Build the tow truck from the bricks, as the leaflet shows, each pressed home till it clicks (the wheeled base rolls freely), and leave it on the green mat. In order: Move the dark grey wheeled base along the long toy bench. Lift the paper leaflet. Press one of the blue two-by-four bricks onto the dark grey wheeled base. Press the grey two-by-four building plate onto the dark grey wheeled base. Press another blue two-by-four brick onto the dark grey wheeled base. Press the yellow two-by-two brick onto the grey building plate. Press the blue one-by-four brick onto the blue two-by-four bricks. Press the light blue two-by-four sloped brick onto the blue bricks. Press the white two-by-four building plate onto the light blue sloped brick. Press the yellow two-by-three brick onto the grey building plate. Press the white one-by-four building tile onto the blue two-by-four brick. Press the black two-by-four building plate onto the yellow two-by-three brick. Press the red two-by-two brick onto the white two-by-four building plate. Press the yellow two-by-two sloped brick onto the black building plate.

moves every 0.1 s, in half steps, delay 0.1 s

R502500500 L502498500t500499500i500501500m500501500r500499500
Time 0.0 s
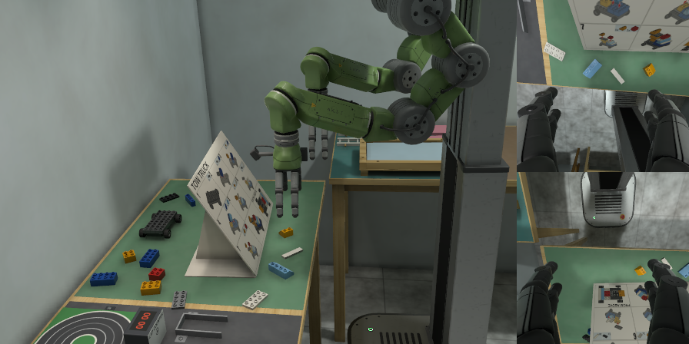C523 R538637612500600500487500401126t518426647i518574647m482574647r482426647e606594642 L511642537500600500513500599126t518574647i518426647m482426647r482574647e585598541

R499486506 L497492512500510500500t500494500i500506500m500506500r500494500
R495464512 L491482531500524500500t500488500i500512500m500512500r500488500
R479466540 L478468554500544500500t500489500i500512500m500512500r500488500
R458486576 L470456575500564500500t500491500i500511500m500511500r500489500
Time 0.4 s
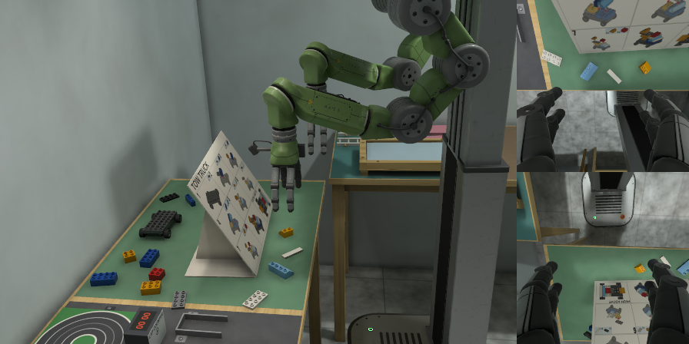C523 R535631616500600500487500401126t518426647i518574647m482574647r482426647e605591641 L508639543500600500531500595110t518563647i518437647m482437647r482563647e582596542

R444506603 L463446589500574500500t500494500i500511500m500511500r500489500
R437516614 L460442598500580500500t500495500i500511500m500511500r500489500
R440518617 L460442600502582500500t500495500i500511500m500511500r500489500
R446516621 L462442600502582500500t500493500i500504500m500504500r500496500
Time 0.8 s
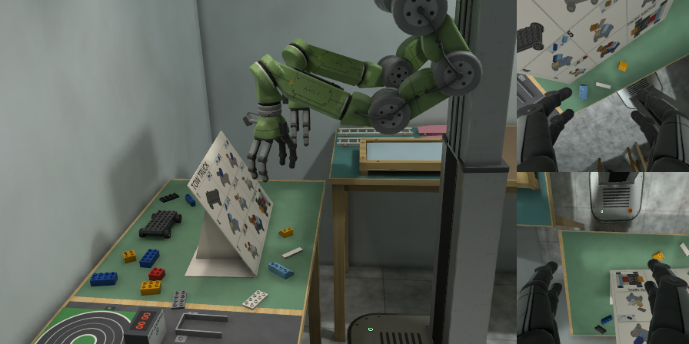C523 R523634639501600499487499401126t518426647i518574647m482574647r482426647e597590639 L500627563500600499578500562089t518556647i518450647m482450647r482550647e570589546

R456510624 L464442599502582500500t500492500i500504500m500504500r500496500
R467504627 L464442597502580500500t500499500i500502500m500502500r500499500
R478498620 L467446587502572500500t500495500i500515499m500515499r500485499
R489494607 L472452575502562502500t500500499i500501500m500501500r500499500
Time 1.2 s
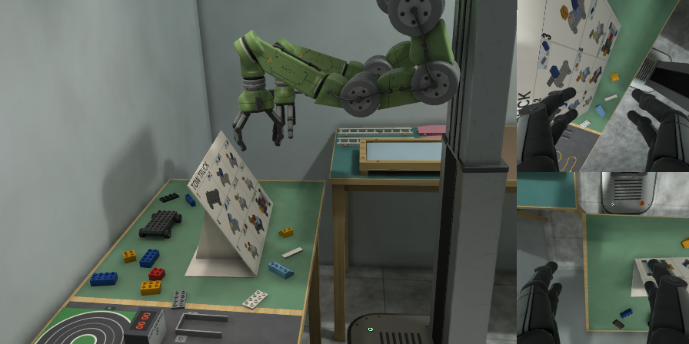C523 R515635665501600499487499401126t518426647i518574647m482574647r482426647e586589644 L491615584501600499600499508078t518550647i518456647m482456647r482545647e557580555

R495492583 L481464556502548502500t500497500i500501500m500501500r500498500
R499492556e483486517 L487474539502534502500t500498500i500494500m500494500r500506500
R501494530 L494486521502520500500
R501496510 L499494506500508500500
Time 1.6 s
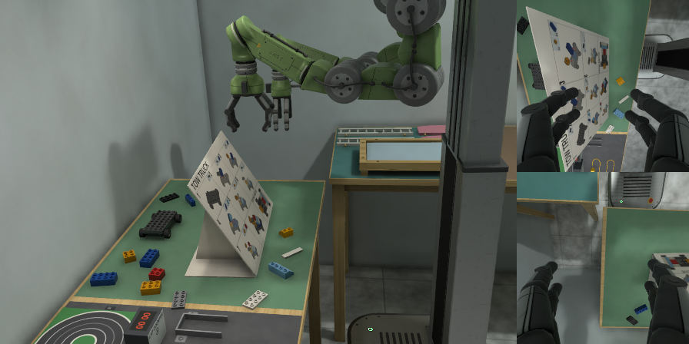C523 R514634679500600499487499401126t518426647i518574647m482574647r482426647e582587648 L487609594500600500598500480075t518546647i518455647m482455647r482545647e551575560

hold
R502498498
hold
hold
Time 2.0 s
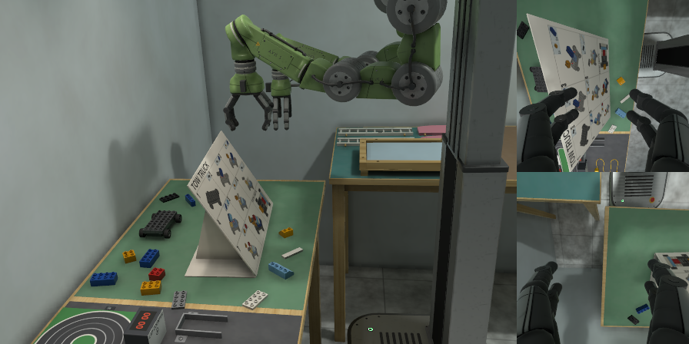C523 R514634679500600500487500401126t518426647i518574647m482574647r482426647e582587648 L487609594500600500598500480076t518546647i518454647m482454647r482546647e551575560

hold
R504498498 L504498496
hold
hold
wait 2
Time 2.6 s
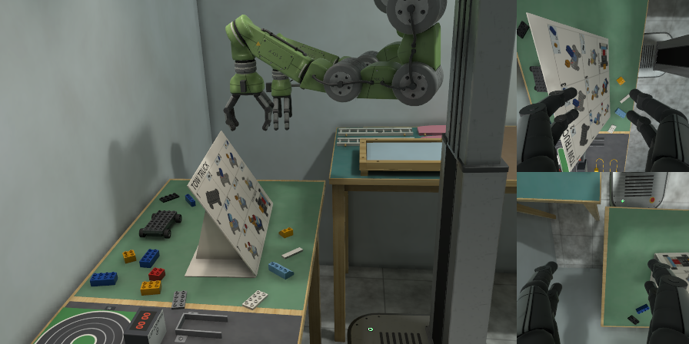C523 R514634679500600500487500401126t518426647i518574647m482574647r482426647e583587647 L488609593500600500598500480076t518546647i518454647m482454647r482546647e551574560

B505502500
B513505500
B522508500
B530511500
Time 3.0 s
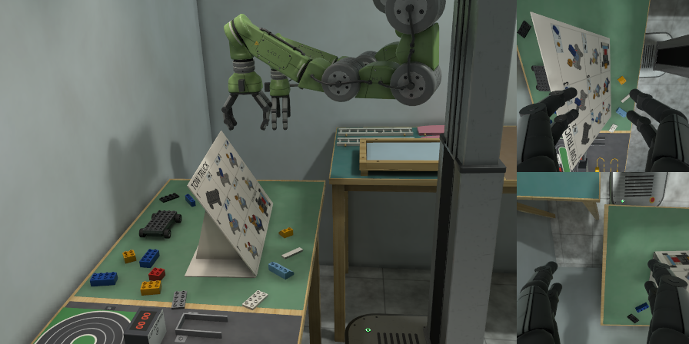C523 R510634678500600500487500401126t518426647i518574647m482574647r482426647e577587646 L484609593499600500598500480076t518546647i518454647m482454647r482546647e546575559

L492504495 B537513500
B543515500
B548517500
B551519500
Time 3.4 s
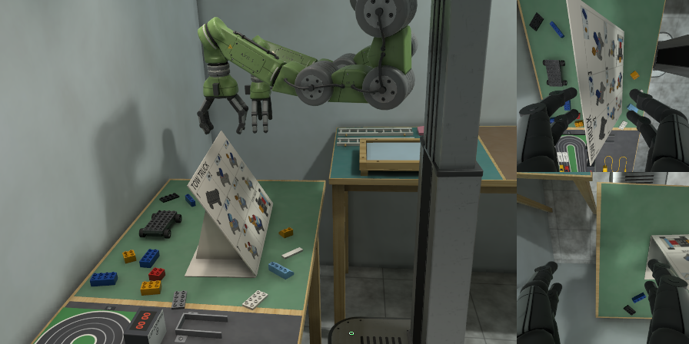C523 R490634674500600500487500401126t518426647i518574647m482574647r482426647e559587642 L464609588500600500598500480076t518546647i518454647m482454647r482546647e528575555

B553519500
B554519500
B552519500
R502498498 B550518500
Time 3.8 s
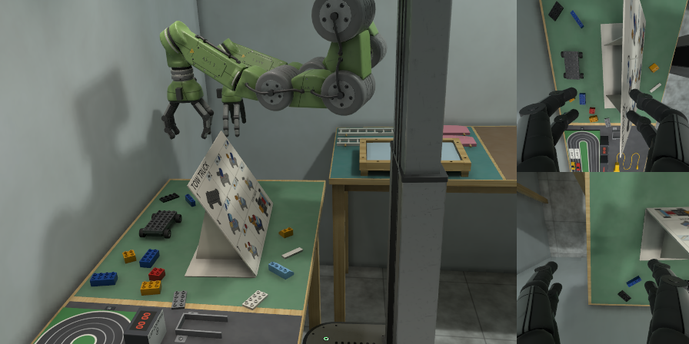C523 R463634668500600500487500401126t518426647i518574647m482574647r482426647e535587637 L437609582500600500598500480076t518546647i518454647m482454647r482546647e504574550

B546517500
B541515500
B535513500
B527510500
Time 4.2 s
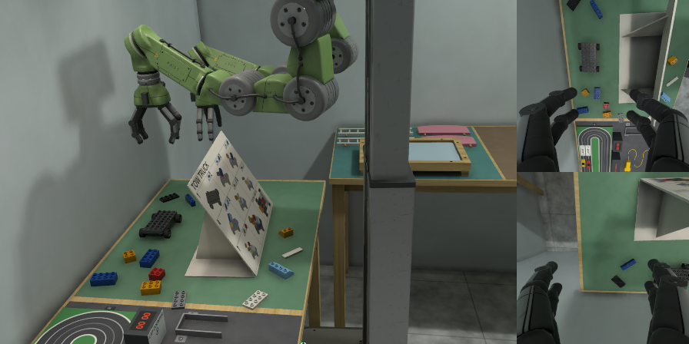C523 R447634664500600500487500401126t518426647i518574647m482574647r482426647e516587633 L421609578500600500598500480076t518546647i518454647m482454647r482546647e485574545

B519507500
B511504500
hold
hold
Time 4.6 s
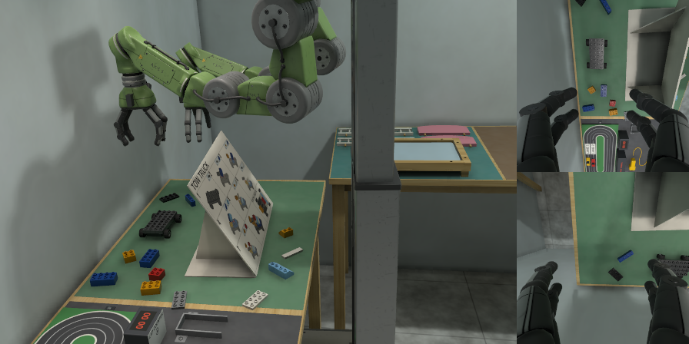C523 R441634663500600500487500401126t518426647i518574647m482574647r482426647e511587631 L415609577500600500598500480076t518546647i518454647m482454647r482546647e480574544

hold
hold
hold
hold
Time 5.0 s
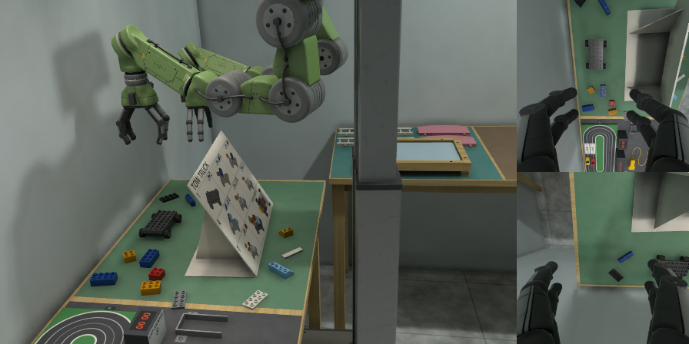C523 R442634663500600500487500401126t518426647i518574647m482574647r482426647e510587631 L416609577500600500598500480076t518546647i518454647m482454647r482546647e479574544

hold
hold
hold
L504518506
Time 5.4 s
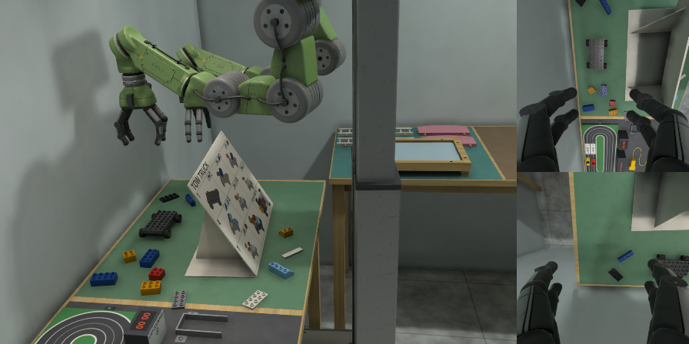C523 R442634663500600500487500401126t518426647i518574647m482574647r482426647e510587631 L415609577500600500598500480076t518546647i518454647m482454647r482546647e479574544

L501544512e499526506
L496574520
L492592529e501540510
L495606535
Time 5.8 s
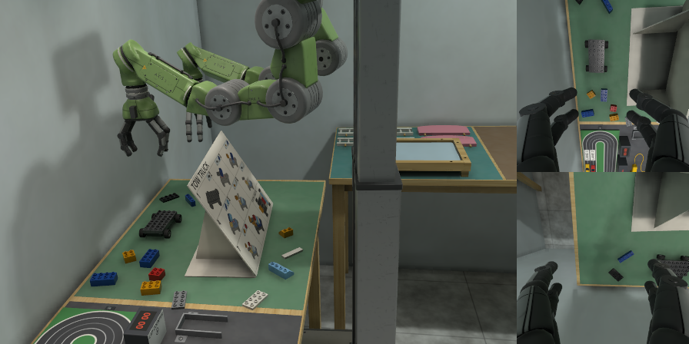C523 R442634663500600500487500401126t518426647i518574647m482574647r482426647e510587631 L414624582501600499598499480076t518546647i518454647m482454647r482546647e479582546

L495610535
L497610534
L497612534
L497612532
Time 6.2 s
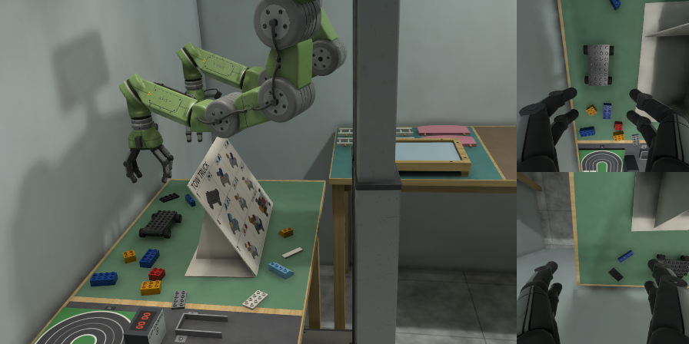C523 R442634663500600500487500401126t518426647i518574647m482574647r482426647e510587631 L413651590501600499598499480076t518546647i518454647m482454647r482546647e478590549

L495606533
L496594528
L498578520
L501556512
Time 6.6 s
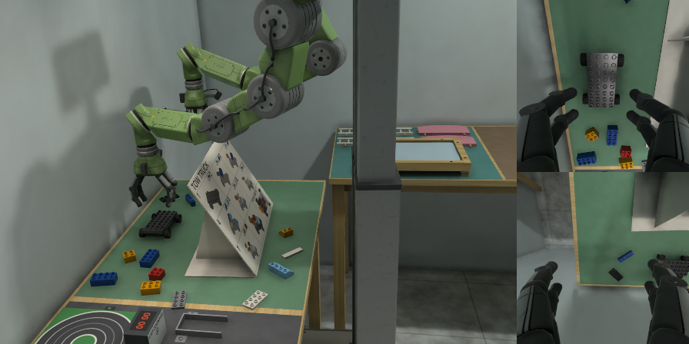C523 R441634663500600500487500401126t518426647i518574647m482574647r482426647e510587631 L412669595501600499598499480076t518546647i518454647m482454647r482546647e474593553

L502536506502498502500
L502518502
hold
hold
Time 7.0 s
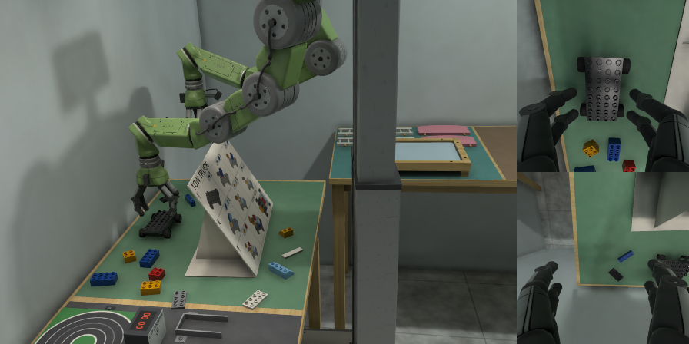C523 R442634663500600500487500401126t518426647i518574647m482574647r482426647e510587631 L412674597500600500598500481076t518546647i518454647m482454647r482546647e474594554

hold
L502520502500502500500
L502540504502502500500
L504544502
L502538500
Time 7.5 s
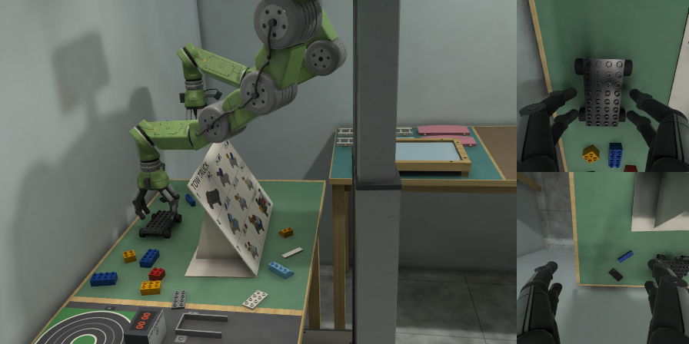C523 R442634663500600500487500401126t518426647i518574647m482574647r482426647e510587631 L412679597501600500598499480076t518546647i518454647m482454647r482546647e472594555

L502522500
hold
hold
hold
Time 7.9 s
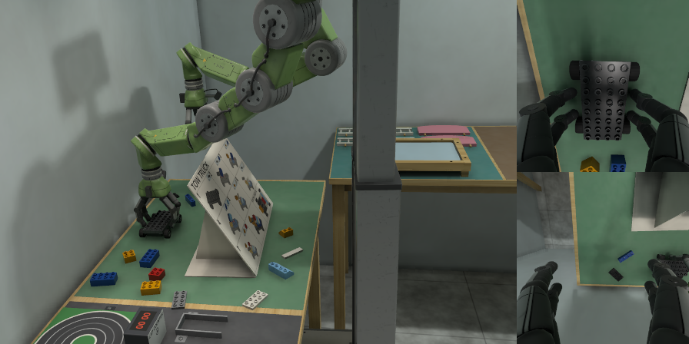C523 R442634663500600500487500401126t518426647i518574647m482574647r482426647e510587631 L412684598500600500598500480076t518546647i518454647m482454647r482546647e471594556

R488480503 L502500498t500497500i500503500m500503500r500497500
R473458508 Lt500492500i500508500m500508500r500492500
R457434516 L502500498t500488500i500512500m500512500r500488500
R448420520 L502500498t500493500i500507500m500507500r500493500
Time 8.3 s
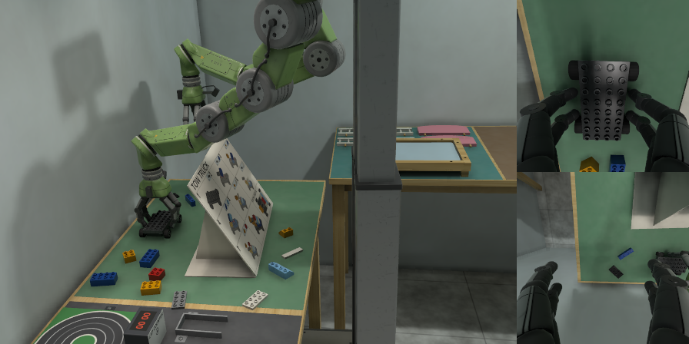C523 R438629665500600500487500401126t518426647i518574647m482574647r482426647e504582634 L412684598500600500598500480066t518541647i518459647m482459647r482541647e471594556

R447418518 Lt500494499i500510499m500510499r500490499
R455428516 Lt500483496i500526494m500526494r500475494
R467446511 Lt500472492i500540487m500540487r500460487
R479462508 L502494498t500471491i500541485m500541485r500459485
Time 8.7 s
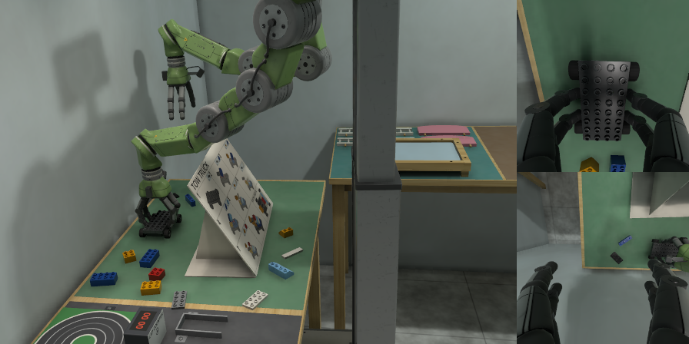C523 R426612669500600500487500401126t518426647i518574647m482574647r482426647e493572639 L412684598500600500598500480057t518537646i518464646m482464646r482537646e471594556

R492480503 L502476498i500540486m500540486r500459486
L502454498r500460486
L502436498
L504428498
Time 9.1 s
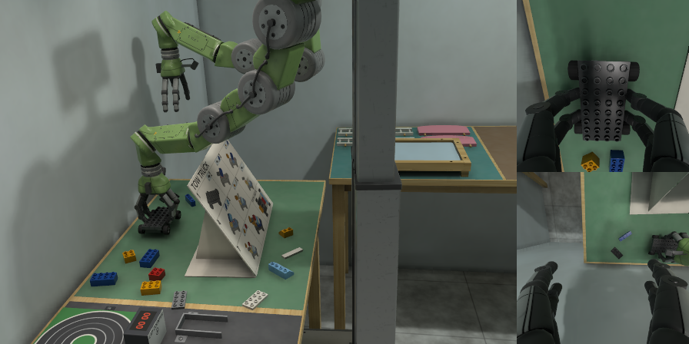C523 R424609670500600500487500401126t518426647i518574647m482574647r482426647e492570640 L412678598500600501598500480057t518536646i518463646m482463646r482536646e474594554

L502438498
L500456498
R500498498 L500478498
hold
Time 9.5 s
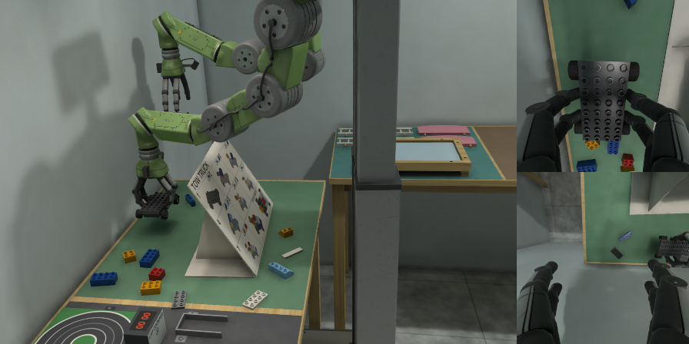C523 R425609670500600500487500401126t518426647i518574647m482574647r482426647e492570640 L412666598500600501598500480057t518536646i518463646m482463646r482536646e475592553

hold
hold
hold
hold
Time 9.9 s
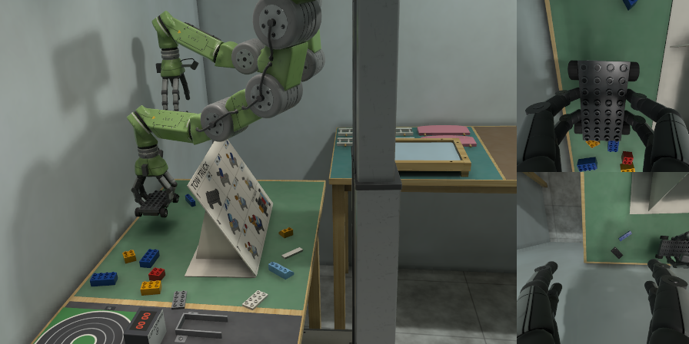C523 R424609670500600500487500401126t518426647i518574647m482574647r482426647e492570640 L412666598500600500598500480057t518536646i518463646m482463646r482536646e475592553

R504498496
R504498496
hold
hold
B496498500
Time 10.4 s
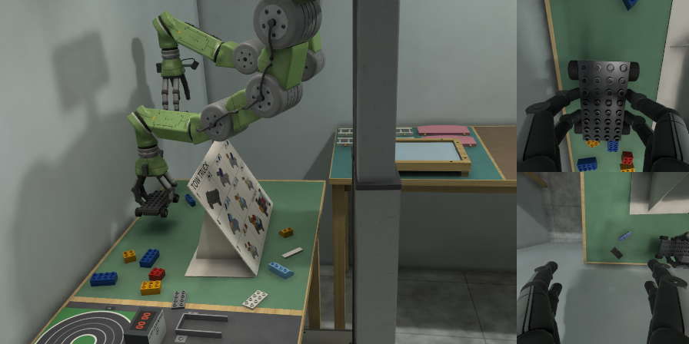C523 R425609670500600500487500401126t518426647i518574647m482574647r482426647e492570639 L412666598500600500598500480057t518536646i518463646m482463646r482536646e475592554

B486492500
B472485500
B461479500
B456477500
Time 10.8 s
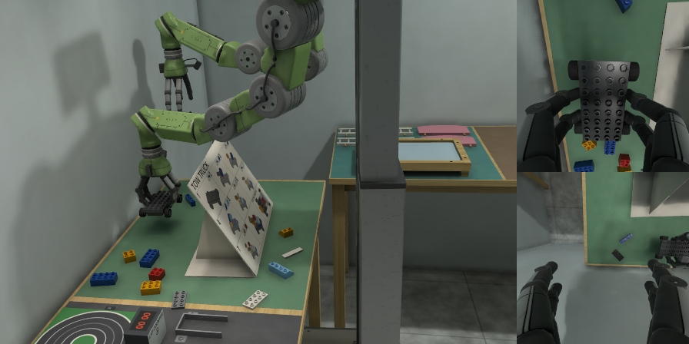C523 R431610672501600500487500401126t518426647i518574647m482574647r482426647e504570643 L419667600501600501598499480057t518536646i518463646m482463646r482536646e486593557

B460478500
B470484500
B486492500
hold
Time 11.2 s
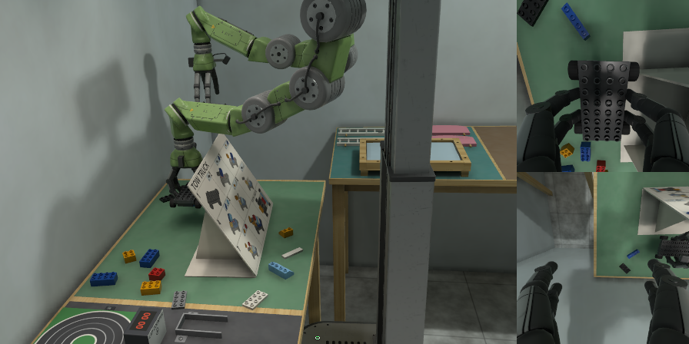C523 R453608680499600499487499401126t518426647i518574647m482574647r482426647e517570649 L439665608499600500598501480057t518536646i518463646m482463646r482536646e500592563

hold
hold
hold
hold
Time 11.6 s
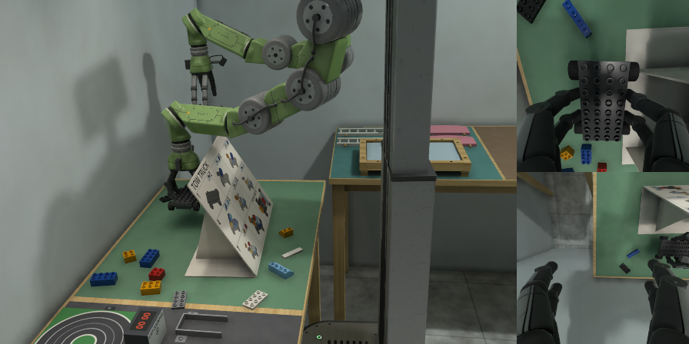C523 R446610678501600500487500401126t518426647i518574647m482574647r482426647e516570649 L434667606501600501598499480057t518536646i518463646m482463646r482536646e499592563

R520492504
hold
hold
hold
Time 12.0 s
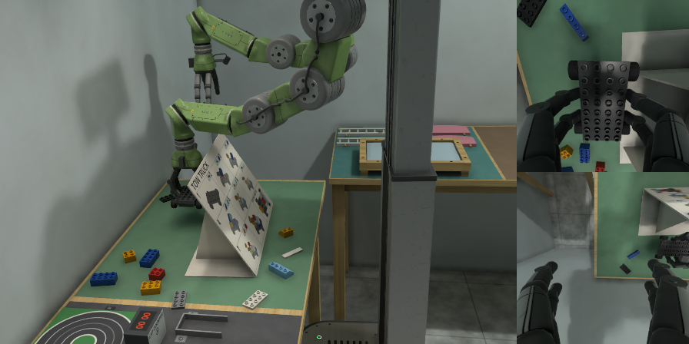C523 R450609679500600500487500401126t518426647i518574647m482574647r482426647e516570649 L437666607500600500598500480057t518536646i518463646m482463646r482536646e499592563

R496500494 L494476495
L496444496
L494408499
L492386497
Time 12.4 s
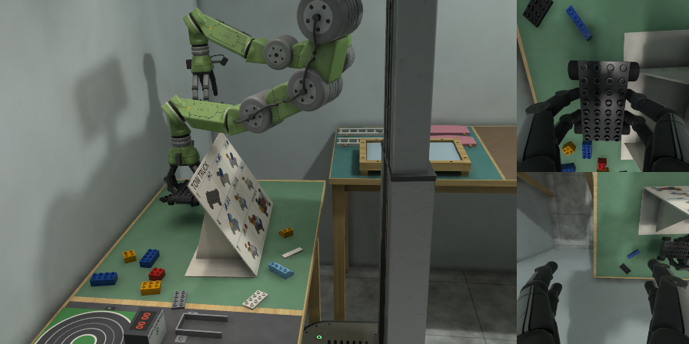C523 R448609679500600500487500401126t518426647i518574647m482574647r482426647e517570649 L435659607500600501598500480057t518536646i518463646m482463646r482536646e499590563

L492372499
L496372500
L510372505
L531376511
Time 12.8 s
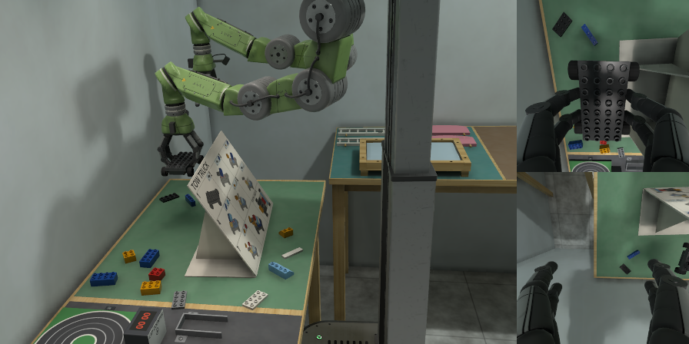C523 R449609679500600500487500401126t518426647i518574647m482574647r482426647e516570649 L434632607500600501598501480057t518536646i518463646m482463646r482536646e498579564

L560390519
L586408525
L609428527
L618452522e561478489
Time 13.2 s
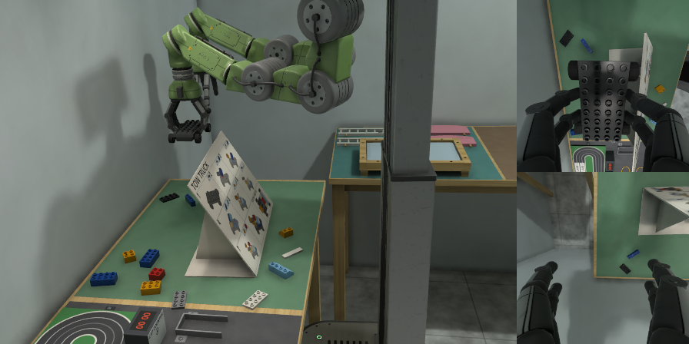C523 R449609679500600500487500401126t518426647i518574647m482574647r482426647e517570649 L450609613499600501598501480057t518536646i518463646m482463646r482536646e507568563

R502498498 L623490506e566512478
L622526494
L607564489
L592588490
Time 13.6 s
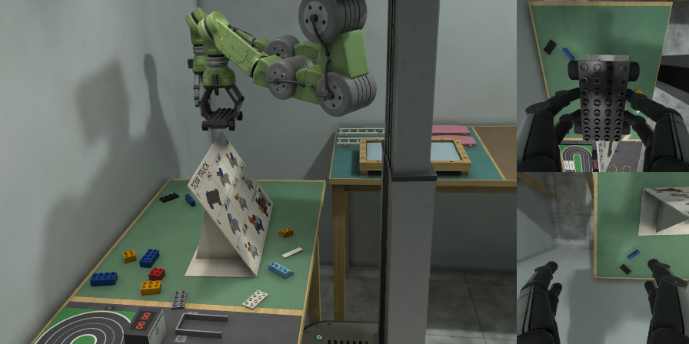C523 R449609679500600500487500401126t518426647i518574647m482574647r482426647e516570649 L473610613499600501598501480057t518536646i518463646m482463646r482536646e522574556

L582606493
L576610496
L572610496
L572610496
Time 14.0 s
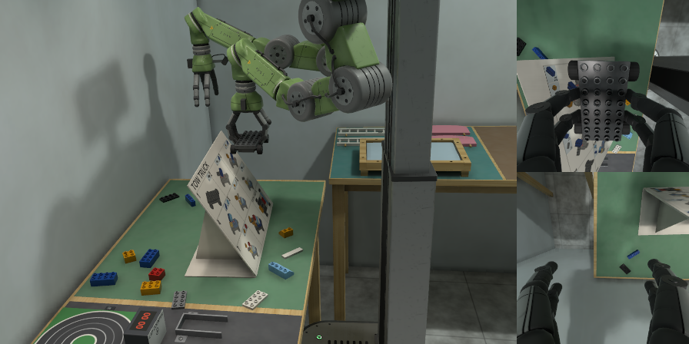C523 R449609679500600500487500401126t518426647i518574647m482574647r482426647e516570649 L491636612500600500598500480057t518536646i518463646m482463646r482536646e531587548

L572610496
L570608494500500500500
L568608494
L568606496
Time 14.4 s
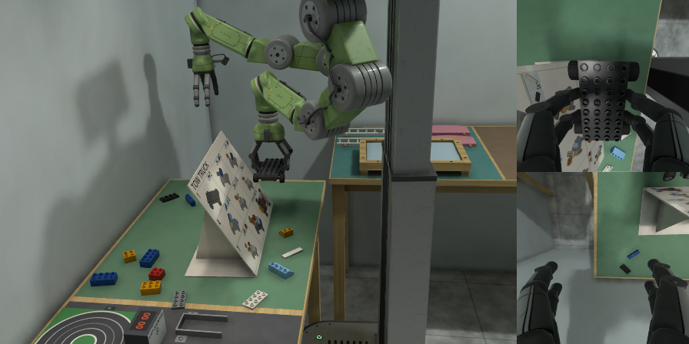C523 R449609679500600500487500401126t518426647i518574647m482574647r482426647e516570649 L504657612500600499598500480057t518536646i518463646m482463646r482536646e537596541

L560596497
L548582498
L530560497
L516542497
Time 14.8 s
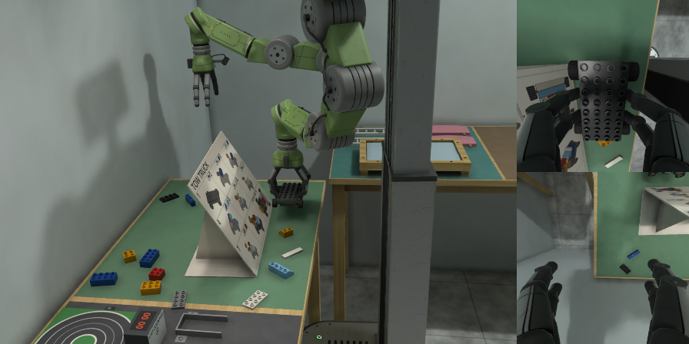C523 R449609679500600500487500401126t518426647i518574647m482574647r482426647e516570649 L516677612500600499598500480057t518536646i518463646m482463646r482536646e538601539

L508520499
L504506500
L502500498
hold
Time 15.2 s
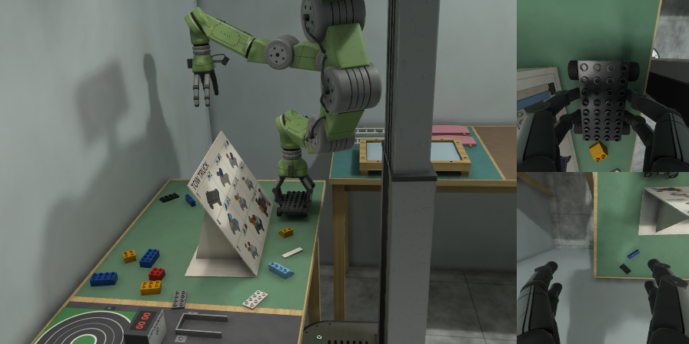C523 R449609679500600500487500401126t518426647i518574647m482574647r482426647e516570649 L517681612500600500598500480057t518536646i518463646m482463646r482536646e538601539

hold
hold
L500512498
L500522498
L502516500
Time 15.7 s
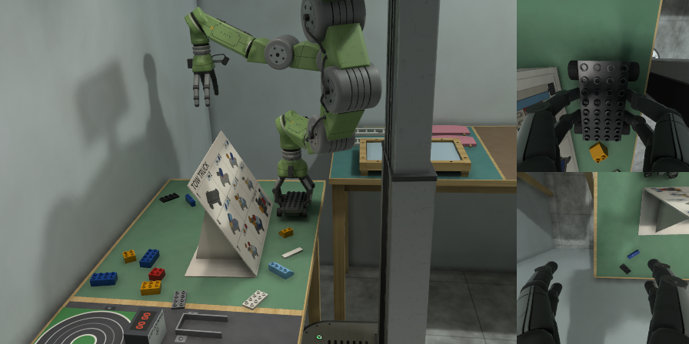C523 R449609679500600500487500401126t518426647i518574647m482574647r482426647e516570649 L517683611500600500598500480057t518536646i518463646m482463646r482536646e538602540

hold
hold
hold
hold
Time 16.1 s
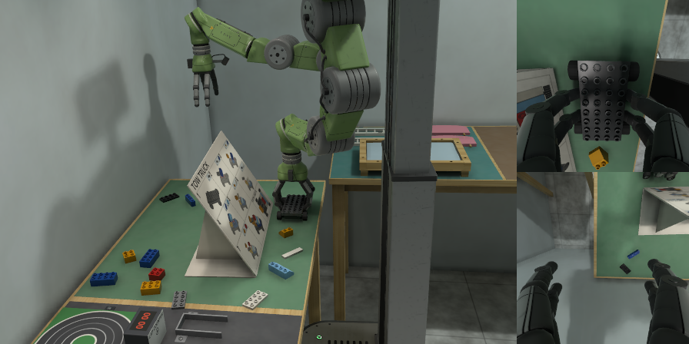C523 R449609679500600500487500401126t518426647i518574647m482574647r482426647e516570649 L517684612500600500598500480057t518536646i518463646m482463646r482536646e538602540

hold
hold
hold
R516498519 Lt500486497i500522495m500522495r500479495
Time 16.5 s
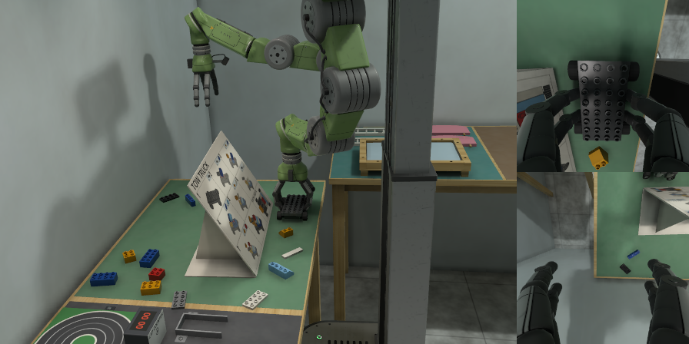C523 R449609679500600500487500401126t518426647i518574647m482574647r482426647e516570649 L517684612500600500598500480057t518536646i518463646m482463646r482536646e538602540

R534498543 L504498498t500499500i500501500m500501500r500499500
R552498570 Lt500501500i500499500m500499500r500501500
R564498587 L502498500t500501500i500499500m500499500r500501500
R562498587e521502530 Lt500502500i500499500m500499500r500501500
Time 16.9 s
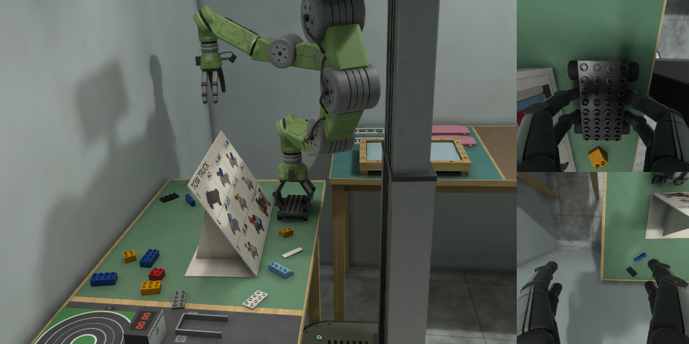C523 R460609696500600499487499401126t518426647i518574647m482574647r482426647e521570653 L517684612500600500598500480062t518539646i518461646m482461646r482539646e538602540

R555498576e514502529 L502498500500498500500t500502500i500498500m500498500r500502500
R541498557 Lt500508500i500492500m500492500r500508500
R527498536 L500496498i500492500m500492500r500508500
R513500515 L500480496i500494500m500494500
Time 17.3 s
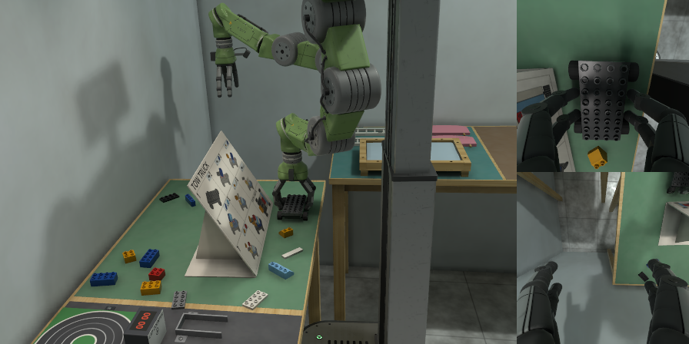C523 R467609706500600499487499401126t518426647i518574647m482574647r482426647e523570658 L517684612500600500598500481074t518545646i518455647m482455647r482545646e538602540

R506498501 L502456496i500498500m500498500
L502438498
L502432498
R502498498 L502444500
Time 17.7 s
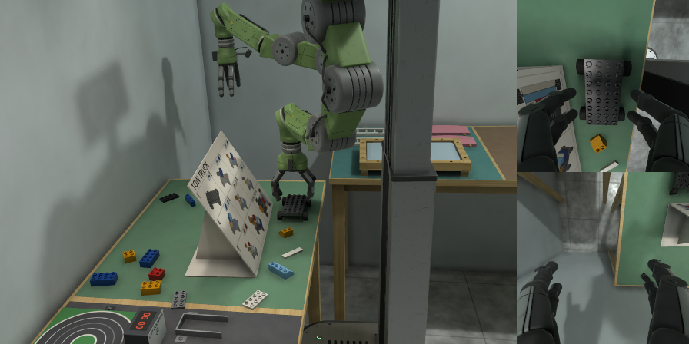C523 R468609707500600500487500401126t518426647i518574647m482574647r482426647e523570658 L517670612500600500598500481078t518547646i518453646m482453647r482547646e539599538

L502462500
L500480498
hold
hold
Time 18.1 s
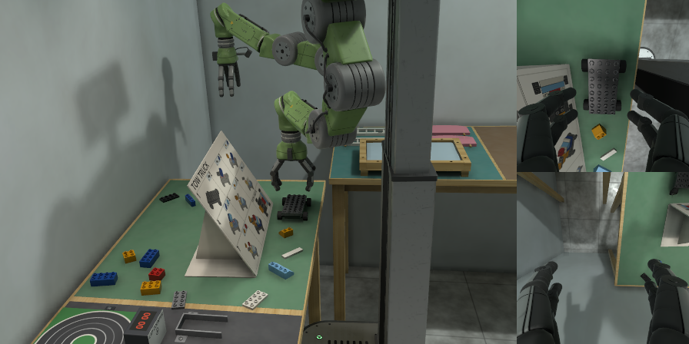C523 R468609707500600500487500401126t518426647i518574647m482574647r482426647e523570658 L517667612500600500598500481078t518547646i518453646m482453647r482547646e539597538

hold
B496501500
B486506500
B473513500
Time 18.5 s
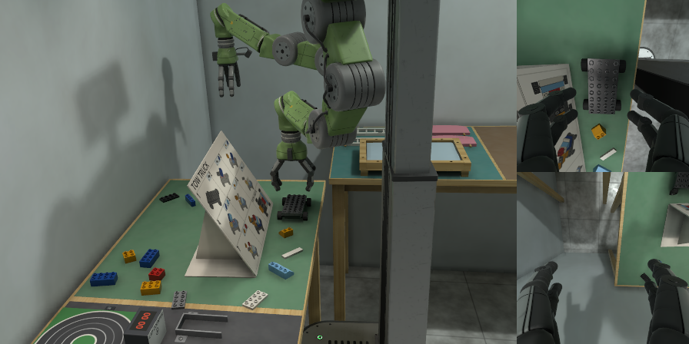C523 R469610706501600499487500401126t518426647i518574647m482574647r482426647e525570657 L518667611501600500598499481078t518547646i518453646m482453647r482547646e541597537

B461519500
B452522500
B447524500
B448524500
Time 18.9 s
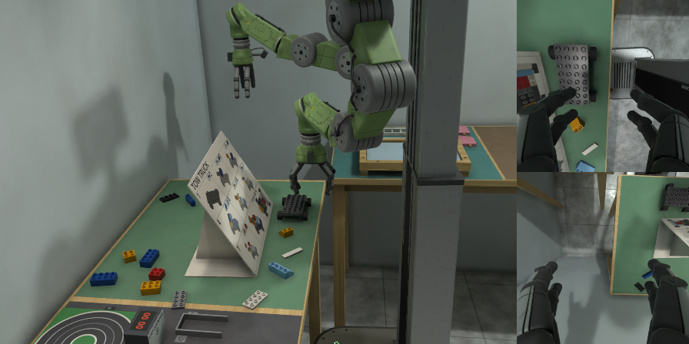C523 R489609694500600500487500401126t518426647i518574647m482574647r482426647e544569645 L538667599500600500598500481078t518547646i518453646m482453647r482547646e559597525

B455521500
B466516500
B479510500
B492504500
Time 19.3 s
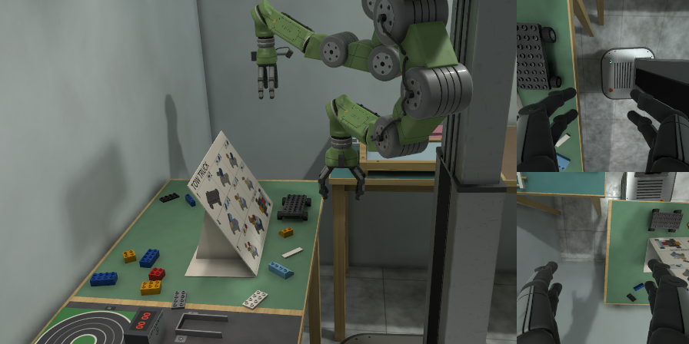C523 R504608684500600500487500401126t518426647i518574647m482574647r482426647e558570637 L553666589499600500598501481078t518547646i518453646m482453647r482547646e573597516

L492502505
hold
hold
hold
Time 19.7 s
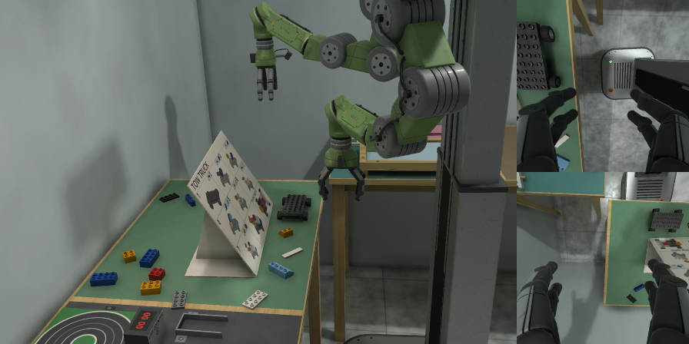C523 R502610686500600500487500401126t518426647i518574647m482574647r482426647e558570636 L551667590500600500598500481078t518547646i518453646m482453647r482547646e573597516

hold
L499474494t500496500i500504500m500503500r500496500 B500500500
L486450497t500490500i500509500m500509500r500490500
L454434498500498496500t500488500i500512500m500512500r500487500
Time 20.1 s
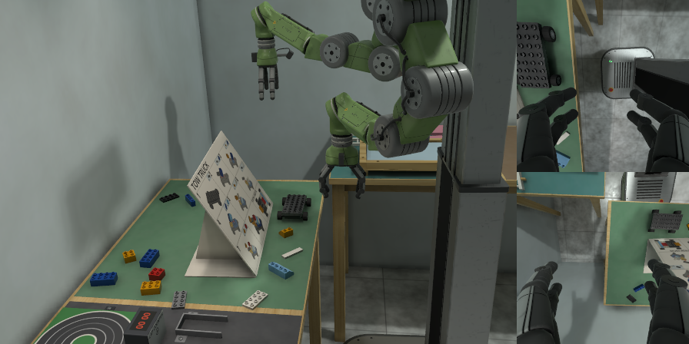C523 R503609685500600500487500401126t518426647i518574647m482574647r482426647e558570636 L551661589500600500598500481070t518543646i518457647m482456647r482543646e573596516

L423432494499498494500t500488500i500512500m500512500r500488500
L403430492497498492500t500498500i500504500m500504500r500496500
R502498498 L395430489497498492500t500489498i500517497m500517497r500483497
L391430487498498494500t500497500i500504500m500504500r500496500
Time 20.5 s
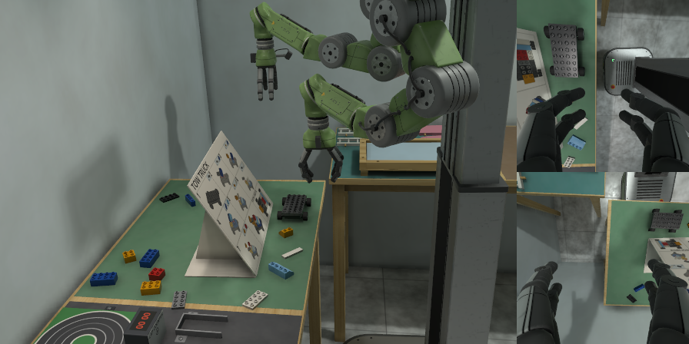C523 R502609685500600500487500401126t518426647i518574647m482574647r482426647e558570637 L531647588506600500598494482048t518533646i518468646m482468646r482531646e568590523

L391432487498498494500t500491499i500512498m500512498r500489498
L389434489497496492500t500502501i500496501m500496501r500504501
L387436489499496492500r500504501e424460547
L385440488499498494500m500495501e417460543
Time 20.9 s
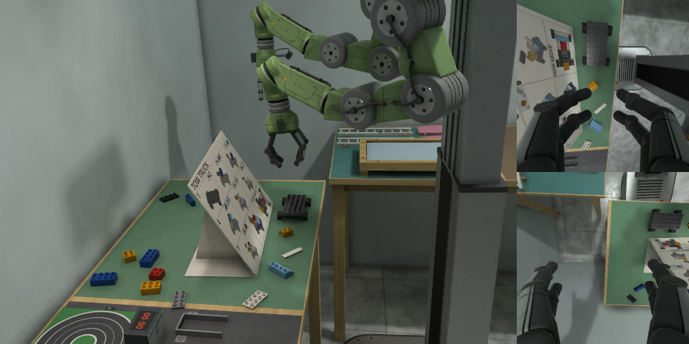C523 R503609685500600500487500401126t518426647i518574647m482574647r482426647e558570636 L507633586513599499598487485040t518529646i518473646m482472646r482527646e554581533

L383442488498498494500
L383446488498496494500
L383448488499496494500
L383450488499498494500
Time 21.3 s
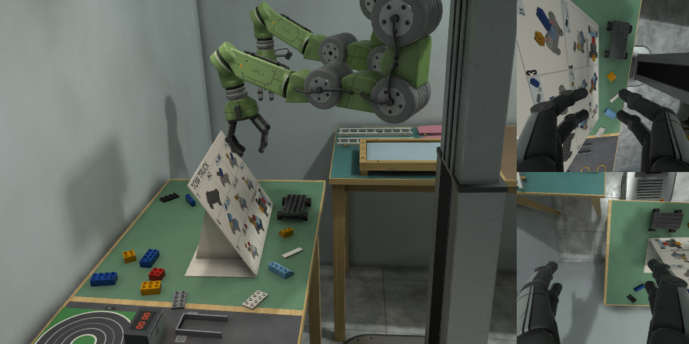C523 R502609685500600500487500401126t518426647i518574647m482574647r482426647e558570636 L481621583519598498597481487044t518530646i518470646m482471646r482530646e533569541

L385452490499498494500
L395458491499498494500
Re498498502 L413470491500498496500e415452521
L443490493
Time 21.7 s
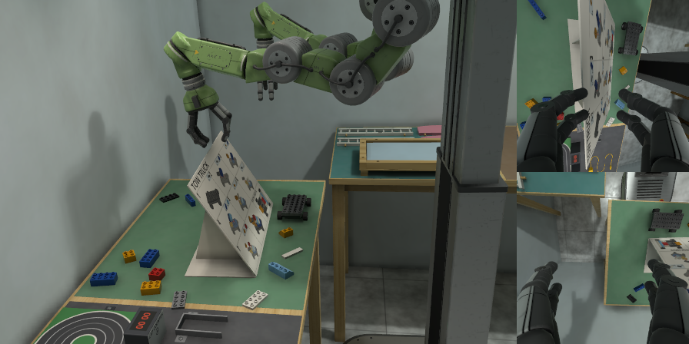C523 R502609685500600500487500401126t518426647i518574647m482574647r482426647e558569636 L458613581525597497596475488044t518530646i518470646m482471646r482530646e511554546

L470508497500498502500
L490510499
hold
L504500500
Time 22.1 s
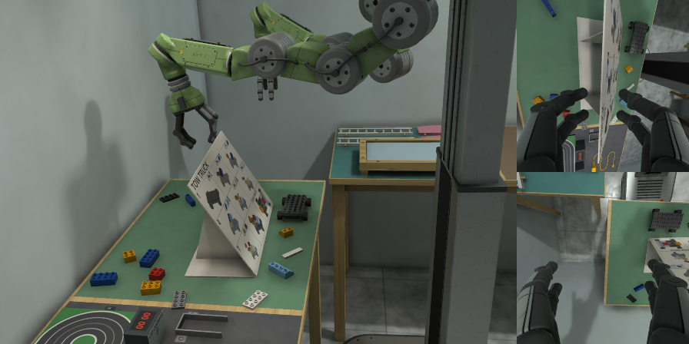C523 R503609685500600500487500401126t518426647i518574647m482574647r482426647e558569636 L454614581525597497596475489044t518530646i518470646m482471646r482530646e507554547

hold
L502500498
hold
hold
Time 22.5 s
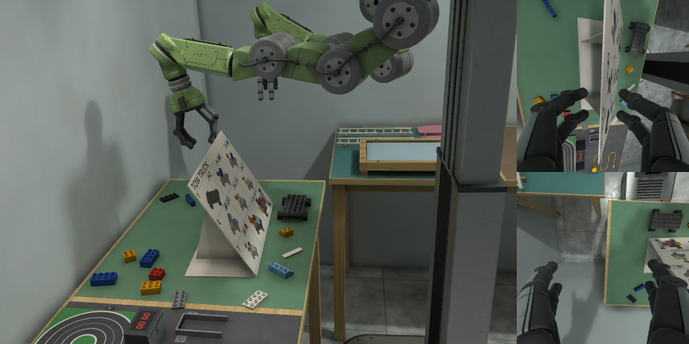C523 R502609685500600500487500401126t518426647i518574647m482574647r482426647e558569636 L453614581524597497596475489044t518530646i518470646m482471646r482530646e507554547

hold
L506498496
hold
L504498496
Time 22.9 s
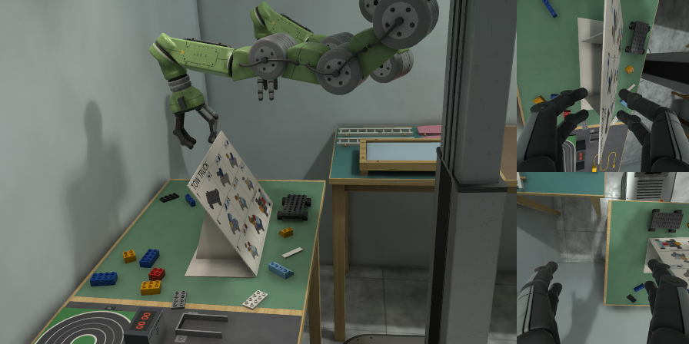C523 R503609685500600500487500401126t518426647i518574647m482574647r482426647e558569636 L454614581524597497596475489044t518530646i518470646m482471646r482530646e508554547

hold
hold
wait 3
L506500496
L510518495
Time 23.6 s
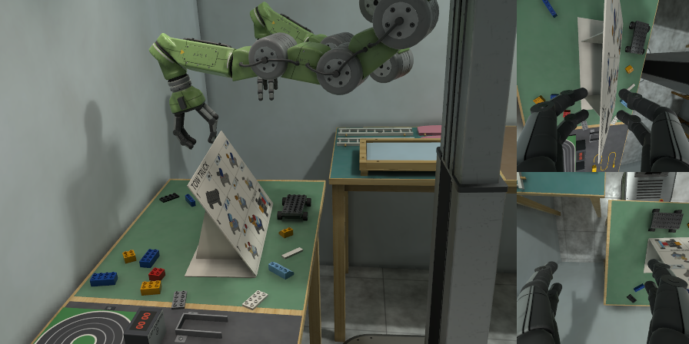C523 R502609685500600500487500401126t518426647i518574647m482574647r482426647e558569636 L454614581524597497596475489044t518530646i518470646m482471646r482530646e508554547

L516536495
L520548494
L522550496
L520544496
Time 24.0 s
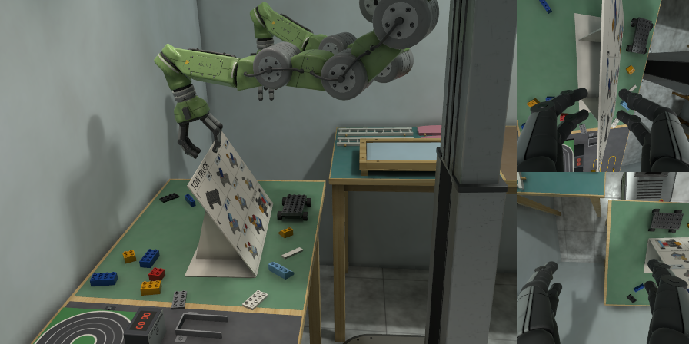C523 R502609685500600500487500401126t518426647i518574647m482574647r482426647e558569636 L457624580525597497596475489044t518530646i518470646m482471646r482530646e511562546

L516536495
L510520495
hold
L502498498
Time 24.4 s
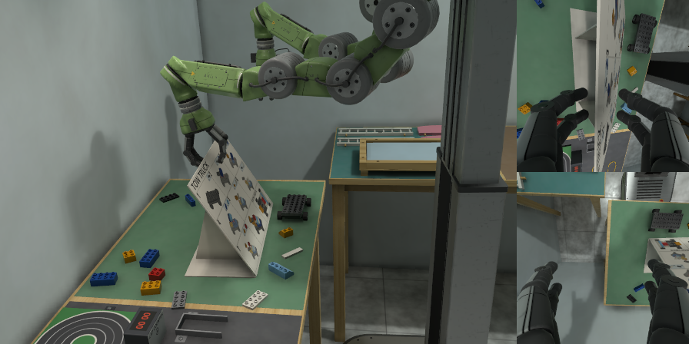C523 R502609685500600500487500401126t518426647i518574647m482574647r482426647e558569636 L459629580524597497596475489044t518530646i518470646m482471646r482530646e512566546

hold
Lt500498500i500502500m500502500r500498500
Lt500495500i500504500m500504500r500495500
L504496496i500504500m500504500
Lt500496500i500504500m500504500r500496500
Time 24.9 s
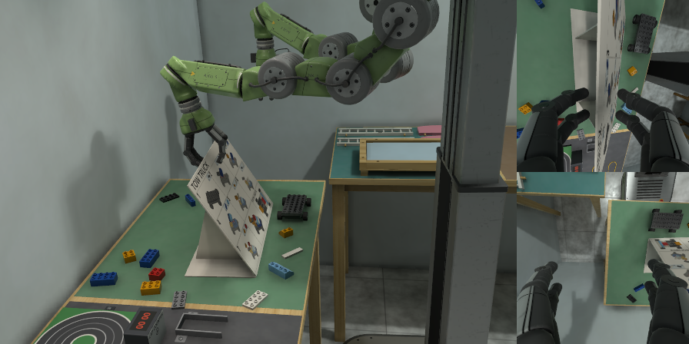C523 R502609685500600500487500401126t518426647i518574647m482574647r482426647e558569636 L459629580524597497596476489036t518525646i518474646m482474646r482526646e512566546

Lt500496500i500504500m500504500r500496500
Lt500496500i500504500m500504500r500496500
L502498498t500496500i500504500m500504500r500496500
Lt500496500i500504500m500504500r500496500
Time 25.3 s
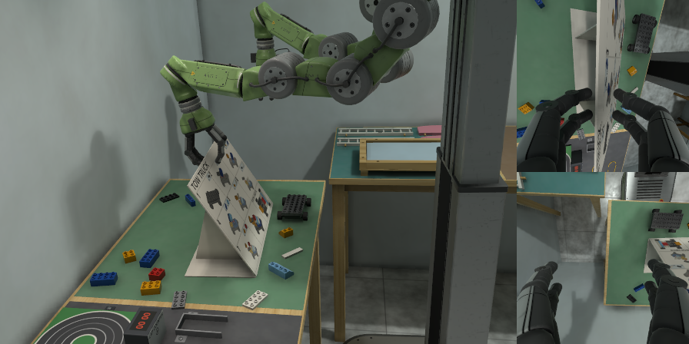C523 R503609685500600500487500401126t518426647i518574647m482574647r482426647e558569636 L459629580524597497596475489028t518521646i518478646m482478646r482522646e512566546

Lt500496500i500504500m500504500r500496500
Lt500496500i500504500m500504500r500496500
L506498498t500496500i500504500m500504500r500496500
L518492495501500506500t500496500i500504500m500504500r500496500e520518494
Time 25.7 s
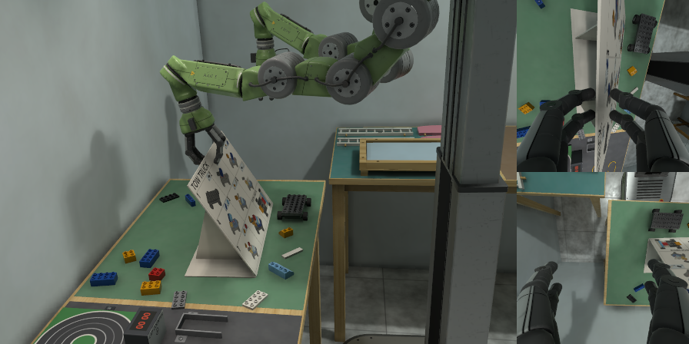C523 R502609685500600500487500401126t518426647i518574647m482574647r482426647e558569636 L459629580524597497596475489018t518516646i518482646m482483646r482517646e512566546

L532486493501500512500t500496500i500504500m500504500r500496500e543534486
L542482492503500516500t500496500i500504500m500501500r500496500
L546482492503500516500t500496500i500504500m500499500r500496500
L546484492501500516500t500496500i500504500r500496500
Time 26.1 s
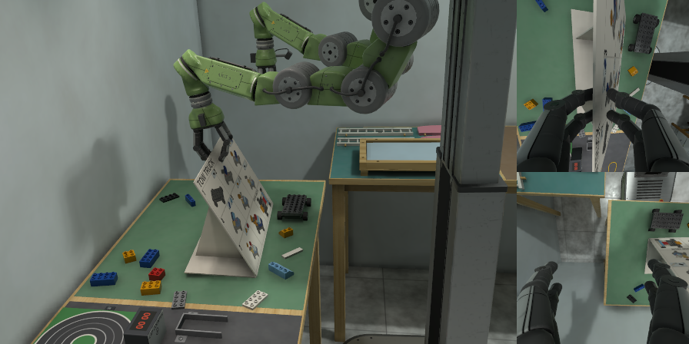C523 R503609685500600500487500401126t518426647i518574647m482574647r482426647e558569636 L466625579514599499598486489009t518511646i518486647m482484646r482513646e524573542

L544484492501500516500t500496500i500499500r500496500
L544486492501500516500t500496500r500496500
L544488492501500516500t500496500r500495500
L544488492501500516500t500497500r500495500
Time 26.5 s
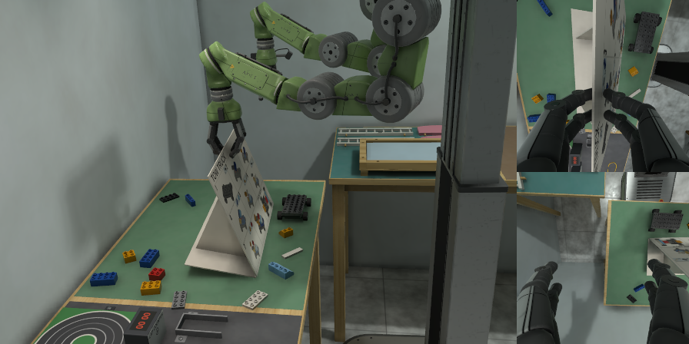C523 R502609685500600500487500401126t518426647i518574647m482574647r482426647e558569636 L475622578500600500599500489006t518506646i518484647m482483647r482508646e537579537

L544486492501500514500t500499500i500503499m500502499r500499499
L534480493501498512500t500495497i500511496m500510496r500492496
L520474494501492510500t500490494i500520491m500519492r500485491
L502480496500486504500t500486492i500523489m500523490r500480489
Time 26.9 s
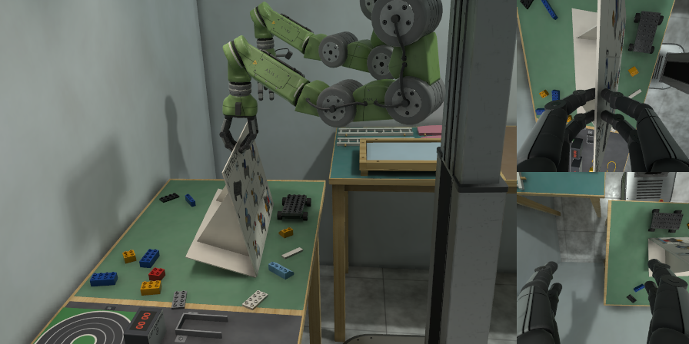C523 R503609685500600500487500401126t518426647i518574647m482574647r482426647e558569636 L481618577490599501599510493000t518503645i518489645m482488645r482502644e546582533

L486490497500480500500m500520491r500483490
L486496497500484500500i500520490
L494496497m500518491
Lm500518492
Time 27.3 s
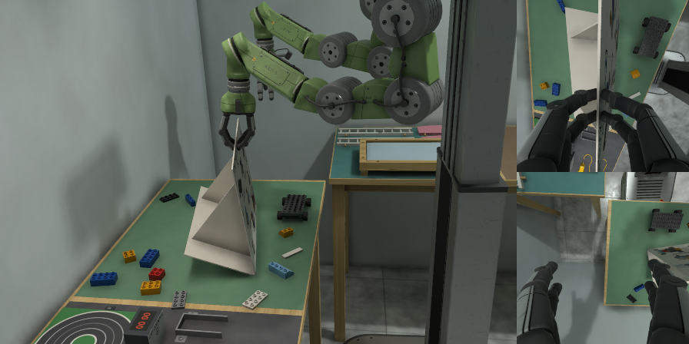C523 R502609685500600500487500401126t518426647i518574647m482574647r482426647e558569636 L478618577490600500600510502000t518503645i518489645m482489645r482502644e544580534

hold
hold
hold
hold
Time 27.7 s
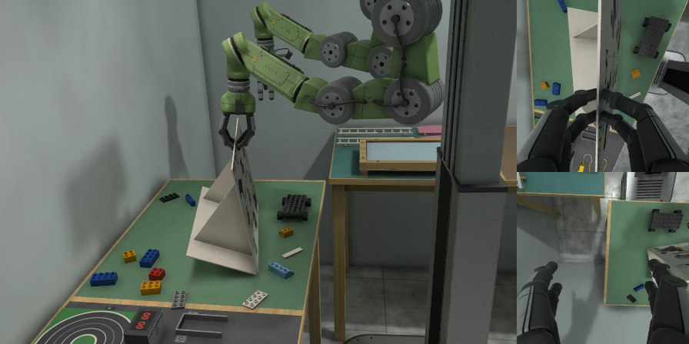C523 R503609685500600500487500401126t518426647i518574647m482574647r482426647e558569636 L479617577490600500600510501000t518503645i518489645m482489645r482502644e544580534

hold
L500498498
L500498500
hold
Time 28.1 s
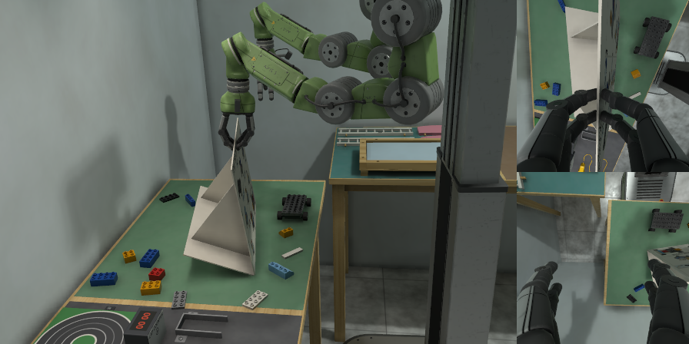C523 R502609685500600500487500401126t518426647i518574647m482574647r482426647e558569636 L478618577490600500600510501000t518503645i518489645m482489645r482502644e544580534

L502498498
hold
hold
L498512494
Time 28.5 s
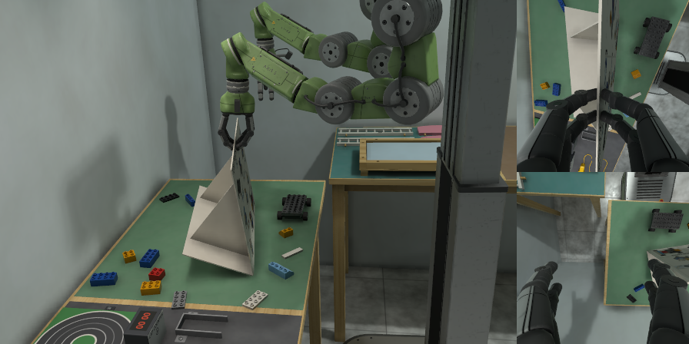C523 R503609685500600500487500401126t518426647i518574647m482574647r482426647e558569636 L478618577490600500600510501000t518503645i518489645m482489645r482502644e544580535

L489526493502500498500e488516501
L477524494501498492500e473504508
L469524495501498484500e457490514
L463526495498500482500e451484514
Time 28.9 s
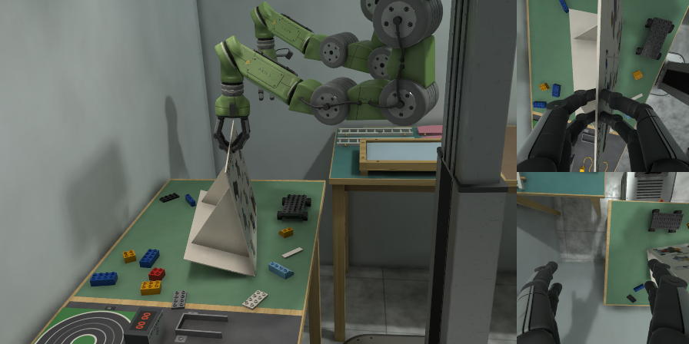C523 R503609685500600500487500401126t518426647i518574647m482574647r482426647e558569636 L473620577495600501600505502000t518502644i518489645m482488645r482501643e538580536

L463528495498500482500m500519491r500485493e451484514
L465530495498500482500e451484512
Re498498500 L469532495500500482500e449486512
L471532494500500482500t500489494i500521490r500485492
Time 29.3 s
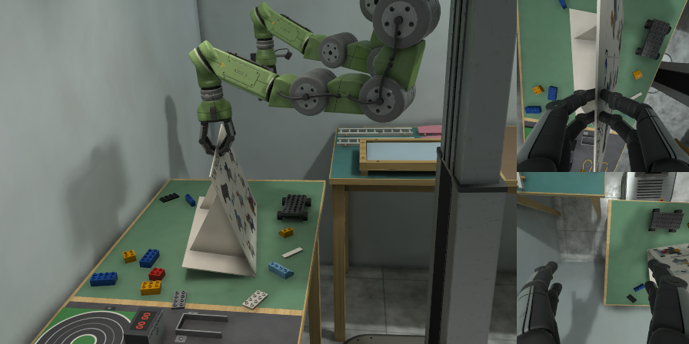C523 R502609685500600500487500401126t518426647i518574647m482574647r482426647e558569636 L464622577507600501600493502000t518501644i518488645m482487645r482500643e526574539

L473534494498500482500
L473536494499500484500
L473536494501500484500
L479536494501500484500
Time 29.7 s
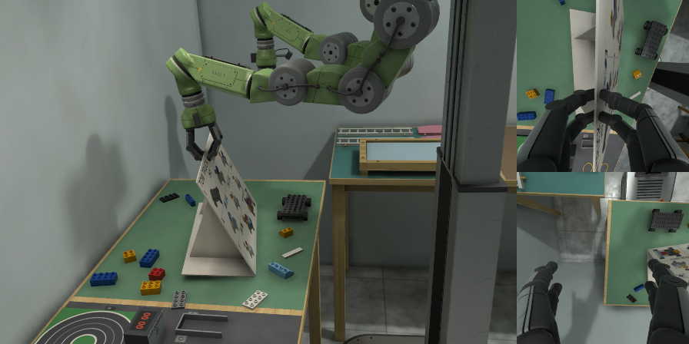C523 R503609685500600500487500401126t518426647i518574647m482574647r482426647e558569636 L456626577518598501598482502000t518501643i518488645m482487645r482500642e514568542

L485532493499500486500
L492514495
hold
L501516494
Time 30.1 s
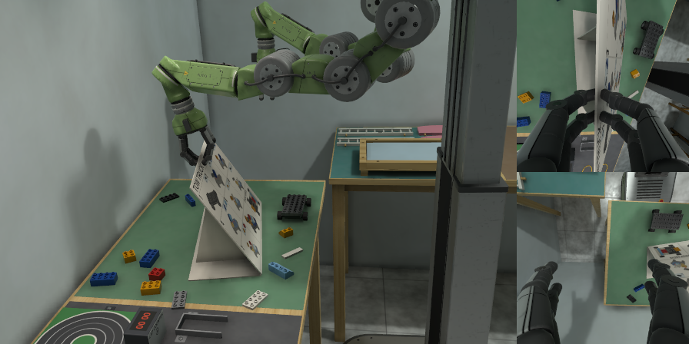C523 R503609685500600500487500401126t518426647i518574647m482574647r482426647e558569636 L455628577524597501597476502000t518502644i518489645m482488645r482502643e509564543

hold
L501518494500500498500t500491496i500516493m500515494r500487494
Lt500497499i500506498m500505498r500495498
L503516494t500501500i500499500m500499500r500501500
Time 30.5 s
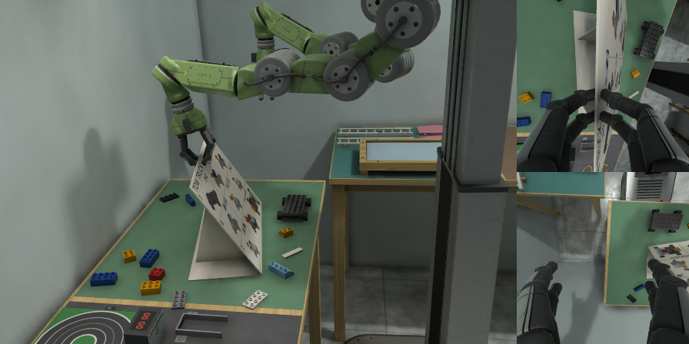C523 R503609685500600500487500401126t518426647i518574647m482574647r482426647e558569636 L454628577524597501597476501000t518503644i518489645m482488645r482502643e509564543

Lt500501500
Lt500501500i500498500m500498500r500501500
Lt500501500i500498500m500498500r500501500
Lt500508500i500494500m500494500r500508501
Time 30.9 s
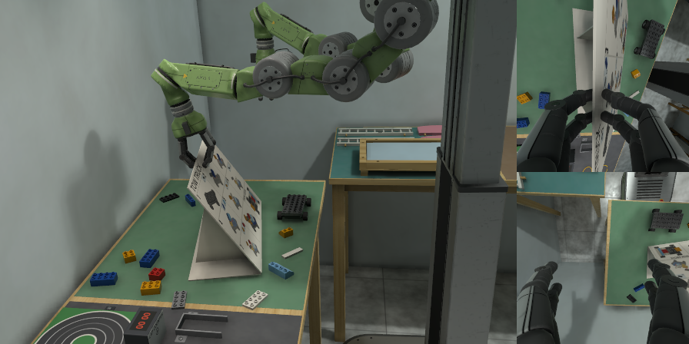C523 R502609685500600500487500401126t518426647i518574647m482574647r482426647e558569636 L454630576525597501597475502003t518505645i518487645m482486645r482504643e509565543

Lt500518501i500488501m500487501r500518502
L506496498t500526501i500483501m500482501r500527502
L498478498t500521501i500486501r500526501
L490460497t500509500i500492500m500493500r500512501
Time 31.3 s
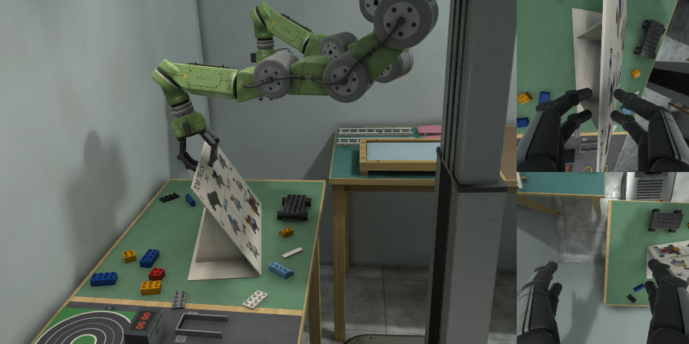C523 R503609685500600500487500401126t518426647i518574647m482574647r482426647e558569636 L454628576525597501597475502043t518530646i518472646m482470646r482529646e509564543

L482444498t500500501i500498500m500499500r500501500
L482440498m500502500r500496500
L486446495r500497500
L492460497t500499500r500499501
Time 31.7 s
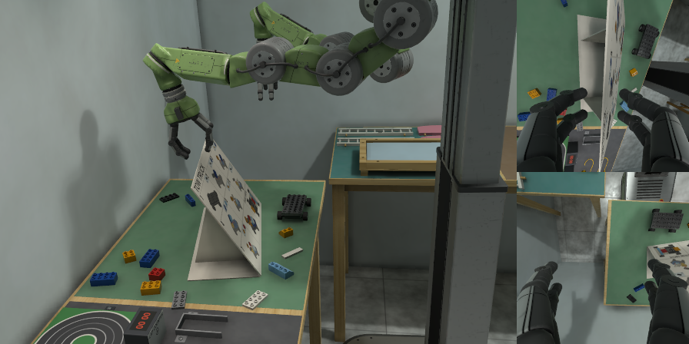C523 R502609685500600500487500401126t518426647i518574647m482574647r482426647e558569636 L449616576525597501597475502045t518531647i518469646m482470646r482530646e505554544

L498478496
hold
L504498496
hold
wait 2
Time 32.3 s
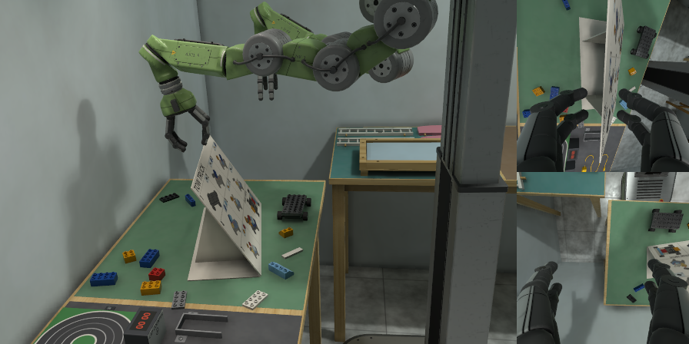C523 R502609685500600500487500401126t518426647i518574647m482574647r482426647e558569636 L449614576525597501597475502045t518530647i518470646m482470646r482530647e504551544

hold
L506498496
hold
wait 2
L505476494500502500500
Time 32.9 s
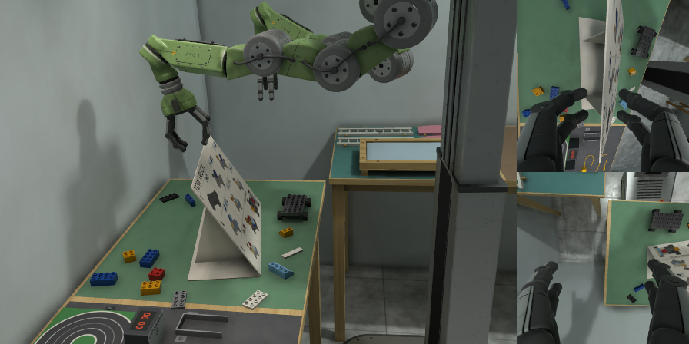C523 R503609685500600500487500401126t518426647i518574647m482574647r482426647e558569636 L449614576525597501597475502045t518530647i518470646m482470646r482530647e504552544

L507456483502506502500
L512458451506524503500
L521472414511544507500
L525484388513558509500
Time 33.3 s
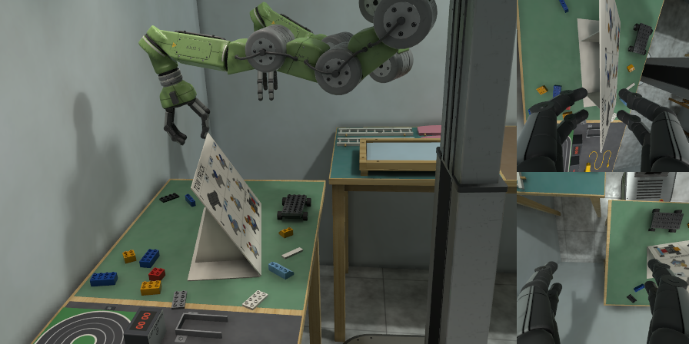C523 R502609685500600500487500401126t518426647i518574647m482574647r482426647e558569636 L450607570522597501597478489045t518530647i518470646m482470646r482530647e510551538

L526496377511564509500
L524502376511566509500
L524506378509566509500
L524518380507566509500e546536446
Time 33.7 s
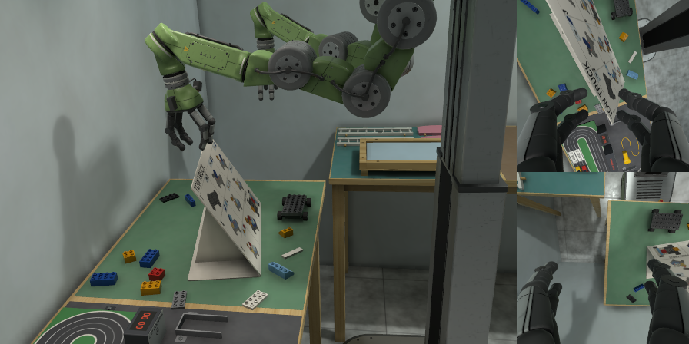C523 R503609685500600500487500401126t518426647i518574647m482574647r482426647e558569636 L455606544514599501582489445045t518530647i518470646m482470646r482530647e521561524

Re498498500 L524532382505564508500e544536448
L523546386505562508500
L521558392505558508500e539550459
L520568398503554508500
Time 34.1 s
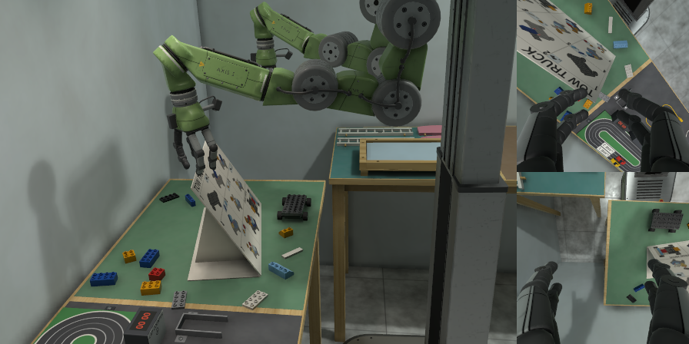C523 R503609685500600500487500401126t518426647i518574647m482574647r482426647e558569636 L459614520508600501549497413045t518530647i518470646m482470646r482530647e531570514

Re496508502 L518574404501552508500e517534483
L519578414499548508500
L516574426499542508500
L514572449499530506500
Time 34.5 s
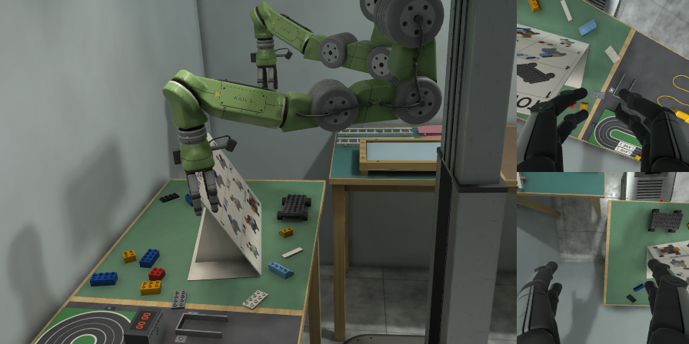C523 R502609685500600500487500401126t518426647i518574647m482574647r482426647e558570636 L463630500502600500515500401044t518530647i518470646m482470646r482530647e538581508

L507568469500518504500
L505568484500510502500
L501564494
L502552498
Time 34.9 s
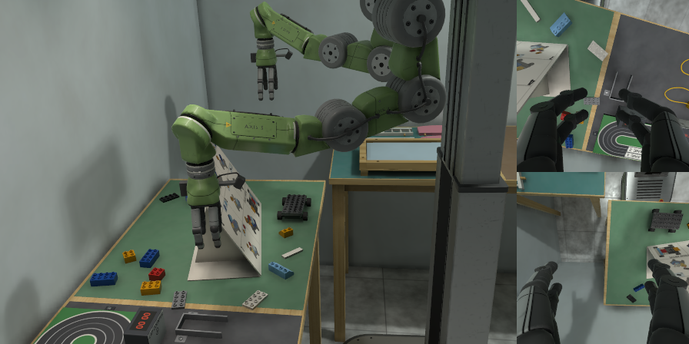C523 R502609685500600500487500401126t518426647i518574647m482574647r482426647e558570636 L464646494501600501502501400044t518530647i518470646m482470646r482530647e539588507

L502538500
L504520500
L504506500
hold
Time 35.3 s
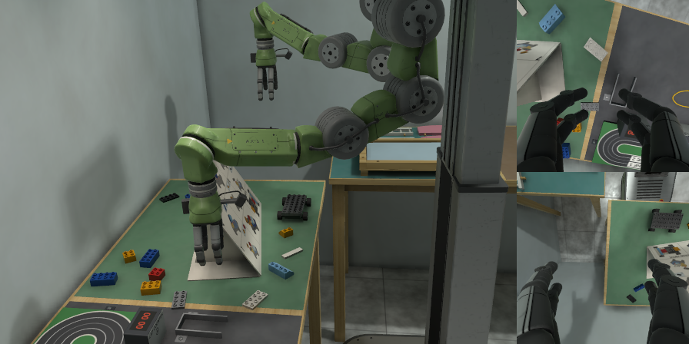C523 R502609685500600500487500401126t518426647i518574647m482574647r482426647e558570636 L464652494500600500502500400044t518530647i518470646m482470646r482530647e540591507

hold
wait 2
L500500502
hold
L500498502
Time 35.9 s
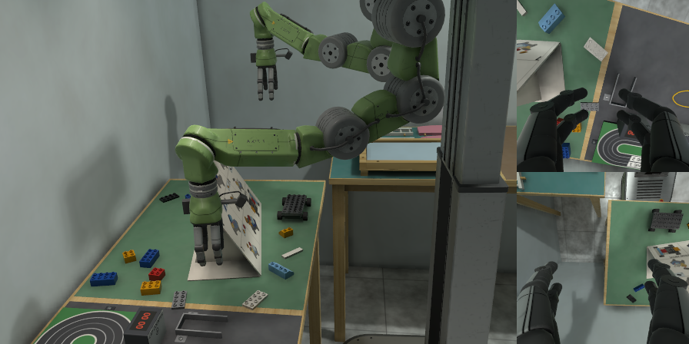C523 R502609685500600500487500401126t518426647i518574647m482574647r482426647e558570636 L464652494500600500502500400044t518530647i518470646m482470646r482530647e540591507

hold
hold
hold
B502500500
B508498500
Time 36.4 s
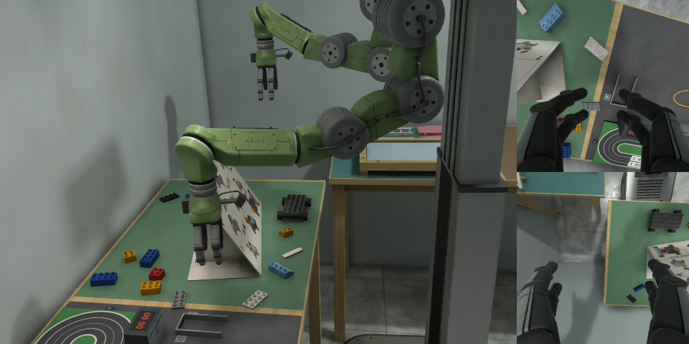C523 R502609685500600500487500401126t518426647i518574647m482574647r482426647e558570636 L463652494500600500502500400044t518530647i518470646m482470646r482530647e539590507

B517496500
B526494500
B534492500
B540491500
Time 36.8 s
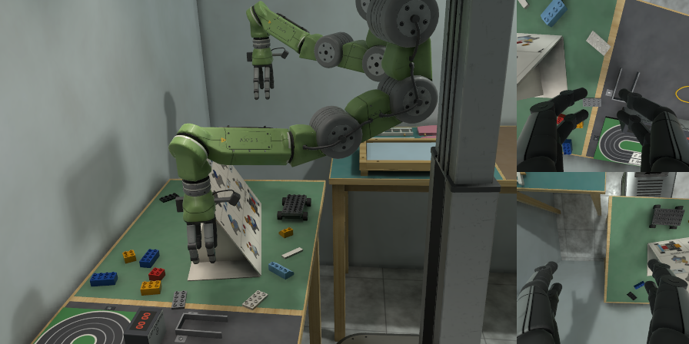C523 R496608687500600500487500401126t518426647i518574647m482574647r482426647e548570640 L456651497500600500502500400044t518530647i518470646m482470646r482530647e529590511

B546490500
L500500500 B550489500
B552488500
B552488500
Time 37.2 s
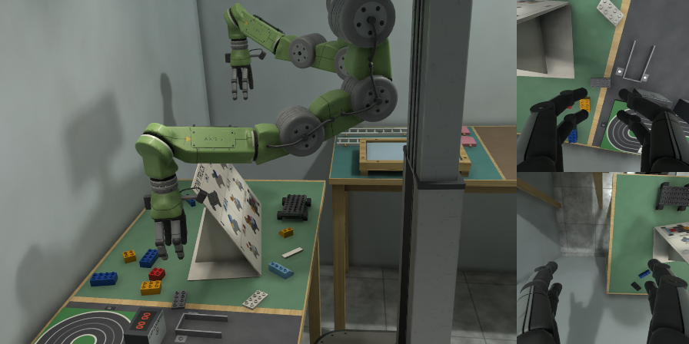C523 R472609696500600500487500401126t518426647i518574647m482574647r482426647e527570648 L433652505500600500502500400044t518530647i518470646m482470646r482530647e509590518

B551488500
B549489500
B545490500
B540491500
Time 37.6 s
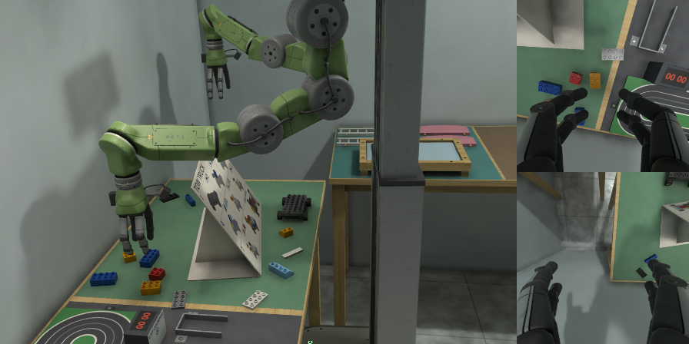C523 R454609703500600500487500401126t518426647i518574647m482574647r482426647e507570655 L415652512500600500502500400044t518530647i518470646m482470646r482530647e489590526

B534493501
B526495501
B517496500
B508498499
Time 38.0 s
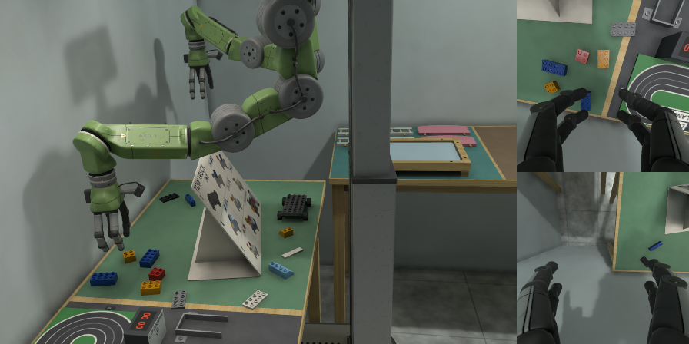C523 R440610708500600500487500401126t518426647i518574647m482574647r482426647e496569659 L402652517501600500502500400044t518530647i518470646m482470646r482530647e478591530

hold
hold
hold
hold
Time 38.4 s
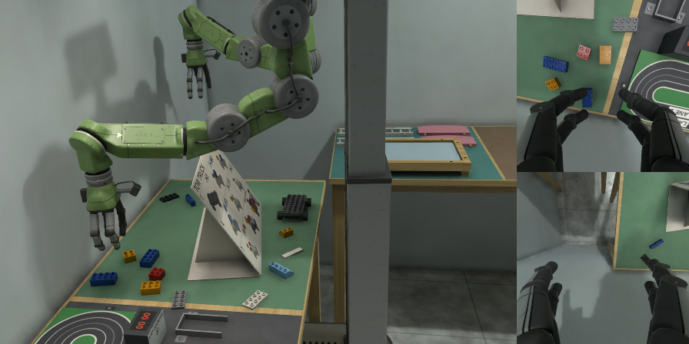C523 R441609708500600500487500401126t518426647i518574647m482574647r482426647e496570659 L402651517500600500502500400044t518530647i518470646m482470646r482530647e478591530

hold
hold
hold
hold
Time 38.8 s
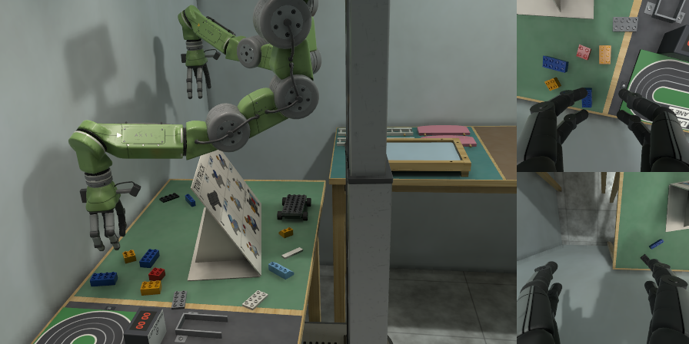C523 R440609708500600500487500401126t518426647i518574647m482574647r482426647e495570659 L401652517500600500502500400044t518530647i518470646m482470646r482530647e477590530

hold
L493516509
L476536522
L457560536
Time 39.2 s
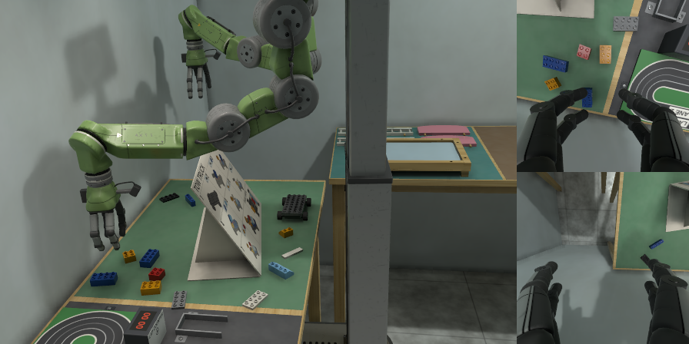C523 R441609708500600500487500401126t518426647i518574647m482574647r482426647e495570659 L400654518500600500502500400044t518530647i518470646m482470646r482530647e475591530

L448574545
L452576544
L461566535
L478550522
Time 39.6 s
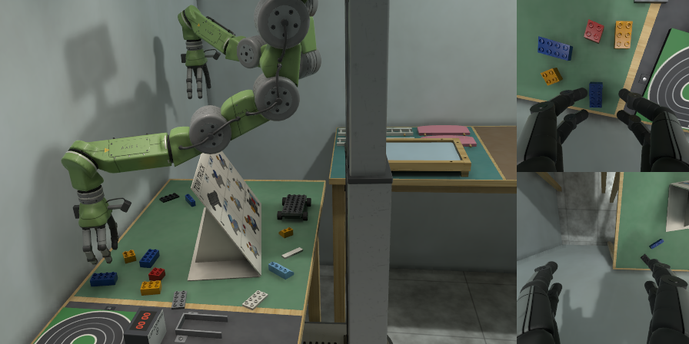C523 R440609708500600500487500401126t518426647i518574647m482574647r482426647e495570659 L389670527501600500502500400044t518530647i518470646m482470646r482530647e463591532

L493534511
L500518502
L502506500
hold
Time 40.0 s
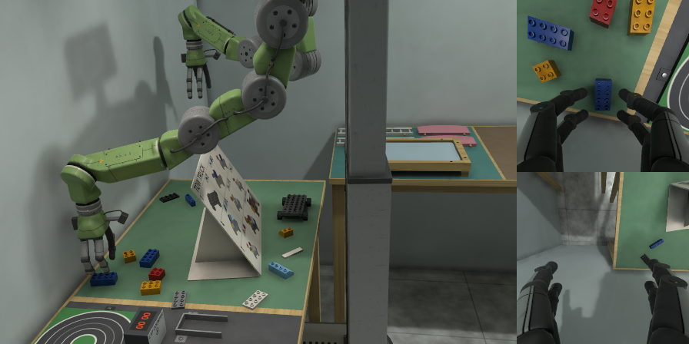C523 R440609708500600500487500401126t518426647i518574647m482574647r482426647e496570659 L387676529501600500502500400044t518530647i518470646m482470646r482530647e461592533

L500500500
hold
hold
L500518498
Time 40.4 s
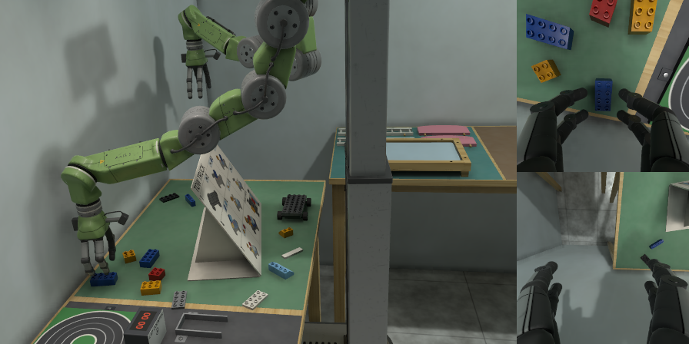C523 R440609708500600500487500401126t518426647i518574647m482574647r482426647e496570659 L387677530500600500502500400044t518530647i518470646m482470646r482530647e461592533

L496536496500502500500
L496542496
L500536498
L502522500
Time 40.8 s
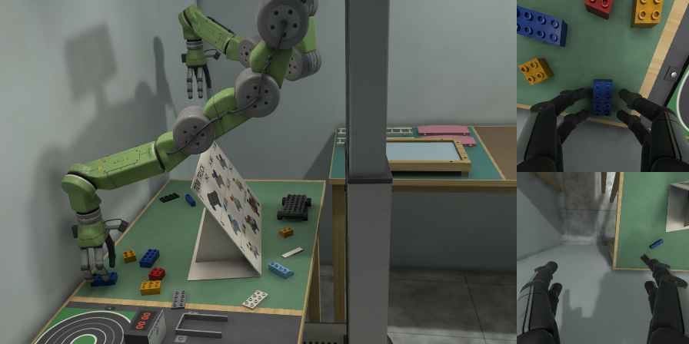C523 R440609708500600500487500401126t518426647i518574647m482574647r482426647e496570659 L386684529501600500501500400044t518530647i518470646m482470646r482530647e456592533

L502506500
hold
hold
Lt500497500i500502501m500502501r500497500
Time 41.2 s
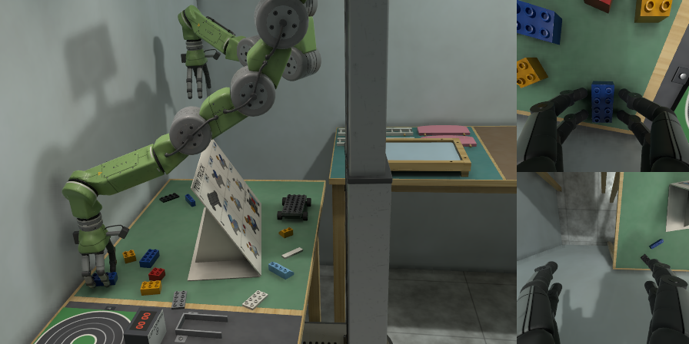C523 R440609708500600500487500401126t518426647i518574647m482574647r482426647e496570659 L386686529500600500501500400044t518530647i518470646m482470646r482530647e456592533

L502502500t500491500i500508501m500508501r500491500
Lt500488500i500512500m500512500r500487500
Lt500492500m500509500r500492500
Lt500492497i500512496m500511496r500489496
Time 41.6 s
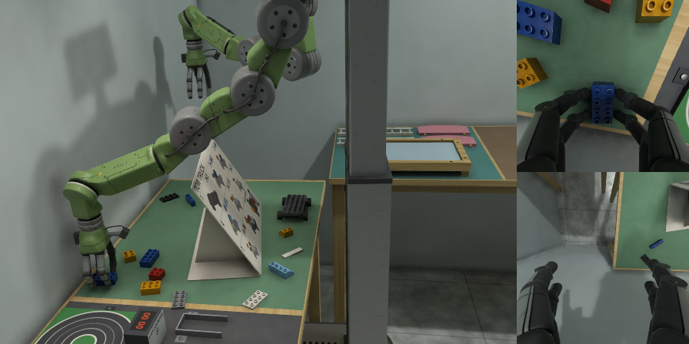C523 R440609708500600500487500401126t518426647i518574647m482574647r482426647e496570659 L386687529501600500501500400029t518521647i518477647m482477647r482522647e456592533

Lt500483492i500526489m500525489r500475489
Lt500473487i500538480m500537480r500462480
L502494498t500473487i500539479m500538480r500462479
L502474498
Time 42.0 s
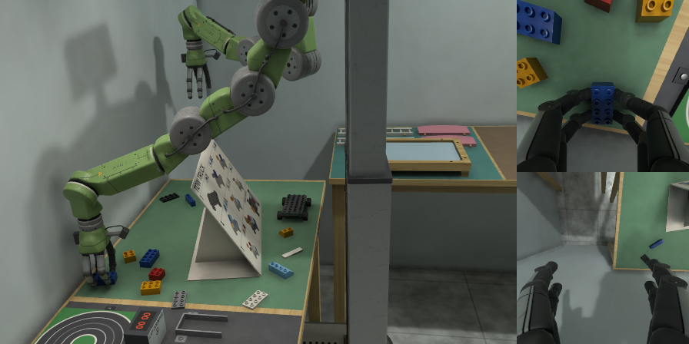C523 R440609708500600500487500401126t518426647i518574647m482574647r482426647e496570659 L386686529500600500501500400025t518520646i518479646m482479646r482520646e456592533

L504450498
L510430495500502500500
L519418486500506500500
L534412471500514500500
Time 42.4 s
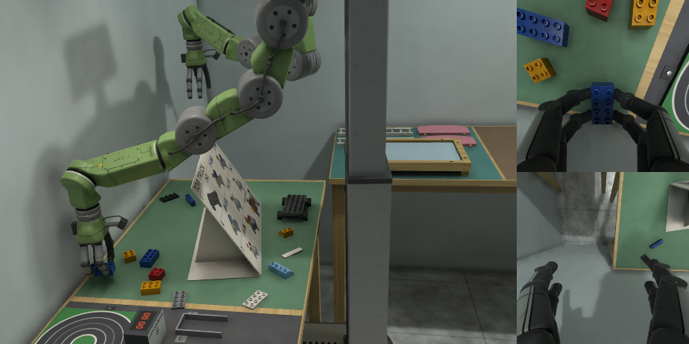C523 R440609708500600500487500401126t518426647i518574647m482574647r482426647e496570659 L386675529500600500500500400025t518519646i518479646m482479646r482520646e463592533

L549412458500518498500
L552422455500520498500
L547436458500520498500
L537454467500514498500
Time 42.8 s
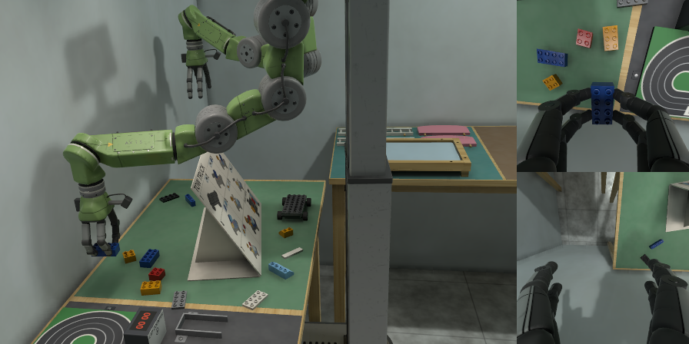C523 R440609708500600500487500401126t518426647i518574647m482574647r482426647e495570659 L397656519499600500485500401025t518519646i518479646m482479646r482520646e474591530

L524468478500510498500
L513484489
hold
hold
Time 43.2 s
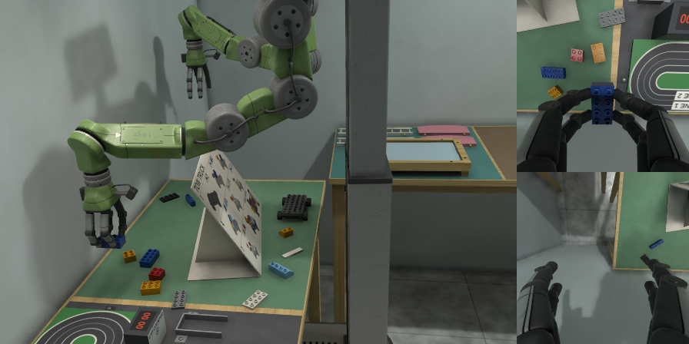C523 R440609708500600500487500401126t518426647i518574647m482574647r482426647e495570659 L400652517500600500481500402025t518519646i518479646m482479646r482520646e476590530

hold
B499500500
B491498500
B476495500
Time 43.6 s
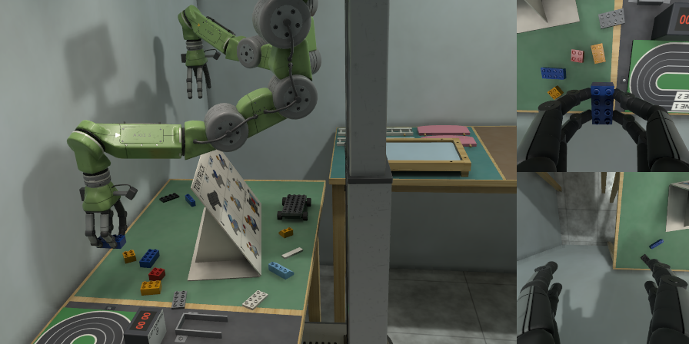C523 R440609708500600500487500401126t518426647i518574647m482574647r482426647e497570659 L400652517500600500481500402025t518519646i518479646m482479646r482520646e478590530

B462492500
B453491500
B451491500
B456492500
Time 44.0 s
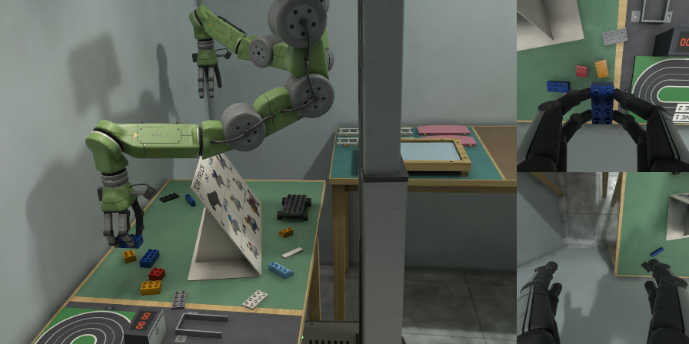C523 R457609709500600500487500401126t518426647i518574647m482574647r482426647e516569660 L417652518500600500481500402025t518519646i518479646m482479646r482520646e497590531

B469494500
B486497500
hold
hold
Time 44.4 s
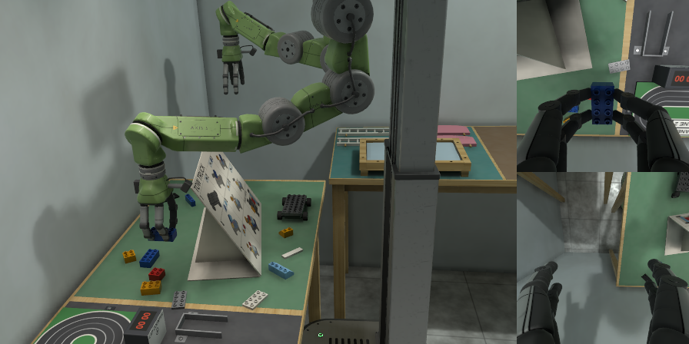C523 R471608710499600500487500401126t518426647i518574647m482574647r482426647e524570661 L431651519499600500481500402025t518519646i518479646m482479646r482520646e504590531

hold
hold
hold
hold
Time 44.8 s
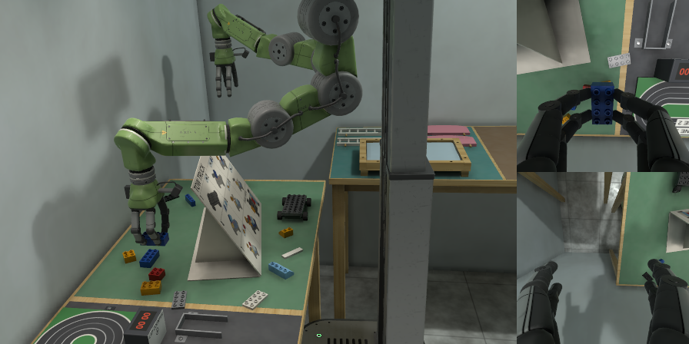C523 R467610709501600500487500401126t518426647i518574647m482574647r482426647e524569661 L427652518501600500481500402025t518519646i518479646m482479646r482520646e505590531

hold
hold
hold
L498478502
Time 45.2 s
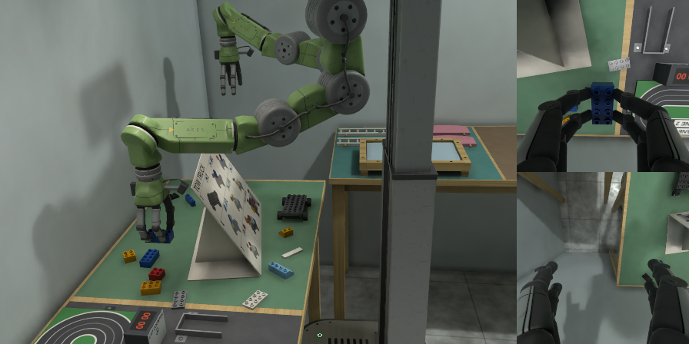C523 R469609710500600500487500401126t518426647i518574647m482574647r482426647e524570661 L429652518500600500481500402025t518519646i518479646m482479646r482520646e504590531

L505450512
R510496499 L515434539
L520430571
L522428591
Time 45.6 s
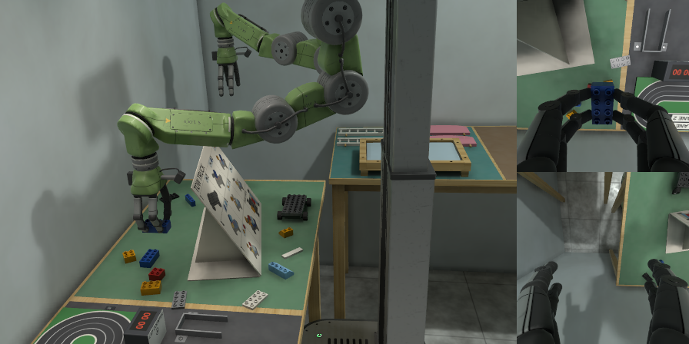C523 R468609709500600500487500401126t518426647i518574647m482574647r482426647e524570661 L429642524500600500481500402025t518519646i518479646m482479646r482520646e507586534

L519432603
L517436607
L519436607e501470532
L521436607e497480532
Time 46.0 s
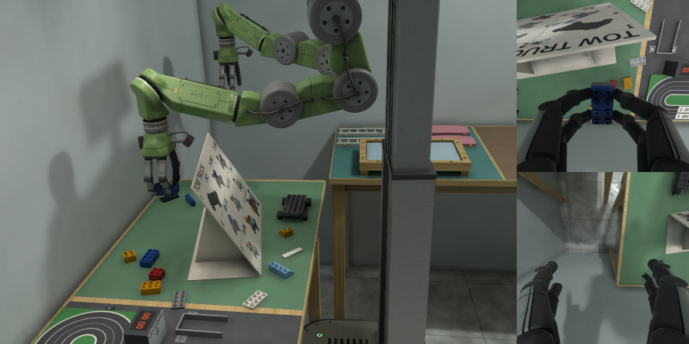C523 R468609710500600500487500401126t518426647i518574647m482574647r482426647e524570661 L433627546500600499481499402025t518519646i518479646m482479646r482520646e509579541

L525436606e491482535
Re498502500 L531440608e495474535
Re498504502 L537448609e499472536
L545460611e501484538
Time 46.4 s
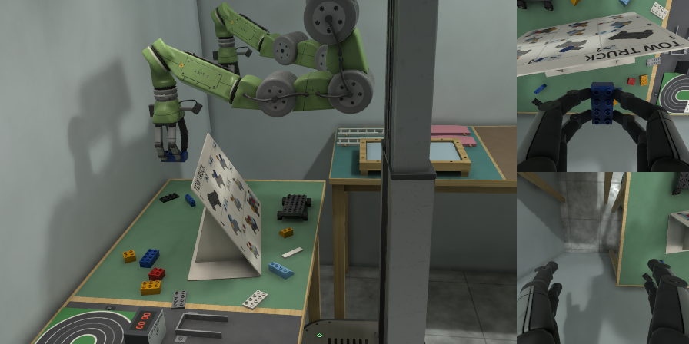C523 R468609710500600500487500401126t518426647i518574647m482574647r482426647e524570661 L439614569500600499481499402025t518519646i518479646m482479646r482520646e509574548

L555474608
L565486605e517494533
L576498598e524502528
L587518579
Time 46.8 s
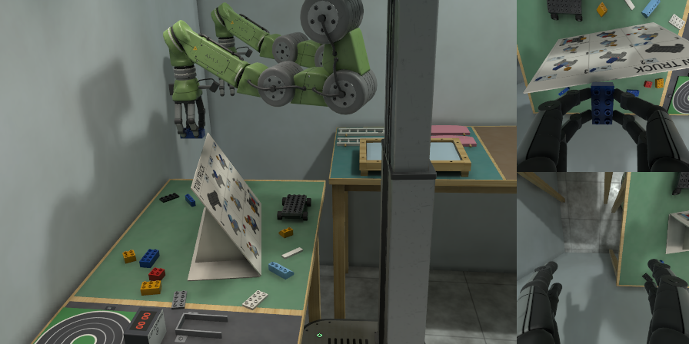C523 R468609710500600500487500401126t518426647i518574647m482574647r482426647e524570661 L451609593500600499481499402025t518519646i518479646m482479646r482520646e514573555

L593538560
L594564538
L590582525
L588590517
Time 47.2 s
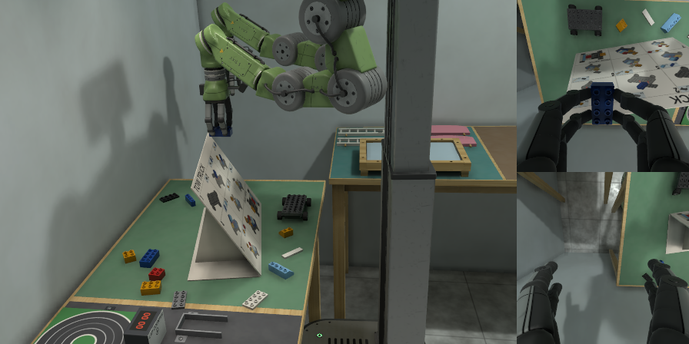C523 R469609710500600500487500401126t518426647i518574647m482574647r482426647e524570661 L470620605500600499481499402025t518519646i518479646m482479646r482520646e524582553

L586592515
L583592513
L583592513
L586592515
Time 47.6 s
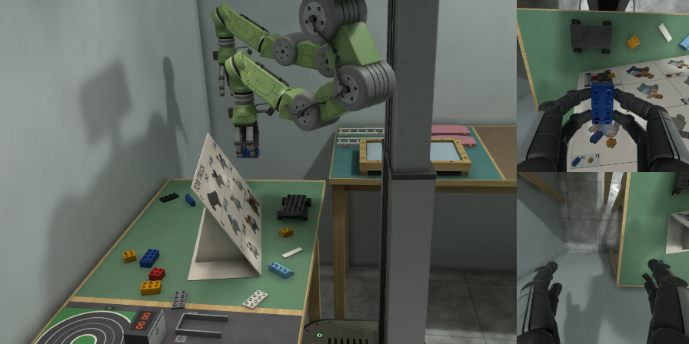C523 R468609710500600500487500401126t518426647i518574647m482574647r482426647e523570661 L488640609500600499481499402025t518519646i518479646m482479646r482520646e533592547

L588592515
L585592513
L581588513
L571580512
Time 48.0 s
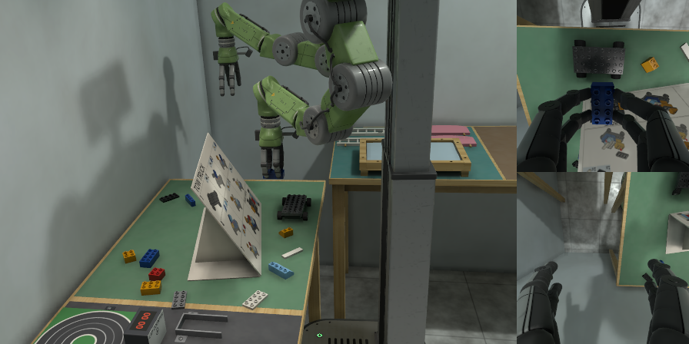C523 R469609710500600500487500401126t518426647i518574647m482574647r482426647e523570661 L506660613500600499481499402025t518519646i518479646m482479646r482520646e538599542

L557568509
L537552505
L518536500
L506520499
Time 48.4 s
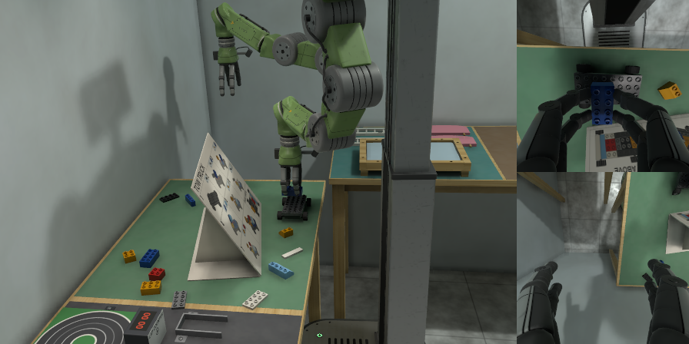C523 R468609710500600500487500401126t518426647i518574647m482574647r482426647e523570661 L517673615500600499481499402025t518519646i518479646m482479646r482520646e539602542

hold
L502502498
hold
hold
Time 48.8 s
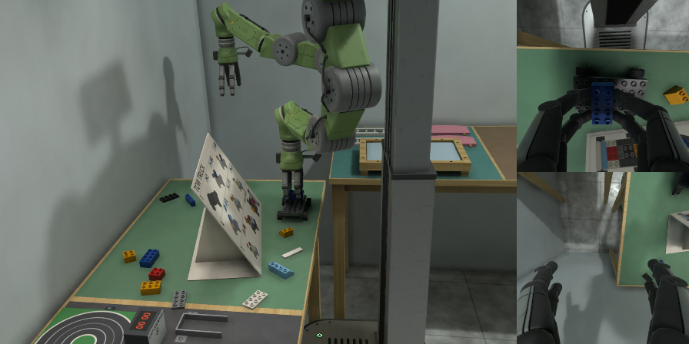C523 R468609710500600500487500401126t518426647i518574647m482574647r482426647e523570661 L517675615500600500481500402025t518519646i518479646m482479646r482520646e539602542

hold
L504504502500502500500
L506508503500504500500
L506508501500504500500
L504504500
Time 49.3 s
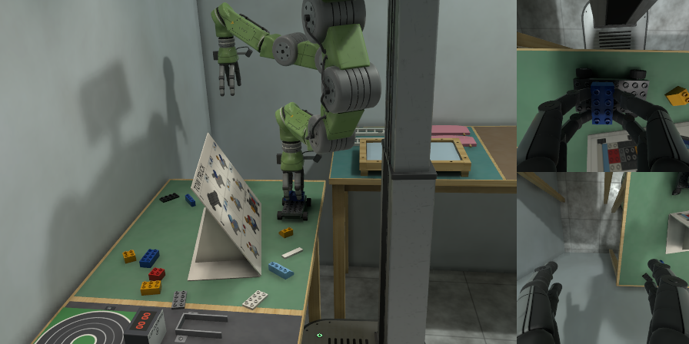C523 R468609710500600500487500401126t518426647i518574647m482574647r482426647e523570661 L518677616500600500479500402025t518519646i518479646m482479646r482520646e539602542

L502504498
L500504498
L500504498
L502504498
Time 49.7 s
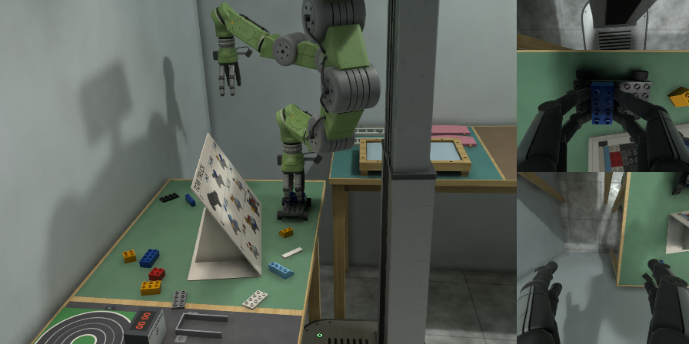C523 R468609710500600500487500401126t518426647i518574647m482574647r482426647e523570661 L518678616500600500479500402025t518519646i518479646m482479646r482520646e539603543

hold
hold
L502504498
L502510498
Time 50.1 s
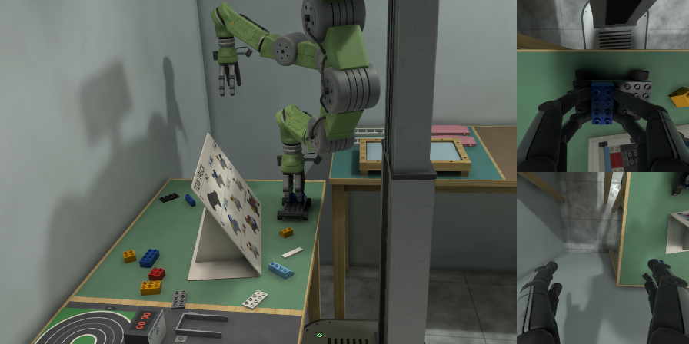C523 R468609710500600500487500401126t518426647i518574647m482574647r482426647e523570661 L518678616500600500479500402025t518519646i518479646m482479646r482520646e538603543

L502512496
L501516494
L501522494
L501528492
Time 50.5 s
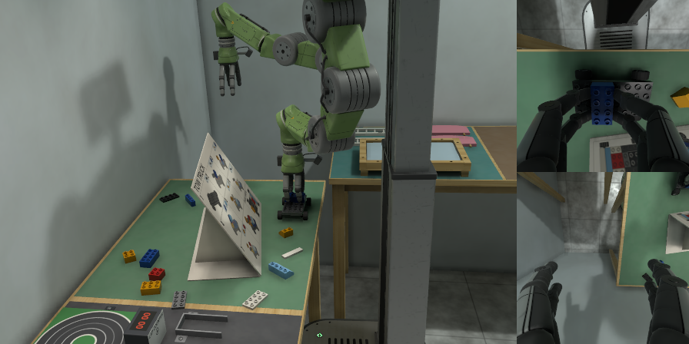C523 R469609710500600500487500401126t518426647i518574647m482574647r482426647e523570661 L518679616500600500479500402025t518519646i518478646m482479646r482520645e538603543

L501530492
L501532490
hold
hold
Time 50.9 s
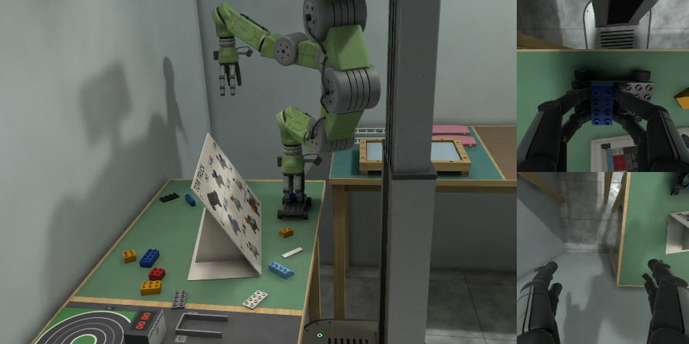C523 R469609709500600500487500401126t518426647i518574647m482574647r482426647e523570661 L518679617500600501479501402025t519519645i518478646m482479646r482520645e538603544

L501526486
L501518486
L501510488
L501504492
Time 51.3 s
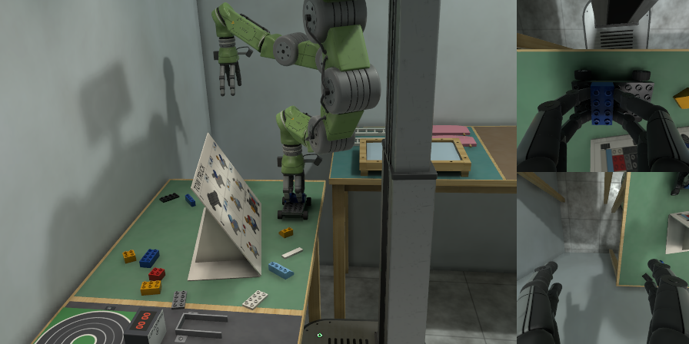C523 R469609710500600500487500401126t518426647i518574647m482574647r482426647e523570661 L518679616501600500479500402025t519519645i518478646m482479646r482520645e538603543

L501504494
hold
hold
hold
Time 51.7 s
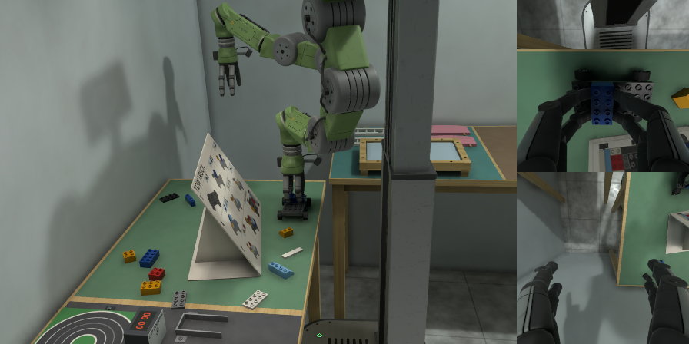C523 R468609710500600500487500401126t518426647i518574647m482574647r482426647e523570661 L518679616501600500479500402025t518519645i518478646m482479646r482520645e538603543

L502500496t500479490i500532485m500531485r500469485
L502498496t500492497i500513496m500513496r500487496
Lt500501500i500500501m500500501r500500501
L502498498t500501500i500499500m500499500r500501500
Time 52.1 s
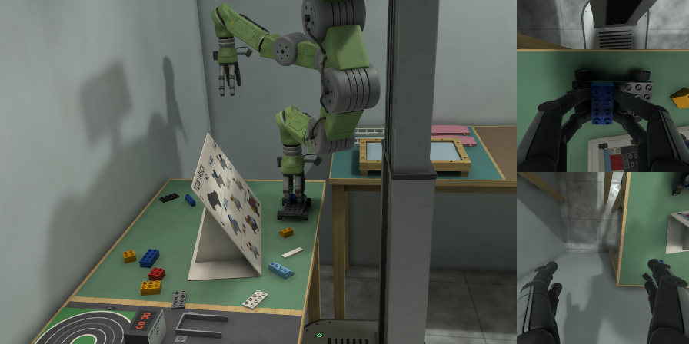C523 R468609710500600500487500401126t518426647i518574647m482574647r482426647e523570661 L518679616501600500479500402026t518520645i518478646m482479646r482521646e539603543

Lt500501500i500499500m500499500
Lt500501499i500498499m500498499r500501499
Lt500504500i500496500m500496500r500505500
L500496498t500508501i500492500m500492500r500509500
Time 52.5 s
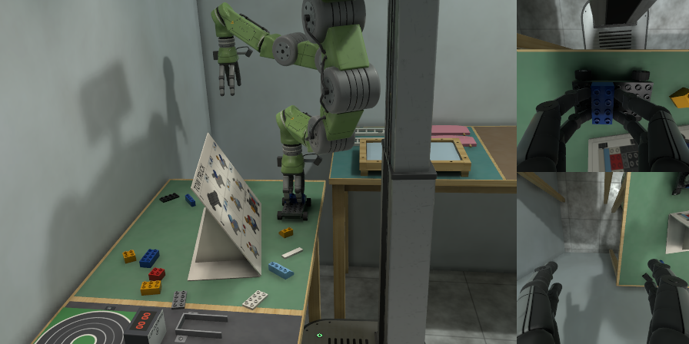C523 R468609710500600500487500401126t518426647i518574647m482574647r482426647e523570661 L518679616500600500479500402032t518523645i518475646m482475646r482524646e538603543

L497476492i500494500m500494500r500507500
L493456485m500496500
L491450483t500502500
L493460487
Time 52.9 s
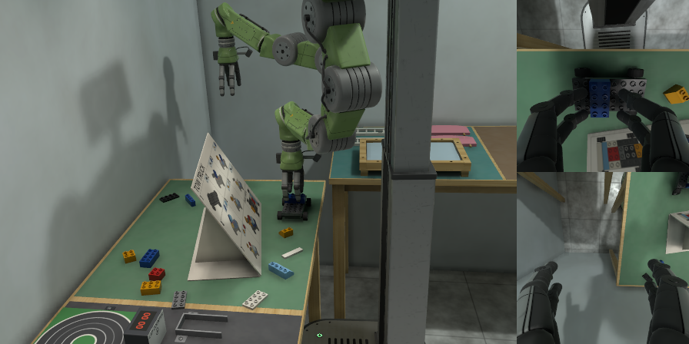C523 R468609710500600500487500401126t518426647i518574647m482574647r482426647e523570661 L516673614500600500479500402045t518530647i518469646m482470646r482530646e539601540

L497476492
Le502518496
Le502520498
hold
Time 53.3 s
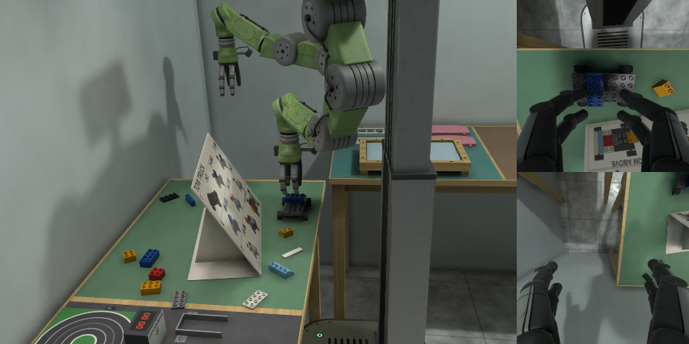C523 R468609710500600500487500401126t518426647i518574647m482574647r482426647e523570661 L516668613500600500479500402046t518531646i518469646m482469646r482531646e539602539

hold
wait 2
L502500496
hold
hold
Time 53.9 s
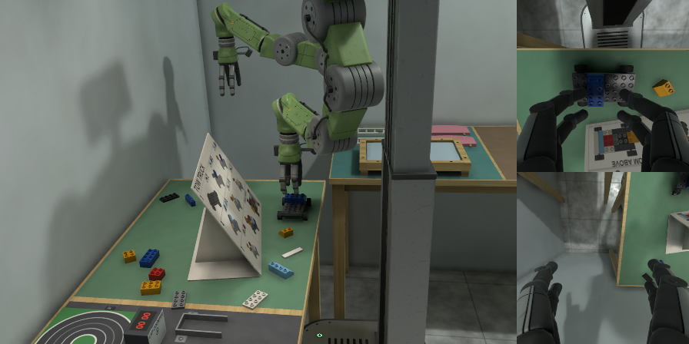C523 R468609710500600500487500401126t518426647i518574647m482574647r482426647e523570661 L516669612500600500479500402046t518531646i518469646m482469646r482531646e539602539

L502500498
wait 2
Lt500502501i500498501m500497501r500503501
Lt500513503i500488503m500487503r500513503
Lt500527503i500472503m500472503r500528503
Lt500534501i500464500m500464500r500532501
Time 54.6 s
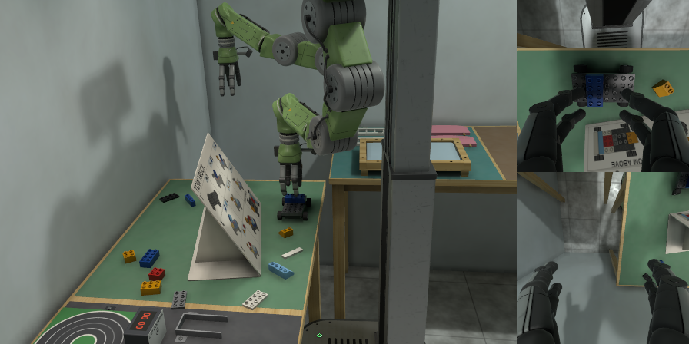C523 R468609710500600500487500401126t518426647i518574647m482574647r482426647e523570661 L516669612500600500479500402071t518544650i518457650m482457649r482543649e539602539

Lt500527498i500469497m500469497r500531497
Lt500516497
Lt500510497
Lm500498499r500503499
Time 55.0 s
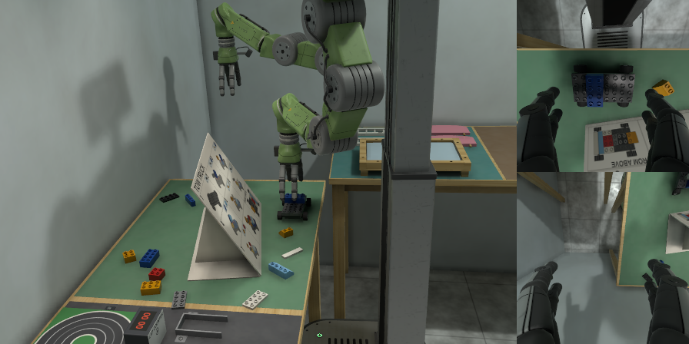C523 R468609710500600500487500401126t518426647i518574647m482574647r482426647e523570661 L516669612500600500479500402126t518573647i518427647m482427647r482573647e539602539

Lt500502499
L493490493t500488500i500505500m500505500r500494500
L479476484t500486500i500511500m500511500r500489500
L459456471t500488500i500511500m500512500r500488500
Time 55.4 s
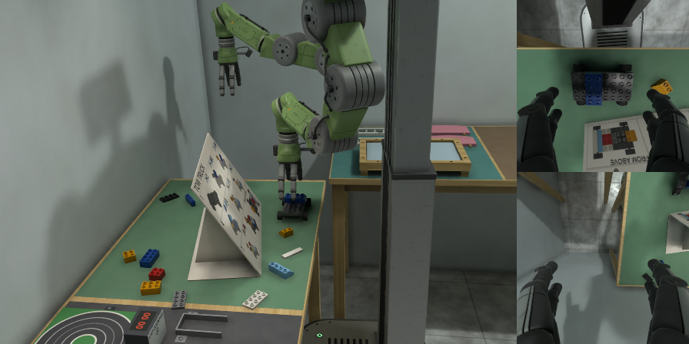C523 R468609710500600500487500401126t518426647i518574647m482574647r482426647e523570661 L512665610500600500479500402113t518563647i518434647m482434647r482565647e540601539

L443438461t500493500i500510500m500511500r500489500
L428426454t500494500i500510500m500511500r500489500
L421420448t500495500i500511500m500511500r500489500e498484502
L421418446t500495500i500510500m500511500r500489500
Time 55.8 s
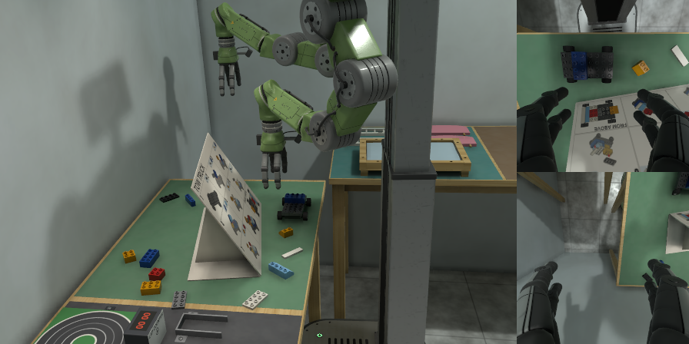C523 R468609710500600500487500401126t518426647i518574647m482574647r482426647e523570661 L497649600501600500479501402092t518555647i518447647m482448647r482552647e540598537

L421418446t500494500i500510500m500511498r500489498
L419418449t500493499i500511495m500511493r500489493
L419418449t500492500i500511492m500512488r500488488
L419416449t500492497i500512486m500512486r500488486
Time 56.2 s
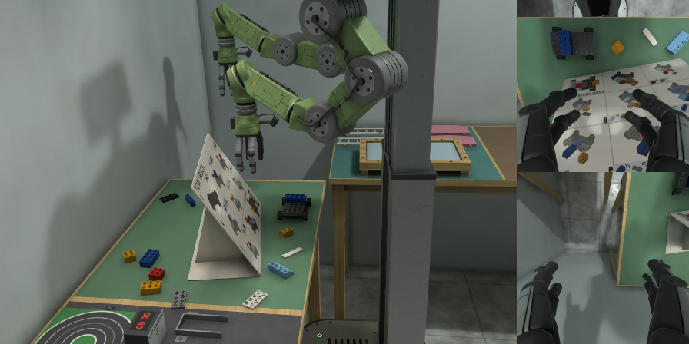C523 R468609710500600500487500401126t518426647i518574647m482574647r482426647e523570661 L482634591501600500479501402072t518548646i518459643m482461640r482538640e537591541

L420416453t500491494i500511487m500504493r500496493
L416424455498494502500t500491491i500504493m500504495r500496495e446460525
Re500502500 L410438453500484502500t500491488i500503497e440466523
Re498504500 L409458443500472502500t500490494m500503499r500497499e439472513
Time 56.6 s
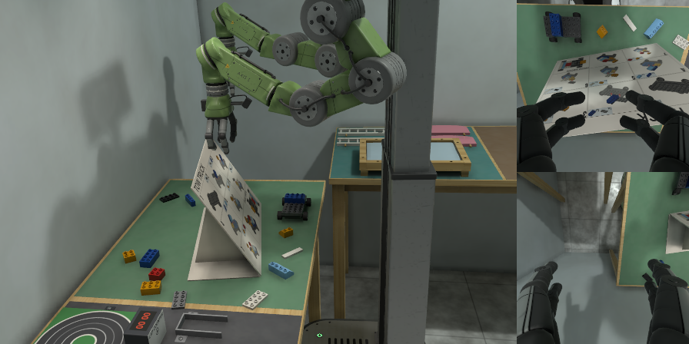C523 R469609710500600500487500401126t518426647i518574647m482574647r482426647e523570661 L463618581501600500484500401051t518536637i518469631m482469631r482531631e526582545

L411480425498462500500t500491500i500512495m500512495r500489495e444484503
L414502413498460500500t500502502i500501500m500501500r500499500e445498495
Re502492498 L418520409500464502500t500501495e445514489
L424540412500472502500t500500495i500497501m500497501r500503501e454520484
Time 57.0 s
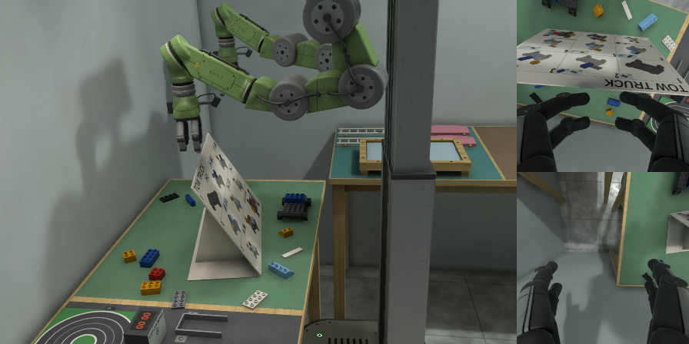C523 R468609710500600500487500401126t518426647i518574647m482574647r482426647e524570661 L444617564501600500511500401043t518532635i518473630m482473630r482527630e514580545

L433560415498484502500t500498496i500497501m500497501r500503501
L439572421i500498500r500502500
L441578425498498504500
L443582424498496504500
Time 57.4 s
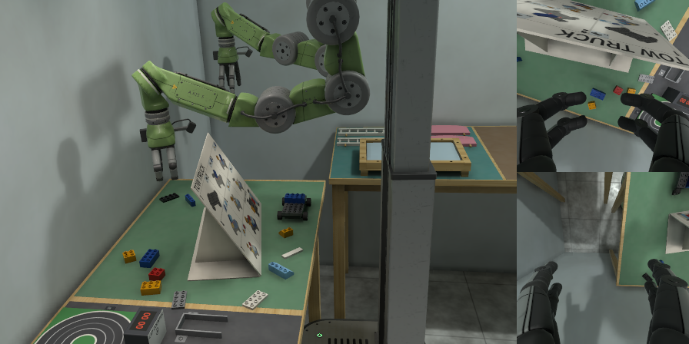C523 R468609710500600500487500401126t518426647i518574647m482574647r482426647e524570661 L430632547502600500518500402044t518530631i518470631m482470631r482530631e504587540

L447584422500492504500
L463582423500474504500
L486576425498444502500
L508568433498422502500
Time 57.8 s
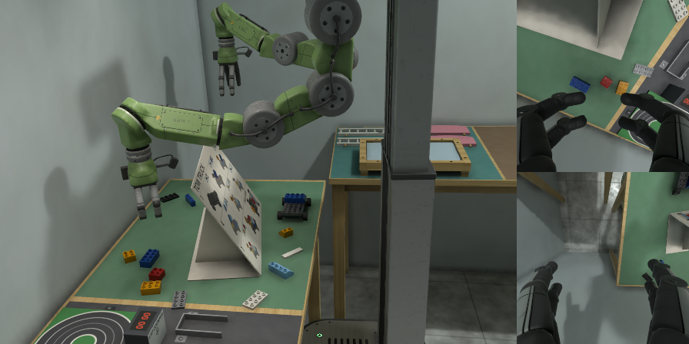C523 R468609710500600500487500401126t518426647i518574647m482574647r482426647e524570661 L422649530502600501539500408044t518530631i518470631m482470631r482530630e498593535

L523558442498412502500
L530552445498410502500
L530550445498410502500
L535558443498414502500
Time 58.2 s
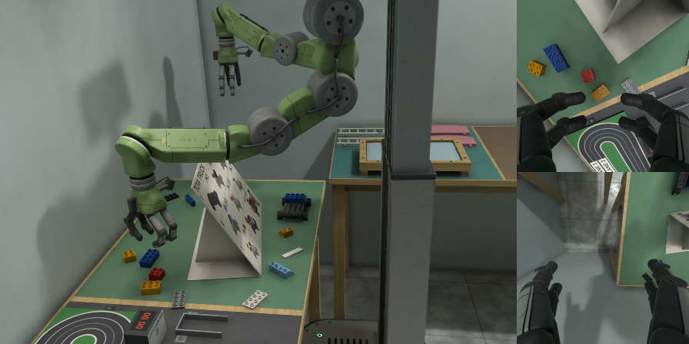C523 R469609710500600500487500401126t518426647i518574647m482574647r482426647e524570661 L427661518501600501588500452044t518530631i518470631m482470631r482530630e503596531

L543568438498420500500
L549572440498434500500
L546568448498454502500
L535556463500472502500
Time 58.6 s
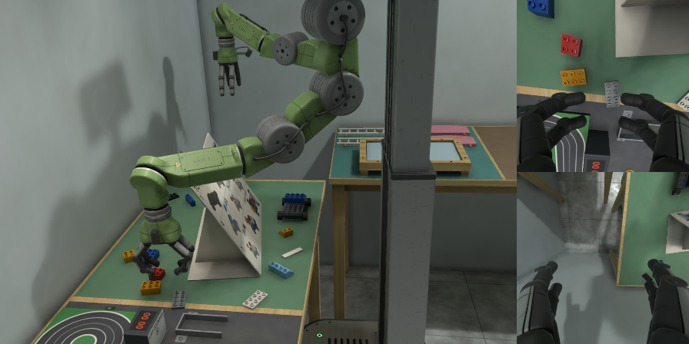C523 R468609709500600500487500401126t518426647i518574647m482574647r482426647e524570661 L437677505500600501600500501044t518530631i518470631m482470631r482530630e509600528

L520542480500486500500
L507526491
L504512498
hold
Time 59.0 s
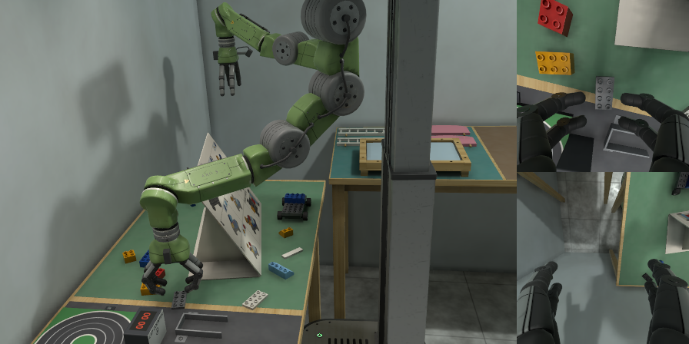C523 R468609709500600500487500401126t518426647i518574647m482574647r482426647e524570661 L438682503501600501600499505044t518530631i518470631m482470631r482530630e509602527

hold
hold
hold
hold
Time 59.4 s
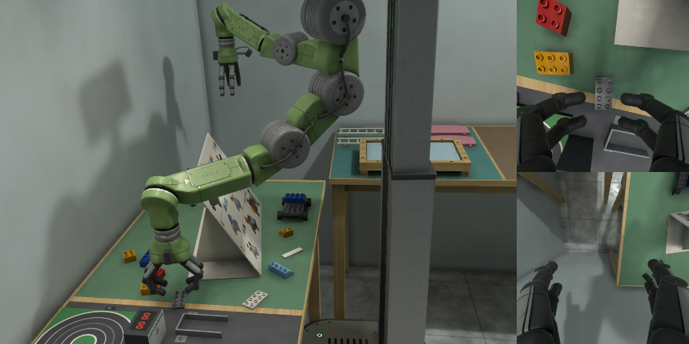C523 R468609709500600500487500401126t518426647i518574647m482574647r482426647e524570661 L439682503500600500600500505044t518530631i518470631m482470631r482530630e510602527

L500500500
L500500502
hold
hold
L502498500
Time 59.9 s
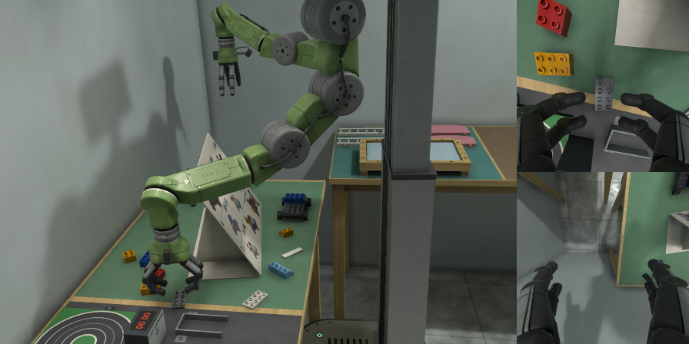C523 R468609710500600500487500401126t518426647i518574647m482574647r482426647e524570661 L439682503500600500600500505044t518530631i518470631m482470631r482530630e510602527

hold
L502502500
L504518504500500502500
L506536505
L506542505
L502536502500502500500
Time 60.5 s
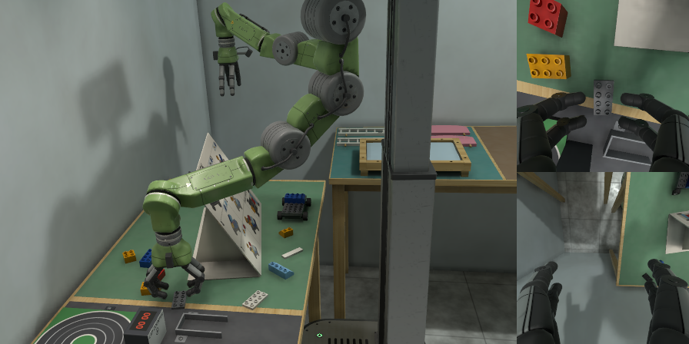C523 R468609710500600500487500401126t518426647i518574647m482574647r482426647e524570661 L439688504500600500600500505044t518530631i518470631m482470631r482530630e509603527

L500522500
hold
hold
hold
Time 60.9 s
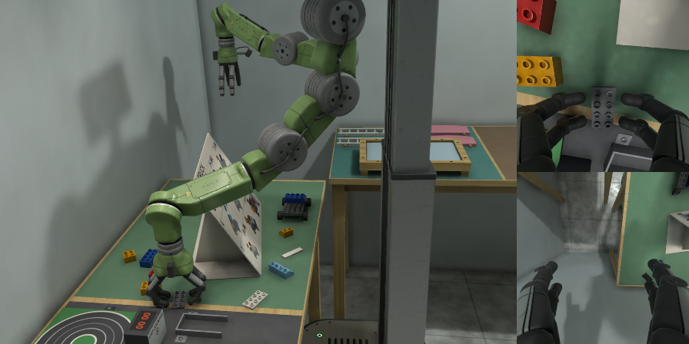C523 R468609709500600500487500401126t518426647i518574647m482574647r482426647e524570661 L439692504500600500600500504044t518530631i518470631m482470631r482530630e508604527

Lt500496500i500503500m500503500r500497500
L502500500t500491500i500508500m500509500r500492500
Lt500488500i500512500m500512500r500488500
Lt500490500i500512500m500512500r500488500
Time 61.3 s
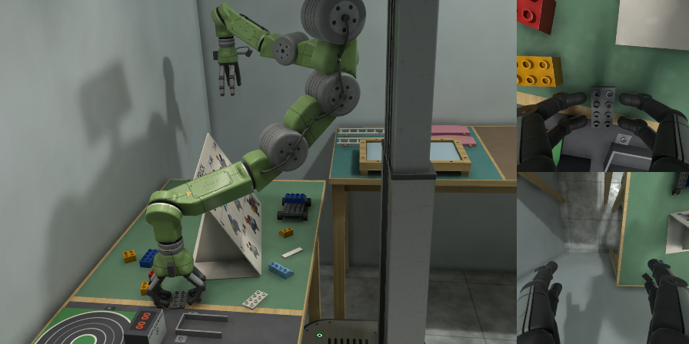C523 R468609710500600500487500401126t518426647i518574647m482574647r482426647e524570661 L439692504500600500600500504033t518524631i518474631m482475631r482526631e509604527

Lt500496500i500505500m500506500r500493500
Lt500502498i500505497m500505497r500496498
Li500505496m500505496r500496497
L502500500
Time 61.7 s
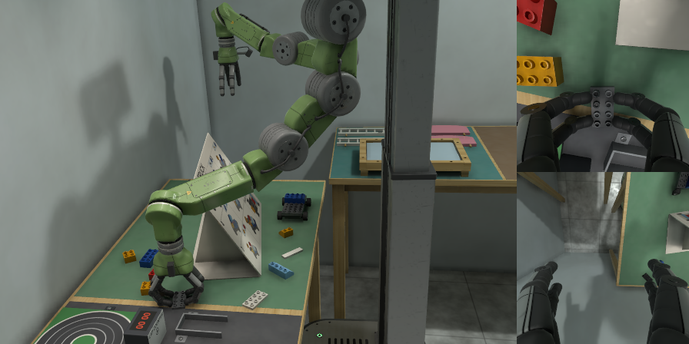C523 R469609710500600500487500401126t518426647i518574647m482574647r482426647e524570661 L439691504500600500600500504026t518521631i518479631m482480631r482521631e509604527

L502478500t500501499
L500452504i500503499m500505498r500494497
L494428521500502502500t500499499i500504499r500493497
L487414541500506500500t500498499i500505498m500506497
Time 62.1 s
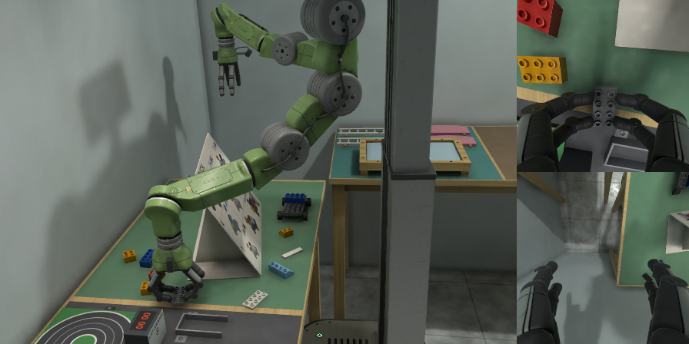C523 R468609709500600500487500401126t518426647i518574647m482574647r482426647e524570661 L439685505500600500600500504026t518523629i518481629m482480630r482522631e511602528

L481408562500508500500i500506498m500507497r500491496
L474406576500510498500t500497499i500507497m500508496
L471406583502512498500m500509496r500490495
L469408585502512498500t500496498i500508496m500510495r500489494
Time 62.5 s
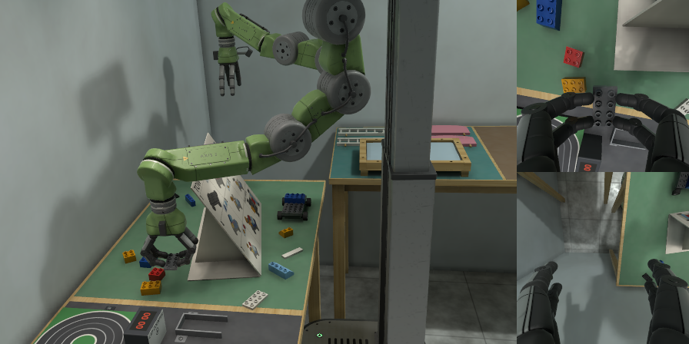C523 R469609710500600500487500401126t518426647i518574647m482574647r482426647e524570661 L434665519499600499600501497026t518523629i518481629m482481630r482522631e510597533

L471408585502510500500t500495498i500509496r500488494
L473406585502510500500i500510496m500511495r500487494
L477406586502510498500t500494497i500511495m500512494r500486493
L483408588502510498500m500513493r500485493
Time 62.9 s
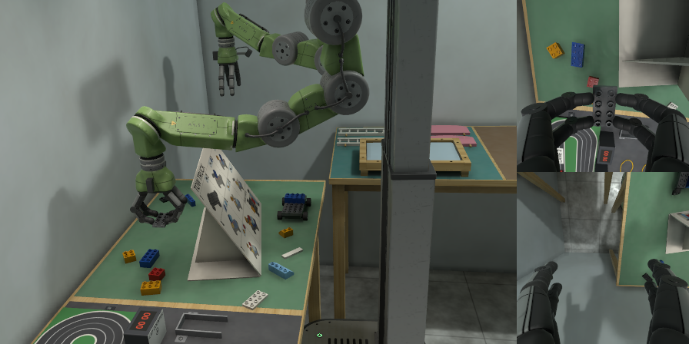C523 R468609710500600500487500401126t518426647i518574647m482574647r482426647e524570661 L428646537499600500599501489026t518523630i518481629m482481630r482522631e504588538

L497410589500510500500t500493497i500512494m500514493r500485492
L514414591500508500500i500513494r500484492
L540426591502506500500t500492496i500514493m500515492r500483491e510468529
L562438589i500515492m500516492r500482491
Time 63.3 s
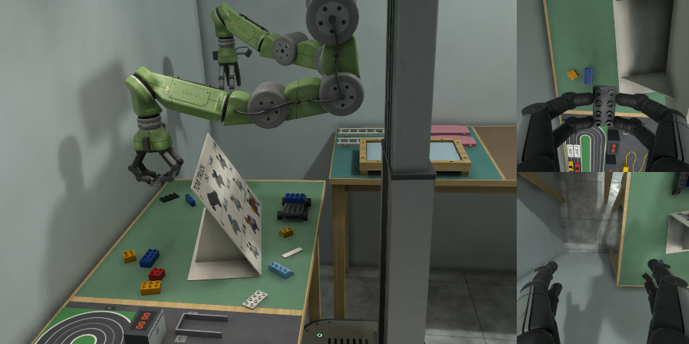C523 R468609710500600500487500401126t518426647i518574647m482574647r482426647e524570661 L428627557499600499599501483026t518523630i518481629m482481630r482522631e504580545

L578452588t500491495m500517491r500481490e540484523
L588464587t500490495i500516491e542496521
L592474587i500517491m500518490r500480489e544502518
L592484587e541502515
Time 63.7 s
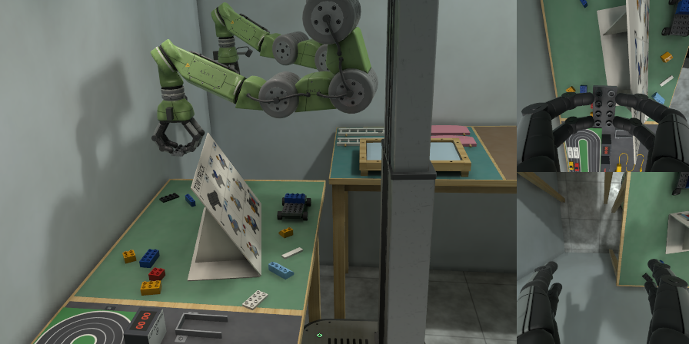C523 R469609710500600500487500401126t518426647i518574647m482574647r482426647e524570661 L447616578498600500598502482026t518523630i518481629m482481630r482522631e515578549

L593496584t500489494i500518489m500520489r500478488e539506513
L597508582502500496500e539512511
L600526572t500488494i500520488m500521488r500477487
L601544560
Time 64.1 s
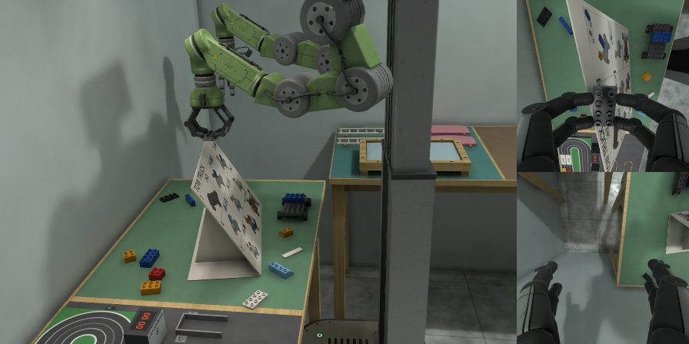C523 R468609710500600500487500401126t518426647i518574647m482574647r482426647e524570661 L464617594499600500598501482026t518523630i518481629m482481630r482522631e524581550

L600566542t500487493i500521487m500522487r500475486
L595584526
L587596513t500486492i500522486m500523486r500475484
L583600503
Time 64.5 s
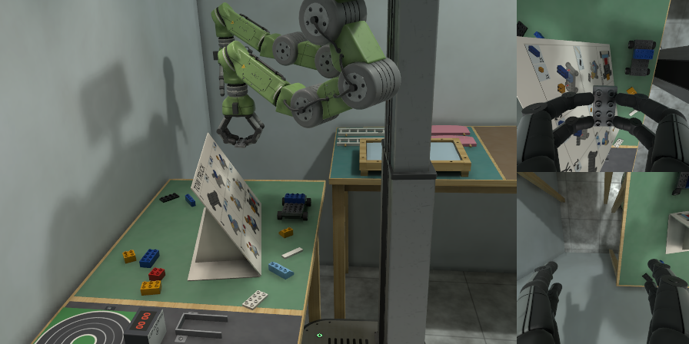C523 R469609710500600500487500401126t518426647i518574647m482574647r482426647e524570661 L485632603500600500598500482026t518523630i518481629m482481630r482522631e534590545

L578600499
L578602499
L578600499
L576598498
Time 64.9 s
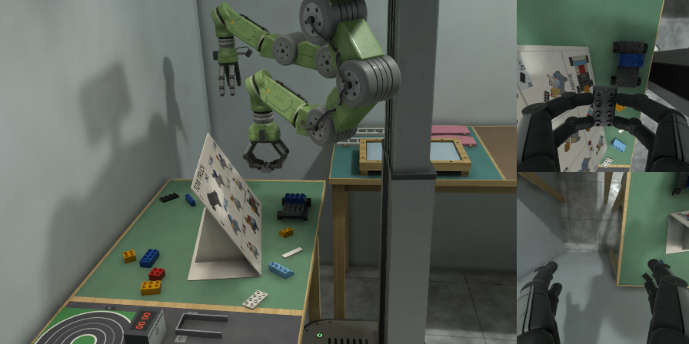C523 R468609710500600500487500401126t518426647i518574647m482574647r482426647e524570661 L501654604500600500598500482026t518523630i518481629m482481630r482522631e541598536

L566588498
L554576497
L534556499
L516538499
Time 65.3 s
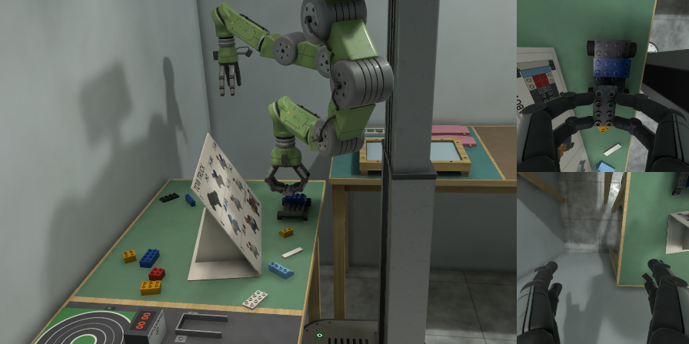C523 R469609710500600500487500401126t518426647i518574647m482574647r482426647e524570661 L514672604500600500598500482026t518523630i518481629m482481630r482522631e542602532

L506520498
L504508498
hold
L502498498500500500500
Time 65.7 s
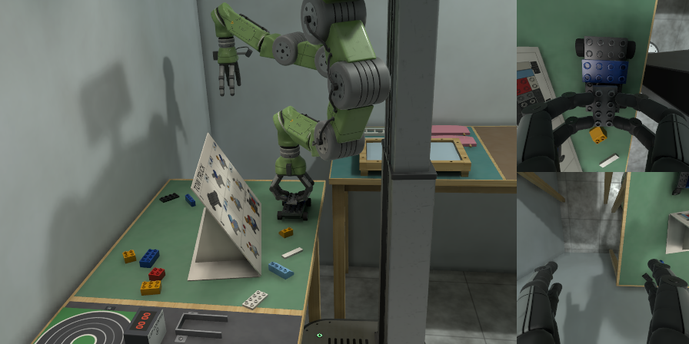C523 R468609710500600500487500401126t518426647i518574647m482574647r482426647e524570661 L515676604500600500598500482026t518523630i518481629m482481630r482522631e542603532

L502498498
hold
L502502500
L500512498
L500522496500502498500
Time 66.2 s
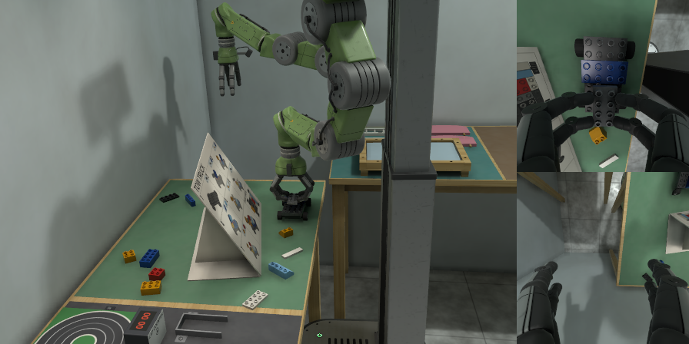C523 R468609710500600500487500401126t518426647i518574647m482574647r482426647e524570661 L515677604500600500598500482026t518523630i518481629m482481630r482522631e542603532

L499524494498502496500
L500522496
L500514500
L502508500
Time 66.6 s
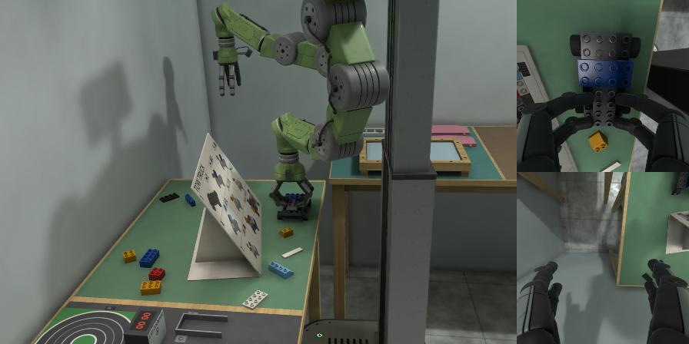C523 R468609710500600500487500401126t518426647i518574647m482574647r482426647e524570661 L515682604502600499598498481026t518523630i518481629m482481630r482522631e541604534

hold
L500502498
L500504498
hold
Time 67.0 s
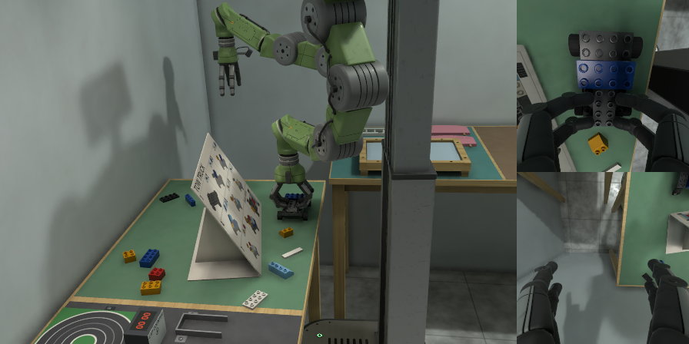C523 R469609710500600500487500401126t518426647i518574647m482574647r482426647e524570661 L515683604502600499598498481026t518523630i518481629m482481630r482522631e541604534

L502502498
hold
hold
hold
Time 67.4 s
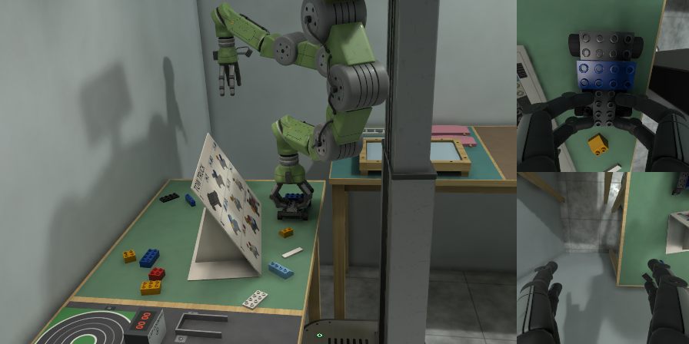C523 R468609710500600500487500401126t518426647i518574647m482574647r482426647e523570661 L515683604502600499598498481026t519523630i518481629m482481630r482522631e541604534

hold
hold
hold
Lm500522487
hold
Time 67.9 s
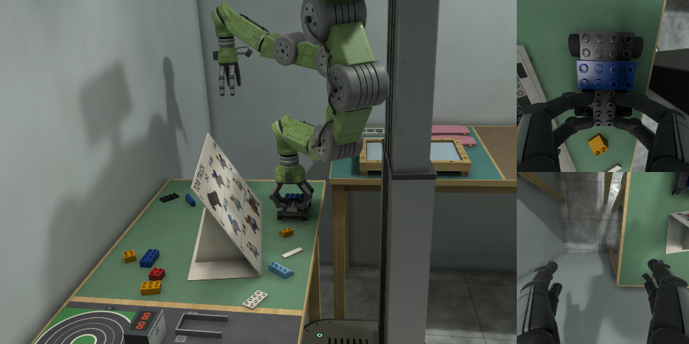C523 R468609710500600500487500401126t518426647i518574647m482574647r482426647e523570661 L515683604502600499598498481026t519523630i518481629m482481630r482522631e541604534

hold
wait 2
L502506498
L502510498
L502512496
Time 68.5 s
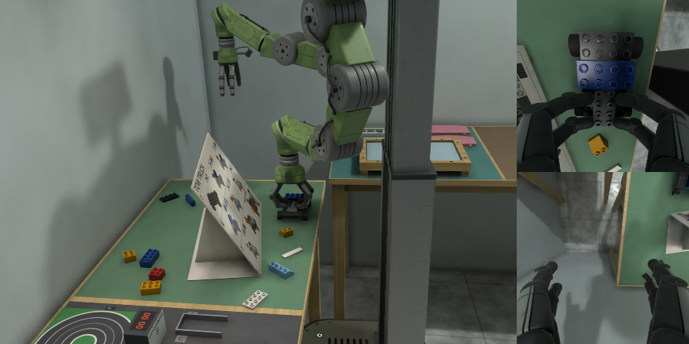C523 R469609710500600500487500401126t518426647i518574647m482574647r482426647e523570661 L515683604502600499598498481026t519523630i518481629m482481630r482522631e541604534

L501516494498500500500
L501522494
L501528492t500486493i500522487m500523486r500475485
L501528492
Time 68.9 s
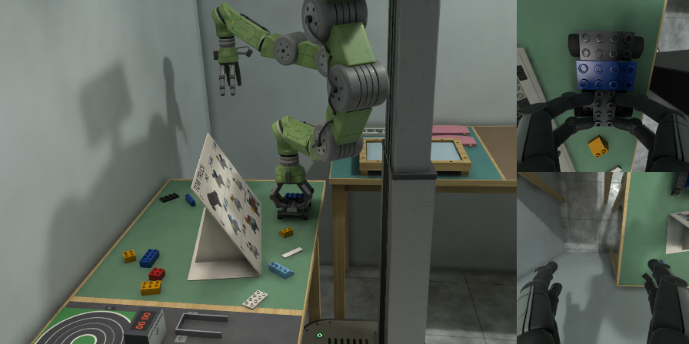C523 R469609710500600500487500401126t518426647i518574647m482574647r482426647e523570661 L515684605502600499598498481026t519523629i518481629m482481629r482523630e541605535

L501532490
L501532488
L501530486
L501524486
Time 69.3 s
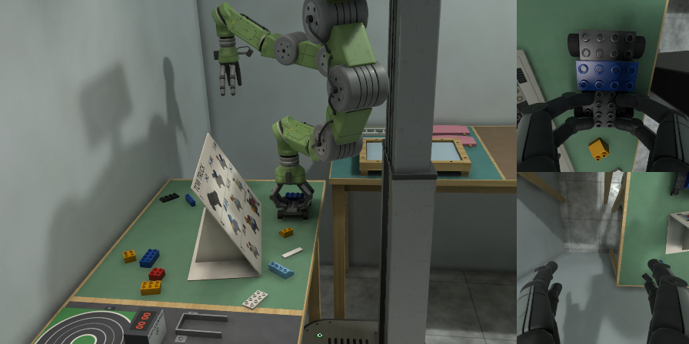C523 R469609710500600500487500401126t518426647i518574647m482574647r482426647e524570661 L515684606502600500598498481026t519524628i518481628m482481628r482523629e541605536

L501518486
L501510488
L501506490
L501504494
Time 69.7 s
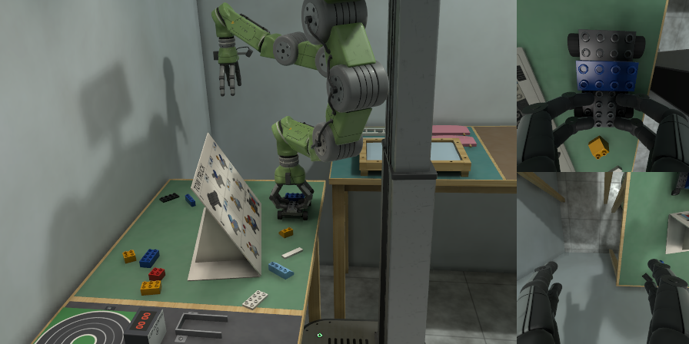C523 R469609710500600500487500401126t518426647i518574647m482574647r482426647e523570661 L515684604502600499598498481026t519524629i518481629m482481629r482523630e541605535

hold
hold
L501502494t500493497i500512495m500512494r500486494
L501500494t500501500i500501500m500501500r500499500
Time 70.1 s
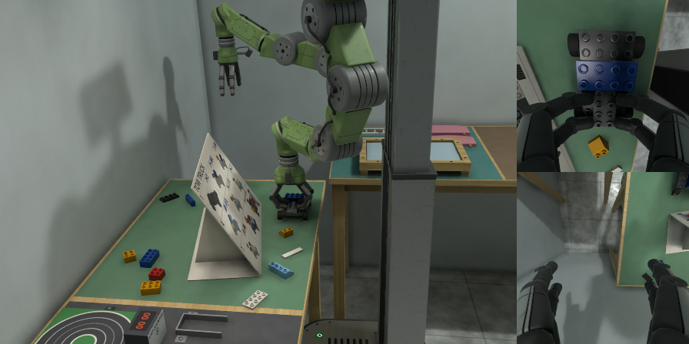C523 R469609710500600500487500401126t518426647i518574647m482574647r482426647e523570661 L515684604502600499598498481026t519523629i518481629m482481629r482523630e541605535

L502500496i500499500m500499500r500501500
Lt500502500i500498500m500498500r500502500
Lt500503500i500497500m500497500r500503500
Lt500504500i500497500m500496500r500504500
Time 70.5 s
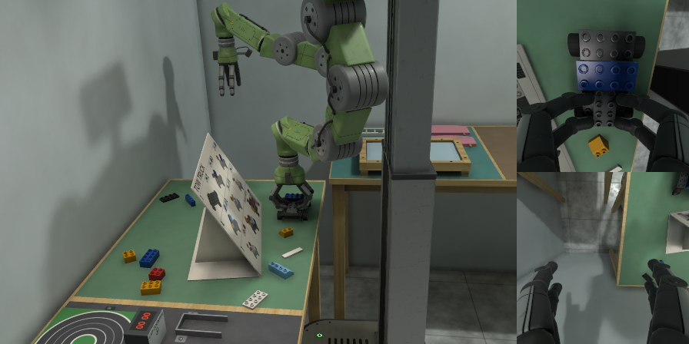C523 R468609710500600500487500401126t518426647i518574647m482574647r482426647e524570661 L515684604502600498598498481029t519525629i518480629m482480629r482524630e541605535

Lt500507501i500489501m500488501r500507501
L500496498t500505501m500488501r500507501
L494476495i500490501m500490501r500506501
L487456491i500495501m500496501r500502500
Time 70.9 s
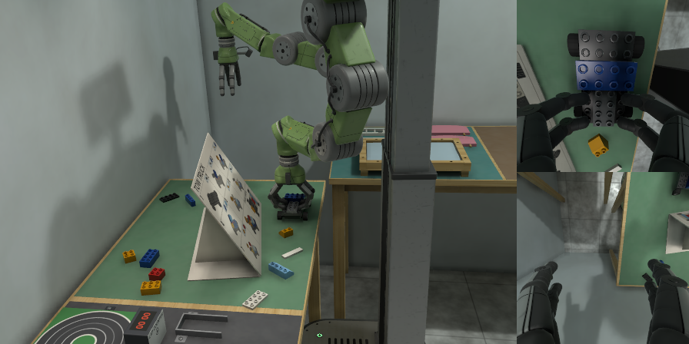C523 R468609710500600500487500401126t518426647i518574647m482574647r482426647e523570661 L514681604502600498598498481045t519531630i518470630m482469630r482531631e541604534

L487450491i500498501m500500501
L489458493i500500501r500499500
L494476495t500499500i500501500
Lm500501500
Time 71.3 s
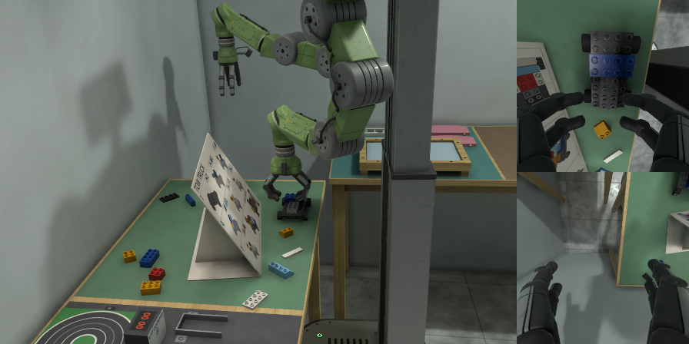C523 R468609710500600500487500401126t518426647i518574647m482574647r482426647e524570661 L512673602502600499598498481047t519532630i518468631m482468631r482532631e542602533

hold
hold
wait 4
L502500498
hold
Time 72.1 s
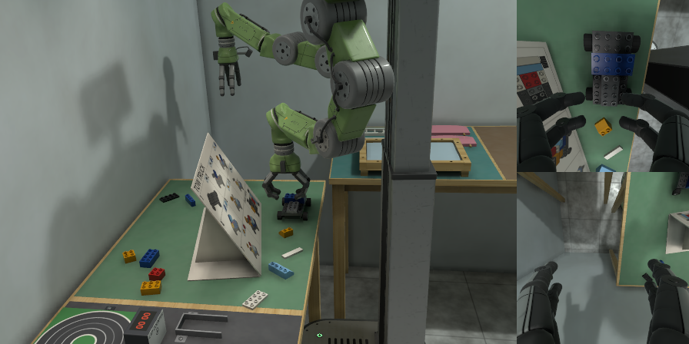C523 R468609710500600500487500401126t518426647i518574647m482574647r482426647e524570661 L512673602502600498598498481046t519531630i518469630m482469631r482531631e542602533

hold
Lt500502502i500498502m500498502r500502502
Lt500509509i500489510m500489510r500511510
Lt500522516i500474516m500474516r500526516
Lt500536514i500468514m500468514r500531514
Li500474506m500474506r500526506
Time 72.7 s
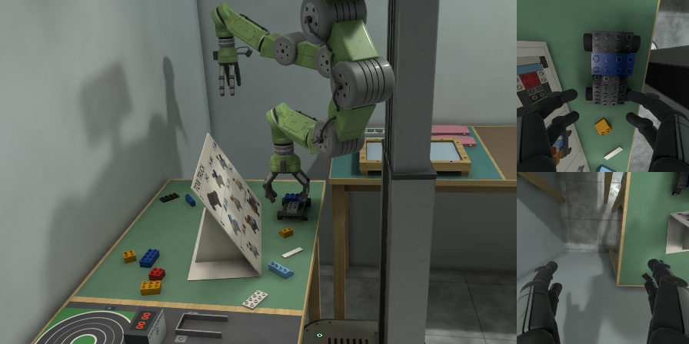C523 R468609710500600500487500401126t518426647i518574647m482574647r482426647e524570661 L512673602502600498598498481094t519554646i518444646m482444647r482556646e542602533

Lt500518500i500482500m500482500r500518500
Lt500508499i500491499
hold
hold
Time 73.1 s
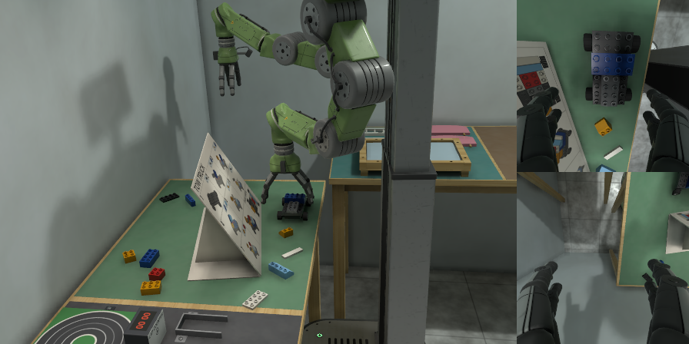C523 R468609710500600500487500401126t518426647i518574647m482574647r482426647e524570661 L512673602502600498598498481126t519574647i518426646m482426647r482574646e542602533

hold
L498474498500502500500t500492500i500507500m500506500r500494500
L490448497500508500500t500488500i500512500m500512500r500488500
L468426499502522502500t500489500i500512500m500512500r500488500
L446414503502538502500t500492500i500512500m500511500r500489500
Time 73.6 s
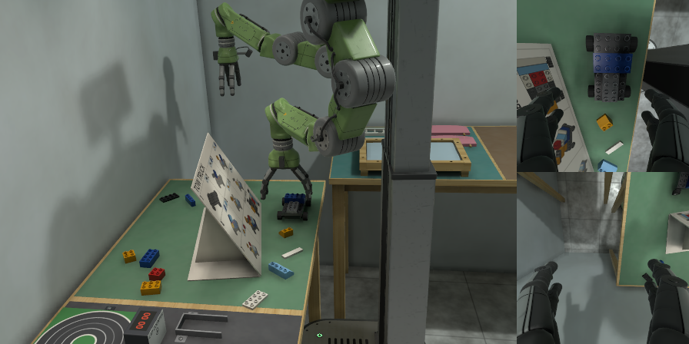C523 R468609710500600500487500401126t518426647i518574647m482574647r482426647e524570661 L510666602502600499597498477113t519564647i518436647m482435647r482565647e542599534

L428406504500550502500t500494500i500512500m500511500r500488500
L416404503498556502500t500495499i500512500m500511500r500488500
L414404503498558504500t500495499i500505500m500511500r500489500
L414402503500558504500t500493500i500505500m500504500r500495500
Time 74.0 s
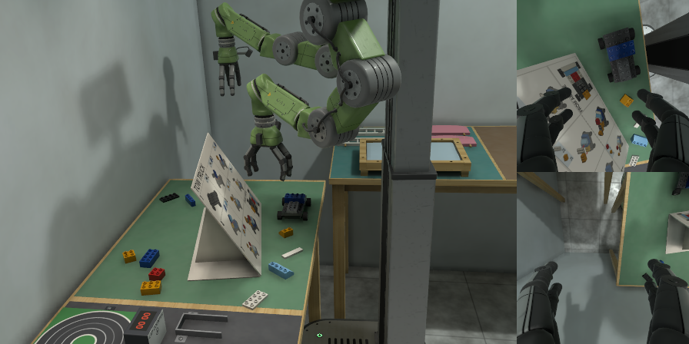C523 R468609710500600500487500401126t518426647i518574647m482574647r482426647e523570661 L493646603500600499582500442091t519556647i518449647m482448647r482551647e536594542

L414402503500558504500t500492500i500504500m500504500r500497500
L414404503498558504500t500501500i500505500m500505500r500495500
L411408497498556504500t500491500i500520498m500520498r500480498
L407414490499552506500t500498500i500501500m500501500r500499500
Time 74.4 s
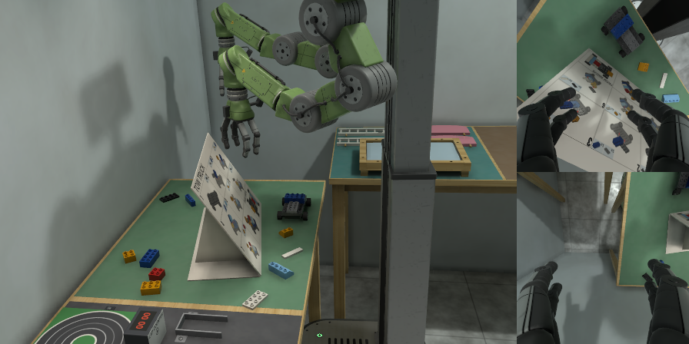C523 R468609710500600500487500401126t518426647i518574647m482574647r482426647e524570661 L474625604498600500549501413080t519551647i518454647m482455647r482545647e525585552

L400432474501544506500t500493500i500504500m500504500r500497500
L394456457500534504500t500501500i500491501m500491501r500510501
L394484439500520504500m500494500r500506500e444482501
L397510426500510504500t500501500e453490488
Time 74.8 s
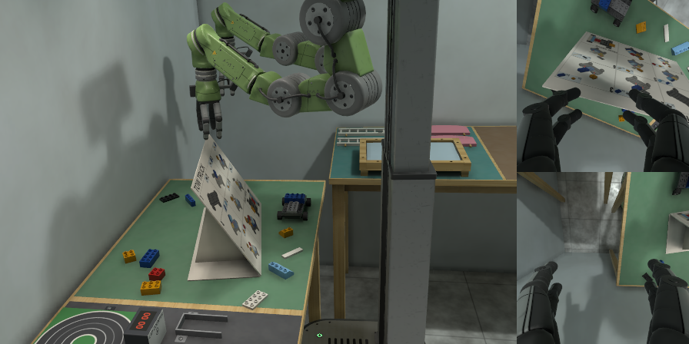C523 R468609710500600500487500401126t518426647i518574647m482574647r482426647e524570661 L452613598495600501521502402072t519545647i518458647m482458647r482542647e512579556

L405536420501508506500e460508483
L415554419499510506500
L425568422499514506500
L430578426501518506500
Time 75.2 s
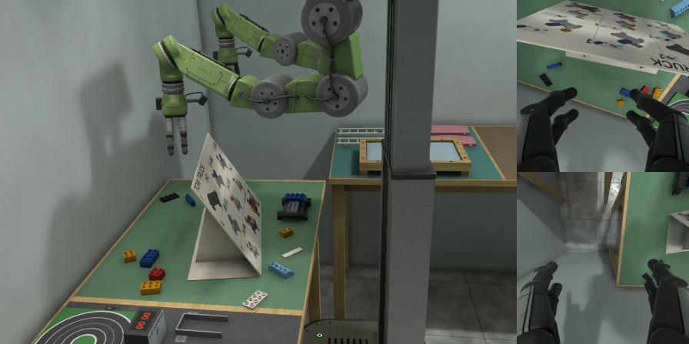C523 R468609710500600500487500401126t518426647i518574647m482574647r482426647e524570661 L430623579493600501511502401076t519546647i518454647m482454647r482546647e503583552

L438590427499522506500
L444596428499524506500
L446598430499524506500
L448596430499524508500
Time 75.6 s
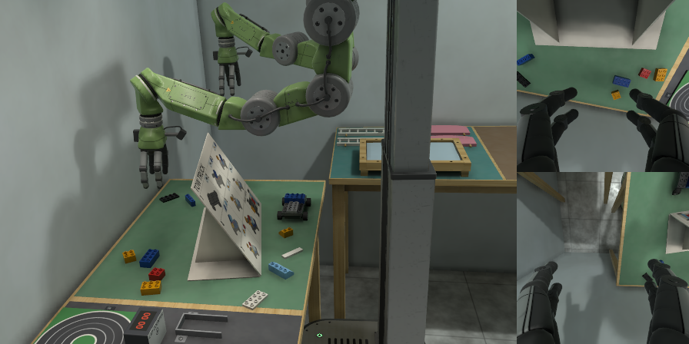C523 R468609710500600500487500401126t518426647i518574647m482574647r482426647e524570661 L418640566492600502496502400076t519546647i518454647m482454647r482546647e496591547

L455588440499522508500
L466576451499518506500
L479558470498510504500
L491542485498504504500
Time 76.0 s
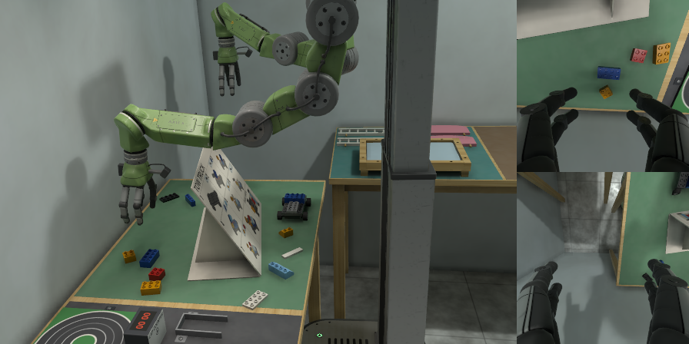C523 R468609710500600500487500401126t518426647i518574647m482574647r482426647e524570661 L408657554490599503480501402076t519546647i518454647m482454647r482546647e491594543

L500524496
L504510498
hold
hold
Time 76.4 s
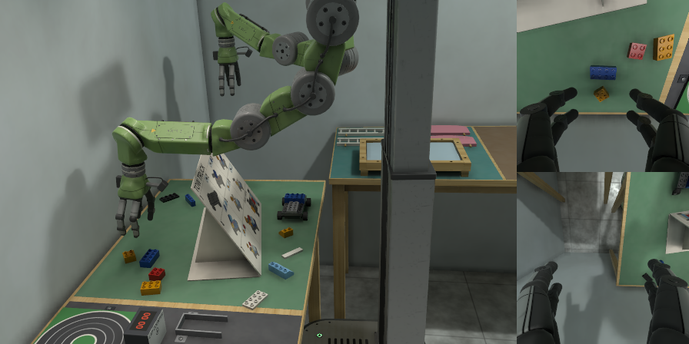C523 R469609710500600500487500401126t518426647i518574647m482574647r482426647e524570661 L407662553489599502480500402076t519546647i518454647m482454647r482546647e492595543

hold
L502518500
L502538500
L502552498
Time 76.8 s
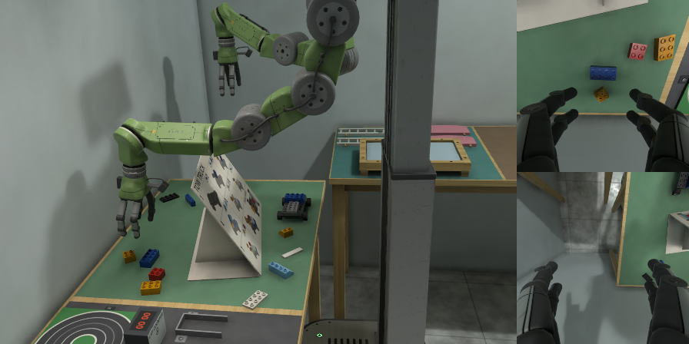C523 R468609710500600500487500401126t518426647i518574647m482574647r482426647e524570661 L408664553489599502480500402076t519546647i518454647m482454647r482546647e491596543

L502556498
L502546498
L502530500
L502516500
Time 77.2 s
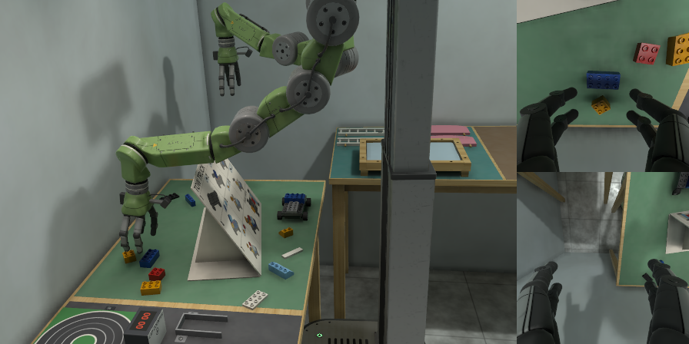C523 R468609710500600500487500401126t518426647i518574647m482574647r482426647e524570661 L407676553489599502480500402076t519546647i518454647m482454647r482546647e490597543

hold
L502500498
hold
hold
hold
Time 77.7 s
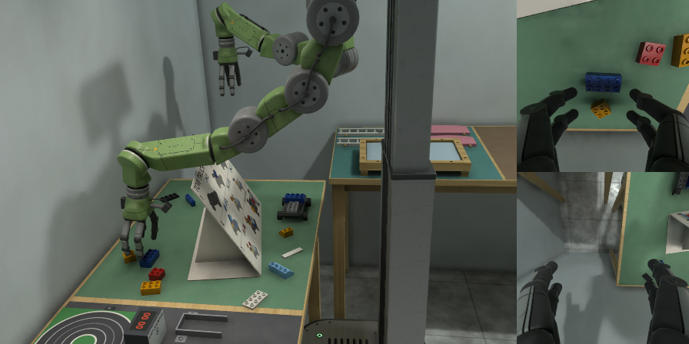C523 R468609710500600500487500401126t518426647i518574647m482574647r482426647e524570661 L407677553488599502480500402076t519546647i518454647m482454647r482546647e490597543

hold
hold
L502496500
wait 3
L504518498500502500500
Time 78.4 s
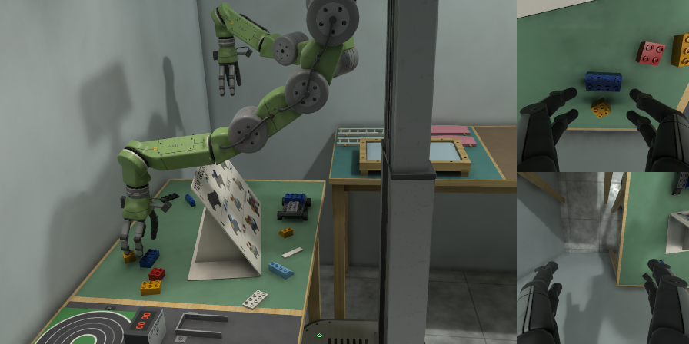C523 R468609710500600500487500401126t518426647i518574647m482574647r482426647e524570661 L407676553488599502480500402076t519546647i518454647m482454647r482546647e490597543

L504538498
L504544498500502500500
L502538498
L502522498500502500500
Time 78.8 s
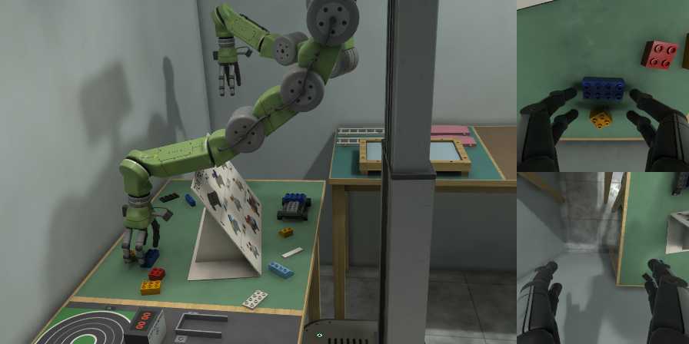C523 R468609710500600500487500401126t518426647i518574647m482574647r482426647e524570661 L408686553489599502478500402076t519546647i518454647m482454647r482546647e487597543

L504506500
hold
hold
R502498500500514500500t500503500i500497500m500497500r500503500 L502498498t500497500i500502500m500503500r500497500
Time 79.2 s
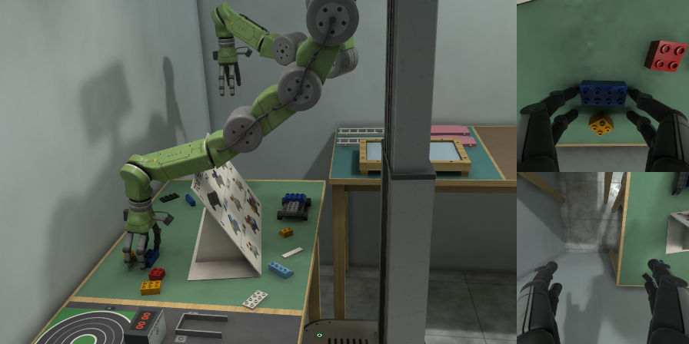C523 R468609710500600500487500401126t518426647i518574647m482574647r482426647e524570661 L408686553489599502478500403076t519546647i518454647m482454647r482546647e487597543

R502498500500532500500t500508500i500492500m500492500r500508500 L500500498t500492500i500508500m500508500r500492500
R502498500500550500500t500512500i500488500m500488500r500512500 Lt500488500i500512500m500512500r500488500
R500498500500566500500t500510500i500489500m500489500r500511500 Lt500488500i500512500m500512500r500488500
R500498502500574500500t500508500i500489500m500489500r500511500 Lm500512500r500488500
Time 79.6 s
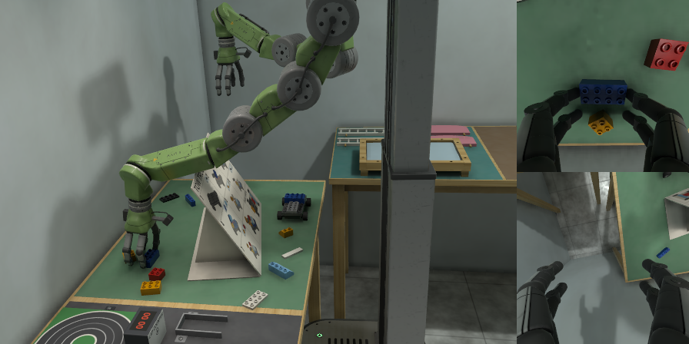C523 R468609710500600500454500411108t518438647i518562647m482562647r482438647e523572662 L407686553489599502478500403060t519537647i518461647m482464647r482535647e486596543

R502498502500574500500t500506500i500489500m500489500r500511500e496504504 Lt500499500i500502500m500501500r500499500
R502498500500566500500t500505500i500489500m500489500r500511500 Lt500488497i500519496m500513496r500487496
R502498500500554500500t500506500i500489500m500489500r500511500e498500500 L504496500t500477493i500535489m500527490r500473490
R502500500500540500500t500507500i500489500m500489500r500511500 L506478501t500469490i500544484m500536485r500464485e512508501
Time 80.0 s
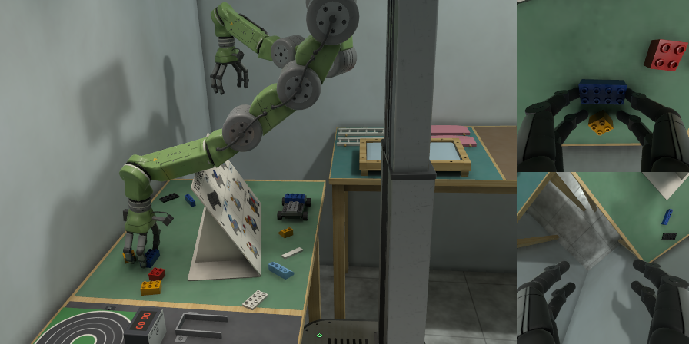C523 R468609711500600500417500444087t518445647i518549647m482549647r482451647e523572662 L408686553489599502478500403058t519536647i518462647m482480643r482520643e486596543

R502498500500528500500t500508500i500489500m500489500r500511500 L509452509m500525489r500475489
R502498498t500508500i500489500m500489500r500511500 L520430526t500466489i500547482m500514495r500486495
Rt500509500i500488500m500488500r500512500 L528412544502498500500m500511496r500489496
Rt500509500i500488500m500488500r500512500 L537404555502496498500
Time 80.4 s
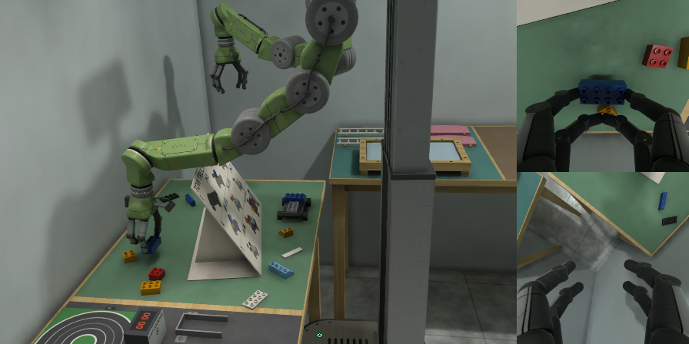C523 R468609711500600500411500455064t518456647i518536647m482536647r482464647e522573663 L411673558488599503478500402057t519535646i518462647m482494639r482505639e494599545

Rt500509500i500487500m500487500r500513500 L539400563502496496500
Rt500512500i500494500m500494500r500506500 L540400565
Rt500512499i500494499m500494499r500506499 L539400563502498496500
R502498498t500513500 L539400563504496496500
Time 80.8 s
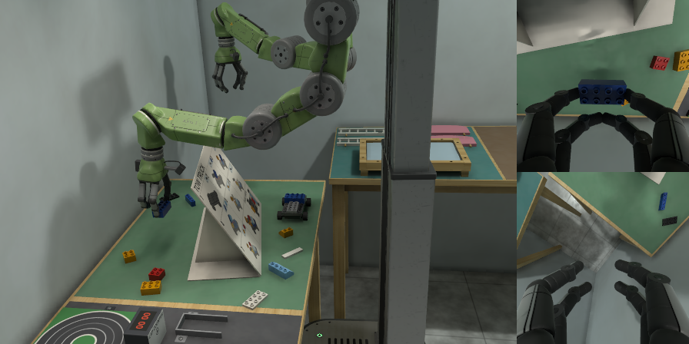C523 R468609711500600500411500454040t518469647i518525647m482525647r482475647e522573663 L419652572490599503481501402057t519535646i518462647m482494639r482505639e500596549

Rt500503499i500492498m500492498r500508498 L539400563504496496500
Rt500510497i500480494m500480494r500520494 L541400563
Rt500501500i500500501m500500501r500500501 L544400565502498496500
Rt500511497i500492497m500492497r500508497 L550404564501496494500
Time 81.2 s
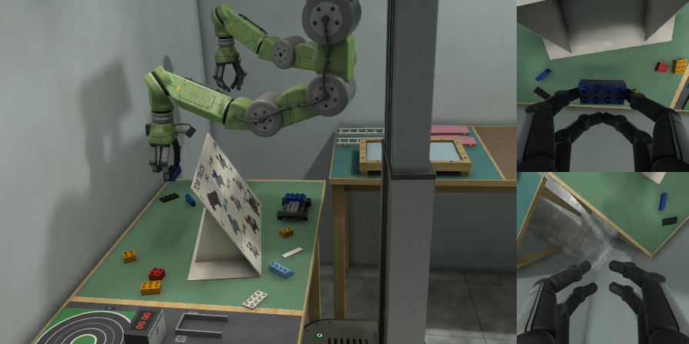C523 R468609711500600500411500454017t518479645i518512644m482512644r482488644e522573663 L428631586491599504483503402057t519535646i518462647m482494639r482505639e502589554

Rt500499502i500510503m500510503r500490503 L558408563
L569420562504498496500
L583434561
Rt500498500 L599456554502500496500
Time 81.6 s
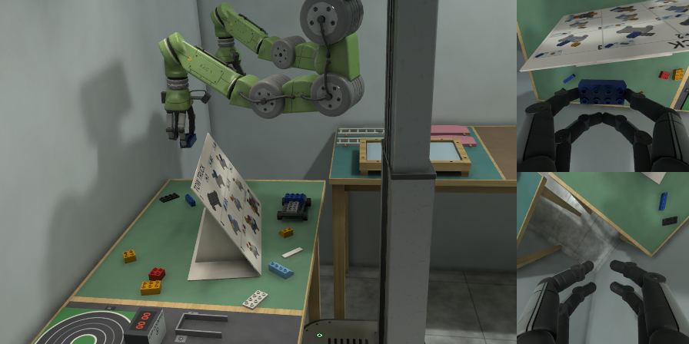C523 R468609711500600500411500454026t518479647i518521646m482521646r482479646e522573663 L442614600493600506485505401057t519535646i518462647m482494639r482505639e508579558

L610480549501502494500
L612512543502508496500
L607540537502518496500
L601562534502536498500
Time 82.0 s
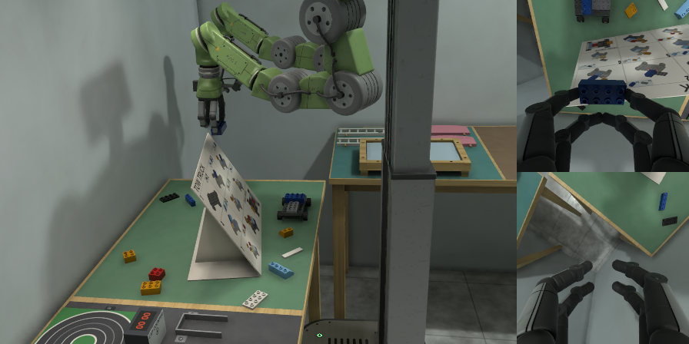C523 R468609711500600500411500454028t518478646i518522647m482522647r482478647e522573663 L465615609495600507478505402057t519535646i518462647m482494639r482505639e521580556

L595574530502552498500
L591580529500564500500
L589582527500572502500
L589582527502574502500
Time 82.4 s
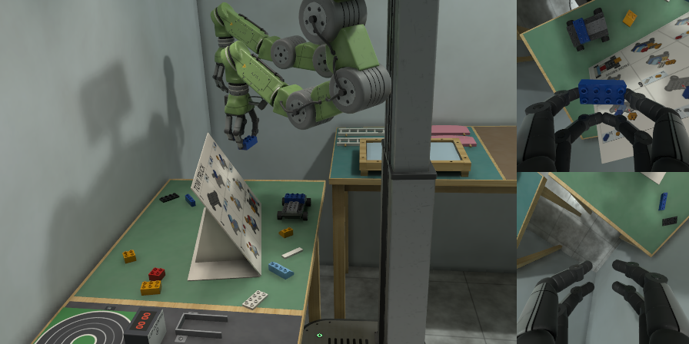C523 R468609711500600500411500454028t518478646i518522647m482522647r482478647e522573663 L484632616497600508438505422057t519535646i518462647m482494639r482505639e530591551

L589582527502574502500
L589582527502574504500
L589582527502574504500
L587580527502572504500
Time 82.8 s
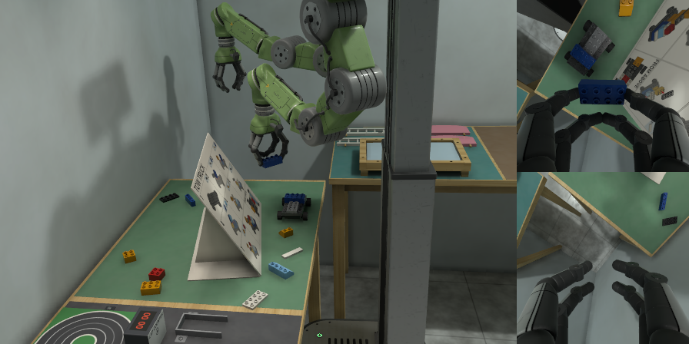C523 R468609711500600500411500454028t518478646i518522647m482522647r482478647e522573663 L503650623500600509406503466057t519535646i518462647m482494639r482505639e535601548

L582576525504570504500
L572570520504562504500
L560560517504550502500
L537548511504530502500
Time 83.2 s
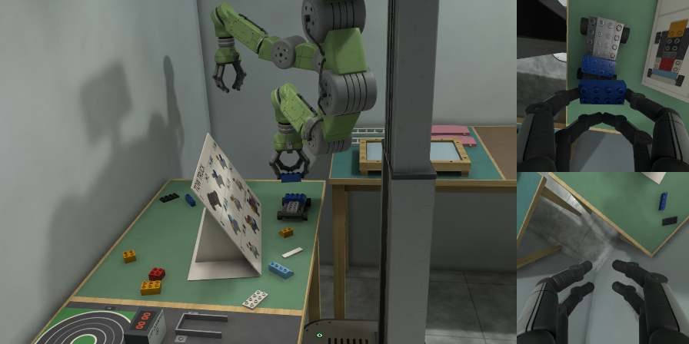C523 R468609711500600500411500454028t518478646i518522647m482522647r482478647e522573663 L519667628502599511401500514057t519535646i518462647m482494639r482505639e538606547

L516534505502514500500
L506518499502504500500
L502506498
hold
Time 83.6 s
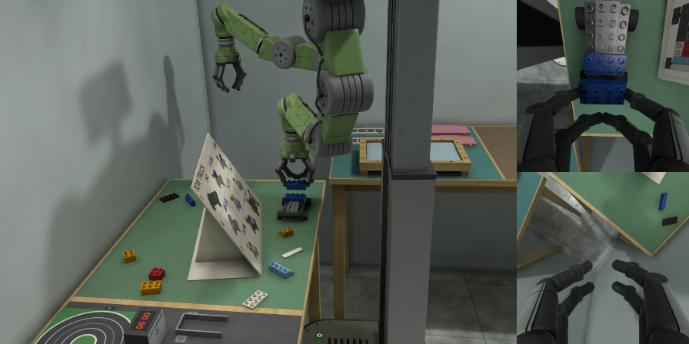C523 R468609711500600500411500454028t518478646i518522647m482522647r482478647e522573663 L521671629502599512402500518057t519535646i518462647m482494639r482505639e538607546

L502498498500500500500
hold
hold
L500512498500502500500
L498524498
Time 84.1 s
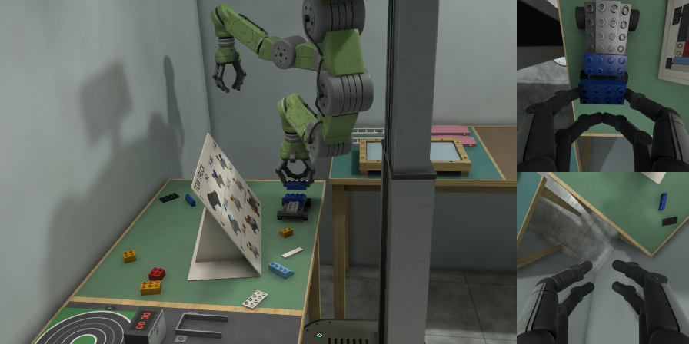C523 R468609711500600500411500454028t518478646i518522647m482522647r482478647e522573663 L521672629502599511402500519057t519535646i518462647m482494639r482505639e538607547

L498526498500502500500
L498522498
L500514496
L501506494
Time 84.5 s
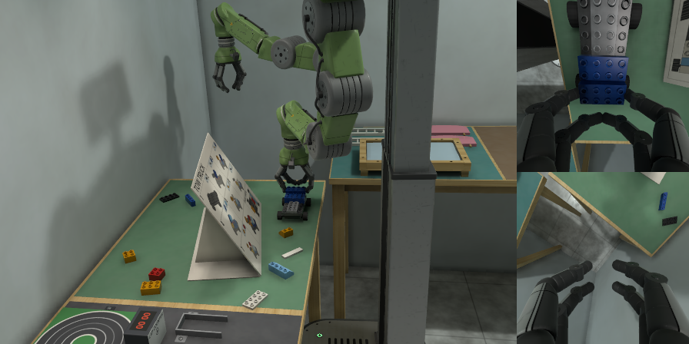C523 R468609711500600500411500454028t518478646i518522647m482522647r482478647e522573663 L520677629503599511402500520057t519535646i518462647m482494639r482505639e538608547

L502504496
hold
L502502498
L502504498
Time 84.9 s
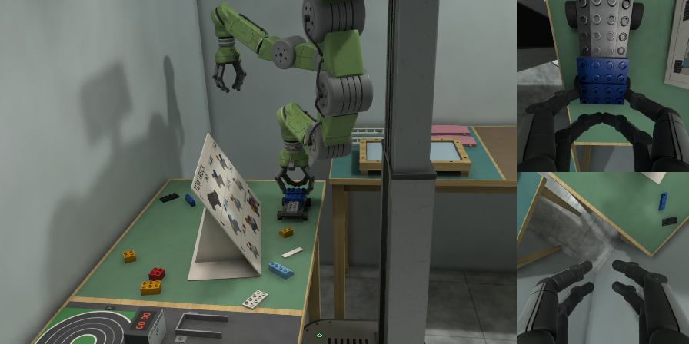C523 R468609711500600500411500454028t518478646i518522647m482522647r482478647e522573663 L520677628503599511402500519057t519535646i518462647m482494639r482505639e538609547

hold
hold
hold
L502506496
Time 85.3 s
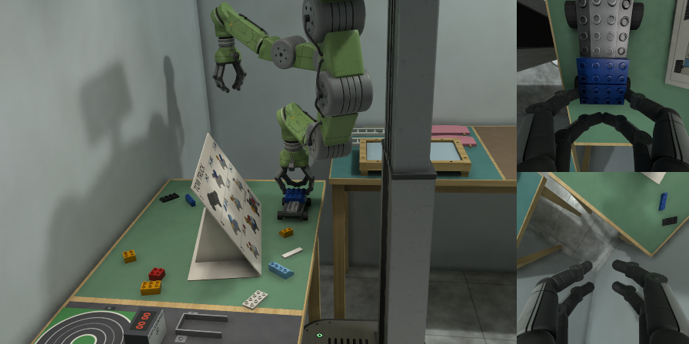C523 R468609711500600500411500454028t518478646i518522647m482522647r482478647e522573663 L520678628502599511402500520057t519535646i518462646m482494639r482505639e538609547

L502510496
L502514496
L502518496500502500500
L501522494
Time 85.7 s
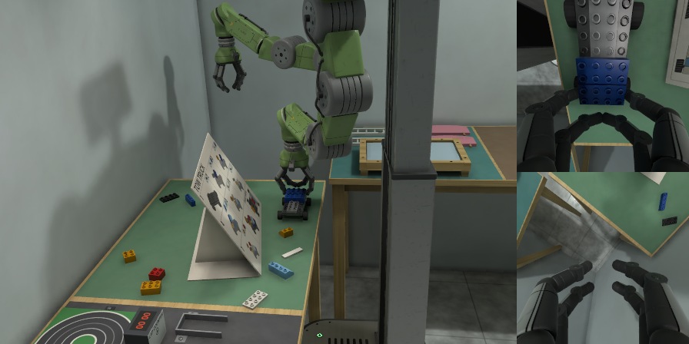C523 R468609711500600500411500454028t518478646i518522647m482522647r482478647e522573663 L520678629502599512402500520056t519534646i518462646m482494639r482505639e538609547

R500498498500502500500 L501528492500500500500
L501532492
L501532492
hold
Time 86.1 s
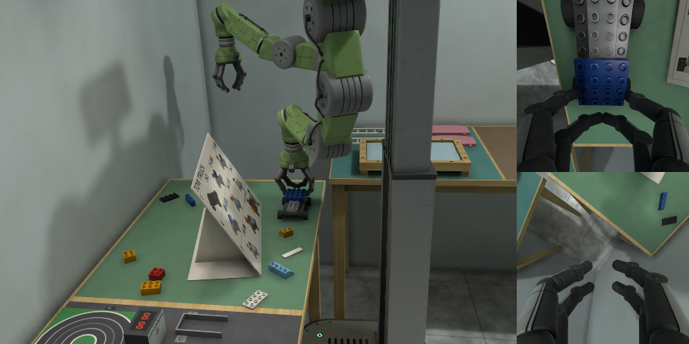C523 R468609711500600500411500455028t518478646i518522647m482522647r482478647e522573663 L520680629502599512402500520056t519534646i518461646m482494639r482505639e537609548

hold
L503516490
L503508488
L501504490
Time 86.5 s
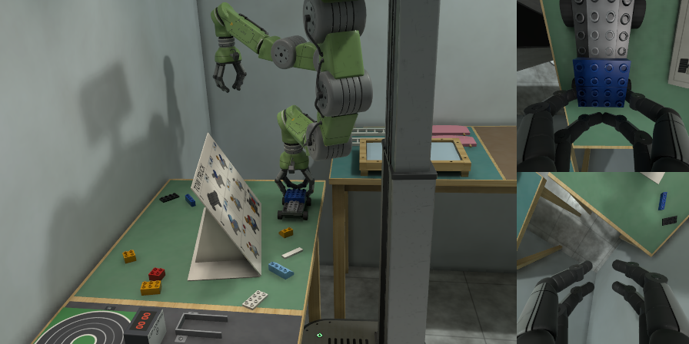C523 R468609711500600499411500455028t518478646i518522647m482522647r482478647e522573663 L520680629502599511402500520056t519534646i518461646m482494639r482505639e537609547

R502498498 L501498494
L504498496
hold
hold
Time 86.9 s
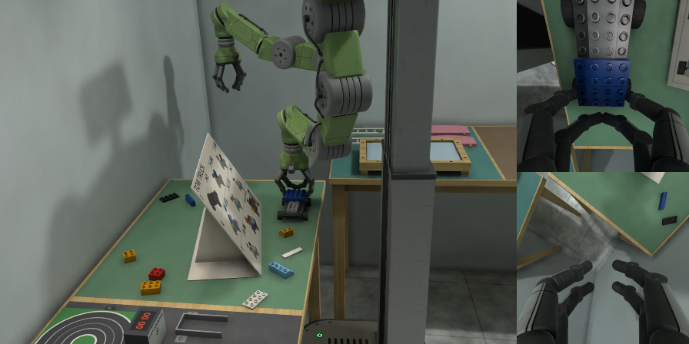C523 R468609711500600499411500455028t518478646i518522647m482522647r482478647e522573663 L520680628502599511402500520057t519534646i518461646m482494639r482505639e538609547

hold
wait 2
L502500498
hold
hold
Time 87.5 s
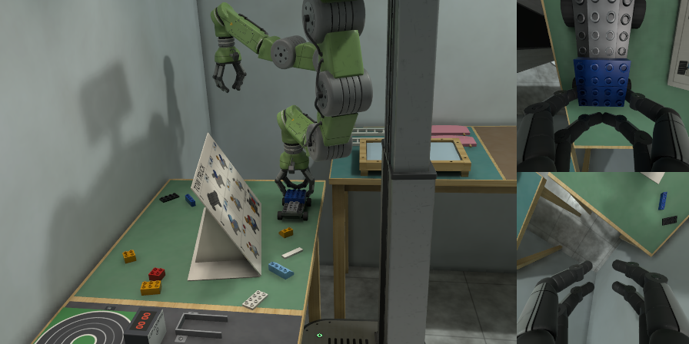C523 R468609711500600499411500455028t518478646i518522647m482522647r482478647e522573663 L520680628502599512402500520057t519534646i518461646m482494639r482505639e538609546

Lt500483496i500526495m500506497r500494497
L502498498t500499500i500500501m500501500r500499500
Lt500501500i500499500m500499500r500501500
Lt500501500i500499500m500499500r500501500
Lt500501500i500499500m500498500r500502500
Lt500502500i500498500m500498500r500502500
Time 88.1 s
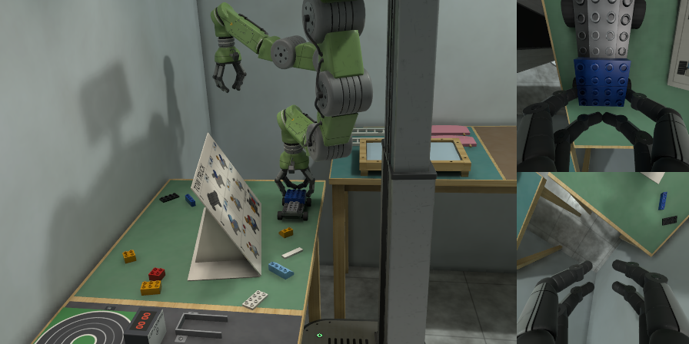C523 R468609711500600499411500455028t518478646i518522647m482522647r482478647e522573663 L520679628502599512402500520062t519537646i518459647m482492640r482507640e538609546

Lt500508500i500492500m500483504r500517504
L502496498t500514500i500487500m500469506r500531506
L500478498t500511500m500467506r500533506
L498456496500496500500t500505500i500495500m500477503r500524503
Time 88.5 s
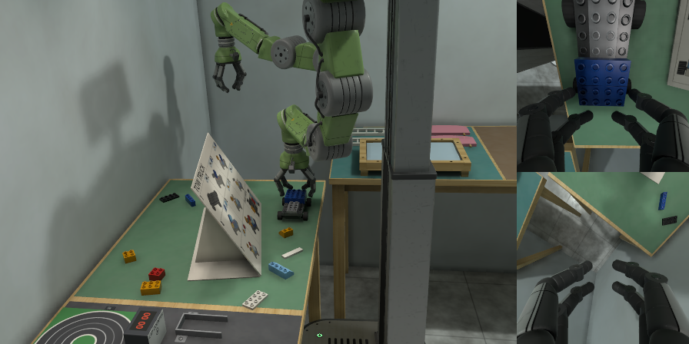C523 R468609711500600499411500455028t518478646i518522647m482522647r482478647e522573663 L520678628502599512402500520085t519549646i518448647m482466646r482533646e538609546

L483434489498486498500t500499500i500501500m500488501r500513501
L466422483498474498500t500497500i500503500m500494500
L446418472498456496500i500504500r500503500
L429418464496444494500i500505500
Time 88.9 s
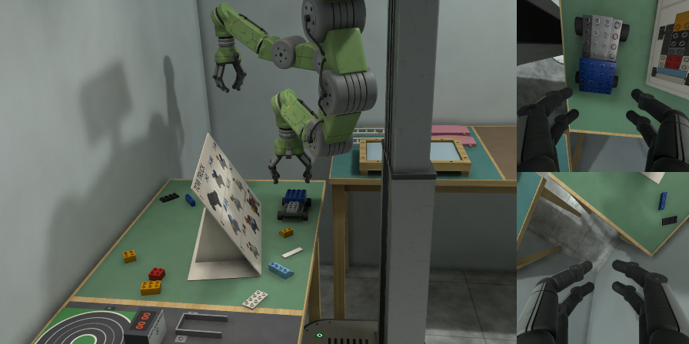C523 R468609711500600499411500455028t518478646i518522647m482522647r482478647e522573663 L511660624502599511400503495081t519547646i518450647m482454647r482546647e537605545

L420418461494438495500
L420418461494436495500
L420418461494436495500e479470518
L420418461494436497500
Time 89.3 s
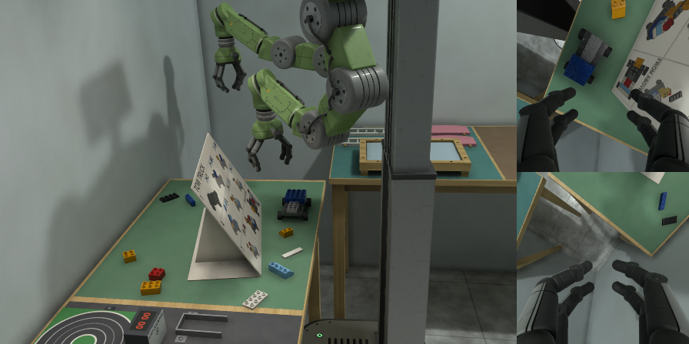C523 R468609711500600499411500455028t518478646i518522647m482522647r482478647e522573663 L496645616502600509411506456078t519547646i518453647m482453647r482547647e534599547

L421418463494436497500
L420418461494436497500
L418420459494436499500
L416426457494434499500
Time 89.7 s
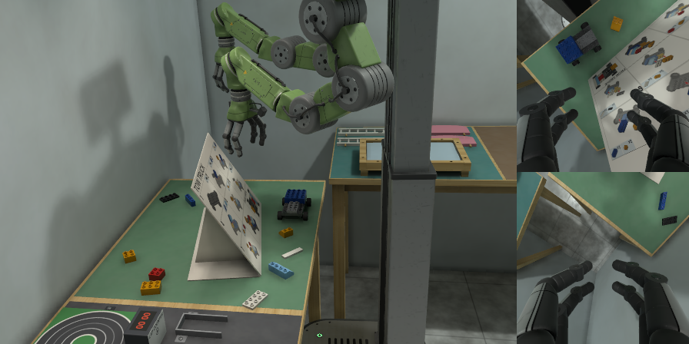C523 R468609711500600499411500455028t518478646i518522647m482522647r482478647e522573663 L478627608501600506441505419078t519547646i518453647m482453647r482547647e528588551

L414434455496430498500e455450518
L410440453496426498500
L404452454494424501500e439466517
L406462454494424501500
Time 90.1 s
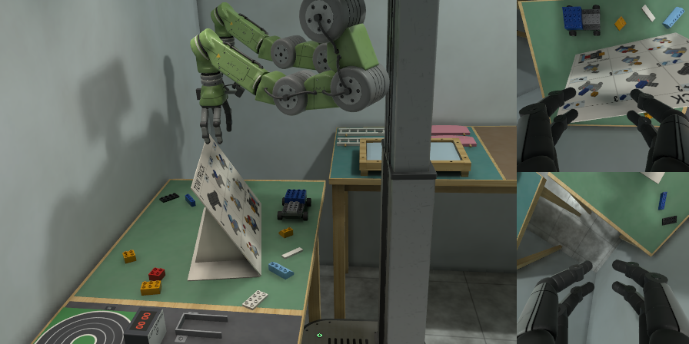C523 R468609711500600500411500455028t518478646i518522647m482522647r482478647e522573663 L458615599501600503492503400078t519547646i518453647m482453647r482547647e517577554

L416470457496432500500
L429478462496442502500
L449486472496456502500
L468490483498470502500
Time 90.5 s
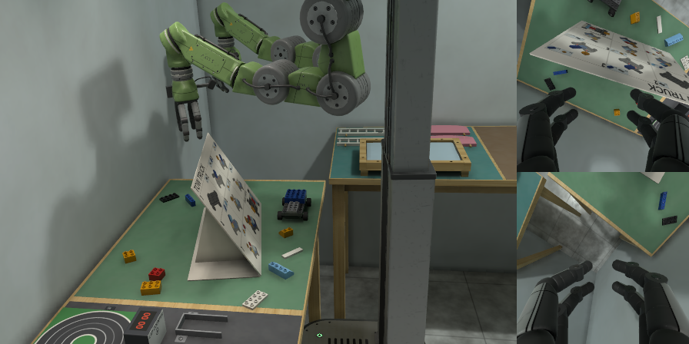C523 R468609711500600499411500455028t518478646i518522647m482522647r482478647e522573663 L442610591501600500535500406078t519547646i518453647m482453647r482547647e507571556

L485494489500486502500
hold
hold
hold
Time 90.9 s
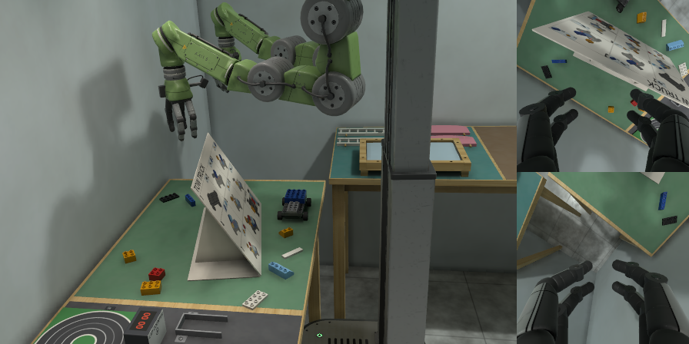C523 R468609711500600499411500455028t518478646i518522647m482522647r482478647e522573663 L440609590500600500541500409078t519547646i518453647m482453647r482547647e505570556

hold
B507500500
B519500500
B531500500
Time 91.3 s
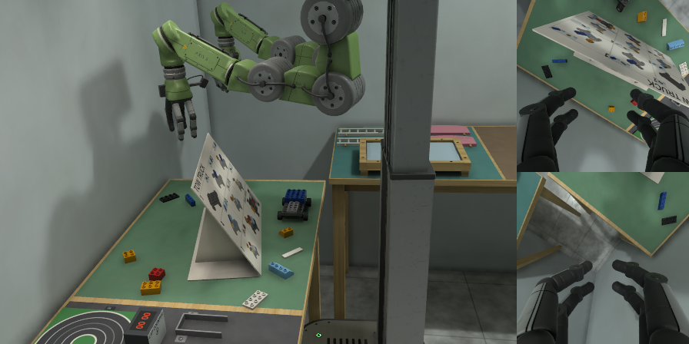C523 R466608711500600500411499455028t518478646i518522647m482522647r482478647e519573663 L438609590500600500540500409078t519547646i518453647m482453647r482547647e502570556

B538501500
B540501500
B536501500
B527500500
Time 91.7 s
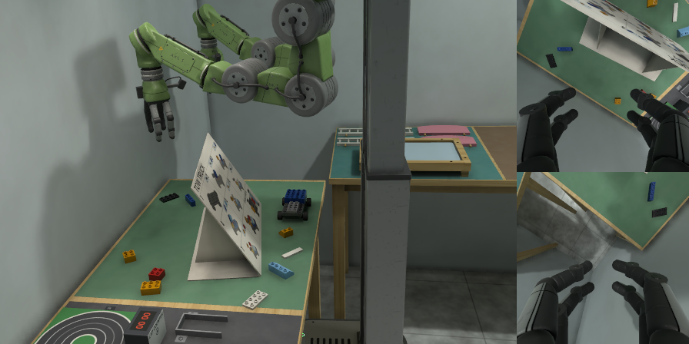C523 R447610713501600499411500455028t518478646i518522647m482522647r482478647e503573665 L419610592501600500540500409078t519547646i518453647m482453647r482547647e486570558

B513500500
hold
hold
hold
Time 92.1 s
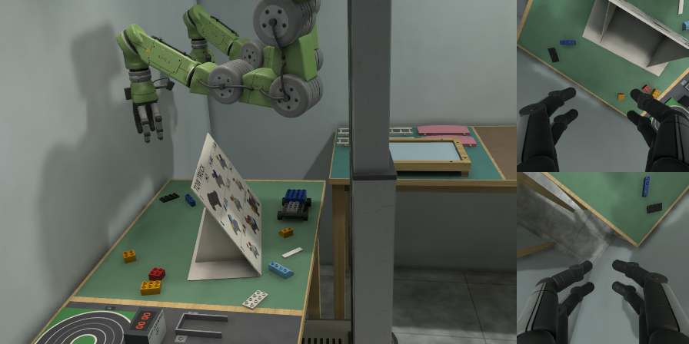C523 R446609713500600500411500455028t518478646i518522647m482522647r482478647e500573665 L418609592500600500540500408078t519547646i518453647m482453647r482547647e484570558

hold
hold
hold
hold
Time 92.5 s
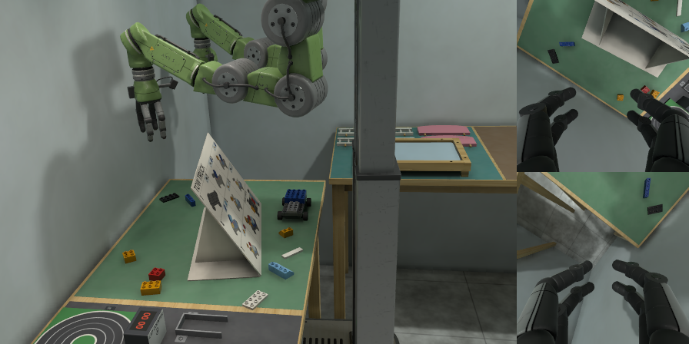C523 R444610714501600499411500455028t518478646i518522647m482522647r482478647e499573665 L416610593501600500540500409078t519547646i518453647m482453647r482547647e482570558

hold
hold
L501514486m500501500r500499500
L486540473t500494500i500506500m500507500r500493500
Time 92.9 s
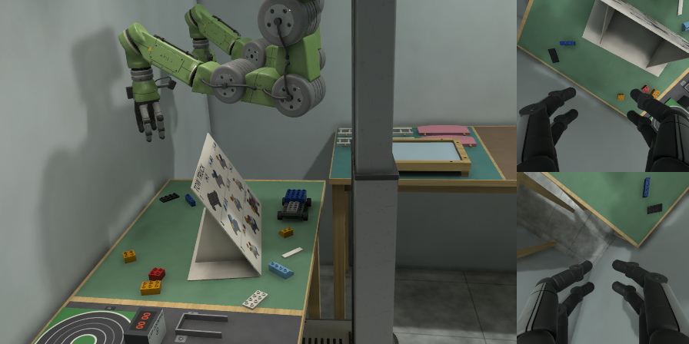C523 R446609713500600499411500455028t518478646i518522647m482522647r482478647e500573665 L417610592500600500540500408078t519547646i518453647m482453647r482547647e483571558

L472564458t500488500i500511500m500512500r500488500
L463582447t500489500i500511500m500512500r500488500
L463592441t500489500i500512500m500511500r500489500
L465594439t500497499i500506499m500506499r500494499
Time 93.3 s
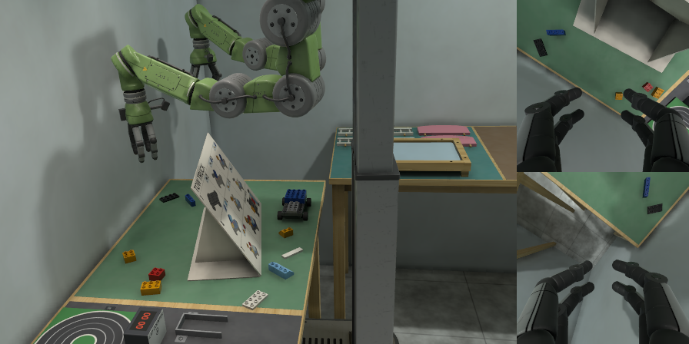C523 R445609713500600499411500455028t518478646i518522647m482522647r482478647e499573665 L409630580501600500540500409051t519533647i518466647m482467647r482533647e480581554

L467594437t500487498i500519496m500519496r500481496
L467594437t500497500i500503500m500502500r500498500
L465596437t500490498i500513497m500513497r500487497
L463598439t500504501i500494502m500493502r500507502
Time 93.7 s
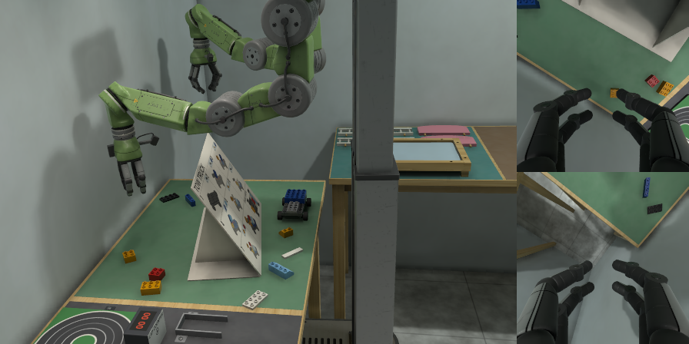C523 R446609713500600499411500455028t518478646i518522647m482522647r482478647e500573665 L402648568501600500540500409035t519526645i518475645m482476645r482524645e476590550

L461596439i500495501
L463592441
L470582448
L479568460
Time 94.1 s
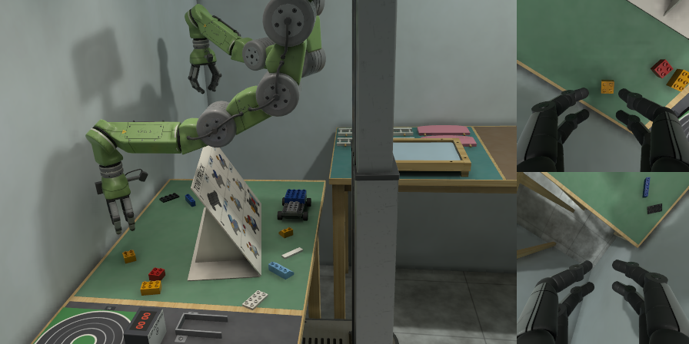C523 R445609713500600500411500455028t518478646i518522647m482522647r482478647e500573665 L394668556502600500540500408043t519530646i518471646m482471647r482529647e469594546

R504498498 L488550475
L495534488
L500518496
L502506500
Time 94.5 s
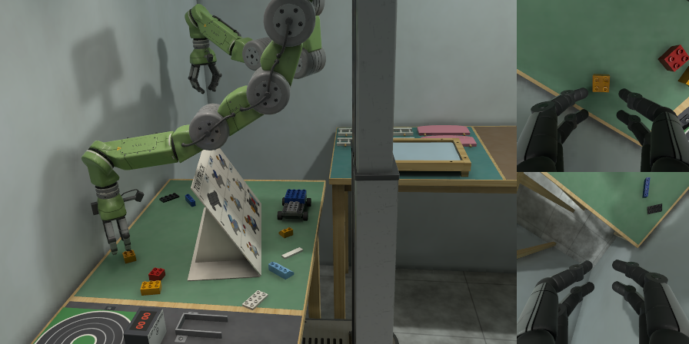C523 R445609713500600500411500455028t518478646i518522647m482522647r482478647e500573665 L392677553501600500540500409044t519530646i518471646m482470647r482530647e466594545

L502500500
hold
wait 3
L500498500
hold
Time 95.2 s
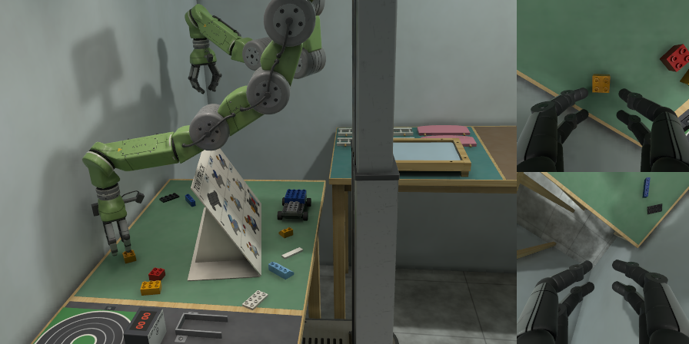C523 R445609713500600500411500455028t518478646i518522647m482522647r482478647e500573665 L392677553500600500540500409044t519530646i518471646m482470647r482530647e466594545

hold
hold
L504518502500502500500
L506538505
L506544503
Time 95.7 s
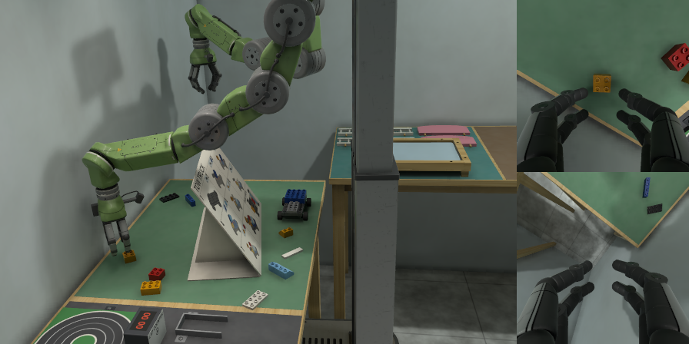C523 R445609713500600500411500455028t518478646i518522647m482522647r482478647e500573665 L392680553501600500540500408044t519530646i518471646m482470647r482530647e465594546

L504536500
L502520498
L502506500
hold
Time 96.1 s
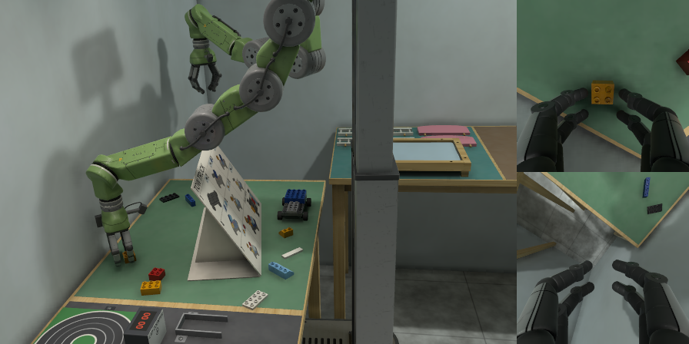C523 R445609713500600500411500455028t518478646i518522647m482522647r482478647e500573665 L392686554501600500540500408044t519530646i518471646m482470647r482530647e464594546

hold
L502498498t500498500i500502500m500503500r500497500
L502500498t500496500i500505500m500505500r500495500
Lt500496500m500505500r500495500
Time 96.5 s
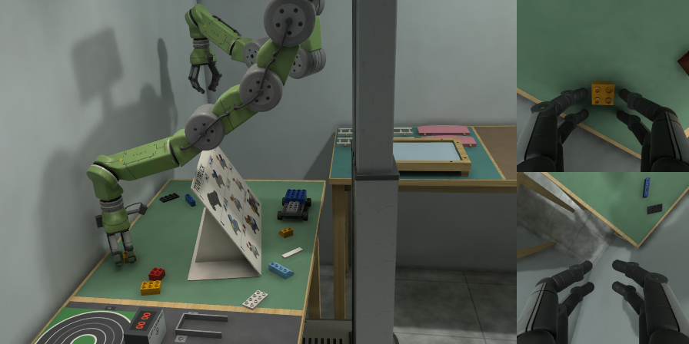C523 R445609713500600499411500455028t518478646i518522647m482522647r482478647e500573665 L392686554500600500540500408042t519529646i518471646m482471647r482529647e464594546

Lt500496500i500505500m500505500r500495500
Lt500496500i500505500m500505500r500495500
Lt500496500m500505500r500495500
Lt500496500i500504500m500505500r500495500
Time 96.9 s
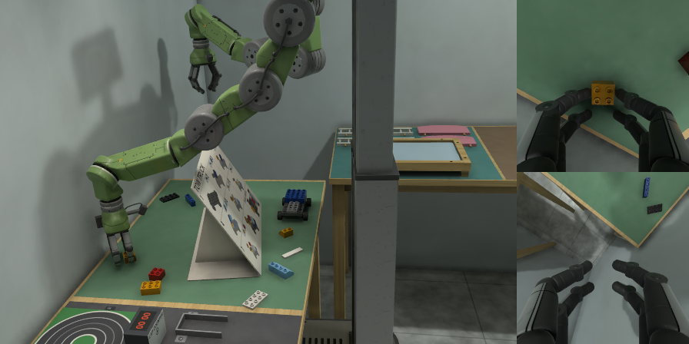C523 R445609713500600499411500455028t518478646i518522647m482522647r482478647e500573665 L392687554500600500540500408031t519524646i518477646m482478647r482522647e464594546

L502496498t500501500i500499500m500505500r500495500
L502476498m500505500r500495500
L502454500m500505500r500495500
L502438500m500505500r500495500
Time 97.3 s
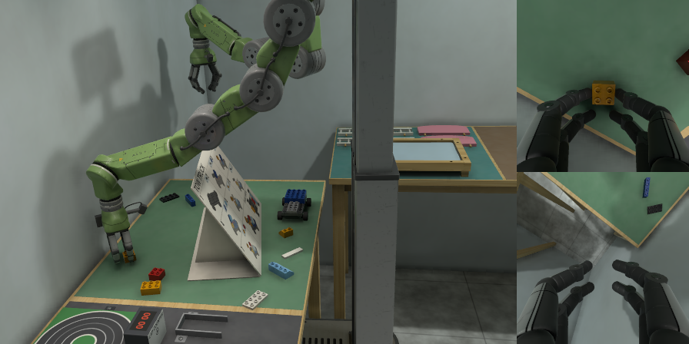C523 R445609713500600499411500455028t518478646i518522647m482522647r482478647e500573665 L392683554500600500540500408031t519524646i518477647m482483647r482517647e466595546

L504430498m500505500r500495500e514500499
L502440498t500495499i500507498m500507497r500493497
L502458500t500484495i500523492m500521490r500479490
L500478500t500496500i500504500m500501500r500499500
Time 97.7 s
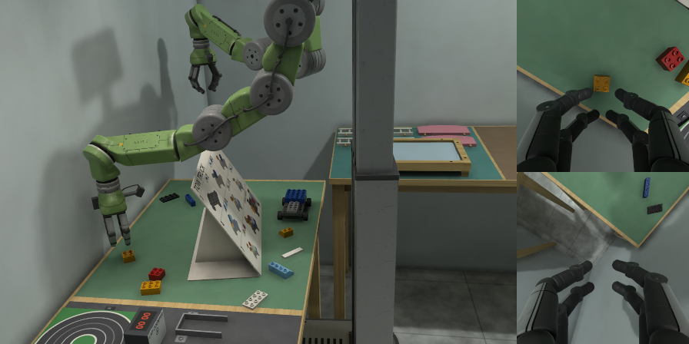C523 R446609713500600499411500455028t518478646i518522647m482522647r482478647e500573665 L392670554500600500540500408025t519522646i518480646m482491645r482509645e468594545

L502494498t500499502i500500503
Lt500501503i500497504
Lt500497501i500502501
Lt500495500i500505500
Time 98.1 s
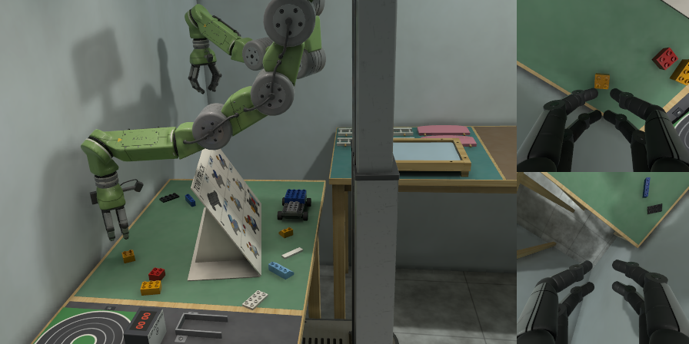C523 R445609713500600499411500455028t518478646i518522647m482522647r482478647e500573665 L392669554500600500540500408015t519516647i518486647m482490646r482510646e468594545

Lt500495500
Lt500490496i500514494m500513494r500487494 B497500500
Lt500498500i500501500m500500501r500500501 B485500500
Lt500495498i500507497m500506498r500494498 B469500500
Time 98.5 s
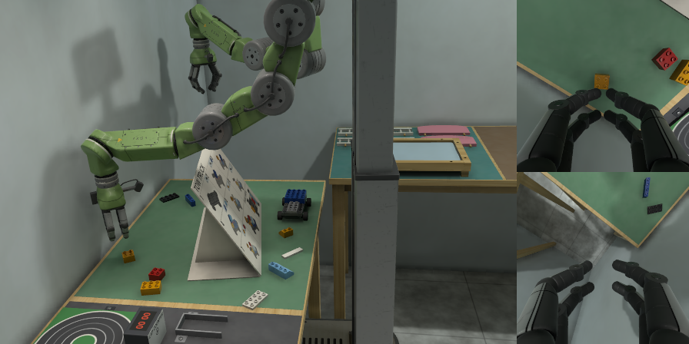C523 R446610713501600499411500455028t518478646i518522647m482522647r482478647e502573665 L394669554501600500540500408000t519508645i518494644m482493645r482506645e471594545

Lt500493497i500509496m500510495r500490495 B456499500
Lt500501501i500497502m500497501r500503501 B452499500
B455500499
B467500499
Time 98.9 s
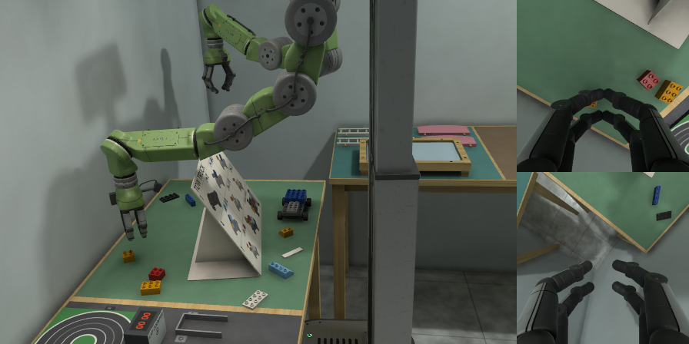C523 R466609711500600500411500455028t518478646i518522647m482522647r482478647e522573662 L412668552500600500540500408000t519508646i518493645m482493645r482507645e491595543

R484506499 B484500500
Lt500501500
L480514502i500499500
hold
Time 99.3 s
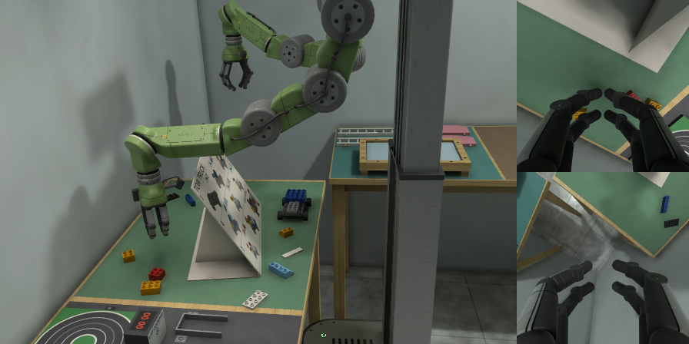C523 R472609710500600499411500455028t518478646i518522647m482522647r482478647e524573663 L419669551500600500539500408003t519510646i518491647m482490647r482510646e493594542

hold
hold
hold
hold
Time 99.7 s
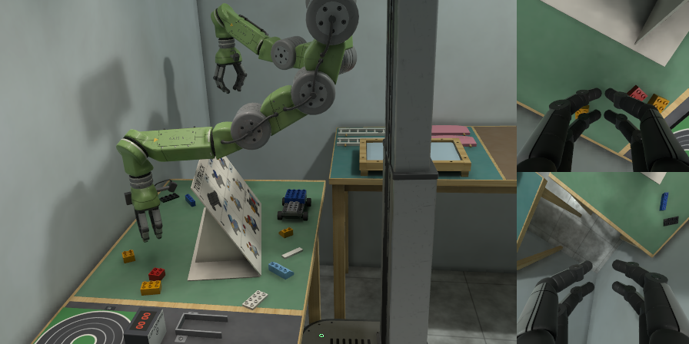C523 R471609710500600500411500455028t518478646i518522647m482522647r482478647e525573662 L418668551500600500540500408004t519510646i518490647m482490647r482510646e494594542

hold
hold
L503482510500490500500
R504498498 L514456523500478500500
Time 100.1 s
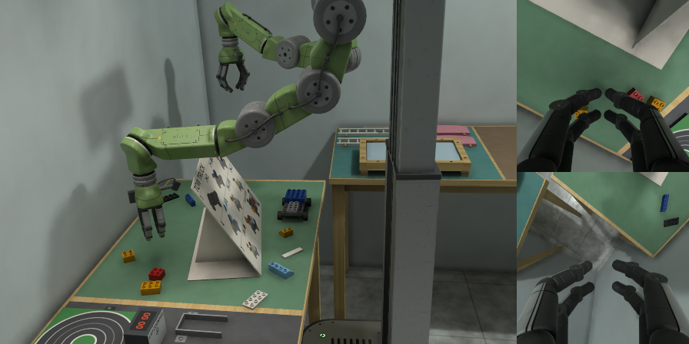C523 R470609710500600499411500455028t518478646i518522647m482522647r482478647e525573662 L418669551501600500540500408004t519510646i518490647m482490647r482510646e494594543

L525426538500466500500
L530406548500458500500
L531396554500452500500
L529396558500448498500
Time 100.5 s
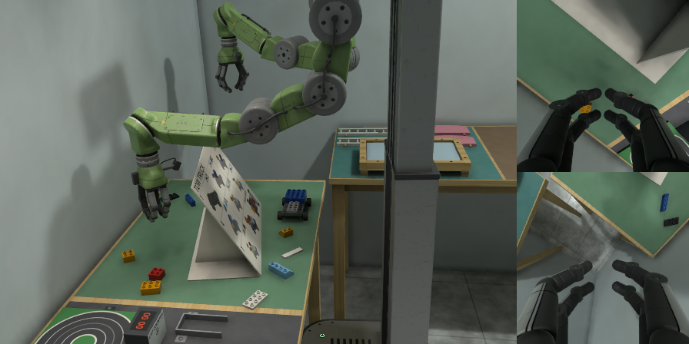C523 R471609710500600500411500455028t518478646i518522647m482522647r482478647e525573662 L422652560499600500563500422004t519510646i518490647m482490647r482510646e499590546

L527396560502448498500
L529396560502450498500
L539398559500456498500
L549402560500464498500
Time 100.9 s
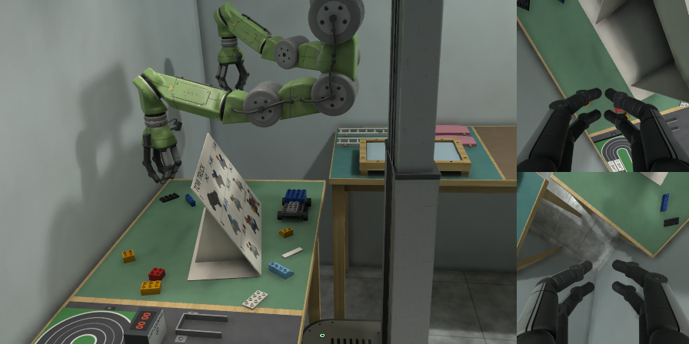C523 R470610710500600499411500455028t518478646i518522647m482522647r482478647e525573662 L429627575499600500589500454004t519510646i518490647m482490647r482510646e502579551

L565410561502476498500
L577424562502488498500e536464517
L588446567e540488517
L594468570e542502517
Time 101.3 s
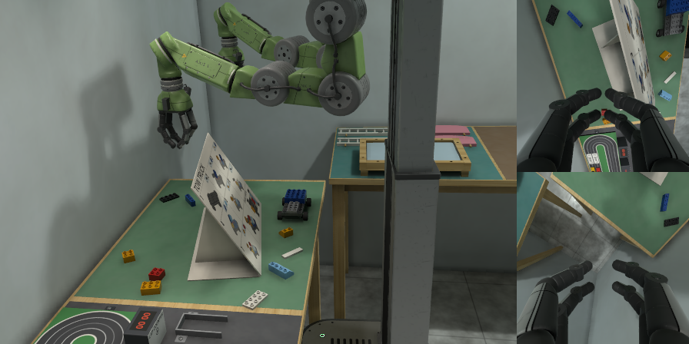C523 R471609710500600499411500455028t518478646i518522647m482522647r482478647e525573662 L442612587499600500593501464004t519510646i518490647m482490647r482510646e510572554

Re498498500 L600496566500500498500e547518512
L603518559500498498500
L604546541500496498500
L602566523500494498500
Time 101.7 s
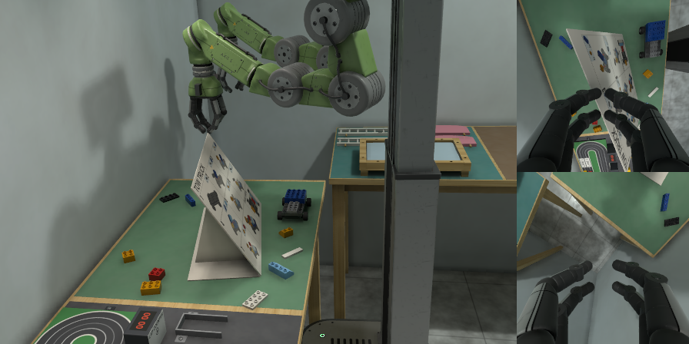C523 R471609711500600499411500455028t518478646i518522647m482522647r482478647e525573662 L463612601499600500594501465004t519510646i518490647m482490647r482510646e522576554

L597582506502492498500
L590588496502492498500
L586592493500492498500
L582594491500492498500
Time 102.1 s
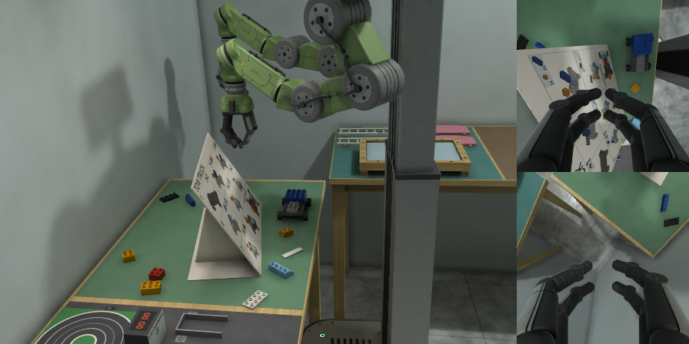C523 R471609710500600499411500455028t518478646i518522647m482522647r482478647e525573662 L483630602499600500596501471004t519510646i518490647m482490647r482510646e535587545

L582594491502492498500
L584592491502492498500
L583592489500492500500
L579590489500492500500
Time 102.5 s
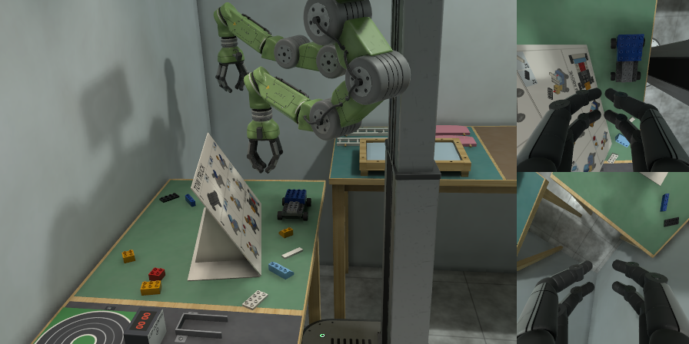C523 R471609710500600499411500455028t518478646i518522647m482522647r482478647e525573662 L501651601500600500597500477004t519510646i518490647m482490647r482510646e544594535

L567580490502494500500
L553568491502496500500
L534552495
L518536496502498498500
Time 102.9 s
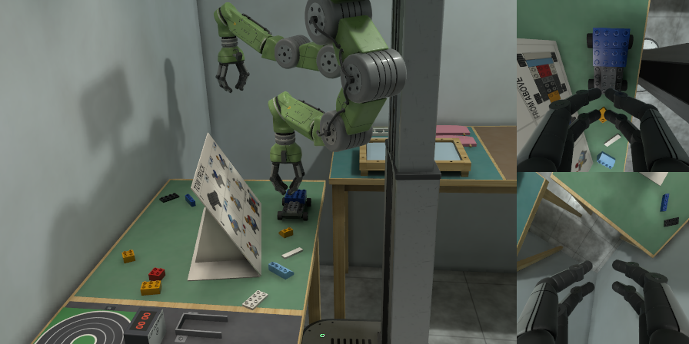C523 R471609710500600500411500455028t518478646i518522647m482522647r482478647e525573662 L514667599499600500598500481004t519510646i518490647m482490647r482510646e546598530

L508520497
L504508498500500500500
hold
hold
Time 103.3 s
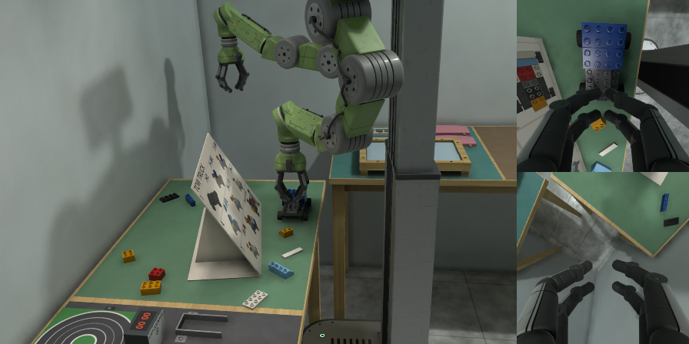C523 R471609710500600499411500455028t518478646i518522647m482522647r482478647e525573662 L515671599500600500598500481004t519510646i518490647m482490647r482510646e546598529

hold
L502476500t500506500i500494500m500494500r500506500e500484500
L502450500t500511500i500488500m500489500r500512500
L502422498t500516500i500484500m500484500r500516500
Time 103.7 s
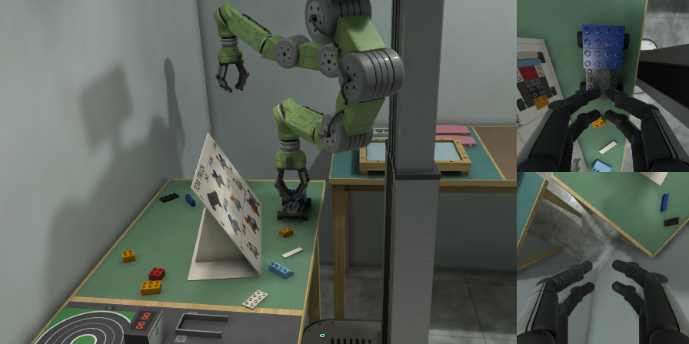C523 R471609710500600499411500455028t518478646i518522647m482522647r482478647e525572662 L515666600500600500598500481014t519516646i518485647m482485647r482515646e546595529

L502406498t500514500i500485500m500485500r500515500
L500404498t500509500
L500416498e499482506
L502436498e497492506
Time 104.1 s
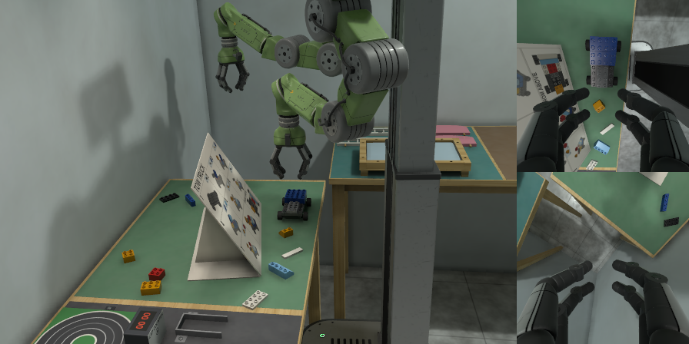C523 R471609710500600499411500455028t518478646i518522647m482522647r482478647e525572662 L515647599500600500598500481042t519529647i518471647m482471647r482529647e546590529

L502456500m500499500r500501500e497496508
L502478498e499498506
Le498500504
L502498498
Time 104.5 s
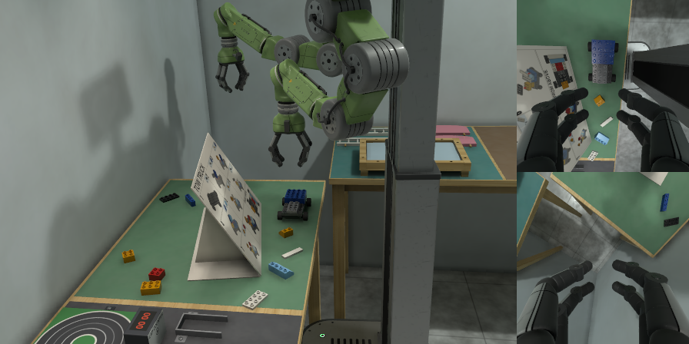C523 R471609710500600499411500455028t518478646i518522647m482522647r482478647e525572662 L515641599500600500598500481043t519530647i518471647m482470647r482530647e546589529

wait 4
L502500498
hold
L504500498
hold
L502500498
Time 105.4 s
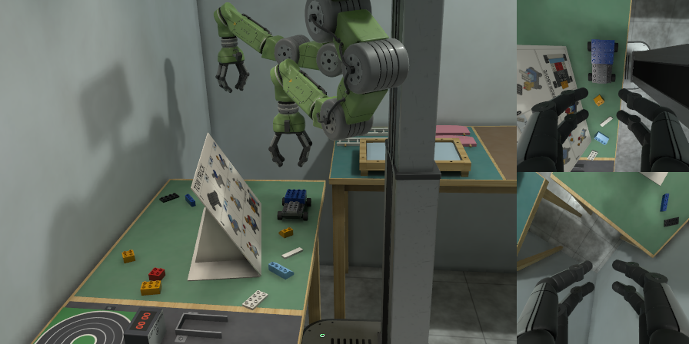C523 R471609710500600499411500455028t518478646i518522647m482522647r482478647e525572662 L516641599500600500598500481043t519530647i518471647m482470647r482530647e546589529

B503500500
B513500500
B526500500
B538500500
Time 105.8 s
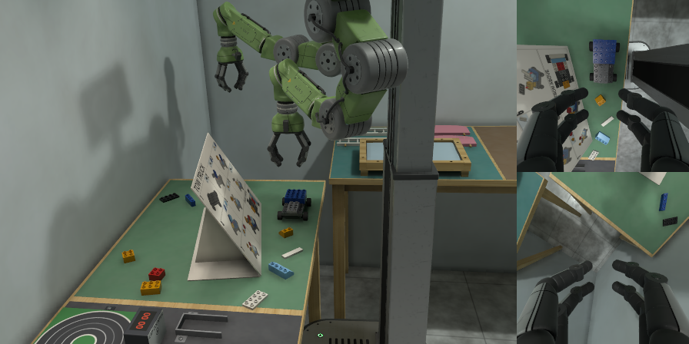C523 R466608711499600500411499455028t518478646i518522647m482522647r482478647e520573663 L510641600499600500598501481043t519530647i518471647m482470647r482530647e541589530

B544500500
B545500500
B540500500
B530500500
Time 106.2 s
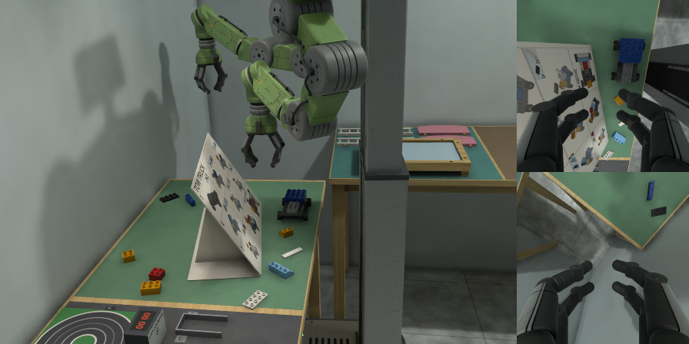C523 R445610714501600499411501455028t518478646i518522647m482522647r482478647e501572665 L490642603501600500598499481043t519530647i518471647m482470647r482530647e522589532

B516501500
hold
hold
hold
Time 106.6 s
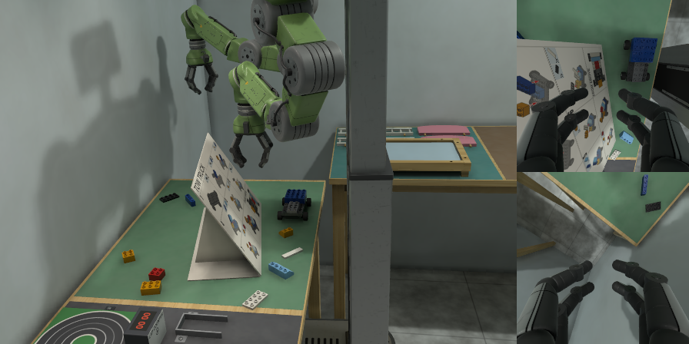C523 R444609714500600500411500455028t518478646i518522647m482522647r482478647e498572665 L488641603500600500598500481043t519530647i518471647m482470647r482530647e518589532

hold
hold
hold
hold
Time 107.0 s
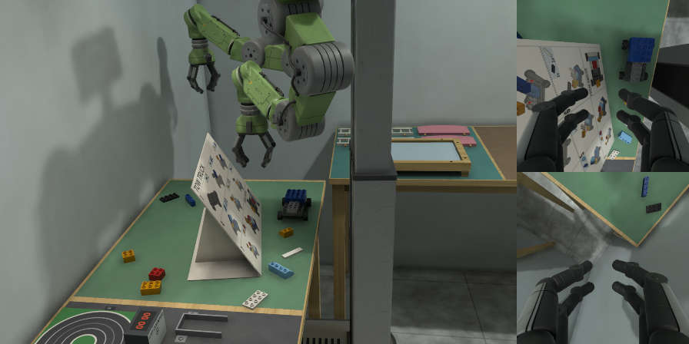C523 R443610714500600499411500455028t518478646i518522647m482522647r482478647e497573666 L488641603500600500598500481043t519530647i518471647m482470647r482530647e518589533

hold
hold
hold
L494488502500516500500
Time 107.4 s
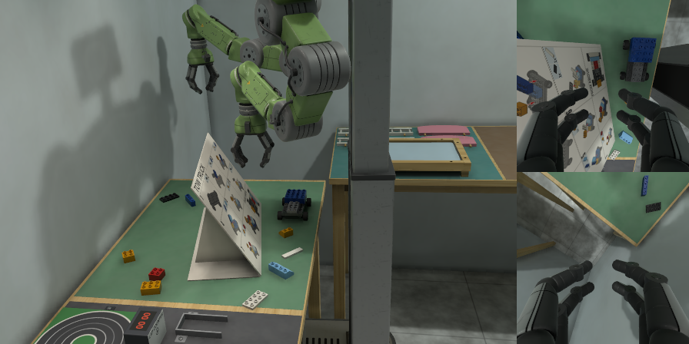C523 R443609714500600500411500455028t518478646i518522647m482522647r482478647e497572665 L488641603500600500598500481043t519530647i518471647m482470647r482530647e518589533

R498500498 L481478510500536500500
L469464519500558500500
L466452523500576500500
L462446525500586500500
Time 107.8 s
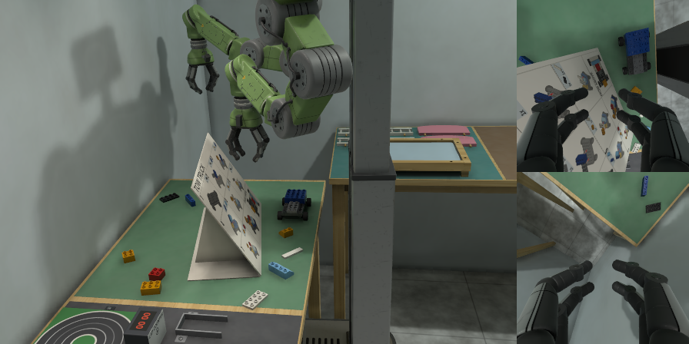C523 R443609714500600499411500455028t518478646i518522647m482522647r482478647e497573666 L482634606500600500583500444043t519530647i518471647m482470647r482530647e515588539

L462444525500588500500
L458442524500590500500e472486551
L449444516500588500500e470486547
L429448496500582502500e469482537
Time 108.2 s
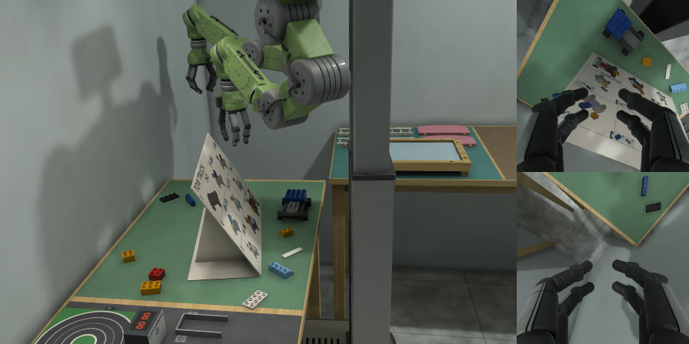C523 R443609714500600500411500455028t518478646i518522647m482522647r482478647e497573665 L472622612501600500531500405043t519530647i518471647m482470647r482530647e509585549

L409456474500570502500
L401474450500544500500
L402494432500518500500
L405512424500500502500
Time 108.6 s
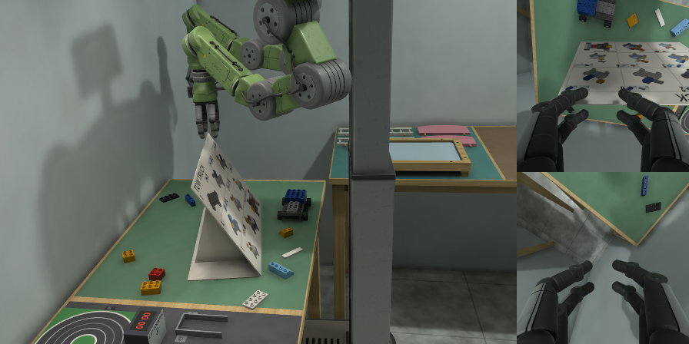C523 R443609714500600499411500455028t518478646i518522647m482522647r482478647e497572665 L449616601501600500495500400043t519530647i518470647m482470647r482530647e503581552

L409528423500492502500
L413544425500488502500e467526495
L416556427498484502500e471516492
L420564429498482502500e469514491
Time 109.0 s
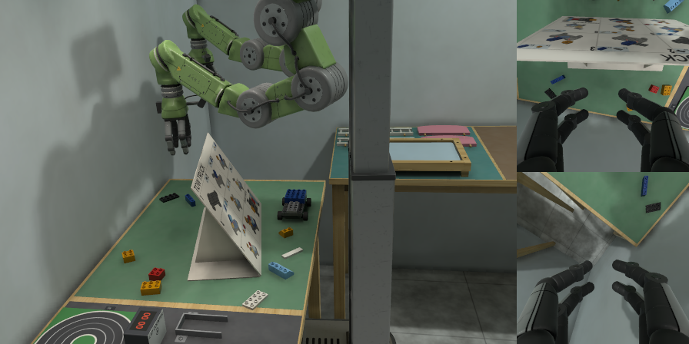C523 R443609714500600499411500455028t518478646i518522647m482522647r482478647e497573665 L430626585502600500504500400043t519530647i518470647m482470647r482530647e496585551

L422570430500482502500
L424574432500480504500
L424576434498480504500
L426576434498480504500
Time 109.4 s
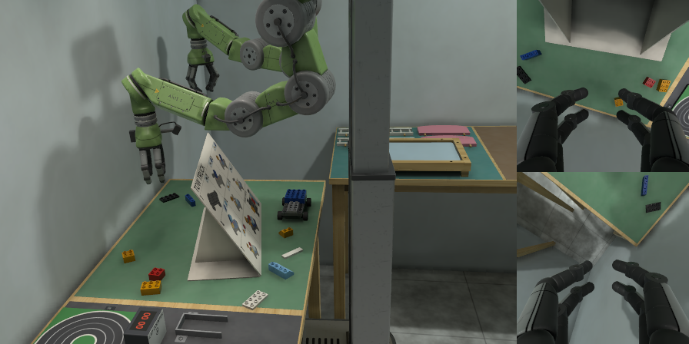C523 R443609714500600500411500455028t518478646i518522647m482522647r482478647e497573665 L415640573502600500516500401043t519530647i518470647m482470647r482530647e487591549

L426576434500480504500
L426576436500480504500
L430574438498480504500
L446572450498484504500
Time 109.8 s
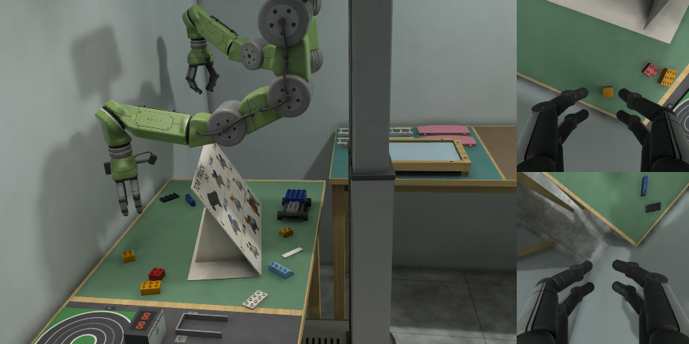C523 R443609714500600500411500455028t518478646i518522647m482522647r482478647e497573665 L399656559502600500529500404043t519530647i518470647m482470647r482530647e475594547

L463572465498488504500
L480570480
L491568491500496504500
L500556496
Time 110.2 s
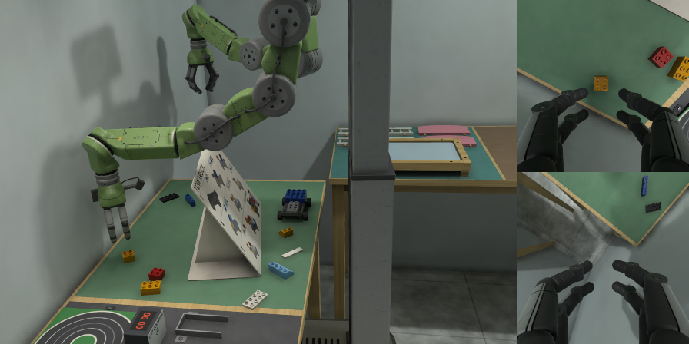C523 R443609714500600500411500455028t518478646i518522647m482522647r482478647e497573665 L393671554501600500534500406043t519530647i518470647m482470647r482530647e469595545

L502540498
L502522500
L502510500
hold
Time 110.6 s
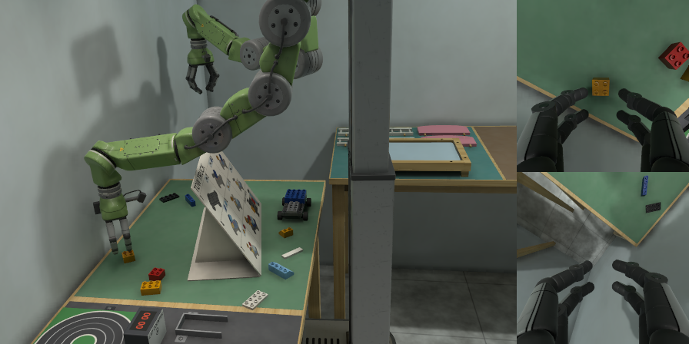C523 R443609714500600500411500455028t518478646i518522647m482522647r482478647e497573665 L393677554500600500534500406043t519530647i518470647m482470647r482530647e468596545

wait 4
L502498500
hold
hold
hold
L496518500
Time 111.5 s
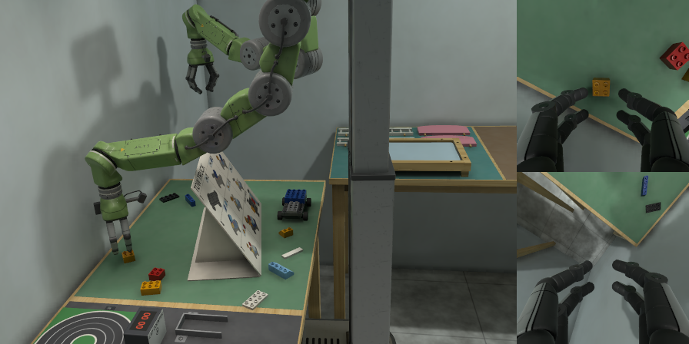C523 R443609714500600500411500455028t518478646i518522647m482522647r482478647e497573665 L393677554500600500534500406043t519530647i518470647m482470647r482530647e468597546

L490538501
L494542501
L498536500500500500500
L502522498
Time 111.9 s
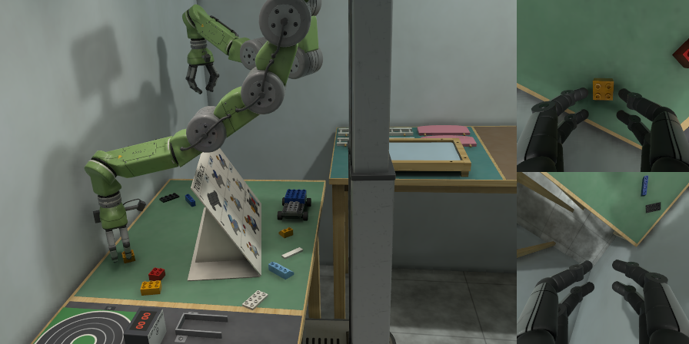C523 R443609714500600500411500455028t518478646i518522647m482522647r482478647e497573665 L391685554500600500534500406043t519530647i518470647m482470647r482530647e464596546

hold
hold
L504498500
hold
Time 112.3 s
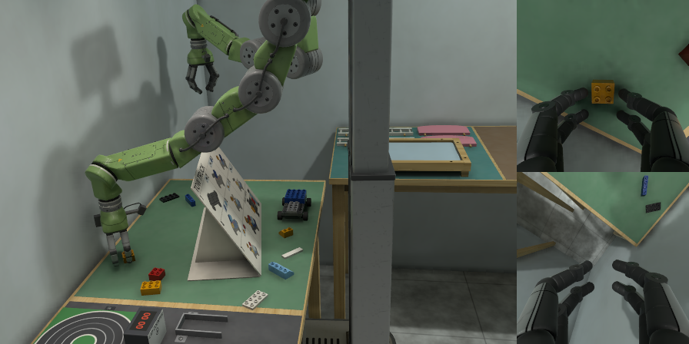C523 R443609714500600500411500455028t518478646i518522647m482522647r482478647e497573665 L392686554500600500534500406043t519530647i518470647m482470647r482530647e463596546

hold
Lt500495500i500506500m500505500r500495500
L502500498
L502500498t500495500m500505500r500495500
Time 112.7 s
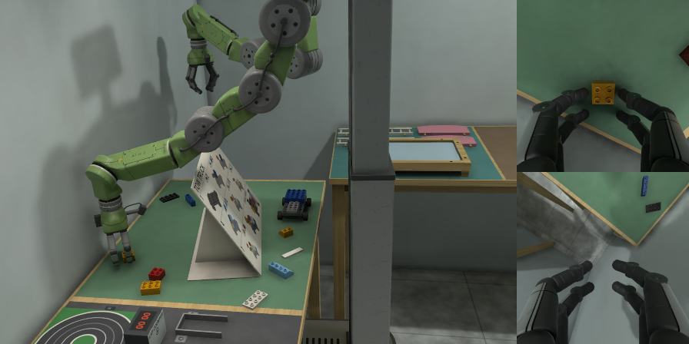C523 R443609714500600499411500455028t518478646i518522647m482522647r482478647e497573665 L391686554500600500534500406036t519526647i518474647m482474647r482527647e463596546

Lt500495500i500506500m500505500r500495500
Lt500495500i500506500m500505500r500495500
Lt500495500i500506500m500505500r500495500
Lt500501500i500500499m500505500r500495500
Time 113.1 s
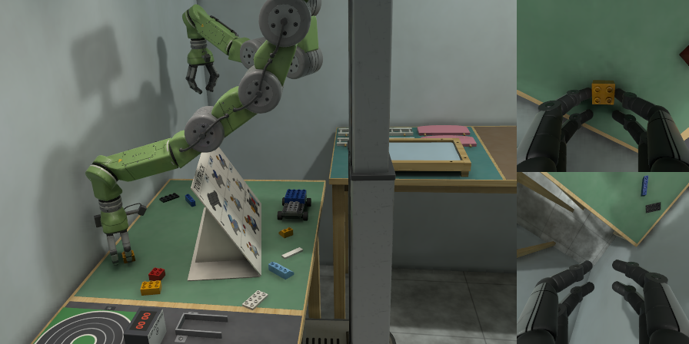C523 R443609714500600500411500455028t518478646i518522647m482522647r482478647e497573665 L392686554500600500534500406028t519522647i518478648m482479647r482521646e463596546

L502496500500498500500i500500499m500505500r500495500
L504476500500494500500m500505500r500495500
L508452499500484500500m500505500r500495500
L518430500500458500500m500505500r500495500
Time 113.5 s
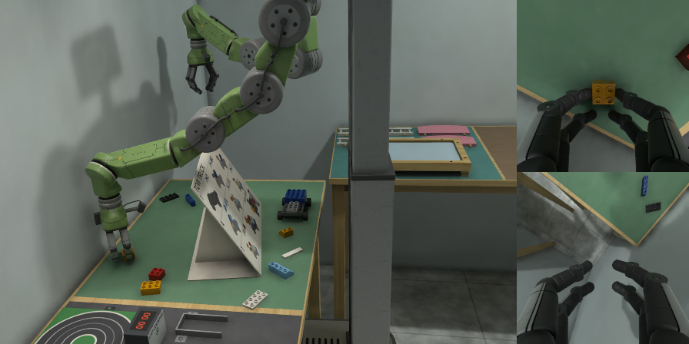C523 R443609714500600499411500455028t518478646i518522647m482522647r482478647e497573665 L392682555500600500540500408031t519524647i518477647m482485647r482515647e466596546

L530414499500432500500t500499500m500505500r500495500
L534410501500418500500t500493498i500509497m500507497r500493497
L534412501500414498500t500482493i500524490m500521489r500479489
L530422501500422498500t500473488i500537482m500531480r500469480
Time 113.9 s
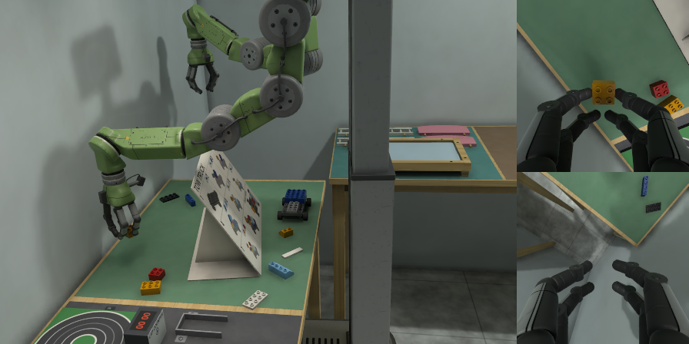C523 R443609714500600499411500455028t518478646i518522647m482522647r482478647e497572665 L398663555499600500582500443027t519522646i518479646m482494644r482506644e475594545

L526436500502434498500t500472486i500539479m500529480r500471480
L520454500502450498500t500472487r500472481
L512468499500466498500i500538480m500528482r500472482e504492500
L508484499500482498500
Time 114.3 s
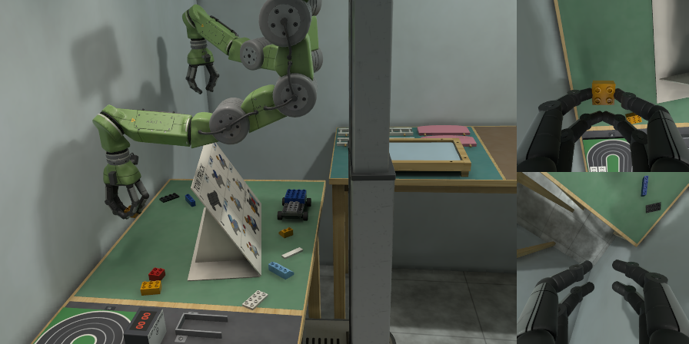C523 R443609714500600499411500455028t518478646i518522647m482522647r482478647e497573665 L402652555500600500598500479025t519521646i518480646m482495643r482505643e479591545

hold
L502500498500500500500
hold
hold
B491500500
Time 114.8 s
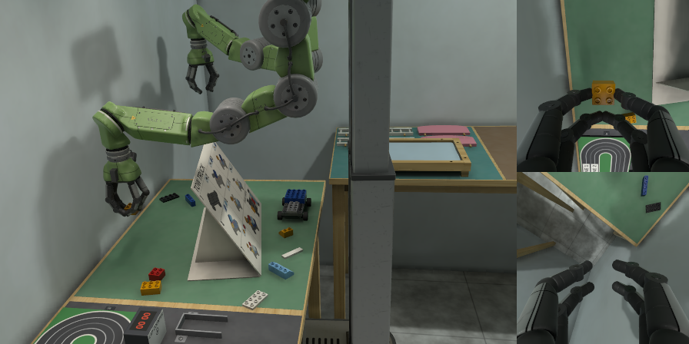C523 R443609714500600500411500455028t518478646i518522647m482522647r482478647e497573665 L402652555500600500598500481025t519521646i518480646m482495643r482505643e479591545

B476500500
B460499500
B451499500
B450500500
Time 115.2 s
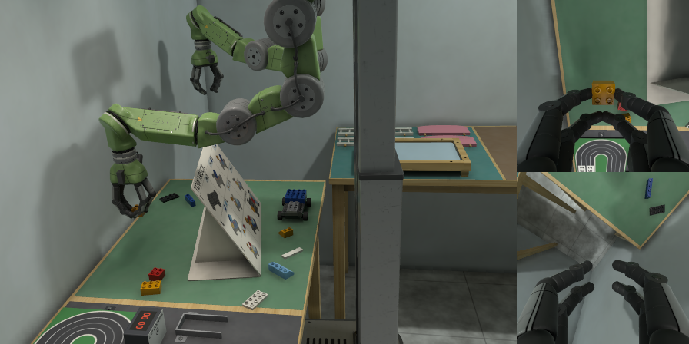C523 R453610712501600499411501455028t518478646i518522647m482522647r482478647e513572663 L413653554501600500598499481025t519521646i518480646m482495643r482505643e495591543

B457500500
B471500500
B488500500
hold
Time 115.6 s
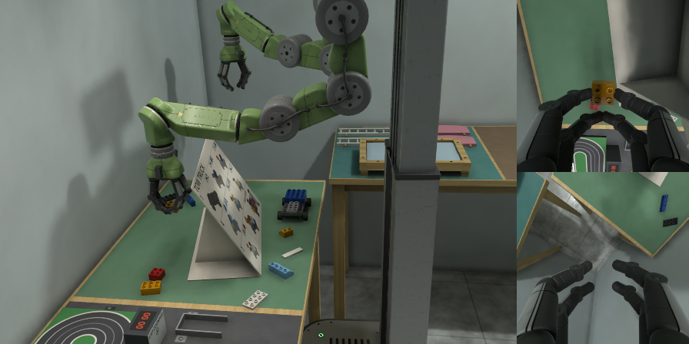C523 R474608710499600500411499455028t518478646i518522647m482522647r482478647e525573662 L433650551499600500598501481025t519521646i518480646m482495643r482505643e507591542

hold
hold
hold
hold
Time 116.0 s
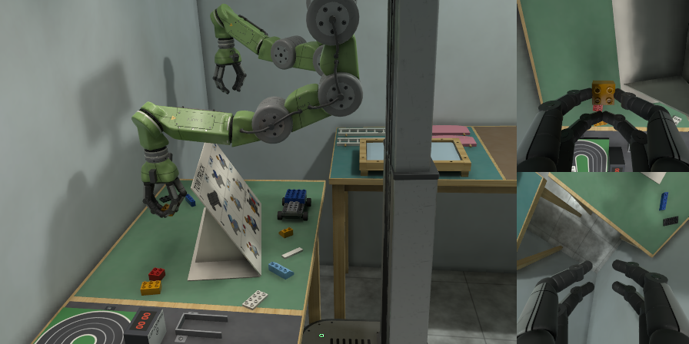C523 R468610711501600499411501455028t518478646i518522647m482522647r482478647e524573662 L428653552501600500598499481025t519521646i518480646m482495643r482505643e506591542

hold
hold
hold
hold
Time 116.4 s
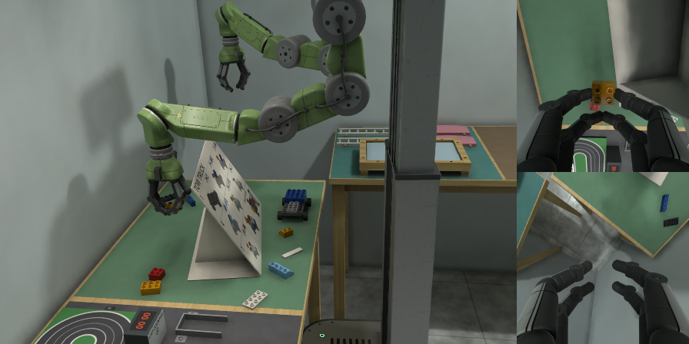C523 R472609710500600500411500455028t518478646i518522647m482522647r482478647e525573662 L431651552500600500598500481025t519521646i518480646m482495643r482505643e507591542

L497482516
L503456534
L505430554
L504414570
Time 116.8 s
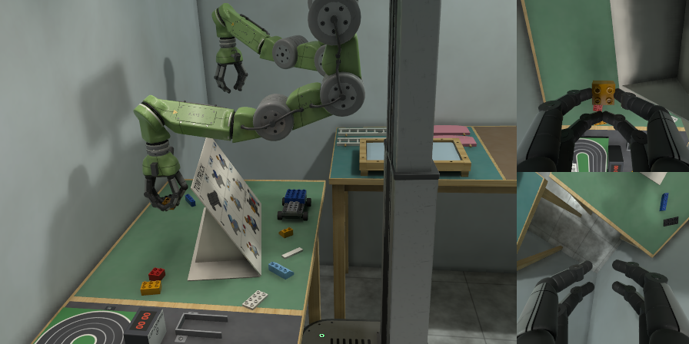C523 R470609710500600500411500455028t518478646i518522647m482522647r482478647e525573662 L429646557500600500598500481025t519521646i518480646m482495643r482505643e506588544

L505404582
L511406585
L525410584
R502498498 L545418582
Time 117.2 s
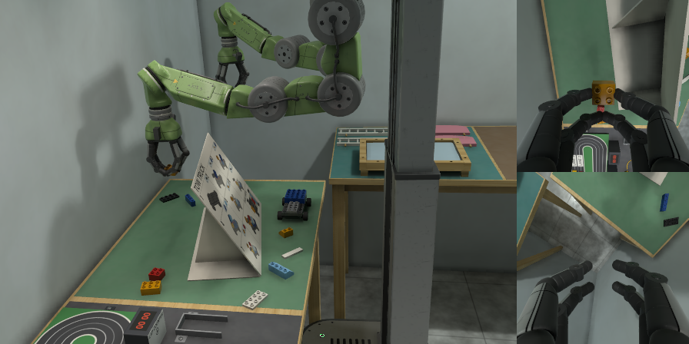C523 R470609710500600499411500455028t518478646i518522647m482522647r482478647e525573662 L432624577499600500598500481025t519521646i518480646m482495643r482505643e504576551

L571430576e528468524
L592446570e542490519
L604468565e549506512
Re498500502 L610492561e553520508
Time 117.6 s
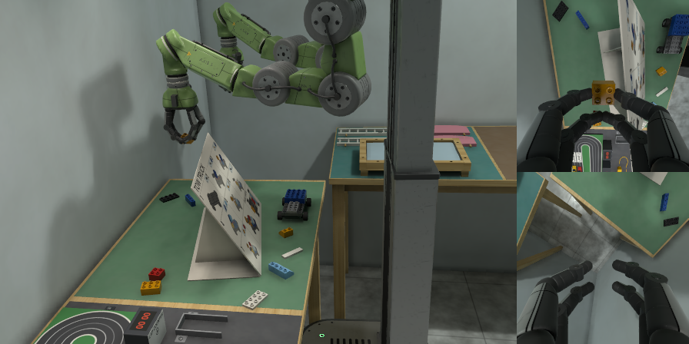C523 R471609710500600499411500455028t518478646i518522647m482522647r482478647e525573662 L447612592499600500598501481025t519521646i518480646m482495643r482505643e513573555

L611524551
L610550539
L604572521
L599586508
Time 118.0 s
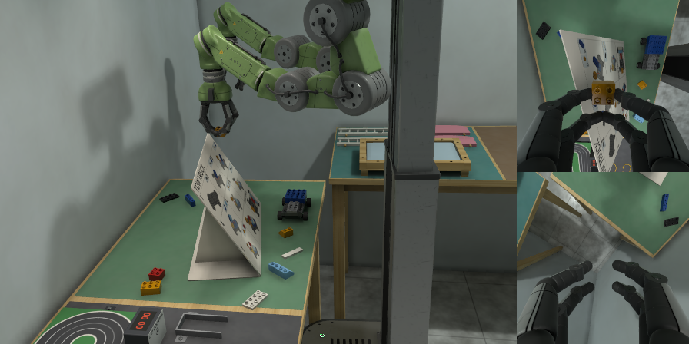C523 R471609711500600499411500455028t518478646i518522647m482522647r482478647e525572662 L470619602499600500598501481025t519521646i518480646m482495643r482505643e527581552

L594592496
L592596492
L588598491
L586598491
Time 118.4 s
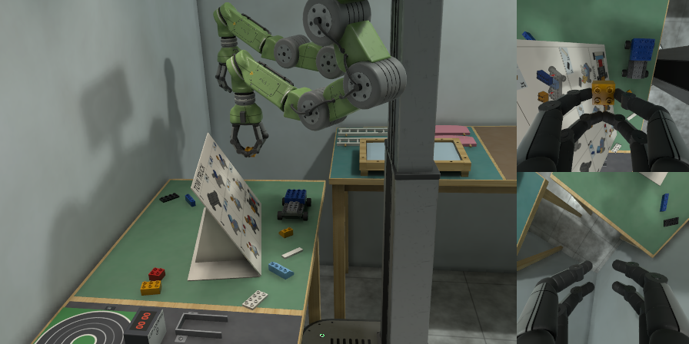C523 R471609710500600499411500455028t518478646i518522647m482522647r482478647e525572662 L492642602499600500598500481025t519521646i518480646m482495643r482505643e538591542

L586596491
L583594489
L571586490
L559574491
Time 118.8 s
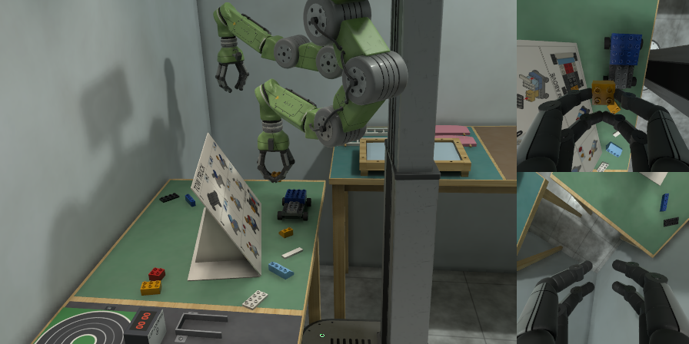C523 R471609710500600499411500455028t518478646i518522647m482522647r482478647e525572662 L509662601500600499598500481025t519521646i518480646m482495643r482505643e544597532

L538554495
L518538496
L506520499
L504508498
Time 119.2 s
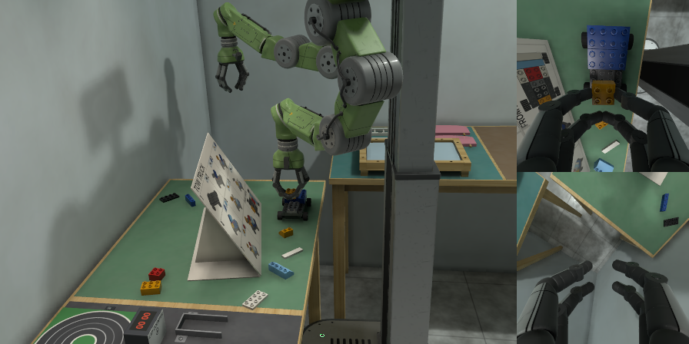C523 R471609710500600499411500455028t518478646i518522647m482522647r482478647e524572662 L514671600500600500598500481025t519521646i518480646m482495643r482505643e545599530

R502498498
hold
hold
hold
L504508496500502500500e500490500
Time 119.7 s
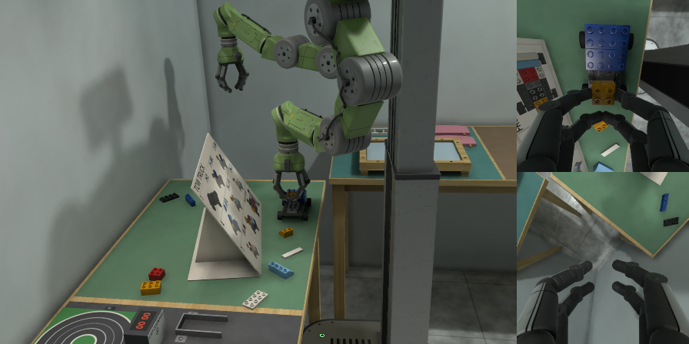C523 R471609710500600499411500455028t518478646i518522647m482522647r482478647e525572662 L514671600500600500598500481025t519521646i518480646m482495643r482505643e545599530

Re500496500 L503518492500504498500e500494500
L503520494
L504516496
L502510498
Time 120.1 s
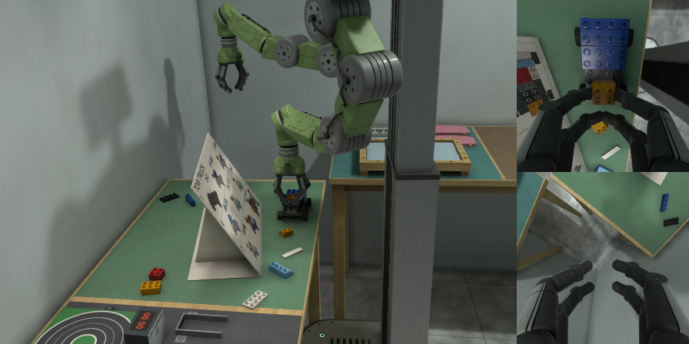C523 R471609710500600499411500455028t518478646i518522647m482522647r482478647e525572662 L515675599501600500598499479025t519521646i518480646m482495643r482505643e545599530

L500506498
L500504498
hold
L502504500
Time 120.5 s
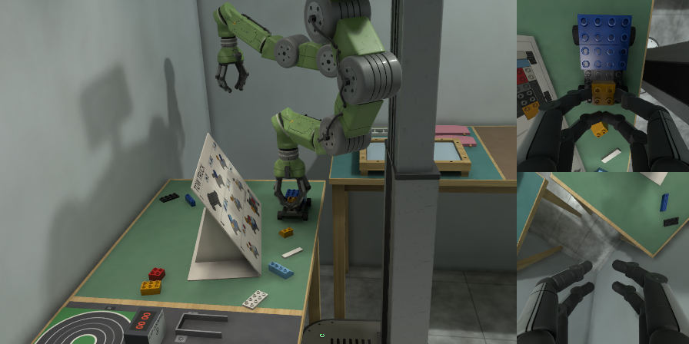C523 R471609710500600499411500455028t518478646i518522647m482522647r482478647e525572662 L514676599501600500598499479025t519521646i518480646m482495643r482505643e545599530

L502504500
hold
L502502496
hold
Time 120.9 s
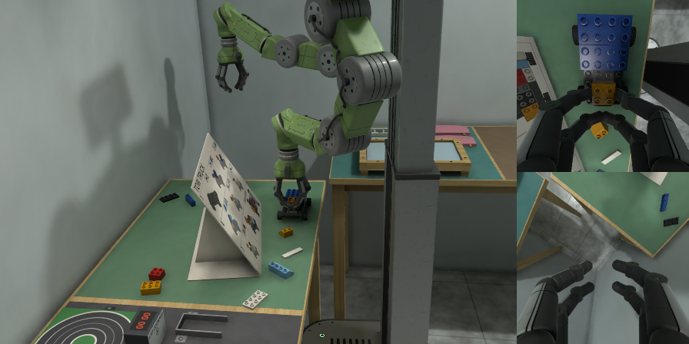C523 R471609710500600499411500455028t518478646i518522647m482522647r482478647e525572662 L514676599501600500598499479025t519521646i518480646m482495643r482505643e545599530

hold
hold
L502506498
L502510498
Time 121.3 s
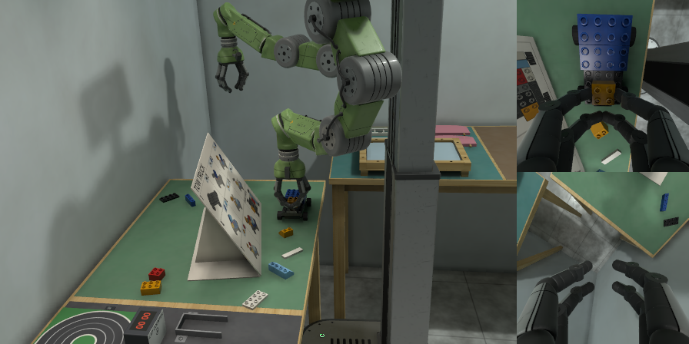C523 R470609710500600499411500455028t518478646i518522647m482522647r482478647e525572662 L514677599501600500598499479025t519521646i518480646m482495643r482505643e545599530

L502512496
L501514494
L501516494
L502516496
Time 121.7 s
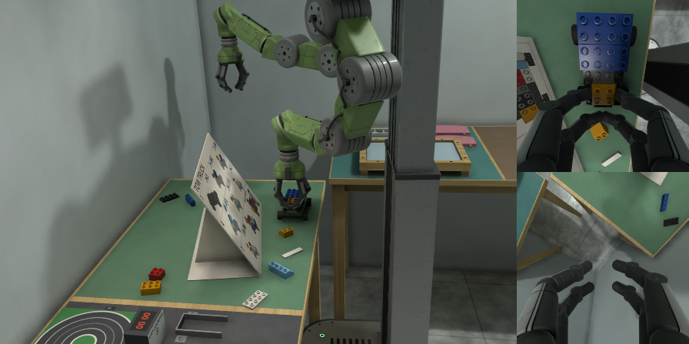C523 R471609710500600499411500455028t518478646i518522647m482522647r482478647e525572662 L514678600501600501598499479025t519521646i518480645m482495643r482505643e545600530

L501518494
L501520492
L501520492
hold
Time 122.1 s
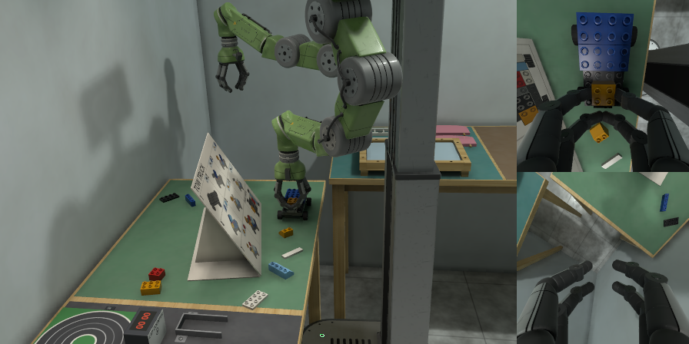C523 R471609710500600500411500455028t518478646i518522647m482522647r482478647e525572662 L515678600501600502598499479024t519520645i518480645m482495643r482505643e545600530

L501516490
L501510490
L501508492
L501506494
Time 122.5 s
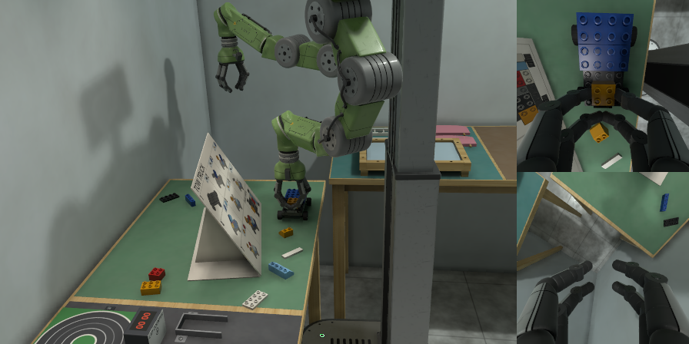C523 R471609710500600499411500455028t518478646i518522647m482522647r482478647e525572662 L514678600501600501598499479025t519520645i518480645m482495643r482505643e545600530

hold
hold
R490514481 L502502496t500479491i500530486m500522487r500478487
R479534462e502518480 L502500496t500493498i500511497m500508497r500492497
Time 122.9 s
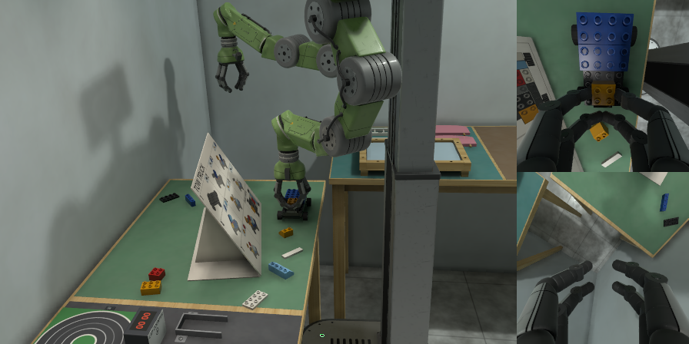C523 R470609710500600500411500455028t518478646i518522647m482522647r482478647e524573661 L514678600501600501598499479025t519520645i518480645m482495643r482505643e545600530

R467554439e499526470 L502500496t500501500i500501500m500499500r500501500e498494502
R455568422e500516480 Lt500501500i500499500e500502500
R450578412 Lt500501500i500499500m500499500r500501500
R448578410 Lt500502500i500498500m500499500r500502500
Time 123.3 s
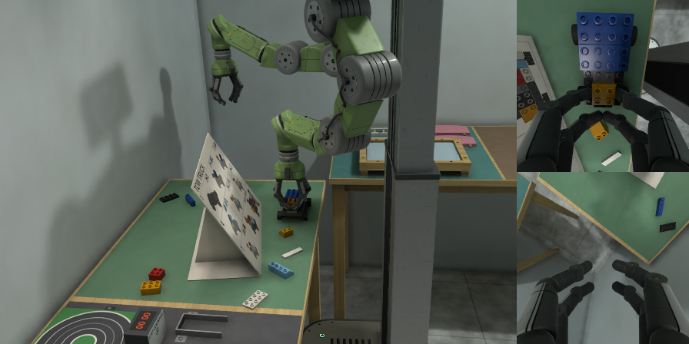C523 R462622697501600499411501455028t518478646i518522647m482522647r482478647e524578654 L514677599501600500598499479029t519523646i518478646m482493644r482507643e545600530

R448580410 Lt500506500i500495500m500493501r500507501
R448580412 L500496498t500511500i500489500m500480502r500520502
R448580412 L496476496t500508500i500491500m500480502r500520502
R448580412 L487450489t500503501i500496501m500484502r500516502
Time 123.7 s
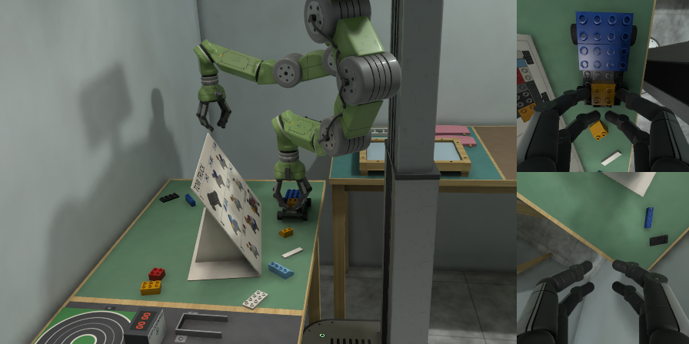C523 R449642675501600500411501455028t518478646i518522647m482522647r482478647e520588648 L514676599501600500598499479048t519532646i518469646m482478646r482522645e545599530

R448580410 L464430475t500498501
R448580410500502502500 L443420463
R448580412 L436422459500500502500t500499500i500501500m500498500r500502500
R449578416 L440432461
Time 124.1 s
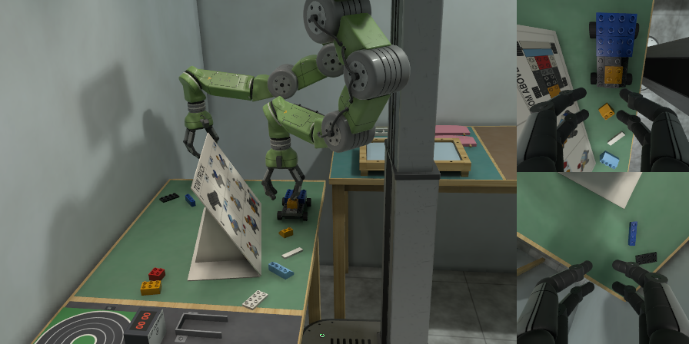C523 R439658659501600500410501456028t518478646i518522647m482522647r482478647e513594642 L505662593501600501598499479046t519531647i518468647m482470647r482530646e548594529

R456572425 L455450470
R465562439 L470466480
R477548462 L487482491
R488534481
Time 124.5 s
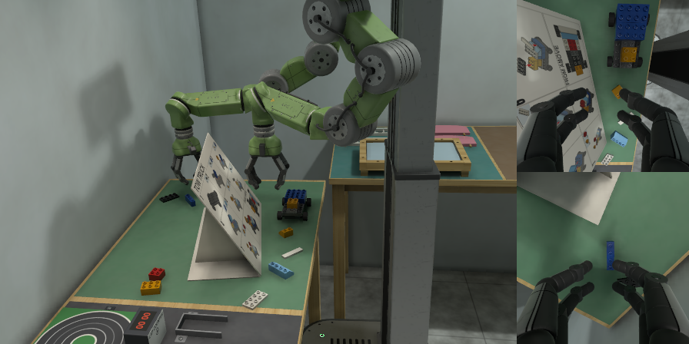C523 R430673644501600500410501456028t518478646i518522647m482522647r482478647e504594638 L496652588500600501598500479046t519531647i518469647m482469646r482531646e548592530

R497520492 L502500500
hold
hold
hold
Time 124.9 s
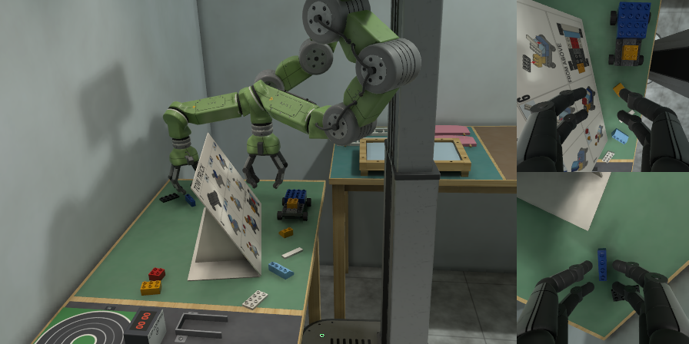C523 R429676642500600500410500456028t518478646i518522647m482522647r482478647e503594638 L496652588500600500598500479046t519531647i518469647m482469646r482531646e548592530

hold
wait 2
R502500502
R502500504
hold
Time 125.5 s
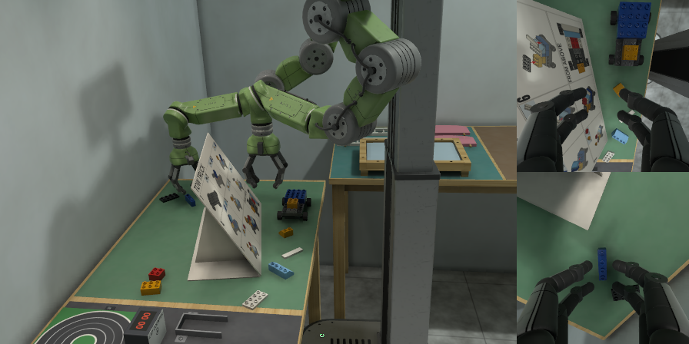C523 R429677643500600500410500456028t518478646i518522647m482522647r482478647e503594638 L496652587500600500598500479046t519531647i518469647m482469646r482531646e548592530

R502498500
hold
R502502498
R504518498
R506536496
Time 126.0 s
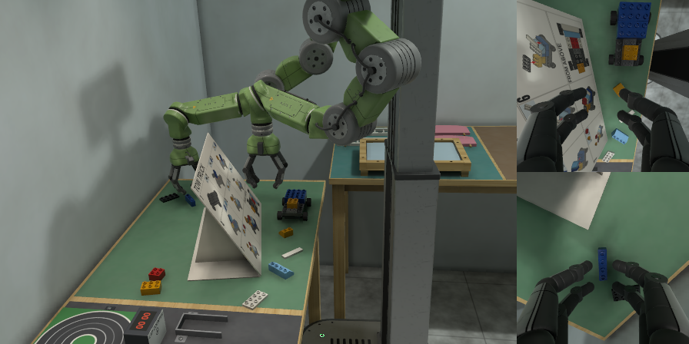C523 R429678642500600500410500456028t518478646i518522647m482522647r482478647e503594638 L496652587500600500598500479046t519531647i518469647m482469646r482531646e548592530

R504542496
R502536498
R502520500
hold
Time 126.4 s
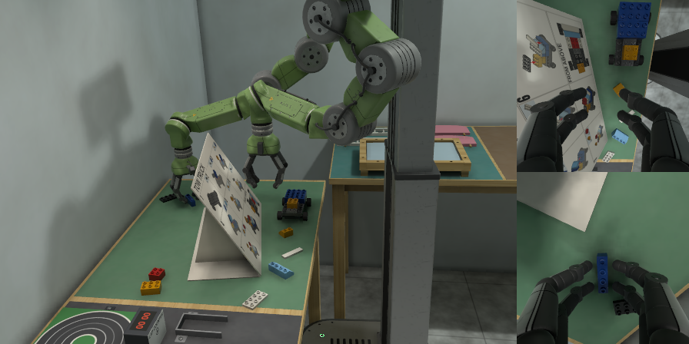C523 R429686642501600500410501456028t518478646i518522647m482522647r482478647e501594638 L496652588500600500598500479046t519531647i518469647m482469646r482531646e548592530

L502498500
hold
Rt500502500i500497500m500497500r500503500 L502496500
R502500500t500504500i500495500m500495500r500505500 L502476500
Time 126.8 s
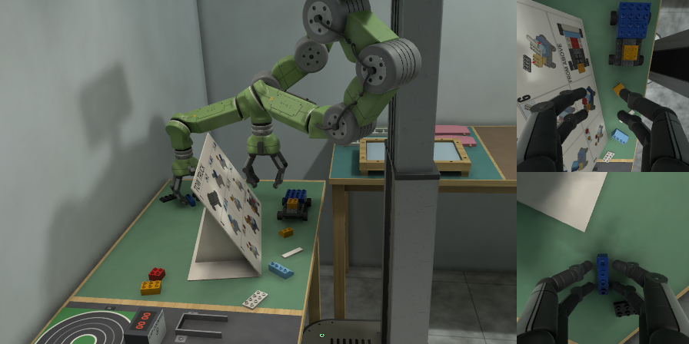C523 R429686642500600500410500456026t518479646i518521647m482521647r482479647e501595638 L496651587500600500598500479046t519531647i518469647m482469646r482531646e548592530

Rt500504500i500495500m500495500r500505500 L502452500
R502500500t500504500i500495500m500495500r500505500 L502432500e495484506
Rt500504500i500495500m500495500r500505500 L498420500e489490513
Rt500504500i500495500m500495500r500505500 L480418500e480488524
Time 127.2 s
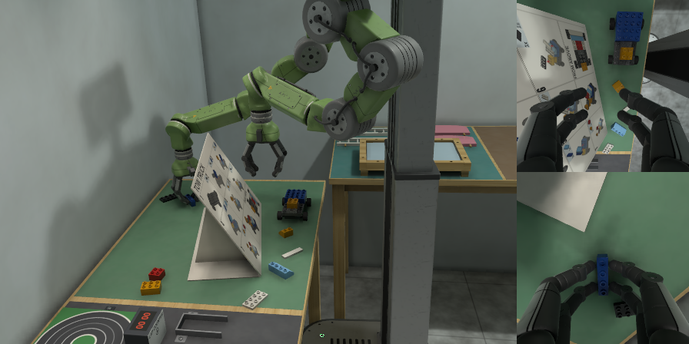C523 R429686642500600500410500456016t518484646i518515647m482515647r482485647e501595638 L496638588500600501598500479046t519531647i518469647m482469646r482531646e547589531

Rt500504500i500495500m500495500r500505500 L458422502e467486537
Rt500501500i500498499m500498499r500502499e500502500 L428434504e450482550
R500496500t500510495i500484492m500483492r500517492 L402446504e433476558
R502476502500498500500t500520490i500470483m500470483r500531483e512508501 L388454503e423472557
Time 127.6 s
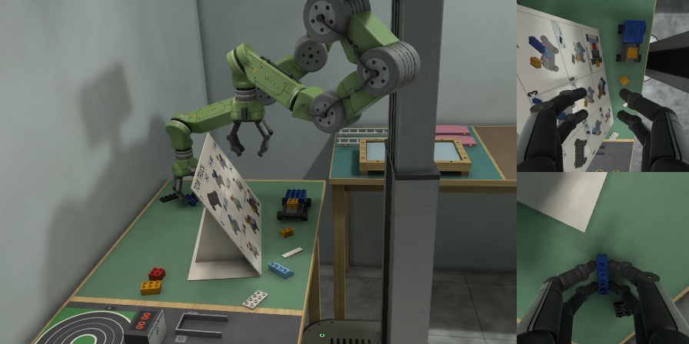C523 R429686642500600500410500456012t518485646i518513646m482514647r482486647e501594638 L481624588500600500598500479046t519531647i518469647m482469646r482531646e537585541

R509454507t500527485i500463476m500462475r500538475e512510501 L386456504e416470551
R534452527500490500500t500525486m500463476 L390456503
R559456551500482500500i500464477m500463477r500537476 L394456503
R582474569500476500500r500537477 L406462502
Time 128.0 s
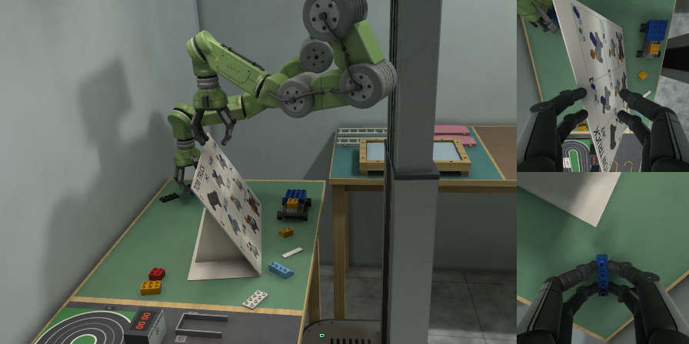C523 R437676650500600500415500448009t518487645i518512646m482513646r482488646e511599640 L454614589501600500598499479046t519531647i518469647m482469646r482531646e519577551

R591484579500470500500 L422466503
R603488574500466498500 L442476503
R609480555500464498500 L460486501
R610466515502462498500 L482494500
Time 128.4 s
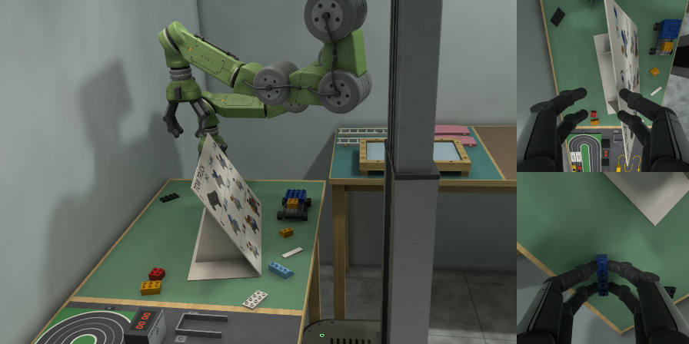C523 R456673663499600499428499431009t518487645i518512646m482513646r482488646e531604642 L442610589501600500598499479046t519531647i518469647m482469646r482531646e507572555

R604454473502460498500
R589446436500464498500
R575446413500468498500
R566446404500470498500
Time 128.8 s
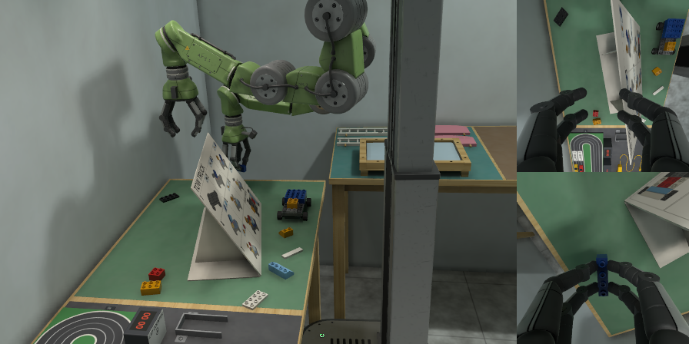C523 R477661650499600500451500413009t518487645i518512646m482513646r482488646e551604636 L442609589500600500598500479046t519531647i518469647m482469646r482531646e507572555

R560446401500472498500
R558446403500472498500
R558448405500472498500
R555454415498476498500 L502498500
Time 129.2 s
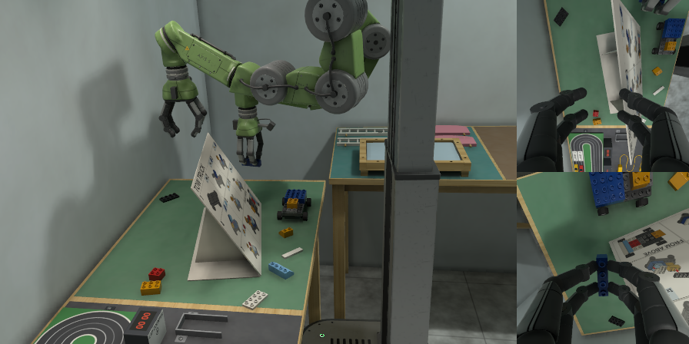C523 R489649629499600501469501405009t518487645i518512646m482513646r482488646e564600635 L442609589500600500598500479046t519531647i518469647m482469646r482531646e506572555

R548462428498480498500
R533472445498486498500
R523480462498490498500
R512490481
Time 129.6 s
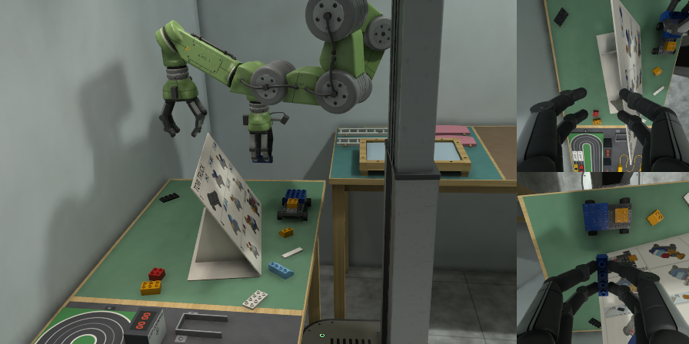C523 R495644620500600500478500402009t518487645i518512646m482513646r482488646e568597638 L442609589500600500598500479046t519531647i518469647m482469646r482531646e506572556

hold
hold
hold
hold
hold
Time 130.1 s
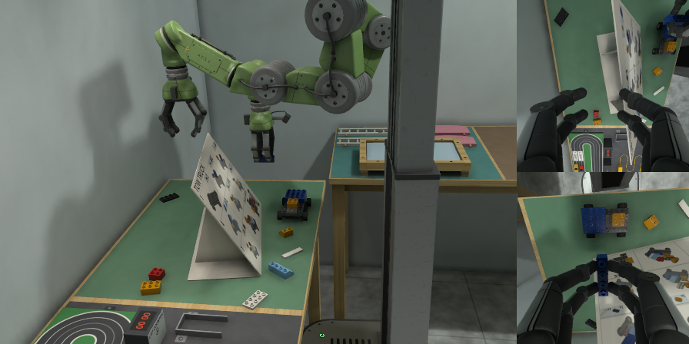C523 R496644619500600500479500402009t518487645i518512646m482513646r482488646e568597638 L442609589500600500598500479046t519531647i518469647m482469646r482531646e506572556

R502500498
L504498500
hold
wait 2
B495500500
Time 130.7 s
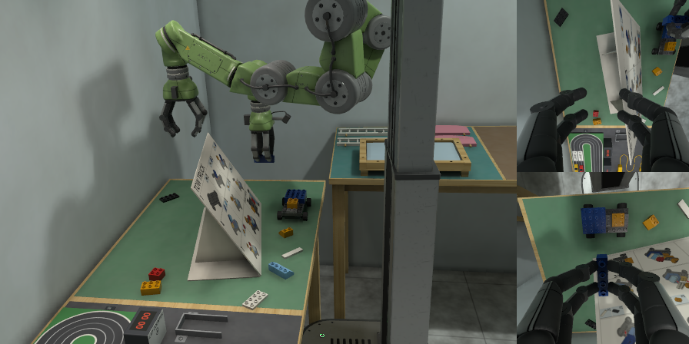C523 R496644619500600500479500402009t518487645i518512646m482513646r482488646e568597638 L442609589500600500598500479046t519531647i518469647m482469646r482531646e507572556

L502500498 B483502500
R506498497 L506498497 B468503500
B457504500
B454504500
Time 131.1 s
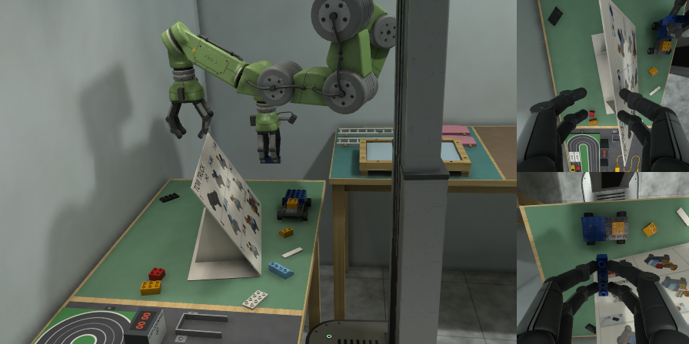C523 R509644616501600499479500402009t518487645i518512646m482513646r482488646e581597636 L455610586500600500598500479046t519531647i518469647m482469646r482531646e519572553

B461504500
B476503500
hold
hold
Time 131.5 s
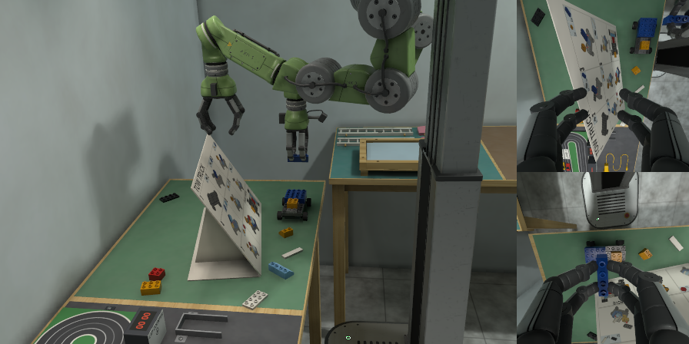C523 R522643613499600500479500402009t518487645i518512646m482513646r482488646e591597633 L468608583499600501598501479046t519531647i518469647m482469646r482531646e529572550

hold
hold
hold
hold
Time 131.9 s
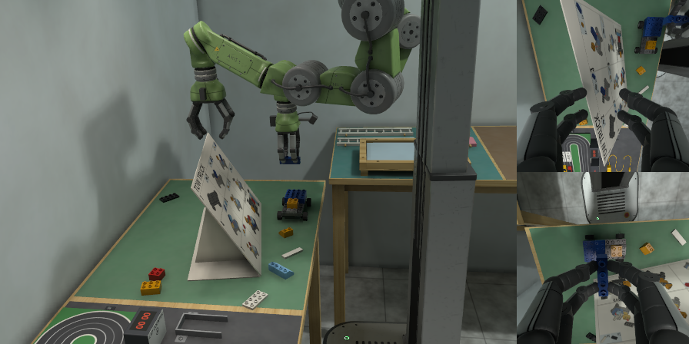C523 R517644614501600499479500402009t518487645i518512646m482513646r482488646e590597633 L463610584500600500598500479046t519531647i518469647m482469646r482531646e529572550

hold
hold
hold
hold
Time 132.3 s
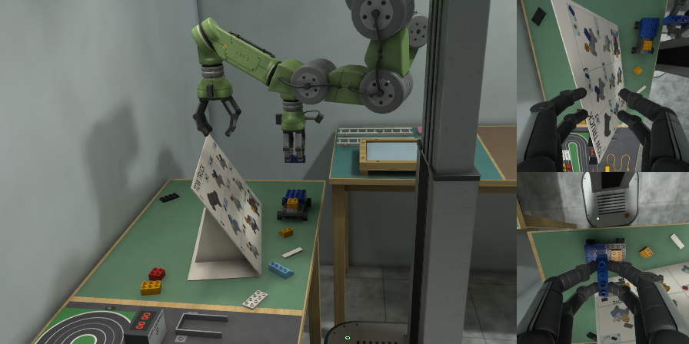C523 R519644614500600500479500402009t518487645i518512646m482513646r482488646e591597633 L465609584500600500598500479046t519531647i518469647m482469646r482531646e529572550

R496520500 L498502500
R502540500
R502562502
R500578502
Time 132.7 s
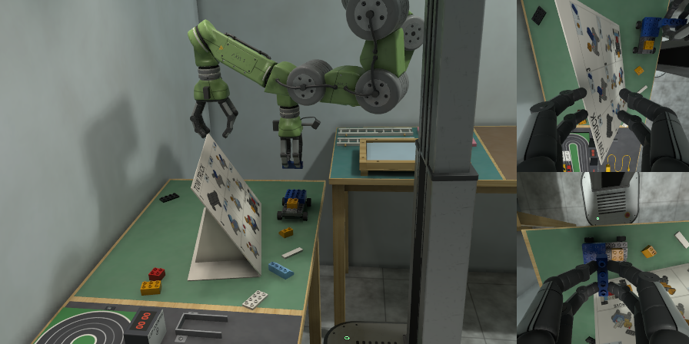C523 R517652614501600500479500402009t518487645i518512646m482513646r482488646e591600633 L464609584500600500598500479046t519531647i518469647m482469646r482531646e529572550

R498580502
R496570500
R496550500
R500532500
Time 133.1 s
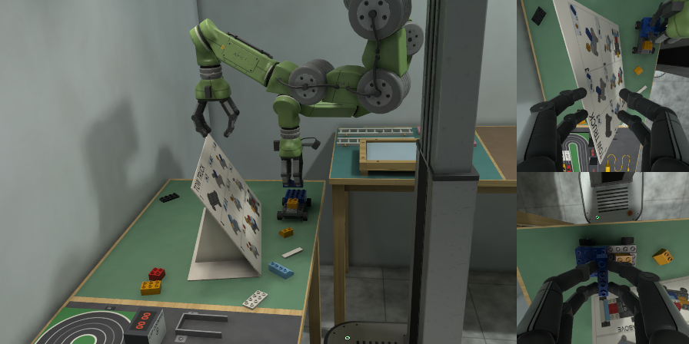C523 R516667614501600500479500402009t518487645i518512646m482513646r482488646e591605633 L464609584500600500598500479046t519531647i518469647m482469646r482531646e529572550

R502516500
hold
hold
hold
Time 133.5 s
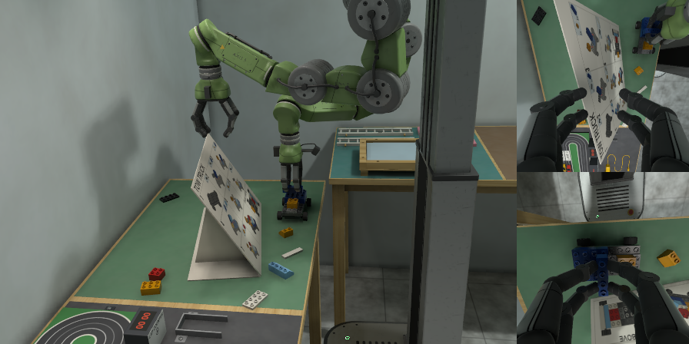C523 R517669614500600500479500402009t518487645i518512646m482513646r482488646e591605633 L465609584500600500598500479046t519531647i518469647m482469646r482531646e529572550

hold
hold
hold
R506510496
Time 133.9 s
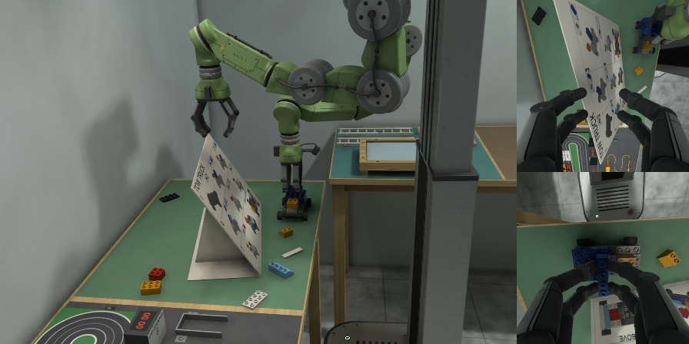C523 R516669614500600500479500402009t518487645i518512646m482513646r482488646e591605633 L464609584500600500598500479046t519531647i518469647m482469646r482531646e529572550

R509518493
R508516495
hold
R500504500
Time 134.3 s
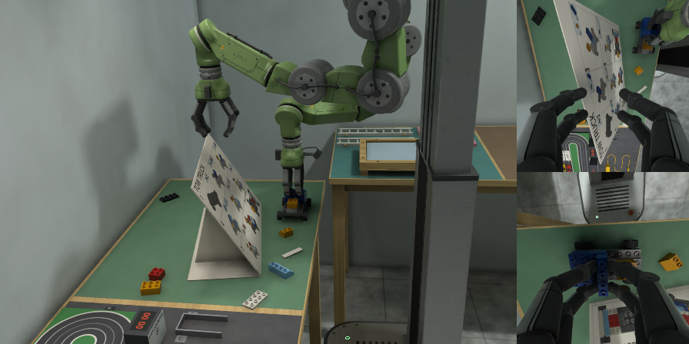C523 R517672614500600500479500402009t518487645i518512646m482513646r482488646e592606634 L465609584500600500598500479046t519531647i518469647m482469646r482531646e529572550

hold
R502504498
R502504498
hold
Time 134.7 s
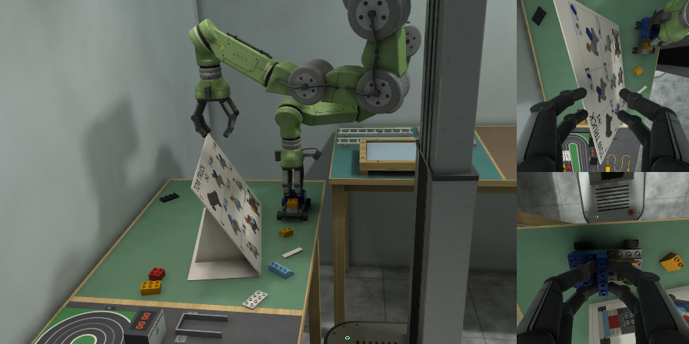C523 R517673613500600500479500402009t518487645i518512646m482513646r482488646e591606634 L465609584500600500598500479046t519531647i518469647m482469646r482531646e529572550

hold
hold
R502506502
R502510502
R502512500
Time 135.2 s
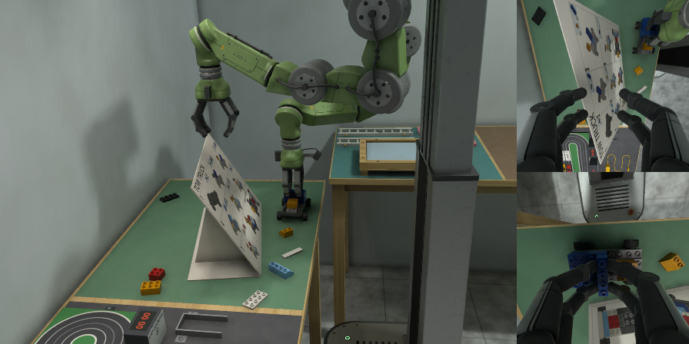C523 R517673613500600499479499402009t518487645i518512646m482513646r482488646e591606633 L465609584500600500598500479046t519531647i518469647m482469646r482531646e529572550

R502514500
R502514500 L500498500
R502518502
R502520502
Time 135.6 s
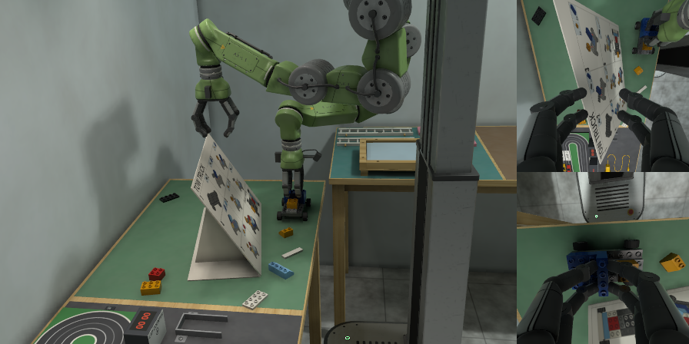C523 R517674613500600499479499402009t518487645i518512645m482513646r482488646e591606633 L465609584500600500598500479046t519531647i518469647m482469646r482531646e529572550

R502522504
R502524504
hold
R504518504
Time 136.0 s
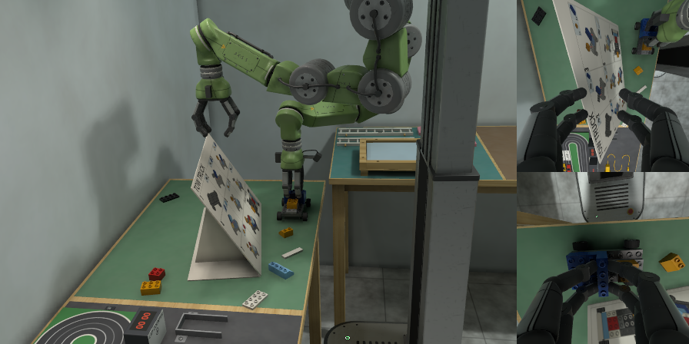C523 R517674613500600499479499402009t519487645i518512645m482513645r482488645e591607633 L465609584500600500598500479046t519531647i518469647m482469646r482531646e529572550

R504514506
R502510504
R502506504
R502506502
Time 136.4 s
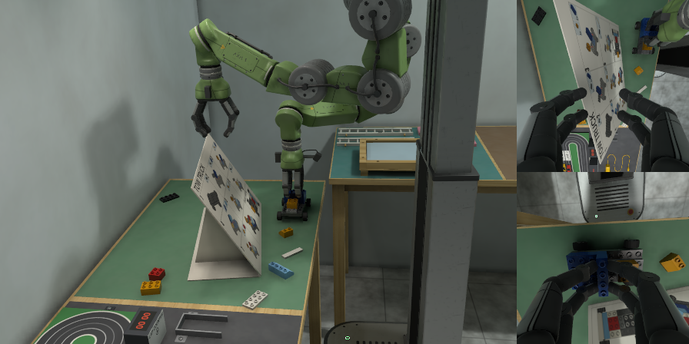C523 R517674613500600499479499402009t518487645i518512645m482513646r482488645e591607633 L465609584500600500598500479046t519531647i518469647m482469646r482531646e529572550

hold
hold
R502502502t500519491i500471485m500471485r500529485 L503480490
R502500502t500507497i500489496m500489496r500511496 L508466477
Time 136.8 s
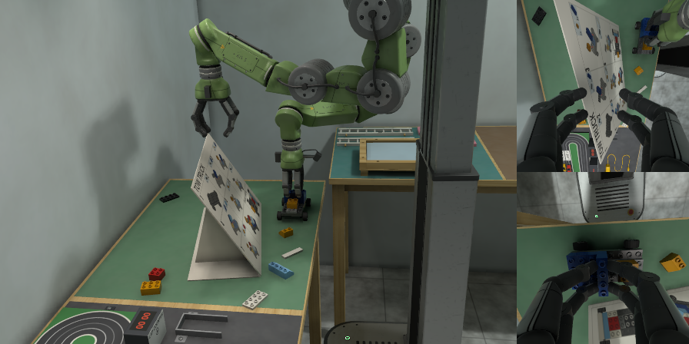C523 R517674613500600499479499402009t518487645i518512645m482513646r482488645e591606633 L465609584500600500598500479046t519531647i518469647m482469646r482531646e529571550

R502500500t500499500i500501500m500500501r500500501 L517490444
Rt500499500m500501500r500499500 L526526409
Rt500499500i500501500m500501500r500499500 L533546391
Rt500498499i500501499m500502499r500499499e498498500 L533554387e550556454
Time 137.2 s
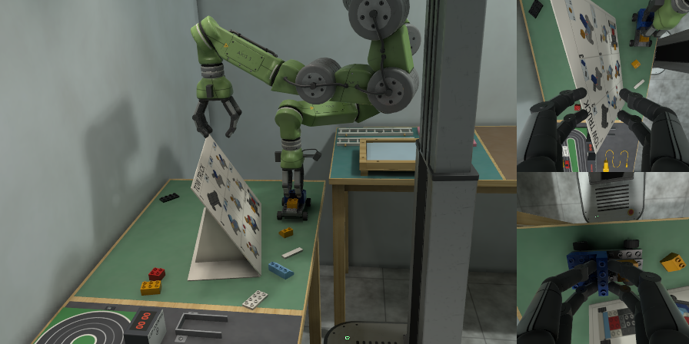C523 R517674614500600499479499402013t518485645i518514646m482515647r482485647e591606634 L468609570500600501598500479046t519531647i518469647m482469646r482531646e538574542

Rt500494500i500507500m500507500r500493500e498496500 L533558387e549560460
R502496500t500486501i500515500m500514500r500485500 L533558389
R502474500t500483502i500518501m500517501r500479500 L533556389e552536470
R502454496500492500500t500481501i500519501m500518500r500480500 L533556389e548528476
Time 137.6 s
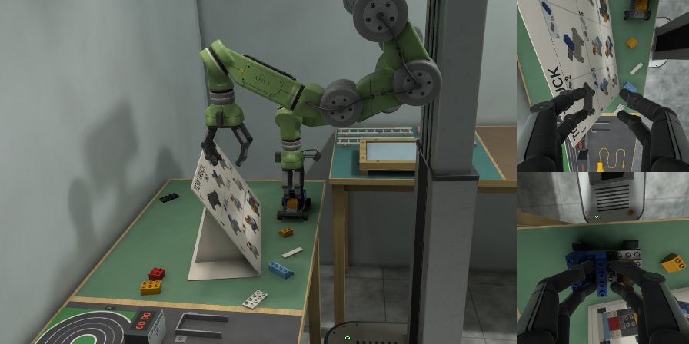C523 R517673613501600500479500402033t518475646i518524646m482524646r482476646e592605634 L475621546500600501598501479046t519531647i518469647m482469646r482531646e548585534

R498456476500464500500t500482500i500518500m500518500r500482500 L535556389e545526482
R494470454500436500500i500514500m500514500r500488500 L539556390
R491486441500418500500 L543552390
R491500437500410500500 L545550390
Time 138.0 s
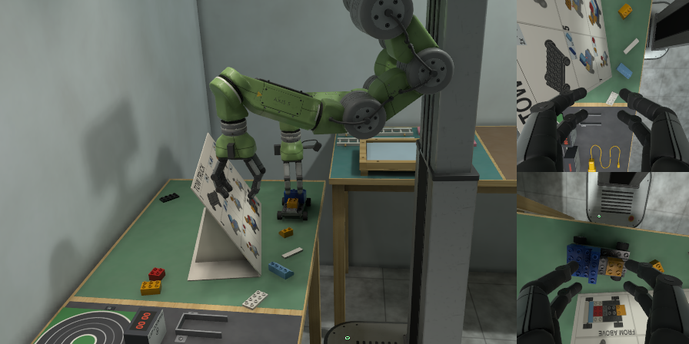C523 R516665605500600500520500402074t518455646i518545647m482544647r482455647e587603634 L484634519500600501598500479046t519531647i518469647m482469646r482531646e557592531

R491506437500408500500 L549548391
R491508437500408500500 L553546393
R491508437498408500500 L557542393
R491506437498408500500 L557538397
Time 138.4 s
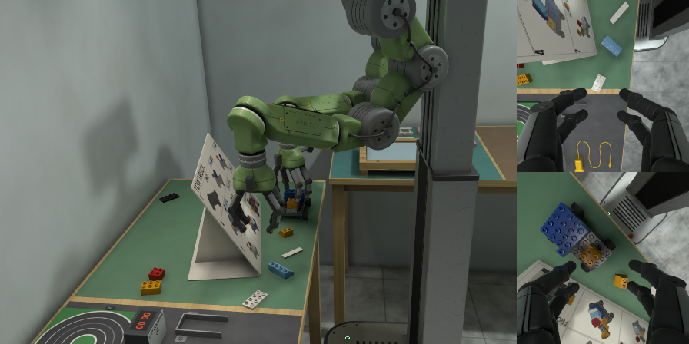C523 R514667593501600501572500431076t518454646i518546647m482546647r482454646e579603631 L494643499500600501598500479046t519531647i518469647m482469646r482531646e562598530

R491504437498408500500 L553534409
R493506436500408500500 L546528424
R493506438500408500500 L533520443
R491506439498408500500 L523514462e495514492
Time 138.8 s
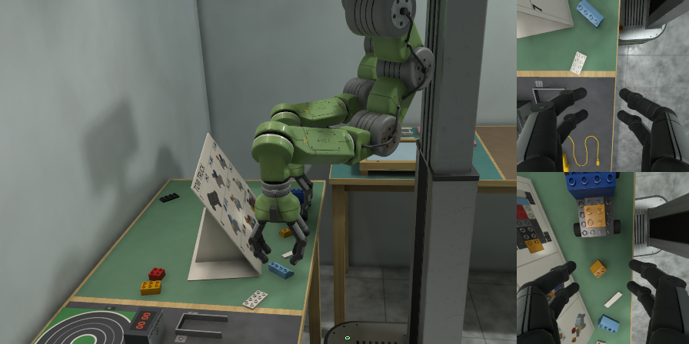C523 R512668579500600501600500493076t518454646i518546647m482546647r482454646e571603625 L504650480500600501598500479046t519531647i518469647m482469646r482531646e562601529

R491506437498408500500 L512506481e496510496
R491506439498408500500 Le498504498
R491504439498408500500
R493508438498408500500
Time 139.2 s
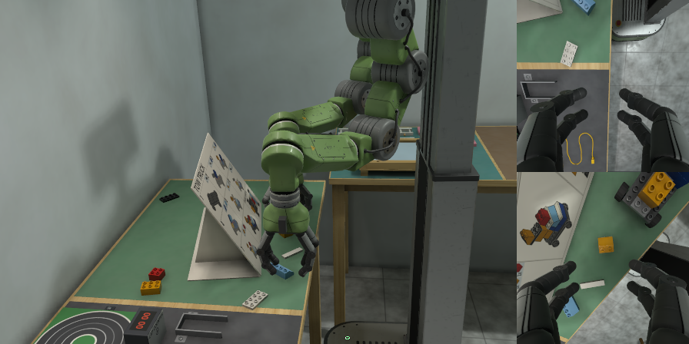C523 R510670565500600501581499558076t518454646i518546647m482546647r482454646e564601617 L506652476500600501598500479046t519531647i518469647m482469646r482531646e561602529

R493506436498408500500
R491506439498408500500
R491506439498408500500
R493506438498408500500
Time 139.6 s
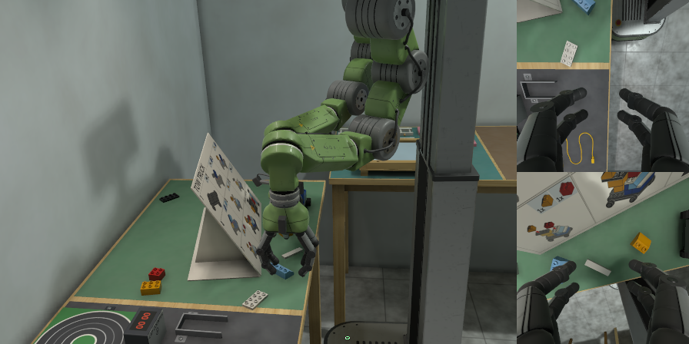C523 R507672549500600501517499598076t518454646i518546647m482546647r482454646e557598607 L506652476500600500598500479046t519531647i518469647m482469646r482531646e561602529

R493504438498408500500
R493504440498410500500
R491506447498420502500
R494510456498434502500
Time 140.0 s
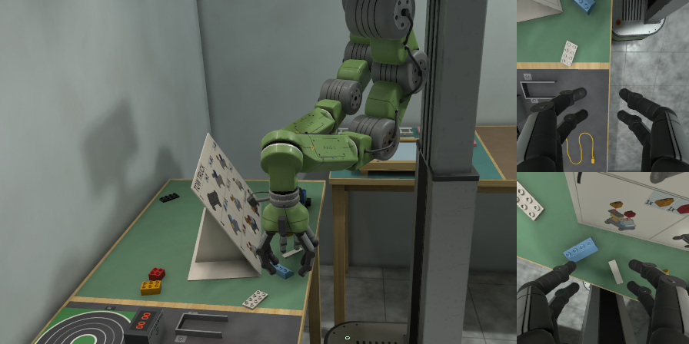C523 R506673538500600501460499592076t518454646i518546647m482546647r482454646e551594596 L506652477500600500598500479046t519531647i518469647m482469646r482531646e561602529

R498516472498456500500
R501520486498476500500
R502514496498488500500 L502498502
R502506500
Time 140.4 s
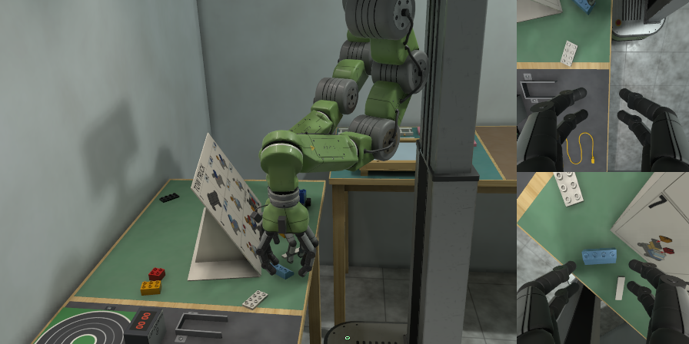C523 R505677532500600500434500575076t518454646i518546647m482546647r482454646e549593591 L506652476500600500598500479046t519531647i518469647m482469646r482531646e561602529

hold
hold
hold
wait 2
R500498504 L502498504
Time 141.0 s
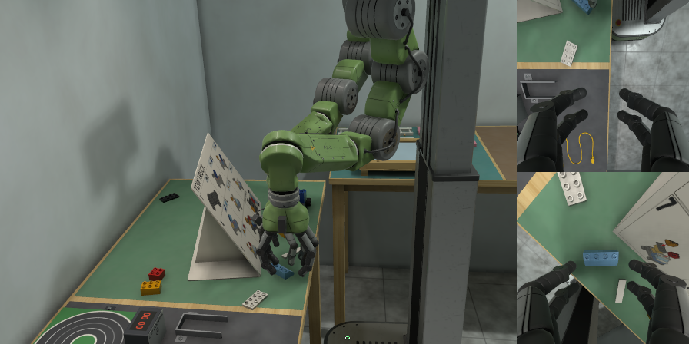C523 R505677532500600500434500575076t518454646i518546647m482546647r482454646e549593591 L506652476500600500598500479046t519531647i518469647m482469646r482531646e561602529

hold
R502498504
hold
hold
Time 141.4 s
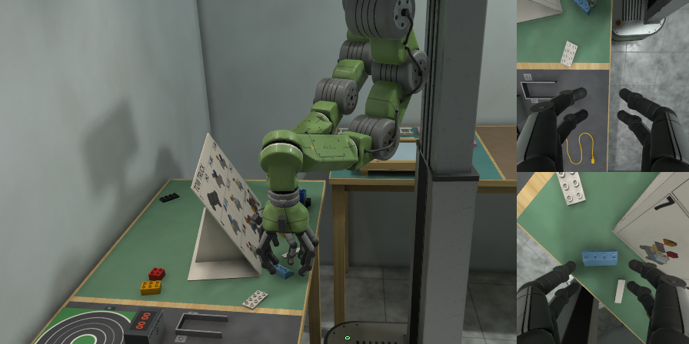C523 R505677532500600500434500575076t518454646i518546647m482546647r482454646e549593592 L506652477500600500598500479046t519531647i518469647m482469646r482531646e561602529

R506518499
R510538497
R510544499
R504536500
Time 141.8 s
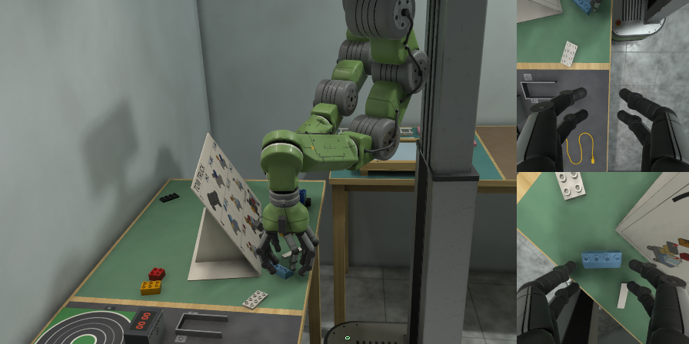C523 R506684531500600500434500575076t518454646i518546647m482546647r482454646e548594590 L506652477500600500598500479046t519531647i518469647m482469646r482531646e561602529

R502522502
hold
hold
L502498502
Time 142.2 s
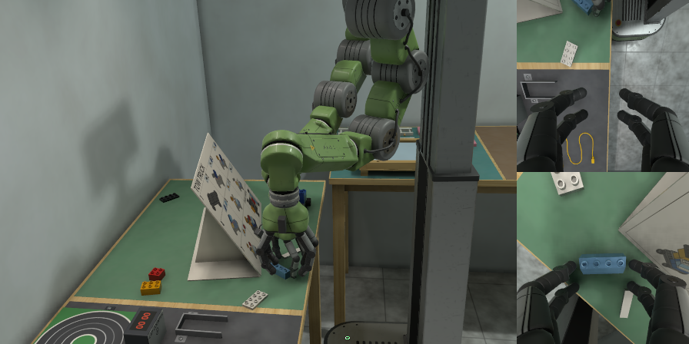C523 R506687532500600500434500575076t518454646i518546647m482546647r482454646e548594589 L506652477500600500598500479046t519531647i518469647m482469646r482531646e561602529

Rt500503500i500497500m500498500r500503500
Rt500509500i500492500m500492500r500509500
R502500502t500512500i500488500m500488500r500512500
Rt500512500i500488500m500488500r500512500
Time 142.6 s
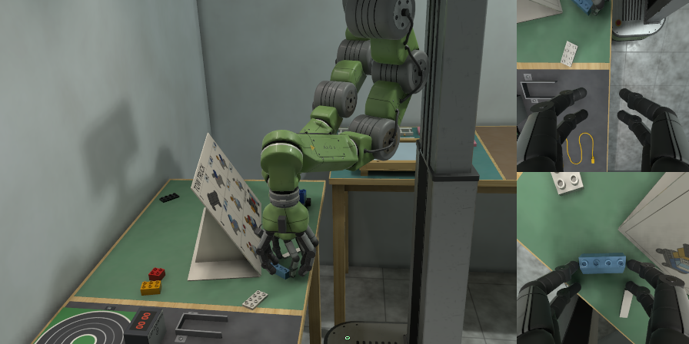C523 R506687532500600500434500575062t518462646i518539647m482539647r482461646e548594589 L506652477500600500598500479046t519531647i518469647m482469646r482531646e561602529

R502500502t500504500i500497500m500488500r500512500
Rt500504499i500493499m500494499r500506499
Rt500516497i500476495m500481495r500519495
Rt500527492i500461487m500469487r500531487
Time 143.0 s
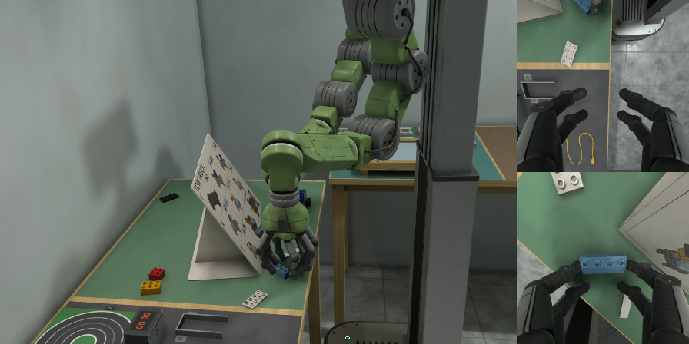C523 R506687532500600500434500575059t518463646i518538647m482526646r482474645e548594589 L506652477500600500598500479046t519531647i518469647m482469646r482531646e561602529

R502496502t500530490i500456484m500468485r500532486
R502474502t500533489i500454482m500477489r500522489
R503452506500508500500t500534489i500453482m500488496r500512496
R504440520500532500500
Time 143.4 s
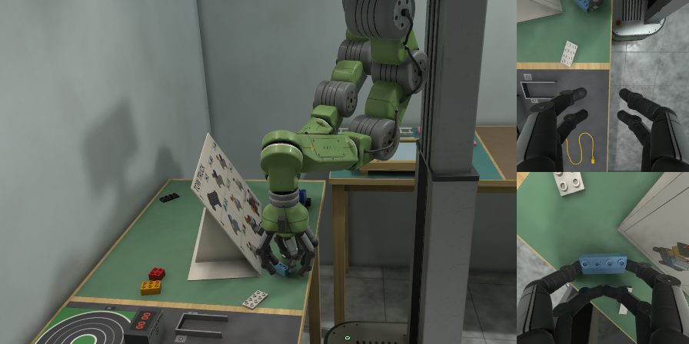C523 R506682532500600500436500577057t518465646i518538646m482506638r482495638e549594591 L506652477500600500598500479046t519531647i518469647m482469646r482531646e561602529

R507438534500556500500m500488495
R510446545502574500500
R510458551502586500500
R509464553502592500500e521506540
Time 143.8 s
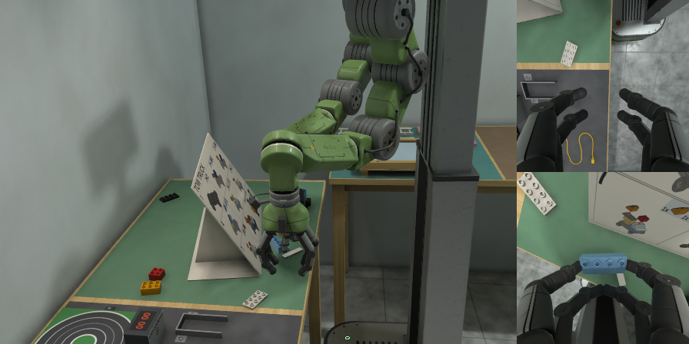C523 R507670542499600500490500600057t518465646i518538646m482506639r482495639e555596601 L506652477500600500598500479046t519531647i518469647m482469646r482531646e561602529

R509464553500592498500e521504540
R509464553500592500500e521504538
R511466553502590500500e521504536 Le500510500
R511464553502590500500
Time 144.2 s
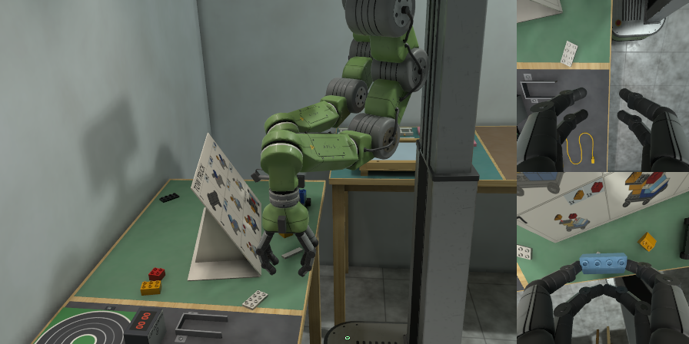C523 R509663552499600500548501588057t518465646i518538646m482506639r482495639e560597610 L506652477500600500598500479046t519531647i518469647m482469646r482531646e561602529

R509464553502592498500
R509462553502592498500
R511464553502590500500
R511464553502590500500
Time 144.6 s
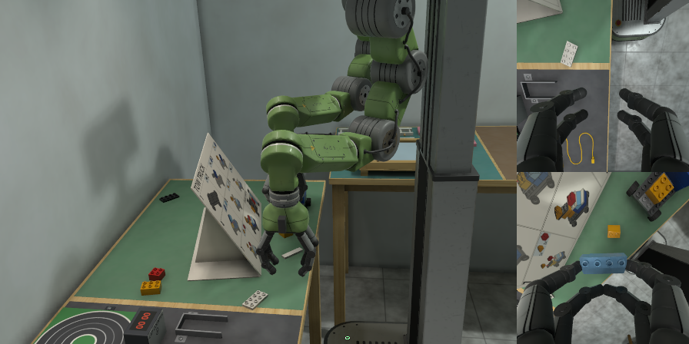C523 R510655563500600500592500539057t518465646i518538646m482506639r482495639e565598617 L506652477500600500598500479046t519531647i518469647m482469646r482531646e561603529

R509466553502590500500
R509470553502590500500
R509474553500592498500
R509482553500592498500
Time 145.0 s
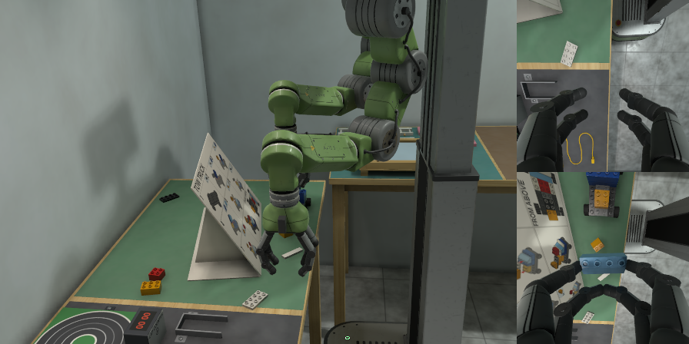C523 R512648574500600500596500472057t518465646i518538646m482506639r482495639e570599623 L506652477500600500598500479046t519531647i518469647m482469646r482531646e561603529

R509490553502590500500
R509500553502590500500
R509508553502590500500
R511514553502590498500
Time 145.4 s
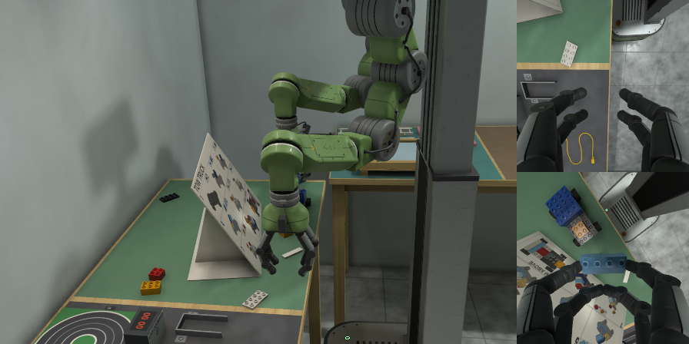C523 R513648585500600500557500418057t518465646i518538646m482506639r482495639e575601628 L506652477500600500598500479046t519531647i518469647m482469646r482531646e561603529

R511518553500590500500
R509520553500590500500
R509520553502590500500
R511520553502590500500e529506512
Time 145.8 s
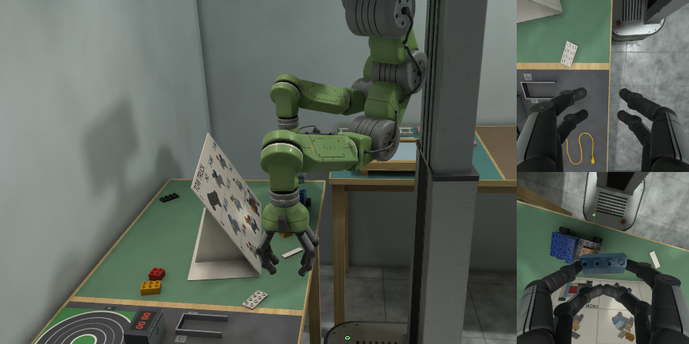C523 R515652597500600499493499400057t518465646i518538646m482506639r482495639e582605632 L506652477500600500598500479046t519531647i518469647m482469646r482531646e561603529

R510520551500590500500
R511522553500590500500
R509520553502590500500
R508520551502592500500
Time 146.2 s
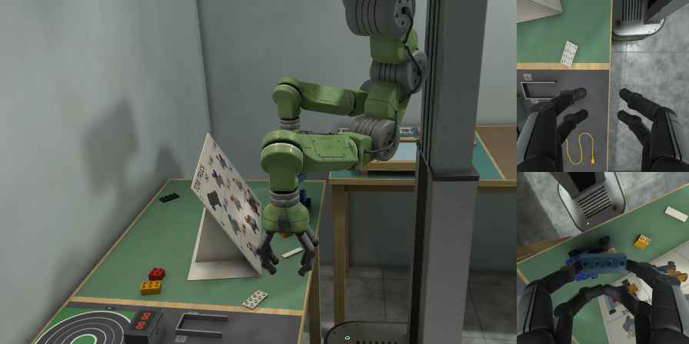C523 R517656608500600499433500426057t518465646i518538646m482506639r482495639e588607634 L506652477500600500598500479046t519531647i518469647m482469646r482531646e561603529

R508520551500592500500
R508520551500590500500
R510520551502586500500
R508520545502576500500
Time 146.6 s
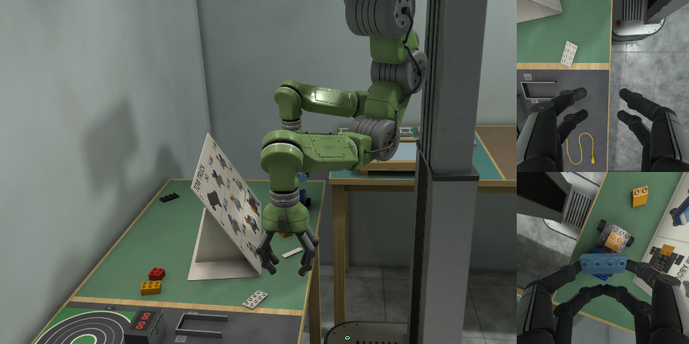C523 R519661620500600499400500491057t518465646i518538646m482506639r482495639e594609632 L506652477500600500598500479046t519531647i518469647m482469646r482531646e561603529

R507520538502564500500
R504522524500544500500
R503524512500522502500
R503518506502508502500
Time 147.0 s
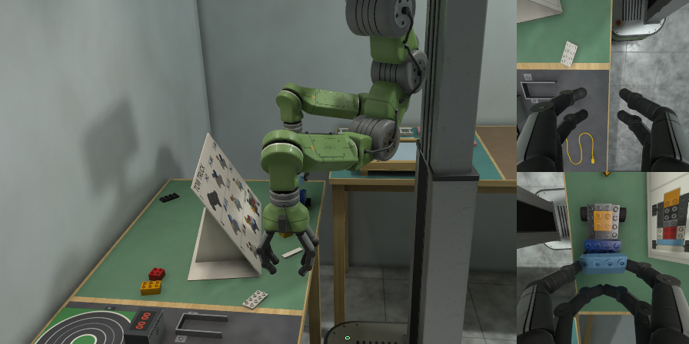C523 R519666625500600499402500519057t518465646i518538646m482506639r482495639e596610631 L506652477500600500598500479046t519531647i518469647m482469646r482531646e561603529

R502508502502504500500
hold
hold
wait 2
R502512500
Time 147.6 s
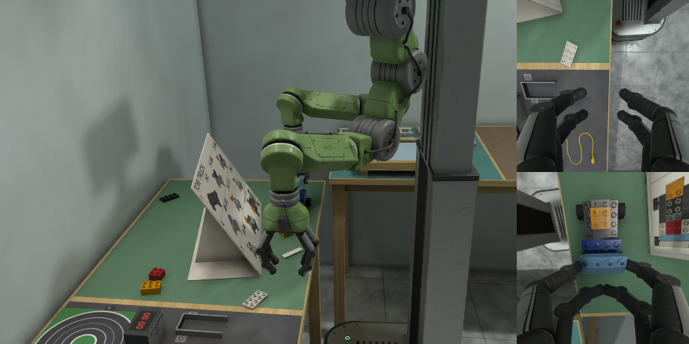C523 R519667625500600500402500520057t518465646i518538646m482506639r482495639e596610631 L506652477500600500598500479046t519531647i518469647m482469646r482531646e561603529

R504524500
R504524498
R504520498498498500500
R502514498
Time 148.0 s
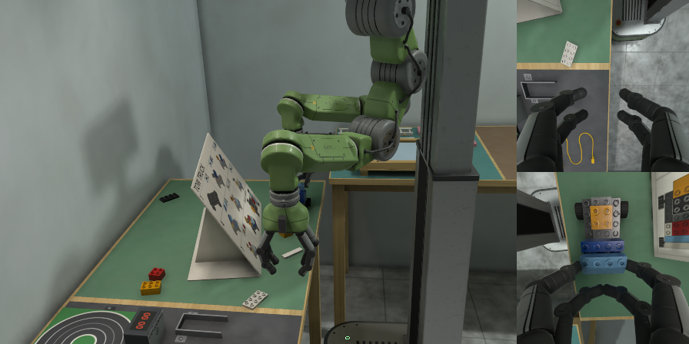C523 R520671625500600500402500520057t518465646i518538646m482506639r482495639e596610631 L506652477500600500598500479046t519531647i518469647m482469646r482531646e561603529

R502508498
R502504498
hold
R500504502
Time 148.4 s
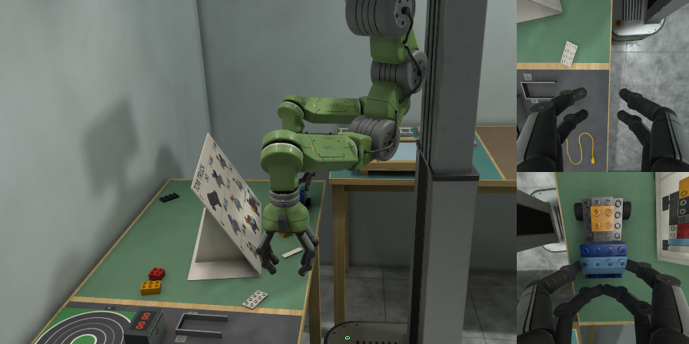C523 R520673624500600499402500519057t518465646i518538646m482506639r482495639e597611631 L506652477500600500598500479046t519531647i518469647m482469646r482531646e561603529

R500504502
hold
hold
R500506500
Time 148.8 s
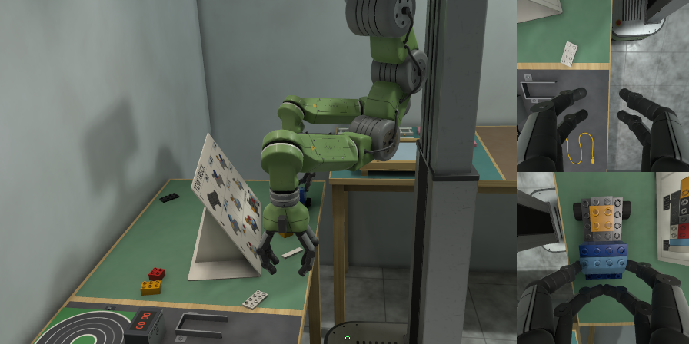C523 R520673624500600499402500519057t518465646i518538646m482506639r482495639e596611631 L506652477500600500598500479046t519531647i518469647m482469646r482531646e561603529

R500510500
R502512502
R502518502
R502522502502500500500
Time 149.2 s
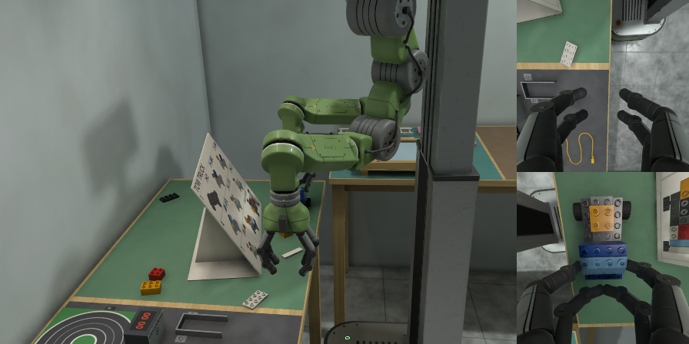C523 R520674624499600499402500519057t518465646i518538646m482506639r482495639e597611631 L507652477500600500598500479046t519531647i518469647m482469646r482531646e561603529

R502528504
R502528504
R502532504
hold
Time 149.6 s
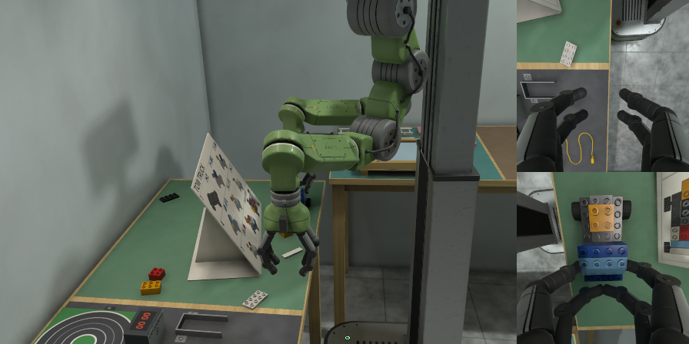C523 R519675623498600498402499519056t519464646i518537645m482506639r482495639e597611631 L507652477500600500598500479046t519531647i518469647m482469646r482531646e561603529

hold
R504518506
R504512506
R504506506
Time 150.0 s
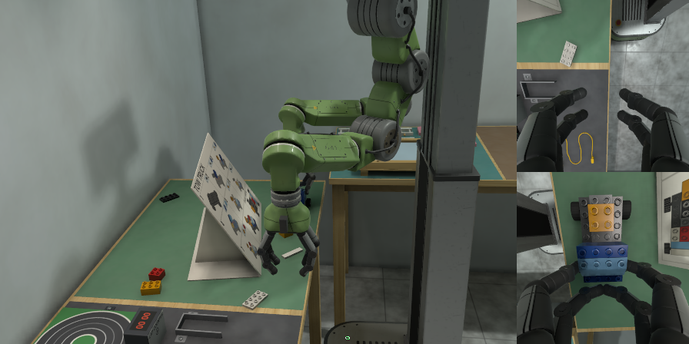C523 R519675624498600498402499519056t519464646i518537645m482506639r482495639e597611631 L507652477500600500598500479046t519531647i518469647m482469646r482531646e561603529

R504500504
R502500502
hold
hold
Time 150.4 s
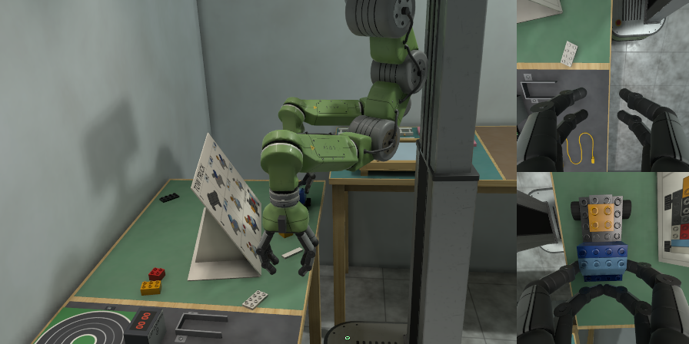C523 R519675624499600499402499519057t519464646i518537646m482506639r482495639e597611631 L506652477500600500598500479046t519531647i518469647m482469646r482531646e561603529

hold
Lt500502501i500498501m500498501r500502501
Lt500513503i500488503m500487503r500512503
Lt500524503i500473503m500472503r500528503
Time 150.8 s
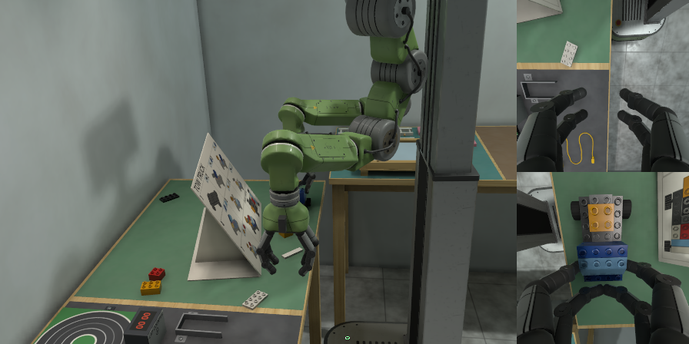C523 R520675624499600500402499519057t519464646i518537646m482506639r482495639e597611632 L506652477500600500598500479054t519535648i518465648m482466648r482534648e561603529

Lt500535500i500464499m500464500r500536500
Lt500529498i500469497m500469497r500531497
Li500482496
Lt500509497
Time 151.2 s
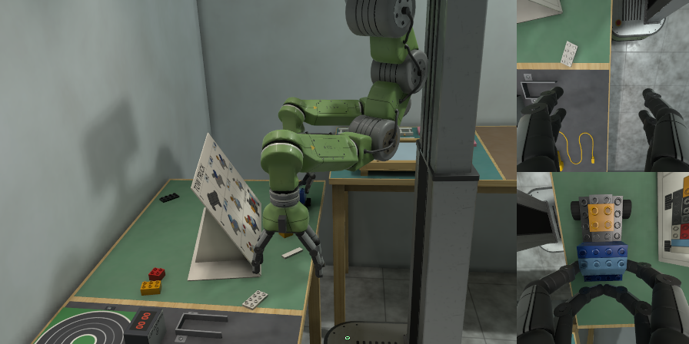C523 R520675624499600500402499519057t519464646i518537646m482506639r482495639e597611632 L506652477500600500598500479126t519571648i518428648m482428648r482572647e561603529

Rm500489494r500511494
Ri500454483m500488493r500511493 Lt500502499
Rt500518496i500475495m500495497r500505497 L491502511500506500500t500493500i500505500m500505500r500495500
R502500502t500499500i500499500m500502500r500498500 L476508530500514500500t500487500i500511500m500511500r500489500
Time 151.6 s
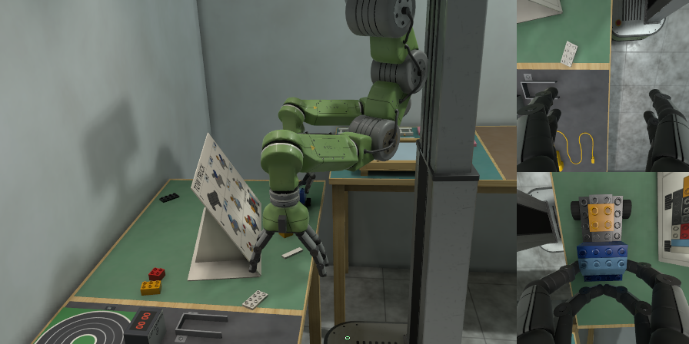C523 R520675624499600500402499519057t519464646i518537646m482506639r482495639e597611632 L505652478500600500597500478126t519573647i518428647m482427647r482572647e561603529

R502498502i500501500m500503500r500497500 L456516554500526500500t500488500i500512500m500511500r500489500
Rt500498500i500501500m500504500r500496500 L436524576500536500500t500491499i500511499m500510499r500490499
Rt500499500i500501500 L429532582500540502500t500494500i500511500m500510500r500489500
R500500500t500498500i500501500m500503501r500497501 L436542578500538502500t500495500i500512500m500511500r500489500
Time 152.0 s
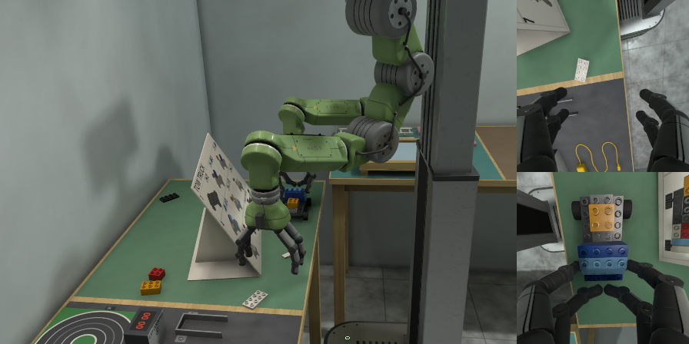C523 R520675624499600500402500519063t519461646i518540646m482510640r482490639e597611631 L491658494500600500588499452097t519558647i518445647m482443647r482556647e559604529

Rt500492500i500508500m500516504r500484504 L453550558502528502500t500495500i500513500m500511500r500488500
Rt500487500i500513500m500530506r500470506 L473562534502516502500t500494500i500512497m500511500r500489499
R502488500m500532505r500468505 L489570515500508502500t500492500i500512491m500511495r500489494
R500466500t500496500i500505501m500523503r500476503 L498572504t500492500i500513485m500511490r500488488
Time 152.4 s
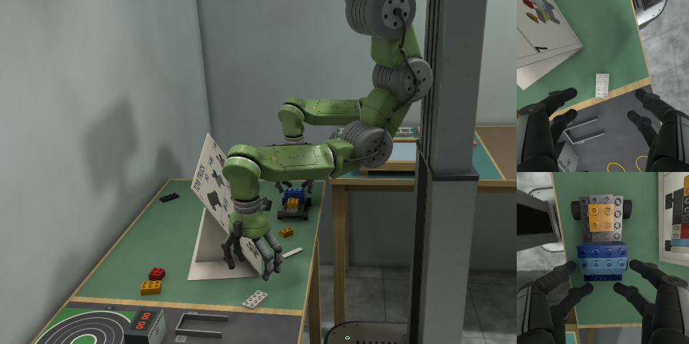C523 R520674624500600500402500519085t519450646i518550646m482535646r482466645e597611632 L486670500500600500582500443076t519551647i518459643m482456646r482543645e557607529

R487450513t500501500i500499501m500512501 L502566502t500491498i500511488m500512485r500488486
R466442531t500503500i500496500 L502552500t500491494i500504493m500510488r500494492
R446446551t500503500i500496500 L502532500t500491491i500502498m500504494r500497495
R427458566i500497500 L502514500500500500500t500490488i500501499m500502498r500498498
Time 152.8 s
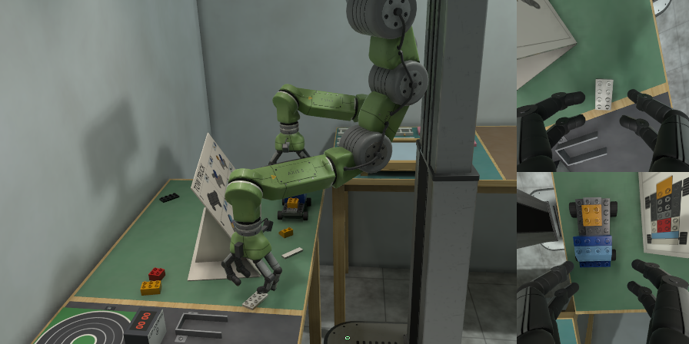C523 R511662632499600499402499519080t519452646i518548646m482546647r482454646e590610629 L486682500500600500582500442053t519538639i518469631m482469631r482532632e556609529

R431466582 Lt500490493i500503498m500502498r500497498
R450468599 L500500502t500491500i500512495m500512495r500488495
R481472608 Lt500502501i500500499m500501500r500499499
R513478611 Lt500501496i500497502
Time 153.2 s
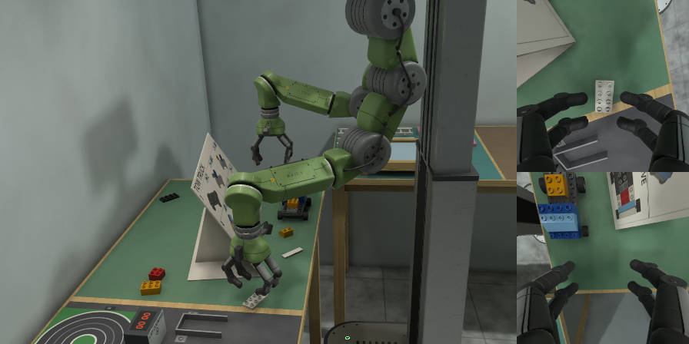C523 R501656650500600499402500519079t519452646i518547647m482546647r482454646e575609630 L485682500500600500582500442038t519530636i518476628m482476628r482524629e556609529

R541482609 Lt500500496i500497502m500497502r500503502
R555486604 Lt500498497i500497501m500497501r500503501
R558490591e504486504 Lt500499498e498502500
R551494578
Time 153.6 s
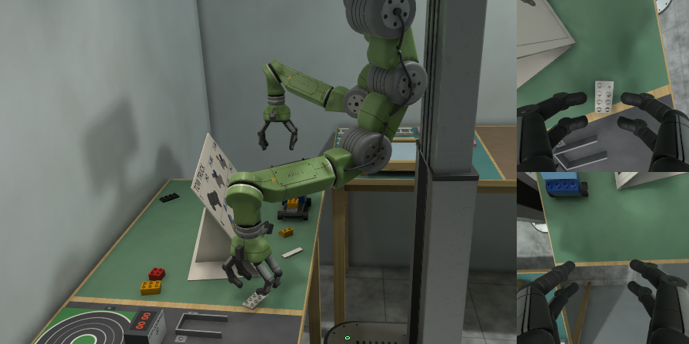C523 R511653673499600499402499519079t519452646i518547647m482546647r482454646e574607632 L486682501500600500582500443043t519530631i518471630m482471631r482529630e556609529

R539494559
R530496542
R518498525
R509500511
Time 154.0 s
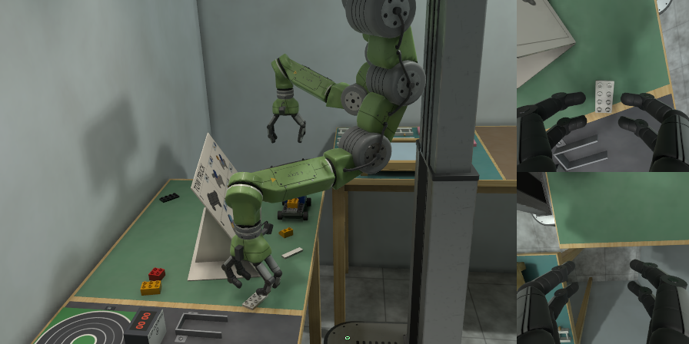C523 R517652683499600499402499519079t519452646i518547647m482546647r482454646e574606633 L485682501500600500582500443044t519530630i518470630m482470631r482530630e556609529

hold
hold
hold
hold
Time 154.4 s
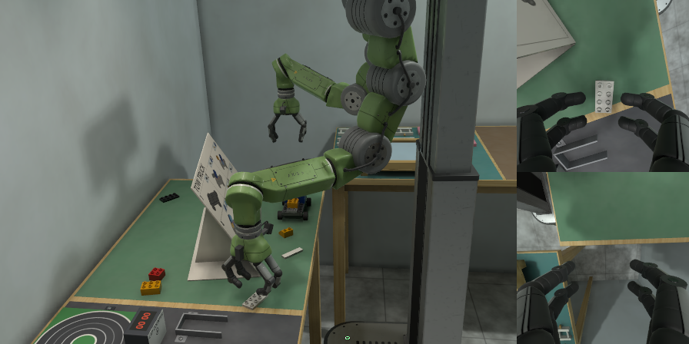C523 R517652683500600500402500519079t519452646i518547647m482546647r482454646e574606633 L485682500500600500582500443044t519530630i518470630m482470631r482530630e556609529

hold
R502498498
hold
R504500498
hold
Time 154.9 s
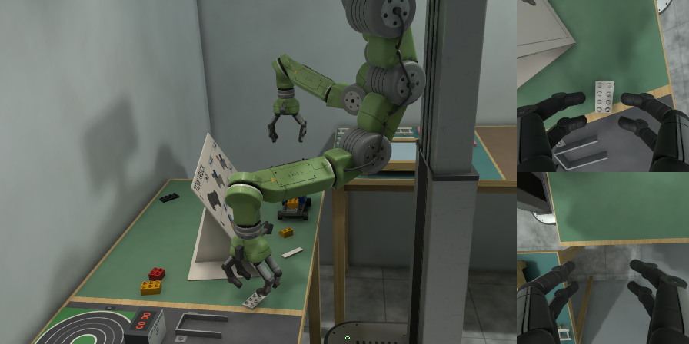C523 R518652683500600500402500519079t519452646i518547647m482546647r482454646e574606633 L485682500500600500582500443044t519530630i518470630m482470631r482530630e556609529

hold
L504520496500502500500
L503540494
L504544496500502500500
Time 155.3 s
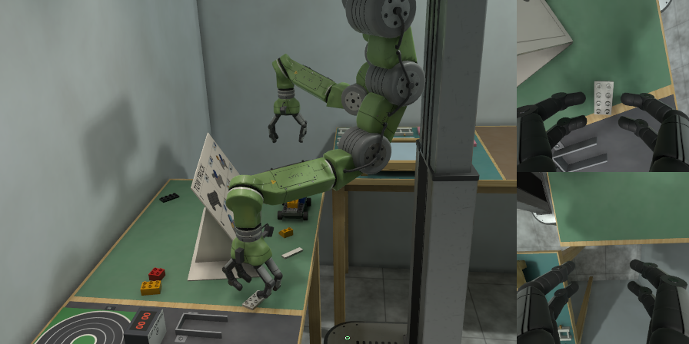C523 R518652683500600500402500519079t519452646i518547647m482546647r482454646e574606633 L486688500501600500581500442044t519530630i518470630m482470631r482530630e556610528

L502536498
L502522500
R502498500
hold
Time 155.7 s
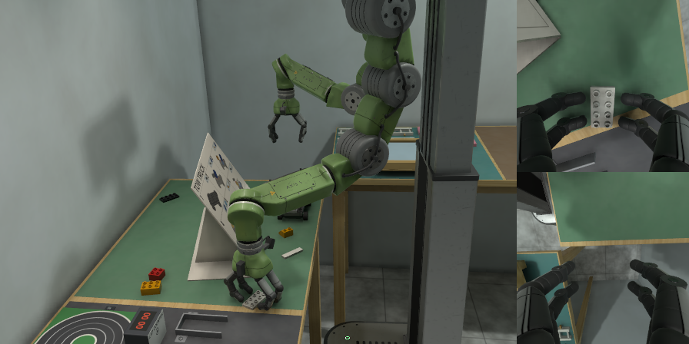C523 R518652683500600500402500519079t519452646i518547647m482546647r482454646e574606633 L486692500501600500581500441044t519530630i518470630m482470631r482530630e555610528

hold
L500500500t500496500i500503500m500503500r500497500
Lt500491500i500508500m500509500r500492500
Lt500488500i500512500m500512500r500488500
Lt500490500i500512500m500512500r500488500
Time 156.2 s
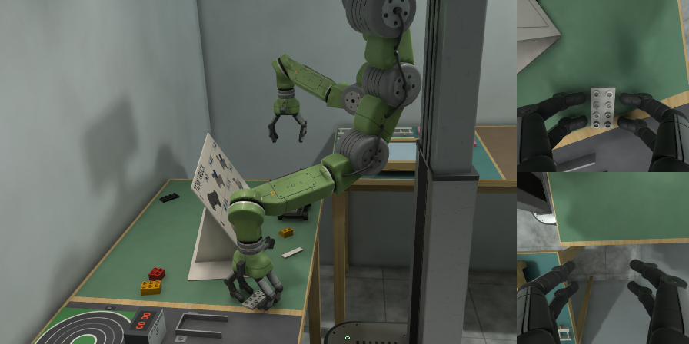C523 R518652683500600500402500519079t519452646i518547647m482546647r482454646e574606633 L486692500501600500581500441033t519524630i518474630m482475631r482525630e555610528

Lt500496500i500507500m500505499r500495500
Lt500502498i500505497m500506496r500495497
Lm500505496
L504500500r500496497
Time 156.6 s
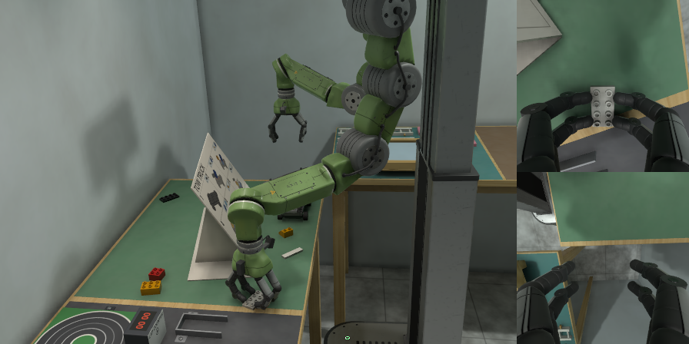C523 R518652683500600500402500519079t519452646i518547647m482546647r482454646e574606633 L486692500500600500581500441026t519522630i518480630m482480630r482521630e555610528

L502480500r500495497
L502454500i500504499m500505498r500494498
L502430500t500498499i500504498m500506497r500493497
L502416500i500505498m500507497r500492497
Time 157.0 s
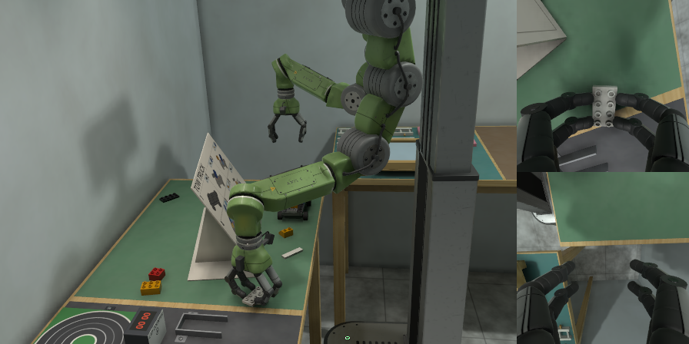C523 R517652683500600500402500519079t519452646i518547647m482546647r482454646e574606633 L486683500500600500581500441026t519523629i518481629m482480630r482522630e556609529

L502412504500502500500t500497499i500506498m500508497r500491496
L503414512502506500500i500506497m500509496r500490495
L507424540502514500500t500496498i500507497r500489495
L512434567500524498500i500508496m500510495r500488495
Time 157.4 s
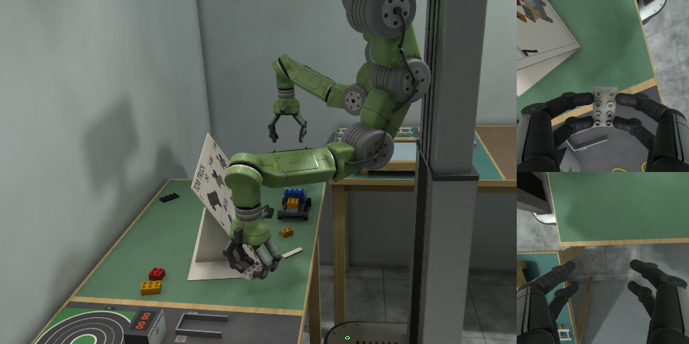C523 R518652683500600500402500519079t519452646i518547647m482546647r482454646e574606633 L486665504499600500578501437026t519523629i518481629m482480630r482522630e559606530

L516450595500534498500t500495498i500509496m500511495r500487494
L517460611502538500500i500510495m500512494
L520466619502542500500t500494497i500511495m500513494r500486493
L520466619502542498500t500493497r500485493
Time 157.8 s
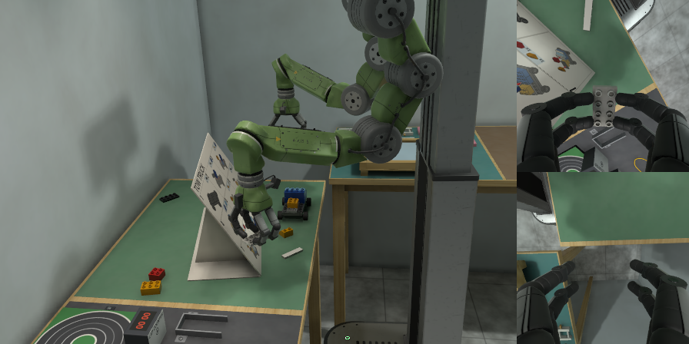C523 R518652683500600500402500519079t519452646i518547647m482546647r482454646e574606633 L489655526499600499558500419026t519523629i518481629m482481630r482522630e566603532

L520466619502542498500i500512494m500514493r500484492
L520468619502542498500t499492496i500513493m500515492r500483491
L520468619502542500500i500514493m500516491r500482491
L520466619504542500500t500491496i500515493e480494504
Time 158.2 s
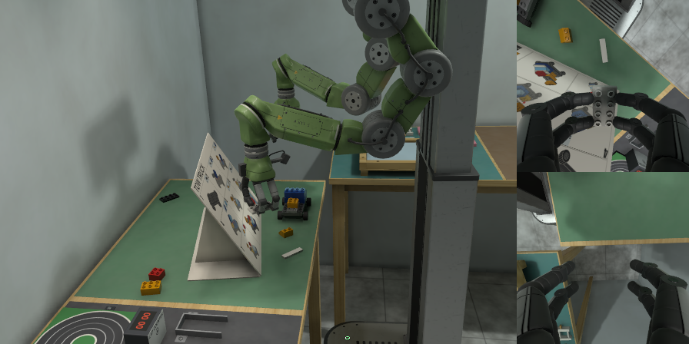C523 R518652683500600500402500519079t519452646i518547647m482546647r482454646e574606633 L493649548500600499535499406026t518523630i518481629m482481630r482522630e566600531

L522466619504542498500t500491495i500515492m500517490r500481490
L520468621502542498500
L524476620502540498500t500490494i500517491m500519489r500479489
L530488620502536500500
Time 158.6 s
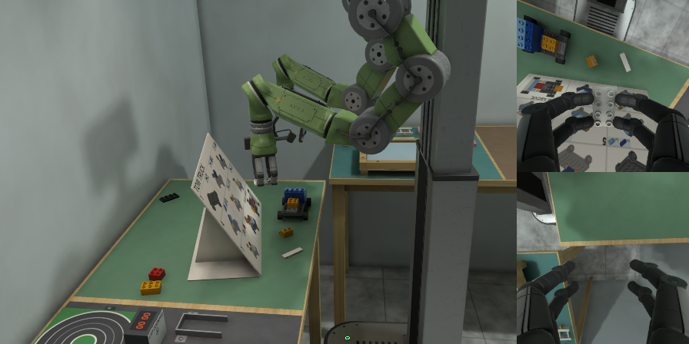C523 R518652683500600500402500519079t519452646i518547647m482546647r482454646e574606633 L497642573500600499504499400026t518523630i518481629m482481630r482522630e559598535

L540506617502530500500t500489494i500518490m500520488r500478488
L547526610502524500500
L553548600504514498500t500488493i500520489m500522487r500477487
L556564590504508498500t501487493i500520488m500522486r500476486
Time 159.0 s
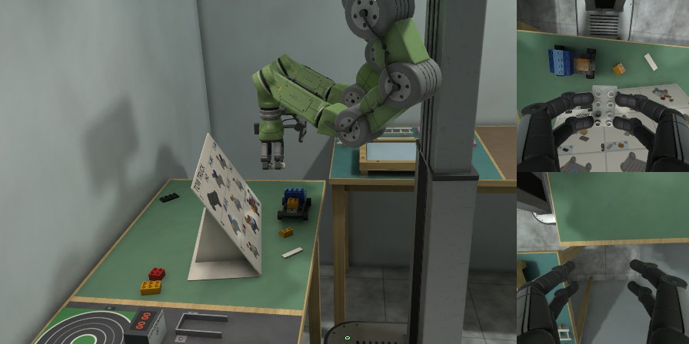C523 R518652683500600500402500519079t519452646i518547647m482546647r482454646e574606633 L506647600500600499484499401026t518523630i518481629m482480630r482522630e555599543

L555570578e498524526
Re500496500 L552570566t501486492i500521487m500523485r500475485e500524524
L540568547e502520518
L527564530
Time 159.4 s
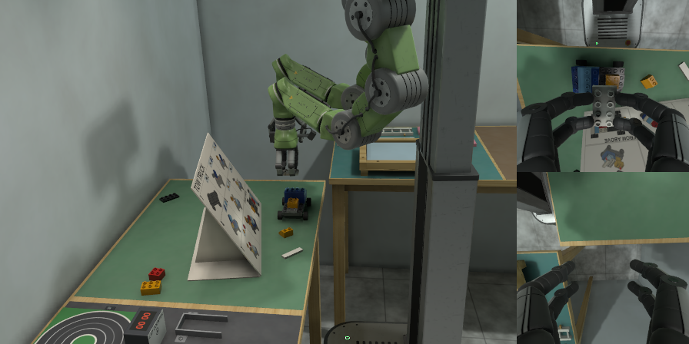C523 R518652683500600500402500519079t519452646i518547647m482546647r482454646e574606633 L516660614501600499482499402026t519522630i518481629m482481630r482522630e555603548

L513554513
L504538506502500502500
L502520500
L504508498
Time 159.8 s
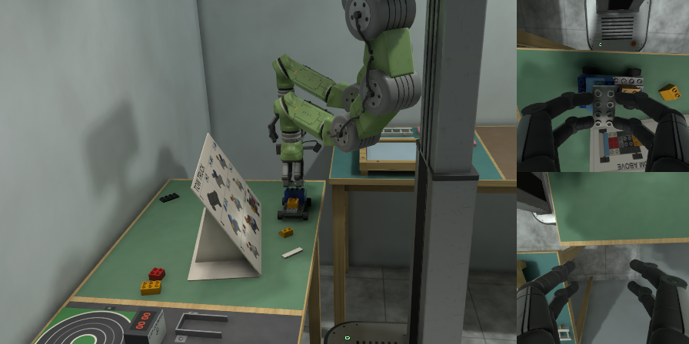C523 R518652683500600500402500519079t519452646i518547647m482546647r482454646e574606633 L518670617500600500482500402026t520523630i518481629m482481630r482521630e555605549

hold
hold
hold
hold
hold
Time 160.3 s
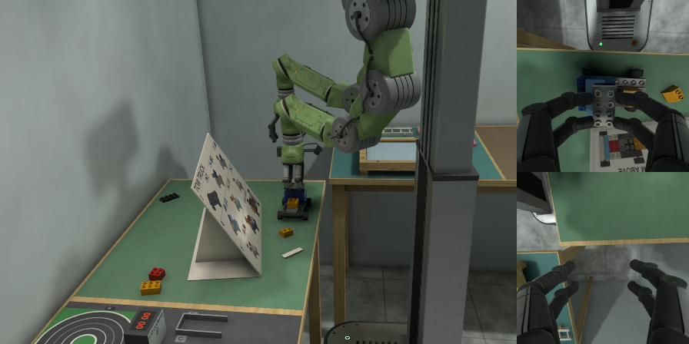C523 R518652683500600500402500519079t519452646i518547647m482546647r482454646e574606633 L518671617500600500482500402026t520523630i518481629m482481630r482521630e555605549

L502500496
L501500494
hold
Li500521488r500476487
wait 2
L500502500500502500500
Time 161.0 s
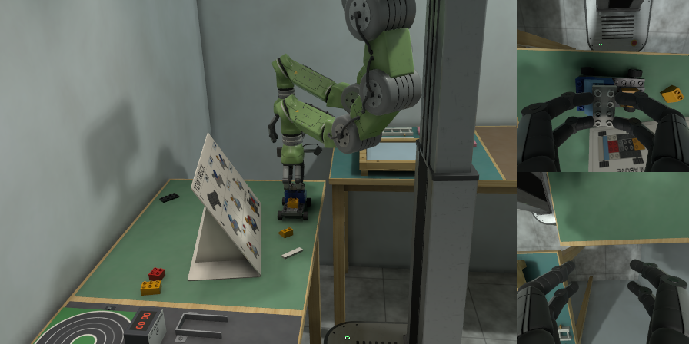C523 R518652683500600500402500519079t519452646i518547647m482546647r482454646e574606633 L518671616500600500482500402026t520523630i518481629m482481630r482521630e555605549

L500506502500504502500
L500506502
L502504500
L502502498
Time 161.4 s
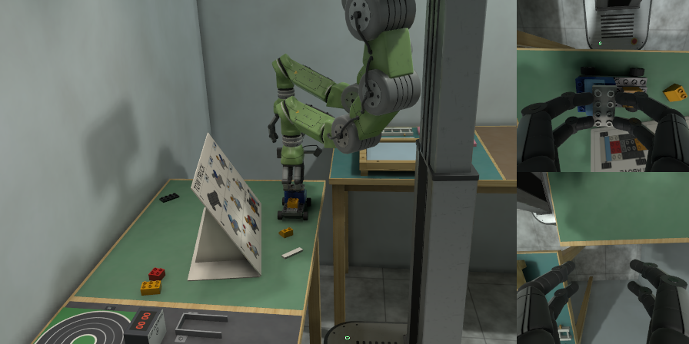C523 R518652683500600500402500519079t519452646i518547647m482546647r482454646e574606633 L518672617499600500480500402026t520523630i518481629m482481630r482521630e555605549

L502504498
L502504498
L502502498
hold
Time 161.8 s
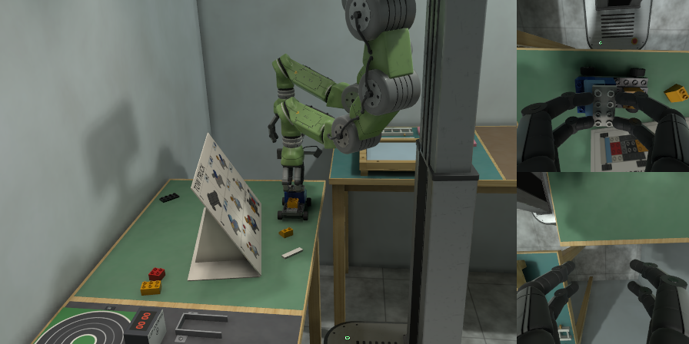C523 R518652683500600500402500519079t519452646i518547647m482546647r482454646e574606633 L518673617499600500480500402026t520523630i518481629m482481630r482521630e555605549

hold
L502498496
L502496496
hold
L502500498500502500500
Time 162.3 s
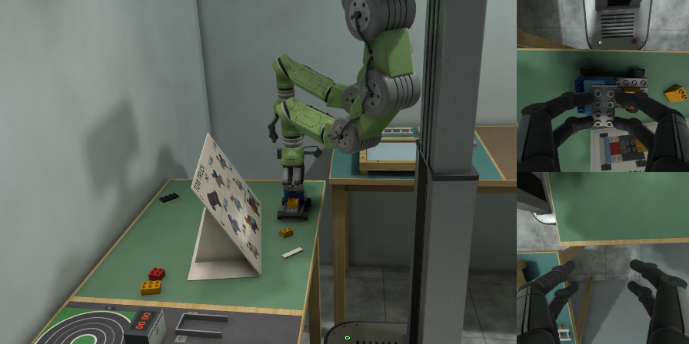C523 R518652683500600500402500519079t519452646i518547647m482546647r482454646e574606633 L518672617499600500480500402026t520523630i518481629m482481630r482521630e555605549

L502504498
L502504498
L502504498
L502506498
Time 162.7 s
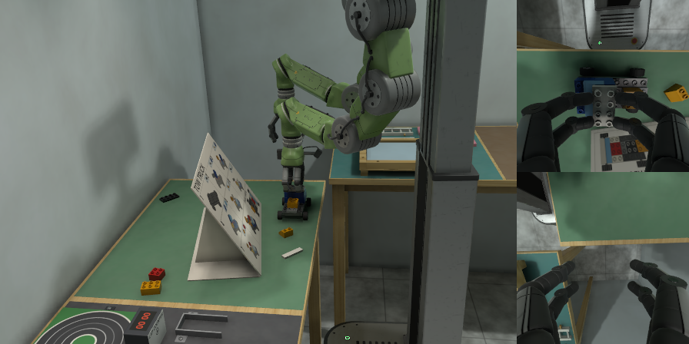C523 R518652683500600500402500519079t519452646i518547647m482546647r482454646e574606633 L518673617499600500480500402026t520522630i518481629m482481630r482521630e555605549

hold
L502506496
hold
hold
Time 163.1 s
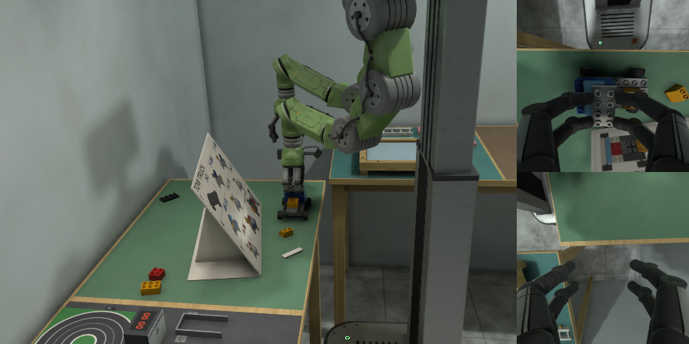C523 R518652683500600500402500519079t519452646i518547647m482546647r482454646e574606633 L518673617499600500480500402026t520522630i518480629m482481630r482521630e555605549

hold
L502510496t499486491i501521488m501523485r501476488
L502514496
L502518496
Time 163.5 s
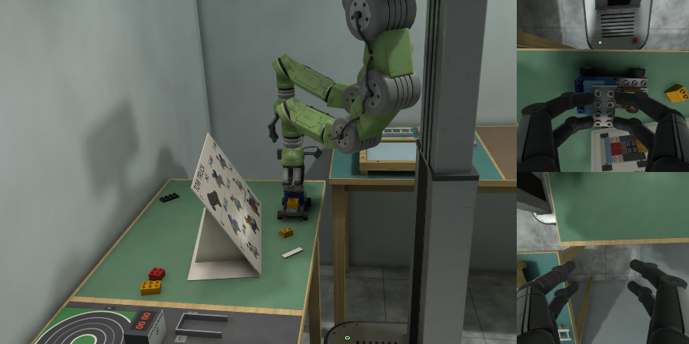C523 R518652683499600500402500519079t519452646i518547647m482546647r482454646e574606633 L518673617499600500480500402026t520523630i518480629m482481630r482521630e555606549

L501522494
L501528492t499487493i500522487m500523486r500476487
L501532492
L501532494
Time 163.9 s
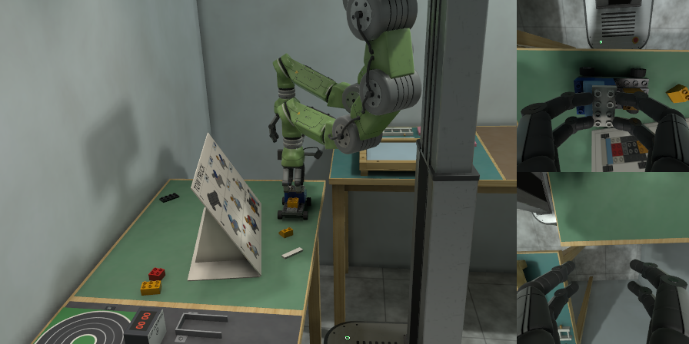C523 R518652683499600500402499519079t519452646i518547647m482546647r482454646e574606633 L518674617499600501480501402026t519522629i518480629m482481629r482522629e555606549

L501536492
hold
hold
L501528486
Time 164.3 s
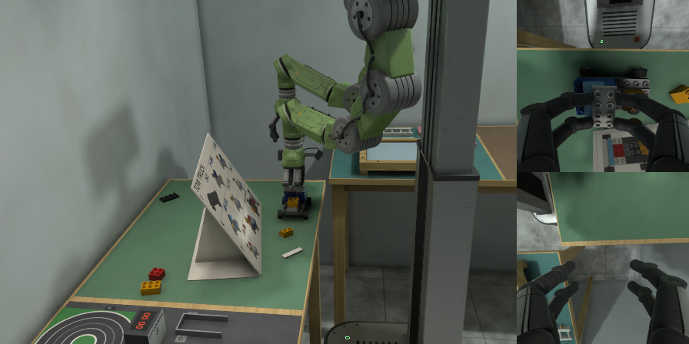C523 R518652683499600500402499519079t519452646i518547647m482546647r482454646e574606633 L518674618498600502480501402026t519522628i518480628m482480629r482522628e555606550

L501522488
L501514490
L501510492
L501508494
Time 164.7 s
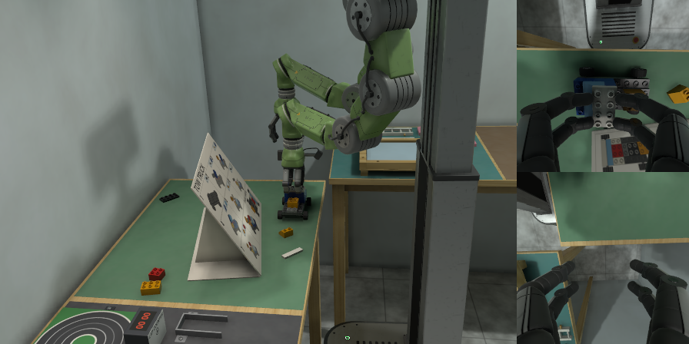C523 R518652683499600500402500519079t519452646i518547647m482546647r482454646e574606633 L518674617499600501480500402026t519522629i518480629m482481629r482522628e555606549

hold
hold
hold
L501504494t500493497i500512495m500513494r500487495
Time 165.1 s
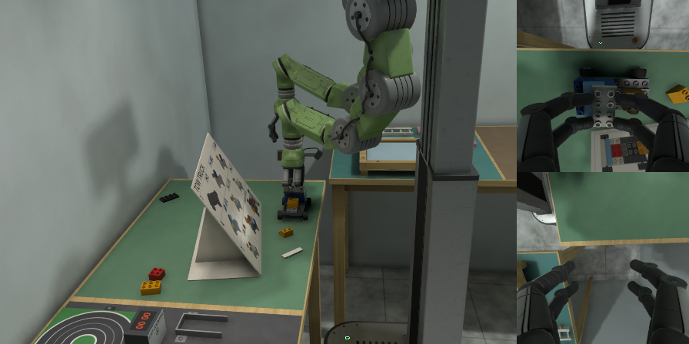C523 R518652683499600500402500519079t519452646i518547647m482546647r482454646e574606633 L518674617499600500480500402026t519522629i518480629m482481629r482522629e555606549

L502498496t500500499i500501500m500501500r500499500
Lt500501500i500499500m500499500r500501500
L502498498t500502500i500498500m500498500
Lt500503500i500497500m500497500r500503500
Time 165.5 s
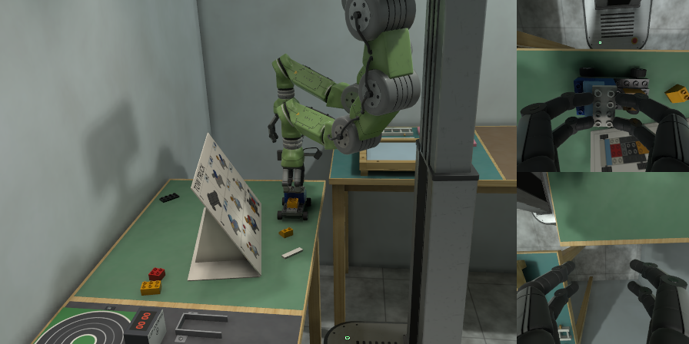C523 R517652683500600500402500519079t519452646i518547647m482546647r482454646e574606633 L518674617499600500480500402027t519523629i518480629m482481629r482522629e555606549

Lt500504500i500497500m500497500r500504500
Lt500507500i500491500m500491500r500510501
L500496498t500506502i500492501m500491501r500511502
L495478492i500493501r500511502
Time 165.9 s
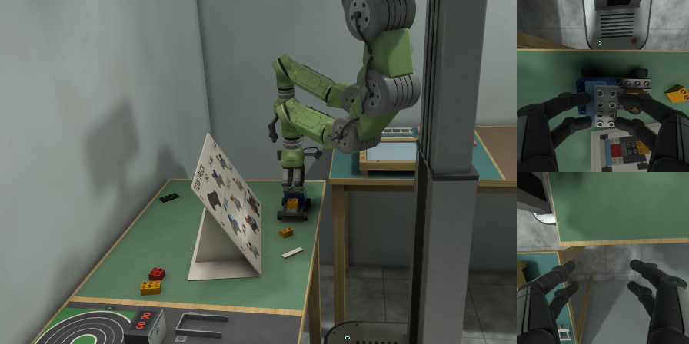C523 R518652683500600500402500519079t519452646i518547647m482546647r482454646e574606633 L518674616499600500480500402039t519529629i518474629m482474630r482528629e555606549

L491458487t500501502
L489452485t500499500r500505501
L491460487t500500501i500501500m500501500r500497500
L495476492t500498500i500505499m500505499r500490498
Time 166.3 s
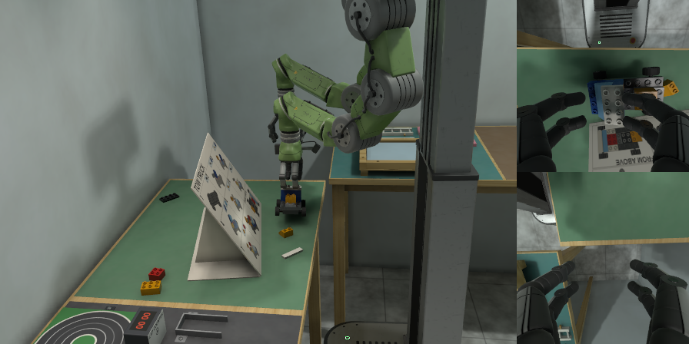C523 R518652683500600500402500519079t519452646i518547647m482546647r482454646e574606633 L515666614499600500480500402045t519531631i518470630m482470630r482537632e555604547

Lt500496499i500508497m500508497r500486496
Lt500500499i500498501m500498500r500497499
hold
hold
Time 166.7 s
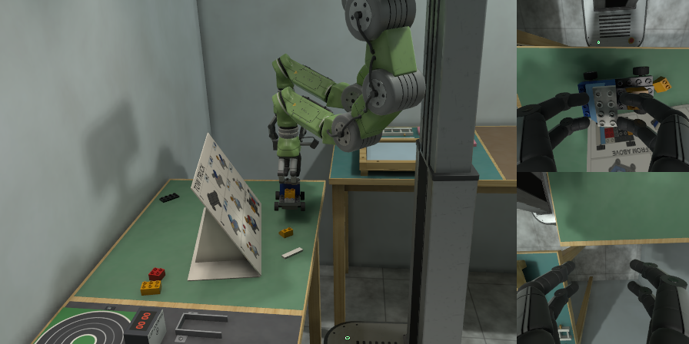C523 R518652683500600500402500519079t519452646i518547647m482546647r482454646e574606633 L515664614499600500480500402040t519529630i518473629m482473629r482528630e555604547

Lr500503500
Lt500501501i500498501m500498502r500501501
Lt500508508i500491508m500491509r500508508
Lt500522515i500477515m500477515r500523515
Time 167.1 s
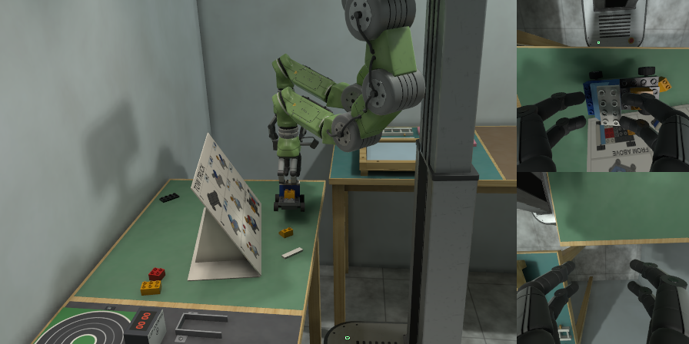C523 R518652683500600500402500519079t519452646i518547647m482546647r482454646e574606633 L515664614499600500480500402047t519532631i518469632m482468631r482532632e555604548

Lt500531515i500465514m500466514r500534514
Lt500529508i500471508m500471508r500529508
Lt500520501i500483502r500518502
Lt500512498i500491499m500491499r500509499
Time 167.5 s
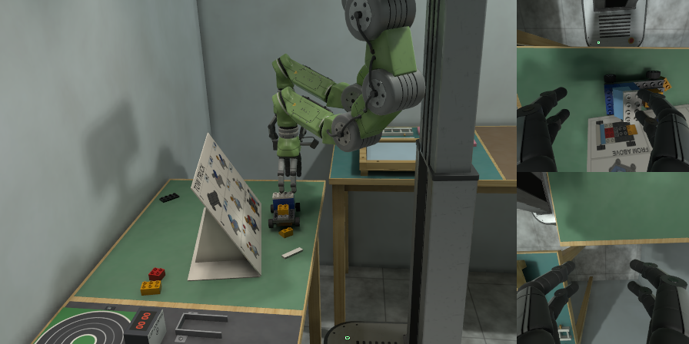C523 R518652683500600500402500519079t519452646i518547647m482546647r482454646e574606633 L515664614499600500480500402122t519568648i518431647m482431647r482570647e555603548

Lm500495499
hold
Li500499500
hold
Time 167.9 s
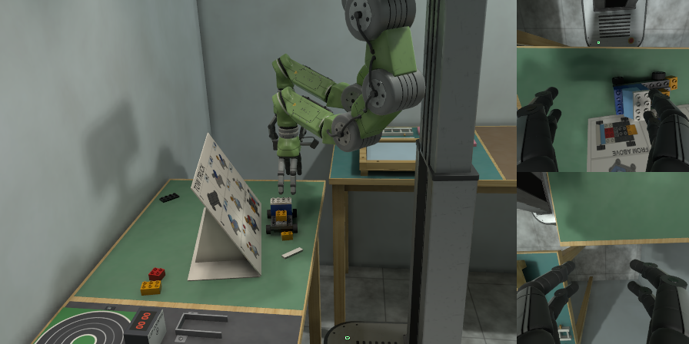C523 R518652683500600500402500519079t519452646i518547647m482546647r482454646e574606633 L515664614499600500480500402126t519574646i518426646m482426646r482573647e555603548

R503498506 L501496492500498500500t499492500i500505500m500505500r500495500
R502498528 L498486476500492500500t499487500i500511500m500511500r500490500
R503498556 L492476456500486500500t500488500i500512500m500512500r500488500
R505498584 L487466437500480500500t500491500i500511500m500512500r500489500
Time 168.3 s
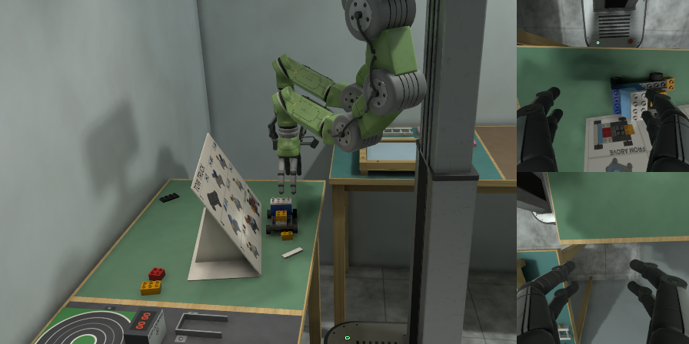C523 R518652687500600500402500519079t519452646i518547647m482546647r482454646e571606636 L515662611499600500483500401114t518564646i518434647m482434647r482566647e556603544

R507498604e479494532 L486460425500478498500t500494500i500512500m500512500r500489500e521498458
R508498614e460482574 L486462429500480498500t500495500i500512500m500512500r500489500
R505498612e461480580 L489468441500482500500t500495500i500512500m500512500r500489500
R504496600e468480571 L492476456498486500500t500494500i500512500m500512500r500489500
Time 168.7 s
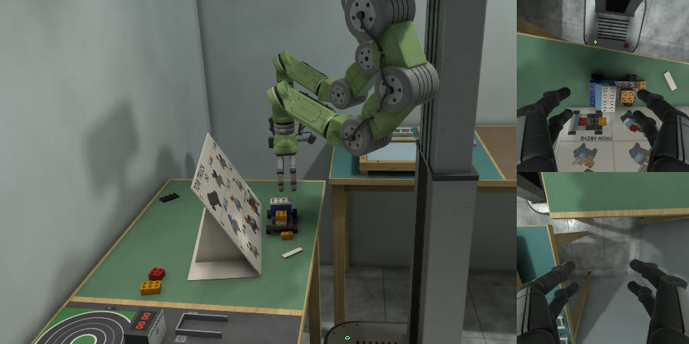C523 R519652713500600499402500519079t519452646i518547647m482546647r482454646e562602651 L511654595500600501500501400089t518555647i518450647m482450647r482551647e561602536

R505498578e479484556 L496486472498492500500t500493500i500512500m500512500r500488500
R505496554e485488541 L499494486t500492500i500512500m500512500r500488500
R505496532e492492525 Lt500491500i500512500m500512500r500488500
R503496514e497496510 Lt500491500i500511500m500511500r500488500
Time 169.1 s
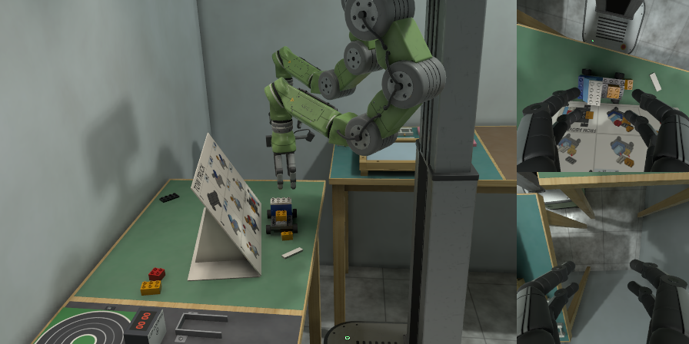C523 R519652726500600499402500519079t519452646i518547647m482546647r482454646e559599661 L510652591500600500504500400068t518547647i518463647m482463647r482539647e562601535

Re498500502 Lt500491500i500505500m500505500r500495500
Lt500489500i500504500m500504500r500495500
Lt500488500
Lt500496499i500510498m500510498r500490498
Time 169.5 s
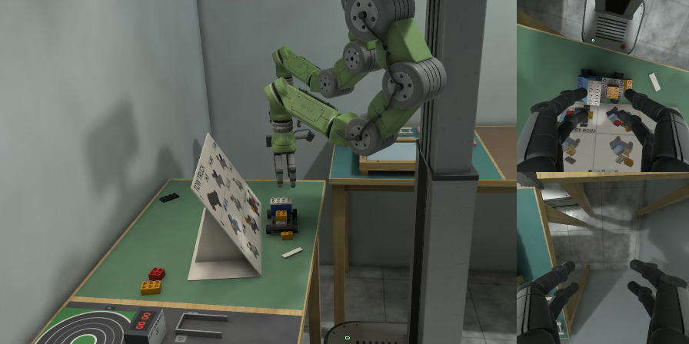C523 R519652727500600500402500519079t519452646i518547647m482546647r482454646e559599661 L510652591500600500504500400048t518534647i518470647m482470647r482530647e562601535

Lt500499500i500501500m500501500r500498500
Lt500498500i500502500m500502500r500498500
Lt500488498i500512497m500512497r500487497 B505505500
Lt500497500i500498500m500498500r500502500 B516514500
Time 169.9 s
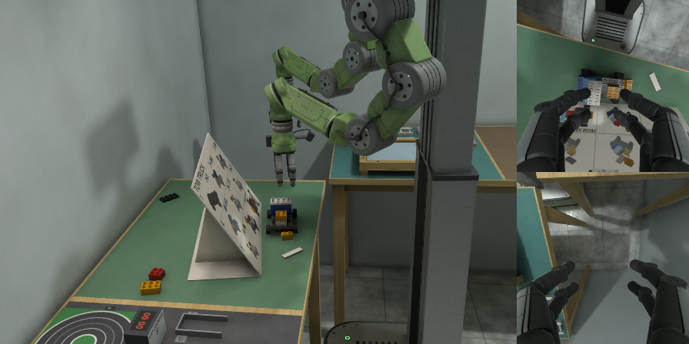C523 R519652727500600500402500519079t519452646i518547647m482546647r482454646e558599660 L510652591500600500504500400039t518530646i518474646m482475646r482526646e561601534

L498500494 B528523500
B535529500
Lm500496501 B535530500
B529524500
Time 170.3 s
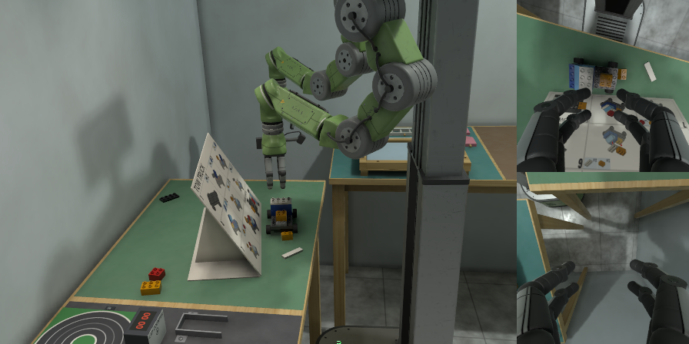C523 R506652718499600500402499519079t519452646i518547647m482546647r482454646e543600651 L497652583500600500504500400038t518527646i518473646m482473646r482527646e546602525

R504500502 B517514500
hold
hold
hold
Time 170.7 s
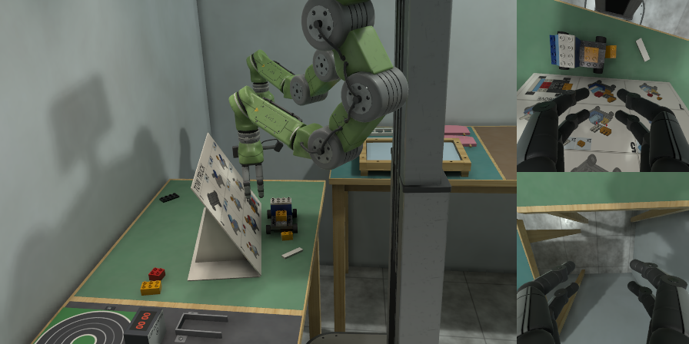C523 R498652713500600500402500519079t519452646i518547647m482546647r482454646e539600648 L489652577501600501504501400039t518528646i518473646m482472647r482527646e542601521

hold
hold
hold
hold
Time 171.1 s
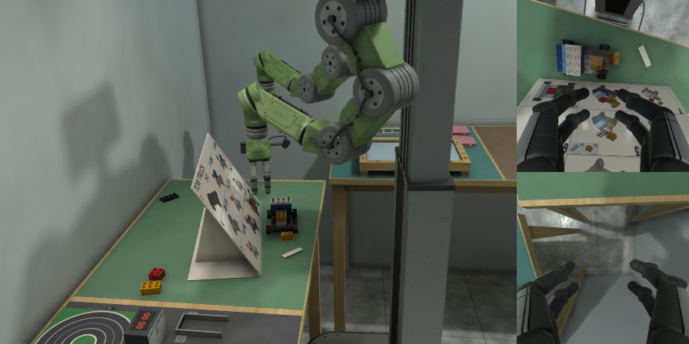C523 R500652714499600500402499519079t519452646i518547647m482546647r482454646e539600648 L491652579500600500504500400039t518528646i518472646m482472647r482527646e542601522

hold
hold
hold
L488478501
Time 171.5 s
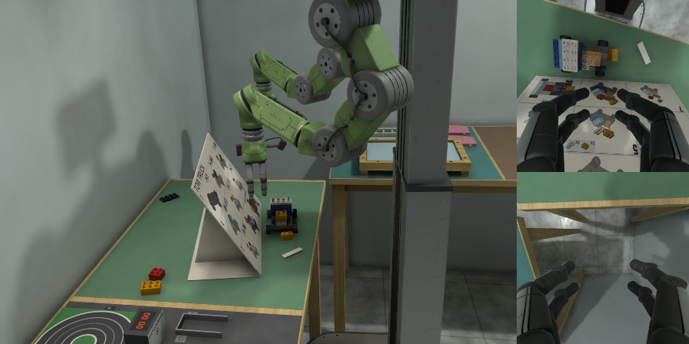C523 R499652714500600500402500519079t519452646i518547647m482546647r482454646e539599648 L490652578500600500504500400039t518528646i518472646m482472647r482527646e542601522

R498498496 L466456501
L446432501
L432414502
L426402504
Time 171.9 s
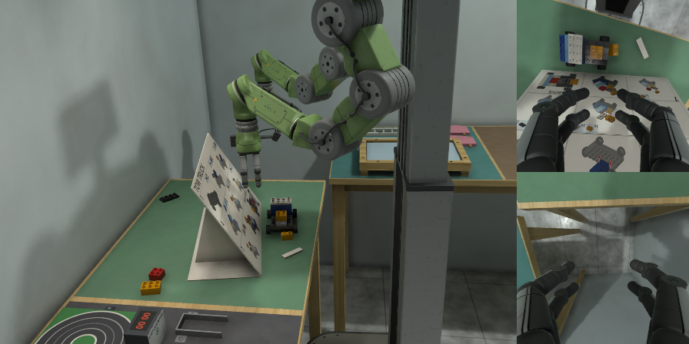C523 R499652714500600500402500519079t519452646i518547647m482546647r482454646e539599648 L482641579500600500503500400039t518528646i518472646m482472647r482527646e534595528

L426396504
L426396498
Re500502500 L423404488e442416527
L415434463
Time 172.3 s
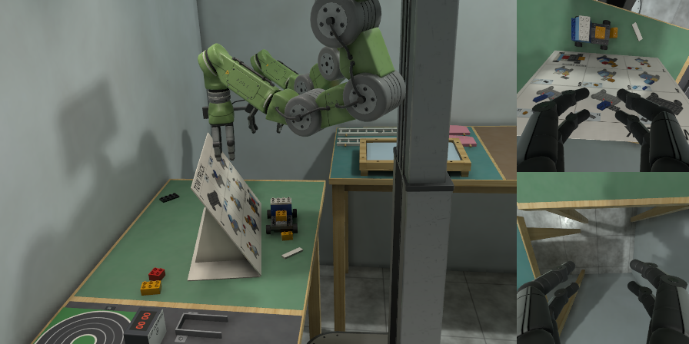C523 R499652714500600500402500519079t519452646i518547647m482546647r482454646e539600648 L465619580500600500503500400039t518528646i518472646m482472647r482527646e522579536

L409468440
L405506426
Re498502502 L405528422e445504487
L413548417e450508482
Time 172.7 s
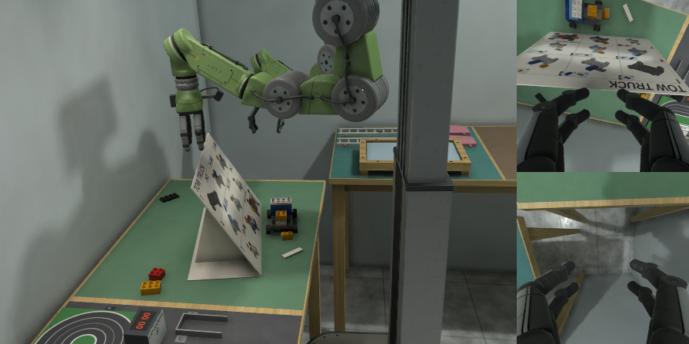C523 R499652714500600500402500519079t519452646i518547647m482546647r482454646e539600648 L445614567501600500504500400039t518528646i518472646m482472647r482527646e509576535

Re500498502 L422558414e456522478
L436570413e468534475
L448576410
L462586407
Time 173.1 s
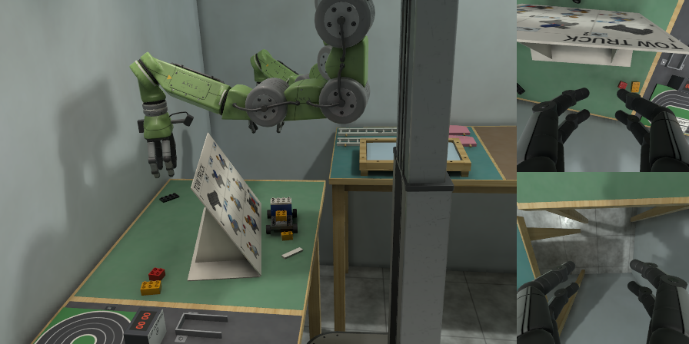C523 R499652714500600500402500519079t519452646i518547647m482546647r482454646e539601648 L429627549501600500504500400039t518528646i518472646m482472647r482527646e501581529

L472588406
L480594407
L482590411
L485584421
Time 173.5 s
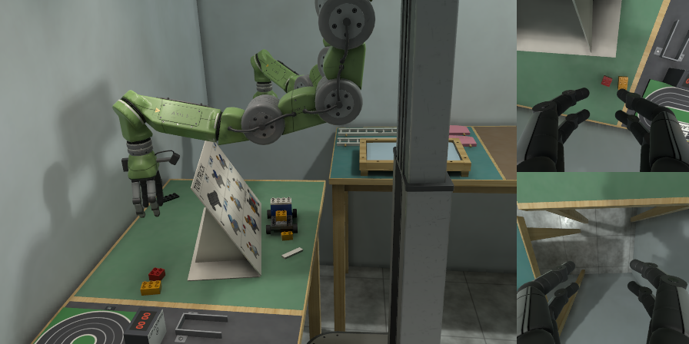C523 R499652714500600500402500519079t519452646i518547647m482546647r482454646e539600648 L422648527501600501504501400039t518528646i518472646m482472647r482528646e498588522

L489574437
L495558460
L500542480
L503524492
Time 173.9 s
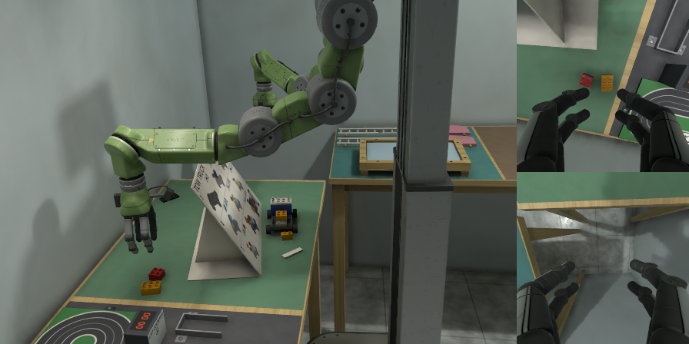C523 R499652714500600500402500519079t519452646i518547647m482546647r482454646e539600648 L419659518501600501504501400039t518528646i518472646m482472647r482528646e496592518

L504510498
hold
hold
hold
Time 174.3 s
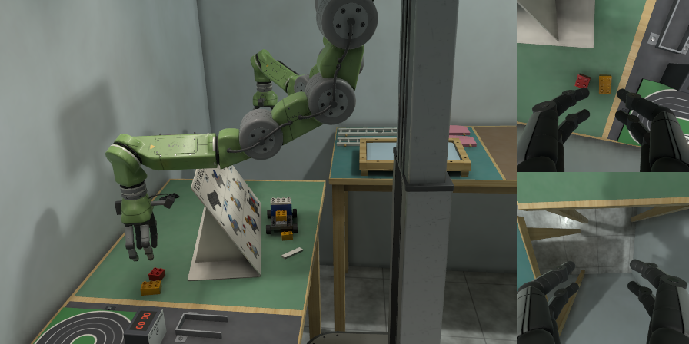C523 R499652714500600500402500519079t519452646i518547647m482546647r482454646e539600648 L420662518500600500504500400039t518528646i518472646m482472647r482528646e497592518

L502520498
L502540498
L504552500
L502552498
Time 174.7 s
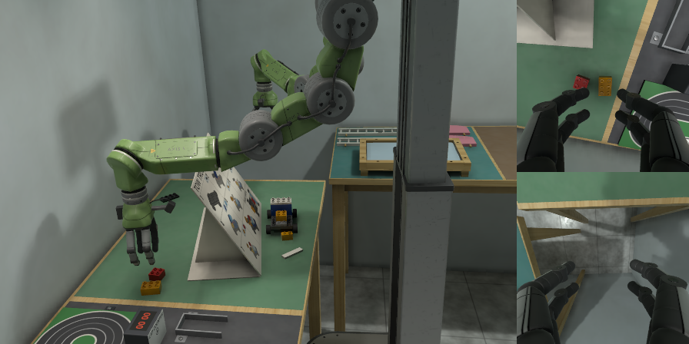C523 R499652714500600500402500519079t519452646i518547647m482546647r482454646e539600648 L420667518501600500503500400039t518528646i518472646m482472647r482528646e496594518

L502546498
L502532498
L504516500
L502506500
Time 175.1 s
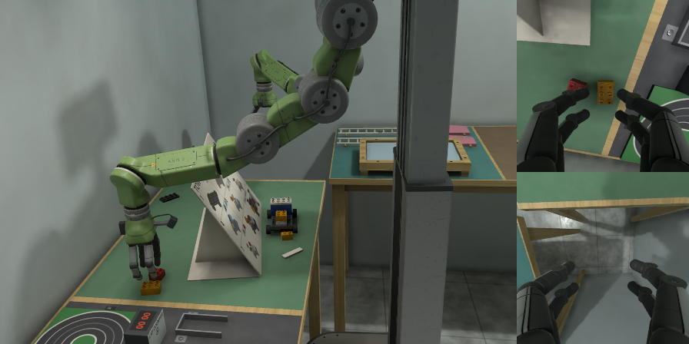C523 R499652714500600500402500519079t519452646i518547647m482546647r482454646e539600648 L420676518501600500503500400039t518528646i518472646m482472647r482528646e495595518

hold
hold
hold
L503518492
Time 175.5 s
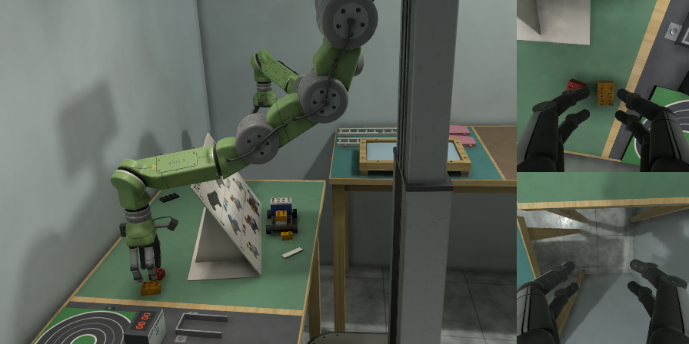C523 R499652714500600500402500519079t519452646i518547647m482546647r482454646e539600648 L420677518500600500504500400039t518528646i518472646m482472647r482528646e494595518

L503536486
L503544488
L501538494
L502522498
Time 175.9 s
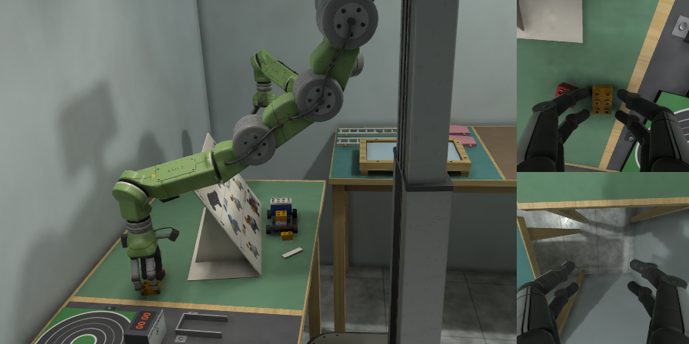C523 R499652714500600500402500519079t519452646i518547647m482546647r482454646e539600648 L420685516501600500504500400039t518528646i518472646m482472647r482528646e492595518

hold
hold
hold
L502498498
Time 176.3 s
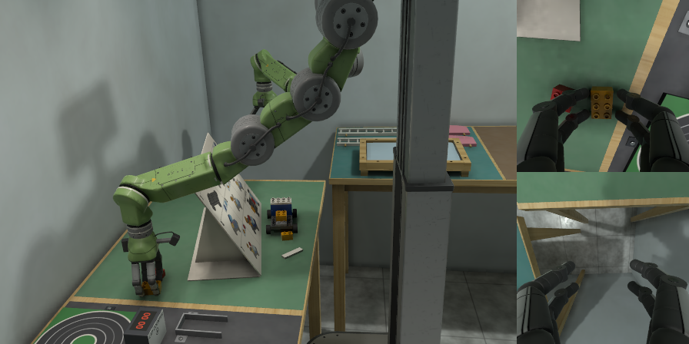C523 R499652714500600500402500519079t519452646i518547647m482546647r482454646e539600648 L420686516500600500504500400039t518528646i518472646m482472647r482528646e492595518

hold
L500498496
hold
hold
hold
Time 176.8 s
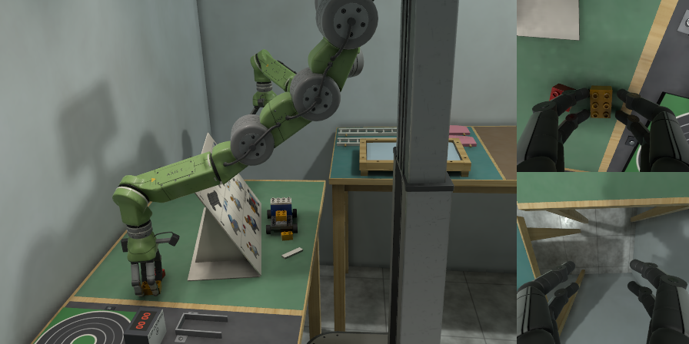C523 R499652714500600500402500519079t519452646i518547647m482546647r482454646e539600648 L419686516500600500504500400039t518528646i518472646m482472647r482528646e491595517

L502500500t500495500i500505500m500506500r500495500
Lt500489500i500511500m500511500r500489500
Lt500498499i500503499m500504499r500497499
L502500498t500490497i500516495m500516495r500484495
Lt500480492i500529487m500529487r500471487
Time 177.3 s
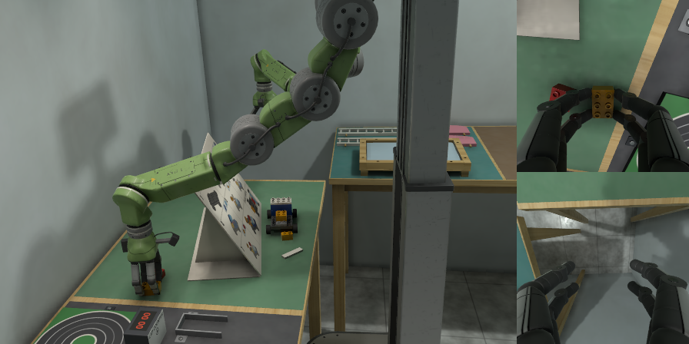C523 R499652714500600500402500519079t519452646i518547647m482546647r482454646e539600648 L419686516500600500504500400028t518522646i518478646m482478646r482522646e491595517

Lt500473488i500537481m500538480r500462480
hold
L504494500500502500500r500464481
L504474504500506500500
L505450512500512500500
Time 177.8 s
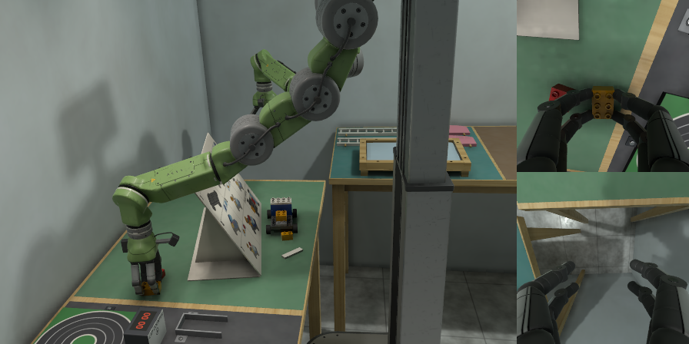C523 R499652714500600500402500519079t519452646i518547647m482546647r482454646e539600648 L420685516500600500502500400025t518520646i518479645m482480646r482521645e492595518

L509426533500530500500
L515408555500552500500
L520398571500564500500
L520396575502570498500
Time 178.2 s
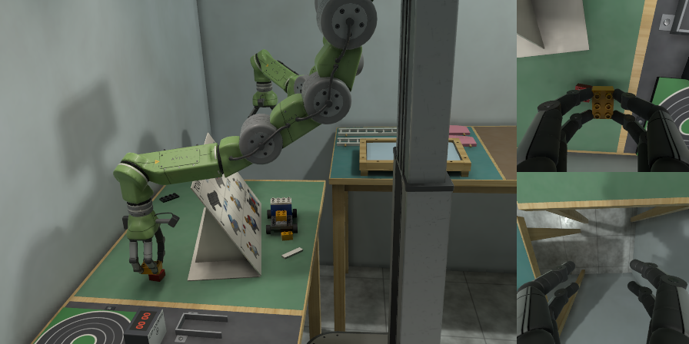C523 R499652714500600500402500519079t519452646i518547647m482546647r482454646e539600648 L422666527499600500469499405025t518520646i518479645m482480646r482521645e499595522

L519396577502572498500e506484528
Re500492500 L519396577500572498500e501482530
L518396575500572498500
L518396575500570498500
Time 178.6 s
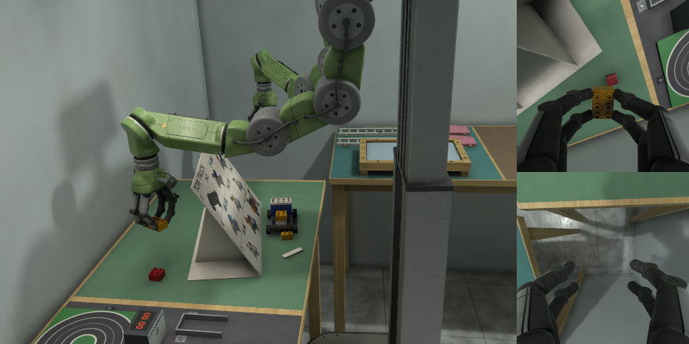C523 R499652714500600500402500519079t519452646i518547647m482546647r482454646e539599648 L425646541499600499430499429025t518520646i518479645m482480646r482521645e501591528

L525398576502566498500
L531398576502562498500
L544404573500550498500
L558410571500534498500
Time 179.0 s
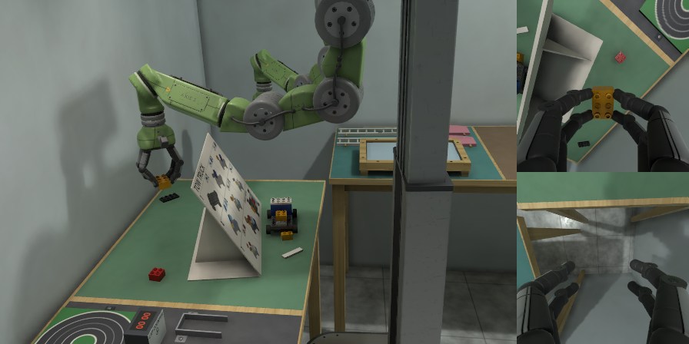C523 R499652714500600500402500519079t519452646i518547647m482546647r482454646e539599648 L431625557499600500405499468025t518520646i518479645m482480646r482521645e502582534

L576424572500518498500
L592444570
L600470572
L605492573502502496500
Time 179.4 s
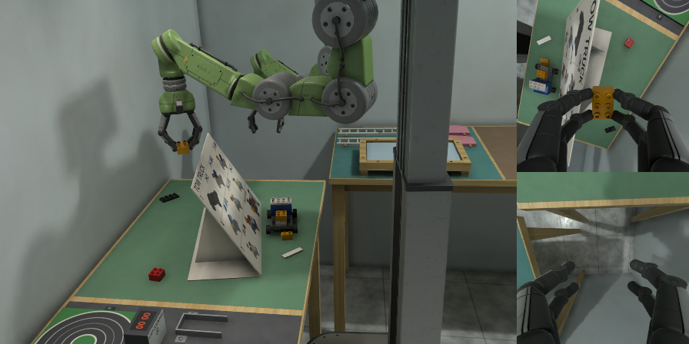C523 R499652714500600500402500519079t519452646i518547647m482546647r482454646e539599648 L447610573499600499402499479025t518520646i518479645m482480646r482521645e513574538

L606520567502506496500
L605544557502510498500
L602566547500514498500
L600578538500516498500
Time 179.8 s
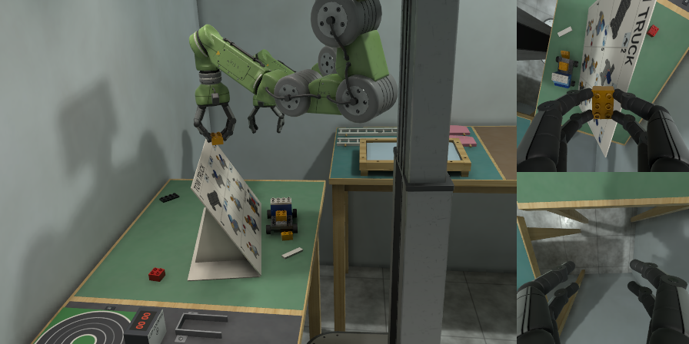C523 R499652714500600500402500519079t519452646i518547647m482546647r482454646e539599648 L469616587499600500401499485025t518520646i518479645m482480646r482521645e525579537

L595584530502518498500
L593588528502520498500
L591590526502520498500
L590590524500520498500
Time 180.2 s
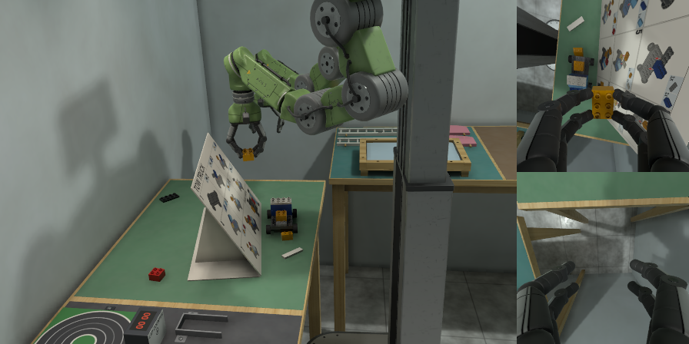C523 R499652714500600500402500519079t519452646i518547647m482546647r482454646e539599648 L489635594500600499400500499025t518520646i518479645m482480646r482521645e535590533

L590588524502520500500
L588586525502520500500
L576578522502518500500
L562568517502514498500
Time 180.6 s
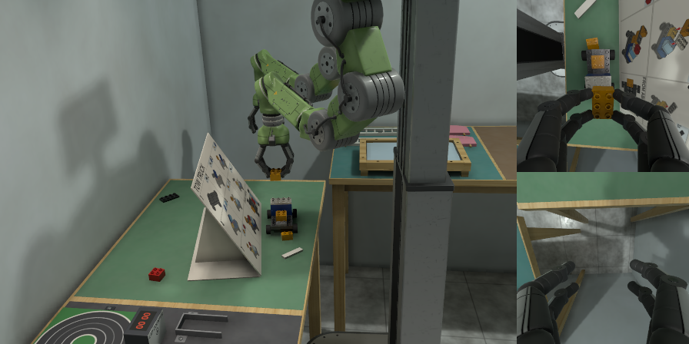C523 R499652714500600500402500519079t519452646i518547647m482546647r482454646e539599648 L508654600500600499401500514025t518520646i518479645m482480646r482521645e540598530

L539554511502508498500
L518536504
L508520499502502500500
hold
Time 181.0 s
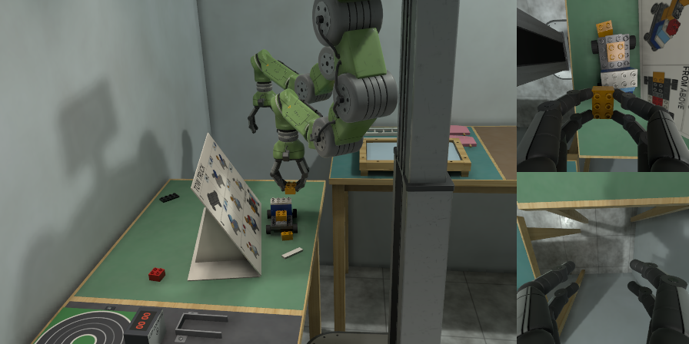C523 R499652714500600500402500519079t519452646i518547647m482546647r482454646e539599648 L515664602500600499402500519025t518520646i518479645m482480646r482521645e541601530

L502500498500500500500
hold
hold
hold
L492490481500496500500
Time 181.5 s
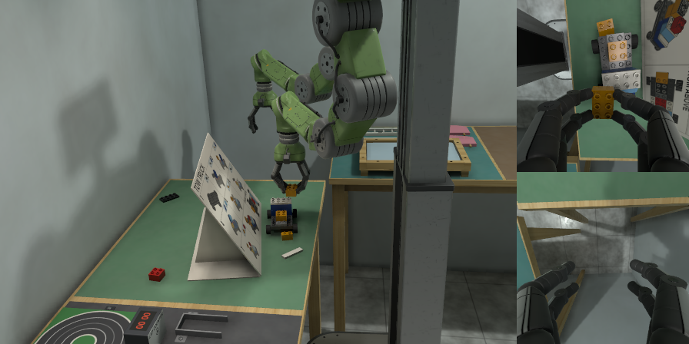C523 R499652714500600500402500519079t519452646i518547647m482546647r482454646e539599648 L515665602500600499402500519025t518520646i518479645m482480646r482521645e541601530

L482480457500492500500
L472472434500488502500
L465472421500484502500
L467488424498486500500
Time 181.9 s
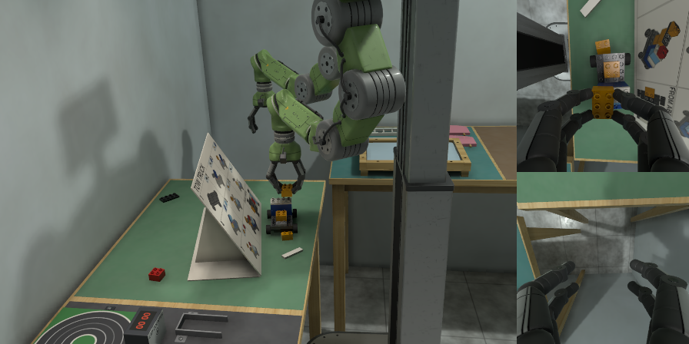C523 R499652714500600500402500519079t519452646i518547647m482546647r482454646e539599648 L509659590500600500401500511025t518520646i518479645m482480646r482521645e544599521

L475510440498488500500
L485524467
L495528488
L502520498
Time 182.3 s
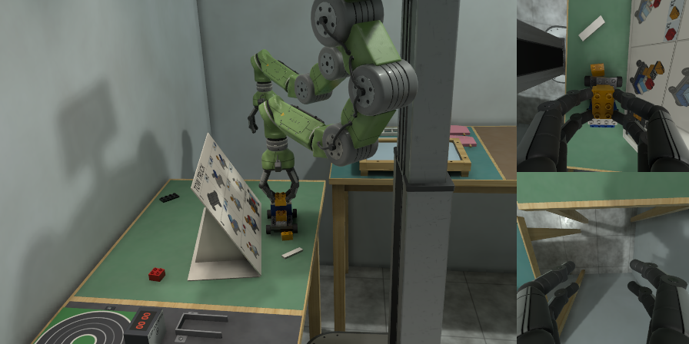C523 R499652714500600500402500519079t519452646i518547647m482546647r482454646e539599648 L506664582500600499400500505025t518520646i518479645m482480646r482521645e546600517

L502508498
hold
L502500498
hold
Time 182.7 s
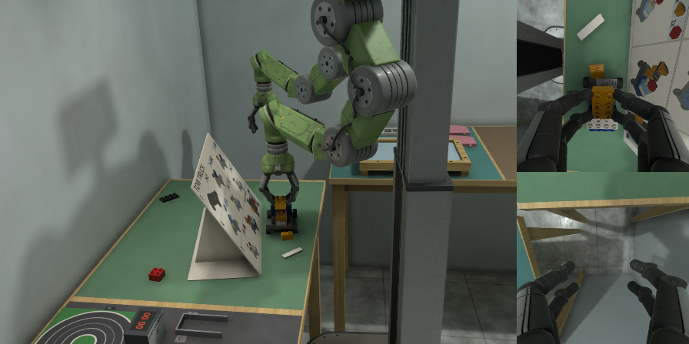C523 R499652714500600500402500519079t519452646i518547647m482546647r482454646e539599648 L506665582500600499400500505025t518520646i518479645m482480646r482521645e546601517

hold
L502510500
L500522500
L500524498
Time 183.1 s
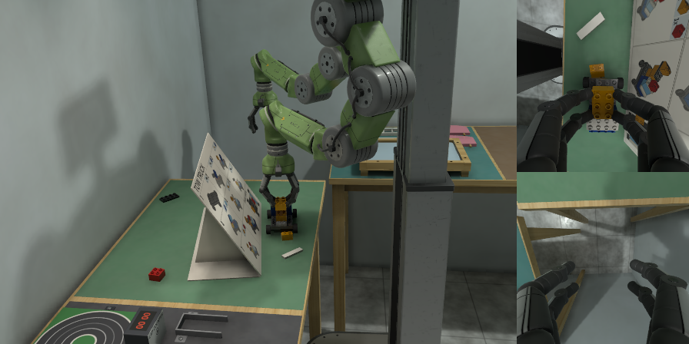C523 R499652714500600500402500519079t519452646i518547647m482546647r482454646e539599648 L505667583500600499400500506025t518520646i518479645m482480646r482521645e545601517

L502522498
L502514498
L502508498
hold
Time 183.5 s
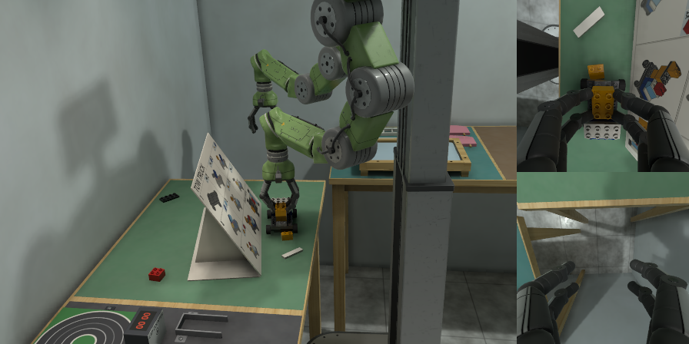C523 R499652714500600500402500519079t519452646i518547647m482546647r482454646e539599648 L505671583500600499400500505025t518520646i518479645m482480646r482521645e545602517

L502502498
L502502498
L502504498
hold
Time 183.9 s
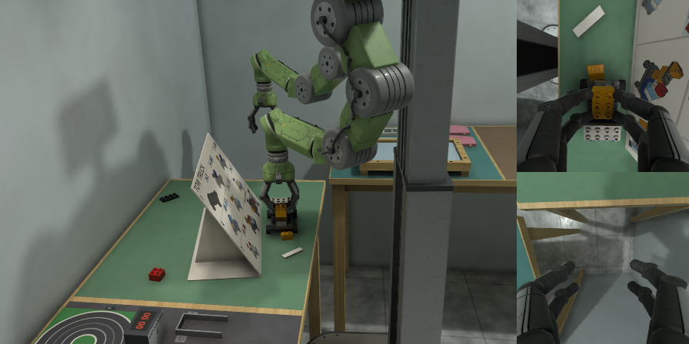C523 R499652714500600500402500519079t519452646i518547647m482546647r482454646e539599648 L505671583500600499400500505025t518520645i518479645m482480646r482521645e545602517

hold
L502506498
L502508498500502500500
L502512496
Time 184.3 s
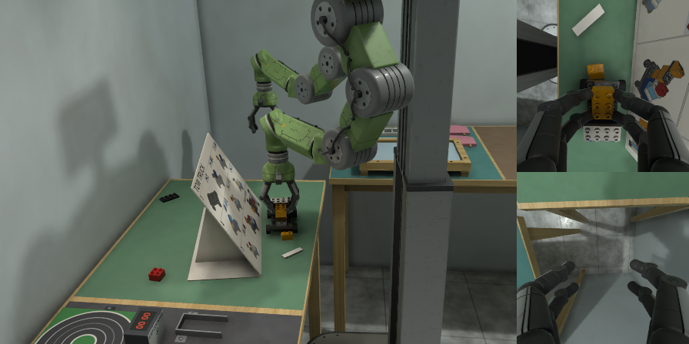C523 R499652714500600500402500519079t519452646i518547647m482546647r482454646e539599648 L505671583500600500400500506025t518520645i518479645m482480646r482520645e545602517

L502514496
L501518494
L502518496
L501522494
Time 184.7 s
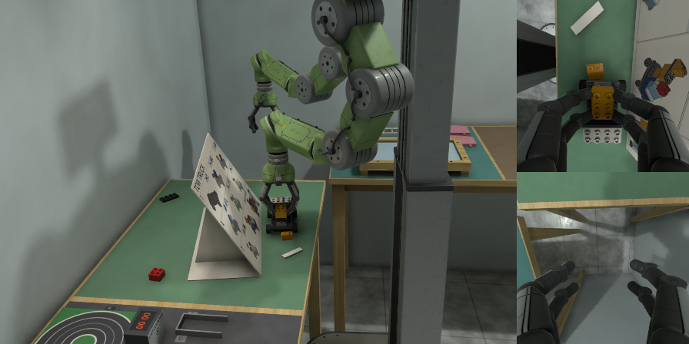C523 R499652714499600500402500519079t519452646i518547647m482546647r482454646e539599648 L505672583499600500400499506025t518520645i518479645m482479646r482520645e545603518

L501524492
L501524492
hold
L501518490
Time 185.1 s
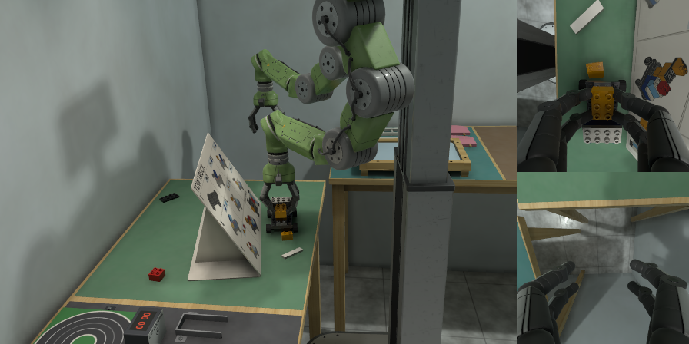C523 R500652714499600500402499519079t519452646i518547647m482546647r482454646e539599648 L505672584499600500400499506025t518520645i518479645m482479645r482520645e545603518

L501514490
L501508492
L501504494
hold
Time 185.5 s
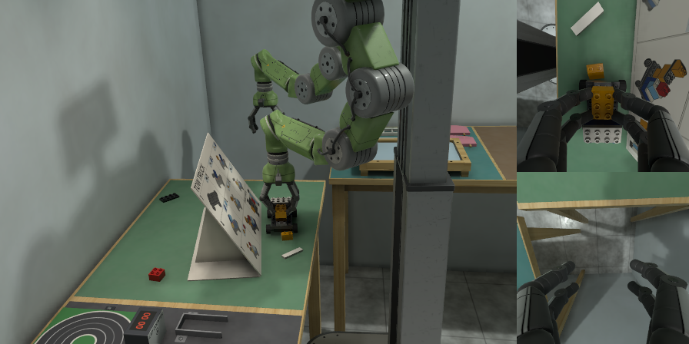C523 R499652714500600500402500519079t519452646i518547647m482546647r482454646e539600648 L505672583500600499400500506025t518520645i518479645m482479646r482520645e545603518

hold
hold
L502502500
L502500504
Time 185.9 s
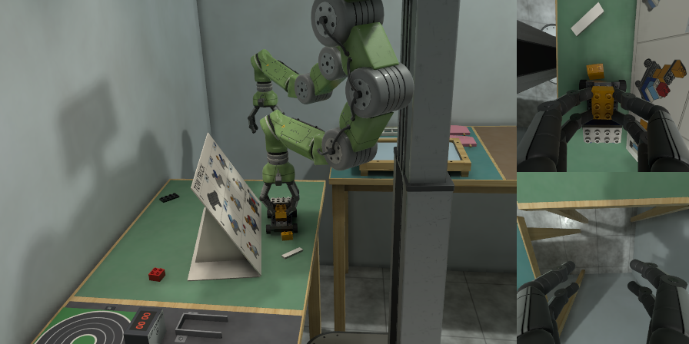C523 R499652714500600500402500519079t519452646i518547647m482546647r482454646e539599648 L505672583500600499400500506025t518520645i518479645m482480646r482520645e545603518

L503500516
L502500528
L503500536
L503500538
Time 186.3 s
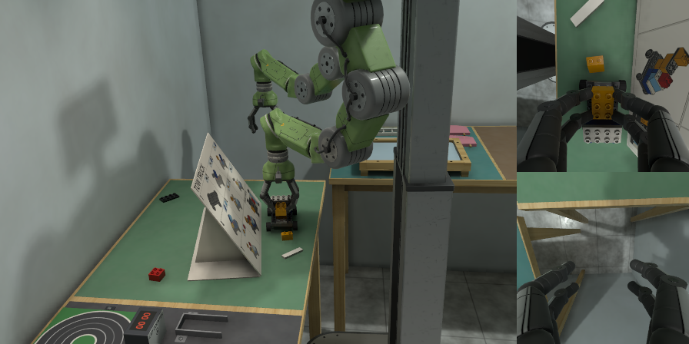C523 R499652714500600500402500519079t519452646i518547647m482546647r482454646e539599648 L506672590500600499400500506025t518520645i518479645m482480646r482520645e543603522

L505500536
L505500530
L504500520
L503500512
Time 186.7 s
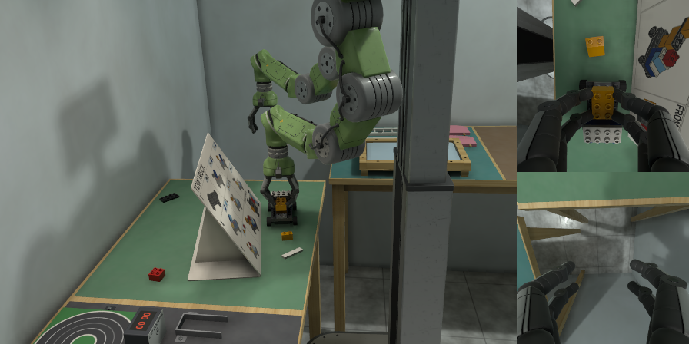C523 R499652714500600500402500519079t519452646i518547647m482546647r482454646e539599648 L506672596500600499400500506025t518520645i518479645m482480646r482520645e540603527

hold
hold
hold
hold
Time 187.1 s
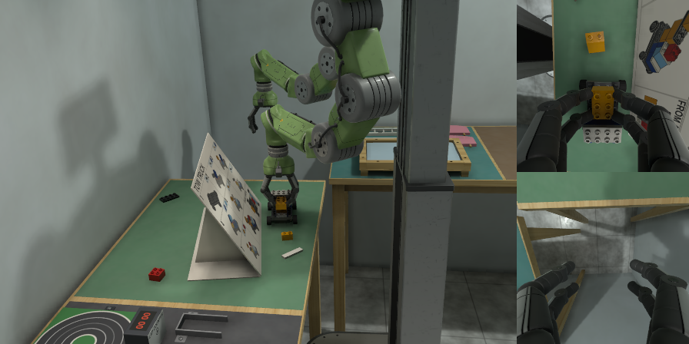C523 R499652714500600500402500519079t519452646i518547647m482546647r482454646e539599648 L506672596500600499400500506025t518520645i518479645m482480646r482520645e540602528

hold
L502498498t500479491i500532485m500532485r500469485
Lt500491497i500514496m500514496r500486496
Lt500501500i500500501m500500501r500500501
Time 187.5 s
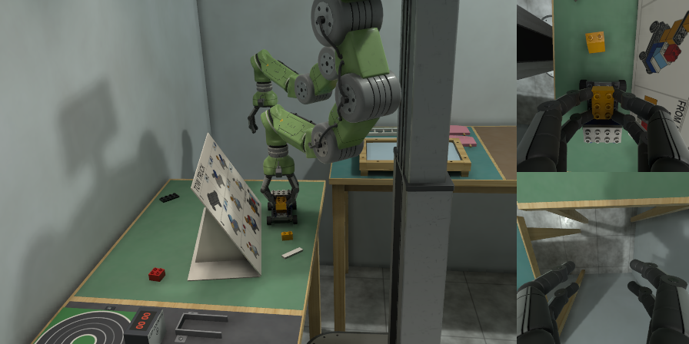C523 R499652714500600500402500519079t519452646i518547647m482546647r482454646e539599648 L506672596500600499400500506026t518520645i518479646m482479646r482521645e540602528

Lt500501500i500499500m500499500r500501500
Lt500501499i500499499m500499499r500501499
Lt500501499i500499499m500498499r500501499
Lt500504500i500496500m500496500r500503500
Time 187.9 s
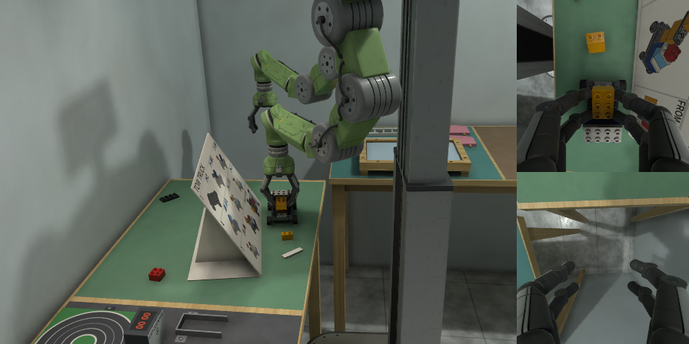C523 R499652714500600500402500519079t519452646i518547647m482546647r482454646e539599648 L506672596500600499400500506030t518523645i518477646m482477646r482523645e540602528

L502494498t500508501i500492501m500492501r500507501
L501472490t500506501
L502452482t500504501
L502450480i500499500
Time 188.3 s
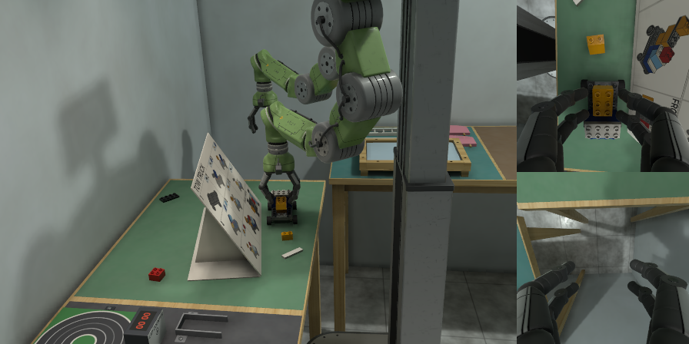C523 R499652714500600500402500519079t519452646i518547647m482546647r482454646e539599648 L506667595500600499400500506044t518530646i518469647m482470647r482530646e541601526

L502458482
L501474490r500501500
hold
hold
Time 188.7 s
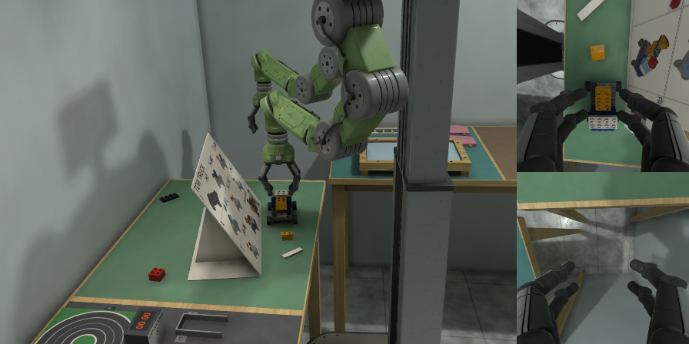C523 R499652714500600500402500519079t519452646i518547647m482546647r482454646e539599648 L506661593500600499400500506045t518531647i518469647m482469647r482530646e542599524

hold
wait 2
Lt500503501i500498501m500498501r500503501
Lt500513503i500487503m500487503r500513503
Lt500528503i500472503m500472503r500528503
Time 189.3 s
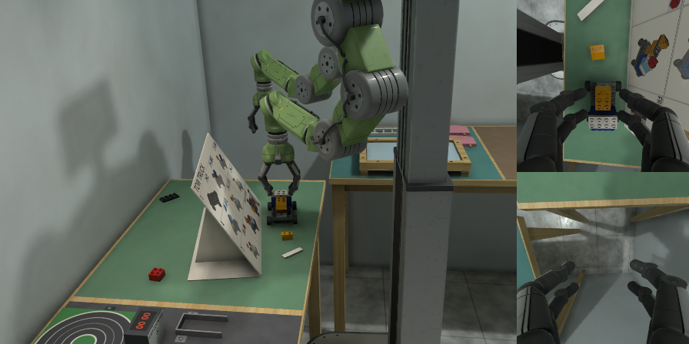C523 R499652714500600500402500519079t519452646i518547647m482546647r482454646e539599648 L506661593500600499400500506048t518532647i518468647m482468647r482532647e542599524

L502500498t500534500i500466500m500464499r500536500
Lt500528498i500469497m500469497r500531497
Lt500516497
Lt500509498r500507498
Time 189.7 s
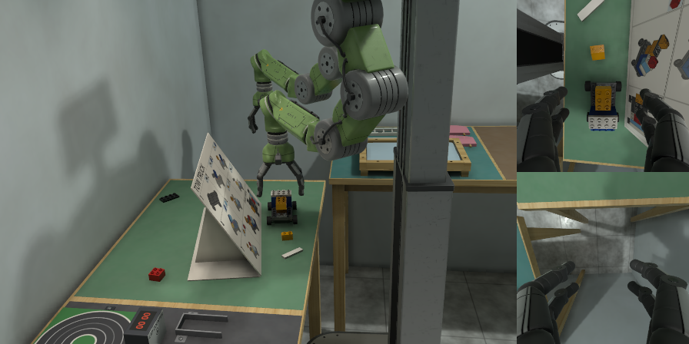C523 R499652714500600500402500519079t519452646i518547647m482546647r482454646e539599648 L506661593500600499400500506123t518570648i518431648m482430648r482570648e542599524

hold
Lt500501499
L503504486500494500500t500490500i500505500m500506500r500495500
L503512466500484500500t500487500i500511500m500512500r500489500
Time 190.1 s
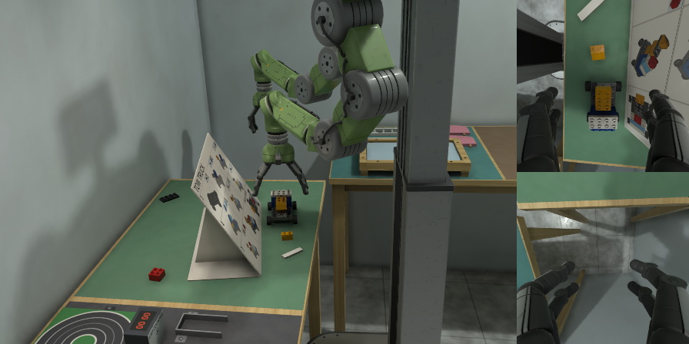C523 R499652714500600500402500519079t519452646i518547647m482546647r482454646e539599648 L506661593500600499400500506126t518574647i518426647m482426647r482573647e542599524

L505522437500470500500t500489500i500511500r500489500
L506534411502456500500t500492499i500510499m500509499r500490499
L507542393502448500500t500494499i500510499m500510499r500490499
L506544385500446502500t500495500i500511500m500511500r500489500
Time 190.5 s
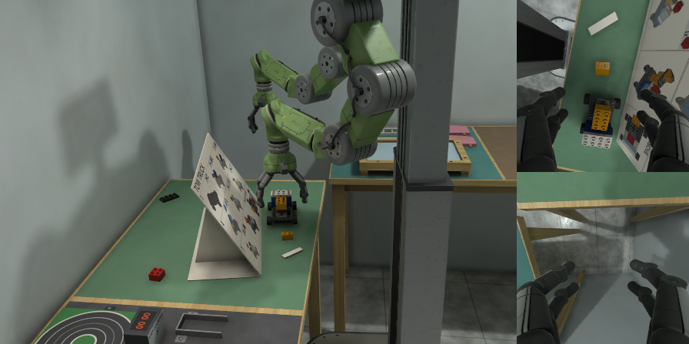C523 R499652714500600500402500519079t519452646i518547647m482546647r482454646e539599648 L507667578501600500402501480103t518559647i518440647m482440647r482559647e550600511

L507542395500450502500t500495500i500512500m500511500r500488500e559498443
L506540411500456500500t500493500i500512498m500512498r500488497e555498461
Re500500500 L505536435500468500500t500492500i500512494m500511495r500488494e540502479
L503532464498482500500t500492500i500505497m500507496r500494497
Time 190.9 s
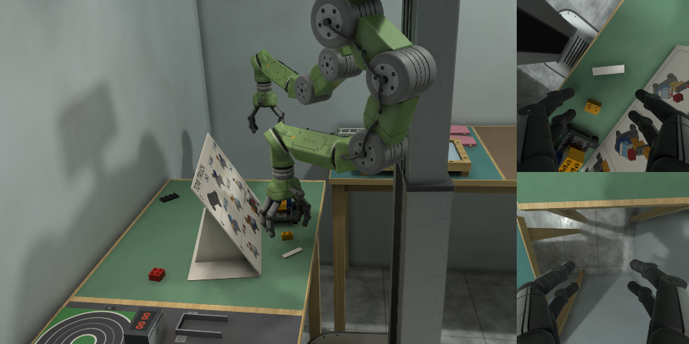C523 R499652714500600500402500519079t519452646i518547647m482546647r482454646e539600648 L509677556501600501416501446077t518551646i518457644m482457645r482542644e562599502

L501524484t500492498i500504494m500505494r500496495
L501512494500498502500t500492495i500502497
L502504496t500498499i500504499m500504499r500496499
Lt500491501i500515496m500515496r500485496
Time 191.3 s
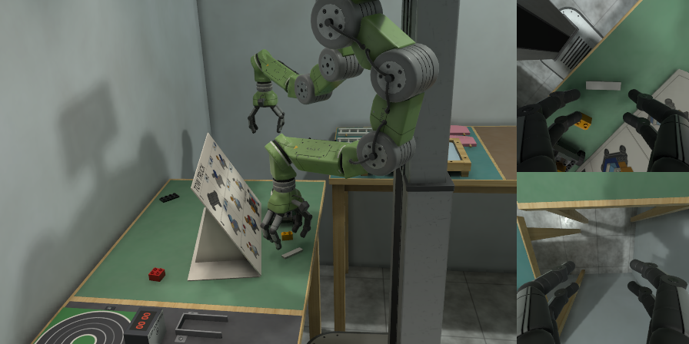C523 R499652714500600500402500519079t519452646i518547647m482546647r482454646e539600648 L509680554500600500418500443064t518541643i518462640m482462639r482538640e563600501

Lt500497496i500500499m500499500r500501500
Lt500492497i500506498m500506498r500494498
Lt500502496i500492501m500492501r500508501
Lt500502498
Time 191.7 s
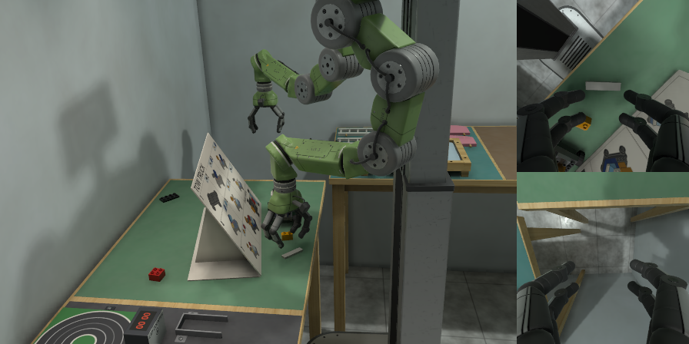C523 R499652714500600500402500519079t519452646i518547647m482546647r482454646e539600648 L509680554500600500418500443051t518535641i518468638m482468638r482532638e563600501

L502502498
L502504498
L500504498
L500504500
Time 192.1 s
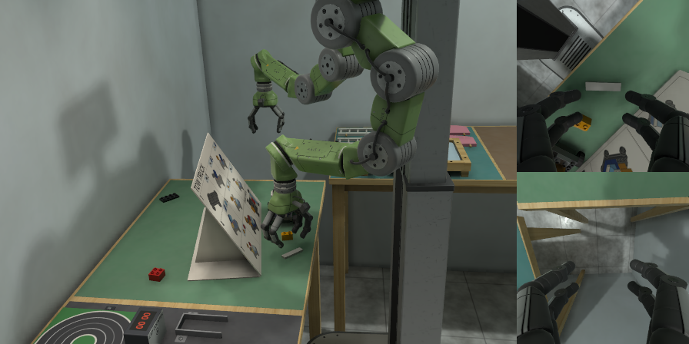C523 R499652714500600500402500519079t519452646i518547647m482546647r482454646e539600648 L509681554500600500418500443060t518538639i518462639m482462639r482538639e563600501

L500504500
L502504498
L502504498
L500504498
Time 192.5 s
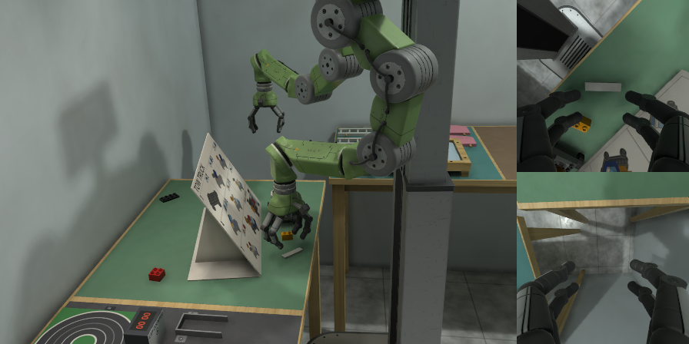C523 R499652714500600500402500519079t519452646i518547647m482546647r482454646e539600648 L509682554500600500418500443060t518538639i518462639m482462639r482538639e562600502

L500504500
L502512498
L502524498
L502532498
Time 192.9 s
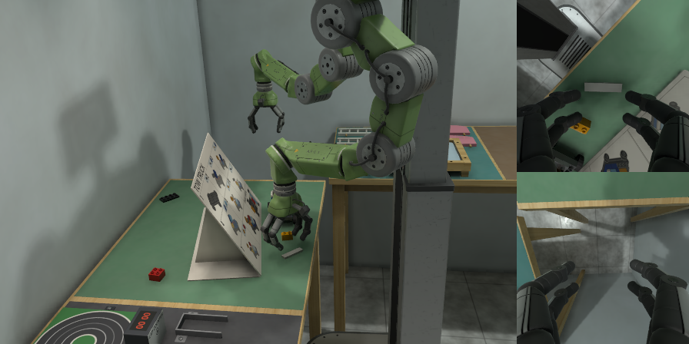C523 R499652714500600500402500519079t519452646i518547647m482546647r482454646e539600648 L509684554500600500418500443060t518538639i518462639m482462639r482538639e562601502

L500530498
L502522498
hold
L502500498500502500500
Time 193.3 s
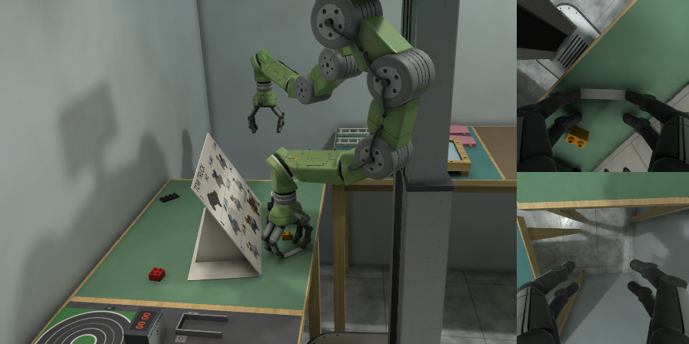C523 R499652714500600500402500519079t519452646i518547647m482546647r482454646e539600648 L509690554500600500418500443060t518538639i518462639m482462639r482538639e561603503

hold
L500500498500500500500
hold
R514498503 Lt500496495i500505493m500505493r500495493
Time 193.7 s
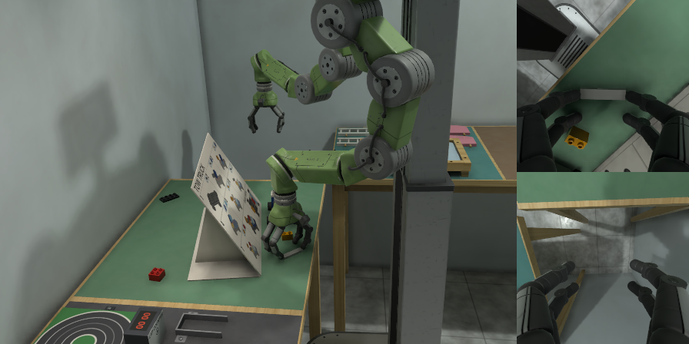C523 R499652714500600500402500519079t519452646i518547647m482546647r482454646e539600648 L508690554500600500418500443060t518538639i518462639m482462639r482538639e561603503

R537498513 L502502500t500494491
R566498524 Li500500501m500505493r500496493
R593498536 L502502498t500498497i500497504m500504497r500496497
R604498539 L502502498t500497503i500507498m500504500r500496500
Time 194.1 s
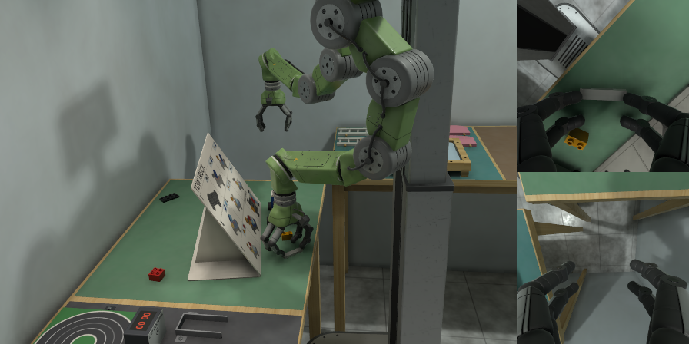C523 R512652719499600500402499519079t519452646i518547647m482546647r482454646e543600649 L508690554500600500418500443054t518533631i518463637m482468631r482532631e561603503

R597498536 Lt500500506i500511494m500504500r500495500
R577498530 L502502498t500497502i500512491m500506497r500495497
R554498522 Lt500494498i500511494m500506497r500495497
R531498511 L500494496t500492496r500495497
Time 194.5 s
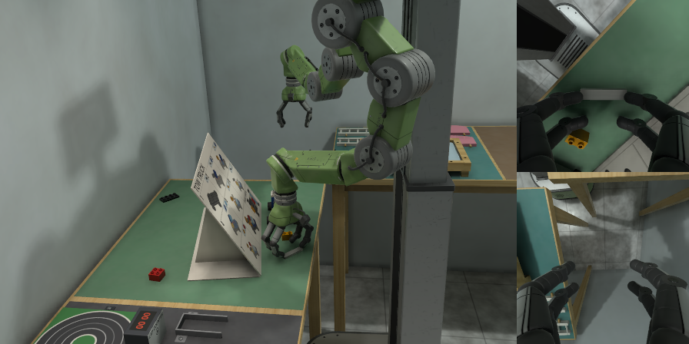C523 R529652726499600499402499519079t519452646i518547647m482546647r482454646e548599652 L509690554500600499418500443054t518536635i518466632m482474629r482526629e561603503

R512498503 L500470496i500511497m500503499
L500444500t500491496i500512496m500503499r500497499
L500424502t500490497i500514496m500503499r500497499
L502422518500504500500t500489497m500503499r500497499
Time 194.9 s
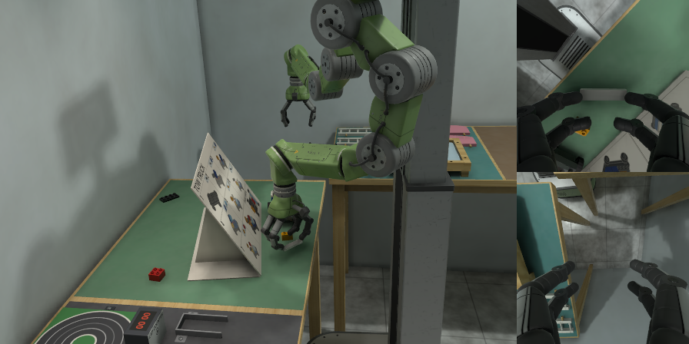C523 R530652727500600500402500519079t519452646i518547647m482546647r482454646e549599653 L508679554500600500418500443054t518536634i518466632m482478628r482522628e563600501

L502430546500512500500t500489496i500516495m500503499r500497499
L500450576500520498500t500488496m500503499r500497499
L499474600500528498500i500517494m500503499r500497499
L496488617500532500500i500516495m500501500r500499500
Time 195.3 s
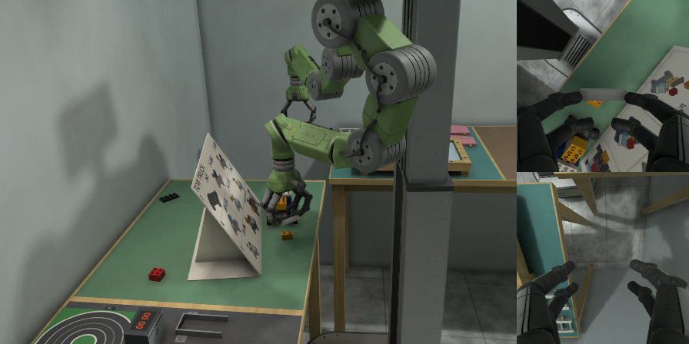C523 R531652727500600500402500519079t519452646i518547647m482546647r482454646e549599653 L509668569500600500411500455054t518536634i518465632m482481627r482519627e553599507

L498492623500532500500t500490496i500514496m500498501r500502501
L500492620502532498500t500491497i500512497m500496502r500504502
L502492620502532498500t500492497i500511497m500495501r500505502
L502492618502532500500t500493497
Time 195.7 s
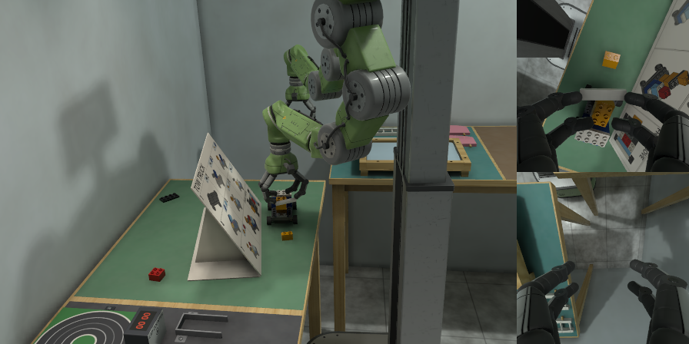C523 R530652727500600500402500519079t519453646i518547647m482546647r482454646e549599652 L508667596500600499402500478054t518535634i518465632m482479628r482522628e541601526

L500492616502532500500t500492497i500512497m500499500r500501500
R502498496 L499494606502528500500t500490496i500515496m500503499r500497499
L500496592502524500500t500488496i500517495m500505498r500495498
L500504568502518500500m500505498
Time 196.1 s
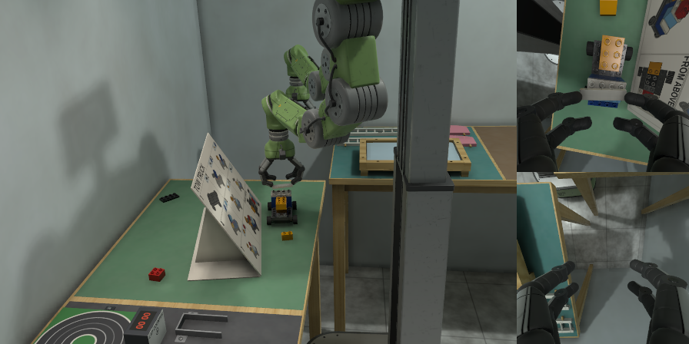C523 R530652727500600500402500519079t519453646i518547647m482546647r482454646e549599652 L508666621501600499400501501054t518535633i518465633m482480627r482520627e534598548

L501516538502510500500t500489496i500517495m500502499r500498499
L501518514504504502500t500490497i500515496m500499501r500501501
L500510500t500491497i500514496m500497501r500503501
L500502496502500500500t500492497i500512496m500496501r500504501
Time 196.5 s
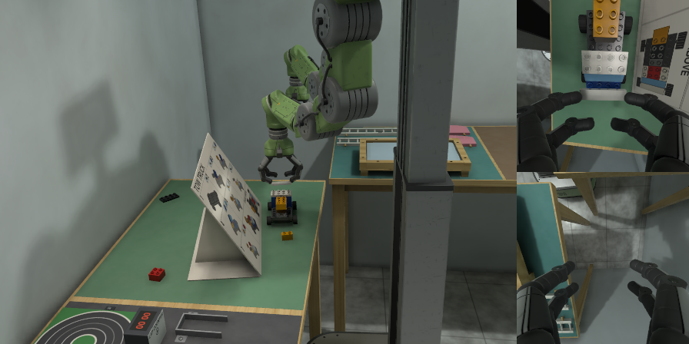C523 R530652727500600500402500519079t519453646i518547647m482546647r482454646e549599652 L508669625500600500400500504054t518535634i518465633m482480627r482520628e533598552

L500500498500500500500i500512497m500497501
Lr500501500
L502500498t500490497i500515496m500502500r500498500
Lt500489496i500517495m500504499r500496499
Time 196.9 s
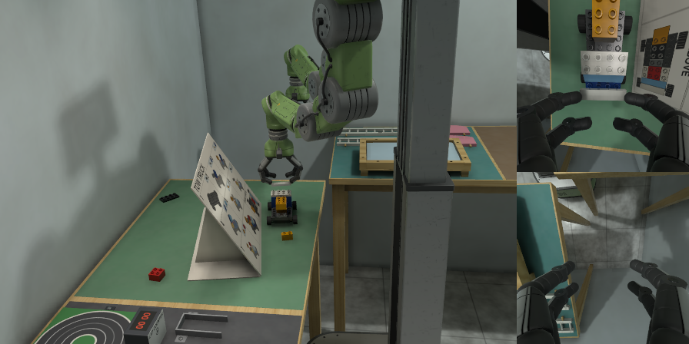C523 R530652727500600500402500519079t519452646i518547647m482546647r482454646e549599652 L508669625500600500400500504054t518535633i518465633m482478628r482522628e533598553

hold
Li500516495m500502499r500498499
R500496496 Lt500491497i500514496m500498500r500502500
R500496496 Li500513496m500497501r500503501
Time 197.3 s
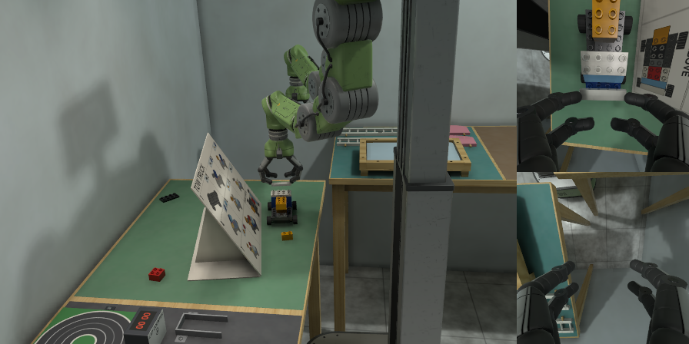C523 R530652726500600500402500519079t519452646i518547647m482546647r482454646e549599652 L508669625500600500400500504054t518535633i518465633m482480627r482520627e533598552

Lt500492498i500512497m500496502r500504502
Li500513496m500498501r500502501
Lt500491497i500514496m500501500r500499500
L502500498t500490497i500515496m500502499r500498499
L502512498
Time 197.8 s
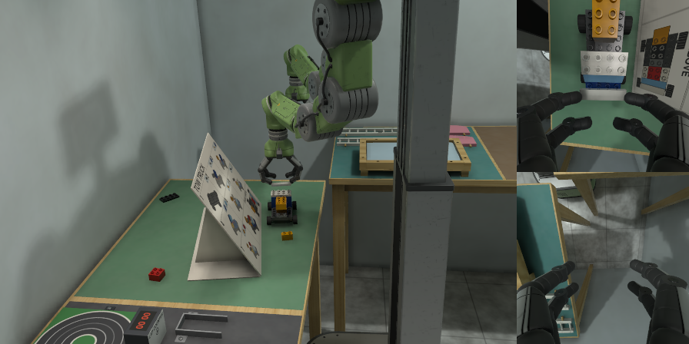C523 R530652726500600500402500519079t519452646i518547647m482546647r482454646e549599652 L508669625500600500400500504054t518535633i518465633m482479628r482522628e533598552

L502524500
L500528500500502500500
L500524500
L502518496
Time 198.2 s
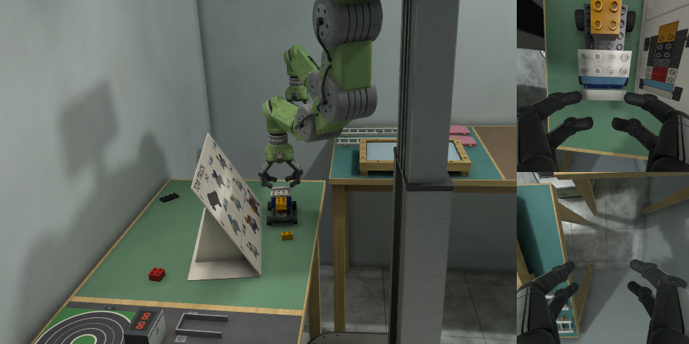C523 R530652726500600500402500519079t519452646i518547647m482546647r482454646e549599652 L508674625500600499400500505054t518535634i518465633m482480628r482520628e532599554

L502508496
L501504494t500491497i500514496m500499500r500501500
hold
L502502498
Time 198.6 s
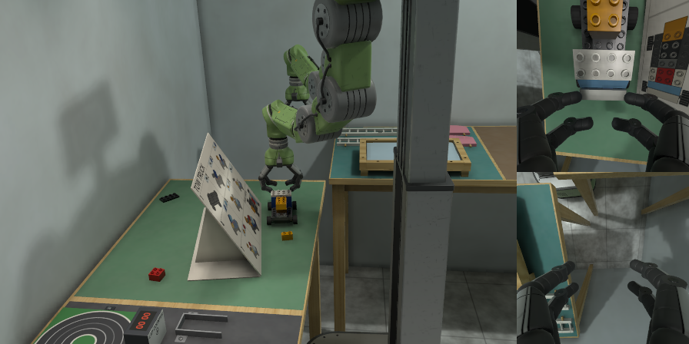C523 R530652726500600500402500519079t519452646i518547647m482546647r482454646e549599652 L508676625500600499400500505054t518535634i518465633m482479628r482521628e532599553

hold
Lm500501500
L502500498t500490497i500515496r500499500
hold
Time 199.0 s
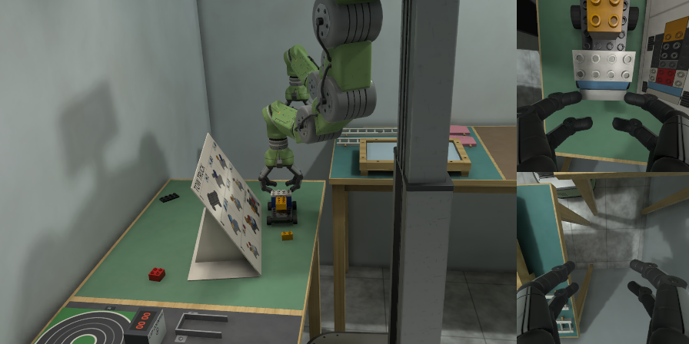C523 R530652726500600500402500519079t519452646i518547647m482546647r482454646e549599652 L508677625500600499400500505054t518535633i518465633m482479628r482521628e532599553

hold
hold
hold
hold
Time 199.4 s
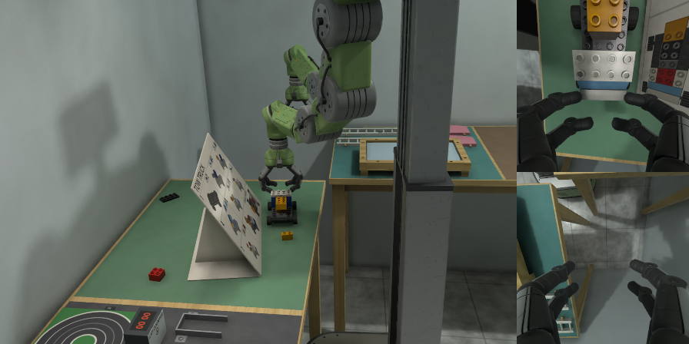C523 R530652726500600500402500519079t519453646i518547647m482546647r482454646e549599652 L508677625500600499400500505054t518535633i518465633m482480628r482520628e532599553

hold
Lt500494498i500510497m500499500r500501500
L502498498t500498499i500503499m500499500r500501500
Lt500501501i500499501
Lt500502502i500498502m500499500r500501500
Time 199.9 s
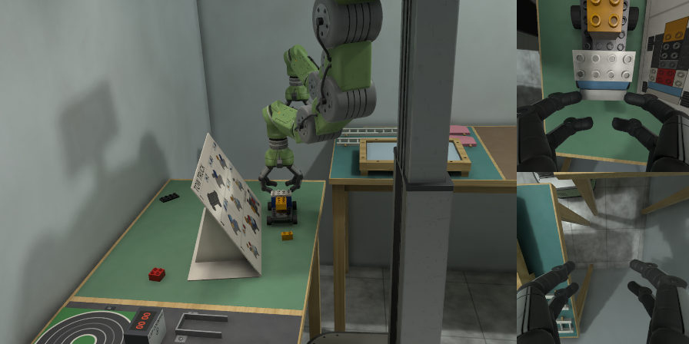C523 R530652726500600500402500519079t519452646i518547647m482546647r482454646e549599652 L508677625500600499400500505054t518535633i518465633m482479628r482521628e533599553

Lt500502503i500497504m500498500r500502500
Lt500503504i500497505m500497500r500503500
Lt500505507i500494509m500491503r500509503
L502494498t500509510i500491510m500481517r500519517
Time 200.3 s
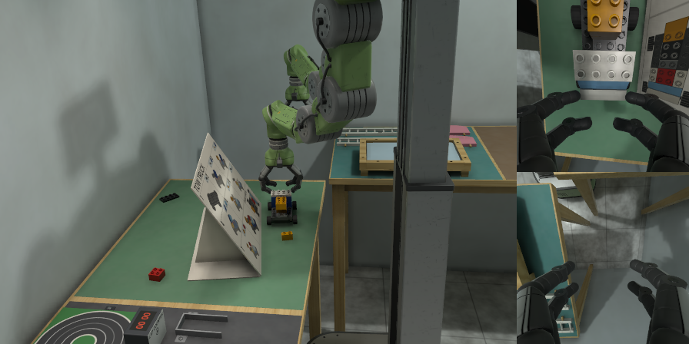C523 R530652726500600500402500519079t519452646i518547647m482546647r482454646e549599652 L508677625500600499400500505062t518539637i518461638m482477628r482523628e533599553

L502474498500498500500t500508508i500492508m500485517r500515517
L502450496500492500500t500503504i500497503m500491511r500509511
L499426488496472500500t500501502i500502501m500494505r500505505
L500410482494450503500t500499500i500503500m500496502r500504502
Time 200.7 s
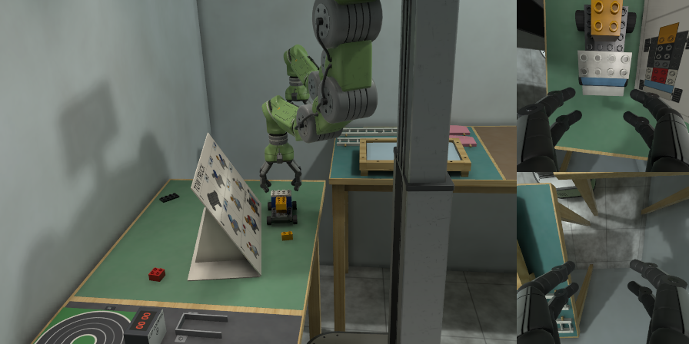C523 R530652726500600500402500519079t519452646i518547647m482546647r482454646e549599652 L508669624500600499400500500078t518546647i518452647m482460645r482540645e533597552

L500410476490428503500t500498499i500503500
L501422470488414503500t500498499
L499448468489408507500
L499480468487406509500
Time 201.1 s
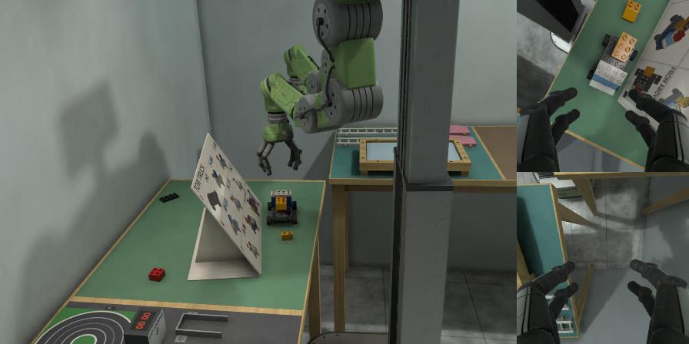C523 R530652726500600500402500519079t519452646i518547647m482546647r482454646e549599652 L507652619500600493415496448073t518544646i518455646m482456646r482544646e534589550

Re500498502 L499518468487406511500e498494502
L499546468489410511500
L499560470491420513500
L502560476491434513500
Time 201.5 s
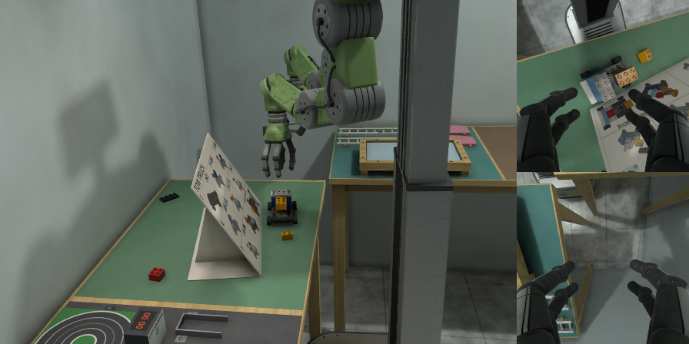C523 R530652726500600500402500519079t519453646i518547647m482546647r482454646e549599652 L507657612500599484467485407073t518544646i518455646m482456646r482544646e533589550

L503552484495456508500
L501538492498478504500
L502522496500492502500
L502508496
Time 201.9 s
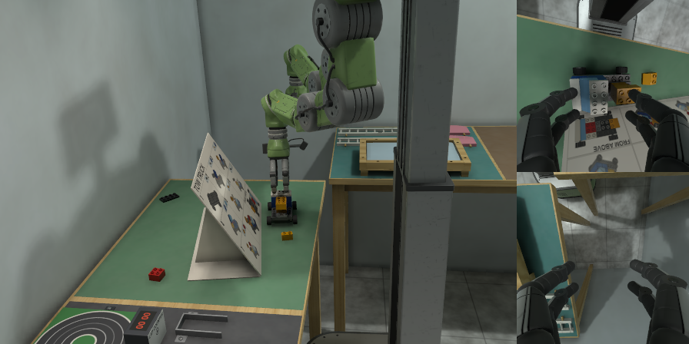C523 R530652726500600500402500519079t519452646i518547647m482546647r482454646e549599652 L507667609499598480495480402073t518544646i518455646m482456646r482544646e533591551

hold
L502498498
hold
hold
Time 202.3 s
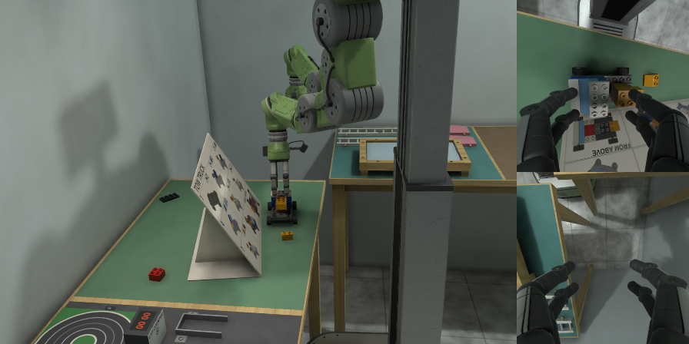C523 R530652726500600500402500519079t519452646i518547647m482546647r482454646e549599652 L507668609499598480495480402073t518544646i518455646m482456646r482544646e533591550

L500506498
L500512498
L502514498
L502512498
L502510498
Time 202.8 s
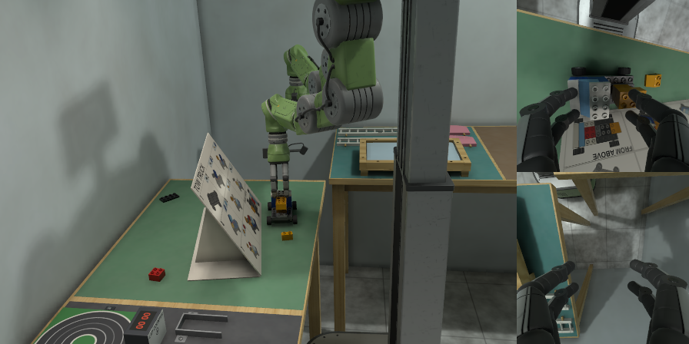C523 R530652726500600500402500519079t519452646i518547647m482546647r482454646e549599652 L507670610499598480495480402073t518544646i518455646m482456646r482544646e533592551

L502512496m500499500
L502516496
L501520494
L501526492i500498501m500497501
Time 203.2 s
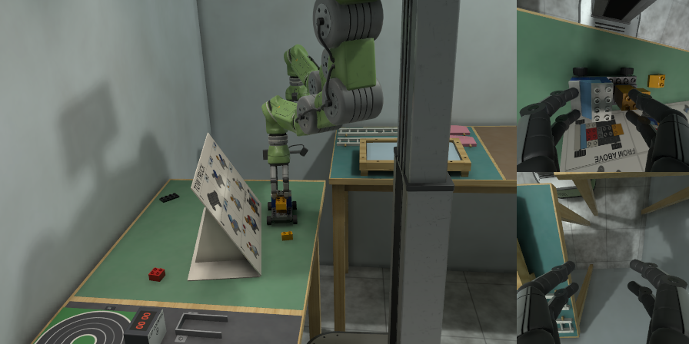C523 R531652726499600500402500519079t519453646i518547647m482546647r482454646e549599652 L507671610499598481495481402072t518545646i518457646m482458646r482545646e533592551

L501530492i500497501
L503534490496500502500m500496501
L503538486496500504500i500496501r500496502
Lt500497500i500494501m500495501r500495502
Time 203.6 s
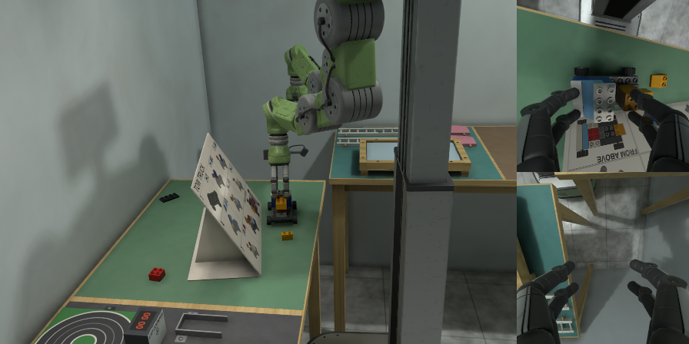C523 R531652726499600500402499519079t519452646i518547647m482546647r482454646e549599652 L507672612496598480495480402072t518547646i518459645m482459646r482548645e533592553

Lt500496501i500493502m500493501r500494502
L500536482497498492500t500495501i500492502r500493502
L499536484497498488500t500494501m500492501r500492503
Li500491502m500492501r500492503
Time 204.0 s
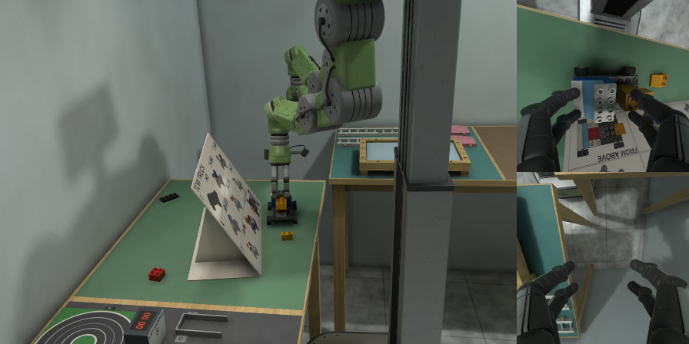C523 R531652726499600500402499519079t519452646i518547647m482546647r482454646e549599652 L507672611499598480495480402072t519546647i518459646m482458646r482548645e532592554

L500536482t500495500i500491502m500492501r500492503
L500530482500500498500i500491501m500492501r500492502
L502522482502500500500i500491501m500492501r500492502
L502516482
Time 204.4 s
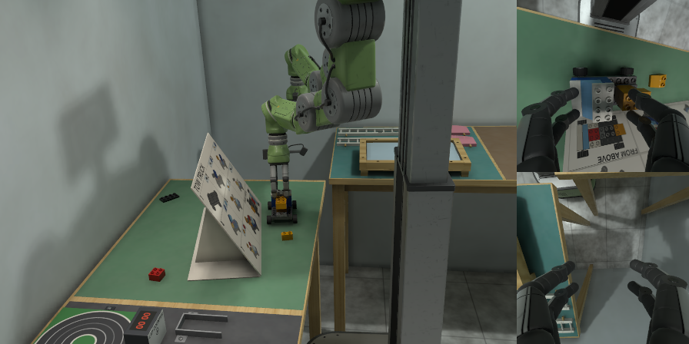C523 R531652726499600500402499519079t519452646i518547647m482546647r482454646e549599652 L507671611499598480495480402071t519543647i518456647m482455647r482544646e532592553

L501510486
L501508490m500497500
L501506494t500498499i500502499m500503499r500496500
L501504494t500493499i500514499m500514499r500489499
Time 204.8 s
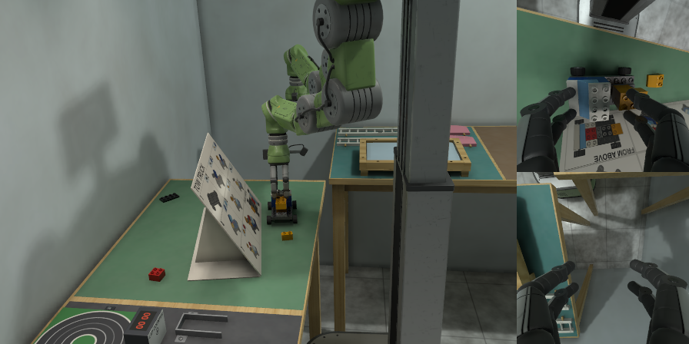C523 R530652726500600500402500519079t519453646i518547647m482546647r482454646e549599652 L507671610499598480495480402073t519541647i518452648m482451647r482541647e533592552

Lt500487498i500525497m500525497r500479496
L502502496502500500500t500506501i500500499m500501500r500506500
L504500496i500493500r500512501
L504496496t500514501i500487501m500487501r500518501
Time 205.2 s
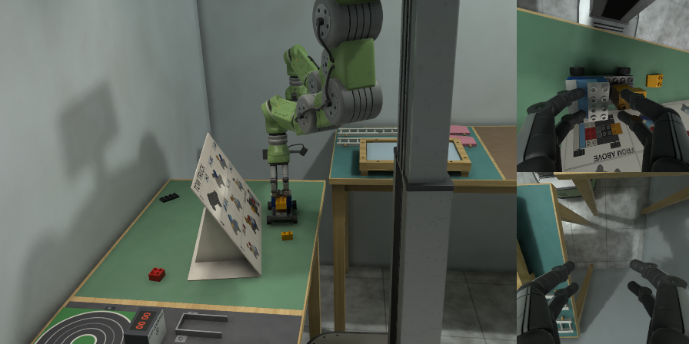C523 R530652726500600500402500519079t519452646i518547647m482546647r482454646e549599652 L507671610499598480495480402057t519537646i518464646m482464646r482535646e533592551

L502490498t500506500i500495500m500494500r500509500
L500490498t500501500m500498500r500501500
Lr500498500
Lt500498500r500497500
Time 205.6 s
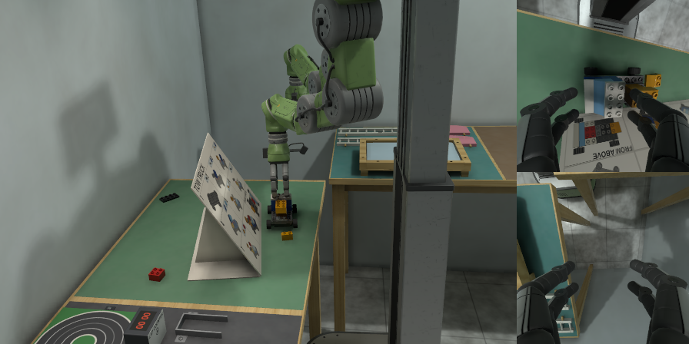C523 R530652726500600500402500519079t519452646i518547647m482546647r482454646e549599652 L507669610499598480495480402074t519546647i518456647m482455647r482547647e533592551

hold
hold
Rt500496501i500504501m500505501r500495501
Rt500489502i500512502m500513502r500487502
Rt500480501i500521501m500521501r500479501
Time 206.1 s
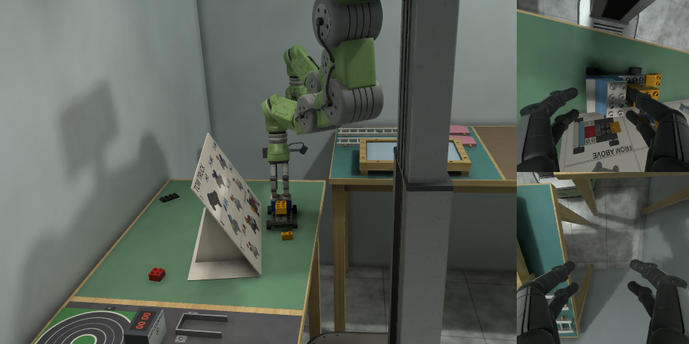C523 R530652726500600500402500519084t519450647i518550647m482549647r482451647e549599652 L507669610499598480495480402073t519544647i518456647m482455647r482545647e533592551

Rt500482500i500521499m500522499r500478499
Rt500486499i500514498
Rt500493499
Rt500496499
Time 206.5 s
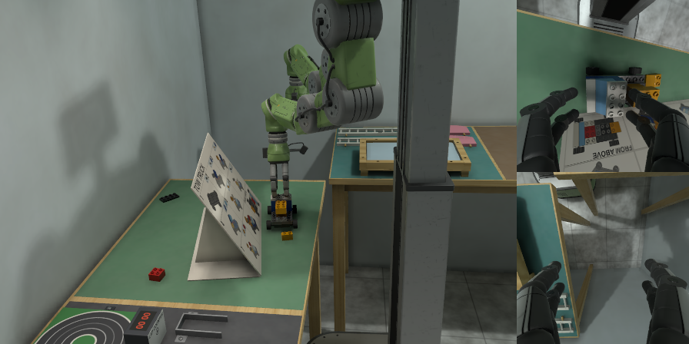C523 R530652726500600500402500519126t519428647i518572647m482573647r482428647e549599652 L507669610499598480495480402073t519544647i518456647m482455647r482545647e533592551

hold
Ri500501500 L502496498
L502476498
L497452494
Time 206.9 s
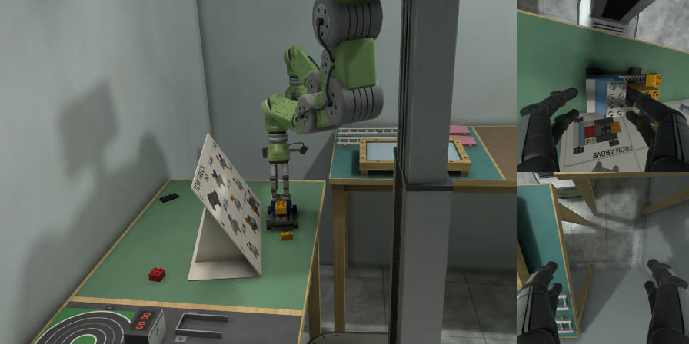C523 R530652726500600500402500519126t519426646i518574647m482574647r482427647e549599652 L507669609499598480495480402073t519544647i518456647m482455647r482545647e533591550

L481430484502500500500
L462418473504500500500
L443414463504500500500
L428414452504500500500
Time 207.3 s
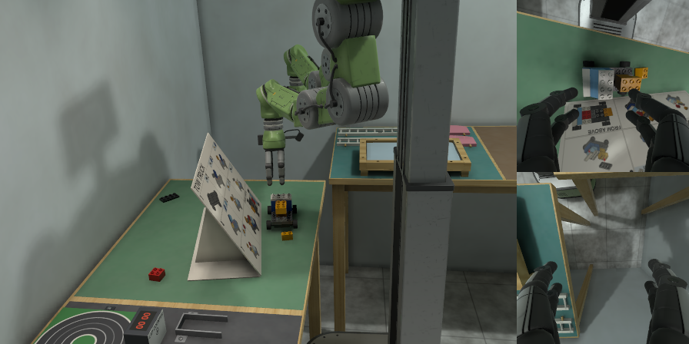C523 R530652726500600500402500519126t519426646i518574647m482574647r482427647e549599652 L499651605499599483495483402073t519544647i518456647m482455647r482545647e532586545

L421414448506500499500
L419416449506500499500e480476482
R502498498e500498502 L419416449506500499500e475484488
L419418447506500499500e471480492
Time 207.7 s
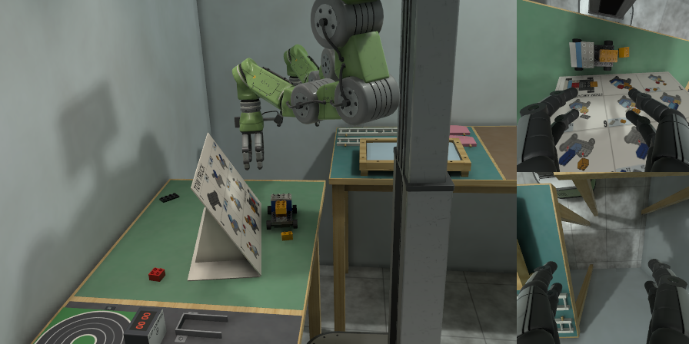C523 R530652726500600500402500519126t519426646i518574647m482574647r482427647e549599652 L482633594500599489495489401073t519544647i518456647m482455647r482545647e528581540

L417422445506500499500e465476495
L413428443506500501500e460478497
L409436442508500501500e454478498
L409444442508500501500e450476496
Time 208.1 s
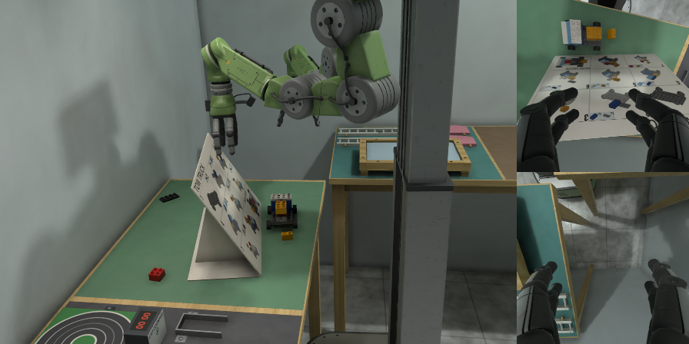C523 R530652726500600500402500519126t519426646i518574647m482574647r482427647e549598652 L465619584500600494495494400073t519544647i518456647m482455647r482545647e520576539

L417456445506498499500
L430468452506500501500
L447480464504500502500
L466488475502500502500
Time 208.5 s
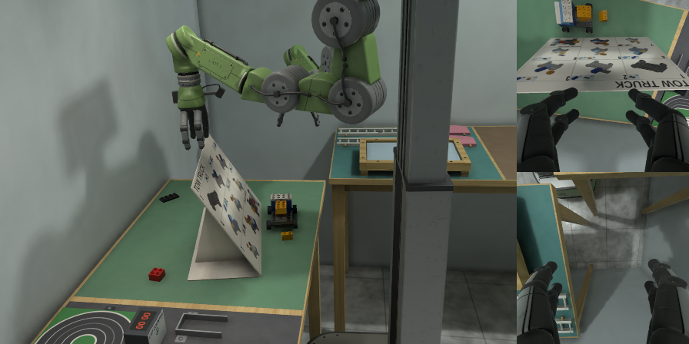C523 R530652726500600500402500519126t519426646i518574647m482574647r482427647e549598652 L447610573501600500495500400073t519544647i518456647m482455647r482545647e511572538

L485492487
hold
hold
hold
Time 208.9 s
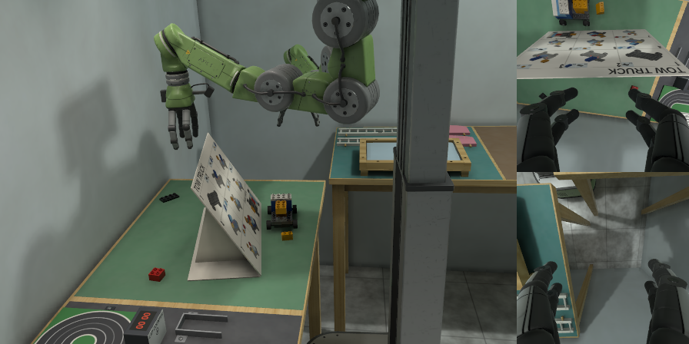C523 R530652726500600500402500519126t519426646i518574647m482574647r482427647e549598652 L445609572500600500495500400073t519544647i518456647m482455647r482545647e509571537

B501500500
B507497500
B519490500
B531483500
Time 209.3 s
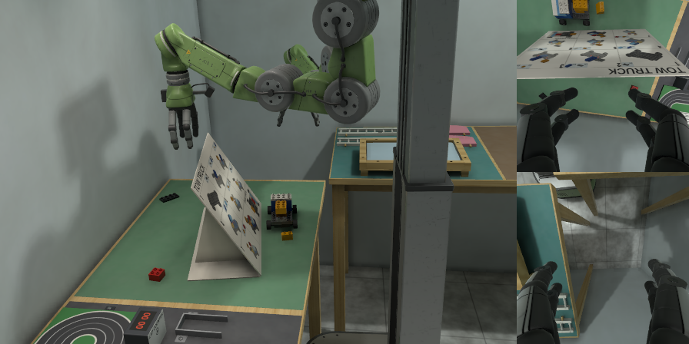C523 R529651727499600500402499519126t519426646i518574647m482574647r482427647e546598654 L444609572500600500495500400073t519544647i518456647m482455647r482545647e506571540

B540479500
B546476500
B547475500
B542477500
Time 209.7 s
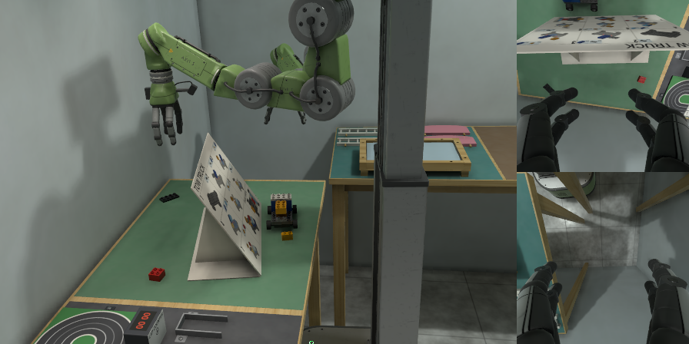C523 R512652739500600500402500519126t519426646i518574647m482574647r482427647e528598666 L426609585500600500495500400073t519544647i518456647m482455647r482545647e489571552

B534482500
B523488500
B510495500
hold
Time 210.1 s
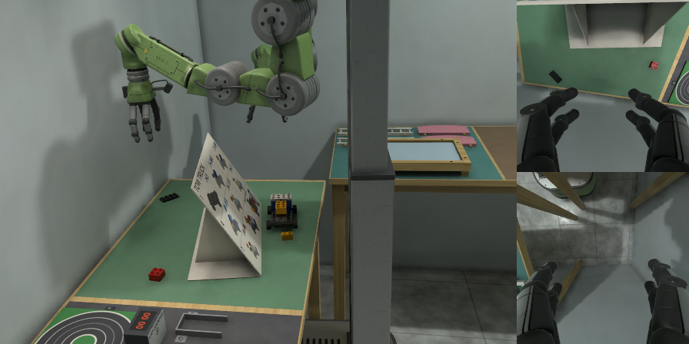C523 R499652748500600499402500519126t519426646i518574647m482574647r482427647e519598673 L413610594500600500495500400073t519544647i518456647m482455647r482545647e480571558

hold
hold
hold
hold
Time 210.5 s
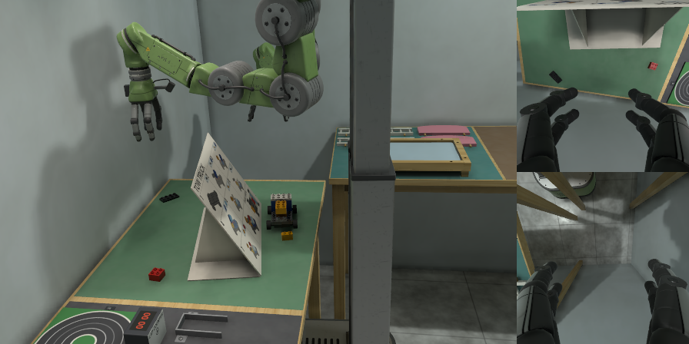C523 R501651747499600500402499519126t519426646i518574647m482574647r482427647e519598673 L416609592500600500495500400073t519544647i518456647m482455647r482545647e479571559

hold
hold
hold
hold
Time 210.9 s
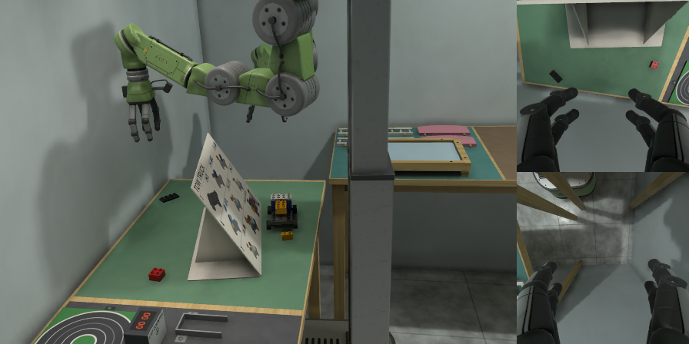C523 R500652748500600500402500519126t519426646i518574647m482574647r482427647e519598673 L414610593500600500495500400073t519544647i518456647m482455647r482545647e479571559

R499474492500496500500t500503500i500498500m500498500r500502500
R487456483500490500500t500508500i500492500m500492500r500508500
R458460457500470500500t500512500i500488500m500489500r500512500
R430478428500448500500t500511500i500489500m500489500r500511500
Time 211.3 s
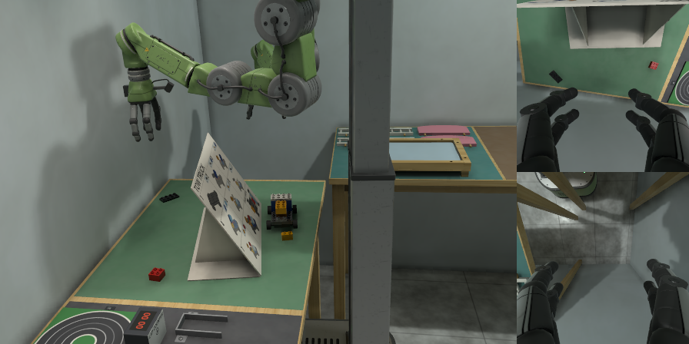C523 R498646745500600500401500513121t519431647i518568647m482568647r482432647e518597670 L415609593500600500495500400073t519544647i518456647m482455647r482545647e479571559

R416490409500436500500t500508500i500489500m500490500r500511500
R413496403498432500500t500506500i500489500m500490500r500511500
R413498403498432500500t500505500i500489500m500490500r500511500
R411500403498432500500t500506500i500489500m500490500r500511500
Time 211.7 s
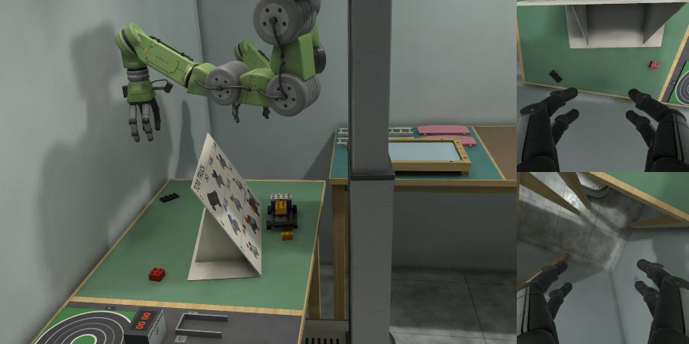C523 R477644724500600500408500461093t519444647i518553647m482554647r482448647e515598658 L414609593500600500495500400073t519544647i518456647m482455647r482545647e479571559

R410502405498430502500t500507500i500489497m500490499r500511496
R410506405498430502500t500508499i500489492m500490494r500511491
R412516405498432502500t500508500i500488487m500489490r500512486
R414526405498434500500t500509496i500489486m500487485r500511487
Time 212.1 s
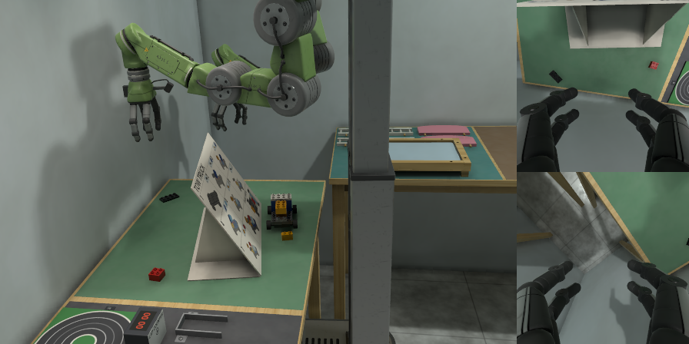C523 R460645706500600500435500424072t519452646i518539642m482542644r482461641e513598652 L415609593500600500495500400073t519544647i518456647m482455647r482545647e479571559

R414536409500434500500t500509493i500496493m500490489r500504493
R416546411498436502500t500509490i500497496m500497494r500503497
R418554413498438502500t500511488m500499498
R420558414498440502500t500511496i500493497m500495498r500507498
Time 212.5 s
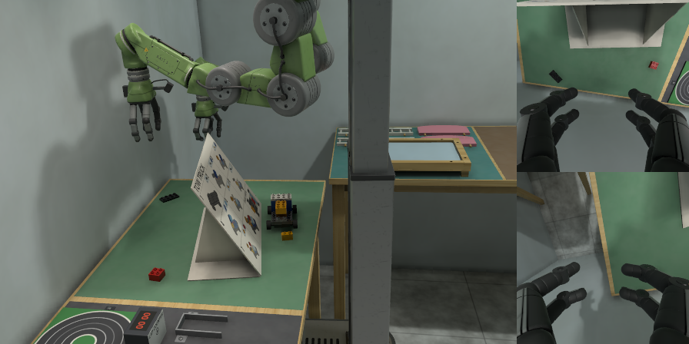C523 R442654686501600500478500403052t519464638i518531631m482531631r482469631e507600649 L414609593500600500495500400073t519544647i518456647m482455647r482545647e479571559

R420558414498438502500t500497502i500499500m500499500r500501500
R420560414498438504500t500498499r500499500
R420560414500440504500t500500495i500502501
R421558416500442502500t500504497i500496499m500496499r500503499
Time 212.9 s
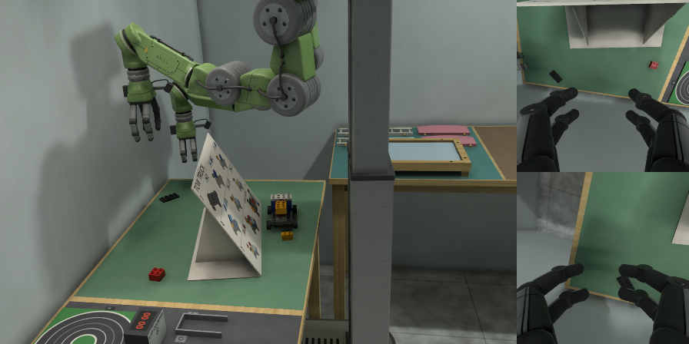C523 R422669666502600500529500404046t519468633i518529631m482530631r482471631e496601646 L414609593500600500495500400073t519544647i518456647m482455647r482545647e479571559

R429552426498448502500t500508498i500487495m500487495r500513495
R443548441498456504500t500499500i500500499m500499500r500501500
R465540463498472504500t500499498i500505501m500505501r500495501
R484532481498486502500
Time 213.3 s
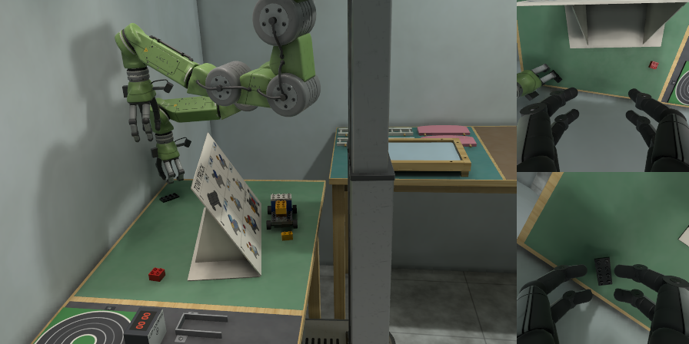C523 R410679653502600500558499418040t519470631i518526629m482526630r482474629e484599644 L414609593500600500495500400073t519544647i518456647m482455647r482545647e480571559

R495518492t500500499 L504498500
R500506498500500502500
hold
hold
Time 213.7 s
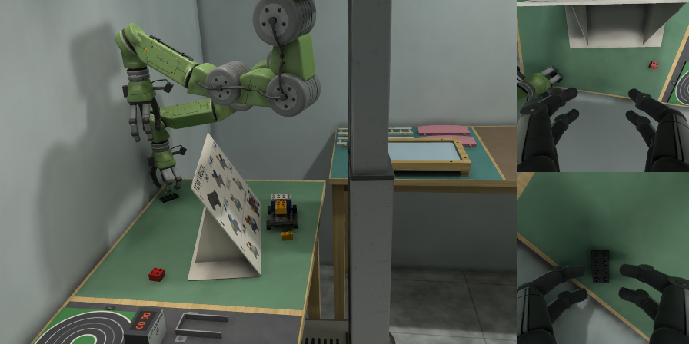C523 R409682652501600500559499419043t519470630i518530630m482530630r482470630e483599643 L415609593500600500495500400073t519544647i518456647m482455647r482545647e480571559

hold
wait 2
R502500502
R502500504
hold
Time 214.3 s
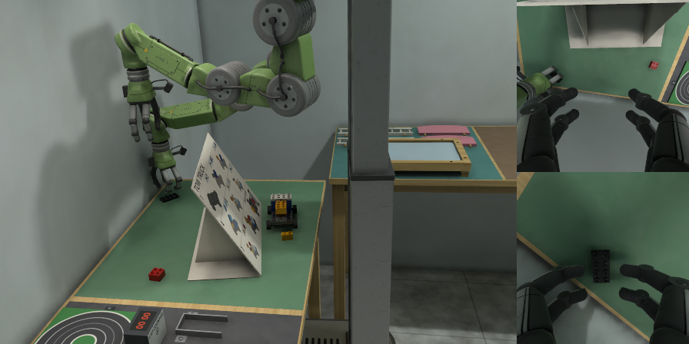C523 R409682653501600500559499419043t519470630i518530630m482530630r482470630e483599644 L414609593500600500495500400073t519544647i518456647m482455647r482545647e479571559

hold
hold
R502518500
R502536500500500502500
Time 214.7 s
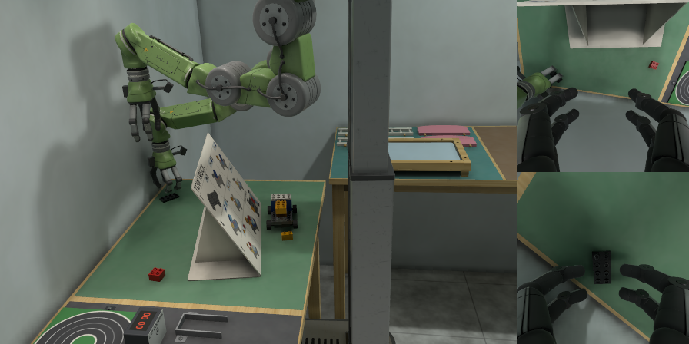C523 R409685653501600500559499419043t519470630i518530630m482530630r482470630e482599644 L414609593500600500495500400073t519544647i518456647m482455647r482545647e479571559

R502542502
R500536502
R502520500
hold
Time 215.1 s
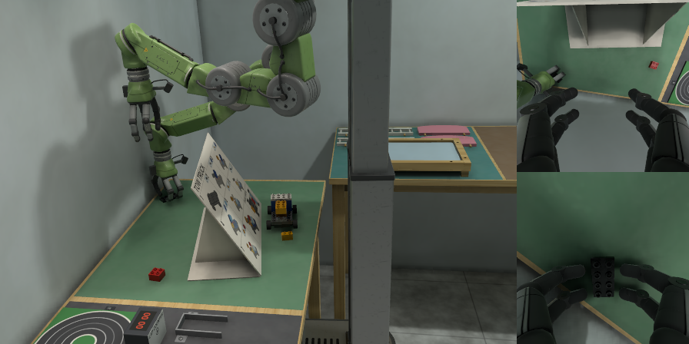C523 R409692653500600500559499419043t519470630i518530630m482530630r482470630e480599644 L414609593500600500495500400073t519544647i518456647m482455647r482545647e479571559

hold
hold
R502500500t500505500i500498500m500497500r500502500
Rt500511500i500492500m500492500r500508500
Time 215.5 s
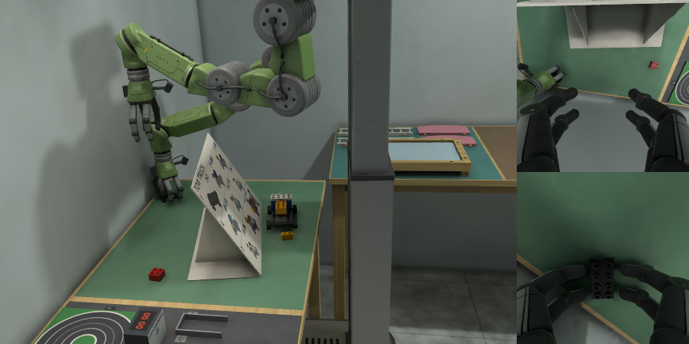C523 R409692653500600500559500419042t519471631i518529630m482529630r482470630e480599644 L415609593500600500495500400073t519544647i518456647m482455647r482545647e479571559

Rt500513500i500488500m500488500r500511500
Ri500488500m500488500r500511500
R502498498t500501500i500496500m500496500
Rt500497498i500495497m500497497r500502498
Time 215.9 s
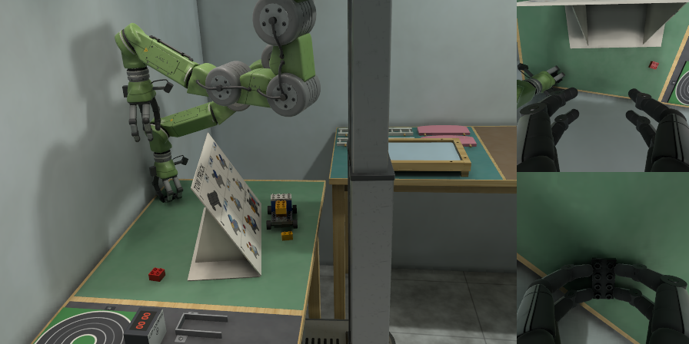C523 R409691653500600500559500419026t519480632i518522632m482521631r482479631e480599644 L415609593500600500495500400073t519544647i518456647m482455647r482545647e479571559

hold
R504500500500498500500i500497498m500498498
R508480503500496500500i500497499m500497499r500503499
R521460508500490500500t500501500i500497499m500496499r500504499
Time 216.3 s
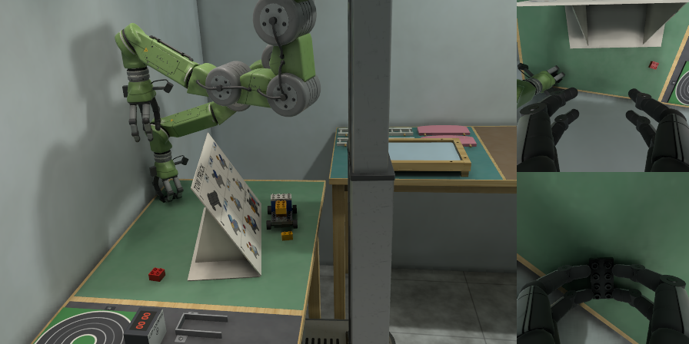C523 R410690654500600500560500420026t519477630i518520629m482520629r482479629e482600644 L414609593500600500495500400073t519544647i518456647m482455647r482545647e479571559

R550450518500474500500t500505499i500493498m500492498r500508498
R581448529500456500500r500509497
R600450538500446500500t500506498i500492497m500491497r500510496
R606452541502442498500i500491496m500490496r500511496
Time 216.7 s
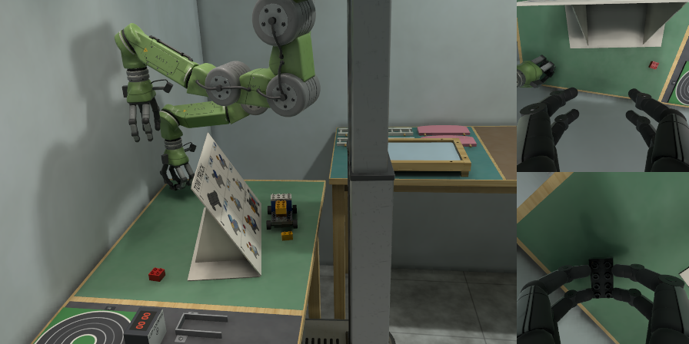C523 R427678661499600500583501444026t519478630i518520630m482520630r482479630e500604644 L415609593500600500495500400073t519544647i518456647m482455647r482545647e479571559

R606456541502440498500t500506497i500489495m500489495r500511495
R602458540500442498500t500507497m500488495r500512495
R589462537500450498500i500488495m500487494r500513494
R575468530502458498500t500508496i500487494m500486493r500514493
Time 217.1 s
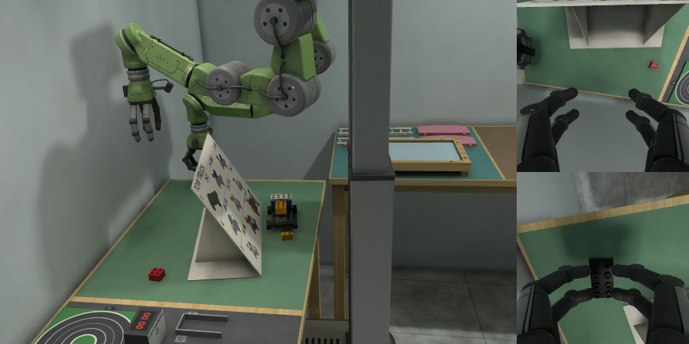C523 R447670669499600500598501480026t519478630i518519630m482520631r482479631e518604641 L415609593500600500495500400073t519544647i518456647m482455647r482545647e479571559

R556476521502468498500
R539484515500478498500t500509495i500486492m500485492r500516492
R521490508500488498500
Rt500510495i500484492m500483491r500517491
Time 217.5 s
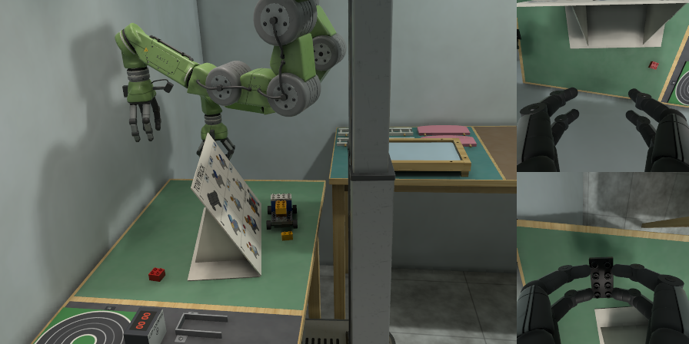C523 R454667672500600500600500494026t519478630i518519630m482520630r482479631e524602639 L415609593500600500495500400073t519544647i518456647m482455647r482545647e479571559

Rt500511495i500483491r500518491
Rt500511494m500482490r500519490
Rt500512494i500482490m500481490
Rt500512493i500481489m500480489r500521489 B493505500
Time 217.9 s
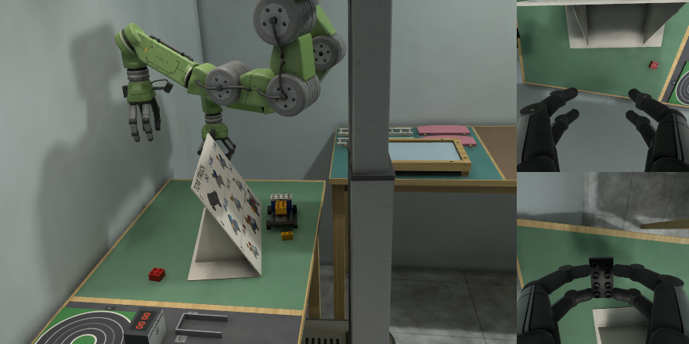C523 R454667672500600500600500494025t519478631i518519630m482520630r482478631e524602640 L414609593500600500495500400073t519544647i518456647m482455647r482545647e479571559

B481513500
Rt500513493i500479488m500479488r500522488 B468522500
R511492489t499514492m500479487r500523487 B459528500
Ri500478487m500478487r500524486 B455531500
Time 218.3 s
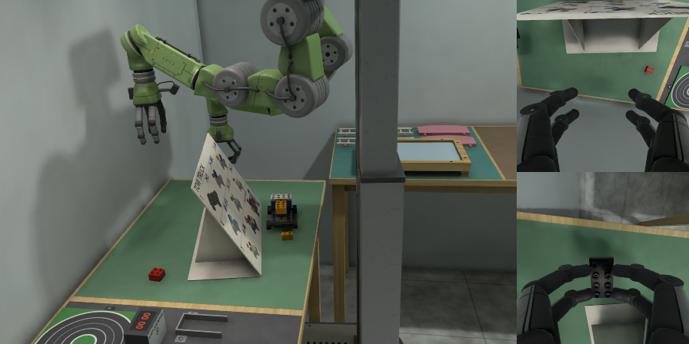C523 R464667663501600500600499494025t519478631i518519630m482519630r482478631e536602630 L424610584500600499495499400073t519544647i518456647m482455647r482545647e491571549

B456530501
Rt501515491i500477486m500476485r500525485 B463525501
Rt501516490i500476485r500526484 B474517500
B489507499
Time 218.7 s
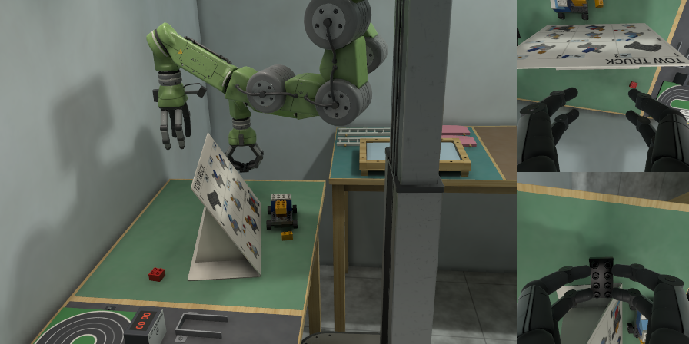C523 R481666647500600501600500494025t519478631i518519630m482519630r482478631e549602617 L442608568499600501495501400073t519544647i518456647m482455647r482545647e505571536

hold
hold
hold
hold
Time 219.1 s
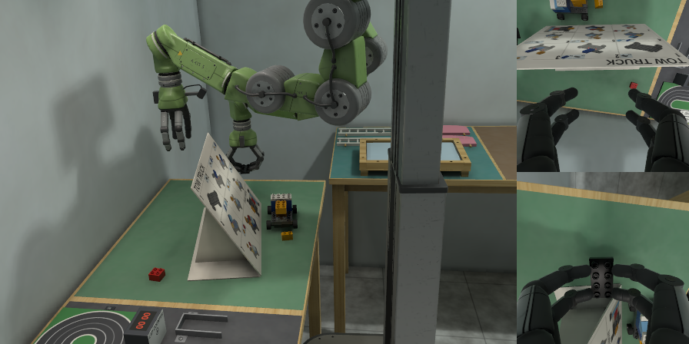C523 R478668650501600500600499494025t518478631i518519630m482520630r482478631e549602617 L439610571501600499495499400073t519544647i518456647m482455647r482545647e505571536

hold
hold
hold
hold
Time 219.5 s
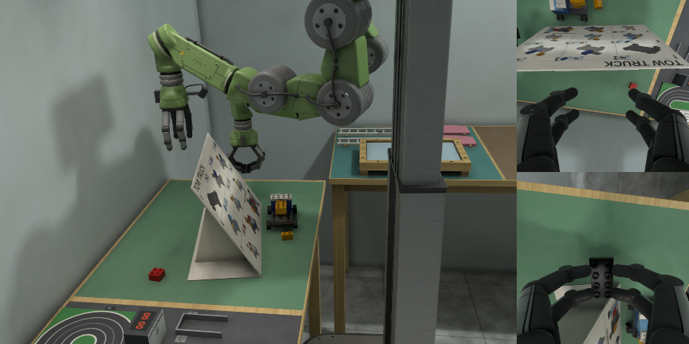C523 R480666648500600500600500494025t518478631i518520630m482520630r482478631e550602617 L441609569500600500495500400073t519544647i518456647m482455647r482545647e505571536

hold
R492478501 L500500502
R484450497
R473420492
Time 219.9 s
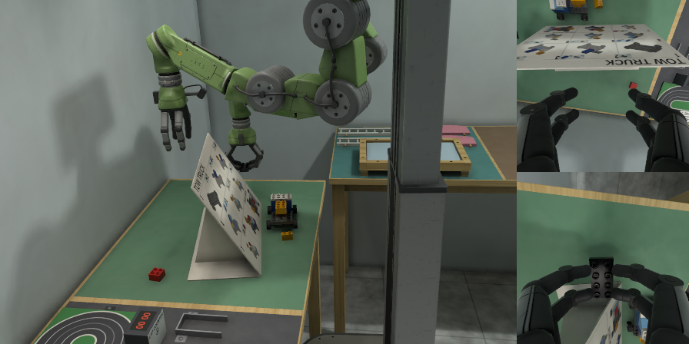C523 R477662649500600500600500494025t518478631i518520630m482520630r482478631e548601617 L440610570500600500495500400073t519544647i518456647m482455647r482545647e505571536

R465400491
R459388491
R455386490
R453384486
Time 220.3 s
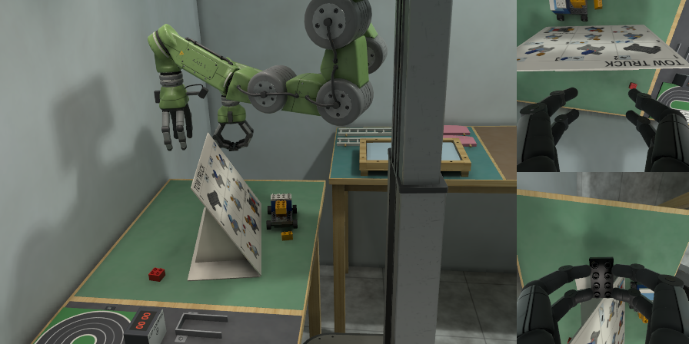C523 R469639647500600500600500494025t518478631i518520630m482520630r482478631e539593620 L440609570500600500495500400073t519544647i518456647m482455647r482545647e505571536

R456388476
R466402449
R477422420
R487450395
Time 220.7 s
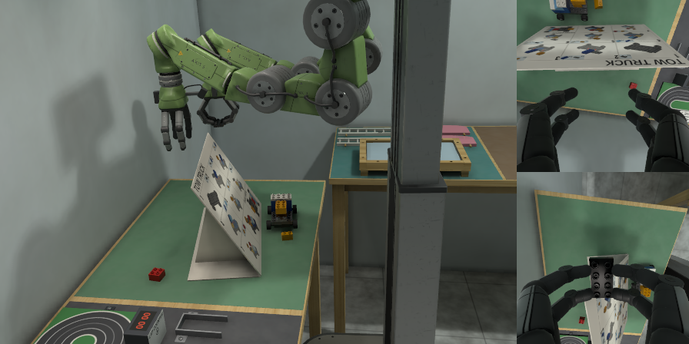C523 R460619637500600500600500494025t518478631i518520630m482520630r482478631e532581620 L440609570500600500495500400073t519544647i518456647m482455647r482545647e505571536

R498480384
R531510397
R563534420
R579562441
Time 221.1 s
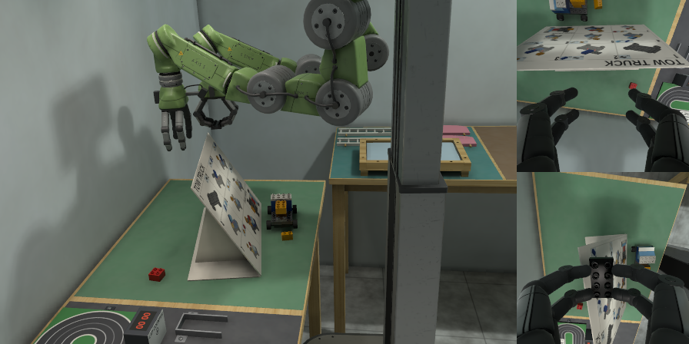C523 R466619615500600501600500494025t518478631i518520630m482520630r482478631e539583615 L440609570500600500495500400073t519544647i518456647m482455647r482545647e505571536

R580582451e580552497
R576590453
R574590450
R572588448e571536514 Le498498500
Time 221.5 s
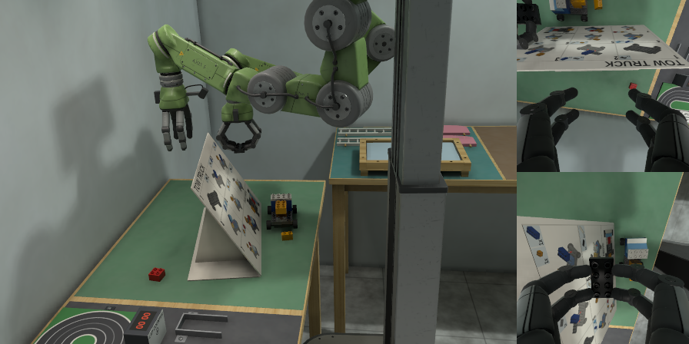C523 R482637605500600501600500494025t518478631i518520630m482520630r482478631e556595616 L441609570500600500495500400073t519544647i518456647m482455647r482545647e505571536

R572590446
R572588448
R570584450
R561576457
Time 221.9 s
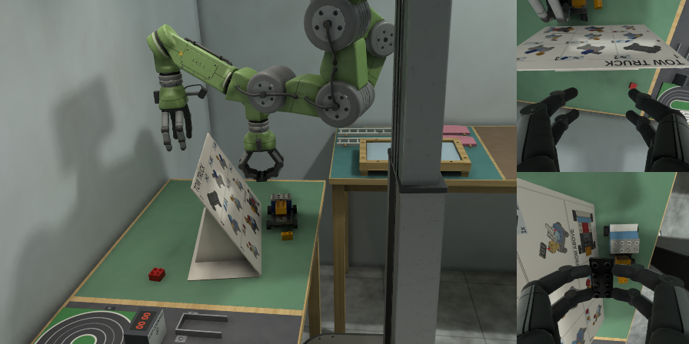C523 R497657594500600501600500494025t518478631i518520630m482520630r482478631e569601622 L440609570500600500495500400073t519544647i518456647m482455647r482545647e505571536

R547566464
R530552477
R515536489
R506518496
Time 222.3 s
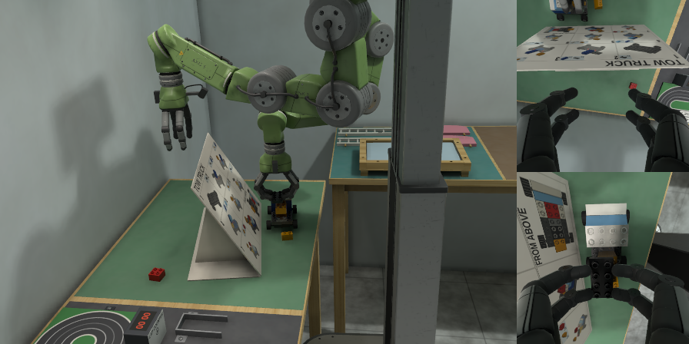C523 R504668588500600500600500494025t518478631i518520630m482520630r482478631e571604626 L440609570500600500495500400073t519544647i518456647m482455647r482545647e505571536

R504508498
hold
hold
R502498500
hold
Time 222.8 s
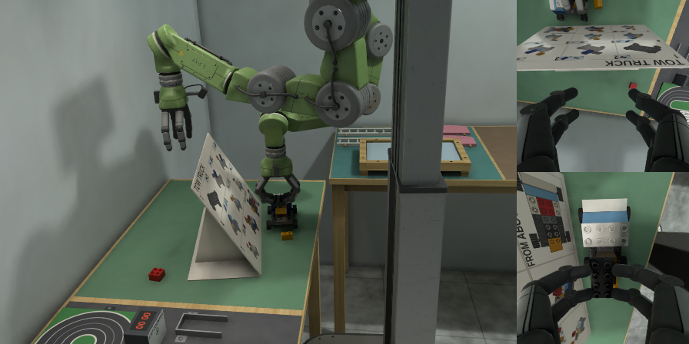C523 R504669588500600500600500494025t518478631i518520630m482520630r482478631e572604626 L440609570500600500495500400073t519544647i518456647m482455647r482545647e505571536

hold
R508502495
R513504491
R511504493
R504504496
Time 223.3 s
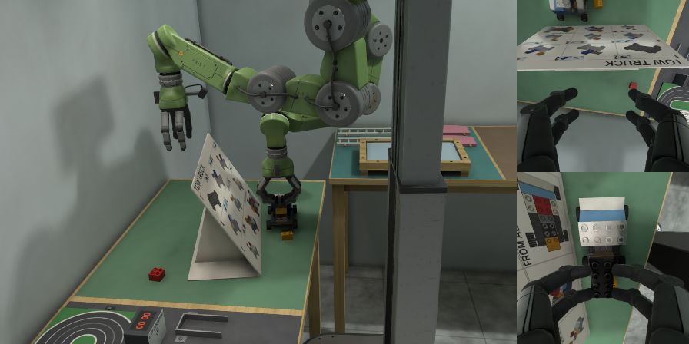C523 R506670587500600500600500494025t518478631i518520630m482520630r482478631e572604627 L440609570500600500495500400073t519544647i518456647m482455647r482545647e505571536

R502504498
hold
R500502500
R500504500
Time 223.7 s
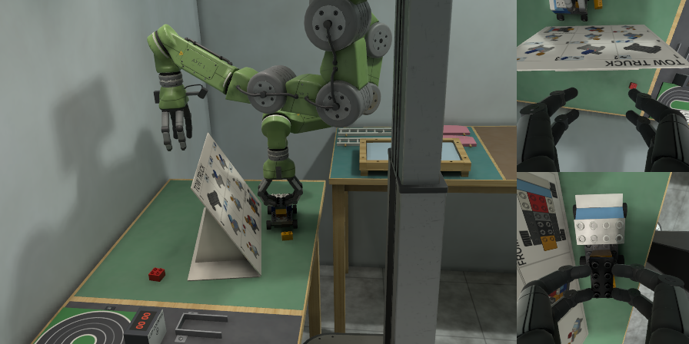C523 R506671587500600500600500494025t518478631i518520630m482520630r482478631e572604627 L440609570500600500495500400073t519544647i518456647m482455647r482545647e505571536

hold
hold
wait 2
R502504500
R504508500
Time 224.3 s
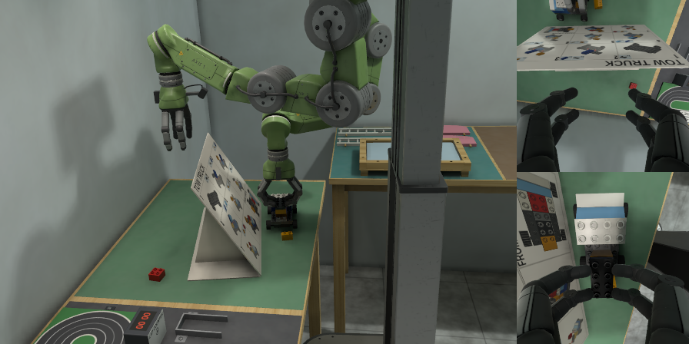C523 R506671587500600500600500494025t518478630i518520630m482520630r482478631e572604627 L440609570500600500495500400073t519544647i518456647m482455647r482545647e505571536

R504512500
R504516500
R504518502
R504520502500498500500
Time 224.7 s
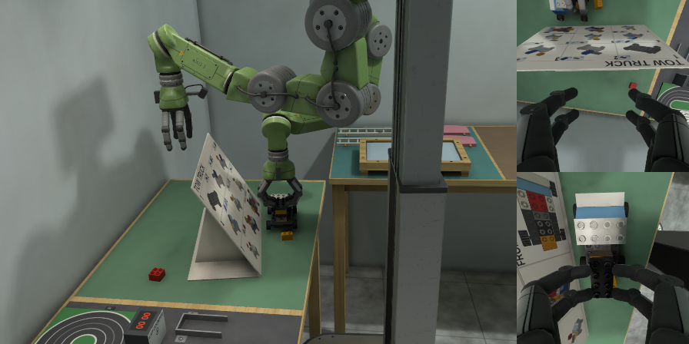C523 R506672587500600500600500494025t518478630i518520630m482520630r482478630e572605627 L440609570500600500495500400073t519544647i518456647m482455647r482545647e505571536

R504524502
R504526502
R504526504
hold
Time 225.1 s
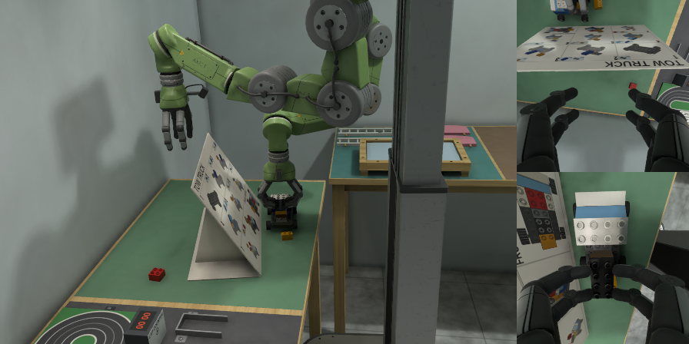C523 R506672586499600500600501495026t518478629i518520629m482520630r482478630e572605627 L441609570500600500495500400073t519544647i518456647m482455647r482545647e505571536

R504520506
R504514506
R504508506
R504504504
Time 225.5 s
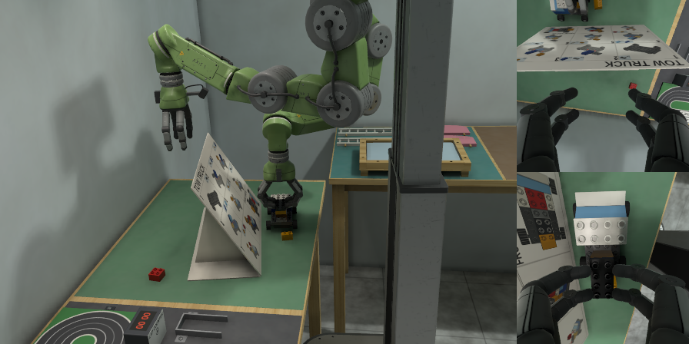C523 R506672587499600500600501495026t518478630i518520629m482520630r482478630e572605627 L440609570500600500495500400073t519544647i518456647m482455647r482545647e505571536

hold
R504504500
hold
hold
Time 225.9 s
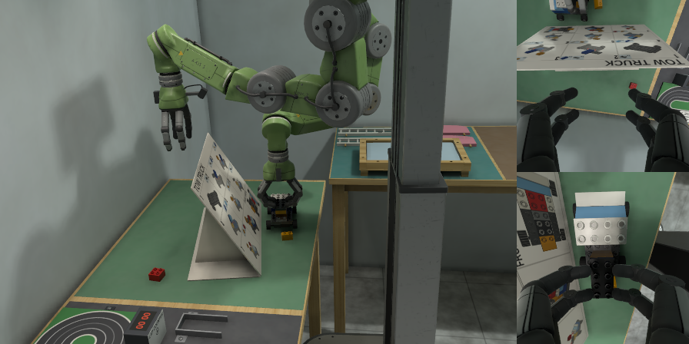C523 R506672587499600500600501495026t518478630i518520630m482520630r482479630e572605627 L440609570500600500495500400073t519544647i518456647m482455647r482545647e505571536

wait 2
Lt500501500i500499500m500499500r500501500
Lt500508501i500492501m500493501r500508501
Lt500517502i500482502m500482502r500518502
Lt500526500i500476501m500476500r500524500
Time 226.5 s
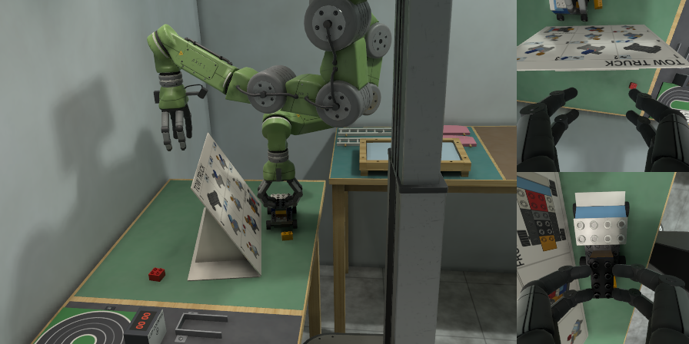C523 R506672587499600500600501495026t518478630i518520630m482520630r482479630e572605627 L440609570500600500495500400082t519549648i518451647m482451648r482549648e505571536

Lt500521499i500478499m500478499r500521499
Lt500512498m500487498r500513498
hold
hold
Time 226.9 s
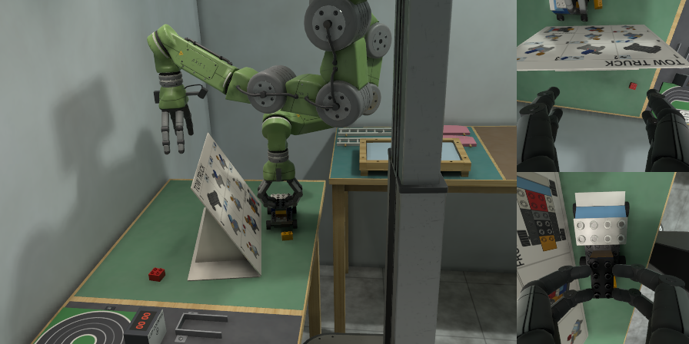C523 R506672587499600500600501495026t518478630i518520630m482520630r482479630e572605627 L440609570500600500495500400126t519573647i518426647m482426647r482573647e505571536

hold
R504500500t500509496i500485493m500485493r500515493 L493516487500502500500t500492500i500506500m500505500r500495500
R504498500t500501500i500498500m500498500r500502500 L484536471500506500500t500488500i500511500m500511500r500489500
Rt500499500i500501500m500501500r500499500 L472558456500508500500t500489500i500511500m500511500r500489500
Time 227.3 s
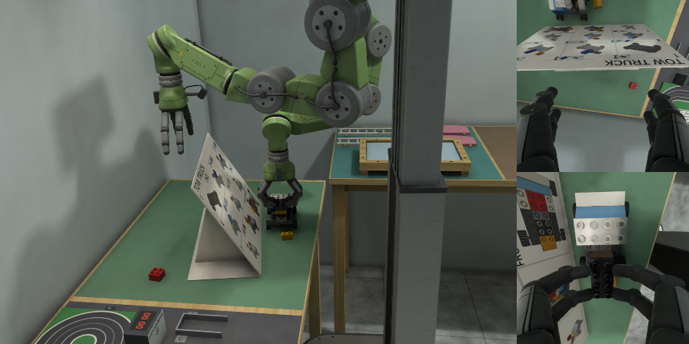C523 R506672587500600500600500495025t518478630i518520630m482520630r482479630e572605627 L439612568500600500494500400124t519569647i518429647m482429647r482571647e504574535

Rt500498500i500502500m500502500r500498500 L463572443500510500500t500492499i500510499m500510499r500490499
Rt500497500i500503500m500503500r500497500 L458582435500512502500t500494499i500510499m500510499r500490499
Rt500496500i500505500m500505500r500496500e500498500 L456588433500512502500t500495500i500510500m500511500r500489500e484544477
Rt500492500i500509500m500509500r500492500 L456590433500512502500t500495500i500512500m500512500r500488500
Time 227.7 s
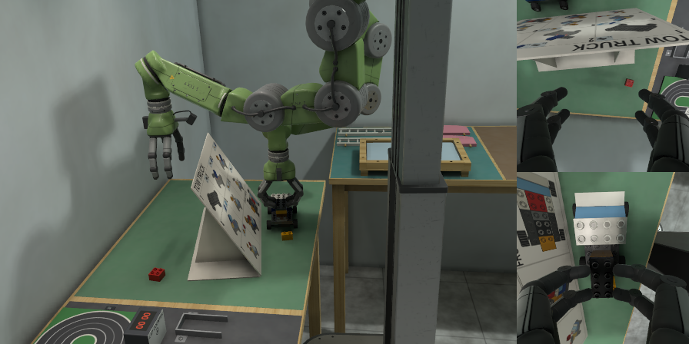C523 R506672587500600500600500495030t518476630i518522630m482522630r482476630e572604627 L431628556501600500486500401098t519558646i518444647m482444646r482556646e500584531

R502496500m500508500 L454588432500514502500t500494500i500512500m500512500r500488500
R502476500t500496501i500506500 L456588433500514502500t500493500i500511500m500512500r500488500
R500450500t500499500 L458586435500512502500t500492500i500512500m500512500r500488500
R500428500 L463576445498510504500t500491500i500512500m500512500r500488500
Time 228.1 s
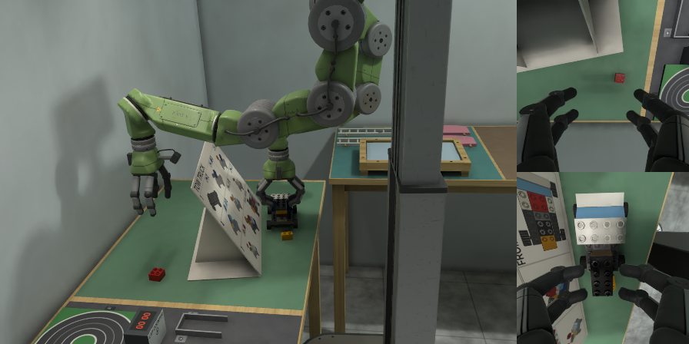C523 R506668587500600500600500495045t518469631i518530630m482530631r482470631e572603627 L421647542501600500476501403077t519550647i518457647m482458647r482542647e495591526

R496416502 L472564456498508504500t500491500i500511500m500511500r500490500
R481414512 L484548473t500491500i500505500m500505500r500495500
R462416523 L493534487500502502500t500490500i500504500m500504500r500496500
R439422537 L498518496t500498500i500505499m500504499r500496499
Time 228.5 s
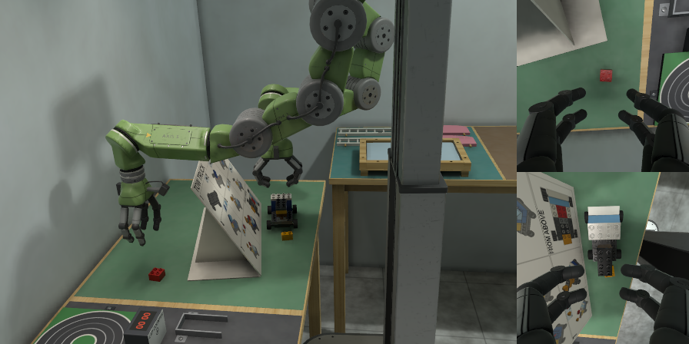C523 R503651589499600500600501495046t518469630i518531630m482531631r482469630e570599624 L415660534501600500472500404055t519539647i518468647m482468647r482532647e491593524

R418426547 L502508500t500490498i500519495m500518495r500481495
R410428552 Lt500496500i500501500m500501500r500499500
R410428552 Lt500496500i500496501m500496501r500504501
R410430554 Lt500499501
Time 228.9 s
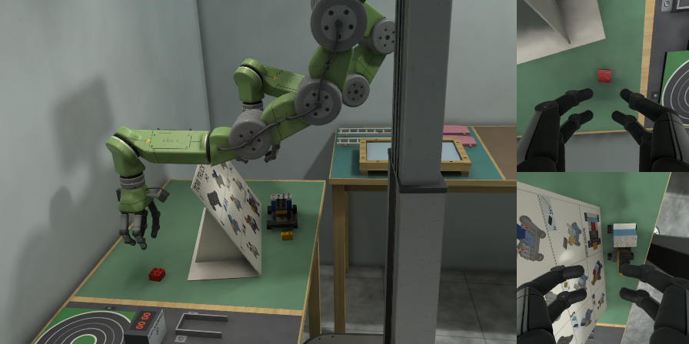C523 R485635599500600499600500495046t518469630i518531630m482531631r482469630e555591616 L415662534500600500472500404038t519531646i518477645m482477645r482523645e491594524

R410432554 L502498500
R411434558e407458496
R415440565e406462504
R437456586e429474516
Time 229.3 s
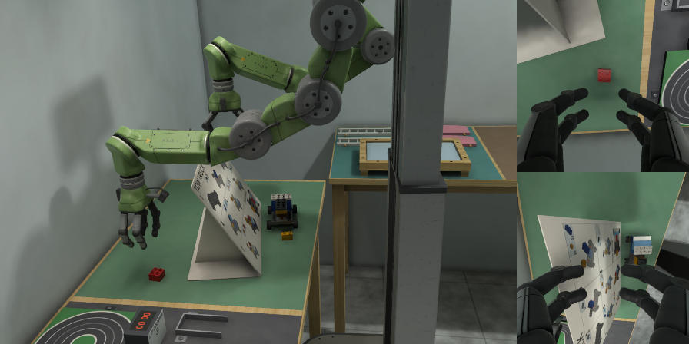C523 R465620611500600500600500495046t518469630i518531630m482531631r482469630e536582615 L415662534500600500472500404043t519530647i518471646m482471646r482530646e492593524

R467476607 Le498504500
R502502616
R530524614
R551548602
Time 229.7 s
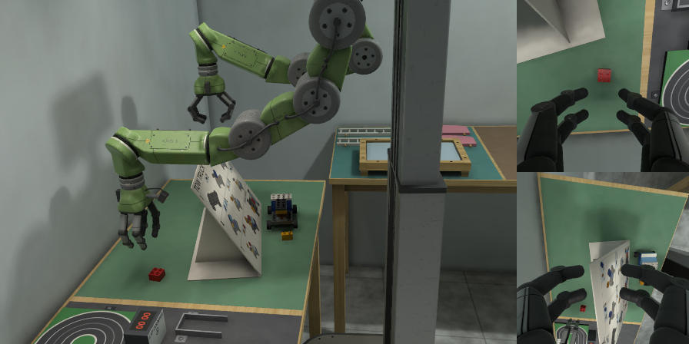C523 R460617634500600499600500495046t518469630i518531630m482531631r482469630e532581620 L415662534500600500472500404043t519530647i518471646m482470646r482530646e492593524

R562568587
R564580573
R566588565
R567590559e542538492
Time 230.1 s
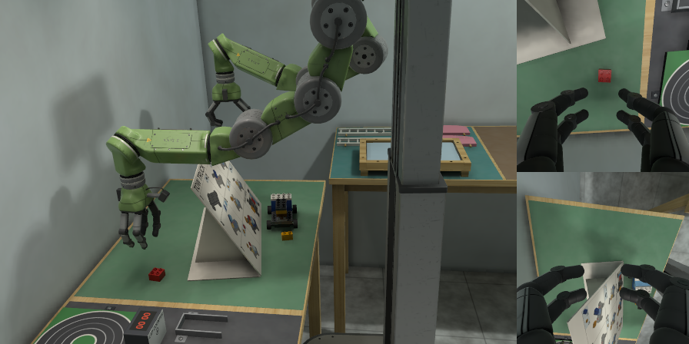C523 R472632652500600499600500495046t518469630i518531630m482531631r482469630e541591621 L415662534500600500472500404043t519530647i518470646m482470646r482530646e492593524

R567590557
R567588555
R563584551
R548576540
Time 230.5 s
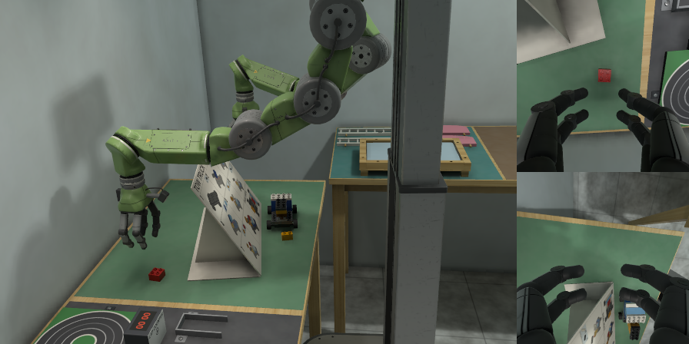C523 R486652665500600499600500495046t518469630i518531630m482531631r482469630e548597619 L415662534500600500472500404043t519530647i518470646m482470646r482530646e492594524

R532566527
R517552515
R508540503
R502522500
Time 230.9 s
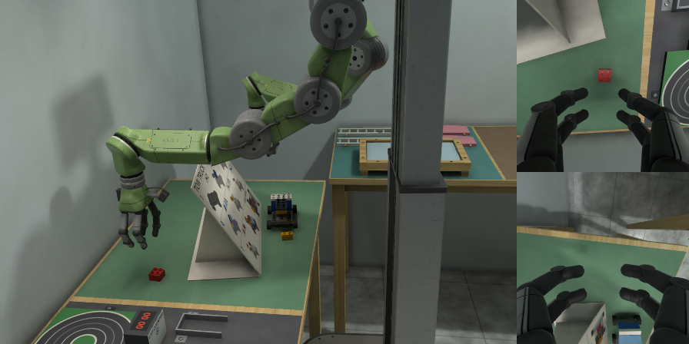C523 R492665670500600500600500495046t518469630i518531630m482531631r482469630e549601618 L415662534500600500472500404043t519530647i518470646m482470646r482530646e492594524

R502506498
hold
hold
hold
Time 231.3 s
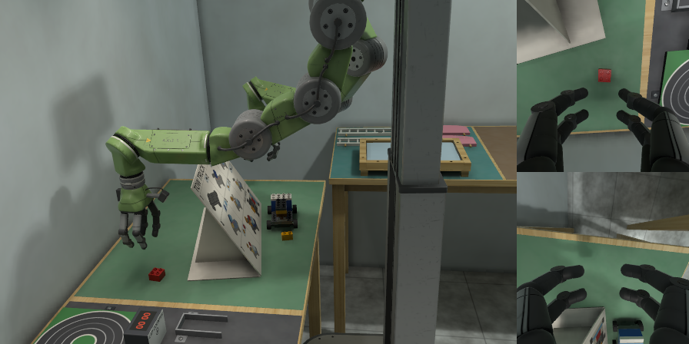C523 R492667670500600500600500495046t518469630i518531630m482531631r482469630e549601618 L415662534500600500472500404043t519530647i518470646m482470646r482530646e492594524

hold
L502500500
hold
L504498500
R504500498
L502498500
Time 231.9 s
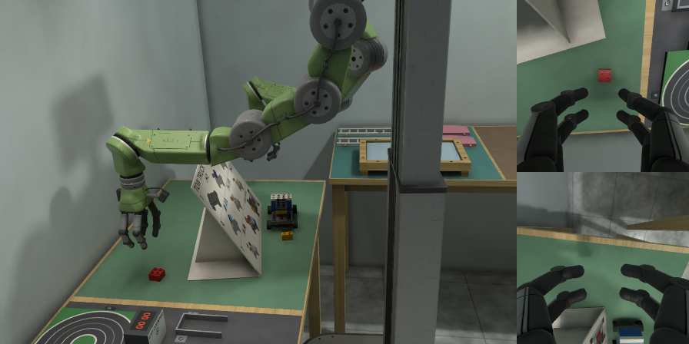C523 R492667670500600500600500495046t518469630i518531630m482531631r482469630e550601618 L415662534500600500472500404043t519530647i518470646m482470646r482530646e492594524

hold
L502510500
R500498500 L502528500
L502544500
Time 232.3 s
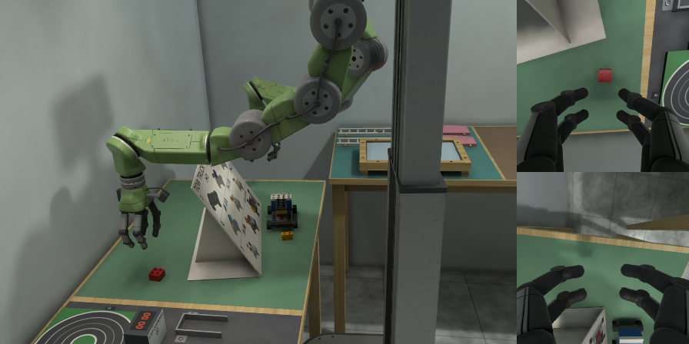C523 R492667670500600500600500495046t518469630i518531630m482531631r482469630e550602618 L415664534500600500472500404043t519530647i518470646m482470646r482530646e491594524

L502554500
L502550498
L504538498
L502524500
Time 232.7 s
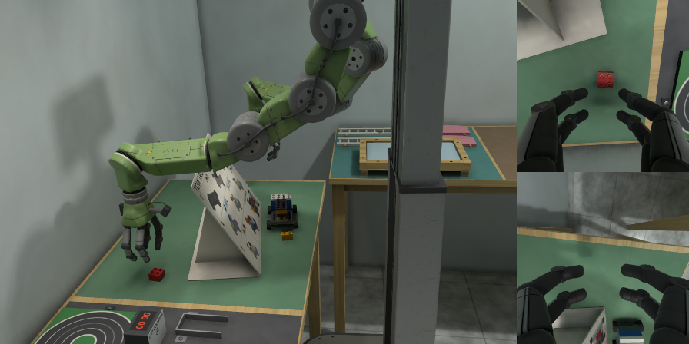C523 R492667670500600500600500495046t518469630i518531630m482531631r482469630e550601618 L415674534501600500472500404043t519530647i518470646m482470646r482530646e490595524

L504512500
hold
hold
hold
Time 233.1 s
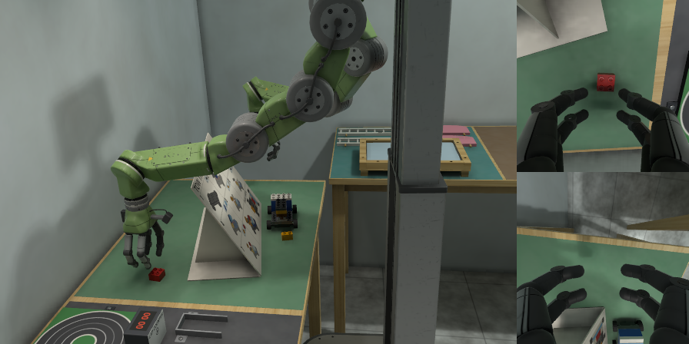C523 R492667670500600500600500495046t518469630i518531630m482531631r482469630e550601618 L415677534500600500472500404043t519530647i518470646m482470646r482530646e490596524

L503518494500504500500
L507538489500506500500
L507544489
L504538496
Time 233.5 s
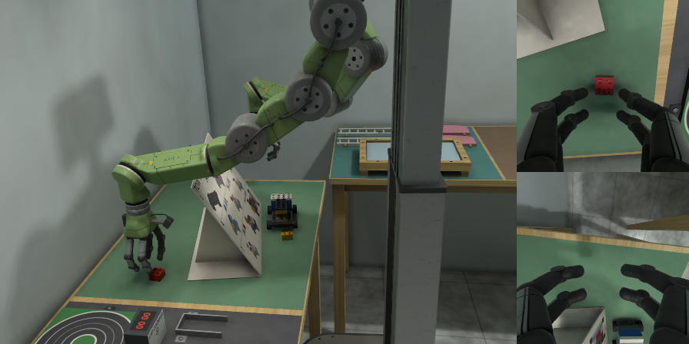C523 R492667670500600500600500495046t518469630i518531630m482531631r482469630e550601618 L416682533501600500469500405043t519530647i518470646m482470646r482530646e489596524

L502520500
hold
hold
hold
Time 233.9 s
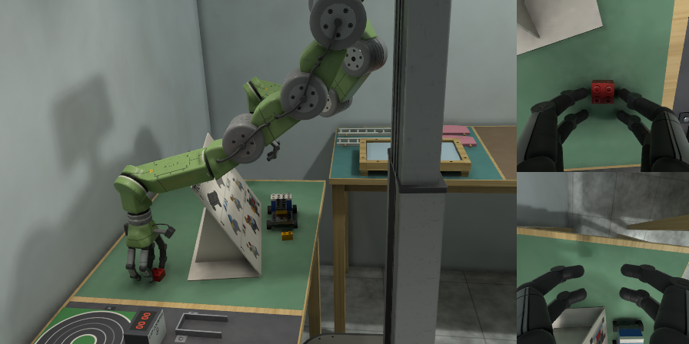C523 R492667670500600500600500495046t518469630i518531630m482531631r482469630e550601618 L416686533500600500469500405043t519530647i518470646m482470646r482530646e488596524

L502500498t500495500i500505500m500504500r500495500
L502502498
Lt500495500m500504500
Lt500495500i500505500m500504500r500496500
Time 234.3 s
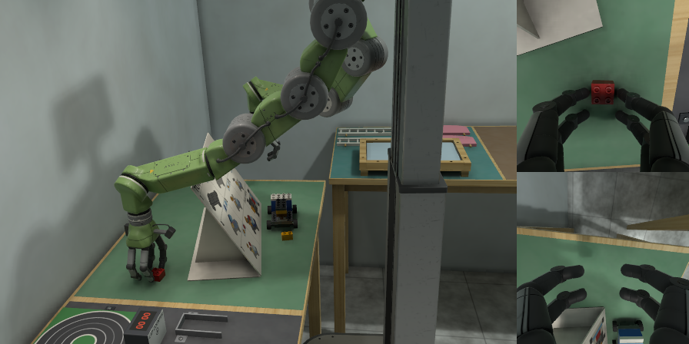C523 R492667670500600500600500495046t518469630i518531630m482531631r482469630e550601618 L416687532500600500469500405035t519525647i518474646m482474646r482526646e488596524

Lt500495500i500505500m500504500r500496500
L502498500t500495500m500504500r500496500
Lt499500500i500499500m500504500r500496500
L502494500t500501500m500504501r500496501
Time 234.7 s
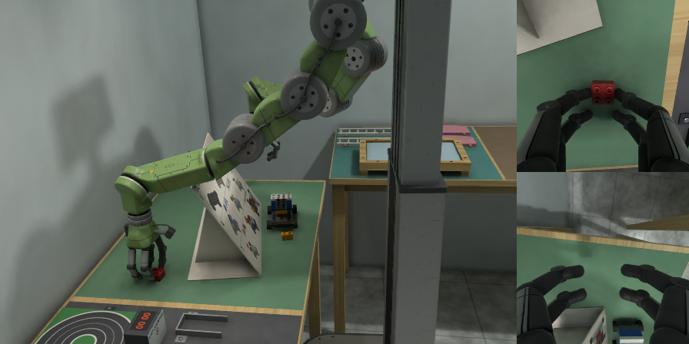C523 R492667670500600500600500495046t518469630i518531630m482531631r482469630e550601618 L416687532500600500469500405029t518522647i518476647m482478646r482521646e488596524

L504474504500504500500m500504500r500496500
L507450509500512500500i500501500m500505500r500495500
L514424525500530500500m500505500r500494500
L523404540500550500500m500505500
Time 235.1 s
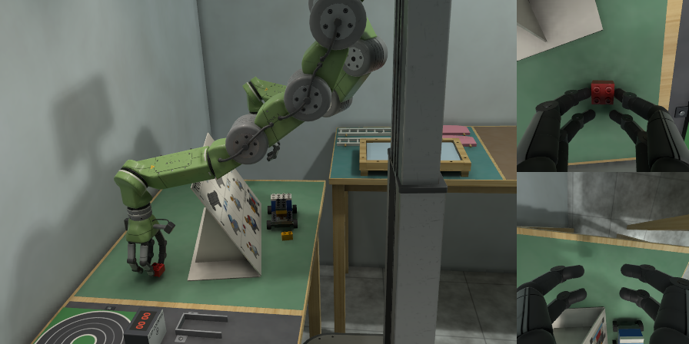C523 R492667670500600500600500495046t518469630i518531630m482531631r482469630e550601618 L417677535500600500459500409031t519523647i518476647m482484647r482516647e492597524

L530392552500564500500m500505500r500495500
L533388555500570498500t500498500i500501500m500503500r500498500
L531388558500570498500t500488496i500517495m500514494r500485494
L529388558500572498500t500477490i500531486m500527484r500472484
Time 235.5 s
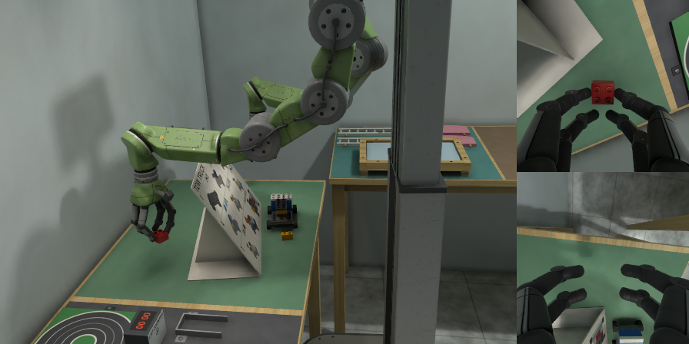C523 R492667670500600500600500495046t518469630i518531630m482531631r482469630e550601618 L423656545499600500425499434030t519522647i518476647m482488647r482512647e499595528

L531390556500572498500t500471485i500540478m500534477r500465476
L533390555500568498500m500529481r500471480
L539392557500562498500t500472487r500471480
L545396560500556498500t500473487i500540479
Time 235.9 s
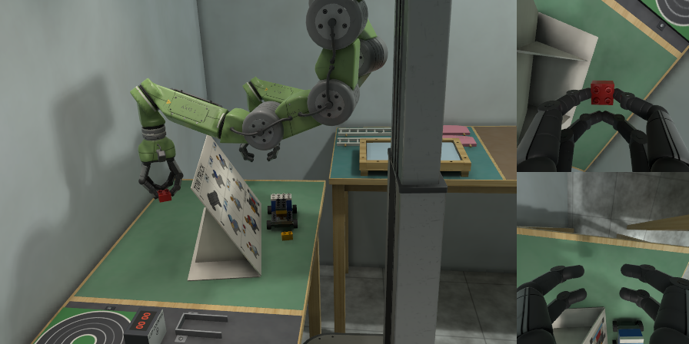C523 R492667670500600500600500495046t518469630i518531630m482531631r482469630e550601618 L429633557499600500402499479025t519519646i518478646m482495643r482504643e501588532

L557404561500540496500
L572418564500522496500
L588444569502510498500
L598472572
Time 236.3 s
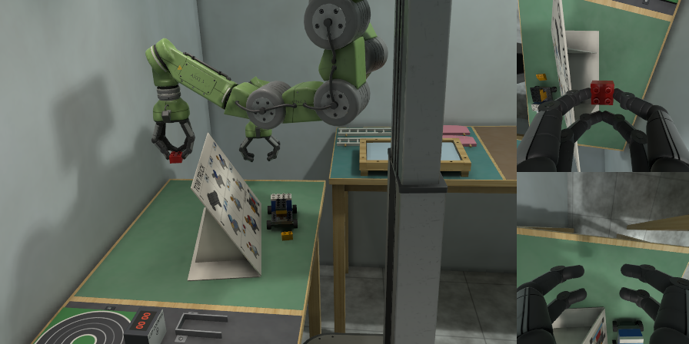C523 R492667670500600500600500495046t518469630i518531630m482531631r482469630e550601618 L445613573499600500400499504025t519519646i518478646m482495643r482504643e508577536

Re500502500 L602504572e555482507
R502498498 L600528572
L598552564
L595568554500500498500
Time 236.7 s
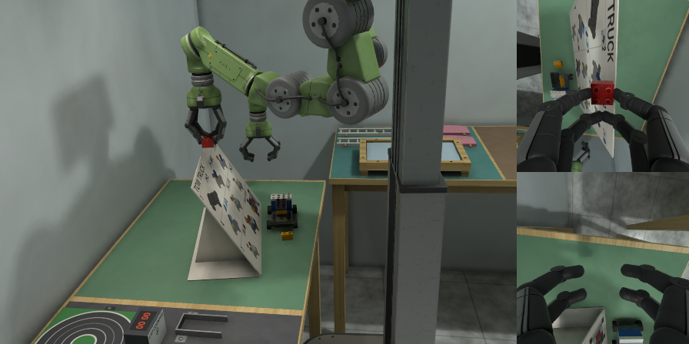C523 R492667670500600500600500495046t518469630i518531630m482531631r482469630e550602618 L466618589499600500400499505025t519519646i518478646m482495643r482504643e519578537

L592578546
L588582541
L585586537
L585588535
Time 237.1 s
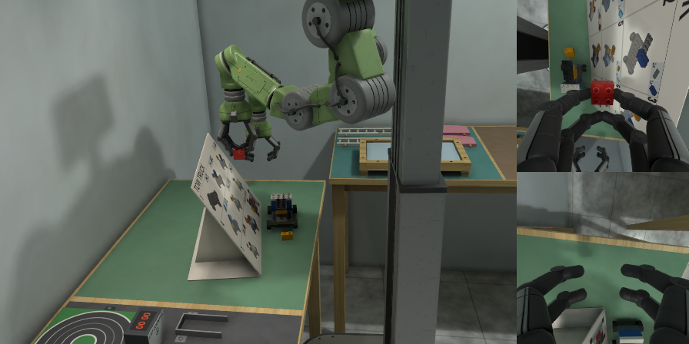C523 R492667670500600500600500495046t518469630i518531630m482531631r482469630e549602618 L482633597499600499400499505025t519519646i518478646m482495643r482504643e528587536

L583588533
L581588531
L571580528
L556568523
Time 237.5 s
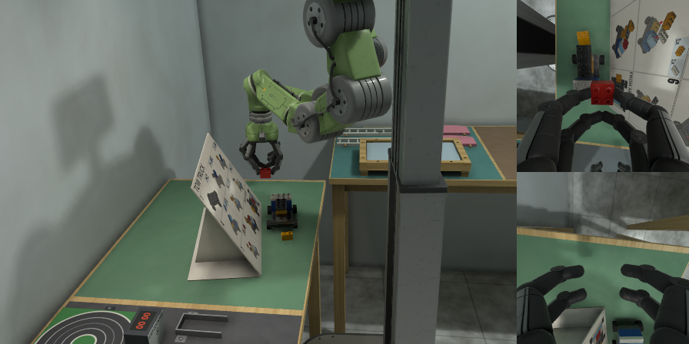C523 R492667670500600500600500495046t518469630i518531630m482531631r482469630e549602618 L500652605500600499400500505025t519519646i518478646m482495643r482504643e532594535

L535552513
L519536506
L508520501
hold
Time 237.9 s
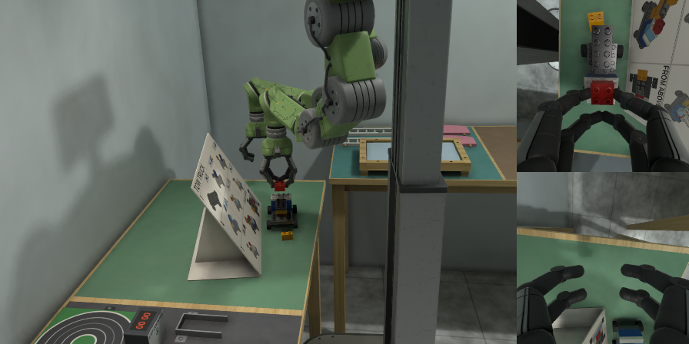C523 R492667670500600500600500495046t518469630i518531630m482531631r482469630e549602618 L507663608500600499400500505025t519519646i518478646m482495643r482504643e533597536

hold
hold
hold
L502508498
L502516498500502498500
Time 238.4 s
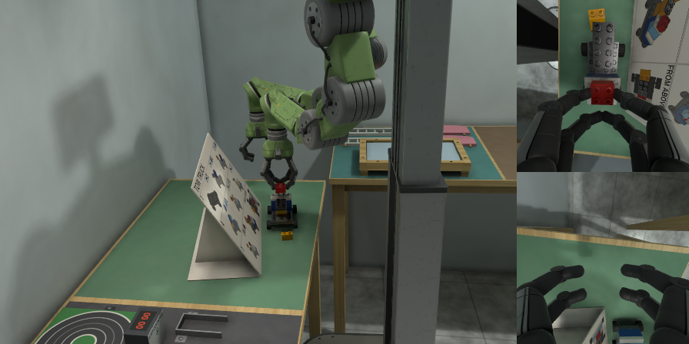C523 R492667670500600500600500495046t518469630i518531630m482531631r482469630e549602618 L507663608500600500400500505025t519519646i518478646m482495643r482504643e533597536

L502514498
L502508498
L502504498
L502502498
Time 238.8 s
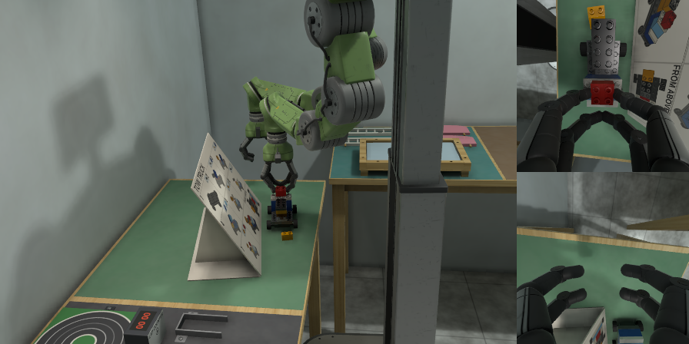C523 R492667670500600500600500495046t518469630i518531630m482531631r482469630e549602618 L507666608501600500400501506025t519519646i518478646m482495643r482504643e533598536

L502504498
L502504498
hold
hold
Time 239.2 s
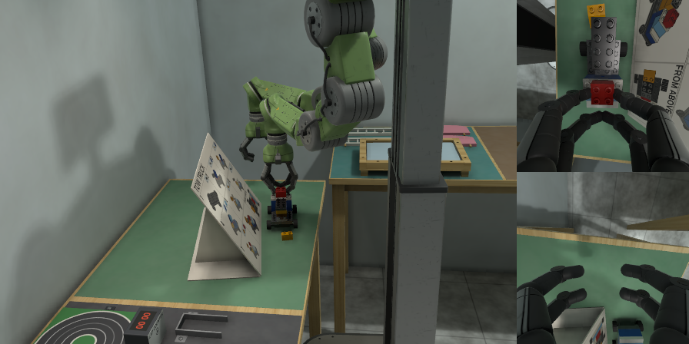C523 R492667670500600500600500495046t518469630i518531630m482531631r482469630e549602618 L507667608501600500400501506025t519519646i518478646m482495643r482504643e533598536

hold
hold
L502502496
hold
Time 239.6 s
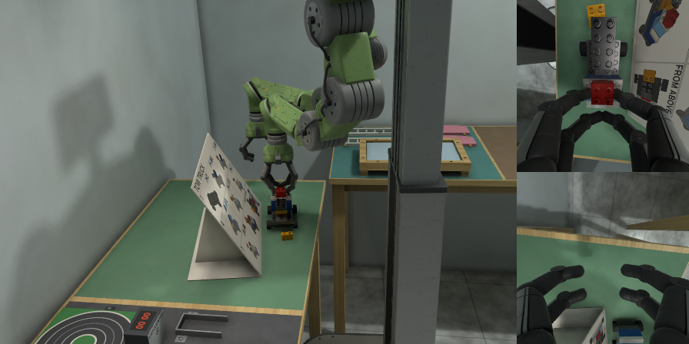C523 R492667670500600500600500495046t518469630i518531630m482531631r482469630e549602618 L507667608501600500400501506025t519519646i518478646m482495643r482504643e533598536

hold
hold
hold
L502506496
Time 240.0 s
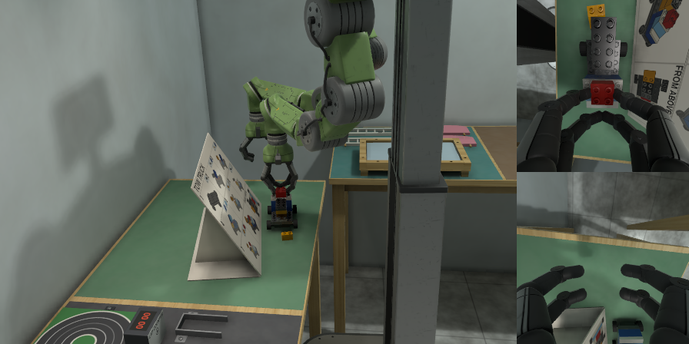C523 R492667670500600500600500495046t518469630i518531630m482531631r482469630e549602618 L507667608501600500400501506025t519519646i518478646m482495643r482504643e533598536

L502508496
L502510496
L502514496
L502516496
L502516496
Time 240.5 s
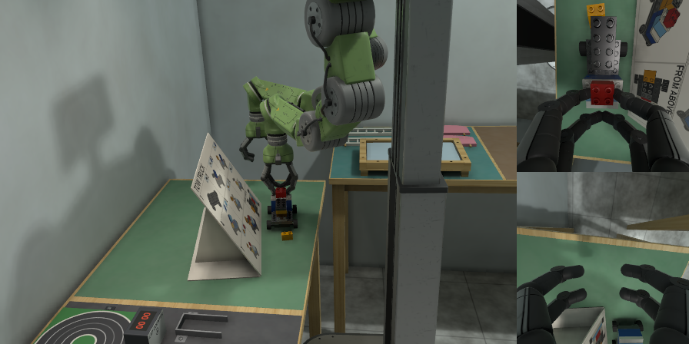C523 R492667670500600500600500495046t518469630i518531630m482531631r482469630e549602618 L507668608501600499400501506025t519519646i518478646m482495643r482504643e533598537

L502518496t500474488i501540478
L501520494
L501520494t500473487i500540479
hold
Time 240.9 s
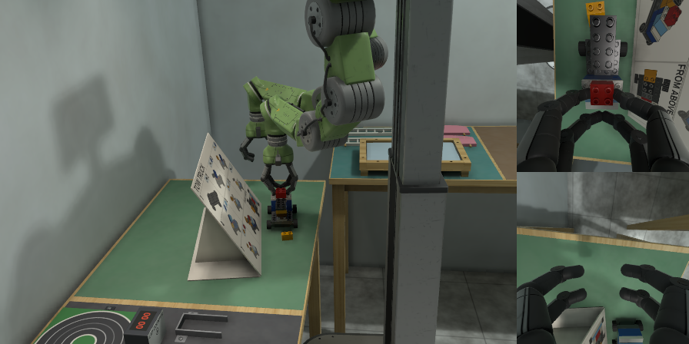C523 R492667670500600500600500495046t518469630i518531630m482531631r482469630e549602618 L507668608500600500400500506025t519519645i518478646m482495643r482504643e533598537

L501516492
L501512492
L501508494
L502506496
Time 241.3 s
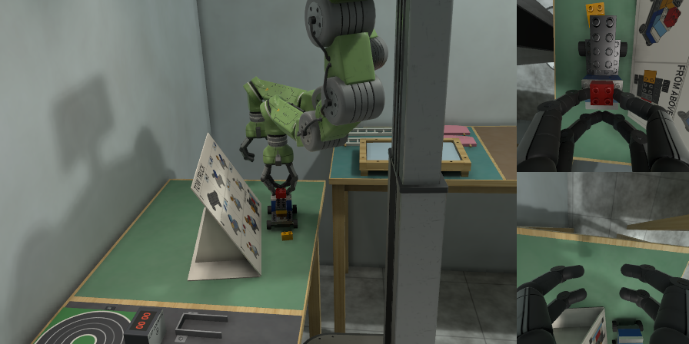C523 R492667670500600500600500495046t518469630i518531630m482531631r482469630e549602618 L506668608501600499400501506025t519519645i518478646m482495643r482504643e533598537

L502506496
hold
hold
hold
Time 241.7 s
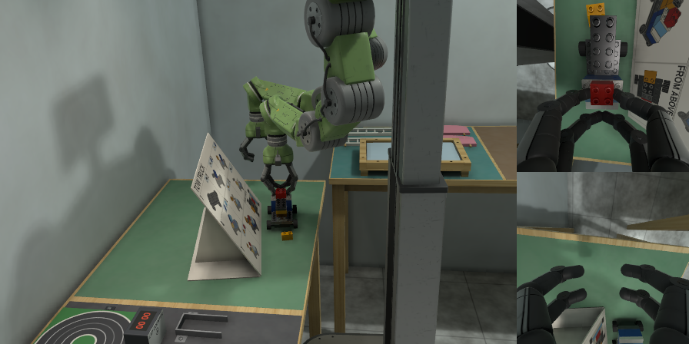C523 R492667670500600500600500495046t518469630i518531630m482531631r482469630e549602618 L507668608501600499400501506025t519519645i518478646m482495643r482504643e533598537

L502502496t500486495i500522492m500516492r500484492
L502500496t500499500i500501500m500501500r500499500
Lt500501500i500499500m500499500r500501500
Lt500501499i500499500m500499499r500501499
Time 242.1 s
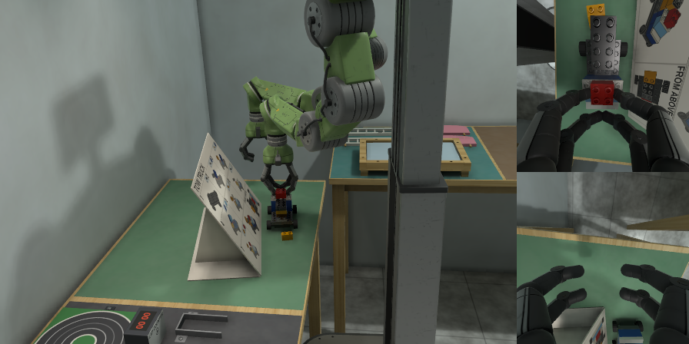C523 R492667670500600500600500495046t518469630i518531630m482531631r482469630e549602618 L507668608501600499400501506027t519520646i518477646m482493644r482506644e533598536

Lt500501499i500499500m500499499r500501499
Lt500502500i500498500m500498500r500502500
Lt500510501i500491501m500486502r500514502
L502496498t500513501i500487501m500480503r500521503
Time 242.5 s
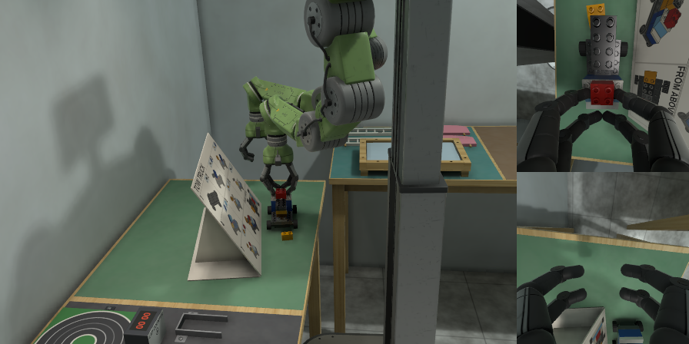C523 R492667670500600500600500495046t518469630i518531630m482531631r482469630e549602618 L507668608501600500400501506031t519523645i518475646m482491643r482508644e533598536

L500478498t500510501i500485500m500481502r500520502
L498454498502496500500t500503500i500492500m500488501
L485430493502480500500t500498500i500501500m500494501
L469416489500462500500i500506500r500503500
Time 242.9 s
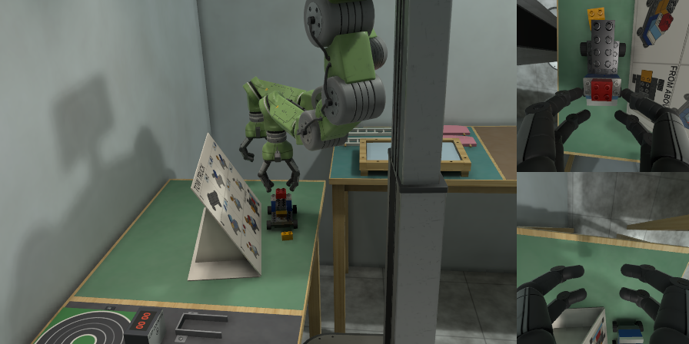C523 R492667670500600500600500495046t518469630i518531630m482531631r482469630e549602618 L506661608501600500400501503055t519533646i518462646m482471646r482529646e533595535

L450408482500440500500i500506500
L436404479502422500500i500504500
L430402478502414500500
Re500502500 L430404476500414498500e475454510
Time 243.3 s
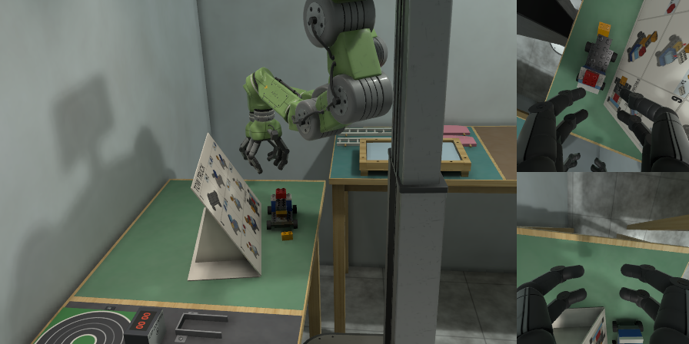C523 R492667670500600500600500495046t518469630i518531630m482531631r482469630e549602618 L494641604500600502410501456047t519531646i518468647m482469647r482531646e530586535

L432406476500414498500e471468514
L436412475502412498500e471476514
L451436470502412498500e480486504
L471466466502412498500e491496493
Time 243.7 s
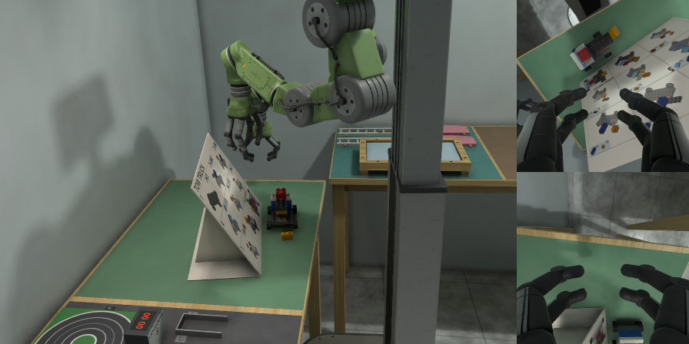C523 R492667670500600500600500495046t518469630i518531630m482531631r482469630e549602618 L480622599500600504455504411047t519531646i518469647m482469647r482531646e524581537

L499506462502412498500e510512477
Re500500500 L521538458502412496500e529528461
Re500496500 L542568452502414496500e544538448
Re500494500 L554586451502414496500e553538437
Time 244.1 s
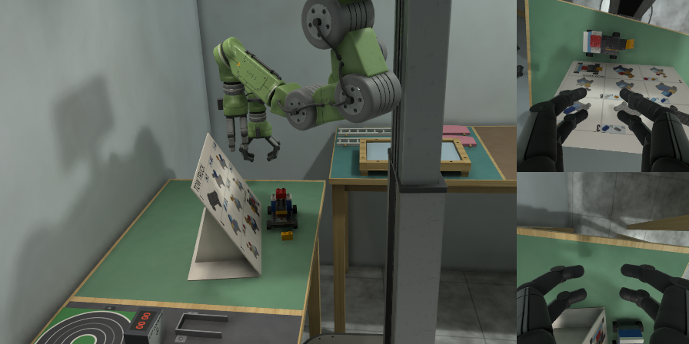C523 R492667670500600500600500495046t518469630i518531630m482531631r482469630e550602618 L480626591500600506519506402047t519531646i518469647m482469647r482531646e530586529

Re500494500 L558596451501416494500e557534433
L558596453503416494500
L558596453504416496500
L558596451501416494500
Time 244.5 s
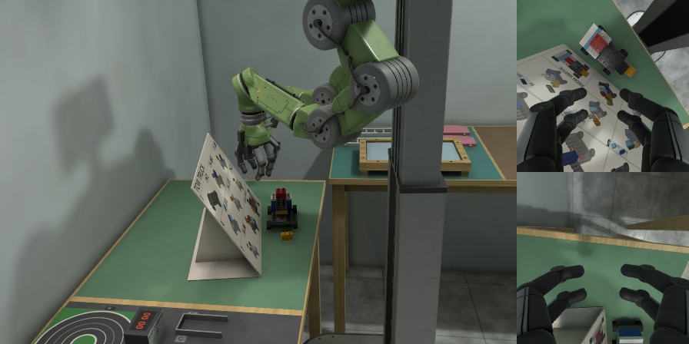C523 R492667670500600500600500495046t518469630i518531630m482531631r482469630e549601618 L494649580499600508579505439047t519531646i518469647m482469647r482531646e542592515

L558596451503418494500
L556592455503422494500
L549582460503432494500
L539570469504446496500
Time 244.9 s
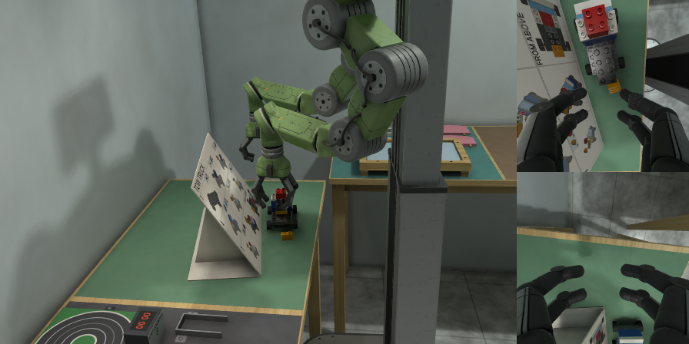C523 R492667670500600500600500495046t518469630i518531630m482531631r482469630e549601618 L505666571500600509599502486047t519531646i518469647m482469647r482531646e550594503

L525554482502466498500
L511536491500484498500
L504518498
L502508498
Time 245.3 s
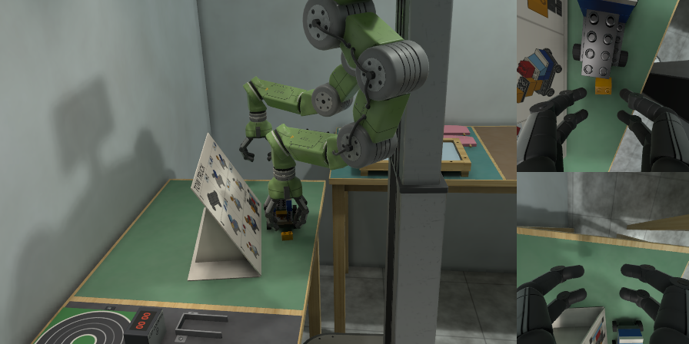C523 R492667670500600500600500495046t518469630i518531630m482531631r482469630e549601618 L509677568500600509600500508047t519531646i518469647m482469647r482531646e551595501

hold
hold
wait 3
L500498502
hold
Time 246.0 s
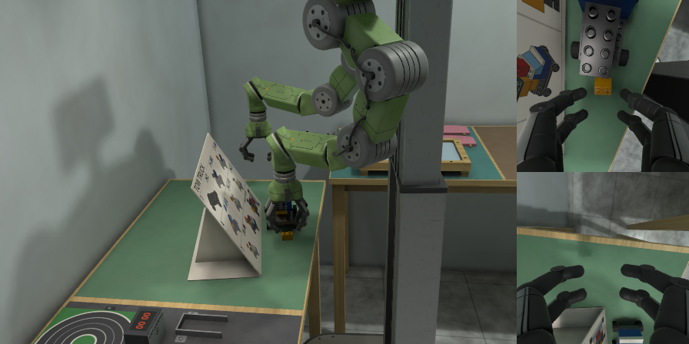C523 R492667670500600500600500495046t518469630i518531630m482531631r482469630e549601618 L509677568500600509600500508047t519531646i518469647m482469647r482531646e551595501

Le505530492
L500500500
Le503520494
hold
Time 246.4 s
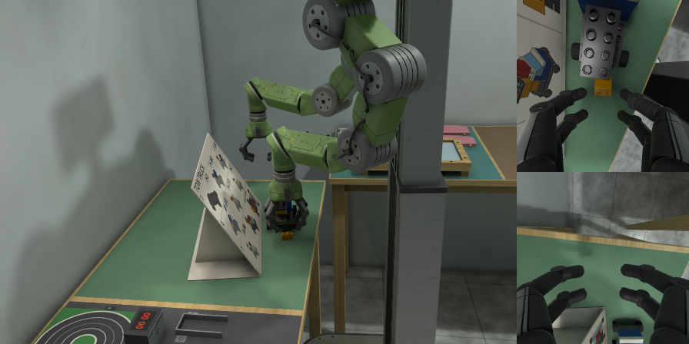C523 R492667670500600500600500495046t518469630i518531630m482531631r482469630e549601618 L509677568500600510600500508047t519531646i518469647m482469647r482531646e552598500

hold
L502520498t500499500i500501500m500501500r500499500
L502540498502500500500t500496499i500506499m500506499r500495499
L502544498t500499500i500501500m500501500r500499500
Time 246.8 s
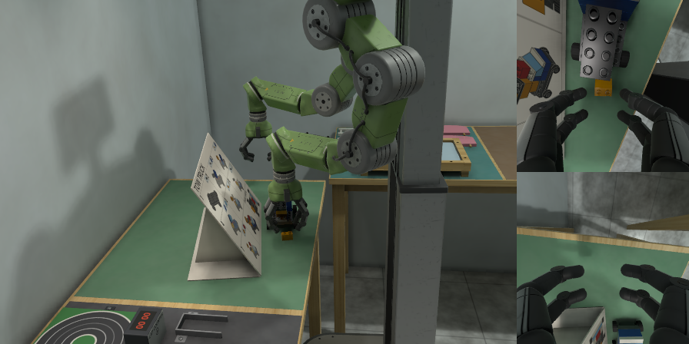C523 R492667670500600500600500495046t518469630i518531630m482531631r482469630e549601618 L509680568500600509600500508046t519531646i518469647m482470647r482530646e552599501

L502536498m500499500
L502522496
L502508498
hold
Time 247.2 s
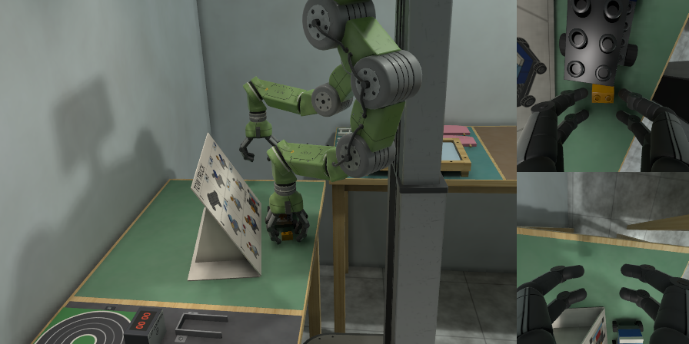C523 R492667670500600500600500495046t518469630i518531630m482531631r482469630e549601618 L509687568500599510600499508044t519530646i518470647m482470646r482529646e551600501

hold
R502478500 Lt500498500i500503500m500503500r500498500
R502454500 L500502500t500496500i500505500m500505500r500496500
R500436498 Lt500496500
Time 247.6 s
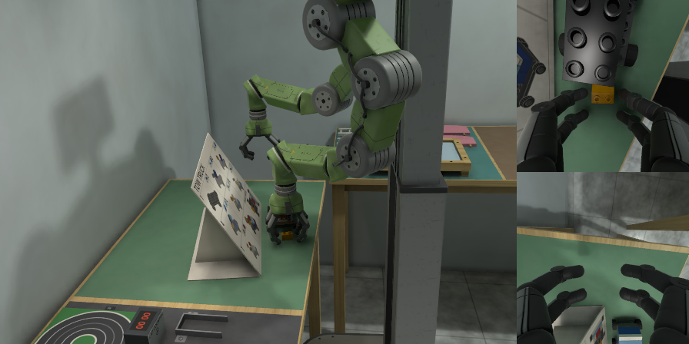C523 R492662670499600500600501495046t518469630i518531630m482531631r482469630e550600618 L509687568500599510600499508040t519528646i518472647m482472646r482528646e551601501

R502432498 L502500498t500496500i500505500m500505500r500496500
R500440500 Lt500496500i500505500m500505500r500496500
R500460500 Lt500496500i500505500m500505500r500496500
R500480498 Lt500496500i500505500m500505500r500496500
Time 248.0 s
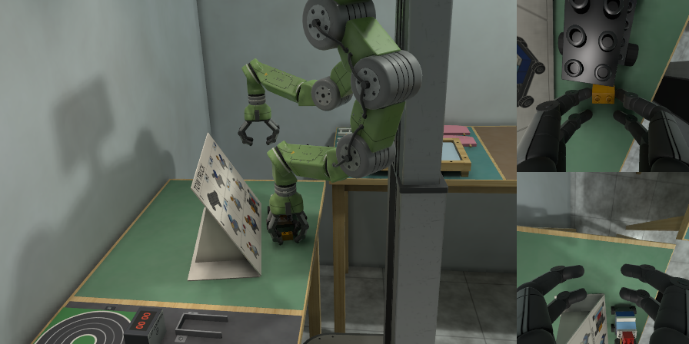C523 R492650670499600500600501495046t518469630i518531630m482531631r482469630e549596619 L509687568500599510600499508030t519523646i518477647m482478646r482523646e551601501

Lt500501500i500500499m500505500r500496500
L500494500i500499500m500505500r500496501
L500488498m500505500r500496501
R502498500 L501480494m500505500r500496500
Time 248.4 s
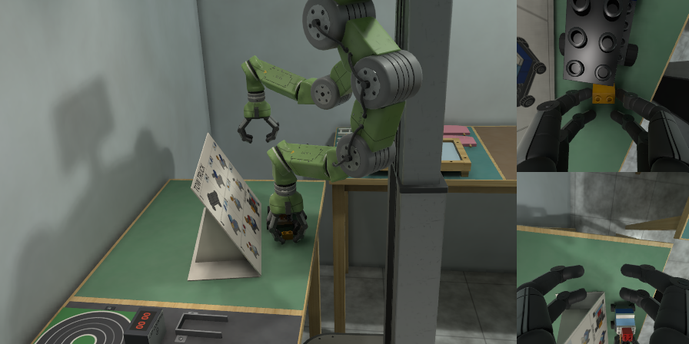C523 R492649670500600500600500495046t518469630i518531630m482531631r482469630e549596619 L509686567500599510600499508031t519524646i518477647m482484646r482519647e551600501

L501472492m500505500r500494500
Re500498500 L499466492m500505500r500494500e509496489
L499460492r500495500e509494489
Re500496500 L501452494500502500500t500495499i500508498m500507497r500493497e507496489
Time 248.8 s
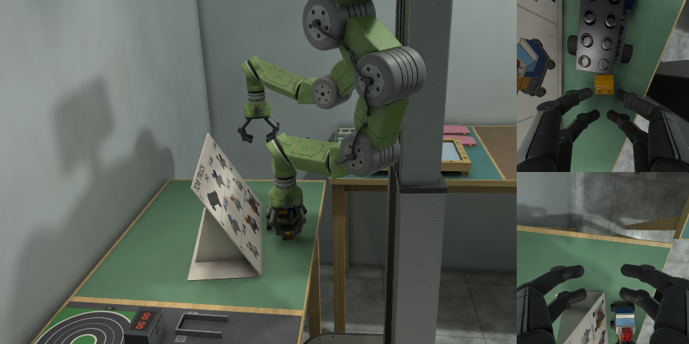C523 R492649670500600500600500495046t518469630i518531630m482531631r482469630e549595619 L509679566500599511600500508032t519524646i518477647m482489647r482513647e554599499

L500446500498508502500t500483495i500524491m500521489r500479489e503498494
L496440504496530504500t500496500i500504500m500499500r500499500
L493434509496554504500t500499501i500500502
L491440513494574504500t500501503i500496504m500495503
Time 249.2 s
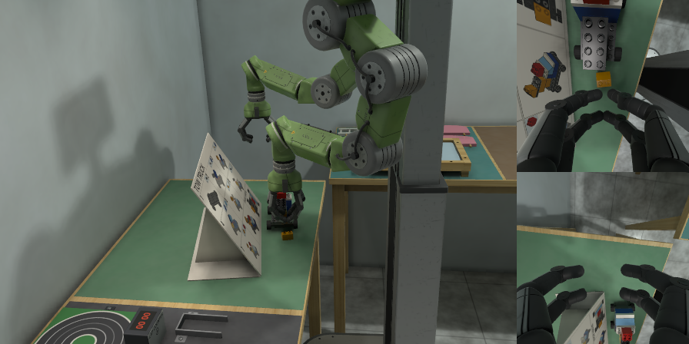C523 R492649670500600500600500495046t518469630i518531630m482531631r482469630e549595619 L508666567499600509599502486014t519517645i518487645m482492645r482508645e554597498

L491450515493584507500i500502501
L489454517495588506500t500496501i500504501
L489454515494590504500t500495500i500503500
L489456515492590503500t500490496i500513495m500514494r500487495
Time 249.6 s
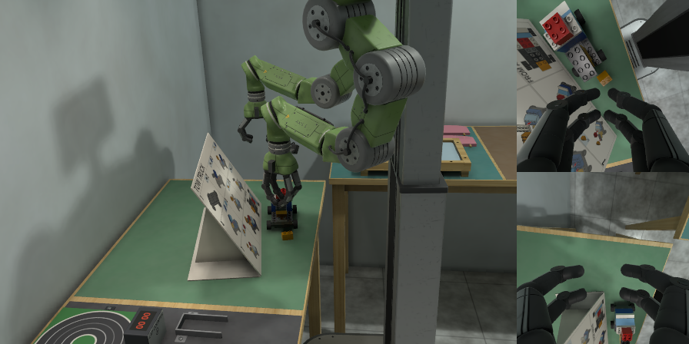C523 R492649670500600500600500495046t518469630i518531630m482531631r482469630e549595619 L506654570499600505564504423006t519511647i518489647m482490647r482509646e550597503

L489460515492588503500t500498500i500501500m500501500r500500501
L491468513494588503500t500500501m500498501
L491474515494590503500
L491484515494590501500r500502500
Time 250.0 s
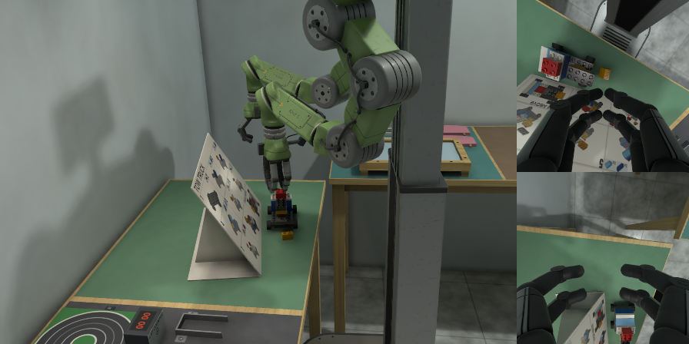C523 R492649670500600500600500495046t518469630i518531630m482531631r482469630e549595619 L503648573499600501511501401003t519510647i518491646m482491647r482509647e546597509

L489494513494590499500
L489504513494588499500m500499500
L489510515494588499500
L491516515494590497500
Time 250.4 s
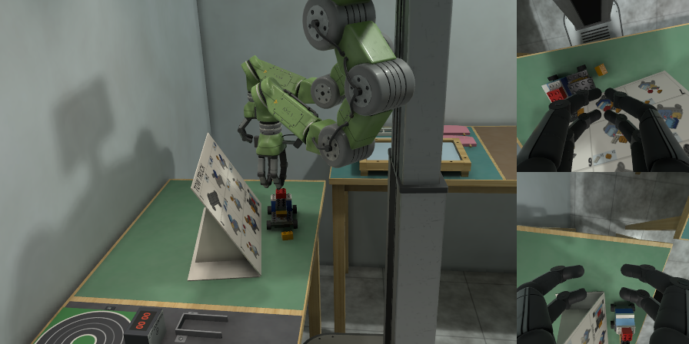C523 R492649670500600500600500495046t518469630i518531630m482531631r482469630e549595619 L501648576499600497447497415003t519510647i518490647m482490647r482510647e542600514

L491520515494590497500
L491520513496588496500
L491518513496584494500
L493516511496576494500
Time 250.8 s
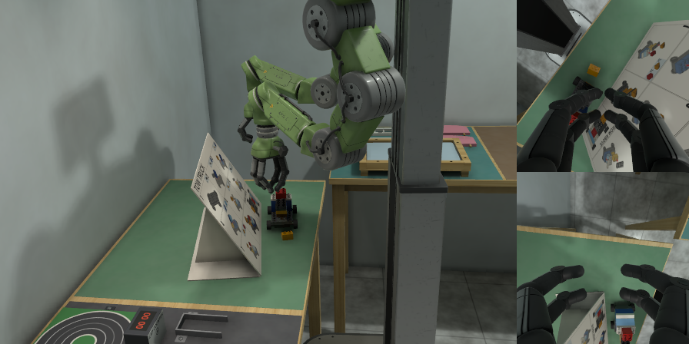C523 R492649670500600500600500495046t518469630i518531630m482531631r482469630e549595619 L499653579500600493406497465003t519510647i518490647m482490647r482510647e539603519

L493514509496564496500
L495512506498548496500
L498508504498532496500
L500502500500516500500
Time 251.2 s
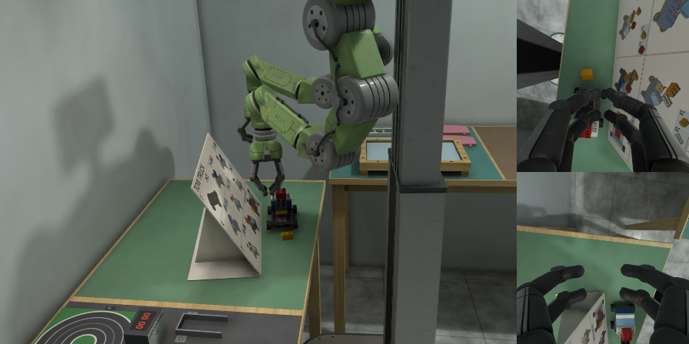C523 R492649670500600500600500495046t518469630i518531630m482531631r482469630e549595619 L497655581500599490400500502003t519510647i518490647m482490647r482510647e537605522

hold
L502498498500500500500
hold
hold
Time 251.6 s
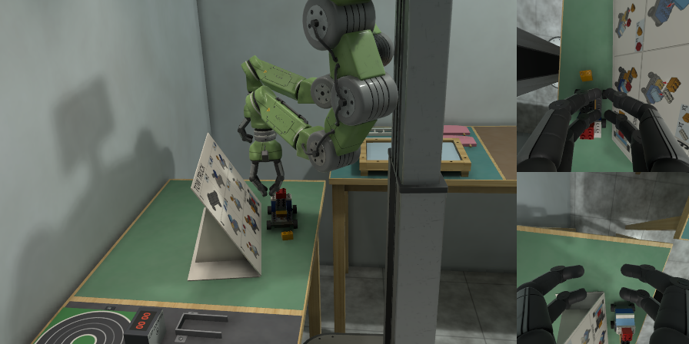C523 R492649670500600500600500495046t518469630i518531630m482531631r482469630e549595619 L497655581500599490400500505003t519510647i518490647m482490647r482510647e537605522

Re498510502 L502476498t500502500i500498500m500498500r500502500
L502452498500492502500t500508500i500492500m500492500r500508500
L506446496502468504500t500513500i500487500m500487500r500513500
L509454491504442506500t500517500i500483500m500483500r500517500
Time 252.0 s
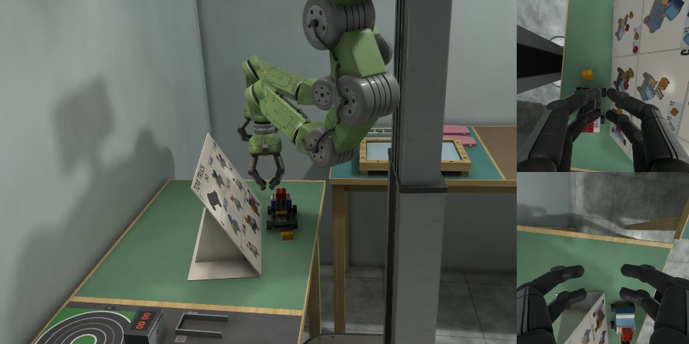C523 R492649670500600500600500495046t518469630i518531630m482531631r482469630e549596619 L497648581499600491400499494017t519517647i518484647m482484647r482516647e537601522

L513474487504424506500t500513500i500486500m500486500r500514500e512468481
L513492485506414505500
L513498485506410505500
L513500485506408505500m500499500
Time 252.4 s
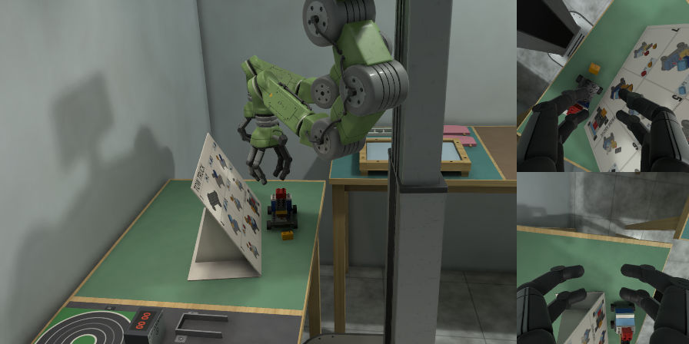C523 R492649670500600500600500495046t518469630i518531630m482531631r482469630e549595619 L500644578499600495422496438043t519530647i518471647m482470647r482530647e540596517

L511500487506408503500
L513500487506408501500
L513502485506410501500e514496477
L513506485506410501500
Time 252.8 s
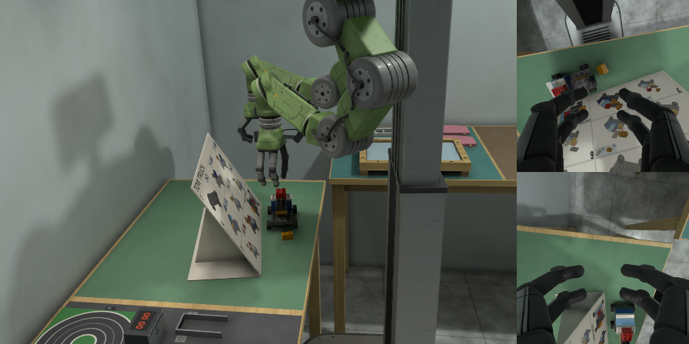C523 R492649670500600500600500495046t518469630i518531630m482531631r482469630e549596619 L502644576499600499479499402044t519530647i518470647m482470647r482530647e543594512

L513514485506408499500
L513520487506408499500
Re500498500 L513532487506408499500e516510477
Re500496500 L513542487506410497500e516520477
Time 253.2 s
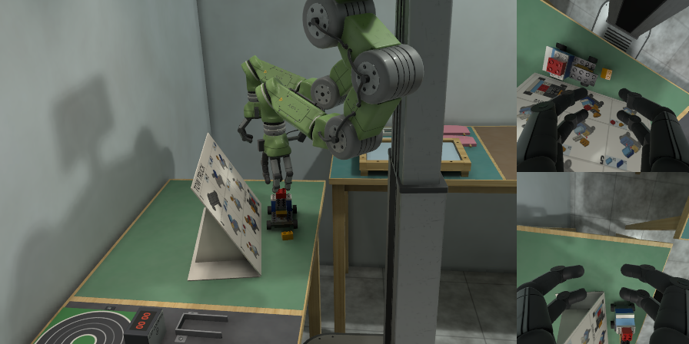C523 R492649670500600500600500495046t518469630i518531630m482531631r482469630e549596619 L505649573499600503546503411044t519530647i518470647m482470647r482530647e547593507

L513554485506410496500
L513562485506410496500
L513566485506410496500
L513566487508412495500
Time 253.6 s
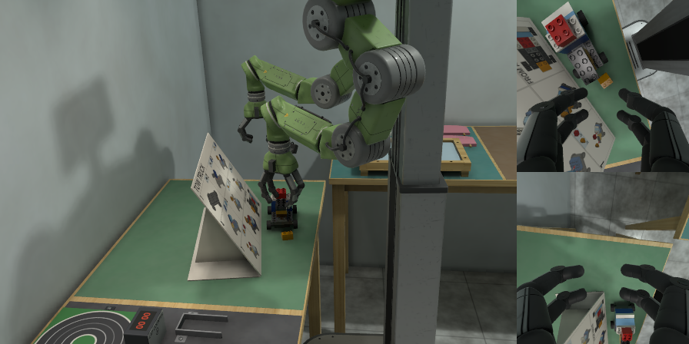C523 R492649670500600500600500495046t518469630i518531630m482531631r482469630e549595619 L507662570500600506591503460044t519530647i518470647m482470647r482530647e550596502

L511562489508420495500
L509556489506434496500
L507546491504458496500
L504534496502480498500
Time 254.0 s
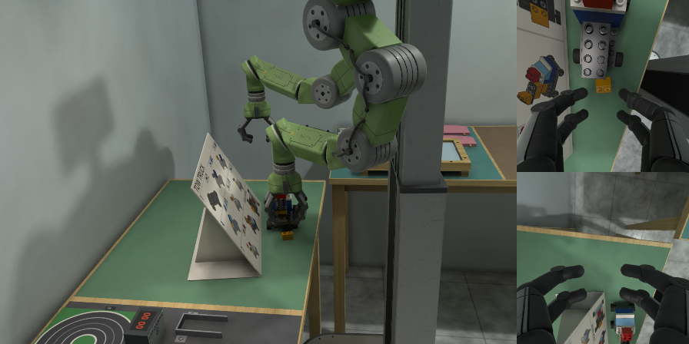C523 R492649670500600500600500495046t518469630i518531630m482531631r482469630e549595619 L509674568500600509600500507044t519530647i518470647m482470647r482530647e552597500

L502520500502492500500
L502508500
hold
hold
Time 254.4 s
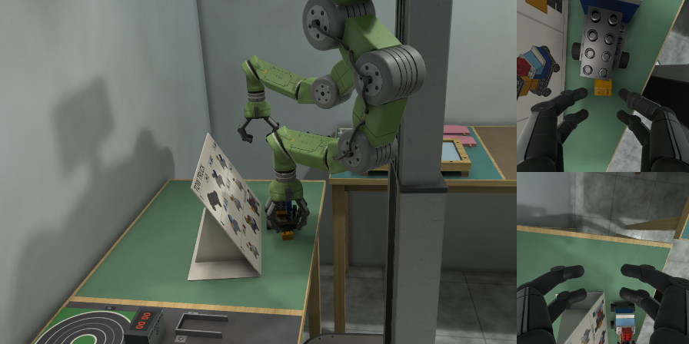C523 R492649670500600500600500495046t518469630i518531630m482531631r482469630e549595619 L509677568499599510599500511044t519530647i518470647m482470647r482530647e552598500

L500520498
L500540498
L502544498
L502536498500502502500
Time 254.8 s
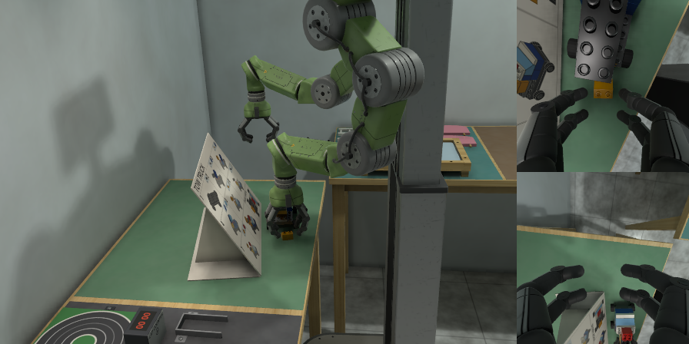C523 R492649670500600500600500495046t518469630i518531630m482531631r482469630e549595619 L509684568500600510599499511044t519530647i518470647m482470647r482530647e551600501

L502522500
L502508500
L500500498500500500500
hold
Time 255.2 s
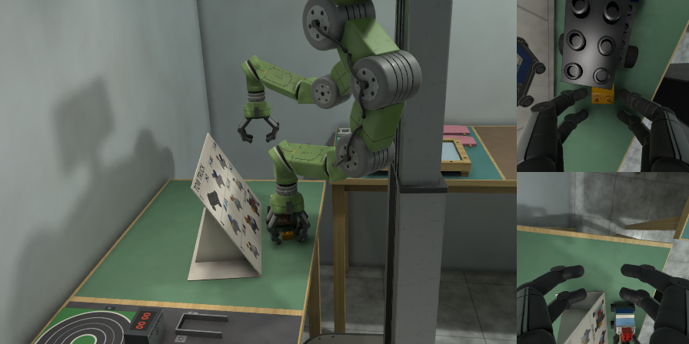C523 R492649670500600500600500495046t518469630i518531630m482531631r482469630e549595619 L509687568499600510600500510044t519530647i518470647m482470647r482530647e551600501

Lt500496500i500503500m500503500r500497500
L502500500t500494500i500505500m500505500r500495500
L502502500t500494500i500505500m500505500
Lt500494500i500505500m500505500r500495500
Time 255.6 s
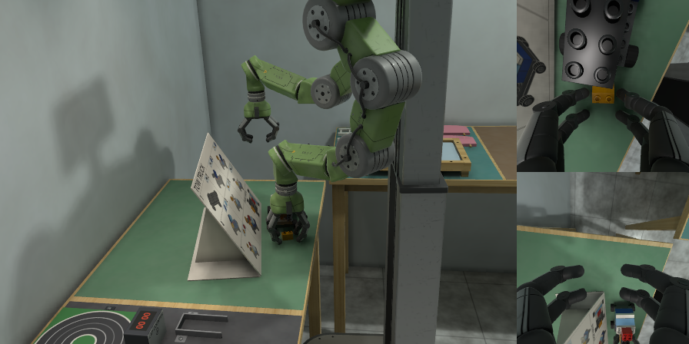C523 R492649670500600500600500495046t518469630i518531630m482531631r482469630e549595619 L509687568499600510600500510035t519525647i518474647m482474647r482526647e551600501

Lt500494500i500505500m500505500r500495500
Lt500494500i500505500m500505500r500495500
Lt500499499i500501500m500505500r500495500
Lm500505500r500495500
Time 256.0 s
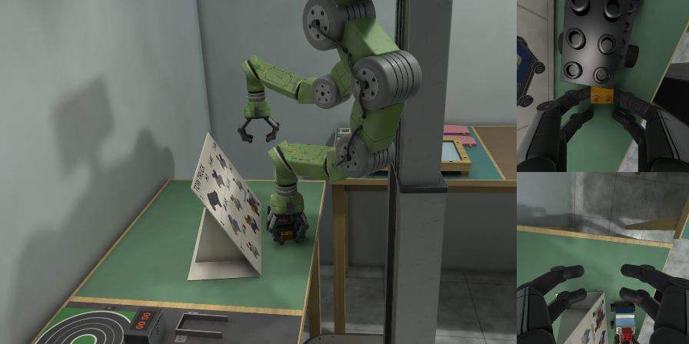C523 R492649670500600500600500495046t518469630i518531630m482531631r482469630e549595619 L509687568499600510600500510029t519521647i518476647m482480647r482521647e551600501

Li500500499m500505500r500495500
Lm500505500r500495500
Lm500505500r500495500
Lt499500500m500505500r500495500
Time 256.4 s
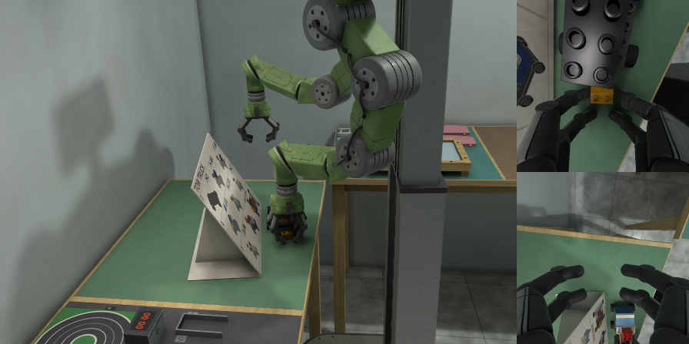C523 R492649670500600500600500495046t518469630i518531630m482531631r482469630e549595619 L509687568499600510600500510030t519521646i518475646m482485647r482515647e551600501

Lm500505500r500495500
L500496500t500490497i500514496m500513494r500487494
L500492500t500480492i500529488m500526485r500475486
L502486496t500472486i500539480m500533477r500468477
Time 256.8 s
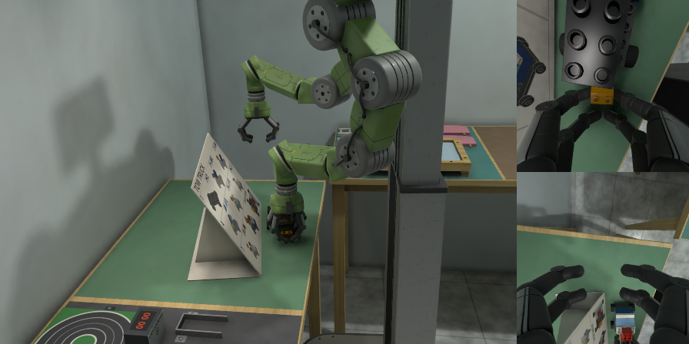C523 R492649670500600500600500495046t518469630i518531630m482531631r482469630e549595619 L509686568499600510600500510026t518520646i518477646m482495644r482506643e551600501

L501482492m500529481r500472481
L501476490t500473487i500538481m500529481r500471482
L501470490r500472482
L501476490
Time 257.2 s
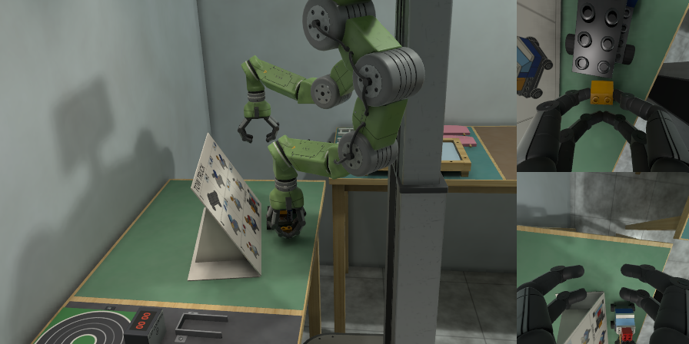C523 R492649670500600500600500495046t518469630i518531630m482531631r482469630e549595619 L509681566499600510600500510025t518519645i518478646m482496643r482505643e553598499

L499482494
hold
hold
hold
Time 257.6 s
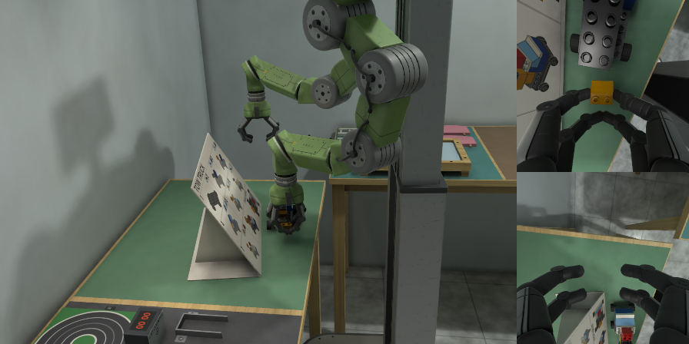C523 R492649670500600500600500495046t518469630i518531630m482531631r482469630e549595619 L509679566499600510600500510025t518519645i518478646m482496643r482505643e553597499

hold
L500474500
L500448500500502500500
L500428504498516502500
L501422508496536502500
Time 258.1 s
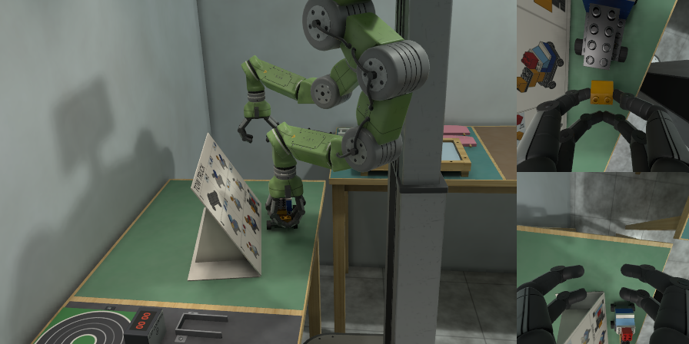C523 R492649670500600500600500495046t518469630i518531630m482531631r482469630e549595619 L509670566499600510600501505025t518519645i518478646m482496643r482505643e554595498

L499438516496562504500
L498460520495582506500
L498470522493590507500
L498474524492592505500
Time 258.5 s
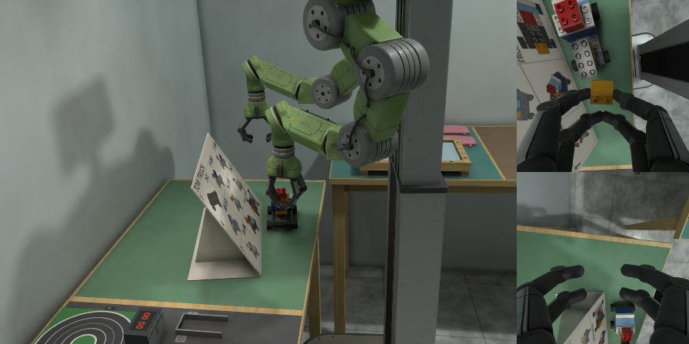C523 R492649670500600500600500495046t518469630i518531630m482531631r482469630e549595619 L509659570499600506588504452025t518519645i518478646m482496643r482505643e551594501

L496474524492594503500
L498474522494592503500
L498474522494592503500
L498476522494592501500
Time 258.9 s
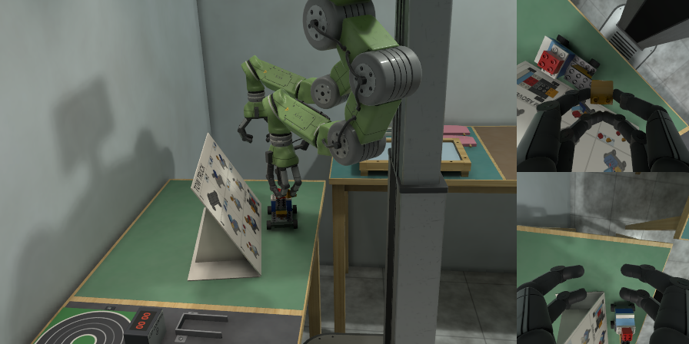C523 R492649670500600500600500495046t518469630i518531630m482531631r482469630e549595619 L508654575499600502536502407025t518519645i518478646m482496643r482505643e546595506

L498474522494594501500
L498474522494592501500
L498474522494592499500
L498474522494592497500
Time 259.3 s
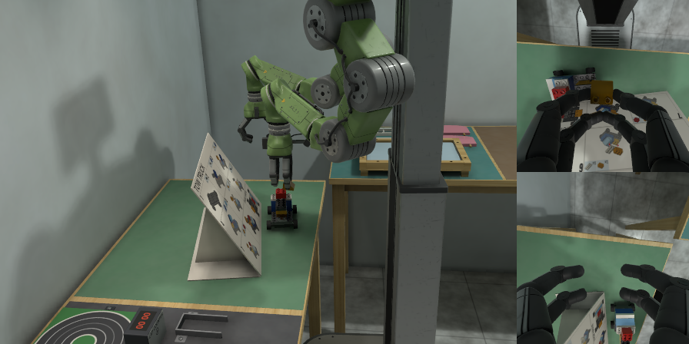C523 R492649670500600500600500495046t518469630i518531630m482531631r482469630e549595619 L507648580499600498468498405025t518519645i518478646m482496643r482505643e542595513

L498474522494592497500
L498474522494592497500
L498474520494592495500
L498474520494592495500
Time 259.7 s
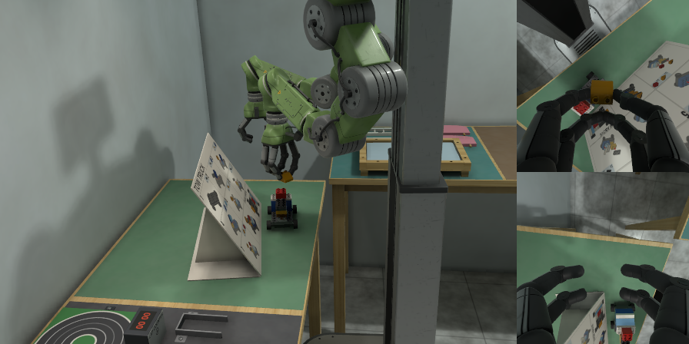C523 R492649670500600500600500495046t518469630i518531630m482531631r482469630e549595619 L506643585500600493415496448025t518519645i518478646m482496643r482505643e539595520

L498484520496586494500e488490529
Re498506502 L500498518496574494500e492484523
L501528512497550494500
L500556504498528496500
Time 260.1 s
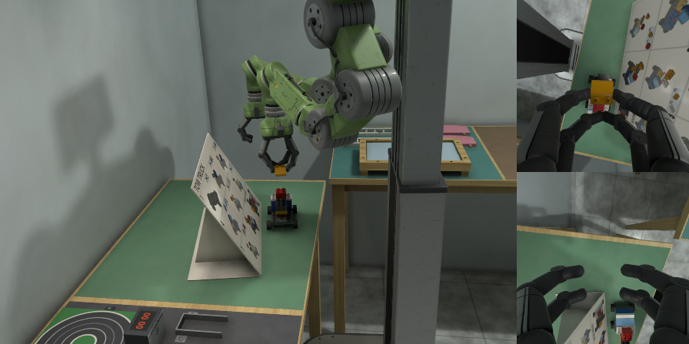C523 R492649670500600500600500495046t518469630i518531630m482531631r482469630e549596619 L506643589500600490400500499025t518519645i518478646m482496643r482505643e537594525

L500570500500512500500
L502570498502504502500
L502556498
L502540498
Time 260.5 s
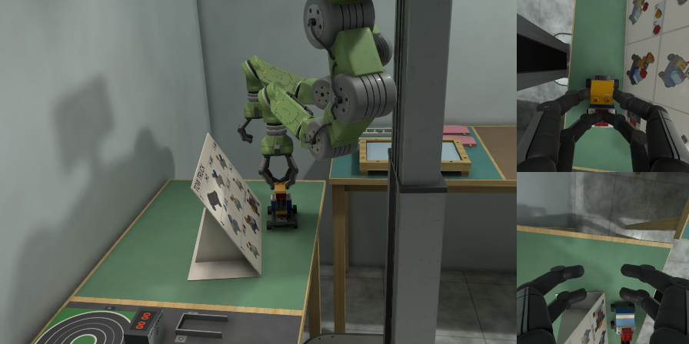C523 R492649670500600500600500495046t518469630i518531630m482531631r482469630e549596619 L506657589499599490400500505025t518519645i518478646m482496643r482505643e537600525

L502522498
L502508498500500500500
hold
hold
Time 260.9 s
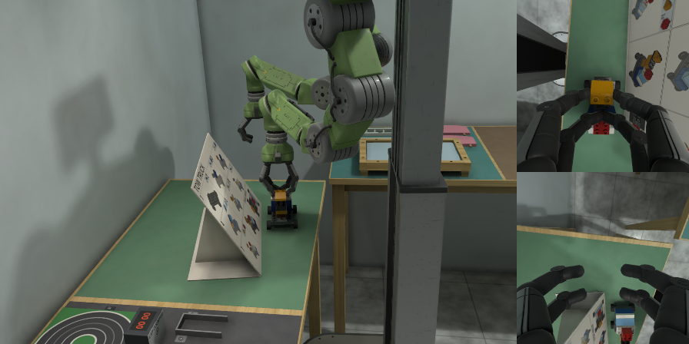C523 R492649670500600500600500495046t518469630i518531630m482531631r482469630e549596619 L506660589499599490400500504025t518519645i518478646m482496643r482505643e537601525

hold
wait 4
L502510496
L502518496500498500500
L500520496
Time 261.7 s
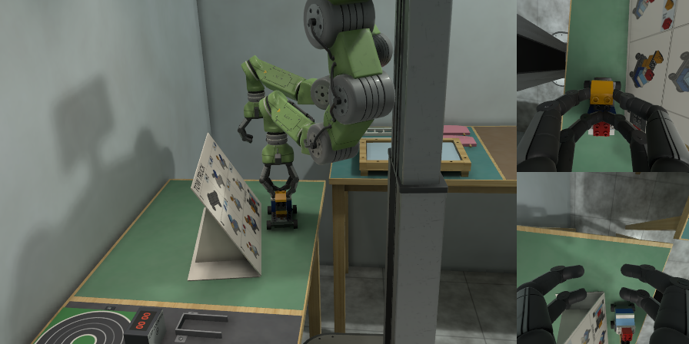C523 R492649670500600500600500495046t518469630i518531630m482531631r482469630e549596619 L506662588500599490400500504025t518519645i518478646m482496643r482505643e537602524

L500516496502498500500
L502512496
L502506498
L502504498
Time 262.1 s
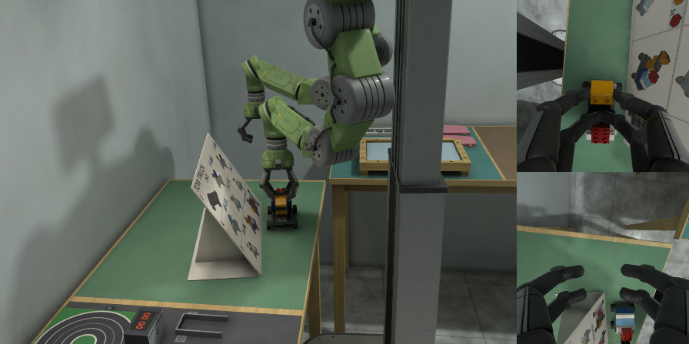C523 R492649670500600500600500495046t518469630i518531630m482531631r482469630e549596619 L506665588500600490400500503025t518519645i518478646m482496643r482505643e537603524

L502504498
hold
L500502498
hold
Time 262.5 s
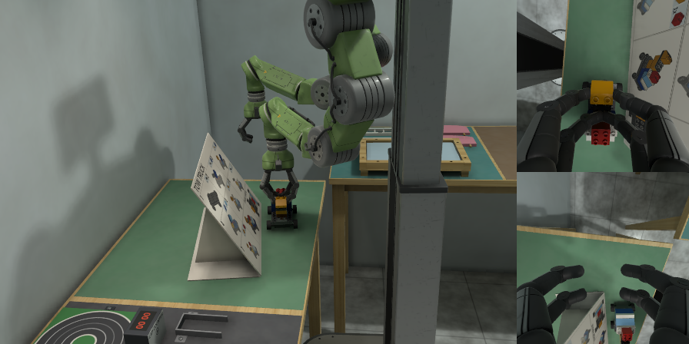C523 R492649670500600500600500495046t518469630i518531630m482531631r482469630e549596619 L506666588500600491400500503025t518518645i518478646m482496643r482505643e537603524

hold
L502502498
hold
L502498498
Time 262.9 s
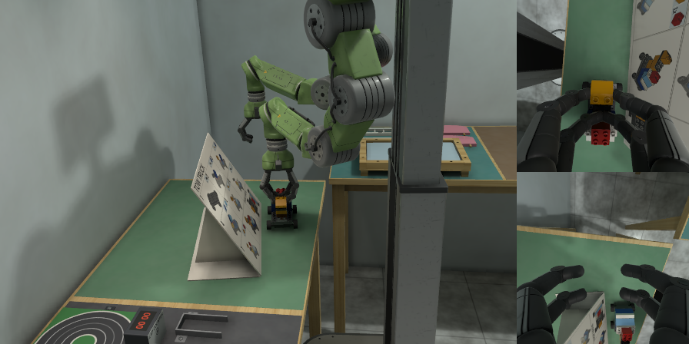C523 R492649670500600500600500495046t518469630i518531630m482531631r482469630e549596619 L506666588500600490400500503025t518518645i518478646m482496643r482505643e537603524

L502494498
L500496498
L500502498
L500504500
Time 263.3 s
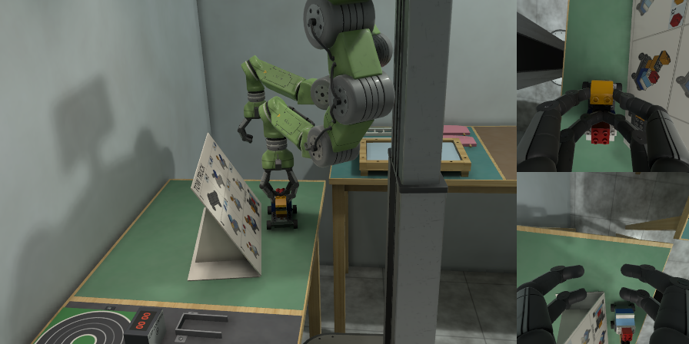C523 R492649670500600500600500495046t518469630i518531630m482531631r482469630e549596619 L505666588500600490400500503025t518518645i518478646m482496643r482505643e537603524

L500504500
hold
L502504498
hold
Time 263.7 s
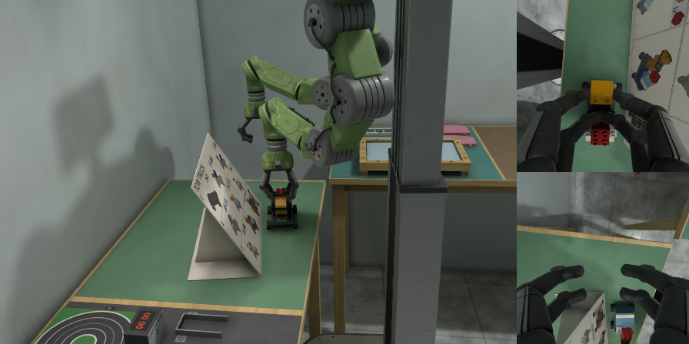C523 R492649670500600500600500495046t518469630i518531630m482531631r482469630e549596619 L505666588500600490400500503025t518518645i518478646m482496643r482505643e537603524

hold
hold
L502508498494500501500
L502512500490500501500
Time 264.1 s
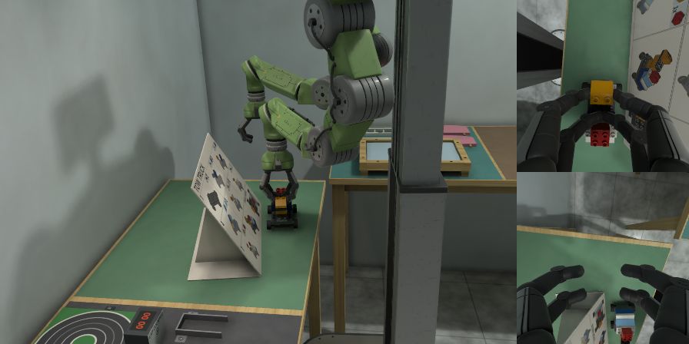C523 R492649670500600500600500495046t518469630i518531630m482531631r482469630e549596619 L505666588500599489400500503025t518518645i518478646m482495643r482505643e537603525

L502514500492500501500
L502518496496500500500
L501524494500500500500
L501528492504500500500
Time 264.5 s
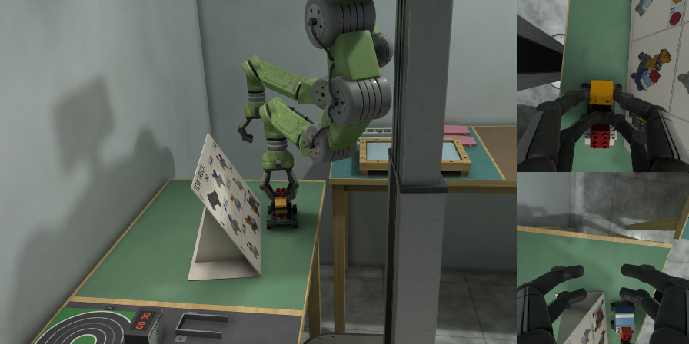C523 R492649670500600500600500495046t518469630i518531630m482531631r482469630e549596619 L505667589499599486400499503025t518518645i518477645m482495643r482504642e536603527

L501532488506500499500
R498500498 L501536486506500497500
L501536486504500498500
L501532486504500500500
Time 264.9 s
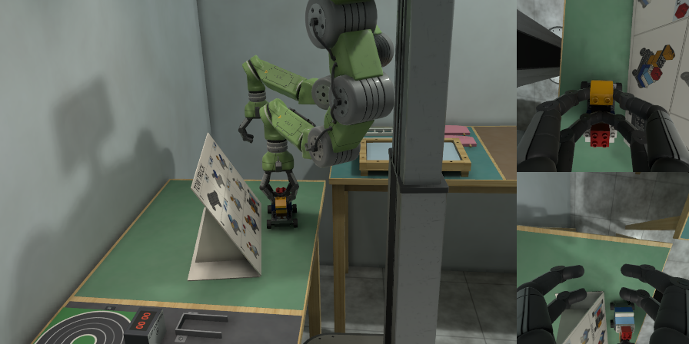C523 R493649670499600500600501495046t518469630i518531630m482531631r482469630e549596619 L505667590499600494400499503025t518518645i518477645m482495643r482504642e537604524

L501526486500500500500
L501520488496500498500
L501514492492500499500
L501508494492500501500
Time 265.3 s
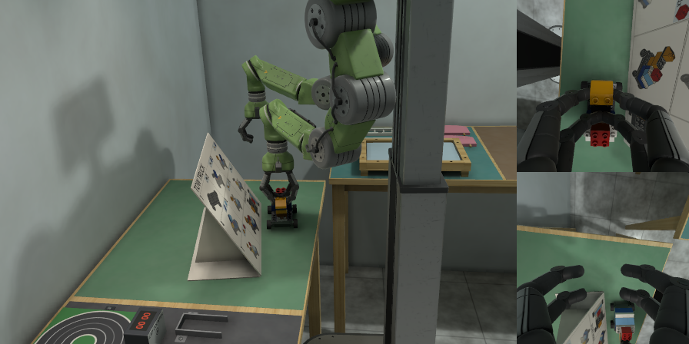C523 R492649670500600500600500495046t518469630i518531630m482531631r482469630e549596619 L505667589499600492400500503025t518518645i518477645m482495643r482504642e537604524

L501508494494500501500
hold
hold
L502504496t500480491i500530487m500523487r500479488
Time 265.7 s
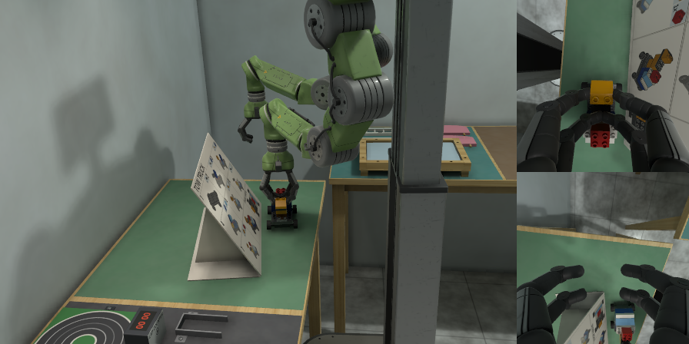C523 R492649670500600500600500495046t518469630i518531630m482531631r482469630e549596619 L505667588499599490400500503025t518518645i518477645m482495643r482504642e537603524

L502500496t500493498i500511497m500508496r500492497
Lt500501500i500499500m500500501r500500501
Li500499500m500499500r500501500
Lt500501500i500499500m500499500r500502500
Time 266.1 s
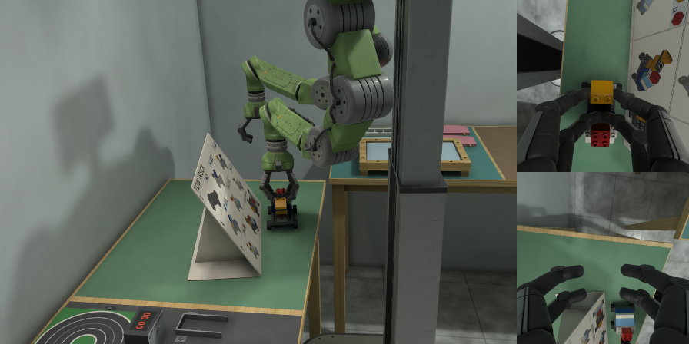C523 R492649670500600500600500495046t518469630i518531630m482531631r482469630e549596619 L505667588499599489400500503029t518521646i518475646m482494644r482506643e537603524

L502502498t500502500i500499500m500498500r500502500
Lt500506500i500495500m500492501r500509501
L502498498t500512500i500487500m500478502r500524503
L497480492t500516500i500484500m500467503r500536503
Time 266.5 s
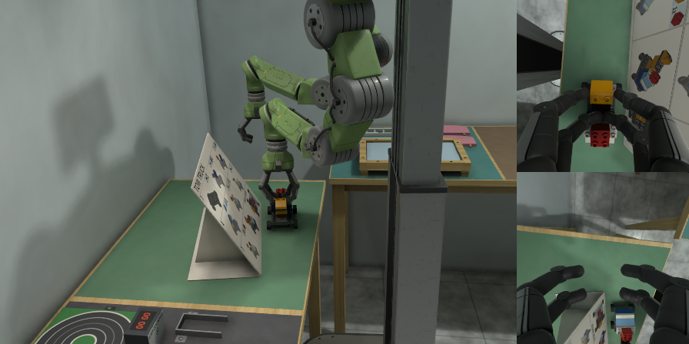C523 R492649670500600500600500495046t518469630i518531630m482531631r482469630e549596619 L505666588499599489400500503041t518527646i518470646m482489643r482514643e537603524

L491458483t500518500i500482500m500458501r500535502
L474444458504498500500t500511500i500489500m500476500r500518501
L458438431506498499500t500505500i500495500m500492500r500505500
L449436414506500499500i500501500m500503501r500499501
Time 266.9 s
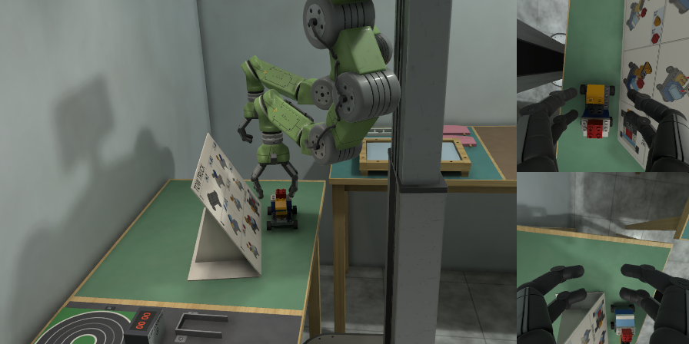C523 R492650670500600500600500495046t518469630i518531630m482531631r482469630e549596619 L500656580500600492400500502073t518543646i518454646m482453645r482545646e539600519

L444436408506500499500i500503500
L442438407506500499500
L444440410506500499500
L451446420504500502500e514490499
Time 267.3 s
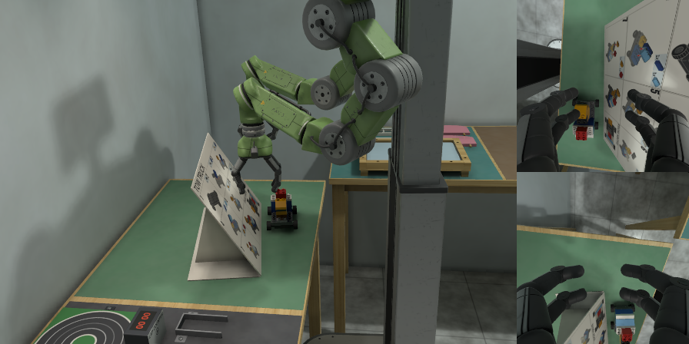C523 R492649670500600500600500495046t518469630i518531630m482531631r482469630e549596619 L488642561501600498400501503070t518543646i518457646m482457646r482543647e545596513

L458454433502500502500e504492506
L470466450502500500500
L479478466
L490490481
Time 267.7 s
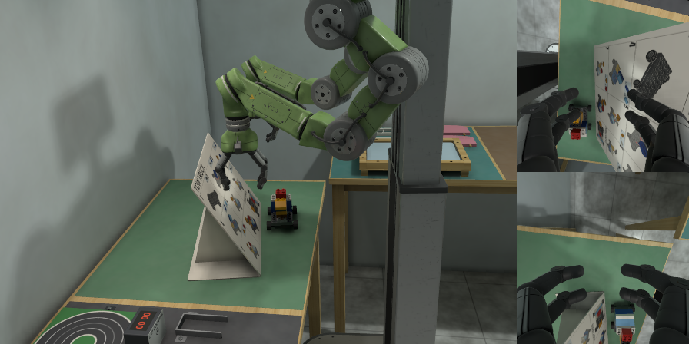C523 R492649670500600500600500495046t518469630i518531630m482531631r482469630e549596619 L481635549500600500400500503070t518543646i518457646m482457646r482543647e545594515

hold
hold
hold
hold
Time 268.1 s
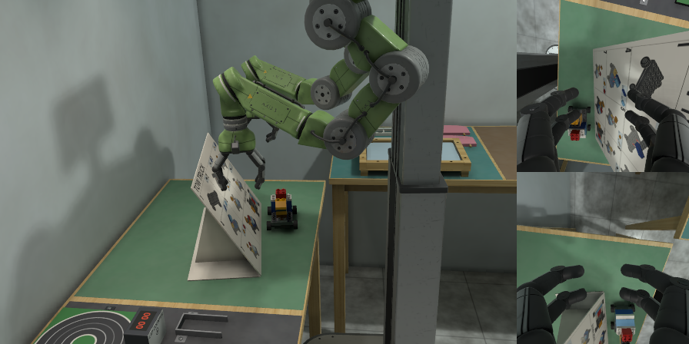C523 R492649670500600500600500495046t518469630i518531630m482531631r482469630e549596619 L480634549500600500400500503070t518543646i518457646m482457646r482543647e545594515

hold
hold
hold
hold
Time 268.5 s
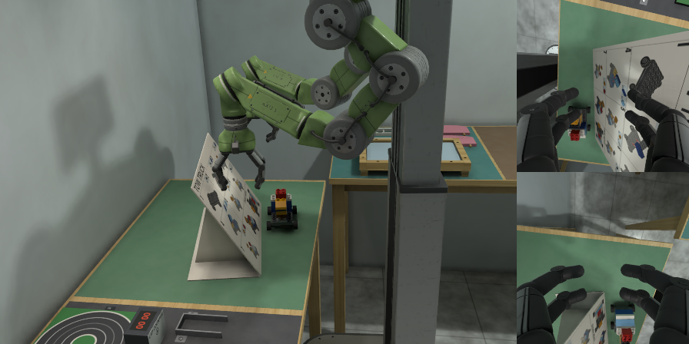C523 R492649670500600500600500495046t518469630i518531630m482531631r482469630e549596619 L480634549500600500400500503070t518543646i518457646m482457646r482543647e545594515

hold
hold
hold
hold
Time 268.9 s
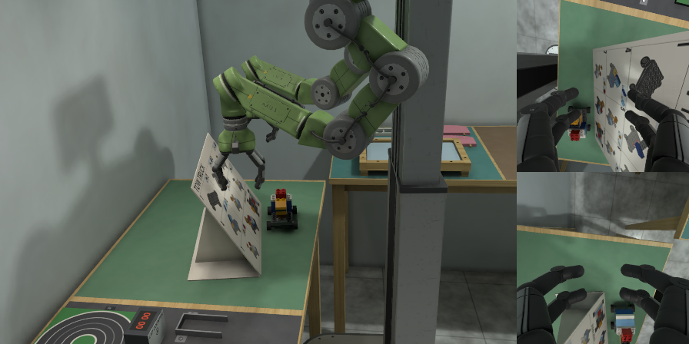C523 R492649670500600500600500495046t518469630i518531630m482531631r482469630e549596619 L480634549500600500400500503070t518543646i518457646m482457646r482543647e545594515

done
